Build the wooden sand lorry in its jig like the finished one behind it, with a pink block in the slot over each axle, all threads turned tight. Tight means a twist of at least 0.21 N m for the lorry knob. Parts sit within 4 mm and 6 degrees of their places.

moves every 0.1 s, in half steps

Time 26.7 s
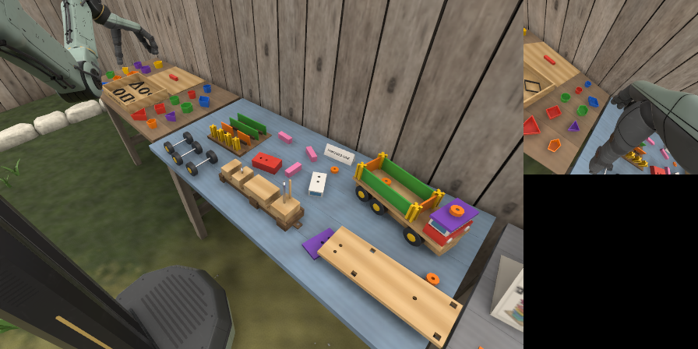C544 R367593522500600500567500574115t519487648i527625649m505626650r484626645e368576423

hold
Rt500498500i500503499m500501500
Rt500490496i500512494m500507496r500503498
Rt499481490i500519489m500517490r500512493
Rt500475484i500524483m500527482r500523485
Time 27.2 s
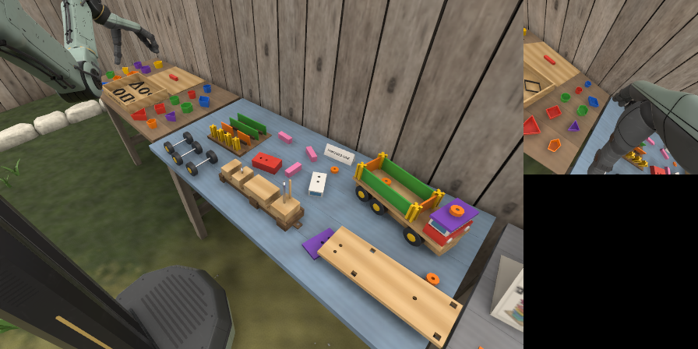C544 R367593522500600500567500574115t519474642i527638643m505637644r484633641e368576423

Rt501479484i500520482m500524481r500524482
Rt500487488i500513487m500514487r500515487
Rt500494493i500506492m500505493
Rt497498497r500505495
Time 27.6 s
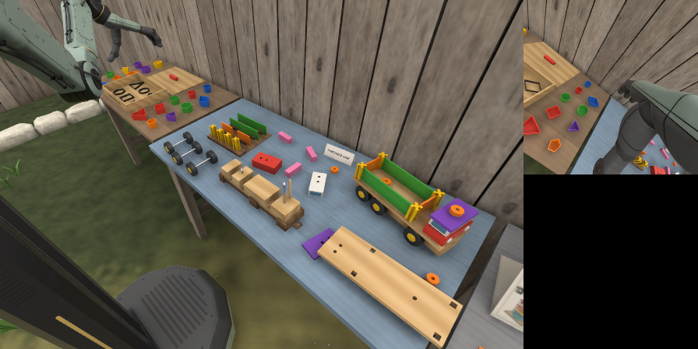C544 R367593522500600500567500574115t519457627i527655627m505655627r484652626e368576423

Rt500499498
B500500498
B499500493
B498500486
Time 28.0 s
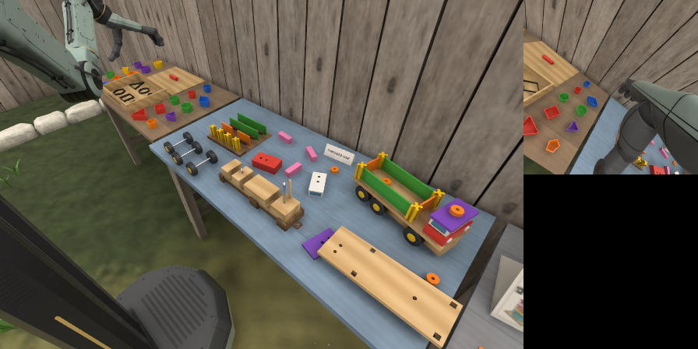C544 R369593522500600500568500573115t519456626i527655626m505656627r484656623e369576423

B497500479
R502498499 B497500473
B496500467
R503500500 B495500461
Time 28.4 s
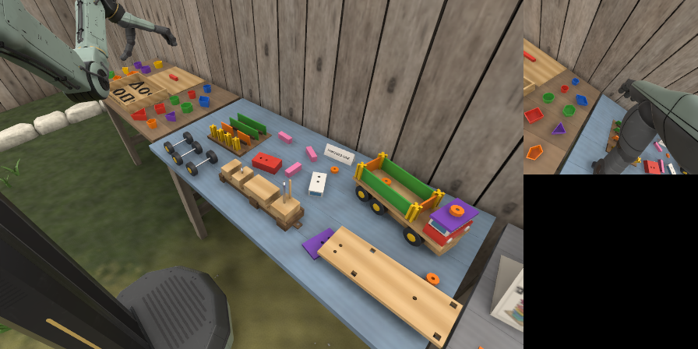C544 R384593520500600500575500567115t519456626i527655626m505656627r484656623e374576422

B494500456
R502500499 B493500451
B493500446
B492500442
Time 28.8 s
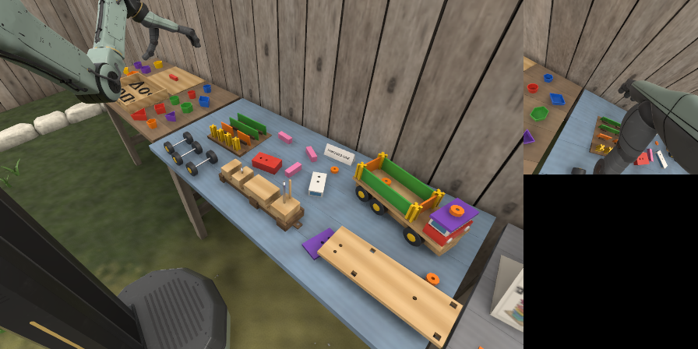C544 R409593514500600500584500554115t519456626i527655626m505656627r484656623e384576418

R502500499 B492500439
B492500436
B491501434
B491501433
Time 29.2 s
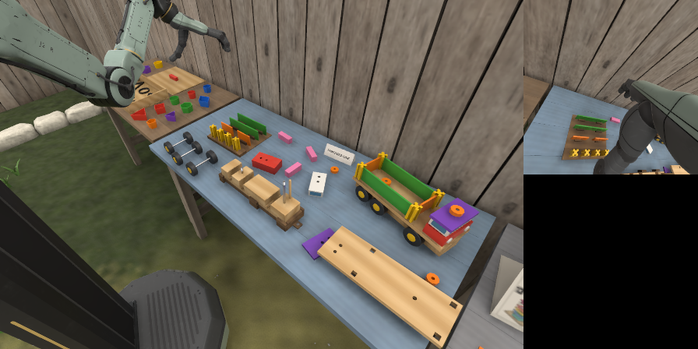C544 R440593500500600500593500537115t519456626i527655626m505656627r484656623e395576412

B491501432
B491501432
B491501433
B491501435
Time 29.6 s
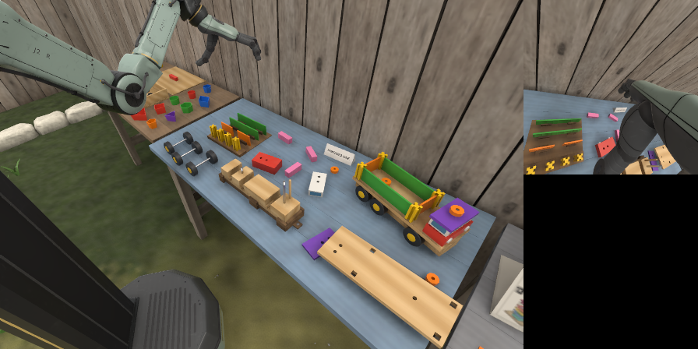C544 R468593480500600500599500517115t519456626i527655626m505656627r484656623e406576403

B491501436
B492500438
B492500442
B493500445
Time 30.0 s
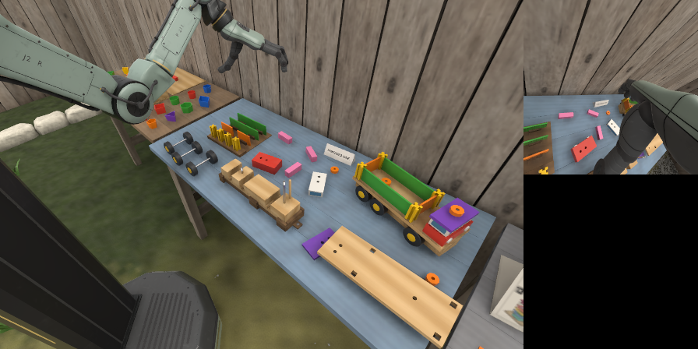C544 R488593457500600500600500498115t519456626i527655626m505656627r484656623e414576392

B493500449
B494500454
B495500460
R498500501 B496500466
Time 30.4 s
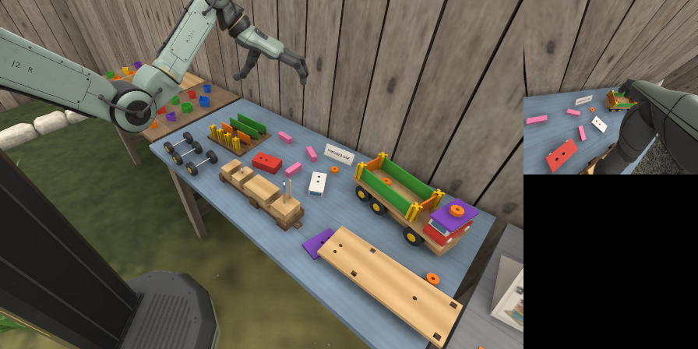C544 R501593439500600500599500485115t519456626i527655626m505656627r484656623e418576384

B496500472
B497500478
R498498501 B498500484
R500498503 B499500491
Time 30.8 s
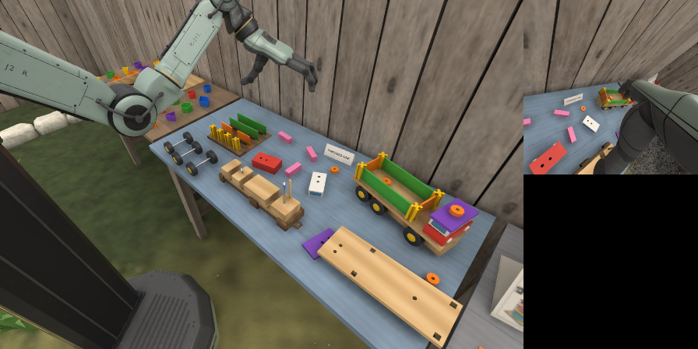C544 R506593430500600500598500478115t519456626i527655626m505656627r484656623e420576379

R500500503
hold
hold
hold
hold
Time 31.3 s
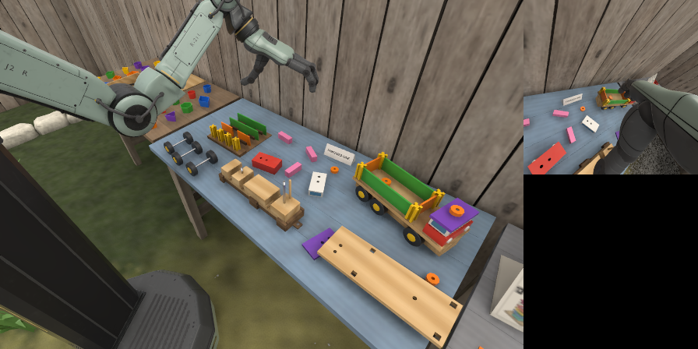C544 R506593430500600500598500478115t519456626i527655626m505656627r484656623e420576379

R494498502500498500500
R487498506500496500500t500502501i500498502m500498502r500498502
R475504513500494500500t500506504i500495505m500495505r500494505
R460510520500490500500t500508508i500492508m500492508r500491508
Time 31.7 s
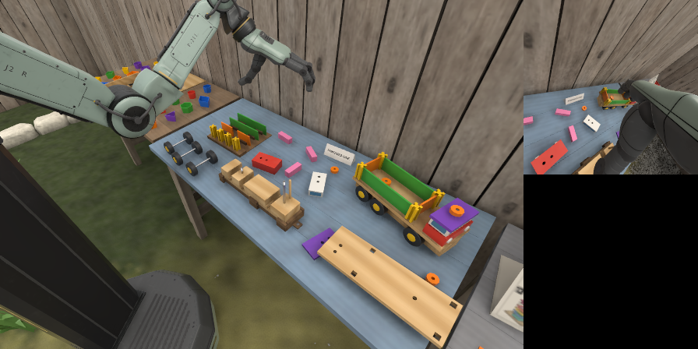C544 R503593431500600500598500481115t519458627i527653627m505654629r484654624e418577379

R442518530500484500500t500511510i500490510m500490510r500489510
R427524537500480500500t500512510i500489510m500489510r500489510
R418532542500478500500t500511507i500488509m500488509r500489509
R415538545500478500500i500494504m500494504r500495504
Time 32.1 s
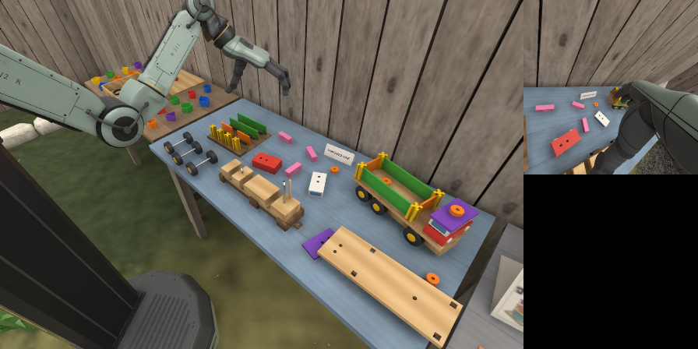C544 R487598439501600500600499495115t519472639i527641639m505641641r484641636e409583378

R412540547501478502500t500504502i500495503m500495503r500495503
R412540547501476502500t500502502i500498502
R410540546500476500500t500497500i500499501m500499501
R412540544500476500500t500500499i500494502m500496501
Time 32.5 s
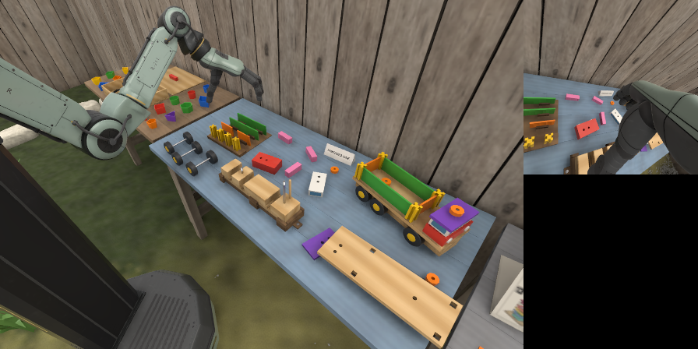C544 R468607448501600500599499513115t519476642i527636643m505637643r484636639e397588374

R412540544500478503500t500495496i500499500m500499500
R413538546501478502500t500500499
R413538546501476502500t500503501
R412540544501476502500t500512505i500497501m500498501
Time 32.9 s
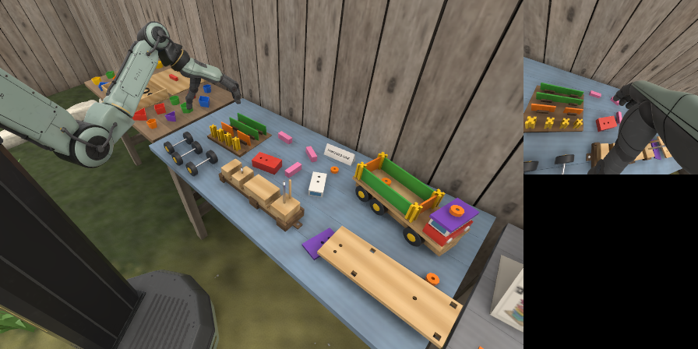C544 R448616458501600500595499530115t519475640i527635643m505635644r484636639e388592371

R410540546501476502500t500501501i500501500m500501500
R410540546501476502500t500501500i500499500m500500501
R413538546501476502500t500505501i500497501m500498500
R413538546501478502500t500498500i500501500m500501500
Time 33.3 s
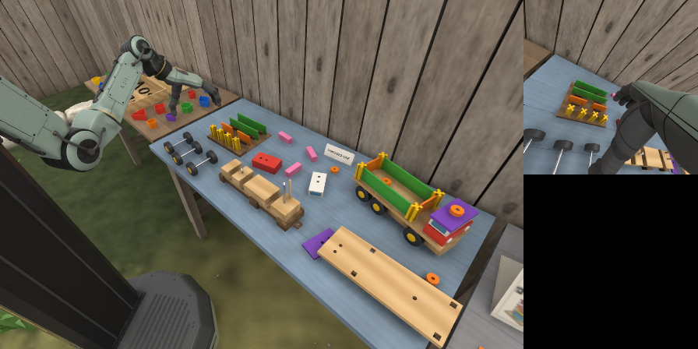C544 R428625467501600500588500547115t519480642i527633643m505635644r484636639e382593370

R412540544500478500500
R412540544500476500500m500502500
R416540543501478502500
R427538540501480502500
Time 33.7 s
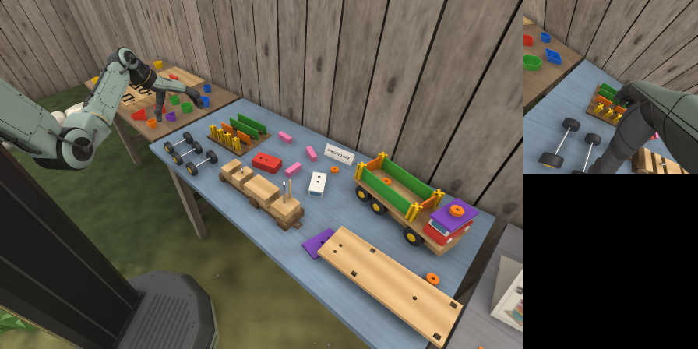C544 R408634477501600499579500562115t519477642i527635643m505636644r484636639e377593371

R440534531501484502500
R452528524501488502500
R470520517501492502500
R484514508501494502500
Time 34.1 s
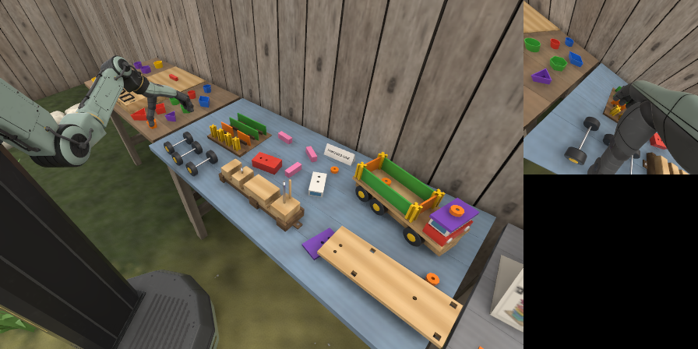C544 R397640482501600499572500569115t519477642i527636643m505636644r484636639e374592373

R494506502
hold
hold
hold
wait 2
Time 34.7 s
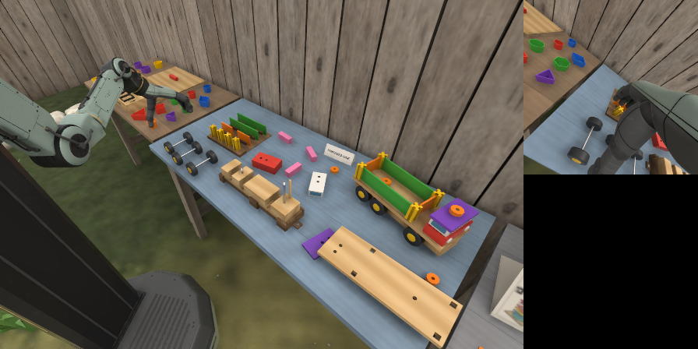C544 R396641482500600500571500570115t519477642i527636643m505636644r484636639e374593372

R503500500
hold
hold
hold
R499504498
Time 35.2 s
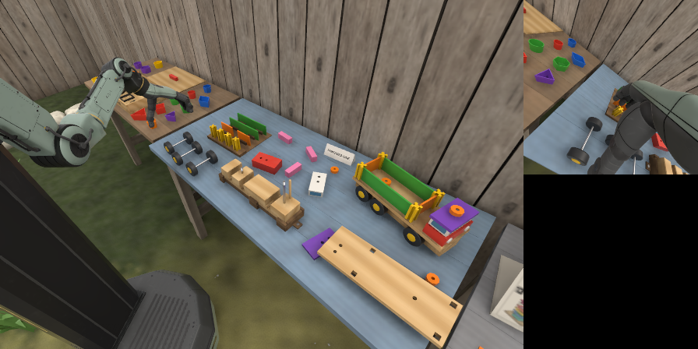C544 R397641482500600500571500570115t519477642i527636643m505636644r484636639e374593372

R499516498e500518500
R500532500e500536500
R500544500e500544500
R500550500e500542500
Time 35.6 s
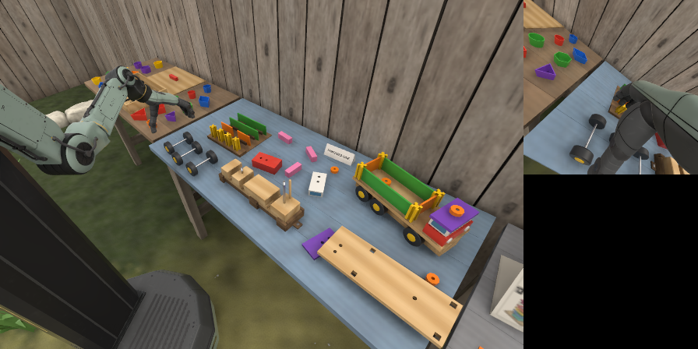C544 R397649482500600500571500570115t519477642i527636643m505636644r484636639e374599372

R500548500e500540500
R500542500e500540500
R500534500e500540500
R500522500e500536500
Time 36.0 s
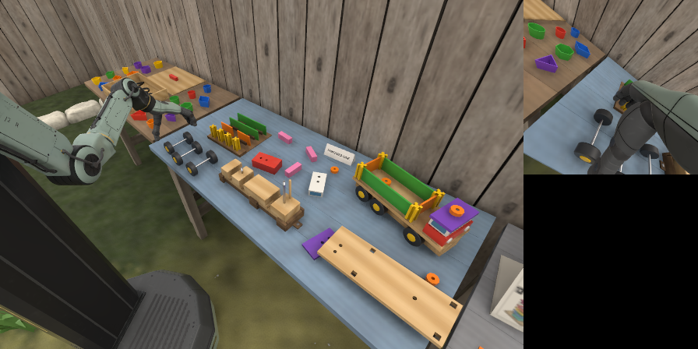C544 R397658482500600500571500570115t519477642i527636643m505636644r484636639e374608372

R500506500
hold
hold
hold
hold
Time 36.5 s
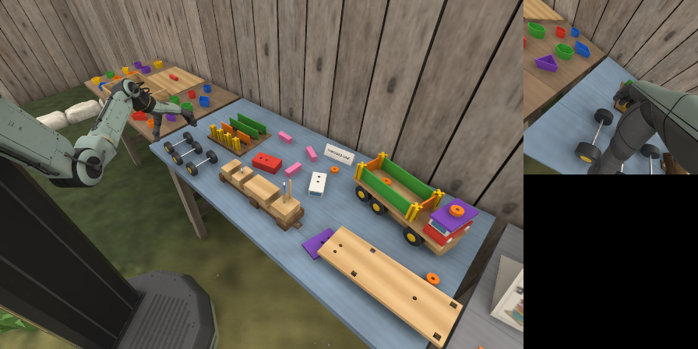C544 R397658482500600500571500570115t519477642i527636643m505636644r484636639e374610372

R500506500
R500510500
R500512500
R500512500
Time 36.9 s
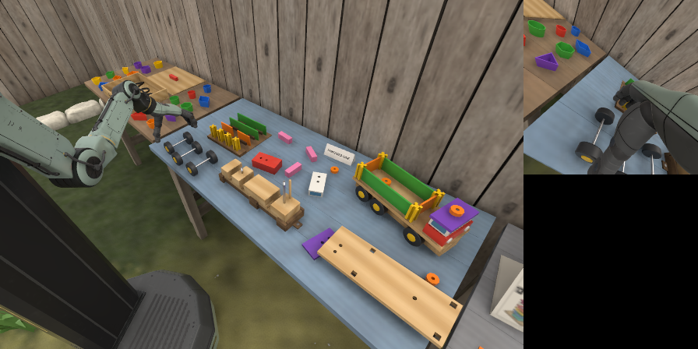C544 R397660482500600500571500570115t519477642i527636643m505636644r484636639e374610372

hold
hold
R500500500
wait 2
R500508500
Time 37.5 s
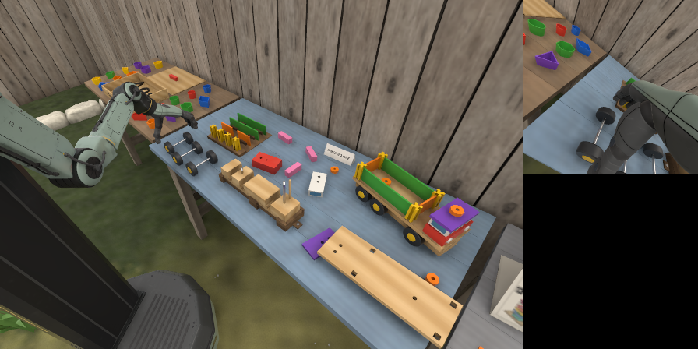C544 R397661482500600500571500570115t519477642i527636643m505636644r484636639e374610372

R500516500500502500500
R500524500
R498530501
R500526500
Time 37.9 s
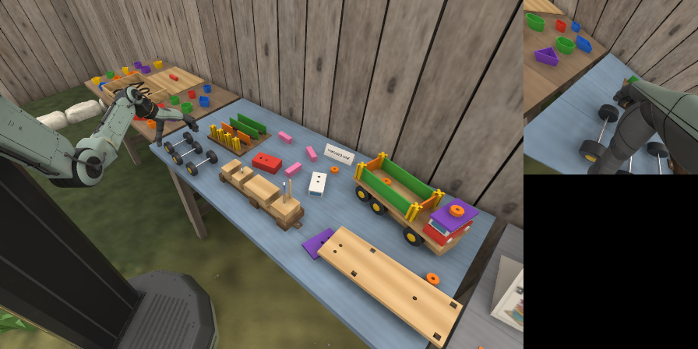C544 R397666483500600500572500569115t519477642i527636643m505636644r484636639e374610372

R500516500
R500508500
hold
hold
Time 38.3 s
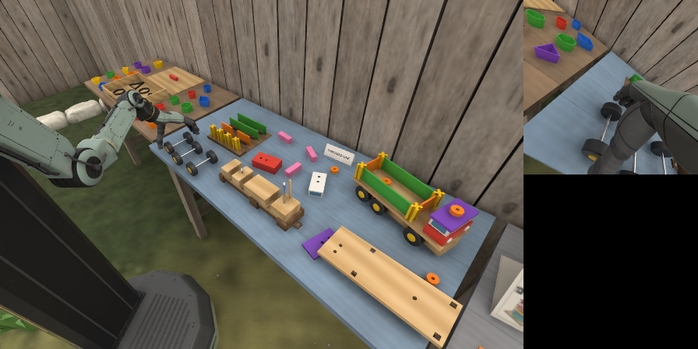C544 R397668483500600500572500569115t519477642i527636643m505636644r484636639e374610372

Rt500504501i500498501m500498501r500499501
Rt500507504i500494504m500494504r500495503
Rt500510505i500491505m500491505r500492505
Rt500511505i500489505m500489504r500490505
Rt501511503i500489503m500489502r500489503
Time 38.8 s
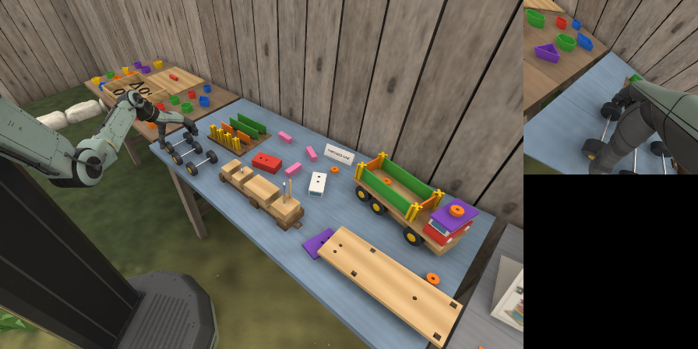C544 R397668483500600500572500569115t519486647i527627648m505627649r484629644e374610372

Rt500510502i500489502m500489501r500489501
Rt500497499i500504499m500494501r500494500
Rt500505501i500493502m500497500r500494500
Rt500518504i500487503m500496501
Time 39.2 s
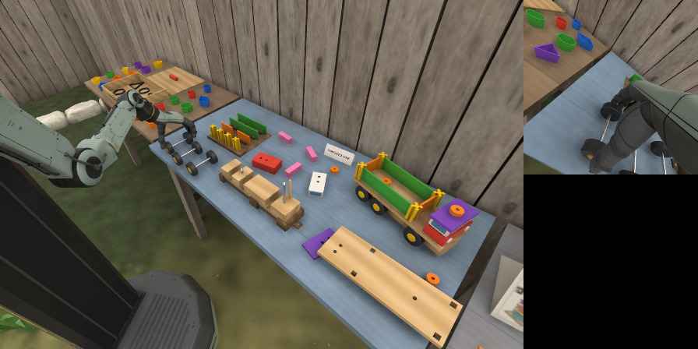C544 R397668483500600500572500569115t519487647i527624649m505621650r484619645e374610372

Rt500529505i500480504m500494501
Rt500528504i500484503m500493501
Rt501531505i499479502m500488500r500498500
Rr500495500
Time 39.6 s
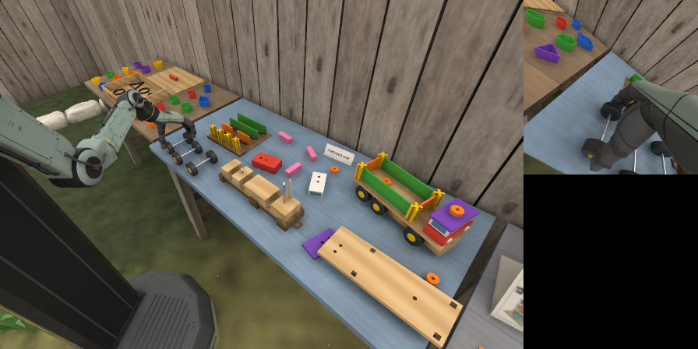C544 R396668483500600500572500569112t519490648i528621650m505621650r484615645e374610372

hold
hold
R500492500
R500480500
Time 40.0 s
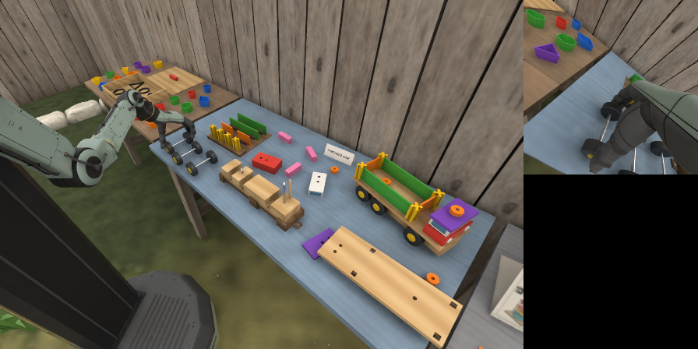C544 R397668483500600500572500569112t519488648i527620649m505620650r484611645e374610372

R502462499
R503446495
R514436486
R526438475
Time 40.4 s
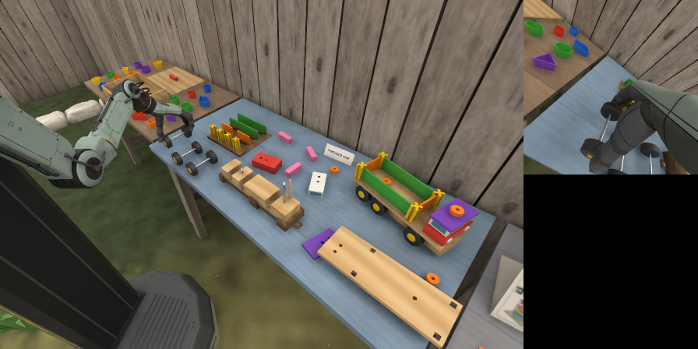C544 R398657481500600500572500569112t520488648i527620649m505620650r484611645e374610371

R543450461
R559462449
R571476438
R579488429t499531504i500481502
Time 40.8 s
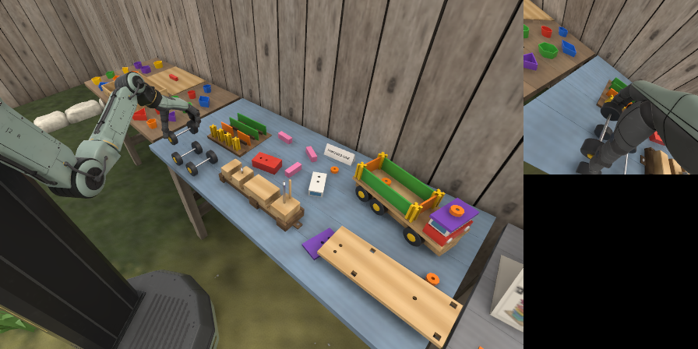C544 R410648471500600500572500569112t520488648i527620649m505620650r484611645e378613364

R584494425
R585494427
R582494427
R582496427
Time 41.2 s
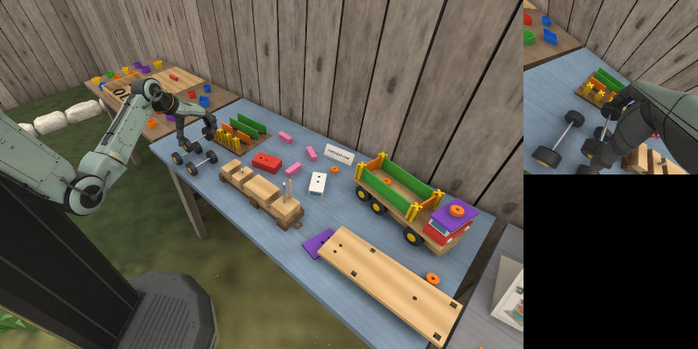C544 R429647455499600500572500570112t519489648i527620649m505620649r484611645e381615354

R583494428
R584494425
R582494427
R581496428
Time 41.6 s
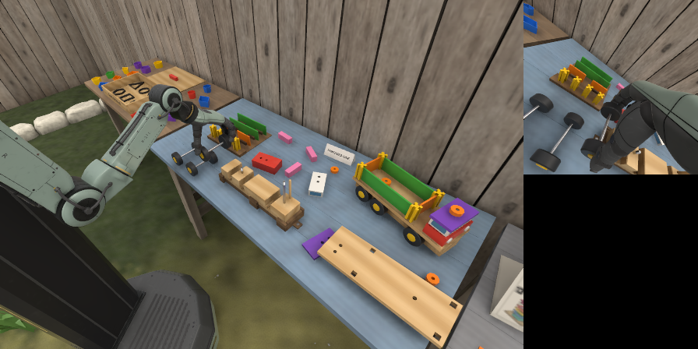C544 R448646440499600500572500570112t519489648i527620649m505620649r484611645e383616348

R574502436
R565508444
R548512458
R533512470
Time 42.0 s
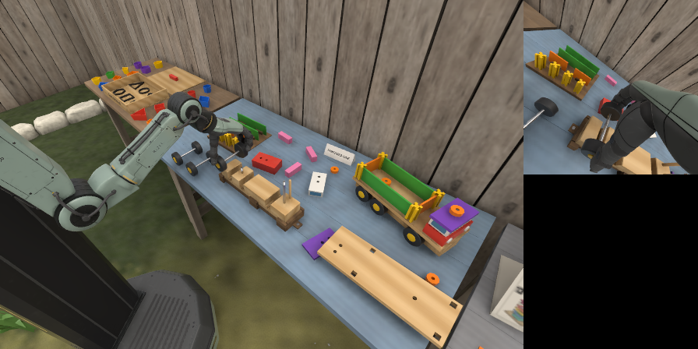C544 R463647428499600500572500569112t519489648i527620649m505620649r484611645e386616346

R517512483
R506512492
Rt501530505
hold
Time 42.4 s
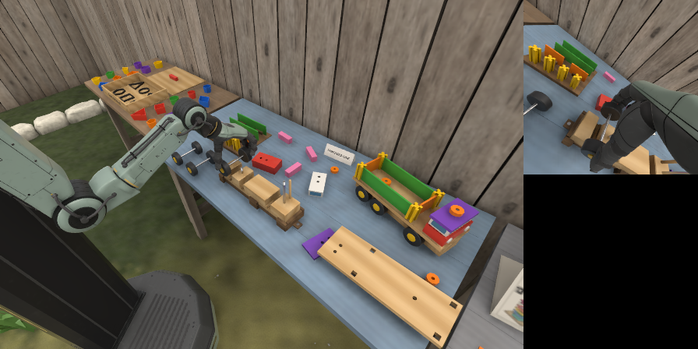C544 R465650425500600500572500569112t519489648i527620649m505620649r484611645e386616345

hold
hold
hold
R501500502
hold
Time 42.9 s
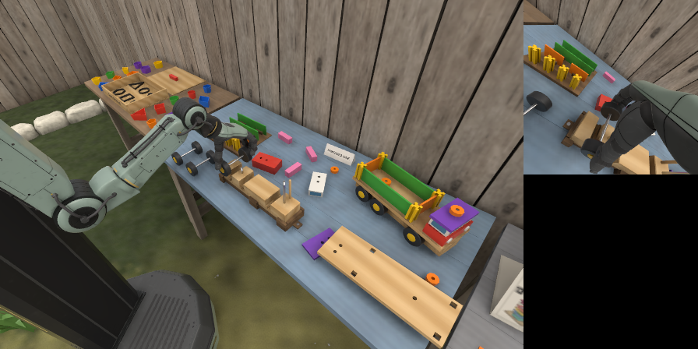C544 R466650426500600500572500569113t519488648i527620649m505620649r484611645e386616346

R501502502498500501500
hold
R501508502
R500518500498500501500
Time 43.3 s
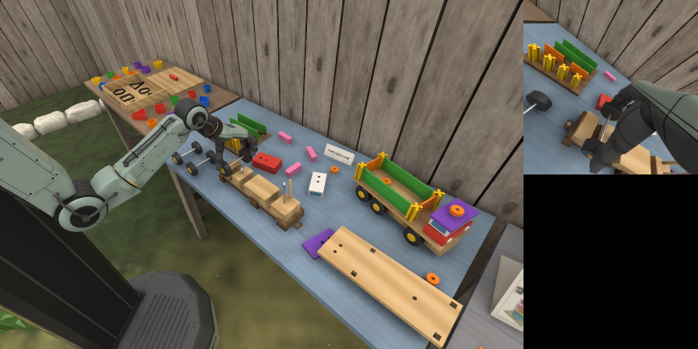C544 R466651426499600499572501569113t519488648i527620649m505620649r484611645e386616346

R500532500
R500542500
R500546500
R500544500
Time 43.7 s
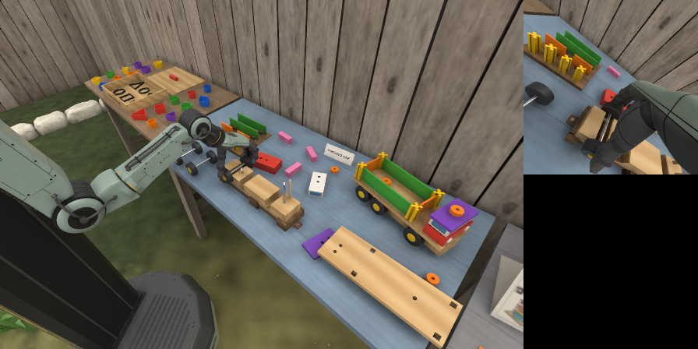C544 R466661426498600498572502569113t519488648i527620649m505620649r484611645e385616345

R502536499
R500528497
R499518498
R500512500
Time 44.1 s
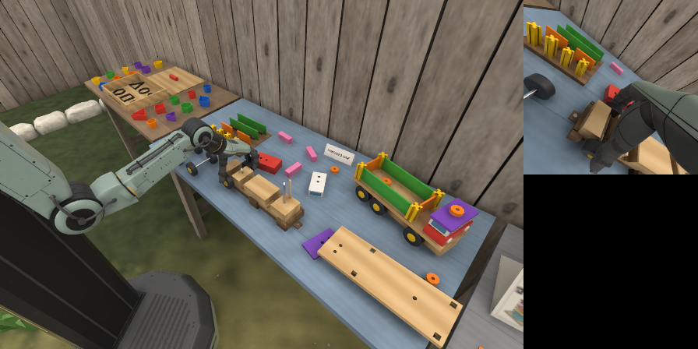C544 R466666426499600499572502569113t519488648i527620649m505620649r484611645e385616345

R500506500
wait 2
Rt501515504i499490502m500494501
Rt500501500i500499500m500499500
Rt500499500i500501500m500501500r500501500
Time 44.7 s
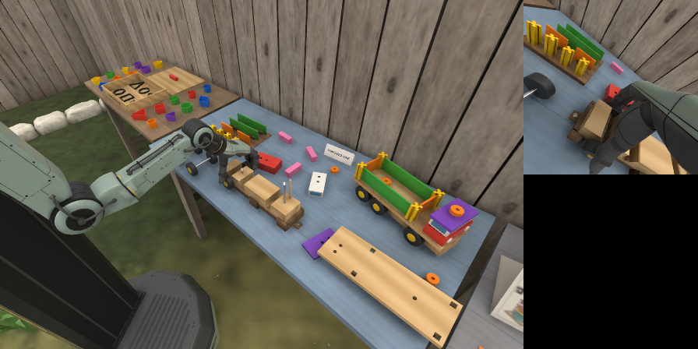C544 R466667426499600498572502569115t519486647i527621649m505621650r484611645e385616345

Rm500501500
Ri500501500m500501500r500502500
Rt500501500i500501500m500501500r500502500
Rt500495498i500504500m500506500r500506500
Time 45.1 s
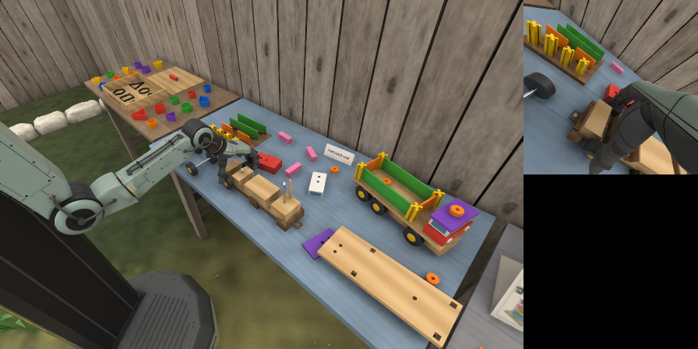C544 R466667426499600499572502569115t519486647i527623649m505623649r484613645e385616345

Rt500491494i500510497m500509497r500509500
Rt500492495i500508497r500510500
Rt500498498i500504498m500504498r500514498
Rt500502502
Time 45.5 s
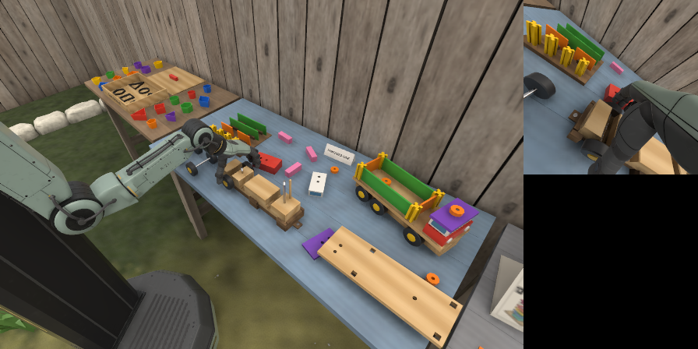C544 R466667426499600499572502569115t519479643i527631646m505631647r484627644e385616344

Rt501504502i500499500r500507498
hold
hold
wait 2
R500494500
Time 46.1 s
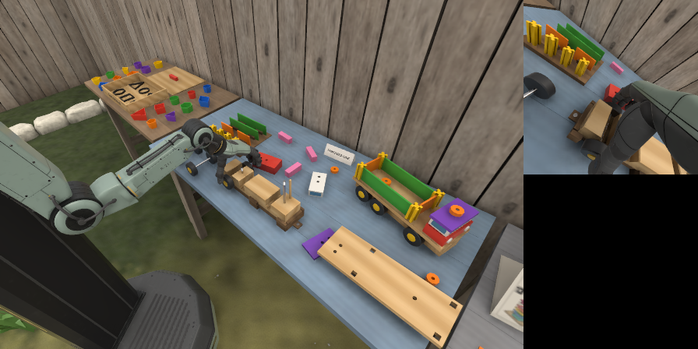C544 R466667426499600499572502569115t520482644i527630646m505631647r484631643e385616344

R498488501
R495478504
R491472508t500497498i500503498m500502498r500503498
R477468516t500494497i500505497m500505497r500505496
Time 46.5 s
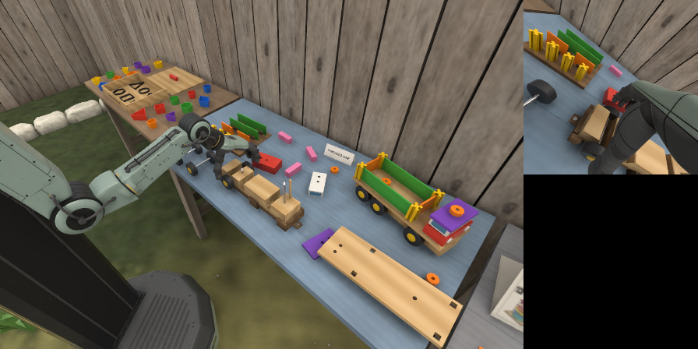C544 R464662427499600499572502569115t520481644i527631645m505632646r484633642e385616345

R462470526
R447476539t500497499
R433484551
R421494558502500499500
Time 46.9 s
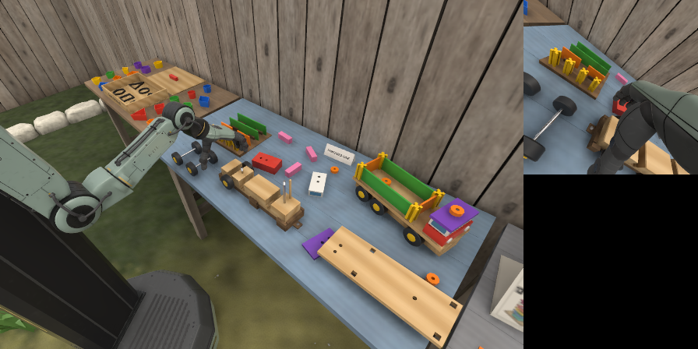C544 R451657436499600499572501569115t520477642i527635643m505636644r484636639e382617345

R415500560
R413500561
R413500564
R413500564501498502500
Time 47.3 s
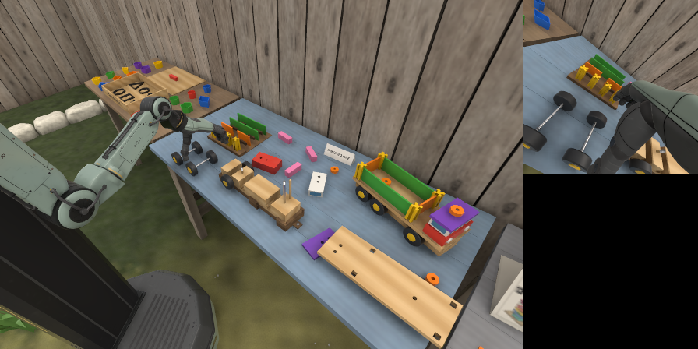C544 R431657449500600499572500569115t520477642i527635643m505636644r484636639e379617347

R415502563
R421506558
R430508550
R447512539500498500500
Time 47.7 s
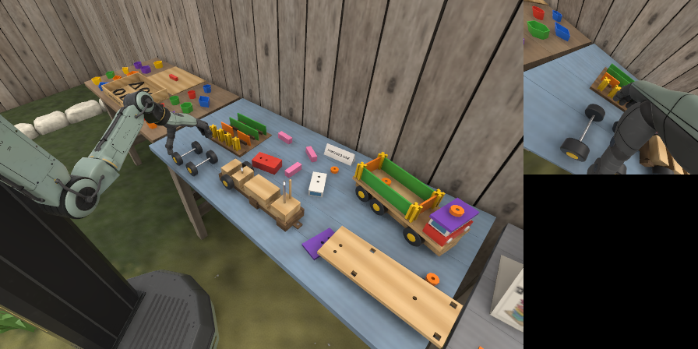C544 R415659461500600499572500570115t520477642i527635643m505636644r484636639e377616353

R460512530
R476510518
R488510507
hold
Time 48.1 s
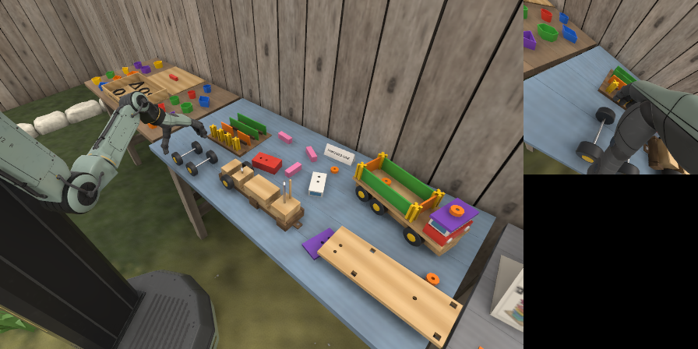C544 R410661464501600499571500570115t520477642i527635643m505636644r484636639e376615356

R500502500
hold
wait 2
R500506500
R500516500503502500500
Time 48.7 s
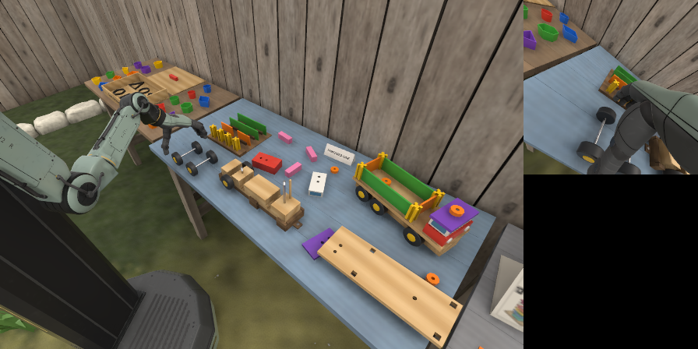C544 R410662464500600500571500570115t520477642i527635643m505636644r484636639e376615356

R500526497
R500530497
R500524500
R500516500
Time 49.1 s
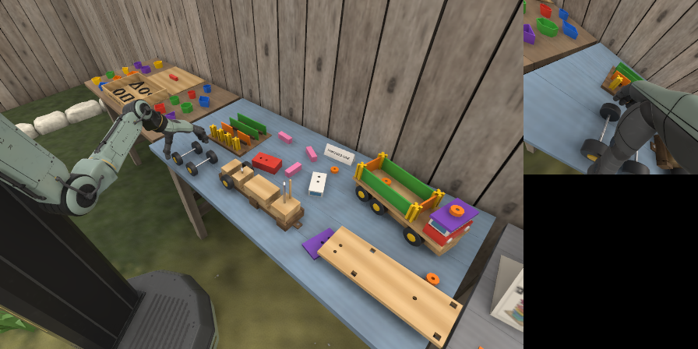C544 R410668464500600501572499569115t520477642i527635643m505636644r484636639e376615355

R500508500
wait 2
Rt500502501i500499501m500498501r500499501
Rt500506503i500495503m500494503r500496503
Rt500509505i500492505m500491505r500492505
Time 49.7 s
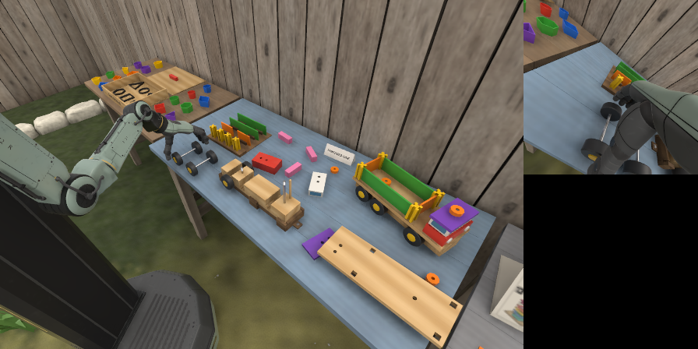C544 R410668464500600501572499569115t520479643i527634644m505634645r484635640e376615355

Rt500511506i500489506m500489505r500490505
Rt500510504i500489504m500489503r500489504
Rt500510502i500488502m500489501r500489502
Rt500499499i500497500m500495500r500493501
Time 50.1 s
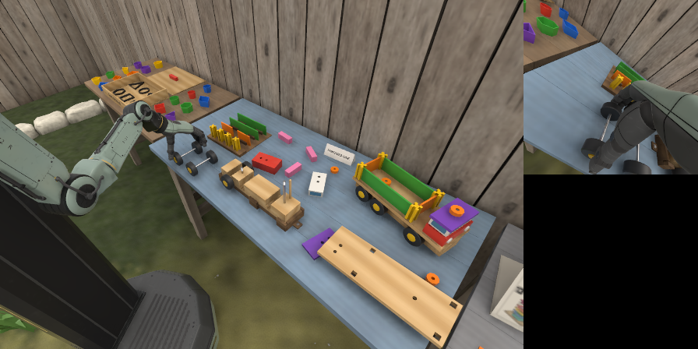C544 R410668464500600501572499569115t520488647i527622649m505622650r484622646e376615355

Rt500505501i500497501m500499500r500495500
Rt500516504i500493503m500498501
Rt500528506i500486504m500495501
Rt500528505i499483504m500492501r500499500
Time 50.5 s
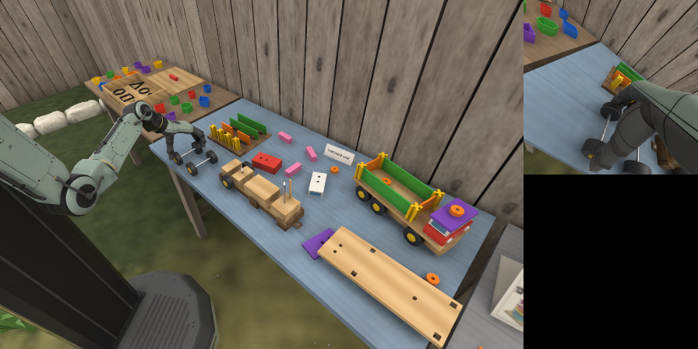C544 R410668464500600501572499569114t520489648i528623650m505622650r484618646e376615355

Rt500530504i499479502m500488500r500498500
Rr500496500
hold
Rt501530505i499482503
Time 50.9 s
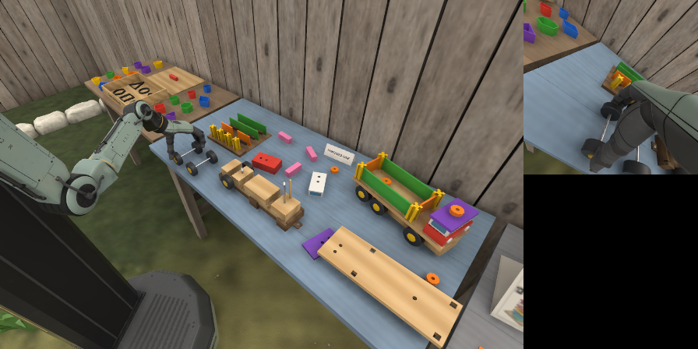C544 R410668464500600500572500569112t519489648i527620649m505621650r484614646e376615355

R500500500
R500494500
R500484500
R502466499
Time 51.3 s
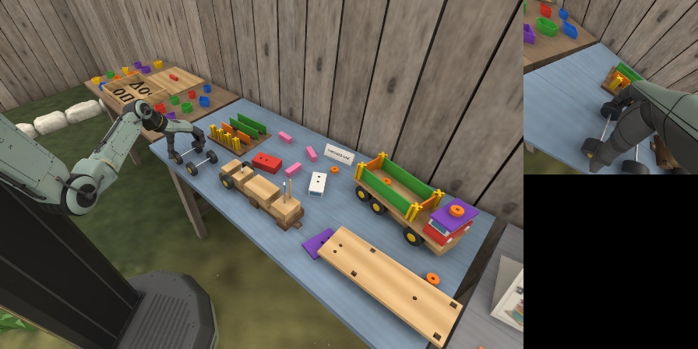C544 R410667464500600500572500569113t520489648i527621649m505621650r484614646e376615355

R503448497
R512438490
R523438481
R539448468
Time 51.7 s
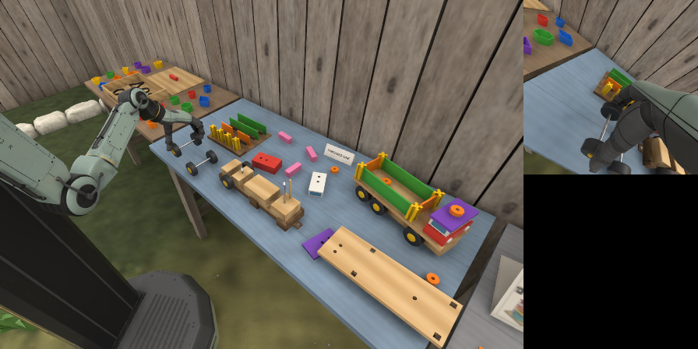C544 R413654462500600501572499569113t520489648i527621649m505621650r484614646e377615354

R554460455
R568474447
R577486439
R583494434
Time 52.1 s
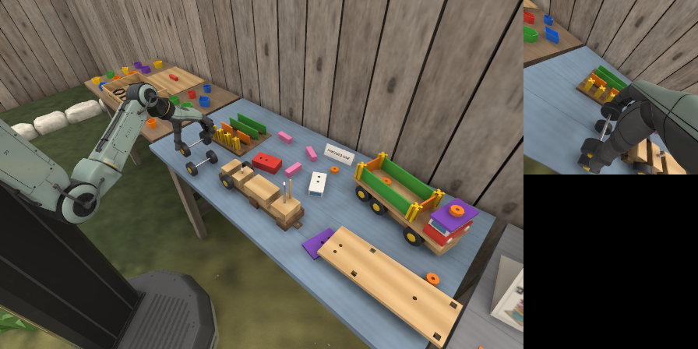C544 R427648451500600501572499570113t520489648i527621649m505621650r484614646e379616349

R583494434
R583494434
R583494434t499530505i500481503
R583494434
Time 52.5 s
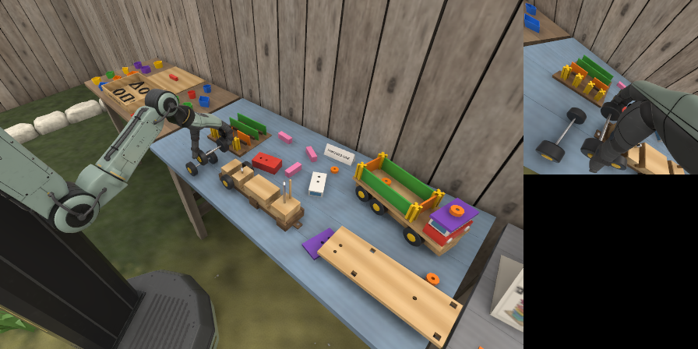C544 R446647437500600501572500570113t520489648i527621649m505621650r484614646e381617345

R584494433
R583494434
R580496436
R571502441
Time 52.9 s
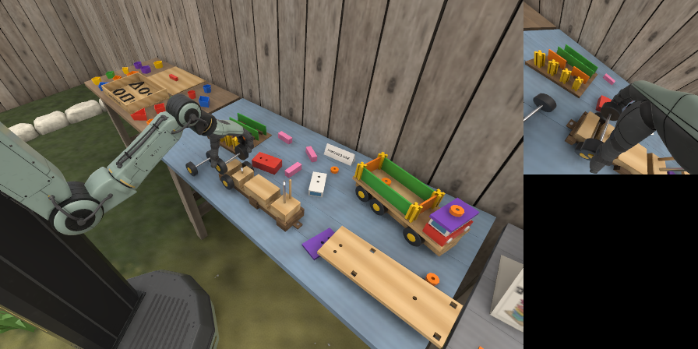C544 R465646423500600501572500570113t519489648i527621649m505621649r484614646e385616344

R560508450
R546512465
R532514476
R517514486
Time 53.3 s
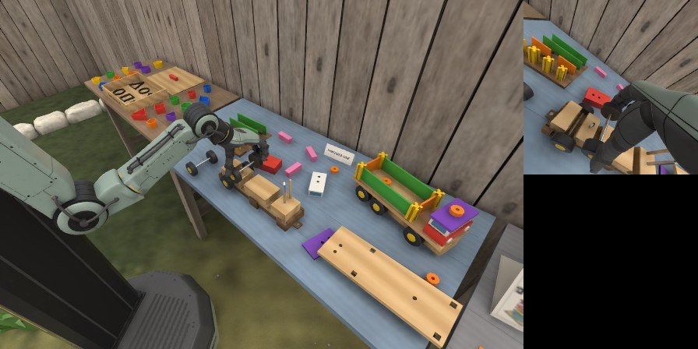C544 R476649415500600501572500570113t519489648i527621649m505621649r484614646e389616344

R506510495
R502504499
Rt501530505
hold
hold
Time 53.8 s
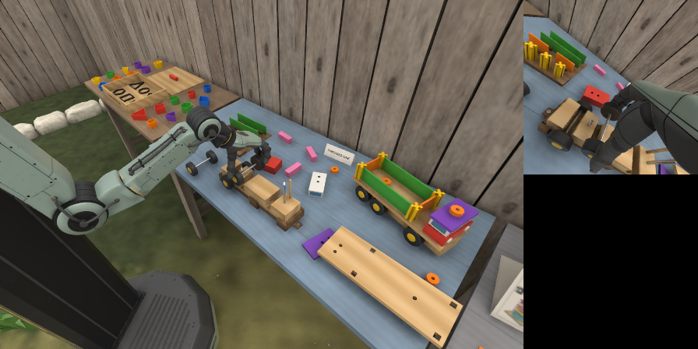C544 R477650414500600501572499569113t519489648i527621649m505621649r484614646e389616344

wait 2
R500500500
R500502500498500501500
hold
R500502500498500501500
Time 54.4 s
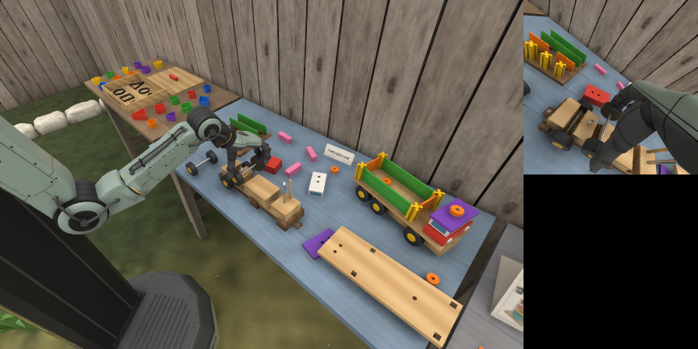C544 R477651414499600500572501569113t519489648i527621649m505621649r484614646e389616344

R500510500498500501500
R501520502498500501500
R502534499
R502542499
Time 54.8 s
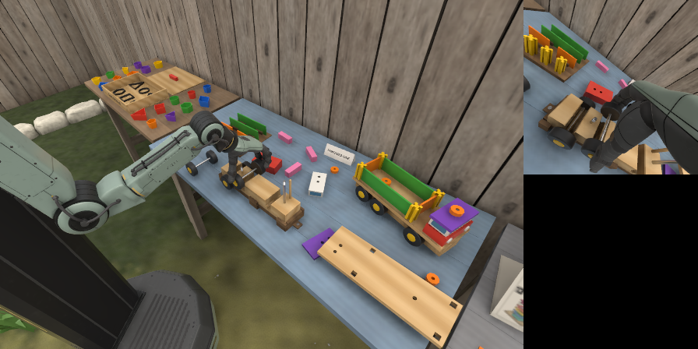C544 R477656414499600499572502569113t519489648i527621649m505621649r484614646e389616344

R500544500
R500538500
R499532498
R499526498
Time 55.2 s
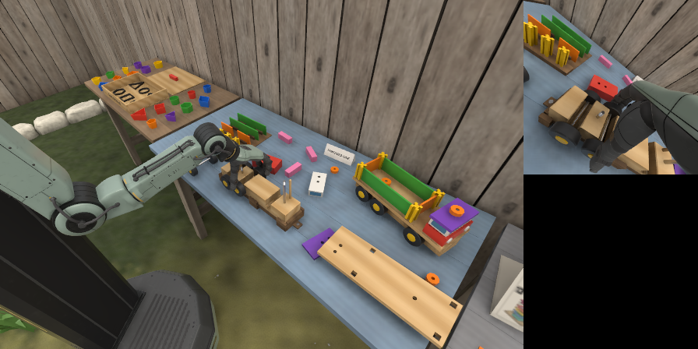C544 R477665414499600499572502569113t519489648i527621649m505621649r484614646e388616343

R500518500
R500510500
R500504500
hold
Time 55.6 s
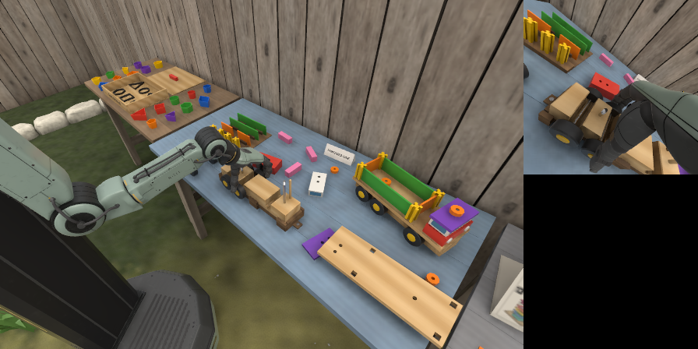C544 R477667414499600499572502569113t519489648i527621649m505621649r484614646e387616343

hold
Rt501521504i499486502m500492501
R500500500t500507502i500495501m500497500
Rt499500500i500501500m500501500
Rt499500500r500501500
Rt499500500i500501500m500501500r500502500
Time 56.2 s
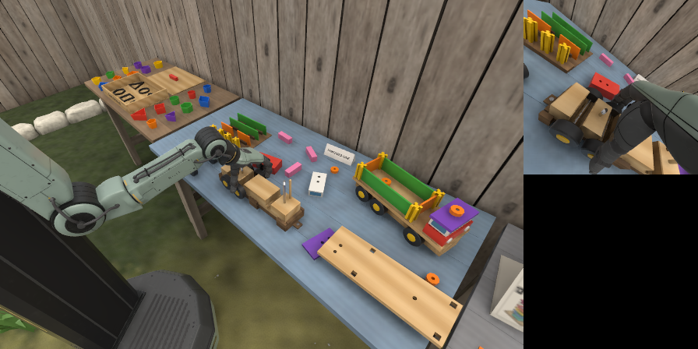C544 R477667414499600499572502569115t519487647i527623649m505623649r484614646e387616343

Rt501500500m500501500
Rt500496498i500498501m500503500r500504500
Rt500493496i500508497m500508498r500508500
Rt500491495i500510496r500511499
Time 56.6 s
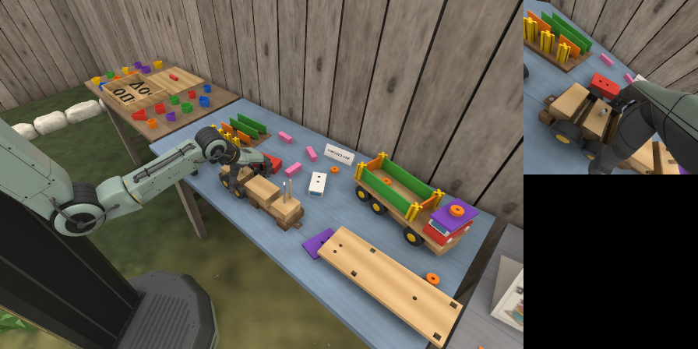C544 R477667414499600499572502569115t519482645i527626648m505628649r484621646e387616343

Rt500497498i500508497r500513497
Rt501501500i500502499
Rt501503502
Ri500498500
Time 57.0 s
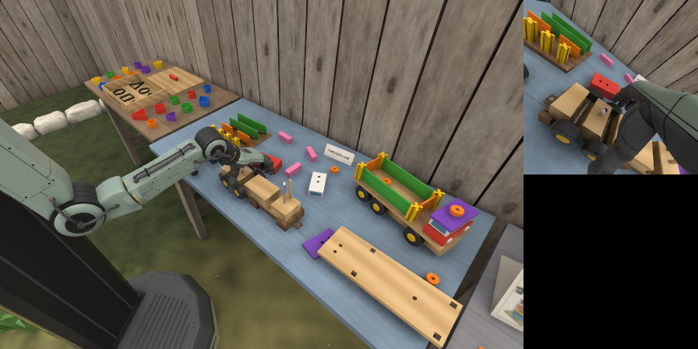C544 R477667414499600499572502569115t520481645i527631646m505631647r484631643e387616343

Ri500499500
Rt499500500
Rt499500500
R500494500
R498486501
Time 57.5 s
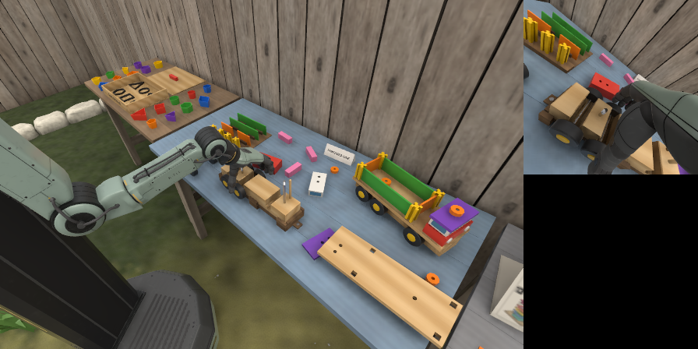C544 R477666414499600499572502569115t520482645i527630646m505631647r484631643e388616343

R495476504
R488470507t500499499i500502499m500501499r500502499
R474468519t500495497i500505497m500505497r500505497
R460470530m500505497
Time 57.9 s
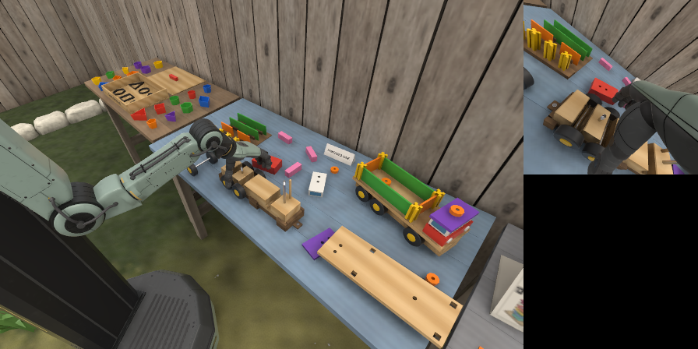C544 R474660416499600499572501569115t520480644i527632645m505632646r484633642e387616343

R444478542
R428486552
R416494559500498500500
R412498563
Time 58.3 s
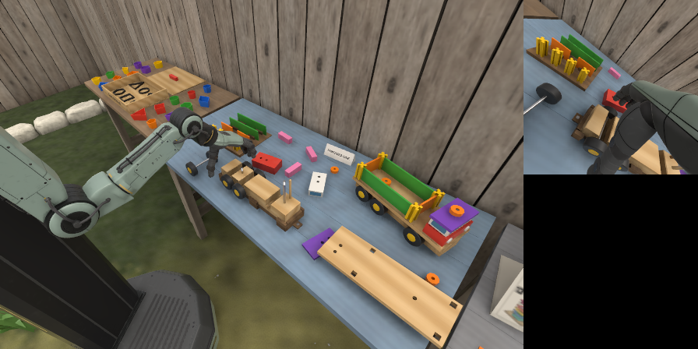C544 R459657426499600499572501570115t520477642i527635643m505636644r484636640e381617343

R409500565
R413502564503500500500
R419506559
R427510553
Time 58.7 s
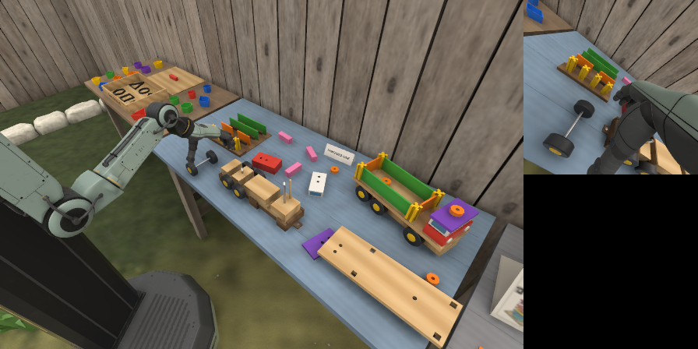C544 R439657440500600500572500570115t520477642i527635643m505636644r484636640e378617343

R440512544
R457512533
R474512519
R488510507
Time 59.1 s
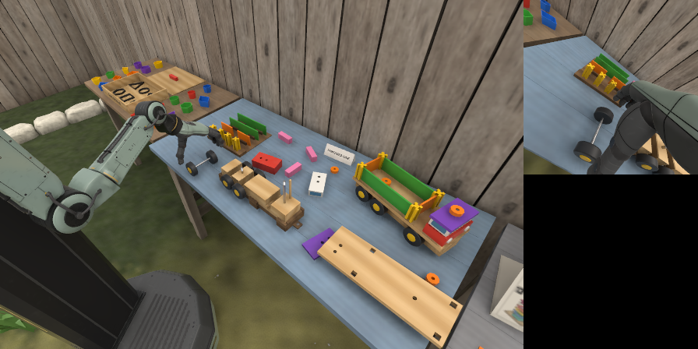C544 R429660447500600500572500570115t520477642i527635643m505636644r484636640e377617344

R496506501
R500502500
hold
hold
hold
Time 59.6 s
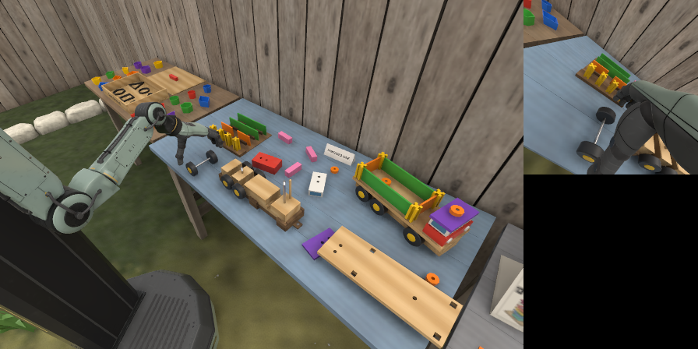C544 R428661447500600500572500570115t520477642i527635643m505636644r484636640e377617344

R500506500
R500516500
R500526500500500497500
R500532500
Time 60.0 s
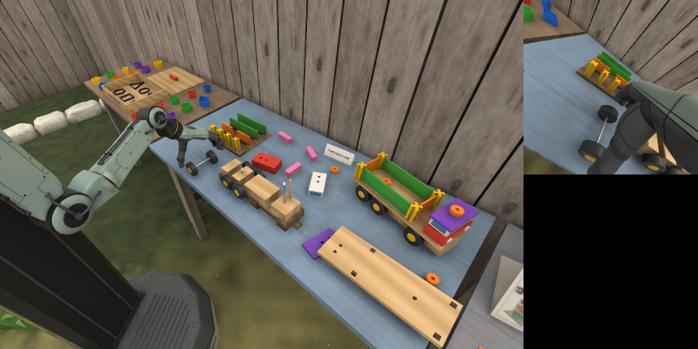C544 R428665447501600500572500570115t520477642i527635643m505636644r484636640e377617344

R500526500500500500500
R500516500
R501506502
R500502500
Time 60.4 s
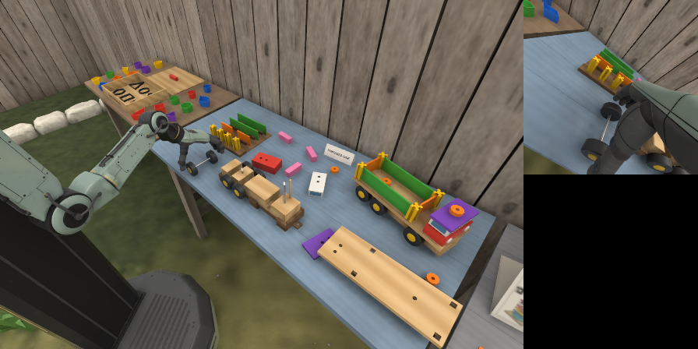C544 R428668447500600500572500570115t520477642i527635643m505636644r484636640e376617344

hold
Rt500504502i500499501m500497501r500498501
Rt500507503i500495503m500494503r500494503
Rt500510505i500492505m500491505r500491505
Rt500511505i500490505m500489504r500489505
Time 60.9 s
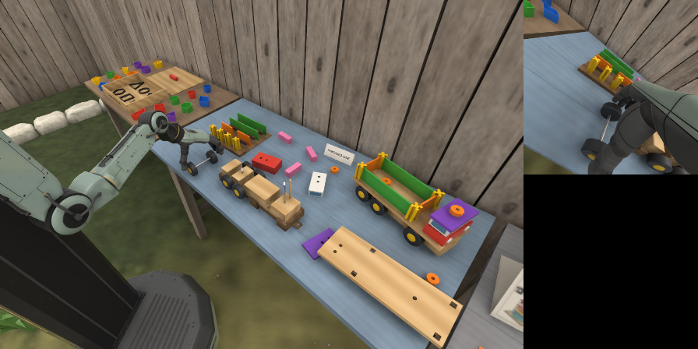C544 R428668447500600500572500570115t520484646i527630647m505629648r484629644e376617344

Rt500509504i500489504m500488503r500489503
Rt500509502i500488502m500489501r500489501
Rt500498499i500498500m500499500r500496500
Rt500509502m500498500
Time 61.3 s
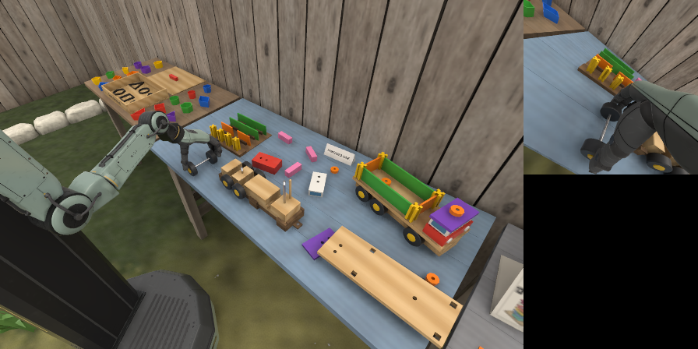C544 R428668447500600500572500570115t520487647i527622649m505621649r484619645e376617344

Rt500521504i500496502m500496501
Rt500529505i500490503m500492501
Ri500487503m500490501
Rt500528504i499480505m501483500r500498500
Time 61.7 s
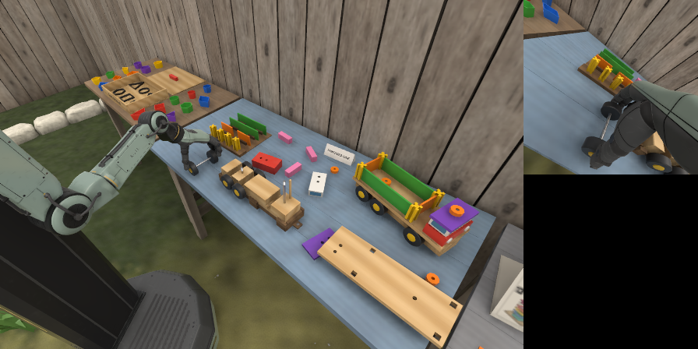C544 R428668447500600500572500570112t520492649i527624649m505623650r484620645e376617344

Rr500495500
hold
Rt499529504i499481504m500485500
hold
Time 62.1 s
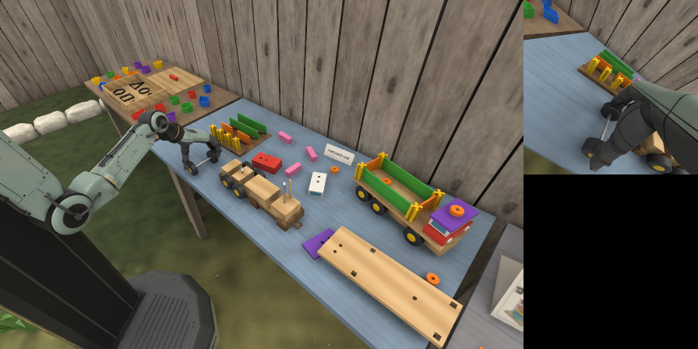C544 R428668447500600500572500570113t520491649i527623650m505622650r484615645e376617344

R502494499
R500484500
R500464500
R500446500
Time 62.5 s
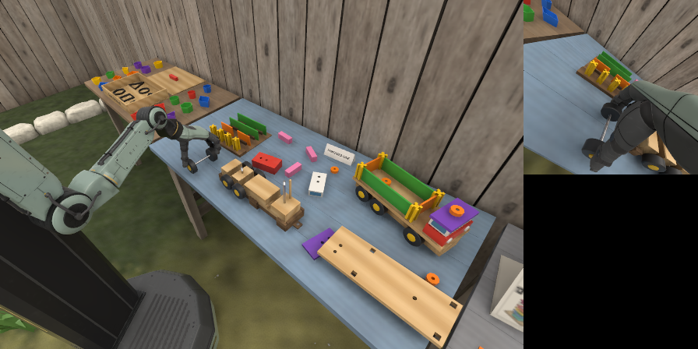C544 R428663447500600500572500570113t519490648i527623650m504622649r484615645e377617344

R505432496
R512428490499500498500
R526434478496500498500
R539446468495500497500
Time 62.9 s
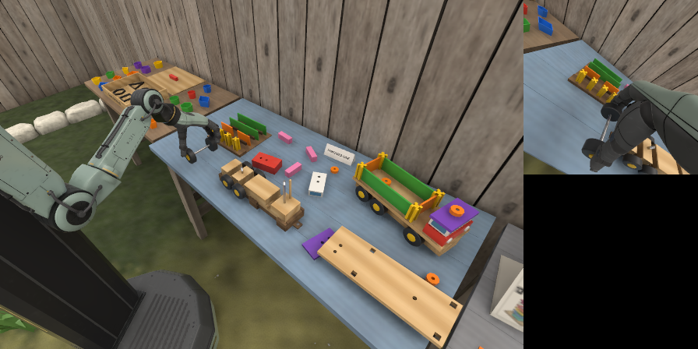C544 R433648444502600499572500570113t519490648i527623650m504622649r484615645e378617346

R554466455493500495500t501531504i500484503
R565482446492500494500
R574492439491500492500
R579498435490500490500
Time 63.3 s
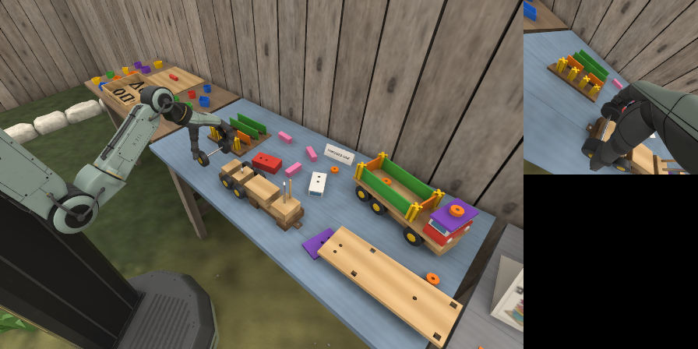C544 R448644432507600493572500570113t520491649i527623650m505622649r484615645e380617345

R580502434490500490500
R580502434492500491500
R580500434492500491500
R579500432490500490500
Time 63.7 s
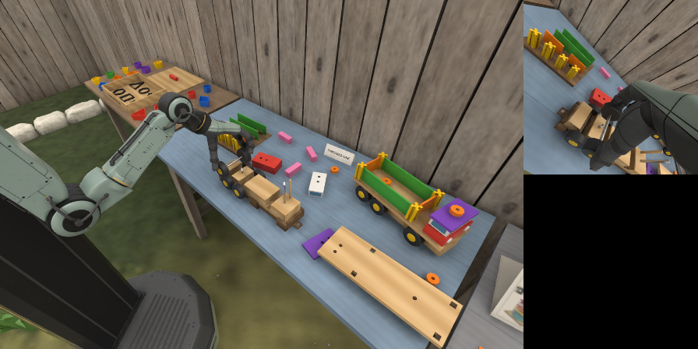C544 R467645417513598487571500570113t520491649i527623649m505622649r484615645e382617344

R580500434490500490500
R579500435490500490500
R579502435490500490500
R577502436491502489500
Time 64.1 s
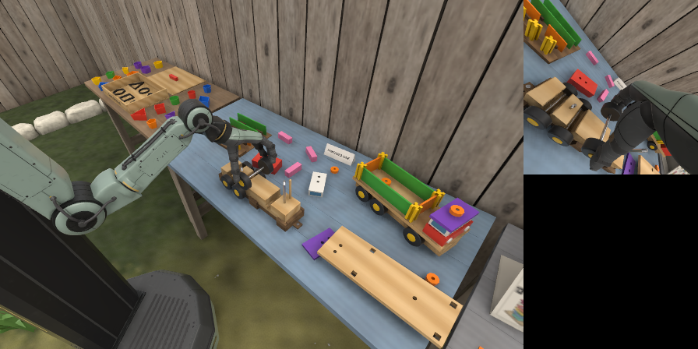C544 R485645403519596480571500570113t520491649i527623649m505622649r484615645e387616344

R568508444492502491500
R556514451492500494500
R543516464495500494500
R529516476496500495500
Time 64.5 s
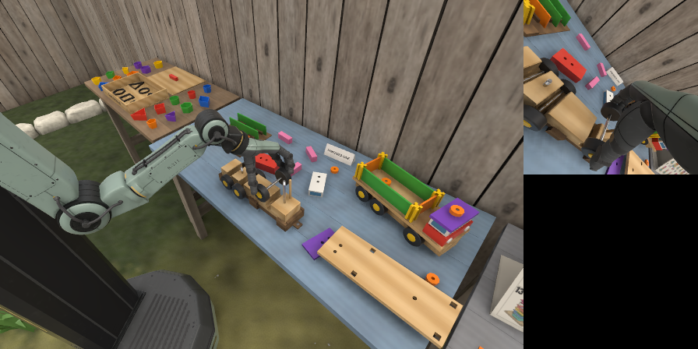C544 R497648393523594476572500570113t520491649i527623649m505622649r484615645e391615344

R515514487
R506510495
hold
hold
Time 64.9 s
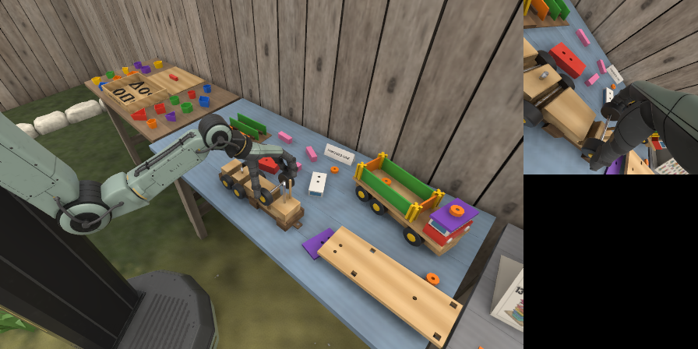C544 R498650392524594476571500570113t520491649i527623649m505622649r484615645e392615343

hold
R500500500
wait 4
R497500500
hold
R497504500
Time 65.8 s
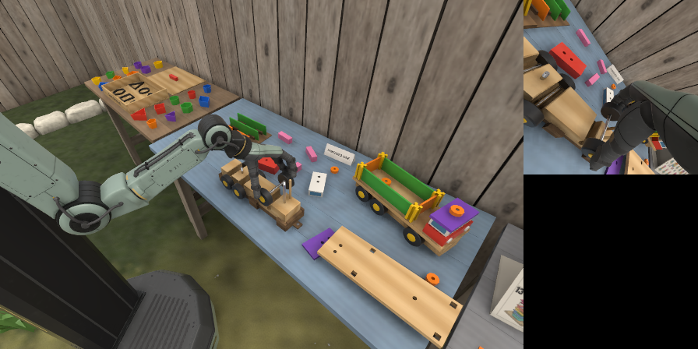C544 R498650392524594476571500570113t520491649i527623649m505622649r484615645e392615343

R497510500
R497518500
R500532500
R500544500
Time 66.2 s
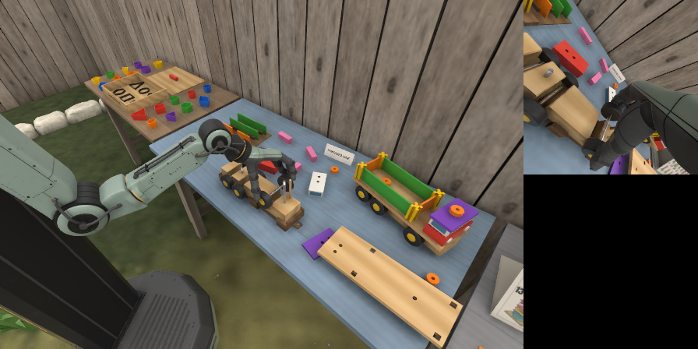C544 R498655392524594475572500570113t520491649i527623649m505622649r484615645e391616343

R500546500
R500542500
R500534500
R500526500t499529504i499484504m501485501
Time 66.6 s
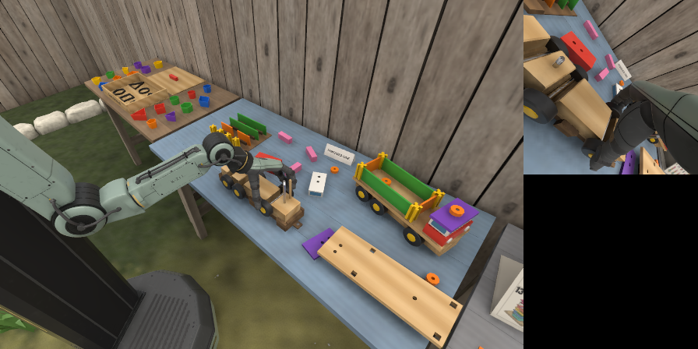C544 R498664392524594475572500570113t520491649i527623649m505622649r484615645e390616342

R499520498
R499514498
hold
hold
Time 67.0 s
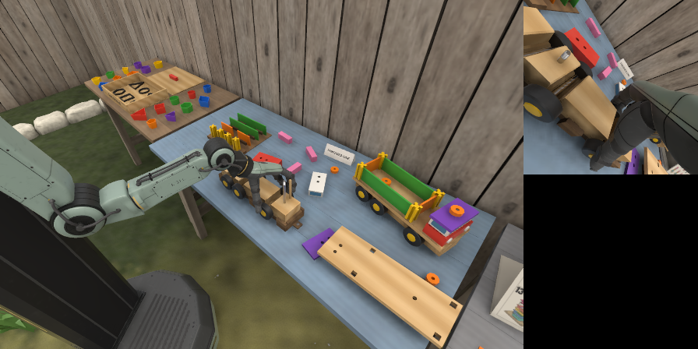C544 R498667392524594476571500570113t519490649i527624650m505622650r484615645e389616342

Rt500522504i499487503m501489501
Rt500507501i500496501m500496500
Rt500499500i500501500m500501500
Rr500501500
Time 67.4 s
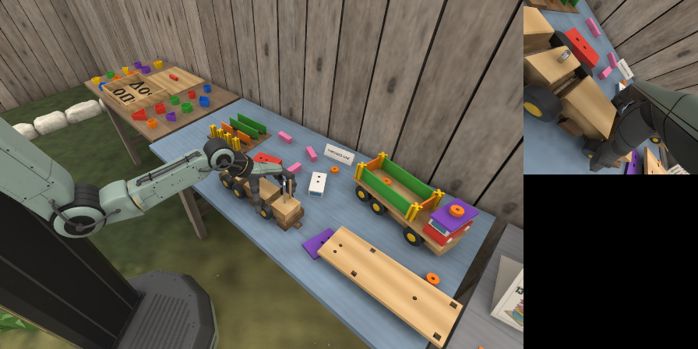C544 R498667392524594476571500570115t519489648i527624649m505622650r484615645e389616342

R500500500i500501500m500501500r500502500
Rt500501500i500501500m500501500
Rt500498500i500502499m500503500r500504500
Rt500492497i500508496m500507498r500508500
Rt500492496i500507496r500512498
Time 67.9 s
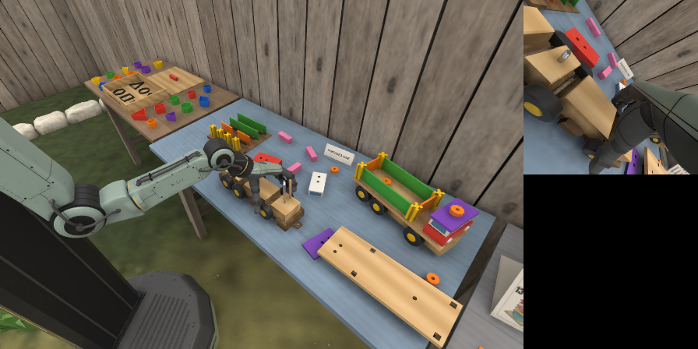C544 R498667392524594476571500570115t519483646i527630647m505628649r484622646e389616342

Rt500496498i500504498m500504498r500512497
Rt500500499i500499500
hold
Rt500501500r500501500
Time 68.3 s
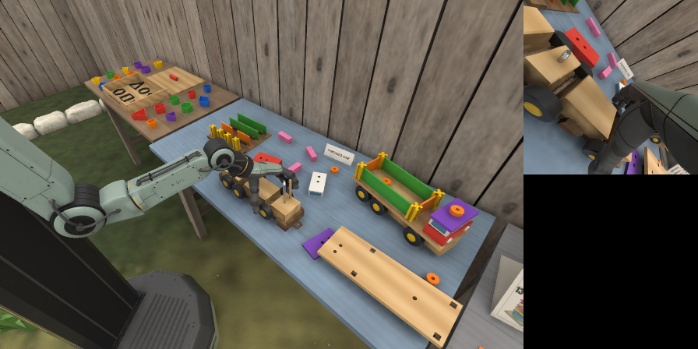C544 R498667392524594476571500570115t519482645i527631646m505630648r484631643e389616342

hold
hold
hold
R500492500
R500480500
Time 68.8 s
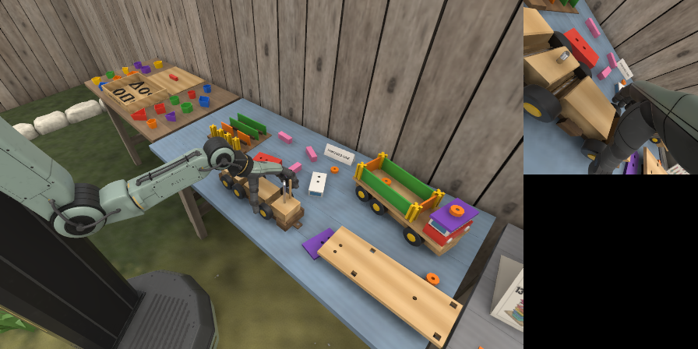C544 R498666392524594476571500570115t519482645i527630646m505630648r484632643e389616342

R500460500
R500442500
R500426500
R500422500498500501500
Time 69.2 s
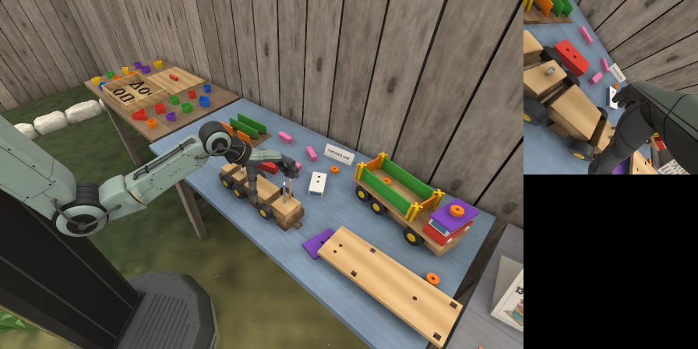C544 R498652392524594476571500570115t519482645i527630646m505630648r484632643e390616343

R500438500
R501460502
R500480500
hold
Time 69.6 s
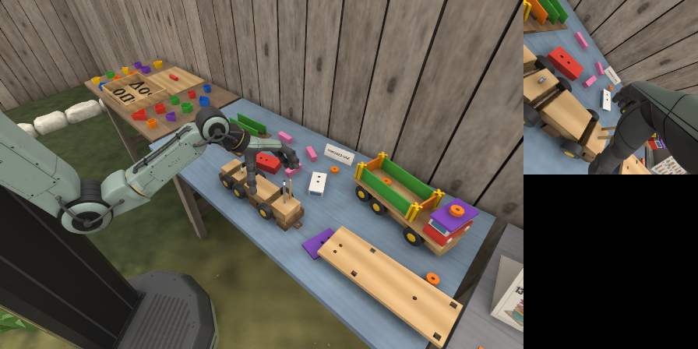C544 R498645392524594475571500570115t519482645i527631646m505630648r484632643e393615344

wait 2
Rm501499500
Rt500501501i497498501m500482500r500491502
Rt501503502i495497502m501444485r500457498
Rt500505502i493495502m502429459r502423468
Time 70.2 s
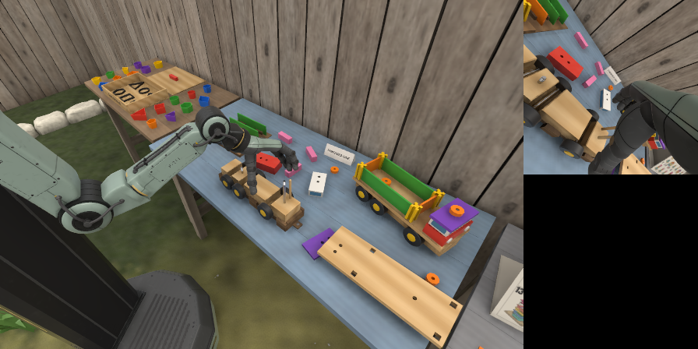C544 R498645392524594475571500570115t519482646i525630647m505608647r484618645e393615344

Rm503446448r502431444
Rt500503501m502475458r504461441
hold
Rm500498492
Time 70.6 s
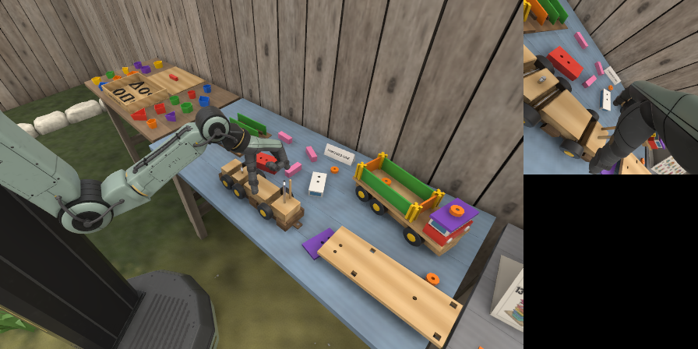C544 R498645392524594475571500570083t519487647i520625648m508553593r487548584e393615344

Rr500500496
R501500502
R504498505
R506498511t500506501i499492502
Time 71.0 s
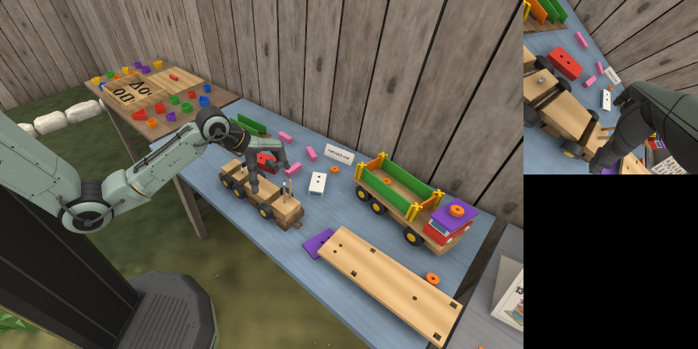C544 R498645393524594475571500570083t519487647i520625648m508553590r487548580e393615344

R511504522501500502500t500509501i499489502
R518510534504502502500t500512501i500486501
R526516551505502503500t500511500i500489500
R532522564505502503500t500505500i500496500
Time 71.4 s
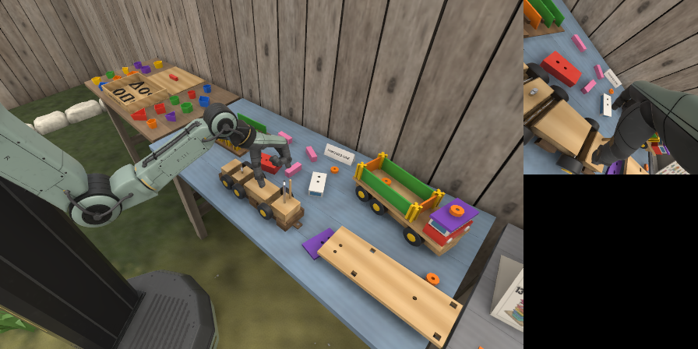C544 R502647400522595477572500569063t520499649i520610650m508553590r487548580e398613348

R537532573505502503500t500505500i500498500
R541538581507502505500t500503500i500496500
R542540582507504505500t500507500i501491500m500500497r500500498
R542540582508504504500t500501500i500499500m500500499r500501500
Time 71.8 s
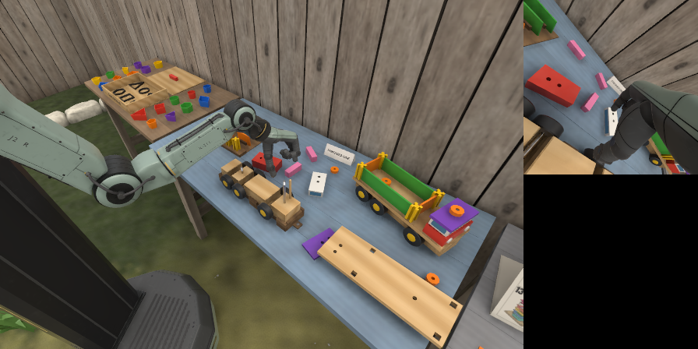C544 R510655418517596480574501567055t520505649i520605650m508553589r487548579e409607358

R537540573507502502500i500503500m500500501r500500501
R531538563507502502500m500500502r500500501
R524534548
R519528536506500501500
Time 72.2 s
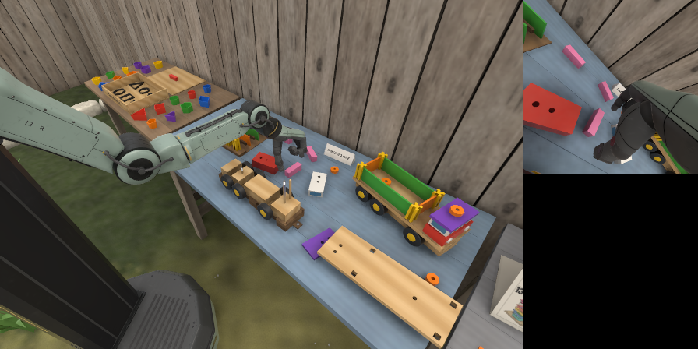C544 R516663432514597483575501566057t520505649i520608650m508553590r487548580e419600368

R509522521
R505514509
R501508502
hold
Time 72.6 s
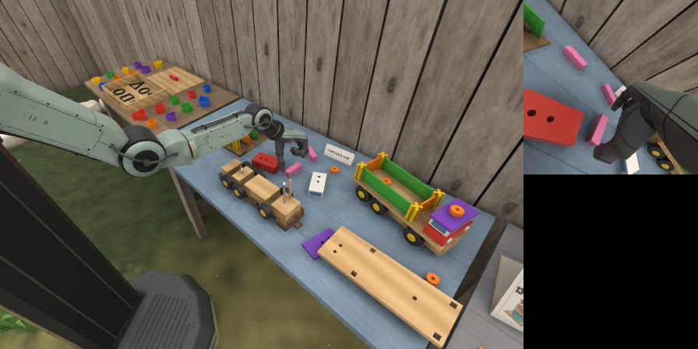C544 R518667435514598484575500566057t520504649i520608650m508553590r487548580e422597370

R500500500
hold
hold
R500508500
R500516500498502501500
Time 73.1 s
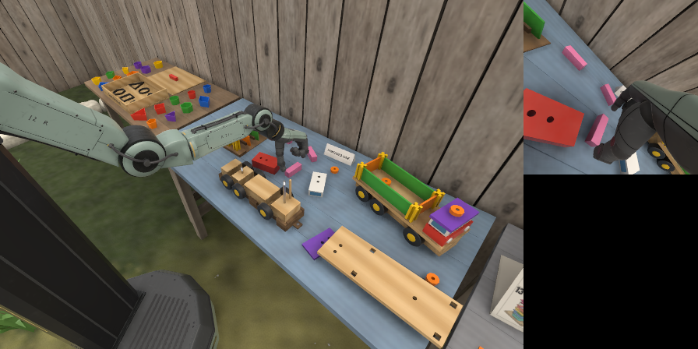C544 R518667435514598485575500566057t520504649i520608650m508553590r487548580e422597370

R500526500
R500530500
R499528498
R502516499
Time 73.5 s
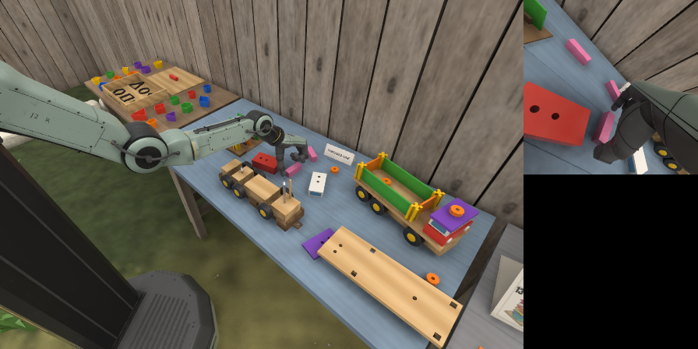C544 R518673435513598484576501565057t520504649i520608650m508553590r487548580e423596371

R500508500
hold
hold
Rt500502500i500498500
Rt500506500i500494500
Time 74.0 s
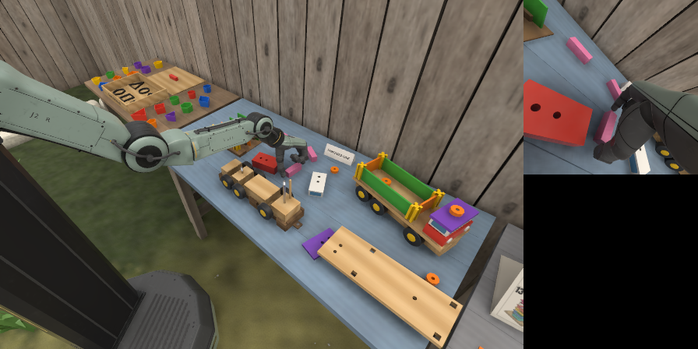C544 R518675435514598484576500565056t520505649i520607650m508553590r487548580e423595371

Rt500509500i500491500
Rt500511500i500489500
Rt500501500i500499500
Rt500504500i500495500m500500498r500500499
Rt500510499i501489499m500499496r500500496
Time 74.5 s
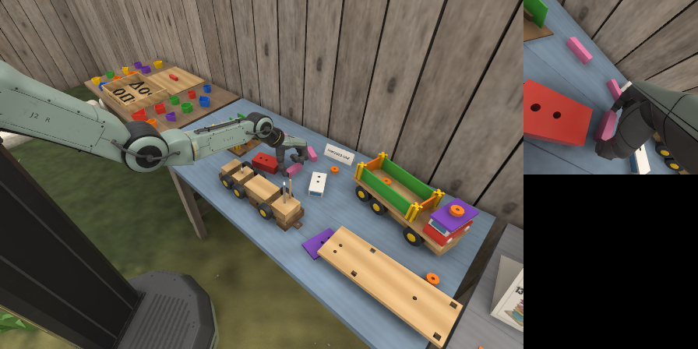C544 R518674435514598484576500565044t520512649i520599650m508553589r487548579e423595371

Rt500515499i501484499
Rm500500496r500500496
Rt501517499i502484499m500500496r500500497
Rr500500497
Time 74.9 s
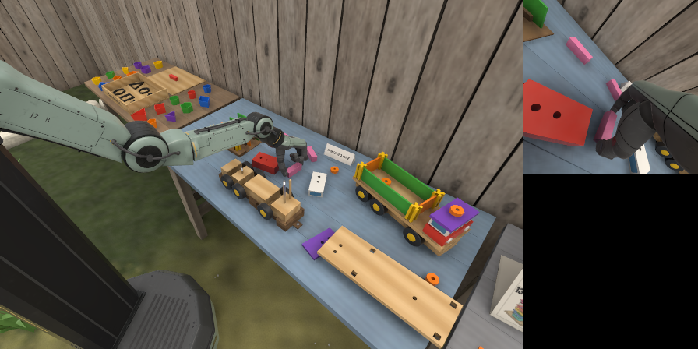C544 R518675435514598484576500565042t519514649i520597650m508552584r487549574e423595371

Rm500500496r500500497
Rm501500496r500501497
R500498497
R500492497i501483498m500500496r500501497
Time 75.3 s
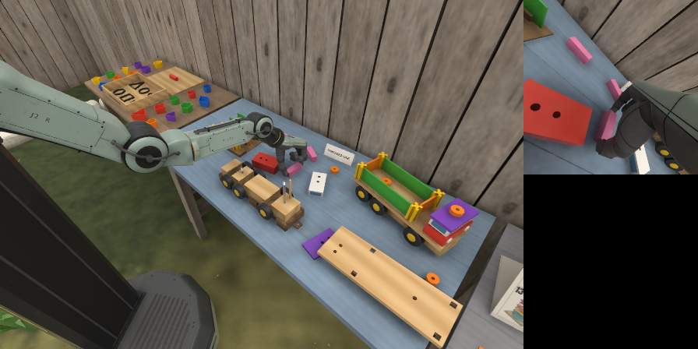C544 R518674435514598484576500566042t519514649i520598650m509552579r487549571e423596371

R497484497
R494474489m500501497r500501497
R489468478
R484458462501498502500
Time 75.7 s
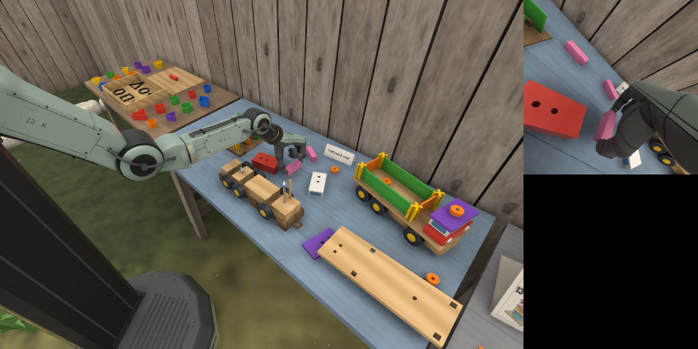C544 R516668431514598484575500566042t520514649i520597650m508553576r487550568e420599368

R478454448m500501499r500501499
R471454433500498500500
R465456420498498501500
R461460415498496501500
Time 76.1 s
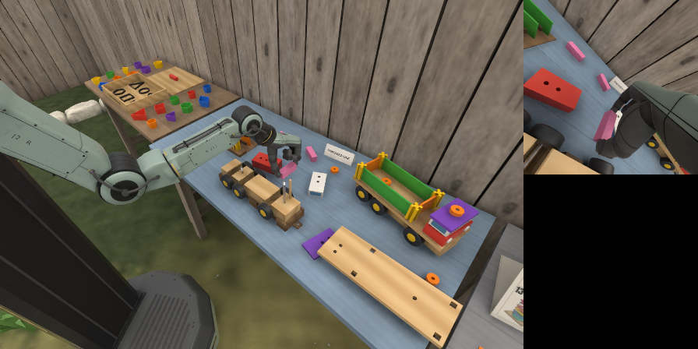C544 R510658416514598485574500567043t520514649i520597650m508554575r487551567e411607357

R463462414
R464468416498498501500
R466476422498498501500
R471490433498498501500
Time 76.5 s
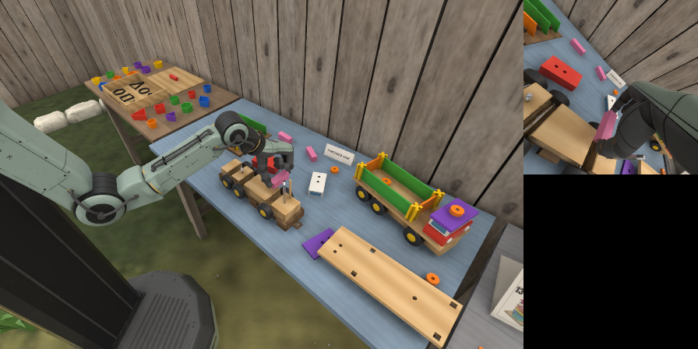C544 R503651398515598485573499569043t520514649i520597650m508554575r487551567e401613347

R477502447498498501500
R483510464
R491516476
R497518490
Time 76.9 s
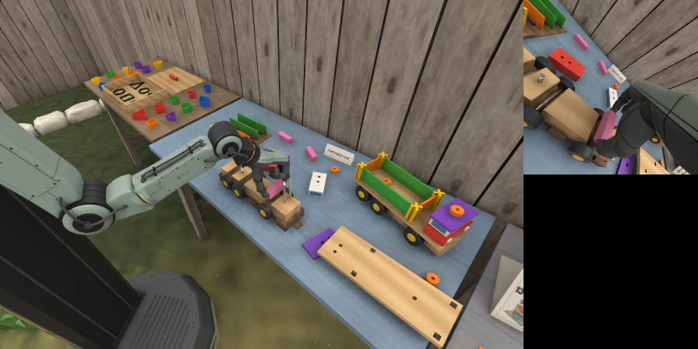C544 R500654391515598485572500569043t520514649i520597650m508554575r487551567e395615343

R500516497
R500508500
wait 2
R500500500
hold
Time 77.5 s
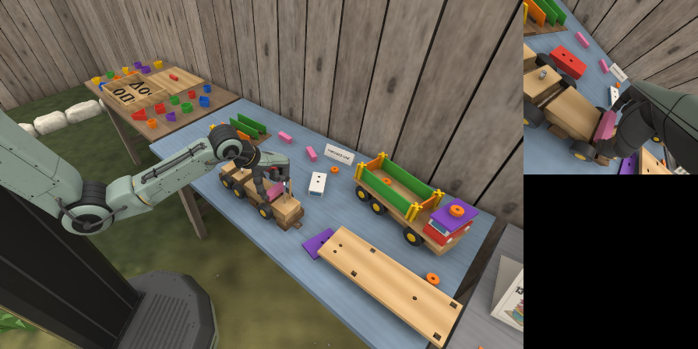C544 R500656391514598485572500569043t520514649i520597650m508554575r487551567e395615343

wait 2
R500500500
R500502500
R500504500497500500500
R500508500
R500516500
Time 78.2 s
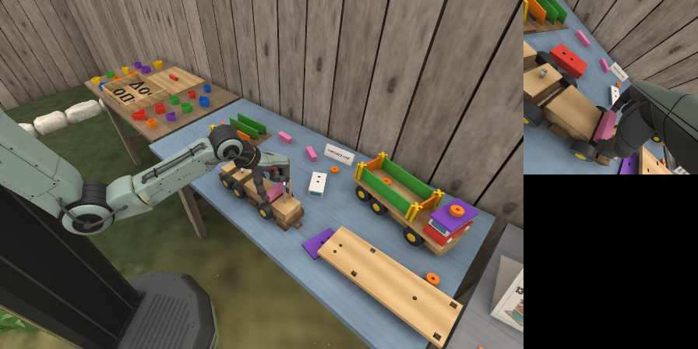C544 R500657391514598484572501569043t520514649i520597650m508554575r487551567e395615343

R500524500
R500522500
R500516500
hold
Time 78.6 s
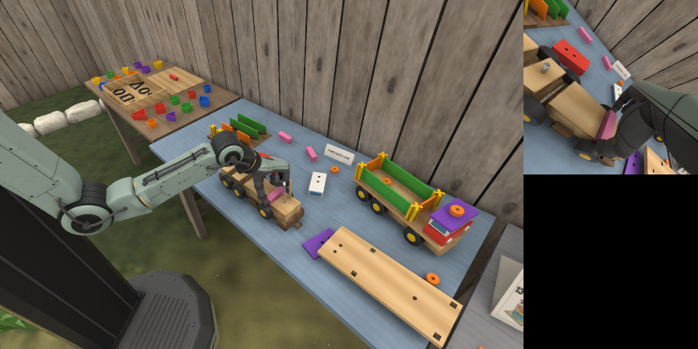C544 R500661391514598483572501569043t520514649i520597650m508554575r487551567e394615343

hold
Rt502514499i501486499
R500502500t501506500i501494500
Rt499500500i500501500
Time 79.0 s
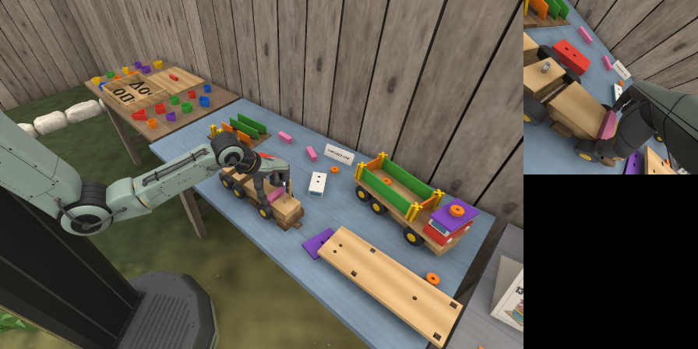C544 R500661391515598484572501569043t520513649i519597650m508554575r487551567e394615342

Rt499499500
Ri500501500
Rt500499500
Rt500498500i500502500
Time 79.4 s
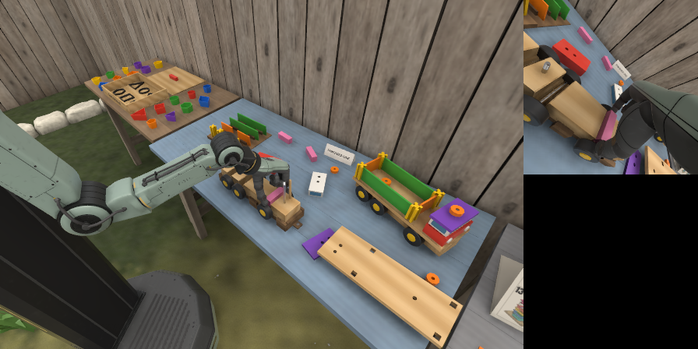C544 R500661391515598484572501569046t519512649i519599650m508554575r487551567e394615342

Rt500494500i500507500m500499503r500499502
Ri500508500m500498508r500499506
Rt500497500i500507500m500498509r500498509
Ri501504500m500499509r500498509
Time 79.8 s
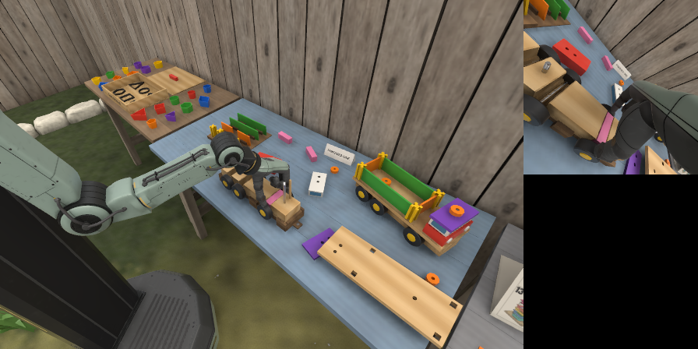C544 R499662391515598484572501569054t519506649i519607650m508552582r487550572e394615342

Ri500499500m500500506r500499507
Ri500498500m500501505r500499506
Rr500500505
hold
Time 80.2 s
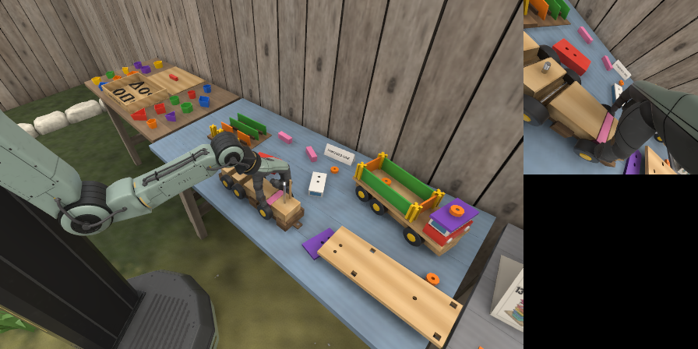C544 R500661391515598483572501569053t519507649i519606650m508552589r487548581e394615343

R500498500i500499500
R500492500
R500484500r500500498
R500468500
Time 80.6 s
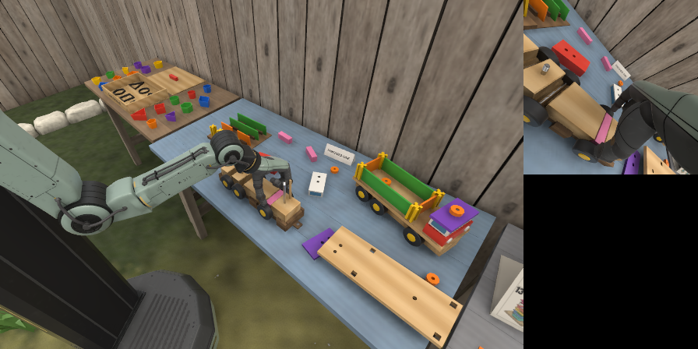C544 R500660391515598484572501569053t519507649i519605650m508553589r487548582e394615343

R501454502500498500500r500500498
R507446512499494498500r500500499
R514448523499490498500r500500499
R521462537499484498500
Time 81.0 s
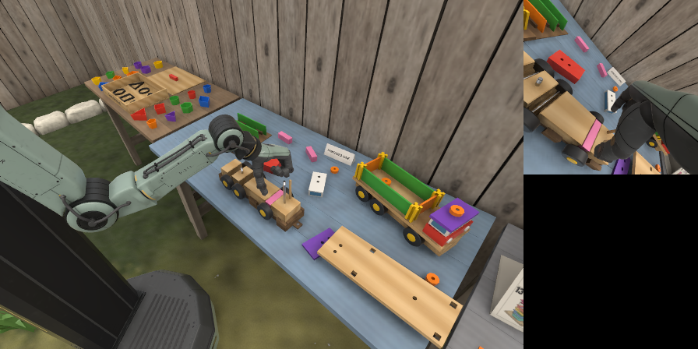C544 R501649393516597484569500572053t519507649i519605650m508553589r487548580e398614344

R528478550497478497500
R535498562496472495500
R543512571496466495500
R545522577498464494500
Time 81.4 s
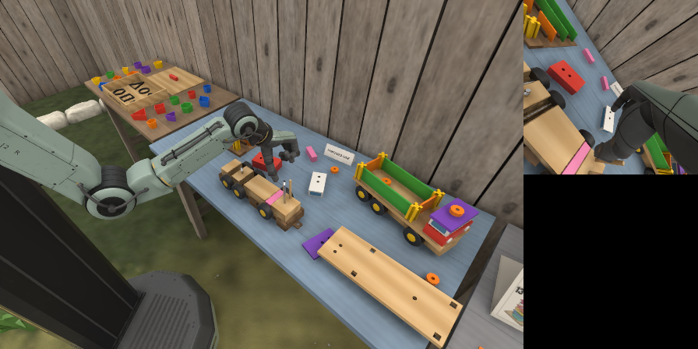C544 R509647407522596485553501585053t519507649i519605650m508553589r487548580e408609351

R545524577498464494500
R544524575499464493500
R544524575499464493500
R541524568501466494500
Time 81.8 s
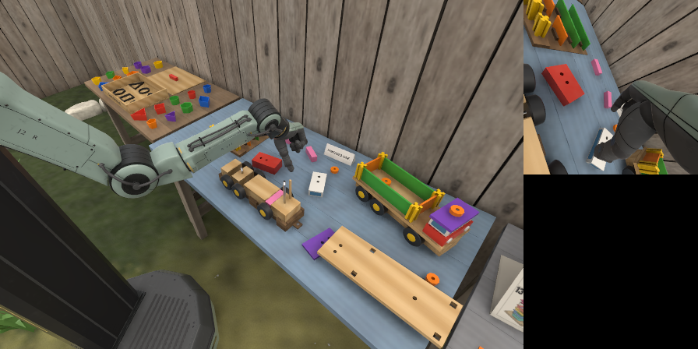C544 R518653424530595490528502596053t519507649i519605650m508553589r487548580e422601359

R536522559501472494500
R531522553502476493500
R527522545503478495500
R522520536502482496500
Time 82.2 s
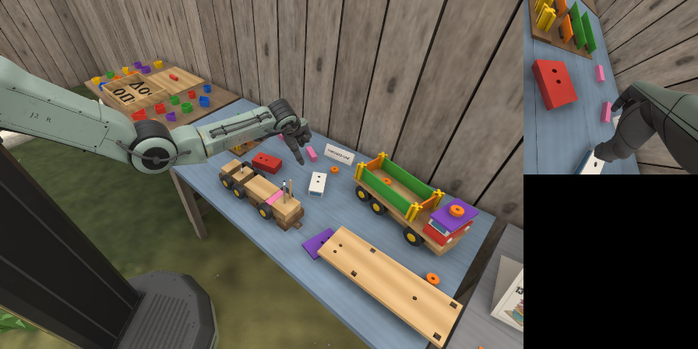C544 R525658437534594497508501600053t519507649i519605650m508553589r487548580e433590367

R515516524500488497500
R507512512502494499500
hold
hold
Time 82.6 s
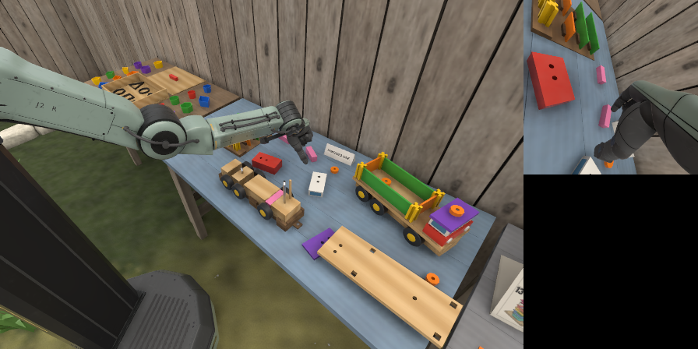C544 R527660440536593499503500600053t519507649i519605650m508553589r487548580e438585370

hold
R498500501
hold
R496500501 B502500500
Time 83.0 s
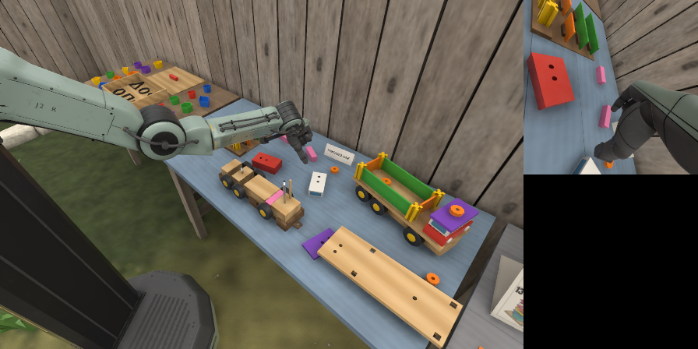C544 R527660441536593499503500600053t519507649i519605650m508553589r487548580e438585370

R494500499 B503500500
R494500499 B504500500
R493500501 B504500500
R491500502 B505500500
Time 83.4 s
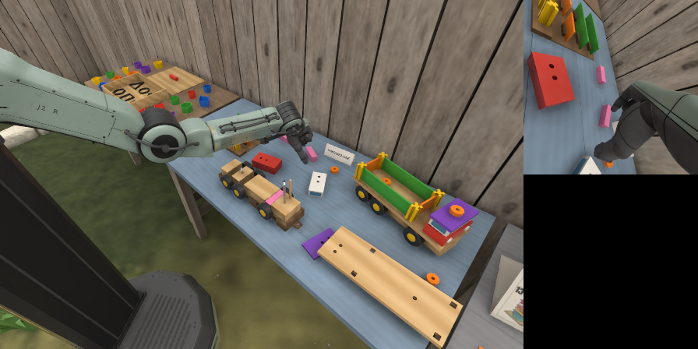C544 R527660440536593499503500600053t519507649i519605650m508553589r487548580e438587369

R490500500 B505500501
R487500503 B506500501
R485500504 B507500501
R486500501 B508500501
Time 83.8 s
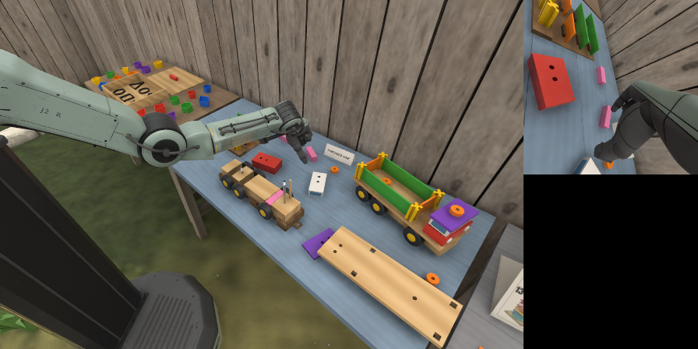C544 R527660441536593499502500600053t519507649i519605650m508553589r487548580e437589368

R486500501 B509500501
R484502503 B509500501
R481500503 B510500501
R481498503 B511500501
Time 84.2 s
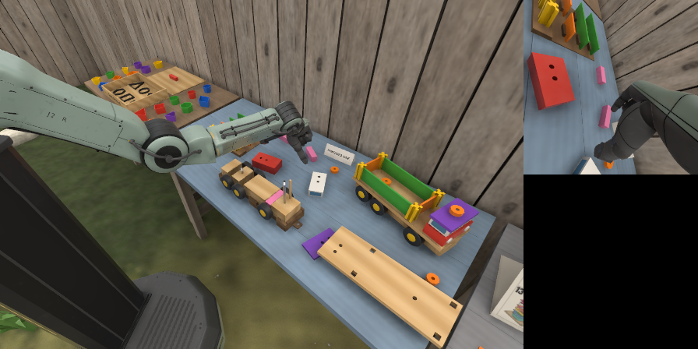C544 R527660441536593499502500600053t519507649i519605650m508553589r487548580e438592366

R480500501 B511500501
R480500504 B511500501
R477502504 B512500501
R475500505 B513500501
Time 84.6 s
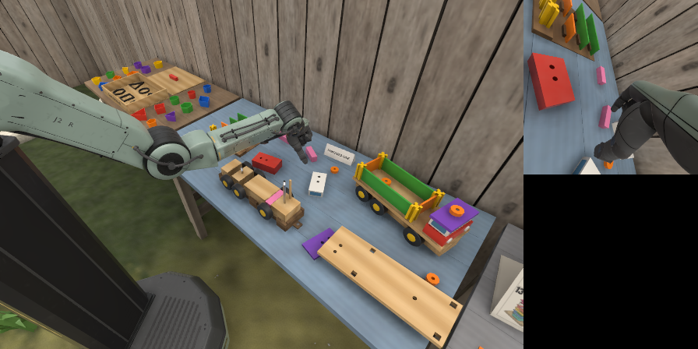C544 R527660440536593499502500600053t519507649i519605650m508553589r487548580e438596364

R475500505 B514500501
R474500503 B514500501
R474500503 B514500501
R473500505 B515500501
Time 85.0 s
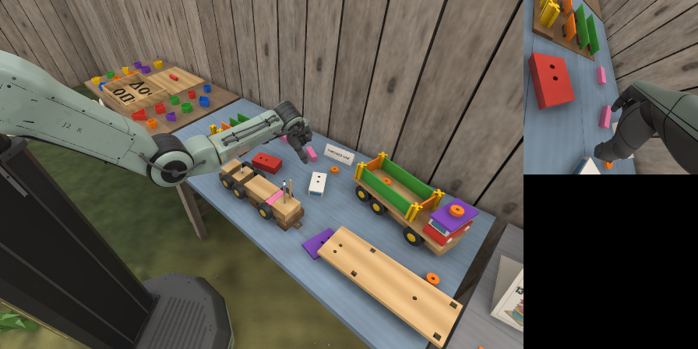C544 R527660440536593500502500600053t519507649i519605650m508553589r487548580e440599362

R471500506500502500500 B515500501
R471502506 B515500502
R471500506 B516500502
R470498504 B517500501
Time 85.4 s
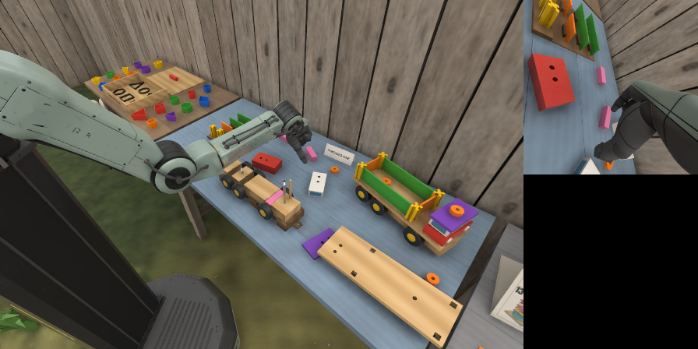C544 R527660441536593499502500600053t519507649i519605650m508553589r487548580e441603360

R471500503 B516500501
R471502503 B516500502
R468500506 B517500502
R468498506 B517500501
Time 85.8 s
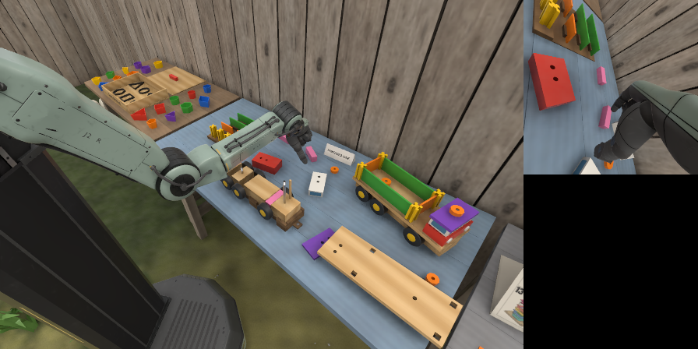C544 R527660441536593500502500600053t519507649i519605650m508553589r487548580e443605357

R470502504 B517500501
R470500504500502500500 B517500502
R468500506 B518500502
R468500506 B518500502
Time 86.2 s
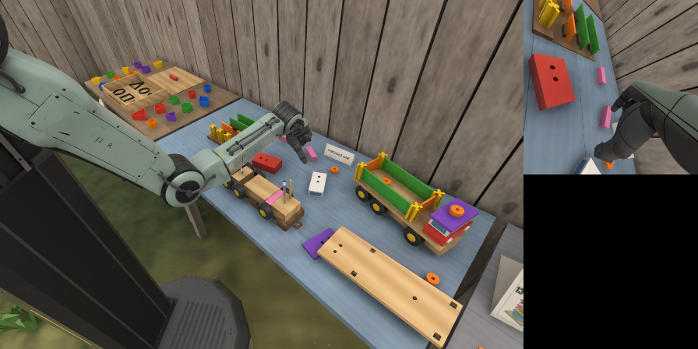C544 R527660441536593500502500600053t519507649i519605650m508553589r487548580e446608354

R470500504 B517500501
R470500504 B517500501
R467500504 B517500501
R467500504 B517500502
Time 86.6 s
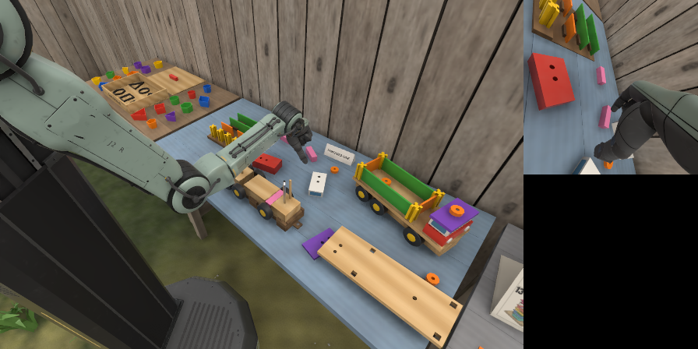C544 R527660440536593500502500600053t519507649i519605650m508553589r487548580e448610351

R470500504 B517500502
R470500504500502500500 B517500502
R470502504 B516500501
R473500505 B516500501
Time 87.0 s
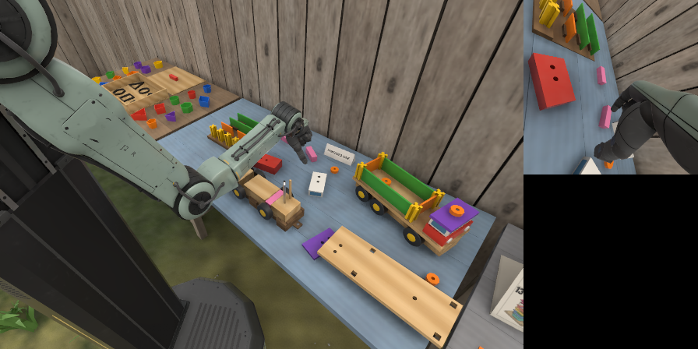C544 R527660440536593499502500600053t519507649i519605650m508553589r487548580e451612348

R473500505 B516500501
R471500503 B515500502
R473500505 B515500502
R473498505 B515500501
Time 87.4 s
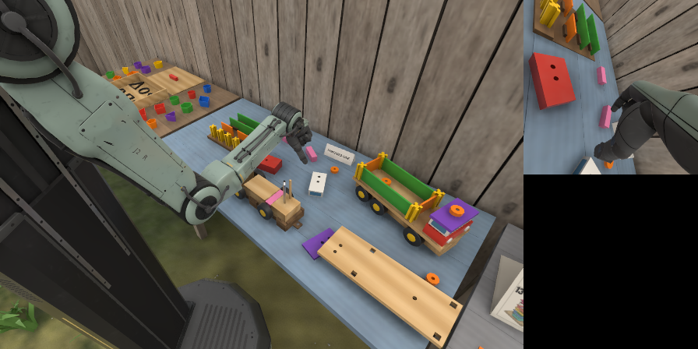C544 R527660441536593500502500600053t519507649i519605650m508553589r487548580e454613345

R474500503498502501500 B514500501
R477500504 B513500501
R475500505 B513500501
R477500504 B513500501
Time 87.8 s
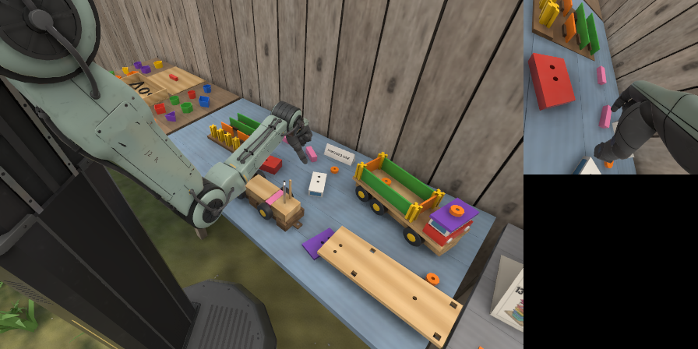C544 R527660440536593499502500600053t519507649i519605650m508553589r487548580e458614343

R478500502 B513500501
R478500502 B512500501
R480500504 B511500501
R481500503 B510500501
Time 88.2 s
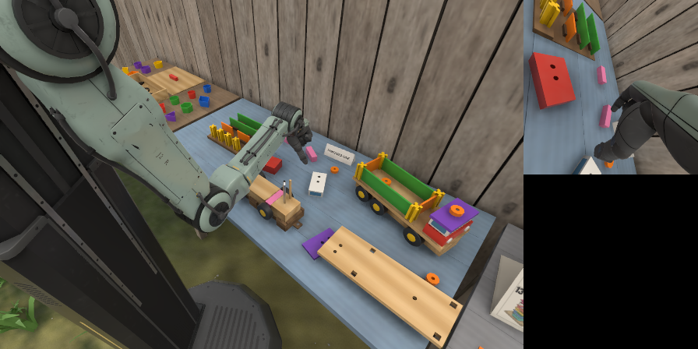C544 R527660440536593499502500600053t519507649i519605650m508553589r487548580e461614341

R481500503 B509500501
R484500503 B509500501
R486500501 B509500501
R487500500500502500500 B508500500
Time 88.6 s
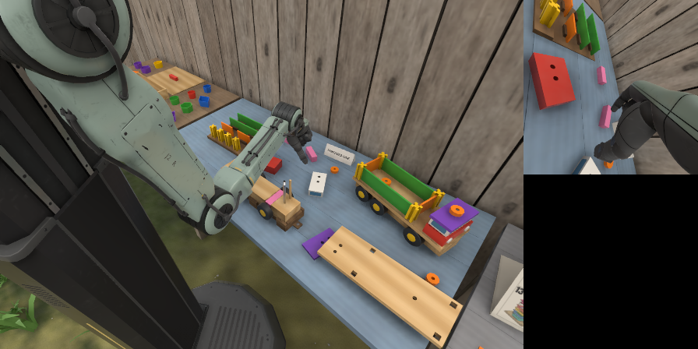C544 R527660440536593499502500600053t519507649i519605650m508553589r487548580e463615339

R488500502 B507500500
R488500502 B506500500
R490500500 B505500501
R493498501 B504500501
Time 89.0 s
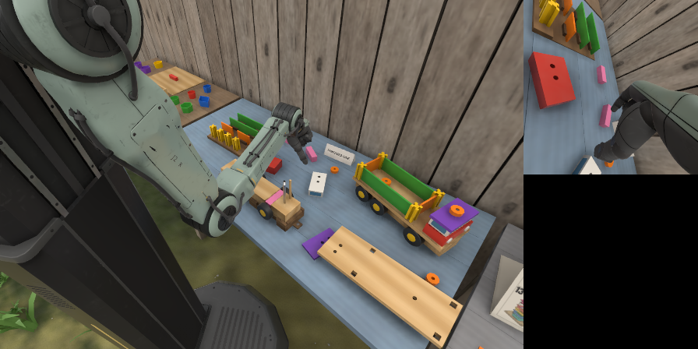C544 R527660440536593499502500600053t519507649i519605650m508553589r487548580e465615338

R494498502 B504500500
R493500501 B503500500
B502500500
R497500500
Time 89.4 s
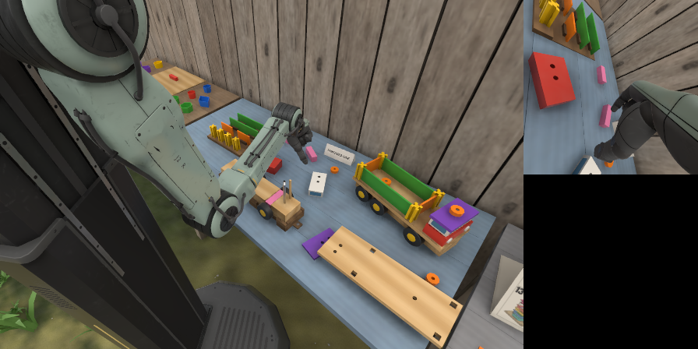C544 R527660440536593499502500600053t519507649i519605650m508553589r487548580e465615338

B501500500
R503500500
R504500499 B500500502
R503500497 B500500504
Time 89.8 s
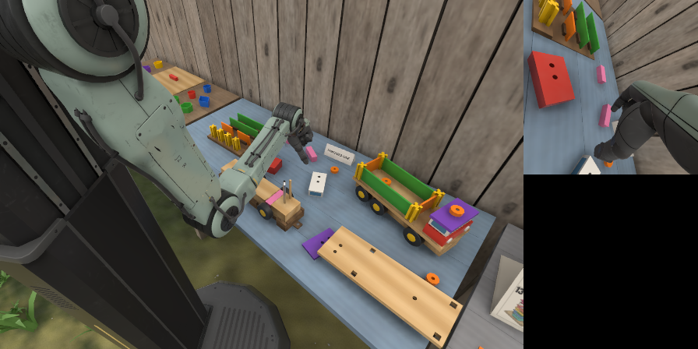C544 R528660440536593499502500600053t519507649i519605650m508553589r487548580e466615338

R503498497 B500500507
R506498495500502500500 B500500509
R509500492 B500500510
R514502489500504500500 B500500512
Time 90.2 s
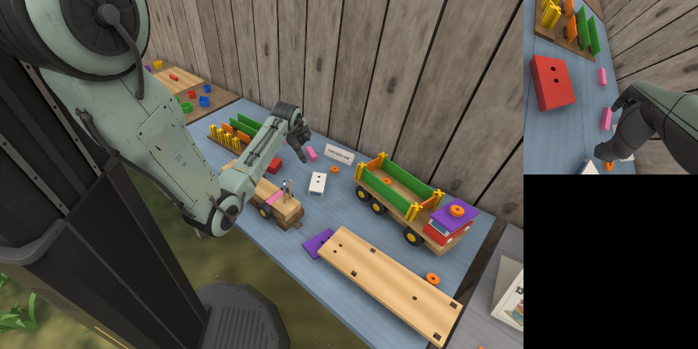C544 R526660441536593499501500600053t519507649i519605650m508553589r487548580e466615338

R517500486500504500500 B500500514
R518500485500504500500 B500500515
R520500483500506500500 B500500516
R523500481500506500500 B500500518
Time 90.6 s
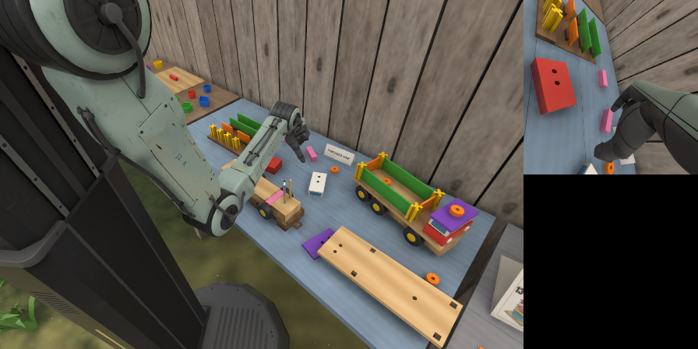C544 R525660442536593500500500600053t519507649i519605650m508553589r487548580e465615339

R526500478500506500500 B500500520
R528500477500508500500 B500500521
R529500476499508498500 B500500521
R532500473499508498500 B500500522
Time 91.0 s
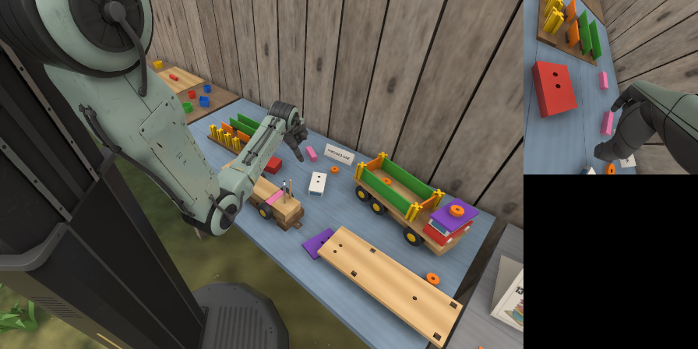C544 R523660443536593500499500600053t519507649i519605650m508553589r487548580e465615339

R534500472500508500500 B500500523
R535498471500508500500 B500500523
R537498472500510500500 B500500523
R538500471500510500500 B500500524
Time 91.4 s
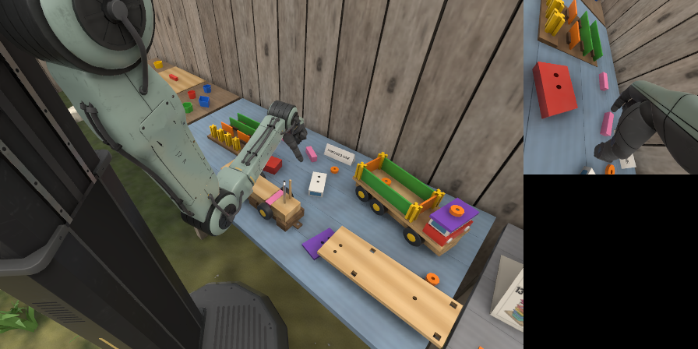C544 R523660444535594501499500600053t519507649i519605650m508553589r487548580e464616340

R537500469499508498500 B500500524
R537500469499510498500 B500500524
R537500469500510500500 B500500523
R538500471500510500500 B500500523
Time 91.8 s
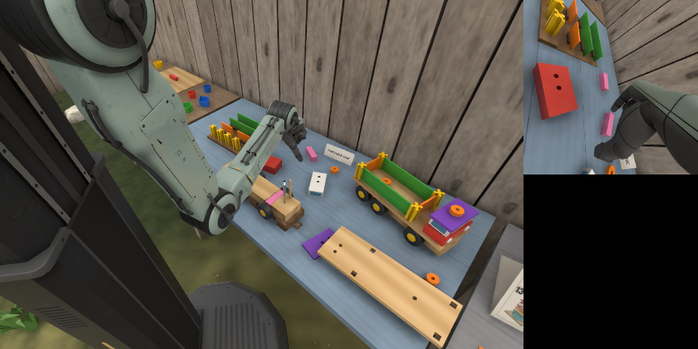C544 R523660444535593501498500600053t519507649i519605650m508553589r487548580e464616340

R538500471500510500500 B500500522
R535500471500508500500 B500500522
R535500471499508498500 B500500520
R534500472499508498500 B500500519
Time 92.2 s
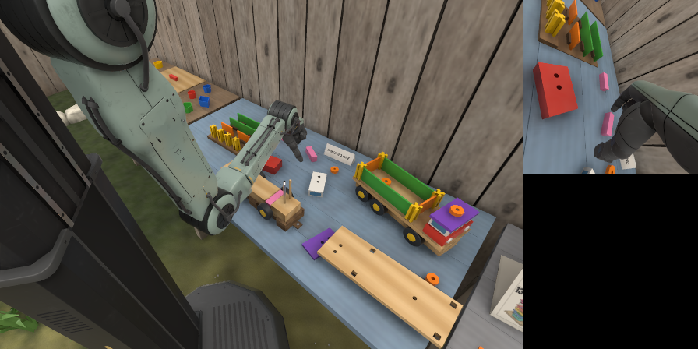C544 R523660443535593500498500600053t519507649i519605650m508553589r487548580e463616340

R534500475500508500500 B500500518
R532500476500508500500 B500500517
R529498479499508498500 B500500515
R526498478499508498500 B500500514
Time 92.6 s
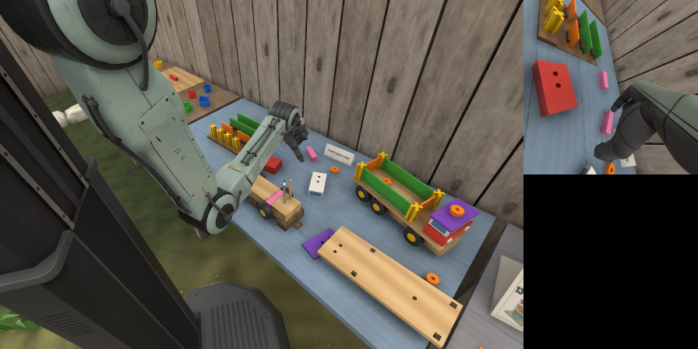C544 R524660443536593500499500600053t519507649i519605650m508553589r487548580e463616341

R525500480500506500500 B500500512
R522500482500506500500 B500500510
R520500483 B500500508
R517500486500504500500 B500500506
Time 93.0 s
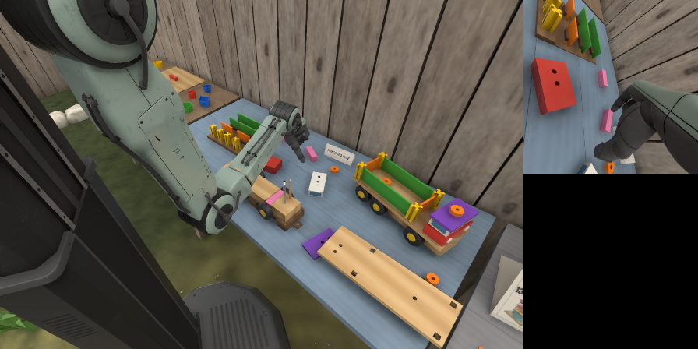C544 R525660442536593500500500600053t519507649i519605650m508553589r487548580e462616341

R514500489500504500500 B500500504
R509500492 B500500503
R508500494500502500500
R506500495
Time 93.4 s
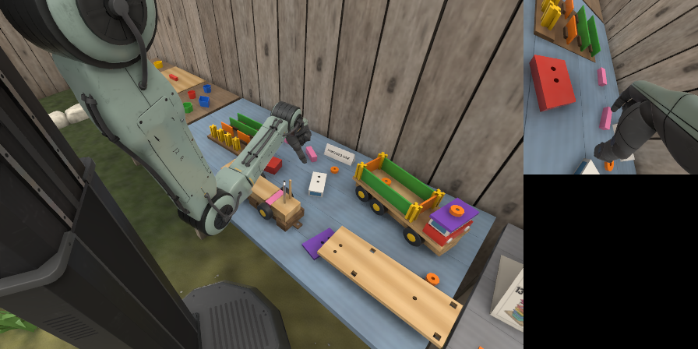C544 R526660441535594499501500600053t519507649i519605650m508553589r487548580e462616340

R506500495
R503500497
R502500499
R500500500500502500500
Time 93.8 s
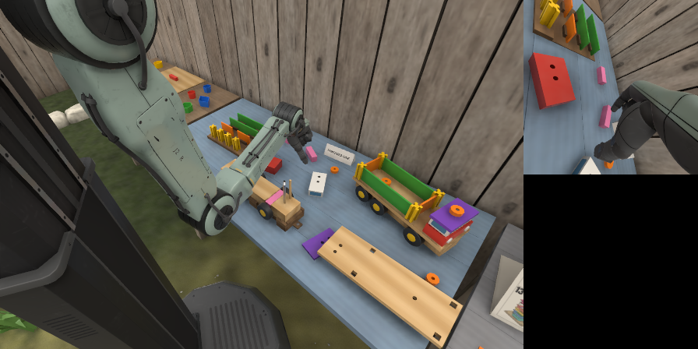C544 R527660440535594499501500600053t519507649i519605650m508553589r487548580e463616340

hold
hold
hold
R504498505500498500500
R506496511500494500500t500498500i500503500
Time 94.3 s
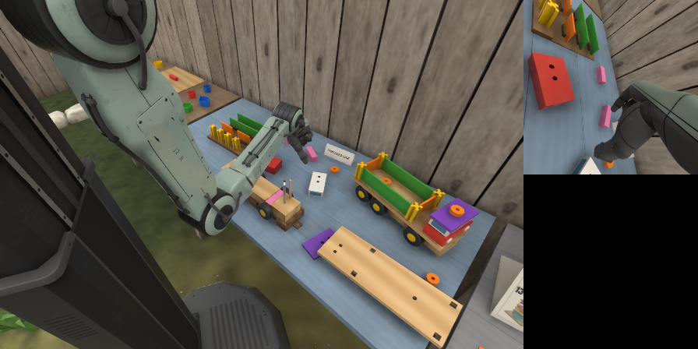C544 R527660441535594499502500600053t519507649i519605650m508553589r487548580e463616341

R514500523500490497500
R522506536501484494500i500502500
R529514544501480494500
R531518547502478496500
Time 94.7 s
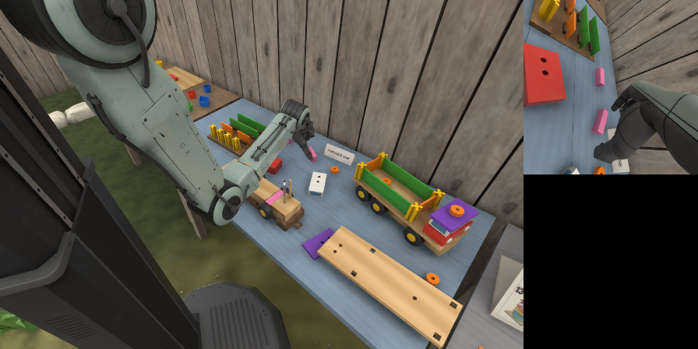C544 R532661448538592503491500600056t519505649i519608650m508553589r487548580e468615347

R527522542502480496500
R522522533500482497500
R512518521500488497500
R505514509
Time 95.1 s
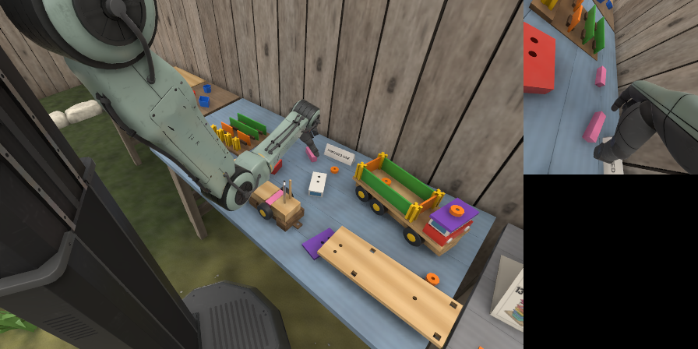C544 R537666456540591508478501597056t519505649i519608650m508553589r487548580e473612354

hold
R500500500
R500500500
hold
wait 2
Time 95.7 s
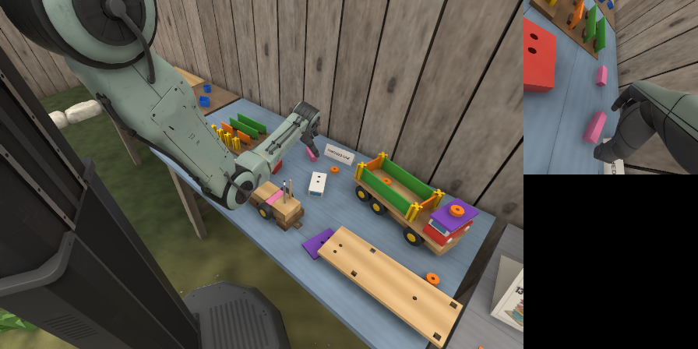C544 R537667456540591509478500597056t519505649i519608650m508553589r487548580e474612354

hold
hold
R497500500
hold
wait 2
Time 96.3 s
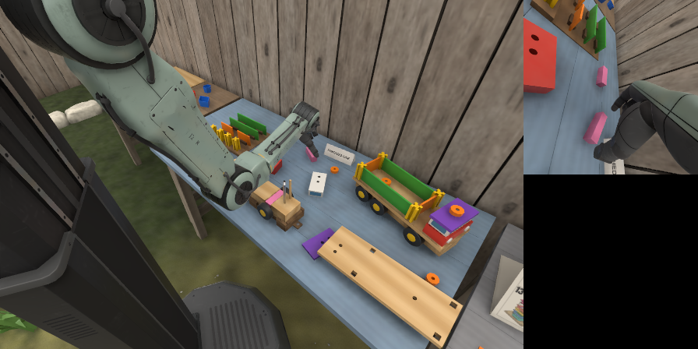C544 R536667456540591509478500597056t519505649i519608650m508553589r487548580e473612354

R500508500500498500500
R500516500
R500526500
R500530500
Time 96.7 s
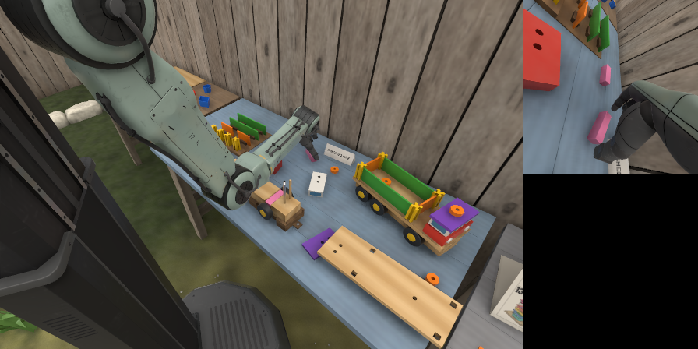C544 R536671456540591509477500597056t519505649i519608650m508553589r487548580e474612354

R500526500501498502500
R500516500
R500508500
hold
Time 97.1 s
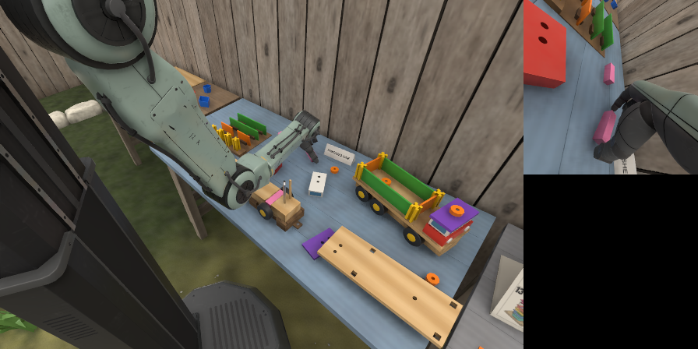C544 R536674457539592510476500597056t519505649i519608650m508553589r487548580e474612354

hold
Ri500498500
Rt500504500i500495500
Rt500507500i500492500
Rt500510500i500490500
Rt500510500i500495500
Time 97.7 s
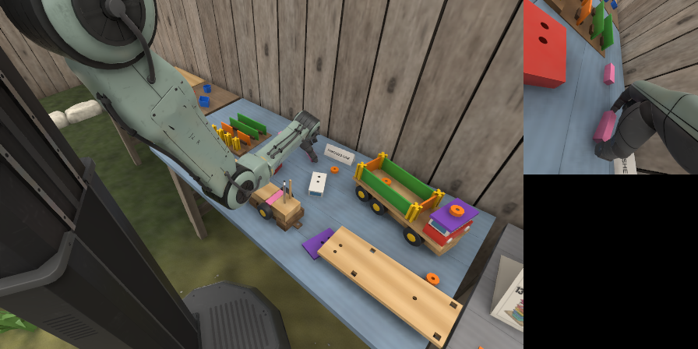C544 R536674456539592510476500597046t519511649i519600650m508553589r487548580e474612354

Rt500508500i500495500
Rt500501500
Rt500505499i501489499m500500497r500500497
Rt501511499i502484499m500499496r500500496
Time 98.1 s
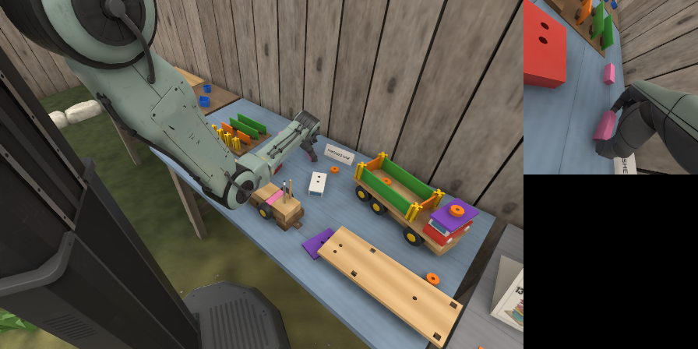C544 R536674456539592510476500597044t519512649i519598650m508553589r487548579e474612354

Rt501514499i502485499
Rt501518499i502484499m500500496r500500496
Rm500500496
Ri501484498m500500496r500500497
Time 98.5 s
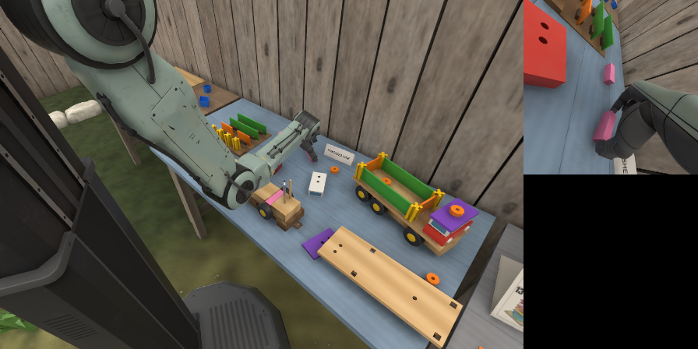C544 R536674456539592510476500597042t519513649i520596650m508552583r487549574e474612354

Rm500500496r500501497
hold
Rm500500496r500501497
R496494498500502500500
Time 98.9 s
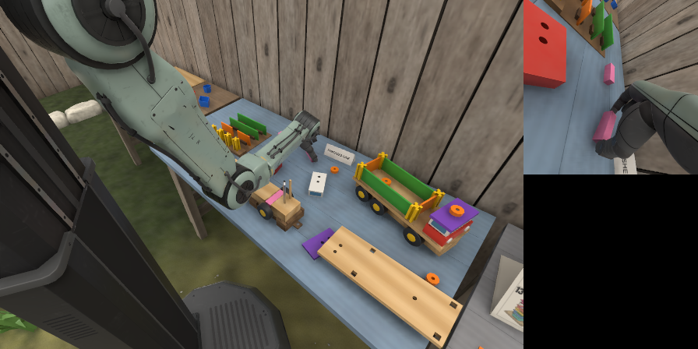C544 R536674456539592510476500597042t519513649i519596650m508552579r487550571e474612354

R492486496500504500500t501517498m500501497r500501497
R478476492500510500500
R463470487499516498500
R441466479499524498500m500501499r500501499
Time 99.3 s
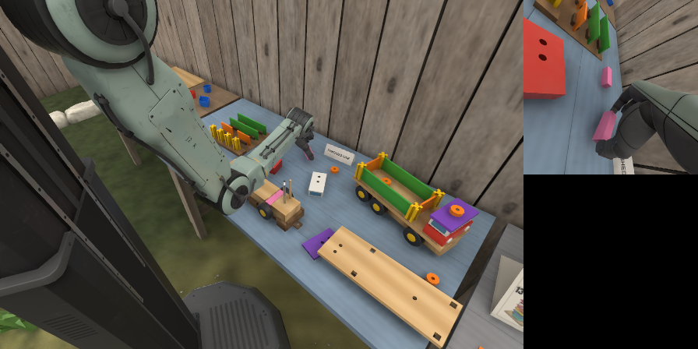C544 R532670454540591507483500599043t519513649i519596650m508553576r487551568e469614350

R426462473500530500500
R416464468500534500500
R414466468500536500500
R408466467500538500500
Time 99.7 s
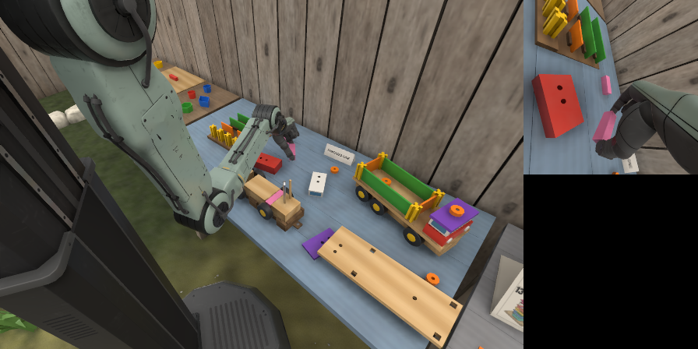C544 R514662447540591497508500600043t520513649i519596650m508554576r487551567e459617340

R407464466500540500500
R407464466498540501500
R407466466498538501500
R408466467497538500500
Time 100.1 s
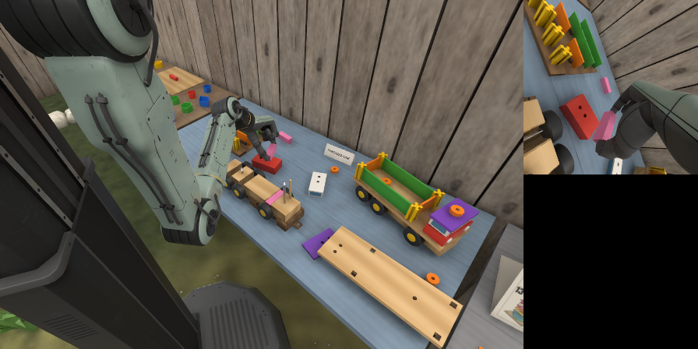C544 R494654438538592486537499593043t520513649i519596650m508554576r487551567e454618333

R408466464496540501500
R411470467497538503500
R415480469498536501500
R429498473498530501500
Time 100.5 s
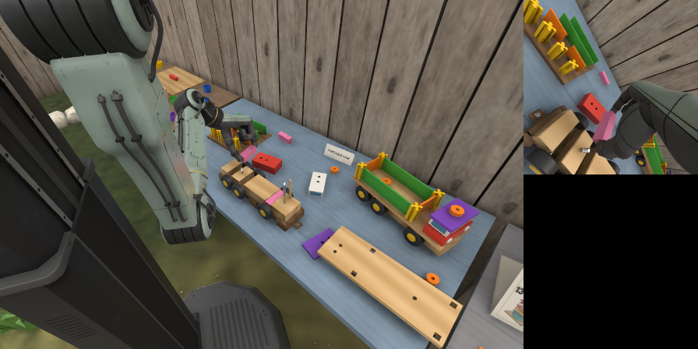C544 R475647429533592477562498579043t520513649i519596650m508554576r487551567e452617335

R445516481497524503500
R464528488496516501500
R479534494496508501500
R489532496497504503500
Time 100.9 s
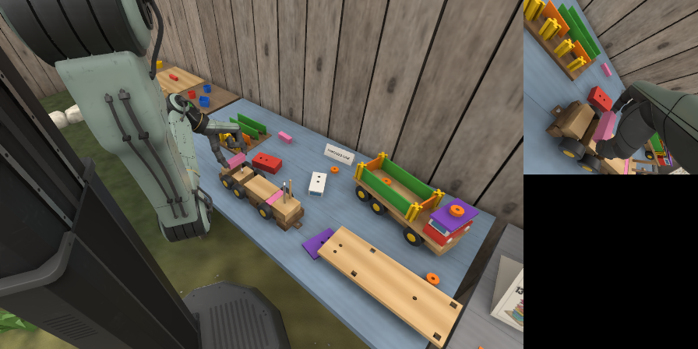C544 R466653426529591472571499570043t520513649i519596650m508554576r487551567e451617336

R496522498
R500512500
hold
hold
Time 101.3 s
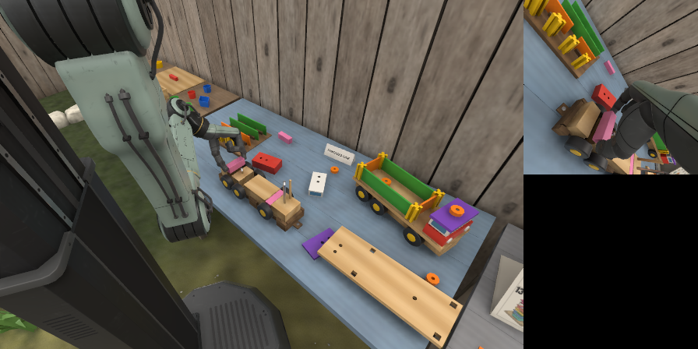C544 R465656426528591471572500570043t520513649i519596650m508554576r487551567e451617336

hold
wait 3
R500500500500498497500
R498502501
R498502501499500498500
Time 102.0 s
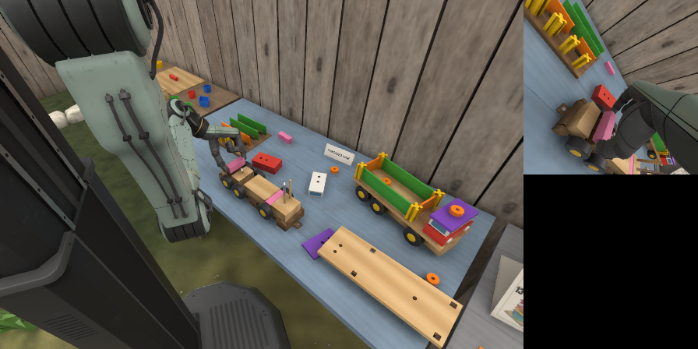C544 R465656426530591471571499570043t520513649i519596650m508554576r487551567e451617336

R500502503499500498500
R500506503
R500510500
R500516500
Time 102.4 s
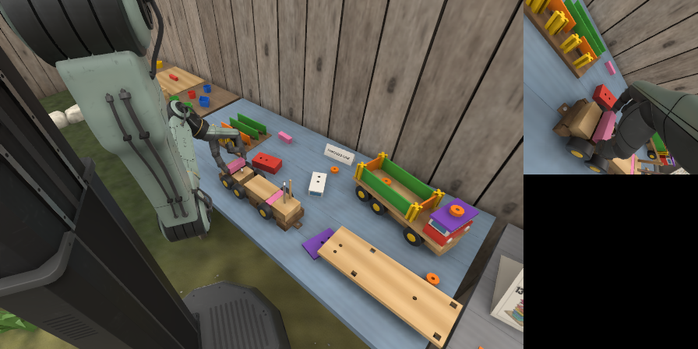C544 R465658426530591471571499570043t520513649i519596650m508554576r487551567e451617337

R500520500
R500518500
R500512500
R500506500
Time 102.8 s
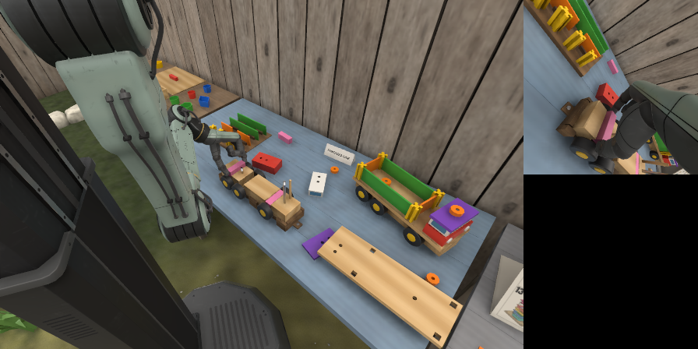C544 R465661426530591470571499570043t520513649i519596650m508554576r487551567e451617336

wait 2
Rt500512499i501488499
Rt500504500i500496500
Rt500499500i500501500
hold
Ri500501500
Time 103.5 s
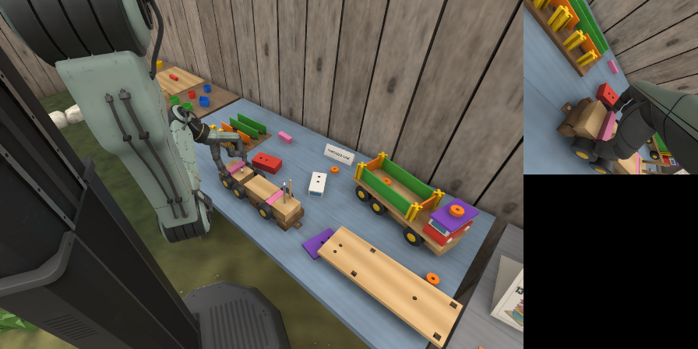C544 R465661426530591471571499570046t519511649i519598650m508554576r487551567e451617336

Rt500499500
Rt500497500i500503500
Rt500493500i500508500m500499504r500499503
Rt500495500i500507500m500499507r500497507
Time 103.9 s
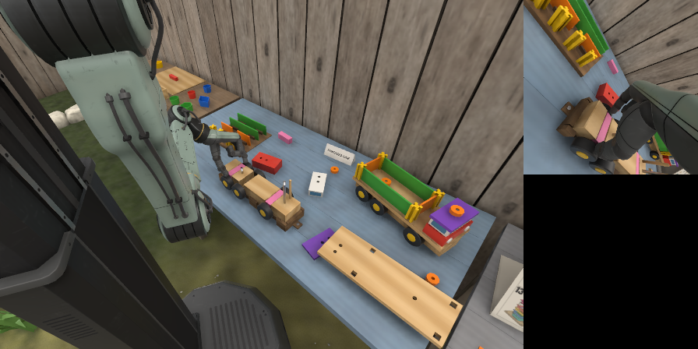C544 R465661426530591471571499570050t519508649i519601650m508554576r487551568e451617336

Rt500498500m500500507r500498509
Rt500501500m500500507r500498508
Rm500500507r500500505
Ri500499500r500500503
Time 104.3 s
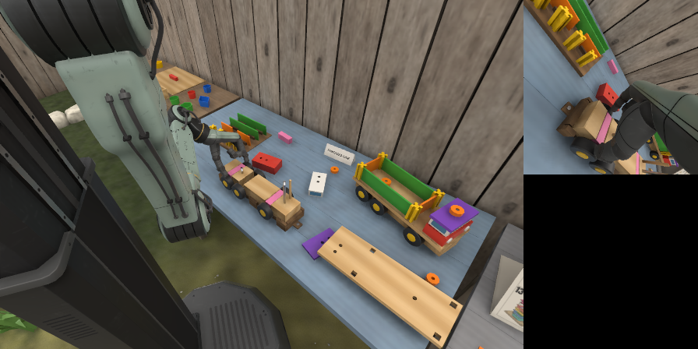C544 R465661426530591471571499570054t519506649i519606650m508553586r487548578e451617336

Rm500499504r500500502
hold
hold
R500494500
R501486502499498498500t500498500i500502500
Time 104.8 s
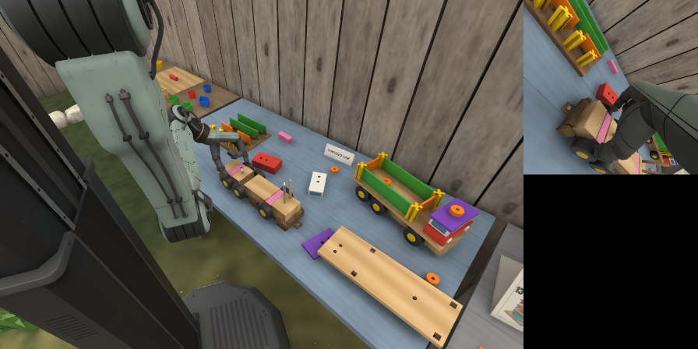C544 R465661426530591471571499570053t519507649i519605650m508552590r487548580e451617336

R506480508499494498500i500503500
R511478514500488500500
R519478523499482498500
R527482530499476498500
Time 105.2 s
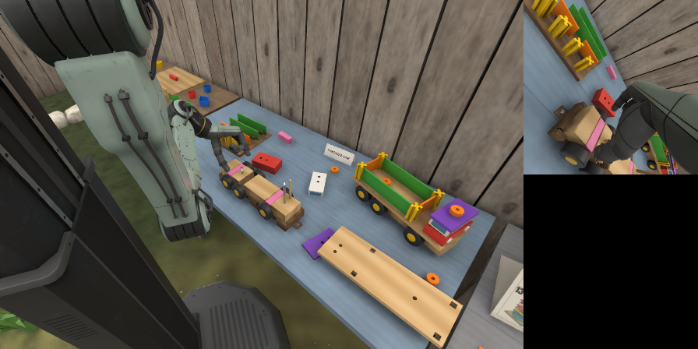C544 R468656429533590472565499576056t519505649i519608650m508552590r487548580e451617337

R533492540499470498500
R538502546499466496500
R541506549499464496500
R541508549500462497500
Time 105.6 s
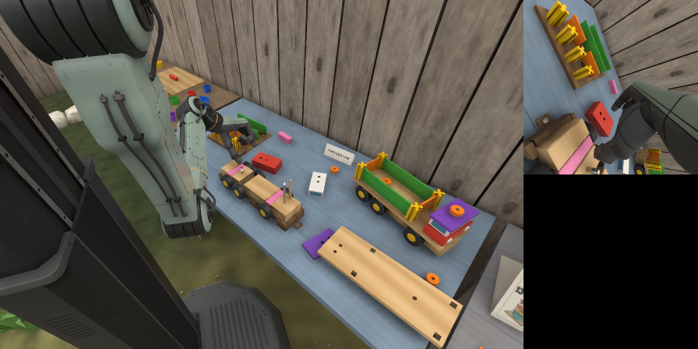C544 R476656440541589480544500590056t519505649i519608650m508552590r487548580e452617338

R541508549500462497500
R542508548500462497500
R542508548502462496500
R542510548502462496500
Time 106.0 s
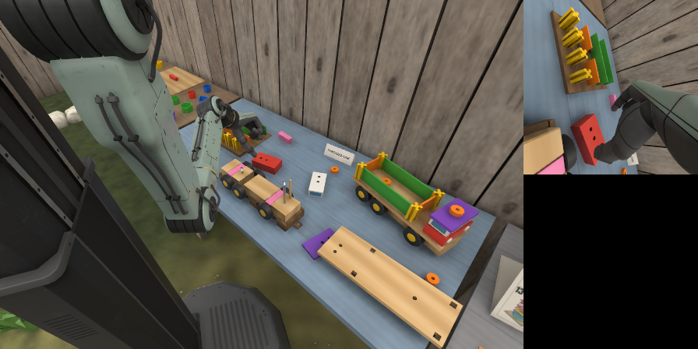C544 R485658451547588492517500599056t519505649i519608650m508552590r487548580e454617340

R542508548502462496500
R542508548500462497500
R542510548500462497500
R542510551503462497500
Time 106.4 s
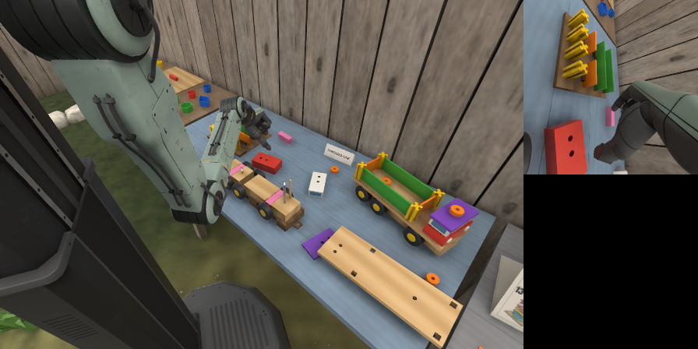C544 R494659463550586505488501599056t519505649i519608650m508552590r487548580e457616346

R542508548503462497500
R545508548502462496500
R545508548500462497500
R542508548502464499500
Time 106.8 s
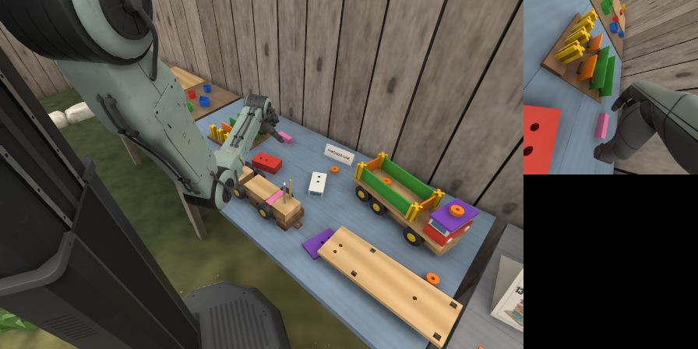C544 R503661475548585520461501592056t519505649i519608650m508552590r487548580e463613356

R540512545503466497500
R536516537503470497500
R529516528502476499500
R521514522502482499500
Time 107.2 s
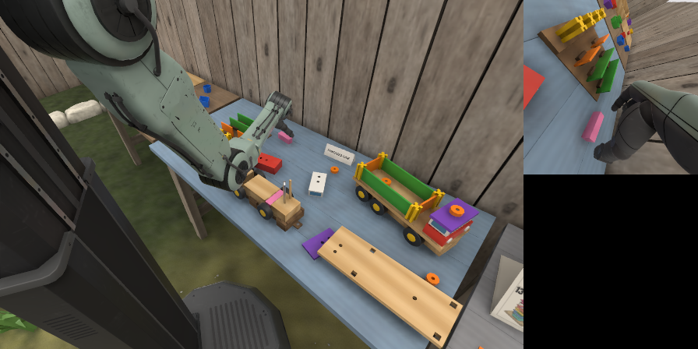C544 R511664484544584532441500581056t519505649i519608650m508552590r487548580e471608366

R511512514502490499500
R505510506500496500500
R501506502500498500500
hold
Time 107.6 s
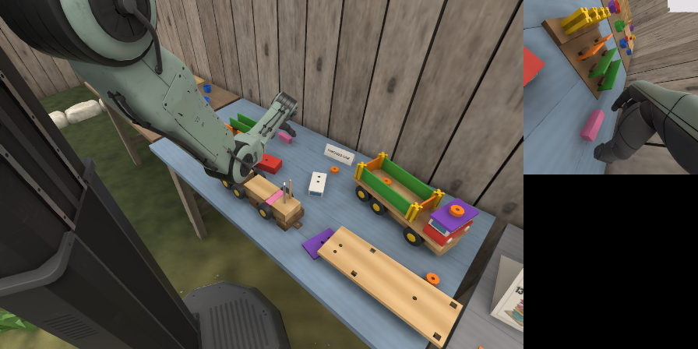C544 R512667486543584534437500578056t519505649i519608650m508552590r487548580e473607369

hold
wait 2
R499504498
R497510500
R497516500
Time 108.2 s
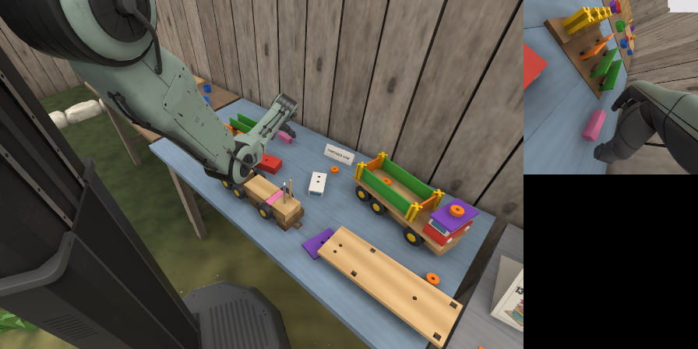C544 R512668486543584534437500578056t519505649i519608650m508552590r487548580e473607368

R497522500501498502500
R499526498
R502524499
R500518500
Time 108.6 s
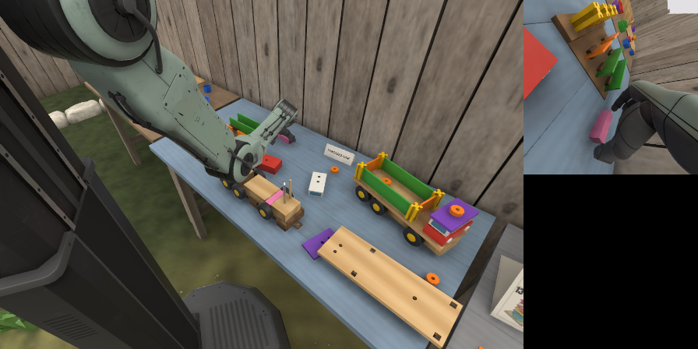C544 R512673486542584535436499577056t519505649i519608650m508552590r487548580e474606369

R499512498
R500504500
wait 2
Rt500502500i500499500
Rt500506500i500496500
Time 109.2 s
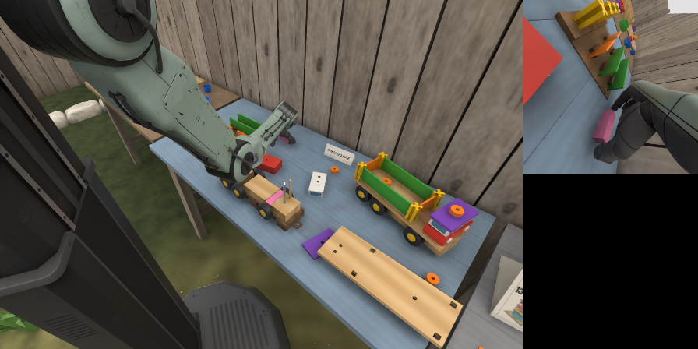C544 R512675486542584535436499577056t519505649i519608650m508552590r487548580e474606369

Rt500509500i500492500
Rt500511500i500490500
Rt500509500i500489500
Rt500503500i501497500m500500499r500500499
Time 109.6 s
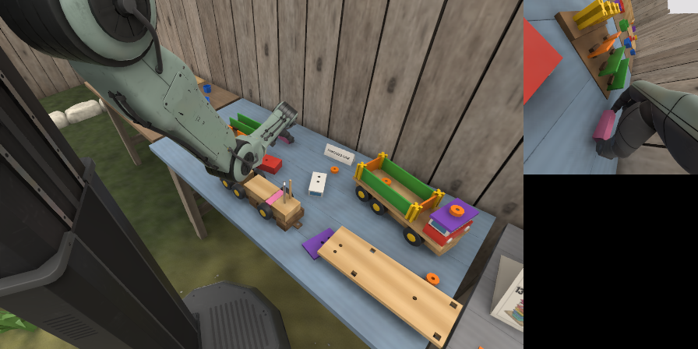C544 R512675486542584535436499577043t519514649i519600650m508552590r487548580e474606369

Rt501508500i502492500m500500497r500500497
Rt501514499i502487499m500499496r500500496
Rt501515499i501486499m500500496
Rt501517498i501484498m500500496r500500496
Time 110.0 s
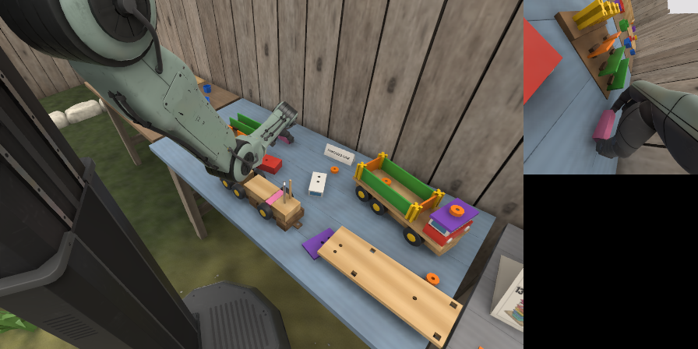C544 R512674486542584535436499577041t519515649i520598650m508552586r487548576e474606369

Rm500500496
Rm500500496r500500497
Rm500500496r500501497
hold
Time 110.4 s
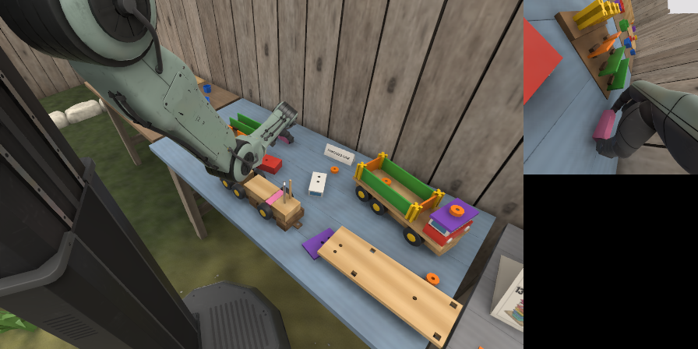C544 R512675486542584535436499577041t519515649i519598650m508552581r487549572e474606369

R499494498500502500500m500500496r500501497
R496488495500504500500
R490482485500508500500m500501497r500501497
R484478474500514500500
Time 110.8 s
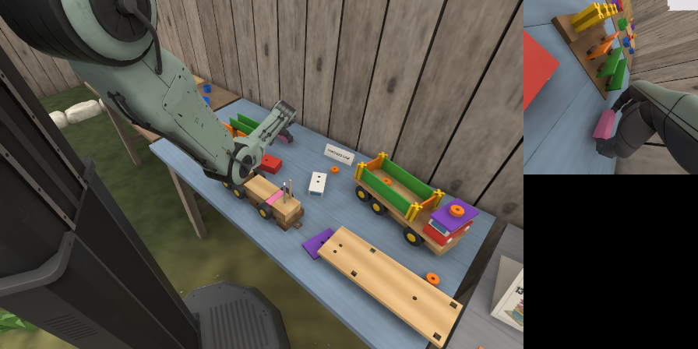C544 R511672484543584534439499579041t520515649i519598650m508552577r487550569e472608367

R478474464500522500500
R473474455500530500500m500501499r500502499
R469476447499534498500
R467478444499538498500
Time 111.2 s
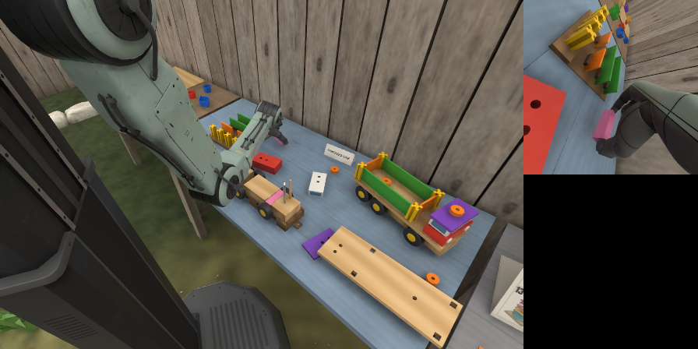C544 R506667474549584524456500590042t520515649i519598650m508554576r487552567e464613355

R466478440500540500500
R466480440500538500500
R466480440498538501500
R467480442497538500500
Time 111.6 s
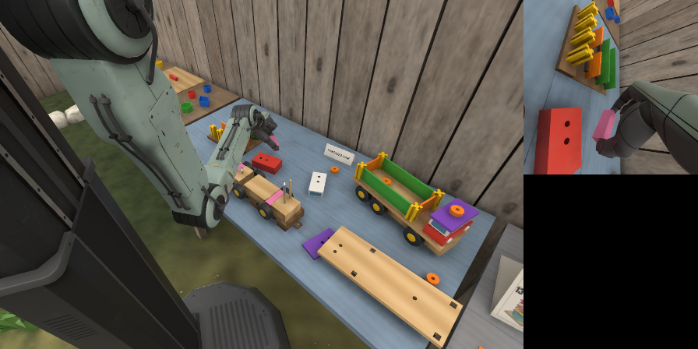C544 R499662460553584509484499599042t520515649i519598650m508554576r487552567e457617342

R467480442499540498500
R467480442499540498500
R466480440497538500500
R467480442498538501500
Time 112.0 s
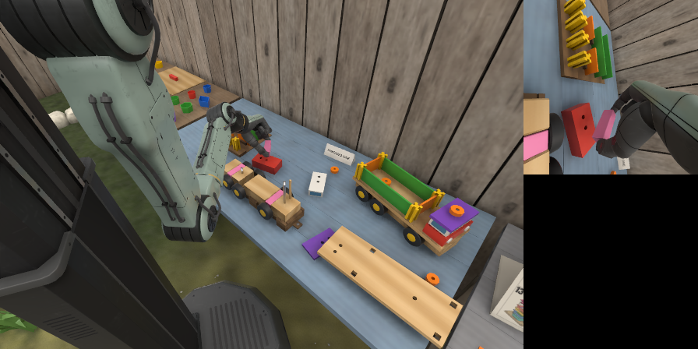C544 R492657446554584493514499599042t520515649i519598650m508554576r487552567e454617334

R467480442498540501500
R467482442497540500500
R467480442497538500500
R467480442497538500500
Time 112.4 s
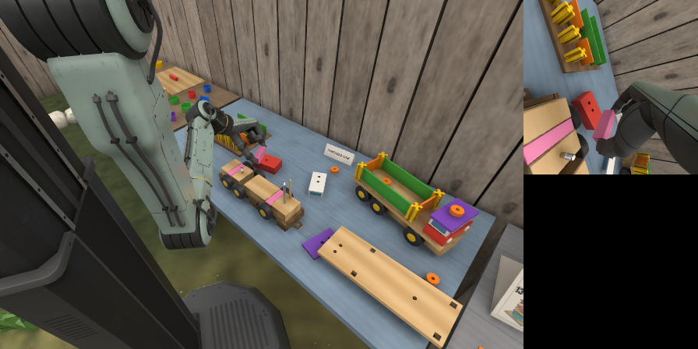C544 R485652432549584479542499591042t520515649i519598650m508554576r487552567e453618331

R467484442496538501500
R468490443496536501500
R475500451496532501500
R480512460496526501500
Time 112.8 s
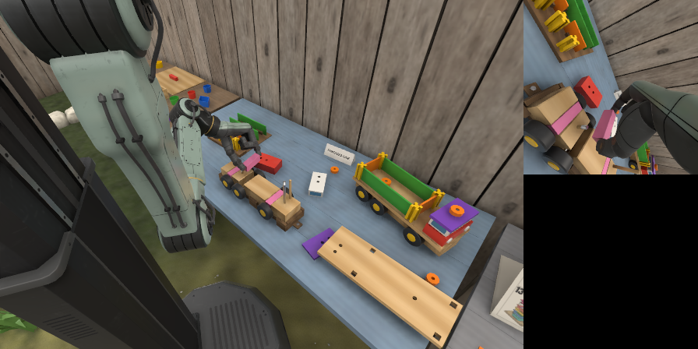C544 R479650419542584466564499577042t520515649i519598650m508554576r487552567e453618330

R484522472496520501500
R489526483497512500500
R494522492498506501500
R497516497
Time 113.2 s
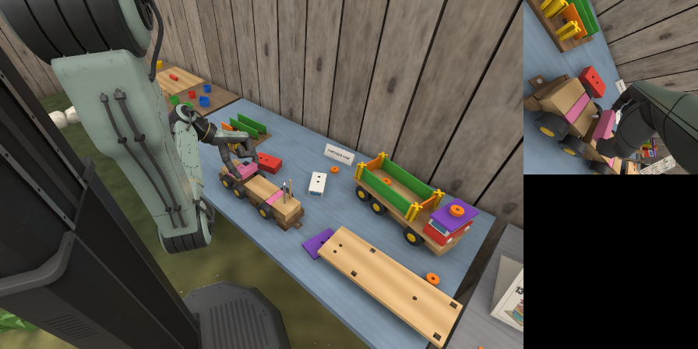C544 R477655414538584461572500570042t520515649i519598650m508554576r487552567e453618329

R500508500
R500504500
hold
R500500500
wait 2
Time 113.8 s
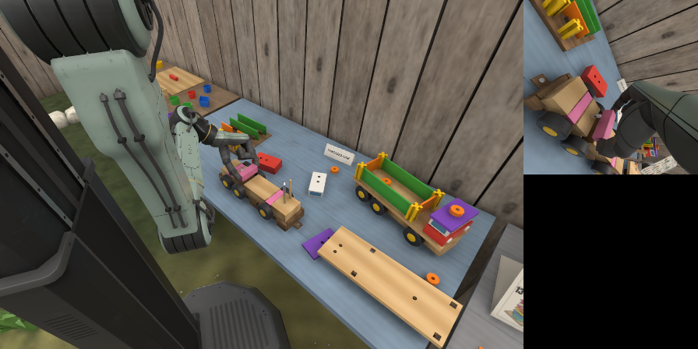C544 R477656414537584461572500570042t520515649i519598650m508554576r487552567e453618329

R500500500499500498500
hold
R498502501499500498500
R497504500499500498500
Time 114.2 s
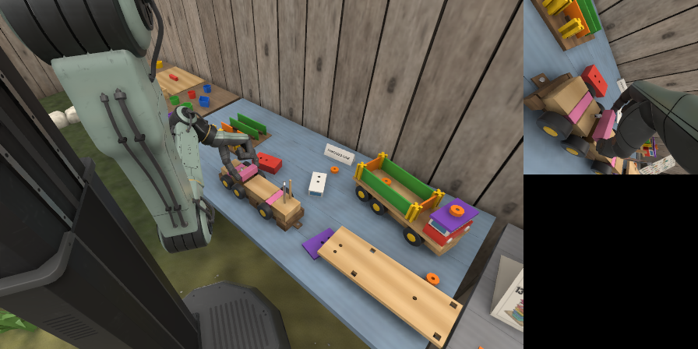C544 R476656414538583460572500569042t520515649i519598650m508554576r487552567e452618330

R499504498499498498500
R499508498499498498500
R500516500499500498500
R500522500
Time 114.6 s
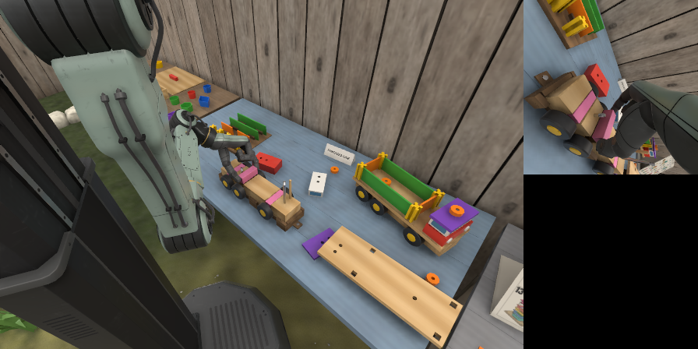C544 R476659414540582460571500570042t520515649i519598650m508554576r487552567e452618330

R500520500
R500514500
R500508500
hold
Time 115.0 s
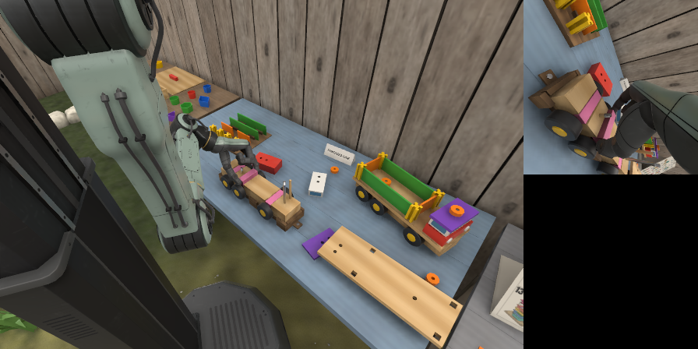C544 R476661414540582460572500570042t519515649i519598650m508554576r487552567e452618330

hold
Rt501512499i501488499
Rt500504500i500496500
Rt500499500i500501500
hold
Rt500499500i500501500
Rt500499500
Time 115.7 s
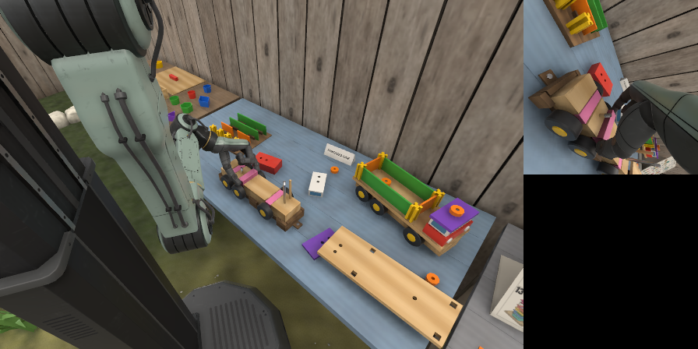C544 R476661414540583460571500570045t519513649i519601650m508554576r487552567e453618330

Rt500497500i500503500
Rt500493500i500506500m500499504r500498503
Rt500494500i500505500m500499507r500497507
Rt500496500i500502500m500500507r500497508
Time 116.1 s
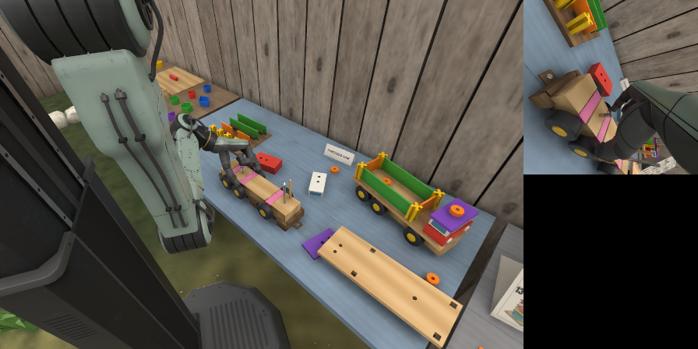C544 R476661414540583460571500570053t519507649i519606650m508553581r487550572e453618330

Rt500499500m500500507r500498508
Rm500500507r500499506
hold
Rm500500504
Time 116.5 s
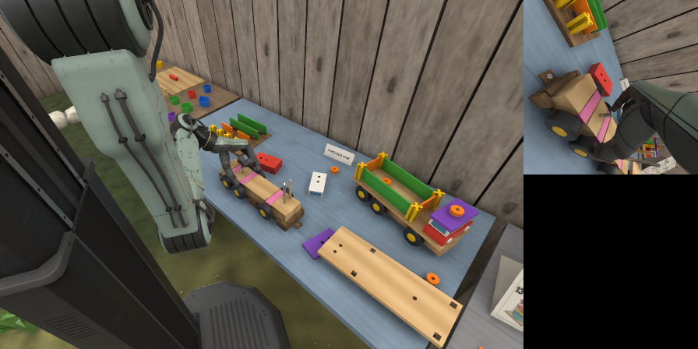C544 R476661414540583460571500570053t519507649i519605650m508553589r487548579e453618330

Rr500500501
R500498500
R500490500e500490500
R500474500e500474500
R500460500e500462500
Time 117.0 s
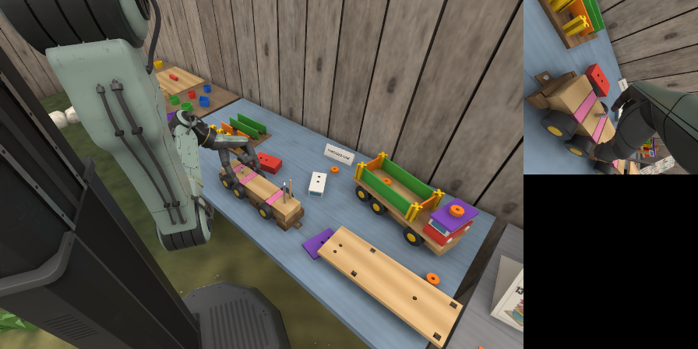C544 R476657414540583460571500570053t519507649i519605650m508553590r487548580e453615330

R500450500e500458500
R500450500e500458500
R500456500e500458500
R502462499e500458500
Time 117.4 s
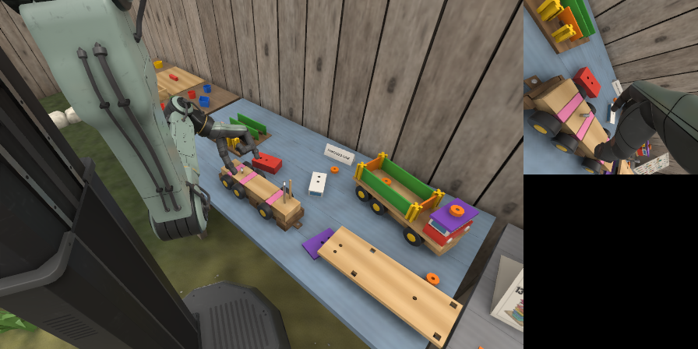C544 R476647414540583460571500570053t519507649i519605650m508553590r487548580e452606330

R500470500e500458500
Re500474500
R500498500
hold
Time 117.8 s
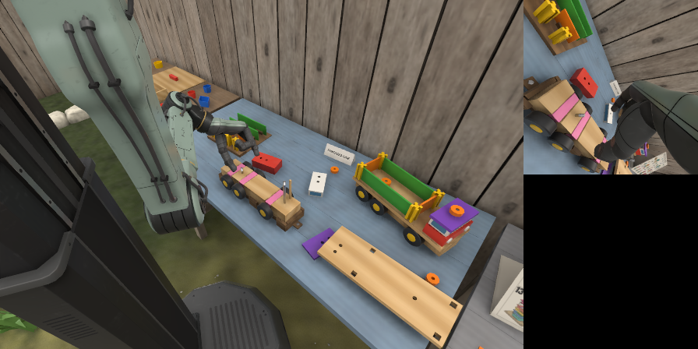C544 R476644414540583460571500570053t519507649i519605650m508553590r487548580e453600330

hold
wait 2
Rt500495500i501507499m499501504r500500501
Rt499480497i502523493m498511522r499502515
Rt500463489i505534487m497548544r497527545
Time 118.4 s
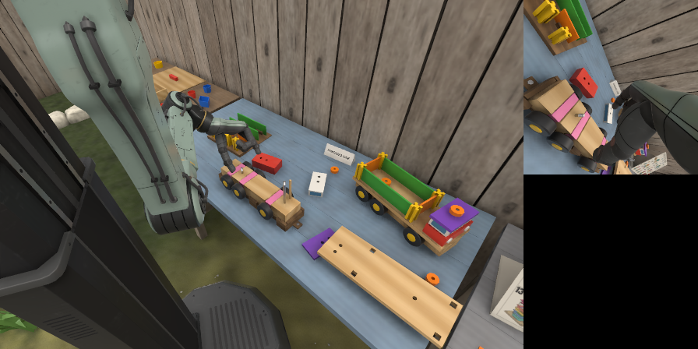C544 R476644414540583460571500570074t519495648i520619646m508557603r486548588e453600330

Rt499460482i507540479m497581538r495578552
Rt499470482m498586516r496596530
Rt499484487i504517488m501557496r500584498
Rt502493493
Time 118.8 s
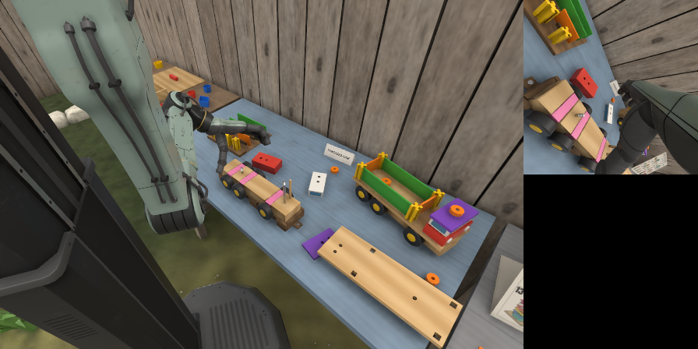C544 R476644414540583460571500570115t518458629i527654627m505647631r483648628e453600330

Rt502497497m501512495
Rt501499498
Rr500501499
R500498500
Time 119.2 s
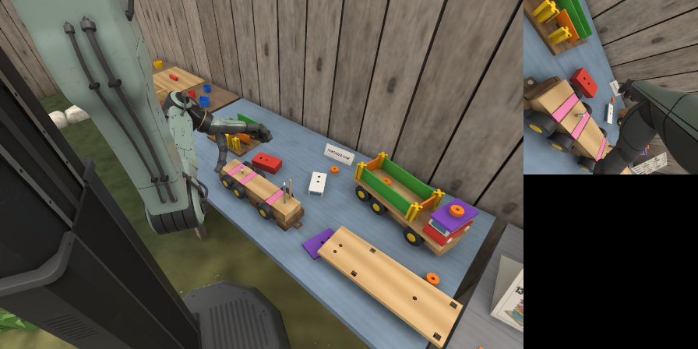C544 R476644414540583460571500570115t519456626i528655626m505656627r484656623e453600330

R500490500
R500478500t500502501i500499502m500498502r500499501
R500460500t500505504i500495505m500494505r500495505
R502444499t500507508i500492508m500491508r500492508
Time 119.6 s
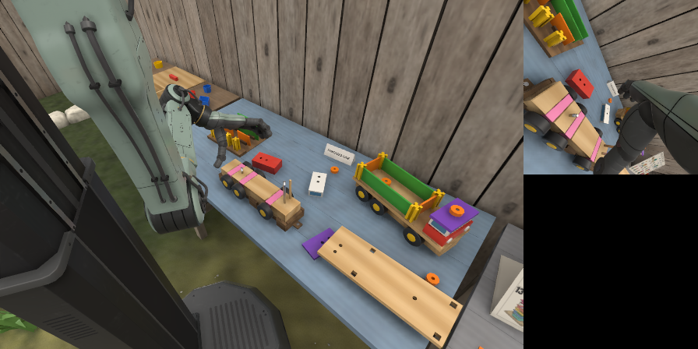C544 R476637414540583460571500570115t519459628i528653629m505652630r484653625e452600330

R513432497501500502500t500510509i500489509m500489509r500490510
R528428493t500512508i500489509m500489509r500489509
R548438489504500502500t500512508i500488509m500489509r500489509
R567452486507500505500t500508505i500495504m500495504r500494504
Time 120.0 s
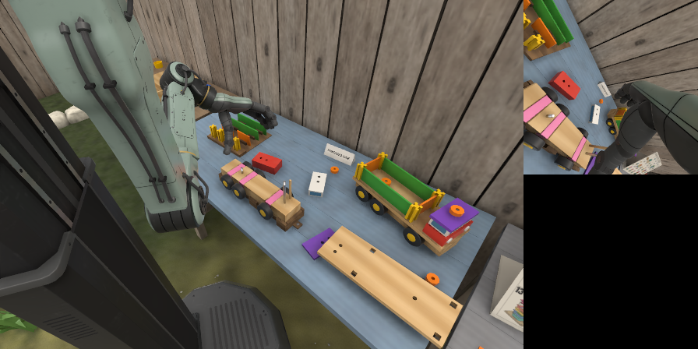C544 R484623413538585462571500570115t519473639i527639640m505639642r484640637e453600330

R581468482508500506500i500495503m500495503r500495504
R591482479509500505500t500502501i500497502r500497502
R595490476509502505500t500496499i500499500m500499500
R592492476509502505500t500491495i500501500m500501500
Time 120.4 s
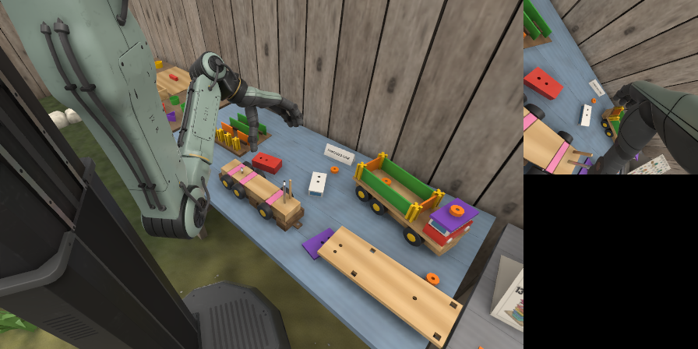C544 R504620409532589468572500569115t519474641i527636642m505636643r484637639e453600326

R588494471511500504500t500496497i500499501m500500501
R582494464511500504500t500503500
R578494456509500505500t500505502
R572494448508500504500t500505503
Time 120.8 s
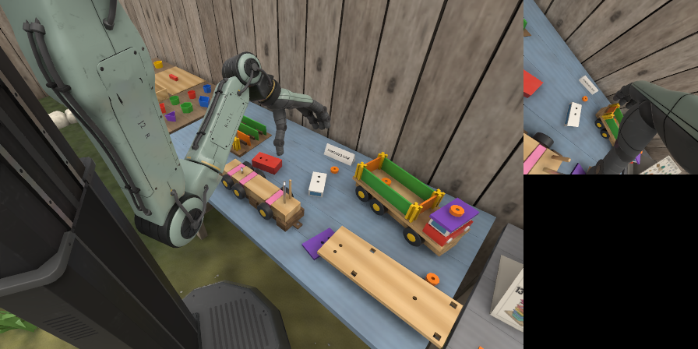C544 R522618401527593474572498569115t520475640i527635643m505636644r484636639e451600323

R564494442508500504500t500503501i500498501m500498500
R558494439508500504500t500501501i500501500m500499500
R555496438508500504500t500501500i500499500
R554496437508500504500t500499500i500501499m500501500
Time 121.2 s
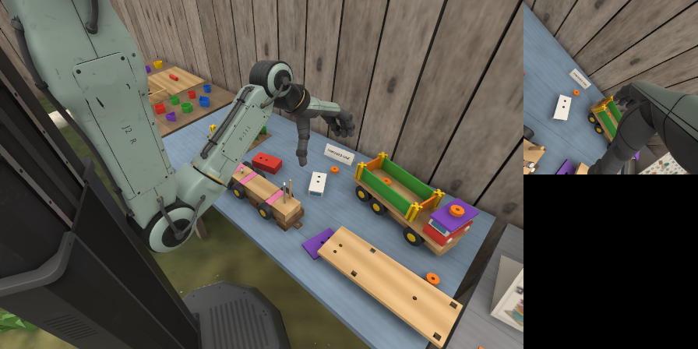C544 R535617389523595480572497570115t519477641i527634643m505635644r484636639e448600322

R554494437508502504500t500500501
R556494436508502504500i500501500
R556494436507500505500
R554496434507500505500t500501500
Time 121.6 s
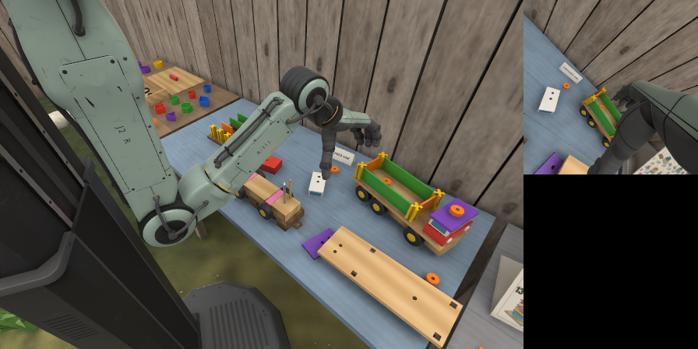C544 R547616375519597487572496569115t519476642i527635643m505636644r484636639e449600325

R555496431507502505500
R552494425507502505500
R546492420508500506500
R539492416509500505500
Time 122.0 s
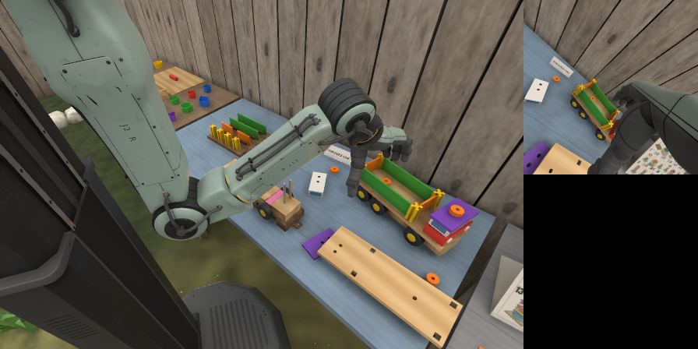C544 R559615359514599493572494569115t519477642i527635643m505636644r484636639e456600327

R530492410511502507500
R522492407510502510500
R513498406510502510500
R509504404510502510500
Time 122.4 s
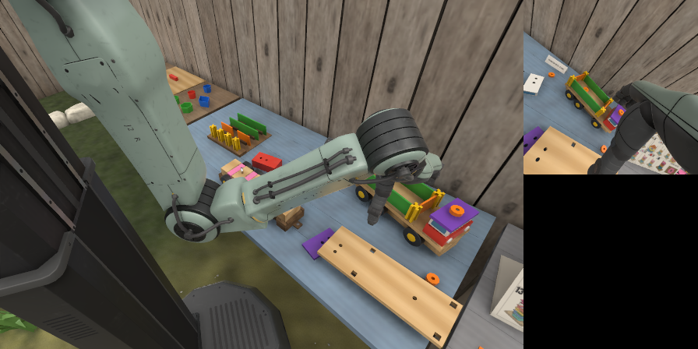C544 R563614339508600502573493568115t519477642i527635643m505636644r484636639e464600325

R505522415509500508500
R503542435507500505500
R502566459504500505500
R501586476
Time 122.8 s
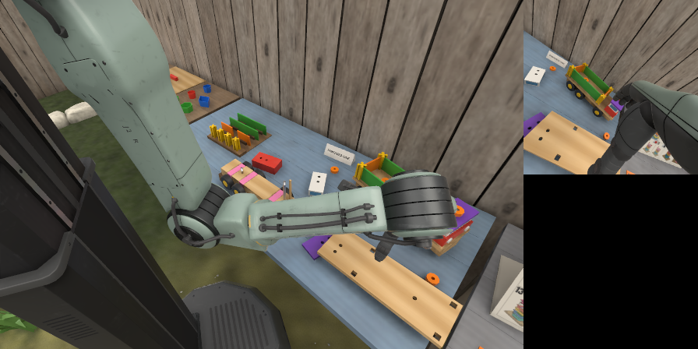C544 R564625326503600508573492568115t519477642i527635643m505636644r484636639e467599322

R500600490
R499606498500502500500
R498608501
R498604501
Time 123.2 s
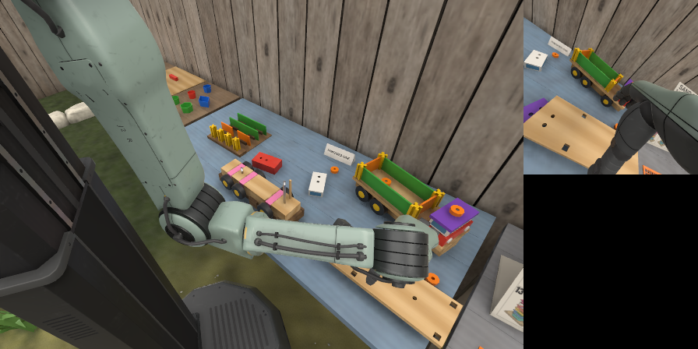C544 R564648325503600509574492567115t519477642i527635643m505636644r484636639e463600324

R500588503
R500572503
R498548501
R500530500
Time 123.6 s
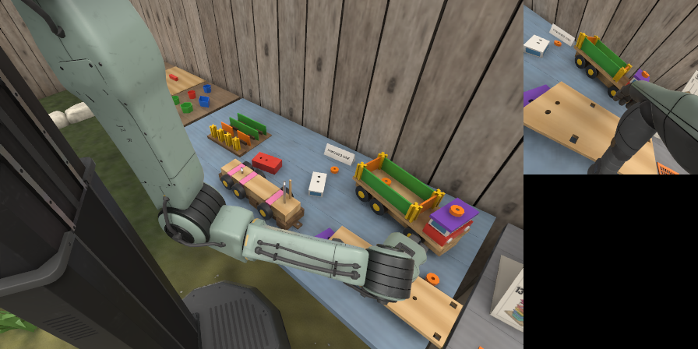C544 R564662325503600508574492567115t519477642i527635643m505636644r484636639e462600324

R500514500
hold
hold
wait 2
R500508500
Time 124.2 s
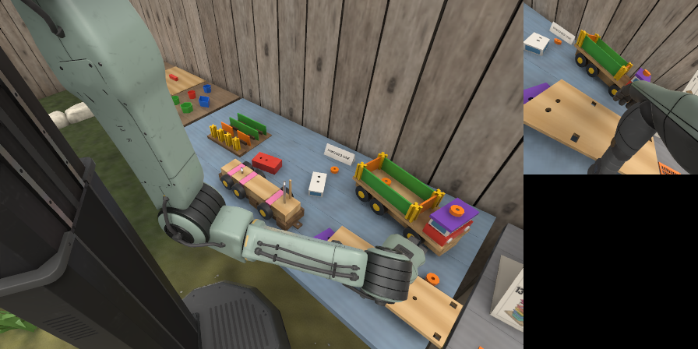C544 R564663325503600508574492567115t519477642i527635643m505636644r484636639e462600324

R498516501
R500526503499500498500
R501532502
R500526500
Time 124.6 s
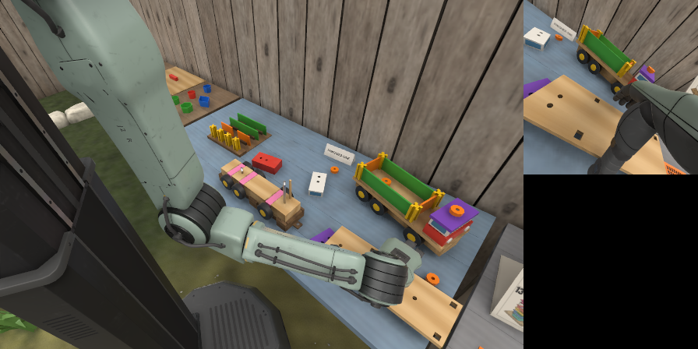C544 R564669326504600508574492567115t519477642i527635643m505636644r484636639e462600324

R499516498
R500508500
R500502500
hold
Rt500501501i500498501m500498501r500498501
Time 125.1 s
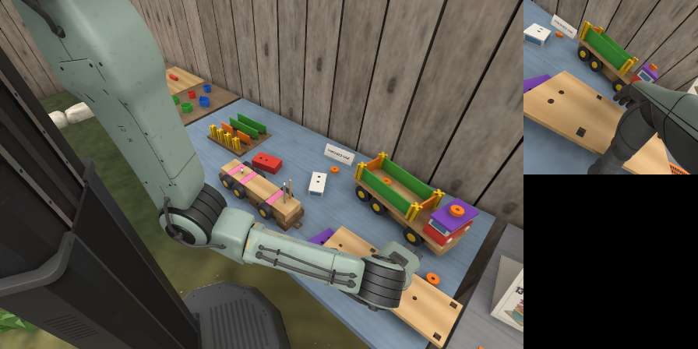C544 R564671325504600508574492567115t519477642i527635643m505636644r484636639e463600324

Rt500505503i500494503m500495503r500495503
Rt500508505i500491505m500491505r500492505
Rt500511506i500489506m500489505r500490505
Rt500511504i500489504m500489503r500489503
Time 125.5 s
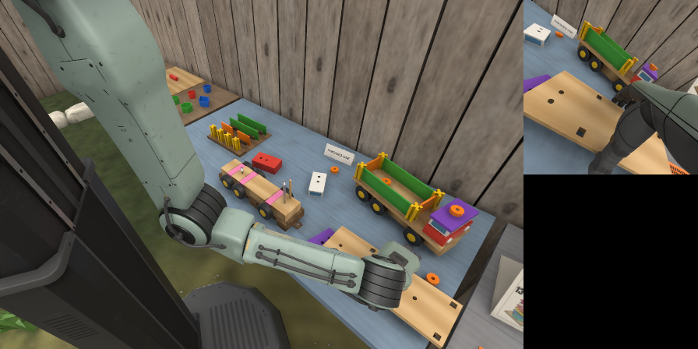C544 R564671325504600508574492567115t519484646i527627648m505628649r484629644e463600324

Rt500512502i500489502m500489501r500488501
Rt500499499i500502499m500494500r500494500
Rt500503501i500497501m500500501r500499500
Rt500515504i500492503m500499501r500497501
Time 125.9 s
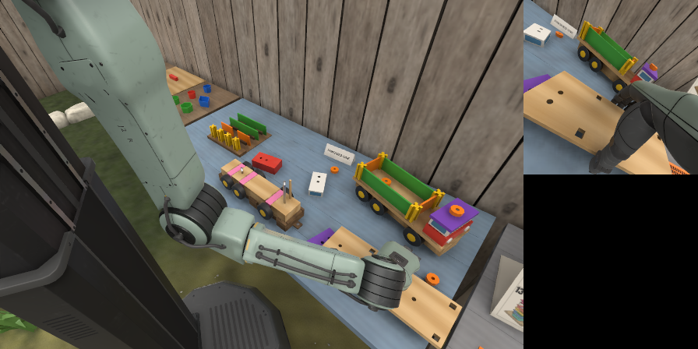C544 R564671325504600508574492567115t520486647i527623649m505621650r484621645e463600324

Rt500528505i499483504m500495501r500496501
Rt500529504i499484503m500493500
Rt500531505i500480502m500489500
Ri500479502
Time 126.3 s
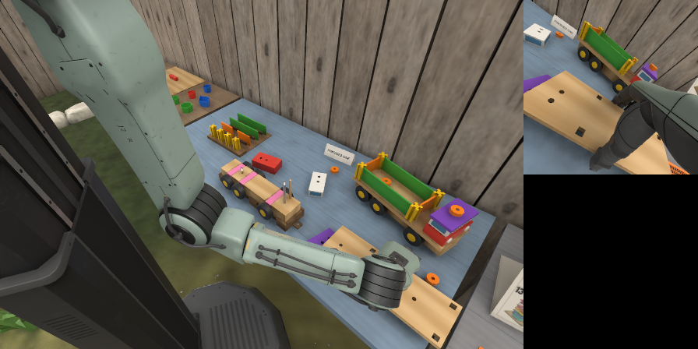C544 R564671325504600508574492567113t520490648i527622650m505621650r484622645e463600324

hold
Ri500481502
hold
Rt499531505i500482503
R500500500
R500496500
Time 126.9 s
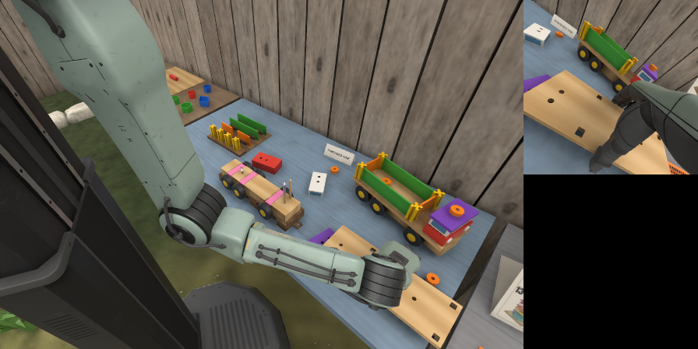C544 R564670326504600507574492567114t520488648i527621649m505621650r484622645e463600324

R500492500500498500500
R502488499500496500500
R503484497500492500500
R503484497500488500500
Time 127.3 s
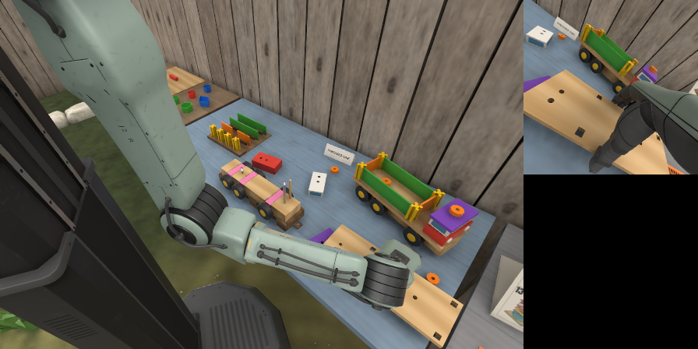C544 R564669325503600507572493569114t520488648i527621649m505621650r484622645e464600323

R506484498500484500500t498531505r501495501
R506486498500482500500
R506488498501480502500
R506492498501476502500
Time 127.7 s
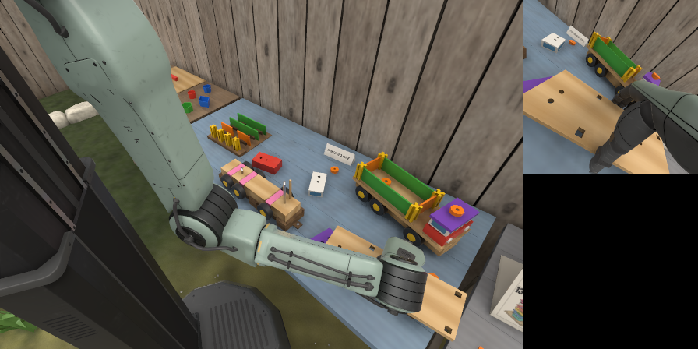C544 R565666325502600508561493579114t519488648i527620649m505621650r484622645e469599321

R506496495500474500500
R506498495500474500500
R507498496500474500500
R507498496500474500500
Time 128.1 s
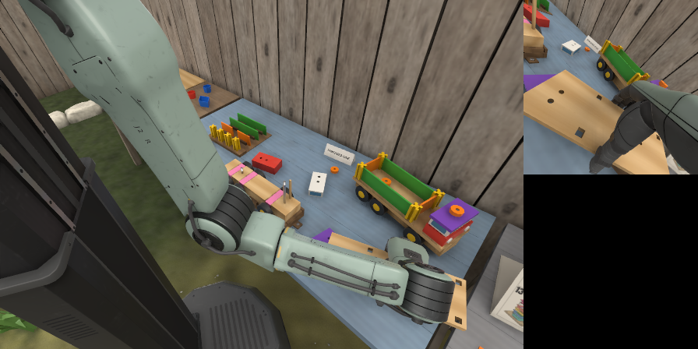C544 R567666324500600508544492589114t519488648i527620649m505621650r484622645e477597318

R507498496500474500500
R507498496500474500500
R507498496500474500500
R507498496500474500500
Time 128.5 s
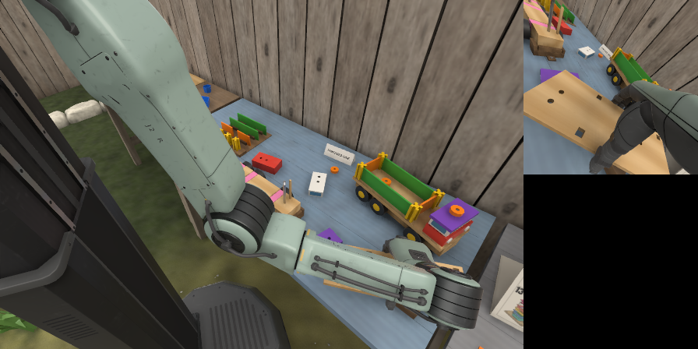C544 R568666323499600508525492596114t519488648i527620649m505621650r484622645e486594315

R506502498500476500500
R506504498498478501500
R505506496498482501500
R503508497500486500500
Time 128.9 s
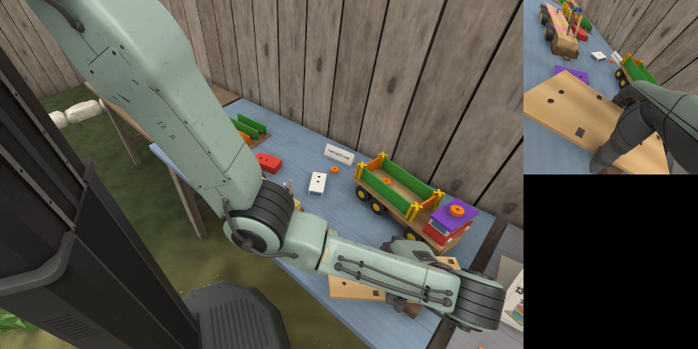C544 R569667323497600507509493599114t519488648i527620649m505621650r484622645e494591313

R502510499500490500500
R502510499500492500500
R502508499
R500508500500498500500
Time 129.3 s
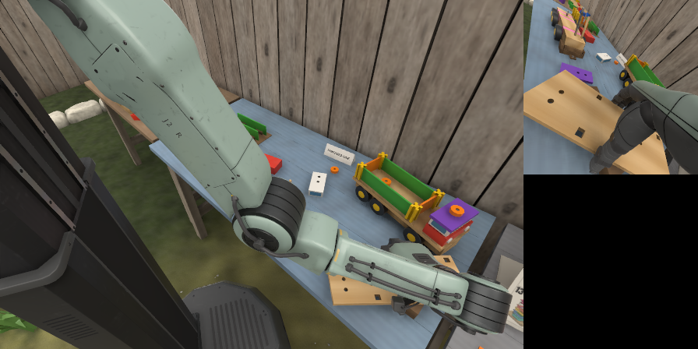C544 R570670322497600508502493600114t519488648i527620649m505621650r484622645e498589312

R500504500
R500502500
hold
R500502500
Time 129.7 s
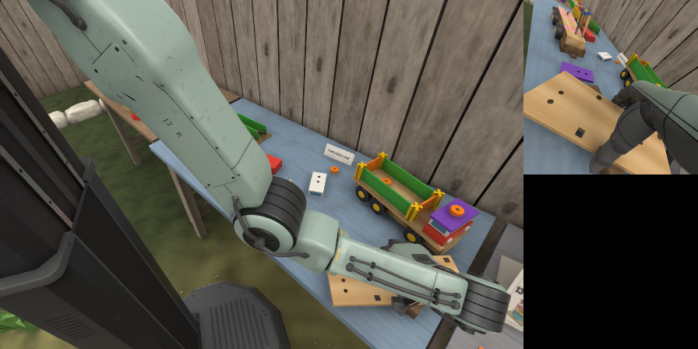C544 R570670322497600507502493600114t519488648i527620649m505621650r484622645e499588312

hold
hold
R500498500500500500500
hold
hold
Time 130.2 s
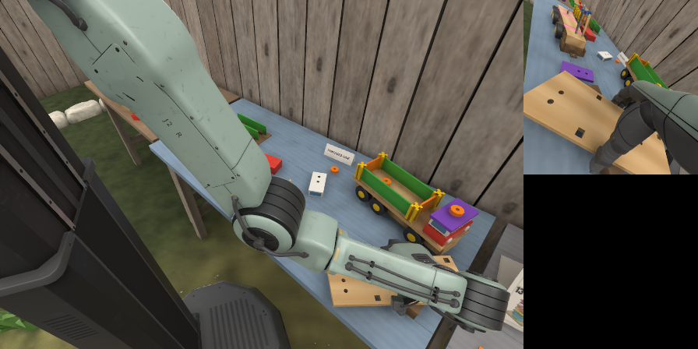C544 R570670322497600506502494600114t519488648i527620649m505621650r484622645e498589313

hold
R500500500t499523504i499486502m500493500r500496501
Rt500508502i500495501m500498500r500499500
Rt500499500i500501500m500501500r500501500
hold
Rt500499500i500501500m500501500r500501500
Ri500501500m500501500r500501500
Rt500497499i500499501m500503500r500503500
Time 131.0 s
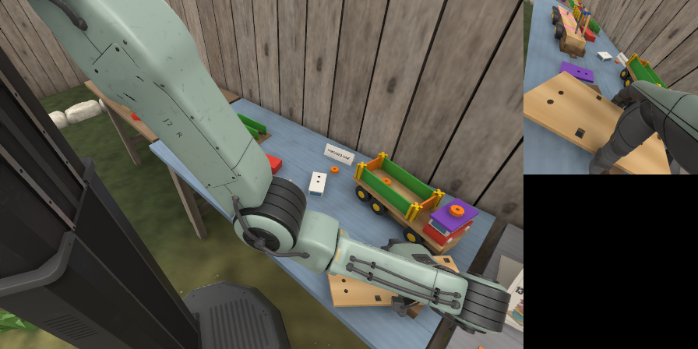C544 R570670322497600507502493600115t519484647i527623649m505623650r484624645e499589312

Rt500495496i500507498m500507498r500508498
Rt501491494i500510496m500509497r500509497
Rt501496497m500507497
Rt501501500i500504498
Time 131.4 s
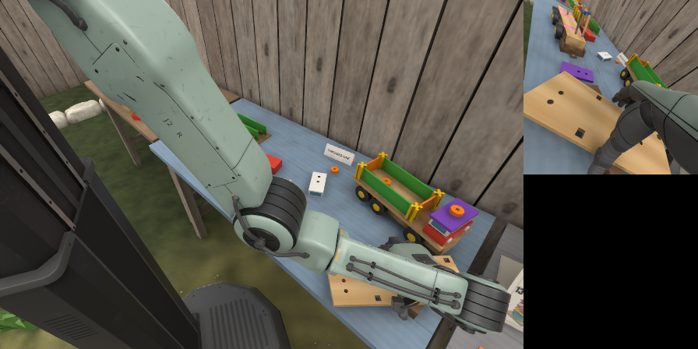C544 R570670322497600507502493600115t520477642i527633646m505632647r484633642e499589312

Rt500504502
Ri500499500
hold
hold
hold
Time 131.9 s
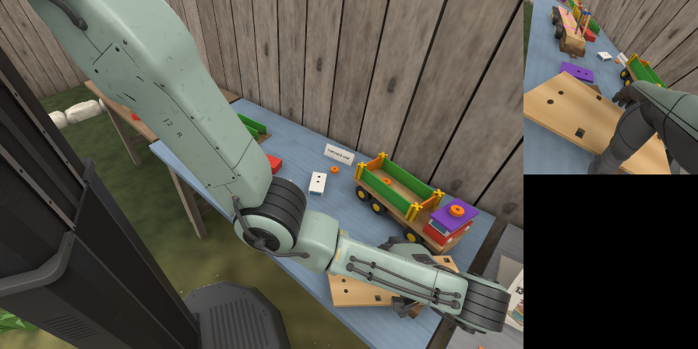C544 R570670322497600507502493600115t520481644i527632645m505632646r484633642e499589312

R500496500
R500490500
R500476500
R498464501503502500500t500498499i500502499m500502499r500502498
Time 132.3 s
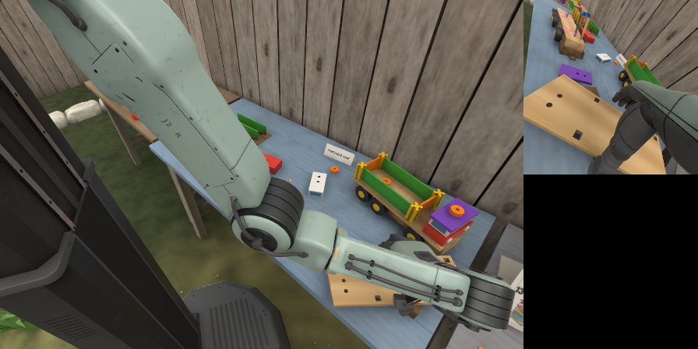C544 R570667322497600507502493600115t520481644i527632645m505632646r484633642e498589313

R498460501503508500500t500496498i500504498m500504498r500503497
R500462500500516500500i500503498m500503498r500503498
R500468500500522500500
R500478500500528500500
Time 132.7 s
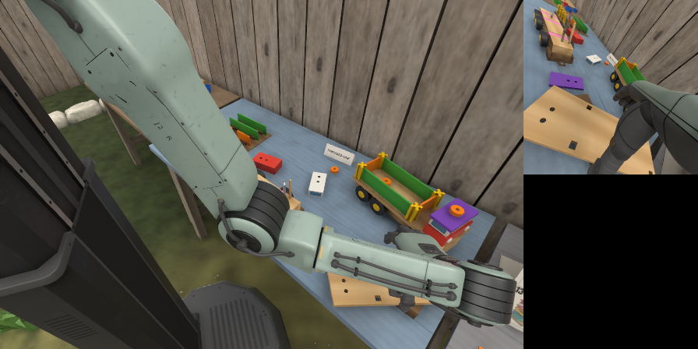C544 R570659323498600508516493598115t520477642i528635643m505636644r484636640e492592314

R500490500500534500500
R500498500500536500500
R500502500500538500500
R501502502500538500500
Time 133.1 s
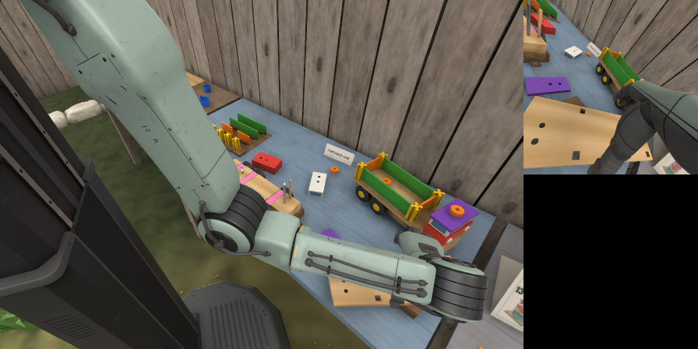C544 R570658322500600508543493590115t520477642i527635643m505636644r484636640e482595316

R501502502502538499500
R500500500502538499500
R500500500500536500500
R500502500499536498500
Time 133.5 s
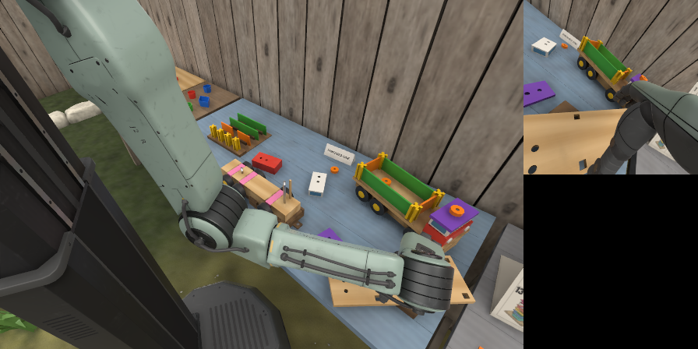C544 R571658323502600508567492574115t520477642i527635643m505636644r484636640e473598320

R498502501499538498500
R498500501500538500500
R501500502500538500500
R501502502499538498500
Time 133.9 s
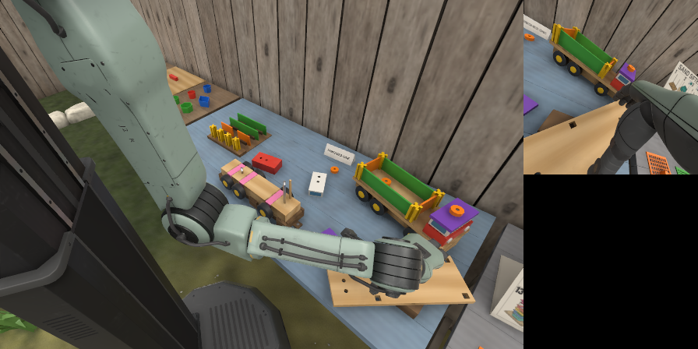C544 R571659323504600507586493551115t520477642i527635643m505636644r484636640e464600323

R501502502499536498500
R500500500499536498500
R500500500499538498500
R500500503500538500500
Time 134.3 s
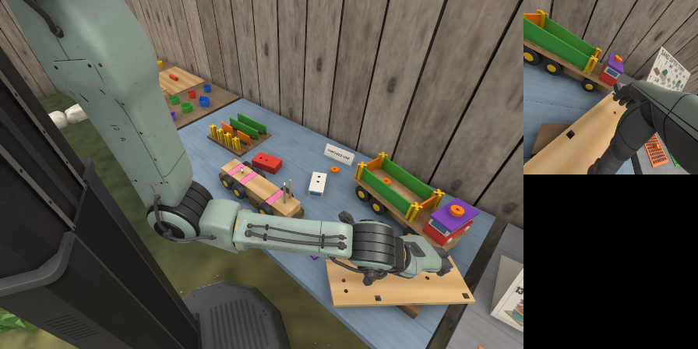C544 R571659323507600505597492525115t520477642i527635643m505636644r484636640e456600326

R501500502502536499500
R501502502500538500500
R501500502500538500500
R501500502499538498500
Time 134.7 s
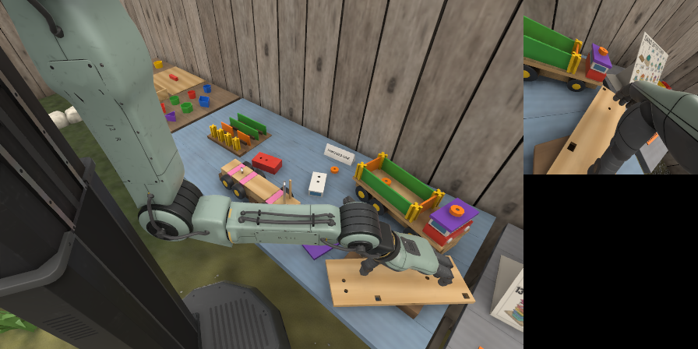C544 R571659323508600503600492496115t520477642i527635643m505636644r484636640e451600327

R500500500499538498500
R501500502500536500500
R501502502500536500500
R501502502500538500500
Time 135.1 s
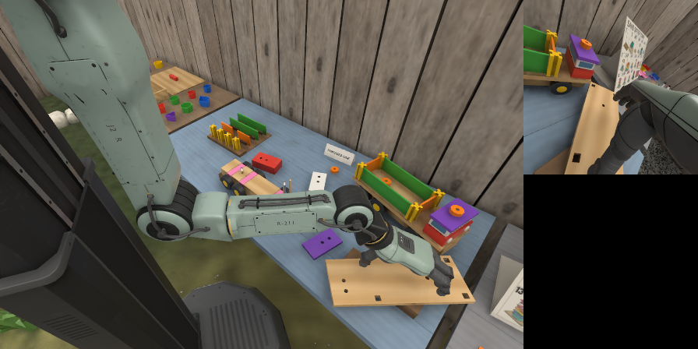C544 R571659323509600500594492468115t520477642i527635643m505636644r484636640e450600327

R501500502500538500500
R503500500500538500500
R501500502500538500500
R501500502500538500500
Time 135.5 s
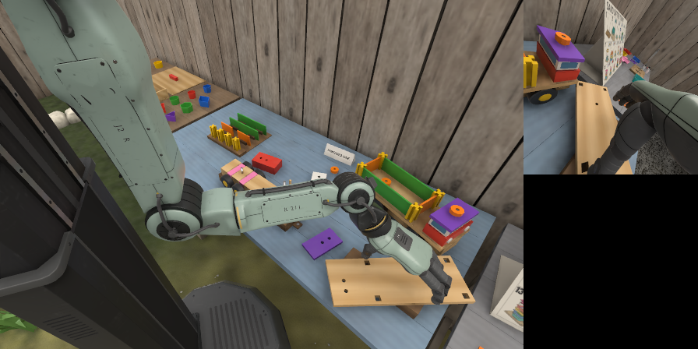C544 R572659323509600498581492442115t520477642i527635643m505636644r484636640e454600327

R501502502500538500500
R503502500500538500500
R503500500500538500500
R501500502501538502500
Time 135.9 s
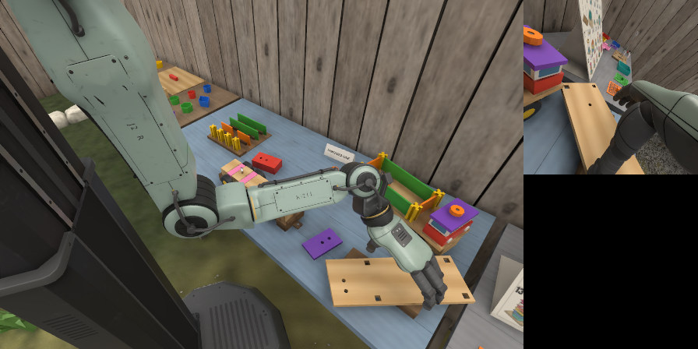C544 R572659323509600496560491421115t520477642i527635643m505636644r484636640e460600328

R501502502500536503500
R503500500498536501500
R504500502500538500500
R501500502500538500500
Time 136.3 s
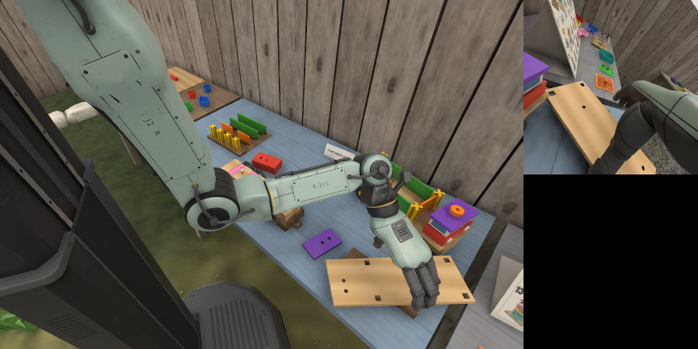C544 R572659323507600493535491407115t520477642i527635643m505636644r484636640e469599331

R501500502501538502500
R503502500501536502500
R503506500500534503500
R501508502498530501500
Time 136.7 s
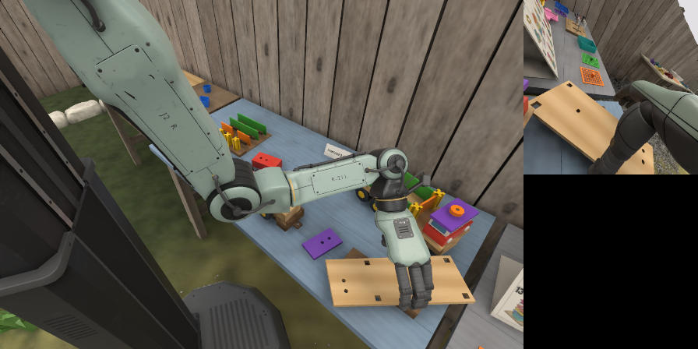C544 R573660323504600492509492401115t520477642i527635643m505636644r484636640e480597334

R501504502500516500500
hold
hold
R500506500500508500500
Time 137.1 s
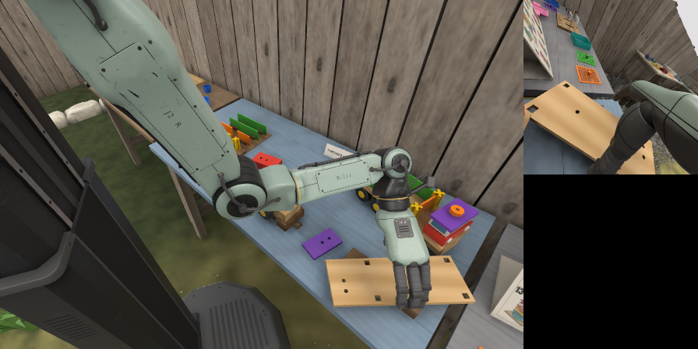C544 R573661323504600492503492400115t520477642i527635643m505636644r484636640e482596335

R502512499500514500500
R502514499500510500500
R500510500500506500500
R500504500
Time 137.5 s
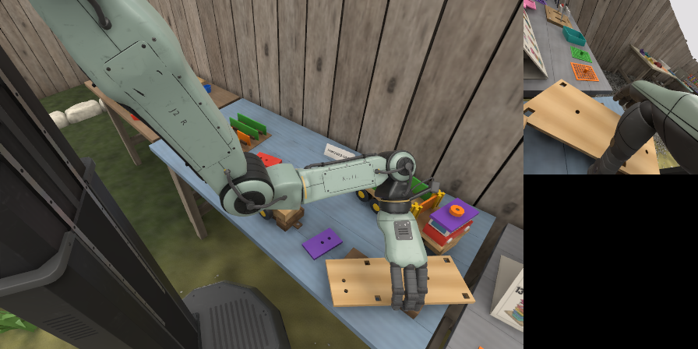C544 R573663323504600492496492400115t520477642i527635643m505636644r484636640e486595336

hold
hold
hold
hold
R500504500501498502500
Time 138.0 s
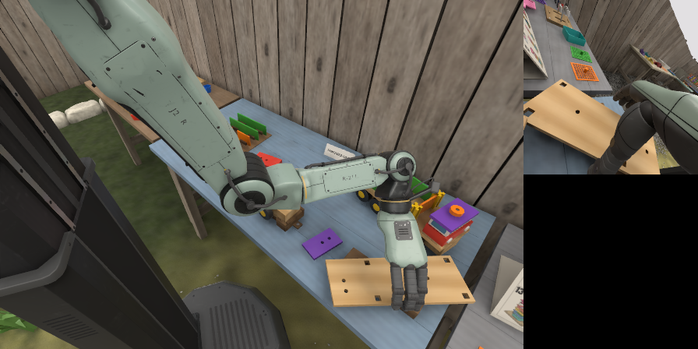C544 R573663323504600492496492400115t520477642i527635643m505636644r484636640e486595336

R502506499
R503514497500498500500
R502520499500498500500
R500524500
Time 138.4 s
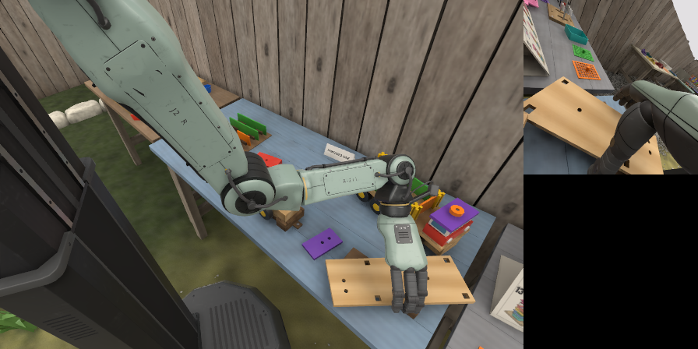C544 R573666323503600492498492400115t520477642i527635643m505636644r484636640e486594336

R500524500
R500520500
R500512500
R500506500
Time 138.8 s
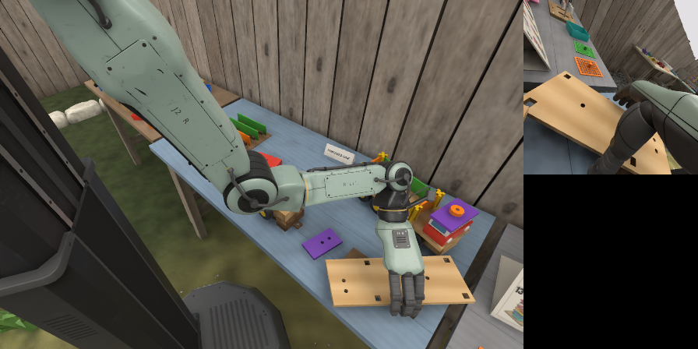C544 R573671323503600492498492400115t520477642i527635643m505636644r484636640e488594336

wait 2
Rt500502501i500498501m500498501r500498501
Rt500506503i500495503m500494503r500494503
Rt500509505i500491505m500491505r500491505
Rt500511505i500490505m500489504r500489505
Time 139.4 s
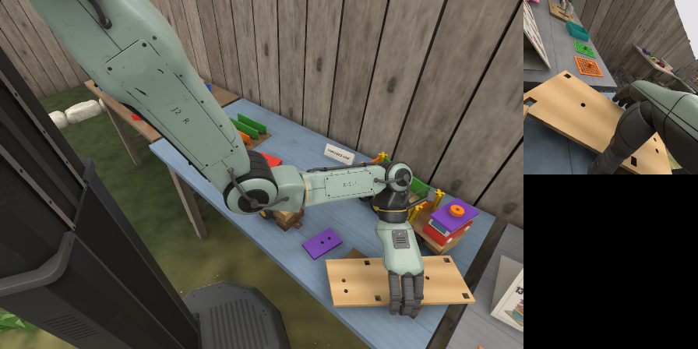C544 R573671323503600492498492400115t520481644i527631646m505630647r484631642e488594336

Rt500510504i500489504m500489503r500489503
Rt500509502i500489502m500489501r500489501
Rt500506501m500499500r500499500
Rt500494498i500491501m500501500r500502500
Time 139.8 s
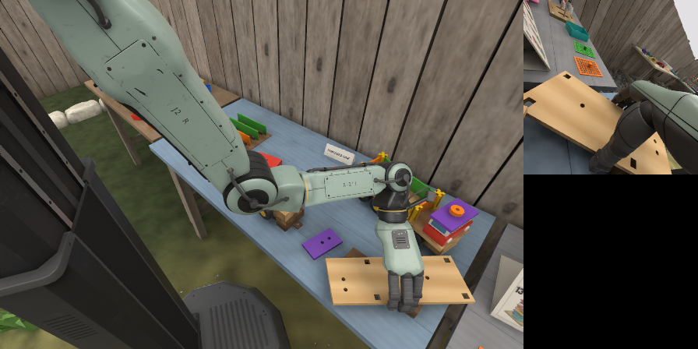C544 R573671322503600492498492400114t520488647i527622649m505621650r484621645e488594336

Rt499502500i500495501m500498500r500498501
R501500502t500513503i500489503m500493501r500497501
Rt500526504i500485503m500490500r500496501
Rt500526504i500484504m500492501r500497500
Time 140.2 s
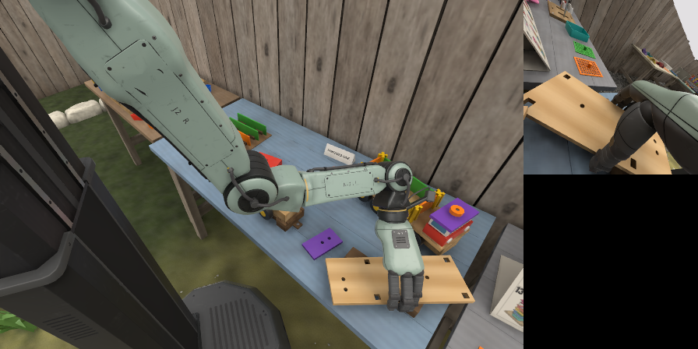C544 R573671323503600492498492400112t520489647i527620649m505620650r484622646e488594336

Rt500527505i500479502m500486500
Rt500527505i500478502
Rt500529505r500495501
Rt500532505
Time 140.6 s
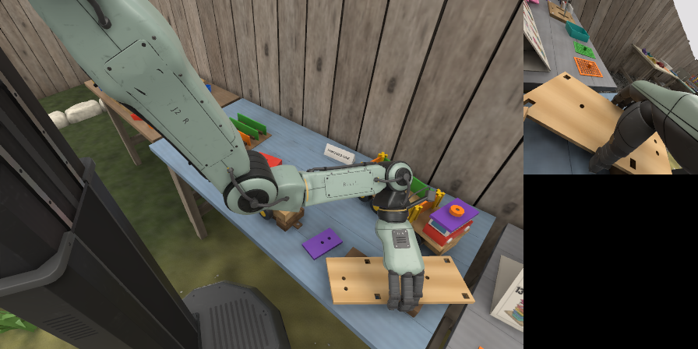C544 R573670323503600492498492400113t520487648i527619649m505619650r484621645e488594336

hold
hold
R500498500
R500494500
R500482500
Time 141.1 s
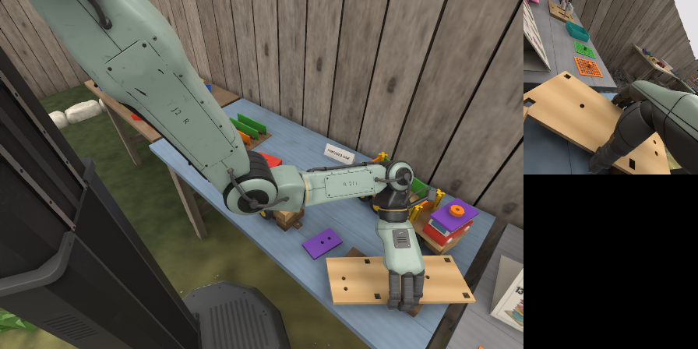C544 R573670323503600492498492400113t520487648i527619649m505619650r483620646e487594336

R500470500
R500460500
R498450501
R500438500
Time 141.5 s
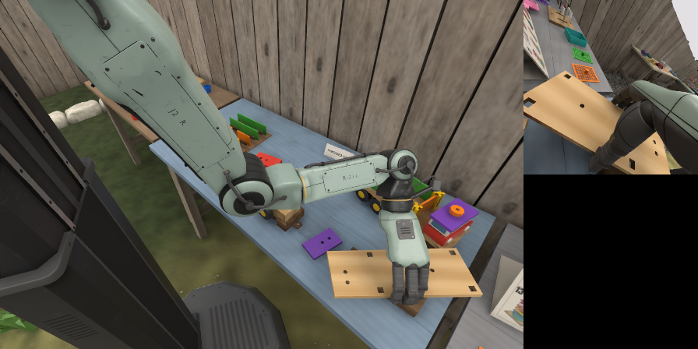C544 R573660323503600492498492400113t520487648i527619649m505619650r483620646e486595336

R500432500
R500430500t499532505r501497500
R497430503500498500500
R494436508500494500500
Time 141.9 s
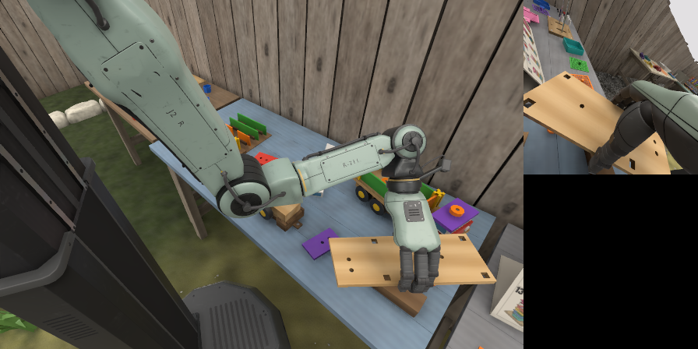C544 R573645323504600492499492400113t520487648i527619649m505619650r484620645e484595335

R489446512500492500500
R483456514498488501500
R481464518500484503500
R476474525501482502500
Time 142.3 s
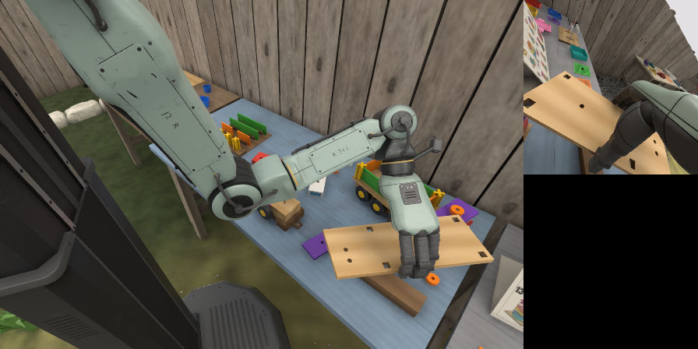C544 R569636327504600493509492401113t520487648i527619649m505619650r484620645e480596335

R470484527500478500500
R467490530500476500500t498533505m501487500r500496501
R467492532500474500500
R466494534500474500500
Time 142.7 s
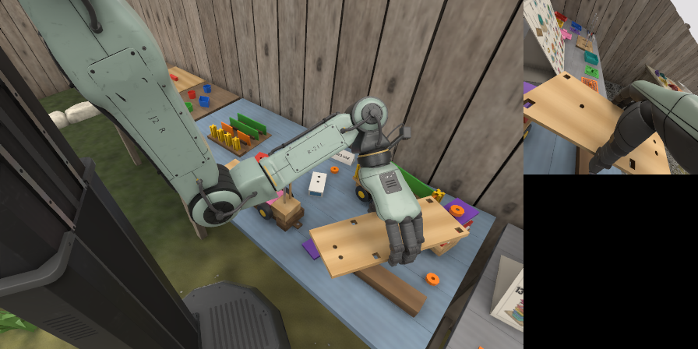C544 R562634333505600493528492404113t520487647i527619649m505619650r484620646e470599334

R466496534500474500500
R469498531503476500500
R470500527503478500500
R474500525500480500500
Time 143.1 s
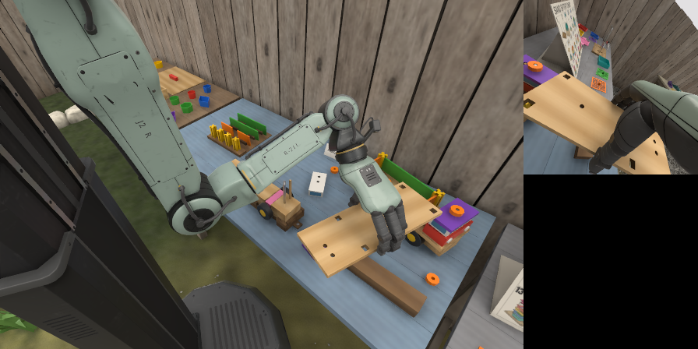C544 R555634340507600495545492411113t519487647i527618649m506619650r484620646e460600330

R478502521500484500500
R483504517501488502500t500533505i499481502
R487502513501490502500
R494502508
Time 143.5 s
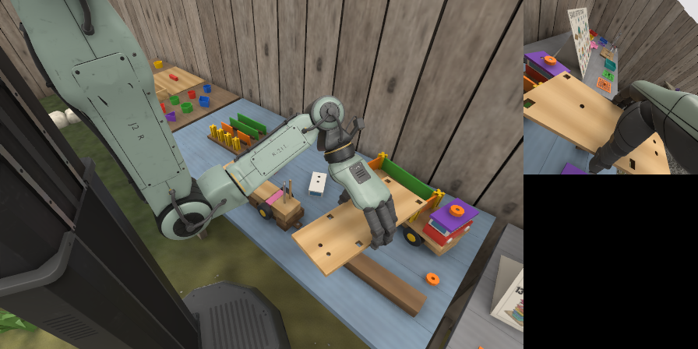C544 R551635343507600495553493415113t520487647i527619649m505619650r484620646e455600328

R495504504500498500500
R498502501500498500500
hold
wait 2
R498498501
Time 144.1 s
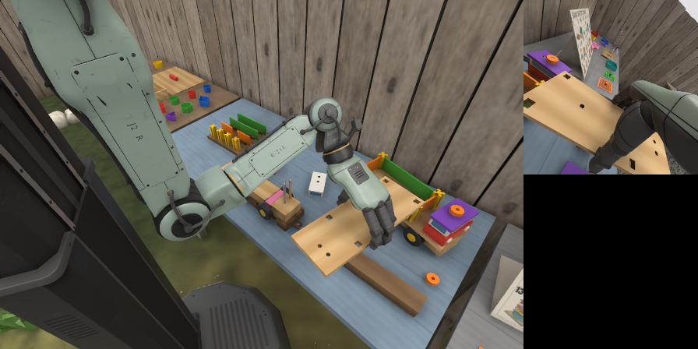C544 R551635344507600496554493416113t520487647i527619649m505619650r484620646e455600328

B500500499
R498498501 B500500498
R500498503 B500500496
R500498503500498500500 B500500495
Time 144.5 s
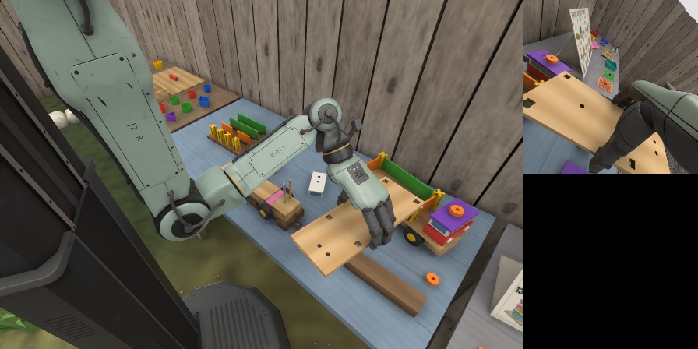C544 R551635343507600496553493416113t520487647i527619649m505619650r484620646e455600328

R498498504 B500500494
R498498507t501533505m500487500 B500500493
R498498510500498500500 B500500491
R499498511500496500500 B500500490
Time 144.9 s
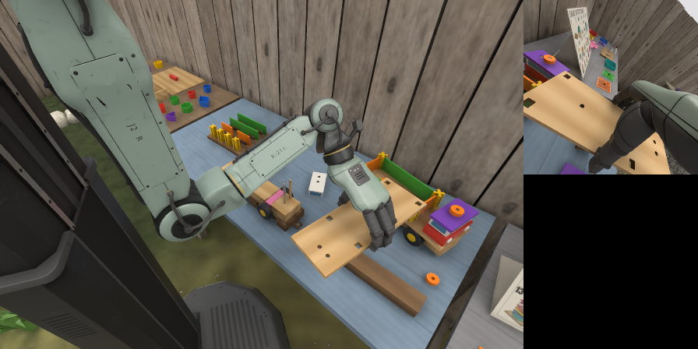C544 R551635342507600495552492415113t520487648i527619649m505619650r484620646e455600327

R499498514 B500500489
R497498515500496500500 B500500489
R497498518500496500500 B500500488
R495498519500496500500 B500500487
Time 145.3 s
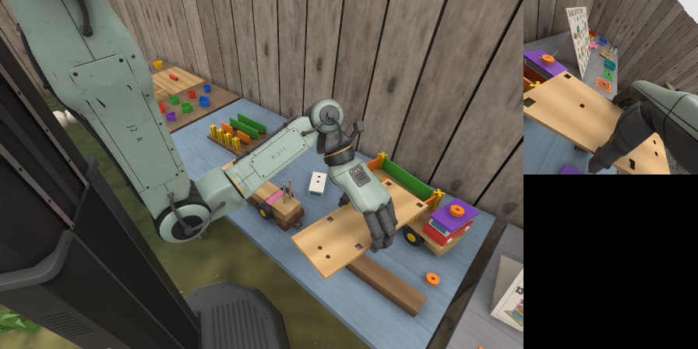C544 R551635342507600495552492415113t521487648i527619649m505619650r484620646e455600327

R497498521501494502500 B500500485
R497498521501494502500 B500500484
R498498523500494500500 B500500483
R496498527500494500500 B500500483
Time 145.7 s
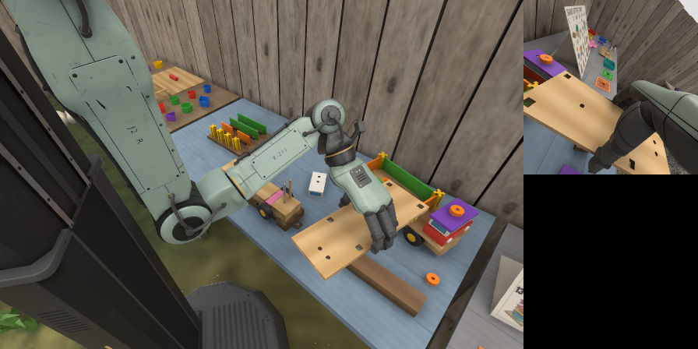C544 R551635341507600495552492415113t521487648i527619649m505619650r484620646e455600326

R495498528502494499500 B500500482
R496498529502492499500 B500500481
R496498529500492500500t499533505i500481502 B500500480
R494498531501492502500 B500500480
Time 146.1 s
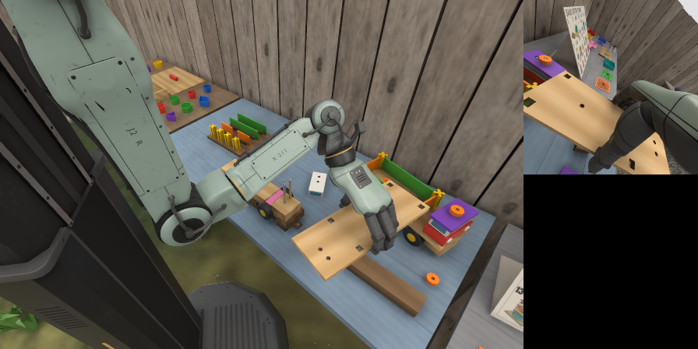C544 R552635341507600495551492414113t521487648i527619649m505619650r484620646e456600325

R496498532501492502500 B500500479
R496498532500492500500 B500500478
R494498534500492500500 B500500478
R494498536500492500500 B500500478
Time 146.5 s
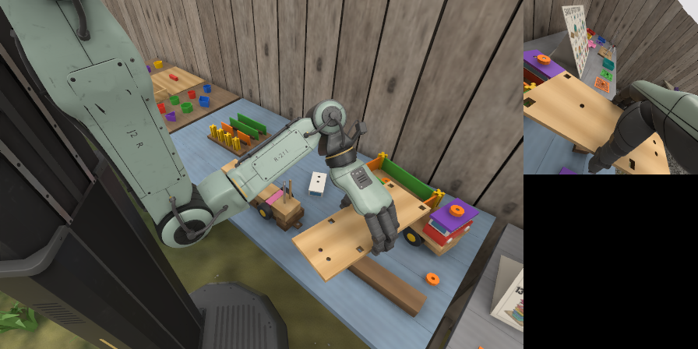C544 R552635340507600495551492414113t521487648i527619649m505619650r484620646e456600324

R495498538501490502500 B500500477
R494498536501490502500 B500500476
R494498536500492500500t498533505 B500500476
R493498539500490500500 B500500476
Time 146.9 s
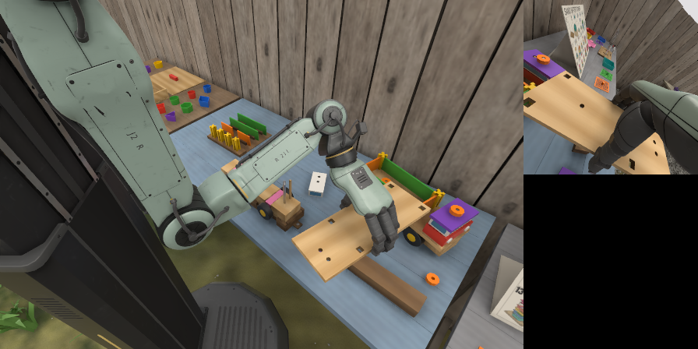C544 R552635340507600495550492414113t521487648i527619649m505619650r484620646e457600323

R493498539501490502500 B500500476
R493498539503490500500 B500500475
R495498541502490499500 B500500475
R495498541500490500500 B500500475
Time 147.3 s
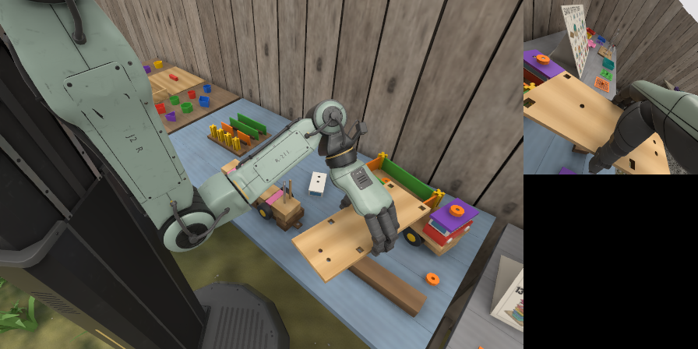C544 R552635340507600495551493414113t520487647i527618649m505619650r484620646e457600322

R495498541500490500500 B500500476
R493498542501490502500 B500500476
R493498542501490502500 B500500475
R493498539500490500500 B500500475
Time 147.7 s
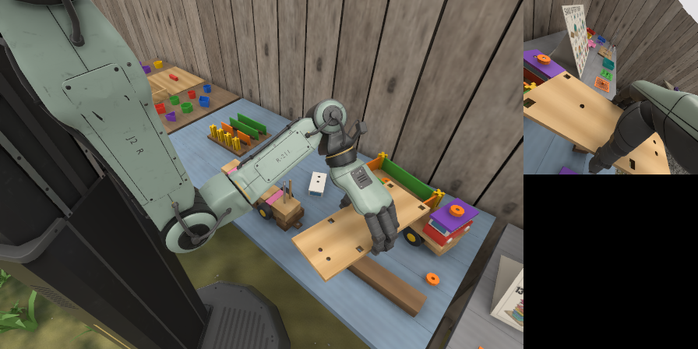C544 R552635340507600495551493414113t520487647i527618649m505619650r484620646e458600321

R493498539500490500500 B500500476
R493498539503490500500 B500500477
R493498539503490500500 B500500477
R493498539500490500500 B500500477
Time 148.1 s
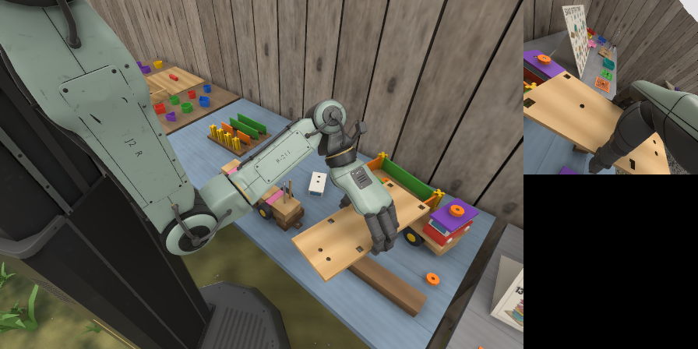C544 R552635340507600496551493414113t520487647i527618649m505619650r484620646e459600320

R493498539500490500500 B500500477
R495500538501490502500 B500500478
R494500536501492502500 B500500478
R494498536500492500500 B500500479
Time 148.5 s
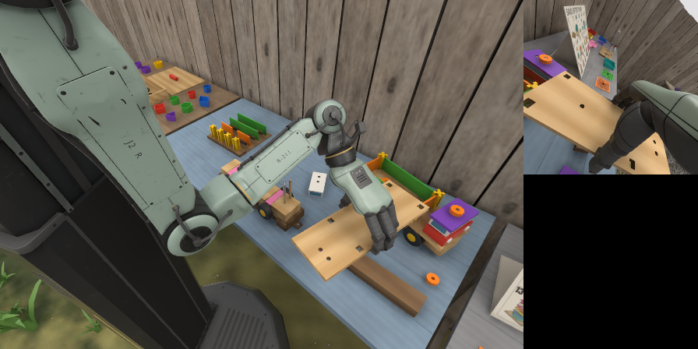C544 R551635341507600496551493414113t520487647i527618649m505619650r484620646e459600320

R495496535500492500500 B500500480
R495498535500490500500 B500500481
R494498534501490502500 B500500481
R493498532501492502500 B500500482
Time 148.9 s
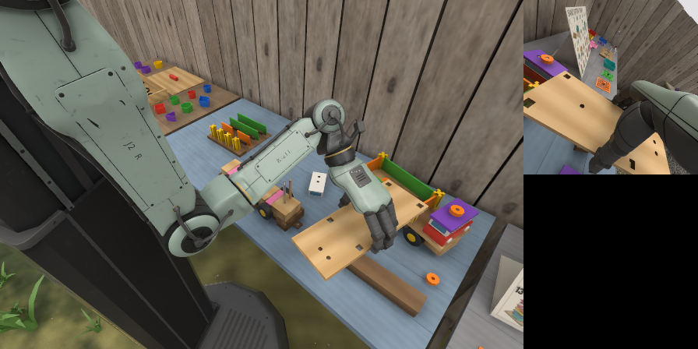C544 R551635341507600495552493415113t520487647i527618649m505619650r484620646e460600319

R494498531502494499500 B500500483
R496498529502492499500 B500500484
R496498529500492500500 B500500485
R496498527501494502500 B500500486
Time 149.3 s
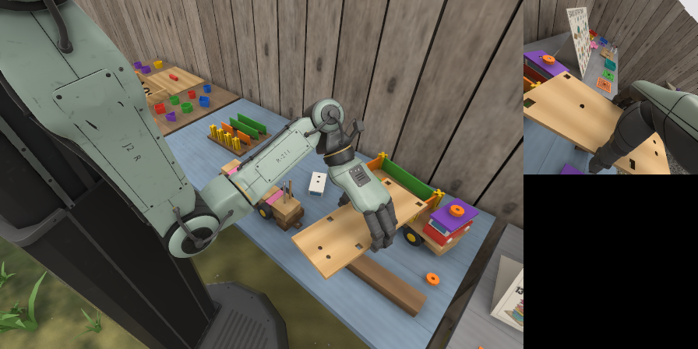C544 R551635342507600496552492415113t520487647i527618649m505619650r484620646e460600319

R496498524501494502500 B500500486
R495498522500494500500 B500500487
R495498522500494500500 B500500489
R497498521500496500500 B500500490
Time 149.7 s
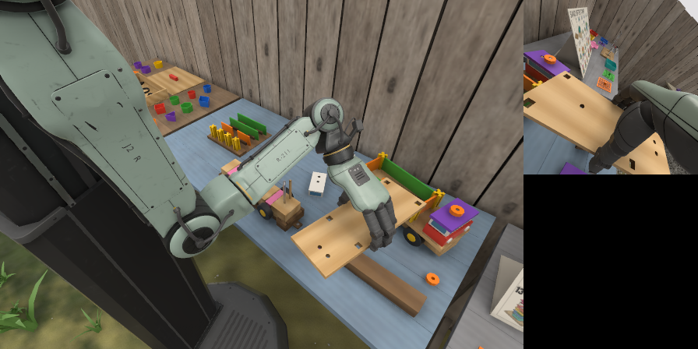C544 R551635343507600496553493415113t520487647i527618649m505619650r484620646e460600319

R498498520500496500500 B500500491
R498498517500496500500 B500500492
R497498515500496500500 B500500493
R497498513500496500500 B500500494
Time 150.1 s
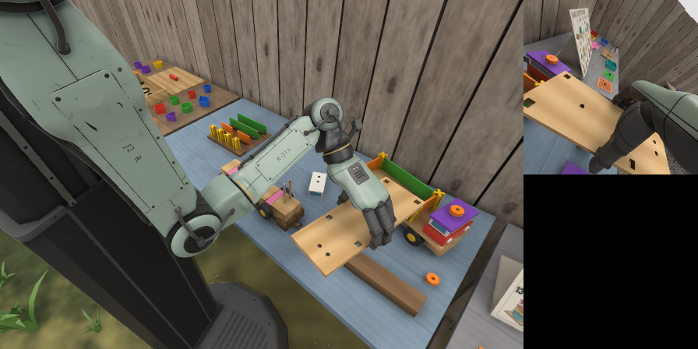C544 R551635344507600495553492416113t520487647i527618649m505619650r484620646e460600319

R496498511 B500500496
R498498510501498502500 B500500497
R499498508
R500498503500498500500
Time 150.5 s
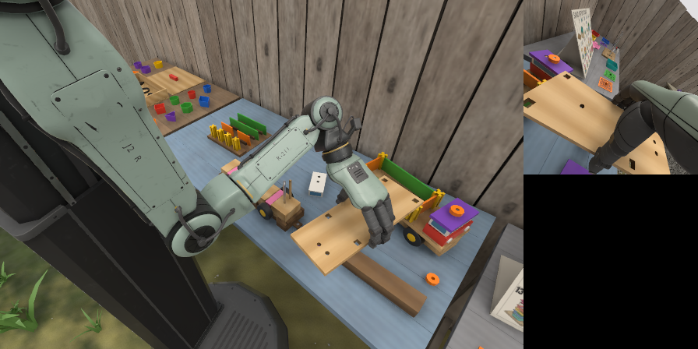C544 R551635345506600496554493416113t520487647i527618649m505619650r484620646e461600319

R502498496500500500500
R502498490 B499500500
R504496492
R502498496 B498500499
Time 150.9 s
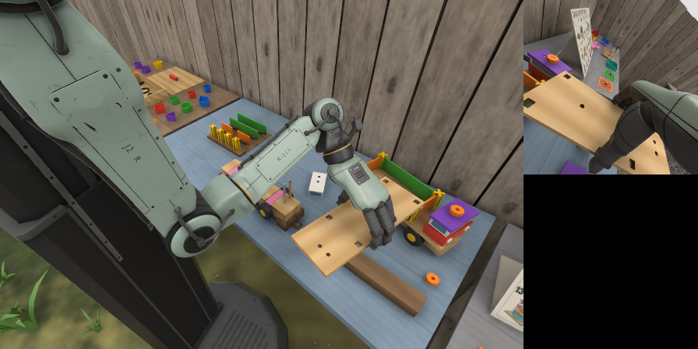C544 R551635343506600496554493416113t520487647i527618649m505619650r484620646e460600319

R504498499 B497500499
R506498498 B496500498
R506496498 B495500498
R507498496 B495500498
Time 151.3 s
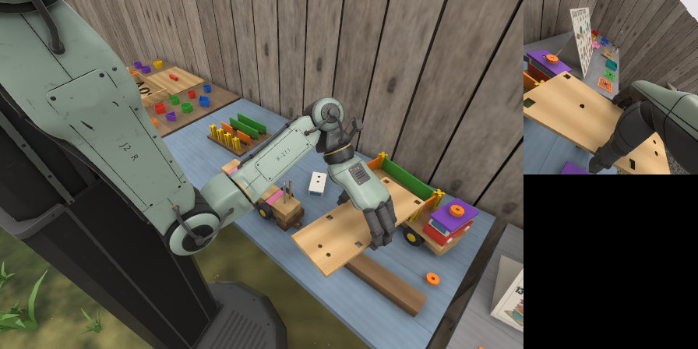C544 R551635343506600496554493416113t520487647i527618649m505619650r484620646e460600320

R507498496 B495500498
R509498495 B494500498
R512498495 B493500497
R512498495499498498500 B493500497
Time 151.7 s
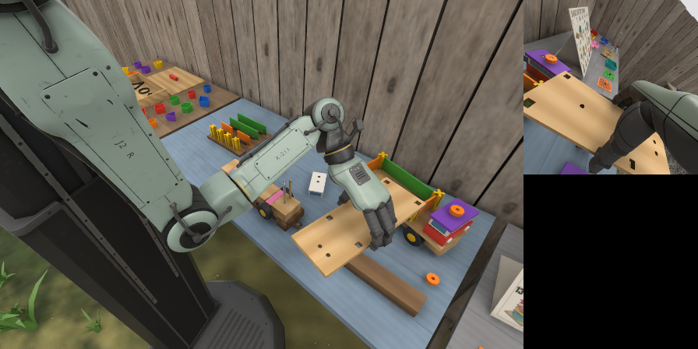C544 R551635343506600496553493415113t520487647i527618649m505619650r484620646e459599322

R512498495 B492500497
R513498497 B491500497
R515498496 B491500497
R515496496 B491500496
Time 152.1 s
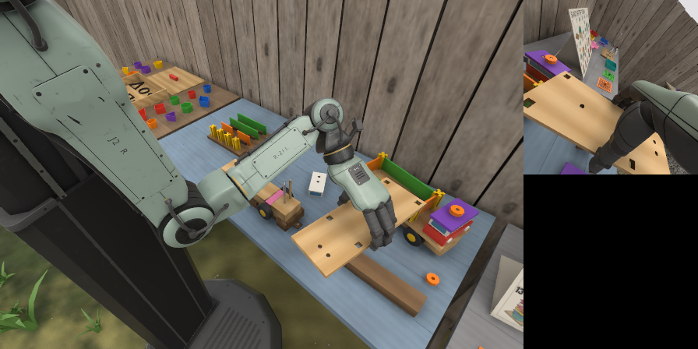C544 R551635343507600495553492415113t520487647i527618649m505619650r484620646e457599324

R516498494500498500500 B490500496
R518498493 B489500496
R516498494 B488500496
R516496494500498500500 B488500495
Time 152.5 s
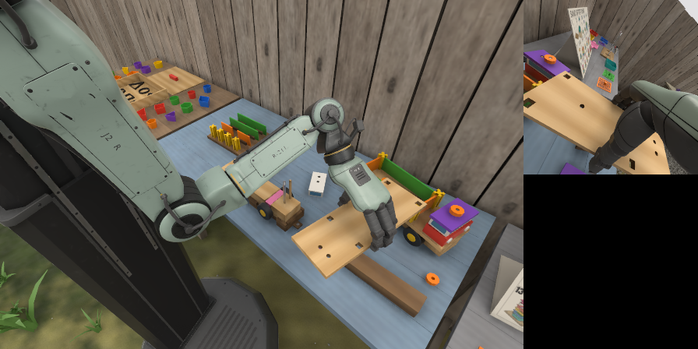C544 R551635343507600495553493415113t520487647i527618649m505619650r484620646e455599327

R519496495 B488500495
R521498493 B488500495
R521500493502498499500 B487500495
R521498493 B486500495
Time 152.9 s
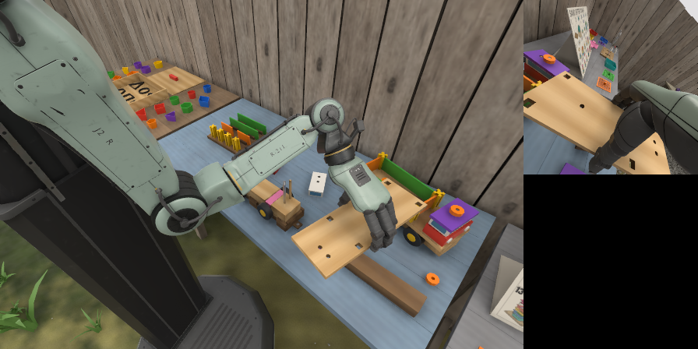C544 R551636342507600496553493415113t520487647i527618649m505619650r484620646e453598330

R522496495499498498500 B486500495
R523496494 B486500495
R525498492500498500500 B485500495
R525498492 B485500494
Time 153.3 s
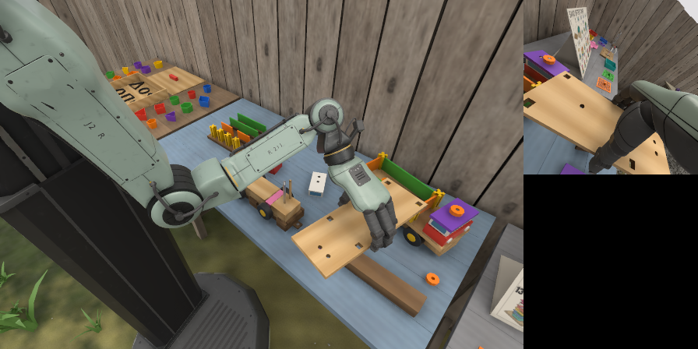C544 R551635342507600496552493415113t520487647i527618649m505619650r484620646e451598333

R524498491500498500500 B484500494
R524498491 B484500494
R523498494500498500500 B484500494
R525496492499496498500 B484500494
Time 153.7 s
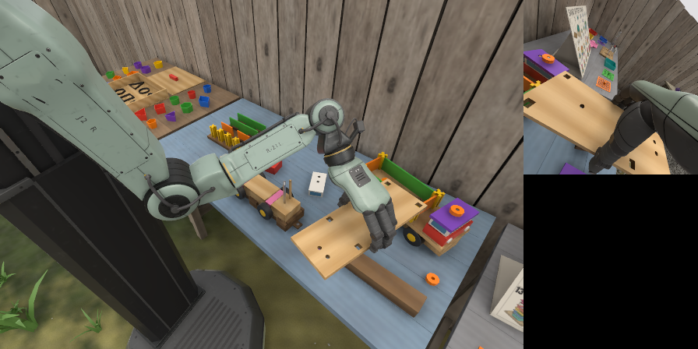C544 R551636342506600496552493415113t520487647i527618649m505619650r484620646e449597337

R526496491 B484500494
R526498491500498500500 B483500493
R528498493 B483500493
R526498494500498500500 B483500494
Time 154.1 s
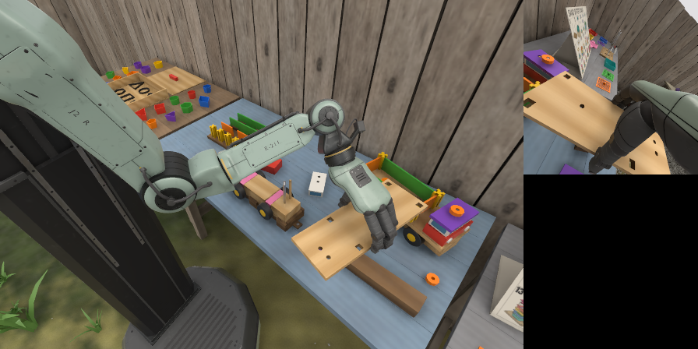C544 R551635342507600495552493415113t520487647i527618649m505619650r484620646e447595341

R526498494500496500500 B483500494
R528496493 B483500493
R526496491500498497500 B483500493
R526498491 B483500494
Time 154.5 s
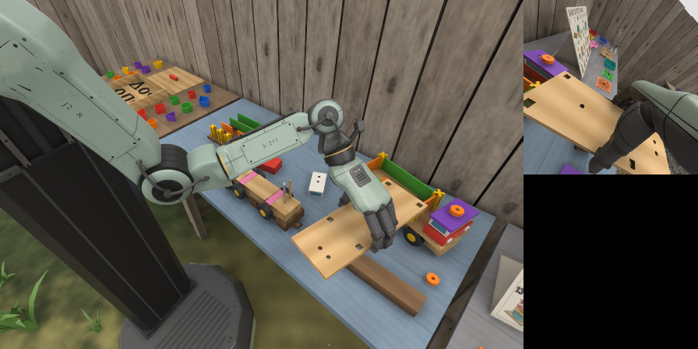C544 R551635342507600496552493415113t520487647i527618649m505619650r484620646e446594345

R528496493500496500500 B482500494
R528496493 B482500493
R526498491500498500500 B483500493
R526498491 B483500493
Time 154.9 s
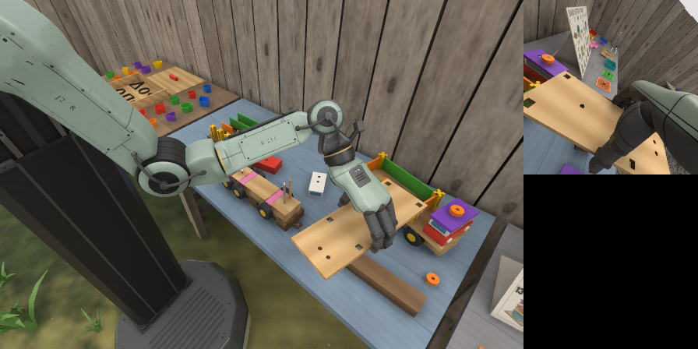C544 R551635341507600496552493415113t520487647i527618649m505619650r484620646e445592349

R526498491500498500500 B483500494
R528496493499496498500 B483500494
R526498494 B483500493
R526498494500498500500 B483500493
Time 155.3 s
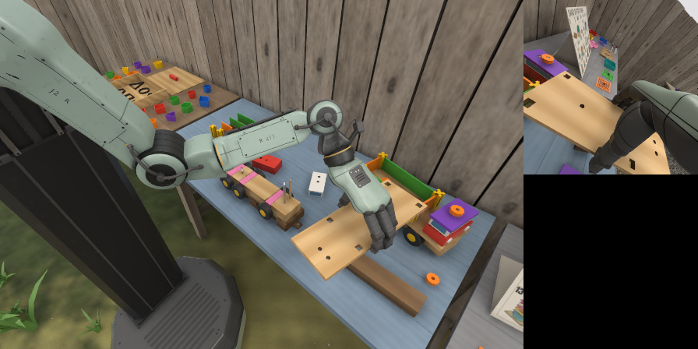C544 R551636341507600495552492415113t520487647i527618649m505619650r484620646e443589352

R526496491 B483500494
R525498492500496500500 B483500494
R526496494 B483500494
R525496492 B484500494
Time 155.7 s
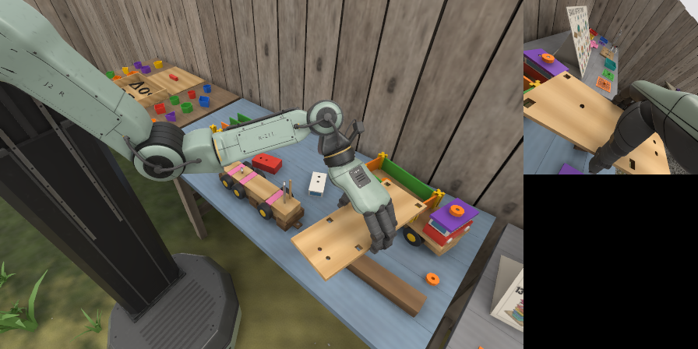C544 R551636341506600495553493415113t520487647i527618649m505619650r484620646e442587355

R526496494500498497500 B485500494
R525498492 B485500494
R523498494500498500500 B485500494
R523496494500498500500 B485500494
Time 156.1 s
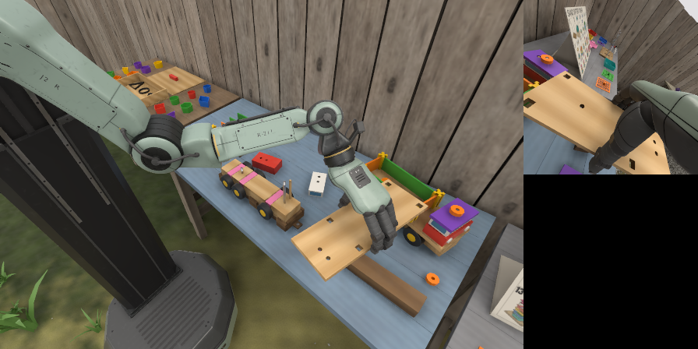C544 R551635341507600496552493415113t520487647i527618649m505619650r484620646e442584358

R522498495500498500500 B485500495
R522498495500498500500 B485500495
R520498496500496500500 B486500495
R522496495 B487500495
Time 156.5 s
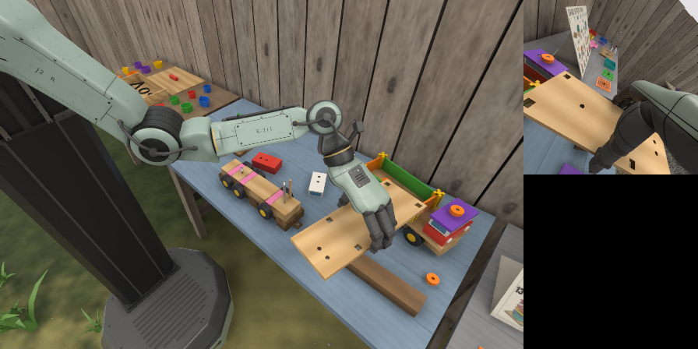C544 R551635342507600496553493415113t520487647i527618649m505619650r484620646e441581361

R521496493 B487500495
R519498495499498498500 B488500495
R517498496 B488500495
R517498496500498500500t499534505i500482501 B489500496
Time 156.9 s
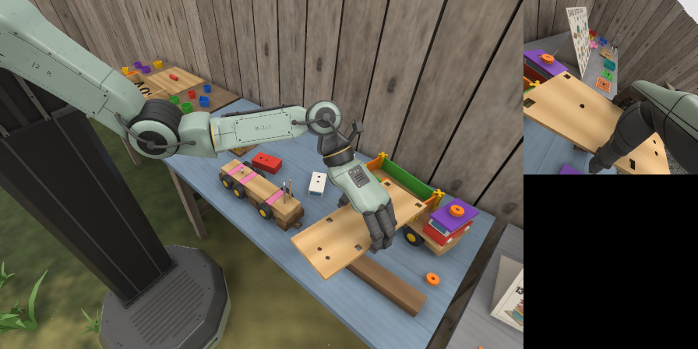C544 R551636341507600495552492415113t520487647i527618649m505619650r484620646e441578363

R519496497 B489500496
R516496497500498500500 B490500496
R516498497 B490500496
R516496497 B491500497
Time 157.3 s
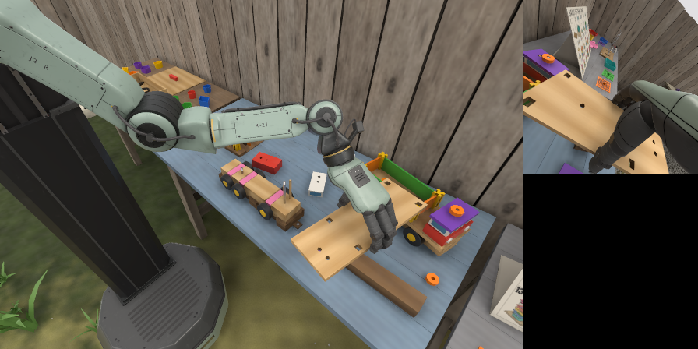C544 R551635342507600495553492415113t520487647i527619649m505619650r484620646e442575365

R513496497500498500500 B491500497
R512498498 B492500497
R512498498 B492500497
R512498498502498499500 B493500498
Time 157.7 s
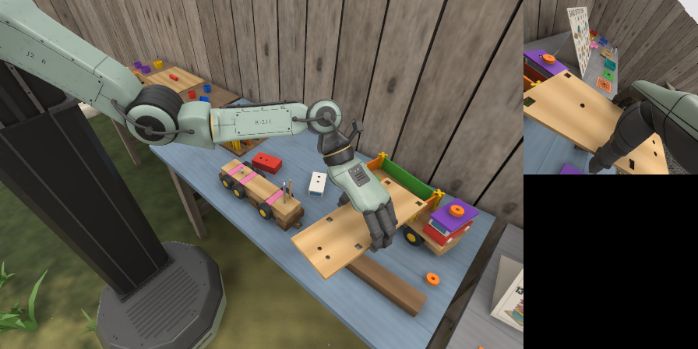C544 R551635342507600495553492415113t520487647i527619649m505619650r484620646e442572366

R509498498 B494500498
R509496498 B494500498
R509496498 B495500498
R507496499 B496500498
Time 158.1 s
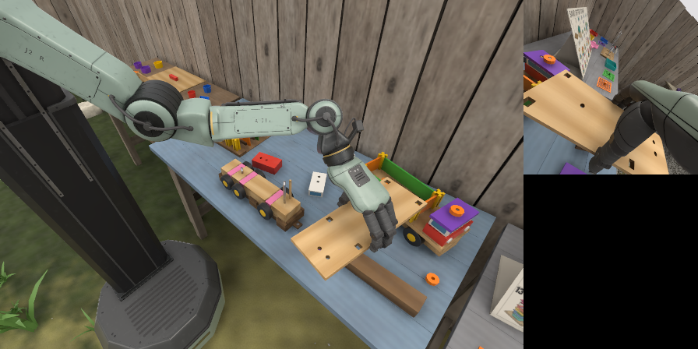C544 R551635342507600496553493415113t520487647i527619649m505619650r484620646e442570367

R506498501 B496500499
R504498502500498500500 B496500499
R503496503
R501498502 B499500500
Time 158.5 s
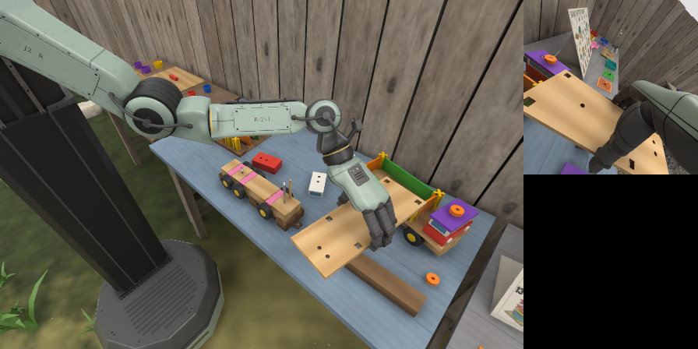C544 R551635343507600496553493416113t520487647i527619649m505619650r484620646e442569368

R503498500
hold
hold
hold
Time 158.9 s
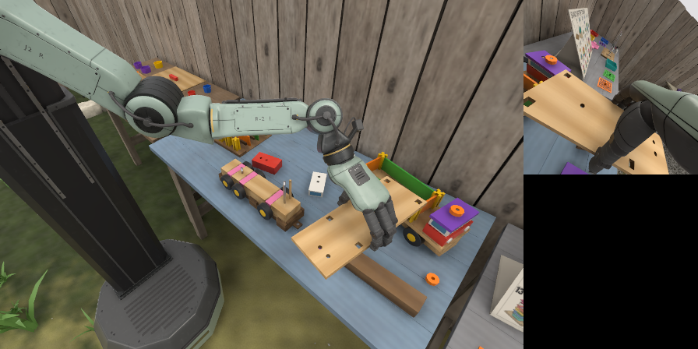C544 R551635343507600496553493416113t520487647i527619649m505619650r484620646e442569368

R497494503
R495492504500498500500
R492492506500494500500
R489492509500492500500
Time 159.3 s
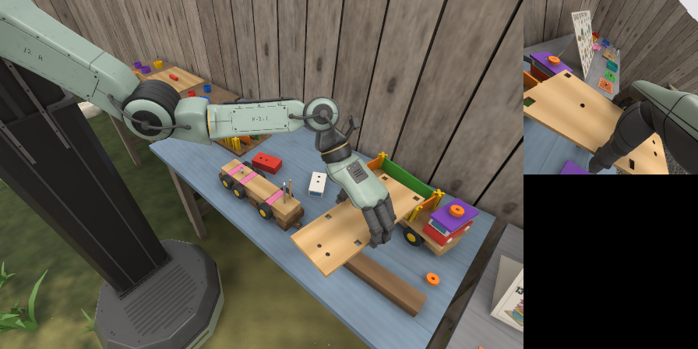C544 R550634344507600496556493417113t520487647i527619649m505619650r484620646e440571368

R483492514500488500500
R478490521500484500500
R474492525500480500500
R472494529500478500500
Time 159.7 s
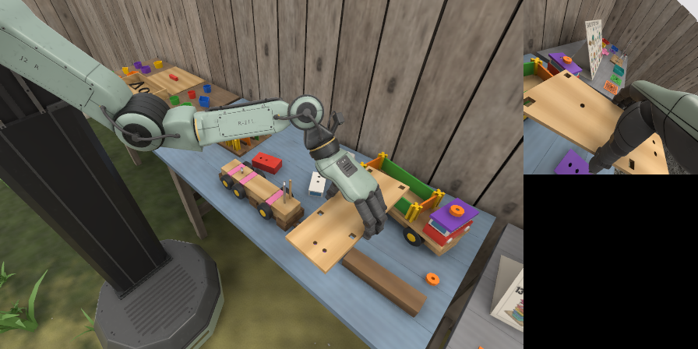C544 R545633349508600497566493425113t520487647i527618649m505619650r484620646e432578369

R469496531500476500500
R466498534500474500500
R466498534500474500500
R466498534501474502500
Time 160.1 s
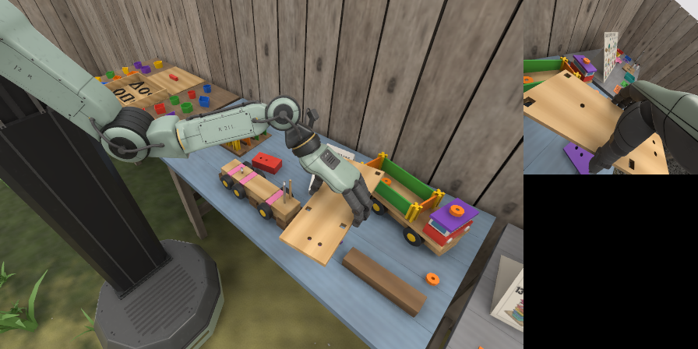C544 R538633356508600498579492440113t520487647i527618649m505619650r484620646e421585369

R466498534501474502500
R466498534500474500500
R466498534500474500500
R466498534501472502500
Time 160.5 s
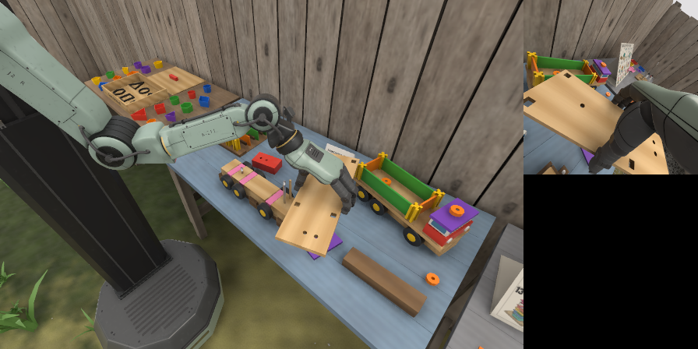C544 R530633364508600500590492457113t520487647i527618649m505619650r484620646e412590369

R466498534501474502500
R466498534500474500500
R466500534500474500500
R466498534503474500500
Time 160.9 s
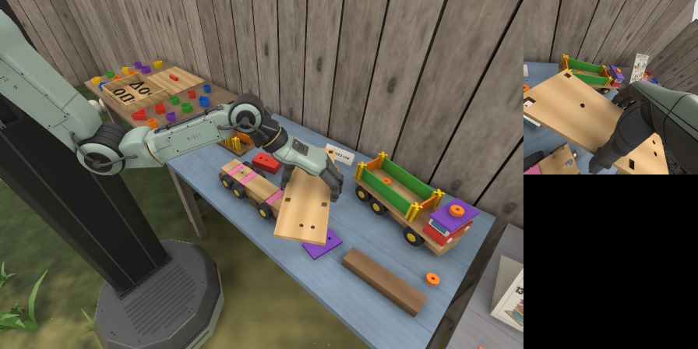C544 R522633371508600501597492476113t520487647i527618649m505619650r484620646e403594369

R466498534503474500500
R467498532500474500500
R467498532500474500500
R466498534501474502500
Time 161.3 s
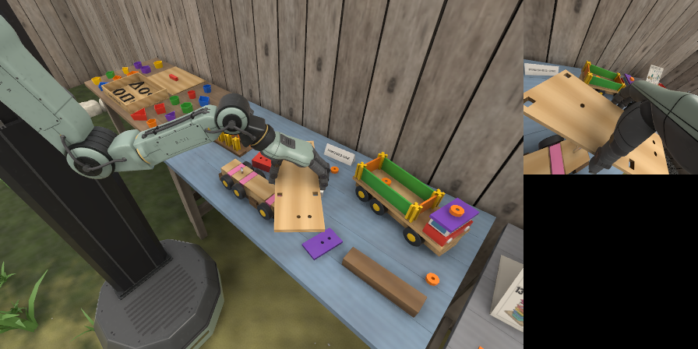C544 R515633378508600503600492496113t520487647i527618649m505619650r484620646e396596369

R466500534501472502500
R466498534500472500500
R466498534500474500500
R466498534501474502500
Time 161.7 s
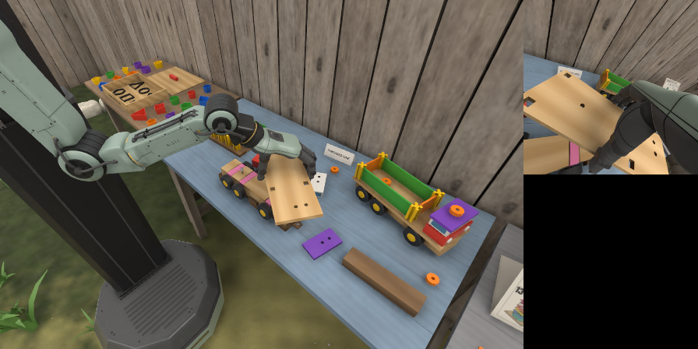C544 R507633386507600505598492517113t520487647i527618649m505619650r484620646e391598369

R466498534501474502500t500533505i499481502r500497500
R466498534501474502500
R467498532501474502500
R467498532500474500500
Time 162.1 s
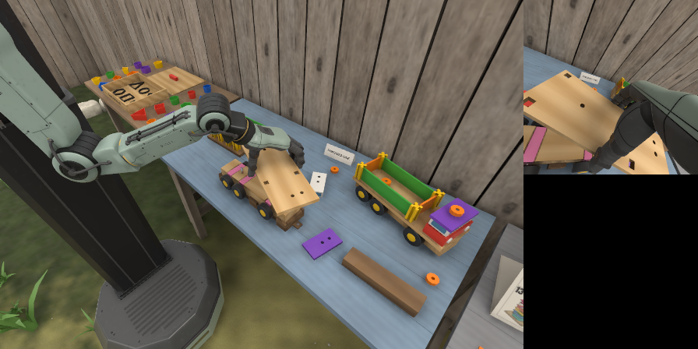C544 R499632393506600506593493537113t520487647i527618649m505619650r484620645e387599369

R466500534500474500500
R467498535501474502500
R467498535501474502500
R467502532501474502500
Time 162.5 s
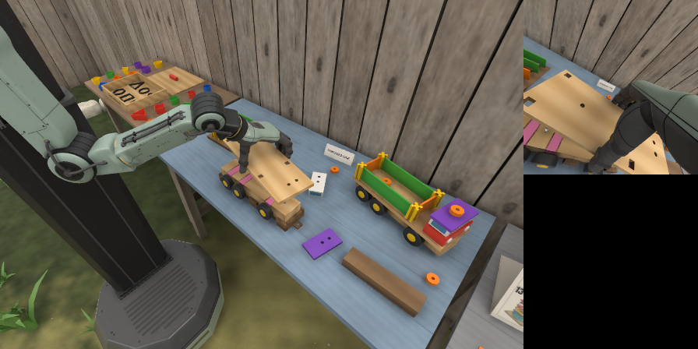C544 R491633400504600507584493554113t520487647i527618649m505619650r484620645e384599369

R470506527500478500500
R475508523500480500500
R480510519501484502500
R484510516501488502500
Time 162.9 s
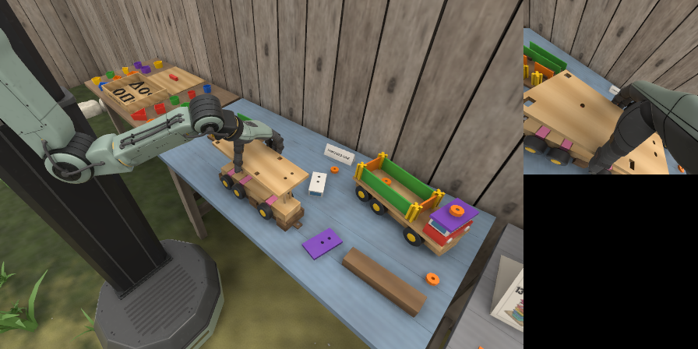C544 R486635405503600508575493566113t520487647i527618649m505619650r484620645e382599369

R489510512500492500500
R492510509500494500500
R495508504
R498506501
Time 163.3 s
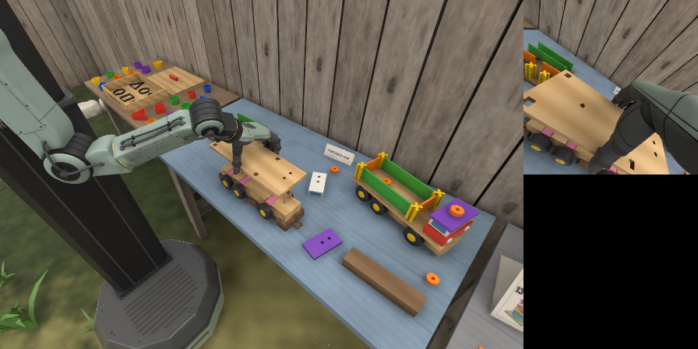C544 R485637407502600508573493568113t520487647i527618649m505619650r484620645e381600369

hold
hold
hold
Rt498533505i500481502r500496501
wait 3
R499498498499498498500
hold
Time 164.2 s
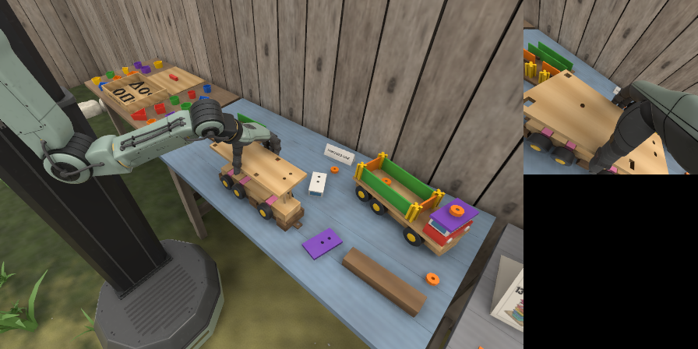C544 R485638407503600507572493569113t520487647i527618649m505619650r483620646e380600369

R498500501497500500500
R498500501496500498500
R498500501496500498500
R499504498497500500500
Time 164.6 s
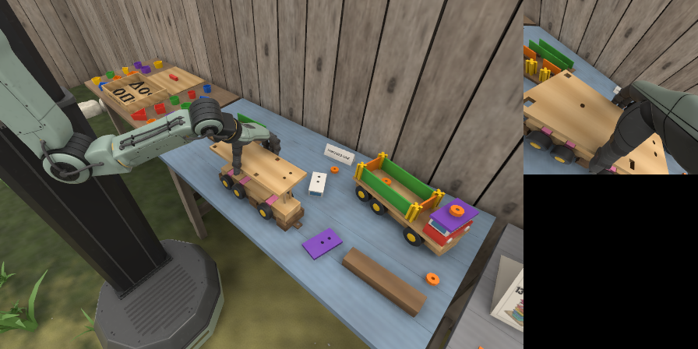C544 R484638407504600505572494569113t520487647i527618649m505619650r483620646e380600369

R499510498
R500514500
R500514500
R500514500
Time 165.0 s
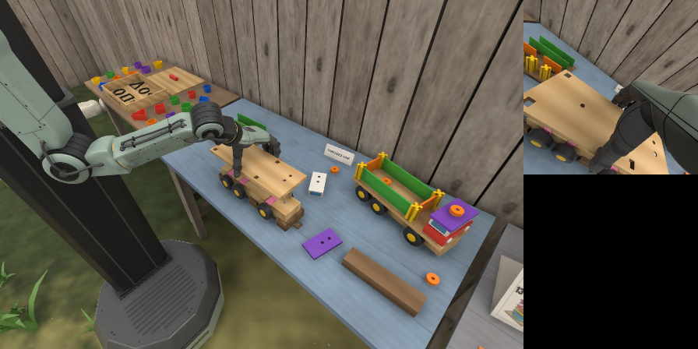C544 R484641407503600505572494569113t520487647i527618649m505619650r483620646e380600369

R500514500
R500512500
R500508500
hold
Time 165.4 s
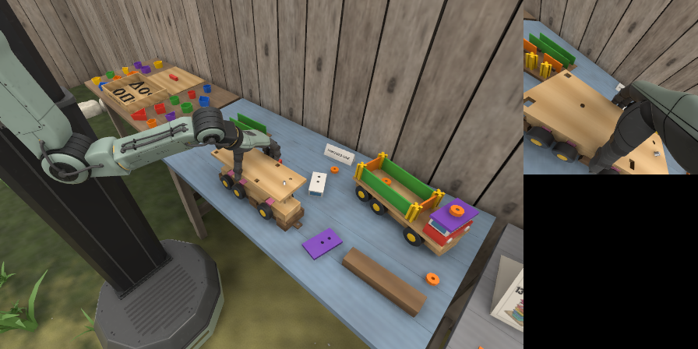C544 R484644407503600505572494569113t520487647i527618649m505619650r483620646e379600369

hold
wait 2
R499500498
R499502498
R500508500497500500500
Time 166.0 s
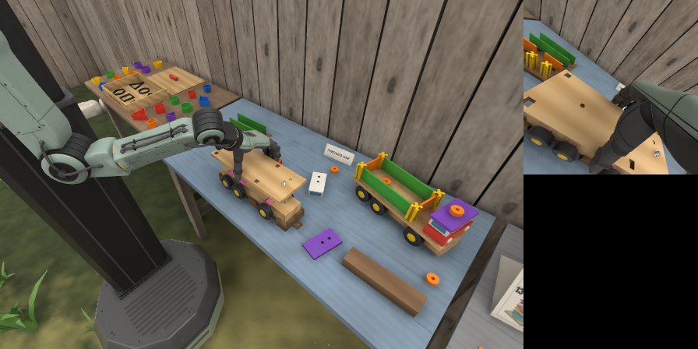C544 R484645407504600505572494569113t520487647i527618649m505619650r483620646e379600369

R500516500
R500528500
R500536500
R500536500
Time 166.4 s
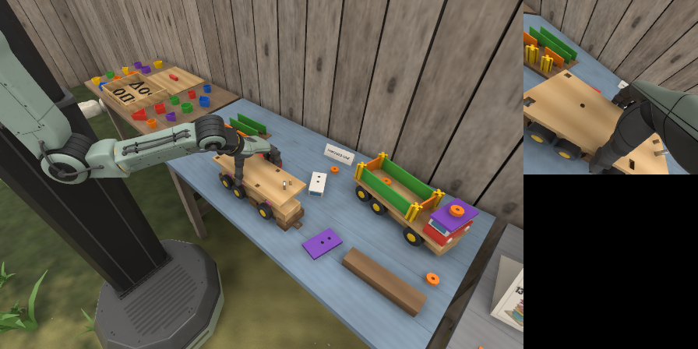C544 R484651407503600503572495569113t520487647i527618649m505619650r483620646e379600369

R500532500
R499524498
R499518498
R500516500
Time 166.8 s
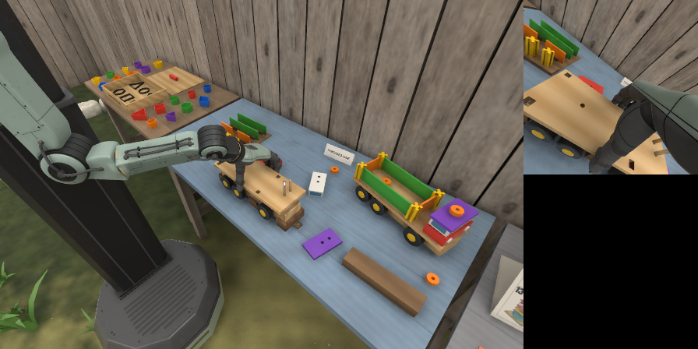C544 R484657406504600503572495569113t520487647i527618649m505619649r483620646e378600369

R500516500
R500516500
R500516500
R500514500
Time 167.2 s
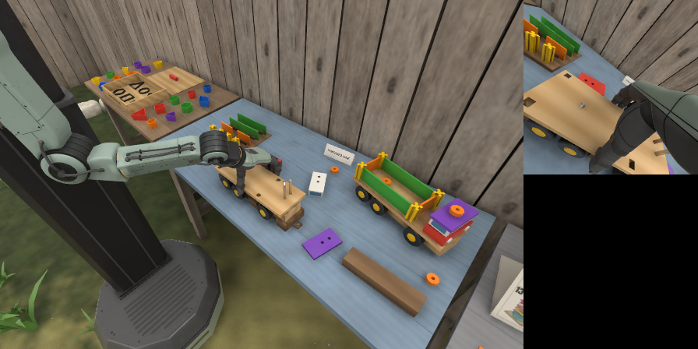C544 R484661407503600503572495569113t520487647i527618649m505619649r483620646e379600369

R500508500
R500502500
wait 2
R499500498t499524504i500486502m500491500r500498500
Rt500508502i500495501m500497500r500499500
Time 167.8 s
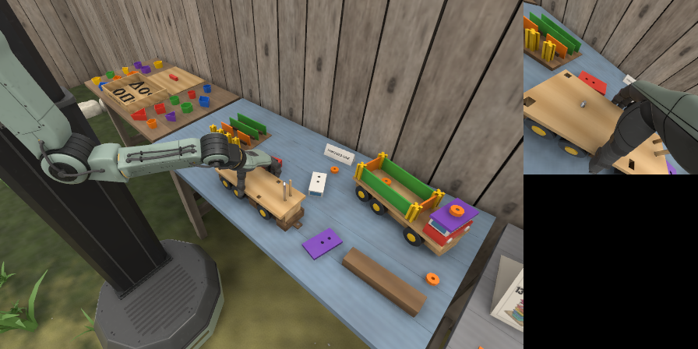C544 R484663407504600503572495569113t520487647i527618649m505619649r483620646e379600369

Rt500499500i500501500m500501500r500501500
hold
Rt500499499i500501500m500501500r500501500
R498500501m500501500r500501500
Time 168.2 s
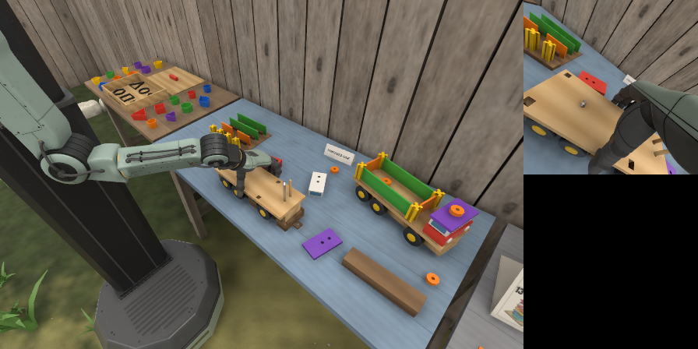C544 R484663406504600503572495569115t520485647i527621648m505621649r483621645e379600369

Rt500498498i500502500m500503500r500503500
Rt499492496i500507500m500508499r500508498
Rt499491495i500510498m500511497r500510496
Ri500509497
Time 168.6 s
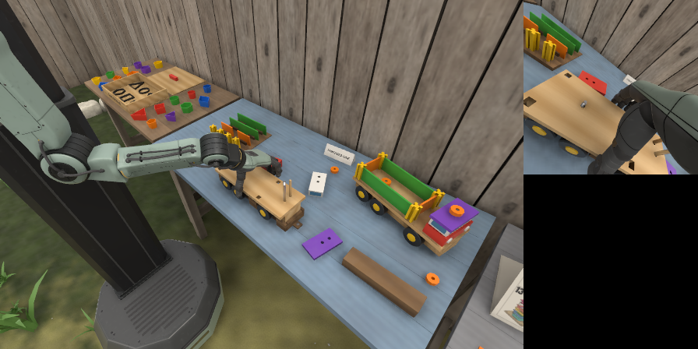C544 R484663407504600503572495569115t520478643i527629648m505628648r483628644e379600369

Rt500499499
Rt503501501i500504497
Rt503502501i500504497
Rt503502501i500504497
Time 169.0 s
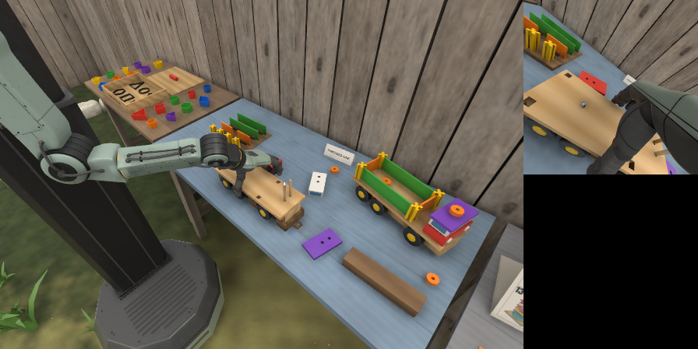C544 R484663407504600503572495569115t522478642i527627648m505633647r483632642e379600369

Rt498503501i500504497
Ri501505497
Ri501505497
R500498500i501505497
R500490500i500505497
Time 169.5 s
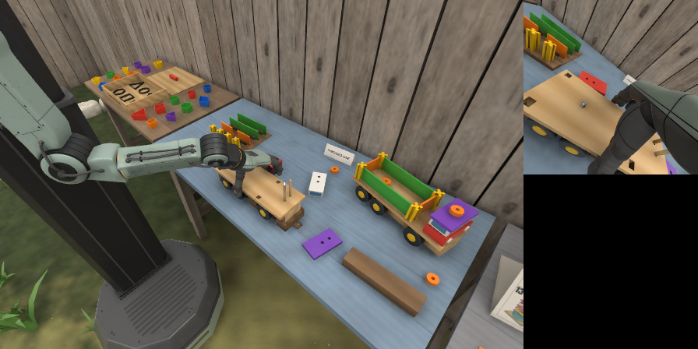C544 R484663407504600503572495569115t520481643i527627648m505633647r483632642e379600369

R500482500i500505497
R500468500i500505497
R500456500i500505497
R500458500i500505497
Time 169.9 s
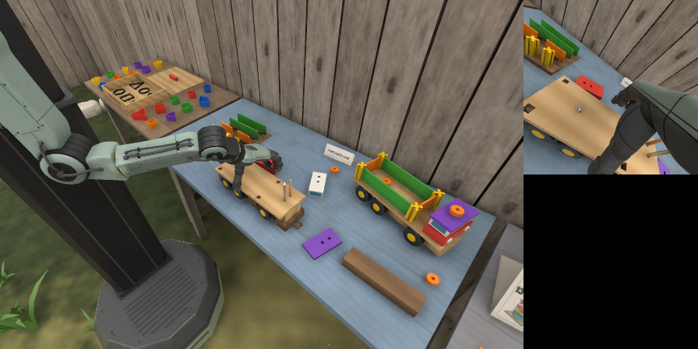C544 R484656407504600503572495569115t520481643i527627648m505633647r483632642e378600369

R500468500i500505497
R500484500i500505497
Ri500505497
Ri500505497
Ri501505497
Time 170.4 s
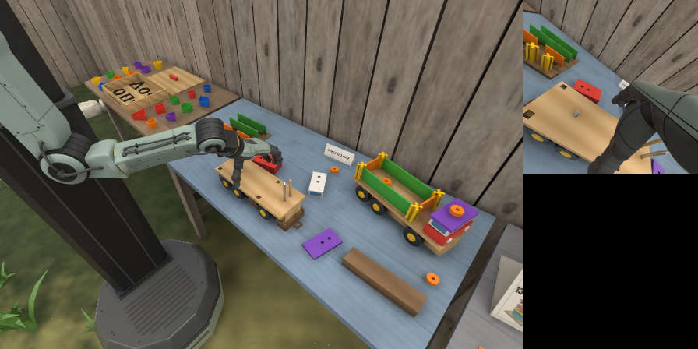C544 R484652407504600503572495569115t520481643i527627648m505633646r483632642e378600369

Ri501508496
Rt500500501i500506497m500491501r500499501
Rt500503502i497503498m500461496r500475503
Rt500505503i494498500m501433474r501436488
Rt500507503i494497500m503433448r503421452
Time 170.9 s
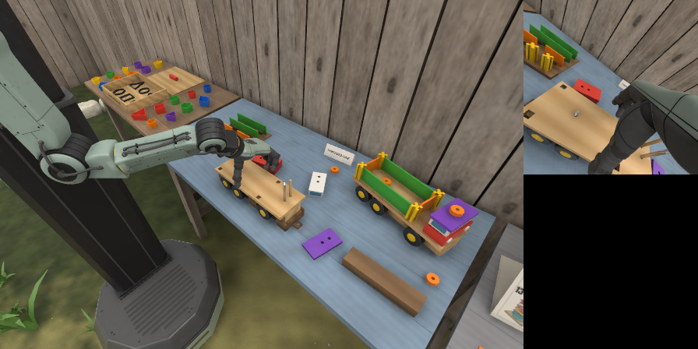C544 R484652407504600503572495569099t520483646i523625649m505579633r484587639e378600369

Rt500506503r503443441
Rt500503501i498502499
Rm500497492
Rm500499493r501499493
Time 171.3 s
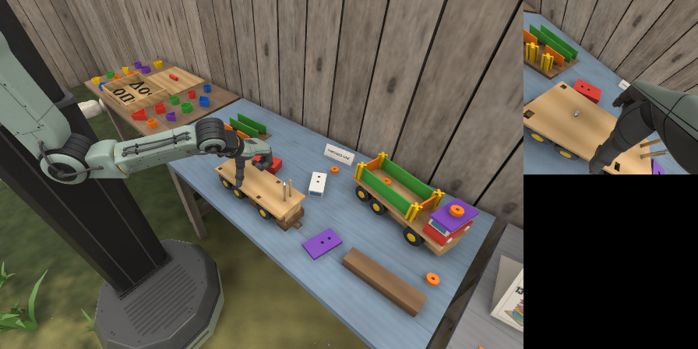C544 R484652407504600503572495569081t520487647i520622650m508553595r486547585e378600369

Rr500501494
R500498503
R498494507
R496492514t500505502i500496501
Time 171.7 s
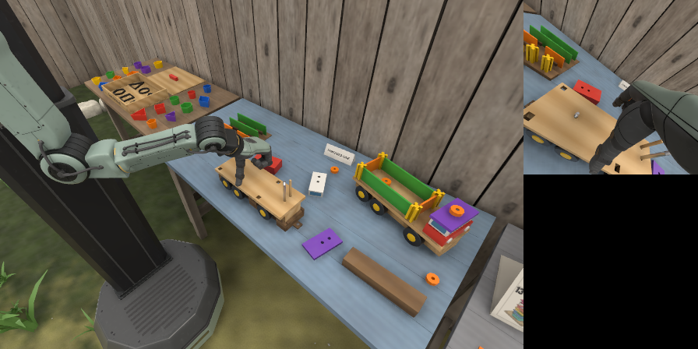C544 R484651408504600503572495569081t520487647i520622649m508553590r486549580e378600369

R489494525t500508502i500493501
R484494537t500511501i500490500
R478496549t500510500i500494499
R476498559498500501500t500509499
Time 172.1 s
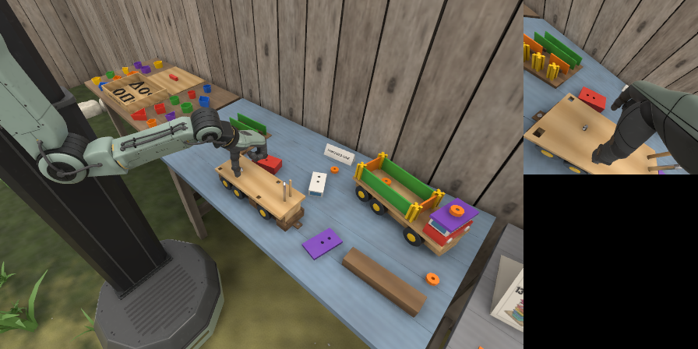C544 R480650417504600503572496569061t520500649i520609651m508553590r486549580e376600370

R475500564t499509500i499496499
R474504566t499510500i499493500
R472506567501498502500t500510500i500490500
R472504567t500510500i500489500
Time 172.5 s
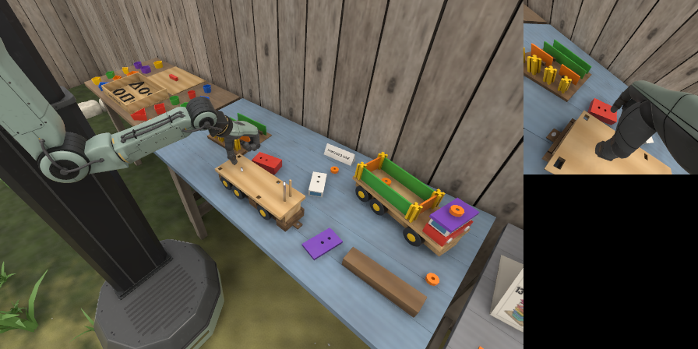C544 R473651431503600502572497570046t519512649i520601650m508553590r486549580e375600371

R472502567t500509500i500490500
R474504569498500501500t500509500i500490500
R474504569t500509500i500490500
R472504567t500509500i500494500
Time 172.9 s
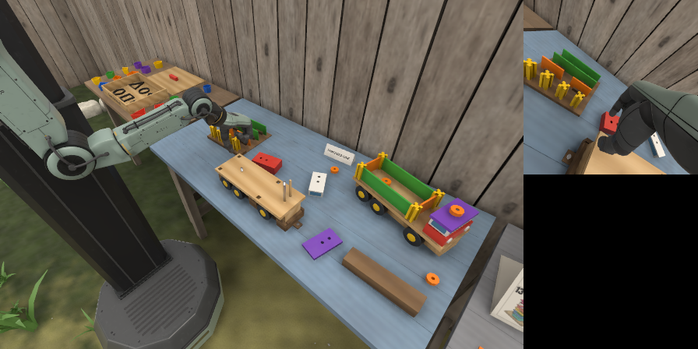C544 R467652446502600501572498570029t519523649i520589650m508552589r486549580e376600373

R473504564501500502500t500503500i500494500
R472504567t500503500i500496500
R474504569501498502500t501501499i500496499
R474504569498498501500t501508498i501491498m500500498r500500498
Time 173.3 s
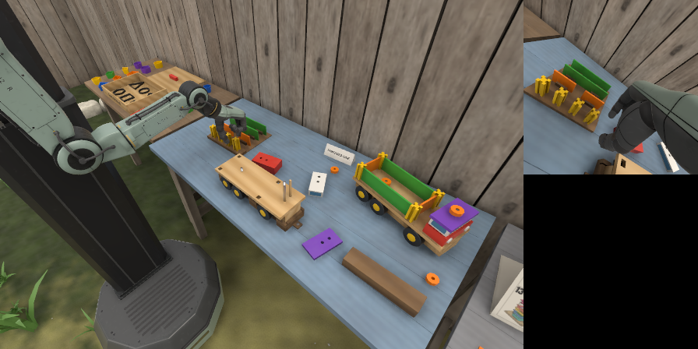C544 R461653461501600501571499570022t519527649i520584650m508552589r486549580e378599377

R472504567t500502500i500499500m500500501r501500500
R474506563t500503500i500497500m500500499
R476510556501500502500t500505499i500494499m500500497r500500498
R481512547t500499500i500502500m500500501r500500501
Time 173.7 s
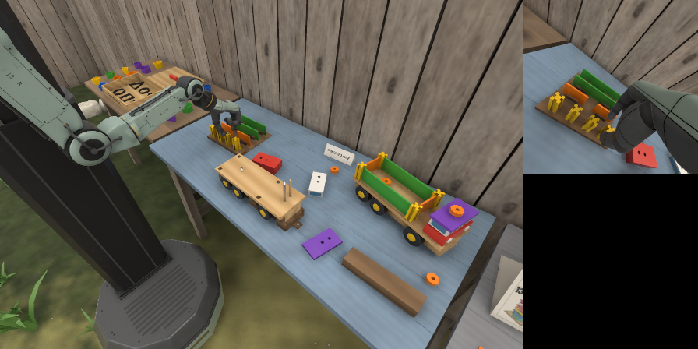C544 R455655474501600500571500570014t520532648i521578649m508552587r487549578e381598383

R485514536m500500502
R489512525r500500502
R494510515
R498508504
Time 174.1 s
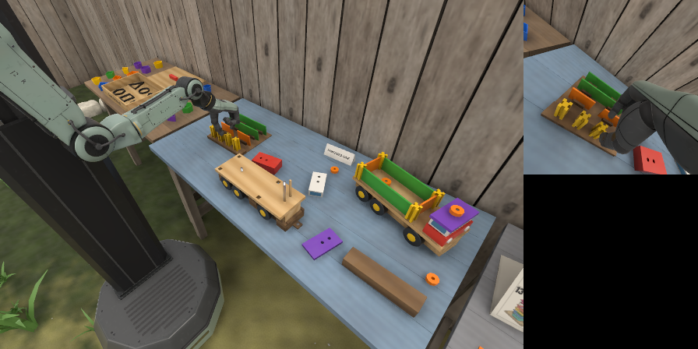C544 R453657479501600500571500570020t520529648i520584650m508552590r487549580e382598386

R500504500
hold
hold
hold
R500498500498500501500
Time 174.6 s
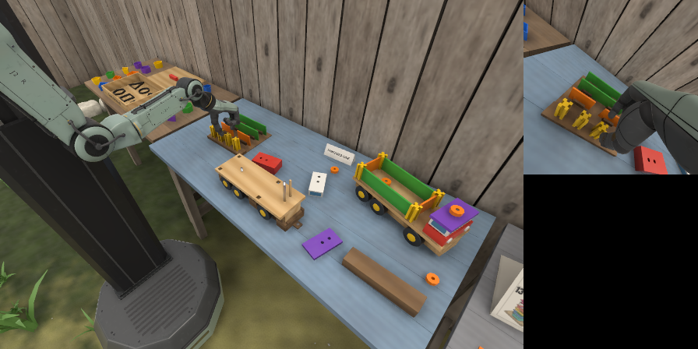C544 R453658479500600500571500570020t519529648i520584650m508552590r487549580e382598386

hold
R500500500
hold
hold
R500508500
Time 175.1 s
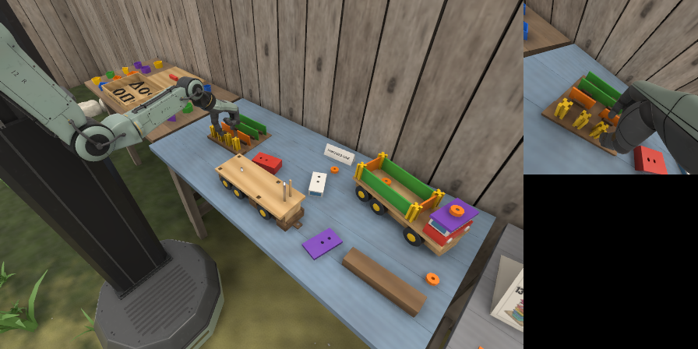C544 R453658479500600499571500570020t519529648i520584650m508552590r487549580e382598386

R498516501
R500524503502500499500
R501530502
R500526500
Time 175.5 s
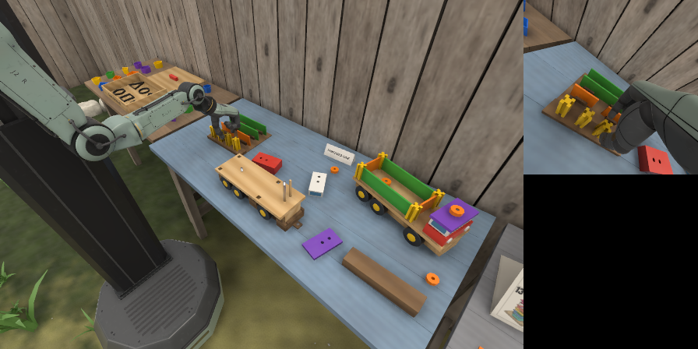C544 R453663479500600500571500570020t519529648i520584650m508552590r487549580e382598386

R500516500
hold
R500502500
Rt500501500i499499500
Rt500505500i500496500
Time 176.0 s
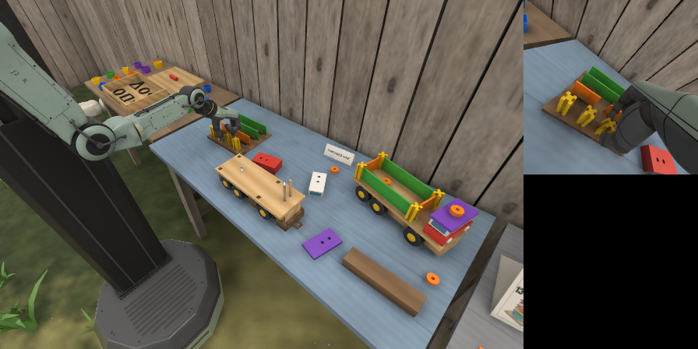C544 R453665479500600500571500570020t519529648i520584650m508552590r487549580e382598386

Rt500508500i500493500
Rt500511500i501490500
Rt500501500i500498500
Rt501504499i501495499m500500497r500500498
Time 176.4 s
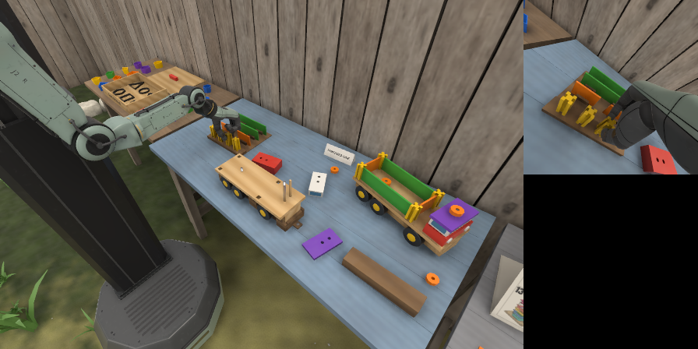C544 R453665479500600500571500570008t520537649i521576650m508552590r487549580e382598386

Rt500500499i500498500m500500499r500500499
Rt500505499i501494499m500500498r500500498
Rt500507499i501493499m500500496r500500496
Ri501493498
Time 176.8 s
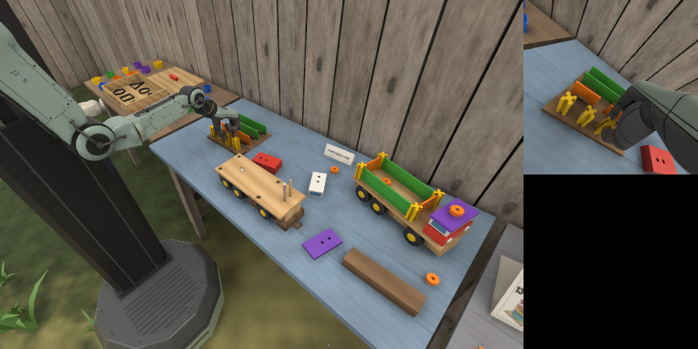C544 R453665479500600500571500570007t520538648i521574650m508552587r487549577e382598386

Rt501507498i501493498m500500496r500500496
Rt501508498i501492498m500500496r500500497
Rr500500497
Rm500500496r500501497
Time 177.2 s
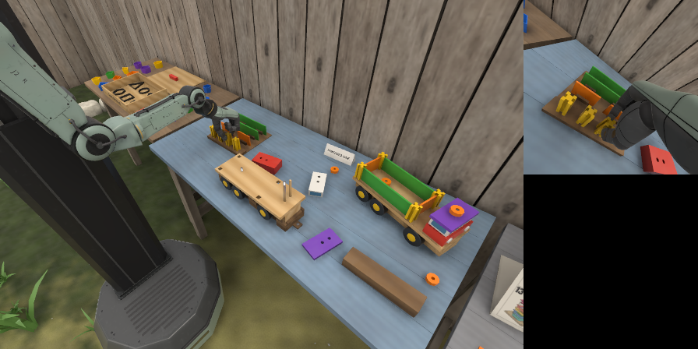C544 R453665479500600500571500570006t520538648i521574650m508553582r487549573e382598386

R500492500m500500496r500501497
R500484500r500501497
R499480498m500501497r500501497
R499482498
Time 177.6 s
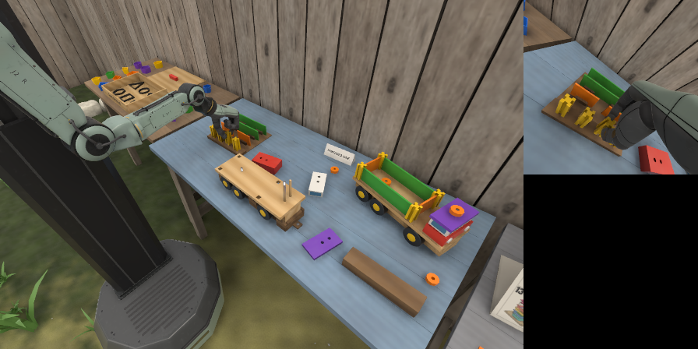C544 R453662479501600500571500570006t520538648i521574650m508553578r487550569e382598386

R500490500
R500496500m500501499r499501499
hold
hold
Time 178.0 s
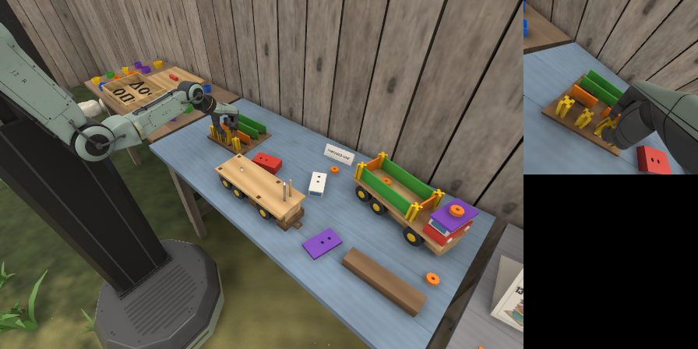C544 R453661479500600500571500570007t520538648i521574650m508554576r486551567e382598386

R500490500t501510498i501490497
R500478500t502517495i503484494m500499501r500500501
R502462499t502519494i503481493m500499500
R501450494t502520494i503481493
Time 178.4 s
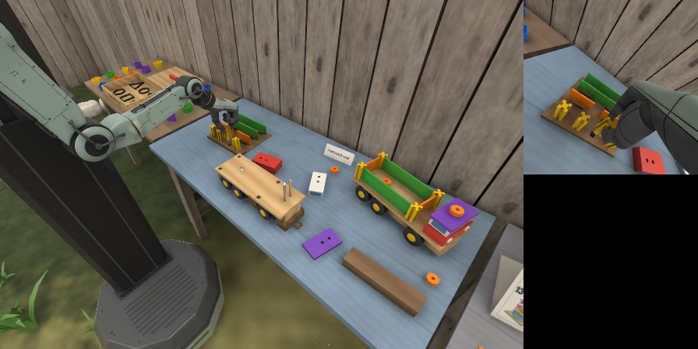C544 R453655479501600500571499570005t520539648i521573650m508554576r486551568e382598386

R505440481m500500499r500500499
R510438465
R519448445
R527462429
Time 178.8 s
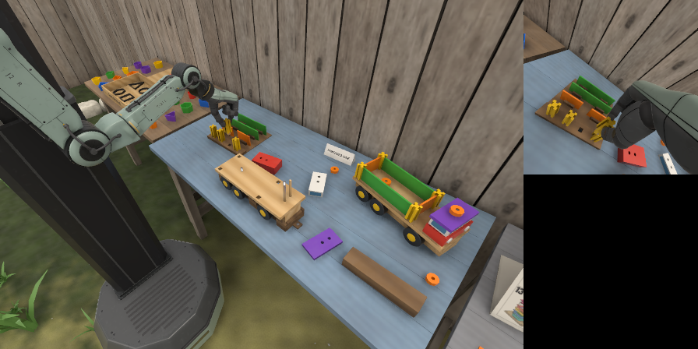C544 R456642469501600500571499570005t520539648i521573650m508554576r486551567e381598382

R531478412
R535488401
R535492395498502501500
R537492397
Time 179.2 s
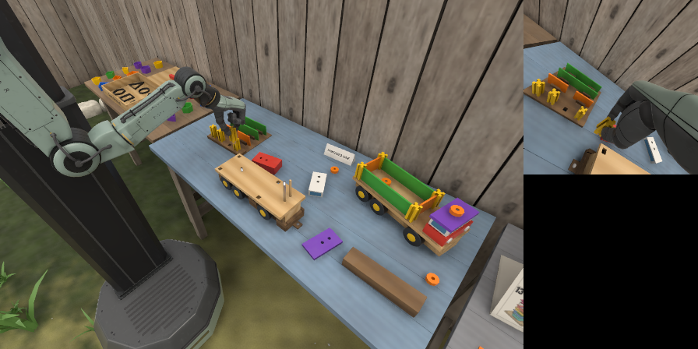C544 R464639448500600501572500570005t520539648i521573650m508554576r486551567e378600375

R535494395
R537494394500502500500
R537494397
R535494395497502500500
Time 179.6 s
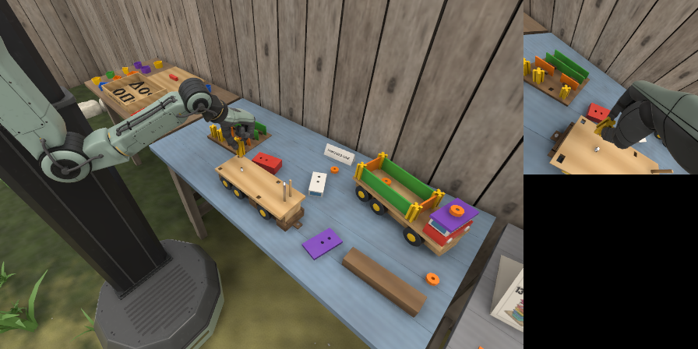C544 R473638425500600501572499569005t520539648i521573650m508554576r486551567e376600371

R538492396497502500500
R538492396
R537496397
R533500402497502500500
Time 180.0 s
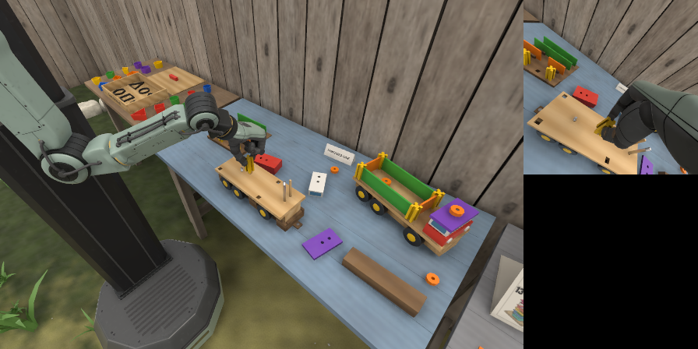C544 R482637402500600501573499569005t520539648i521573650m508554576r486551567e379600369

R529510416
R525520433
R517526452
R513526469
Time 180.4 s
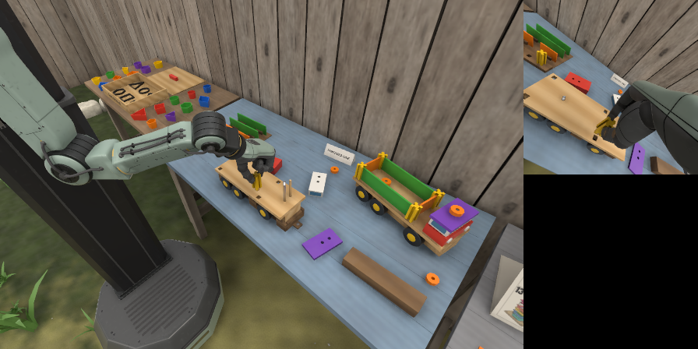C544 R487641389500600501573500568005t520539648i521573650m508554576r486551567e383599367

R506522485
R502516496500502500500
hold
R498502501
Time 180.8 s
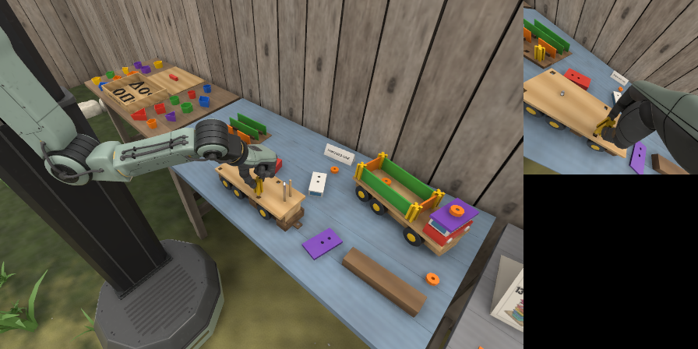C544 R487644388500600501574500568005t520539648i521573650m508554576r486551567e383599367

hold
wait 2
R499502498
R499504498499502498500
R499504498
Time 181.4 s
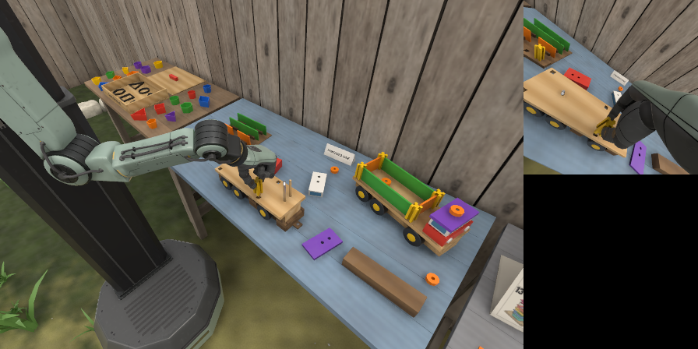C544 R487645388500600500574500567005t520539648i521573650m508554576r486551567e383599367

R497504497
R499504496502502499500
R500504497
R499506498
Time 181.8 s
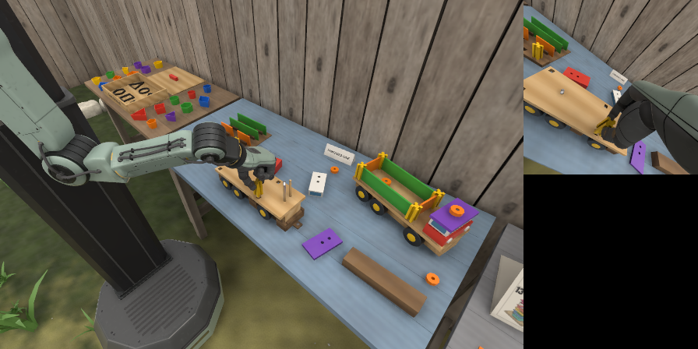C544 R487646387501600501575499566005t520539648i521573650m508554576r486551567e382599367

R499508498499500498500
R500510500
R498512501
R498512501
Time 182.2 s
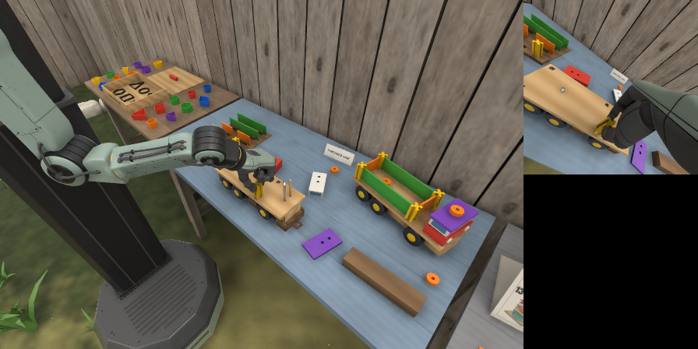C544 R487648387502600500575499566005t520539648i521573650m508554576r486551567e381600367

R500512500t503520494i503482494
R500508500
hold
R500500500
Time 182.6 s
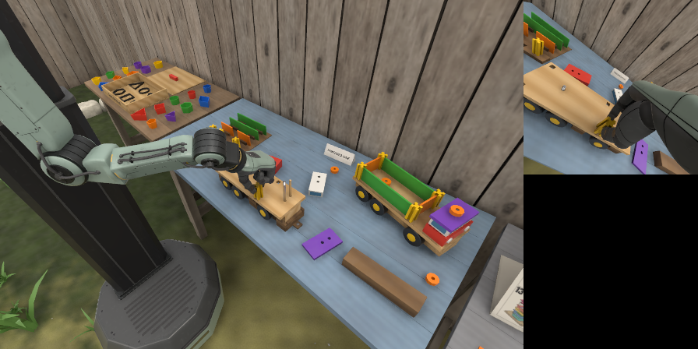C544 R487649387502600500575498566005t520539648i521573650m508554576r486551567e381600367

hold
hold
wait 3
Rt502511497i502489497
Rt500501500i500499500
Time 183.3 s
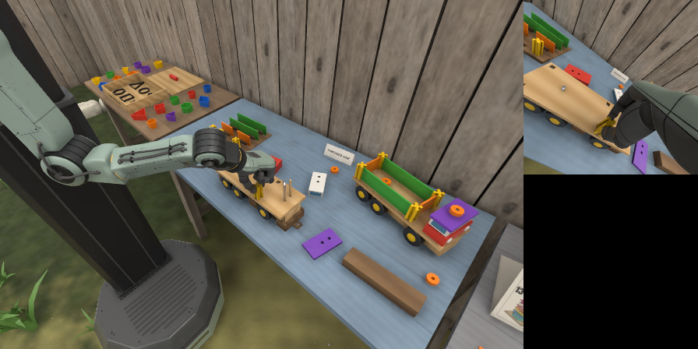C544 R487649387502600500575499566006t520539648i521574650m508554576r486551567e381600367

Rt500499500i500501500
hold
Rt500500499i500501500
Rt500499500
Rt500496500i499504500
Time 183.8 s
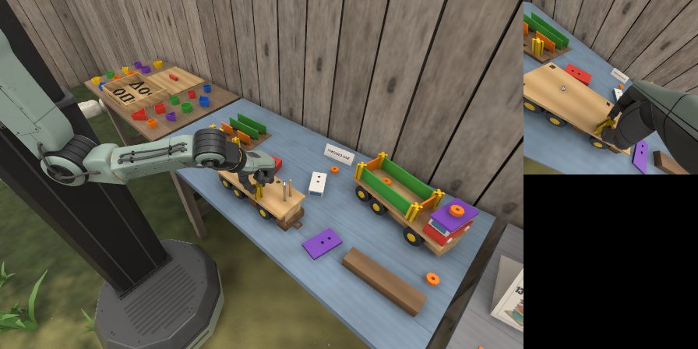C544 R487649387502600500575499566009t520537648i521576650m508554576r486551567e381600367

R499500498t500493500i499507499m500499506r500498505
Ri499506500m500499505r500499506
Rt500497500i500502500m500499510r500500508
Rm500500505r501499507
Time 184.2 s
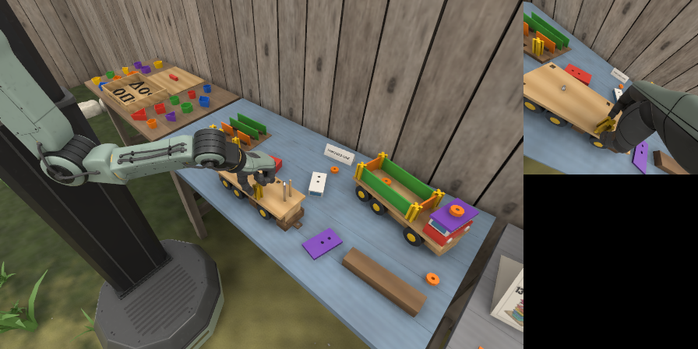C544 R487649387502600500575499566018t520531648i520582650m508552582r486550573e381600367

Ri500499500m500501505r501499506
Rm500500503r501498504
Rm499499504
Rm499500503
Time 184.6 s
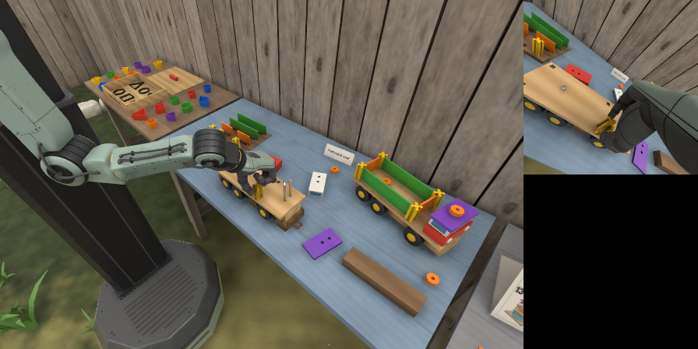C544 R487649387502600500575499566017t520531649i520581650m508552587r487548579e381600367

R500498500
R500492500m500501501
R501482502
R498472504
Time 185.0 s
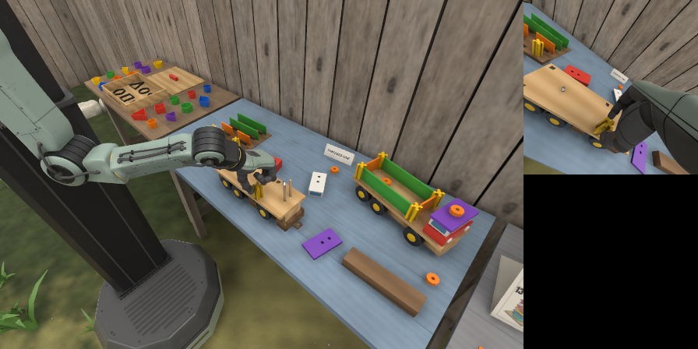C544 R487647387502600500575499566017t520531649i520581650m508553589r487548579e381600367

R496466514t500498500i500502500
R492466528
R487474544
R484484562501498502500
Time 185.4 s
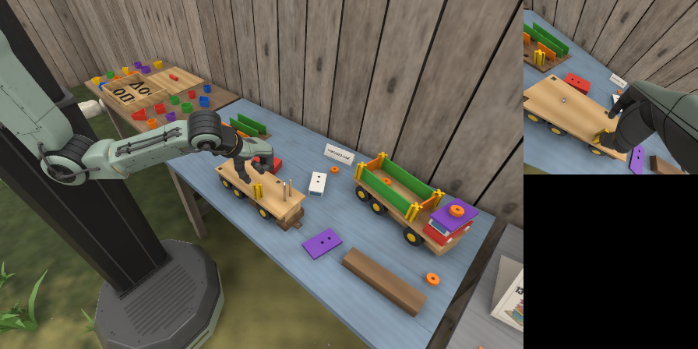C544 R485640393502600500575499566020t519529649i520583650m508553589r487548579e380600368

R480496579
R477508592
R472518598500498500500
R472522601
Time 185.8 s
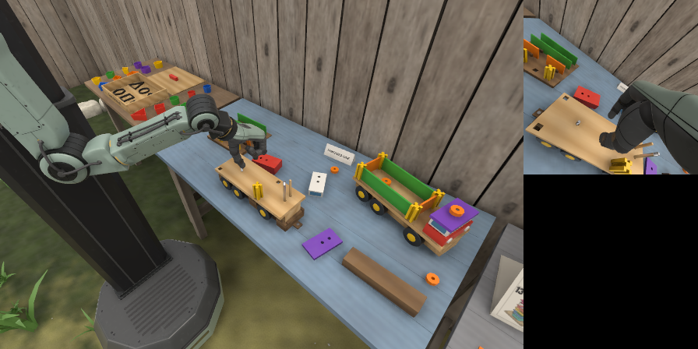C544 R479642412501600500574499567020t519529649i520583650m508553589r487548579e377600370

R472522601501498502500
R472520601
R472520601503498500500
R472520601503496500500
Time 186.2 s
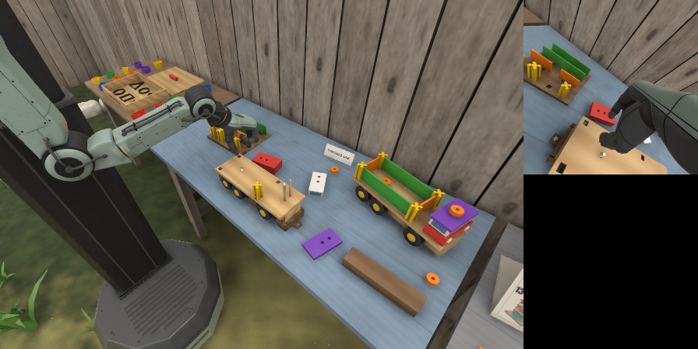C544 R472646434500600499573500568020t519529649i520583650m508553589r487548579e377600372

R473520603
R475520601
R474522597501498502500
R476524587
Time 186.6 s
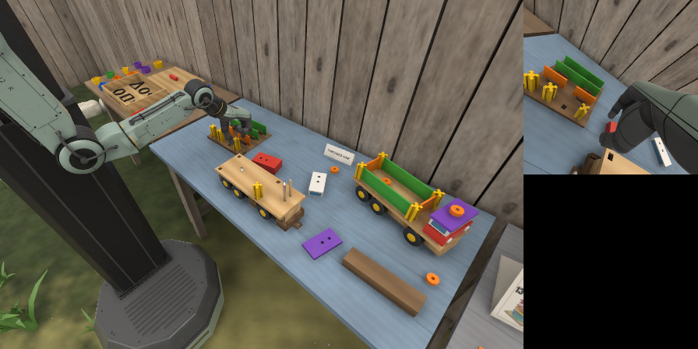C544 R466651456500600499572501569020t519529649i520583650m508553589r487548579e381599378

R480524573
R486522556502498499500
R489520537
R494514521
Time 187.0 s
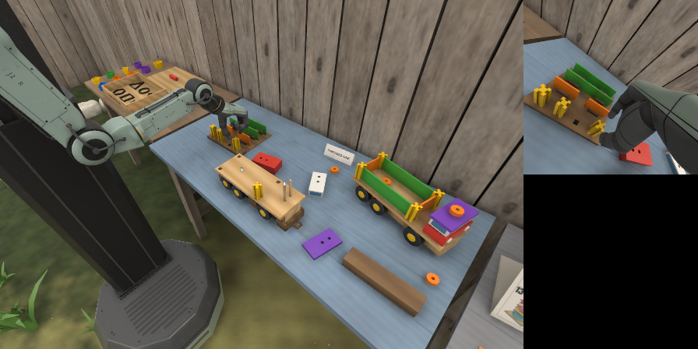C544 R462656469500600499571501570020t519529649i520583650m508553589r487548579e383598383

R499510508
hold
hold
hold
hold
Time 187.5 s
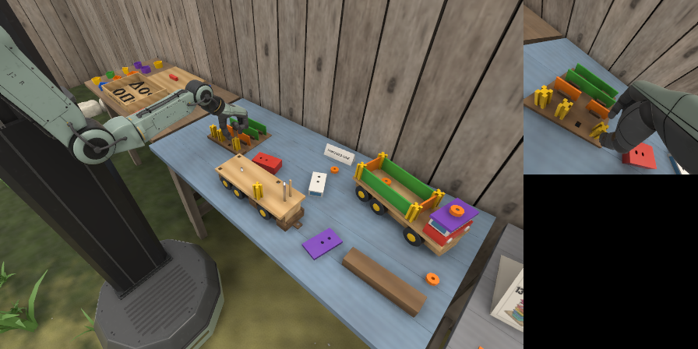C544 R462658470500600500571500570020t519529649i520583650m508553589r487548579e383598384

hold
R500508500
R500516500
R500524500
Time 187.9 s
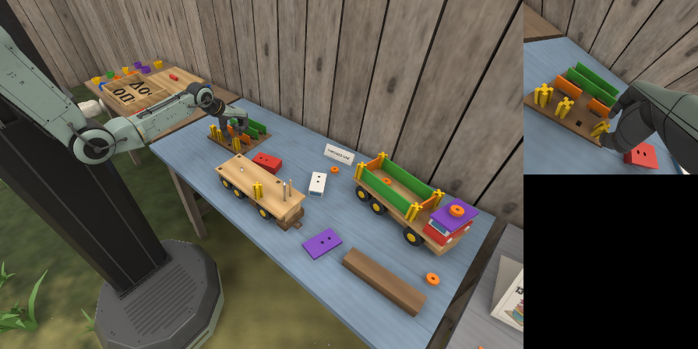C544 R462660470500600500571500570020t519529649i520583650m508553589r487548579e384598384

R500530500
R500526500
R500516500
R500508500
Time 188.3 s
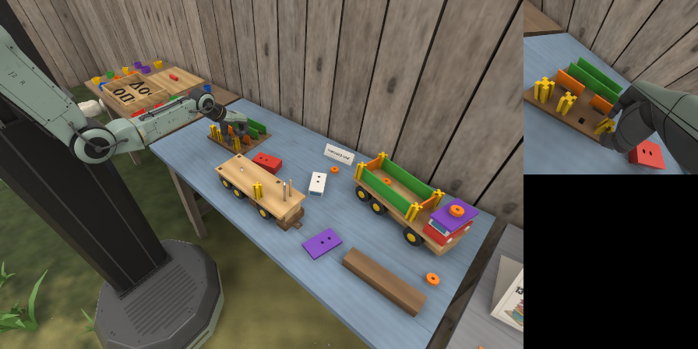C544 R462665470500600500571500570020t519529649i520583650m508553589r487548579e384598384

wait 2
Rt500502500i500498500
Rt500506500i500495500
Rt500509500i500492500
Rt500507500i500495500
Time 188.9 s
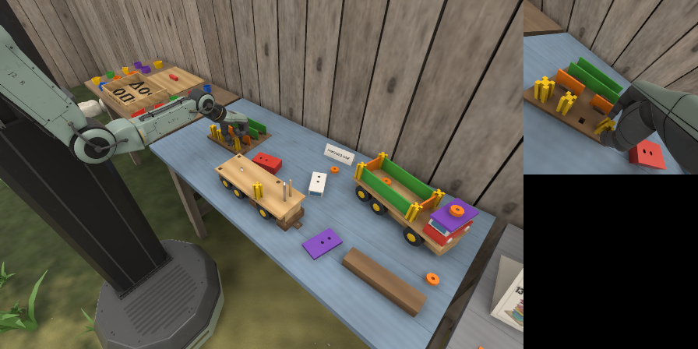C544 R462665470500600500571500570013t519534649i520579650m508553589r487548579e384598384

Rt500503499i500496499m500500499r500500499
Rt500499500i500499500m500499500r499500500
Rt500502500i501496500
Rm500500501r500500501
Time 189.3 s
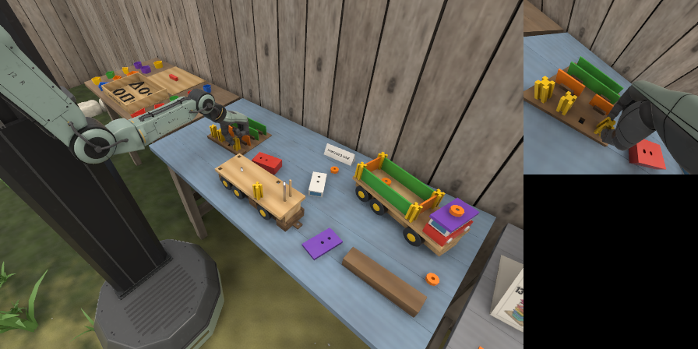C544 R462665470500600500571500570009t519536648i521575650m508552589r486548579e384598384

Rt500504500
Rt500502499
Rt500506498i500494498m500500497r500501497
Rt501508497i501491497m500499496r500500496
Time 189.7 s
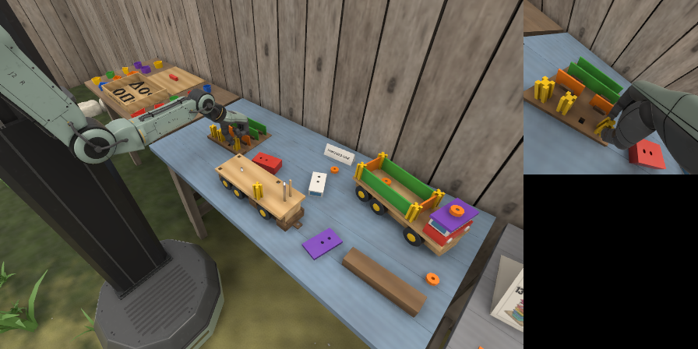C544 R462665470500600500571500570007t519538648i521574650m508553588r487549578e384598384

Rt501508498
Rt501509498m500500496r500500497
Ri501492498m500500496r500500497
Rm500500496r500500497
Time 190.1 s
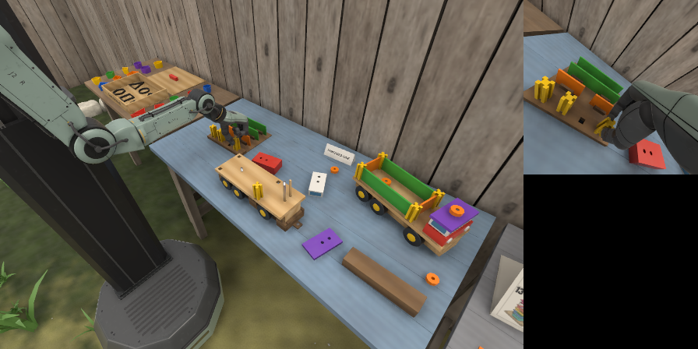C544 R462665470500600500571500570006t519538648i521573650m508552583r487548574e384598384

Rm500500496r500500497
R500498500t501508498m500500496r500501497
R500490500
R500484500m500500496r500501497
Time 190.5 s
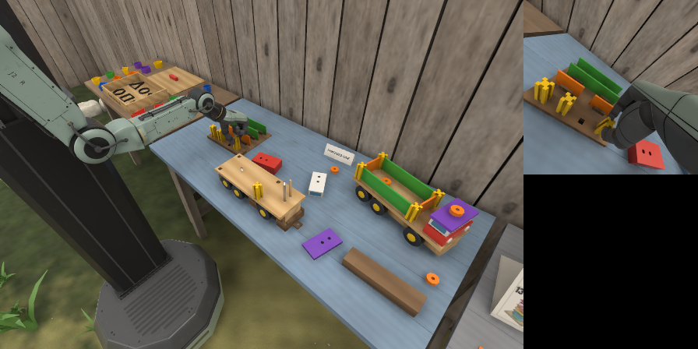C544 R462664470500600500571500570006t519538648i521574650m508552579r487549571e384598384

R500482500
R500482500
R500488500m500502498r500501498
hold
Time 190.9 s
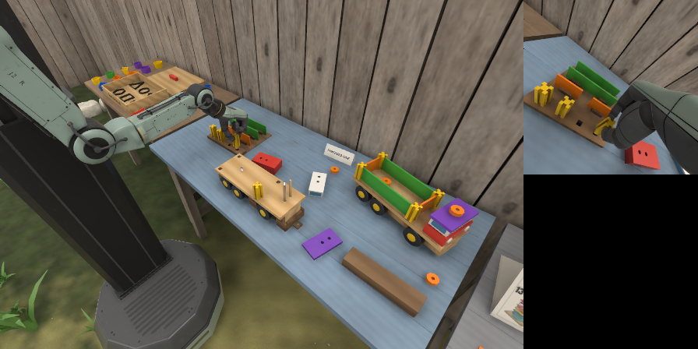C544 R462661470500600500571500570006t519538648i521574650m508553576r487550568e384598384

hold
R500492500t501510498i502489497m500500501r500501500
R500482497t502517495i503483494
R504470492t502519494i503481493
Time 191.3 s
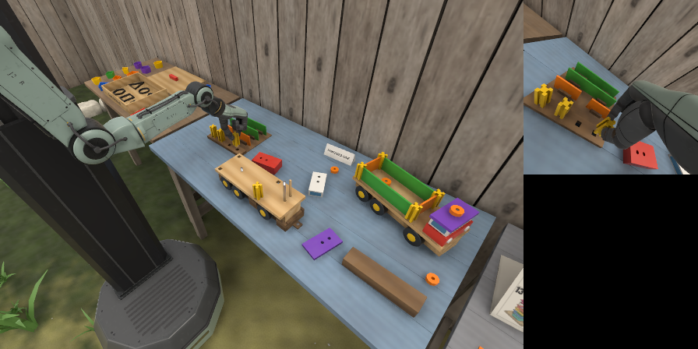C544 R462658470500600500571500570006t519538648i521573650m508554576r487551568e384598384

R510462484t502520494i503480493
R519458469
R526460453m500500499
R537466435
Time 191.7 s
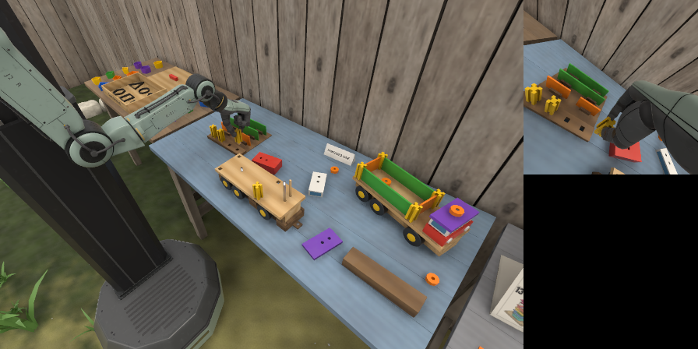C544 R467649462500600500571500570005t519539648i521573650m508554576r487551568e383598381

R546474423500502500500
R549482412
R550486409498502501500
R551488408
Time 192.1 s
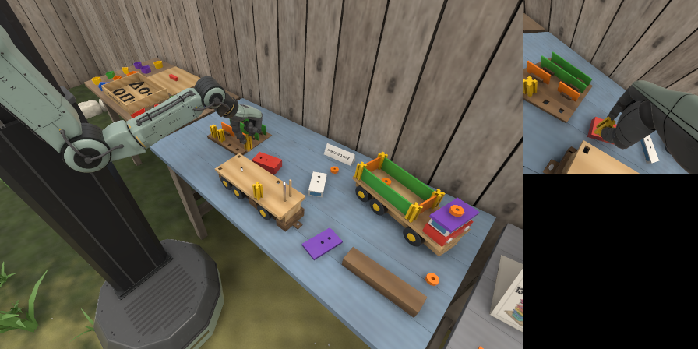C544 R478645443500600501572500569005t519539648i521573650m508554575r487551568e385599377

R554488408
R554488408500502500500
R554486408
R553486410
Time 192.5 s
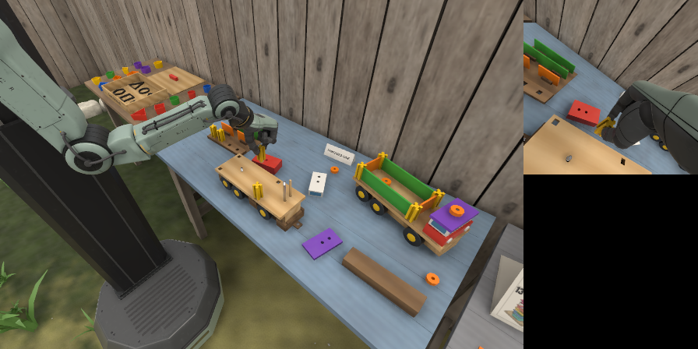C544 R491642423500600501573500569005t519539648i521573650m508554575r487551568e390598375

R549490412497502500500
R544496422
R538504433
R529508450
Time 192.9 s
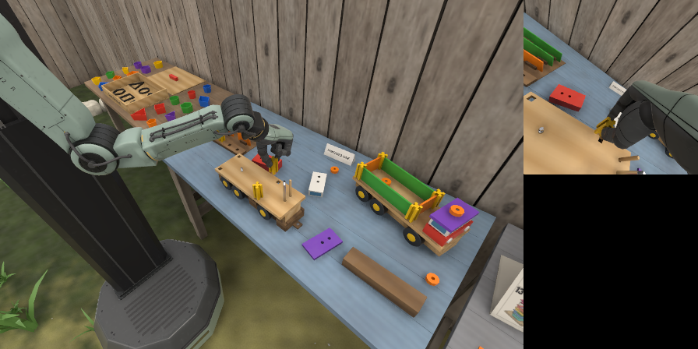C544 R501642407499600500573500568005t519539648i521573650m508554575r487551568e397596372

R520510465500502500500
R512510483
R505510493
R500508497
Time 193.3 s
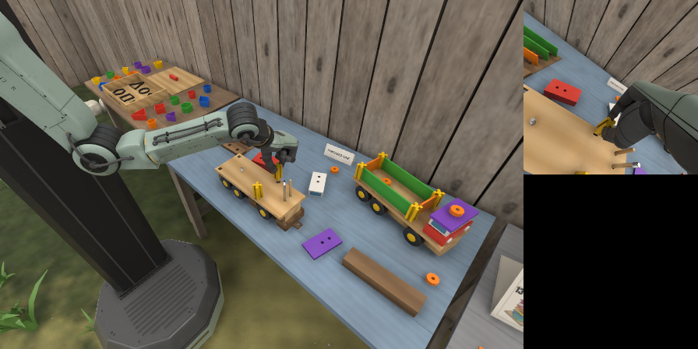C544 R503644403499600501574500568005t519539648i521573650m508554575r487551568e399595371

R499502498499500498500
hold
hold
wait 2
R500502500500502500500
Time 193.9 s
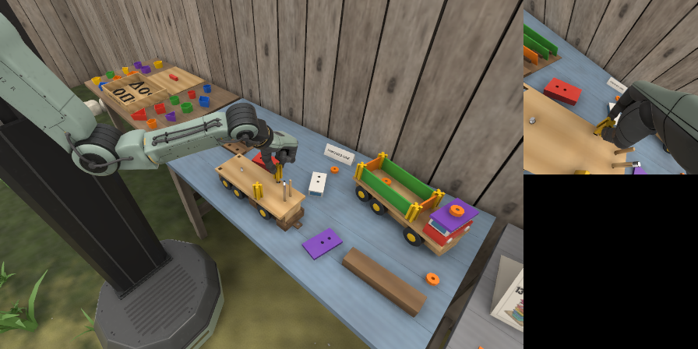C544 R503645403500600500574500568005t519539648i521573650m508554575r487551568e399596371

R502504499
R502504499502502499500
R500502500502502499500
R499504498500502500500
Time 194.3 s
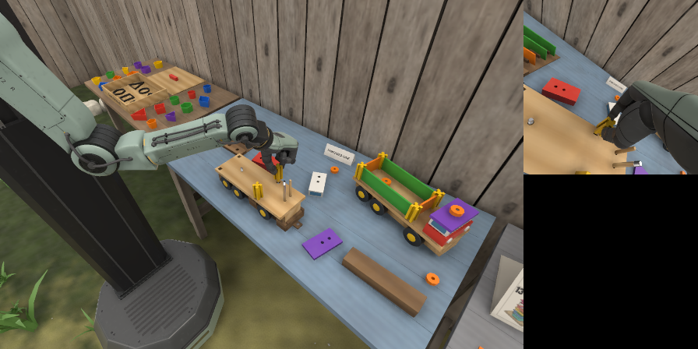C544 R503645403500600501575499566005t519539648i521573650m508554575r487551568e398596371

R500506500500502500500
R500508500
R500510500
R500510500
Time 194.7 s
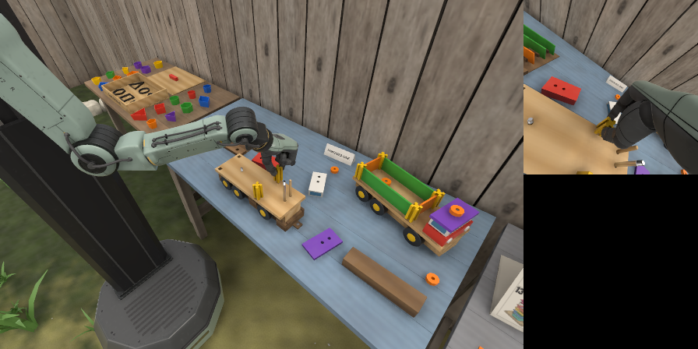C544 R503647403500600501575499566005t519539648i521573650m508554575r487551568e398596371

R500510500
R499510498
R499508498
R500504500
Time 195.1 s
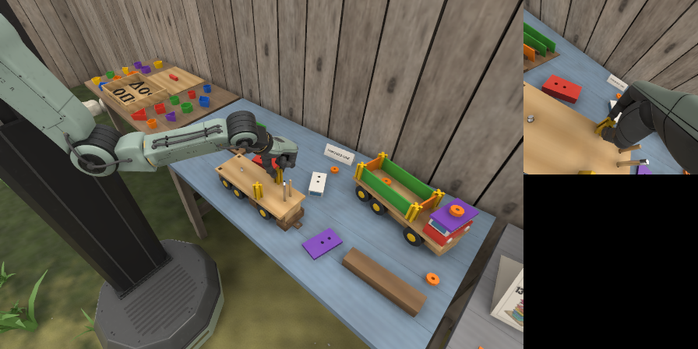C544 R503649403500600501575499566005t519539648i521573650m508554575r487551568e398596371

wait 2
Rt502510497i502490497
Rt500501500i500500501
Rt500499500i500501500
hold
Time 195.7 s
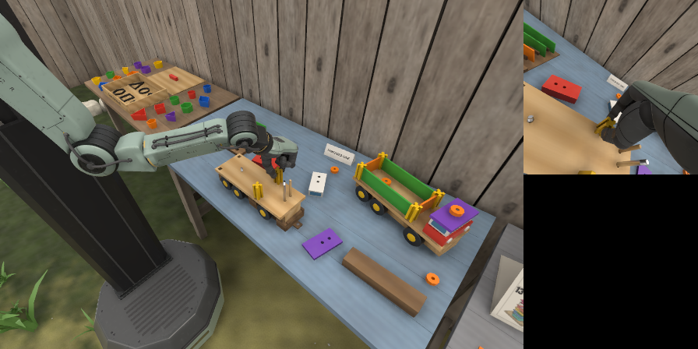C544 R503649403500600501575499566008t519537649i521575651m508554575r487551568e398596371

Rt500499500i500500499
Ri500501500
Rt500495500i499505500m500500501r500500501
Rt501493500i499507500m500500502r500498505
Rt501495500m500499509r500499506
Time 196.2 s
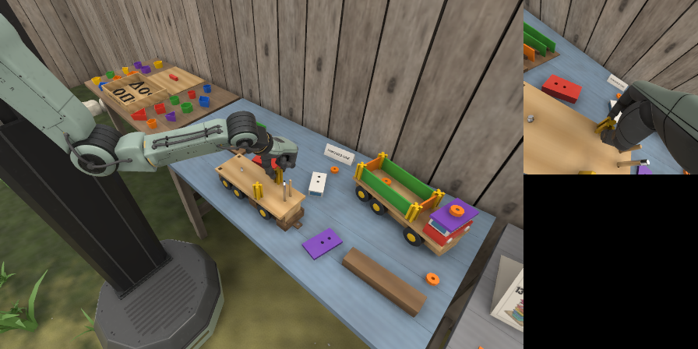C544 R503649403500600501575499566014t519533649i520579650m508554576r487551569e398596371

R500500500t500498500i499502500m500499506r500499506
Rm500499509r500499506
Ri500499500m500500506r500499506
Rm500500506r500499504
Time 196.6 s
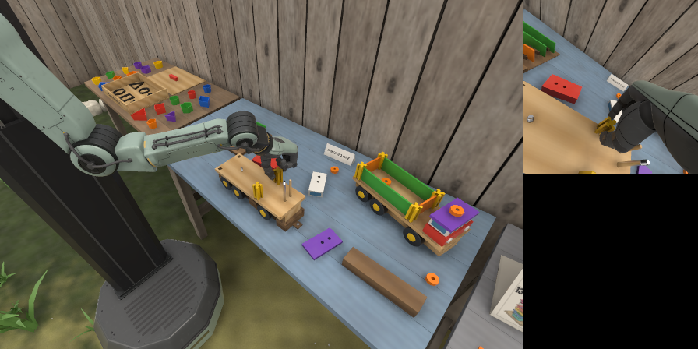C544 R503650403500600501575499566017t519531649i520581650m508552586r487549577e398596371

hold
hold
R500492500r500500501
R500482500
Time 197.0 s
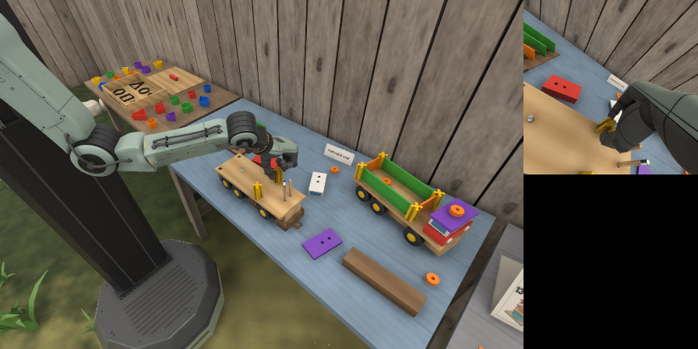C544 R503649403500600501575499566017t519531649i520581650m508552589r487549579e398596371

R500470500
R500462500
R500466500
R500476500
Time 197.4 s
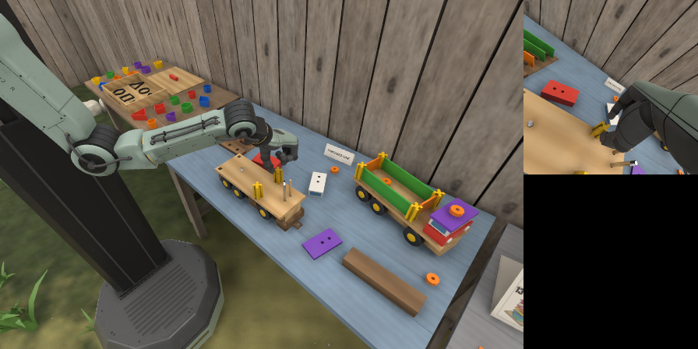C544 R503642403501600501575499566017t519531649i520581650m508552589r487549580e398596371

R500486500
hold
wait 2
Rt500499500i500502500m499500501
Rt500490502i500513502m499501513
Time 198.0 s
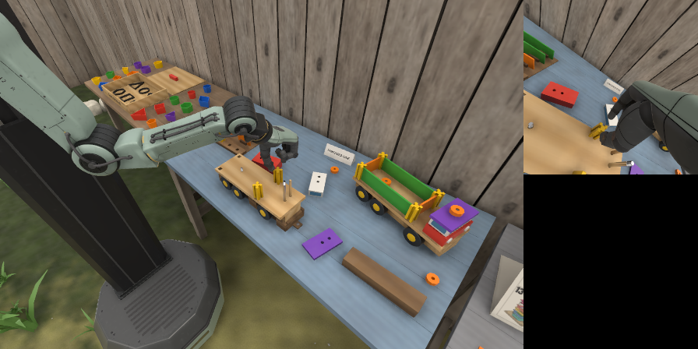C544 R503640403500600501575499566017t519531649i520582650m508552589r487549580e398596371

Rt500476502i504528502m498511537
Rt500463500i509536500m497544556
Rt501469498i509530497m500568546
Rt500478496i507518496m502561523
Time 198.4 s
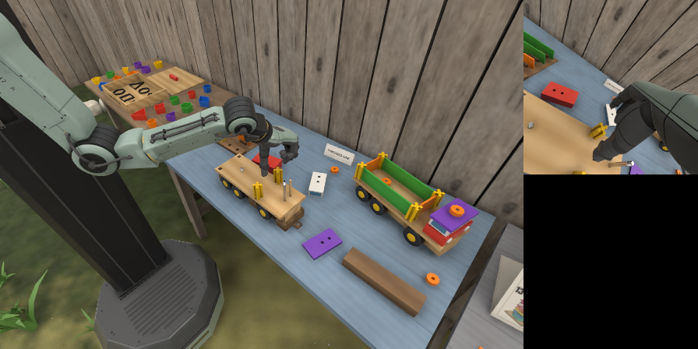C544 R503640403500600501575499566088t519497650i528619651m505589646r487549580e398596371

Ri503507498m503533504
Rm502513500
hold
Rm500503500
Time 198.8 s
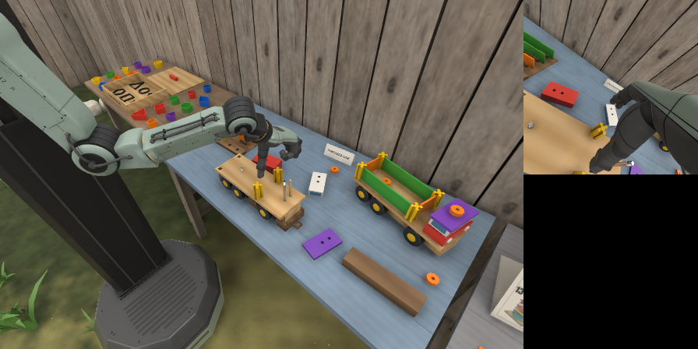C544 R503640403500600501575499566115t519487647i531625649m508625650r487549580e398596371

R500498503
R498496507t500506501i500499500m500499499
R493496516t500510502i500496501m500496500
R489498525t500512501i500493501m500492500
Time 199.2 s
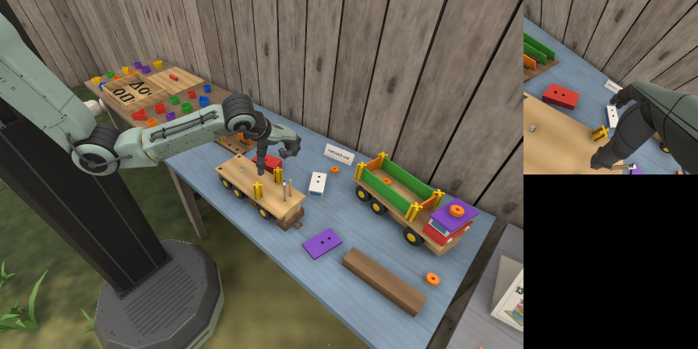C544 R502640406500600501575499566110t519494649i530623650m508623650r487549580e398596371

R485500536502498499500t500512500i500491500m500490500
R483502545t500511500i500489500m500489500
R478508552t500511500i500490500m500489500
R476512556500498500500t500511500i500490500m500489500
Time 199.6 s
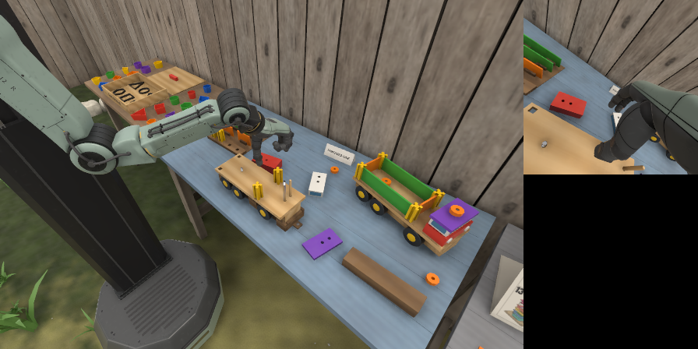C544 R497641416501600501575499566082t519508649i530609650m508610650r487549580e395597373

R478514558t500511500i500489500m500489500
R479514559502498499500t500511500i500489500m500489500
R478514558t500510500i500489500m500489500
R476514556502498499500t500509500i500489500m500489500
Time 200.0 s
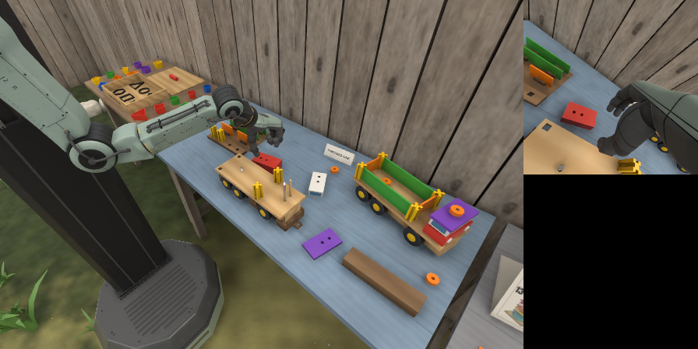C544 R492644428501600501574498567056t519521649i530596650m508596650r487549580e392597376

R475514557t500508500i500489500m500489500
R478514558502498499500t500508500i500489500m500488500
R479512559t500509500i500489500m500488500
R478512558502498499500t500509500i500489500m500488500
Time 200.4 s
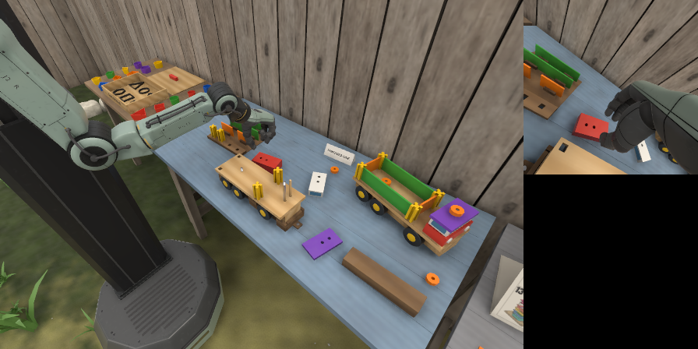C544 R487647441502600502573497568032t519531649i530582650m508581650r487549580e390597378

R478514558502496499500t500508500i500494500m500495500
R478514558t500503500i500495500m500496500
R478512558t500499500i500498500m500499500
R478514558502498499500t501504499i500495499m500496499r500500499
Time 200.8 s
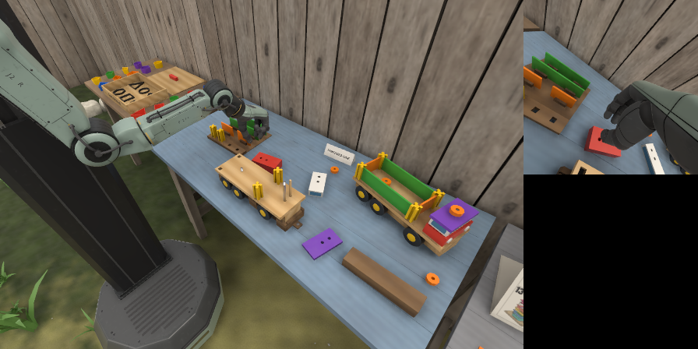C544 R481650454503600502572497570022t519535649i530576650m508576650r487549580e389597381

R476514559t500502500i500499500m500499500r500499500
R476512559502498499500t501504499i500497499m500498499r500500499
R478512558t500499500i500501500m500501500r500500501
R478514558503498500500t500499500
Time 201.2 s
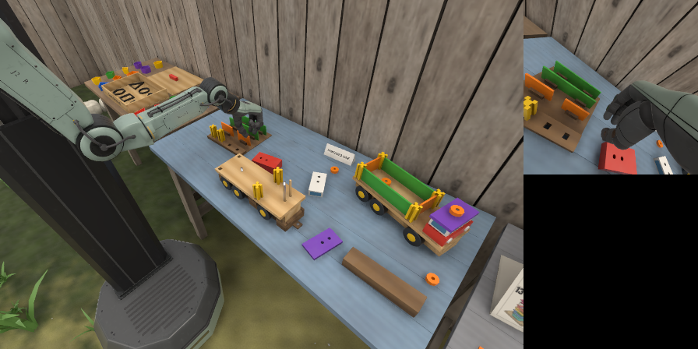C544 R476653467503600503571496571017t520538648i530574650m508575649r487549580e390597385

R478514558
R476514556502498499500
R479516553502496499500
R481518549r500500499
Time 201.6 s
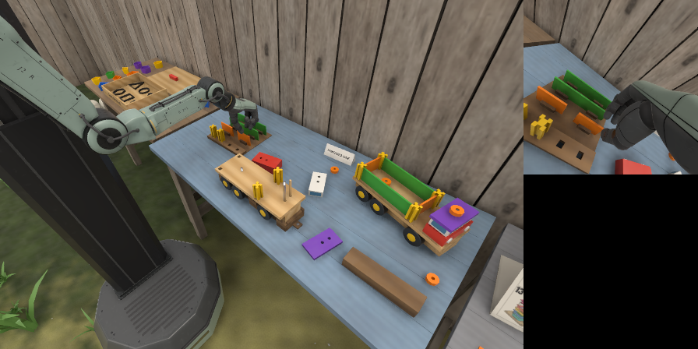C544 R471657479503600504569495572019t520537648i530575650m508575649r487549580e391595390

R485520538
R489518527
R493514516
R495512509
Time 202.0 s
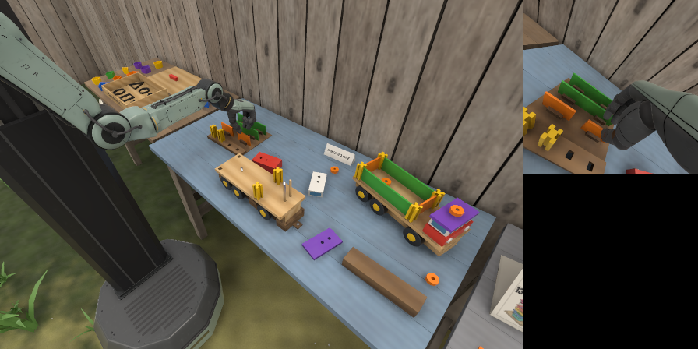C544 R469660484503600504569495572019t520537648i530575650m508575649r487549579e392594394

hold
R500502500
hold
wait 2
R499508498
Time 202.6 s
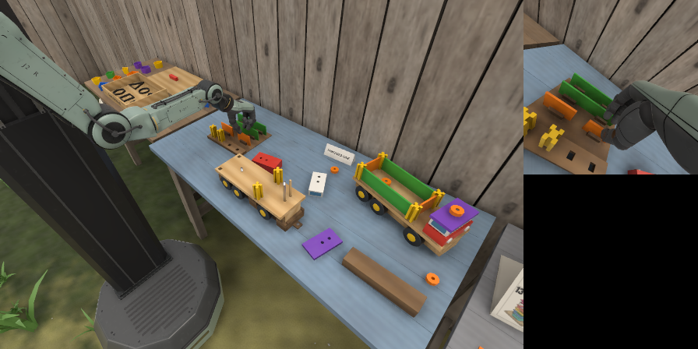C544 R468661485503600504569495572019t520537648i530575650m508575649r487549579e392594394

R499516498
R500526500499498498500
R500530500
R498526501
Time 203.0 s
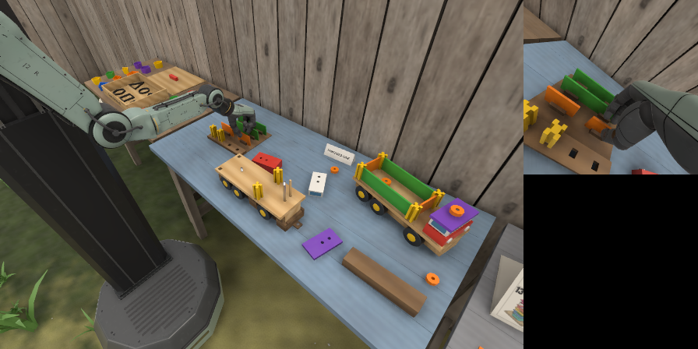C544 R468666484504600503568495573019t520537648i530575650m508575649r487549579e392594395

R500516500
R500508500
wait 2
Rt500501500i500499500m500499500
Rt500504500i500496500m500496500
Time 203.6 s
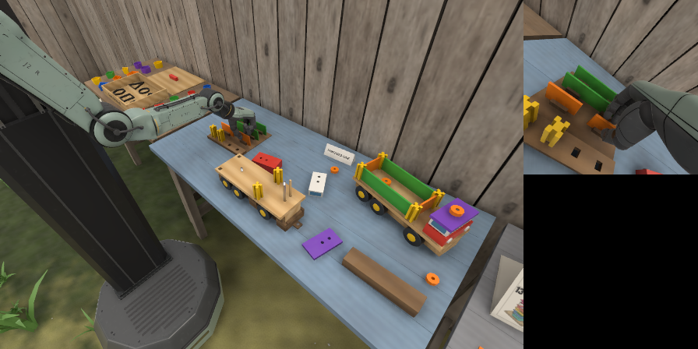C544 R468669485504600504568495573019t520537648i530575650m508575649r487549579e393594395

hold
Rt500504500i500496500m500496500
Rt500504500i500496500m500496500
Ri500496500m500496500
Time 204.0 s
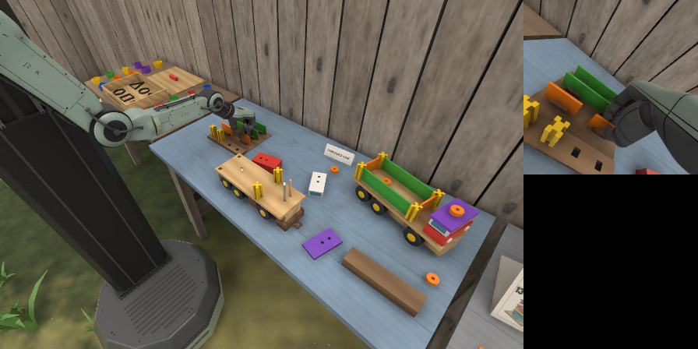C544 R468669485504600504568494573010t520542648i530570650m508570649r487549579e393594395

Rt500503500i500495500m500496500
Rt500504500i500495500m500496500
Ri500495500m500496500
Rt500499500i500500499m500495500
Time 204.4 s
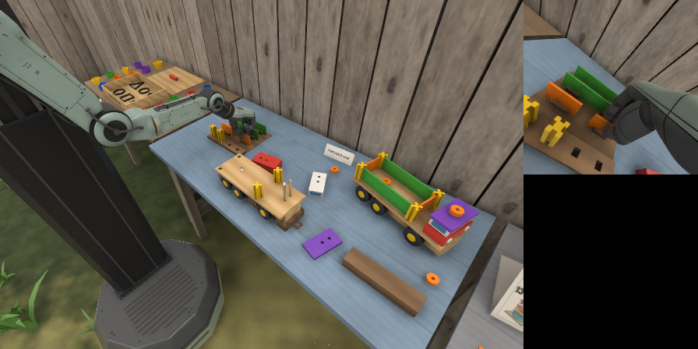C544 R468668485504600504568494573003t520544649i531566650m508566650r487549579e393594395

Rt500503499i500498499m500499499
Rt500509497i499496498m500498498r500500498
Rt501514496i499494499m499498498r500500496
Rt501514496i498494498m499496498
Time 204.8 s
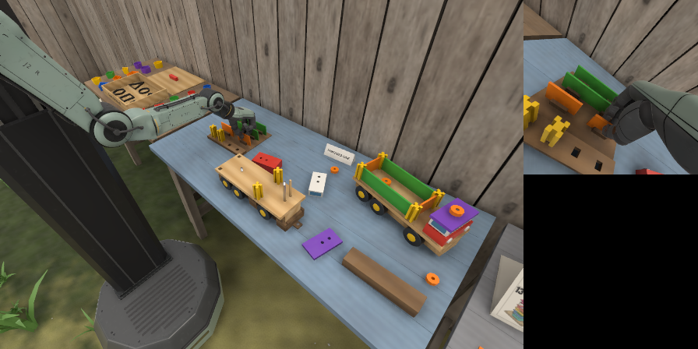C544 R468669485504600504568495573001t520545648i531565650m508566649r487549578e393594395

Rm499495498r500500496
Ri499493497r500500497
Rr500500497
Rr500501497
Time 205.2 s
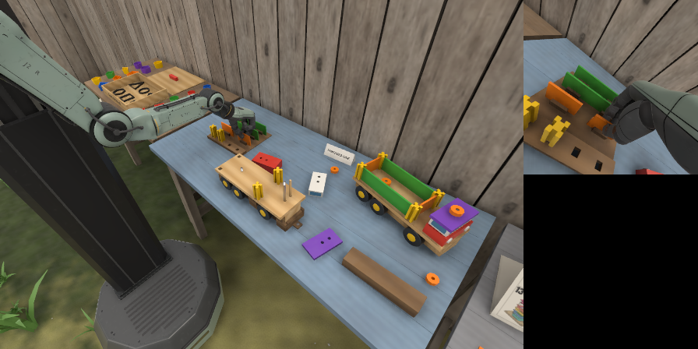C544 R468669485504600504568495573001t519545648i531565650m508566650r487549573e393594395

hold
R500498500r500501497
R500494500
R500490500r500501497
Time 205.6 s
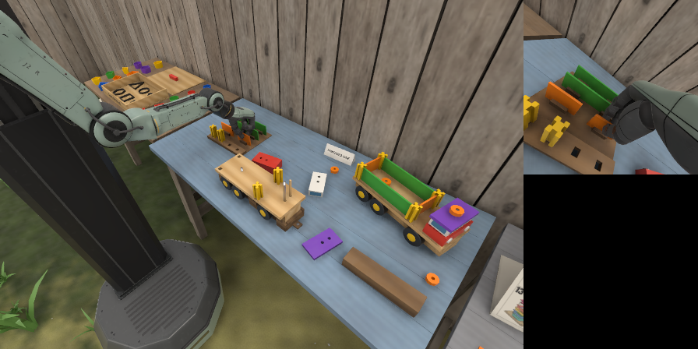C544 R468668485504600504568495573001t519545649i531565650m508566650r487550570e392594395

R500482500
R500478500
R500482500r499501499
R500486500
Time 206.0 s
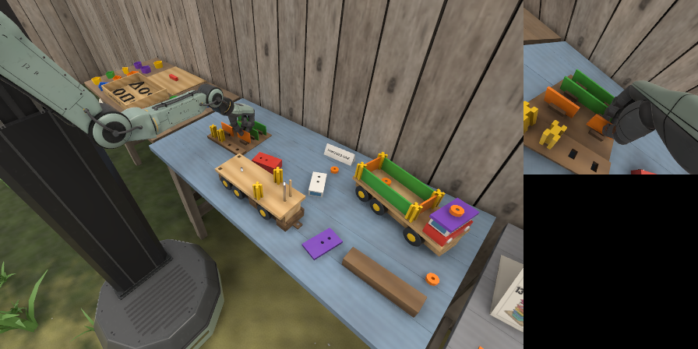C544 R468664485504600504568494573001t519545649i531564650m508566650r487551568e392594394

hold
hold
hold
R500494497500502500500
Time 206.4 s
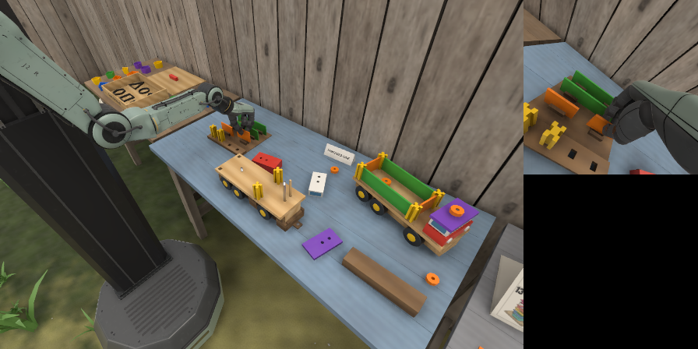C544 R468663484504600504569495573001t519545649i531564650m508566650r486551567e392594394

R502488493500504500500
R504482483500508500500
R505478472500514500500
R510474458500522500500
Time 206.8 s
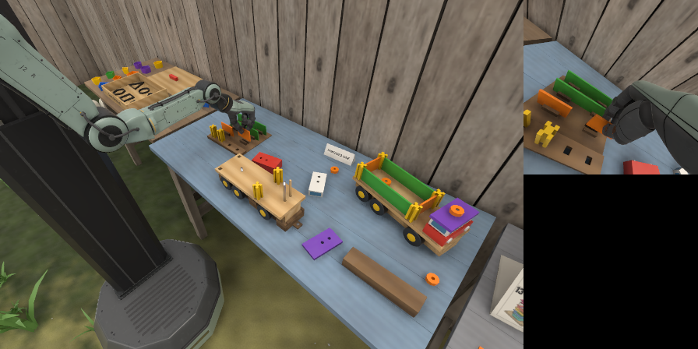C544 R470659480504600504574494566001t519545649i531564650m508566650r486551567e390595392

R513470447500528500500
R516472438500534500500
R518476431500536500500
R518478428498538501500
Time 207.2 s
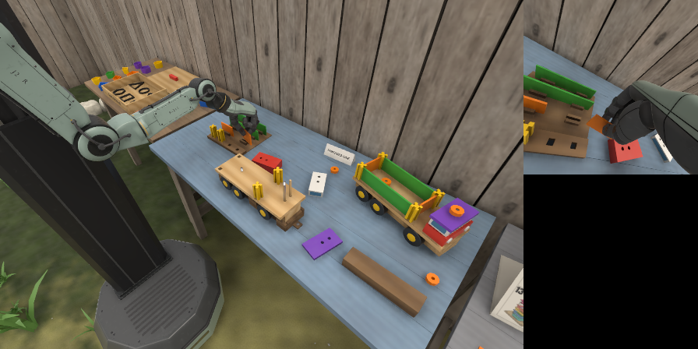C544 R474653466505600503589494545001t519545649i531564650m508566650r486551567e386597386

R518476428498538501500
R519476429499538498500t502512496i498492497
R521476428499538498500
R519476429498538501500
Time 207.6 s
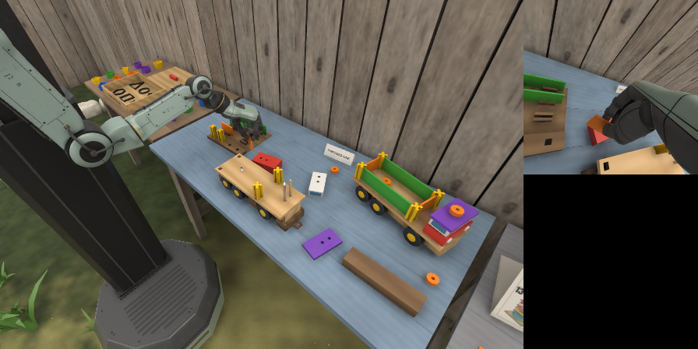C544 R479648450506600502598494518001t519545649i531564650m508566650r486551567e383598382

R518476428498538501500
R518478428497538500500
R519478429497538500500
R521476428498538501500
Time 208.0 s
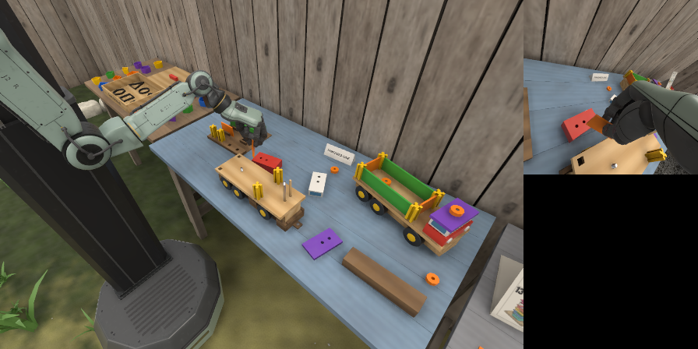C544 R483642435506600500599494489001t519545649i531564650m508566650r486551567e383599380

R519476429498538501500
R519476429497538500500
R519476429497538500500
R521476428498538501500
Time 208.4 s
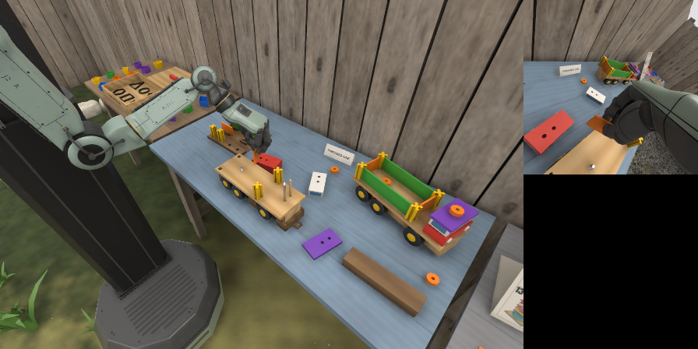C544 R488637419505600498592494461001t519545649i531564650m508566650r486551567e385598380

R521476428498538501500
R521476428497538500500
R519478429499536498500
R517486436500534500500
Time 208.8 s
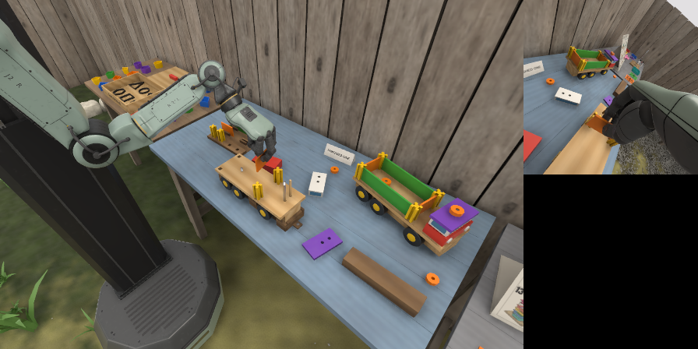C544 R493632403505600497578494438001t519545649i531564650m508566650r486551567e389597380

R515496446498528501500
R511502460498522501500
R508506472497516500500
R506508485497508500500
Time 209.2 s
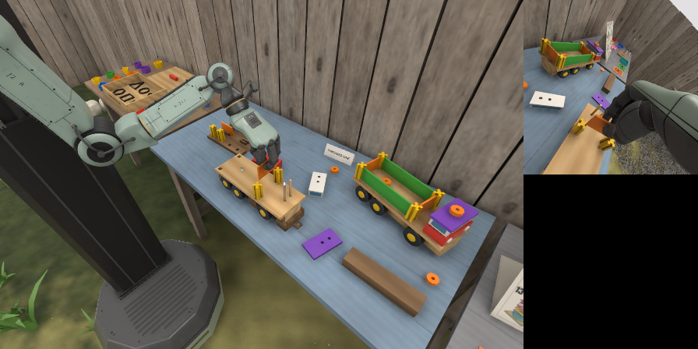C544 R495633395504600496568494427001t519545649i531564650m508566650r486551567e393596380

R501510494
hold
R500502500500500500500
hold
hold
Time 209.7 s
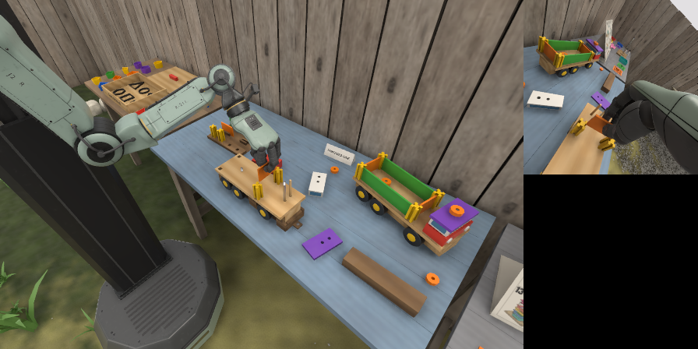C544 R495634395504600496567494426001t519545649i531564650m508566650r486551567e393596380

hold
hold
R500502500500502500500
R500504500
R500504500498502501500
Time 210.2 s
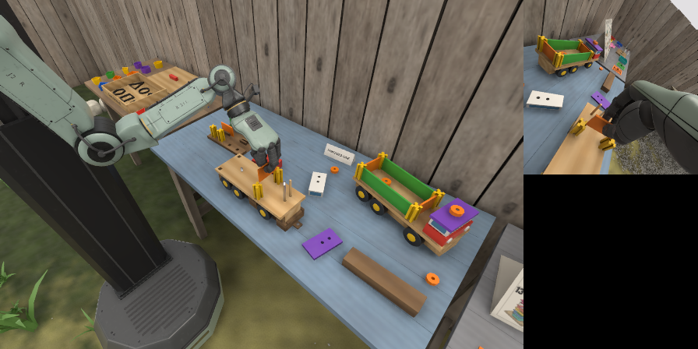C544 R495635395504600495567494426001t519545649i531564650m508566650r486551567e394596380

R499504498
R499506498
R499508498t503512496i497492497
R500508500
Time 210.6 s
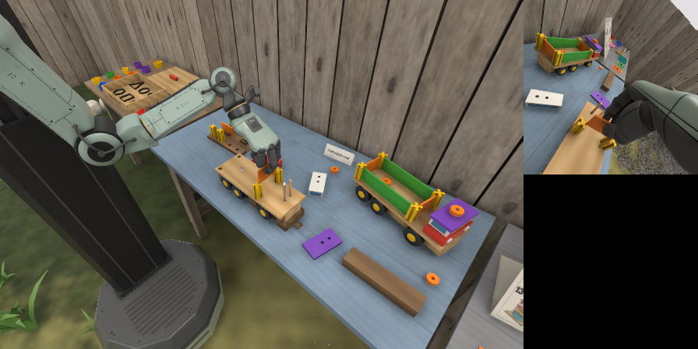C544 R495636395503600495566494425001t520545649i531564650m508566650r486551567e394596380

R500510500
R500510500
R500510500
R500510500
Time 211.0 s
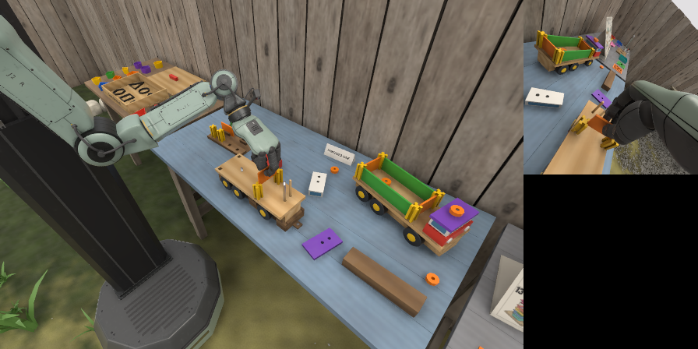C544 R495638395503600495566494425001t520545648i530564650m508566650r486551567e393596380

R500508500
hold
hold
hold
R500506500
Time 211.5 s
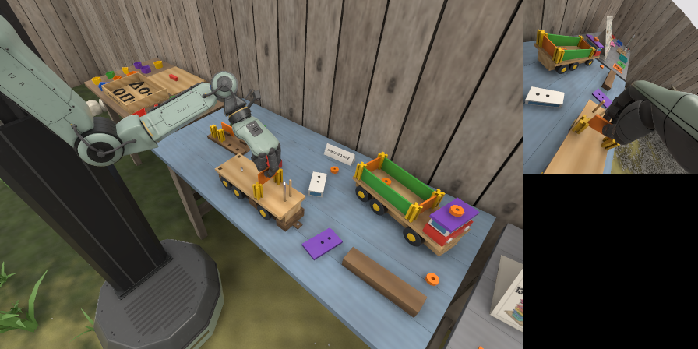C544 R495639395503600495566494425001t520545648i530564650m508566650r486551567e393596380

R500516500501502502500
R500528500
R502536499
R499536498
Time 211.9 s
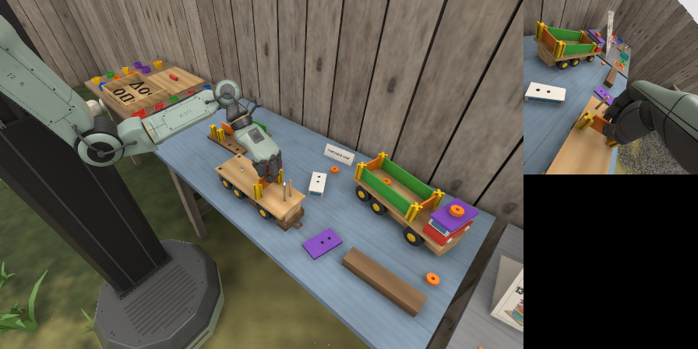C544 R495646395502600495566495425001t520545648i530564650m508566650r486551567e393596380

R499530498
R500520500
R500512500
hold
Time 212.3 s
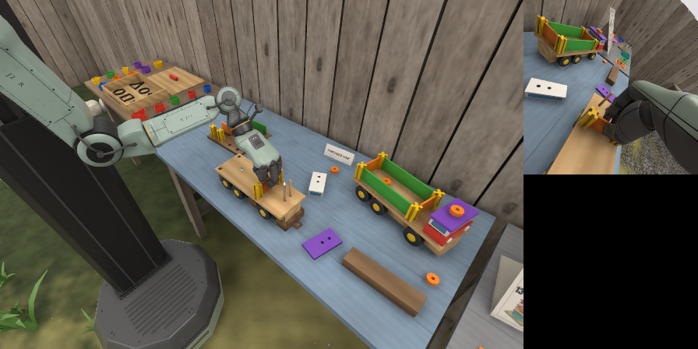C544 R495650395502600495566495425001t520545648i530564650m508566650r486551567e393596380

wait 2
Rt501506499i499496499m500497499
Rt499500500i500499500m500499500
Rt500499500i500501500m500501500
hold
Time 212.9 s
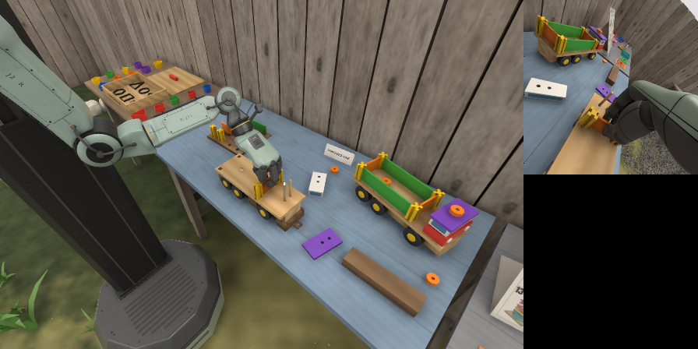C544 R495650395503600495566495425004t519543649i530565650m508566650r486551567e393597380

Rt501500500i500501500m500502500
Rt501499500i500502500
Rt500495500i500505500m500505500r500500501
Rt500494500i500508500m500506500r500498505
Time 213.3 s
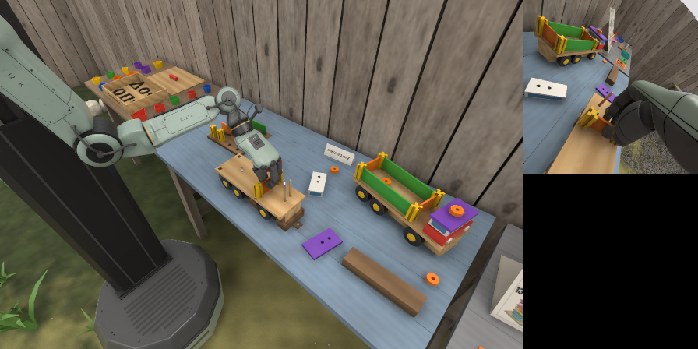C544 R495650395503600495566495425009t519541649i530569650m508570650r486551568e393597380

Rt500496500r501497508
Ri501504500r501497508
Rr501499507
hold
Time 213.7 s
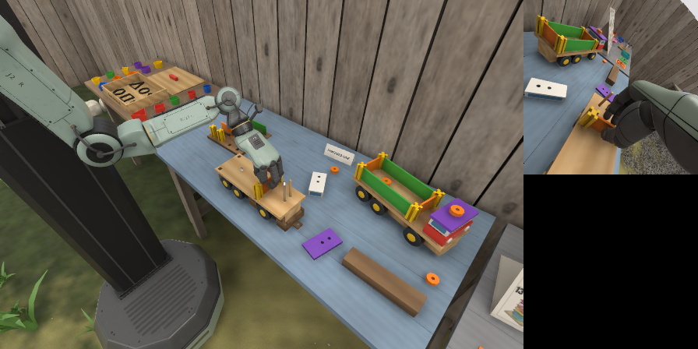C544 R495650395503600495566495425017t520538649i531574650m508574650r487548578e393597380

Rr500500503
hold
hold
R500494500
R500486500
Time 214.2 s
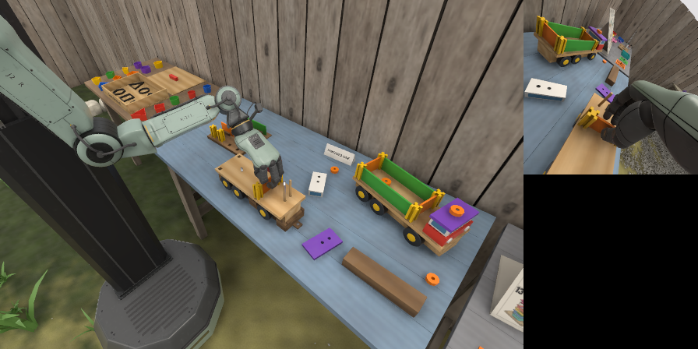C544 R495649395503600495566495425017t520538649i531574650m508574650r487548579e393597380

R500476503498498501500
R500468503498496501500t500499500i500501500m500502500
R499464508500492500500t500496500i500505500m500505500
R499466514500486500500t500492500i500508500m500508500
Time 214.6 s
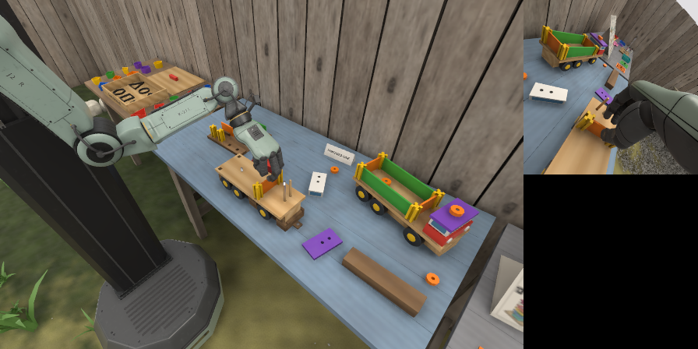C544 R495642396503600495569495428022t519536649i531577650m508577650r487548579e393597380

R500472518500478500500t500490500i500510500m500510500
R500482526501472502500t500489500i500511500m500511500
R500494531503468500500t500488500i500511500m500512500
R500502534502464499500t500488500i500512500m500512500
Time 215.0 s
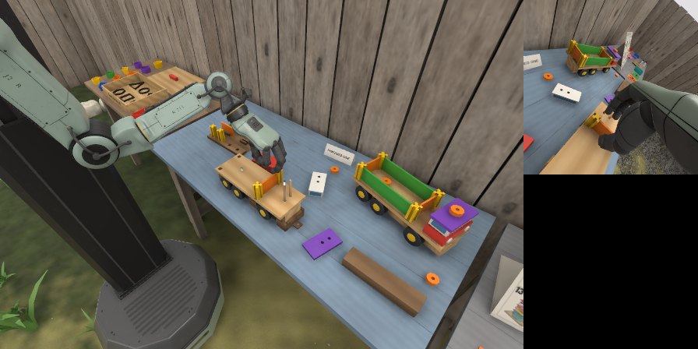C544 R495639402503600496583495445049t519522649i531590650m508590650r487548579e390597379

R498504533500464500500t500488500i500511500m500511500
R500504534501464502500t500488500i500511500m500511500
R500506534503462500500i500508500
R500506534503462500500
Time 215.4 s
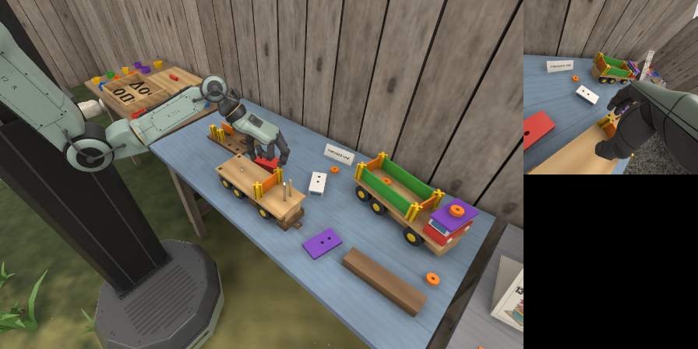C544 R495640410503600498596496471074t519510649i531602650m508603650r487548579e387598378

R500504534501464502500
R501504533501464502500
R501506533503464500500
R500506534502464499500
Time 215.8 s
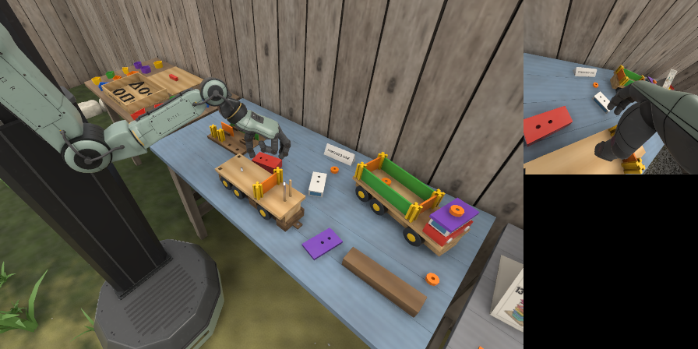C544 R495641418503600499600497498075t519509649i531603650m508603650r487548579e386598377

R500504534500464500500
R500504534501464502500
R501504533501464502500
R500506534501462502500
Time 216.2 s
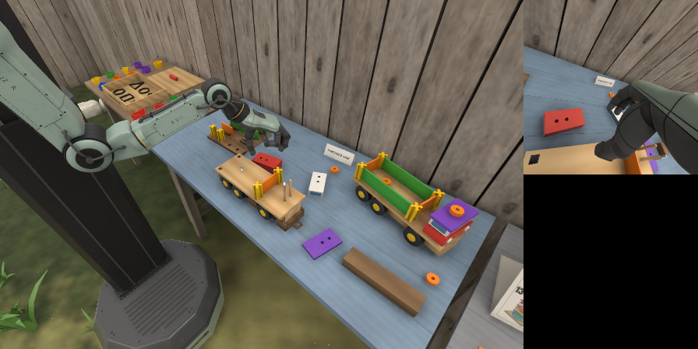C544 R494642425502600499596498526075t519509649i531603650m508603650r487548579e387598377

R500506534501462502500
R500504534503464500500
R501504533501464502500
R500504534501464502500
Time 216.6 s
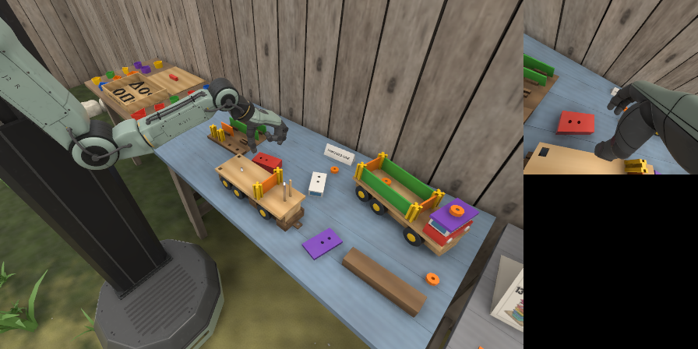C544 R494643433501600500585499552075t519509649i531603650m508603650r487548579e391597378

R500504534501464502500
R500506534500464500500
R501508533500464500500
R500512531501466502500
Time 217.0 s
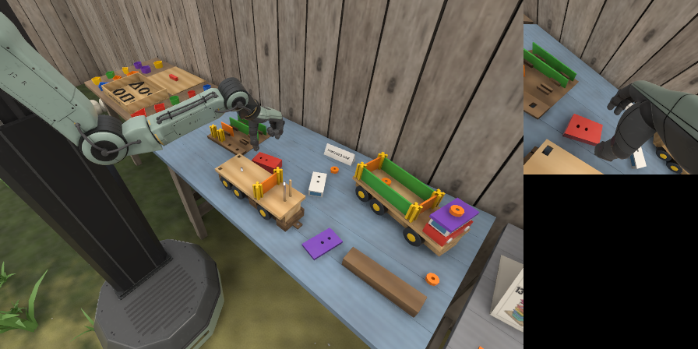C544 R494645440501600500567499574075t519509649i531603650m508603650r487548579e397595380

R500524526501472502500
R499540521501478502500
R500554516500484500500
R500564510500488500500
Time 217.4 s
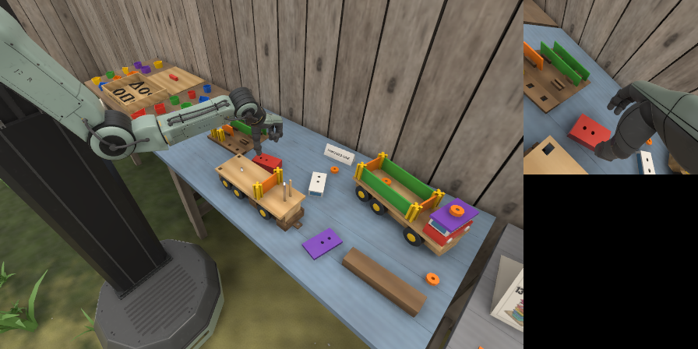C544 R494655445500600500555500584075t519509649i531603650m508603650r487548580e402594382

R499562506
R498556501
R499540498
R500522500
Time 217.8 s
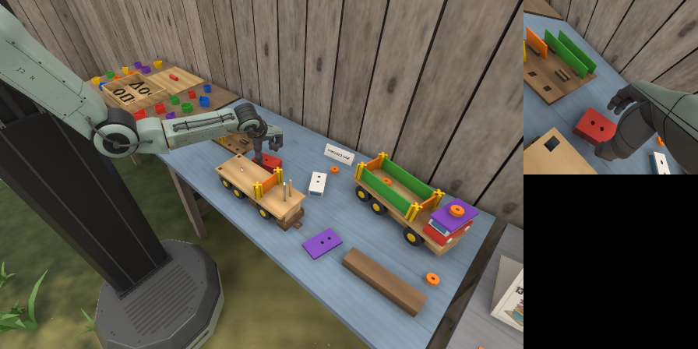C544 R494666445500600500554500584075t519509649i531603650m508603650r487548580e404593383

R500508500
R500502500
hold
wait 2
R497504500
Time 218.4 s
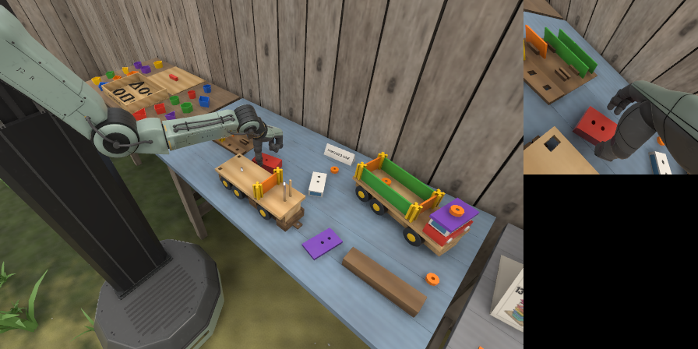C544 R494667445500600500554500584075t519509649i531603650m508603650r487548580e404593383

R497508500
R497516500
R497522500
R498524501
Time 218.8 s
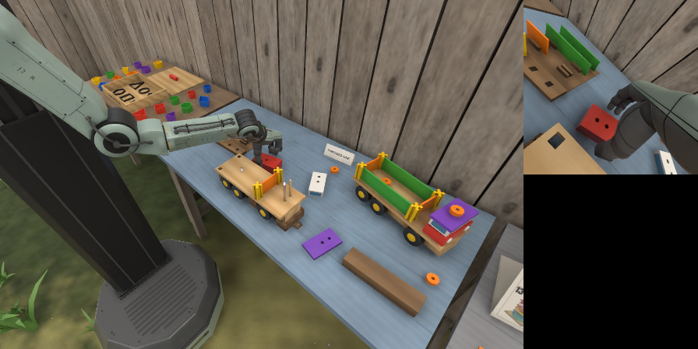C544 R493671445500600500554500584075t519509649i531603650m508603650r487548580e404592383

R498524501
R498518501
R500512500
R500506500
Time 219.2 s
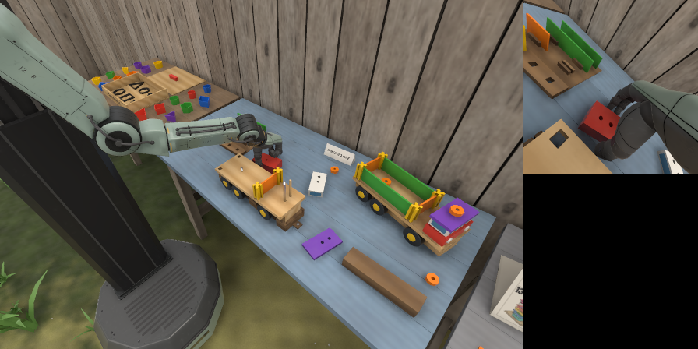C544 R493674445500600500554500584075t519509649i531603650m508603650r487548580e405592384

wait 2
Rt500501500i500498500m500498500
Rt500505500i500495500m500495500
Rt500508500i500492500m500491500
Rt500511500i500490500m500489500
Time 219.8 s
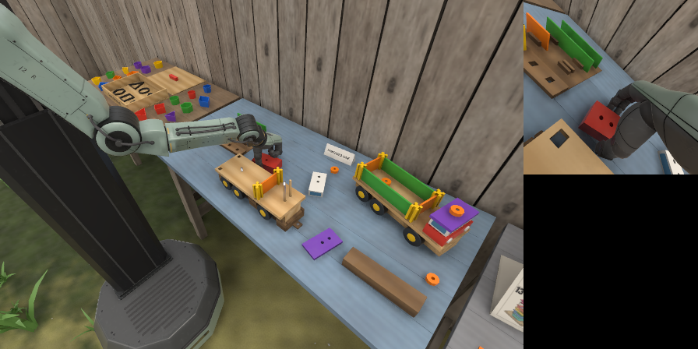C544 R493674445500600500554500584067t519513649i531599650m508599650r487548580e405592384

Rt500510500i500489500m500489500
Rt500510500i500494500m500495500
Rt500499500i500499500m500499500
Rt501506499i499498500m500497499r500500499
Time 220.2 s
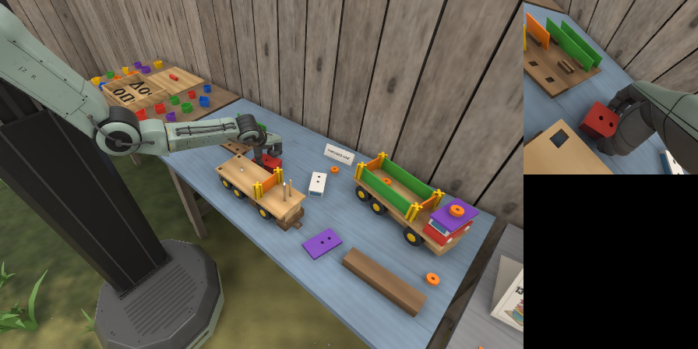C544 R493674445500600500554500584056t519517649i531592650m508592651r487548579e405592384

Rt501513498i499494499m500493498r500500496
Rt501519497i499491499m500490497
Ri499491498r500500496
Rt501520496i499489498m500488497r500500497
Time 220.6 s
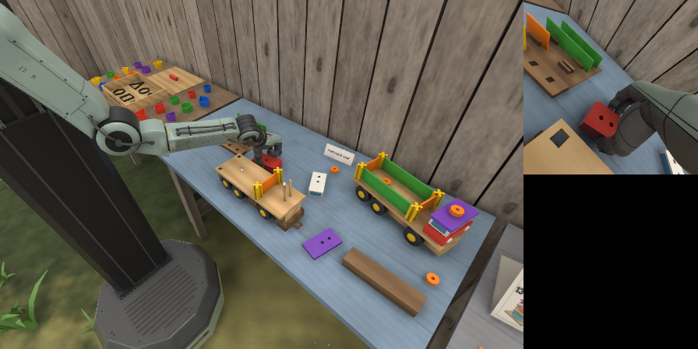C544 R493674445500600500554500584053t520519649i530591650m508591650r487548575e405592384

Rr500500497
Rr500500497
Rr500501497
R500498500
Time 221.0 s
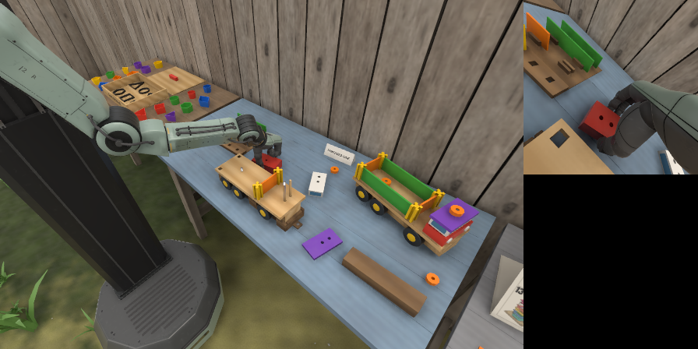C544 R493674445500600500554500584053t520519648i530591650m508590650r487549571e405592384

R500490500r500501497
R500480500
R499462498
R499444498r500502498
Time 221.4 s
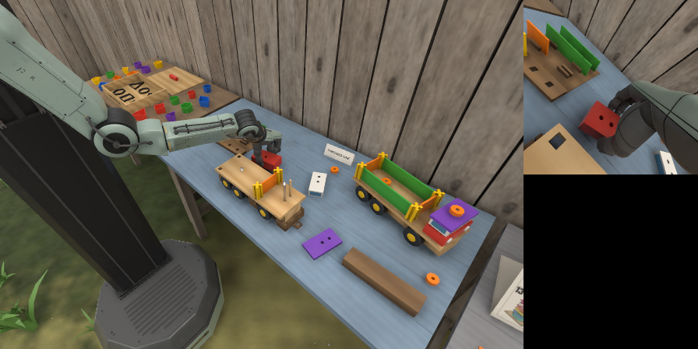C544 R493668445500600500554500584053t520519648i530591650m508590650r487549569e404593383

R500424500
R500412500
R500408497498502501500
R502412493498506501500
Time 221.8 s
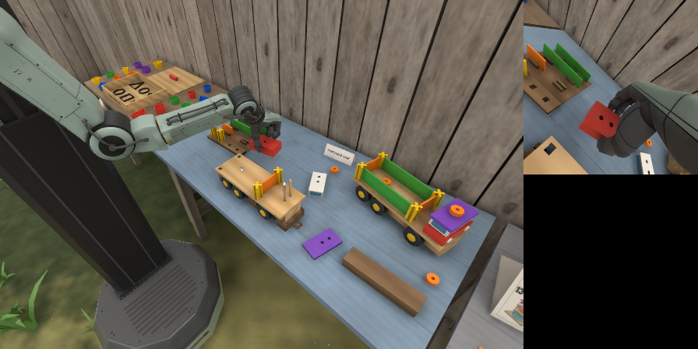C544 R493650445501600500555500584053t520519648i530590650m508590650r487551567e401594382

R503424485500512500500
R506442476500518500500
R507460468501524502500
R508476462501530502500
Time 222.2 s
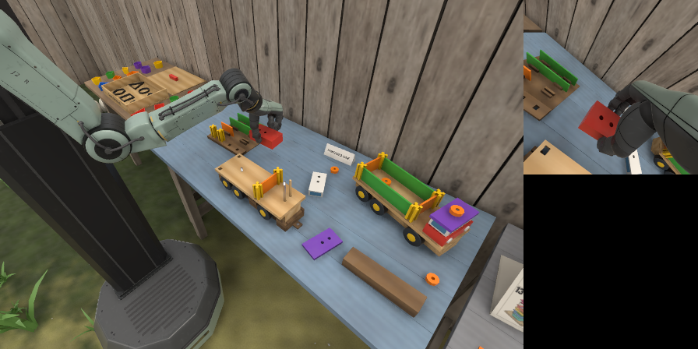C544 R494638439500600501567499574053t520519648i530590650m508590650r487551567e399595381

R508486457498534501500
R508488457498536501500
R508490457500538500500
R510492455499538498500
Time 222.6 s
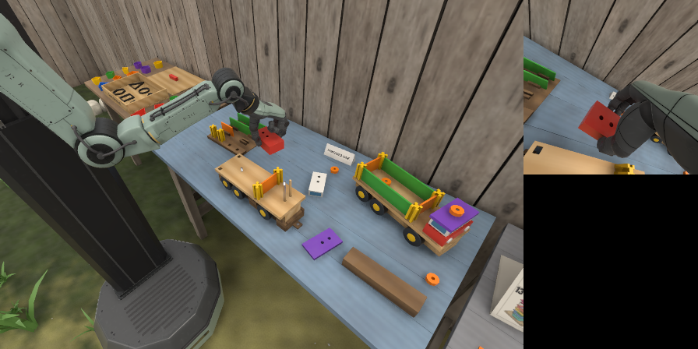C544 R497636429500600501585500552053t520519648i530591650m508590650r487551567e395596379

R510490455499536498500
R509490454500536500500
R509490454498536501500
R510490455498536501500
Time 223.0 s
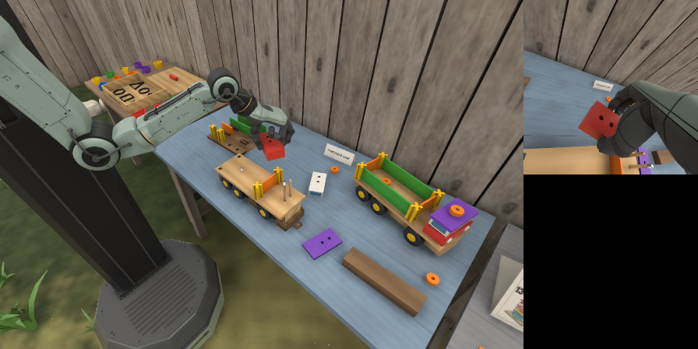C544 R499634419500600501596500527053t520519648i530591650m508590650r487551567e393597377

R508492457500536500500
R508490457499536498500
R510490455497536500500
R510490455498538501500
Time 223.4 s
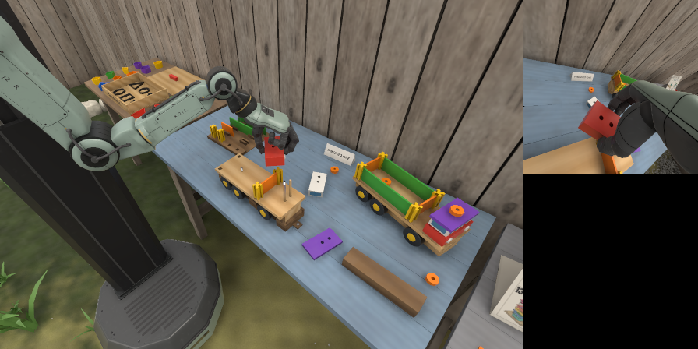C544 R501632410500600500600500499053t520519648i530591650m508590650r487551567e393597377

R508490457500538500500
R508490457500536500500
R510490455497536500500
R510490455497536500500
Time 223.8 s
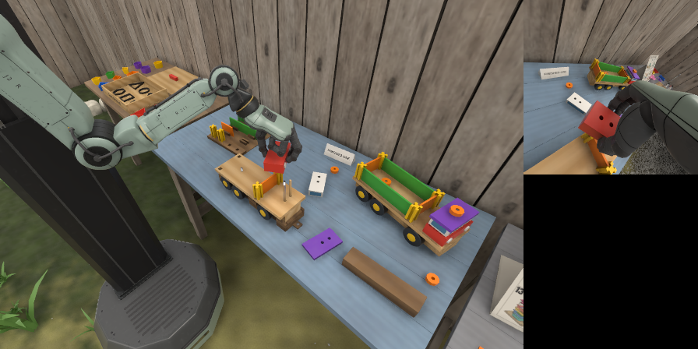C544 R504630400501600500596500470053t520519648i530591650m508590650r487551567e395596377

R510492455498536501500
R510492455500536500500
R510490455500536500500
R508492457498536501500t500520497i500490499
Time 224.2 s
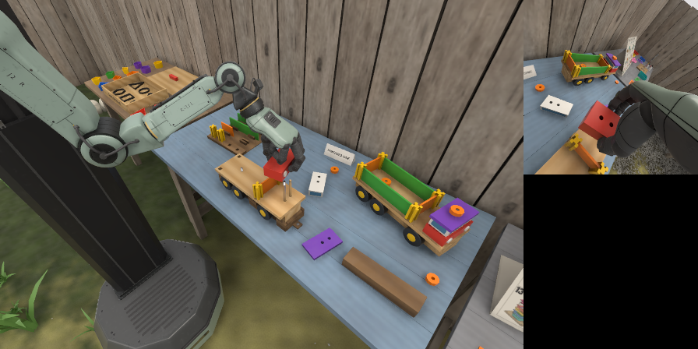C544 R506628390500600501584500445053t520519648i530591650m508590650r487551567e399595378

R507500461498532501500
R507506468499526498500
R504510476500520500500
R502510483498514501500
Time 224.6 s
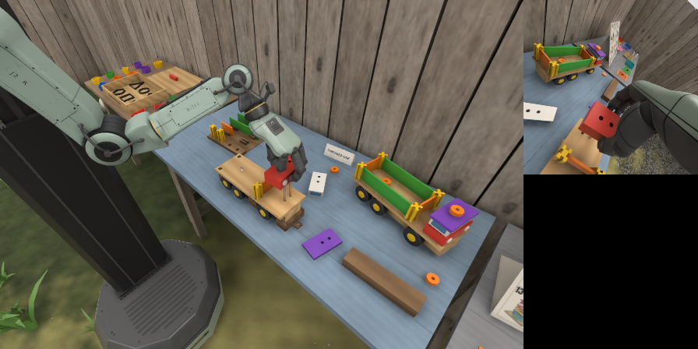C544 R508630384500600501572500430053t519519648i531590650m508590650r487551567e402594378

R502510490498508501500
R502510496
hold
hold
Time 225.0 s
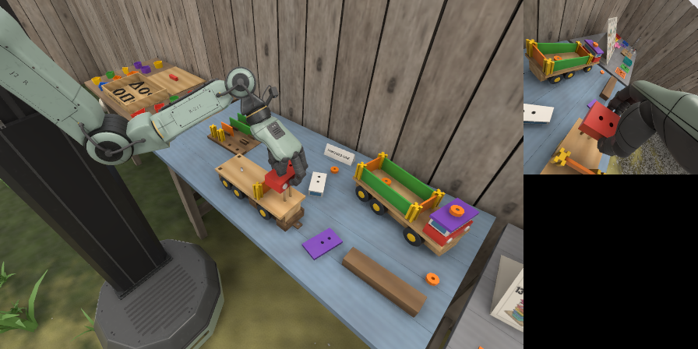C544 R508632383500600500570500429053t519519648i531590650m508590650r487551567e403594378

hold
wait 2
R500500500
R500502500499502498500
R499504498
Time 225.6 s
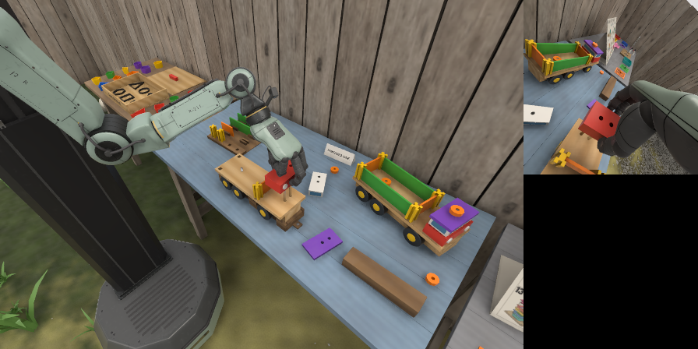C544 R508632382500600499570499428053t519519648i531590650m508590650r487551567e403594378

R497502500502502499500
R499502498502502499500t502520497
R499504498
R499506498
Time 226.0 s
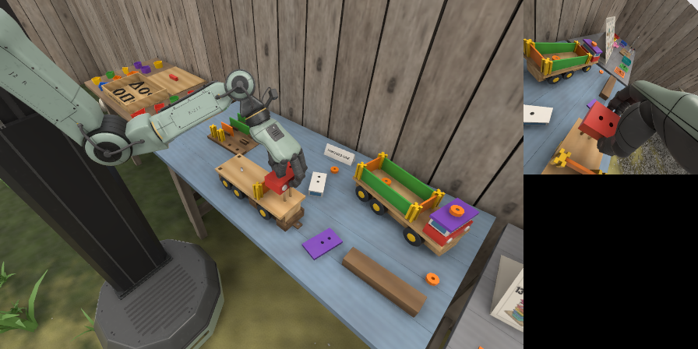C544 R508633382501600500569499428053t519519649i531590650m508590650r487551567e402594378

R500506500
R500508500
R500510500
R500510500
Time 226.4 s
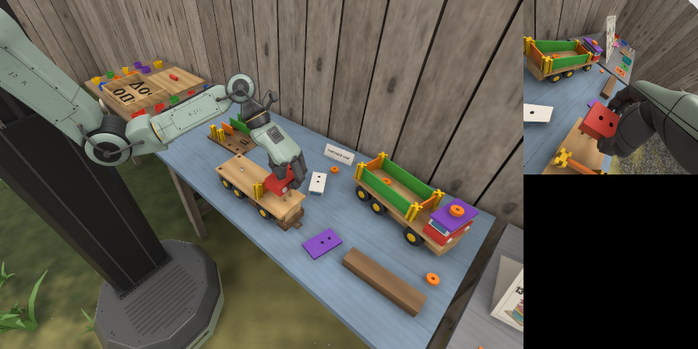C544 R508635382501600500569499428053t519519649i531590650m508590650r487551567e402594378

R500510500
R498510501
R498510501
R500510500
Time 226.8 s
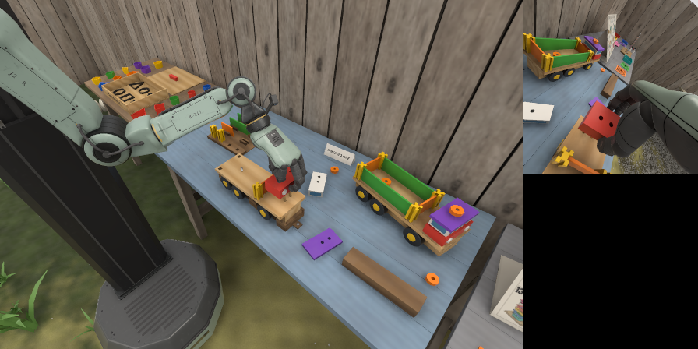C544 R508638382501600500569499428053t519519649i531590650m508590650r487551567e401594378

R500510500
R500508500
hold
hold
hold
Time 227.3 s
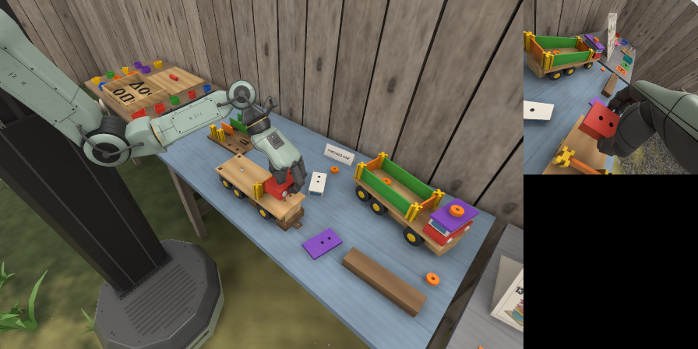C544 R508639382501600500569499428053t519519649i531590650m508590650r487551567e401594377

R500510500
R500524500
R499540498500502500500
R499548498
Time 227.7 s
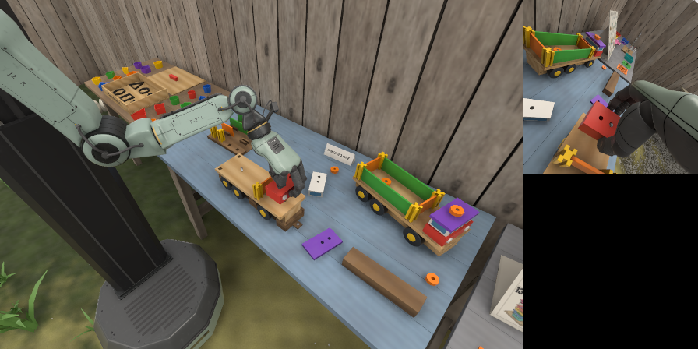C544 R508644382501600500569499427053t519519649i531590650m508590650r487551567e401594377

R500548500
R500542500
R500530500
R500518500
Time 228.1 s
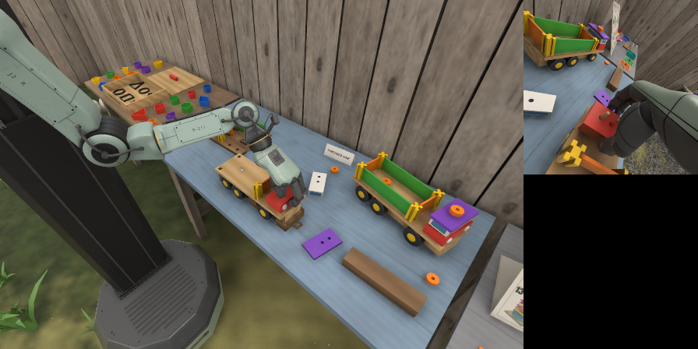C544 R508654382501600500569499427053t519519649i531590650m508590650r487551567e401595377

Rt503521497i499490498
hold
hold
R500500500t501511499i499495499m499495499
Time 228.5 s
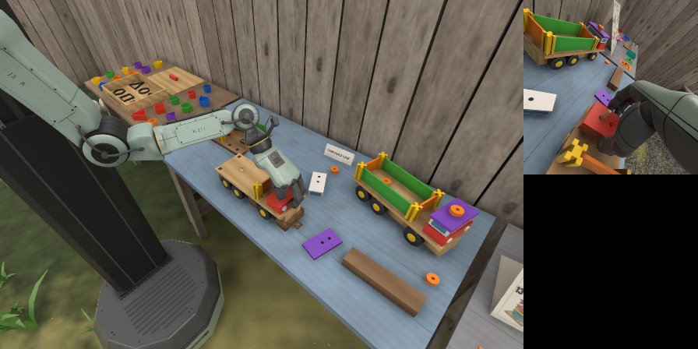C544 R508655382501600500569499427053t520518649i531590650m508590650r487551567e400595377

R500500500t499500500i500500501m500501500
Rt499500500i500501500
Rt499500500m500501500
Rt500499500i500501500m500501500
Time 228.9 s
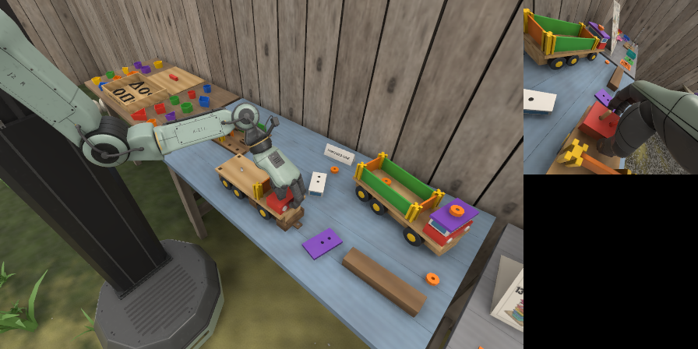C544 R508655382501600500569499427057t520516649i531592650m508592650r487551567e400595377

Ri500501500m500501500
Rt500496500i500505500m500505500r500500501
Rt500493500i500509500m500508500r500498506
Rt500495500i500508500
Rt500498500r500499506
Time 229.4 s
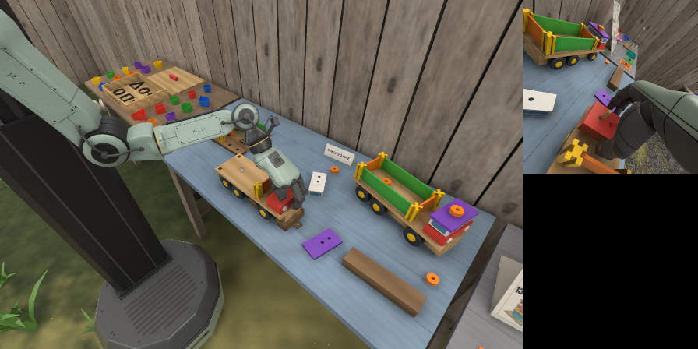C544 R508655382501600500569499427070t520511649i531600650m508600650r487549573e400595377

Rr500499507
Rt500501500
hold
Rr500500502
Ri499500500
hold
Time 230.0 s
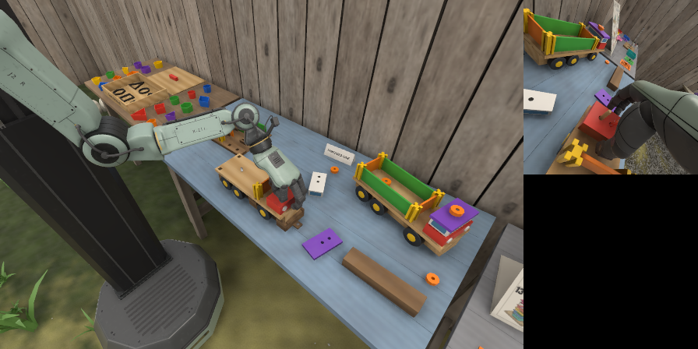C544 R508655382501600500569499427070t520511649i531601650m508600650r487549580e400595377

hold
R500494500
R500486500
R501474502
R505464506500496500500t500501500i500499500
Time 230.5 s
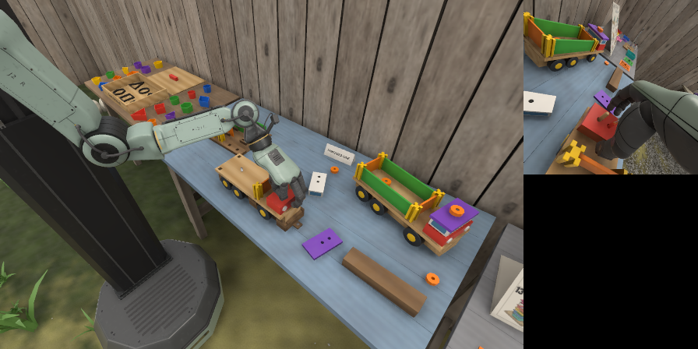C544 R508652382501600500569499427070t520512649i530601650m508600650r487549580e400595377

R517456517500492500500t500503500m500499500
R529454528500486500500t500507500i500498500m500497500r500500497
R543458542500480500500t499500500i500501500m500499500r499500500
R557464554500474500500t500498500i500499500r500500501
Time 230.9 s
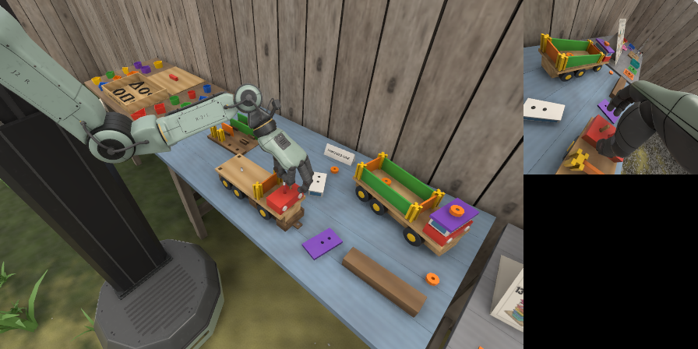C544 R514642389501600500576499435064t519516649i530600650m508598650r487549578e405593380

R567472562500470500500m500501500r500500502
R571480571500466500500m500501500
R571486571500466500500
R566490564500468500500
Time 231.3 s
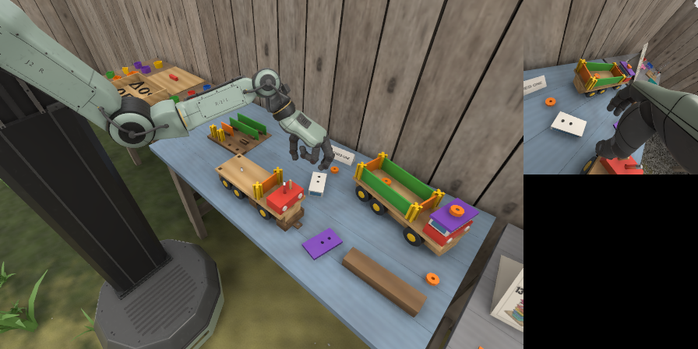C544 R528637404500600499589499455068t520512649i530599650m508599650r487549580e418586385

R555494553502474499500
R542498541502480499500
R525502526502488499500
R513504513502492499500
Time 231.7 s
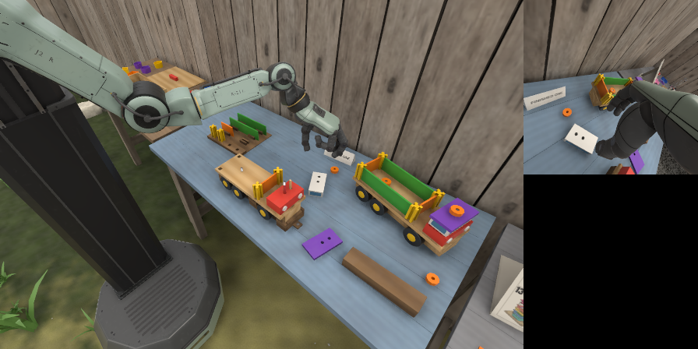C544 R538637413500600499595500469068t520512649i530599650m508600650r487549580e426579389

R505504506
hold
hold
hold
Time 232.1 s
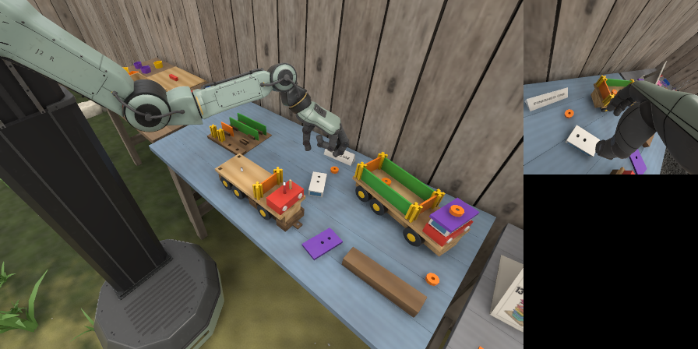C544 R538637414501600500596500471068t520512649i530599650m508600650r487549580e427579389

R499504498
R499514498e500514500
R500528500e500530500
R500542500e501540502
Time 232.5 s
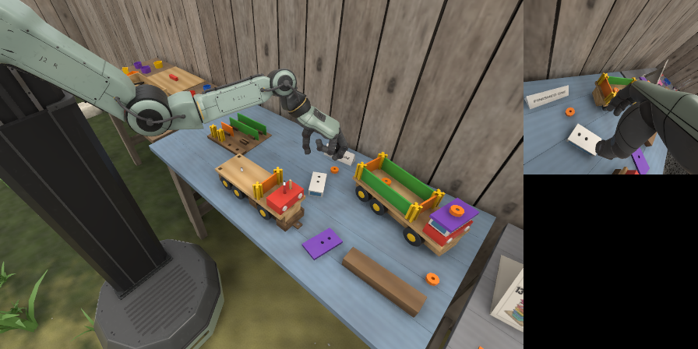C544 R538642414501600500596500471068t520512649i530599650m508600650r487549580e427582389

R500552500e501540502
R500548500e500540500
R500542500e500540500
R500538500e500540500
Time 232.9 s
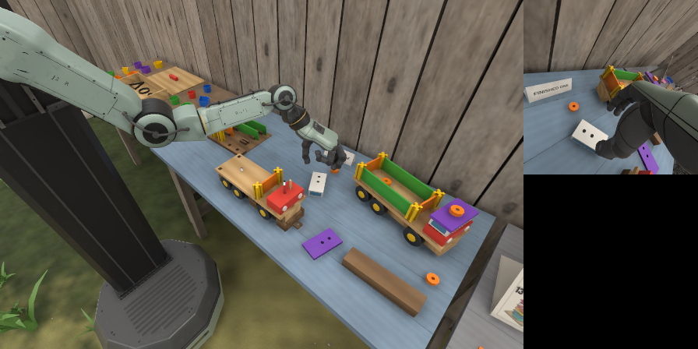C544 R538653414500600500596500471068t520512649i530599650m508600650r487549580e427591389

R499538498e500540500
R500536500e500538500
R500536500e501538502
R500536500e500538500
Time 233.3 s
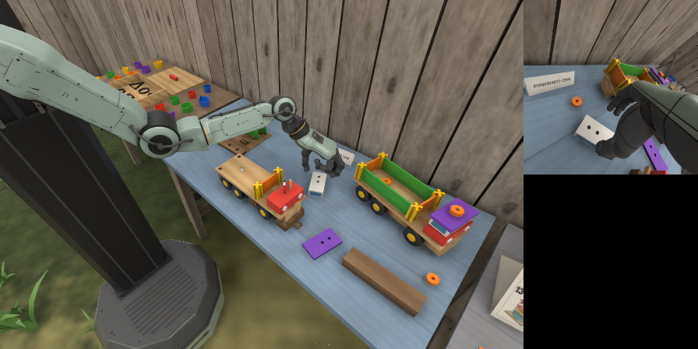C544 R538661414500600500596500471068t520512649i530599650m508600650r487549580e427599389

R500536500e500538500
R500530500e500538500
R500516500e500530500
hold
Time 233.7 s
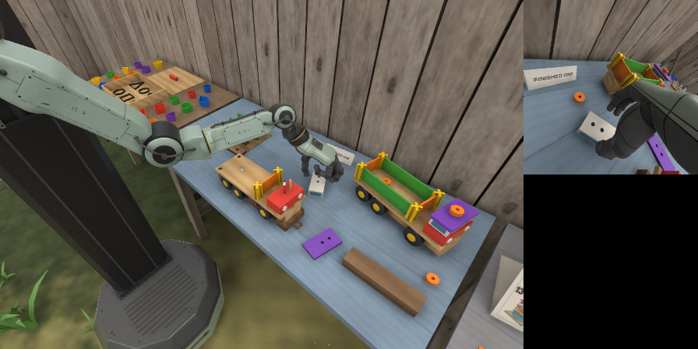C544 R539666414501600500596499471068t520512649i530599650m508600650r487549580e427607389

hold
hold
hold
hold
R499506498
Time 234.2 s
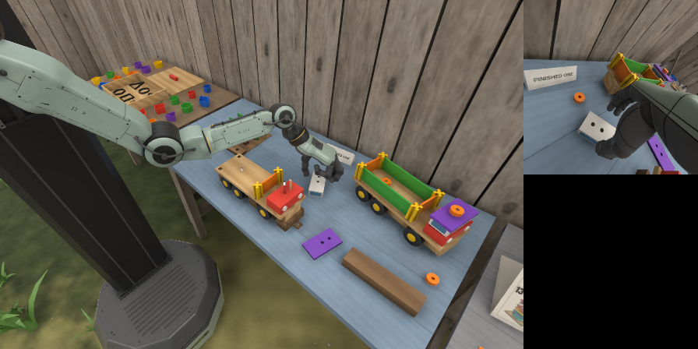C544 R539666414501600500596499471068t520512649i530599650m508600650r487549580e427607389

R499510498
R499512498
R499512498
R499508498500500503500
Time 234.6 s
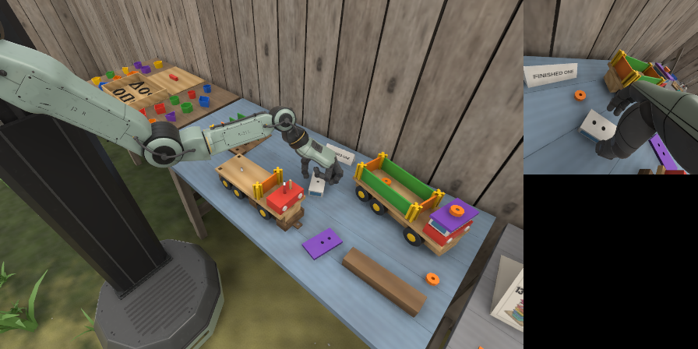C544 R538669414500600500596500471068t520512649i530599650m508600650r487549580e427608389

hold
R501498502500500500500
hold
hold
hold
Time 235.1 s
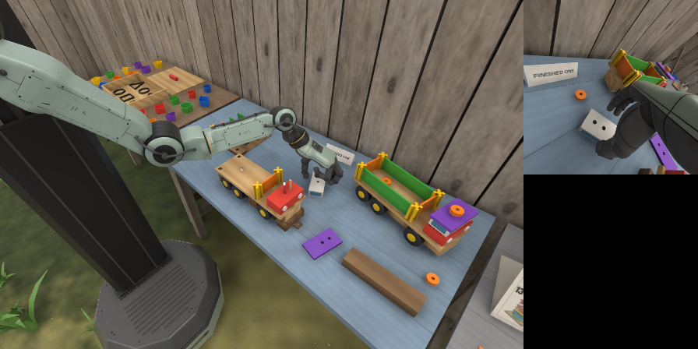C544 R538669414500600500596500471068t520512649i530599650m508600650r487549580e427607389

R500504500
R498508501
R500516503
R500522503502500499500
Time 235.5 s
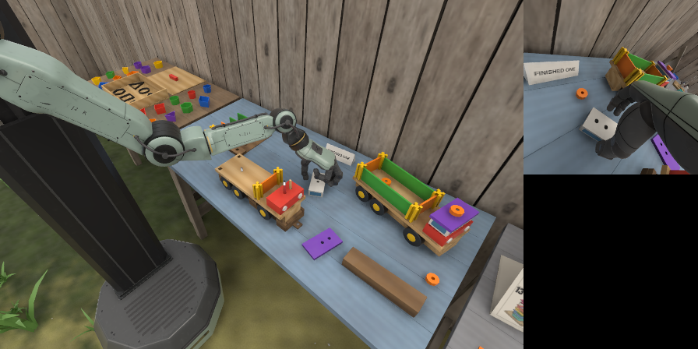C544 R538671414500600500596500471068t520512649i530599650m508600650r487549580e427607389

R498524501
R498524501
R500518500
R500510500
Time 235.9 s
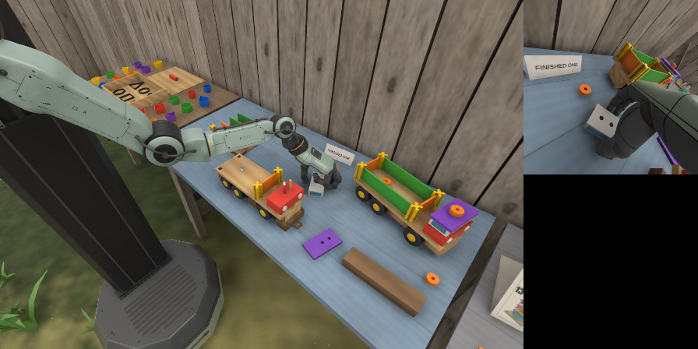C544 R538676415500600501596500471068t520512649i530599650m508600650r487549580e428607390

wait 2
R500500500t500502500i500499500m500498500
Rt500505500i500496500m500495500
Rt500508500i500492500m500491500
Rt500511500i500490500m500489500
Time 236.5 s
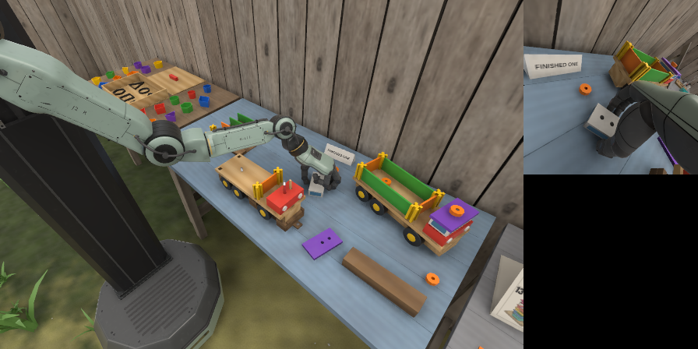C544 R538676415500600501596500471060t520516649i530596650m508595650r487549580e428607390

Rt500511500i500489500m500489500
Rt500510500m500495500
Rt500498500i500499500m500499500
Rt500505499i500497499m500497499r500500499
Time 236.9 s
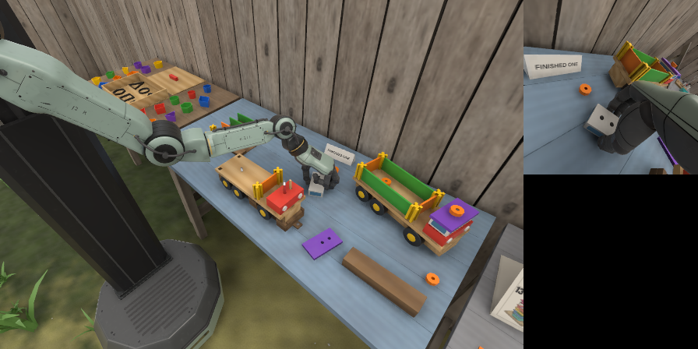C544 R538676415500600501596500471048t519521649i530588651m508588651r487549580e428607390

Rt501511498i500494499m500494498r500500496
Rt501516497i500493498m500492497
Rr500500496
Rt501517497i499491499m499491498r500500497
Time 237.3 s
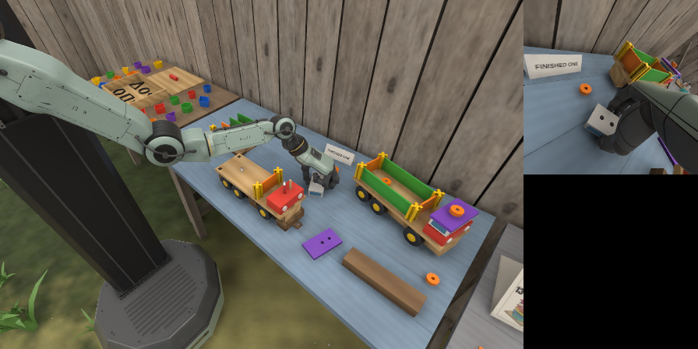C544 R538676415500600501596500471045t520523649i531587650m508587650r487549576e428607390

Ri499491499r500500497
Rt501516497r500500497
Rr500501497
R500498500
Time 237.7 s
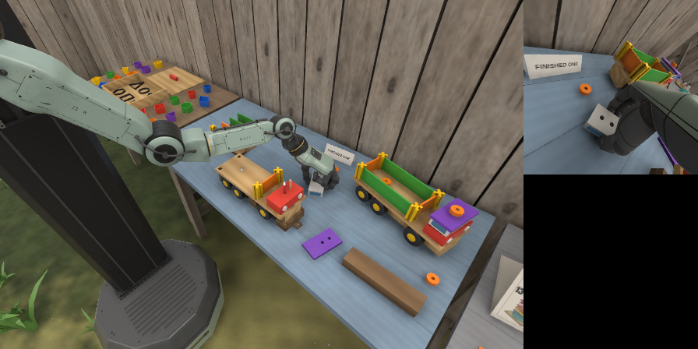C544 R538676415500600501596500471045t520523649i531587650m508587650r487549572e428607390

R500490500r500501497
R500480500
R499462498r500501497
R499444498
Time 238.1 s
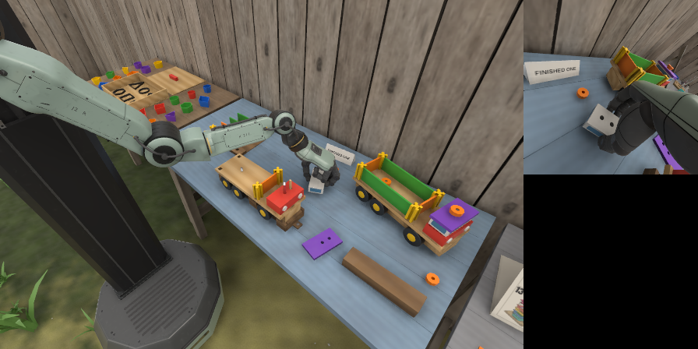C544 R538670415500600501596500471045t520523649i531587650m508587650r487550569e427607389

R500422500
R499408498r500501499
R492404494498504501500
R486408486498508501500
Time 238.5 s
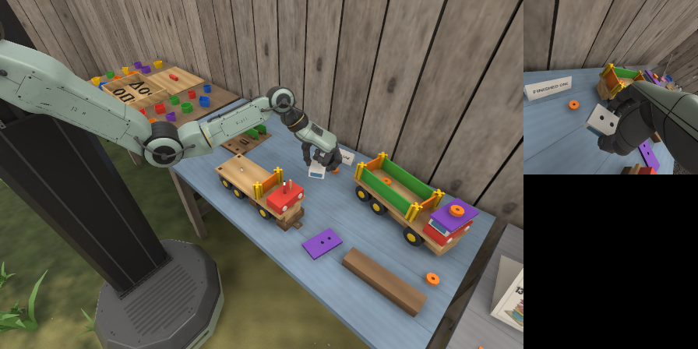C544 R537650414501600500595500469045t520523649i531587650m508587650r487551567e427608389

R473420473500512500500
R458434459500518500500
R444450445500524503500
R434460436500530503500
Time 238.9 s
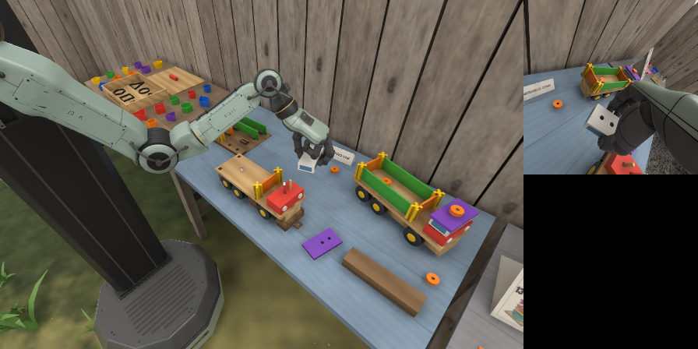C544 R527637404501600501589499455045t520523649i531587650m508587650r487552567e423611387

R429468429498534501500
R427474428498534501500
R432484434500530503500
R441494445500526503500
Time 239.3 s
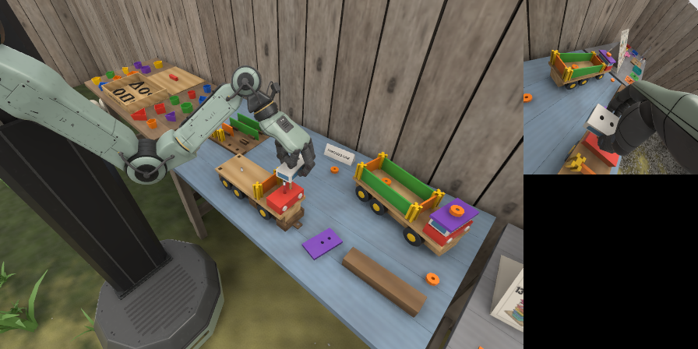C544 R513632389502600501577499436045t520523649i531587650m508587650r487552567e415616383

R457502458498522504500
R470506470497516503500
R483508483498508501500
R494510492
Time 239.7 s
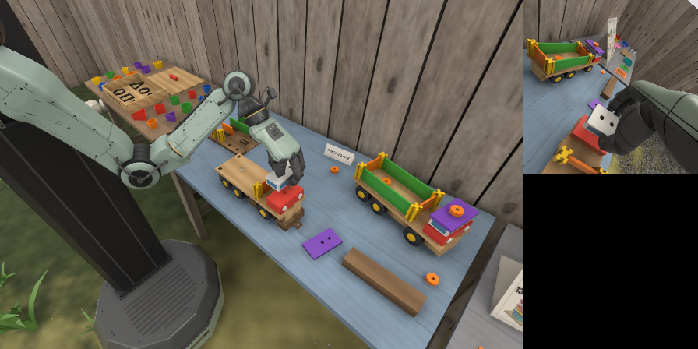C544 R507633383501600500570500429045t520523649i531587650m508587650r487552567e411619380

hold
R499502498
hold
hold
R500500500
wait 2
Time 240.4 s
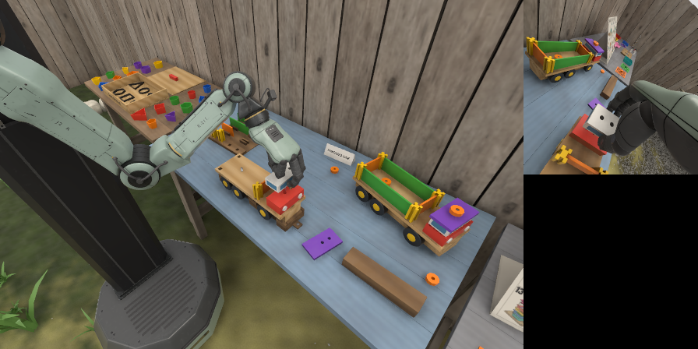C544 R507634383500600500570500429045t520523649i531587650m508587650r487552567e410619380

hold
R500500500
R500502500
R503504500
R503504500502500499500
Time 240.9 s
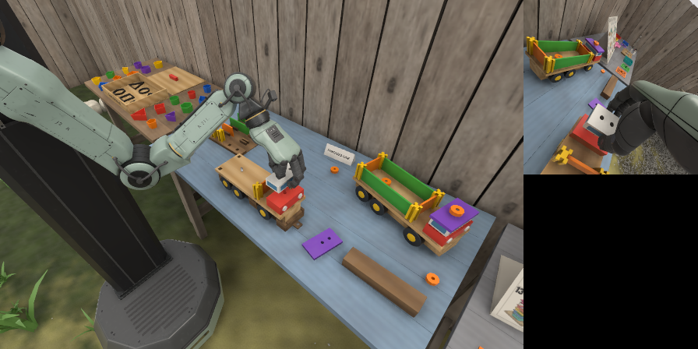C544 R508635383501600500570500429045t520523649i531587650m508587650r487552567e410619380

hold
R500504500
R500508500
R500510500
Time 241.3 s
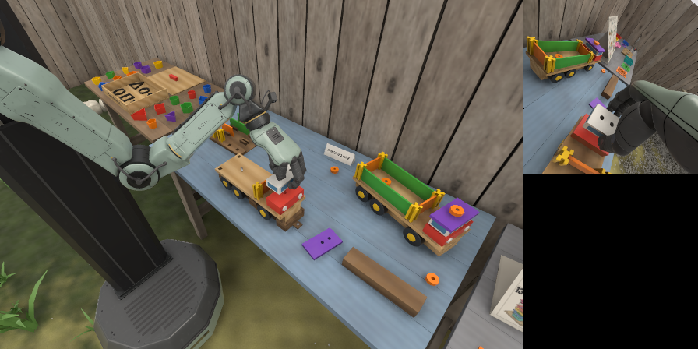C544 R508636383501600501570500429045t520523649i531587650m508587650r487552567e410619380

R500510500
R500510500
R500508500
R500508500
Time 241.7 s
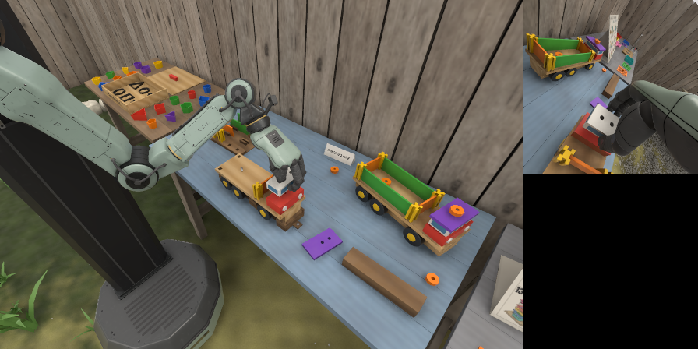C544 R508638383501600501570500429045t520523649i531587650m508587650r487552567e409619380

R500510500
R499510498
R499510498
R500508500
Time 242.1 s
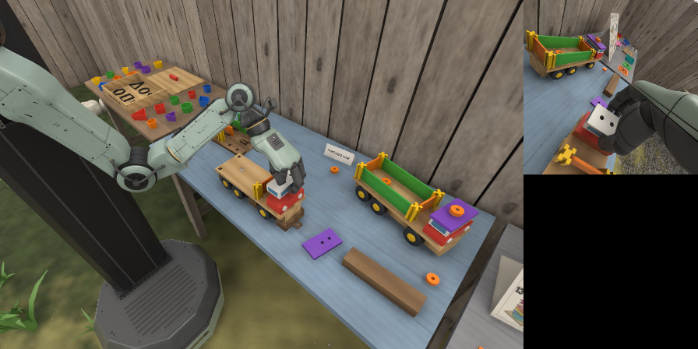C544 R508641383501600501570500429045t520523649i531587650m508587650r487552567e408620379

R500504500
hold
hold
R498508501
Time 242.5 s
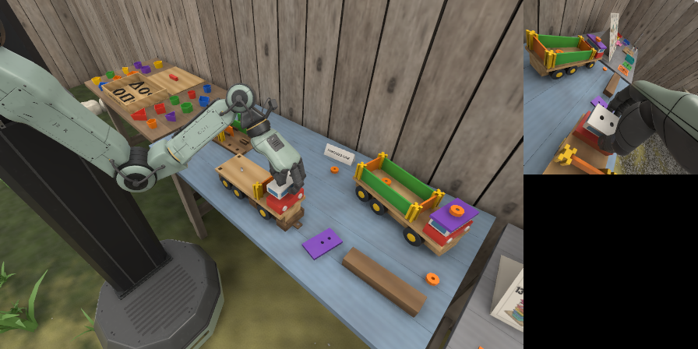C544 R508641383501600501570500429045t520523649i531587650m508587650r487552567e408620379

R498518501
R500526500
R500530500
R499524498
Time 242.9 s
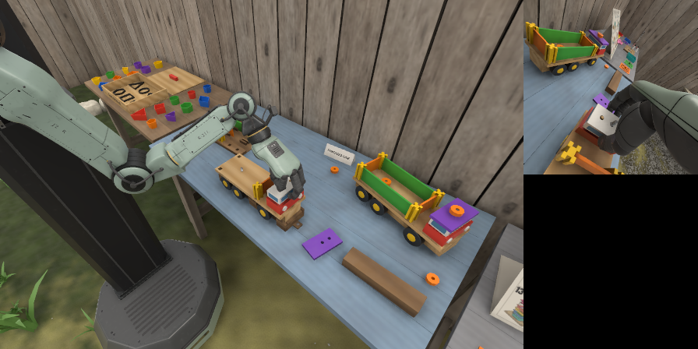C544 R508647383501600501570500429045t520523649i531587650m508587650r487552567e406621379

R499514498500500497500
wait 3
Rt500512498i499493498m501494498
Rt500504500i500498500m500498500
Rt500499500i500501500m500501500
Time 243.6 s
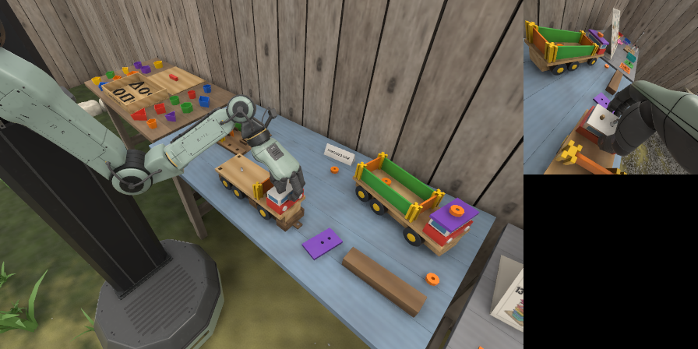C544 R508648383502600501570499429046t520522649i531587650m508587650r487552567e405621378

hold
Ri500501500m500501500
Rt500499500i500501500m500501500
Rt500497500i500503500m500503500
Rt500494500i500508500m500507500r500499503
Rt500493500i500508500m500508500r500499506
Rt500497500r500499506
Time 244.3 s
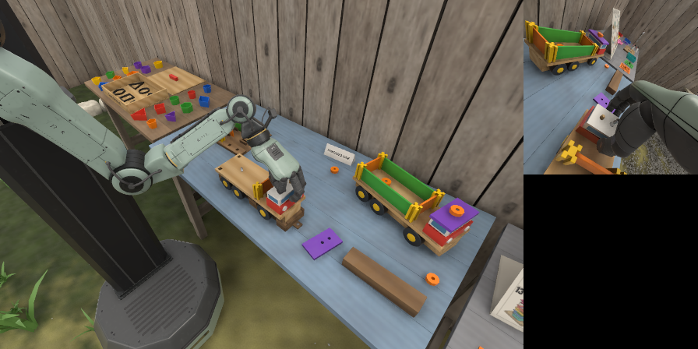C544 R508648383502600501570499429060t519516649i531595650m508594650r487551570e405621378

Rr500499507
Rr500499506
Rr500498505
Rr500499503
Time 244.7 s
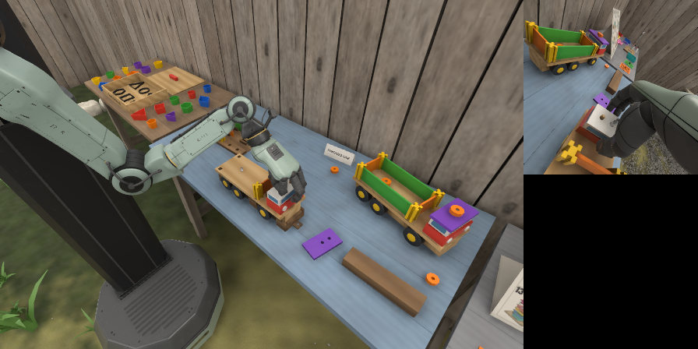C544 R508648383502600501570499429063t519515649i531597650m508597650r487549578e405621378

hold
Rr500500501
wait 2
R500494500
R500486500
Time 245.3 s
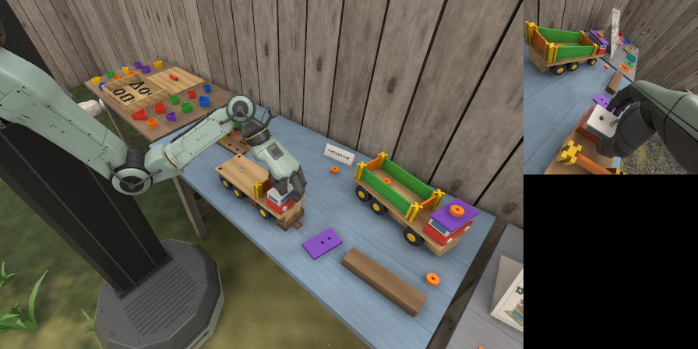C544 R508647383502600501570499429063t519515649i531597650m508597650r487548580e405621378

R500472500
R500462500t500499500i500502500m500502500
R503454497498494501500t500495500i500505500m500505500
R508452494498490501500t500492500i500508500m500508500
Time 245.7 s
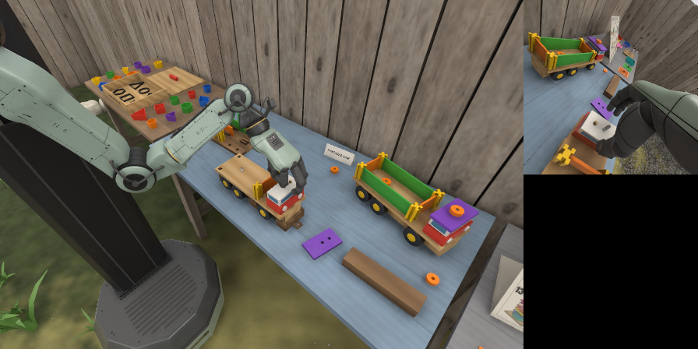C544 R508639383502600500572499431068t519513649i531600650m508600650r487548580e407620379

R511460485500484500500t500489500i500510500m500510500
R515470480500478500500t500489500i500511500m500511500
R518486478500470500500t500488500i500511500m500511500
R524500475500466500500t500488500i500511500m500511500
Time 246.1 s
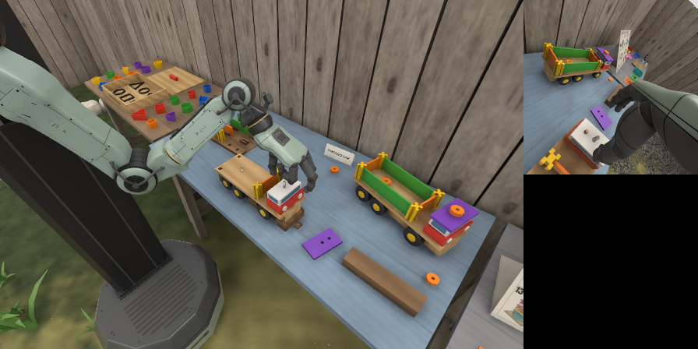C544 R512634378501600500584499446096t519499649i531614651m508614651r487548580e410619377

R524510472500464500500t500489499i500510499m500511499
R524510472500464500500t500491498i500510498m500511499
R524512472500464500500i500506499
R525510471502462499500
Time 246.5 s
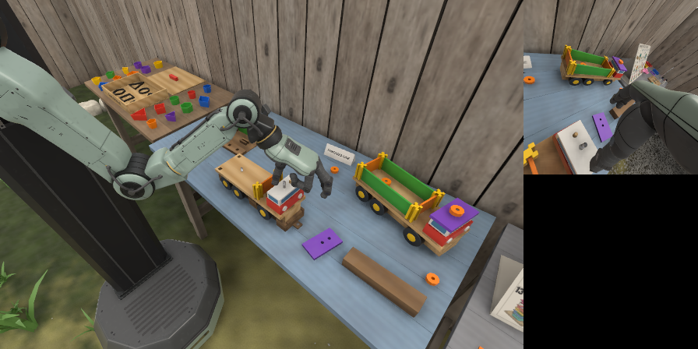C544 R518636373500600500596500472115t519488647i531626649m508626650r487548580e411619372

R523510471502462499500m500501500
R523510471499464498500
R524512472499464498500
R524510472500464500500
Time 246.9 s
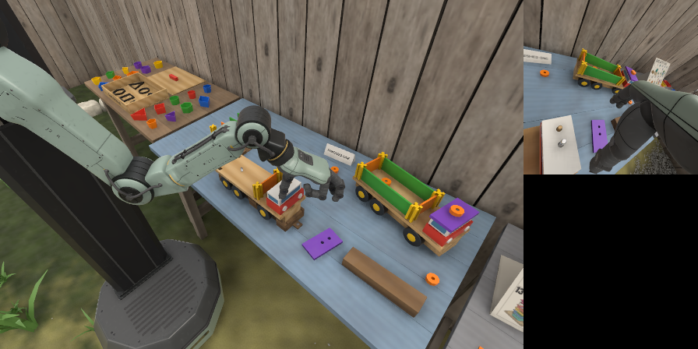C544 R523638366500600500600500500115t519487647i531625649m508626650r487548580e414618366

R525510471500464500500
R525510471502464499500
R524510472502464499500
R523512471499464498500
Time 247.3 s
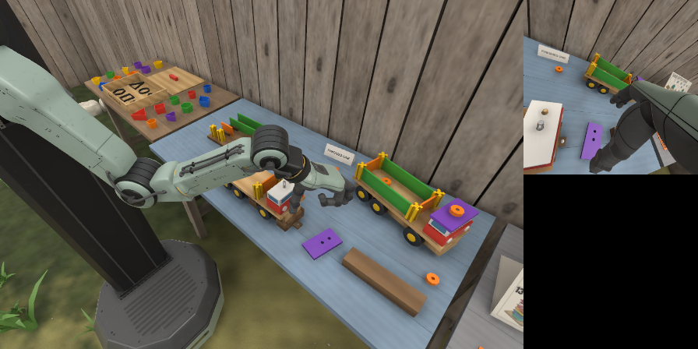C544 R529641360500600501596500528115t519487647i531625649m508626650r487548580e420614360

R520518473499466498500
R519528476502470499500
R516546482500476500500
R510562487500484500500
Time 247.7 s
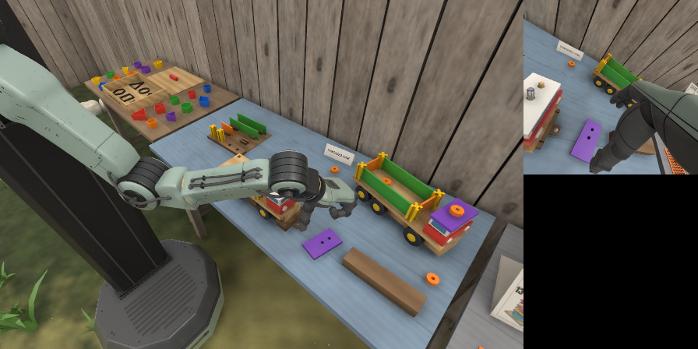C544 R533649356500600500588500548115t519487647i531625649m508626650r487548580e426610355

R506574495500490500500
R503582497
R502574499
R499560498500500497500
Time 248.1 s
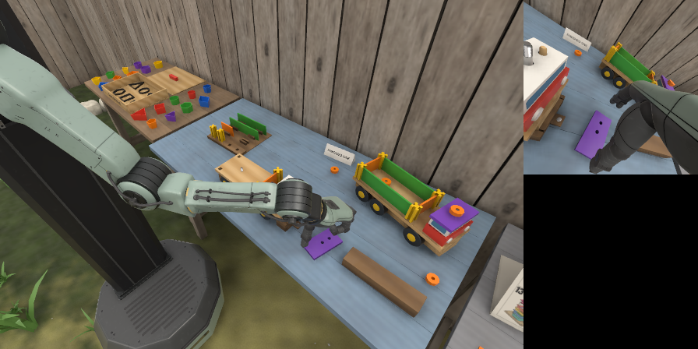C544 R534665355500600501586500551115t519487647i531625649m508626650r487548580e426609354

R499542498
R499526498
R500510500
hold
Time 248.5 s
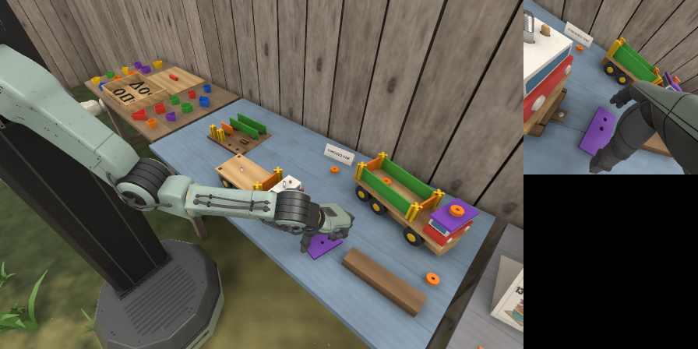C544 R533670355501600501586499551115t519487647i531625649m508626650r487548580e426610354

hold
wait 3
R498502501
R498508501
R500516503498498501500
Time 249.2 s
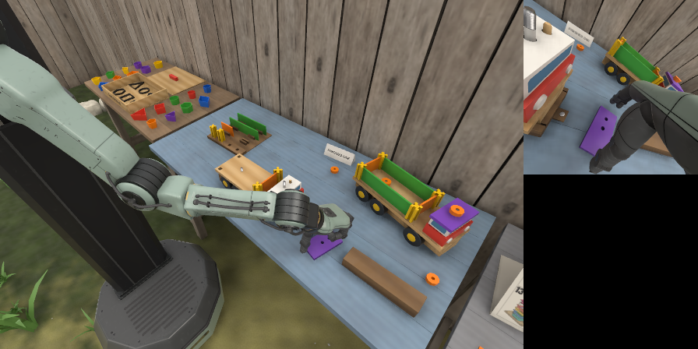C544 R533672355501600501586499551115t519487647i531625649m508626650r487548580e425610354

R500520503
R498522501
R498524501
R500518500
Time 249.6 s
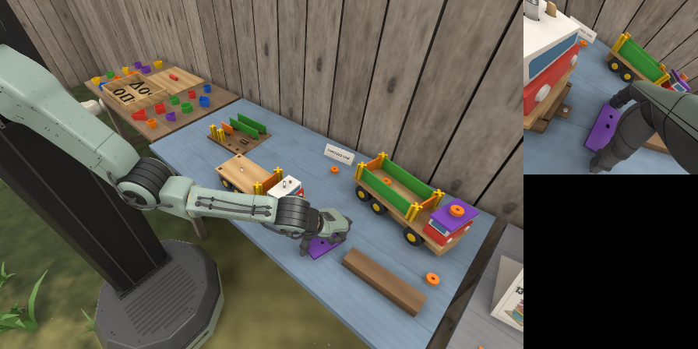C544 R533677356500600500586500551115t519487647i531625649m508626650r487548580e426610355

R500510500
R500506500
hold
hold
Rt500507502i500498501m500497501
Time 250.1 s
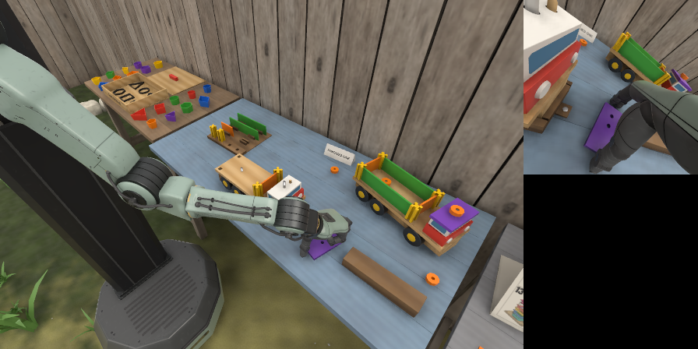C544 R533677356501600500586499551115t519487647i531625649m508626649r487548580e426610355

Rt500511502i500495501m500494501
Ri500492500m500491500
Ri500491500m500488500
Rt500501500i500499500m500489500
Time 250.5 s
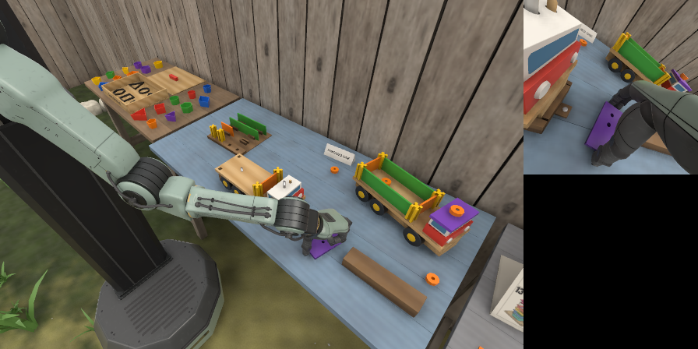C544 R533677356501600500586499551104t519496649i531618650m508620649r487548580e426610355

Rt500504501m500502501r500500499
Rt501510502i499499502m500502501r500500497
Rt501515502i499495501m500500501r500500496
Rt500512501
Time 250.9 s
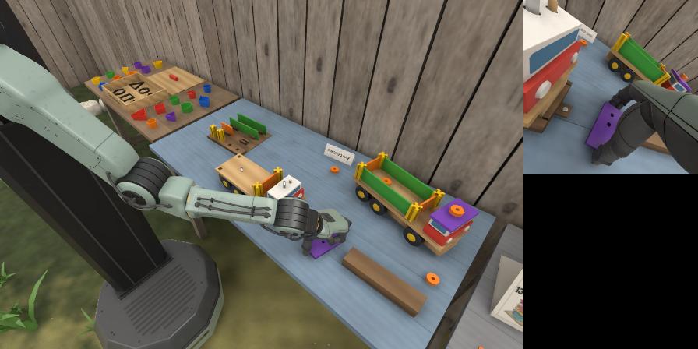C544 R533677356501600500586499551103t519498649i531619651m508620650r487549577e426610354

Rm500496500r500500497
Ri500494501r500500497
Rt500511501i500493501m500495500r500500497
Rr500500497
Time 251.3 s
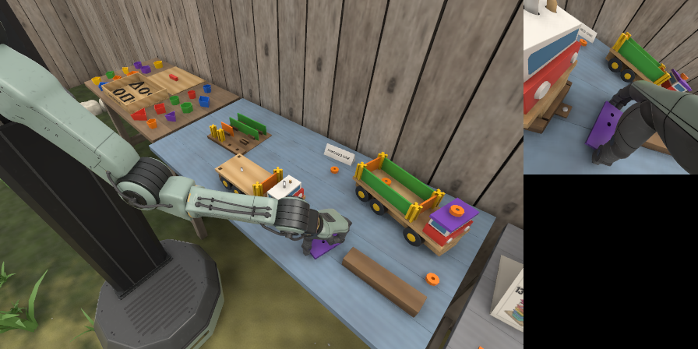C544 R533677356501600500586499551102t519498649i531619650m508619650r487549573e426610355

R499504498t500512501r500501497
R499496498
R499486498r500501497
R500468500
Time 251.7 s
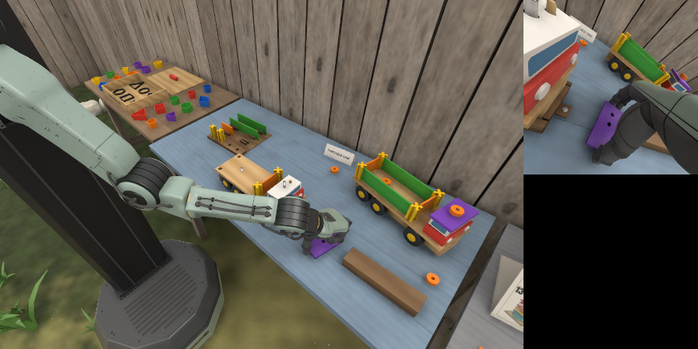C544 R533676356500600500586500551101t519499649i531619650m508619649r487550570e426610355

R498450501
R497432505r500501498
R494422508500498500500
R486418517500496500500
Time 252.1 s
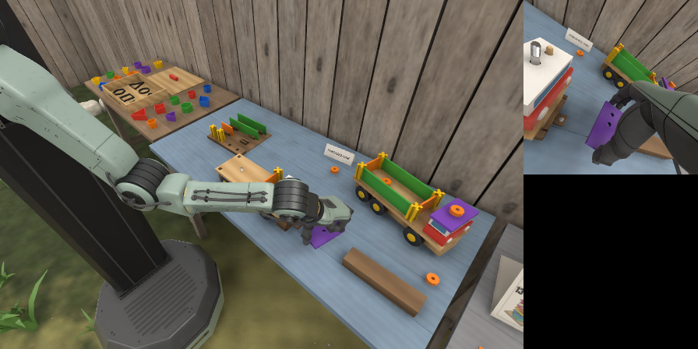C544 R532662356501600500586499552101t519499649i531619650m508619649r487551568e425611355

R476420528501494502500
R466424541501490502500
R457430551501486502500
R449436558500486503500
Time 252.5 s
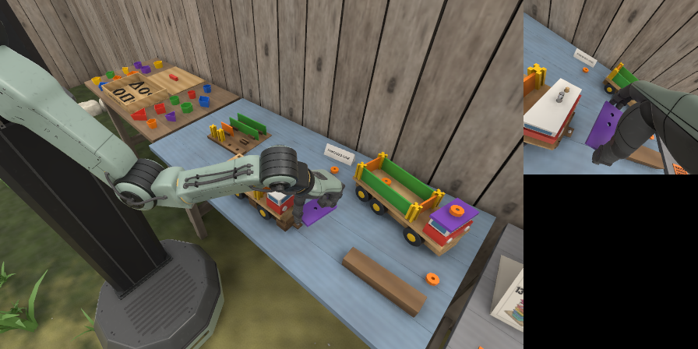C544 R525645364501600500582499557101t519499649i531619650m508619649r487551567e421613358

R446440560500486503500
R449446561501484502500
R451458556501486502500
R459474547501488502500
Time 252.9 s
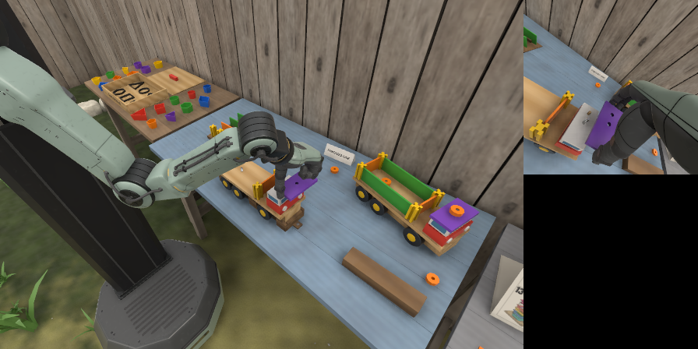C544 R513634377501600500575499566101t519499649i531619650m508619649r487551567e417616362

R468490540501490502500
R476504528500492503500
R486510517
R494514508501498502500
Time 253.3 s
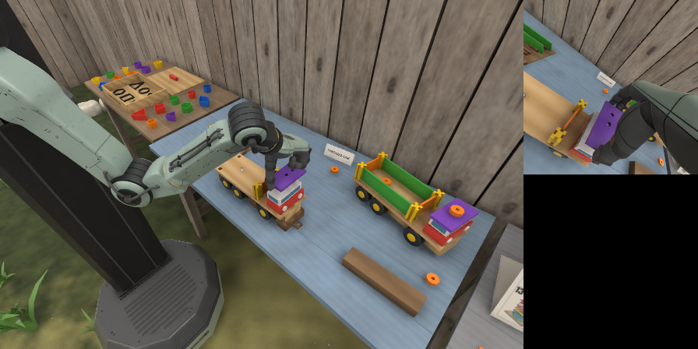C544 R508633383501600499572500570101t519499649i531619650m508619649r487551567e414618364

R498514501
R500508500t502511501m499495501r500501500
hold
R500500500
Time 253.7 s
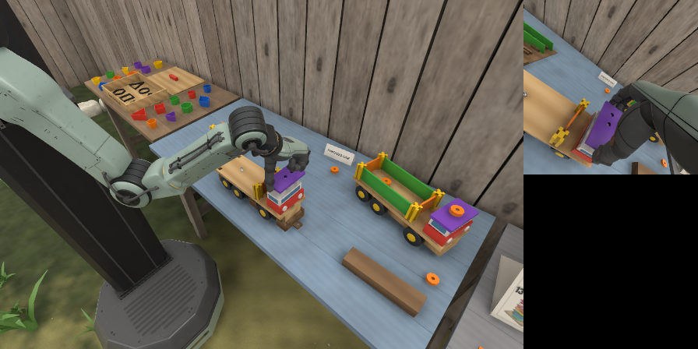C544 R507635383500600500571500570101t520498649i531619650m508619650r487551567e413618364

hold
hold
R499500498
R497502500499500498500t499511501
R497502500
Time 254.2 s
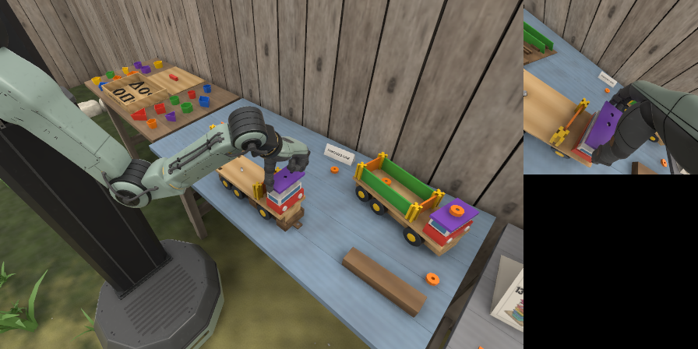C544 R507636383501600500572500570101t520498649i531619650m508619650r487552567e413618364

R496502498500500497500
R496502498500500497500
R496502498499500498500
R497504500499500498500
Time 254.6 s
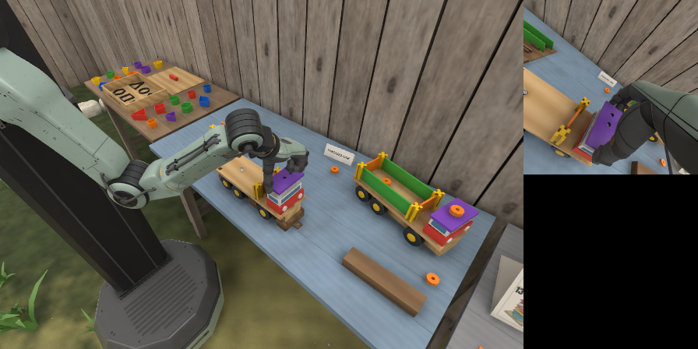C544 R507636383502600499572499570101t519498649i531619650m508619650r487552567e411619364

R498506501499500498500
R498508501
R500510500
R500510500
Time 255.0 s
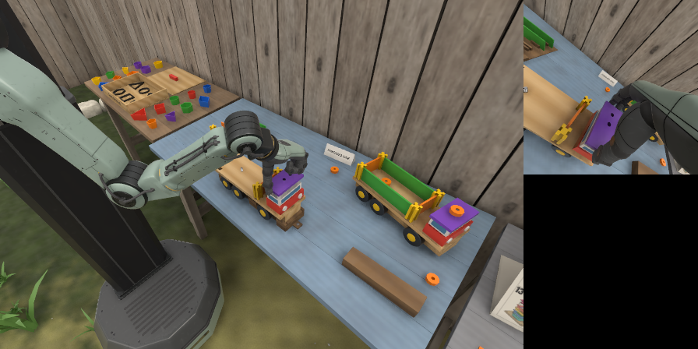C544 R506638383503600499572499570101t519498649i531619650m508619650r487552567e410620364

R499510498
R499510498
R500510500
R500510500
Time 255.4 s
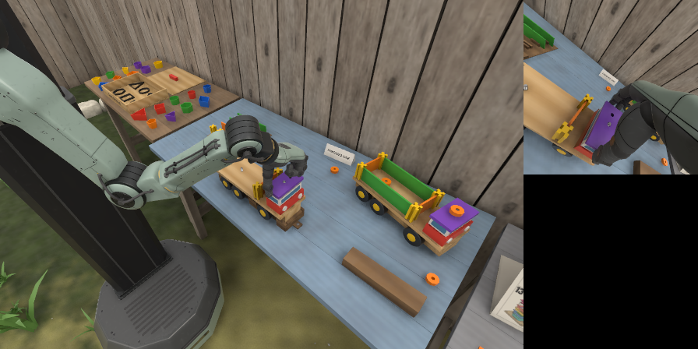C544 R506640383503600499572499570101t519498649i531619650m508619650r487552567e409620365

R500512500
R500512500
R500510500
R500506500
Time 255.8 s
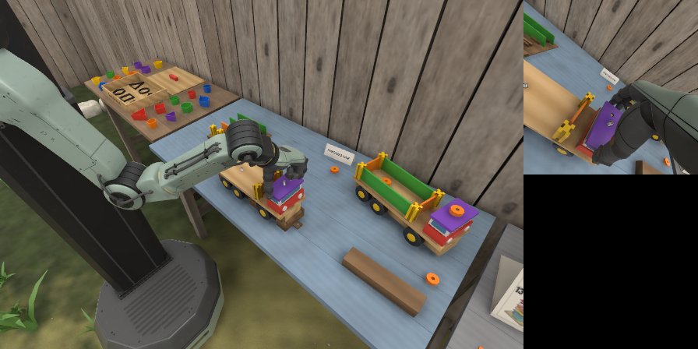C544 R506643383503600499572499570101t519498649i531619650m508619650r487552567e408621365

hold
R500502500
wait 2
Rt500506501i500496501m500498500
Rt501500500i500500501m500499500
Rt500499500i500501500m500501500
hold
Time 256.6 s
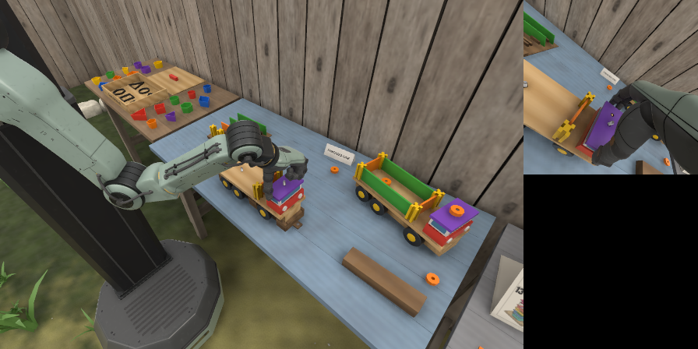C544 R506643383503600499572499570104t519497649i531620650m508620650r487552567e408621365

Rt500499500i500501499m500501500
Ri500501500m500502500
Rt500495500m500505500r500500501
Rt500493499i500501501r500498506
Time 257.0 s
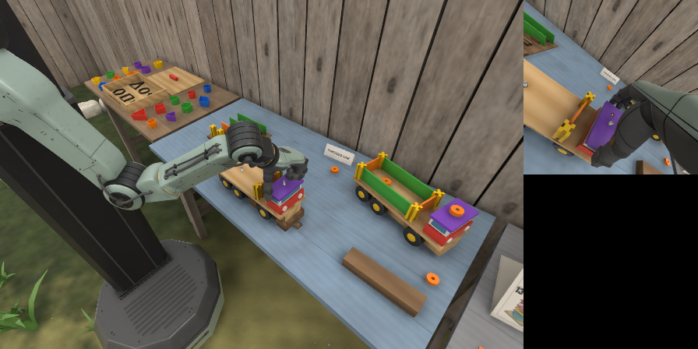C544 R506643383503600499572499570110t519493649i531621650m508624650r487552568e408621365

Ri500501500r500497508
Ri500502500r500497508
Rm500499500r500499506
Ri500504499r500500504
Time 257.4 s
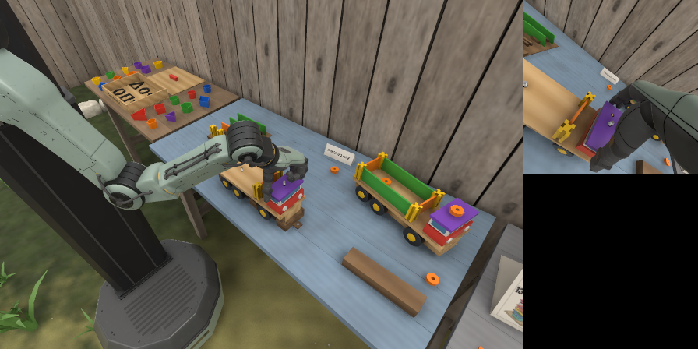C544 R506643383503600499572499570115t519489648i531622650m508625650r487548577e408621365

Rt500499500r500500503
hold
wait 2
Ri500499500
hold
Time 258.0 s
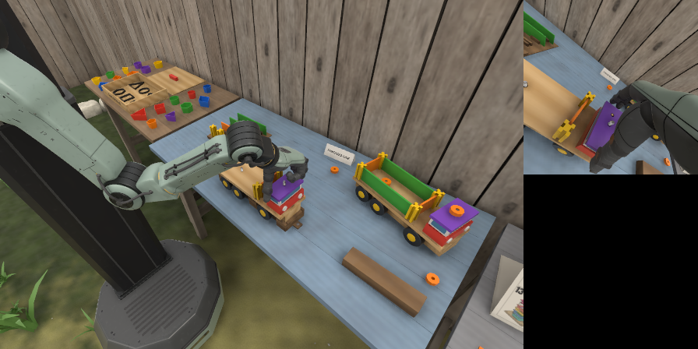C544 R506643383503600499572499570115t519488648i531624650m508624650r487548579e408621365

hold
R499492498
R499482498
R500472500
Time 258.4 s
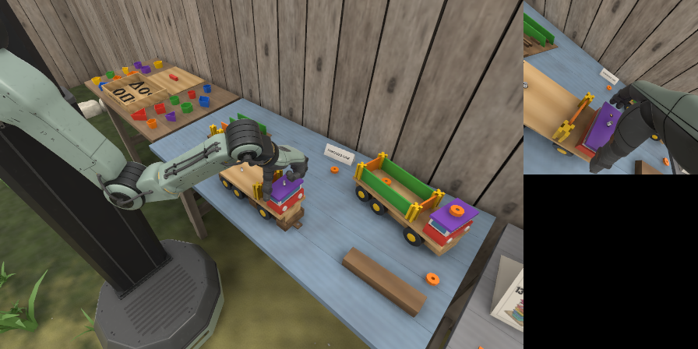C544 R506641382503600499572499570115t519488648i531624649m508624650r487548579e409620364

R500468500
R500468500
R500474500
R500486500
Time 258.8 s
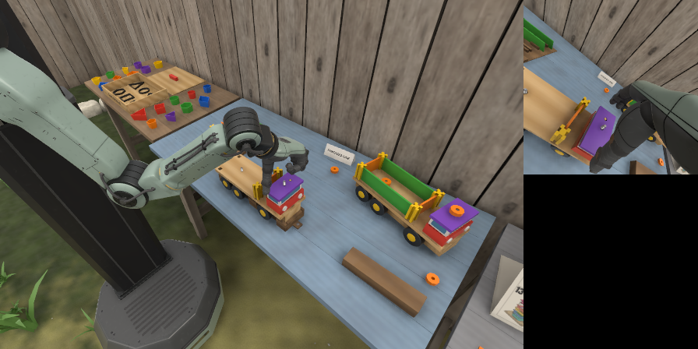C544 R506635382503600499572498570115t519488648i531624649m508624650r487548579e411619364

hold
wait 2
Ri498501500m500492500
Ri495501500m498469493
Rt501499500i492501499m498441471
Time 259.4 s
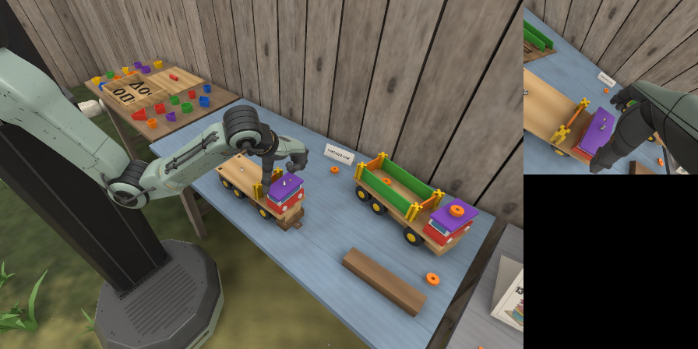C544 R506634382503600499572499570112t519488648i529625649m508613649r487548579e412619364

Ri492500499m500439446
Ri493501499m502462453
Rm502487472
Rm500497492
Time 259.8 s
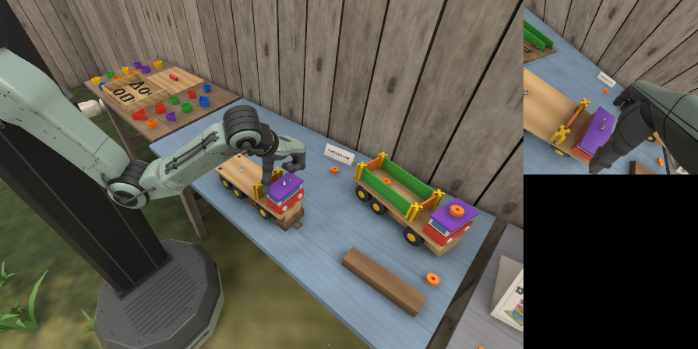C544 R506634382503600499572499570084t520487648i520626648m508554596r487548579e411619364

Ri500499500m500499493
hold
R503496503
R505492506500502500500t500501501i500493502m500500499
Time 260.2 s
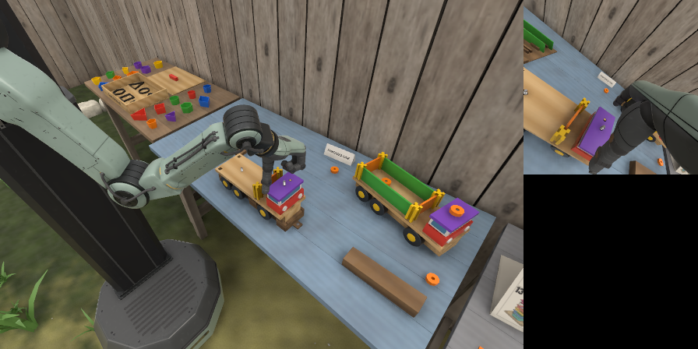C544 R507634383503600499572499570083t520487648i520625648m508553590r487548579e412619364

R512492511500506500500t500505501i500490502
R520492517500508500500t500508501i500487501
R529492525500512500500t500511501i500488500
R534492532500514500500t500510501i500489500
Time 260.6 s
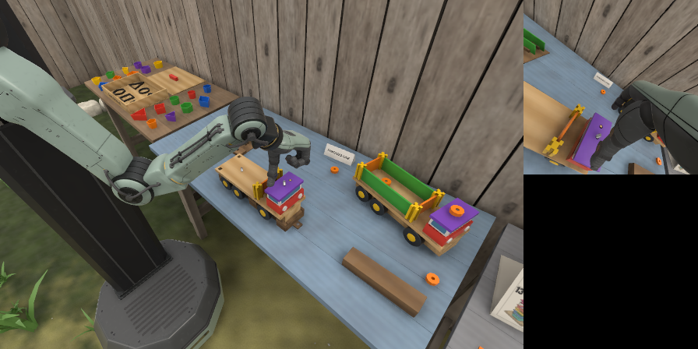C544 R511632387503600499576499565068t520494649i520610650m508553589r487548579e415618366

R538494536500516500500t500507499i500490500
R540496539500518500500t500505498i500489500
R543498540502520499500t499507499i500489500
R543498540502518499500t499510500i500489500
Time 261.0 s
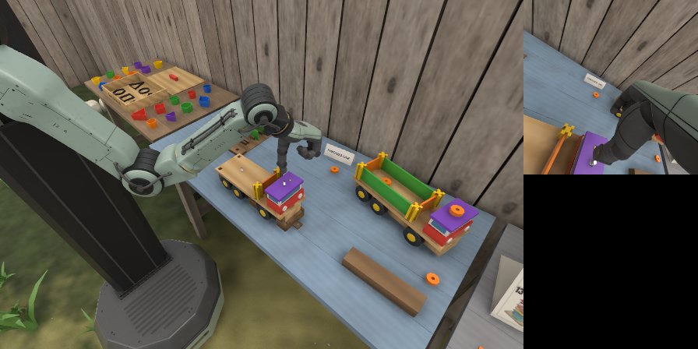C544 R519632395502600499584499554052t520504648i520597650m508553589r487548579e420615371

R543498540500518500500t500511500i500495500
R542498541500518500500t500512500i500495500
R542498541502518499500t500511500i500496500
R543498540502518499500t500499500i500499500
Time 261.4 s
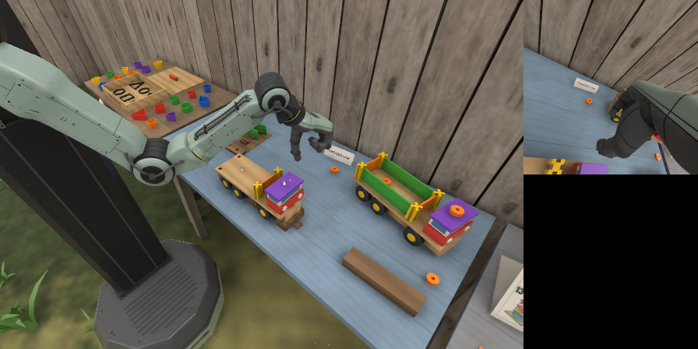C544 R528631405501600499591500543035t519518648i520590650m508553589r487548579e426611376

R543498540500518500500t500503500i500494499m500500499r500500499
R543498540499518498500t500500501i499499500m500500501r500500501
R540498539500520497500t500505500
R540498539502518499500t500505500i500501500m500500501r500500501
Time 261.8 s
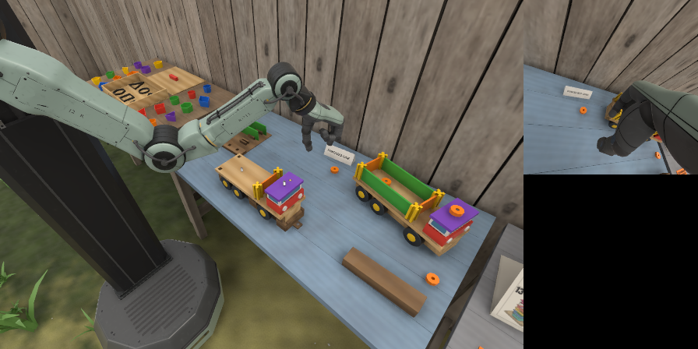C544 R538631414500600499596500529032t519519649i519588650m508552589r487548580e432605383

R543498540502518499500t500503500i500498500
R543498540502518499500t500506499i501493499m500500498r500500498
R542498541500518500500t500502500i500499500m500501500r500500499
R542498538499518498500m500500501
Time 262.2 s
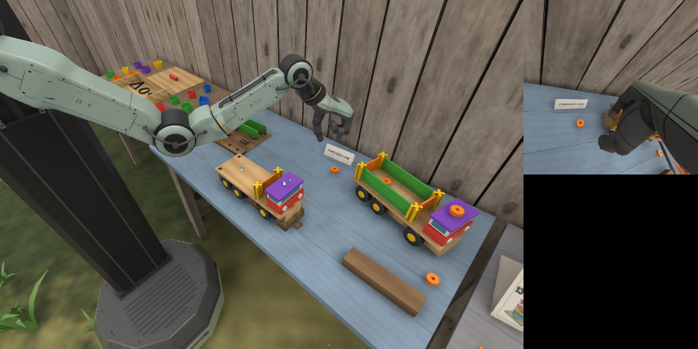C544 R547631423499600500599501516024t520525648i520585649m508552588r487548579e439597389

R538500536500518497500m500500501r500500501
R535504533502516499500
R529506528502512499500
R522506521502510499500
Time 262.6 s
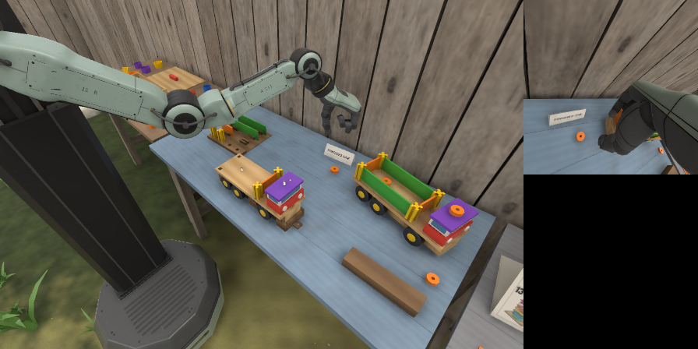C544 R554631431500600500600500504027t519524649i520587650m508552590r487548580e445588396

R513508513500506500500
R508506506
hold
R500498500500502497500
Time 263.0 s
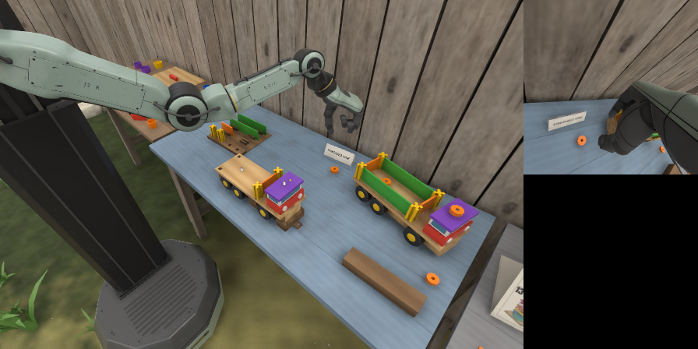C544 R556633433499600500600501501027t519524649i520587650m508552589r487548580e446585397

hold
R500500500500500500500
hold
hold
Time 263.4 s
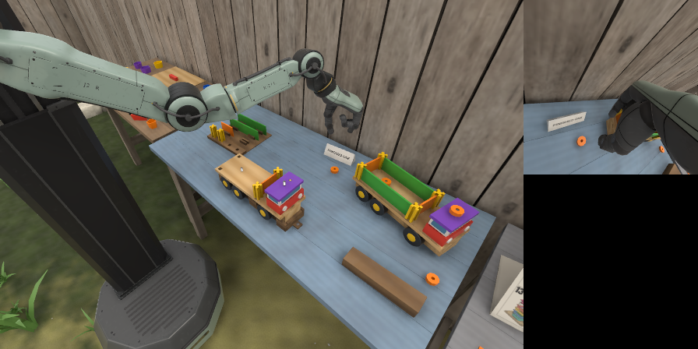C544 R556633433500600500600500501027t519524649i520587650m508552589r487548580e446586397

hold
R500506500e500508500
R500520500e500522500
R500534500e500536500
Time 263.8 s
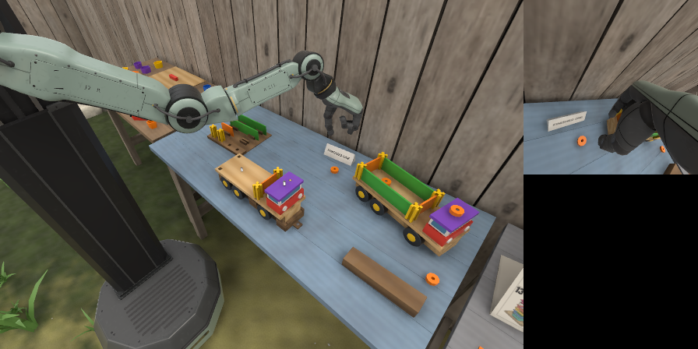C544 R556635433500600500600500501027t519524649i520587650m508552589r487548580e446588397

R500544500e499544498
R500552500e499546498
R499552498e499546498
R499548498e499544498
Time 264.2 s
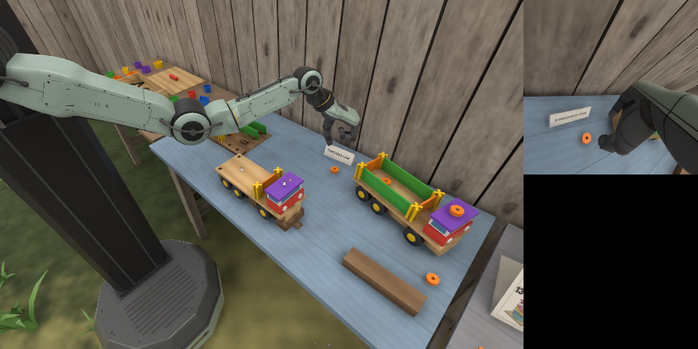C544 R556646433500600500600500501027t519524649i520587650m508552589r487548580e446597397

R500544500e500542500
R500540500e500542500
R500540500e500542500
R500542500e500542500
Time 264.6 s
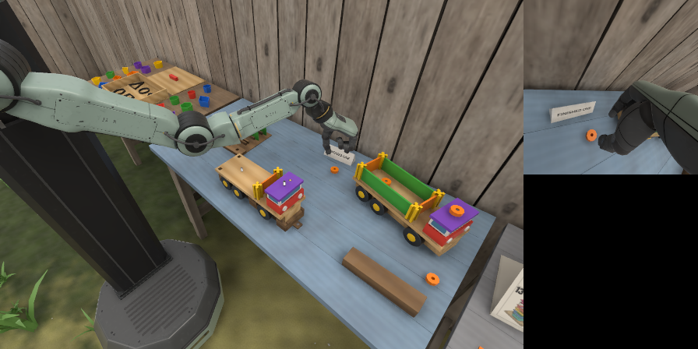C544 R557656432500600500600500501027t519524649i520587650m508552589r487548580e446607397

R500542500e500544500
R500540500e500544500
R500536500e500544500
R499528498e500540500
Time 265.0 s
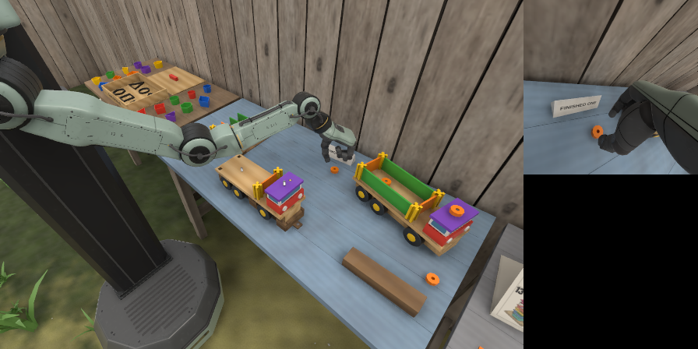C544 R557665433500600500600500501027t519524649i520587650m508552589r487548580e446616397

R499516498e500524500
hold
hold
hold
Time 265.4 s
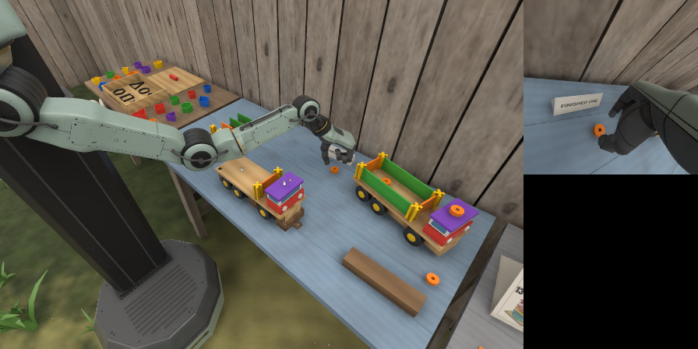C544 R556667432500600500600500501027t519524649i520587650m508552589r487548580e446619397

hold
R500506503
R500510503
R498512501
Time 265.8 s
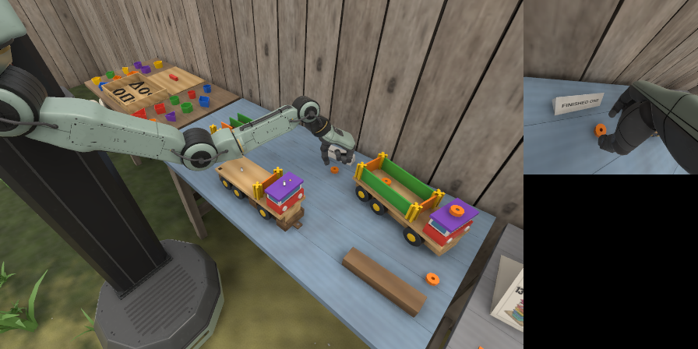C544 R556668433500600500600500501027t519524649i520587650m508552589r487548580e446619397

R500512500
R500508500
hold
R500500500
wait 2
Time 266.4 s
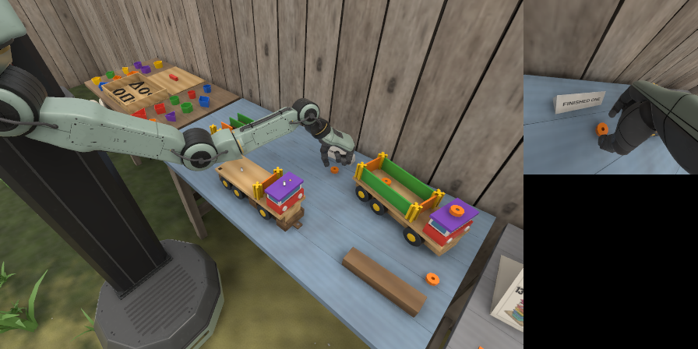C544 R556669433500600500600500501027t519524649i520587650m508552589r487548580e446620397

hold
R500506500
R500516500500502500500
R500526500
R497530500500502500500
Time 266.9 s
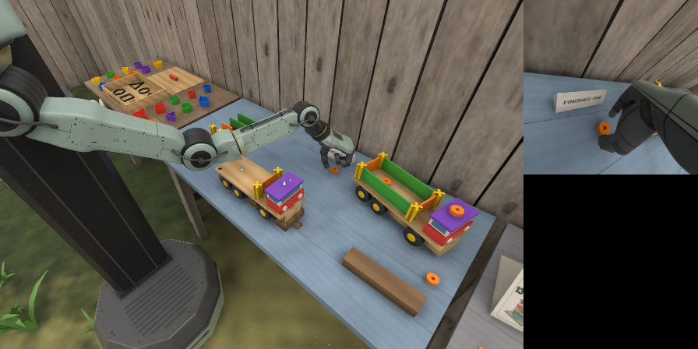C544 R556673433500600500600500500027t519524649i520587650m508552589r487548580e446620398

R500524500
R500518500
R500508500
hold
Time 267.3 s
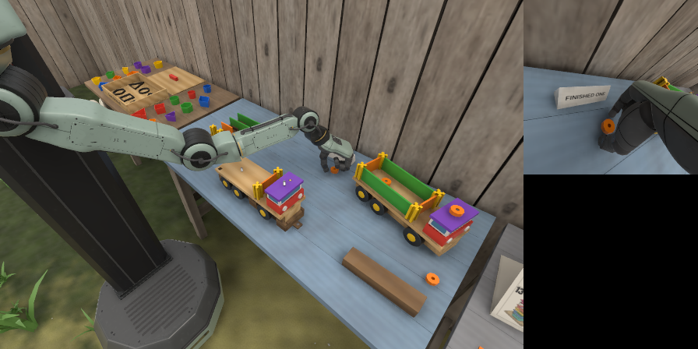C544 R556677433500600500600500499027t519524649i520587650m508552589r487548580e446620398

hold
Rt500503500i500499500
Rt500506500i500496500
Rt500509500i500492500
Rt500511500i501489500
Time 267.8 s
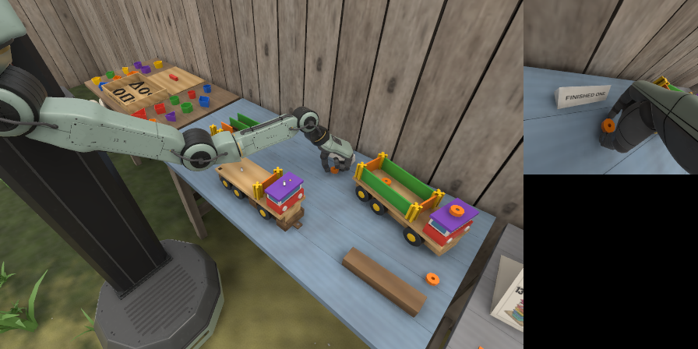C544 R556677433500600500600500499018t520530649i520582650m508552589r487548580e446620398

Rt500511500i501488500
Rt500503499i500497499
Rt501506498i501495498m500500497r500500497
Rt501508497i501493497m500500496r500500496
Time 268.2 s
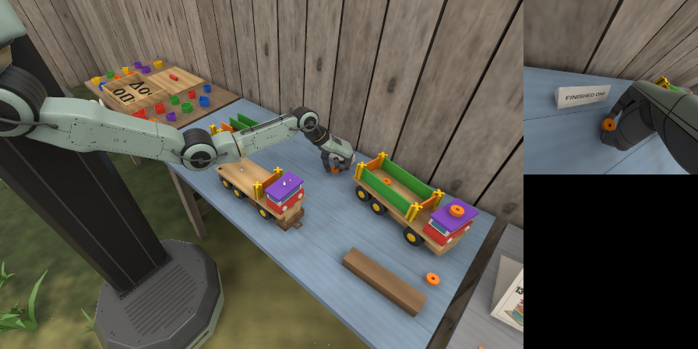C544 R556677433500600500600500499013t520534649i521579650m508552588r487548578e446620398

Rt500505499i500497499
Rt500503499m500500496r500500496
Rm500500496
Rm500500496r500501497
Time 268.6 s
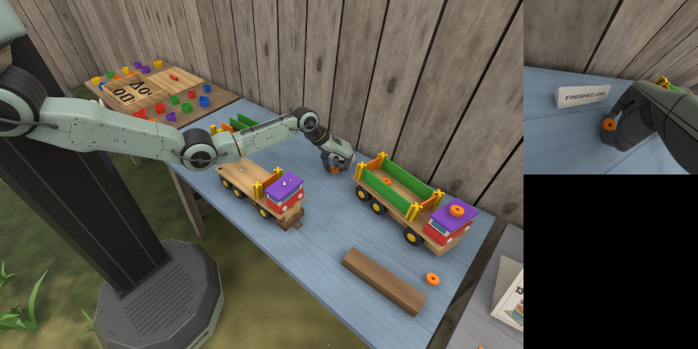C544 R556677433500600500600500499013t520534648i520579650m508552583r487548574e446620398

hold
hold
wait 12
R500496500
R500494500
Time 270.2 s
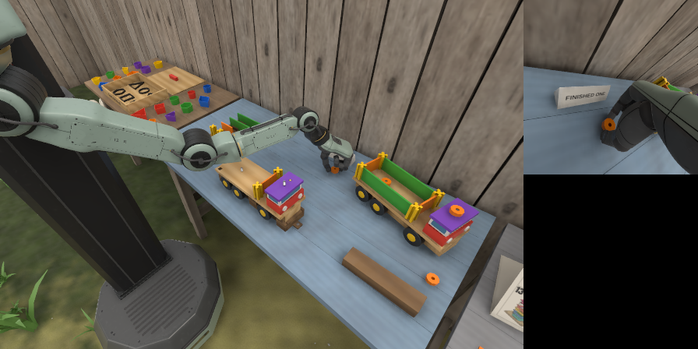C544 R556676433500600500600500499013t520534648i520579650m508552581r487549573e446620398

R500492500
R500492500
hold
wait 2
R500498500
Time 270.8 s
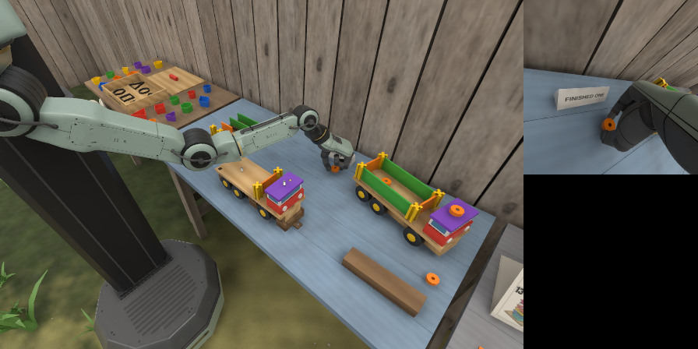C544 R556675433500600500600500499013t520534648i520579650m508552581r487549573e446620398

R499490498e500494500
R499480498e499482498
R500472500e500472500
R500466500e500466500
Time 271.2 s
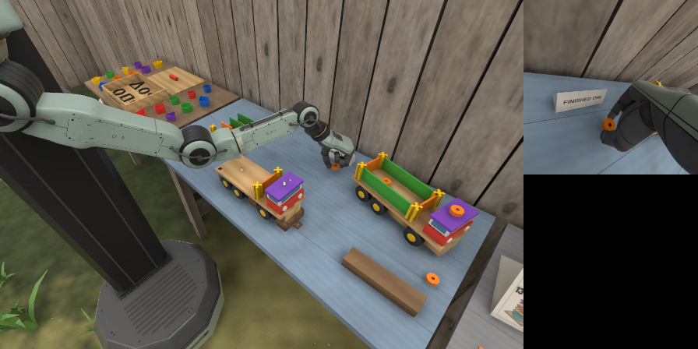C544 R556671433500600500600500499013t520534648i520579650m508552581r487549573e446616398

R500456500e500462500
R500450500e500460500
R499454498e500460500
R499460498e500460500
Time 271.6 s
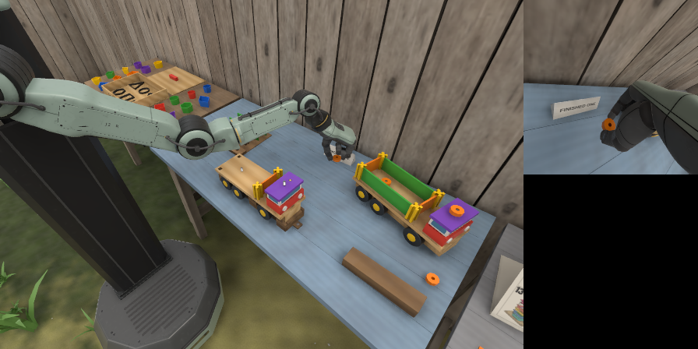C544 R556661433500600500600500499013t520534648i520579650m508552581r487549573e446608398

R500462500e500460500
R500460500e500460500
R500458500e500460500
R500460500e500460500
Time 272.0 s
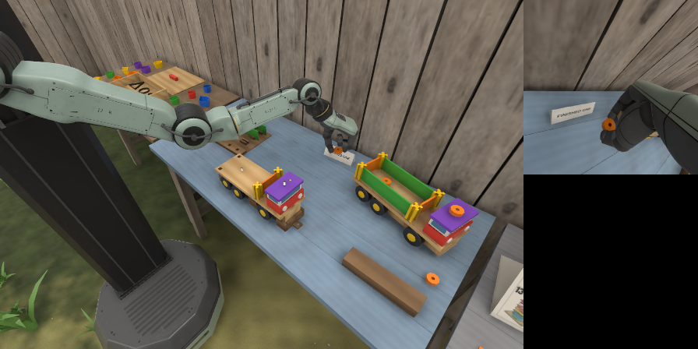C544 R556652433500600500600500499013t520534648i520579650m508552581r487549573e446599398

R500462500e500462500
R500464500e500462500
R500464500e500462500
R500464500e500462500
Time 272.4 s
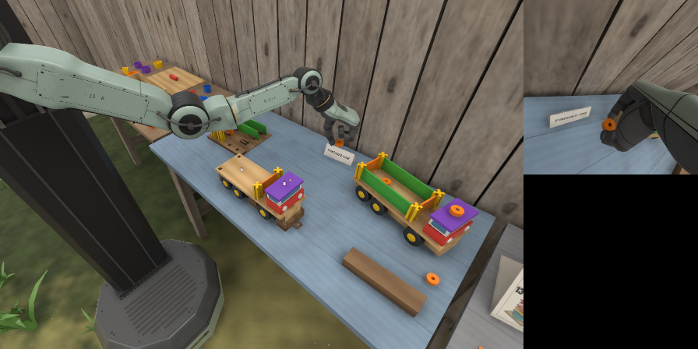C544 R557644433500600500600500499013t520534648i520579650m508552581r487549573e446591398

R500462500e500462500
R499462498e500462500
R499460498e499462498
R500458500e500460500
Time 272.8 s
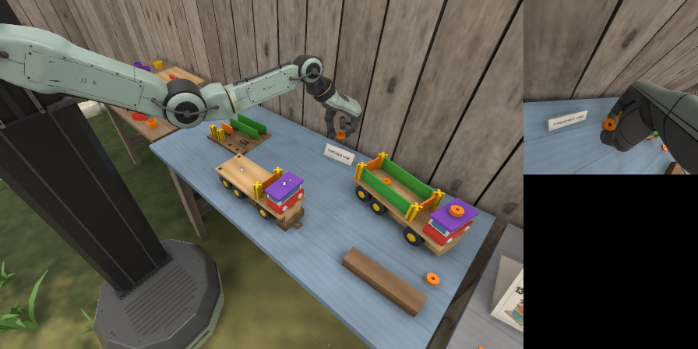C544 R556636433500600500600500499013t520534648i520579650m508552581r487549573e446582398

R500462500e500460500
R498462501e500460500
R498460501e500460500
R500460500e500460500
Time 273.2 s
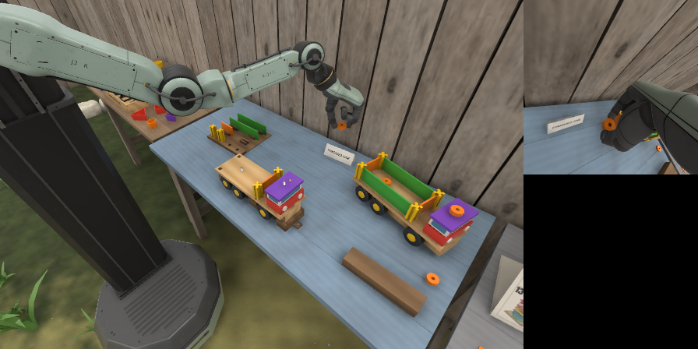C544 R556627433500600500600500499013t520534648i520579650m508552581r487549573e446573398

R499460498e500460500
R499458498e500458500
R500458500e500458500
R500462500e500460500
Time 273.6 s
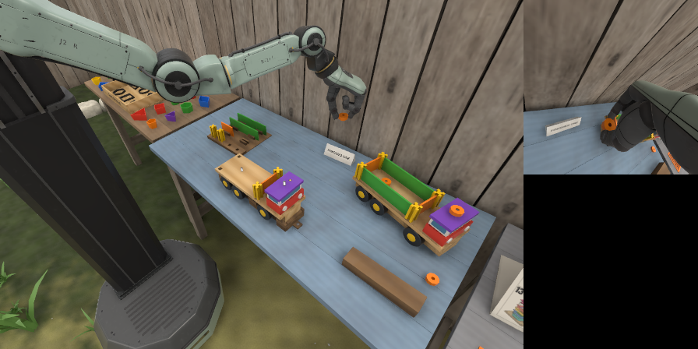C544 R556618433500600500600500499013t520534648i520579650m508552581r487549573e446564398

R500468500e500460500
R500478500e500468500
R500488500e500484500
Re500496500
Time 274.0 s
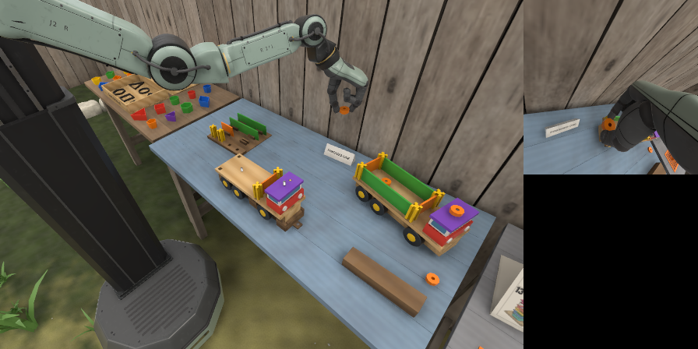C544 R556613433500600500600500499013t520534648i520579650m508552581r487549573e446558398

hold
hold
R497496497500498500500
R493494495500494500500
R488494489500490500500
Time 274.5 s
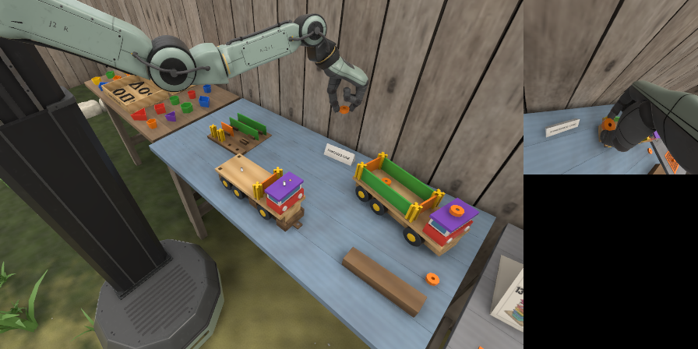C544 R556612433500600500600500501013t520534648i520579650m508552581r487549573e445559397

R483498483500484500500
R475500476500476500500
R469504471500470500500m500501499r500501499
R466508466501466502500t501505499i501495499
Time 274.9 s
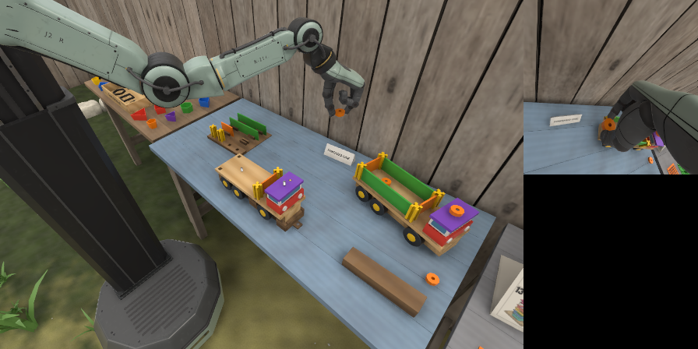C544 R551613428501600500598500518013t520534648i520579650m508553581r487549572e440567391

R465512467501464502500t501506499i501494499m500501498r500501498
R463512465500464500500t501507499i501493499m500500497r500501497
R463512465500462500500t501508498i501492498m500500497
R463514465501462502500t501509498i501491498m500500497r500501497
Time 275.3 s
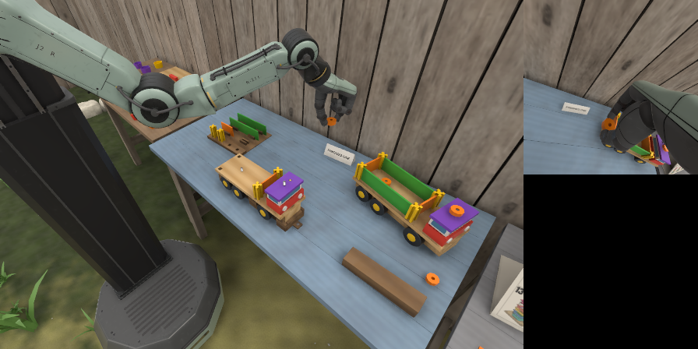C544 R543615420501600500589499545013t520534648i521578650m508553578r487551569e435574383

R465514464501464502500m500501498
R464514463501464502500i501491498
R462514464500462503500
R463512465500462503500
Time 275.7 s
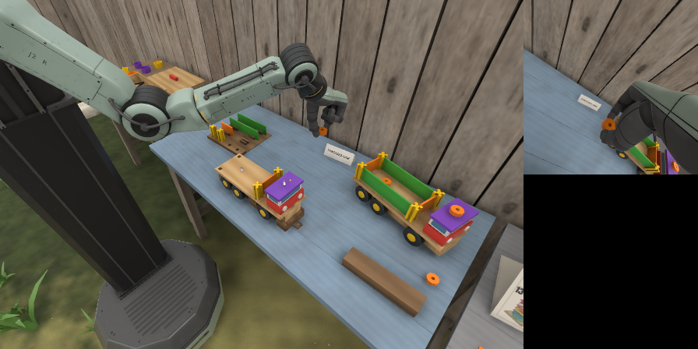C544 R535618412501600500573499568013t520534648i520578650m508554576r487552568e432577376

R465514464501464502500
R465514464500464500500
R463512465498464501500
R463512465500464503500
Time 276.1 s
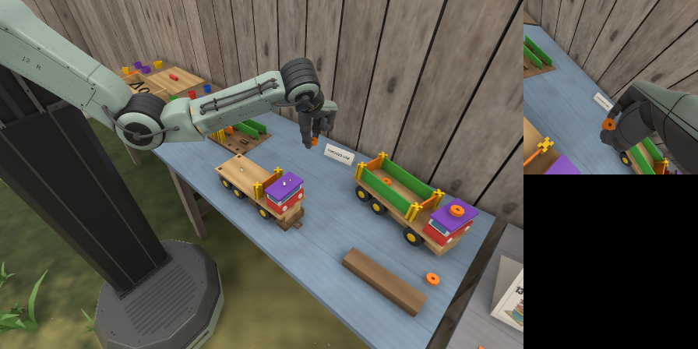C544 R528621404501600500551499586013t520534648i520578650m508554576r487552568e431579371

R463514465500464503500
R463514465501462502500
R464514463501462502500
R465514464498464501500
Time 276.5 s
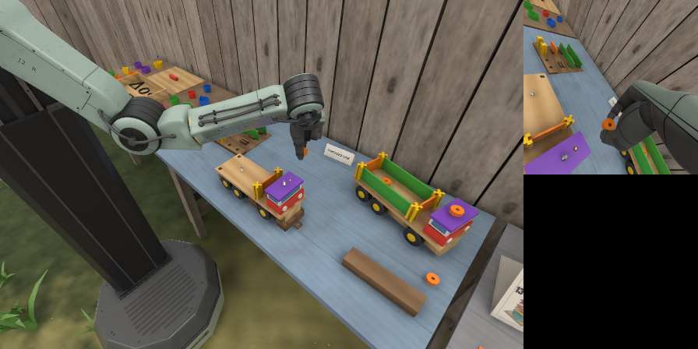C544 R520624396501600501525499597013t520534648i520578650m508554576r487552568e431579366

R463514465498464501500
R463514465498464501500
R465514467498464501500
R469518471500468503500
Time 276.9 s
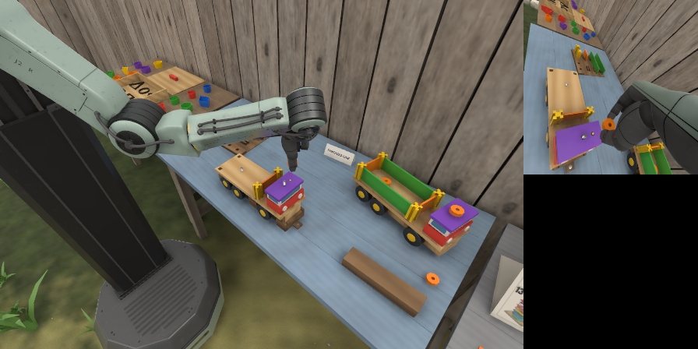C544 R512628388501600500497500600013t520534648i520578650m508554576r487552568e432578363

R474522475500474503500
R481522480498480501500t500508498i501492498
R486520486498486501500t500504499i501495499
R491516492498492501500i500496499m500499502r500499502
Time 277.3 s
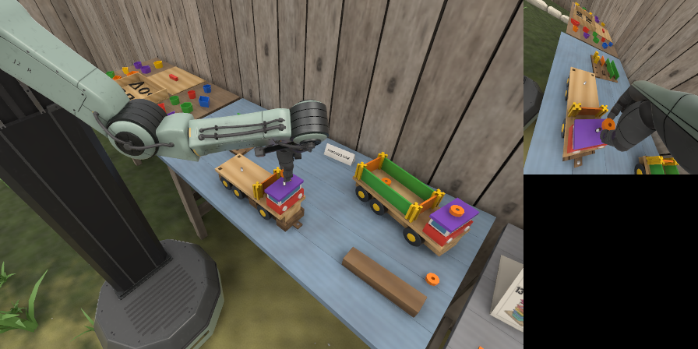C544 R508632383500600500481500598013t520534648i520578650m508554576r487552568e433577362

R496514498m500499503r500499503
Rm500499503
R500502500500500500500m500500503r500499502
hold
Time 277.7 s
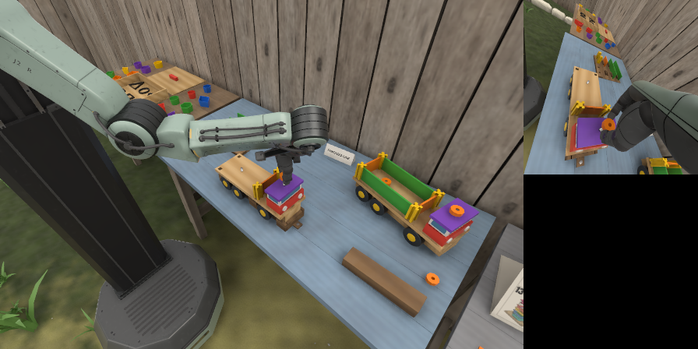C544 R507634383500600500480500598013t520534648i520579650m508553580r487550571e433577362

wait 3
R499502498
R499504498
R499504498
R499504498502500499500
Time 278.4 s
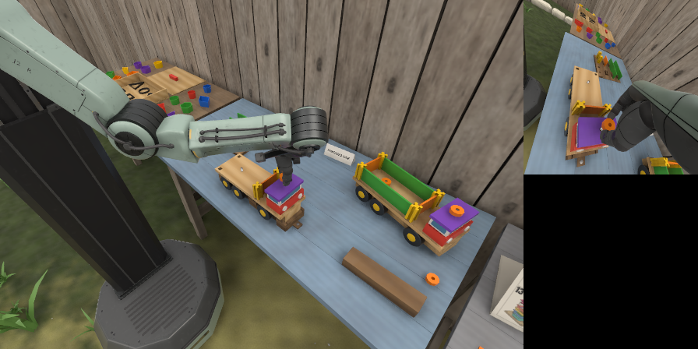C544 R507635383500600500480500598013t520534648i520579650m508553580r487550571e433577362

R499506498
R499508498i501496499r500500501
R499508498t499504499
R500510500
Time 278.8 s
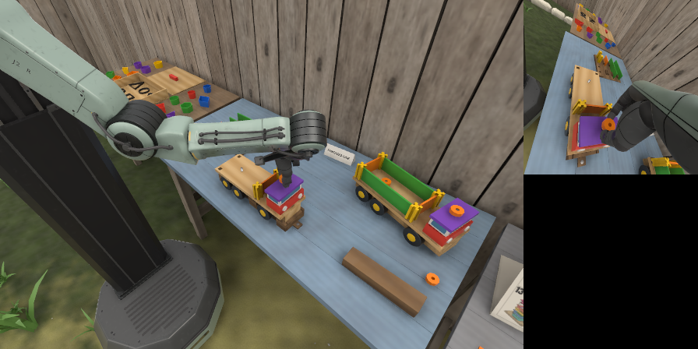C544 R507637383501600501480499598013t520534648i521579650m508553580r487550572e432578361

R500510500
R500508500
R500508500
R500508500
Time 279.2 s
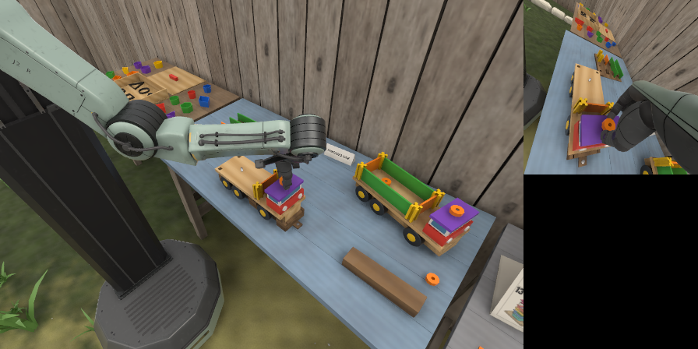C544 R507639383501600501480499598013t519534648i521579650m508553580r487550572e432578362

hold
Rt501504500i500495499
Rt501505500i500494499m500500499r500501499
Rt501506499i500493499m500500498r500501498
R502502499501518502500t501508498i501492498m500500497r500501497
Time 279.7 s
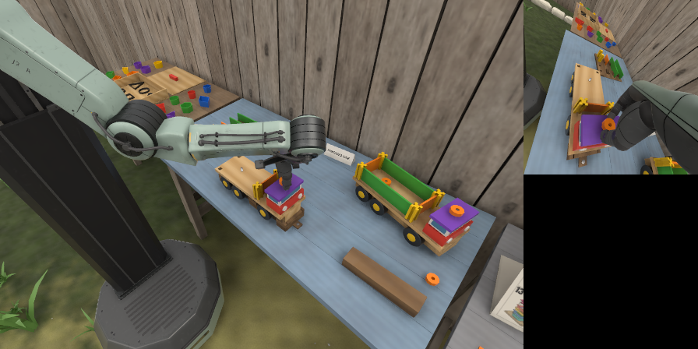C544 R507639383501600501481499598013t519534649i520578650m508553579r487551571e432578362

R502504499501552502500i501491498
R500502500500576500500t501508498m500501498r500501498
R499502498500582500500m500501498
R500502500500584500500
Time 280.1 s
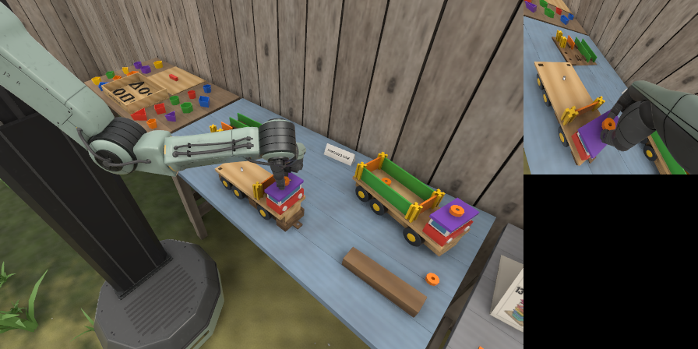C544 R507639383500600501535499594012t520535648i520579650m508554576r487552568e418587362

R500502500500582500500
R500502500500576500500
R500502497500574500500
R500502497502570499500
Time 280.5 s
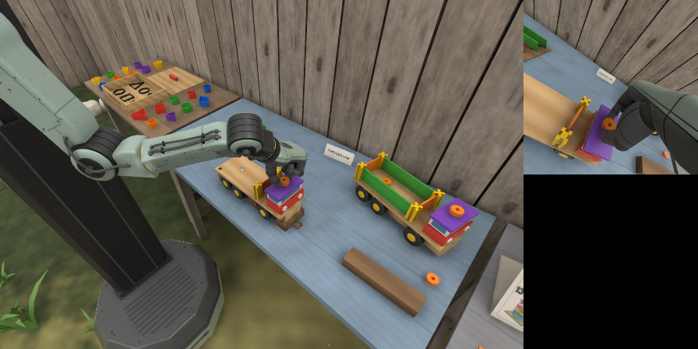C544 R507639383499600501580500560013t520535648i520578650m508554576r487552568e403595365

R499502498499566498500
R499502498499562498500
R500502497500560500500
R500502497500560500500
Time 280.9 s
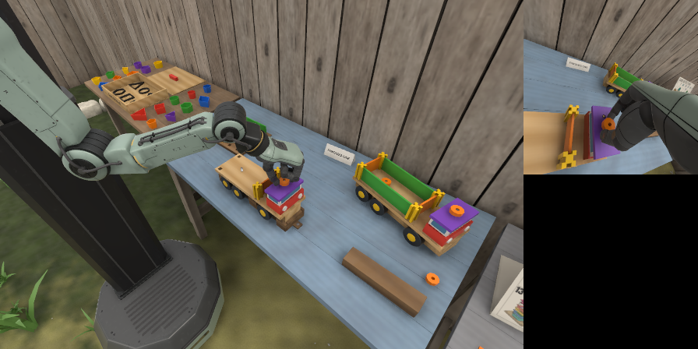C544 R507639383500600502599500517013t520535648i520578650m508554576r487552568e394597368

R499502498498562501500
R499502498498562501500
R499502498500562500500
R499502498500562500500
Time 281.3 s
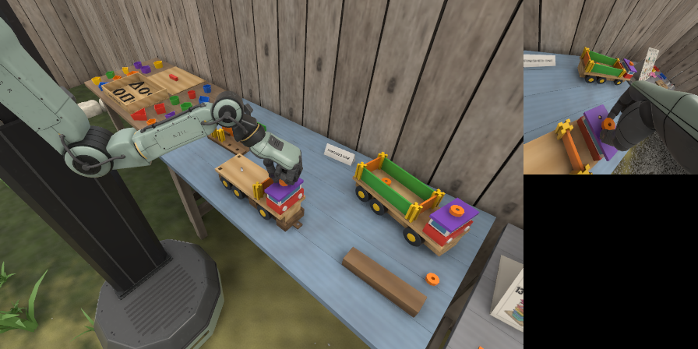C544 R507639383501600502595500470013t521534648i520578650m508554576r487552568e392598372

R499502498498562501500
R499502498500564503500
R499502498500568503500
R499502498500572503500
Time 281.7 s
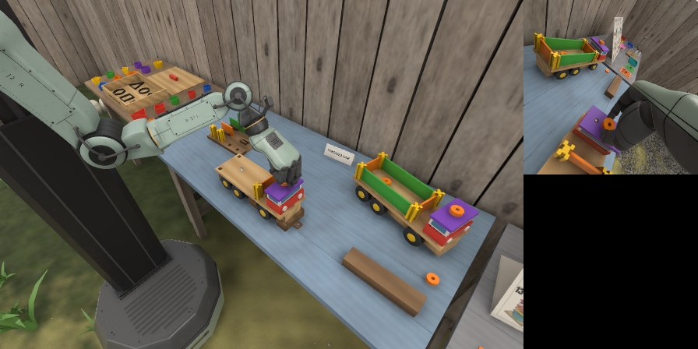C544 R507639383501600501569500428013t521534648i520578650m508554576r487552568e399595376

R499502498500576503500
R499502498500580503500t498508499r500500499
R499502498500572503500t499505499i501494499
R499502498498542501500t500502500i500499500r499500500
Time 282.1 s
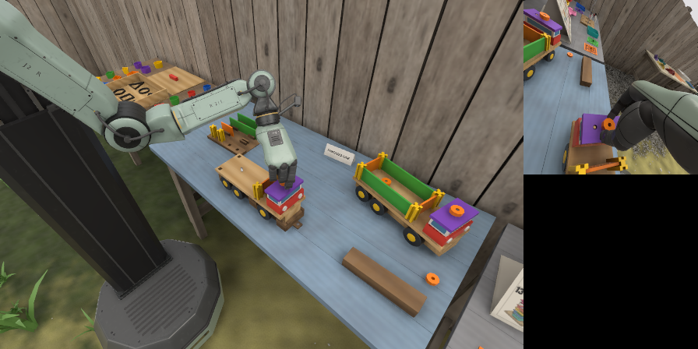C544 R507639383501600501522501402014t520533649i521578650m508554576r487552567e413589383

Rt501500499i500501500r500500501
Ri500502500
R499500498503500500500t500500499
R500496500t500499500i500502500
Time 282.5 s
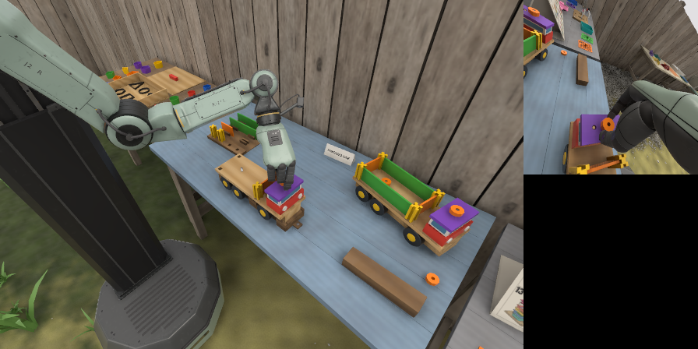C544 R507639383500600501519501402016t521532648i521579650m508554576r487552568e415588384

R501492502500488500500t499497500i499504500
R501494502500456500500t499496500i499504500
R500496500500430500500m500499502r500499501
R499498498500422497500m500499507r500498505
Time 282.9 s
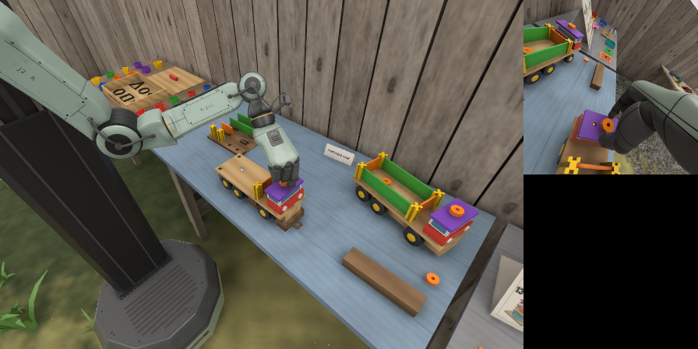C544 R507638383499600501553501415022t520528648i520584650m508554577r487551569e408592381

R499498498500422497500i500501500r500499506
R500500500500426497500t499500500m500500507r500499507
R501500502500430497500m500500503r500499506
R500500500500434497500m500500503r500498505
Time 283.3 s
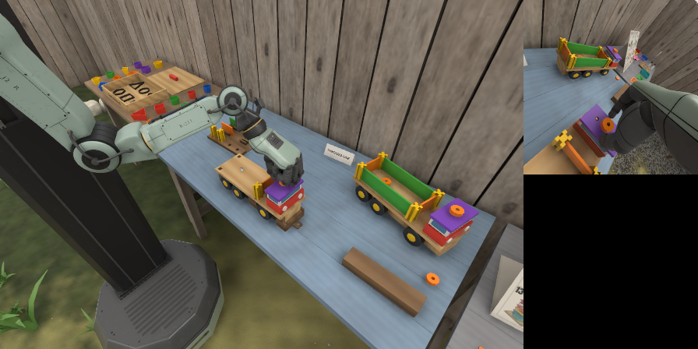C544 R507638383500600500589501455022t520528648i520585650m508553584r487549577e396596374

R500498500500436497500m500500503r500499503
R500498500502438499500
R502498499502438499500m500500503
R502500499502438499500
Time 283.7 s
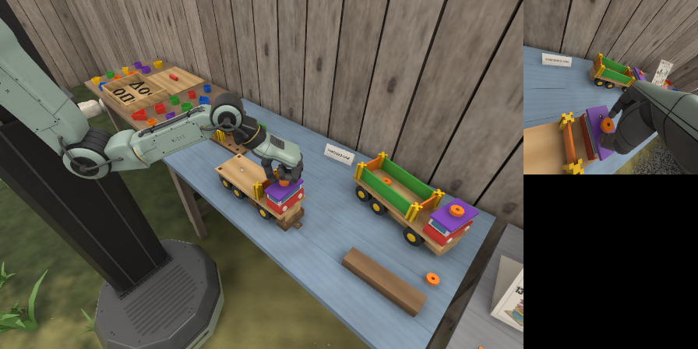C544 R507638383500600500600500502022t520528648i520585650m508553587r487549579e392598370

R500500500502440499500m499500502
R500498500502440499500
R500498497502438499500m500500501
R500500497502436499500m500500501
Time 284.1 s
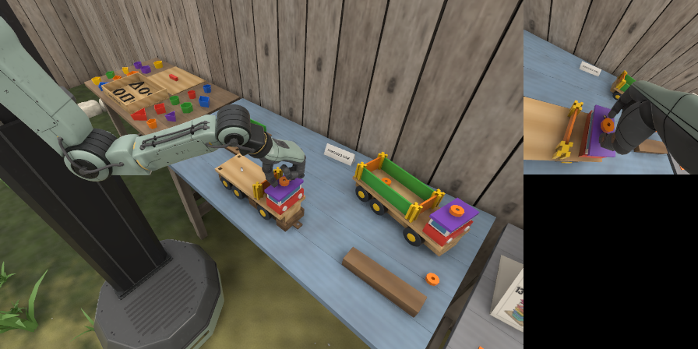C544 R507638383501600501588499547022t520528648i520585650m508553589r487549579e396597367

R502500499500434500500
R500500500500432500500
R500500500500428500500
R500500500500424500500
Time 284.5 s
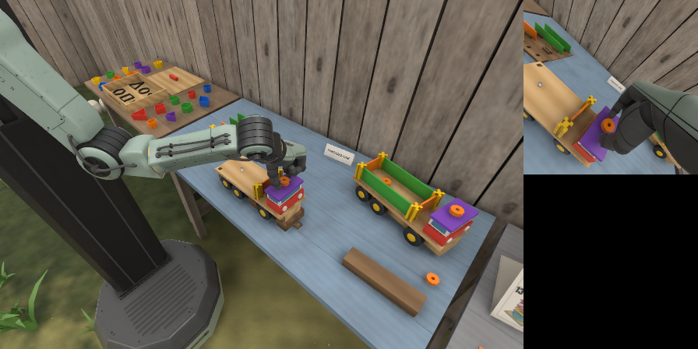C544 R507638383501600501552499585022t520528648i520585650m508552589r487549579e408592364

R502498499500420500500
R502500499501416502500
R500500500500414503500
R500498500498422501500t500501500i500498500
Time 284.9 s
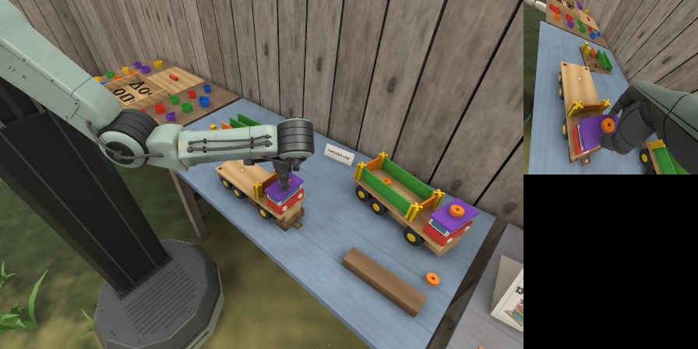C544 R507638383501600501492499600022t520528648i520585650m508552589r487549579e426582361

R500502500498454501500t500505500i500495500
R498504501t500508500
Rt500504500i500495500
R499500498t500503500i501495500
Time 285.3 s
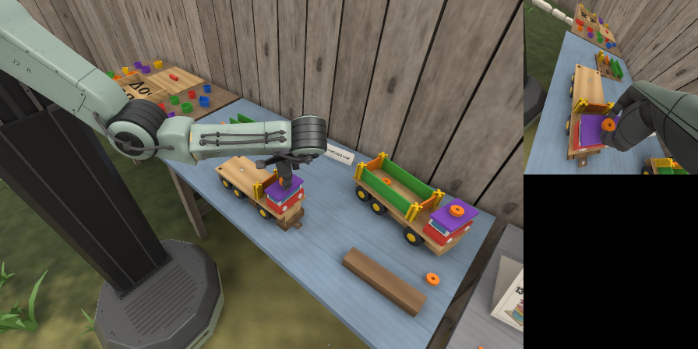C544 R507639383500600501479499598014t519533648i520580650m508552589r487549579e433577361

Rt500499500i500497500
Rt500503500i500496499m500500499
R500500500500508500500m500500496r500500497
R500500500500540500500t500505499i500495499r500500496
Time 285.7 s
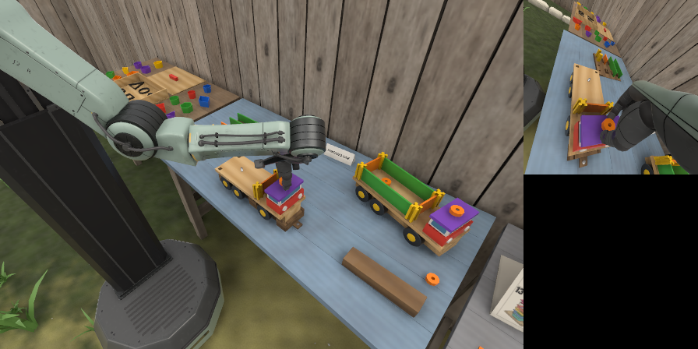C544 R507639383500600501486499599013t519533649i520579650m508553587r487549578e432578361

R500500497500572500500m500500496
R499500498500584500500t501505499i501495499m500500496r500500497
R497500500502584499500i501494498m500500496r500501497
R500500500502582499500t501504499i501492498m500500496r500500497
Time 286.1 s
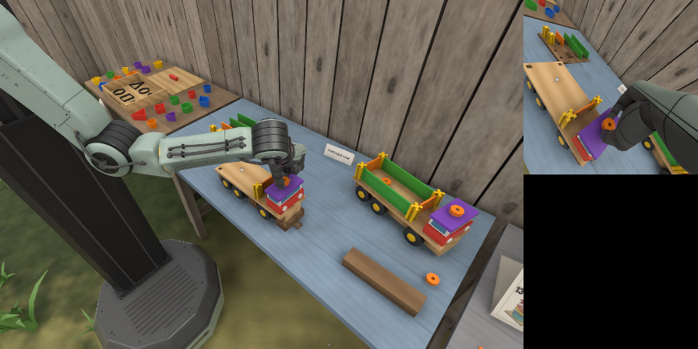C544 R507639383500600501545499589011t519535648i521579650m508553582r487549574e415589362

R500500500500578500500t502505499m500500496r500501497
R500500500500574500500t502506499i501491498r500501497
R499500498500570500500t501507499m500500497r500501497
R499500498500566500500m500501497r500501497
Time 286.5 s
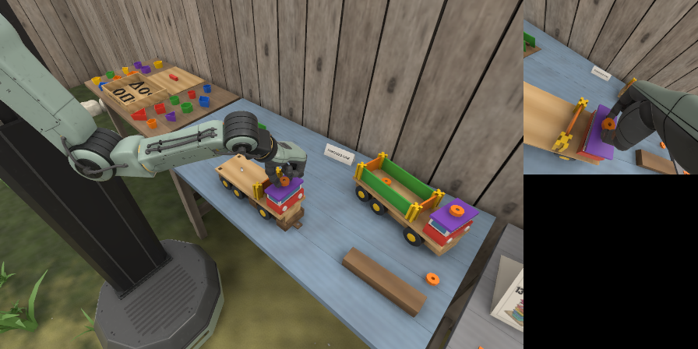C544 R507639383499600501585500552011t519536648i521578650m508553578r487550570e400595366

R499500498499564498500
R500500500499562498500m500501498r500501498
R500500500500562500500
R499500498500562500500
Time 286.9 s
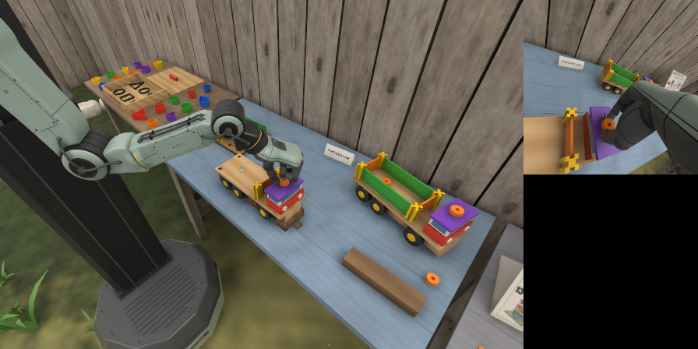C544 R507639383500600502600500507011t519536649i521578650m508554576r487551568e393597369

R499500498500560500500
R499500498498560501500
R500500497498562501500
R499500498498562501500
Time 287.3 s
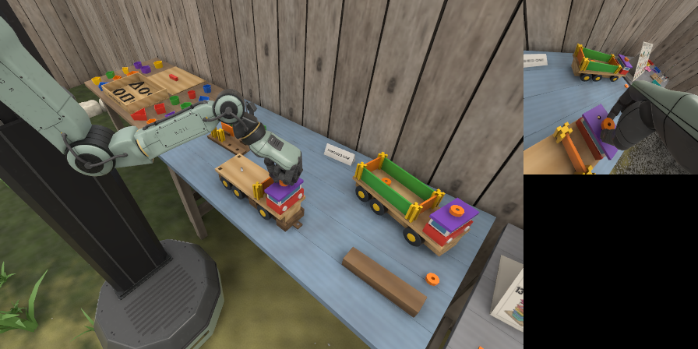C544 R507639383500600501592500462011t520535649i521578650m508554576r487551568e393597372

R499500498498564501500
R499500498500568500500
R499500498500572500500
R500500500500576503500
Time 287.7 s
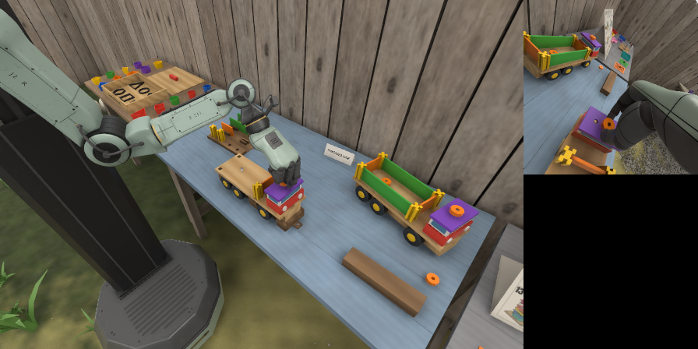C544 R507639383501600501560501420011t520535649i521577650m508554576r487551568e401595378

R500500500500580503500
R499500498500576503500t501506499i501494499
R499500498498546501500t500502500i500498500
R499498498498516501500t500500499i500501500
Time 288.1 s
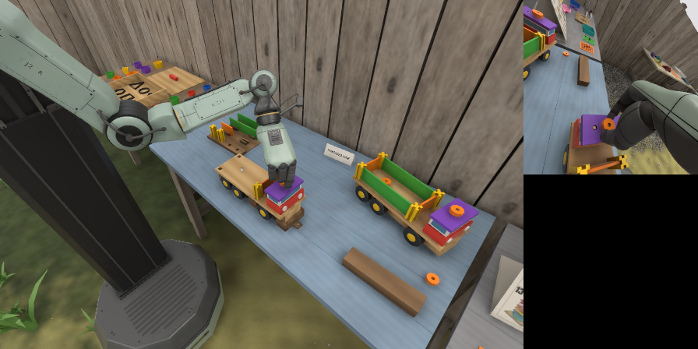C544 R507639383501600500520500402013t520534649i521577650m508554576r487551568e414588384

R499496498t500500499
R500494500500494500500t500500499i500501500
R500494500502464499500t500499500i500502500
R500498500502434499500t500498500i499504500
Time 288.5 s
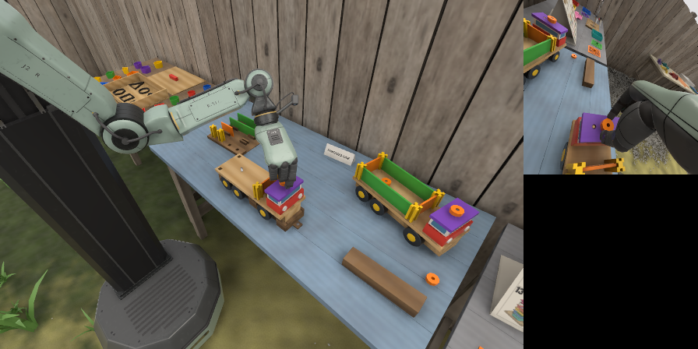C544 R507638383500600501537501407015t520533648i521579650m508554576r487551568e412590383

R499500498500422500500t500494501i499506500m500499504r500499503
R499498498499422498500t500493500m500499507r500499506
R500498500500424497500t500496500m500500507r500499506
R501500502500428497500m500500507r500499507
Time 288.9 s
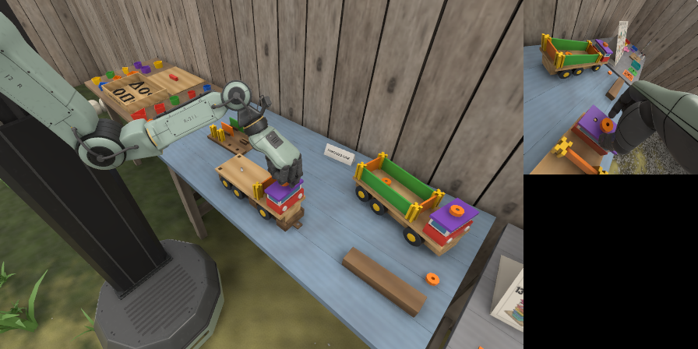C544 R507638383500600500582501443023t520527649i520585650m508553582r487550573e399596376

R500500500500434497500t500501500m500500506r500499506
R500500500502436499500m500498505r500499505
R500498500502436499500m500500504
R502498499502438499500
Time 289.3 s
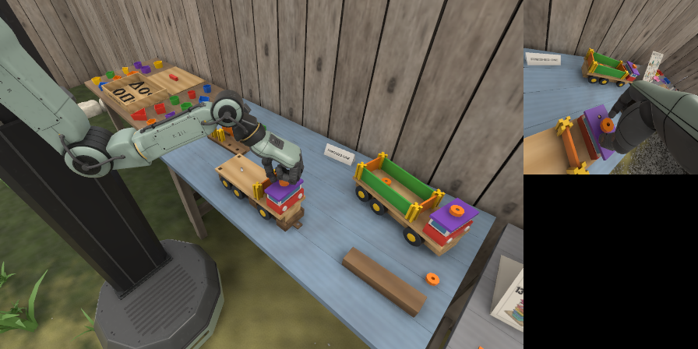C544 R507638383499600500599501488022t520527649i520585650m508552589r487549579e393597371

R502500499502440499500
R500500500502440499500
R500498500502438499500
R500498500502438499500
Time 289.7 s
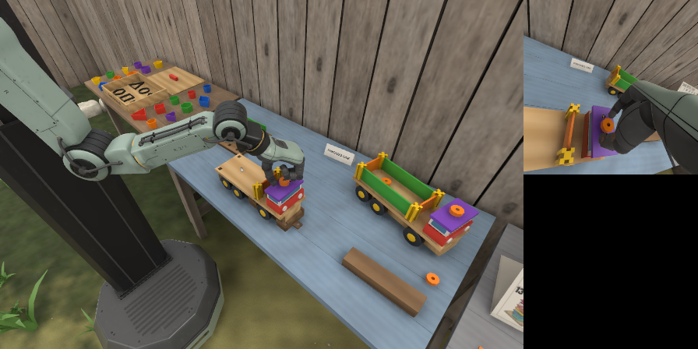C544 R507638383500600500594500534022t520527649i520585650m508553589r487549579e395597368

R502500499502438499500
R502500499502434499500
R500500500500432500500
R500500500500430500500
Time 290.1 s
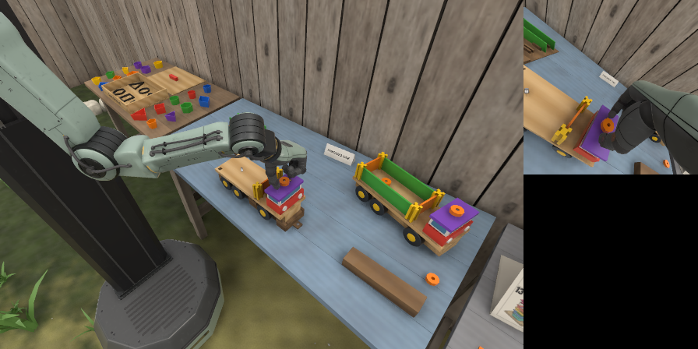C544 R507638383501600500566499575022t520527649i520585650m508553589r487549579e404594365

R500500500500426500500
R500500497500420500500
R502500499501416502500
R500498500500416503500
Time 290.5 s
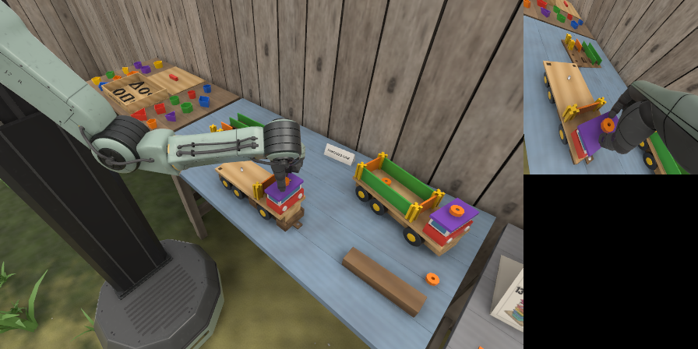C544 R507638383501600501511499599022t520527649i520585650m508553589r487549579e420586361

R500498500498418501500t500501500i500498500
R500502500500448500500t499505500i500494500
R498504501500482500500
R497504500498498501500t500505500i501494500
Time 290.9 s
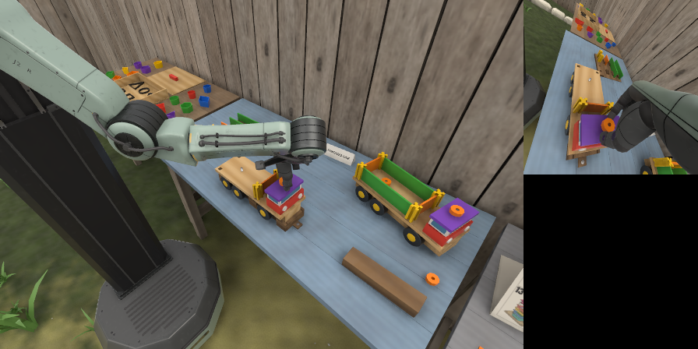C544 R507639383501600501479499598016t519532649i520580650m508553589r487549579e432578361

Rt500504500i501494500
Rt500504500
Rt500499500i500498500
R500500500500504500500t500503499i500495498m500500499
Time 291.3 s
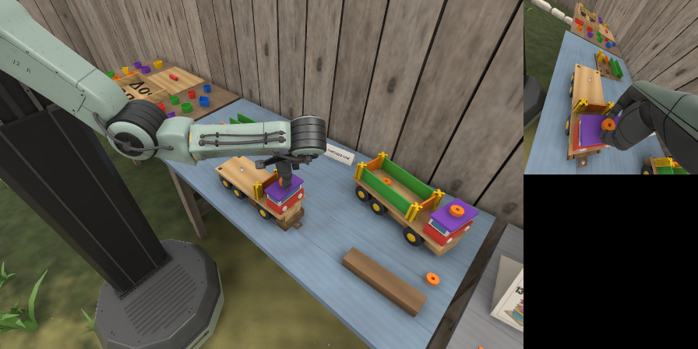C544 R507639383500600501480499598013t520533649i521578651m508553589r487549579e432578361

R500500500500532500500t500507498i501491497m500499496r500500496
R502500499500566500500t501509498i501491497
R500500497500582500500i501491498m500500496
R499500498500584500500m500500496r500500497
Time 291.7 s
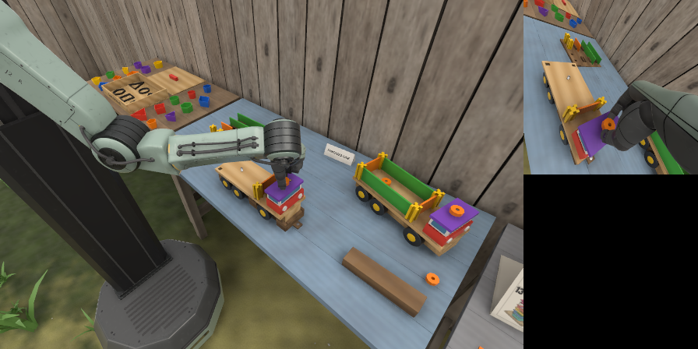C544 R507639383500600501528500596011t519535648i521578650m508552585r487549575e420586362

R500500500500582500500m500500496r500500497
R500500500502578499500m500500496r500500497
R499500498502574499500m500500496r500501497
R499500498500570500500
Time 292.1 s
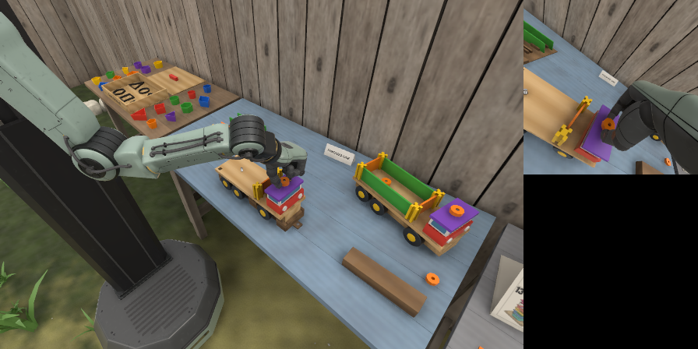C544 R507639383500600502577499564011t520535648i521577650m508552580r487549571e404594365

R499500498500566500500m500500496r500501497
R499500498500564500500
R499500498498562501500m500501497r500501497
R499500498497562500500
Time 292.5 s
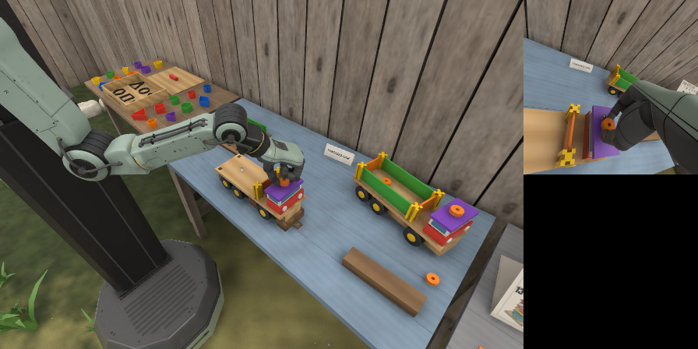C544 R507639383500600502598500521011t520535648i521577650m508553576r487550568e394597368

R499500498497562500500
R499500498498560501500
R499500498498560501500
R499500498500562500500
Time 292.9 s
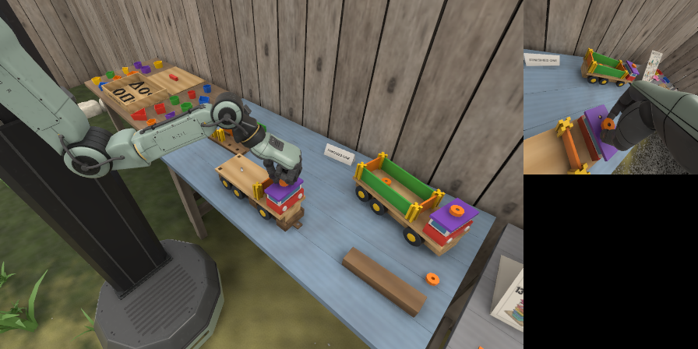C544 R507639383501600501597500475011t520535648i521577650m508553576r487551568e392598371

R499500498500562500500
R499500498500562503500
R499500498500568503500
R500500500500572503500
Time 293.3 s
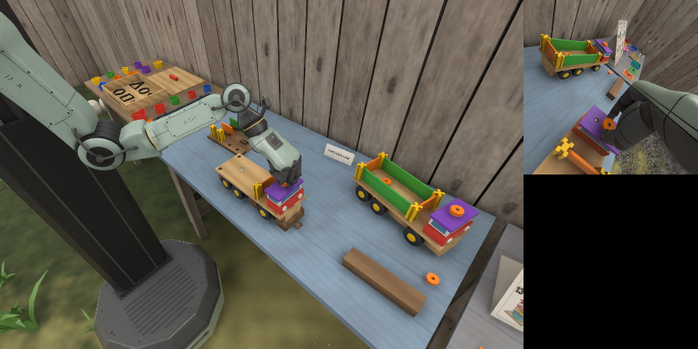C544 R507639383501600501573501431011t520535649i521577650m508553576r487551568e398596376

R500500500500574503500
R499500498500578503500
R497498500498578501500t499507498i501493498m500501500r500501500
R498498501498554501500t499503499i500497499
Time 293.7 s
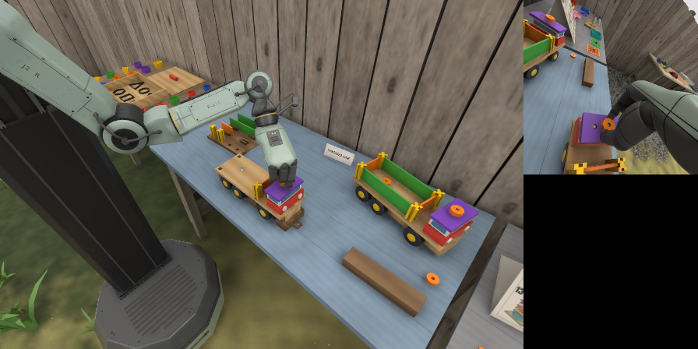C544 R507639383501600501525500403012t520534649i521577650m508554576r487551568e412590383

R500498500501522502500t500501500i500501500m500499500r500499500
R499496498501504502500t501499500m500499500r500499500
R500492500500498500500i500501500
R501494502500472500500t501499500i500501500
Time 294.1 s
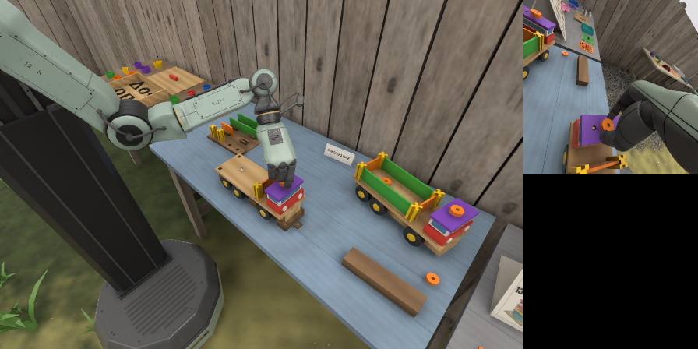C544 R507638383500600501523501403014t520533649i521578650m508553576r487550568e415588384

R501498502500438500500t500498500i500502500
R497500500499422498500t500494500i499507500m500500503r500499502
R497498500500422497500t499495500i499507500m500499507r500499506
R499498498502424499500i499504500m500498509r500498509
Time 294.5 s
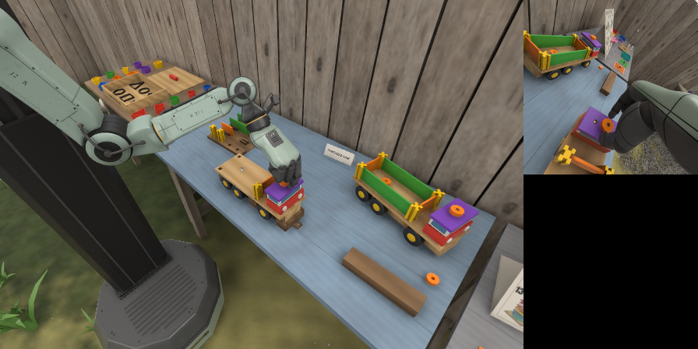C544 R507638383499600501571501430022t520528649i520585650m508552580r487549571e402594378

R502500499500428497500m500499509r500499507
R503500500500432497500m499501507r500499506
R500500500502436499500m500500503
R500500500502438499500m500501502r500500503
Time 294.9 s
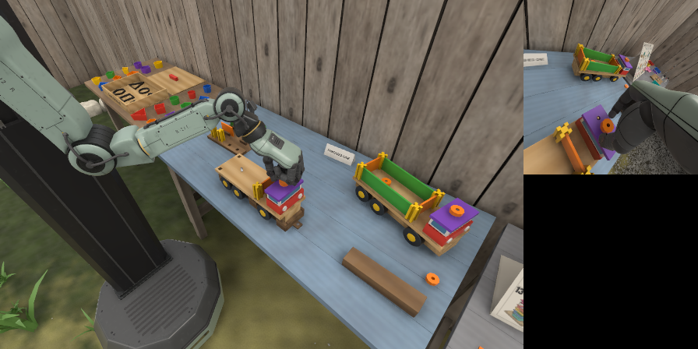C544 R507638383499600500596501474022t520527649i520585650m508552588r487548579e394597373

R500500500500438497500m500501502
R500500500500438497500
R500500500502440499500
R500498500502440499500
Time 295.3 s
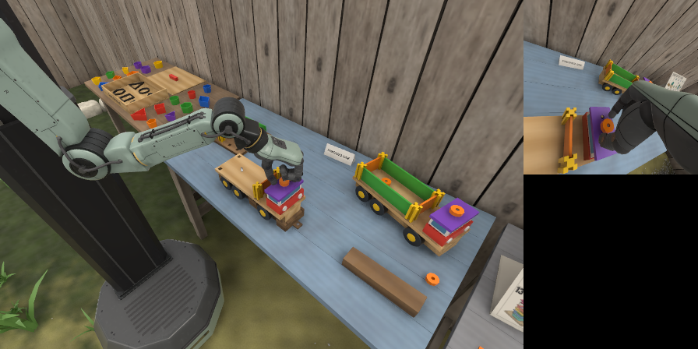C544 R507638383500600500598500520023t520527649i520585650m508553590r487548580e393597369

R500498500502438499500
R500500500503436500500
R502500499501436502500
R502500499500432500500
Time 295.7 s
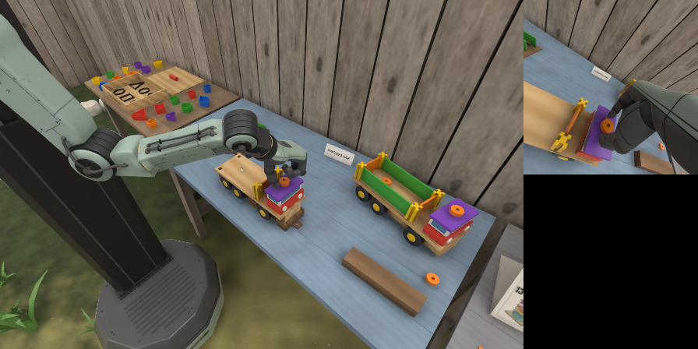C544 R507638383500600500577499564023t520527649i520585650m508553590r487548580e400595366

R500500500500430500500
R499500498500426500500
R500500500500422500500
R502500499501418502500
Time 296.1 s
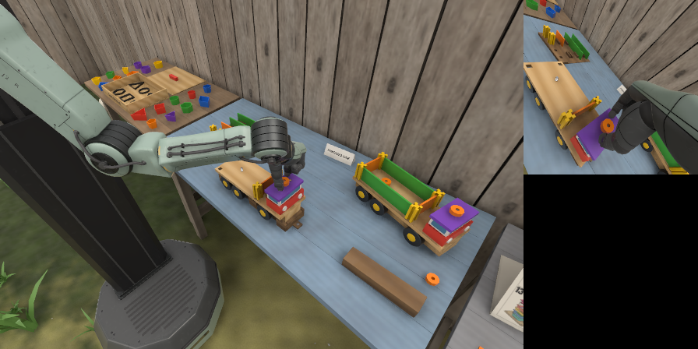C544 R507638383501600501530499595023t520527649i520585650m508553590r487548580e415589362

R502498499501416502500
R500498500498416501500i500498500
R498500501498440501500t500504500i501495500
R500504500t500505500i501494500
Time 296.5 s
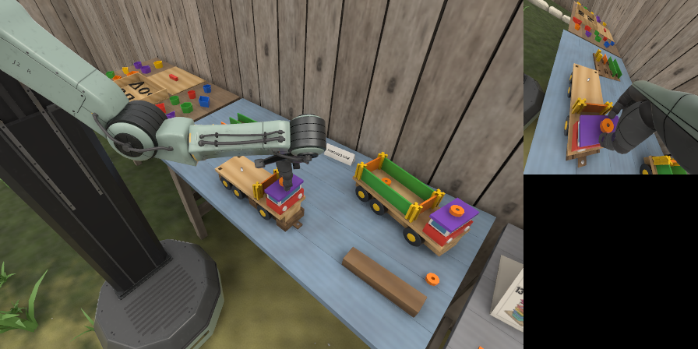C544 R507638383500600501480499598020t520529649i520582650m508553590r487548580e432578361

R499504498500496500500i501494500
Rt499504500i500494500
Rt499504500
R500502500t500504500i500499500
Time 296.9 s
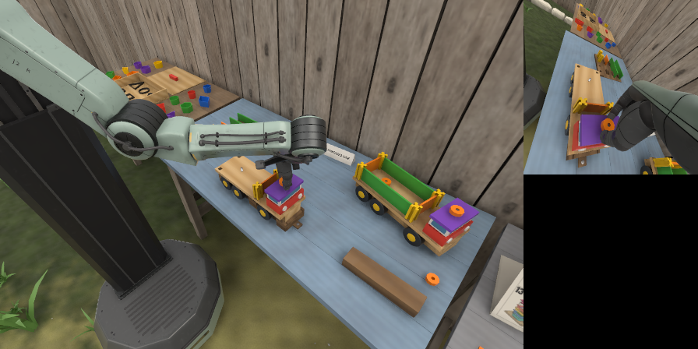C544 R507639383501600501480499598013t519534649i520578651m508553590r487548580e433577361

Rt500501500i500496499
Rt500504499i501492498m500500498r500500498
R500500500500510500500t501508498i502489497m500499496r500500496
R500500500498542501500
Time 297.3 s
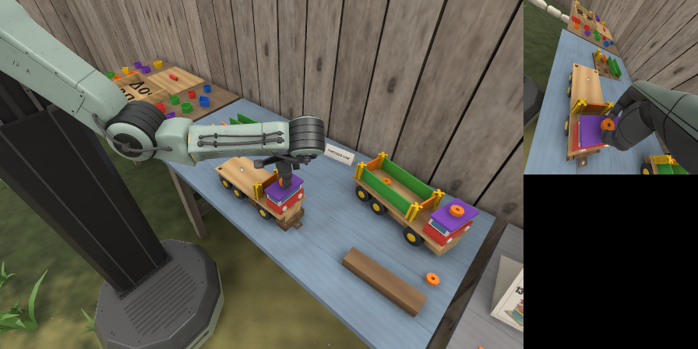C544 R507639383500600501487499599011t519534649i521576650m508553587r487548577e432578361

R502500499498570501500t501509498i502490498m500500496r500500496
R499500498500580500500m500500496r500500497
R499500498502582499500m500500496r500500497
R500500500502582499500m500500496r500500497
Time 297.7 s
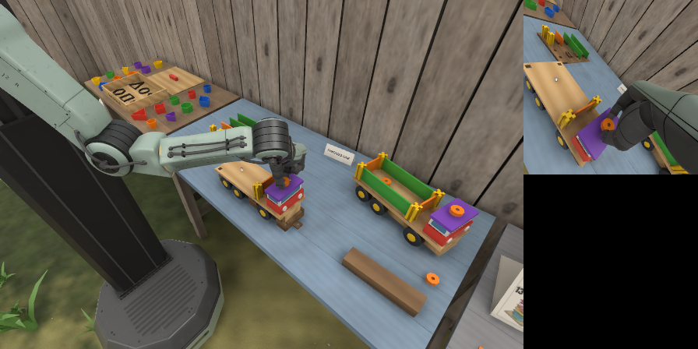C544 R507639383500600501545499589011t519535649i522577651m508552582r487548573e415589362

R500500500500578500500t502507498i500490497m500500496r500501497
R500500500500574500500i500491498m500500496r500501497
R499500498500570500500t502506499i500492498m500500496r500501497
R497500500500566500500m500501498r500501498
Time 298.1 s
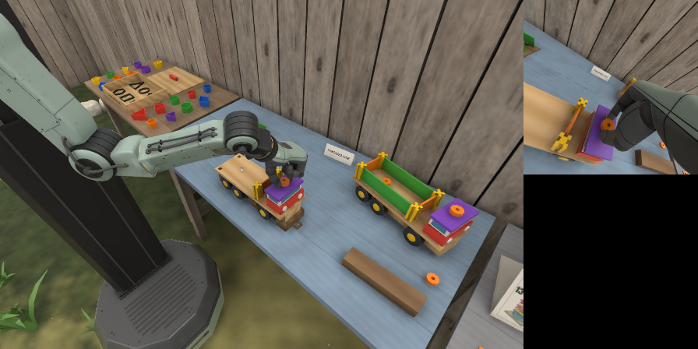C544 R507639383500600501585500552011t519534649i521577651m508553578r487550569e400595366

R498500501500564500500m500501499r500502498
R500500500499562498500i501492498
R498500501499562498500t502506499i501493498r500501500
R498500501498562501500t501505499m500500501r500500501
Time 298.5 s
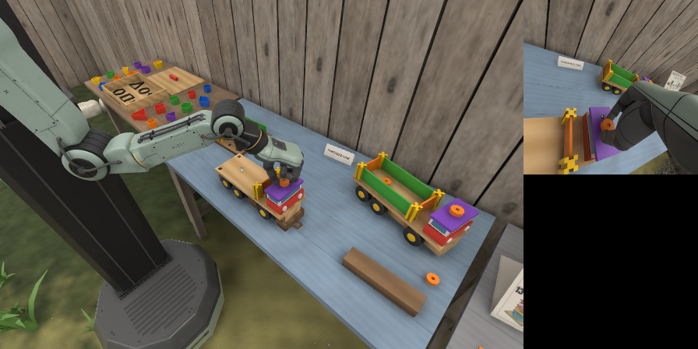C544 R507639383500600502600499507012t519534649i521577651m508553577r487551568e393597369

R498502501498560501500i501494499m500500502r500499502
R500500500498560501500
R498500501498562501500t502506498i501493498
R498500501498562501500
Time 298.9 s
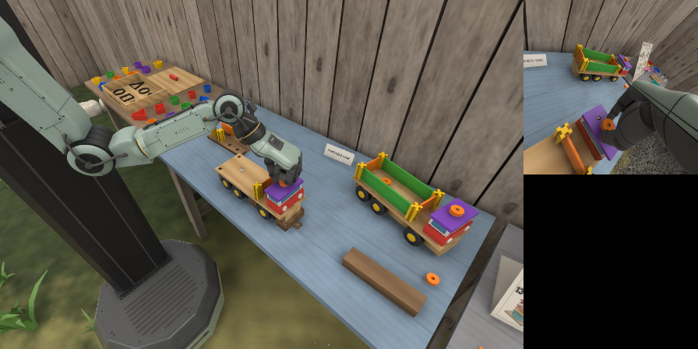C544 R507639383500600501592500461012t519534649i521577651m508553579r487550570e393597372

R500500500500564500500t502504499i501494498m500500501r500500501
R500500500501568502500t502506499i501492498
R500500503500572503500t501509498i501491498m500500499r500500499
R500500503500576503500i501490498m500500498r500501498
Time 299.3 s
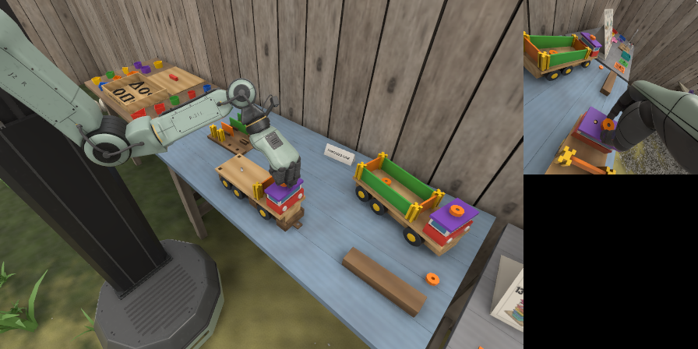C544 R507639383501600502560501420012t519534648i521576650m508553579r487550570e401594378

R500500503500580503500m500500497
R501500502500576503500t502507499i501493498
R500500503500548503500t501502499i500498499m500500501r500500501
Rt501500500i500501500r500499501
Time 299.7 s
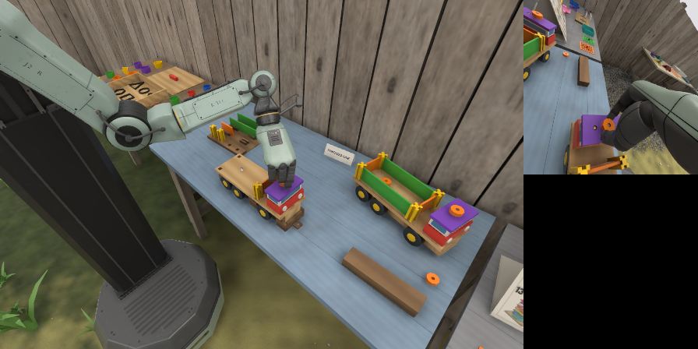C544 R507639383501600501520501402012t519534648i521577650m508553577r487551569e414588384

R500496500500502503500t501499500
R500494500500494503500i500501500
R500496500501464502500t500499500
R500500500500434500500t500497500i500503500
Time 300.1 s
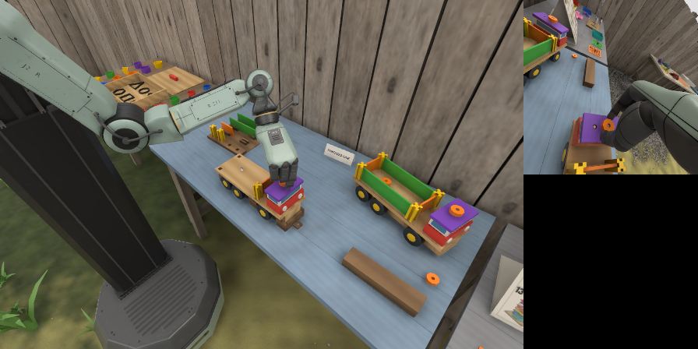C544 R507638383500600501538501407015t519533648i521579651m508553578r487550570e412589383

R497500500499422498500t500494500i499508499m500500502r500499503
R497500500500422497500t500495500i499507499m500498505r500499506
R499500498502424499500i499504499m500500507r500499507
R500500500502430499500m499500507r500499506
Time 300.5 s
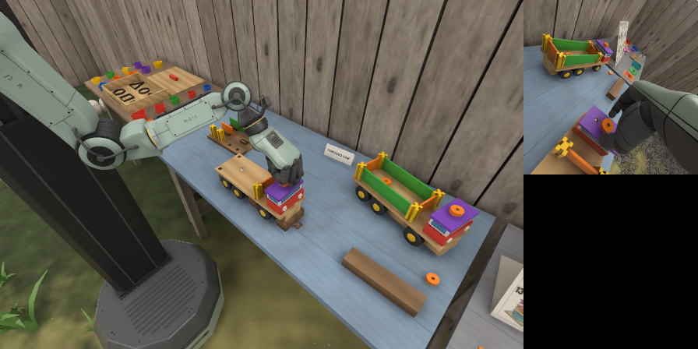C544 R507638383499600501582501443023t519527648i520586650m508552584r487549576e399595376

R500500500500434497500i500499500m499500506r500499504
R500500500500436497500
R500500500502438499500
R500500500502438499500r500500501
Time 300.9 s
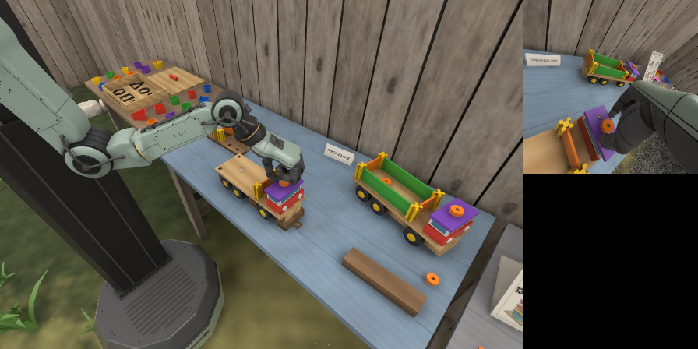C544 R507638383500600501599500487022t519527648i520586650m508552589r487548579e393597371

R499500498502438499500m500501501
R500500500502440499500
R502500499502440499500
R502500499500438500500
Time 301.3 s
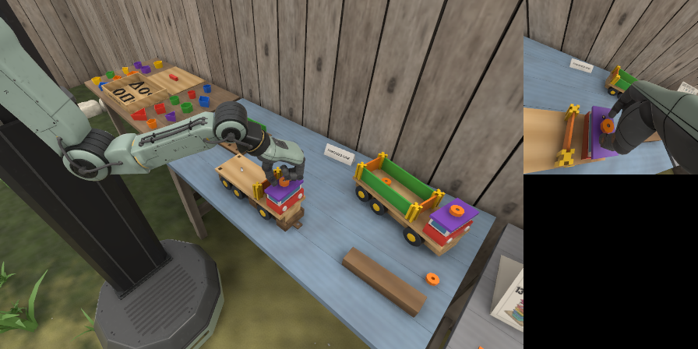C544 R507638383500600501594500534023t519527648i520585650m508552589r487548580e395597368

R500500500500438500500
R500500500502436499500
R499500498502432499500
R499500498500428500500
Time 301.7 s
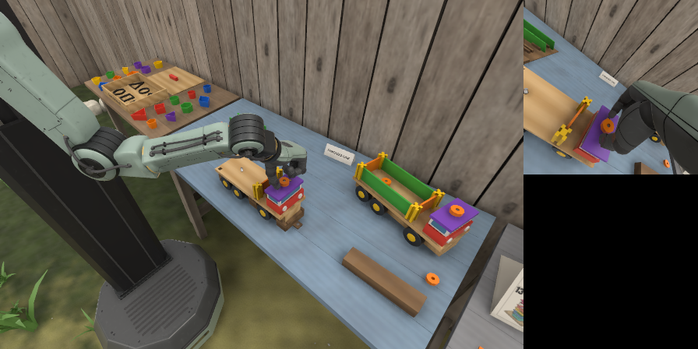C544 R507638383501600501566499575023t519527648i520585650m508552589r487548580e403594365

R502500499500424500500
R502500499501420502500
R502498499500418503500
R500498500498416501500
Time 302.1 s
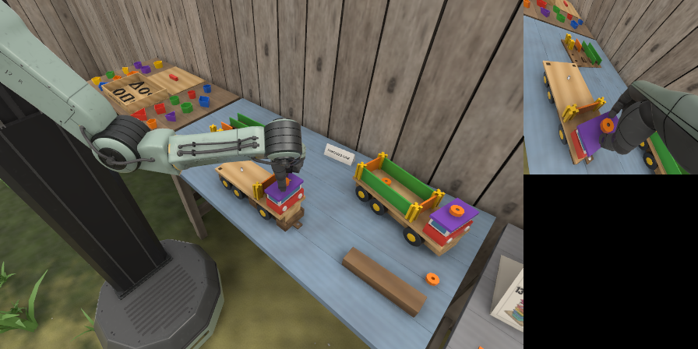C544 R507638383501600501511499599023t519527648i520585650m508552589r487548580e421586361

R498500501500418500500t500501500
R498502501500448500500t500504500i500497500
R500504500498482501500t500508500i500493500
Rt500504500i501490500
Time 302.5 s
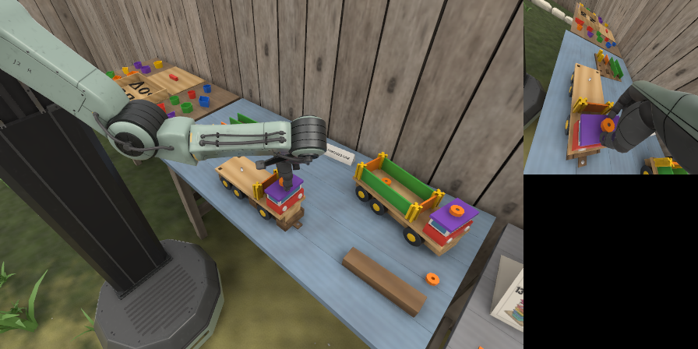C544 R507639383501600501479499598016t519532648i520582650m508552589r487548580e432578361

Rt500504500i500496500
R500500500t500503500i500496500
Ri500501500
R500500500500504500500t500499500i500499500
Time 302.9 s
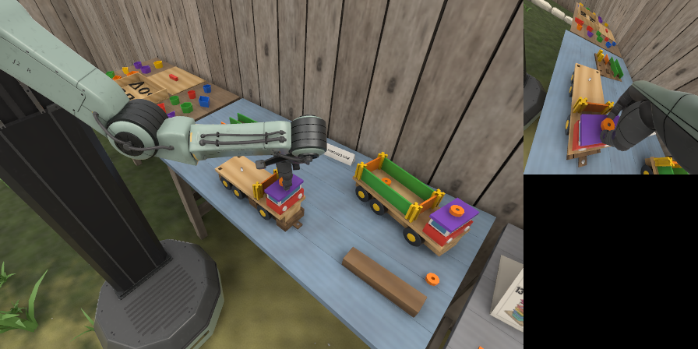C544 R507639383500600501480499598013t519534649i520579650m508553589r487548580e433577362

R500500500500532500500t500503499i500496499m500500499r500500499
R500500500501564502500t501507498i501491498m500500496r500500496
R497500500501578502500t501508498
R497500500500582500500t501509498i501491498m500500496r500500496
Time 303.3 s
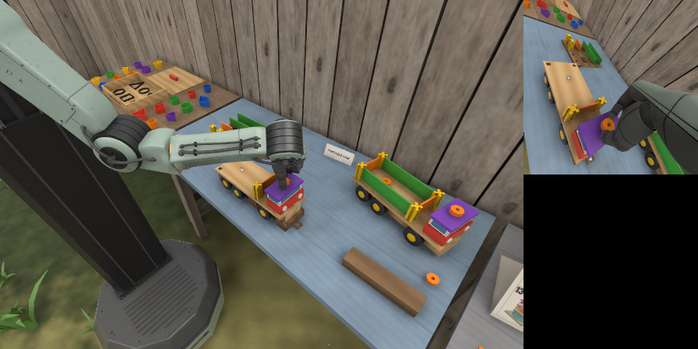C544 R507639383500600501527499596012t519534648i521578650m508553586r487548576e421585361

R500500500500582500500m500500496r500500497
R498500501500578500500m500500496r500500497
R498500501500574500500t502508498m500500496r500500497
R498500501502572499500m500500496r500501497
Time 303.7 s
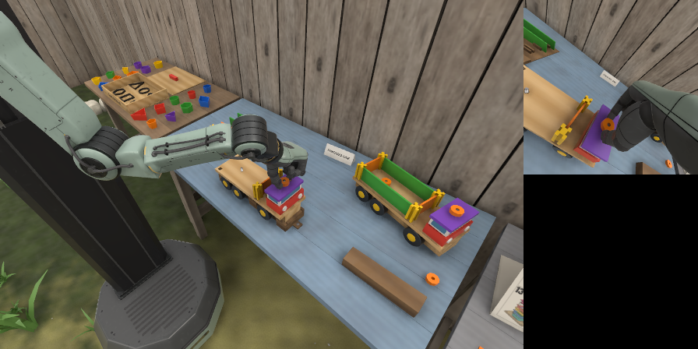C544 R507639383499600501575500566012t518534648i521577650m508553581r487548572e405594365

R498500501499568498500
R498500501499562498500m500500497r500501497
R498500501500560500500m500500497r500501497
R498500501500562500500
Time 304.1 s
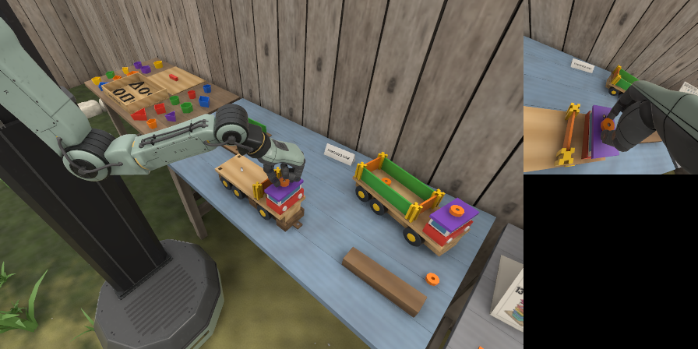C544 R507639383500600502597500523012t519534648i521577650m508553577r487550569e395597368

R498500501498562501500m500501498r499501498
R498500501498560501500
R500500503498560501500
R501500502498562501500
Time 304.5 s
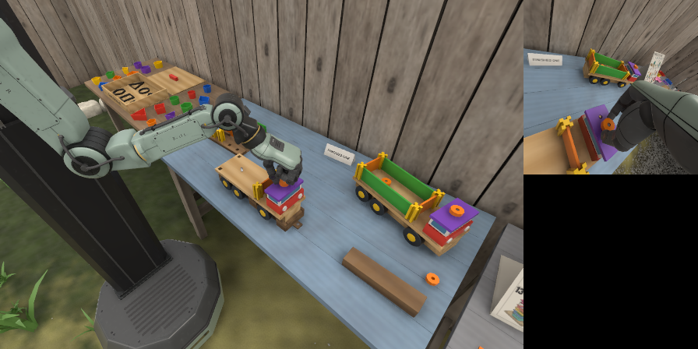C544 R507639383500600502597500478012t519534648i521577650m508554576r486551567e392598371

R500500500498564501500
R498500501498564501500
R500500503498566501500
R501500502498570501500
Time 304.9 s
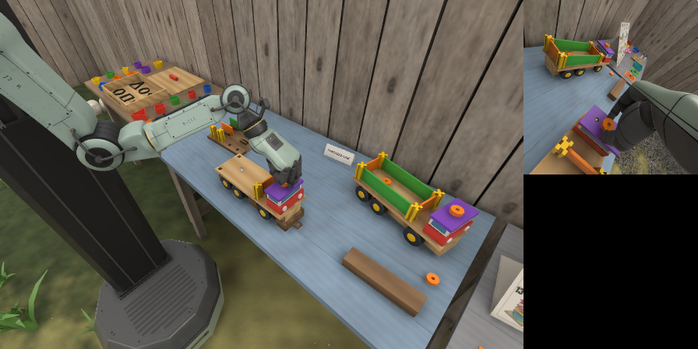C544 R507639383501600501575500434012t519534648i521577650m508554576r486551567e397596375

R501500502500574503500
R501500502500578503500
R501500502500582503500t503508498i501493498r500501500
R501498502498562501500t501504499i500496499
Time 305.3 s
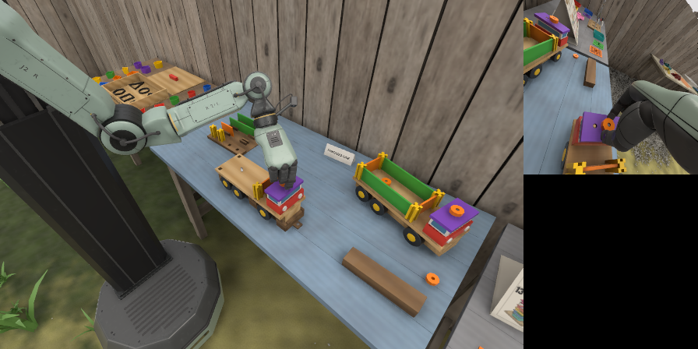C544 R507639383501600501527501404012t519534648i521577650m508554576r486551567e411590382

R501498502498528501500t501500500i500501500r500499500
R501496502t500499500r500499500
R500494500i500501500
R500494500501478502500t501499500
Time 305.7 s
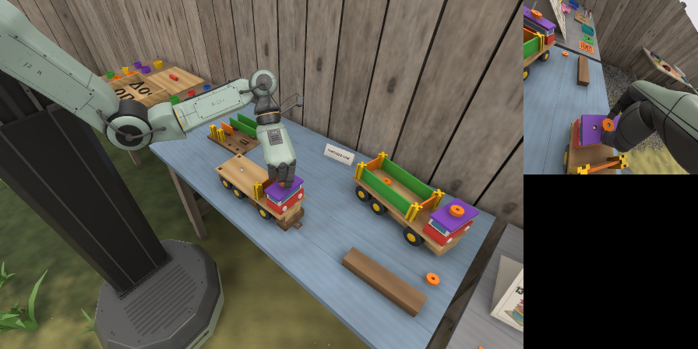C544 R507638383501600501523501403015t518533648i520579650m508554576r486550567e415588384

R500496500500446500500t501498500i500501500
R499500498500426500500t500495500i499505500m500500501r500500501
R497500500499422498500t500496500m500499506r500499506
R497500500499424498500t500497500m500500507
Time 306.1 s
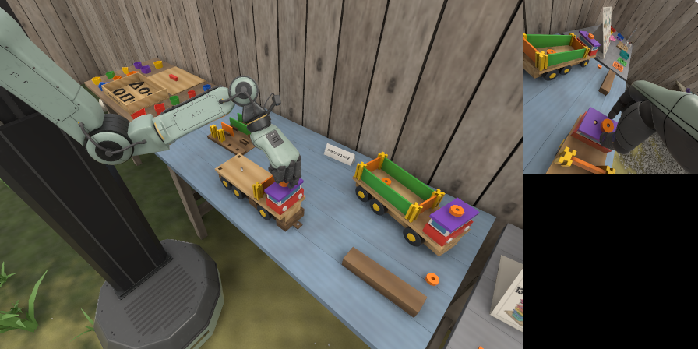C544 R507638383500600501569501428021t519529648i520584650m508553579r486550571e403594378

R500500500500426497500m500500507r501499507
R500500500502432499500m500501505r501499507
R500500500502436499500m500500503
R500500500500436497500m500500503
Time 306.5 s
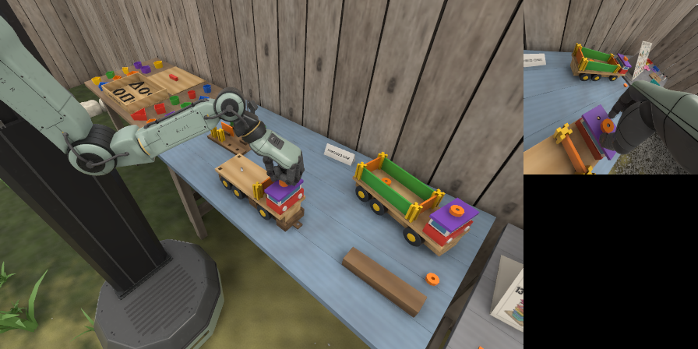C544 R507638383500600501596500471022t519528648i520585650m508553585r487548579e394597373

R500500500500438497500m500500503
R499502498502440499500r500500501
R500500500502440499500m500500502
R500500500500440500500
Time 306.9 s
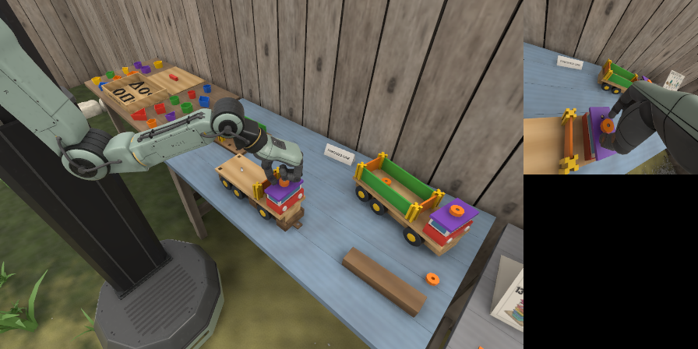C544 R507638383500600501598499518022t519528648i520585650m508553588r487548580e393598369

R502500499500438500500m500499502
R500500500502438499500
R500498500502436499500
R499500498500432500500
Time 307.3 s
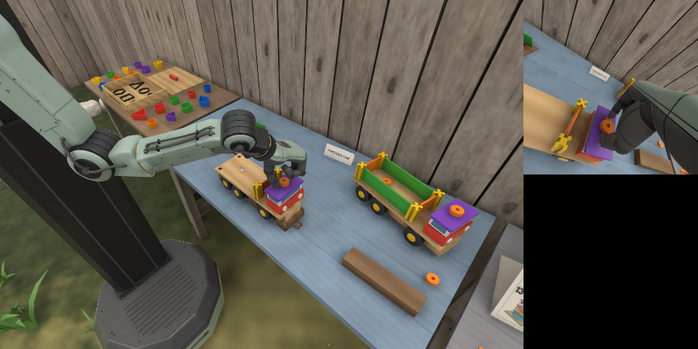C544 R507638383501600501579499561021t519528648i520585650m508552589r487548580e399596366

R502500499500430500500
R502500499501428502500
R500500500500422503500
R500500500498418501500
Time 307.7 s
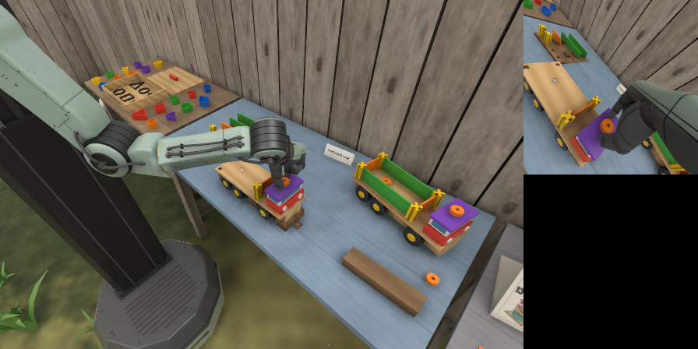C544 R507638383501600501533499594021t519528648i520585650m508552589r487548580e414589362

R500500500500416500500
R500500500500414500500
R500500500498434501500t500502500i500496500
R500504500498470501500t501506500i501494500
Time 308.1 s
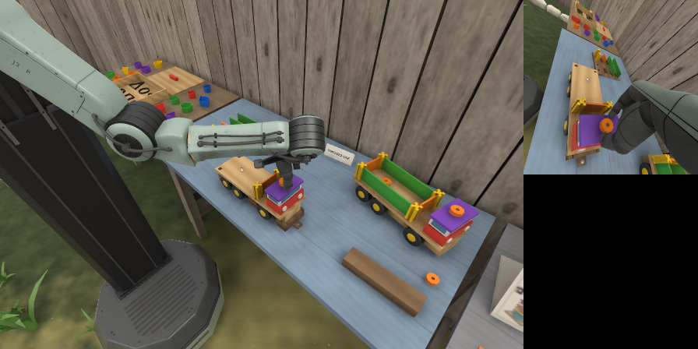C544 R507639383501600501480499598020t519529648i520583650m508552589r487548580e431578361

Rt501509500
R497502500t500503501i501494500
Rt500498500i500498500
Rt500501499i500496499m500500499r500500499
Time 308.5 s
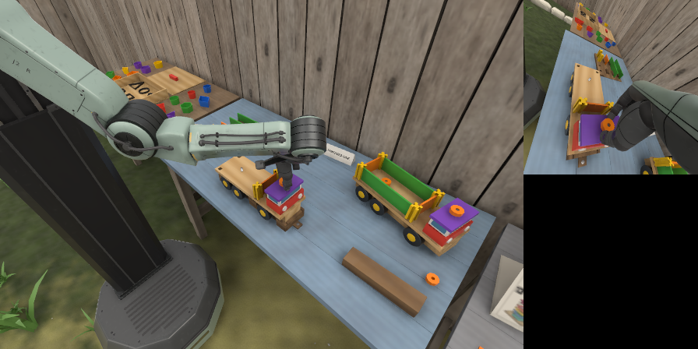C544 R507639383501600501480499598014t519532649i521579650m508552589r487548580e432577361

Rt501507498i501493498m500500496r500500496
R500500500500518500500t501504499i501496498
R500500497501552502500t500503500i500497499m500500496r500500496
R499498498501574502500m500500496r500500497
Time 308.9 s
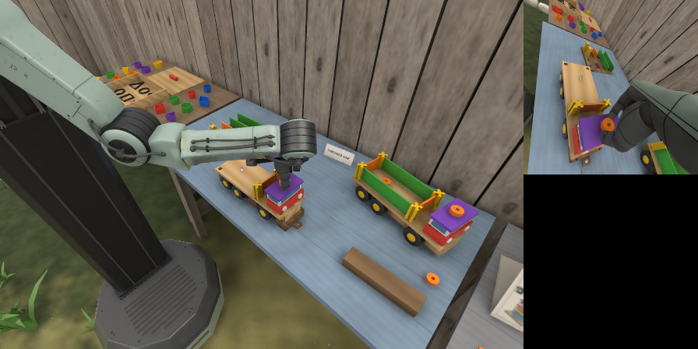C544 R507639383500600501505499600013t519533648i521578650m508552585r487548575e427581361

R497498500500582500500t500503500i500495500r500501497
R500500500500582500500t501504499i501494499m500500497
R500500500500580500500t501505499i501493499m500500497r500501497
R500500500500576500500t502506499i501492498m500500497r500501497
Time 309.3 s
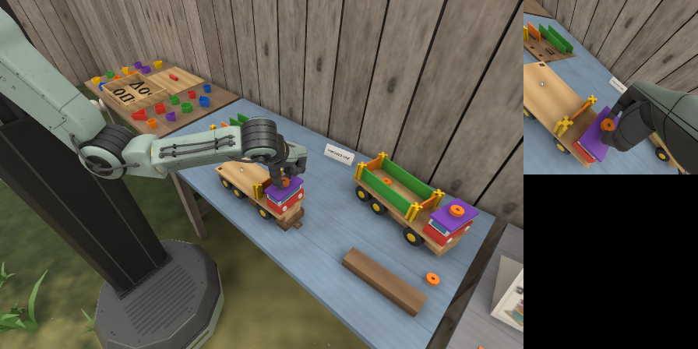C544 R507639383500600501562500579013t519533648i521578650m508553581r487550572e410592363

R500500500500572500500t502507499i501492498m500500496r500501497
R498500501500568500500t502508498r500501497
R498500501499564498500i501492498m500501497
R498500501499562498500t501509498i501490498r499501498
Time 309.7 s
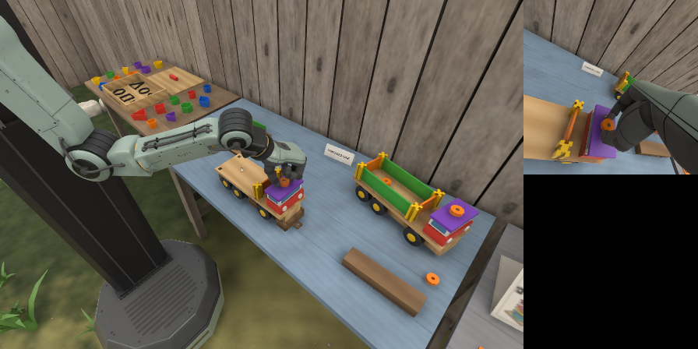C544 R507639383500600501592499538012t519534648i521577650m508553577r487551568e397596367

R498500501500560500500
R500500500498560501500
R500500500498560501500
R498500501498560501500
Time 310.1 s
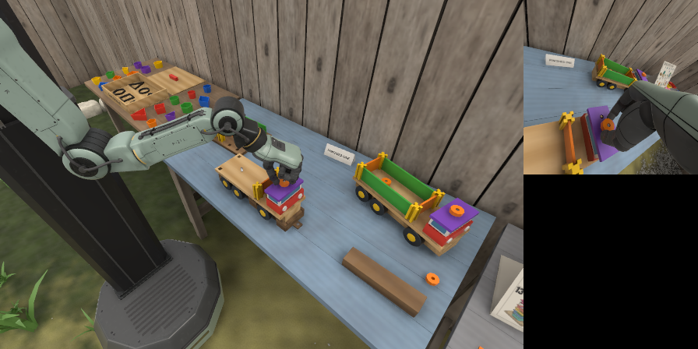C544 R507639383500600502600500494012t519534648i520577650m508553576r486551568e392598370

R498500501498562501500
R500500500498562501500
R500500500498562501500
R498500501498564501500
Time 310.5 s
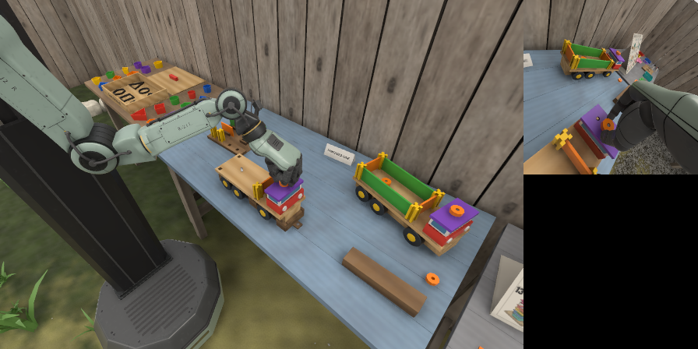C544 R507639383500600501586500449012t519534648i520577650m508553576r486551568e395597374

R500500503498570501500
R501500502500572503500
R500500500500576503500
R500500500500580503500
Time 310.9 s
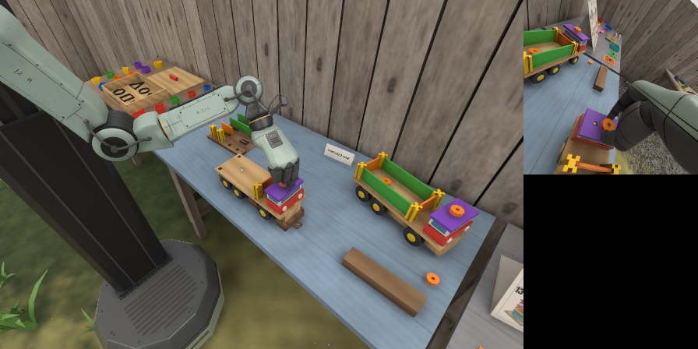C544 R507639383501600501545501411012t519534649i521577650m508553576r486551568e406593380

R501500502500572503500t501506499i501494498
R501500502500542503500t500501500i500499500
R500498500501514502500t500499500i500501500
R497496500
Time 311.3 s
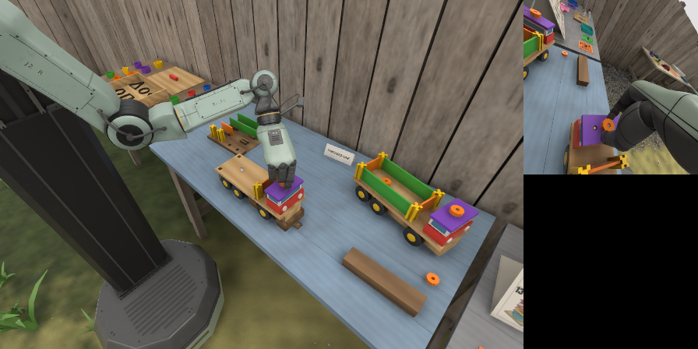C544 R507639383501600501520501402015t518532649i520578651m508553576r486551568e415588384

R497496500500488500500t501499500i500501500
R498498501500458500500t501499500
R498500501500430500500t500496500i499503500
R499498498500420500500t500494500i499507499m500500502r500498504
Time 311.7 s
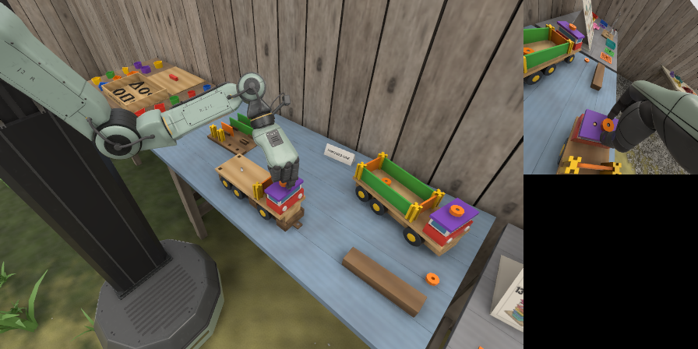C544 R507639383500600501554501416018t519530649i520581651m508553576r486551568e407592381

R499498498500422500500t500496500m500499509r501497507
R499500498500426497500i500503500m500499510r501498509
R500502500500430497500t501500500m499499509r500499507
R500500500500434497500i500499500m499500505r500500505
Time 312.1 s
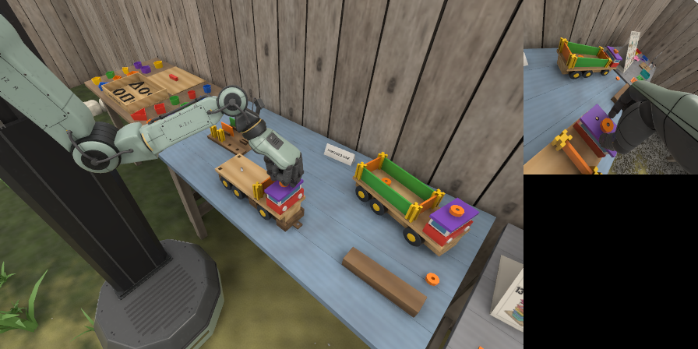C544 R507638383500600500590500456022t519527649i520585650m508552587r486549577e396597374

R500498500502438499500r500500503
R500500500502438499500m500501502
R499500498502438499500
R499500498502440499500
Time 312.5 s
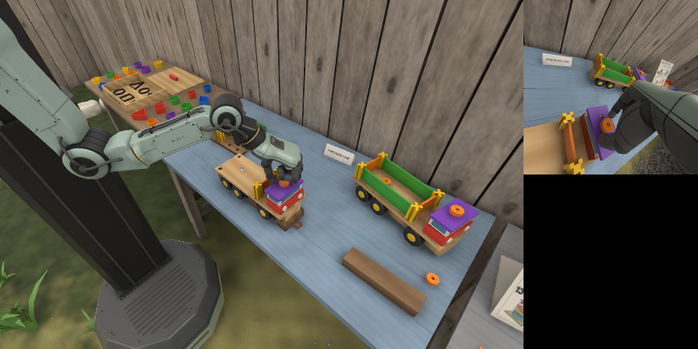C544 R506638383500600500600500502023t519527649i520585650m508553589r487549579e392598370

R502500499502440499500
R502500499502438499500
R500500500502438499500
R500500500500438500500
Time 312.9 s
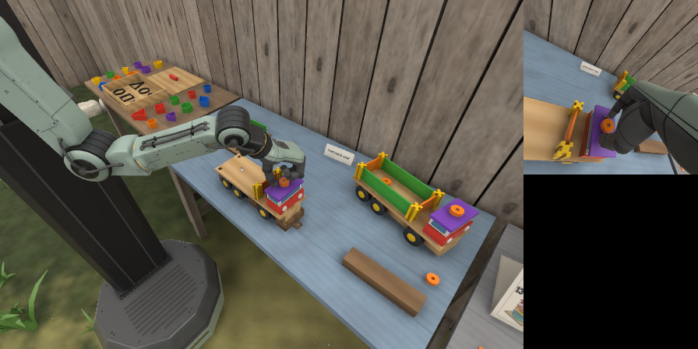C544 R507638383501600501588499547023t519527649i520585650m508553589r487549579e396597367

R502500499500434500500
R502500499500430500500
R499500498500428500500
R499500498501424502500
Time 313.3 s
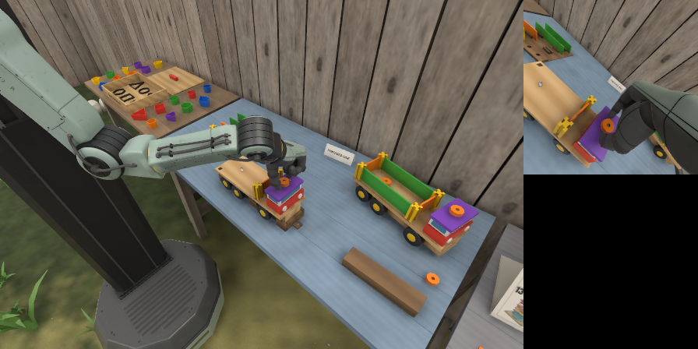C544 R507639383501600501552499585023t519527649i520585650m508553589r487549579e408592364

R500500500501420502500
R502498499500418500500
R500500500498416501500
R500500500498424501500t500502500i500498500
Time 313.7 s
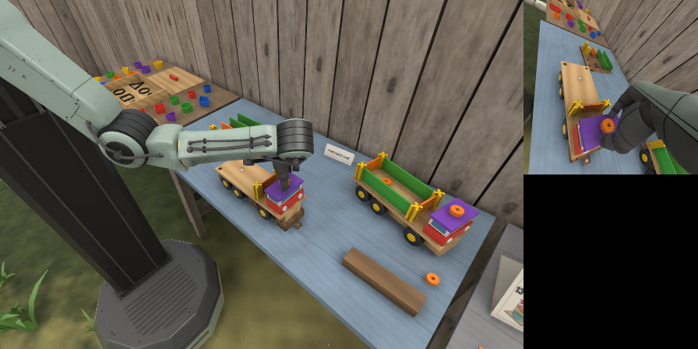C544 R507639383501600501492499600023t519527649i520585650m508553589r487549579e426582361

R500502500500454500500t500505500i500495500
R500504500t500505500i500494500
Rt500505500
Rt500504500i501495500
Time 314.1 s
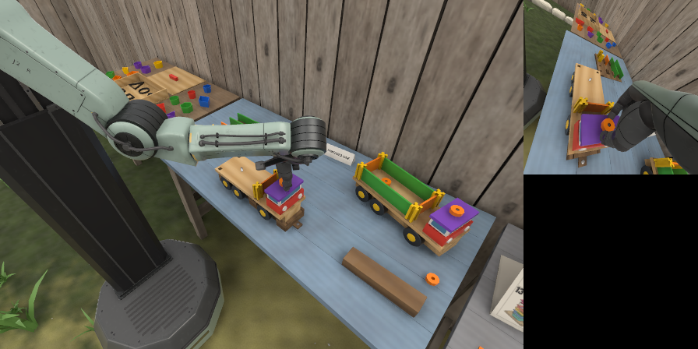C544 R507639383501600501479499598015t520533649i520580650m508553589r487549579e432577361

Rt500504500i501495500
Rt500501500i500499500
R500502500498508501500t500504499i500495499m500500499r500500499
R500502500498538501500t501508498i501492498m500500496r500500496
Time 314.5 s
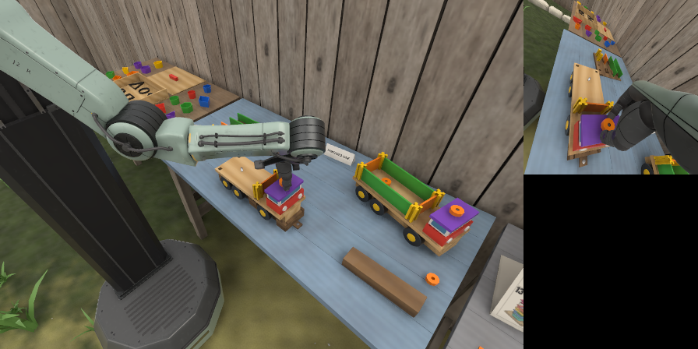C544 R507639383500600500485500599013t519534649i521579650m508553589r487549579e432578361

R500500500501568502500
R497500500503582500500t501510498i501490498m500500496r500500496
R497500500500584500500m500500496r500500497
R498500501500582500500m500500496r500500497
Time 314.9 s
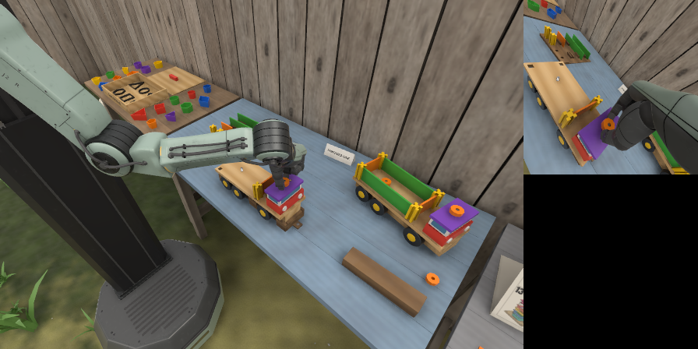C544 R507639383500600501544500590012t519535649i520578651m508553583r487549574e415589362

R500500500500578500500m500500496r500501497
R500500500500574500500
R500500500500570500500m500500496r500501497
R500500500499566498500
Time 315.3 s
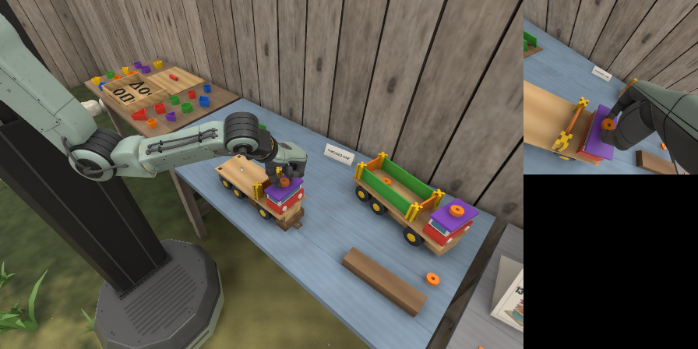C544 R507639383499600501585500553012t520535649i520578651m508553579r487550571e401595366

R499500498499562498500t501509498m500500497r500501497
R497500500500560500500m500501497
R500500500500560500500
R500500500500560500500t500508498i501491497r500501499
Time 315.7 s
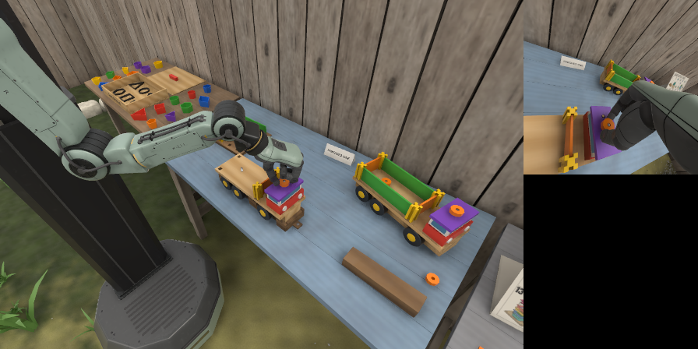C544 R507639383500600501600500510012t520535649i520578651m508554576r487551568e393597369

R497500500500560500500
R500500500498562501500
R500500500498562501500i501490498
R500500500500562500500
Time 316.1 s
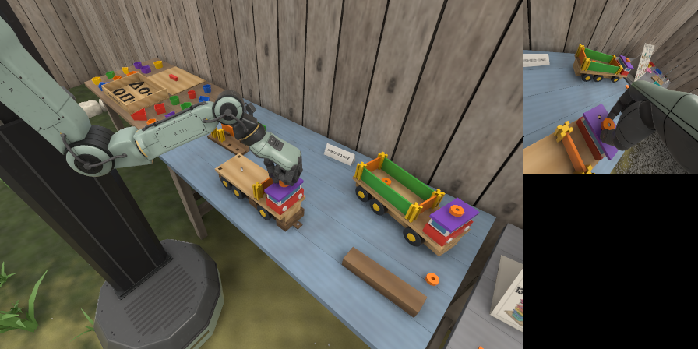C544 R507639383501600501593500464012t520535649i520578650m508554575r487551568e393597372

R499500498500564500500t501509498
R499500498500568503500
R500500500500570503500
R500500500500574503500
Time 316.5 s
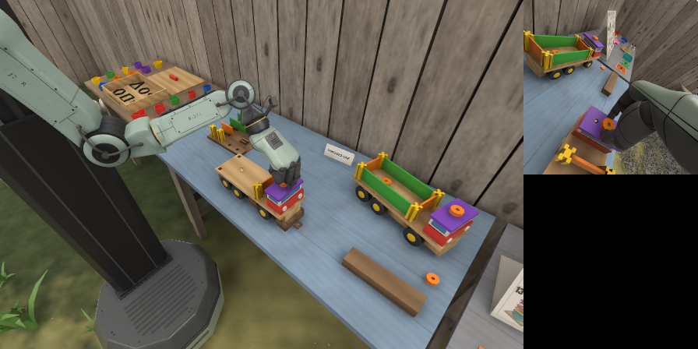C544 R507639383501600501563501422012t520534649i520578650m508554575r487551568e401595377

R500500500500578503500
R500500500500578503500t499508498i501492498
R500500500498554501500t500503499i501497499
R500500500500522500500t500499500i500501500
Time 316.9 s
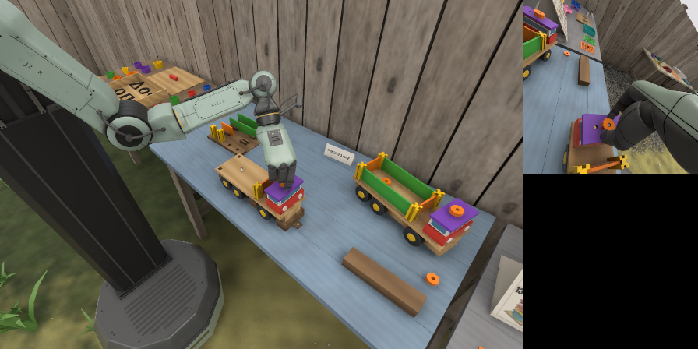C544 R507639383501600500521500402013t520534649i521578650m508554575r487551568e414588384

R499496498
R499494498501498502500
R500496500500472500500t501500500i500501500
R500498500500438500500t500498500i499502500
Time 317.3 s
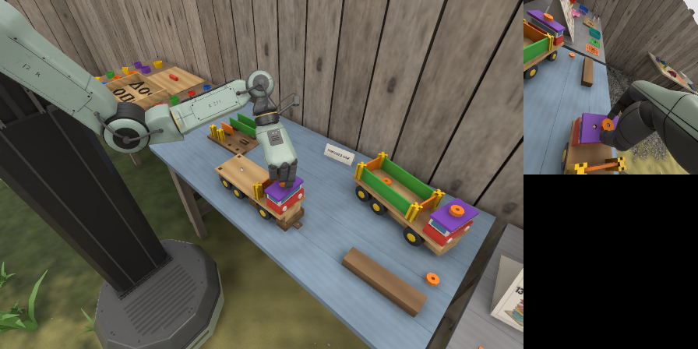C544 R507639383500600501535501406015t520533649i520580650m508554575r487551568e413589383

R497500500499422498500t500494500i499506500m500499503r500499502
R499498498500422497500t499495500m500498508r500498506
R499498498500424497500m500498509r500497508
R500500500500428497500i500501500m500499509r500498508
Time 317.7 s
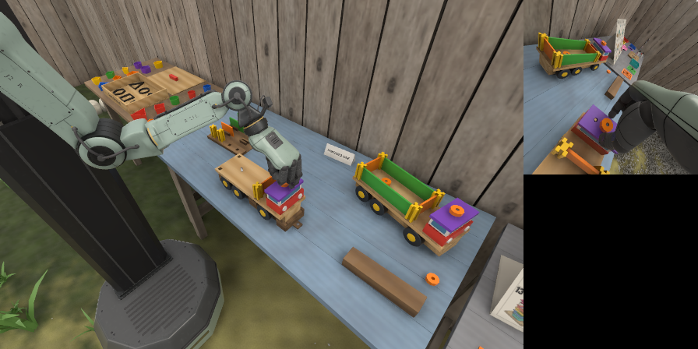C544 R506639383500600501580501441022t520528649i519586650m508552583r487549574e399595376

R501500502500432497500m500499504r500499506
R501498502502436499500m500500503r500500504
R500498500502438499500m500501502
R500500500500438497500m500501502
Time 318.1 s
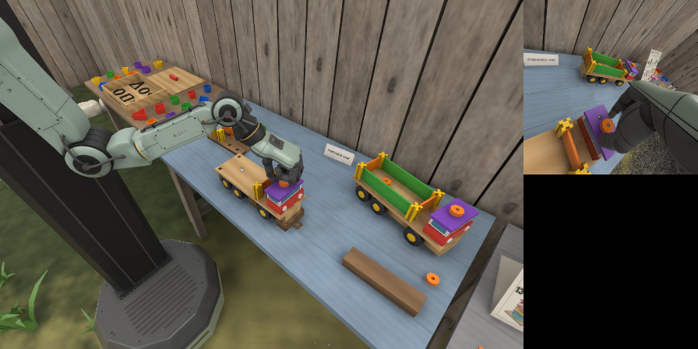C544 R507638383500600500599500485022t520527649i520586651m508552587r487548579e393597372

R499502498502438499500m500501502
R502500499502438499500
R502498499502440499500
R500498500502440499500
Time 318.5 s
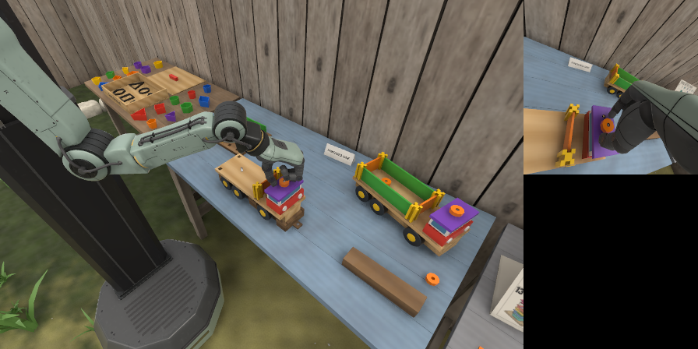C544 R507639383500600501595500531022t520527649i520586651m508552589r487548579e394597368

R500500500502438499500
R502500499500434500500
R500500500500432500500
R500498500500430500500
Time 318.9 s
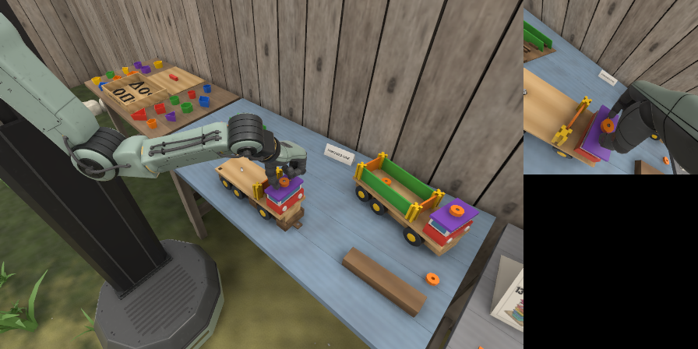C544 R507639383501600501568499573022t520527649i520586651m508552589r487548579e403594365

R502500499500426500500
R502500499500422500500
R499500498501418502500
R500500500500416503500
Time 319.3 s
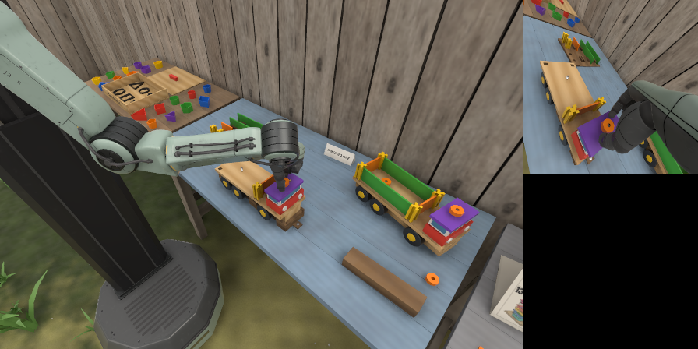C544 R507639383501600501514499599022t520527649i520586651m508552589r487548579e419587362

R500498500498416501500t500501500i500497500
R500500500500440500500t500505500i501493500
R500504500t500506500i501493500
R497504500498496501500i501493500
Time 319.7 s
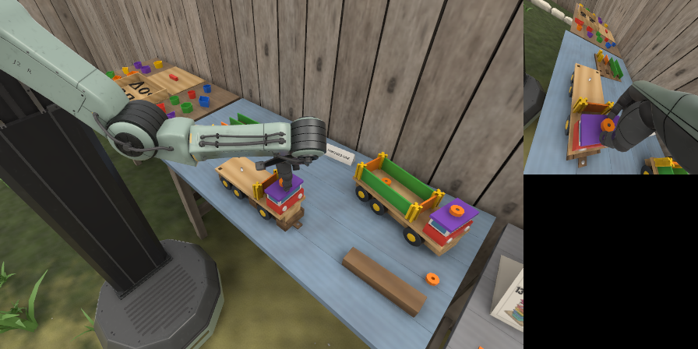C544 R507639383501600501480499598015t520532649i521579651m508552589r487548579e432578361

Rt499505500i500495500
R500500500t500501499i500497499
Rt501505499i501494498m500500499r500500499
Rt501507498i501491497m500500496r500500496
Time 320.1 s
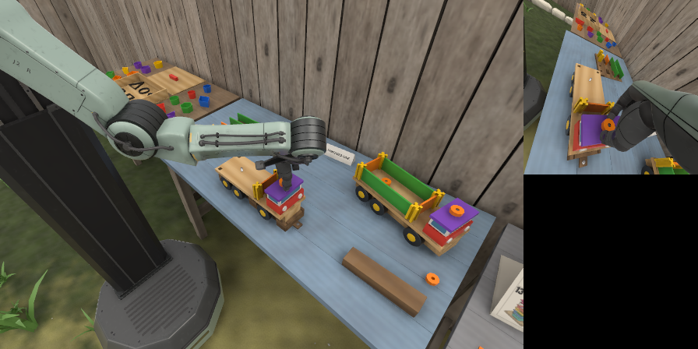C544 R507639383500600501479499598013t520533649i521577650m508553589r487548579e432578361

R500500500500526500500t501508498
R500500500500560500500i501491498m500500496r500500496
R499498498500578500500t500509498m500500496r500500497
R499498498500582500500m500500496r500500497
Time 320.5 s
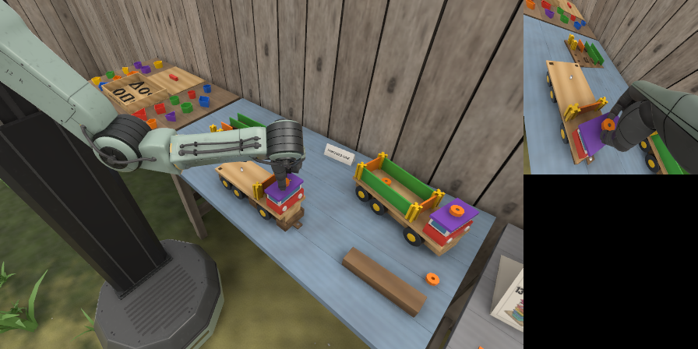C544 R507639383500600500524500597012t519534648i521578650m508553583r487549574e421585362

R500500500502582499500i501490497m500500496r500501497
R502500499502578499500m500500496r500501497
R499500498500574500500
R499500498500572500500t501508498m500500497r500501497
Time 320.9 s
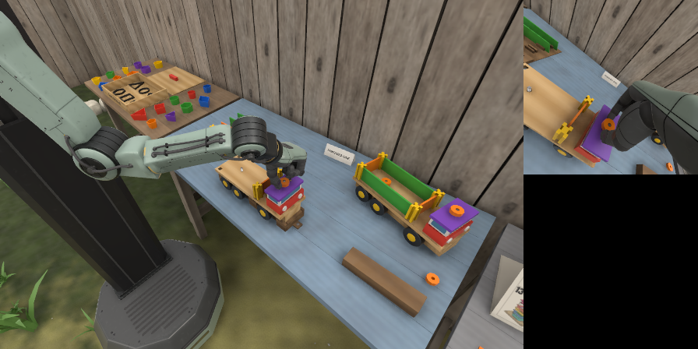C544 R507640383500600501574499567012t519534648i520578650m509553579r487550571e405594364

R500498500500568500500
R499498498500562500500m500501498r500501498
R499500498500560500500m500501498r500501498
R499500498500560500500
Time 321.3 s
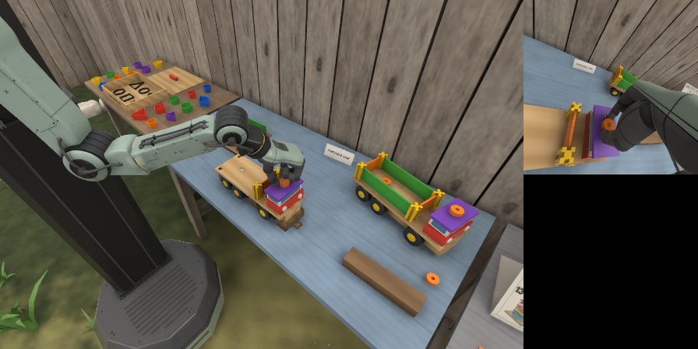C544 R507640383500600502597500526012t520534648i521577650m509554576r487551568e395597368

R499498498498560501500
R499498498498562501500
R500500500500562500500
R499498498500560500500
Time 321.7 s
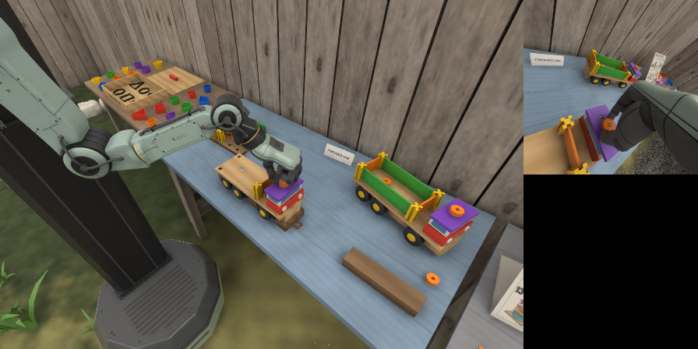C544 R507640383500600502598500479013t520534648i521577650m509554576r487551567e392598371

R499498498498562501500
R500500500498562501500
R500498500498566501500
R499498498500570500500
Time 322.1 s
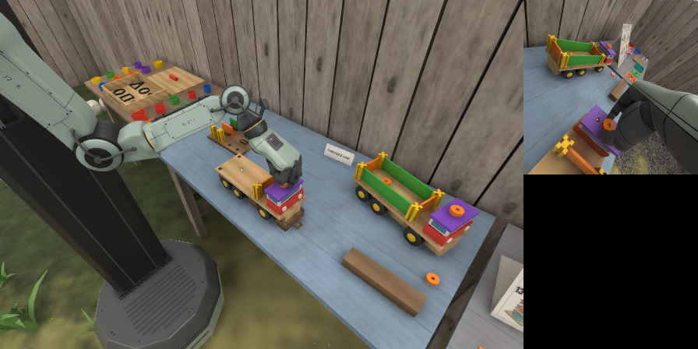C544 R507640383501600501576500436013t520534648i521577650m509554576r487551567e397596375

R497500500501574502500
R498498501500578503500
R498498501500580503500
R498498501500566503500t500504499i501495499
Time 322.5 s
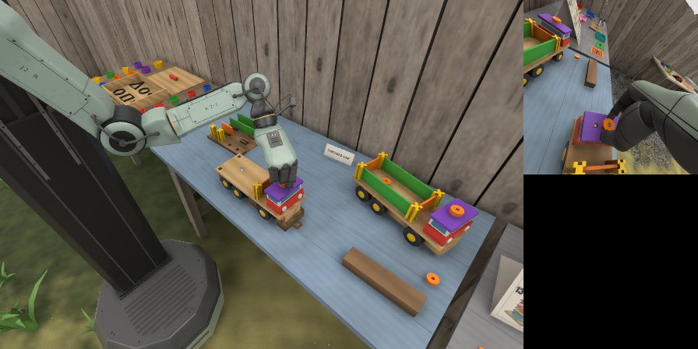C544 R507640383501600501528501404013t520534648i521577650m509554576r487551567e410590382

R498498501500534503500t500501500i500499500
Rt500499500i500501500
R497494500500500500500
R499492498500482500500t500499500i500500499
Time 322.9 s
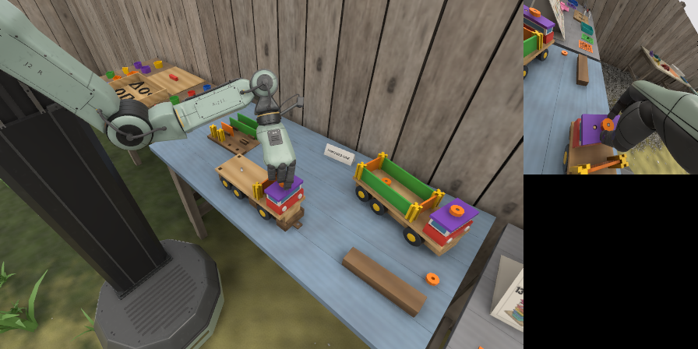C544 R507639383500600501521501402015t520533648i520580650m509554576r487551567e415588384

R500496500500450500500t500499500i500501500
R500500500502426499500t500495500i499504500
R499500498500420497500i499506500m500499506r500498505
R499498498500424497500i499504500m500499507r500497507
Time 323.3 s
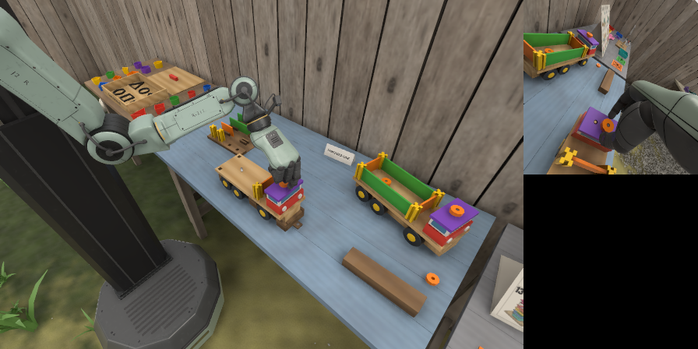C544 R507639383500600501568501427021t520528649i520584650m509553578r487550570e403594378

R500500500500426497500m499500507r500498510
R500500500500430497500m499500507
R500500500500436497500m499500507r500500505
R500498500502438499500m500499505
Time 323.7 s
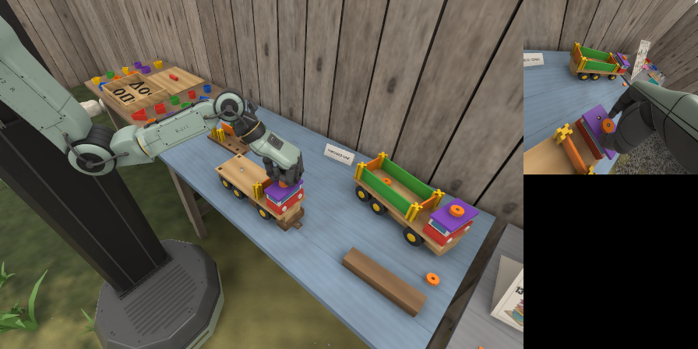C544 R507639383500600501595500469022t520528648i520585650m508552587r487548578e394597373

R500498500502438499500m500500503r500500502
R500500500500440497500
R502500499500440497500
R502500499502446499500t500501500i501497500
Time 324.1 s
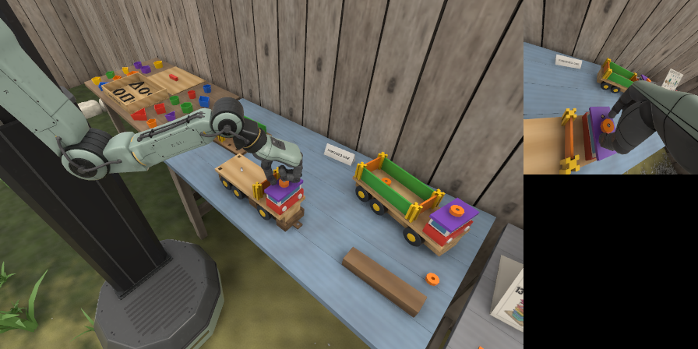C544 R507639383500600500599500515022t520528648i520585650m508552589r487548580e392598369

R502502499502468499500t500505500i501495500
R499506498t500508500i501495500
Rt500504500i500495500
Rt500503500i500495500
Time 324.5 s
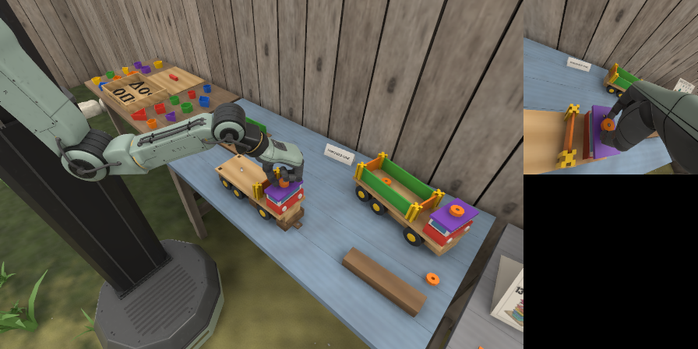C544 R507639383501600501597499524014t520533649i521580650m508552589r487548580e393597368

R500500500t500499500i500499500
Rt500503499i500496499m500500499r500500499
R500500500500506500500t501508498i501492498m500500497r500500496
R500500500501528502500t501513497i502488497m500500496
R500500500501550502500t501516496i502485496m500500496r500500496
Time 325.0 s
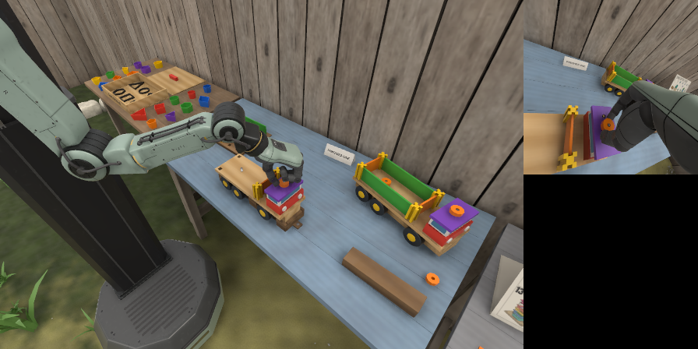C544 R507639383500600501599500515012t520534648i521578650m508552587r487549577e393598369

R498500501498558501500i502485495m500500496r500500497
R500500500498560501500t502518495i502483494m500500496r500500497
R500500500500562500500t503519494i503481493m500500496r500500497
R500500500500562500500t503521494i503479494m500500496r500501497
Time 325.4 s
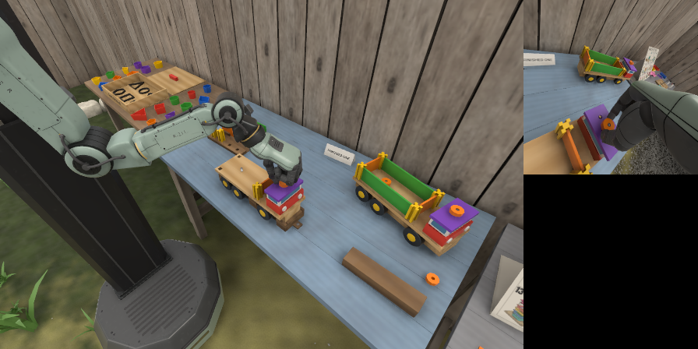C544 R507640383500600502595500469011t519535648i521577649m508553582r487549573e393597372

R500500500498564501500i503479493m500500496r500501497
R500498500498568501500t502522493i503478493m500500497r500501497
R500500500500572503500i504479493m500501497r500501497
R500500500501566502500t501515496i502485496m500501499r500501499
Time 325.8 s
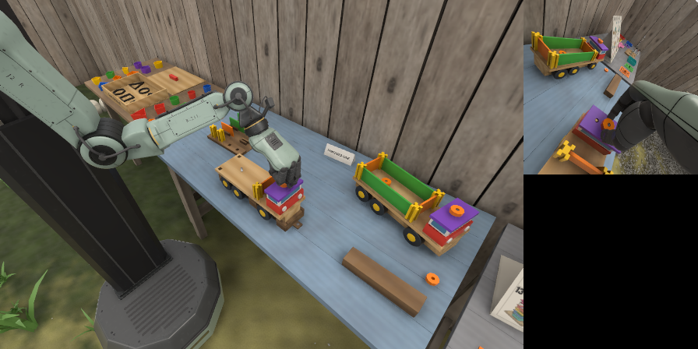C544 R507640383500600501568501427010t519535648i521577650m508553577r487550569e401595377

R500498500500540500500t501504499i501496499m500500501r500500501
R500498500498514501500t501500500i499500500r500499502
R500498500t502499500i500501500
R500496500500494500500
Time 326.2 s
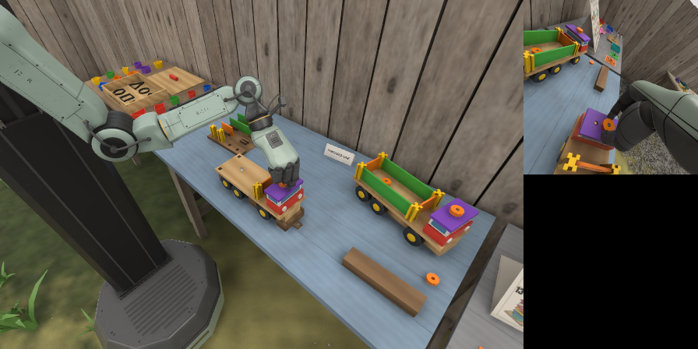C544 R507639383500600501553500415013t518533648i521579650m508553578r487549570e405593380

R501498502500466500500t501500500i499501500
R500498500500438500500t501497500i499503500
R499498498502428499500t500494500i499505500m500500502r500500503
R499500498502432499500r500499506
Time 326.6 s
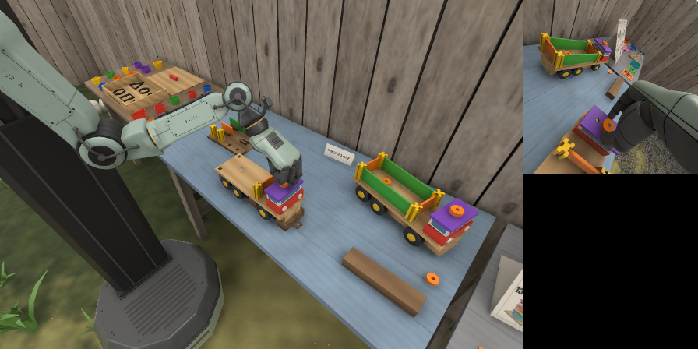C544 R507639383500600501581501441018t520531648i520582650m508553579r487549571e398596375

R500500500500436497500t500497500m500500508r500499507
R501500502500436497500r500499506
R500500500502438499500
R499498498502440499500m500500503r500500502
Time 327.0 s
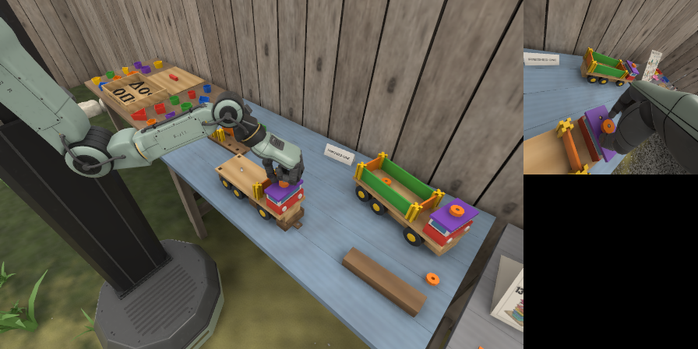C544 R507639383500600501599500486022t520528648i520585650m508552586r487548579e393598371

R499498498502440499500m500500503
R500500500502442499500
R500500500502442499500m500500502
R500500500500440500500
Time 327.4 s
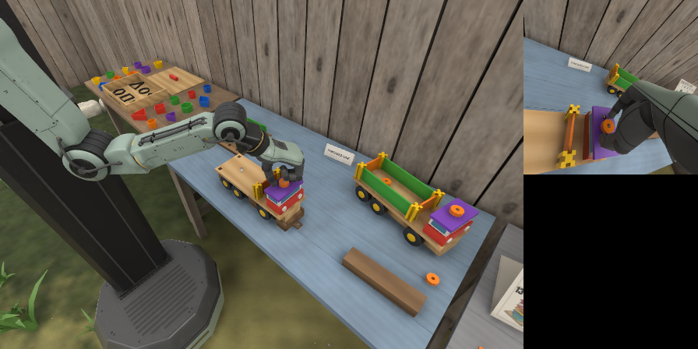C544 R507639383500600501595500530022t520528648i520585650m508552589r487548579e395597368

R502500499500438500500
R502500499502436499500
R502500499502432499500
R499500498500430500500
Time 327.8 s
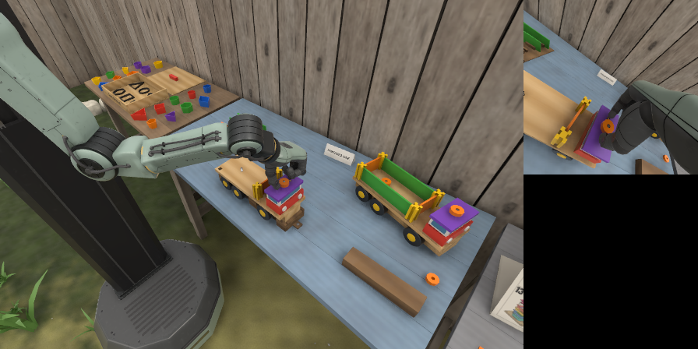C544 R507639383501600501569499572022t520528648i520585650m508552589r487548579e404594365

R500500500500426500500
R500500500500422500500
R502500499500426500500t500501500i500497500
R500502500498456501500t500505500i501494500
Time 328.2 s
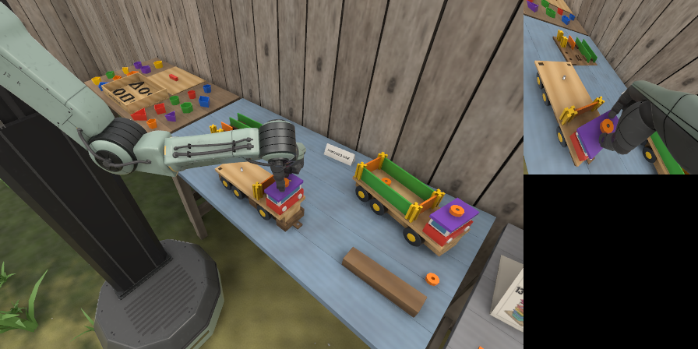C544 R507639383501600501520498598021t520528648i520584650m508552589r487548579e420586361

R500504500t500508500i501491500
Rt500511500i501489500
Rt500510500i501494500
Rt501503499i501494498
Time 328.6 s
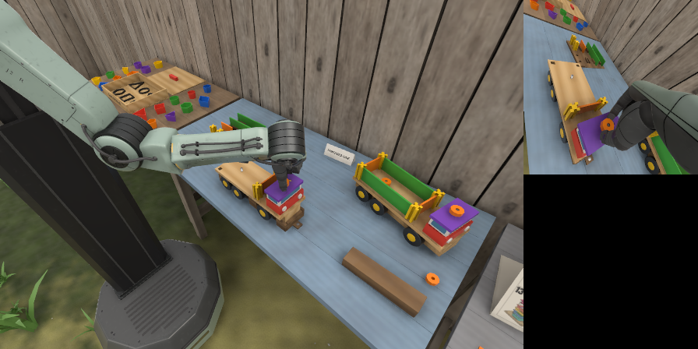C544 R507640383501600501514499599012t519534649i521577651m508552589r487548579e422585361

Rt502512496i502485495m500500497r500501497
R498502501501508502500t503521492i504476491m500499496r500500496
R498500501501538502500t503524492i504475491
R497500500500568500500t503526492i504475491m500500496r500500497
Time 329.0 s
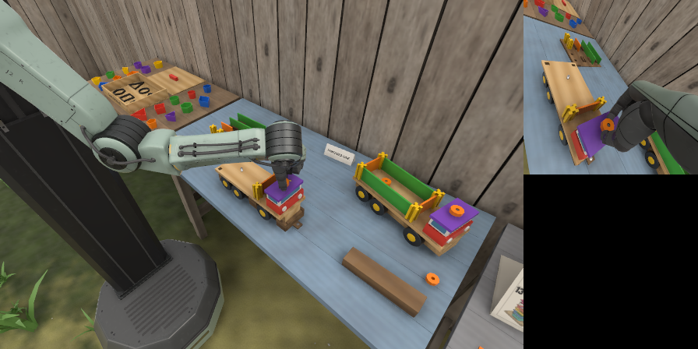C544 R507640383500600501526499596011t518534648i522575650m508552586r487548576e419587362

R497500500500578500500t505526492m500500496r500500497
R500500500500576500500m500500496r500500497
R500500500500574500500t509525492m500500496r500501497
R500500500500570500500m500500496r500501497
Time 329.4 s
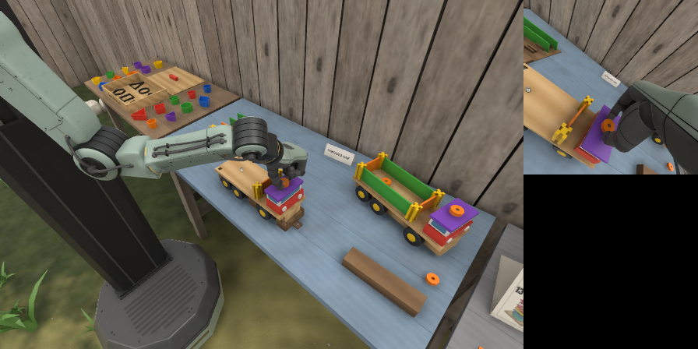C544 R507640383499600501574499567011t514534648i521575650m508552581r487549572e403594365

R499500498499568498500
R499498498499564498500t511526492m500501497r500501497
R498498501499540498500
R498498504500516500500
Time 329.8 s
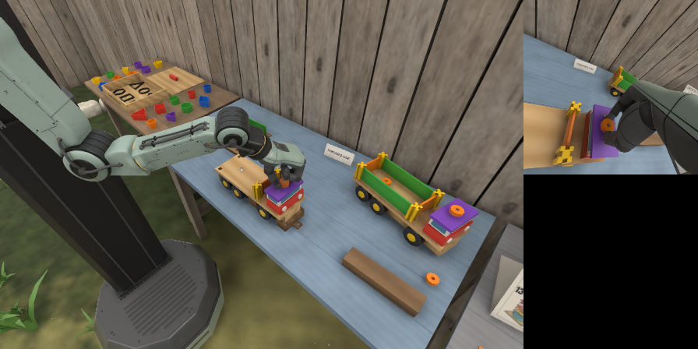C544 R507640382500600501595499531010t513535648i521575650m508553577r487550569e395597368

R498498504500504500500t513525493i504476492m500501498r500501498
hold
hold
Rt514525492r500501500
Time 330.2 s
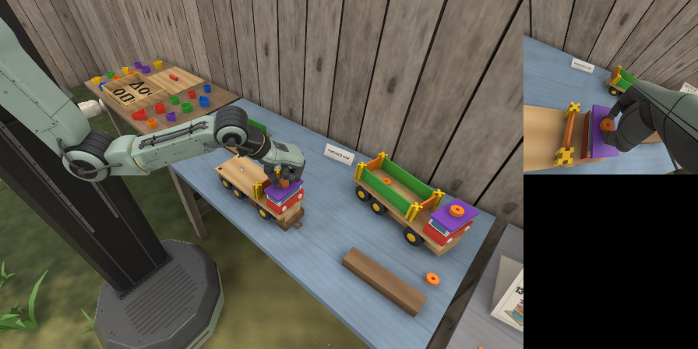C544 R507640382501600501595499530011t514535648i522575650m508554575r487551567e394597368

R498500504500504500500
R498500504498524501500
R498500504500546503500
R498500504501558502500t514526492
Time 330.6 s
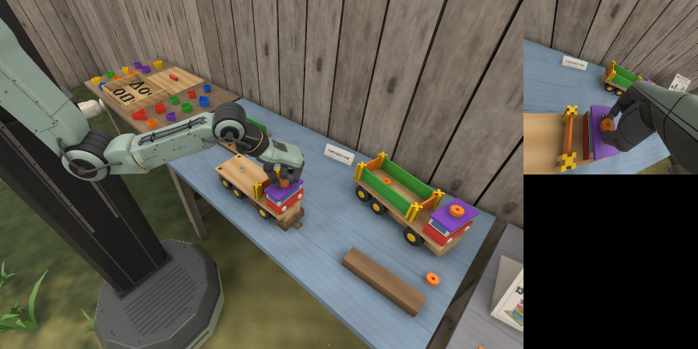C544 R507640383500600501599500513011t517535648i522575650m508554575r487552567e393597369

R498500501500550500500
R498500501499526498500
hold
hold
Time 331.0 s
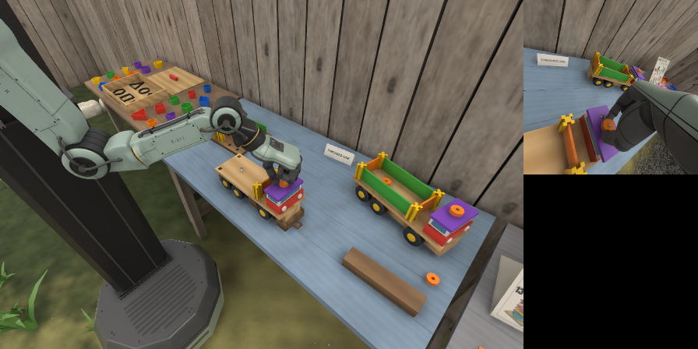C544 R507640383501600501600499491010t517535648i522575650m508554575r487552567e391598371

R500500500498506501500
R500500500500526503500t513525492i502477491
R500500500501548502500
R498500501500560500500
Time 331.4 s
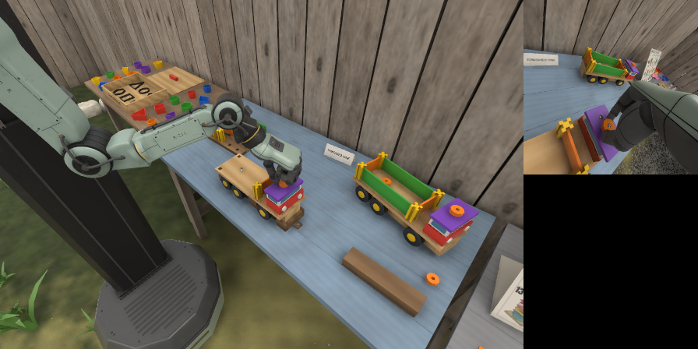C544 R507640383500600502596500474011t518535648i521575650m508554575r487552567e393597372

R498500501498550501500
R500500500498526501500
hold
hold
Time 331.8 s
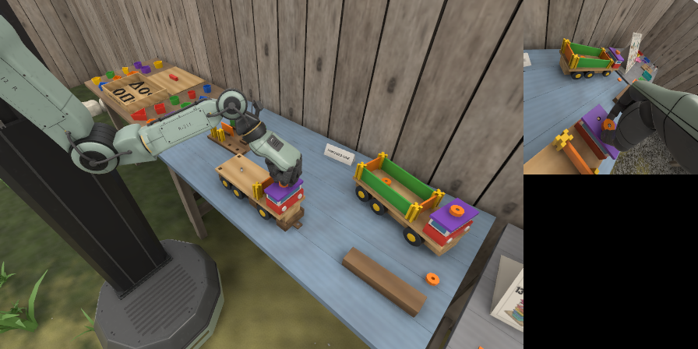C544 R507640383501600501588500453011t519534648i521575650m508554575r487552567e395597374

R500500500500506500500
R500500500500530500500
R498500501501556502500
R498500501500566503500
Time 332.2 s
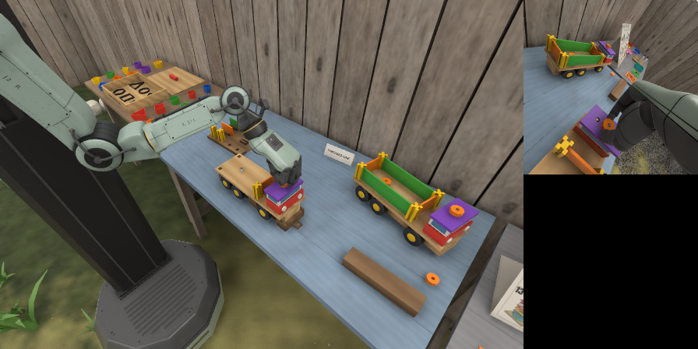C544 R507640383501600502576500436011t519534648i521575650m508554575r487552567e398596376

R498500501498546501500
hold
Rt515526491i504478492
hold
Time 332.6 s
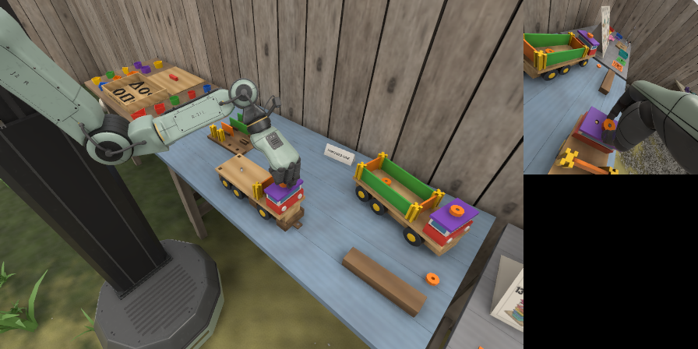C544 R507640383501600501563500422011t518534648i521575650m508554575r487552567e402594378

hold
R501500502
Rt509520494i502481494
Rt504508498i500493498
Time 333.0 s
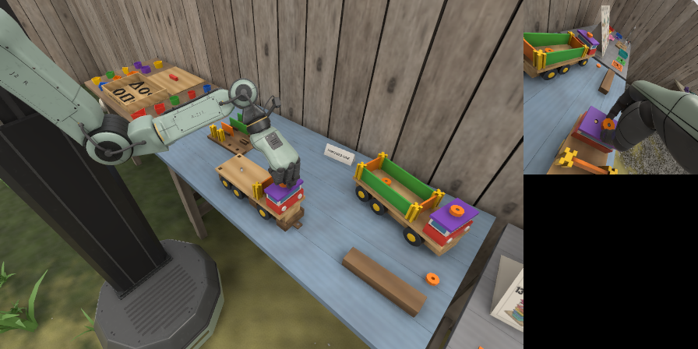C544 R507640383501600501563500422011t520535648i522576650m508554575r487552567e402594378

Rt500499500i500501500
hold
Rt501499500i500501500
hold
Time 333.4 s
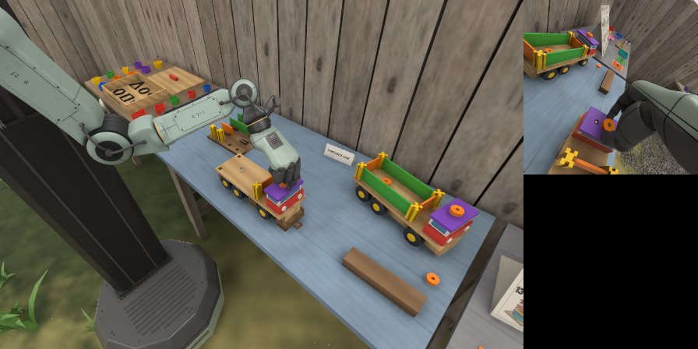C544 R507640383501600501562500422014t519533648i522578650m508554575r487552567e403594378

Rt502498500i500502500
Rt501494500i499507500m500499503r500499503
Rt501493500i498509499m500498508r500497507
Rt499496500i497509499m500498509r500497508
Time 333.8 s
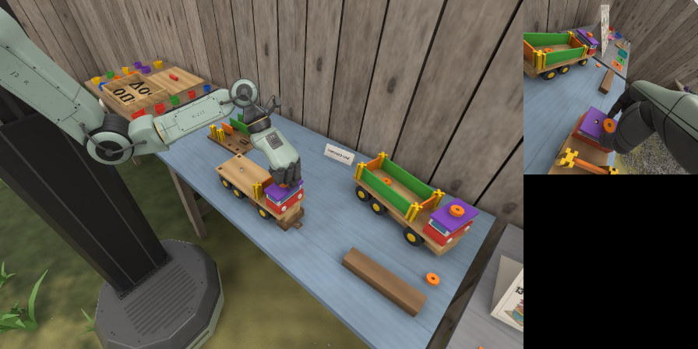C544 R507640383501600501562500422023t520527648i521585650m508552580r487550572e403594379

Rt499500500i498504499m500499508r500498508
Ri499499500m499501506r500499505
Rm499501505r500500504
Rm500500503
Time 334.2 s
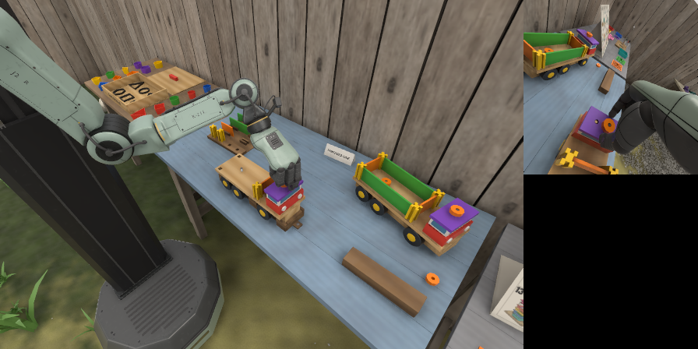C544 R507640383500600501562500422022t520528648i519586650m508552589r487548579e403594378

Rm500501502
hold
Ri500499500m500501501
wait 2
R500500500500494500500
R500498500500484500500
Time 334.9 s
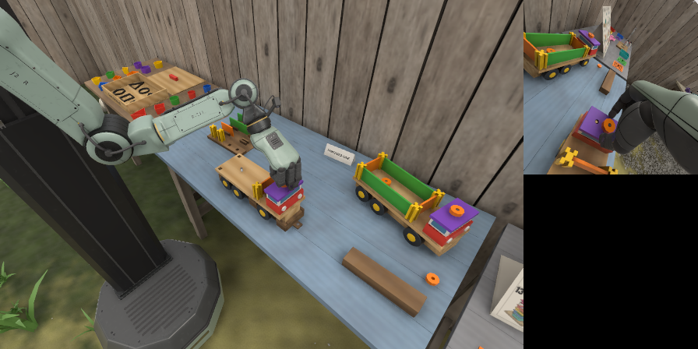C544 R507640383500600501565500424022t520528648i520585650m508553590r487549580e402594378

R500498500500476500500
R500500500500468500500
R499500498500464500500
R499498498500464500500
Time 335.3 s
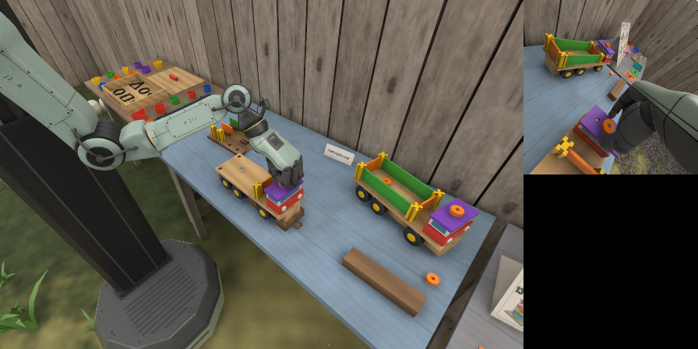C544 R507640383500600500581500442022t520528648i520585650m508553590r487549580e398596376

R498498501500464500500
R501498502500466500500
R500500500500466500500
R500500500502464499500
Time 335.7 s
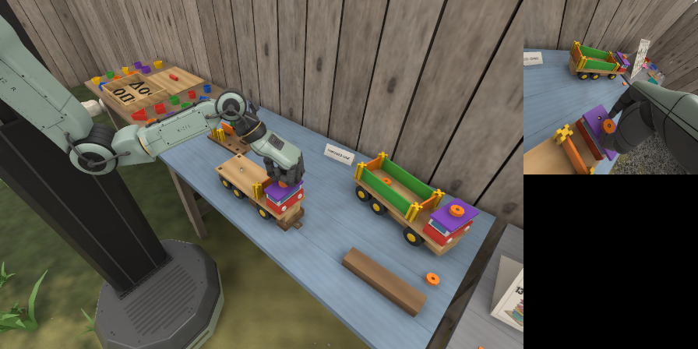C544 R507639383499600500594501466022t520528648i520585650m508553590r487549580e394597373

R499500498502466499500
R499500498500470500500
R500502500500480500500
R500504500500490500500
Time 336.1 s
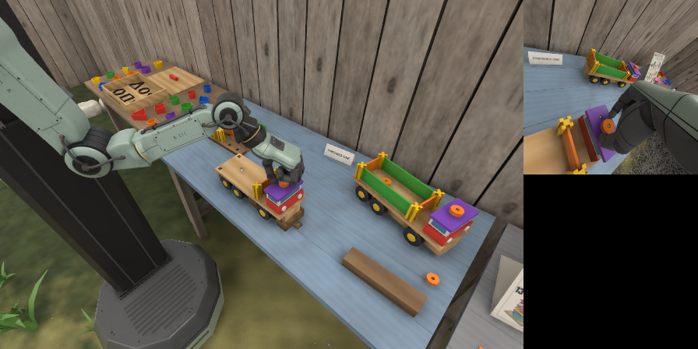C544 R507640383500600500599500485022t520528648i520585650m508553590r487549580e393597371

R500504500500496500500
hold
hold
Rt500501500
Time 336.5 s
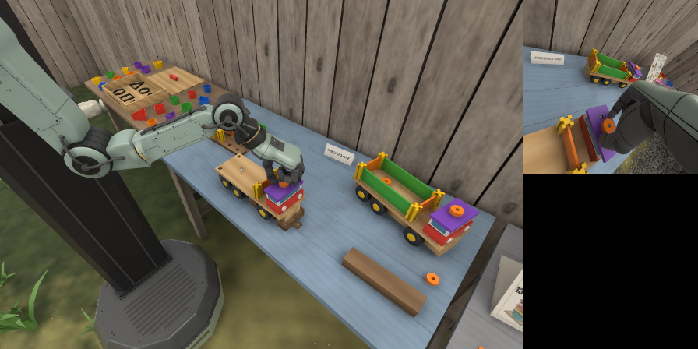C544 R507640383500600500599500486022t520528648i520585650m508553590r487549580e393597371

Rt500504500i500496500
Rt500508500i501492500
Rt500510500i501489500
Rt500507500i501489500
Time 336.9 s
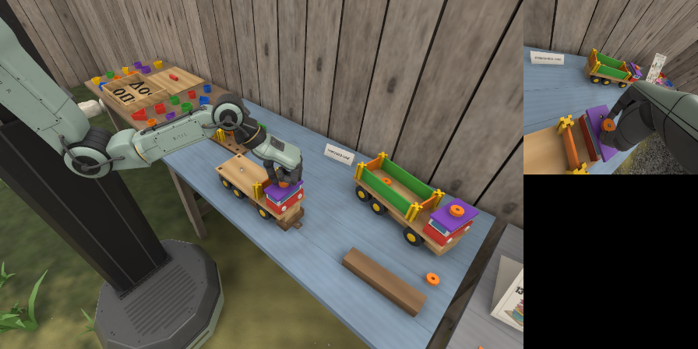C544 R507640383500600500599500486013t519533649i520578650m508553590r487549580e393597371

Rt500502499i500500499
Rt501510497i501492497m500500497r500500498
Rt502520493i503483493m500499496r500500496
Rt502524492i503479493
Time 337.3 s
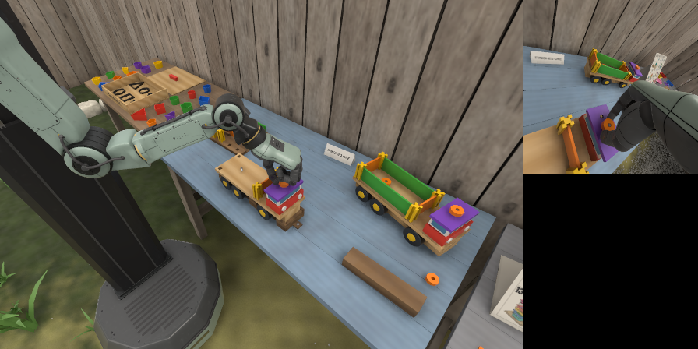C544 R507640383499600500599501486011t519534648i521576649m508552587r487549577e393598371

Rt503525492i504478493m500500496r500500496
Rm500500496r500500497
Rm500500496r500500497
Ri503479493m500500496r500501497
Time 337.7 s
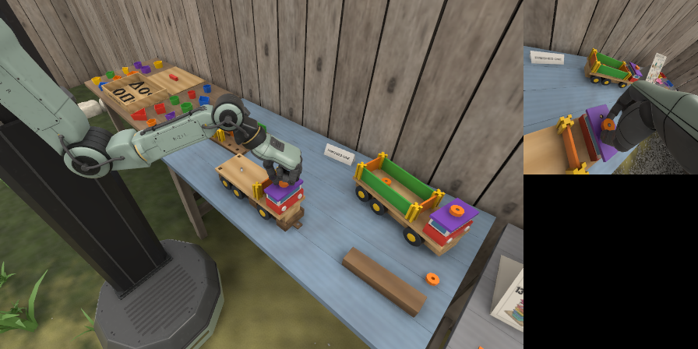C544 R507640383500600500599500486011t519534648i522576649m508552582r487549573e392598371

R500498500500504500500
R500498500500526500500m500500496r500501497
R501500502500550500500
R500500500500560500500m500500497r500501497
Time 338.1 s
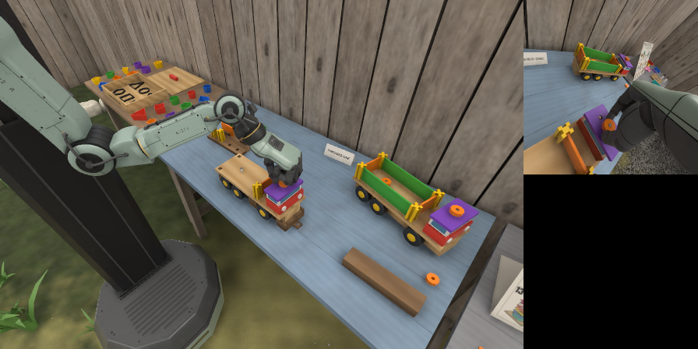C544 R507640383500600500592500462011t516534648i522576650m508552578r487550570e394597373

R500498497500546500500
R500498497500522500500t510524493m500501498r500501498
hold
hold
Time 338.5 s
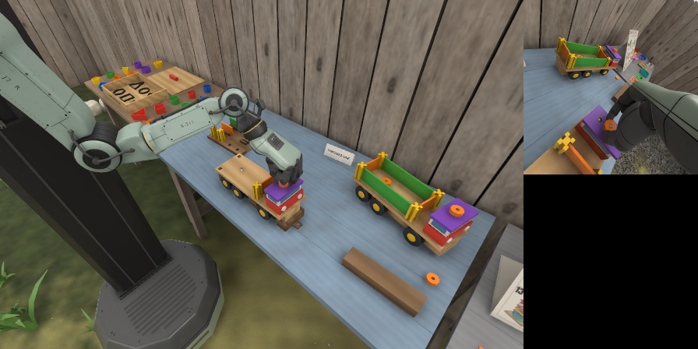C544 R507640384501600501586500448010t516535648i523575649m508553576r487551568e396596375

R496500495498508501500
R497500497498534501500
R499500496500560503500
R500500497500562503500t510524493m500501500r500501500
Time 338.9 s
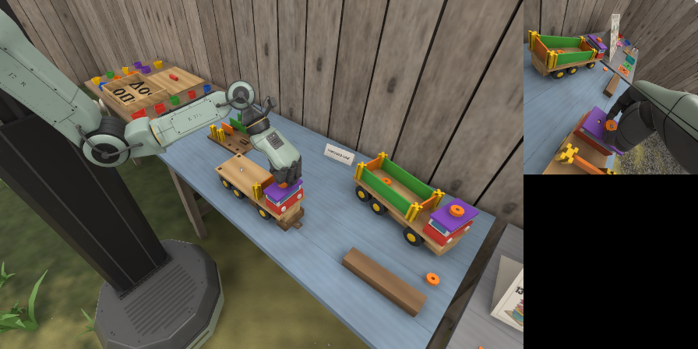C544 R507640383500600500567500425010t515535648i523574649m508553576r487551567e401595377

R499500498498538501500
Rt513524493i501481493
R496500498500502500500
hold
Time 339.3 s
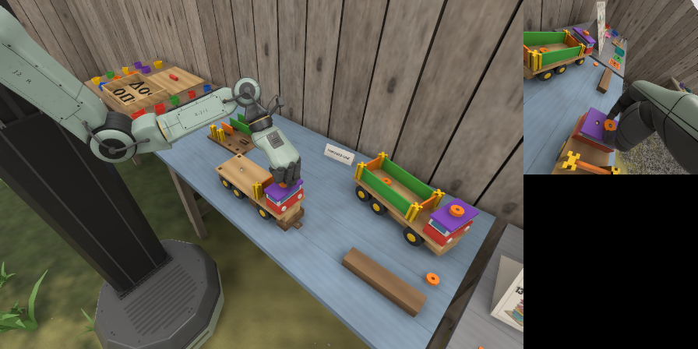C544 R507640383500600500559500419011t516535648i521575649m508554576r487552567e404593379

R497500497t513525492
hold
R500500500500500500500
hold
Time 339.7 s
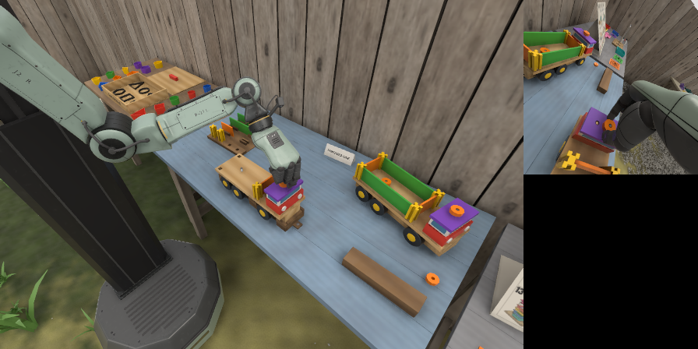C544 R507640383500600500559500419011t516535648i521575649m508554576r487552567e404593379

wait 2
Rt511519495i502486496
Rt504506499i501495499
Rt500499500i500501500
hold
Ri499501500
Rt501499500
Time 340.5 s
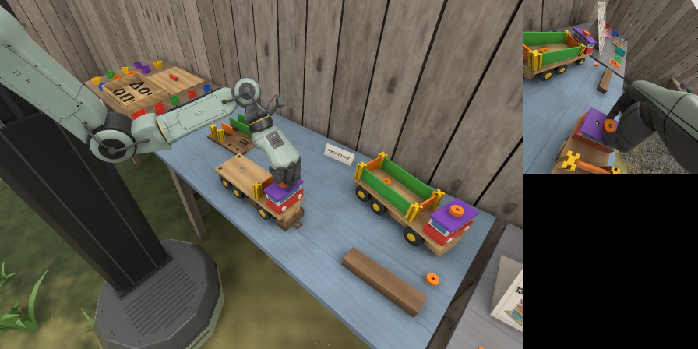C544 R507640383500600500559500419014t515533648i521577650m508554576r487552567e404593379

Rt501497500i499502500
Rt502494500i499506500m500499503r500498503
Rt503495500i499508500m500498505r500499506
Rt503497500i499506500m500499509r500499506
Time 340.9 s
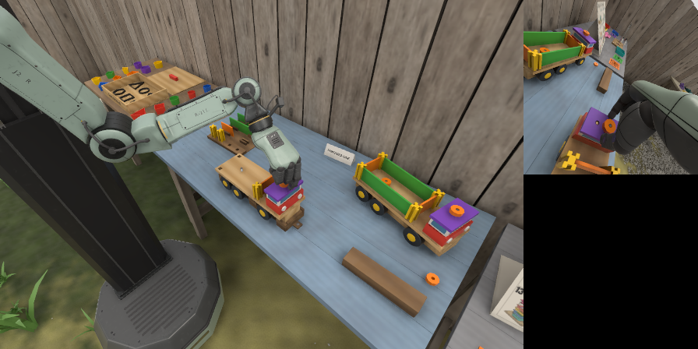C544 R507640383500600500559500419022t518527648i520584650m508553579r487550572e404593379

Rm500499509r500499507
Rm500500507r500499506
Rm500499504r500498505
Ri500499500m499500503r500499503
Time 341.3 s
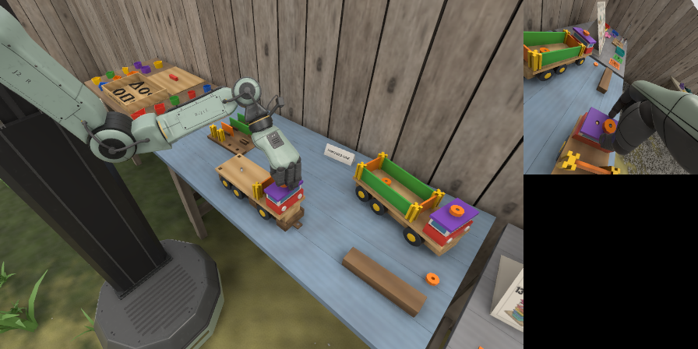C544 R507640383500600500559500419022t519527648i520585650m508551588r487549579e404593379

hold
R500498500
R497492500m500501501
R497484500
R499472498
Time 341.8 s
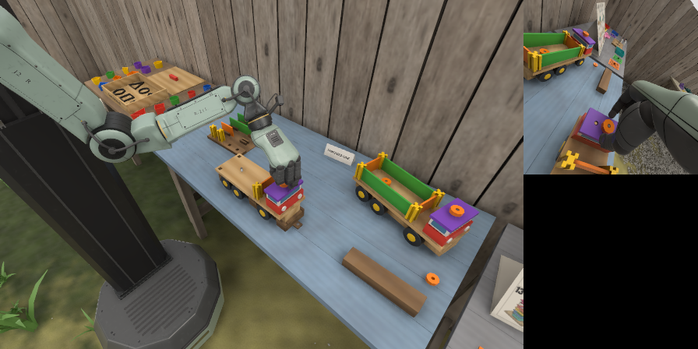C544 R507638383500600500559500419023t519527648i520585650m508552589r487549579e404593379

R499462498
R500466500
R500474500
R500486500
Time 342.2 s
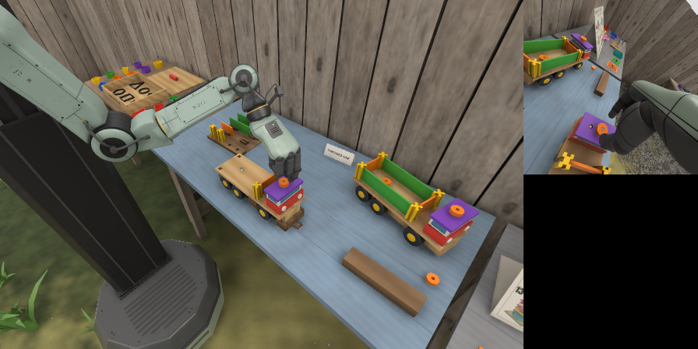C544 R507631383500600500559500419023t519527648i520585650m508552590r487549579e405593380

hold
hold
B500500501
B500500508
R500498500 B500500521
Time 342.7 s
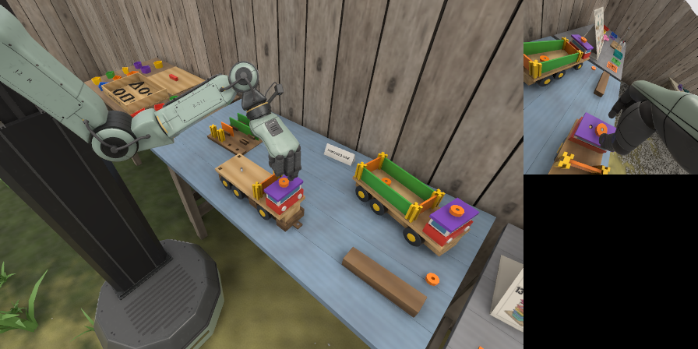C544 R507631384500600500559500420023t519527648i520585650m508552590r487549579e405593380

R501498502 B500500536
B500500547
R500500503 B500500553
B500500553
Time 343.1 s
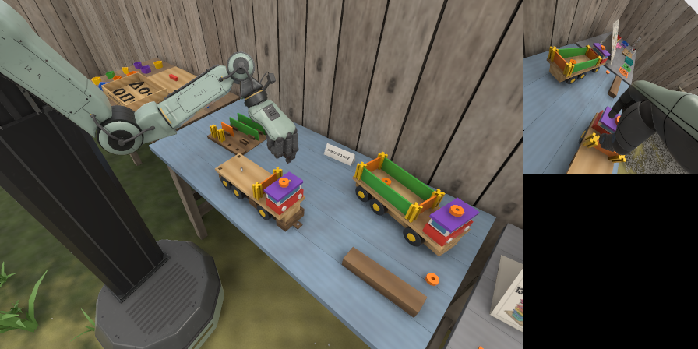C544 R505630405500600500569500428023t519527648i520585650m508552590r487549579e405593387

R498500501 B500500548
B500500539
B500500527
R500500497501500502500
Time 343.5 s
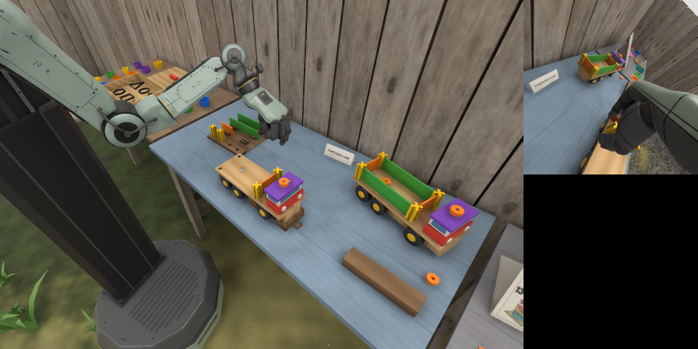C544 R501630423500600500578500437023t519527648i520585650m508552590r487549579e404593393

R502500496 B504500500
B511500495
B519500492
B527500489
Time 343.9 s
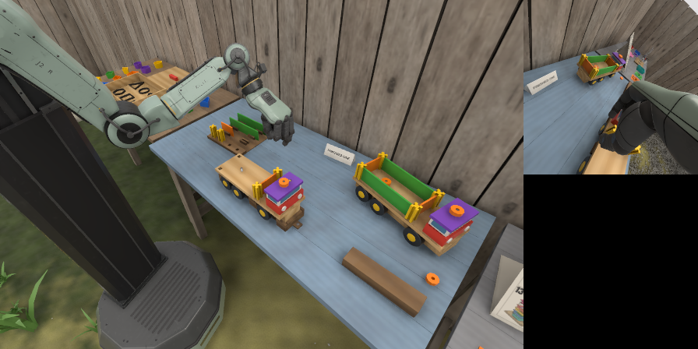C544 R505630420500600500577500436023t519527648i520585650m508552590r487549579e408593391

B534500487
B541499485
B547499482
B552499481
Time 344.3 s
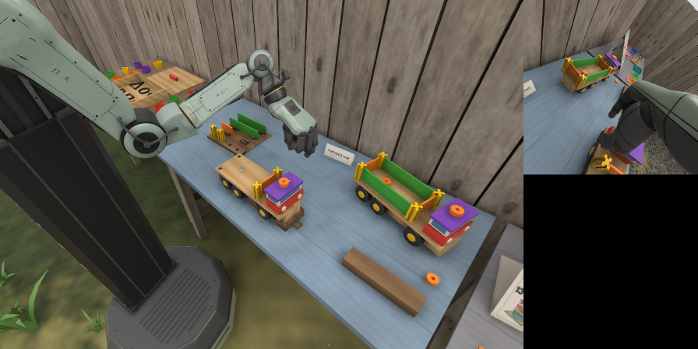C544 R522630403500600500574500433023t519527648i520585650m508552590r487549579e424593379

B556499480
B558499479
R500500497 B561499478
B562499477
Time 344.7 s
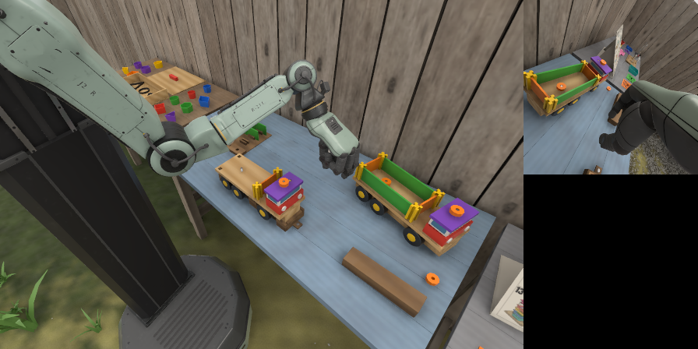C544 R545631379500600500570500428023t519527648i520585650m508552590r487549579e445593361

B562498476
B560498477
B557499480
B554499482
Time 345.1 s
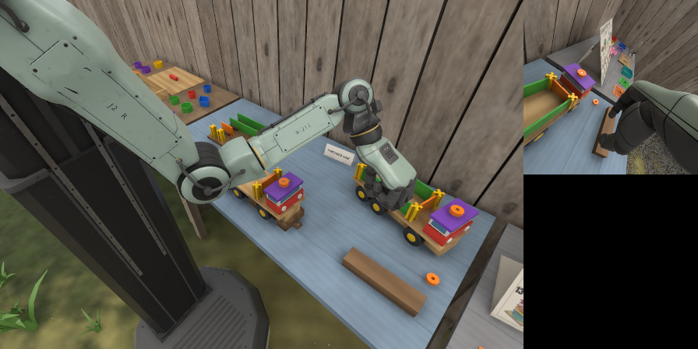C544 R568631351499600500564501424023t519527648i520585650m508552590r487549579e467593341

R498498504 B549499482
B544499484
B538499487
B531499489
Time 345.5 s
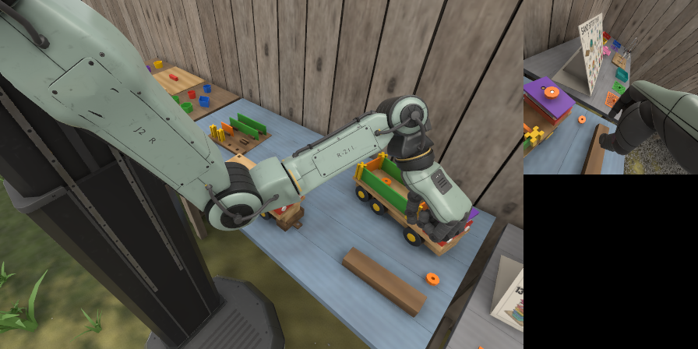C544 R583631331499600501560501420023t519527648i520585650m508552590r487549579e481593325

B523500492
B515500495
B508500497
hold
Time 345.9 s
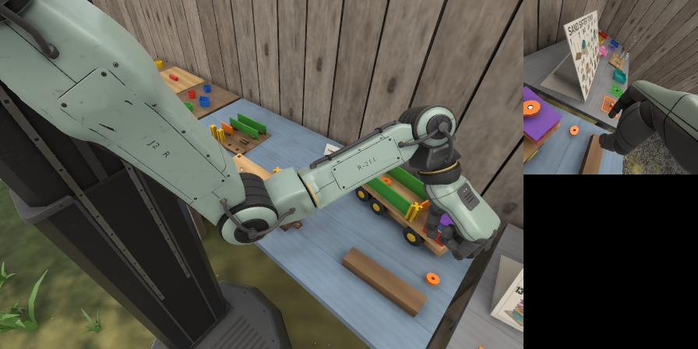C544 R588631323499600501559501419023t519527648i520585650m508552590r487549579e487593319

hold
hold
hold
hold
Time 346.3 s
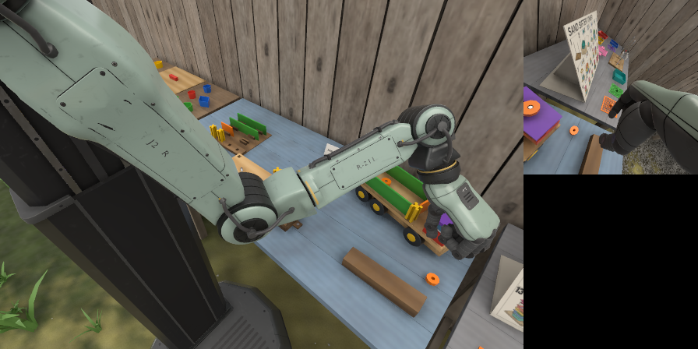C544 R588630323500600500559500419023t519527648i520585650m508552590r487549579e487593319

R502498499500498500500
R503496500500494500500t501498500i500503500
R503496500500488500500
R506500501500484500500
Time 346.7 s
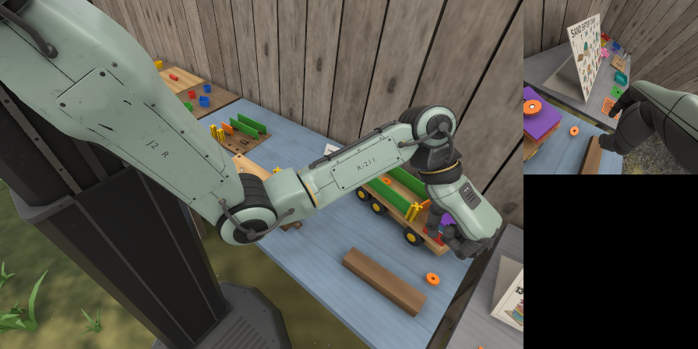C544 R589630323500600500563500422025t520526648i520587650m508552590r487549579e486593319

R508504501500476500500
R511508501500470500500
R513514500502466499500
R513516500502464499500
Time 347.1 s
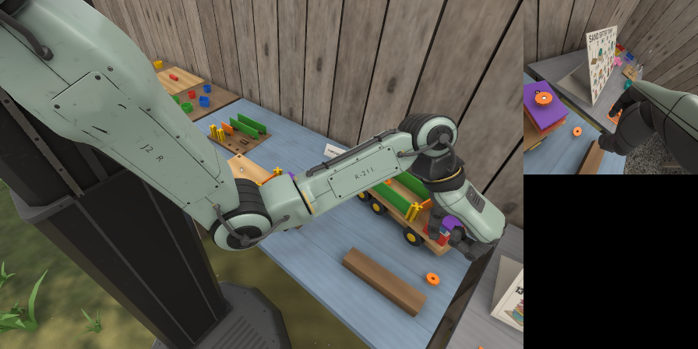C544 R591632323499600500578501437026t520525648i520588650m508553590r487549579e484594317

R514518501500462500500
R514518501499462498500
R513520500500464497500
R514518501502464499500
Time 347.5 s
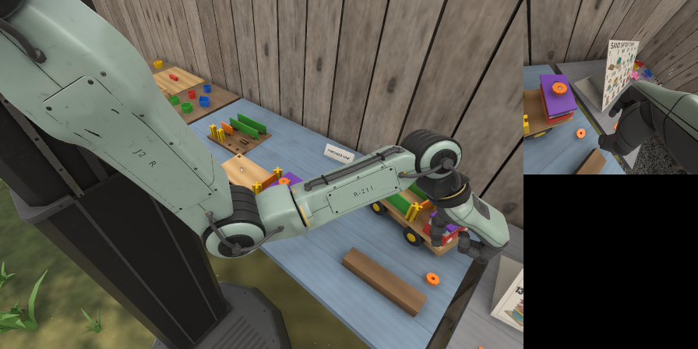C544 R594636324500600500593500462026t520525648i520588650m508553590r487549579e482595314

R514516501502462499500
R514518501502462499500
R513528500500466500500
R512534498502472499500
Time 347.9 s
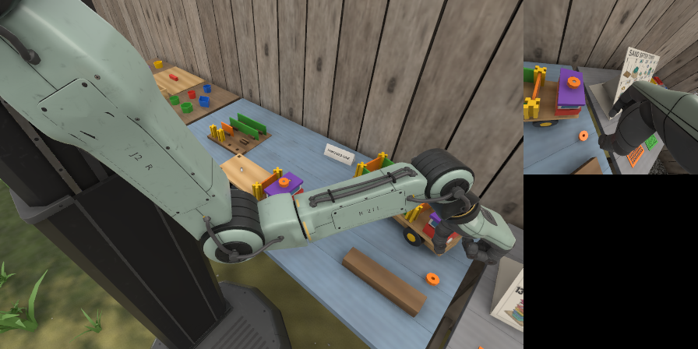C544 R597641324499600500599501489026t520525648i520588650m508553590r487549579e482595312

R508550501502476499500
R506564501500482500500
R503578500500490500500
R502584499502496499500
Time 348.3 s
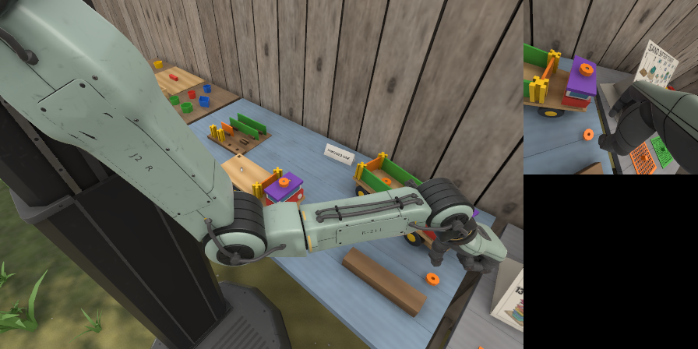C544 R599654324499600500600501503026t520525648i520588650m508553590r487549579e484594311

R500576500
R498562501
R497542500499500498500
R499524498
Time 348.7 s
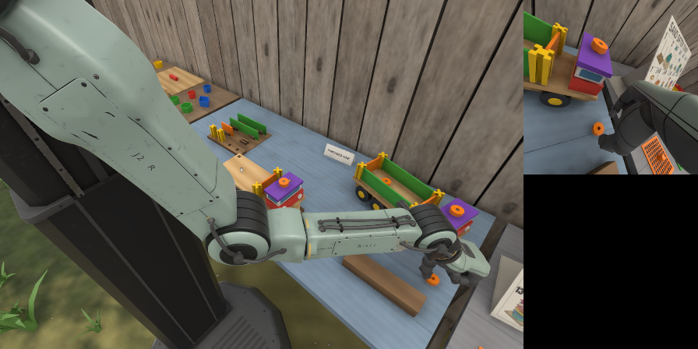C544 R599668324499600500600501504026t520525648i520588650m508553590r487549579e485594310

R500510500
hold
R500500500
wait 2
R500500503
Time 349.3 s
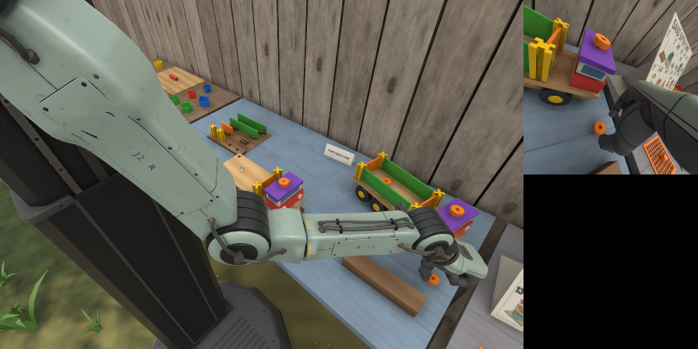C544 R599669324500600500600500504026t520525648i520588650m508553590r487549579e485594311

R499504506
R501510507
R502516509
R501524507
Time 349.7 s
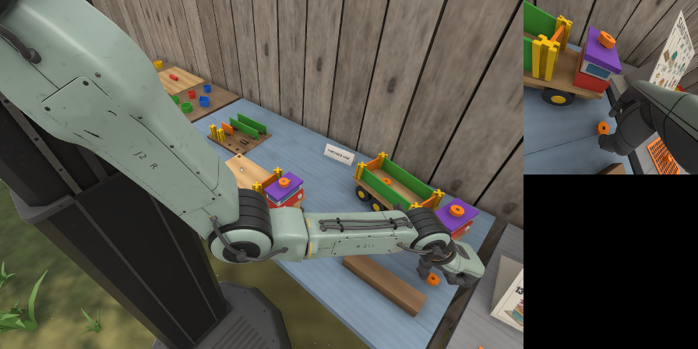C544 R599672326500600500600500504026t520525648i520588650m508553590r487549579e486594311

R498528504
R498524501
R500516500
hold
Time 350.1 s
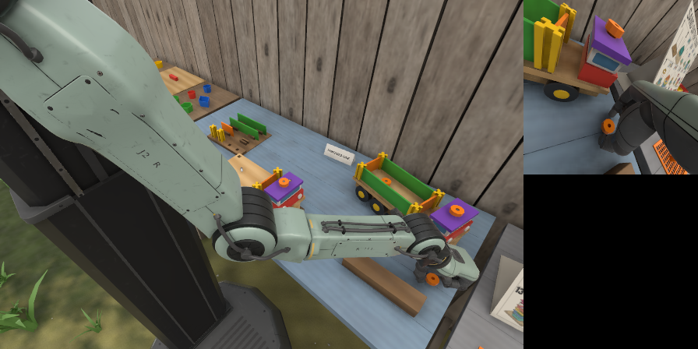C544 R599677326500600500600500504026t520525648i520588650m508553590r487549579e487593311

R499502498
Rt500501500i500499500
Rt500505500i500496500
R500500500t499508500i500492500
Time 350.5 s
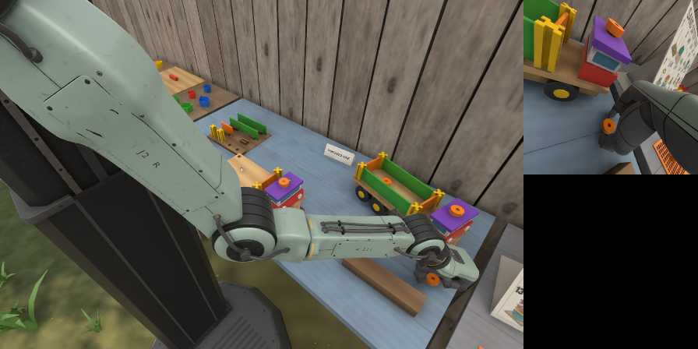C544 R599677326500600500600500504023t520527648i520586650m508552590r487549579e487593311

Rt500511500i501490500
Rt500510500i501489500
Rt500499500i500498500
Rt500501499i500496499m500500498r500500499
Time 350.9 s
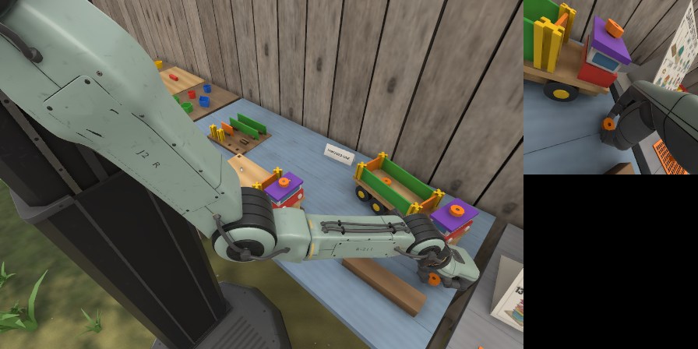C544 R599677326500600500600500504013t520533649i520579650m508552590r487549579e487593311

Rt500505498i501493497m500499496r500500496
Rt501508498i501491498
Ri501493498m500500496r500500496
Rt501508498i501493498m500500496r500500497
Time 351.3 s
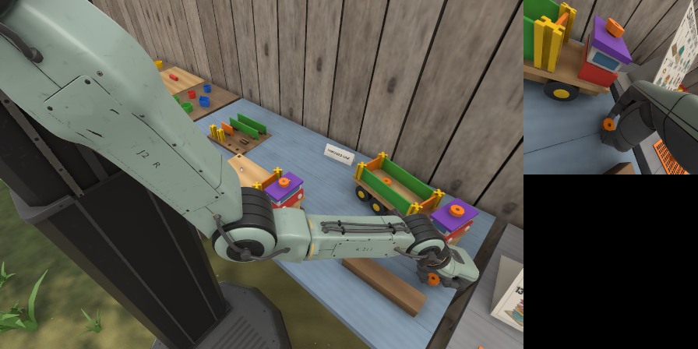C544 R599677326500600500600500504011t520534648i521577649m508552585r487549575e487593311

Rm500500496r500500497
Rm500500496r500500497
R500498500i501492499m500500496r500501497
R500486500
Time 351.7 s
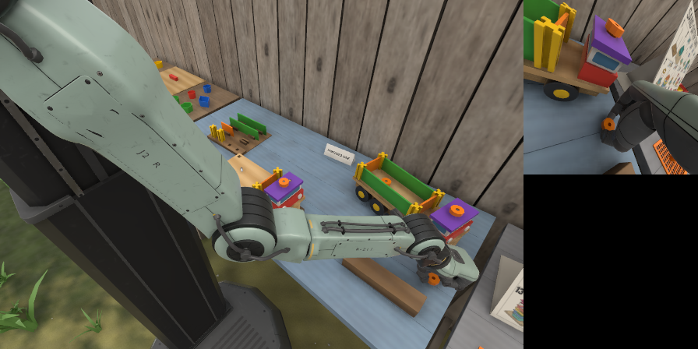C544 R599676326500600500600500504011t520535648i521578650m508552580r487549571e487593311

R500470500t500508499m500500496r500501497
R500442500
R500420500t500509499i501491498m500501498r500501498
R500422500
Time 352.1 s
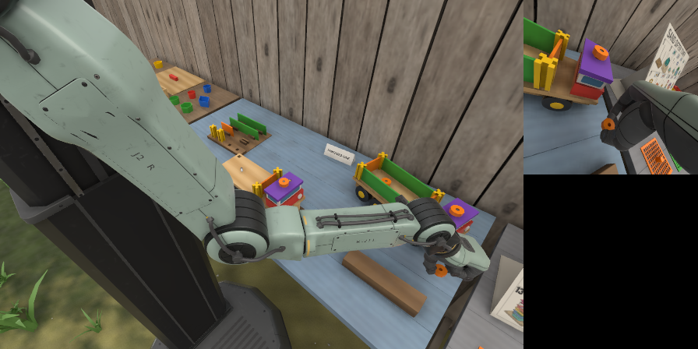C544 R599663326500600500600500504011t520535648i520577650m508553577r487550569e484594311

R500434500t500510498i501490498m500502499r500502499
R500442500
R500440500
R500426500
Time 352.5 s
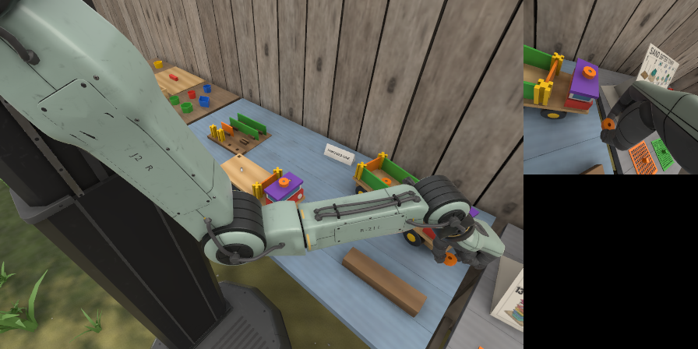C544 R599649326500600500600500504012t520535649i520578650m508554576r487552568e483595311

R500412500
R500426500
R500454500
R500480500
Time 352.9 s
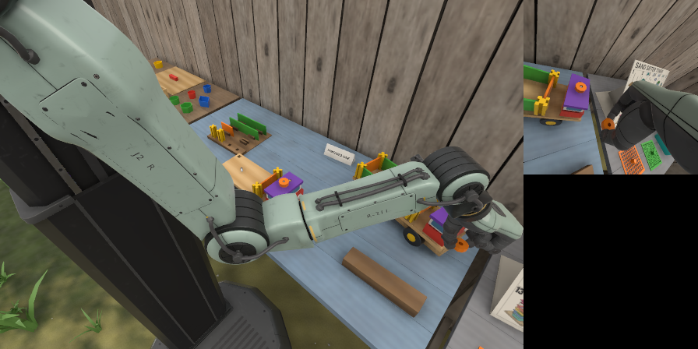C544 R599635326500600500600500504012t520535649i520578650m508554576r487552568e484594311

hold
hold
hold
B497500502
B490500505
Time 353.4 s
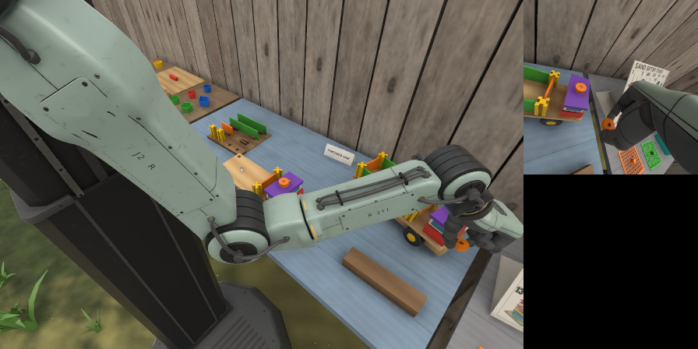C544 R598635326500600500600500504012t520535649i520578650m508554576r487552568e484594311

B483500509
B477500512
B470500515
B464499518
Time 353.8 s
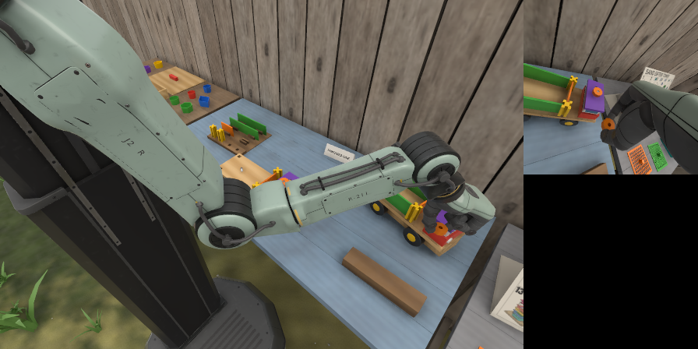C544 R591635339500600500600500508012t520535649i520578650m508554576r487552568e478594320

B459499522
B454499523
B449499524
B445499527
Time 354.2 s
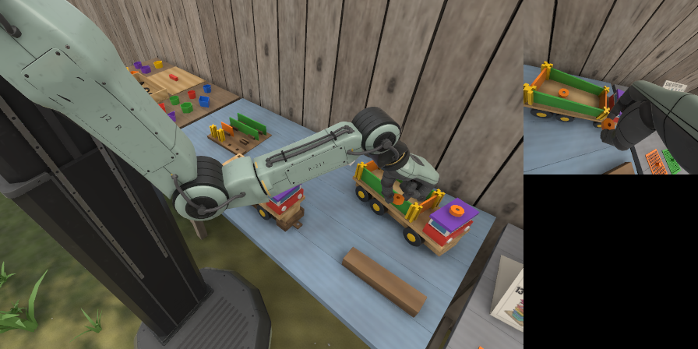C544 R575636363500600500599500515012t520535649i520578650m508554576r487552568e463594336

R498498501 B442498529
B440498530
B438498529
B437498530
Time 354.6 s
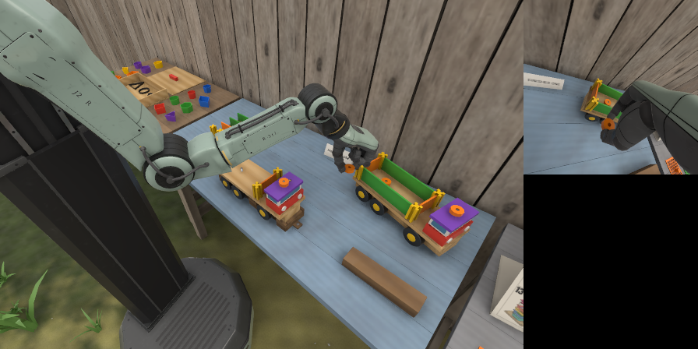C544 R551635394500600500597500524012t520535649i520578650m508554576r487552568e442594356

B436498531
B436498531
B438498530
B441498529
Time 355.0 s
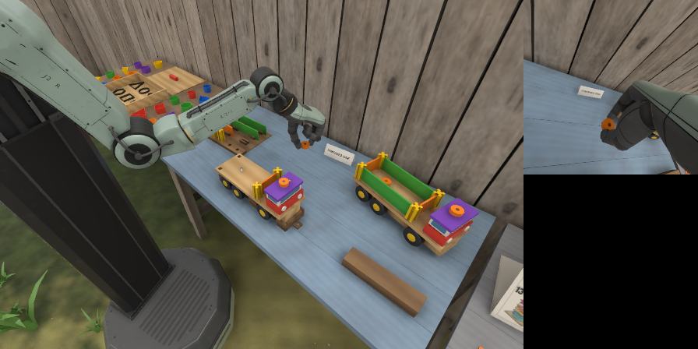C544 R522635423500600500594500533012t520535649i520578650m508554576r487552568e417594376

B443498527
B446499525
B450499523
B455499523
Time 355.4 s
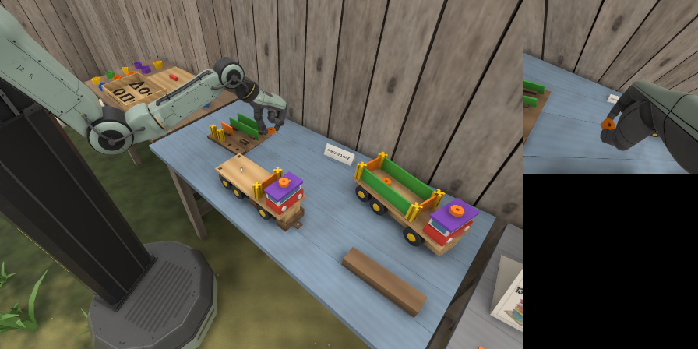C544 R495635445500600500591500540012t520535649i520578650m508554576r487552568e395594390

B460499521
B466499517
B472499513
B479500510
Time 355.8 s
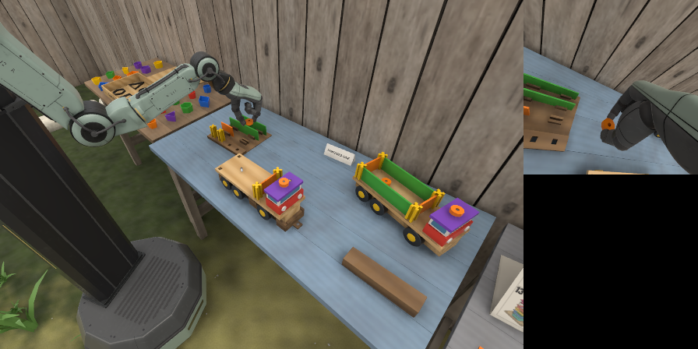C544 R477635460500600500589500546012t520535649i520578650m508554576r487552568e380594398

B485500506
R503500497 B492500505
hold
R502502499501500502500
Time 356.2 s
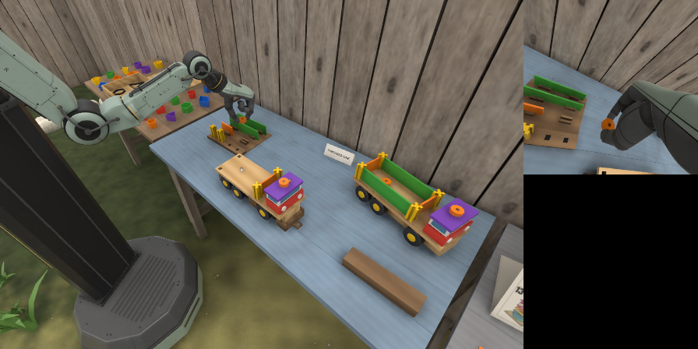C544 R472635463500600500588500547012t520535649i520578650m508554576r487552568e376594400

R502502499
hold
hold
hold
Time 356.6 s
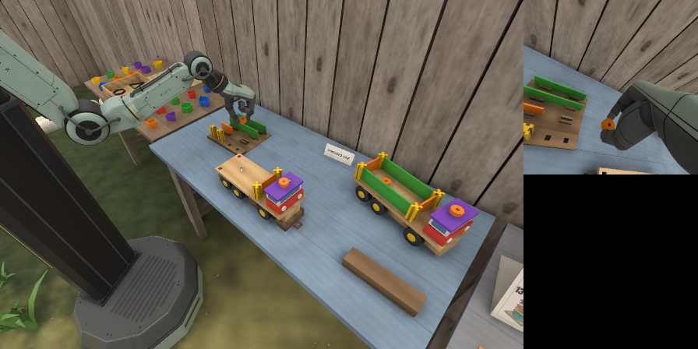C544 R472635463500600500588500547012t520535649i520578650m508554576r487552568e376594400

hold
hold
R500498497500498500500
R499494496500494500500
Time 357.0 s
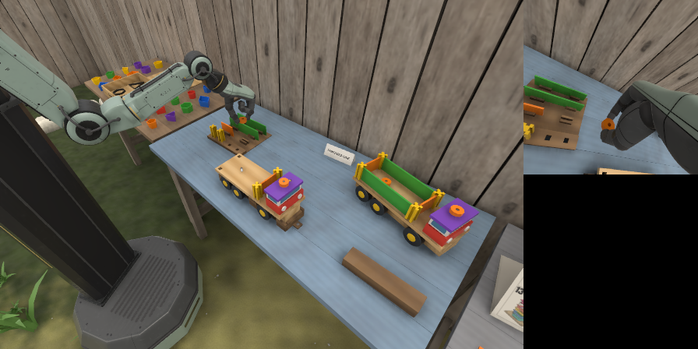C544 R472635463500600500588500547012t520535649i520578650m508554576r487552568e376594400

R500494490500490500500
R499496483500484500500
R498500476500476500500
R498502473500470500500
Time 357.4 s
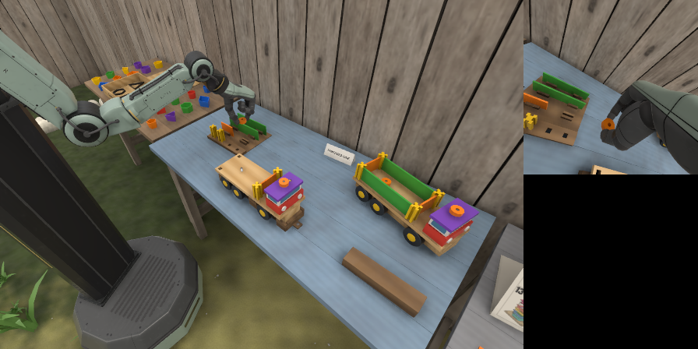C544 R472634459500600500581500558012t520535649i520578650m508554576r487552568e376594398

R499506467500466500500
R498510466500464500500
R498512466501464502500
R499512467501464502500t500509498i502489497
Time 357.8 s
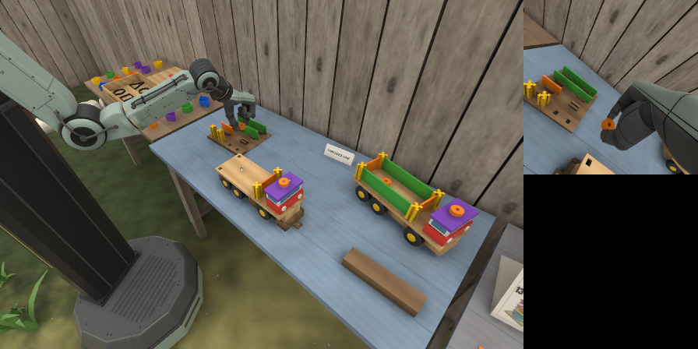C544 R472636452500600500563500578012t520535649i520578650m508554576r487552568e378594394

R500510466500464500500
R499510464498462501500
R498510466500462500500
R498510466500464500500
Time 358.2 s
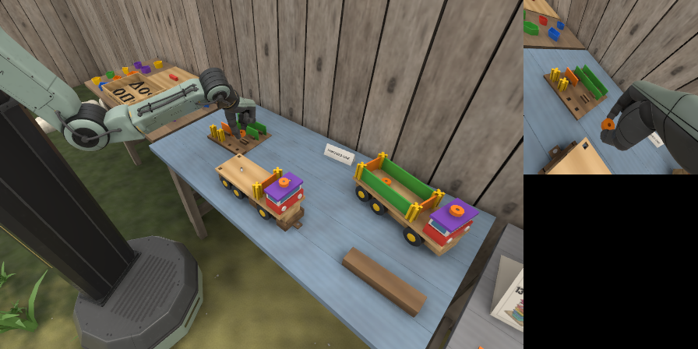C544 R472639445500600500539500592012t519535649i521577650m508554576r487552568e383593392

R498510466498464501500
R500510466498464501500
R499512467500464500500
R499510467500464500500
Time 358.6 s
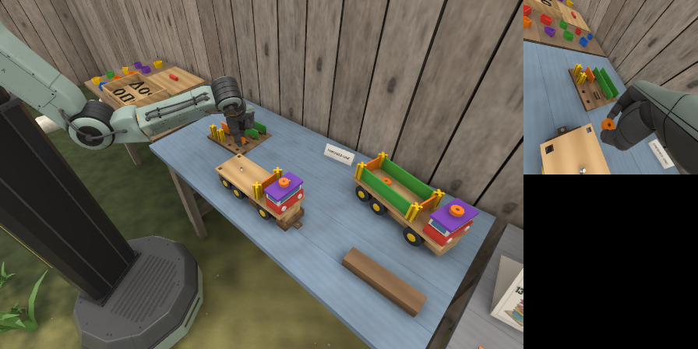C544 R472641437500600500512500599012t519535649i521577650m508554576r487552568e389590390

R498510466498462501500
R499510464500462500500
R499510464500464500500
R498510466498464501500
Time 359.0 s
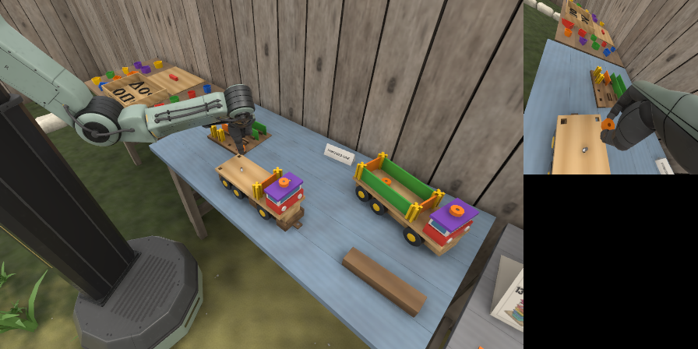C544 R472644429501600500483500599012t519535649i521577650m508554576r487552568e396587388

R499510467498464501500
R499512467500464500500
R499516470500468500500
R498520476498474501500
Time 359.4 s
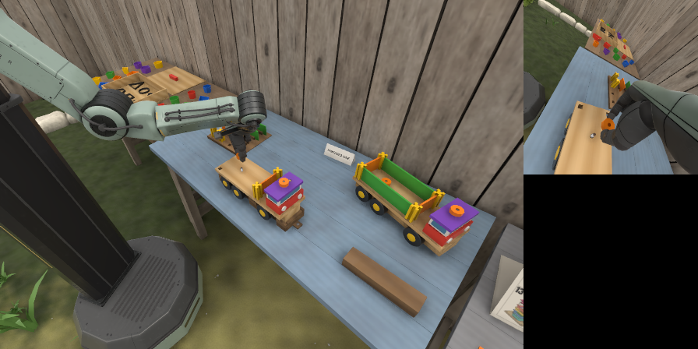C544 R471646422500600501458500591012t519535649i521577650m508554576r487552568e404582387

R499522483498480501500
R500520487500486500500
R499516493499492498500
R500512497
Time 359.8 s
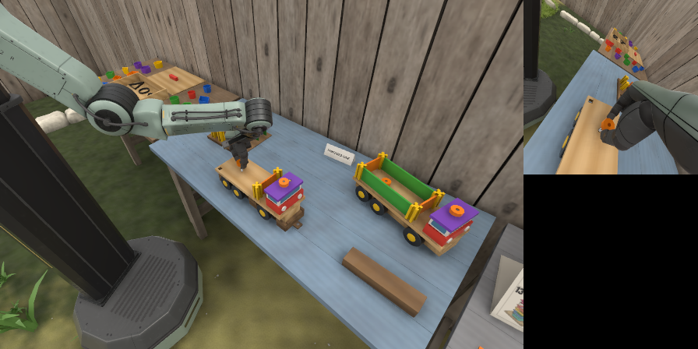C544 R471651419500600500447500585012t519535649i521577650m508554576r487552568e407579387

hold
hold
hold
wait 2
R499502498
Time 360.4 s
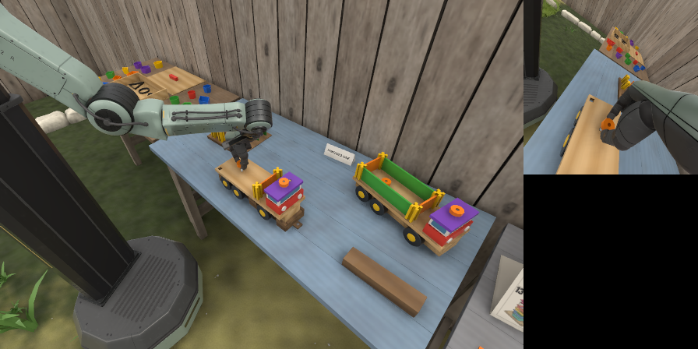C544 R471652419501600500447500585012t519535649i521577650m508554576r487552568e408579388

R499504498
R499506498
R500508500
R500508500
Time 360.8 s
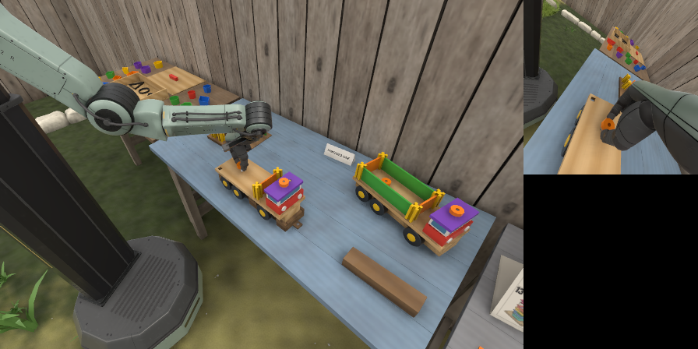C544 R471653419500600500447500585012t519535649i521577650m508554576r487552568e408579388

R500508500
R500510500
R500510500
R500510500
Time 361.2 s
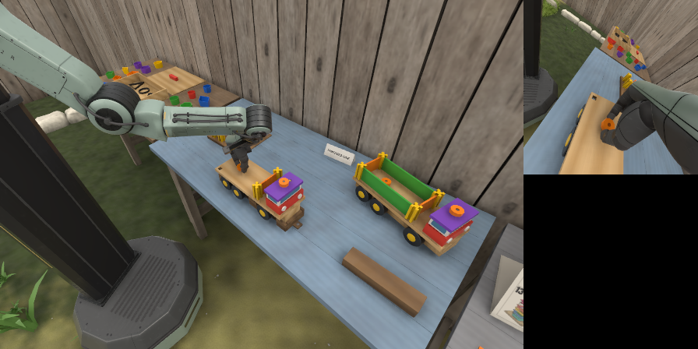C544 R471655419500600500447500585012t519535649i521577650m508554576r487552568e408579388

R500508500
R500506500
hold
R500500500t502510497i501491497
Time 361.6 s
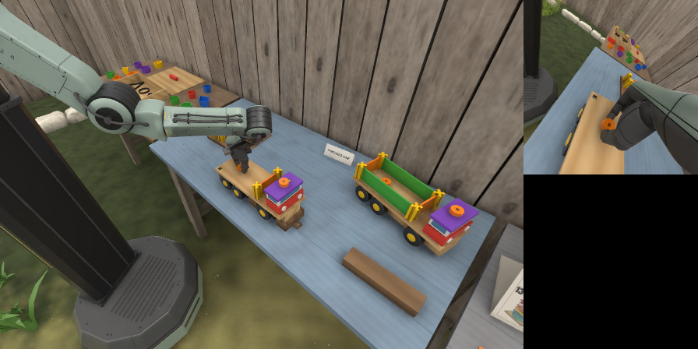C544 R471656419501600500447500585012t519535649i521577650m508554576r487552568e409578388

hold
hold
hold
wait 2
R500500500500504500500
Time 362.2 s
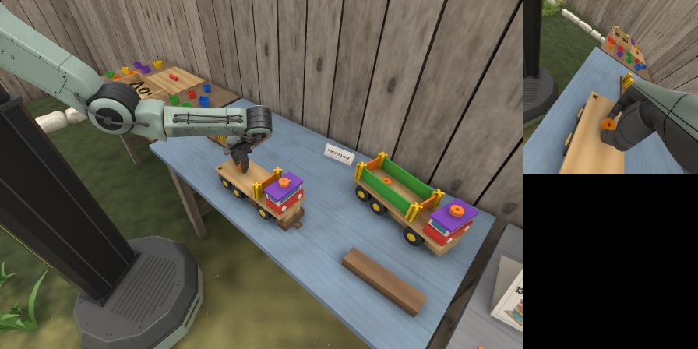C544 R471656419501600500447500585012t520535648i521577650m508554576r487552568e409578388

R500500500500530500500
R499500498500560500500t501509498i501491498
R499500498502576499500
R499500498502582499500i501491498
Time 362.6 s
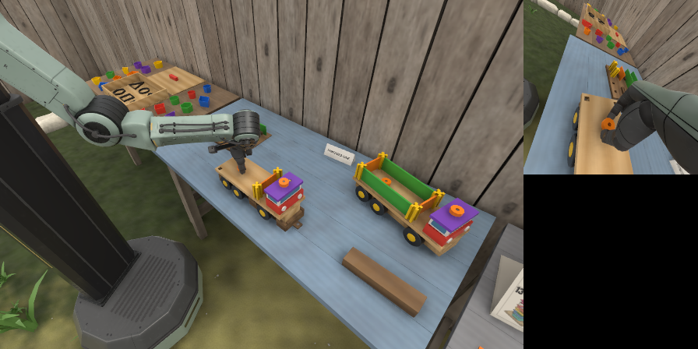C544 R471656419500600499482501598012t520535648i520578650m508554576r487552568e397587385

R500500500502584499500
R500500500502582499500
R498500501502576499500
R498500501502572499500
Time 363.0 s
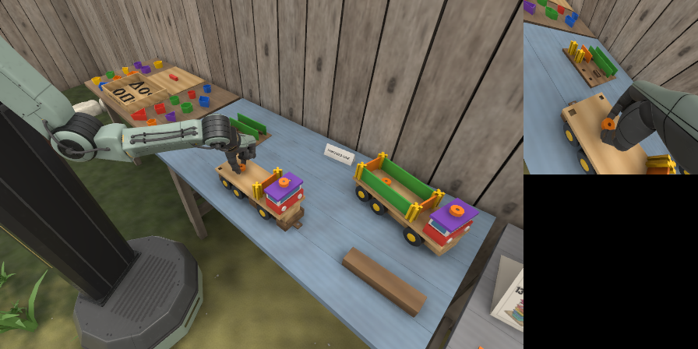C544 R471656419500600500542500591012t520535648i520578650m508554576r487552568e377595384

R500500500500566500500
R500500500499562498500
R500500500499558498500
R500500500499556498500
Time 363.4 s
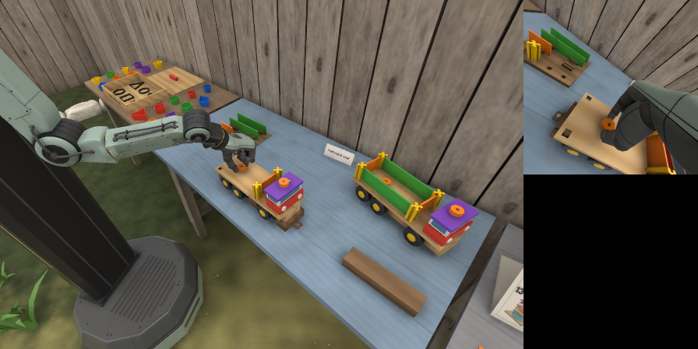C544 R471656419500600500579500561012t520535648i520578650m508554576r487552568e365599384

R500500500500554497500
R499500498502552499500
R500500500500552500500
R500500500500552500500
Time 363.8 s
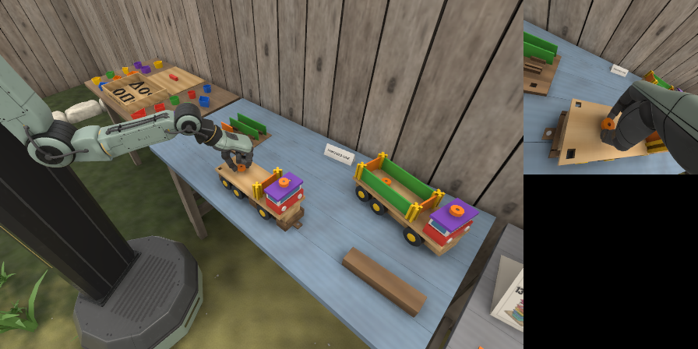C544 R471656419500600500597500525012t520535648i520578650m508554576r487552568e360599385

R500500500500552500500
R500500500500552500500
R500500500498552501500
R499500498498556501500
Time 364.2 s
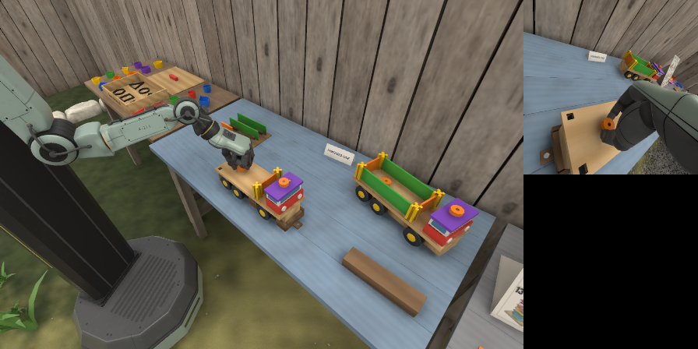C544 R471656419500600500599500486012t520535648i520578650m508554576r487552568e360599387

R499500498500560500500
R500500500500560500500
R500500500498564501500
R500500500498570501500t499508498
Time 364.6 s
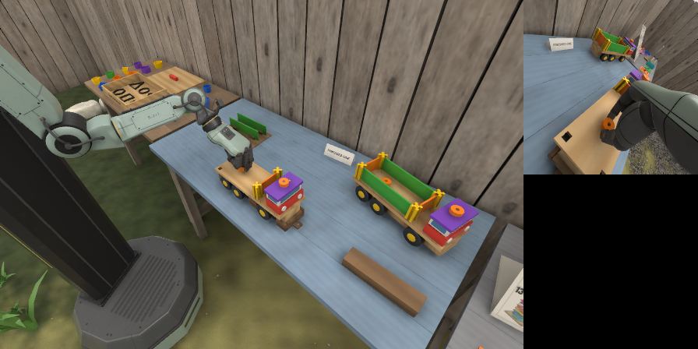C544 R471656419501600500582499442012t520535648i520578650m508554576r487552568e367597393

R500500500500574500500
R499500498501578502500
R499500498500582503500
R499500498500570503500t500504499i501495499
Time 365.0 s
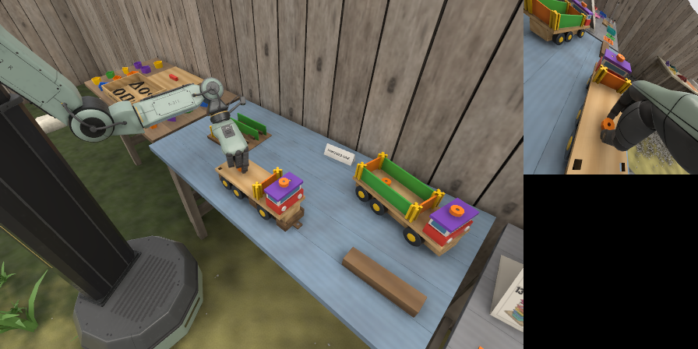C544 R471656419501600500536500407012t520535648i521577650m508554576r487552568e382591403

R499498498500536500500t500501500i500499500
R499498498500510500500t500499500i500501500
hold
Ri500501500
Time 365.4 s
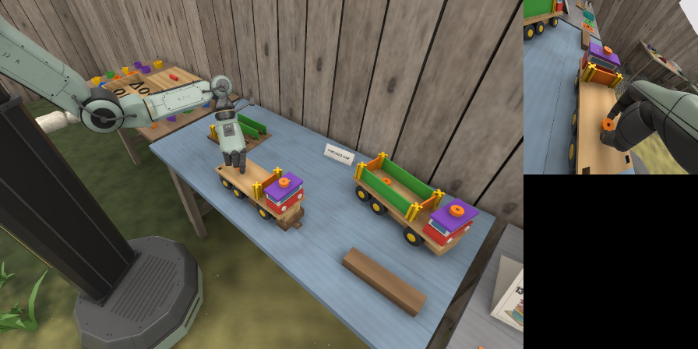C544 R471656419501600500520500402015t520533649i521579650m508554576r487552568e386589405

R501496502t500499500i500502500
R501496502500484500500t500496500i499505500
R501496502500450500500t500494500i499505500m500499506r500498505
R499498498500426500500t500496500m500498509r500499506
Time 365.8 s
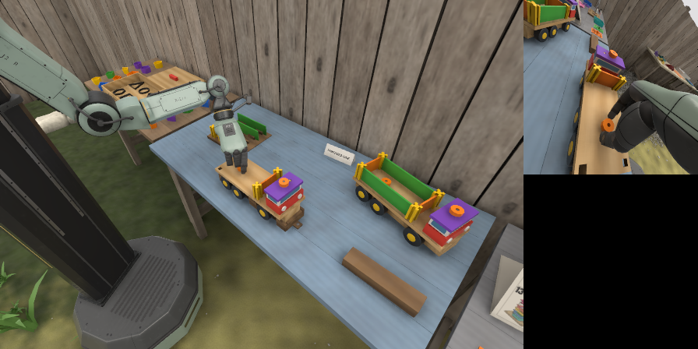C544 R471656419500600500536500407020t520529649i520583650m508554577r487551569e382591403

R497498497502420499500m500498509r500499506
R499500498502420499500m500498505r500499506
R500500500500424497500m500499504r500498505
R501500502500432497500m500500503r500498505
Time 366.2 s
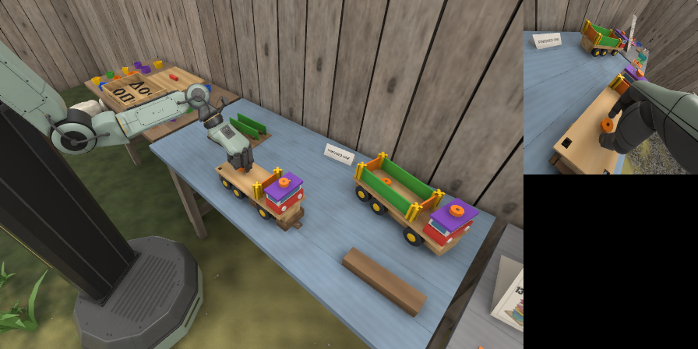C544 R471655419500600500582500443021t520528649i520585650m508551586r487549577e367597393

R500500500500436497500
R500498500500438497500m500501502
R502498499502442499500
R502498499502446499500m500501502
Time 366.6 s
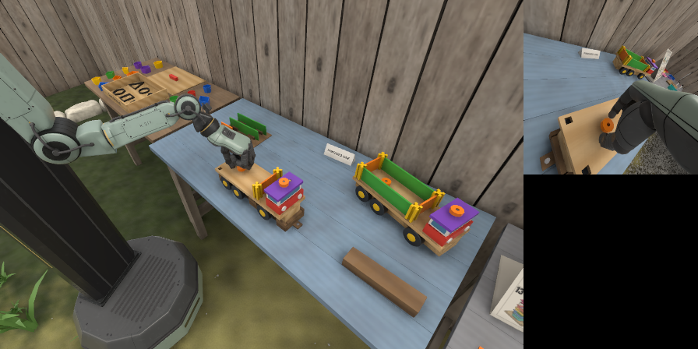C544 R471655419500600500599500486021t520528649i520585650m508552589r487548580e360599387

R500500500502448499500
R500500500500448500500
R500500500500448500500
R500500500502448499500
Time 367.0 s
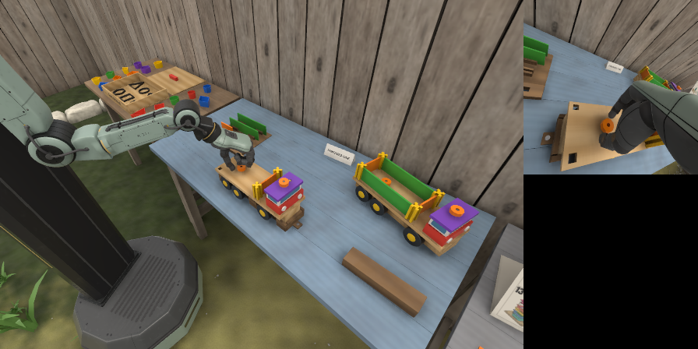C544 R471655419500600500597500526022t520528649i520585650m508552590r487548580e360599385

R500500500500448500500
R502500499500448500500
R502500499500446500500
R499500498500442500500
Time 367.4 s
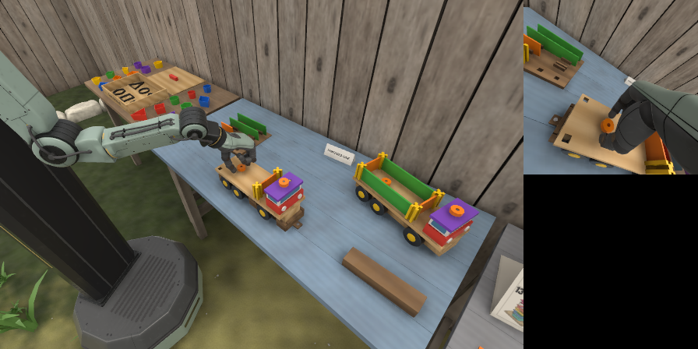C544 R471655419501600500579499562022t520528649i520585650m508552590r487548580e365599384

R499500498500440500500
R502500499500438500500
R502500499498432501500
R500500500498428501500
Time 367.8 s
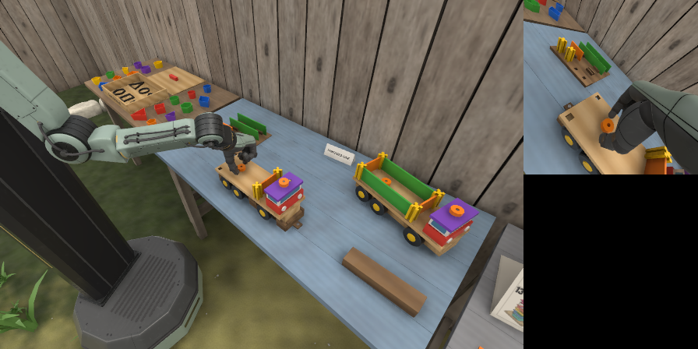C544 R471655419501600500541500591022t520528649i520585650m508552590r487548580e377595384

R500500500500422503500
R500500500500418503500
R502498499498416501500
R500500500498416501500
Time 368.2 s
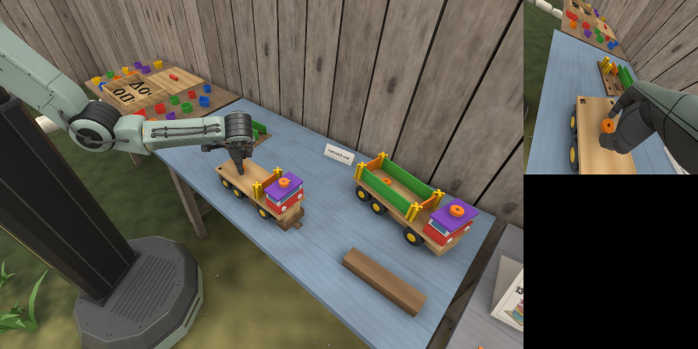C544 R471655419501600500481500598022t520528649i520585650m508552590r487548580e397587385

R500500500498424501500t500501500i500497500
R500502500498454501500t500505500i501494500
R500504500
R499504498t500504500i501494500
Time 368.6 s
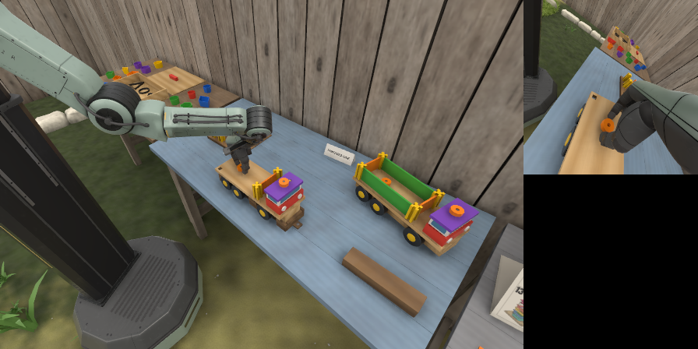C544 R471656419500600500447500585016t520531649i521580650m508552590r487548580e408578387

R499502498500500500500t500504500i500495500
Ri500499500
Rt500504500
R500500500500506500500t500502500i501494499m500500499
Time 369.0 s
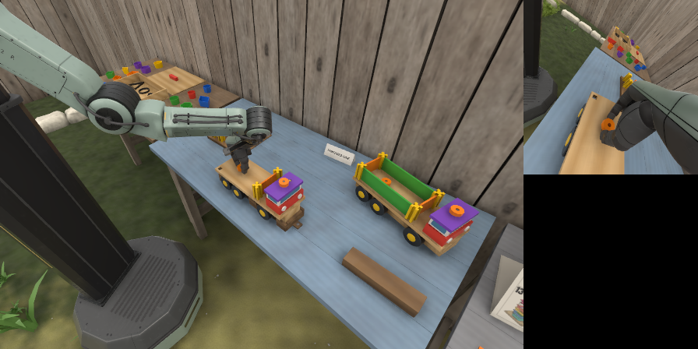C544 R471656419501600500447500585013t520534649i521579651m508553590r487548580e409578387

R500500500500534500500t500505499i501490498m500500496r500501497
R500500500500562500500t500507498i501488497r500500496
R499500498500576500500i501490497m500500496
R499500498500582500500t502509498i502489497m500500496r500500497
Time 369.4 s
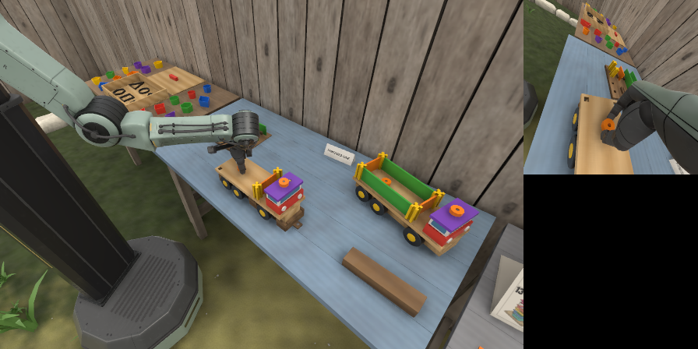C544 R471656419500600500483500599011t518534649i521576650m508553586r487548576e396587385

R500500497502586499500m500500496r500500497
R500500497502582499500m500500496r500500497
R499500498500576500500m500500496r500500497
R499500498499572498500m500500496r500501497
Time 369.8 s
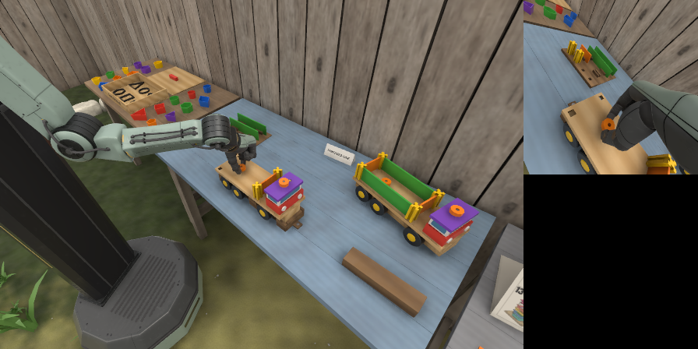C544 R471656419499600500543500590011t519535649i521577650m508553581r487549573e377595384

R499500498500566497500
R499500498500560497500m500500497r500501497
R499500498500558500500
R499500498500558500500m500501498r500501498
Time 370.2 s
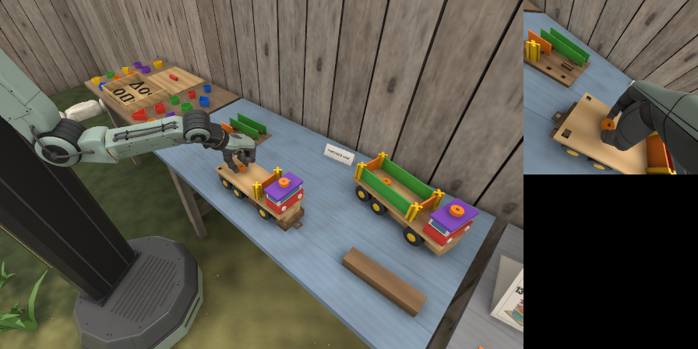C544 R471656419500600501579500561011t519535649i521577650m508553577r487550569e365599384

R499500498499556498500
R497500500499552498500t503508498r500502499
R497500500500552500500
R499500498500552500500
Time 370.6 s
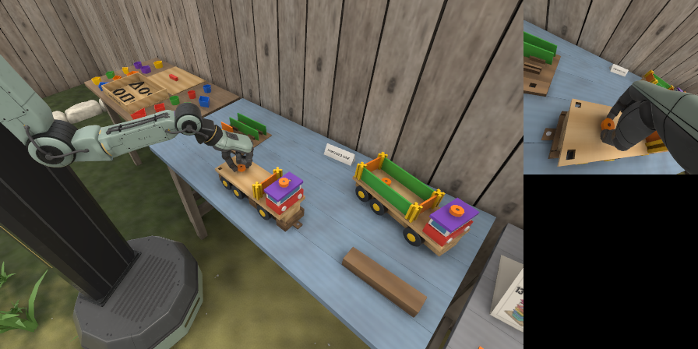C544 R471656419500600501597500524011t520535649i521577650m508554576r487552568e360599385

R499500498499552498500
R497498500499554498500
R497498500498554501500
R498500501498556501500
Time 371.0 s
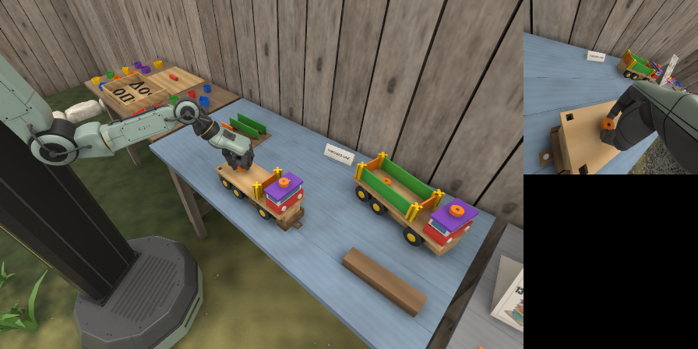C544 R471656419501600501599499484011t521535648i521577650m508554576r487552568e360599387

R498500501498560501500
R498498501500560500500
R498500501500564500500
R498500501500570503500
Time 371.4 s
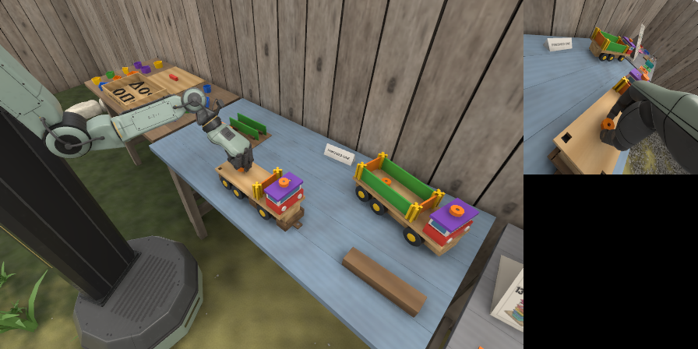C544 R471656419501600501581499442011t521535648i521577650m508554576r487552568e367598393

R500500500500576503500
R500500500500580503500
R498500501500582503500
R498498501498564501500t500505499i500495499
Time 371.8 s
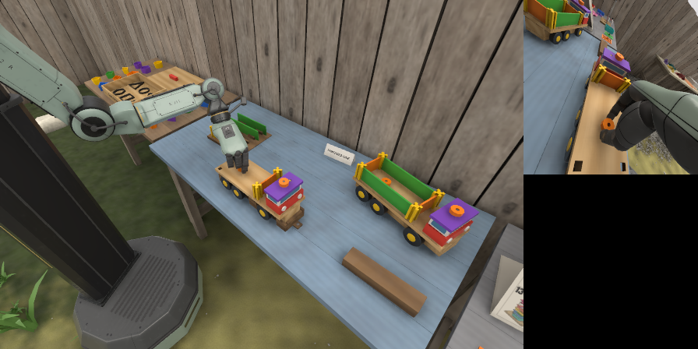C544 R471656419501600501534500406012t521534649i521576650m508554576r487552568e382591403

R498498501498532501500t499500500i500499500
Rt500499500i500501500
R500496500
R500494500501480502500t501499500i500501500
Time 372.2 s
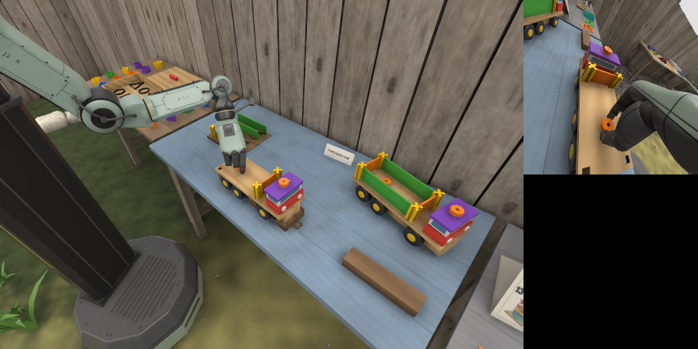C544 R471656419501600500520499402014t520533649i521578651m508554576r487552568e386589406

R501496502501446502500t500499500
R500500500500424500500t500495500i499505500m500500501r500500501
R499498498500420497500t500494500i499507499m500499506r500498505
R499498498500422497500t500496500m500500507r500497508
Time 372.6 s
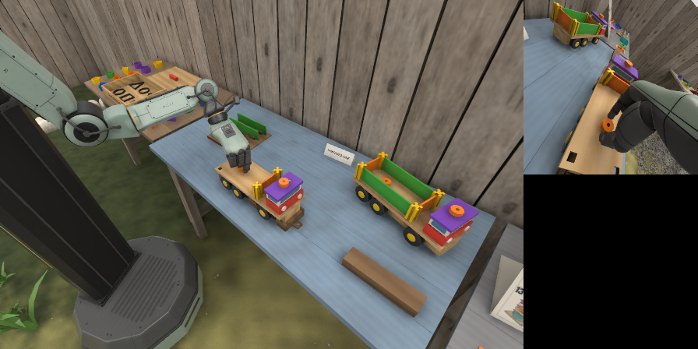C544 R471655419500600500564500423020t520529649i520583650m508553578r487551569e374595398

R500500500500426497500t499498500i499503499m500500507r500497508
R500500500502432499500t499500500i499500500m499500507r500499506
R500500500502436499500m499499506r500500504
R500500500500438497500m500500503r500500503
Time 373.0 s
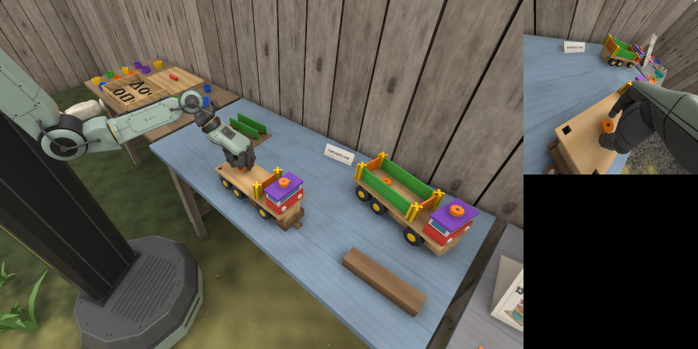C544 R471655419500600500594500466023t520527649i519586650m508553587r487549578e363599390

R500500500500442497500m500500502
R500500500502446499500m500500502
R502500499500448500500i500499500
R502500499500450500500
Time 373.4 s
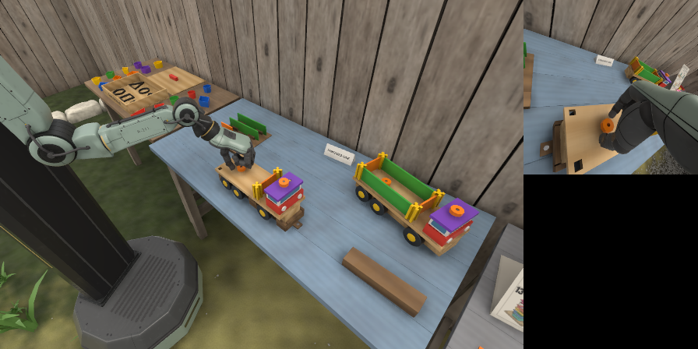C544 R471655419500600499600500508022t519527649i519586650m508552589r487549580e359599386

R500500500502450499500
R499500498502448499500
R499500498500448500500
R500500500500446500500
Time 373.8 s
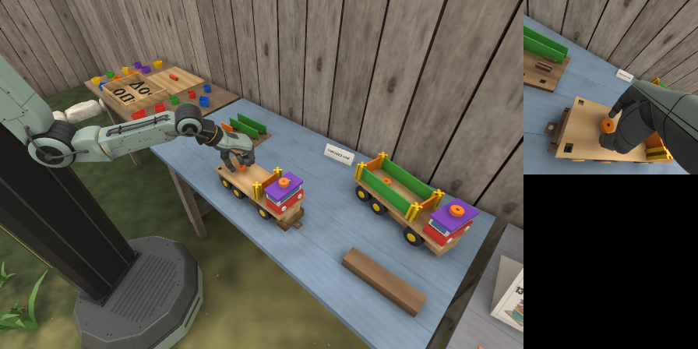C544 R471655419501600500589499545022t519527649i520585650m508552590r487549580e361599385

R500500500500442500500
R502500499501440502500
R502500499500440503500
R502500499498436501500
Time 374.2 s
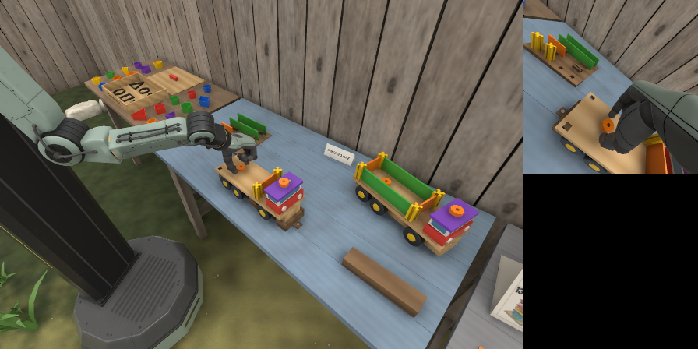C544 R471655419501600500561500579022t519527649i520585650m508552590r487549580e371597384

R500500500500430500500
R500500500500426500500
R502500499498422501500
R502500499498418501500
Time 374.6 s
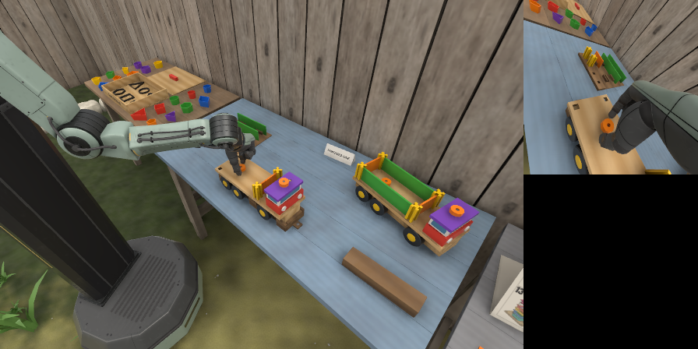C544 R471656419501600500509500600022t519527649i520585650m508552590r487549580e387591384

R500500500498416501500
R500500500498418501500
R500500500498428501500t500502500i500497500
R498502501497460503500t500505500i501495500
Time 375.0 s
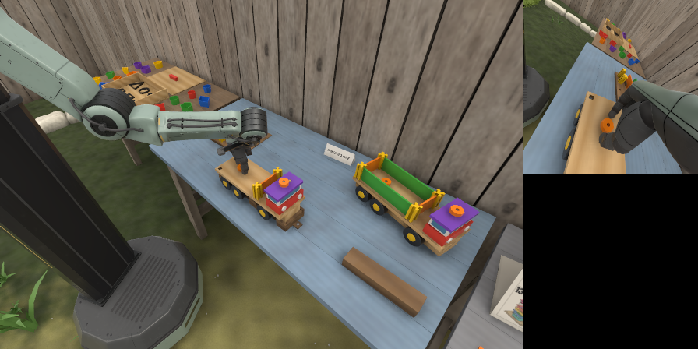C544 R472656419502600501451500587022t519528649i520585650m508552590r487549580e406580387

R497504500i501495500
R499504498498500501500t500505500i501495500
Rt500504500i500495500
Rt500499500i500495500
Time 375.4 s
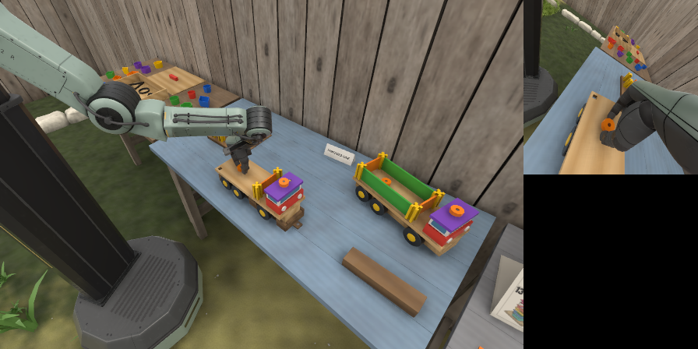C544 R471656419501600500447500585014t519533649i521580650m508552590r487549580e409578388

R500500500500500500500t500502499i500497499m500500499
R500500500500510500500t501506498i501494498m500500497r500500497
R500500500500540500500t501510498i501493498m500500496r500500496
R499500498500566500500t501509498m500500496
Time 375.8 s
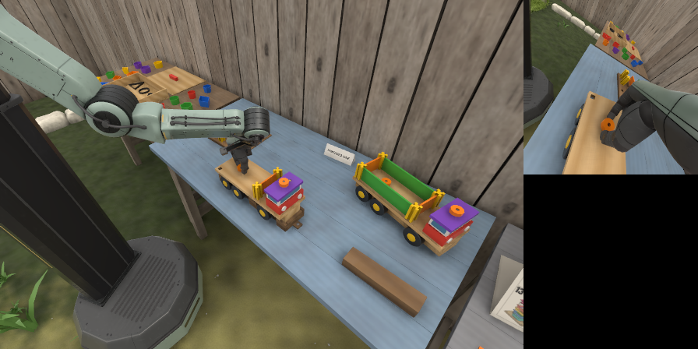C544 R471656419500600500459500591013t519533648i521578650m508552587r487549577e405581386

R499498498502578499500i501492498m500500496r500500497
R500500500502582499500m500500496r500500497
R500500500502584499500m500500496r500500497
R500500500502580499500m500500496r500500497
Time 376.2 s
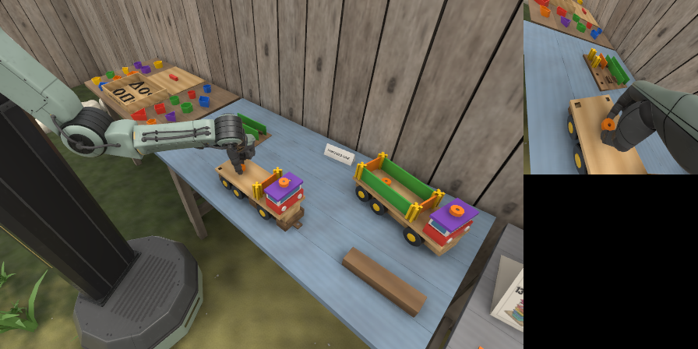C544 R471656419500600500519500598012t519534648i521578650m508552582r487549574e385592384

R500500500502574499500m500500496r500501497
R500500500500568500500
R500498500499564498500m500500497r500501497
R500500500499560498500
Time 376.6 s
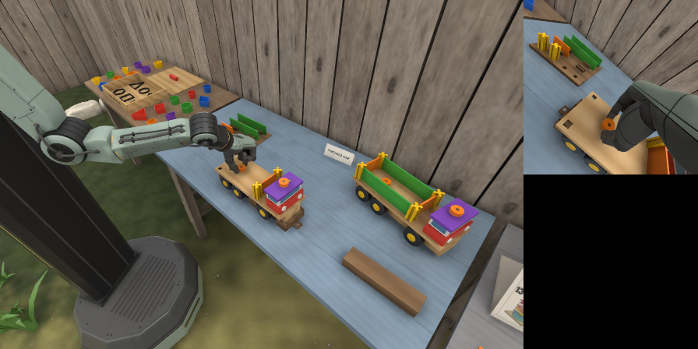C544 R471656419500600500566500575012t519534648i521578650m508553578r487550570e370598384

R499500498502558499500m500501498r500501498
R499498498502554499500
R500498500500552500500t502507499m500501499r500502499
R500500500500552500500
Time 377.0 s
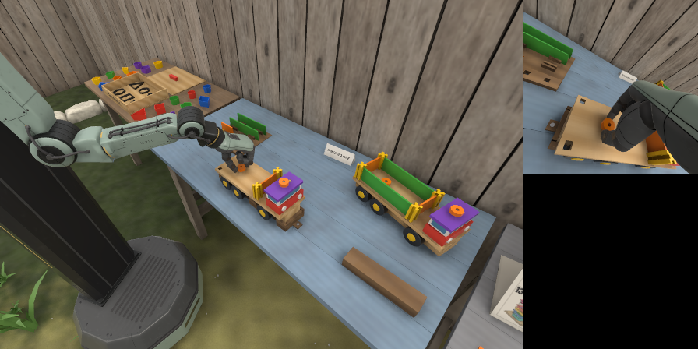C544 R471656419500600501591500541012t519534648i521578650m508554576r487551568e361599385

R499500498499552498500
R497500500500552500500
R498500501500552500500
R500500500500552500500
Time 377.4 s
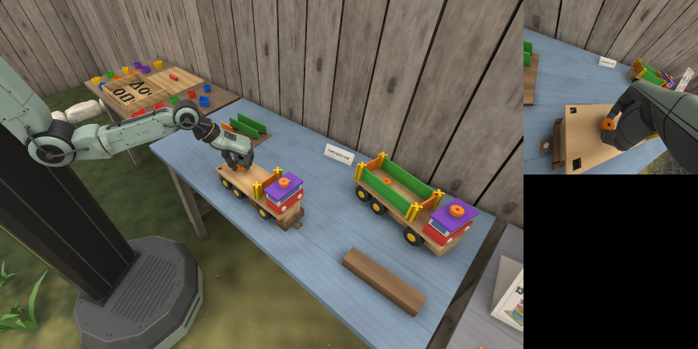C544 R471656419501600501600499503012t519535648i521578650m508554576r487552568e359600386

R500500500498554501500
R500500500498558501500
R498500501500560500500
R500500500500562500500
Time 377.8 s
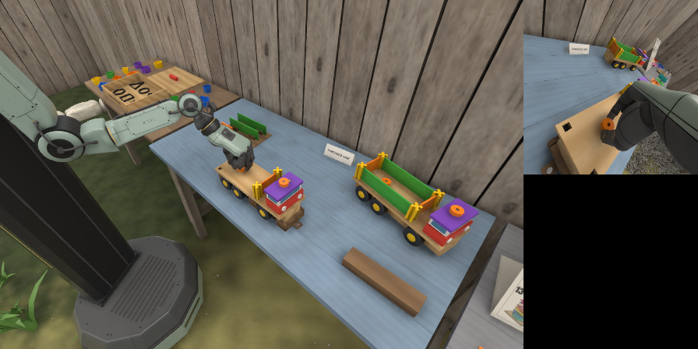C544 R471656419501600500592499461012t519535648i521578650m508554576r487552568e363599390

R500500500501566502500
R500500500501572502500t502508498i500492498
R500500500498576501500
R500500500498580501500
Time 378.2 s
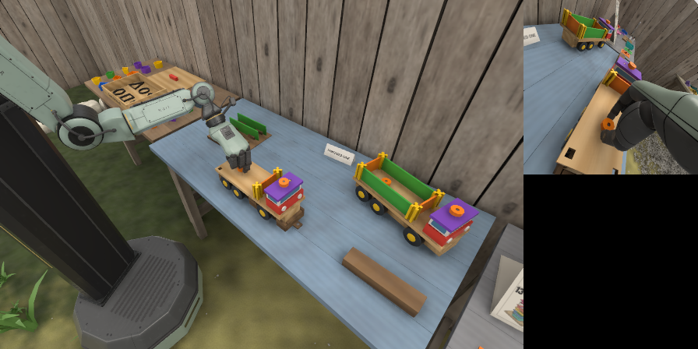C544 R471656419501600500559500419012t519534648i521577650m508554576r487552568e374595398

R500500500500582503500i501493499
R500500500500558503500t501503499i500497499
R500498500501524502500t500499500i500500499
R500496500501506502500i500501500
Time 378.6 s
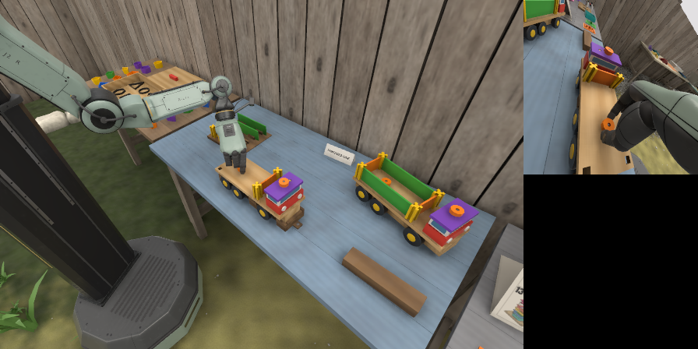C544 R471656419501600500521500402013t519534648i520578650m508554576r487552568e386589405

R499494498t500499500
R500494500500474500500t500499500i500501500
R501498502500438500500t500498500i500502500
R499500498500420500500t500496500i499504500
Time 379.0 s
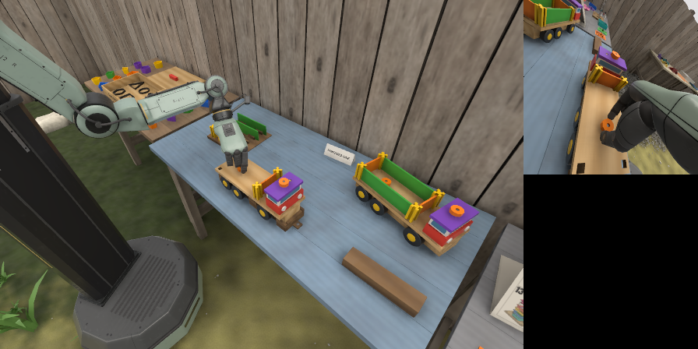C544 R471656419500600500541500409016t519532648i520580650m508554576r487552568e381592402

R499500498500420500500i499504500
R499500498500422497500t500497500i499502500m500499503r500499502
R500500500500428497500i500501500m500499507r500498506
R500500500502434499500t500499500m500498509r500499506
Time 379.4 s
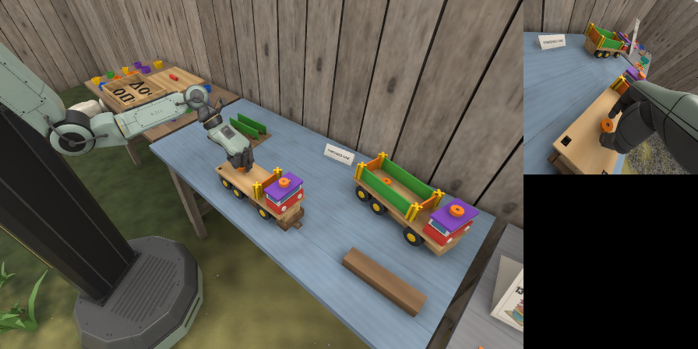C544 R471655419500600500584500446020t519529648i520584650m508553579r487551570e367598393

R500500500502436499500i500501500m500499508r500499507
R499500498500438497500m500498505r500499506
R499500498502444499500m500500503r500498505
R500500500502448499500m500501502
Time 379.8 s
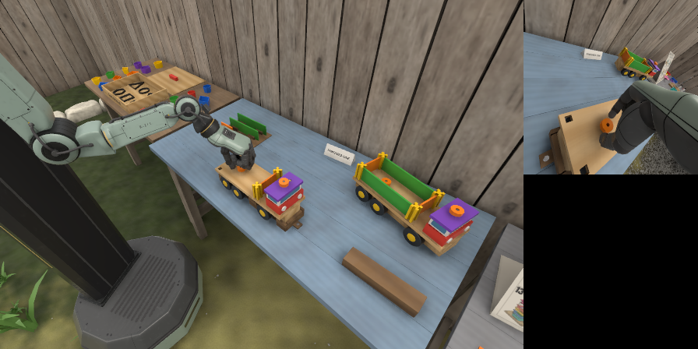C544 R471655419500600500599500490020t519528648i520585650m508551587r487549578e360599387

R500500500502448499500m500501502
R500500500502448499500m500501502r500500501
R500500500500448500500
R500500500500448500500
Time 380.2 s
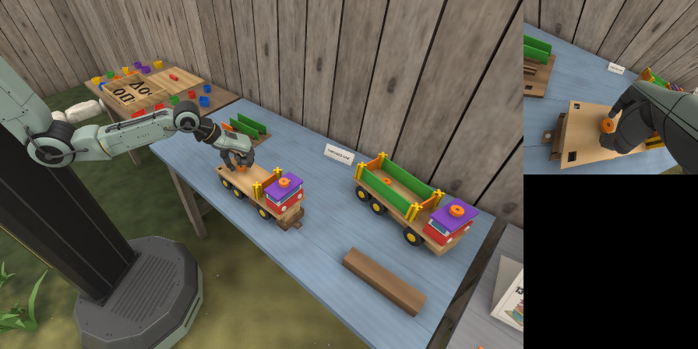C544 R471656419500600500596500529021t519528648i520585650m508552589r487548580e360599385

R502498499500448500500
R502500499500446500500
R500500500500442500500
R500500500500440500500
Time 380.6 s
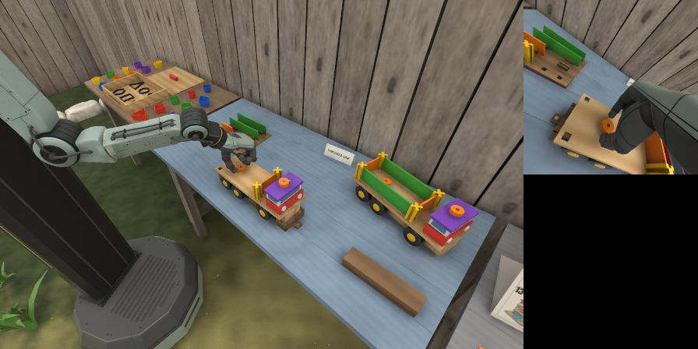C544 R471655419501600500576500565021t519528648i520585650m508552589r487548580e366598384

R500500500500440500500
R500500497501434502500
R500500497500430503500
R502500499498426501500
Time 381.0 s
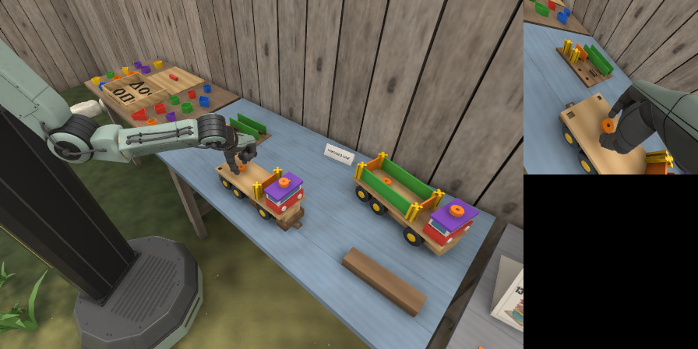C544 R471655419501600500535499594021t519528648i520585650m508552589r487548580e379595383

R500500500498420501500
R500500500498416501500
R500500500498416501500
R500500500498418501500
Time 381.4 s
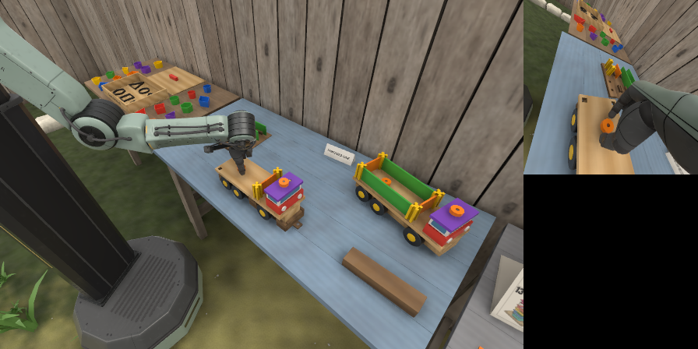C544 R471656419501600501474500597021t519528648i520585650m508552589r487548580e399585385

R500500500498434501500t500502500i500497500
R500504500498466501500t500504500i500494500
R497506500i500495500
Rt500504500i500495500
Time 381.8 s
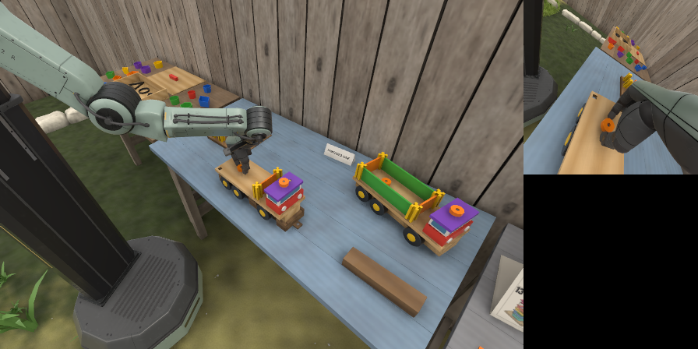C544 R471656419501600501447500585016t519531648i520580650m508552589r487548580e408578388

Rt500503500i500495500
Rt501503500i501496500
Rt501501499
R500500500500516500500t501505499i501494498m500500498r500500497
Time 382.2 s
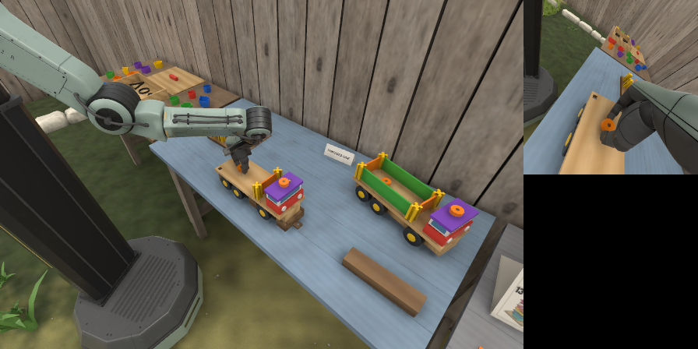C544 R471656419501600500447500585013t519532649i521578650m508552589r487548580e408578388

R500500500500546500500t501508498i501492497m500500496r500500496
R499500498500570500500
R499500498500580500500t501509498i501492498m500500496r500500496
R500500500502584499500m500500496
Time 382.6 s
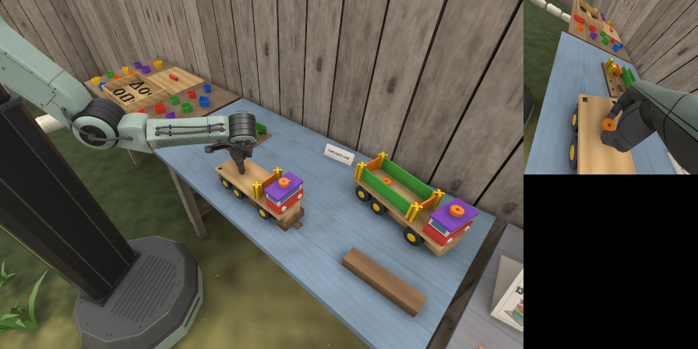C544 R471656419500600499490501600012t519534648i521578650m508552585r487548576e394588384

R500500500502582499500m500500496r500500497
R499498498502578499500m500500496r500501497
R500500500502574499500
R500500500500568500500t502507499i501491498m500500496r500501497
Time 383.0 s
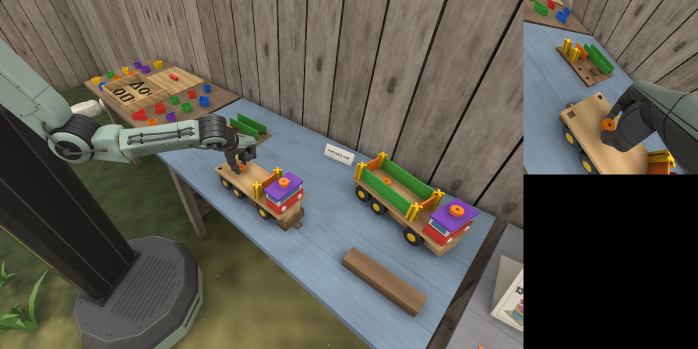C544 R471656419500600500548500588012t519534648i521578650m508552580r487549572e375596384

R500498500499562498500
R500500500499560498500t501507499m500501497r500501497
R499500498499558498500
R499500498499554498500
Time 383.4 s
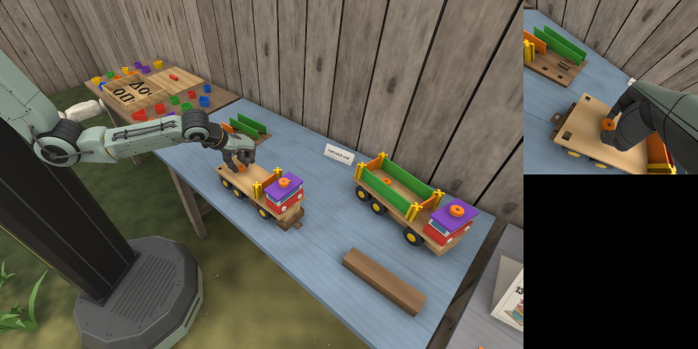C544 R471656419500600500582500557012t520534648i521578650m508553577r487550568e364599384

R500500500500552500500m500501499r499501499
R500500500500552500500
R499500498499552498500
R499500498499552498500
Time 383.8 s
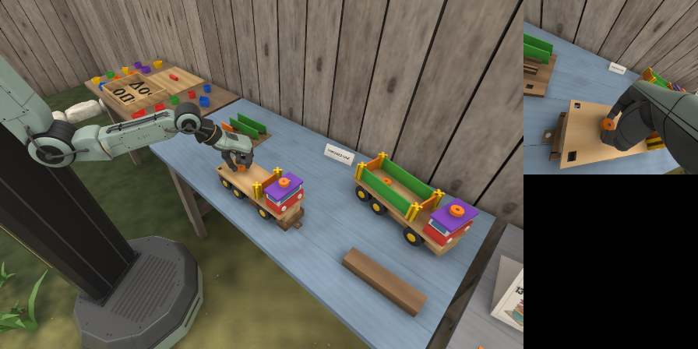C544 R471656419500600500598500521013t520534648i521578650m508554576r486551568e359599385

R500500500500552500500
R500500500500552500500
R500500500500554500500
R499500498500558500500
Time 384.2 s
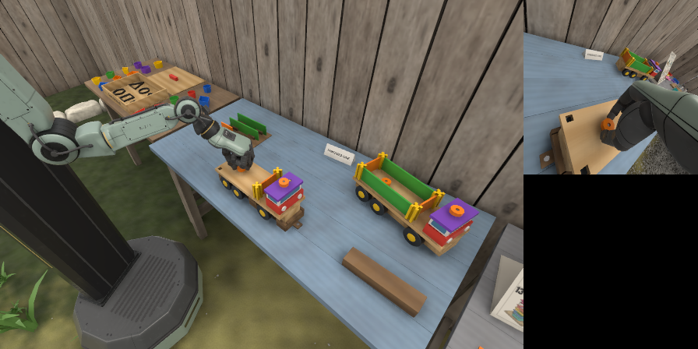C544 R471656419501600501598500480013t520534649i521578650m508554576r486551568e361599388

R499500498500560500500
R500500500498562501500
R500500500498568501500
R500500500500572500500
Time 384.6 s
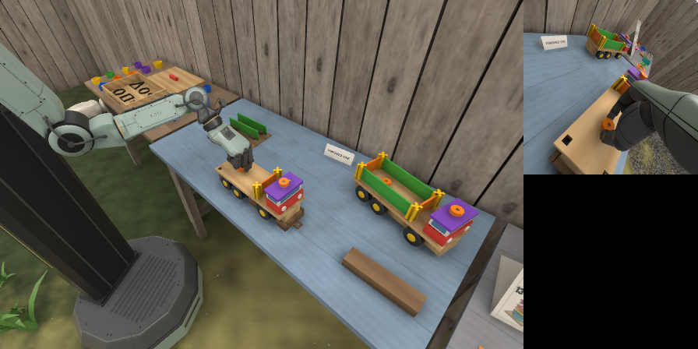C544 R471656419501600500578499437013t520534649i521578650m508554576r486551568e369597394

R500500500501576502500
R500500500501580502500
R500500500500580503500t500506498i501493498
R500498500498552501500t500502499i500497499
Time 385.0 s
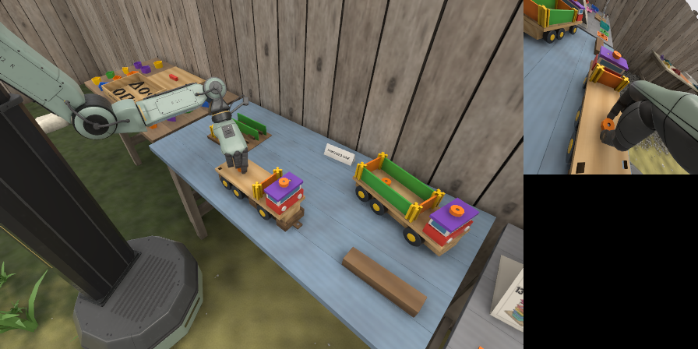C544 R471656419501600501529500404013t520534649i521578650m508554576r486551568e384590404

R500498500498520501500t500499500i500501500
R497496500
R497494500501496502500t501499500i500501500
R500496500500466500500i500501500
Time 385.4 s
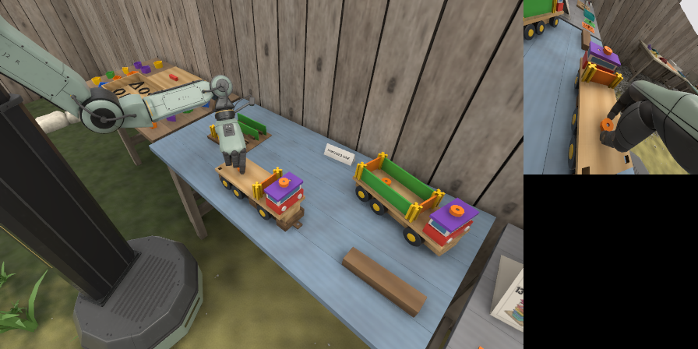C544 R471656419500600500521500402016t520532649i521579650m508554576r486551568e386589405

R503500500500434500500t500498500i499502500
R500500500500420500500t500496500i499505500m500499503r500499503
R499498498500420497500m500498508r500499506
R499498498500422497500t500497500m500498509r501499506
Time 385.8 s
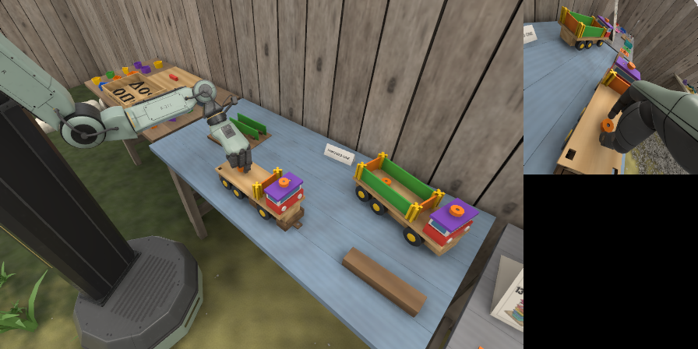C544 R471656419500600500568500427020t520529648i520583650m508553579r486550570e372596397

R500500500502428499500m500499509r501499507
R500500500502434499500m499500506r500499506
R500500500500436497500m500500503r500498505
R500498500500440497500m500501502r500499503
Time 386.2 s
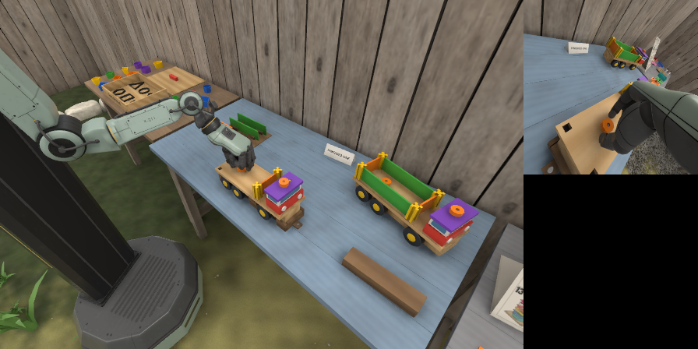C544 R471656419500600500596500470021t520528648i520585650m508552588r486549578e362599389

R499498498502444499500m500501502
R500498500502446499500
R500500500502448499500
R500500500502448499500
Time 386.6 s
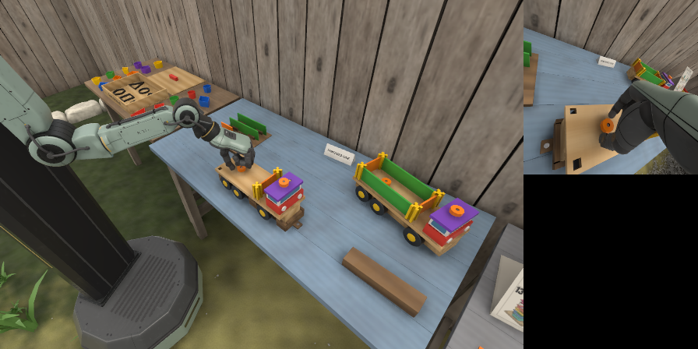C544 R471656419500600500599500512022t520528648i520585650m508552589r487548579e359599386

R502500499500448500500
R502500499500448500500
R500500500500448500500
R499500498500446500500
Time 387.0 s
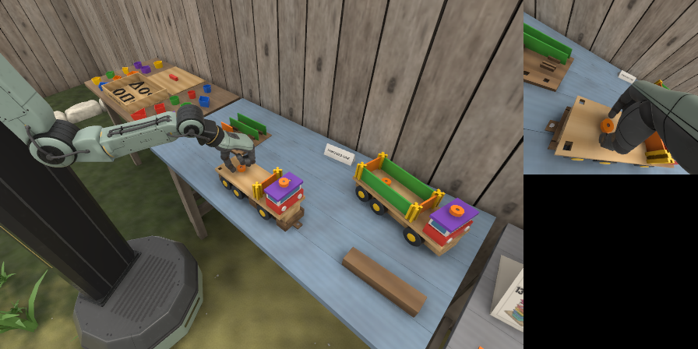C544 R471656419500600500587500549022t520528648i520585650m508552589r487548579e362599385

R502500499500442500500
R502500499500440500500
R500500500500438500500
R500500500500434500500
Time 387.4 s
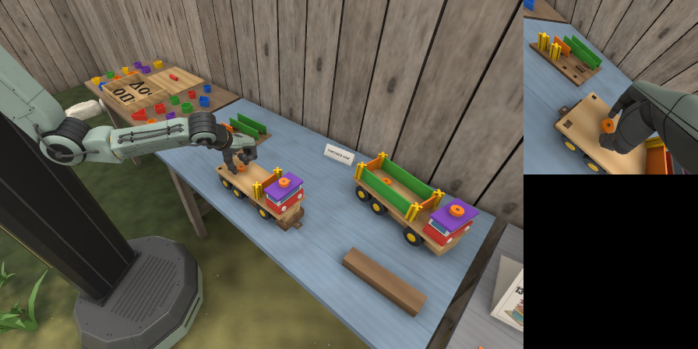C544 R471656419501600500556500583022t520528648i520585650m508552589r487548579e372597384

R502500499500430500500
R500500500498424501500
R500500500498420501500
R502500499500416503500
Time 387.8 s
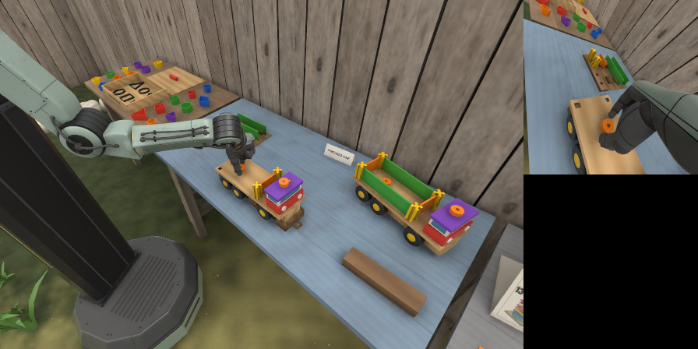C544 R471656419502600500503500600022t520528648i520585650m508552589r487548579e389591384

R502500499500418503500
R500498500498420501500
R497500500498440501500t500503500i500496500
R498504501498472501500t500506500i500495500
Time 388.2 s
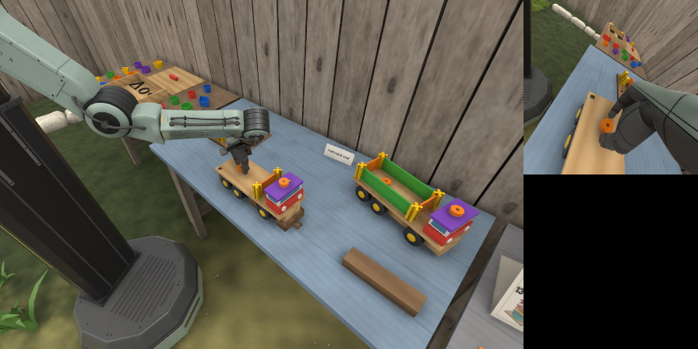C544 R471656419501600501449499586021t520528648i520584650m508552589r487548579e407579387

Rt500504500i500495500
R499502498t500504500i501494500
Rt500503500i501495500
Rt500503500
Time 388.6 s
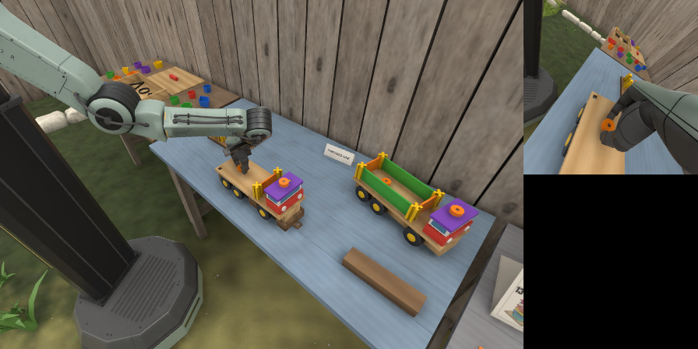C544 R471656419501600501447500585013t520533649i521578650m508553590r487548579e409578387

Rt500499500
R500500500498518501500t500503499i500495498m500500499r500500499
R502500499500550500500t500507498i501491497m500499496r500500496
R499500498500572500500t501508498
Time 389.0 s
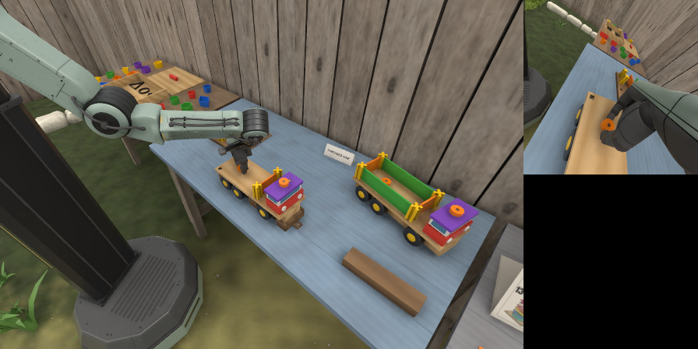C544 R471657419500600500462500593012t519534648i521577650m508552588r487548578e404582386

R499500498500580500500i501491498m500500496r500500496
R500500500502584499500m500500496r500500497
R500500500502582499500m500500496r500500497
R499500498502578499500m500500496r500501497
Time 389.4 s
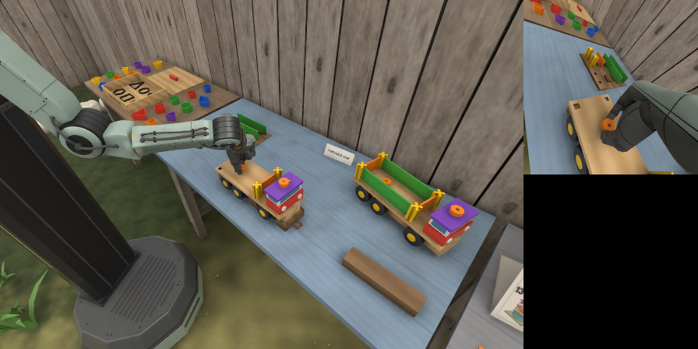C544 R471657419500600500522500597011t519534648i521577650m508552583r487548574e384593384

R499500498499574498500m500500496r500501497
R499500498499570498500
R499500498500564497500m500500496r500501497
R499498498502560499500
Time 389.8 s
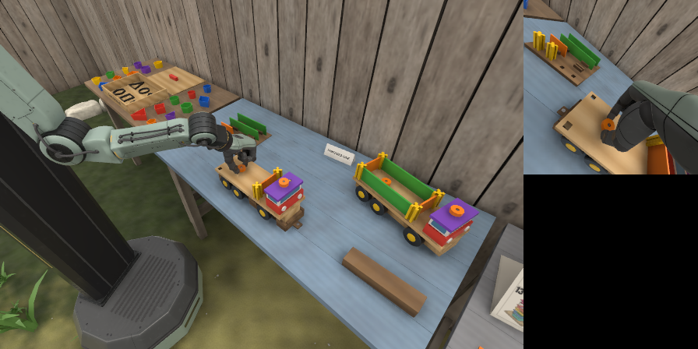C544 R471657419500600500568500573011t519534648i521577650m508552579r487550570e369598384

R499500498500558500500
R499500498499556498500m500502498r500501498
R499498498499552498500
R499498498500552500500
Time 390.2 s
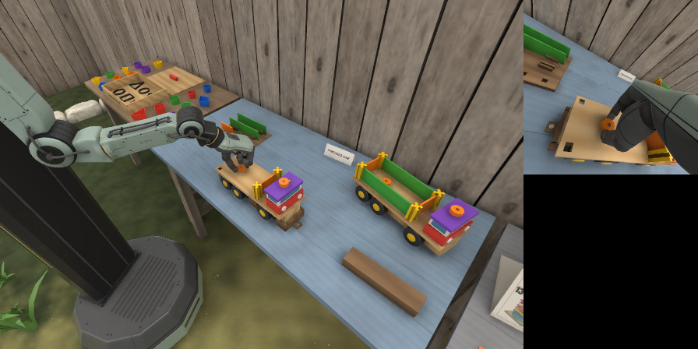C544 R471657419500600501592499539012t520534648i521577650m508554576r487551568e361599385

R497500500500552500500
R497500500499552498500
R499498498497552500500
R499498498498552501500
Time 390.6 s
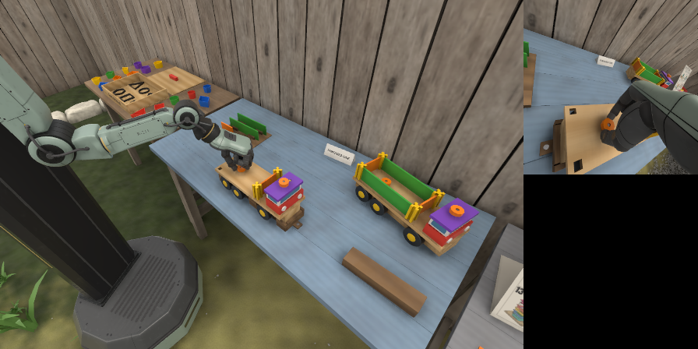C544 R471657419501600501600499500012t520535648i521577650m508554575r487551567e359599386

R500500500498556501500
R498500501500560500500
R497498500500560500500
R497500500498562501500
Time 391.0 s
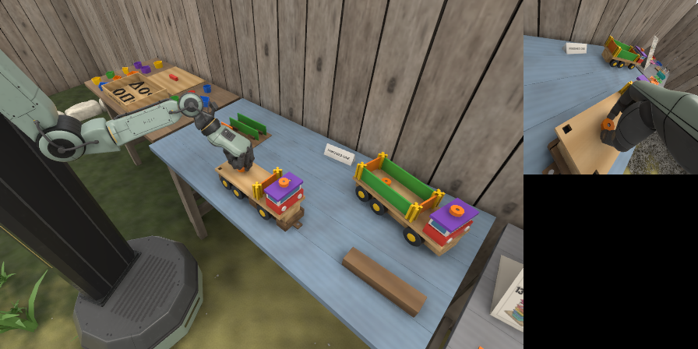C544 R471657419501600501591500458012t520534648i521577650m508554575r487551567e364599390

R498500501498568501500
R498500501500572503500
R498500501500576503500
R500500500500582503500
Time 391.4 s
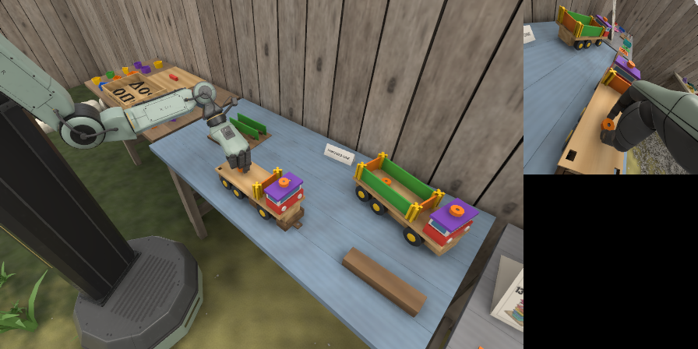C544 R471657419501600501556500417012t520534648i521577650m508554575r487551567e376594399

R500498500498578501500t501505499i501493498
R498498501498548501500t500502500i500498500
R498498501501518502500t501500500i500501500
R499496498t500499500
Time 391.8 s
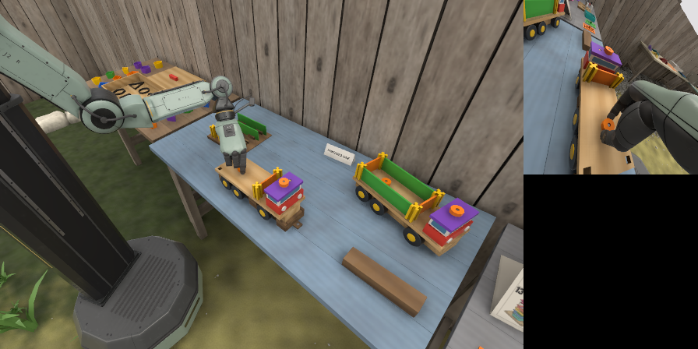C544 R471657419501600500520500402013t520534648i521578650m508554575r487551567e386589405

R500494497500494500500i500501500
R502496499500464500500t500499500i500501500
R500500500500432500500t500497500i500503500
R499500498500418500500t500495500i499506500m500499504r500499503
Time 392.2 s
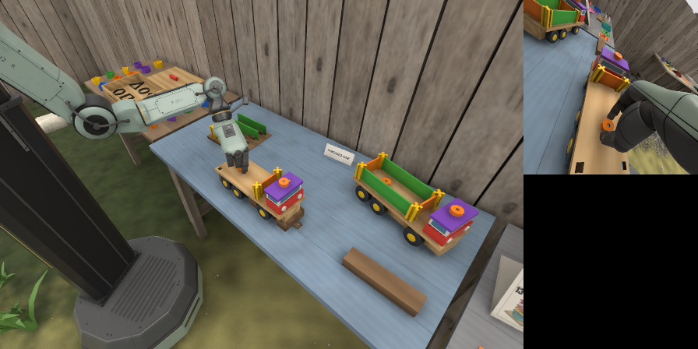C544 R471656419500600500545500411016t520532648i521579650m508554575r487551567e379593401

R499498498499420498500m500498508r500498507
R499498498500424497500m500498509r500498509
R500500500502428499500m500499509r500498508
R500500500502434499500m500499504r500499505
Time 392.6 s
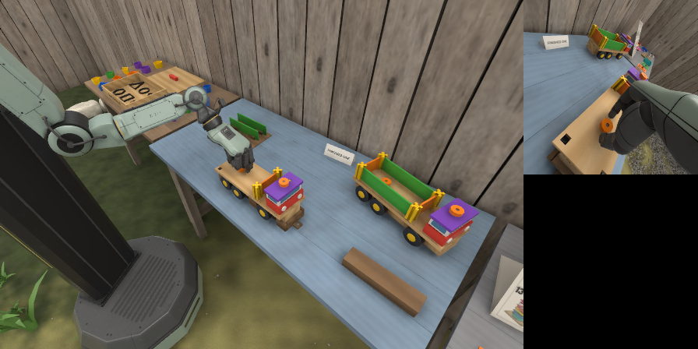C544 R471656419500600500586500450021t520528648i520585650m508552585r487549576e366598392

R500500500500436497500m500500503r500500503
R500500500500440497500m500501502
R500498500502444499500r500500501
R502498499502448499500m499501502r500500501
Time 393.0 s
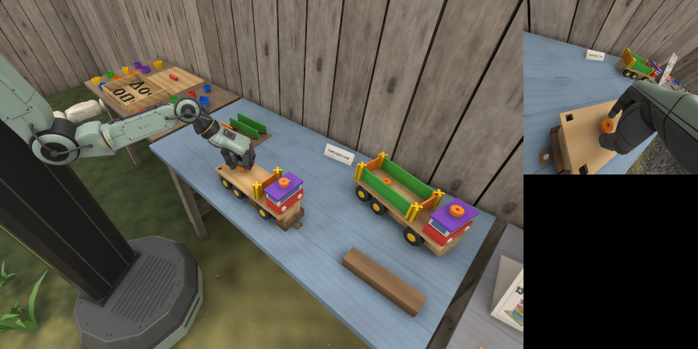C544 R471656419500600500600500493022t520528648i520585650m508552588r487548579e360599387

R502500499502448499500
R500500500500448500500
R500500500500448500500
R500500500502448499500
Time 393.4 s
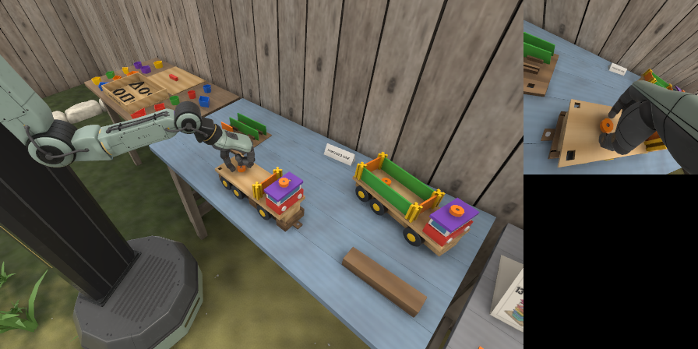C544 R471656419500600500595500532022t520527648i520585650m508552589r487548580e360599385

R499500498500448500500
R499500498500446500500
R502500499500442500500
R502500499500440500500
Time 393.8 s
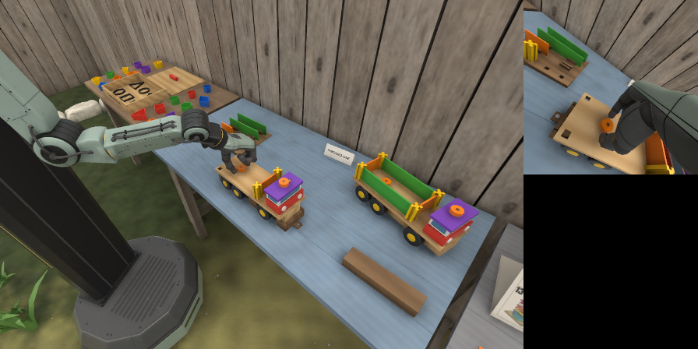C544 R471656419501600500573500568022t520527648i520585650m508553589r487548580e367598384

R502498499500438500500
R500500500500432500500
R500500500498428501500
R502500499498424501500
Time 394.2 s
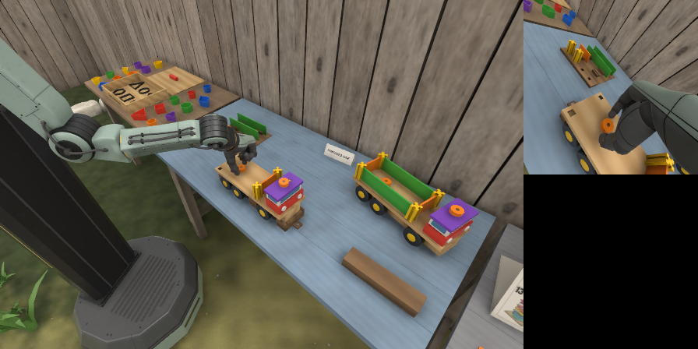C544 R471656419501600500531500595022t520527648i520585650m508553589r487548580e380594383

R502500499498420501500
R500500500500418503500
R500500500500418503500
R500500500498420501500i500498500
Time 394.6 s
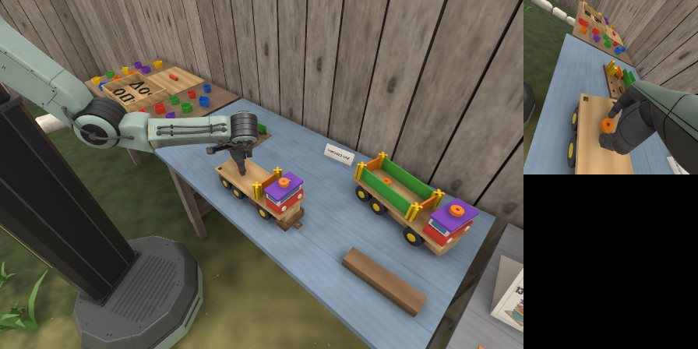C544 R471656419501600501471499596022t520527648i520585650m508553589r487548580e400584385

R500500500498442501500t499503501i500495500
R500504500498476501500t500506501i501494500
Rt500509500i501493499
R499502498t500506500i500494500
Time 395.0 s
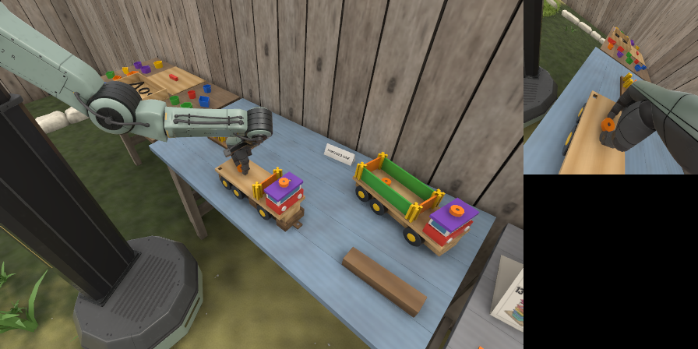C544 R471657419500600501447499585015t520533649i521580650m507553589r487548580e409578387

Rt500501499i500497499
Rt500504499i500493499m500500499r500500499
Rt501508498i502490497m501500496r500500496
R500500500500520500500
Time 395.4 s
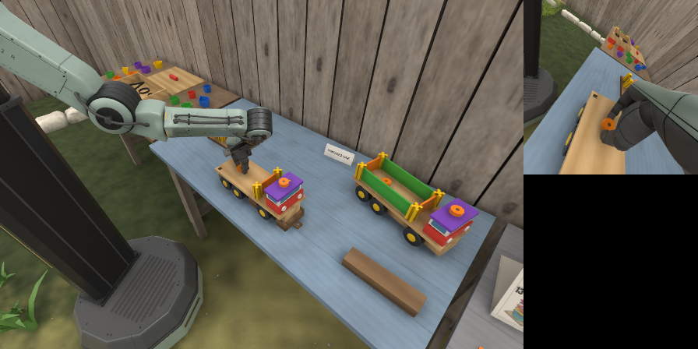C544 R471657419500600501447500585012t520534649i520579650m508553588r487548579e409578387

R499500498500552500500t501509498i502489497m500500496r500500496
R499500498500572500500m500500496r500500497
R499500498500580500500m500500496r500500497
R500500497500584500500m500500496r500500497
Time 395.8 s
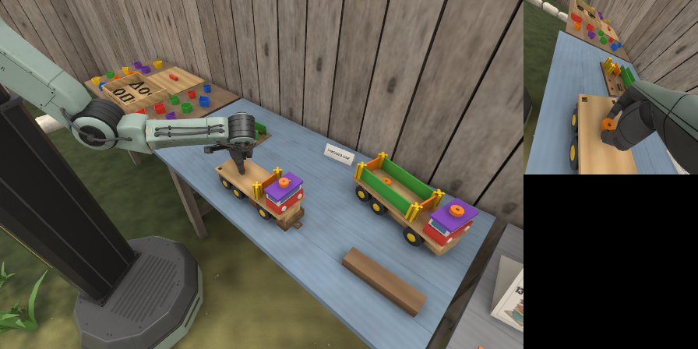C544 R471657419500600500493500600011t519535648i521578650m508553583r487549574e394588384

R502500499502582499500m500500496r500501497
R500498500500578497500
R499498498499574498500m500500497r500501497
R499500498502568499500m500501497r500501497
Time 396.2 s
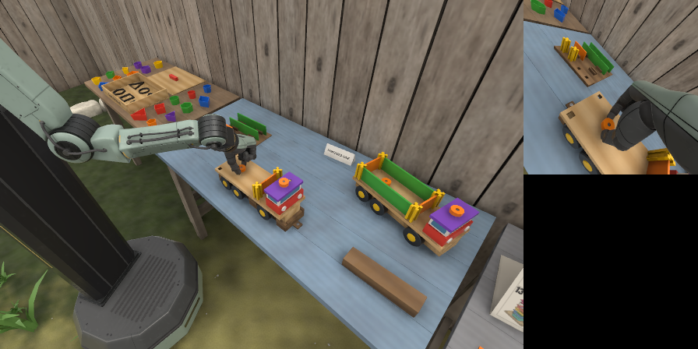C544 R471657419500600500550500587011t519535648i521578650m508553579r487550571e375596384

R500500500502562499500
R500498500499560498500
R500498497499558498500t502508498r500502499
R500498497502554499500
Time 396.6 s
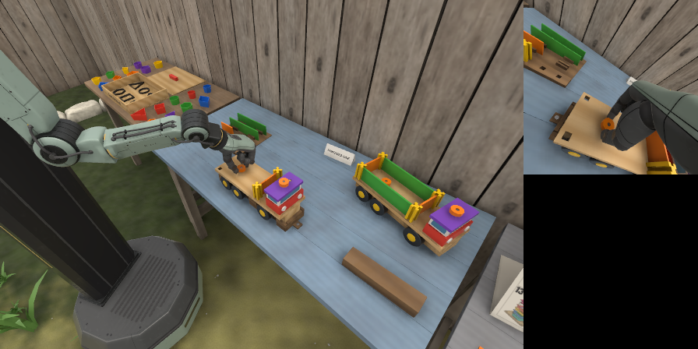C544 R471657419500600500583500555012t519535648i521578650m508554576r487551568e364599384

R500500500500552500500
R500500500499552498500
R500498500499552498500
R500498500500552500500t502509498i500492498
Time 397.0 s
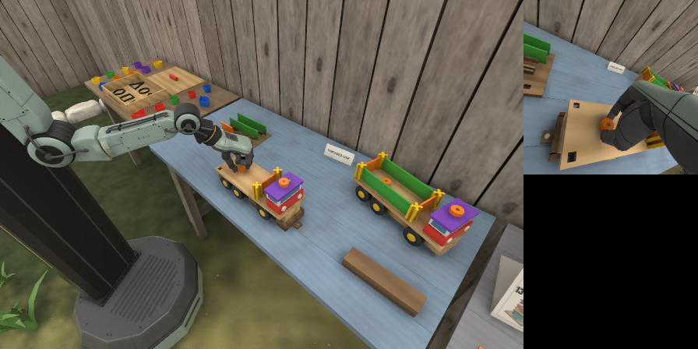C544 R471657419501600500598499519012t520535649i521577650m508554576r487552568e359599385

R500500500500552500500
R500498500500552500500
R500498500500554500500
R500500500500558500500
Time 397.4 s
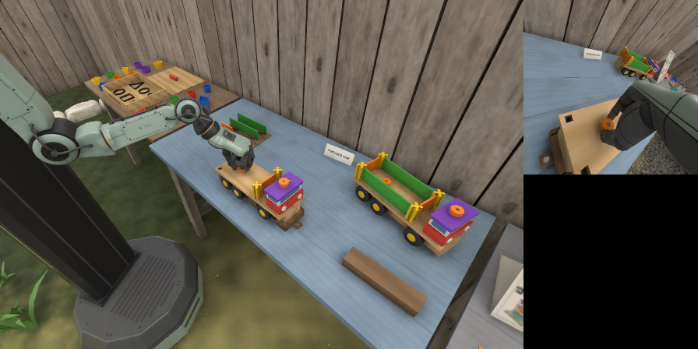C544 R471657419501600500598499479012t520535649i521577650m508554576r487552568e361599388

R500500500500562500500
R500500500500564500500
R500500500500568503500
R502500499500574503500
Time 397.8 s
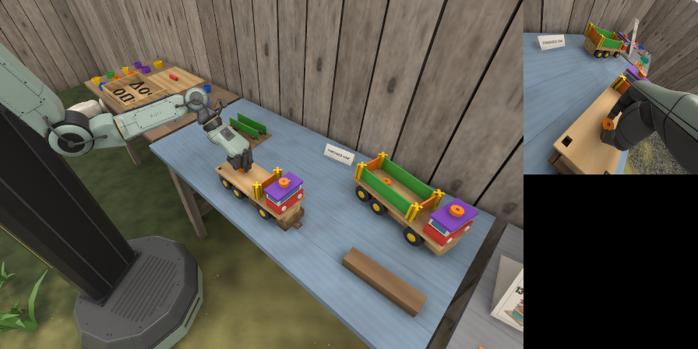C544 R471657419501600500576500435012t520534649i521577650m508554576r487552568e369597394

R502500499500578503500
R500500500501582502500
R500500500500576503500t502506499i501495499
R502498499500546503500t501502500i500498500
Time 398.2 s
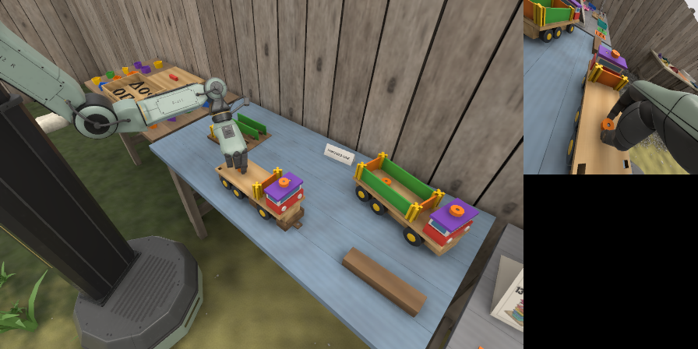C544 R471657419501600500527500404012t519534649i521577650m508554576r487552568e384590404

Rt500499500i500501500
R499496498
R499494498501492502500t501499500i500501500
R500496500500460500500i500501500
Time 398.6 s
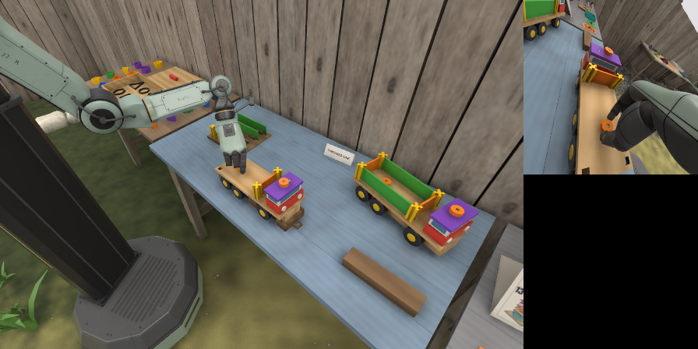C544 R471656419501600500523500403015t519532649i521578650m508554576r487552568e386589405

R500500500500430500500t500497500i499504500
R497502500500420500500t500495500i499506500m500500502r500498504
R496500498500420500500t499494500m500500507r500499506
R499500498499424498500t500497500r500499506
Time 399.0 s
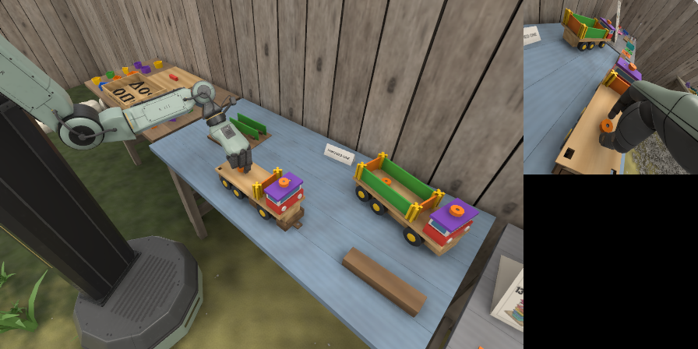C544 R471656419500600500571500429022t519528649i520583650m508554578r487551571e371596396

R500502500500430497500t500500499m500500507r500499507
R500502503502434499500t500501500m500501504
R500500500502436499500m500500503r500498505
R499498498502440499500m500500503
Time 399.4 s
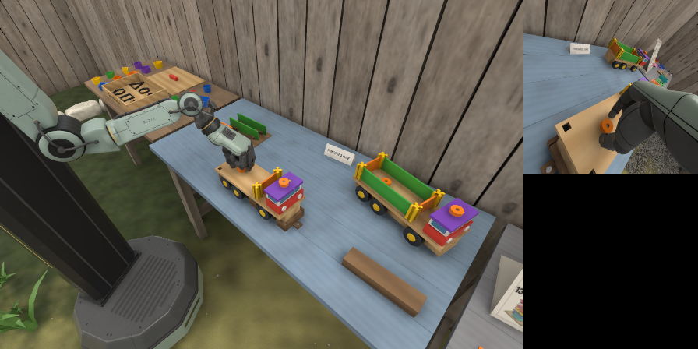C544 R472656419500600500596500473023t519527649i520584650m508554585r487549578e362599389

R499500498502444499500
R500500500502448499500m499500502
R500500500502448499500m499500502
R500500500500448500500
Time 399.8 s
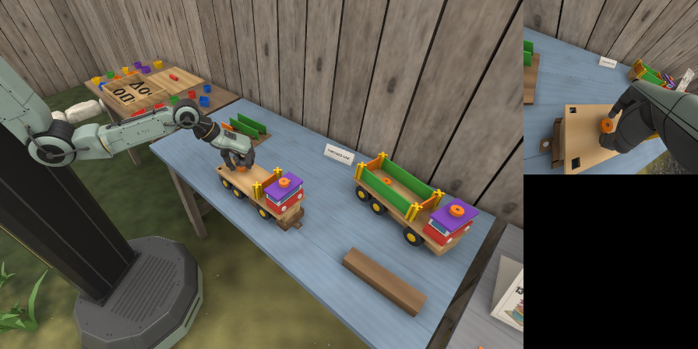C544 R471656419500600500599500514022t519527649i520584650m508553588r487548579e359600386

R500500500500448500500m500499502
R500500500502448499500
R500500500500448500500
R500500500500444500500
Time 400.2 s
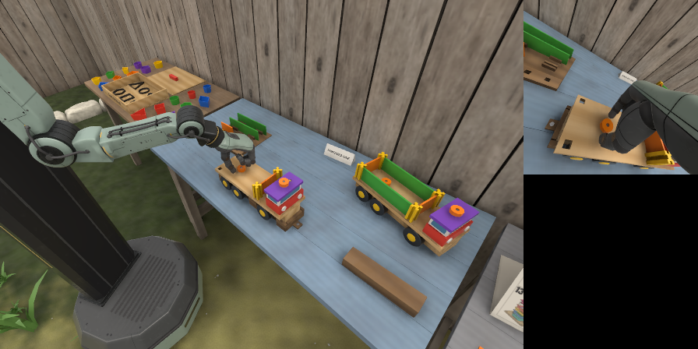C544 R471656419501600500586500551022t519527649i520585650m508552590r487548579e363599385

R502500499500442500500
R500500497500442500500
R502500499501438502500
R500500500500432503500
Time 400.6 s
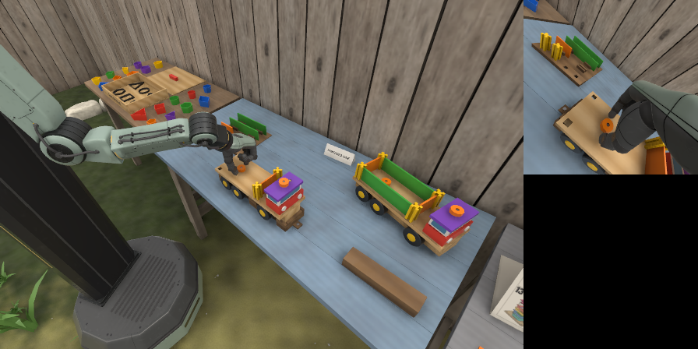C544 R471656419501600500555499584022t519527649i520585650m508552590r487548579e373597384

R500500500498428501500
R502500499500422500500
R502500499500418500500
R500500500498416501500
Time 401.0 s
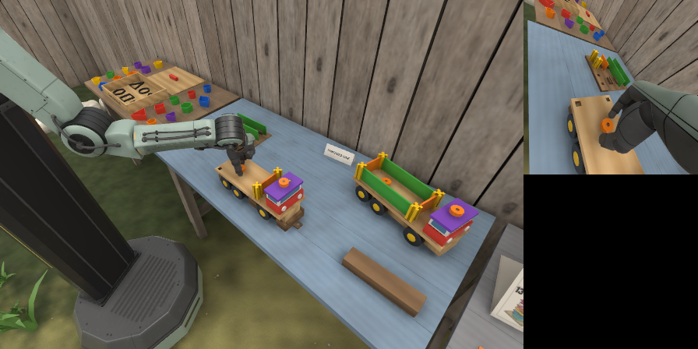C544 R472656419502600501500499600022t519527649i520585650m508552590r487548579e391590384

R500500500497418503500
R500498500498422501500t500502500i500499500
R500500500498446501500t500505500i500496500
R498506501498478501500t500506500i500495500
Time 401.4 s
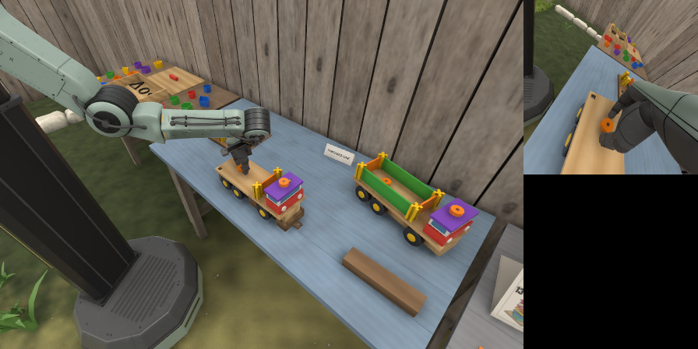C544 R472656419501600501448500586020t519529649i520584650m508552590r487548579e408579387

Rt500506500i500495500
R499502498498500501500t500505500i501495500
Rt500501500i500499500
Rt501504499i501495499m500500499r500500499
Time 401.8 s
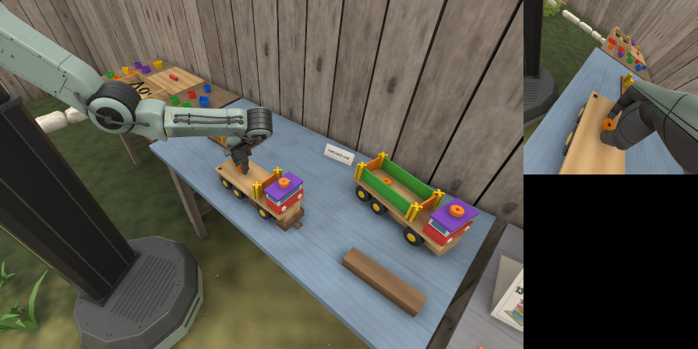C544 R471657419500600500447500585013t519534649i520580651m508552590r487548579e409578388

Rt501508498i501492498m500500496r500500496
R500500500500524500500i501491498
R500500500500556500500t501510498i501490498m500500496r500500496
R499500498500574500500m500500496r500500497
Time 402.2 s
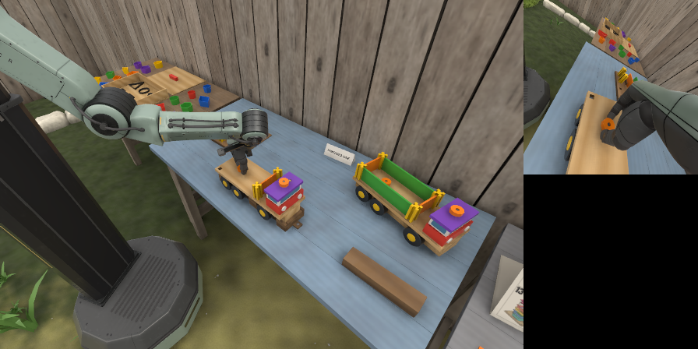C544 R471657419500600500464500593012t520535649i521579650m508552586r487548575e403583386

R499500498502582499500m500500496r500500497
R500500500502584499500t501509498m500500496r500501497
R500500500500582500500m500500496r500501497
R500500500499578498500
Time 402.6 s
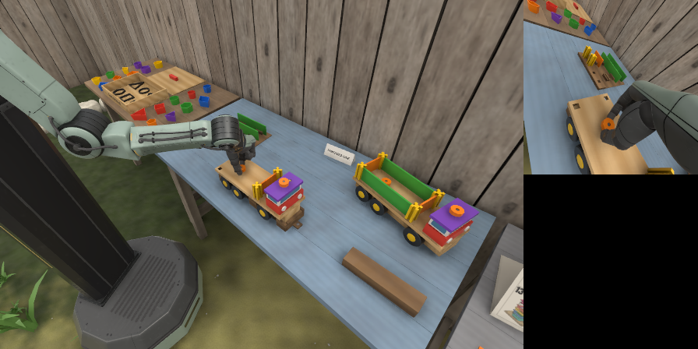C544 R471657419499600500526500597012t519535649i521579650m508552581r487549572e383593383

R500500500500572497500m500500496r500501497
R500500500502566499500
R502500499502562499500
R502500499499558498500m500501498r500501498
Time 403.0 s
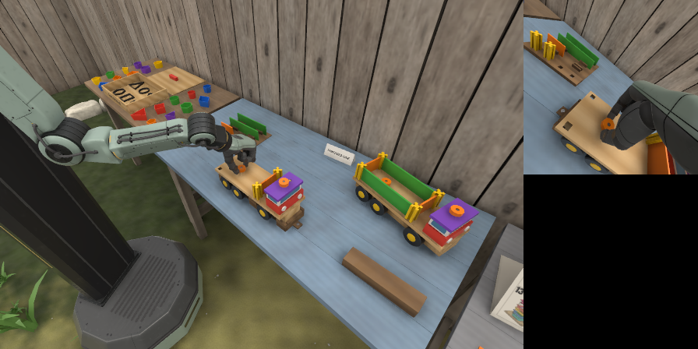C544 R471657419500600501570500571012t520535649i521579650m508552577r487550569e368598384

R500498500499556498500
R500498500500554500500
R502500499500552500500
R502500499500552500500
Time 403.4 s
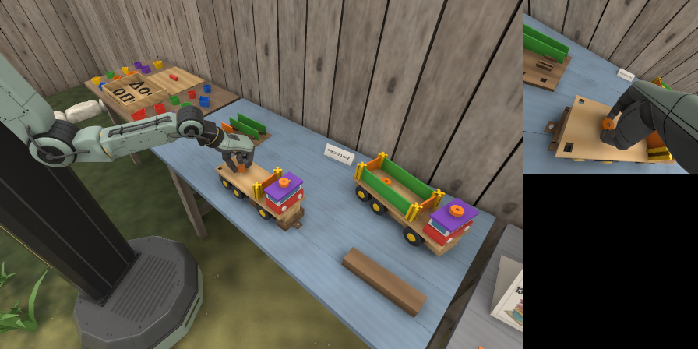C544 R471657419500600500593500537013t520534649i521578650m508553576r487551567e361599385

R499500498500552500500
R499500498500552500500
R500500500500552500500
R502500499500552500500
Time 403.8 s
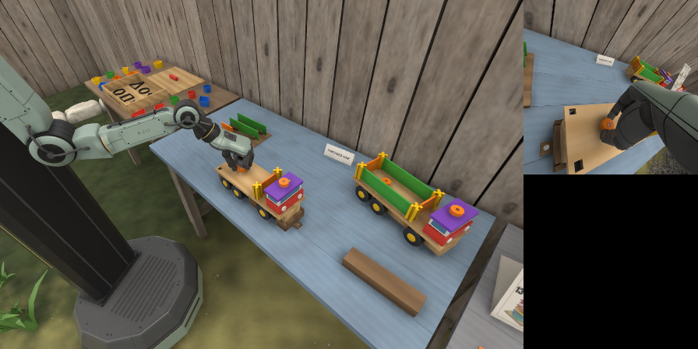C544 R471657419500600501600500498013t520534649i521578650m508553575r487551567e359599386

R500500497500556500500
R499500498500560500500
R500500500498562501500
R502500499498564501500
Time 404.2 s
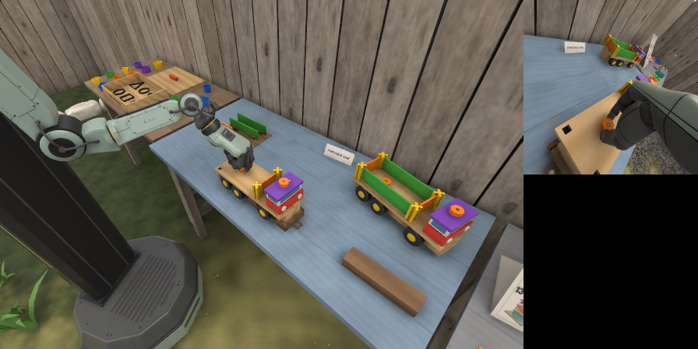C544 R471657419501600501590500456013t520534649i521578650m508553575r487551567e364598391

R500500497498568501500
R499500498500572500500
R500500500501578502500
R502500499500582503500
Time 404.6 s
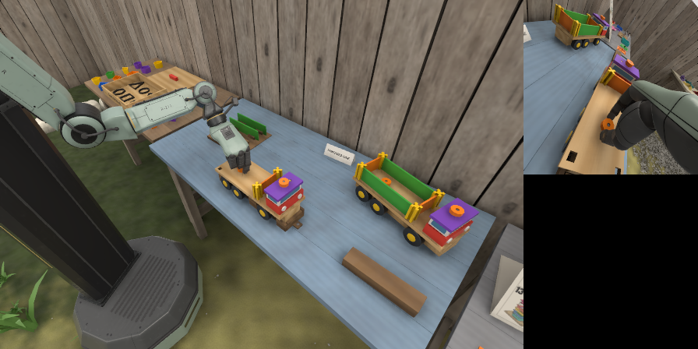C544 R471657419501600501553500415013t520534649i521578650m508553575r487551567e376594399

R502500499500574503500t500507498i501495498
R499498498498542501500t500502500i500499500
R499498498t501500500i500501500
R499496498501502502500t502500500
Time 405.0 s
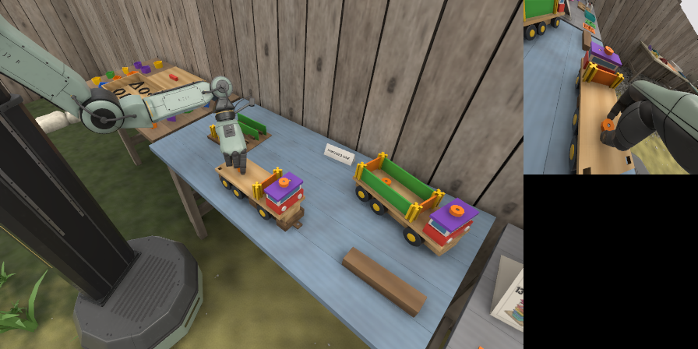C544 R471657419501600500521499402015t519532649i521578650m508553575r487551567e386589405

R499494498501490502500t502500500i500501500
R500496500500456500500t501500500i500502500
R500500500500426500500t500497500i499504500
R499500498500416500500t499494499i499506500m500499505r500498505
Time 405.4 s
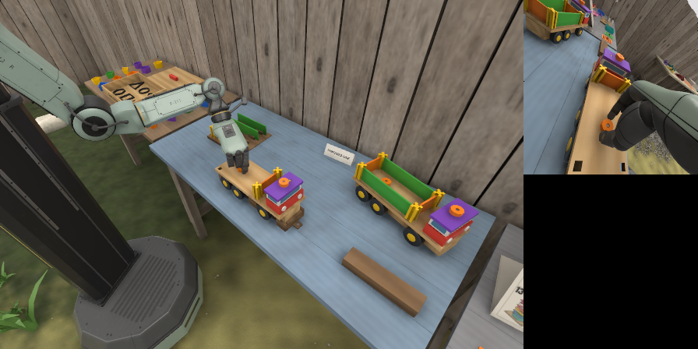C544 R471656419500600500549500413017t520531650i521581650m508553575r487551567e378593401

R499498498500418497500t499495499i499504500m500498508r500497507
R500500500500424497500t500498500m500498509r500498509
R500500500502430499500t500501500m500500508r500499507
R501500502502434499500t500501500r500500505
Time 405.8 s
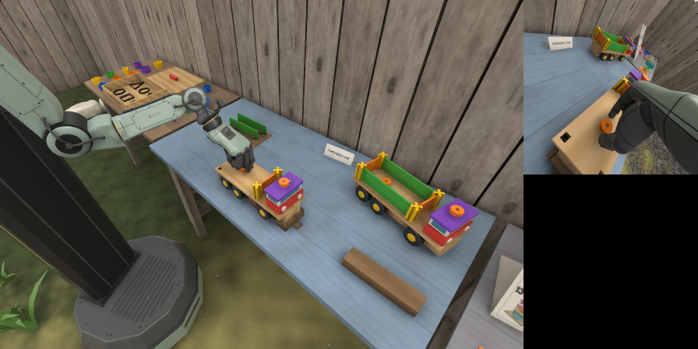C544 R471656419500600500588500453022t520527649i520585650m508551585r487548576e365598391

R500500500500438497500m500501504r500500503
R500500500500442497500
R500500500502444499500m500501502r500500501
R500500500502446499500
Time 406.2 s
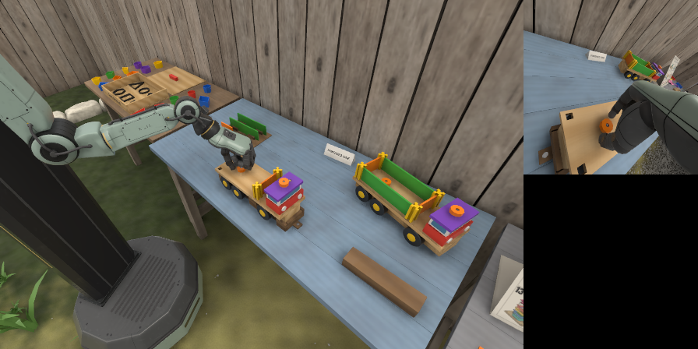C544 R471656419500600500600500496022t520527649i520585650m508552589r487548579e360599387

R500500500502448499500
R500498500502448499500
R502498499500446500500
R502500499500448500500
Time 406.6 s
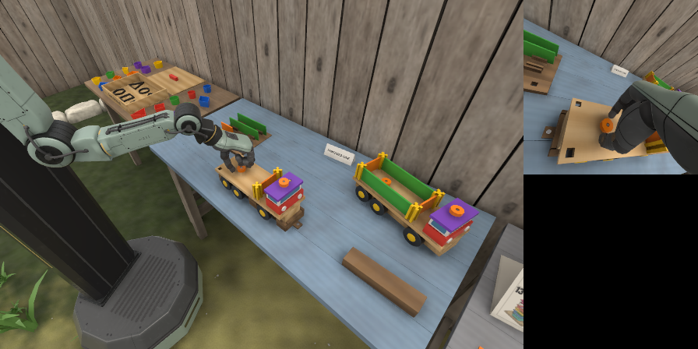C544 R471656419501600500593500536022t520527649i520585650m508553589r487548579e361599385

R500500500500446500500
R500500500500444500500
R500498500500442500500
R499502498501446502500t500502500i501497500
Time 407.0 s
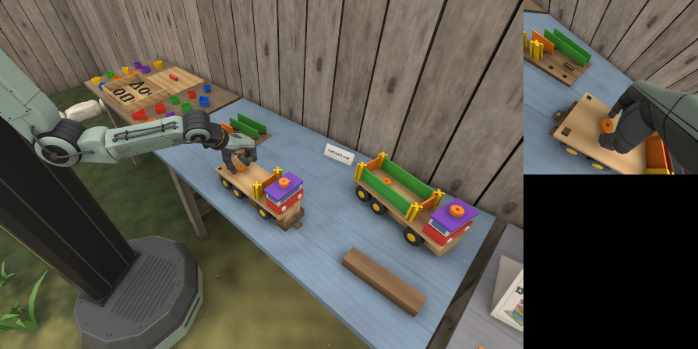C544 R471656419501600500570499571022t520527649i520585650m508553589r487548579e368598384

R502504499501468502500t500505500i501494500
R502506499
Rt500505500i500494500
Rt500504500i500498500
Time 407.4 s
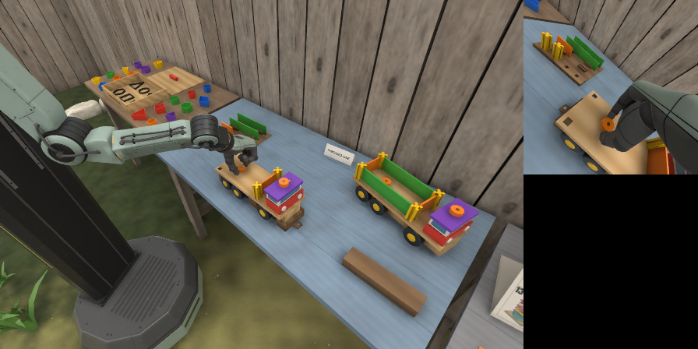C544 R471657419500600500559499581015t520532649i521580651m508553589r487548579e372597384

Rt500504500
Rt500501500i501496499
R500500500500506500500t500504499i501491498m500500498r500500498
R498500501500528500500t500508498i501488497m500500496r500500496
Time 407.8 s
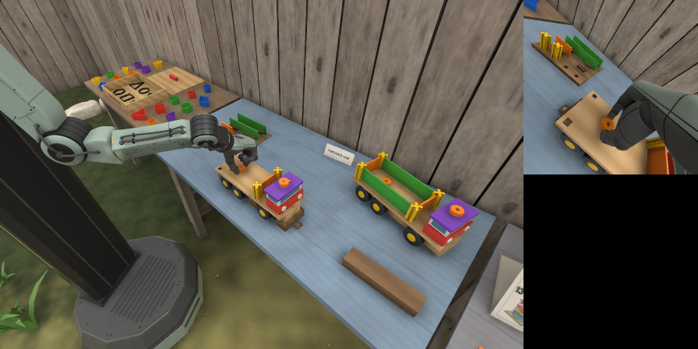C544 R472657419500600500561499579013t520534649i521579650m508553589r487548579e371597384

R498500501500548500500t500511497i501487497
R499500498500556500500t502512497i502487497m500500496r500500496
R499500498500556500500t503514496i502486496m500500496r500500497
R499500498499554498500i502485496m500500496r500500497
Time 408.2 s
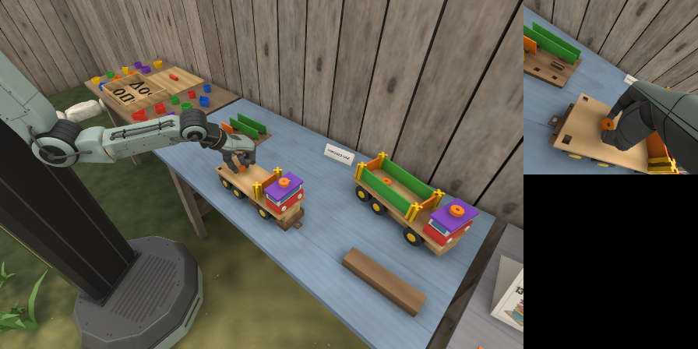C544 R471657419500600501586500550011t518535648i521577650m508553584r487548574e363599385

R499500498499552498500t503512497i502486496m500500496r500501497
R500500500500552500500t503511497i502487496m500500496r500501497
R500500500500552500500
R500500500500552500500m500500497r500501497
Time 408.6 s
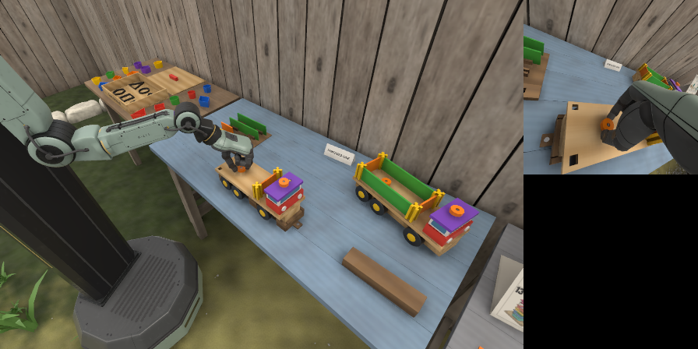C544 R471657419500600501599500513011t519535648i521577650m508553579r487549571e359599386

R500500500500554500500t503513497m500501497
R500498500500554500500t503514496i502486496r500501498
R500498500498554501500t503515496r500502498
R500500500498560501500m500500499
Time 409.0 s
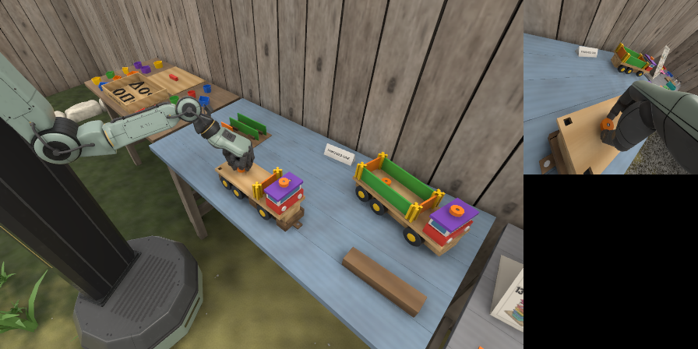C544 R471657419500600500596500472012t519535648i521576650m508554576r487551568e362599389

R500500500500564500500
R500498500500564500500
R500500500500570500500
R500500500501576502500
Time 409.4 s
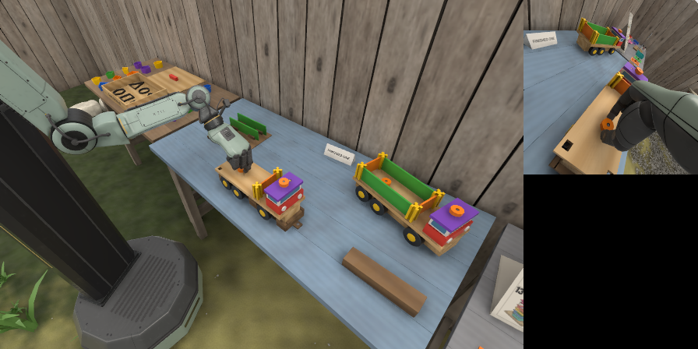C544 R471657419501600500571499429011t519535648i521576650m508554576r487552567e371596396

R500498500500566503500t502509498i501492498
R503498500498536501500t500501500i500499500
R501498502t500499500i500501500
R498496501
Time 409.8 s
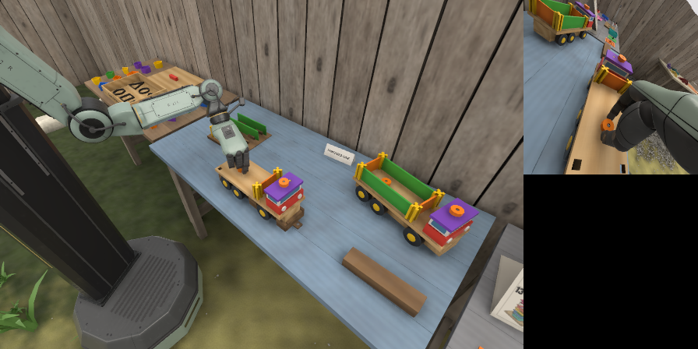C544 R471657419501600500546499411014t518533649i521577650m508554576r487552567e379593401

R498498501501486502500t501500500i500501500
R500500503501456502500t501499500
R498500501500430500500t500496500i499503500
R497498500500424500500t500495500i499506499m500499506r500498505
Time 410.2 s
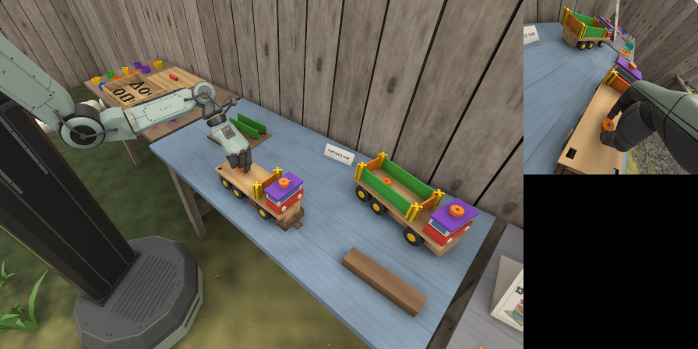C544 R471656419500600500570500428016t519532649i521580650m508554576r487552567e371596396

R497500500500428500500i499506499m500498509r500498506
R500500500502432499500m500499510r500499508
R500500500502438499500i500501500m499500507r500499507
R500500500502442499500m499500505r500499506
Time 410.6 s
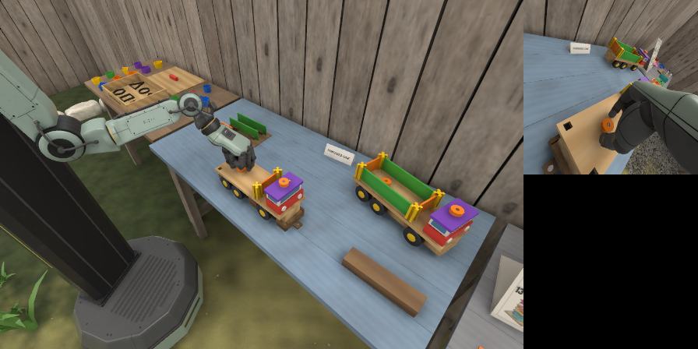C544 R471656419500600500596500472022t519528649i520586649m508552586r487550575e362599389

R500500500502444499500
R500500500500446497500i500499500m500500502r500499502
R499502498502446499500
R500500500502448499500
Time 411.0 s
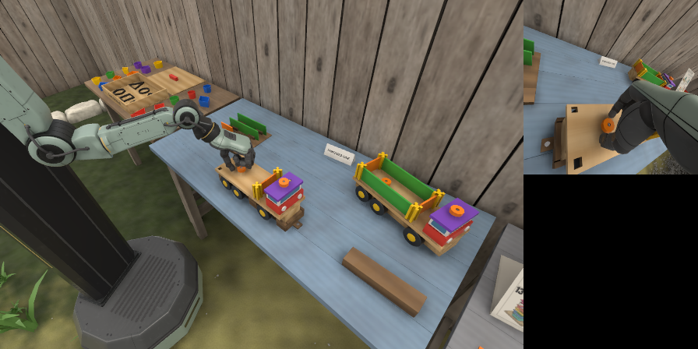C544 R471657419500600500599500514022t519528649i520586650m508552589r487548579e359600386

R502498499500448500500
R502500499500448500500
R500500500500448500500
R500500500500446500500
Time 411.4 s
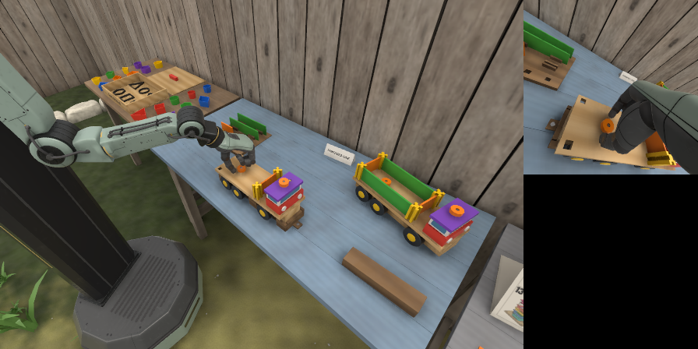C544 R471656419501600500586500551022t519528649i520586650m508552589r487548579e362599385

R502500499500444500500
R500500500501440502500
R500500500501438502500
R502500499500434500500
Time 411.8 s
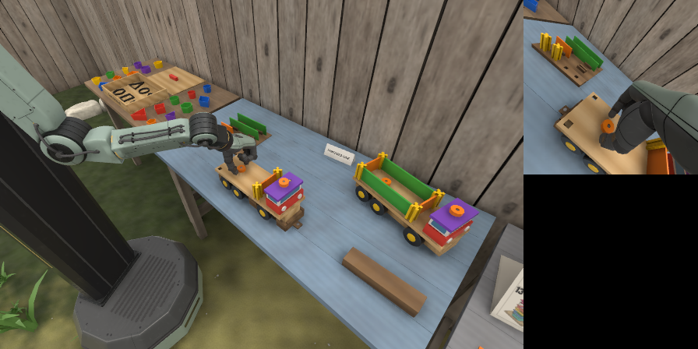C544 R471656419501600500555499583022t519528649i520586650m508552589r487548579e372597384

R502500499498426501500
R500500500498432501500t500502500
R500504500500462500500t500506500i500496500
R499506498t500509500i500492500
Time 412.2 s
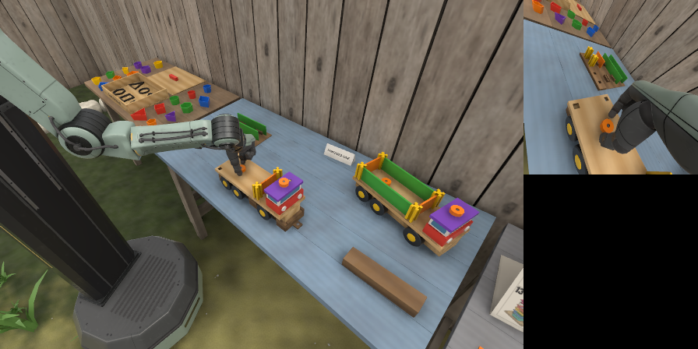C544 R472657419501600500514499599020t519530649i520585650m508552589r487548579e386592384

R497504500500498503500t500511500i500490500
Rt500498500i501489500
Rt501502499i500499500
Rt502512496i501491497m500500498r500500498
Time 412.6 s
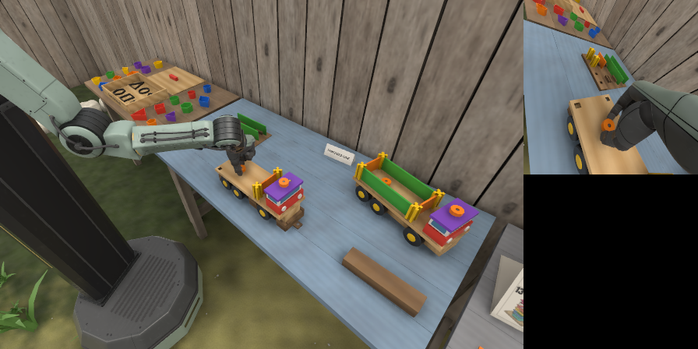C544 R471657419500600500513499599014t519532649i520578651m508552589r487548579e387592384

R499500498500510500500t503523493i503484494m500500496r500500496
R499500498500540500500t503527492i504479493
R500500500500564500500t503525492m500500496r500500496
R498498501499572498500t504525493i503478493m500500496r500500497
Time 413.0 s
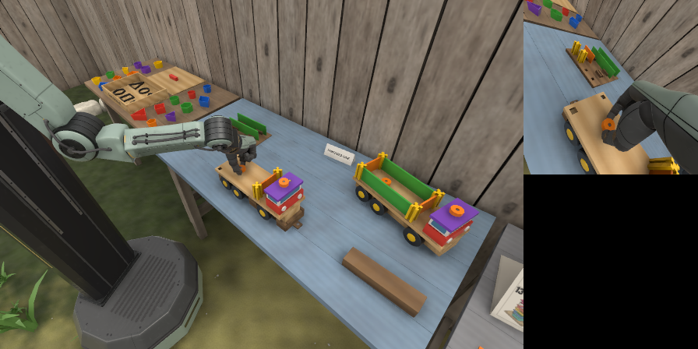C544 R471657419500600500539500592009t516536648i522577650m508552585r487548575e379595384

R500498500499568498500t507524493m500500496r500500497
R502498499500564497500t510524493m500500496r500501497
R502498499500562497500
R500498500500556500500t509522493i502481493m500500496r500501497
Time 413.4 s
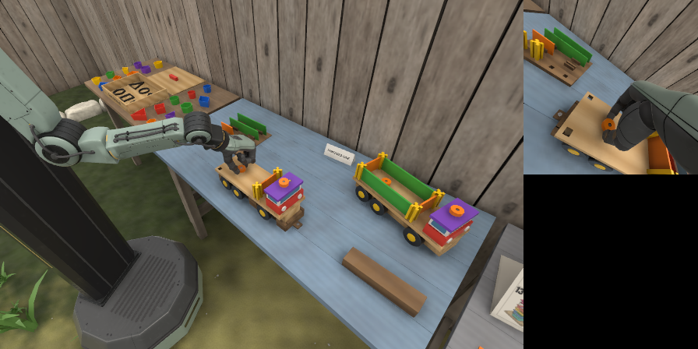C544 R471657419500600500578500563009t516536648i522577650m508552580r487549571e365599384

R500500500500554500500t508514496i500488496r500501497
R500500500500552500500t509515496i501487496m500501497r500501497
R500498500499550498500t510519495i502484495r500501498
R500498500499536498500t510522493i503481494m500502499r500502499
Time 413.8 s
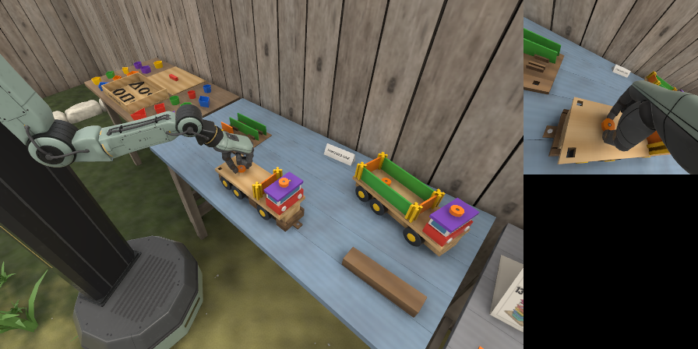C544 R471657419500600500596500528010t515536648i521577649m508553576r487550568e360599385

Rt511524492i503479493m500501499
hold
hold
R498498501500510500500
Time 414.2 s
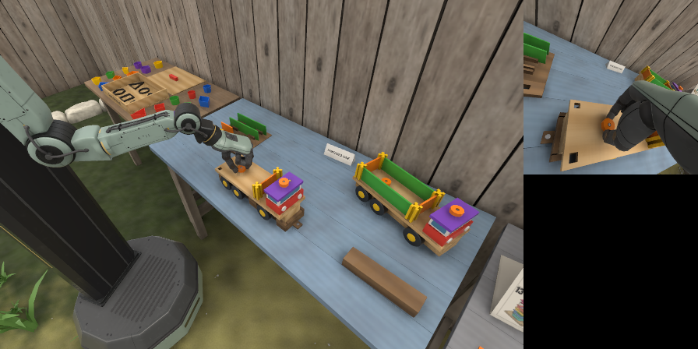C544 R471657419501600500597499522010t515536648i522576649m508554576r487552568e359599385

R498500501500530500500
R500500500500546500500t513524492
R500498500500552500500
R500498500500546500500
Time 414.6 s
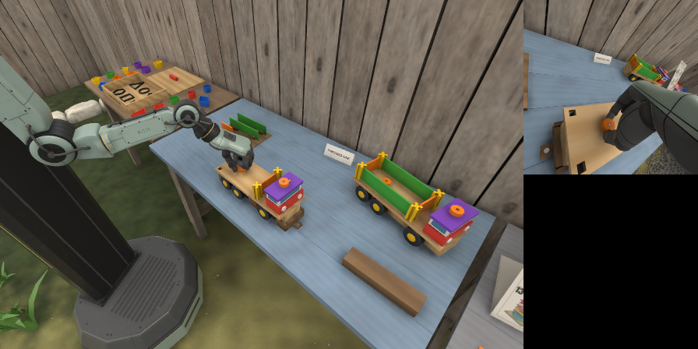C544 R471657419501600500600499494009t514537648i523576650m508554576r487552568e359599387

R500498500500528500500
R499498498t516524492
hold
Rt518524492i501479493
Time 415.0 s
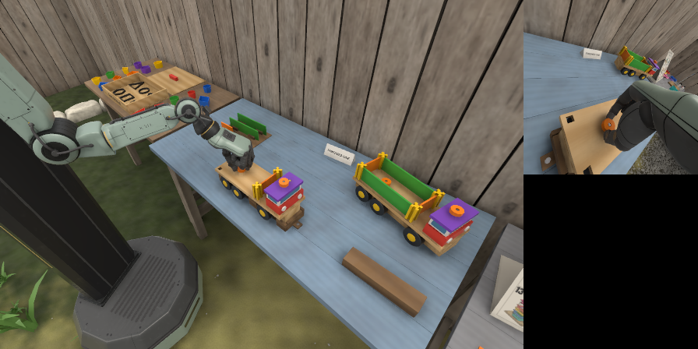C544 R471657419501600500599499483009t513537648i523576650m508554576r487552568e360599388

hold
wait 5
Rt512516496i501486496
R499500498t503504499i500497499
Rt500499500i500501500
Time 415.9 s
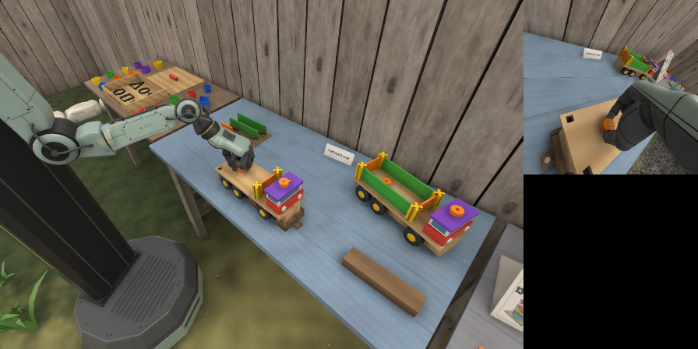C544 R471657419501600500599499483011t515536648i522577650m508554576r487552568e360599388

hold
Rt501499500
Rt501499500i499500500
Rt501496500i499503500
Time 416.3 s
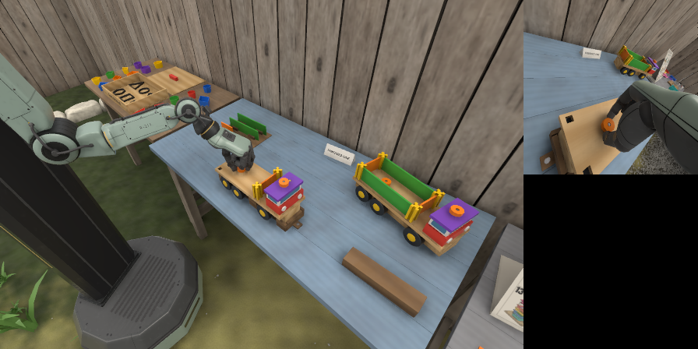C544 R471657419501600500598499482014t514534648i522580650m508554576r487552568e360599388

Rt503492500i498507499m500499505r500498504
Rt504493501i498507500m500498509r500499506
Rt503496501i498504500m500499510r500499506
Rt502499500i499500500m500500508r500499507
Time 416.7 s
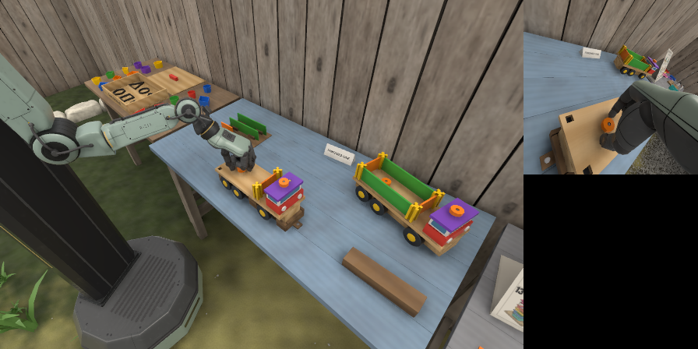C544 R471657419501600500598499482023t518527649i520587650m508552585r487551574e360599388

Ri500498500m500500503
Rt501501500m500500503r500498505
hold
Rm500500503
Rt501500500
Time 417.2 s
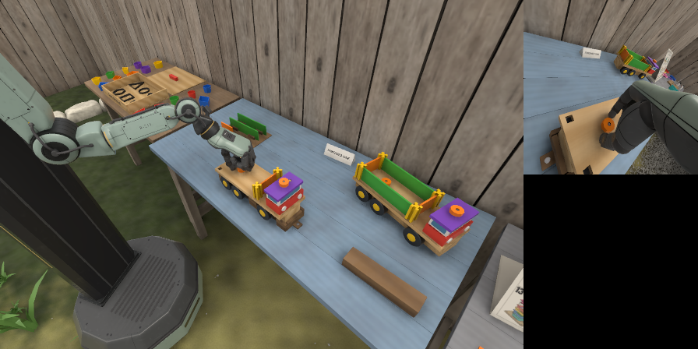C544 R471657419501600500598499482022t519528649i520585650m508552589r487548579e360599388

hold
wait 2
R500494500
R500486503t500501500i500499500
R498476507500498500500t500503500i500497500m500500499
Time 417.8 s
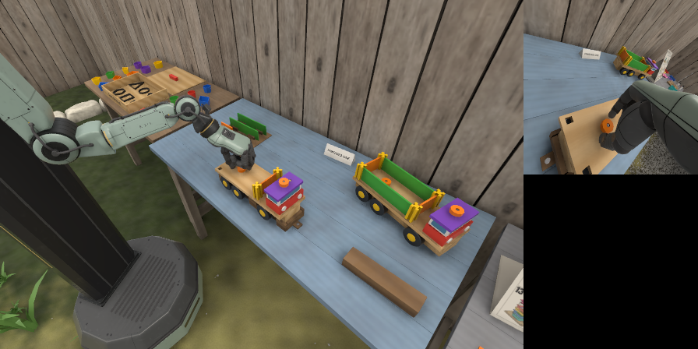C544 R471655420501600500598499482021t519528649i520585650m508552590r487548579e360599388

R496470514500494500500t500501500i500499500m500501500
R489470527500488500500t500502500i500497500
R483474542501482502500t500499500i499500500
R477482560501476502500i499500500
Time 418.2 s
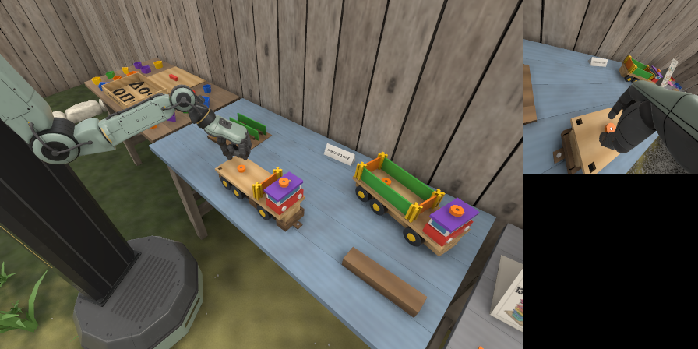C544 R468649427501600501600499493019t520529649i520583650m508553590r487548579e359599388

R473490574500470500500i500501500
R469500585500466500500
R467506589500464500500
R466508591501464502500
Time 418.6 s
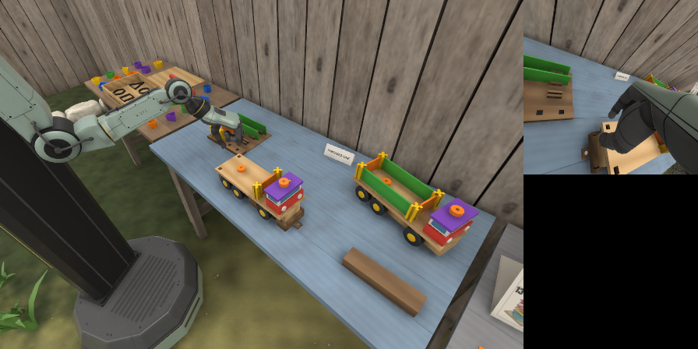C544 R460649445501600499598499519021t520529649i520584650m508553590r487548579e358599390

R467510592501464502500
R467510592501464502500
R466508593503462500500
R467508592503462500500
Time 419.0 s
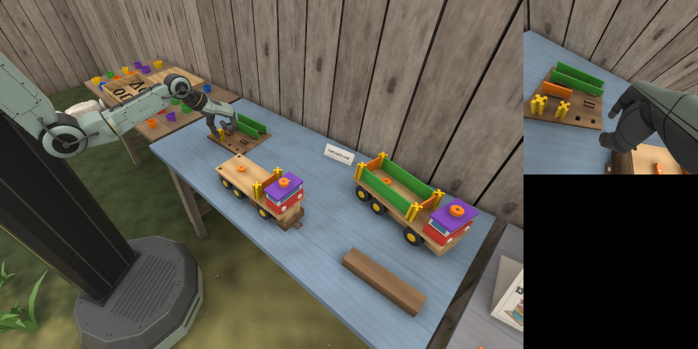C544 R452651466501600500589500545021t520529648i520584650m508553590r487548579e360599393

R467510589501464502500
R470512582501468502500
R473514574503472500500
R479516556503476500500
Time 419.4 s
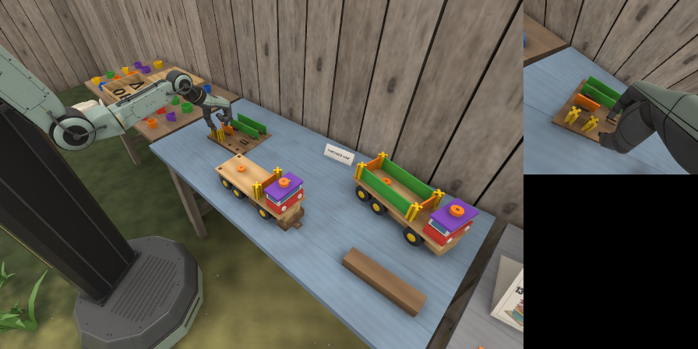C544 R445654483500600500576500565021t520529648i520584650m508553590r487548579e363597399

R485516541501482502500
R492514525501490502500
R497510513
hold
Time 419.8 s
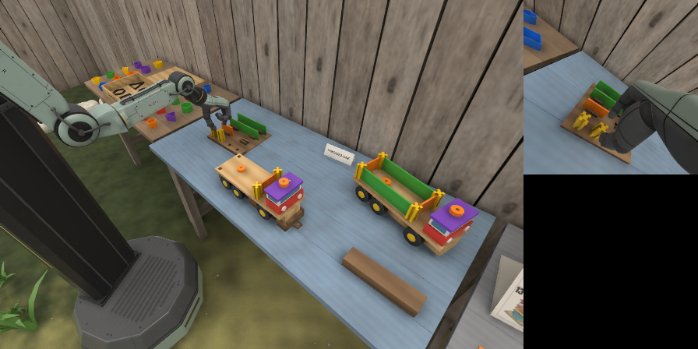C544 R443657487499600500572500570021t520529648i520584650m508553590r487548579e365597402

R500502500502500499500
hold
hold
hold
R500504500
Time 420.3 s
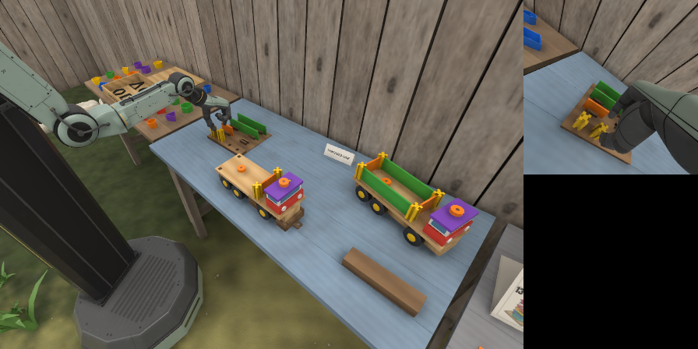C544 R443657487500600501572500570021t520529648i520584650m508553590r487548579e365597401

R500510500
R500518500498498501500
R500524500
R500526500
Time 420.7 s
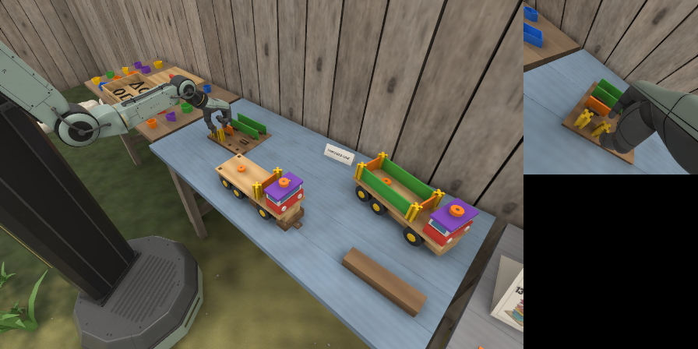C544 R444661488499600500571501570021t520529648i520584650m508553590r487548579e365596402

R500524500
R500516500
R500510500
hold
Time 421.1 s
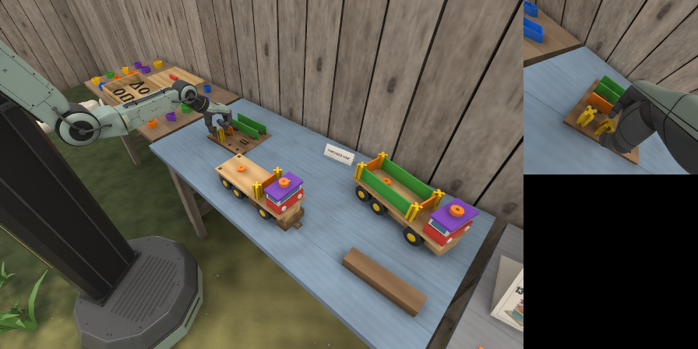C544 R443665488499600500571501570021t520529648i520584650m508553590r487548579e366596402

hold
Rt500501500i500498500
Rt500505500i500495500
Rt500508500i501491500
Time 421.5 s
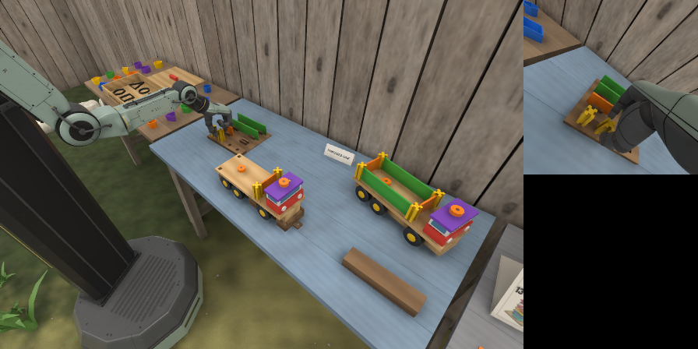C544 R444665488500600500571500570017t520531649i520581650m508553590r487548579e366596402

Rt500511500i501490500
Rt500502499i500496499m500500499
Rt500499500i500499500m500499500
Rt500501499i500497499
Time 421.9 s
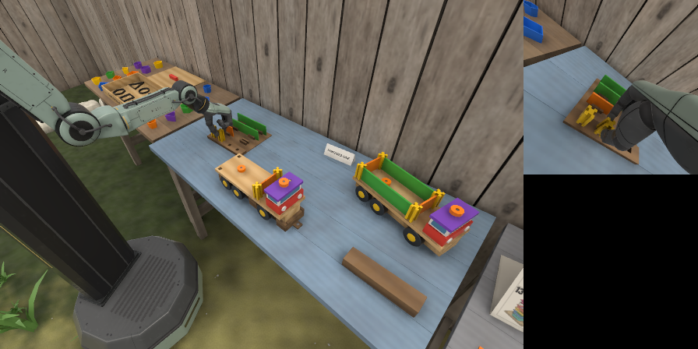C544 R444665488500600500571500570009t519535648i521575650m508553589r487548579e366596402

Rt500506499i501493499m500500497r500500498
Rm500499496r500500496
Rt500503499i500497499
Rm500500496r500500496
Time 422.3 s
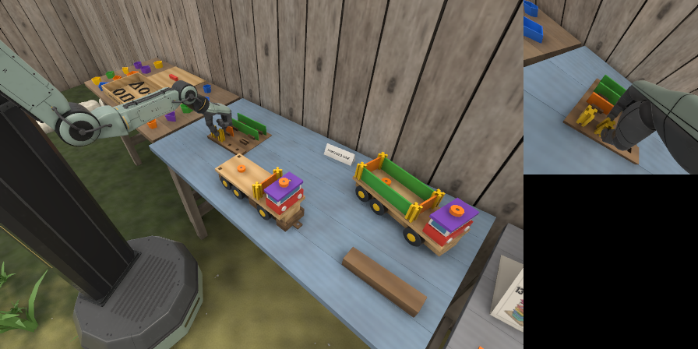C544 R444665488500600500571500570007t519536648i521573650m508552586r487548576e366596402

Rr500501497
Rt501503500
hold
hold
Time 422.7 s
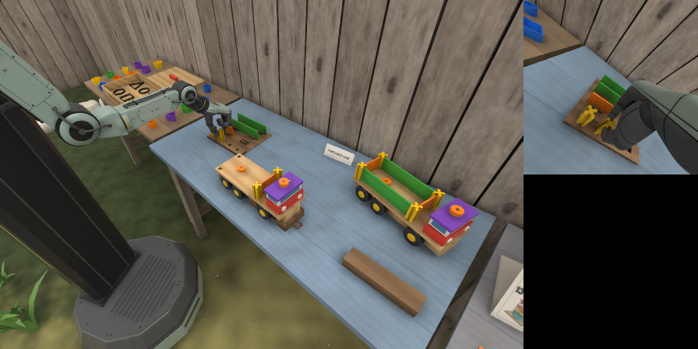C544 R443665488500600500571500570008t520536649i521573650m508553583r487549573e366596402

hold
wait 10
R500492500
R500484500
R500480500
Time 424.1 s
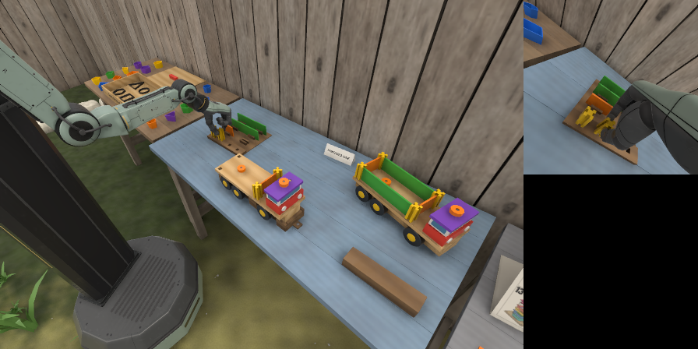C544 R444663488500600500571500570008t520536649i521573650m508553583r487549573e366596402

R499482498
R499488498
hold
hold
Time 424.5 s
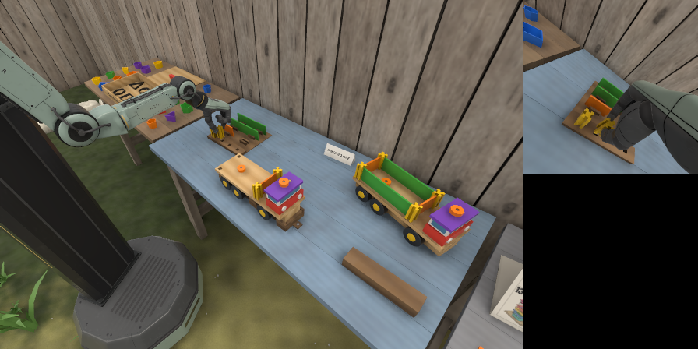C544 R443661487500600500571500570008t520536649i521573650m508553583r487549573e365597402

hold
R503494497t500507498i501494499m500500498r500501499
R505486491t500509498i501493498m500500496r500501497
R511478475i501492498
R518472459m500500496r500501497
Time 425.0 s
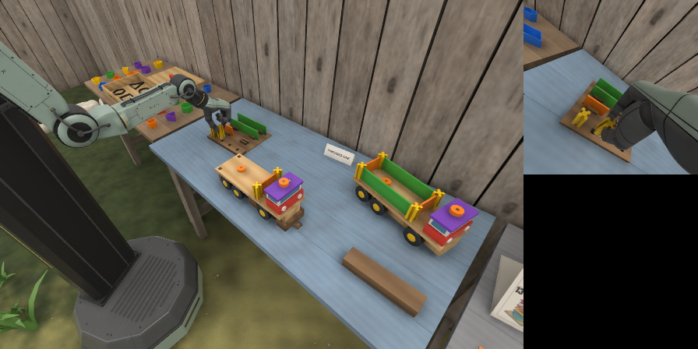C544 R445658485500600500571500570006t519537648i521573650m508553580r487550571e365597400

R528466440500502500500t501508498r500501497
R535464427m500501497
R532470432500502500500t501509498i501491498
R527478444t501511497i502489497
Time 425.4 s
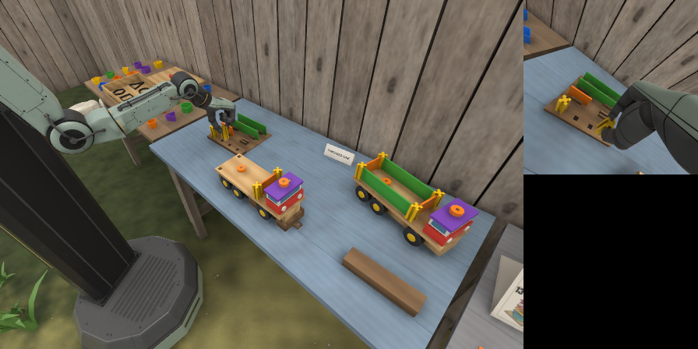C544 R452651471500600501572500570007t519537648i521573650m508553577r487551568e364598395

R523484452t501513496i502487496
R523484452497502500500t501508498i501492498m500501499r500501499
R523484452
R524482451500502500500
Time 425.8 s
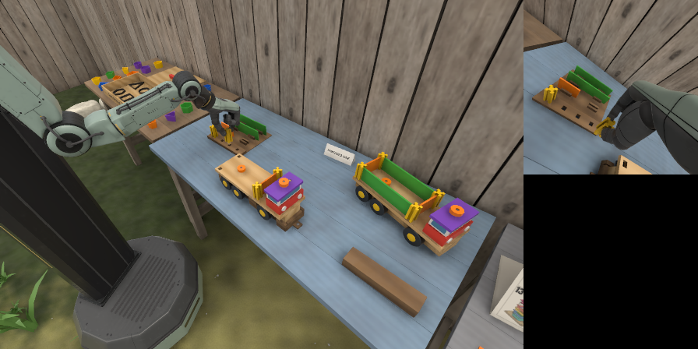C544 R457647460500600500573500569007t519538648i521573650m508554576r487552567e365598393

R522484451
R523484450
R528486440498502501500
R532488435
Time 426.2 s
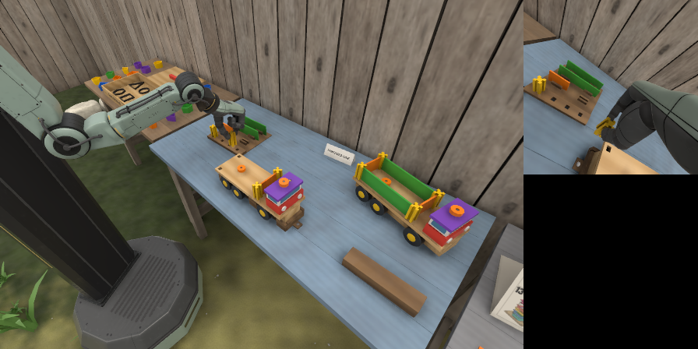C544 R463643449500600500573500568007t519538648i521573650m508555575r487552567e366598391

R528494443500502500500
R520502458t501509498i501490497
R509508477
R505508491t501508498i501491497
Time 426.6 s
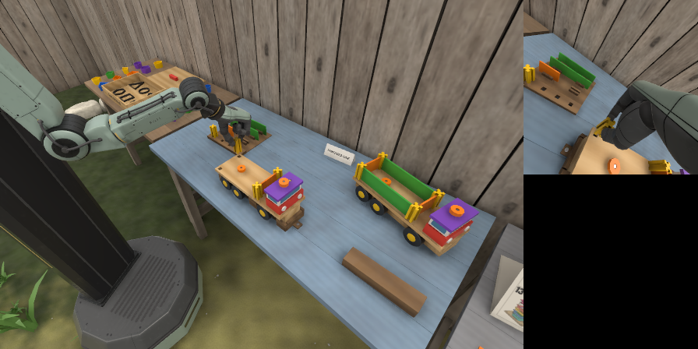C544 R468644439499600501574500568007t519538648i521573650m508555575r487552567e368598389

R503506497
R500502500
hold
hold
hold
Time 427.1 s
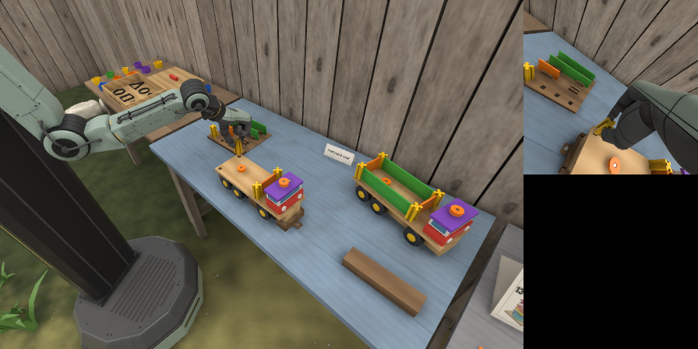C544 R468644439499600500574500567007t519537648i521573650m508555575r487552567e368598389

R500500500499502498500
R500502500
R500502500500502500500
R500502500503502500500
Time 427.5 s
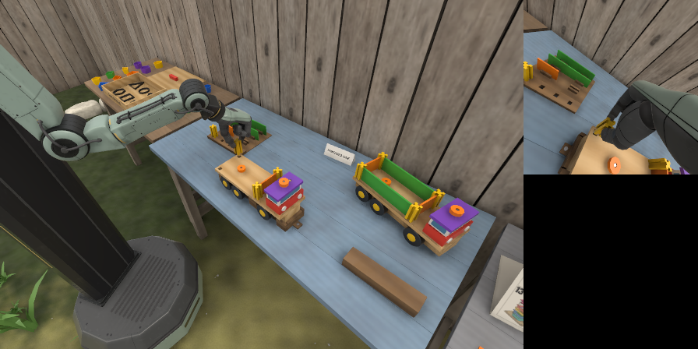C544 R468645439500600500575500566007t519537648i521573650m508555575r487552567e368598389

R499504498502504499500
R499504498
R500506500
R500508500
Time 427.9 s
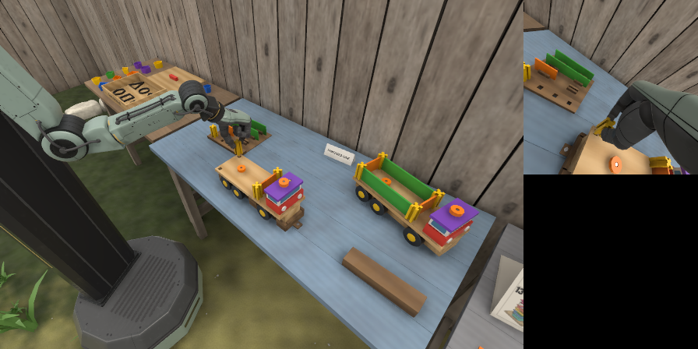C544 R468646439501600500576499565007t519537648i521573650m508555575r487552567e367598389

R500510500
R500512500
R500512500
R500510500
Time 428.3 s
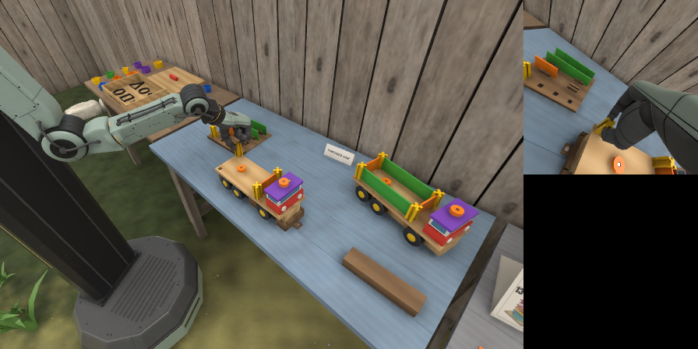C544 R468648439500600500576499565007t519537648i521573650m508555575r487552567e367598389

R500508500
hold
hold
Rt501507498i501494498
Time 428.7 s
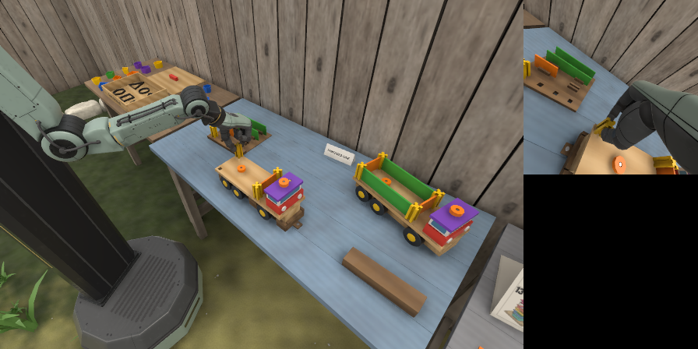C544 R468649439501600501576499565007t519537648i521573650m508555575r487552567e367598389

Rt500502499i500498499
Rt500499500i500501500
hold
Rt500499500i500501500
Rt500499500i500501500
Rt500497500i499503500
Rt500495500i499506500m500498503r500498503
Rm500500505r500498506
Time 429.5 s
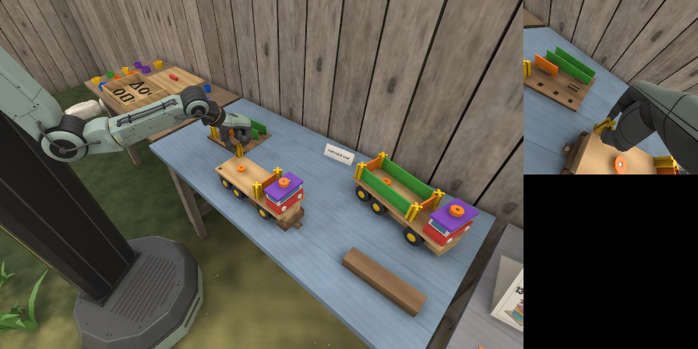C544 R468649439501600500576499565013t519533648i521577650m509554576r487552568e367598389

Rt501498500m500499506
Ri500502500m500497506r500499507
Rm499499508r500499506
Rr500499506
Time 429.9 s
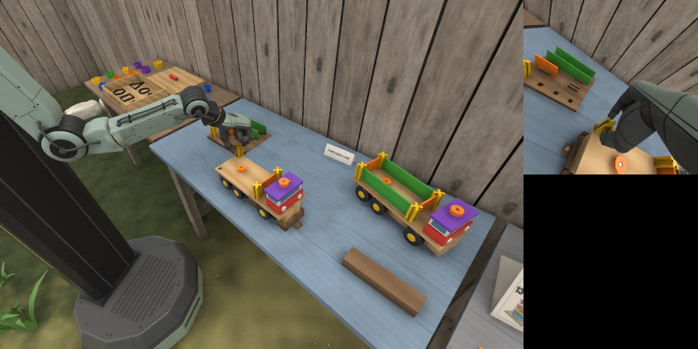C544 R468649439501600500576499565016t520531648i520581650m508551584r487549576e367598389

Rr500499504
Rm500500503
Rm500500502
R499494498m500500502
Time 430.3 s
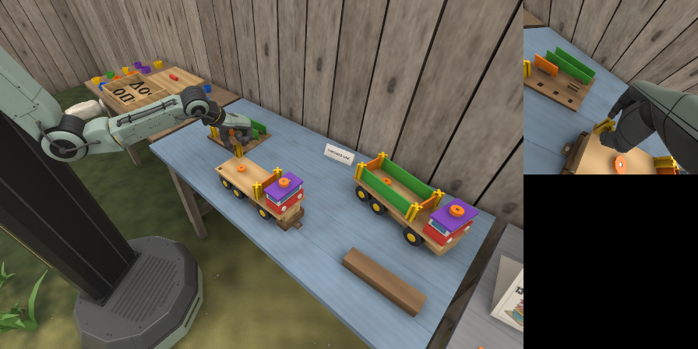C544 R468649439501600500576499565017t520531648i520582650m508552589r487548580e367598389

R498486501
R498474504
R496466508t500498500i499502500
R488466520
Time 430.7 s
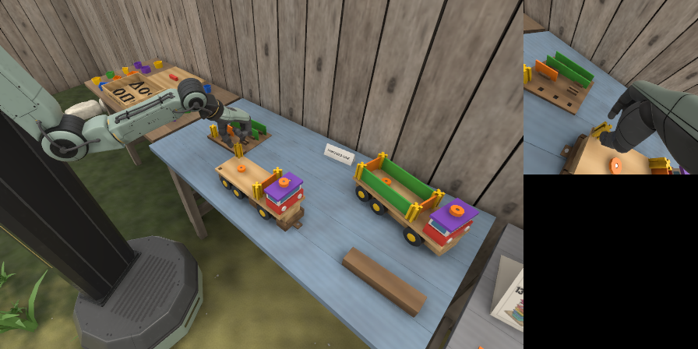C544 R467643440501600501576499565018t520530648i520583650m508552590r487548580e367598389

R481472537t500498500
R471484555501498502500
R462498570
R455512581500496500500
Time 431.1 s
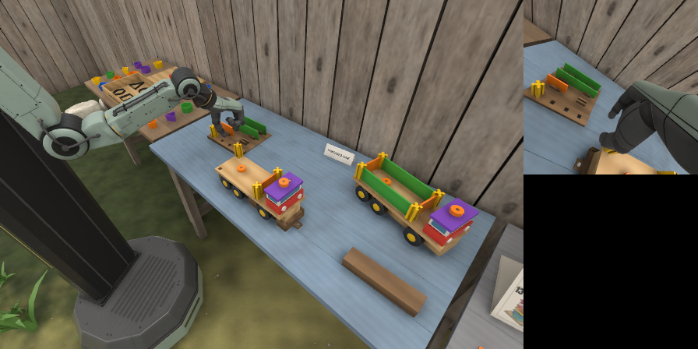C544 R460641453500600501575499566020t519529648i520584650m508552590r487548580e365598391

R450524591
R449528595500496500500
R451528595
R451528595500496500500
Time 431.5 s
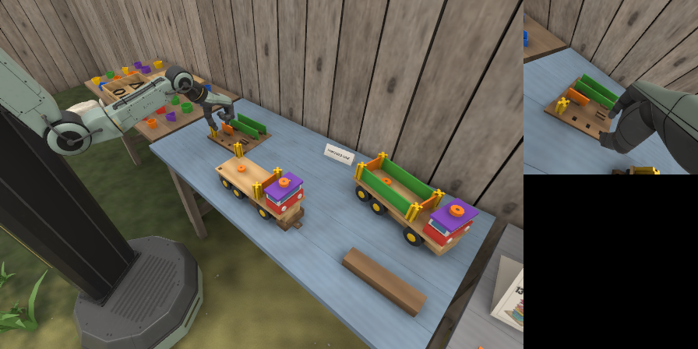C544 R448647474500600500573500568020t519529648i520584650m508552590r487548580e363598395

R450528593
R454530585
R459530576501498502500
R467528561501496502500
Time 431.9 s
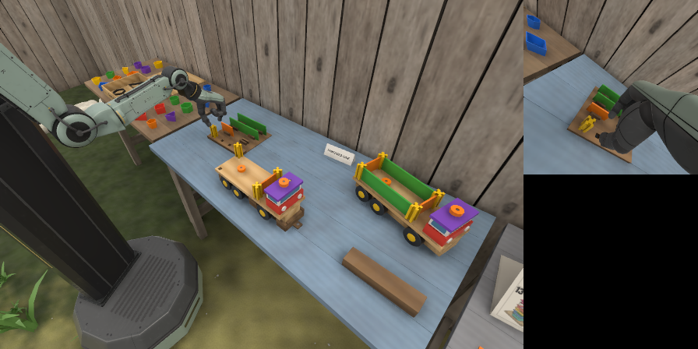C544 R438654491500600499572501569020t519529648i520584650m508552590r487548580e363597401

R476524546
R485520526
R493514511
R498506504
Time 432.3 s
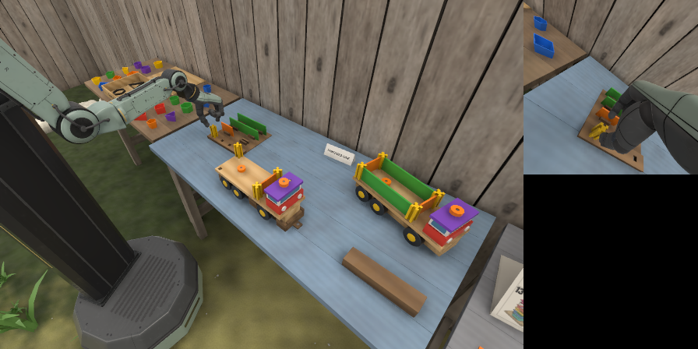C544 R435658496500600499572501570020t519529648i520584650m508552590r487548580e363596405

hold
R500500500
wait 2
R500508497
R500516497
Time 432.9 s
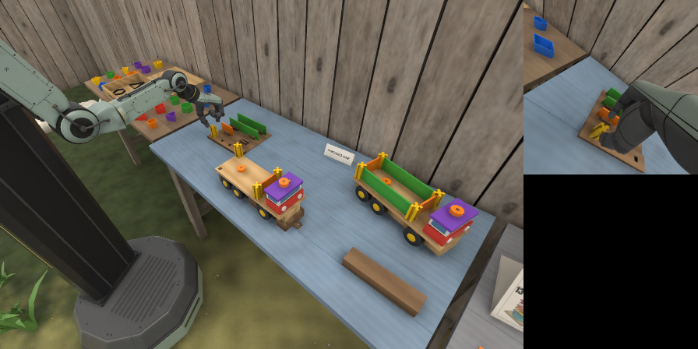C544 R435659496500600500572500570020t519529648i520584650m508552590r487548580e363596405

R499526498
R499530498502500499500
R499524498
R499516498
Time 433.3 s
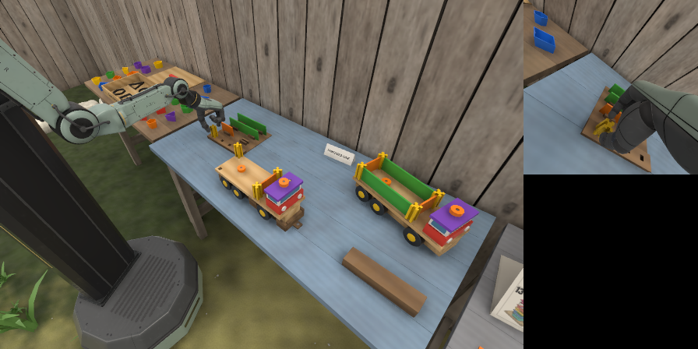C544 R435664496500600500572500570020t519529648i520584650m508552590r487548580e363596404

R500508500
hold
hold
Rt500501500i500498500
Rt500505500i501495500
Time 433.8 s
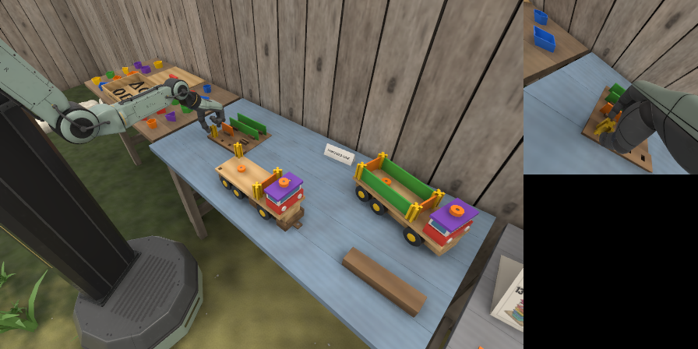C544 R435665496500600500572500570019t520529648i520583650m508552590r487548580e363596405

Rt500508500i501492500
Rt500510500i501490500
Rt500502499i500496499m500500499r500500499
Rt500498500i500499500m500501500r499500500
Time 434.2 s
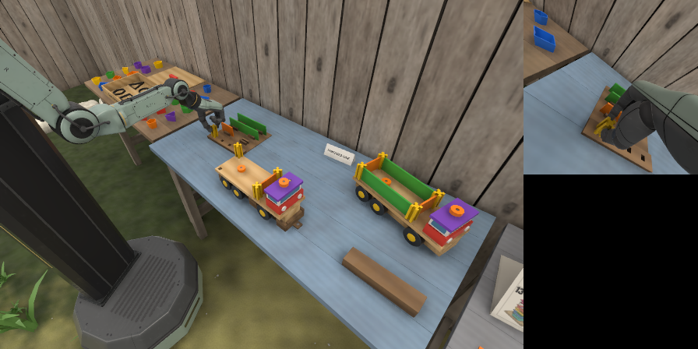C544 R435665496500600500572500570008t520536648i521575650m508552589r487548580e363596404

Rt500501499i500497499
Rt501506499i501493499m500500498r500500498
Rt501509498i502491498m500500496r501500496
Ri501492498
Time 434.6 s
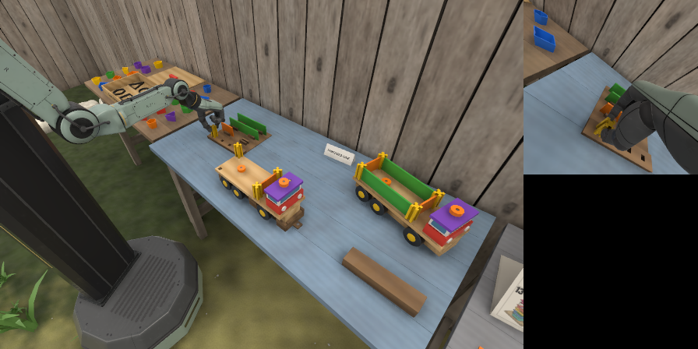C544 R435665496500600500572500570007t520537648i522573650m508553587r487549577e363596404

Rm500500496r500500496
Rm500500496r500500497
Rr500500497
Rm500500496r500501497
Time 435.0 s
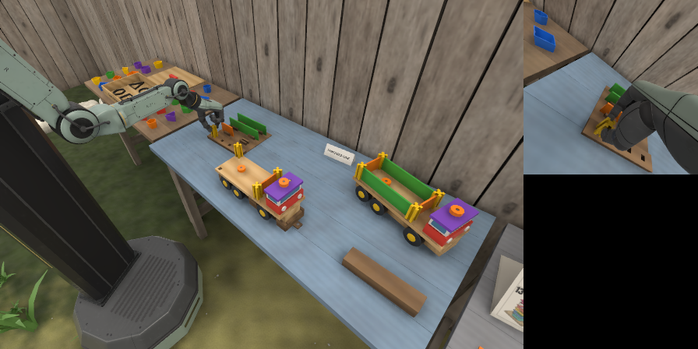C544 R435665496500600500572500570007t520537648i521573650m508553583r487549573e363596404

R500492500
R500484500m500500496r500501497
R500480500
R499482498m500500497r500501497
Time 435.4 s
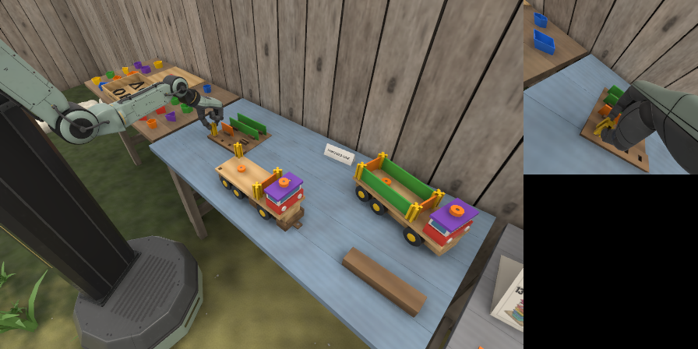C544 R435662496500600500572499570007t520537648i521573650m508553578r487550570e363596404

R499488498m500501497
hold
Rr500501499
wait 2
R500494497t501513497i502488496m500500501
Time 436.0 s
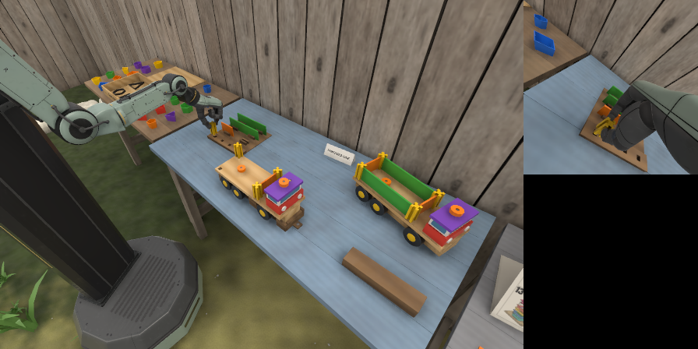C544 R435661496500600500572500570008t520537648i521573650m508554576r487551568e363596404

R502488490t502518495i503482494
R505482475t501519495
R508478460i503481493m500500499
R513472440
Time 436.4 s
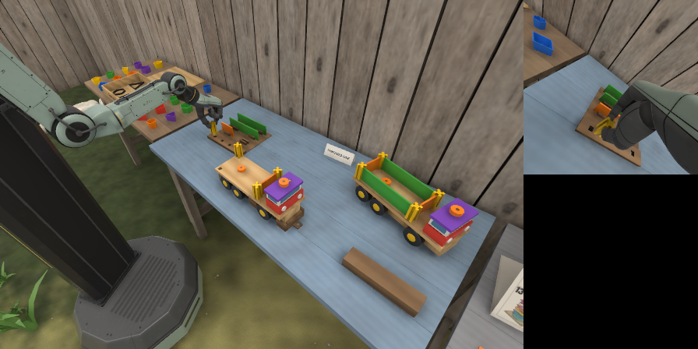C544 R436657491500600500572499570006t519538648i521572650m508554576r487551568e362597401

R517470423t502518494
R520472408498502501500
R521474400
R521476397499502498500
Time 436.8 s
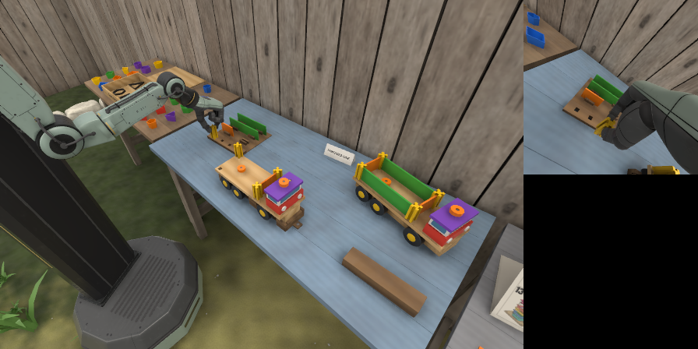C544 R441651472500600500572500569006t519538648i521572650m508554576r487551568e357599391

R521476397499502498500
R521476397498502501500
R521476397498502501500
R521478397
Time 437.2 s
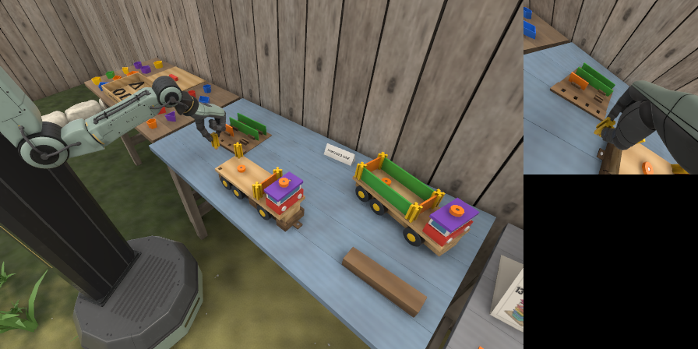C544 R446645449500600501573499568006t519538648i521572650m508554576r487551568e351600385

R522480398497502500500
R518488409
R517494423498502501500
R514502442
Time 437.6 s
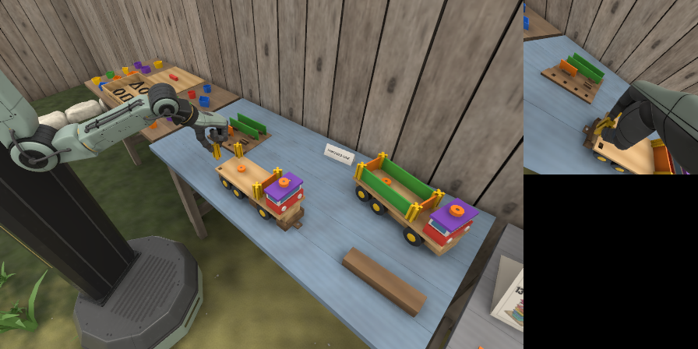C544 R450642430500600501574499568006t519538648i521572650m508554576r487551568e350600383

R510506458
R505510478
R502510490
R500506497
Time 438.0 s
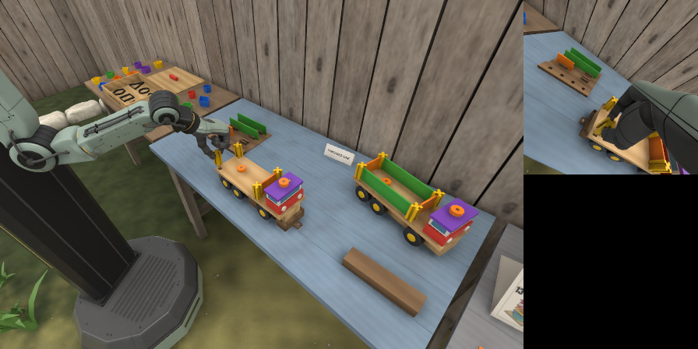C544 R452644424500600500574500567006t519538648i521572650m508554576r487551568e350600382

R500502500
hold
hold
hold
R500500500499502498500
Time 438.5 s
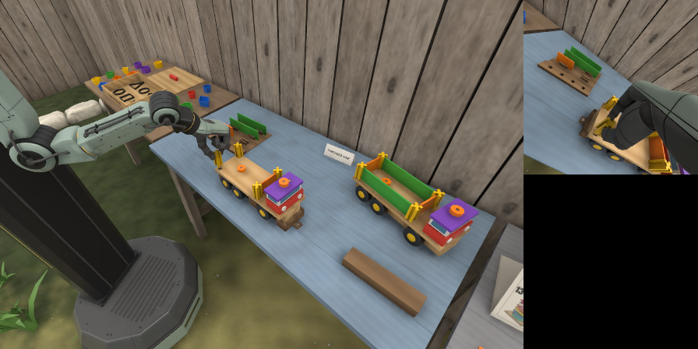C544 R452644424500600500574500567006t519538648i521572650m508554576r487551568e350600382

R500502500
R500504500502502499500
R499504498502504499500
R499504498502504499500
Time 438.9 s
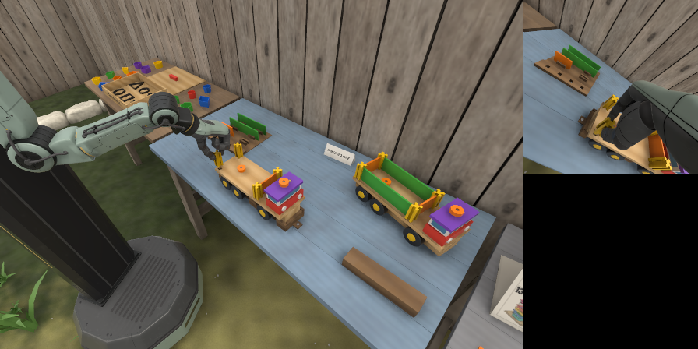C544 R452645423501600500576499565006t519538648i521572650m508554576r487551568e348600382

R499504498
R499506498502502499500t503518494
R500508500
R500510500
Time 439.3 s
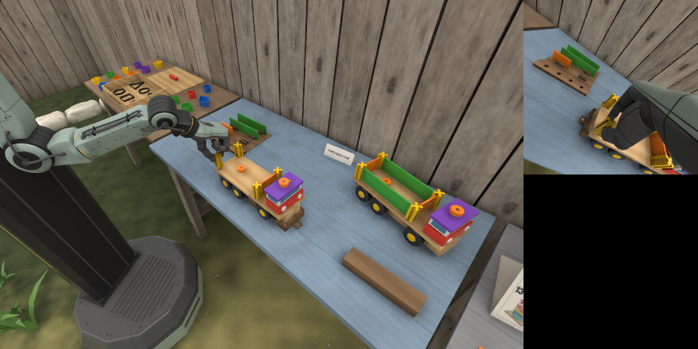C544 R452647423502600501576498564006t520538648i521572650m508554576r487551568e347601382

R500512500
R500512500
R500512500
R500508500
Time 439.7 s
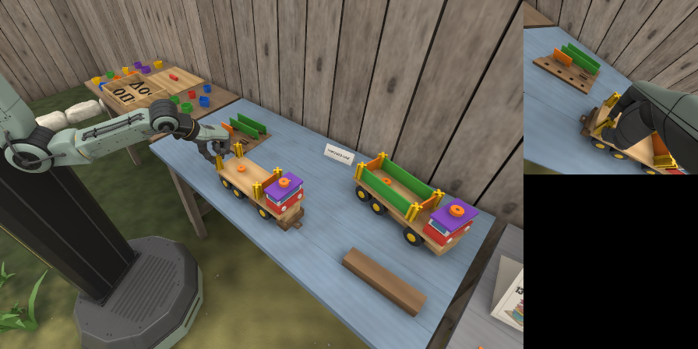C544 R452649423502600501576498564006t520538648i521572650m508554576r487551568e347601382

hold
R500502500
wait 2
Rt501509497i501491497
Rt500501500i500500501
Rt500499500i500501500
hold
Rt500499500i500500499
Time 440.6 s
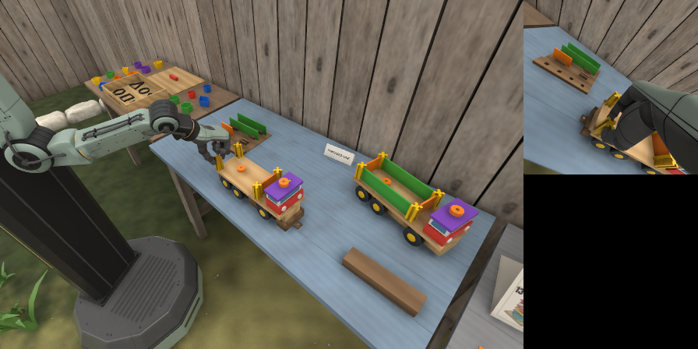C544 R452649423502600501576498564009t519536648i521574650m508554576r487551568e347601382

Ri500501500
Rt500495500i499505500m500500501r500500501
Rt500494500i499507500m500500502r500498506
Rt500495500m500498508r500499506
Rt500499500m500499505r500499506
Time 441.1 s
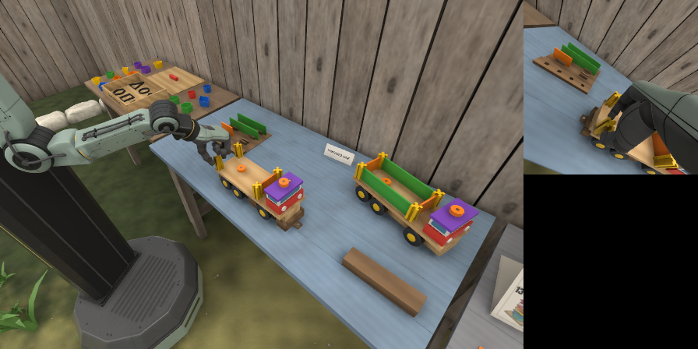C544 R452650423502600501576498564017t519531648i520580650m508554578r487550572e347601382

Rm500499509r500499506
Rr500499505
Rm500500506r500499504
hold
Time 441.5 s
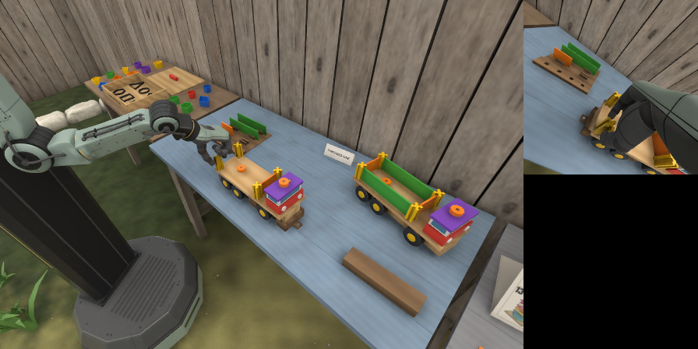C544 R452649423502600501576498564017t519531648i520582650m508552587r487549578e347601382

Rm500500503
R500496500r500500501
R500488500
R500476500
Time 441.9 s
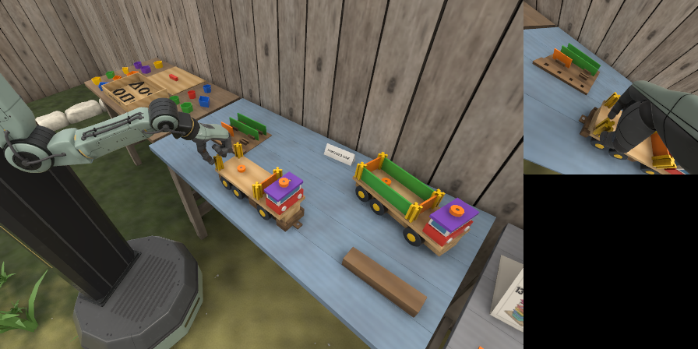C544 R452648423502600501576498564017t519531648i520582650m508552590r487549580e347601382

R500466500
R500464500
R500470500
R500480500
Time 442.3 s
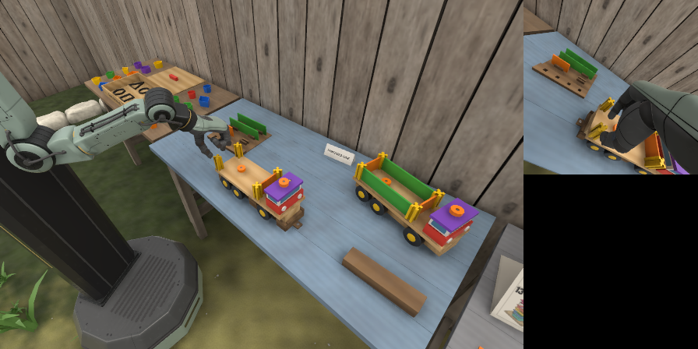C544 R452641423502600501577498564017t519531648i520582650m508552590r487549580e348601382

hold
hold
hold
Rt500499501i500502501
Rt500490502i500510502m499501513
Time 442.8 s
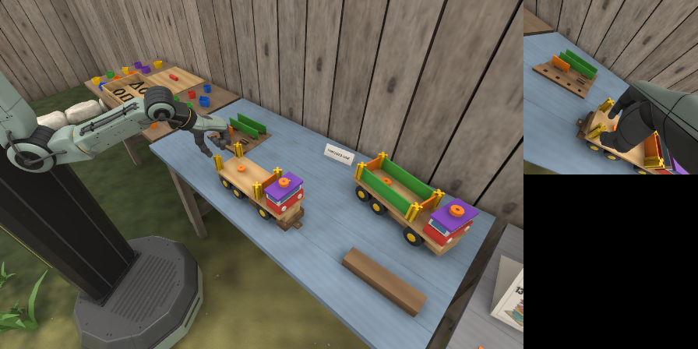C544 R452640423502600501576498564018t519530649i520583650m508552590r487549580e348600382

Rt500474503i504527503m498511537
Rt501466501i507531501m498548556
Rt501467497i506530497m499562546
Rt500479496i507519496m502560523
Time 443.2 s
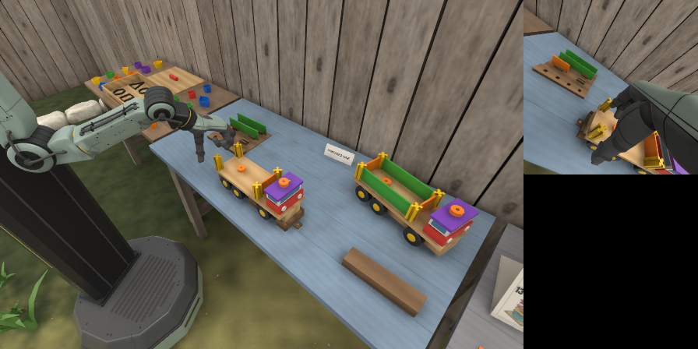C544 R452640423502600501576498564096t520494649i526617651m506602649r487549580e348600382

Ri505510497m502532504
Rm502516499
hold
hold
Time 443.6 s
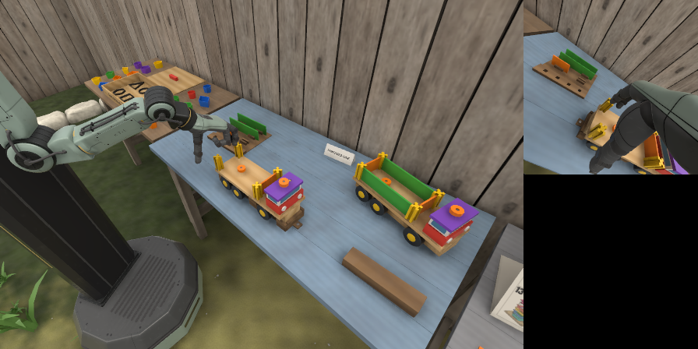C544 R452640423502600501576498564115t519487648i531625649m508625650r487549580e348600382

R500498503m500501500
R501494507t500505501i500496501m500498500
R501494517t500508501i500492501m500494500
R500498526t500511501i500489501m500491500
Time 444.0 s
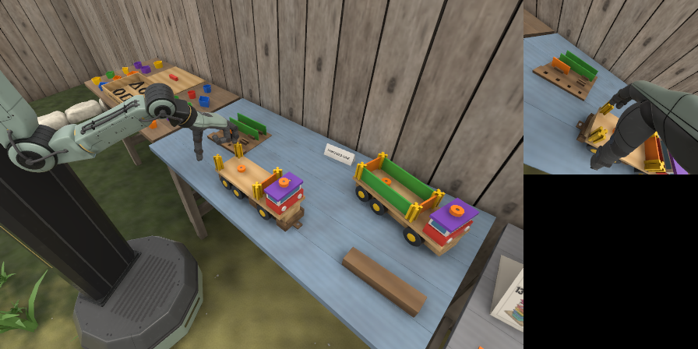C544 R452639426502600501576498564108t519494649i531619650m508622649r487549580e349600382

R499502537500498500500t500511500i500489500m500489500
R499504545t500511500i500490500m500489501
R499508552502498499500t500510500i500490500m500489501
R499512555502498499500t500510500i500489500m500489500
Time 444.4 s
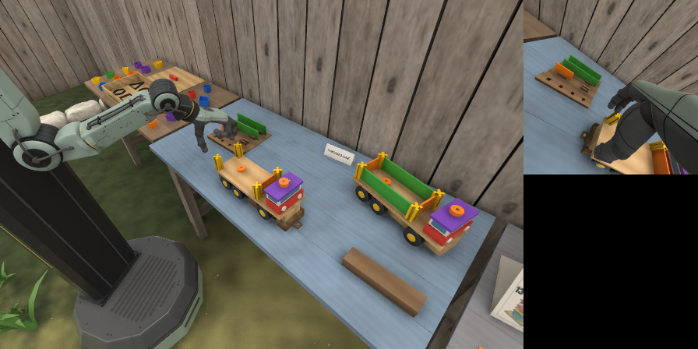C544 R451641436502600501576497566081t519507649i531606650m508608650r487549580e351600383

R499514555t500511500i500489500m500489500
R499514555500498500500t500511500i500489500m500489500
R500512557502496499500t500510500i500489500m500489500
R500512557t500509500i500489500m500489500
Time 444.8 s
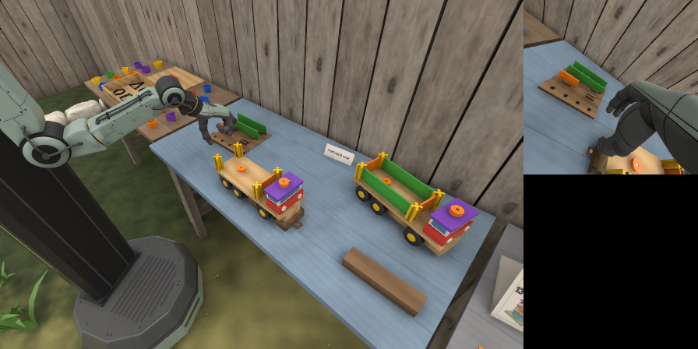C544 R451644449503600501574497567055t519519649i531592650m508595650r487549580e354600386

R499514555502498499500t500509500i500489500m500488500
R501514554502498499500t500509500i500489500m500488500
R499512555t500509500i500489500m500489500
R499514555502498499500t500510500i500494500m500494500
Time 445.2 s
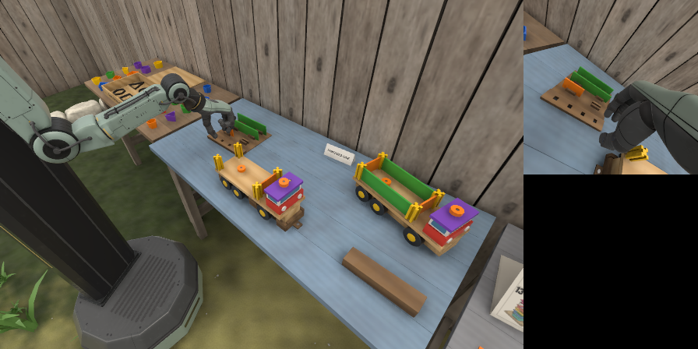C544 R450647461503600502573497568031t519530649i531578650m508580650r487549580e357600389

R500514557502496499500t500505500i500495500m500494500
R500512557t500504500m500496500
R499512555503498500500t500501499m500498499
R499514555t501507499i500496499m500497499r500500498
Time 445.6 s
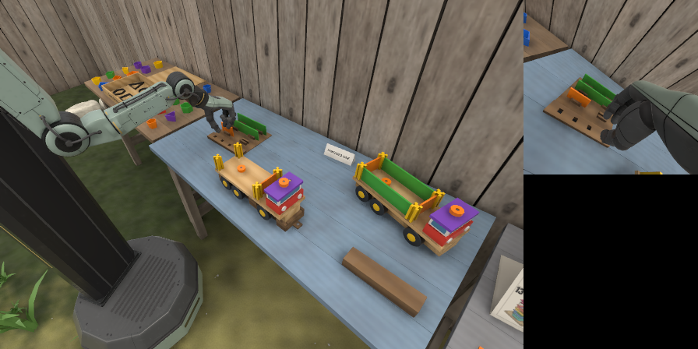C544 R450650474503600503572496569022t519535649i531575650m508576650r487549580e362598394

R499514555502498499500t500502500i500500499m500499500r500499500
R499512555t500502500i500499500m500498500r500499500
R500512557502498499500i500502500m500500501r500500501
R500512557502496499500
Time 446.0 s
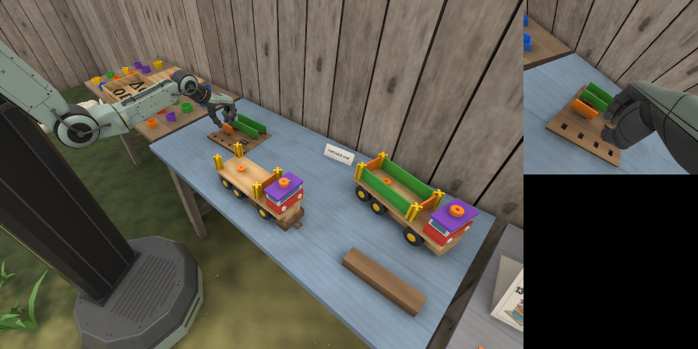C544 R450653486503600503571495570018t520538648i531574650m508575650r487548580e366597401

R499512555i500501500m500501500
R499514555502498499500
R498516551502498499500
R500518547502498499500
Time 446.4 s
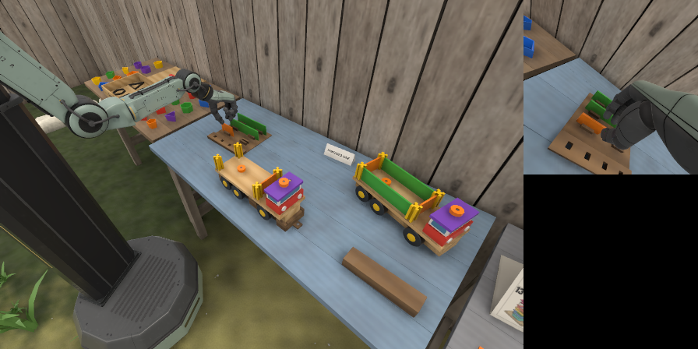C544 R449657498504600503570495572019t520538648i531575650m508575650r487548580e370594408

R499520537
R499518527
R498514517
R501512507
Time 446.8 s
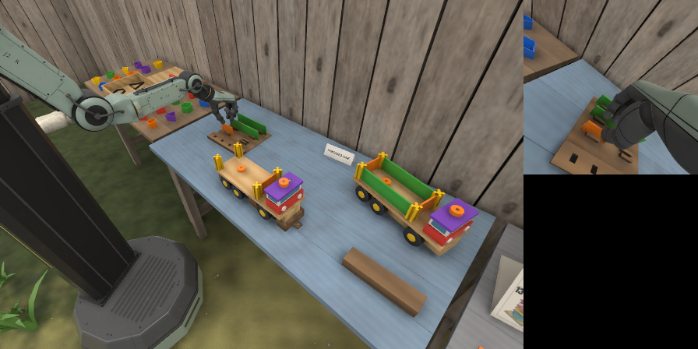C544 R449660504504600504569495572019t520538648i531575650m508575650r487548580e373592412

R501508502
hold
R500498500
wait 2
R500502500500498500500
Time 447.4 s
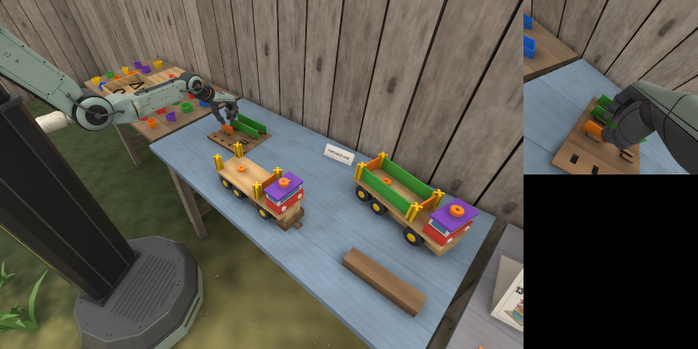C544 R449661504504600504569494572019t520538648i531575650m508575650r487548580e373592413

R497506500
R497514500
R497522500
R497524500
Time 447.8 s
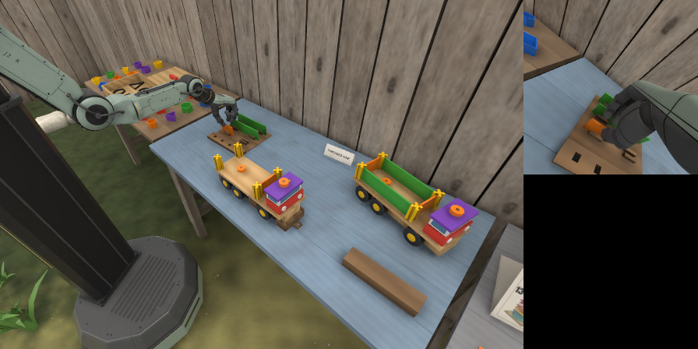C544 R448664504504600504569495573019t520538648i531575650m508575650r487548580e373591413

R497522500
R500518500
R500512500
hold
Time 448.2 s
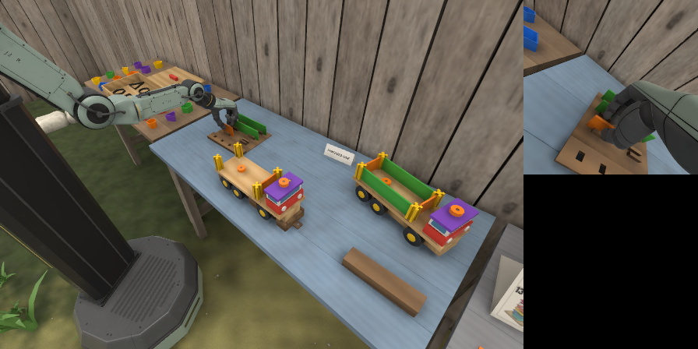C544 R448668504504600504569494573019t520538648i531575650m508575650r487548580e374591414

R500502500
Rt500501500i500499500m500498500
Rt500504500i500495500m500495500
hold
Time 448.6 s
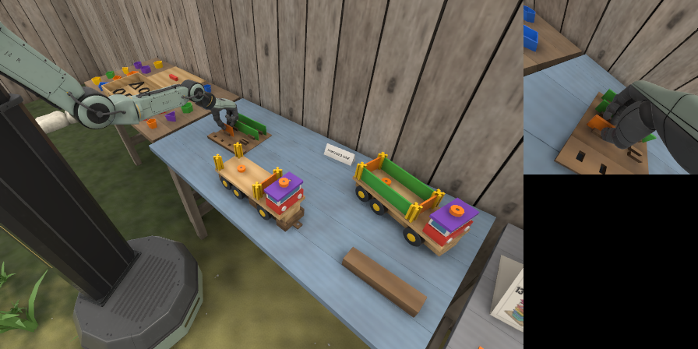C544 R448668504504600504569494573014t520540648i531573650m508573650r487548580e374591414

Rt500504500i500495500m500495500
Rt500503500i500495500m500495500
Rt500503500i500495500m500495500
Rt499503500i500495500m500495500
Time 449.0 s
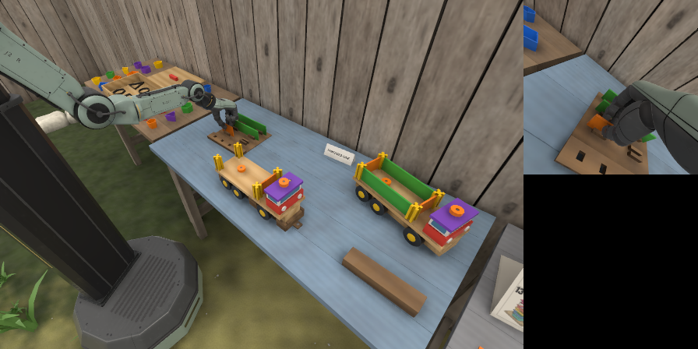C544 R448668504504600504569494573004t520543648i531567650m508567650r487548580e374591414

Rt499504500i500494500m500495500
Rt500502499i499499499m500499499
Rt501507498i499498498m500498498r500500498
Rt501512496i498496498m499496497r500500496
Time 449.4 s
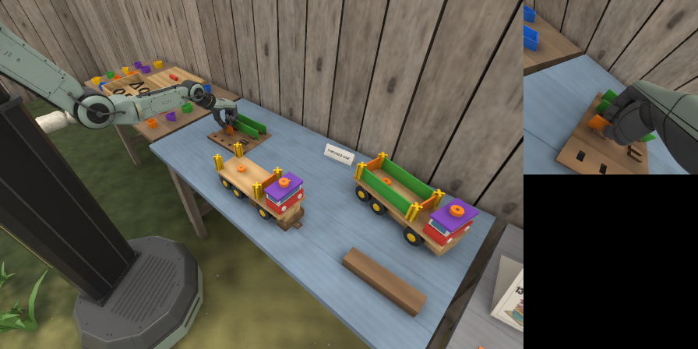C544 R448668504504600504569494573002t520544648i531565650m508565650r487548579e374591414

Ri499495498
Rt501511496i499494498m499494497r500500496
Ri499493498r500500497
Ri499494498r500500497
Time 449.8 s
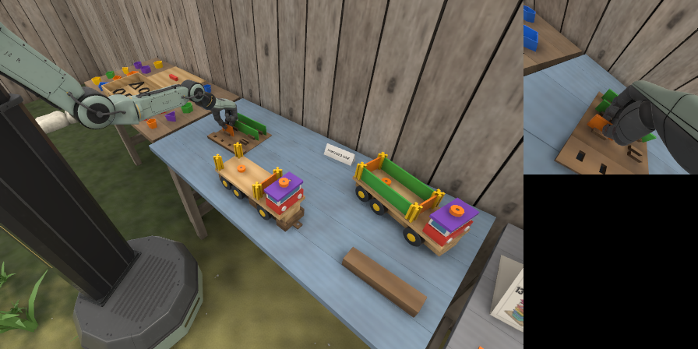C544 R448668504504600504569494573001t519545648i531565650m508565649r487549574e374591414

Rm500494498r500500497
hold
Rt502512497r500501497
R499494498
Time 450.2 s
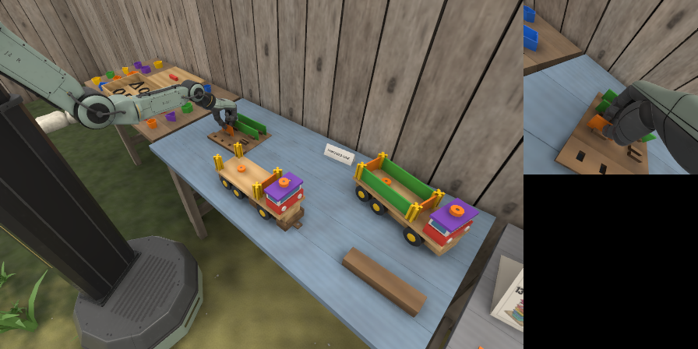C544 R448668504504600504569494573001t520545648i531564650m508565650r487549571e374591414

R499490498r500501497
R500484500
R500478500r500501498
R500480500
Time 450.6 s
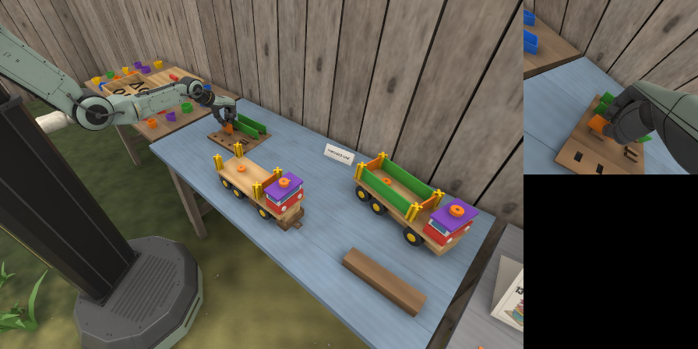C544 R448664504504600504569494572001t520545648i531565650m508565650r487550568e373592413

R500486500
Rr500501499
hold
hold
R502494499
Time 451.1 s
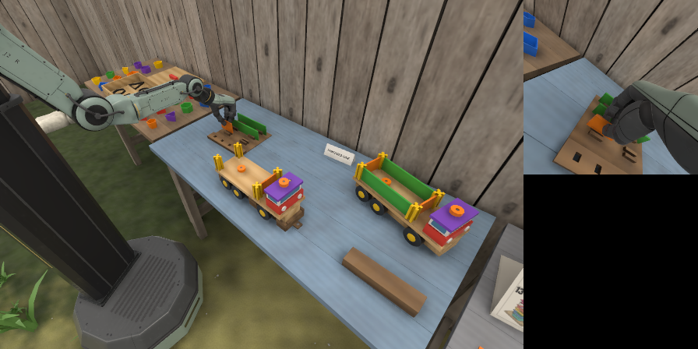C544 R448663504504600504569494573001t520545648i531565650m508565650r487551567e373592413

R501488494501502502500
R501482486501508502500
R504478476500514500500
R505474465499522498500
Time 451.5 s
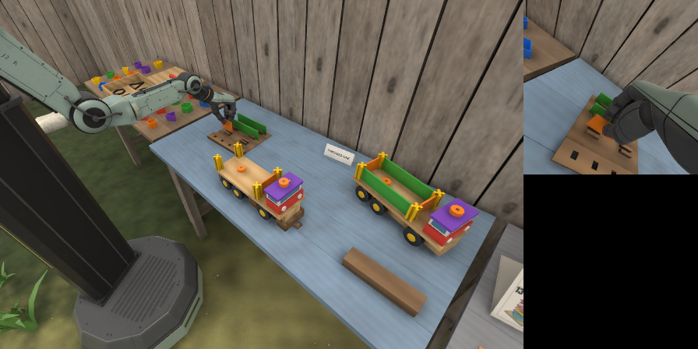C544 R449660501504600504573494568001t520545648i531565650m508565650r487551567e371593411

R504470458500528500500
R505472449500532500500
R508476444500536500500
R508478441500538500500
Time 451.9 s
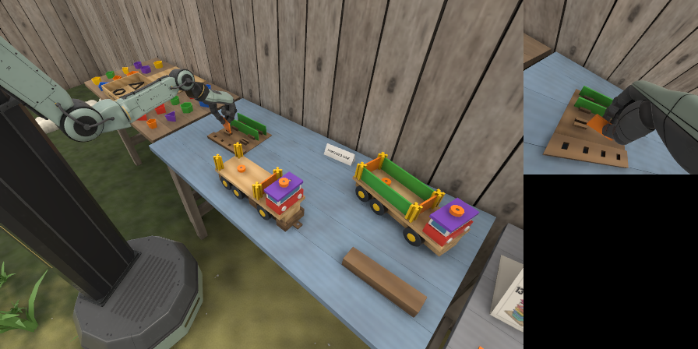C544 R450654490505600504587494549001t520545648i531565650m508565650r487551567e366596405

R508476441497538500500
R507476442497538500500
R507478442498538501500
R507478442498538501500
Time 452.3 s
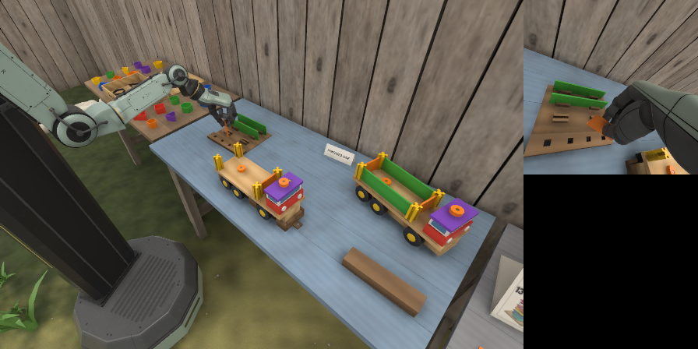C544 R453648477505600502597494522001t520545648i531565650m508565650r487551567e363597401

R510476443497538500500
R510476443497538500500
R507478442500538500500
R507478442498538501500
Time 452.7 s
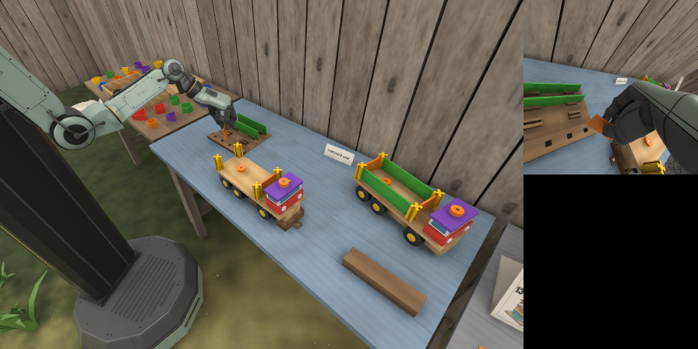C544 R455643465506600501600494494001t520545648i531565650m508565650r487551567e362598399

R508476441498536501500
R510476443497536500500
R507478442497538500500
R508476444498538501500
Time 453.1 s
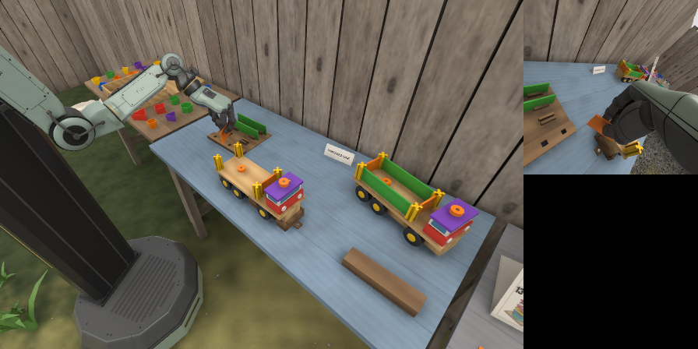C544 R457638452506600499594494466001t520545648i531565650m508565650r487551567e363597399

R508476441498538501500
R508478441498538501500
R508478444498536501500
R509486451498532501500
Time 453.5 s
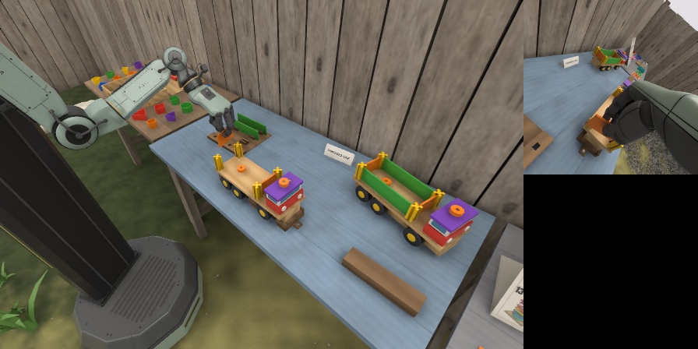C544 R459633439505600498581495441001t520545648i531565650m508565650r487551567e366597400

R507496458497528500500
R504502468497522500500
R504506476500516500500
R503510487
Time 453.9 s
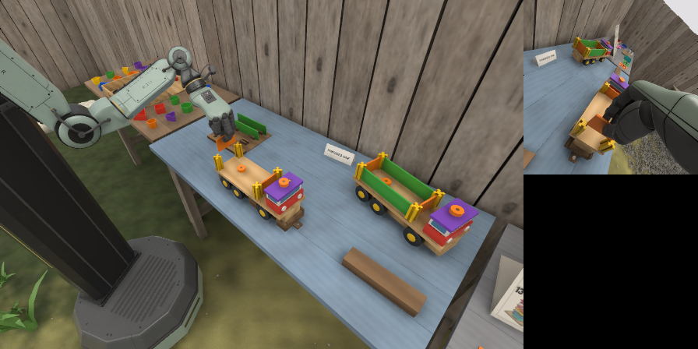C544 R460633432504600497569495428001t520545648i531565650m508565650r487551567e368596400

R502510496498502501500
R500506500
hold
hold
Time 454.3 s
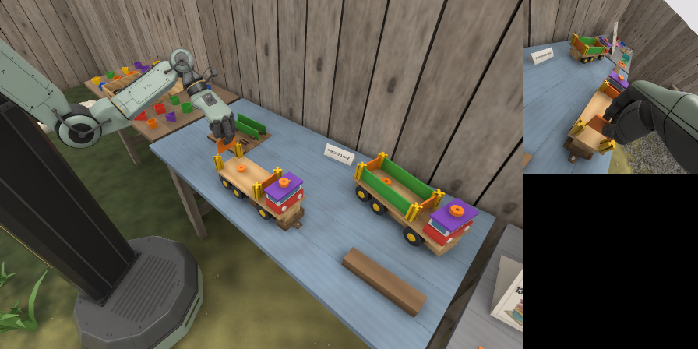C544 R460634431504600496569495427001t520545648i531565650m508565650r487551567e368596400

hold
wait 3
R497502500
R497502500499498498500
R500502500
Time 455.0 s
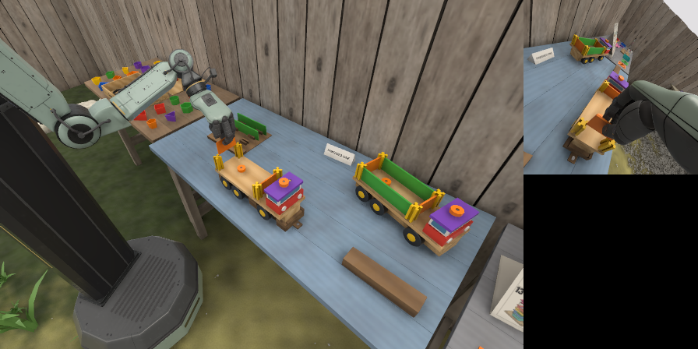C544 R460635431504600495569494428001t520545648i531565650m508565650r487551567e368596400

R500504500500498500500
R499506498
R499508498
R500510500
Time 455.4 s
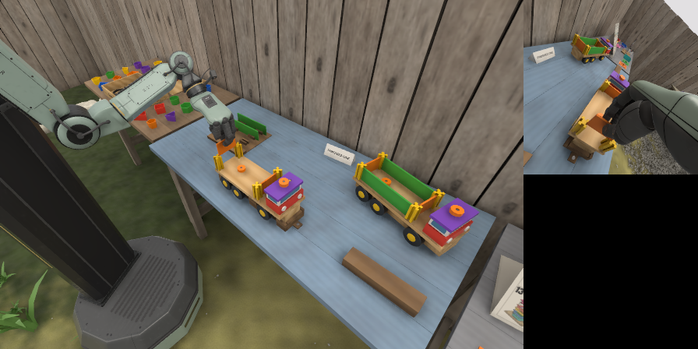C544 R460636431504600496570494429001t520545648i531565650m508565650r487551567e367597399

R500510500
R500510500
R500510500
R500508500
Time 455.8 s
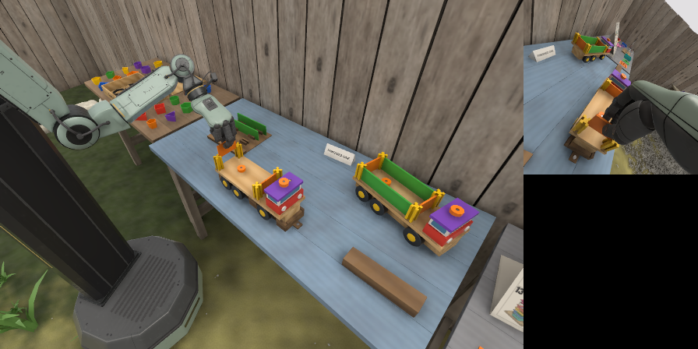C544 R460639431504600496570494429001t520545648i531565650m508565650r487551567e367597399

hold
hold
hold
R500508500
R500518500498500501500
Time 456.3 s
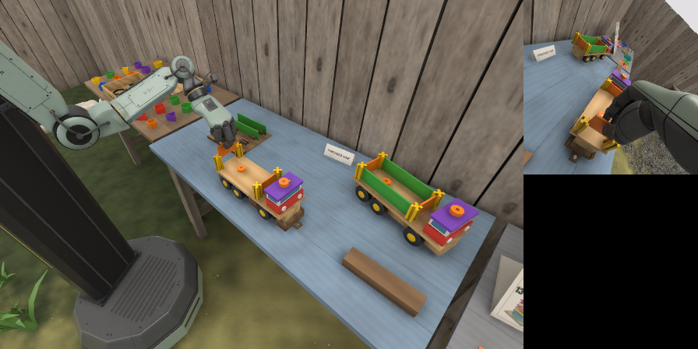C544 R460639431504600496570494429001t520545648i531565650m508565650r487551567e367597399

R500530500
R500536500
R498536501
R500530500500498500500
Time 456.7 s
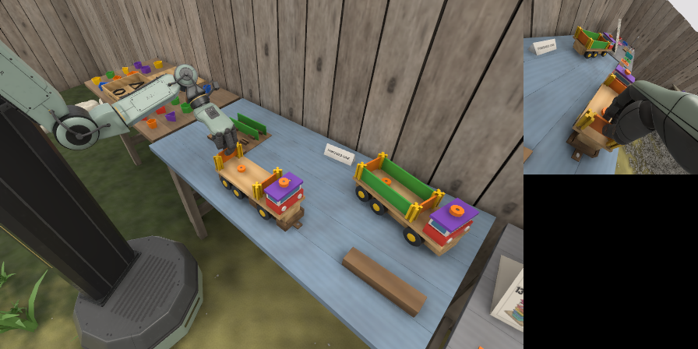C544 R460647431504600495570494429001t520545648i531565650m508565650r487551567e367597399

R500520500
R500512500
hold
hold
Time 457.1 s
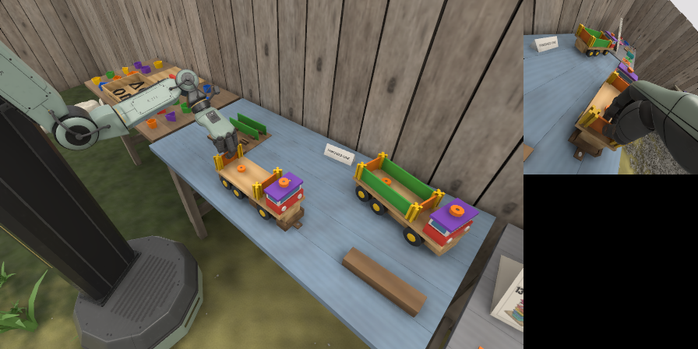C544 R460650431504600495570494429001t520545648i531565650m508565650r487551567e366597399

Rt501509497i499496499m500496498
Rt500503499i500499499m500499499
Rt500499500i500501500m500501500
hold
Rt500499500i500501500m500501500
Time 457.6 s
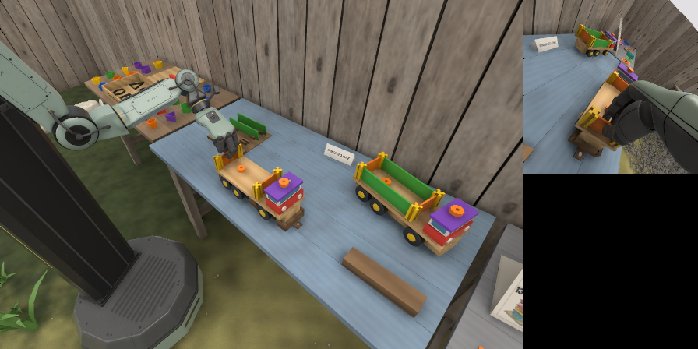C544 R460650431504600495570494429004t520543649i531567650m508567650r487551567e366597399

Rt500499500i500501500m500501500
Rt500497500i500503500m500503500
Rt500493500i500507500m500508500r500499504
Rt500495500m500507500r500498506
Rt500498500i500505500r500499506
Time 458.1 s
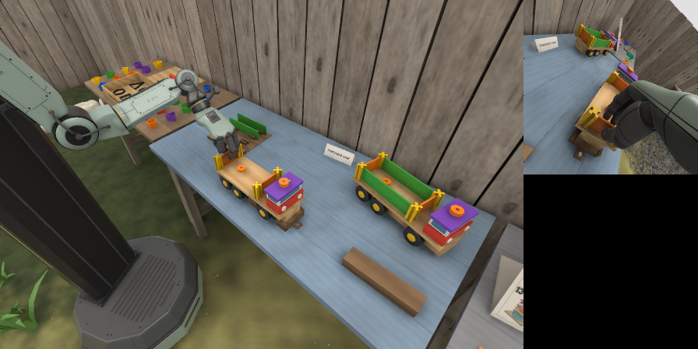C544 R460650431504600495570494429017t519538649i531573650m508574650r487550571e366597399

Rr500499507
Rr500499506
Rr500499506
hold
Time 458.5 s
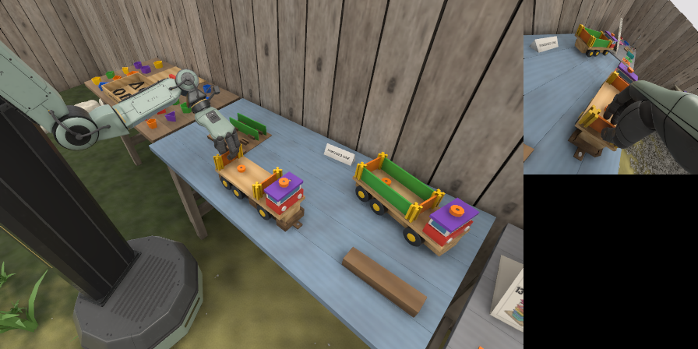C544 R460650431504600495570494429017t520538649i531574650m508574650r487549579e366597399

hold
R500494500
R500486500t500499500i500501500m500501500
R500474503
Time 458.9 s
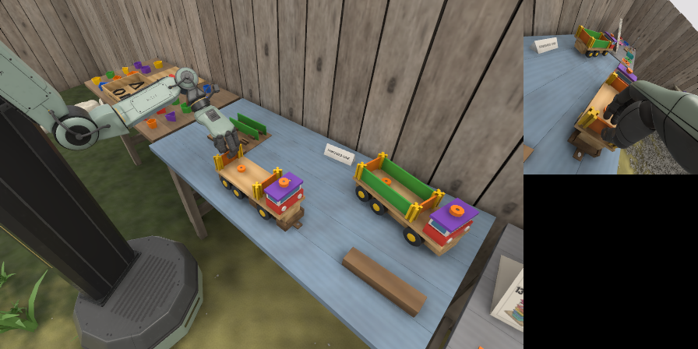C544 R460648431504600495570494429017t520538649i531575650m508575650r487549580e366597399

R501466507500496500500
R504462517500490500500
R506462526498484501500
R510470541500476500500
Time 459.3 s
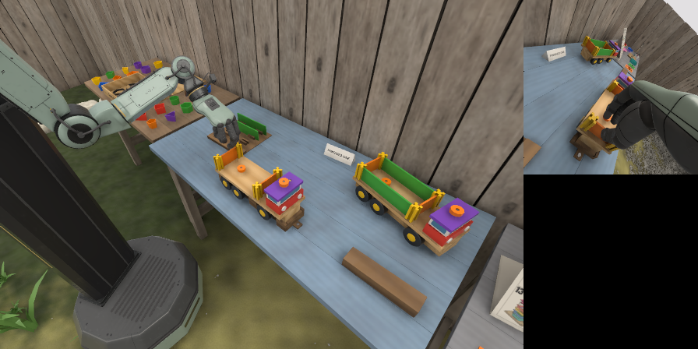C544 R461639436504600495577494436019t520537649i531575650m508575650r487549580e367596400

R512482552500470500500
R513492559500466500500
R514498564502464499500
R514500567502462499500
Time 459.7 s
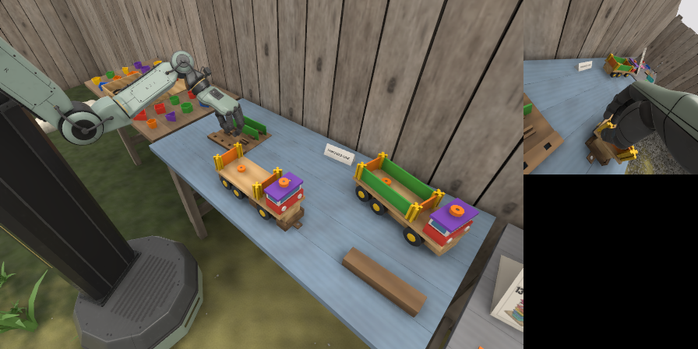C544 R464638449505600496591493458019t520537649i531575650m508575650r487549580e368596403

R514500567502462499500
R515500565502462499500
R515500565503462500500
R515500565503462500500
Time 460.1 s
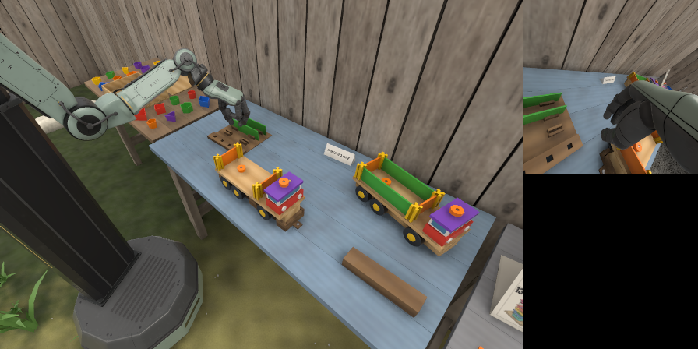C544 R467638464506600498599494486019t520537649i531575650m508575650r487549580e371594406

R515500565502460499500
R515500565502460499500
R515500565503462500500
R515502565503462500500
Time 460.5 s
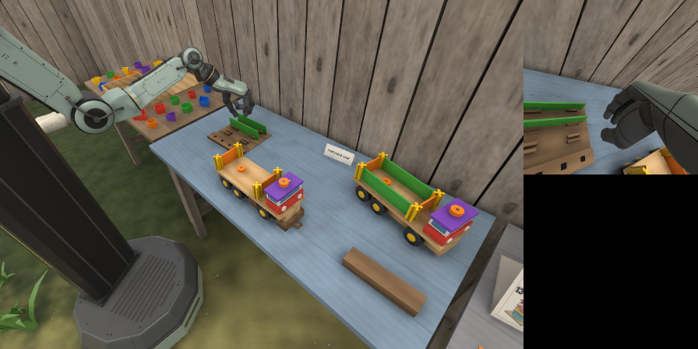C544 R469638479506600500599494516019t520537649i531575650m508575650r487549580e374592410

R515502565503462500500
R515500565503462500500
R515500565502462499500
R516500567502462499500
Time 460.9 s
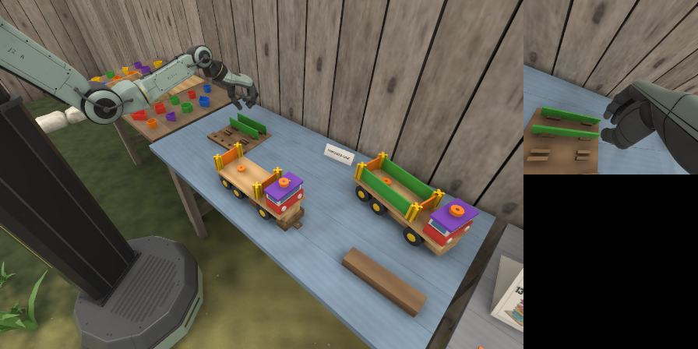C544 R472638494506600502590494543019t520537649i531575650m508575650r487549580e381588415

R515500565503462500500
R515502563501464502500
R513506557501466502500
R511506548503472500500
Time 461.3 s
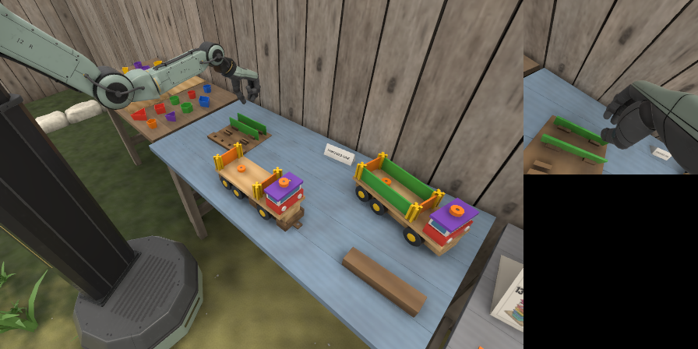C544 R475639508505600503575494566019t520537649i531575650m508575650r487549580e389581423

R509508536503480500500
R506508523503486500500
R503508510501492502500
hold
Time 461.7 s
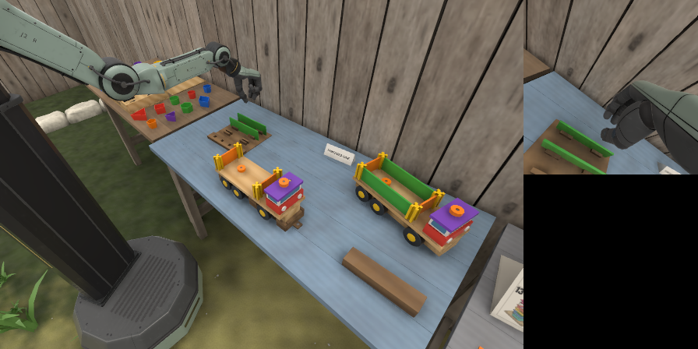C544 R476641512504600504569494572019t520537649i531575650m508575650r487549580e393577426

R500502500
R500500500502500499500
hold
hold
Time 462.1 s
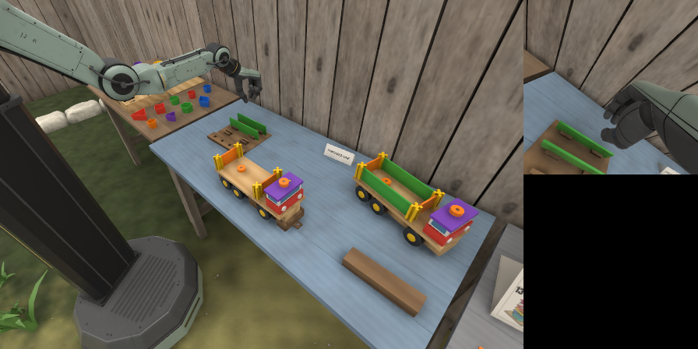C544 R476641512504600505569494572019t520537649i531575650m508575650r487549580e393577426

R500510500e500510500
R500526500e500526500
R499542498e500538500
R500550500e500540500
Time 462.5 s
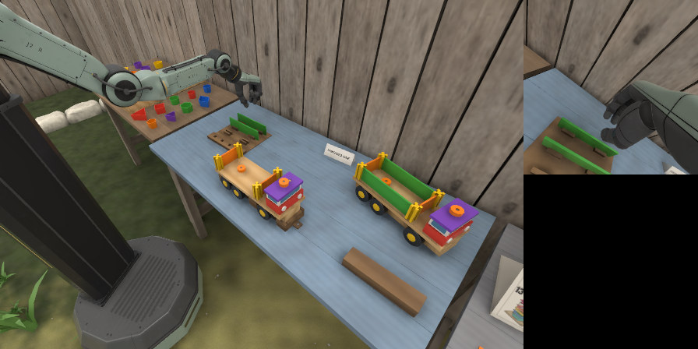C544 R476648512504600505569494572019t520537649i531575650m508575650r487549580e393581426

R500550500e501540502
R500542500e500540500
R500536500e500540500
R500528500e499542498
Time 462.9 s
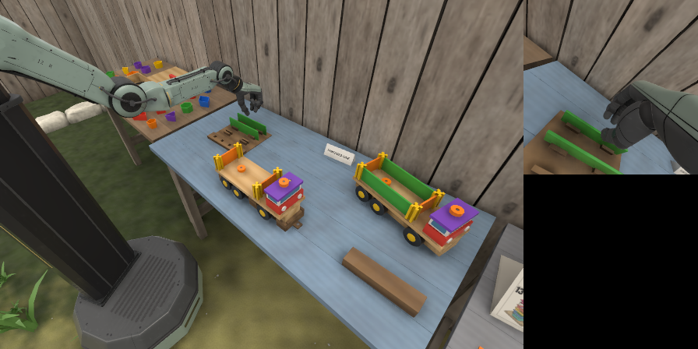C544 R476657512504600505569494572019t520537649i531575650m508575650r487549580e394590426

Re499528498
hold
hold
hold
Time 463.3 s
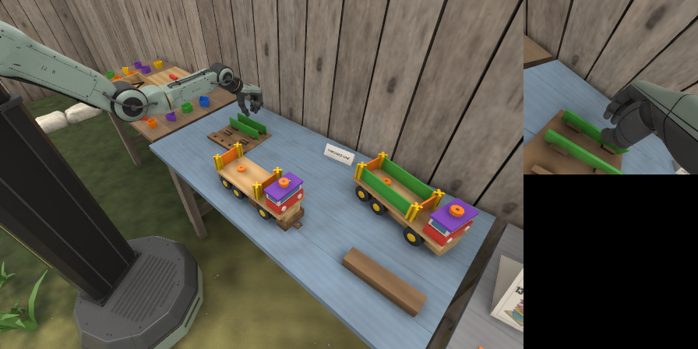C544 R476658512504600505569494572019t520537649i531575650m508575650r487549580e393594426

hold
R500506500
R500512500498500501500
R499514498
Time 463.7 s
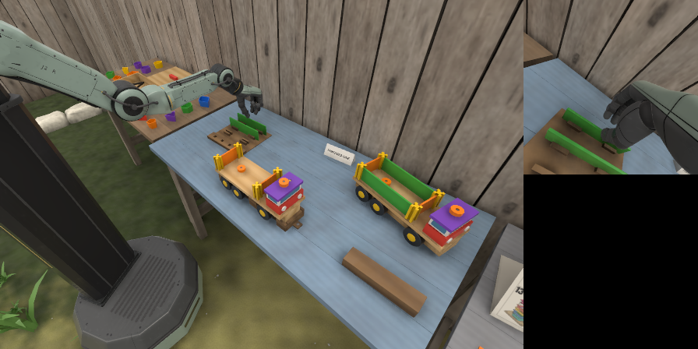C544 R476659512504600504569495572019t520537649i531575650m508575650r487549580e394593426

R499512498
R500508500
hold
hold
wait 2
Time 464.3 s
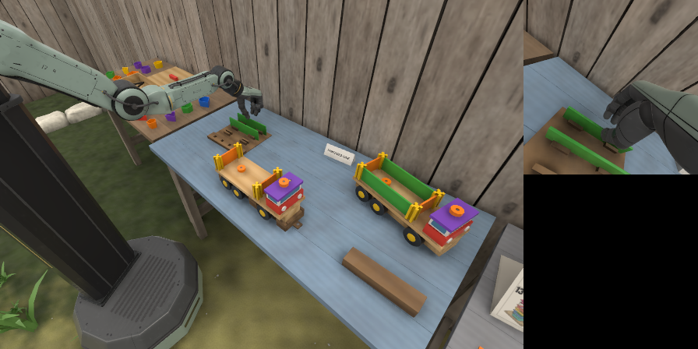C544 R476661512504600504569494572019t520537649i531575650m508575650r487549580e394593427

R499508498
R498516501
R498526501
R498530501
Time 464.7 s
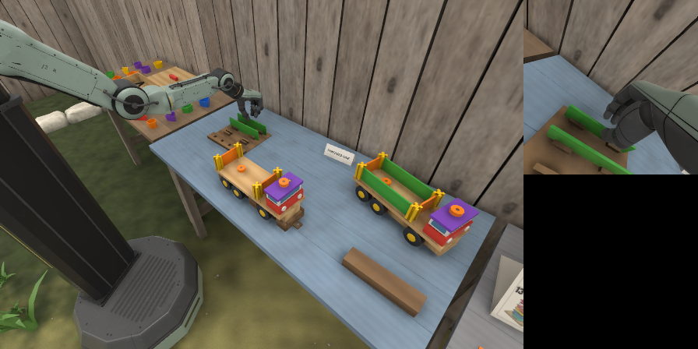C544 R476664512504600504569495572019t520537649i531575650m508575650r487549580e394592427

R499526498
R500516500
R500508500
hold
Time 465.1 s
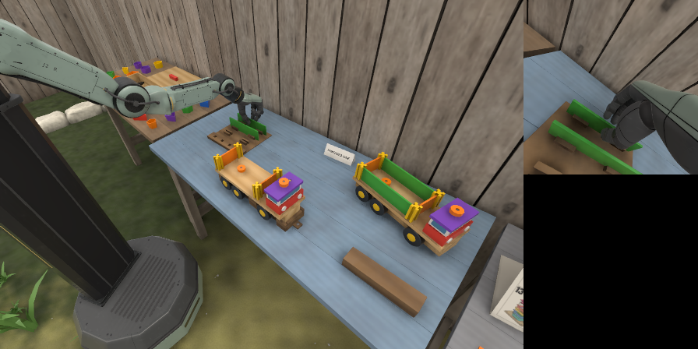C544 R476668512504600504569495572019t520537649i531575650m508575650r487549580e395592428

hold
Rt500502500i500498500m500498500
Rt500505500i500495500m500494500
Rt500505500
Rt500505500i500495500m500494500
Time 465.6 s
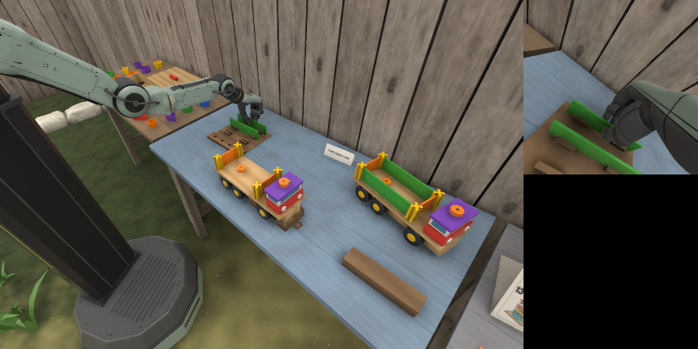C544 R475668512504600504569494572009t520542649i531571650m508570650r487549580e395592428

Rt500505500i500495500m500494500
Rt500504500i500495500m500494500
Rt500505500i500494500m500494500
Rt500501500i500498500m500498499
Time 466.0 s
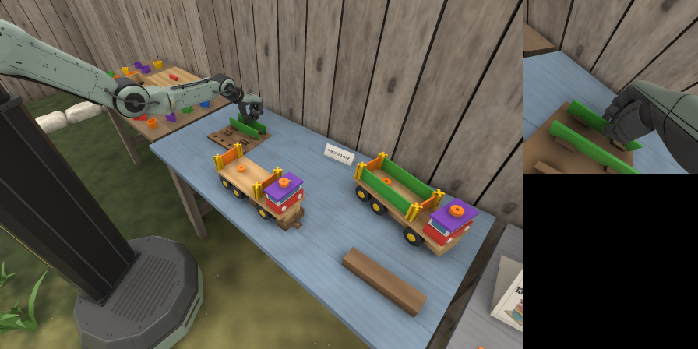C544 R476668512504600504569494572002t520544650i531565651m509565651r487549580e395592428

Rt500507498i499498499m499497498r500500499
Rt501512496i499497498m499495497r500500496
Rt501515495i498495498m499493497
Rt501513495m499493496r500500496
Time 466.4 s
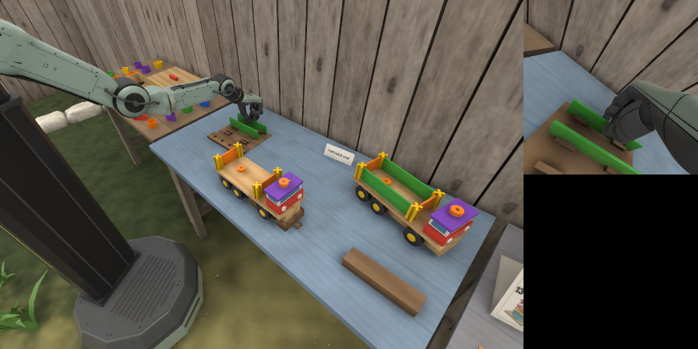C544 R475668512504600504569495572001t519546649i531566650m508565651r487549576e395592428

Rt501513495i499493497m499492496r500500497
Rr500500497
Ri499494498r500500497
Rr500501497
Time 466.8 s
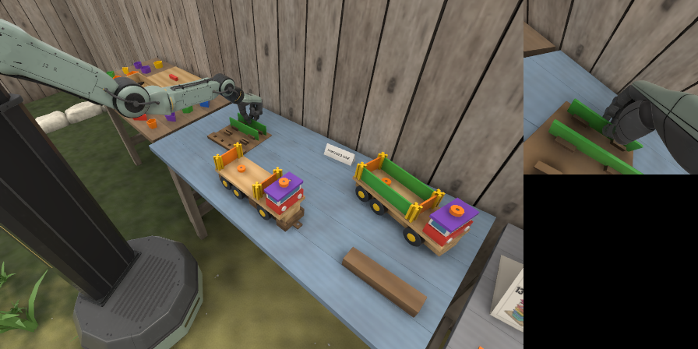C544 R475668512504600504569495572001t519545648i531565650m508565650r487549572e395592428

R500494500
R500490500r500501497
R500484500
R499478498r500501497
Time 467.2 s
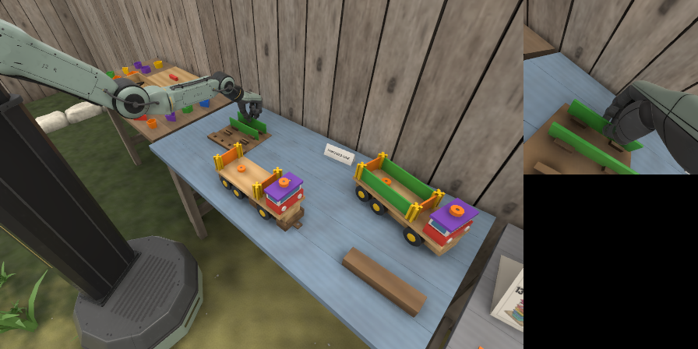C544 R476666512504600504569494572001t519545648i530565650m508565650r487550569e395592428

R499480498
R500488500
R501492502
hold
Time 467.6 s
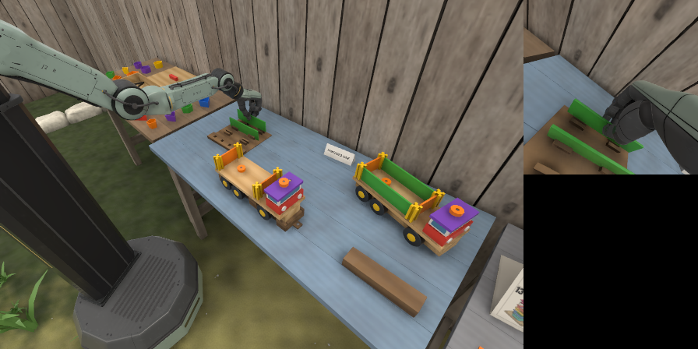C544 R475663512504600504569494572000t519545648i530565650m508565650r487551568e394593427

hold
hold
R500492497
R501484494
R501474486
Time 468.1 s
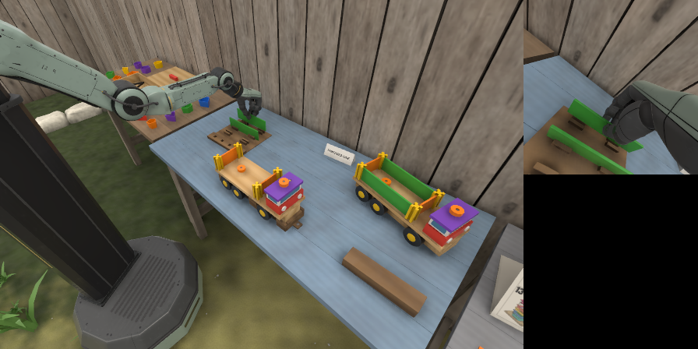C544 R476662512504600504569494572000t519545648i530565650m508565650r487551568e394593426

R503466472
R504462452
R505460434
R506462417
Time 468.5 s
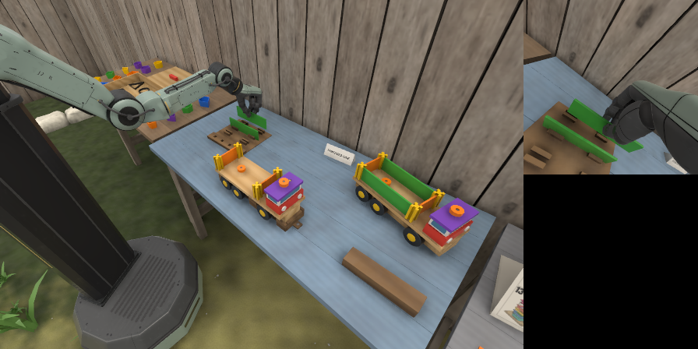C544 R477654502504600504569494572000t519545648i530565650m508565650r487551568e391599419

R507466406498502501500
R508468400
R508470397
R509472394
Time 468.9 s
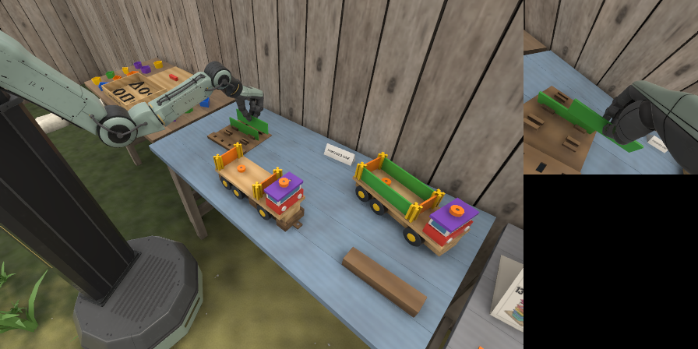C544 R479646481504600504570494572000t519545648i530565650m508565650r487551568e387605408

R510472396498502501500
R510470396
R510470396
R510470396
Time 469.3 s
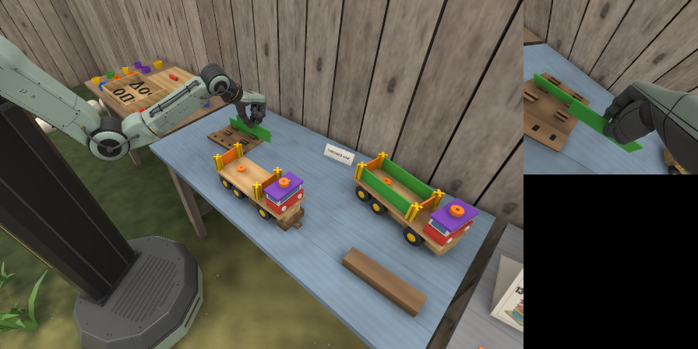C544 R482640458504600504570494571000t519545648i530565650m508565650r487551568e385608399

R510472396498502501500
R510472396
R510474399
R508482410
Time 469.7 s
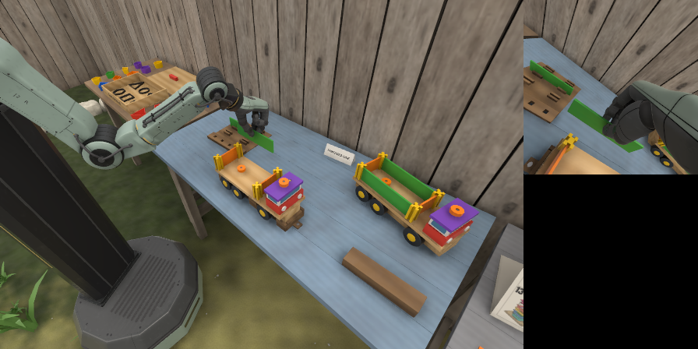C544 R484633436504600504571494570000t519545648i530565650m508565650r487551568e386609391

R507492424
R506498441498502501500
R505504459
R502508477
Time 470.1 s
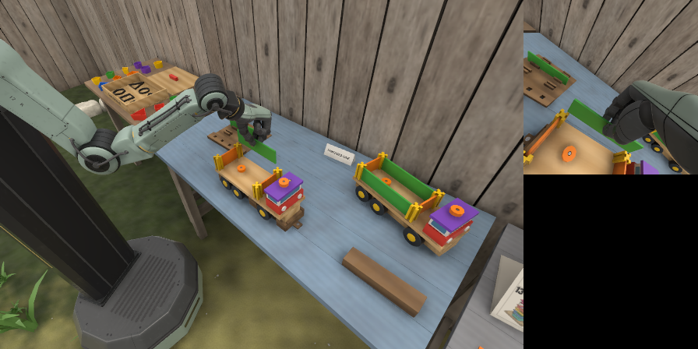C544 R486633422504600503571495570000t519545648i530565650m508565650r487551568e386609386

R501510492
hold
R500502500
hold
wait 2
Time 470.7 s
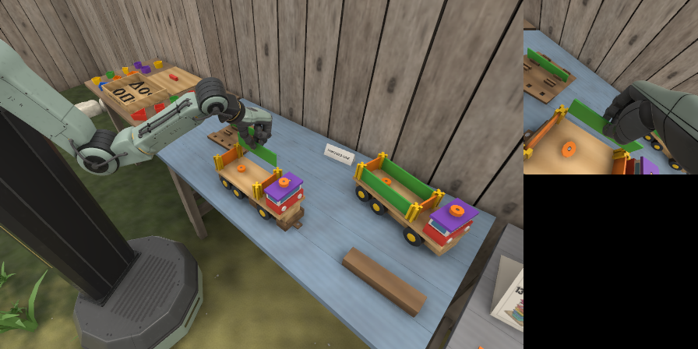C544 R486634421504600503571495570000t519545648i530565650m508565650r487551568e386609386

R500500500502500499500
hold
R497502500503498500500
R496504498504498499500
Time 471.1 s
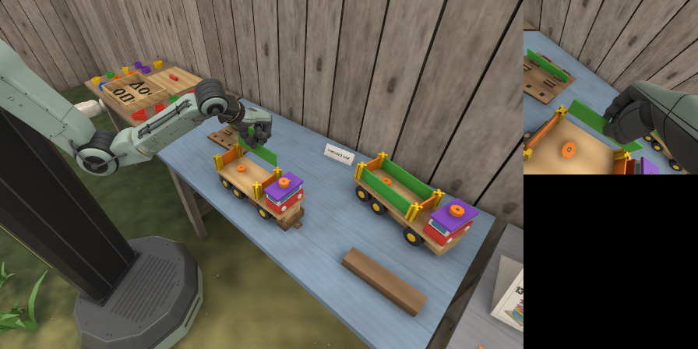C544 R486634421504600505571494570000t519545648i530565650m508565650r487551568e385609386

R496504498
R497502500503500500500
R498504501503498500500
R500508500
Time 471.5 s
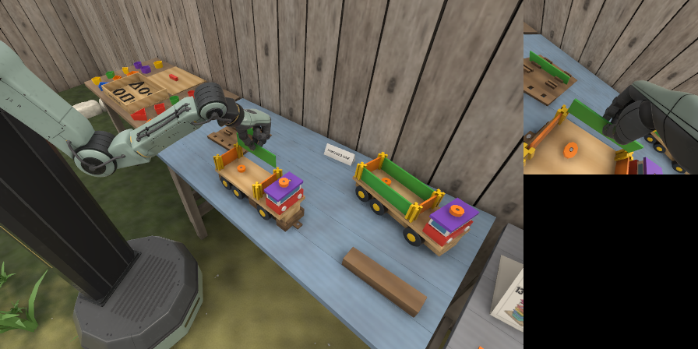C544 R485635421504600507570492571000t519545648i530565650m508565650r487551568e384610385

R500510500t500513496i499493497m500494497r499501500
R500510500
R500512500
R500512500
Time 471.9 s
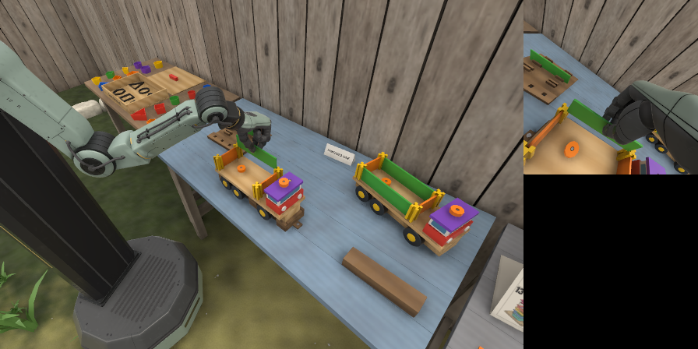C544 R485638421504600507570492571000t519545649i531565649m508565650r486552568e384610385

R499508498
hold
R500500500
hold
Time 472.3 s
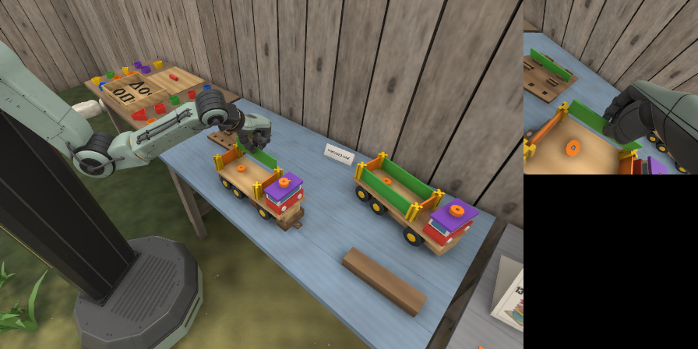C544 R485639421504600507570492571000t519545649i531565649m508565650r486552568e383610385

hold
R500508500
R500518500
R500530500
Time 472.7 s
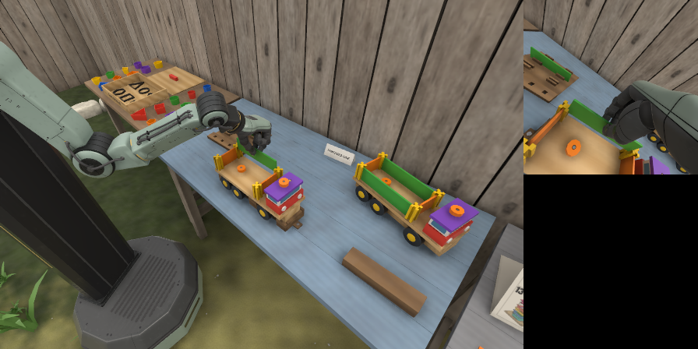C544 R485641421504600507570492571000t519545649i531565649m508565650r486552568e383610385

R500536500499502498500
R500536500
R500530500
R500520500
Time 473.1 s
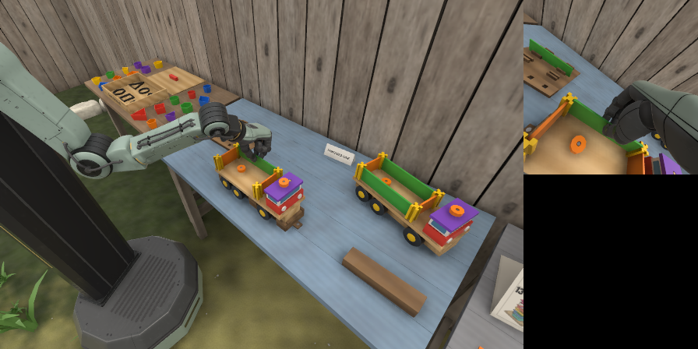C544 R485648421505600506571492570000t519545649i531565650m508565650r486552568e381611385

R500512500
hold
R500502500
hold
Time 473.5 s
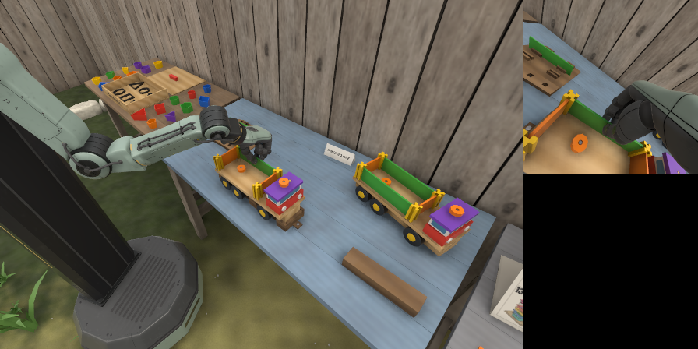C544 R485650421505600506571492570001t519545649i531565650m508565650r486552568e380611385

hold
Rt501510497i499495498m500495498
Rt500504499i500498499m500498499
Rt500499500i500501500m500501500
hold
Rt500499500i500501500m500501500
Rt500499500i500501500m500501500
Rt500497500i500503500m500503500
Rt500493500i500507500m500508500r500499503
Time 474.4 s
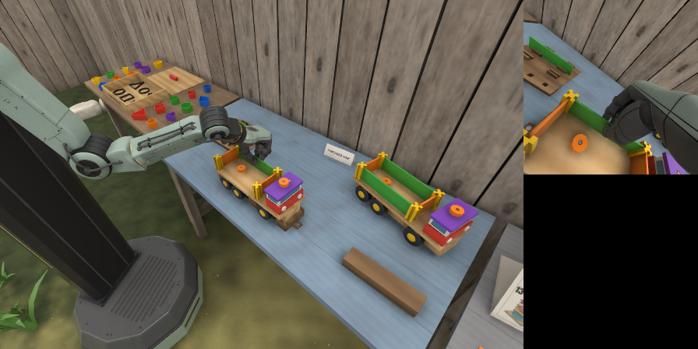C544 R485650421505600506571492570006t519542649i531567650m508567650r486552568e380611385

Rt500495500r500499506
Rt500497500r501499506
Rr501499507
Rr501499506
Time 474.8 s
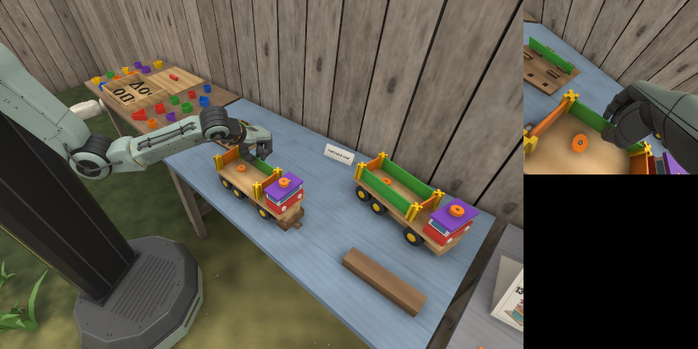C544 R485650421505600506571492570017t519538649i531574650m509574650r487550574e380611385

Rr500498505
Rt500501500
hold
hold
R499494498
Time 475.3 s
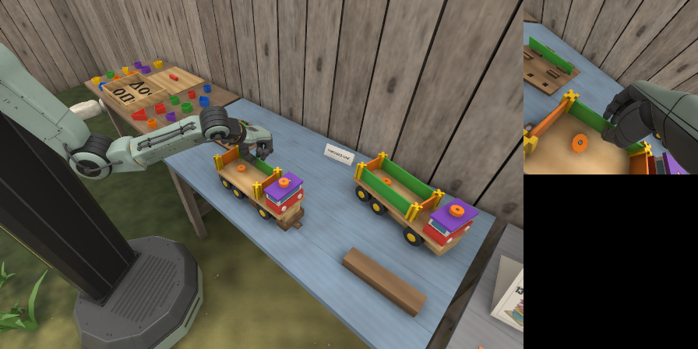C544 R485650421505600506571492570017t519538649i531574650m509574650r487548579e380611385

R498486501
R498476504
R498468510t500499500i499501501m500501500
R495466522i499501501
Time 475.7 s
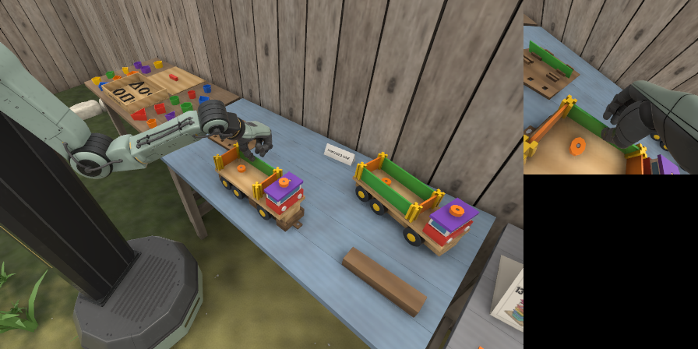C544 R485645422505600506571492570017t519538649i531574650m509575650r487548579e381611385

R493470539i500501500
R490478560500498500500
R484490575
R483504589
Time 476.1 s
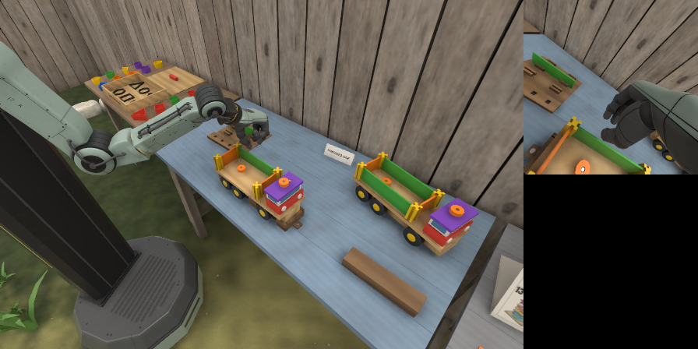C544 R482641434505600506570492571019t519537649i531575650m509575650r487548579e381611389

R481516599
R479518603500498500500
R479518603
R480518605
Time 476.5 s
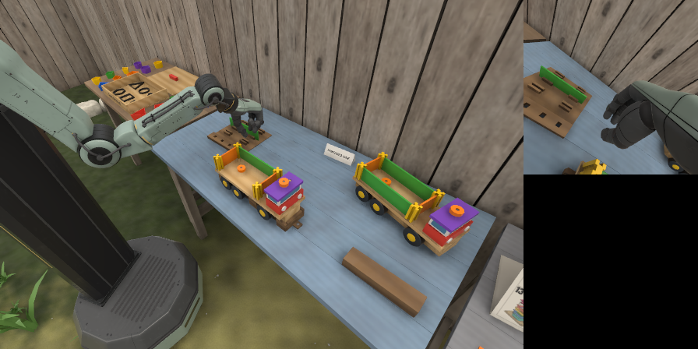C544 R477644456505600505570493571019t519537649i531575650m509575650r487548579e380610396

R479520603500500500500
R480520602
R482518603500498500500
R480520602
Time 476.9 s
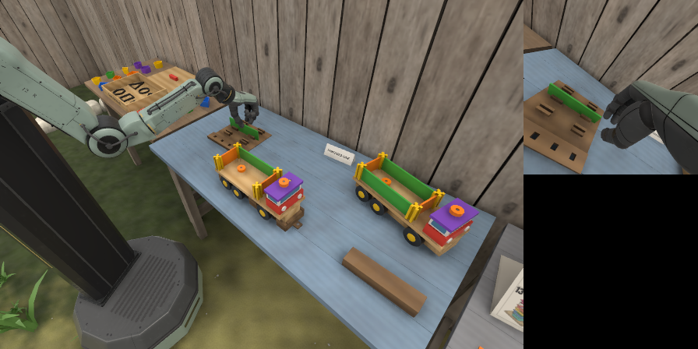C544 R472649479504600504569494572019t519537649i531575650m509575650r487548579e381608405

R481522599
R482528585
R486532571500500500500
R489532553
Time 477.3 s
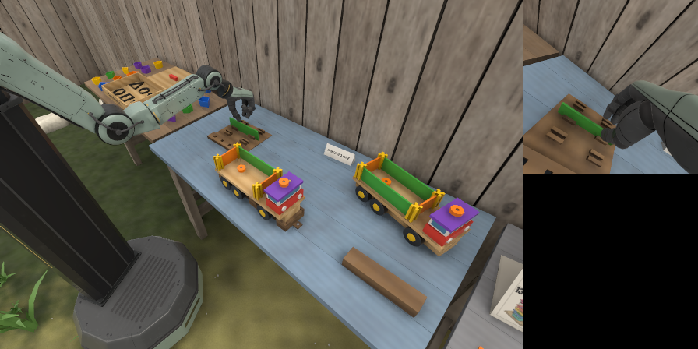C544 R468655498504600504569494572019t519537649i531575650m509575650r487548579e383604415

R492530535
R497524515
R499518506
R500510500
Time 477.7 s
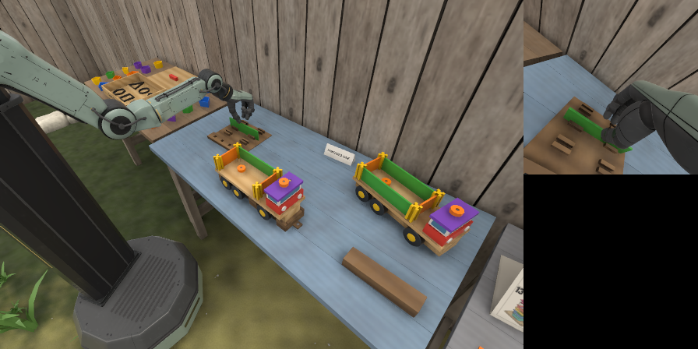C544 R467660503504600504569494572019t519537649i531575650m509575650r487548579e384603417

hold
hold
hold
hold
R502504499500498500500
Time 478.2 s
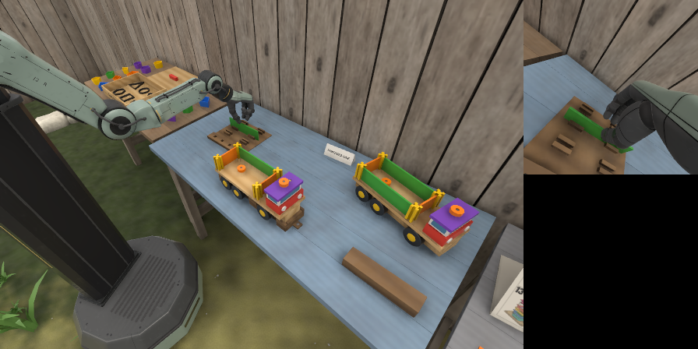C544 R467661503504600504569494572019t519537649i531575650m509575650r487548579e384603417

R502510499
R502518499
R502522499
R500524500
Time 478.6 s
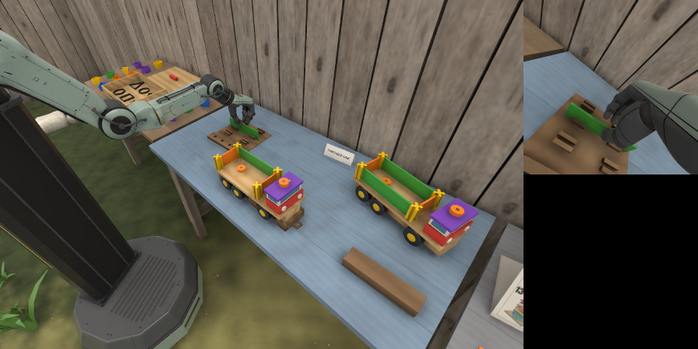C544 R467665503504600504568494573019t519537649i531575650m509575650r487548579e384603417

R500522500
R500518500
R500510500
R500504500
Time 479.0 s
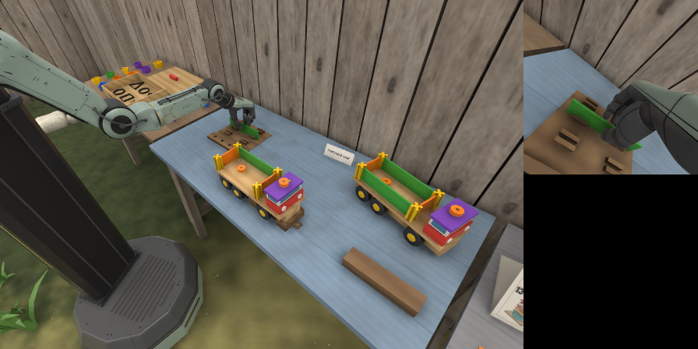C544 R467668503504600504568494573019t519537649i531575650m509575650r487548579e385603418

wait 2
Rt500503500i500498500m500497500
Rt500506500i500495500m500494500
hold
Rt500506500i500495500m500494500
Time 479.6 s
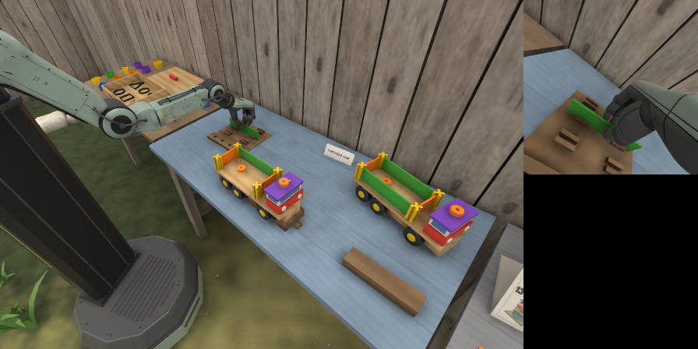C544 R467668503504600504568494573010t519542649i531571650m509571650r487548579e385603418

Rt500505500i500495500m500494500
Rt500505500i500495500m500494500
Rt500501500i499494500m500497499
Rt500503499i499499500m499497499
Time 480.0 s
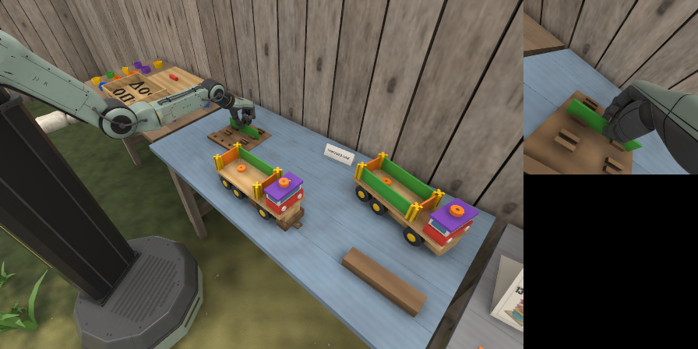C544 R467668503504600504568494573003t519544650i531566651m509566651r487548579e385603418

Rt501508497i499498498m499496497r500500499
Rt501514495i499497498m499494497r500500496
Rt502515495i499494498m499493497
Ri499494498r500500496
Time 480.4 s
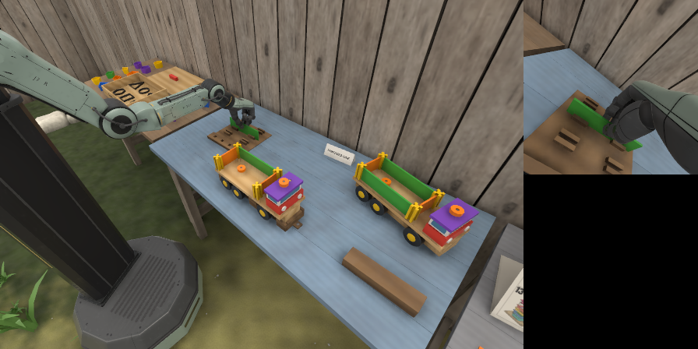C544 R467668503504600504568494573001t519546649i531566650m508566650r487548576e385603418

Rr500500497
Rr500500497
Rr500501497
hold
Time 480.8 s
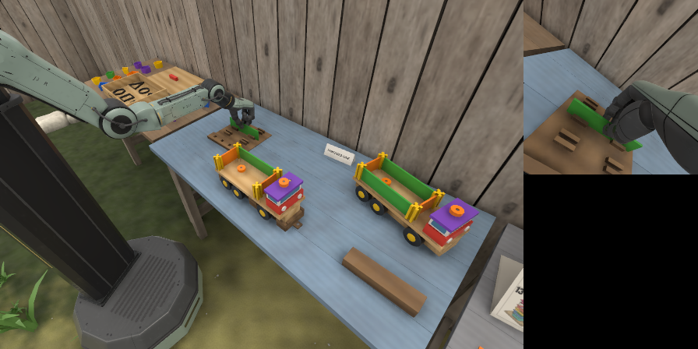C544 R467668503504600504568494573001t519546649i531566650m508566650r487549572e385603418

R500494500t501513496r500501497
R500490500
R500484500r500501497
R499480498
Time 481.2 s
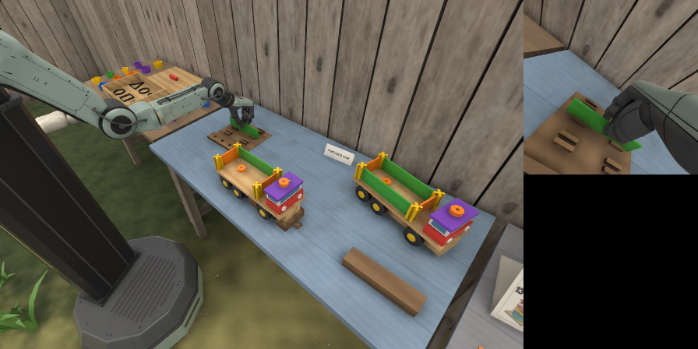C544 R467666503504600504568494573001t519546649i531566650m508565651r487550569e384603417

R500480500
R500486500r500502499
hold
hold
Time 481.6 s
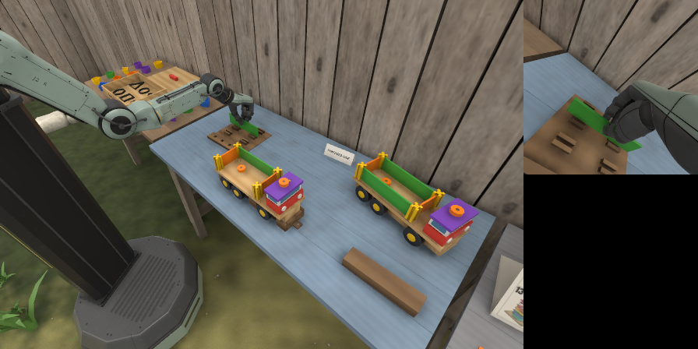C544 R467663503504600504568494573001t519546649i531566650m508565651r486552568e384603417

hold
R500490500
R500480500
R499464498
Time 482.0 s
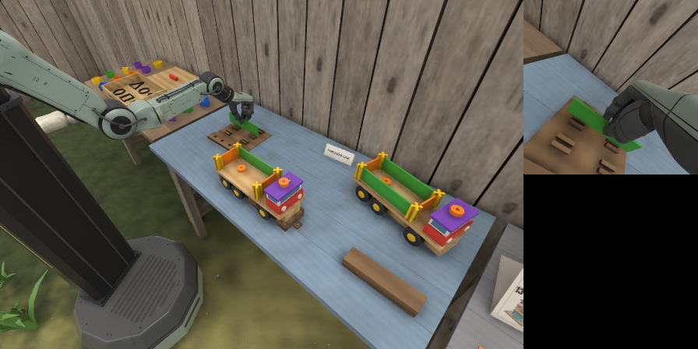C544 R467661503504600504568494573001t519546649i531566650m508565651r487552568e384603417

R499446498
R500428497
R499418493
R501420479
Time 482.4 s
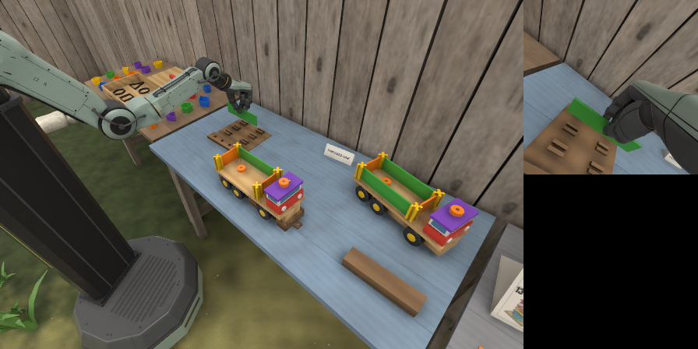C544 R467647502505600505568494573001t519546649i531566650m508565651r487552568e384603417

R499430462
R498446442
R500464425
R500480406498502501500
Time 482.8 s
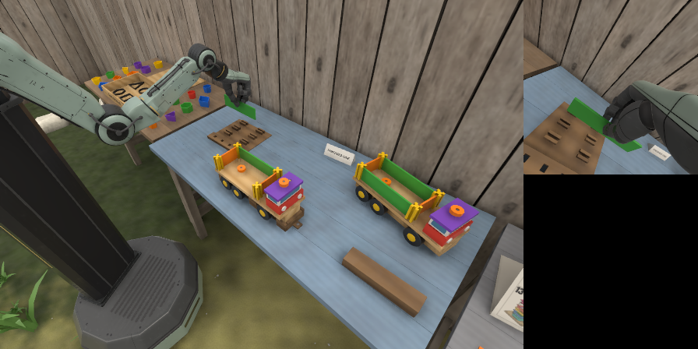C544 R467634491505600505568493573001t519546649i531566650m508565651r487552568e383605412

R500490396
R500496391498502501500
R500496391
R500496391
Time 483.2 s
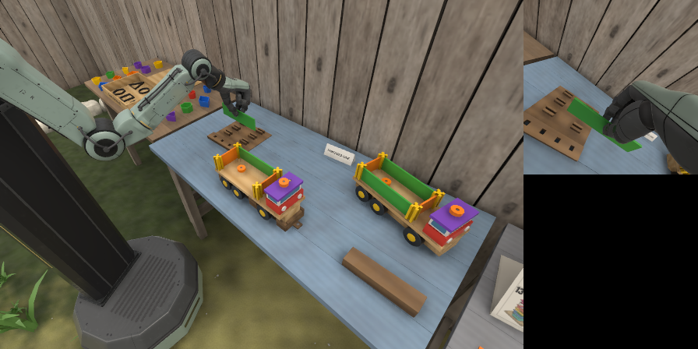C544 R468632468505600505570493572001t519546649i531566650m508565651r487552568e379610401

R500496391498502501500
R499498389
R499498389498502501500
R500496391
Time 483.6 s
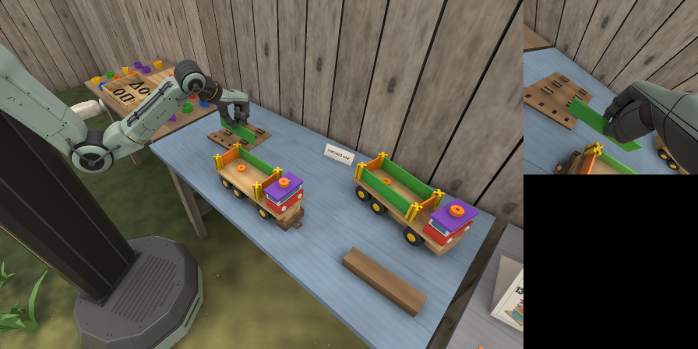C544 R469631444505600505570493571001t519546649i531566650m508565651r487552568e374613391

R500496391498502501500
R500496391t500513495
R500500393498502501500
R499506405
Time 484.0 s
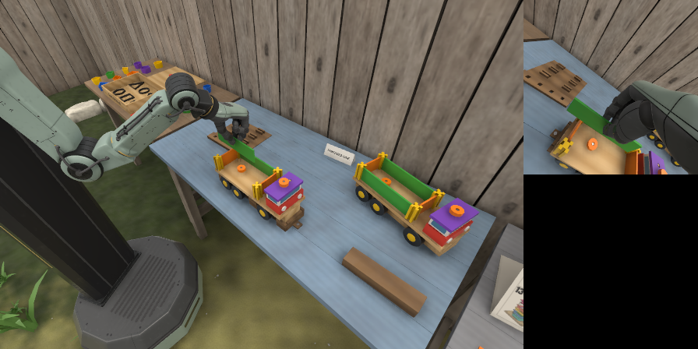C544 R469630420505600505571494570001t519546648i531566650m508565651r487552568e372614385

R499510420498502501500
R501512439
R501514457
R499514477
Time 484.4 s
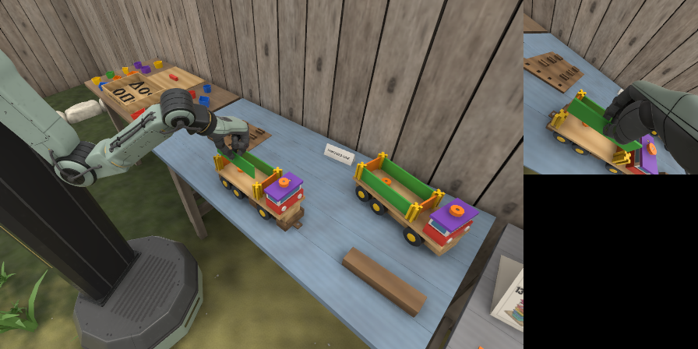C544 R470633406504600504572494569001t519546648i531566650m508565650r487552568e371614381

R500512490
R500508497
hold
hold
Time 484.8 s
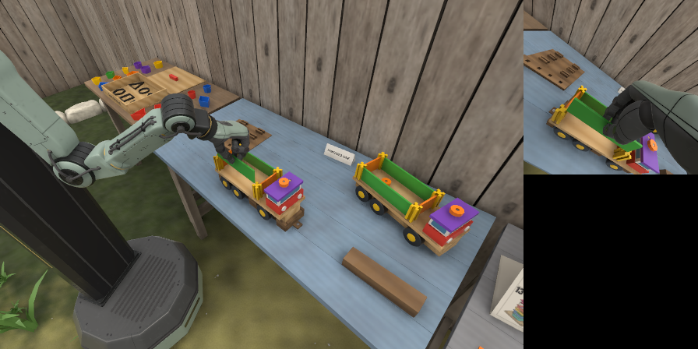C544 R470635405504600504572494569001t519546648i531566650m508565650r486552568e371614381

hold
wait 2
R497500500500500497500
R497502500502500496500
R497504500502498496500
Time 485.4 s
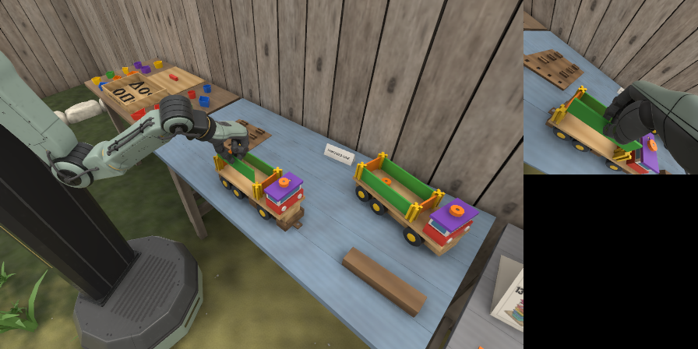C544 R469635405506600505572492569001t519546648i531566650m508565650r487552568e369615381

R497502500502498496500
R497502500502500496500
R500504500500500497500
R500508500
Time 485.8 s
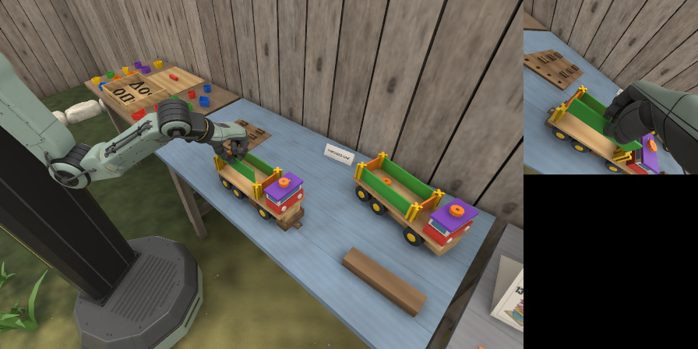C544 R469636405508600505571490570001t519546648i531566650m508565650r487552568e367615381

R498512501
R498512501
R500510500
R502510499
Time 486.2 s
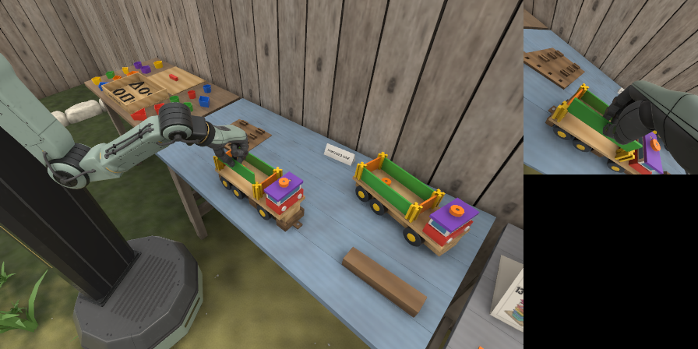C544 R469638405508600505571490570001t519546648i531566650m508565650r487552568e366615381

R500508500
R500504500
hold
hold
R500508500
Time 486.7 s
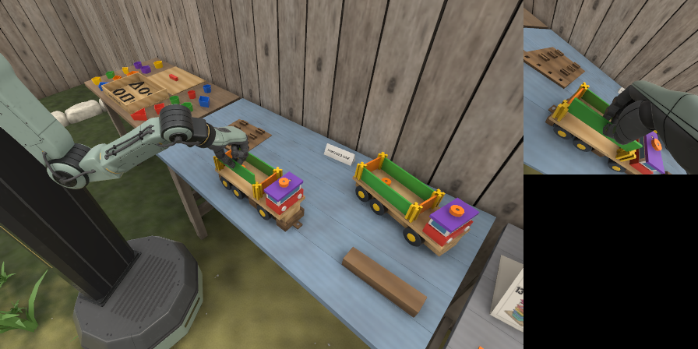C544 R469639405508600505571490570001t519546648i531566650m508565650r487552568e366615381

R500518500
R500528500
R500534500500500497500t500513496m500493496
R498536501
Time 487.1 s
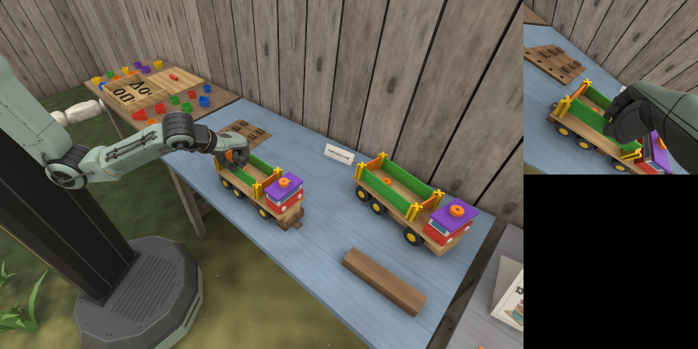C544 R469645405509599505571490570001t519546648i531566650m508565650r487552568e364616381

R497530500
R500520500
R502512499
R500506500
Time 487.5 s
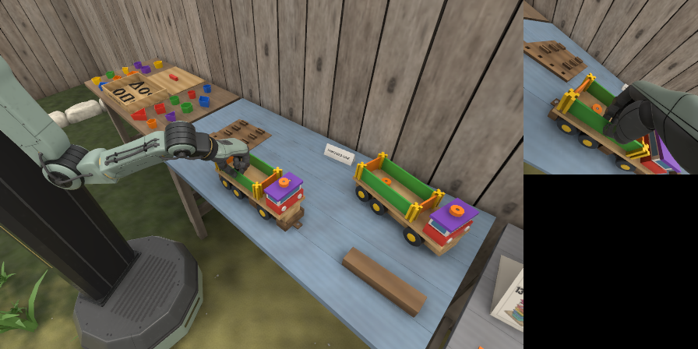C544 R469650405509599505571490570001t519546649i531566650m508565650r487552568e362616381

hold
hold
hold
Rt500506498i499497499m500496498
Rt500499500i500499500m500499500
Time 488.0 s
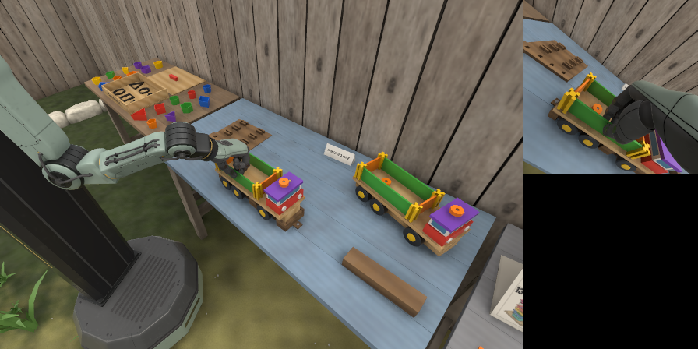C544 R469650405509599505571489570001t519545649i531566650m508565650r486552568e362616381

Ri500501500m500501500
hold
Rt500500499i500502500m500502500
Rt500499500
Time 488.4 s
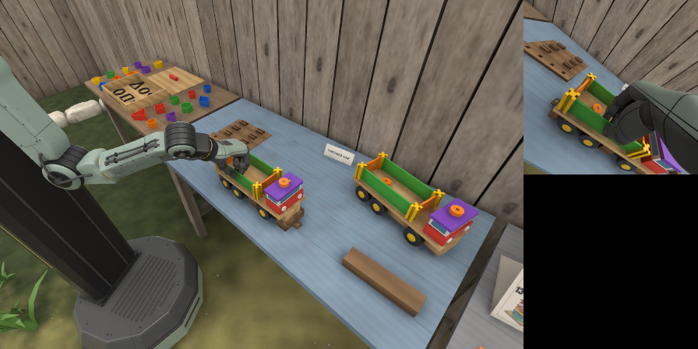C544 R469650405509599505571490570005t519544648i531567650m508567650r487552568e362616381

Rt500495500i500505500m500506500r500500501
Rt500494500i500507500m500507499r500498505
Rt501495500i500506500r500499506
Ri500503500m500503500r500499506
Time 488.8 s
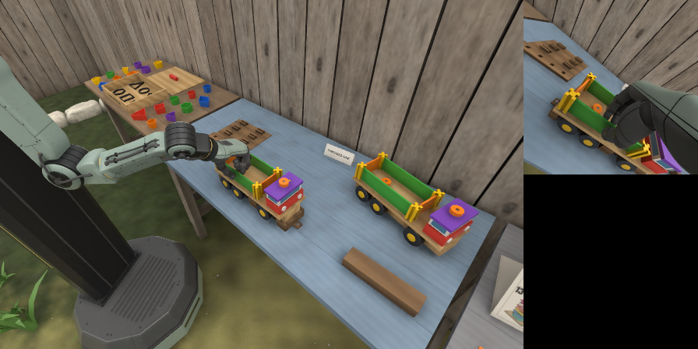C544 R469650405509599505571490570017t519538649i531574650m508574649r487551573e362616381

Rr500499506
Rr500498505
Rr500498505
hold
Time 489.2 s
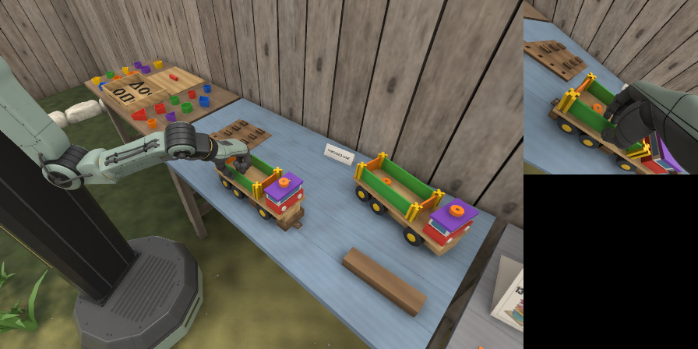C544 R469650405509599505571490570017t519538649i531574650m508575650r487549579e362616381

hold
R500492500
R500484500
R494466502
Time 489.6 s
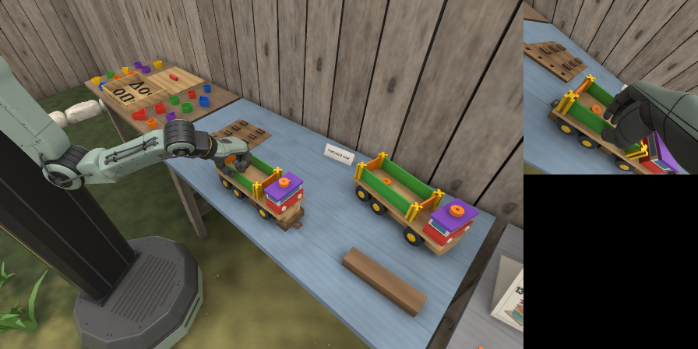C544 R469648405509599505571490570018t519538649i531574650m508575650r487548580e362616381

R488448505t500498500i500502500m500502500
R478428508t500495500i500506500m500505500
R472416510t500491500i500509500m500509500
R471414511t500489500i500511500m500511500
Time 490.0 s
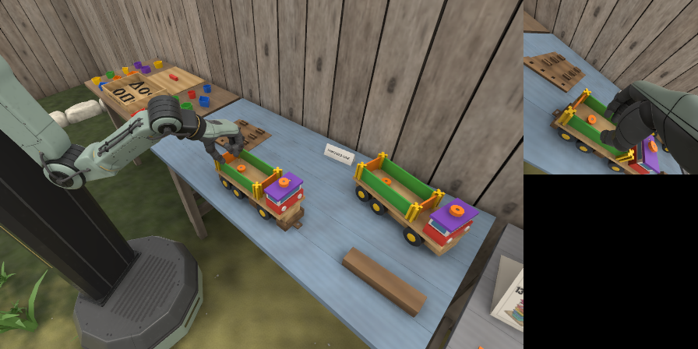C544 R464631407510599505571489570030t519532649i531581650m508581650r487548580e363616381

R472422510t500488500i500511500m500511500
R478442508500498503500t500489500i500511500m500511500
R487466506t500489500i500511500m500511500
R495484504t500489500i500511500m500511500
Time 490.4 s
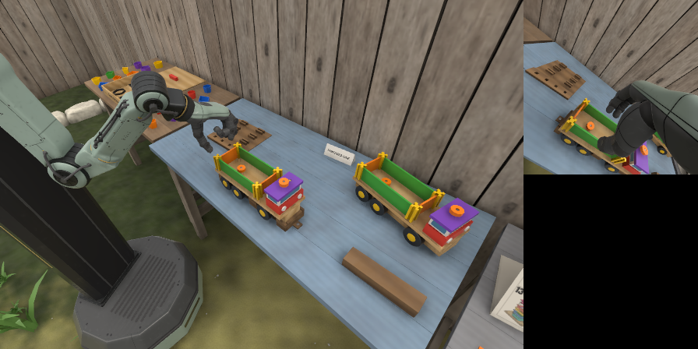C544 R460620408509599505570490570058t519518649i531595650m508595650r487548580e366615381

R498494501
hold
hold
hold
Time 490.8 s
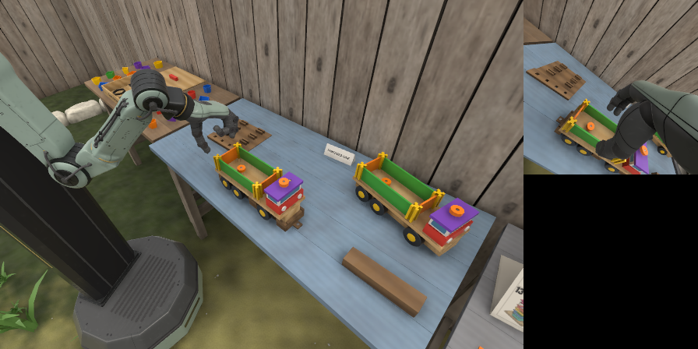C544 R459620409509599505570490570069t519512649i531600650m508601650r487548580e366615381

hold
hold
hold
hold
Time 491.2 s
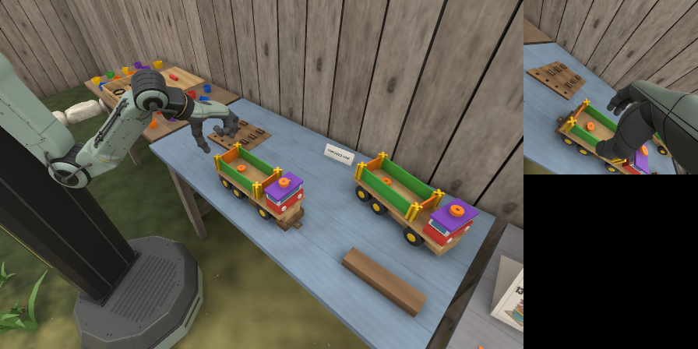C544 R459620409509599505570490570069t519512649i531600650m508601650r487548580e366615381

hold
hold
hold
hold
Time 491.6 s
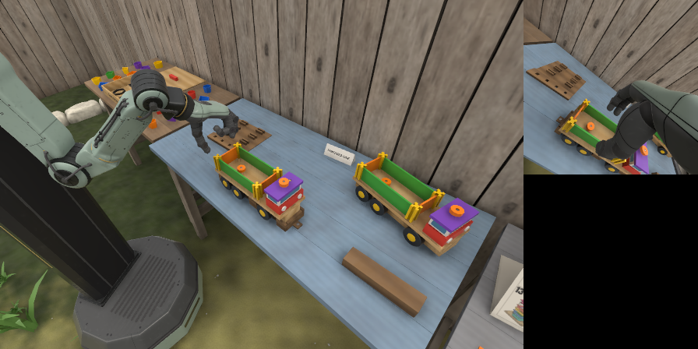C544 R459620409509599505570490570069t519512649i531600650m508601650r487548580e366615381

done
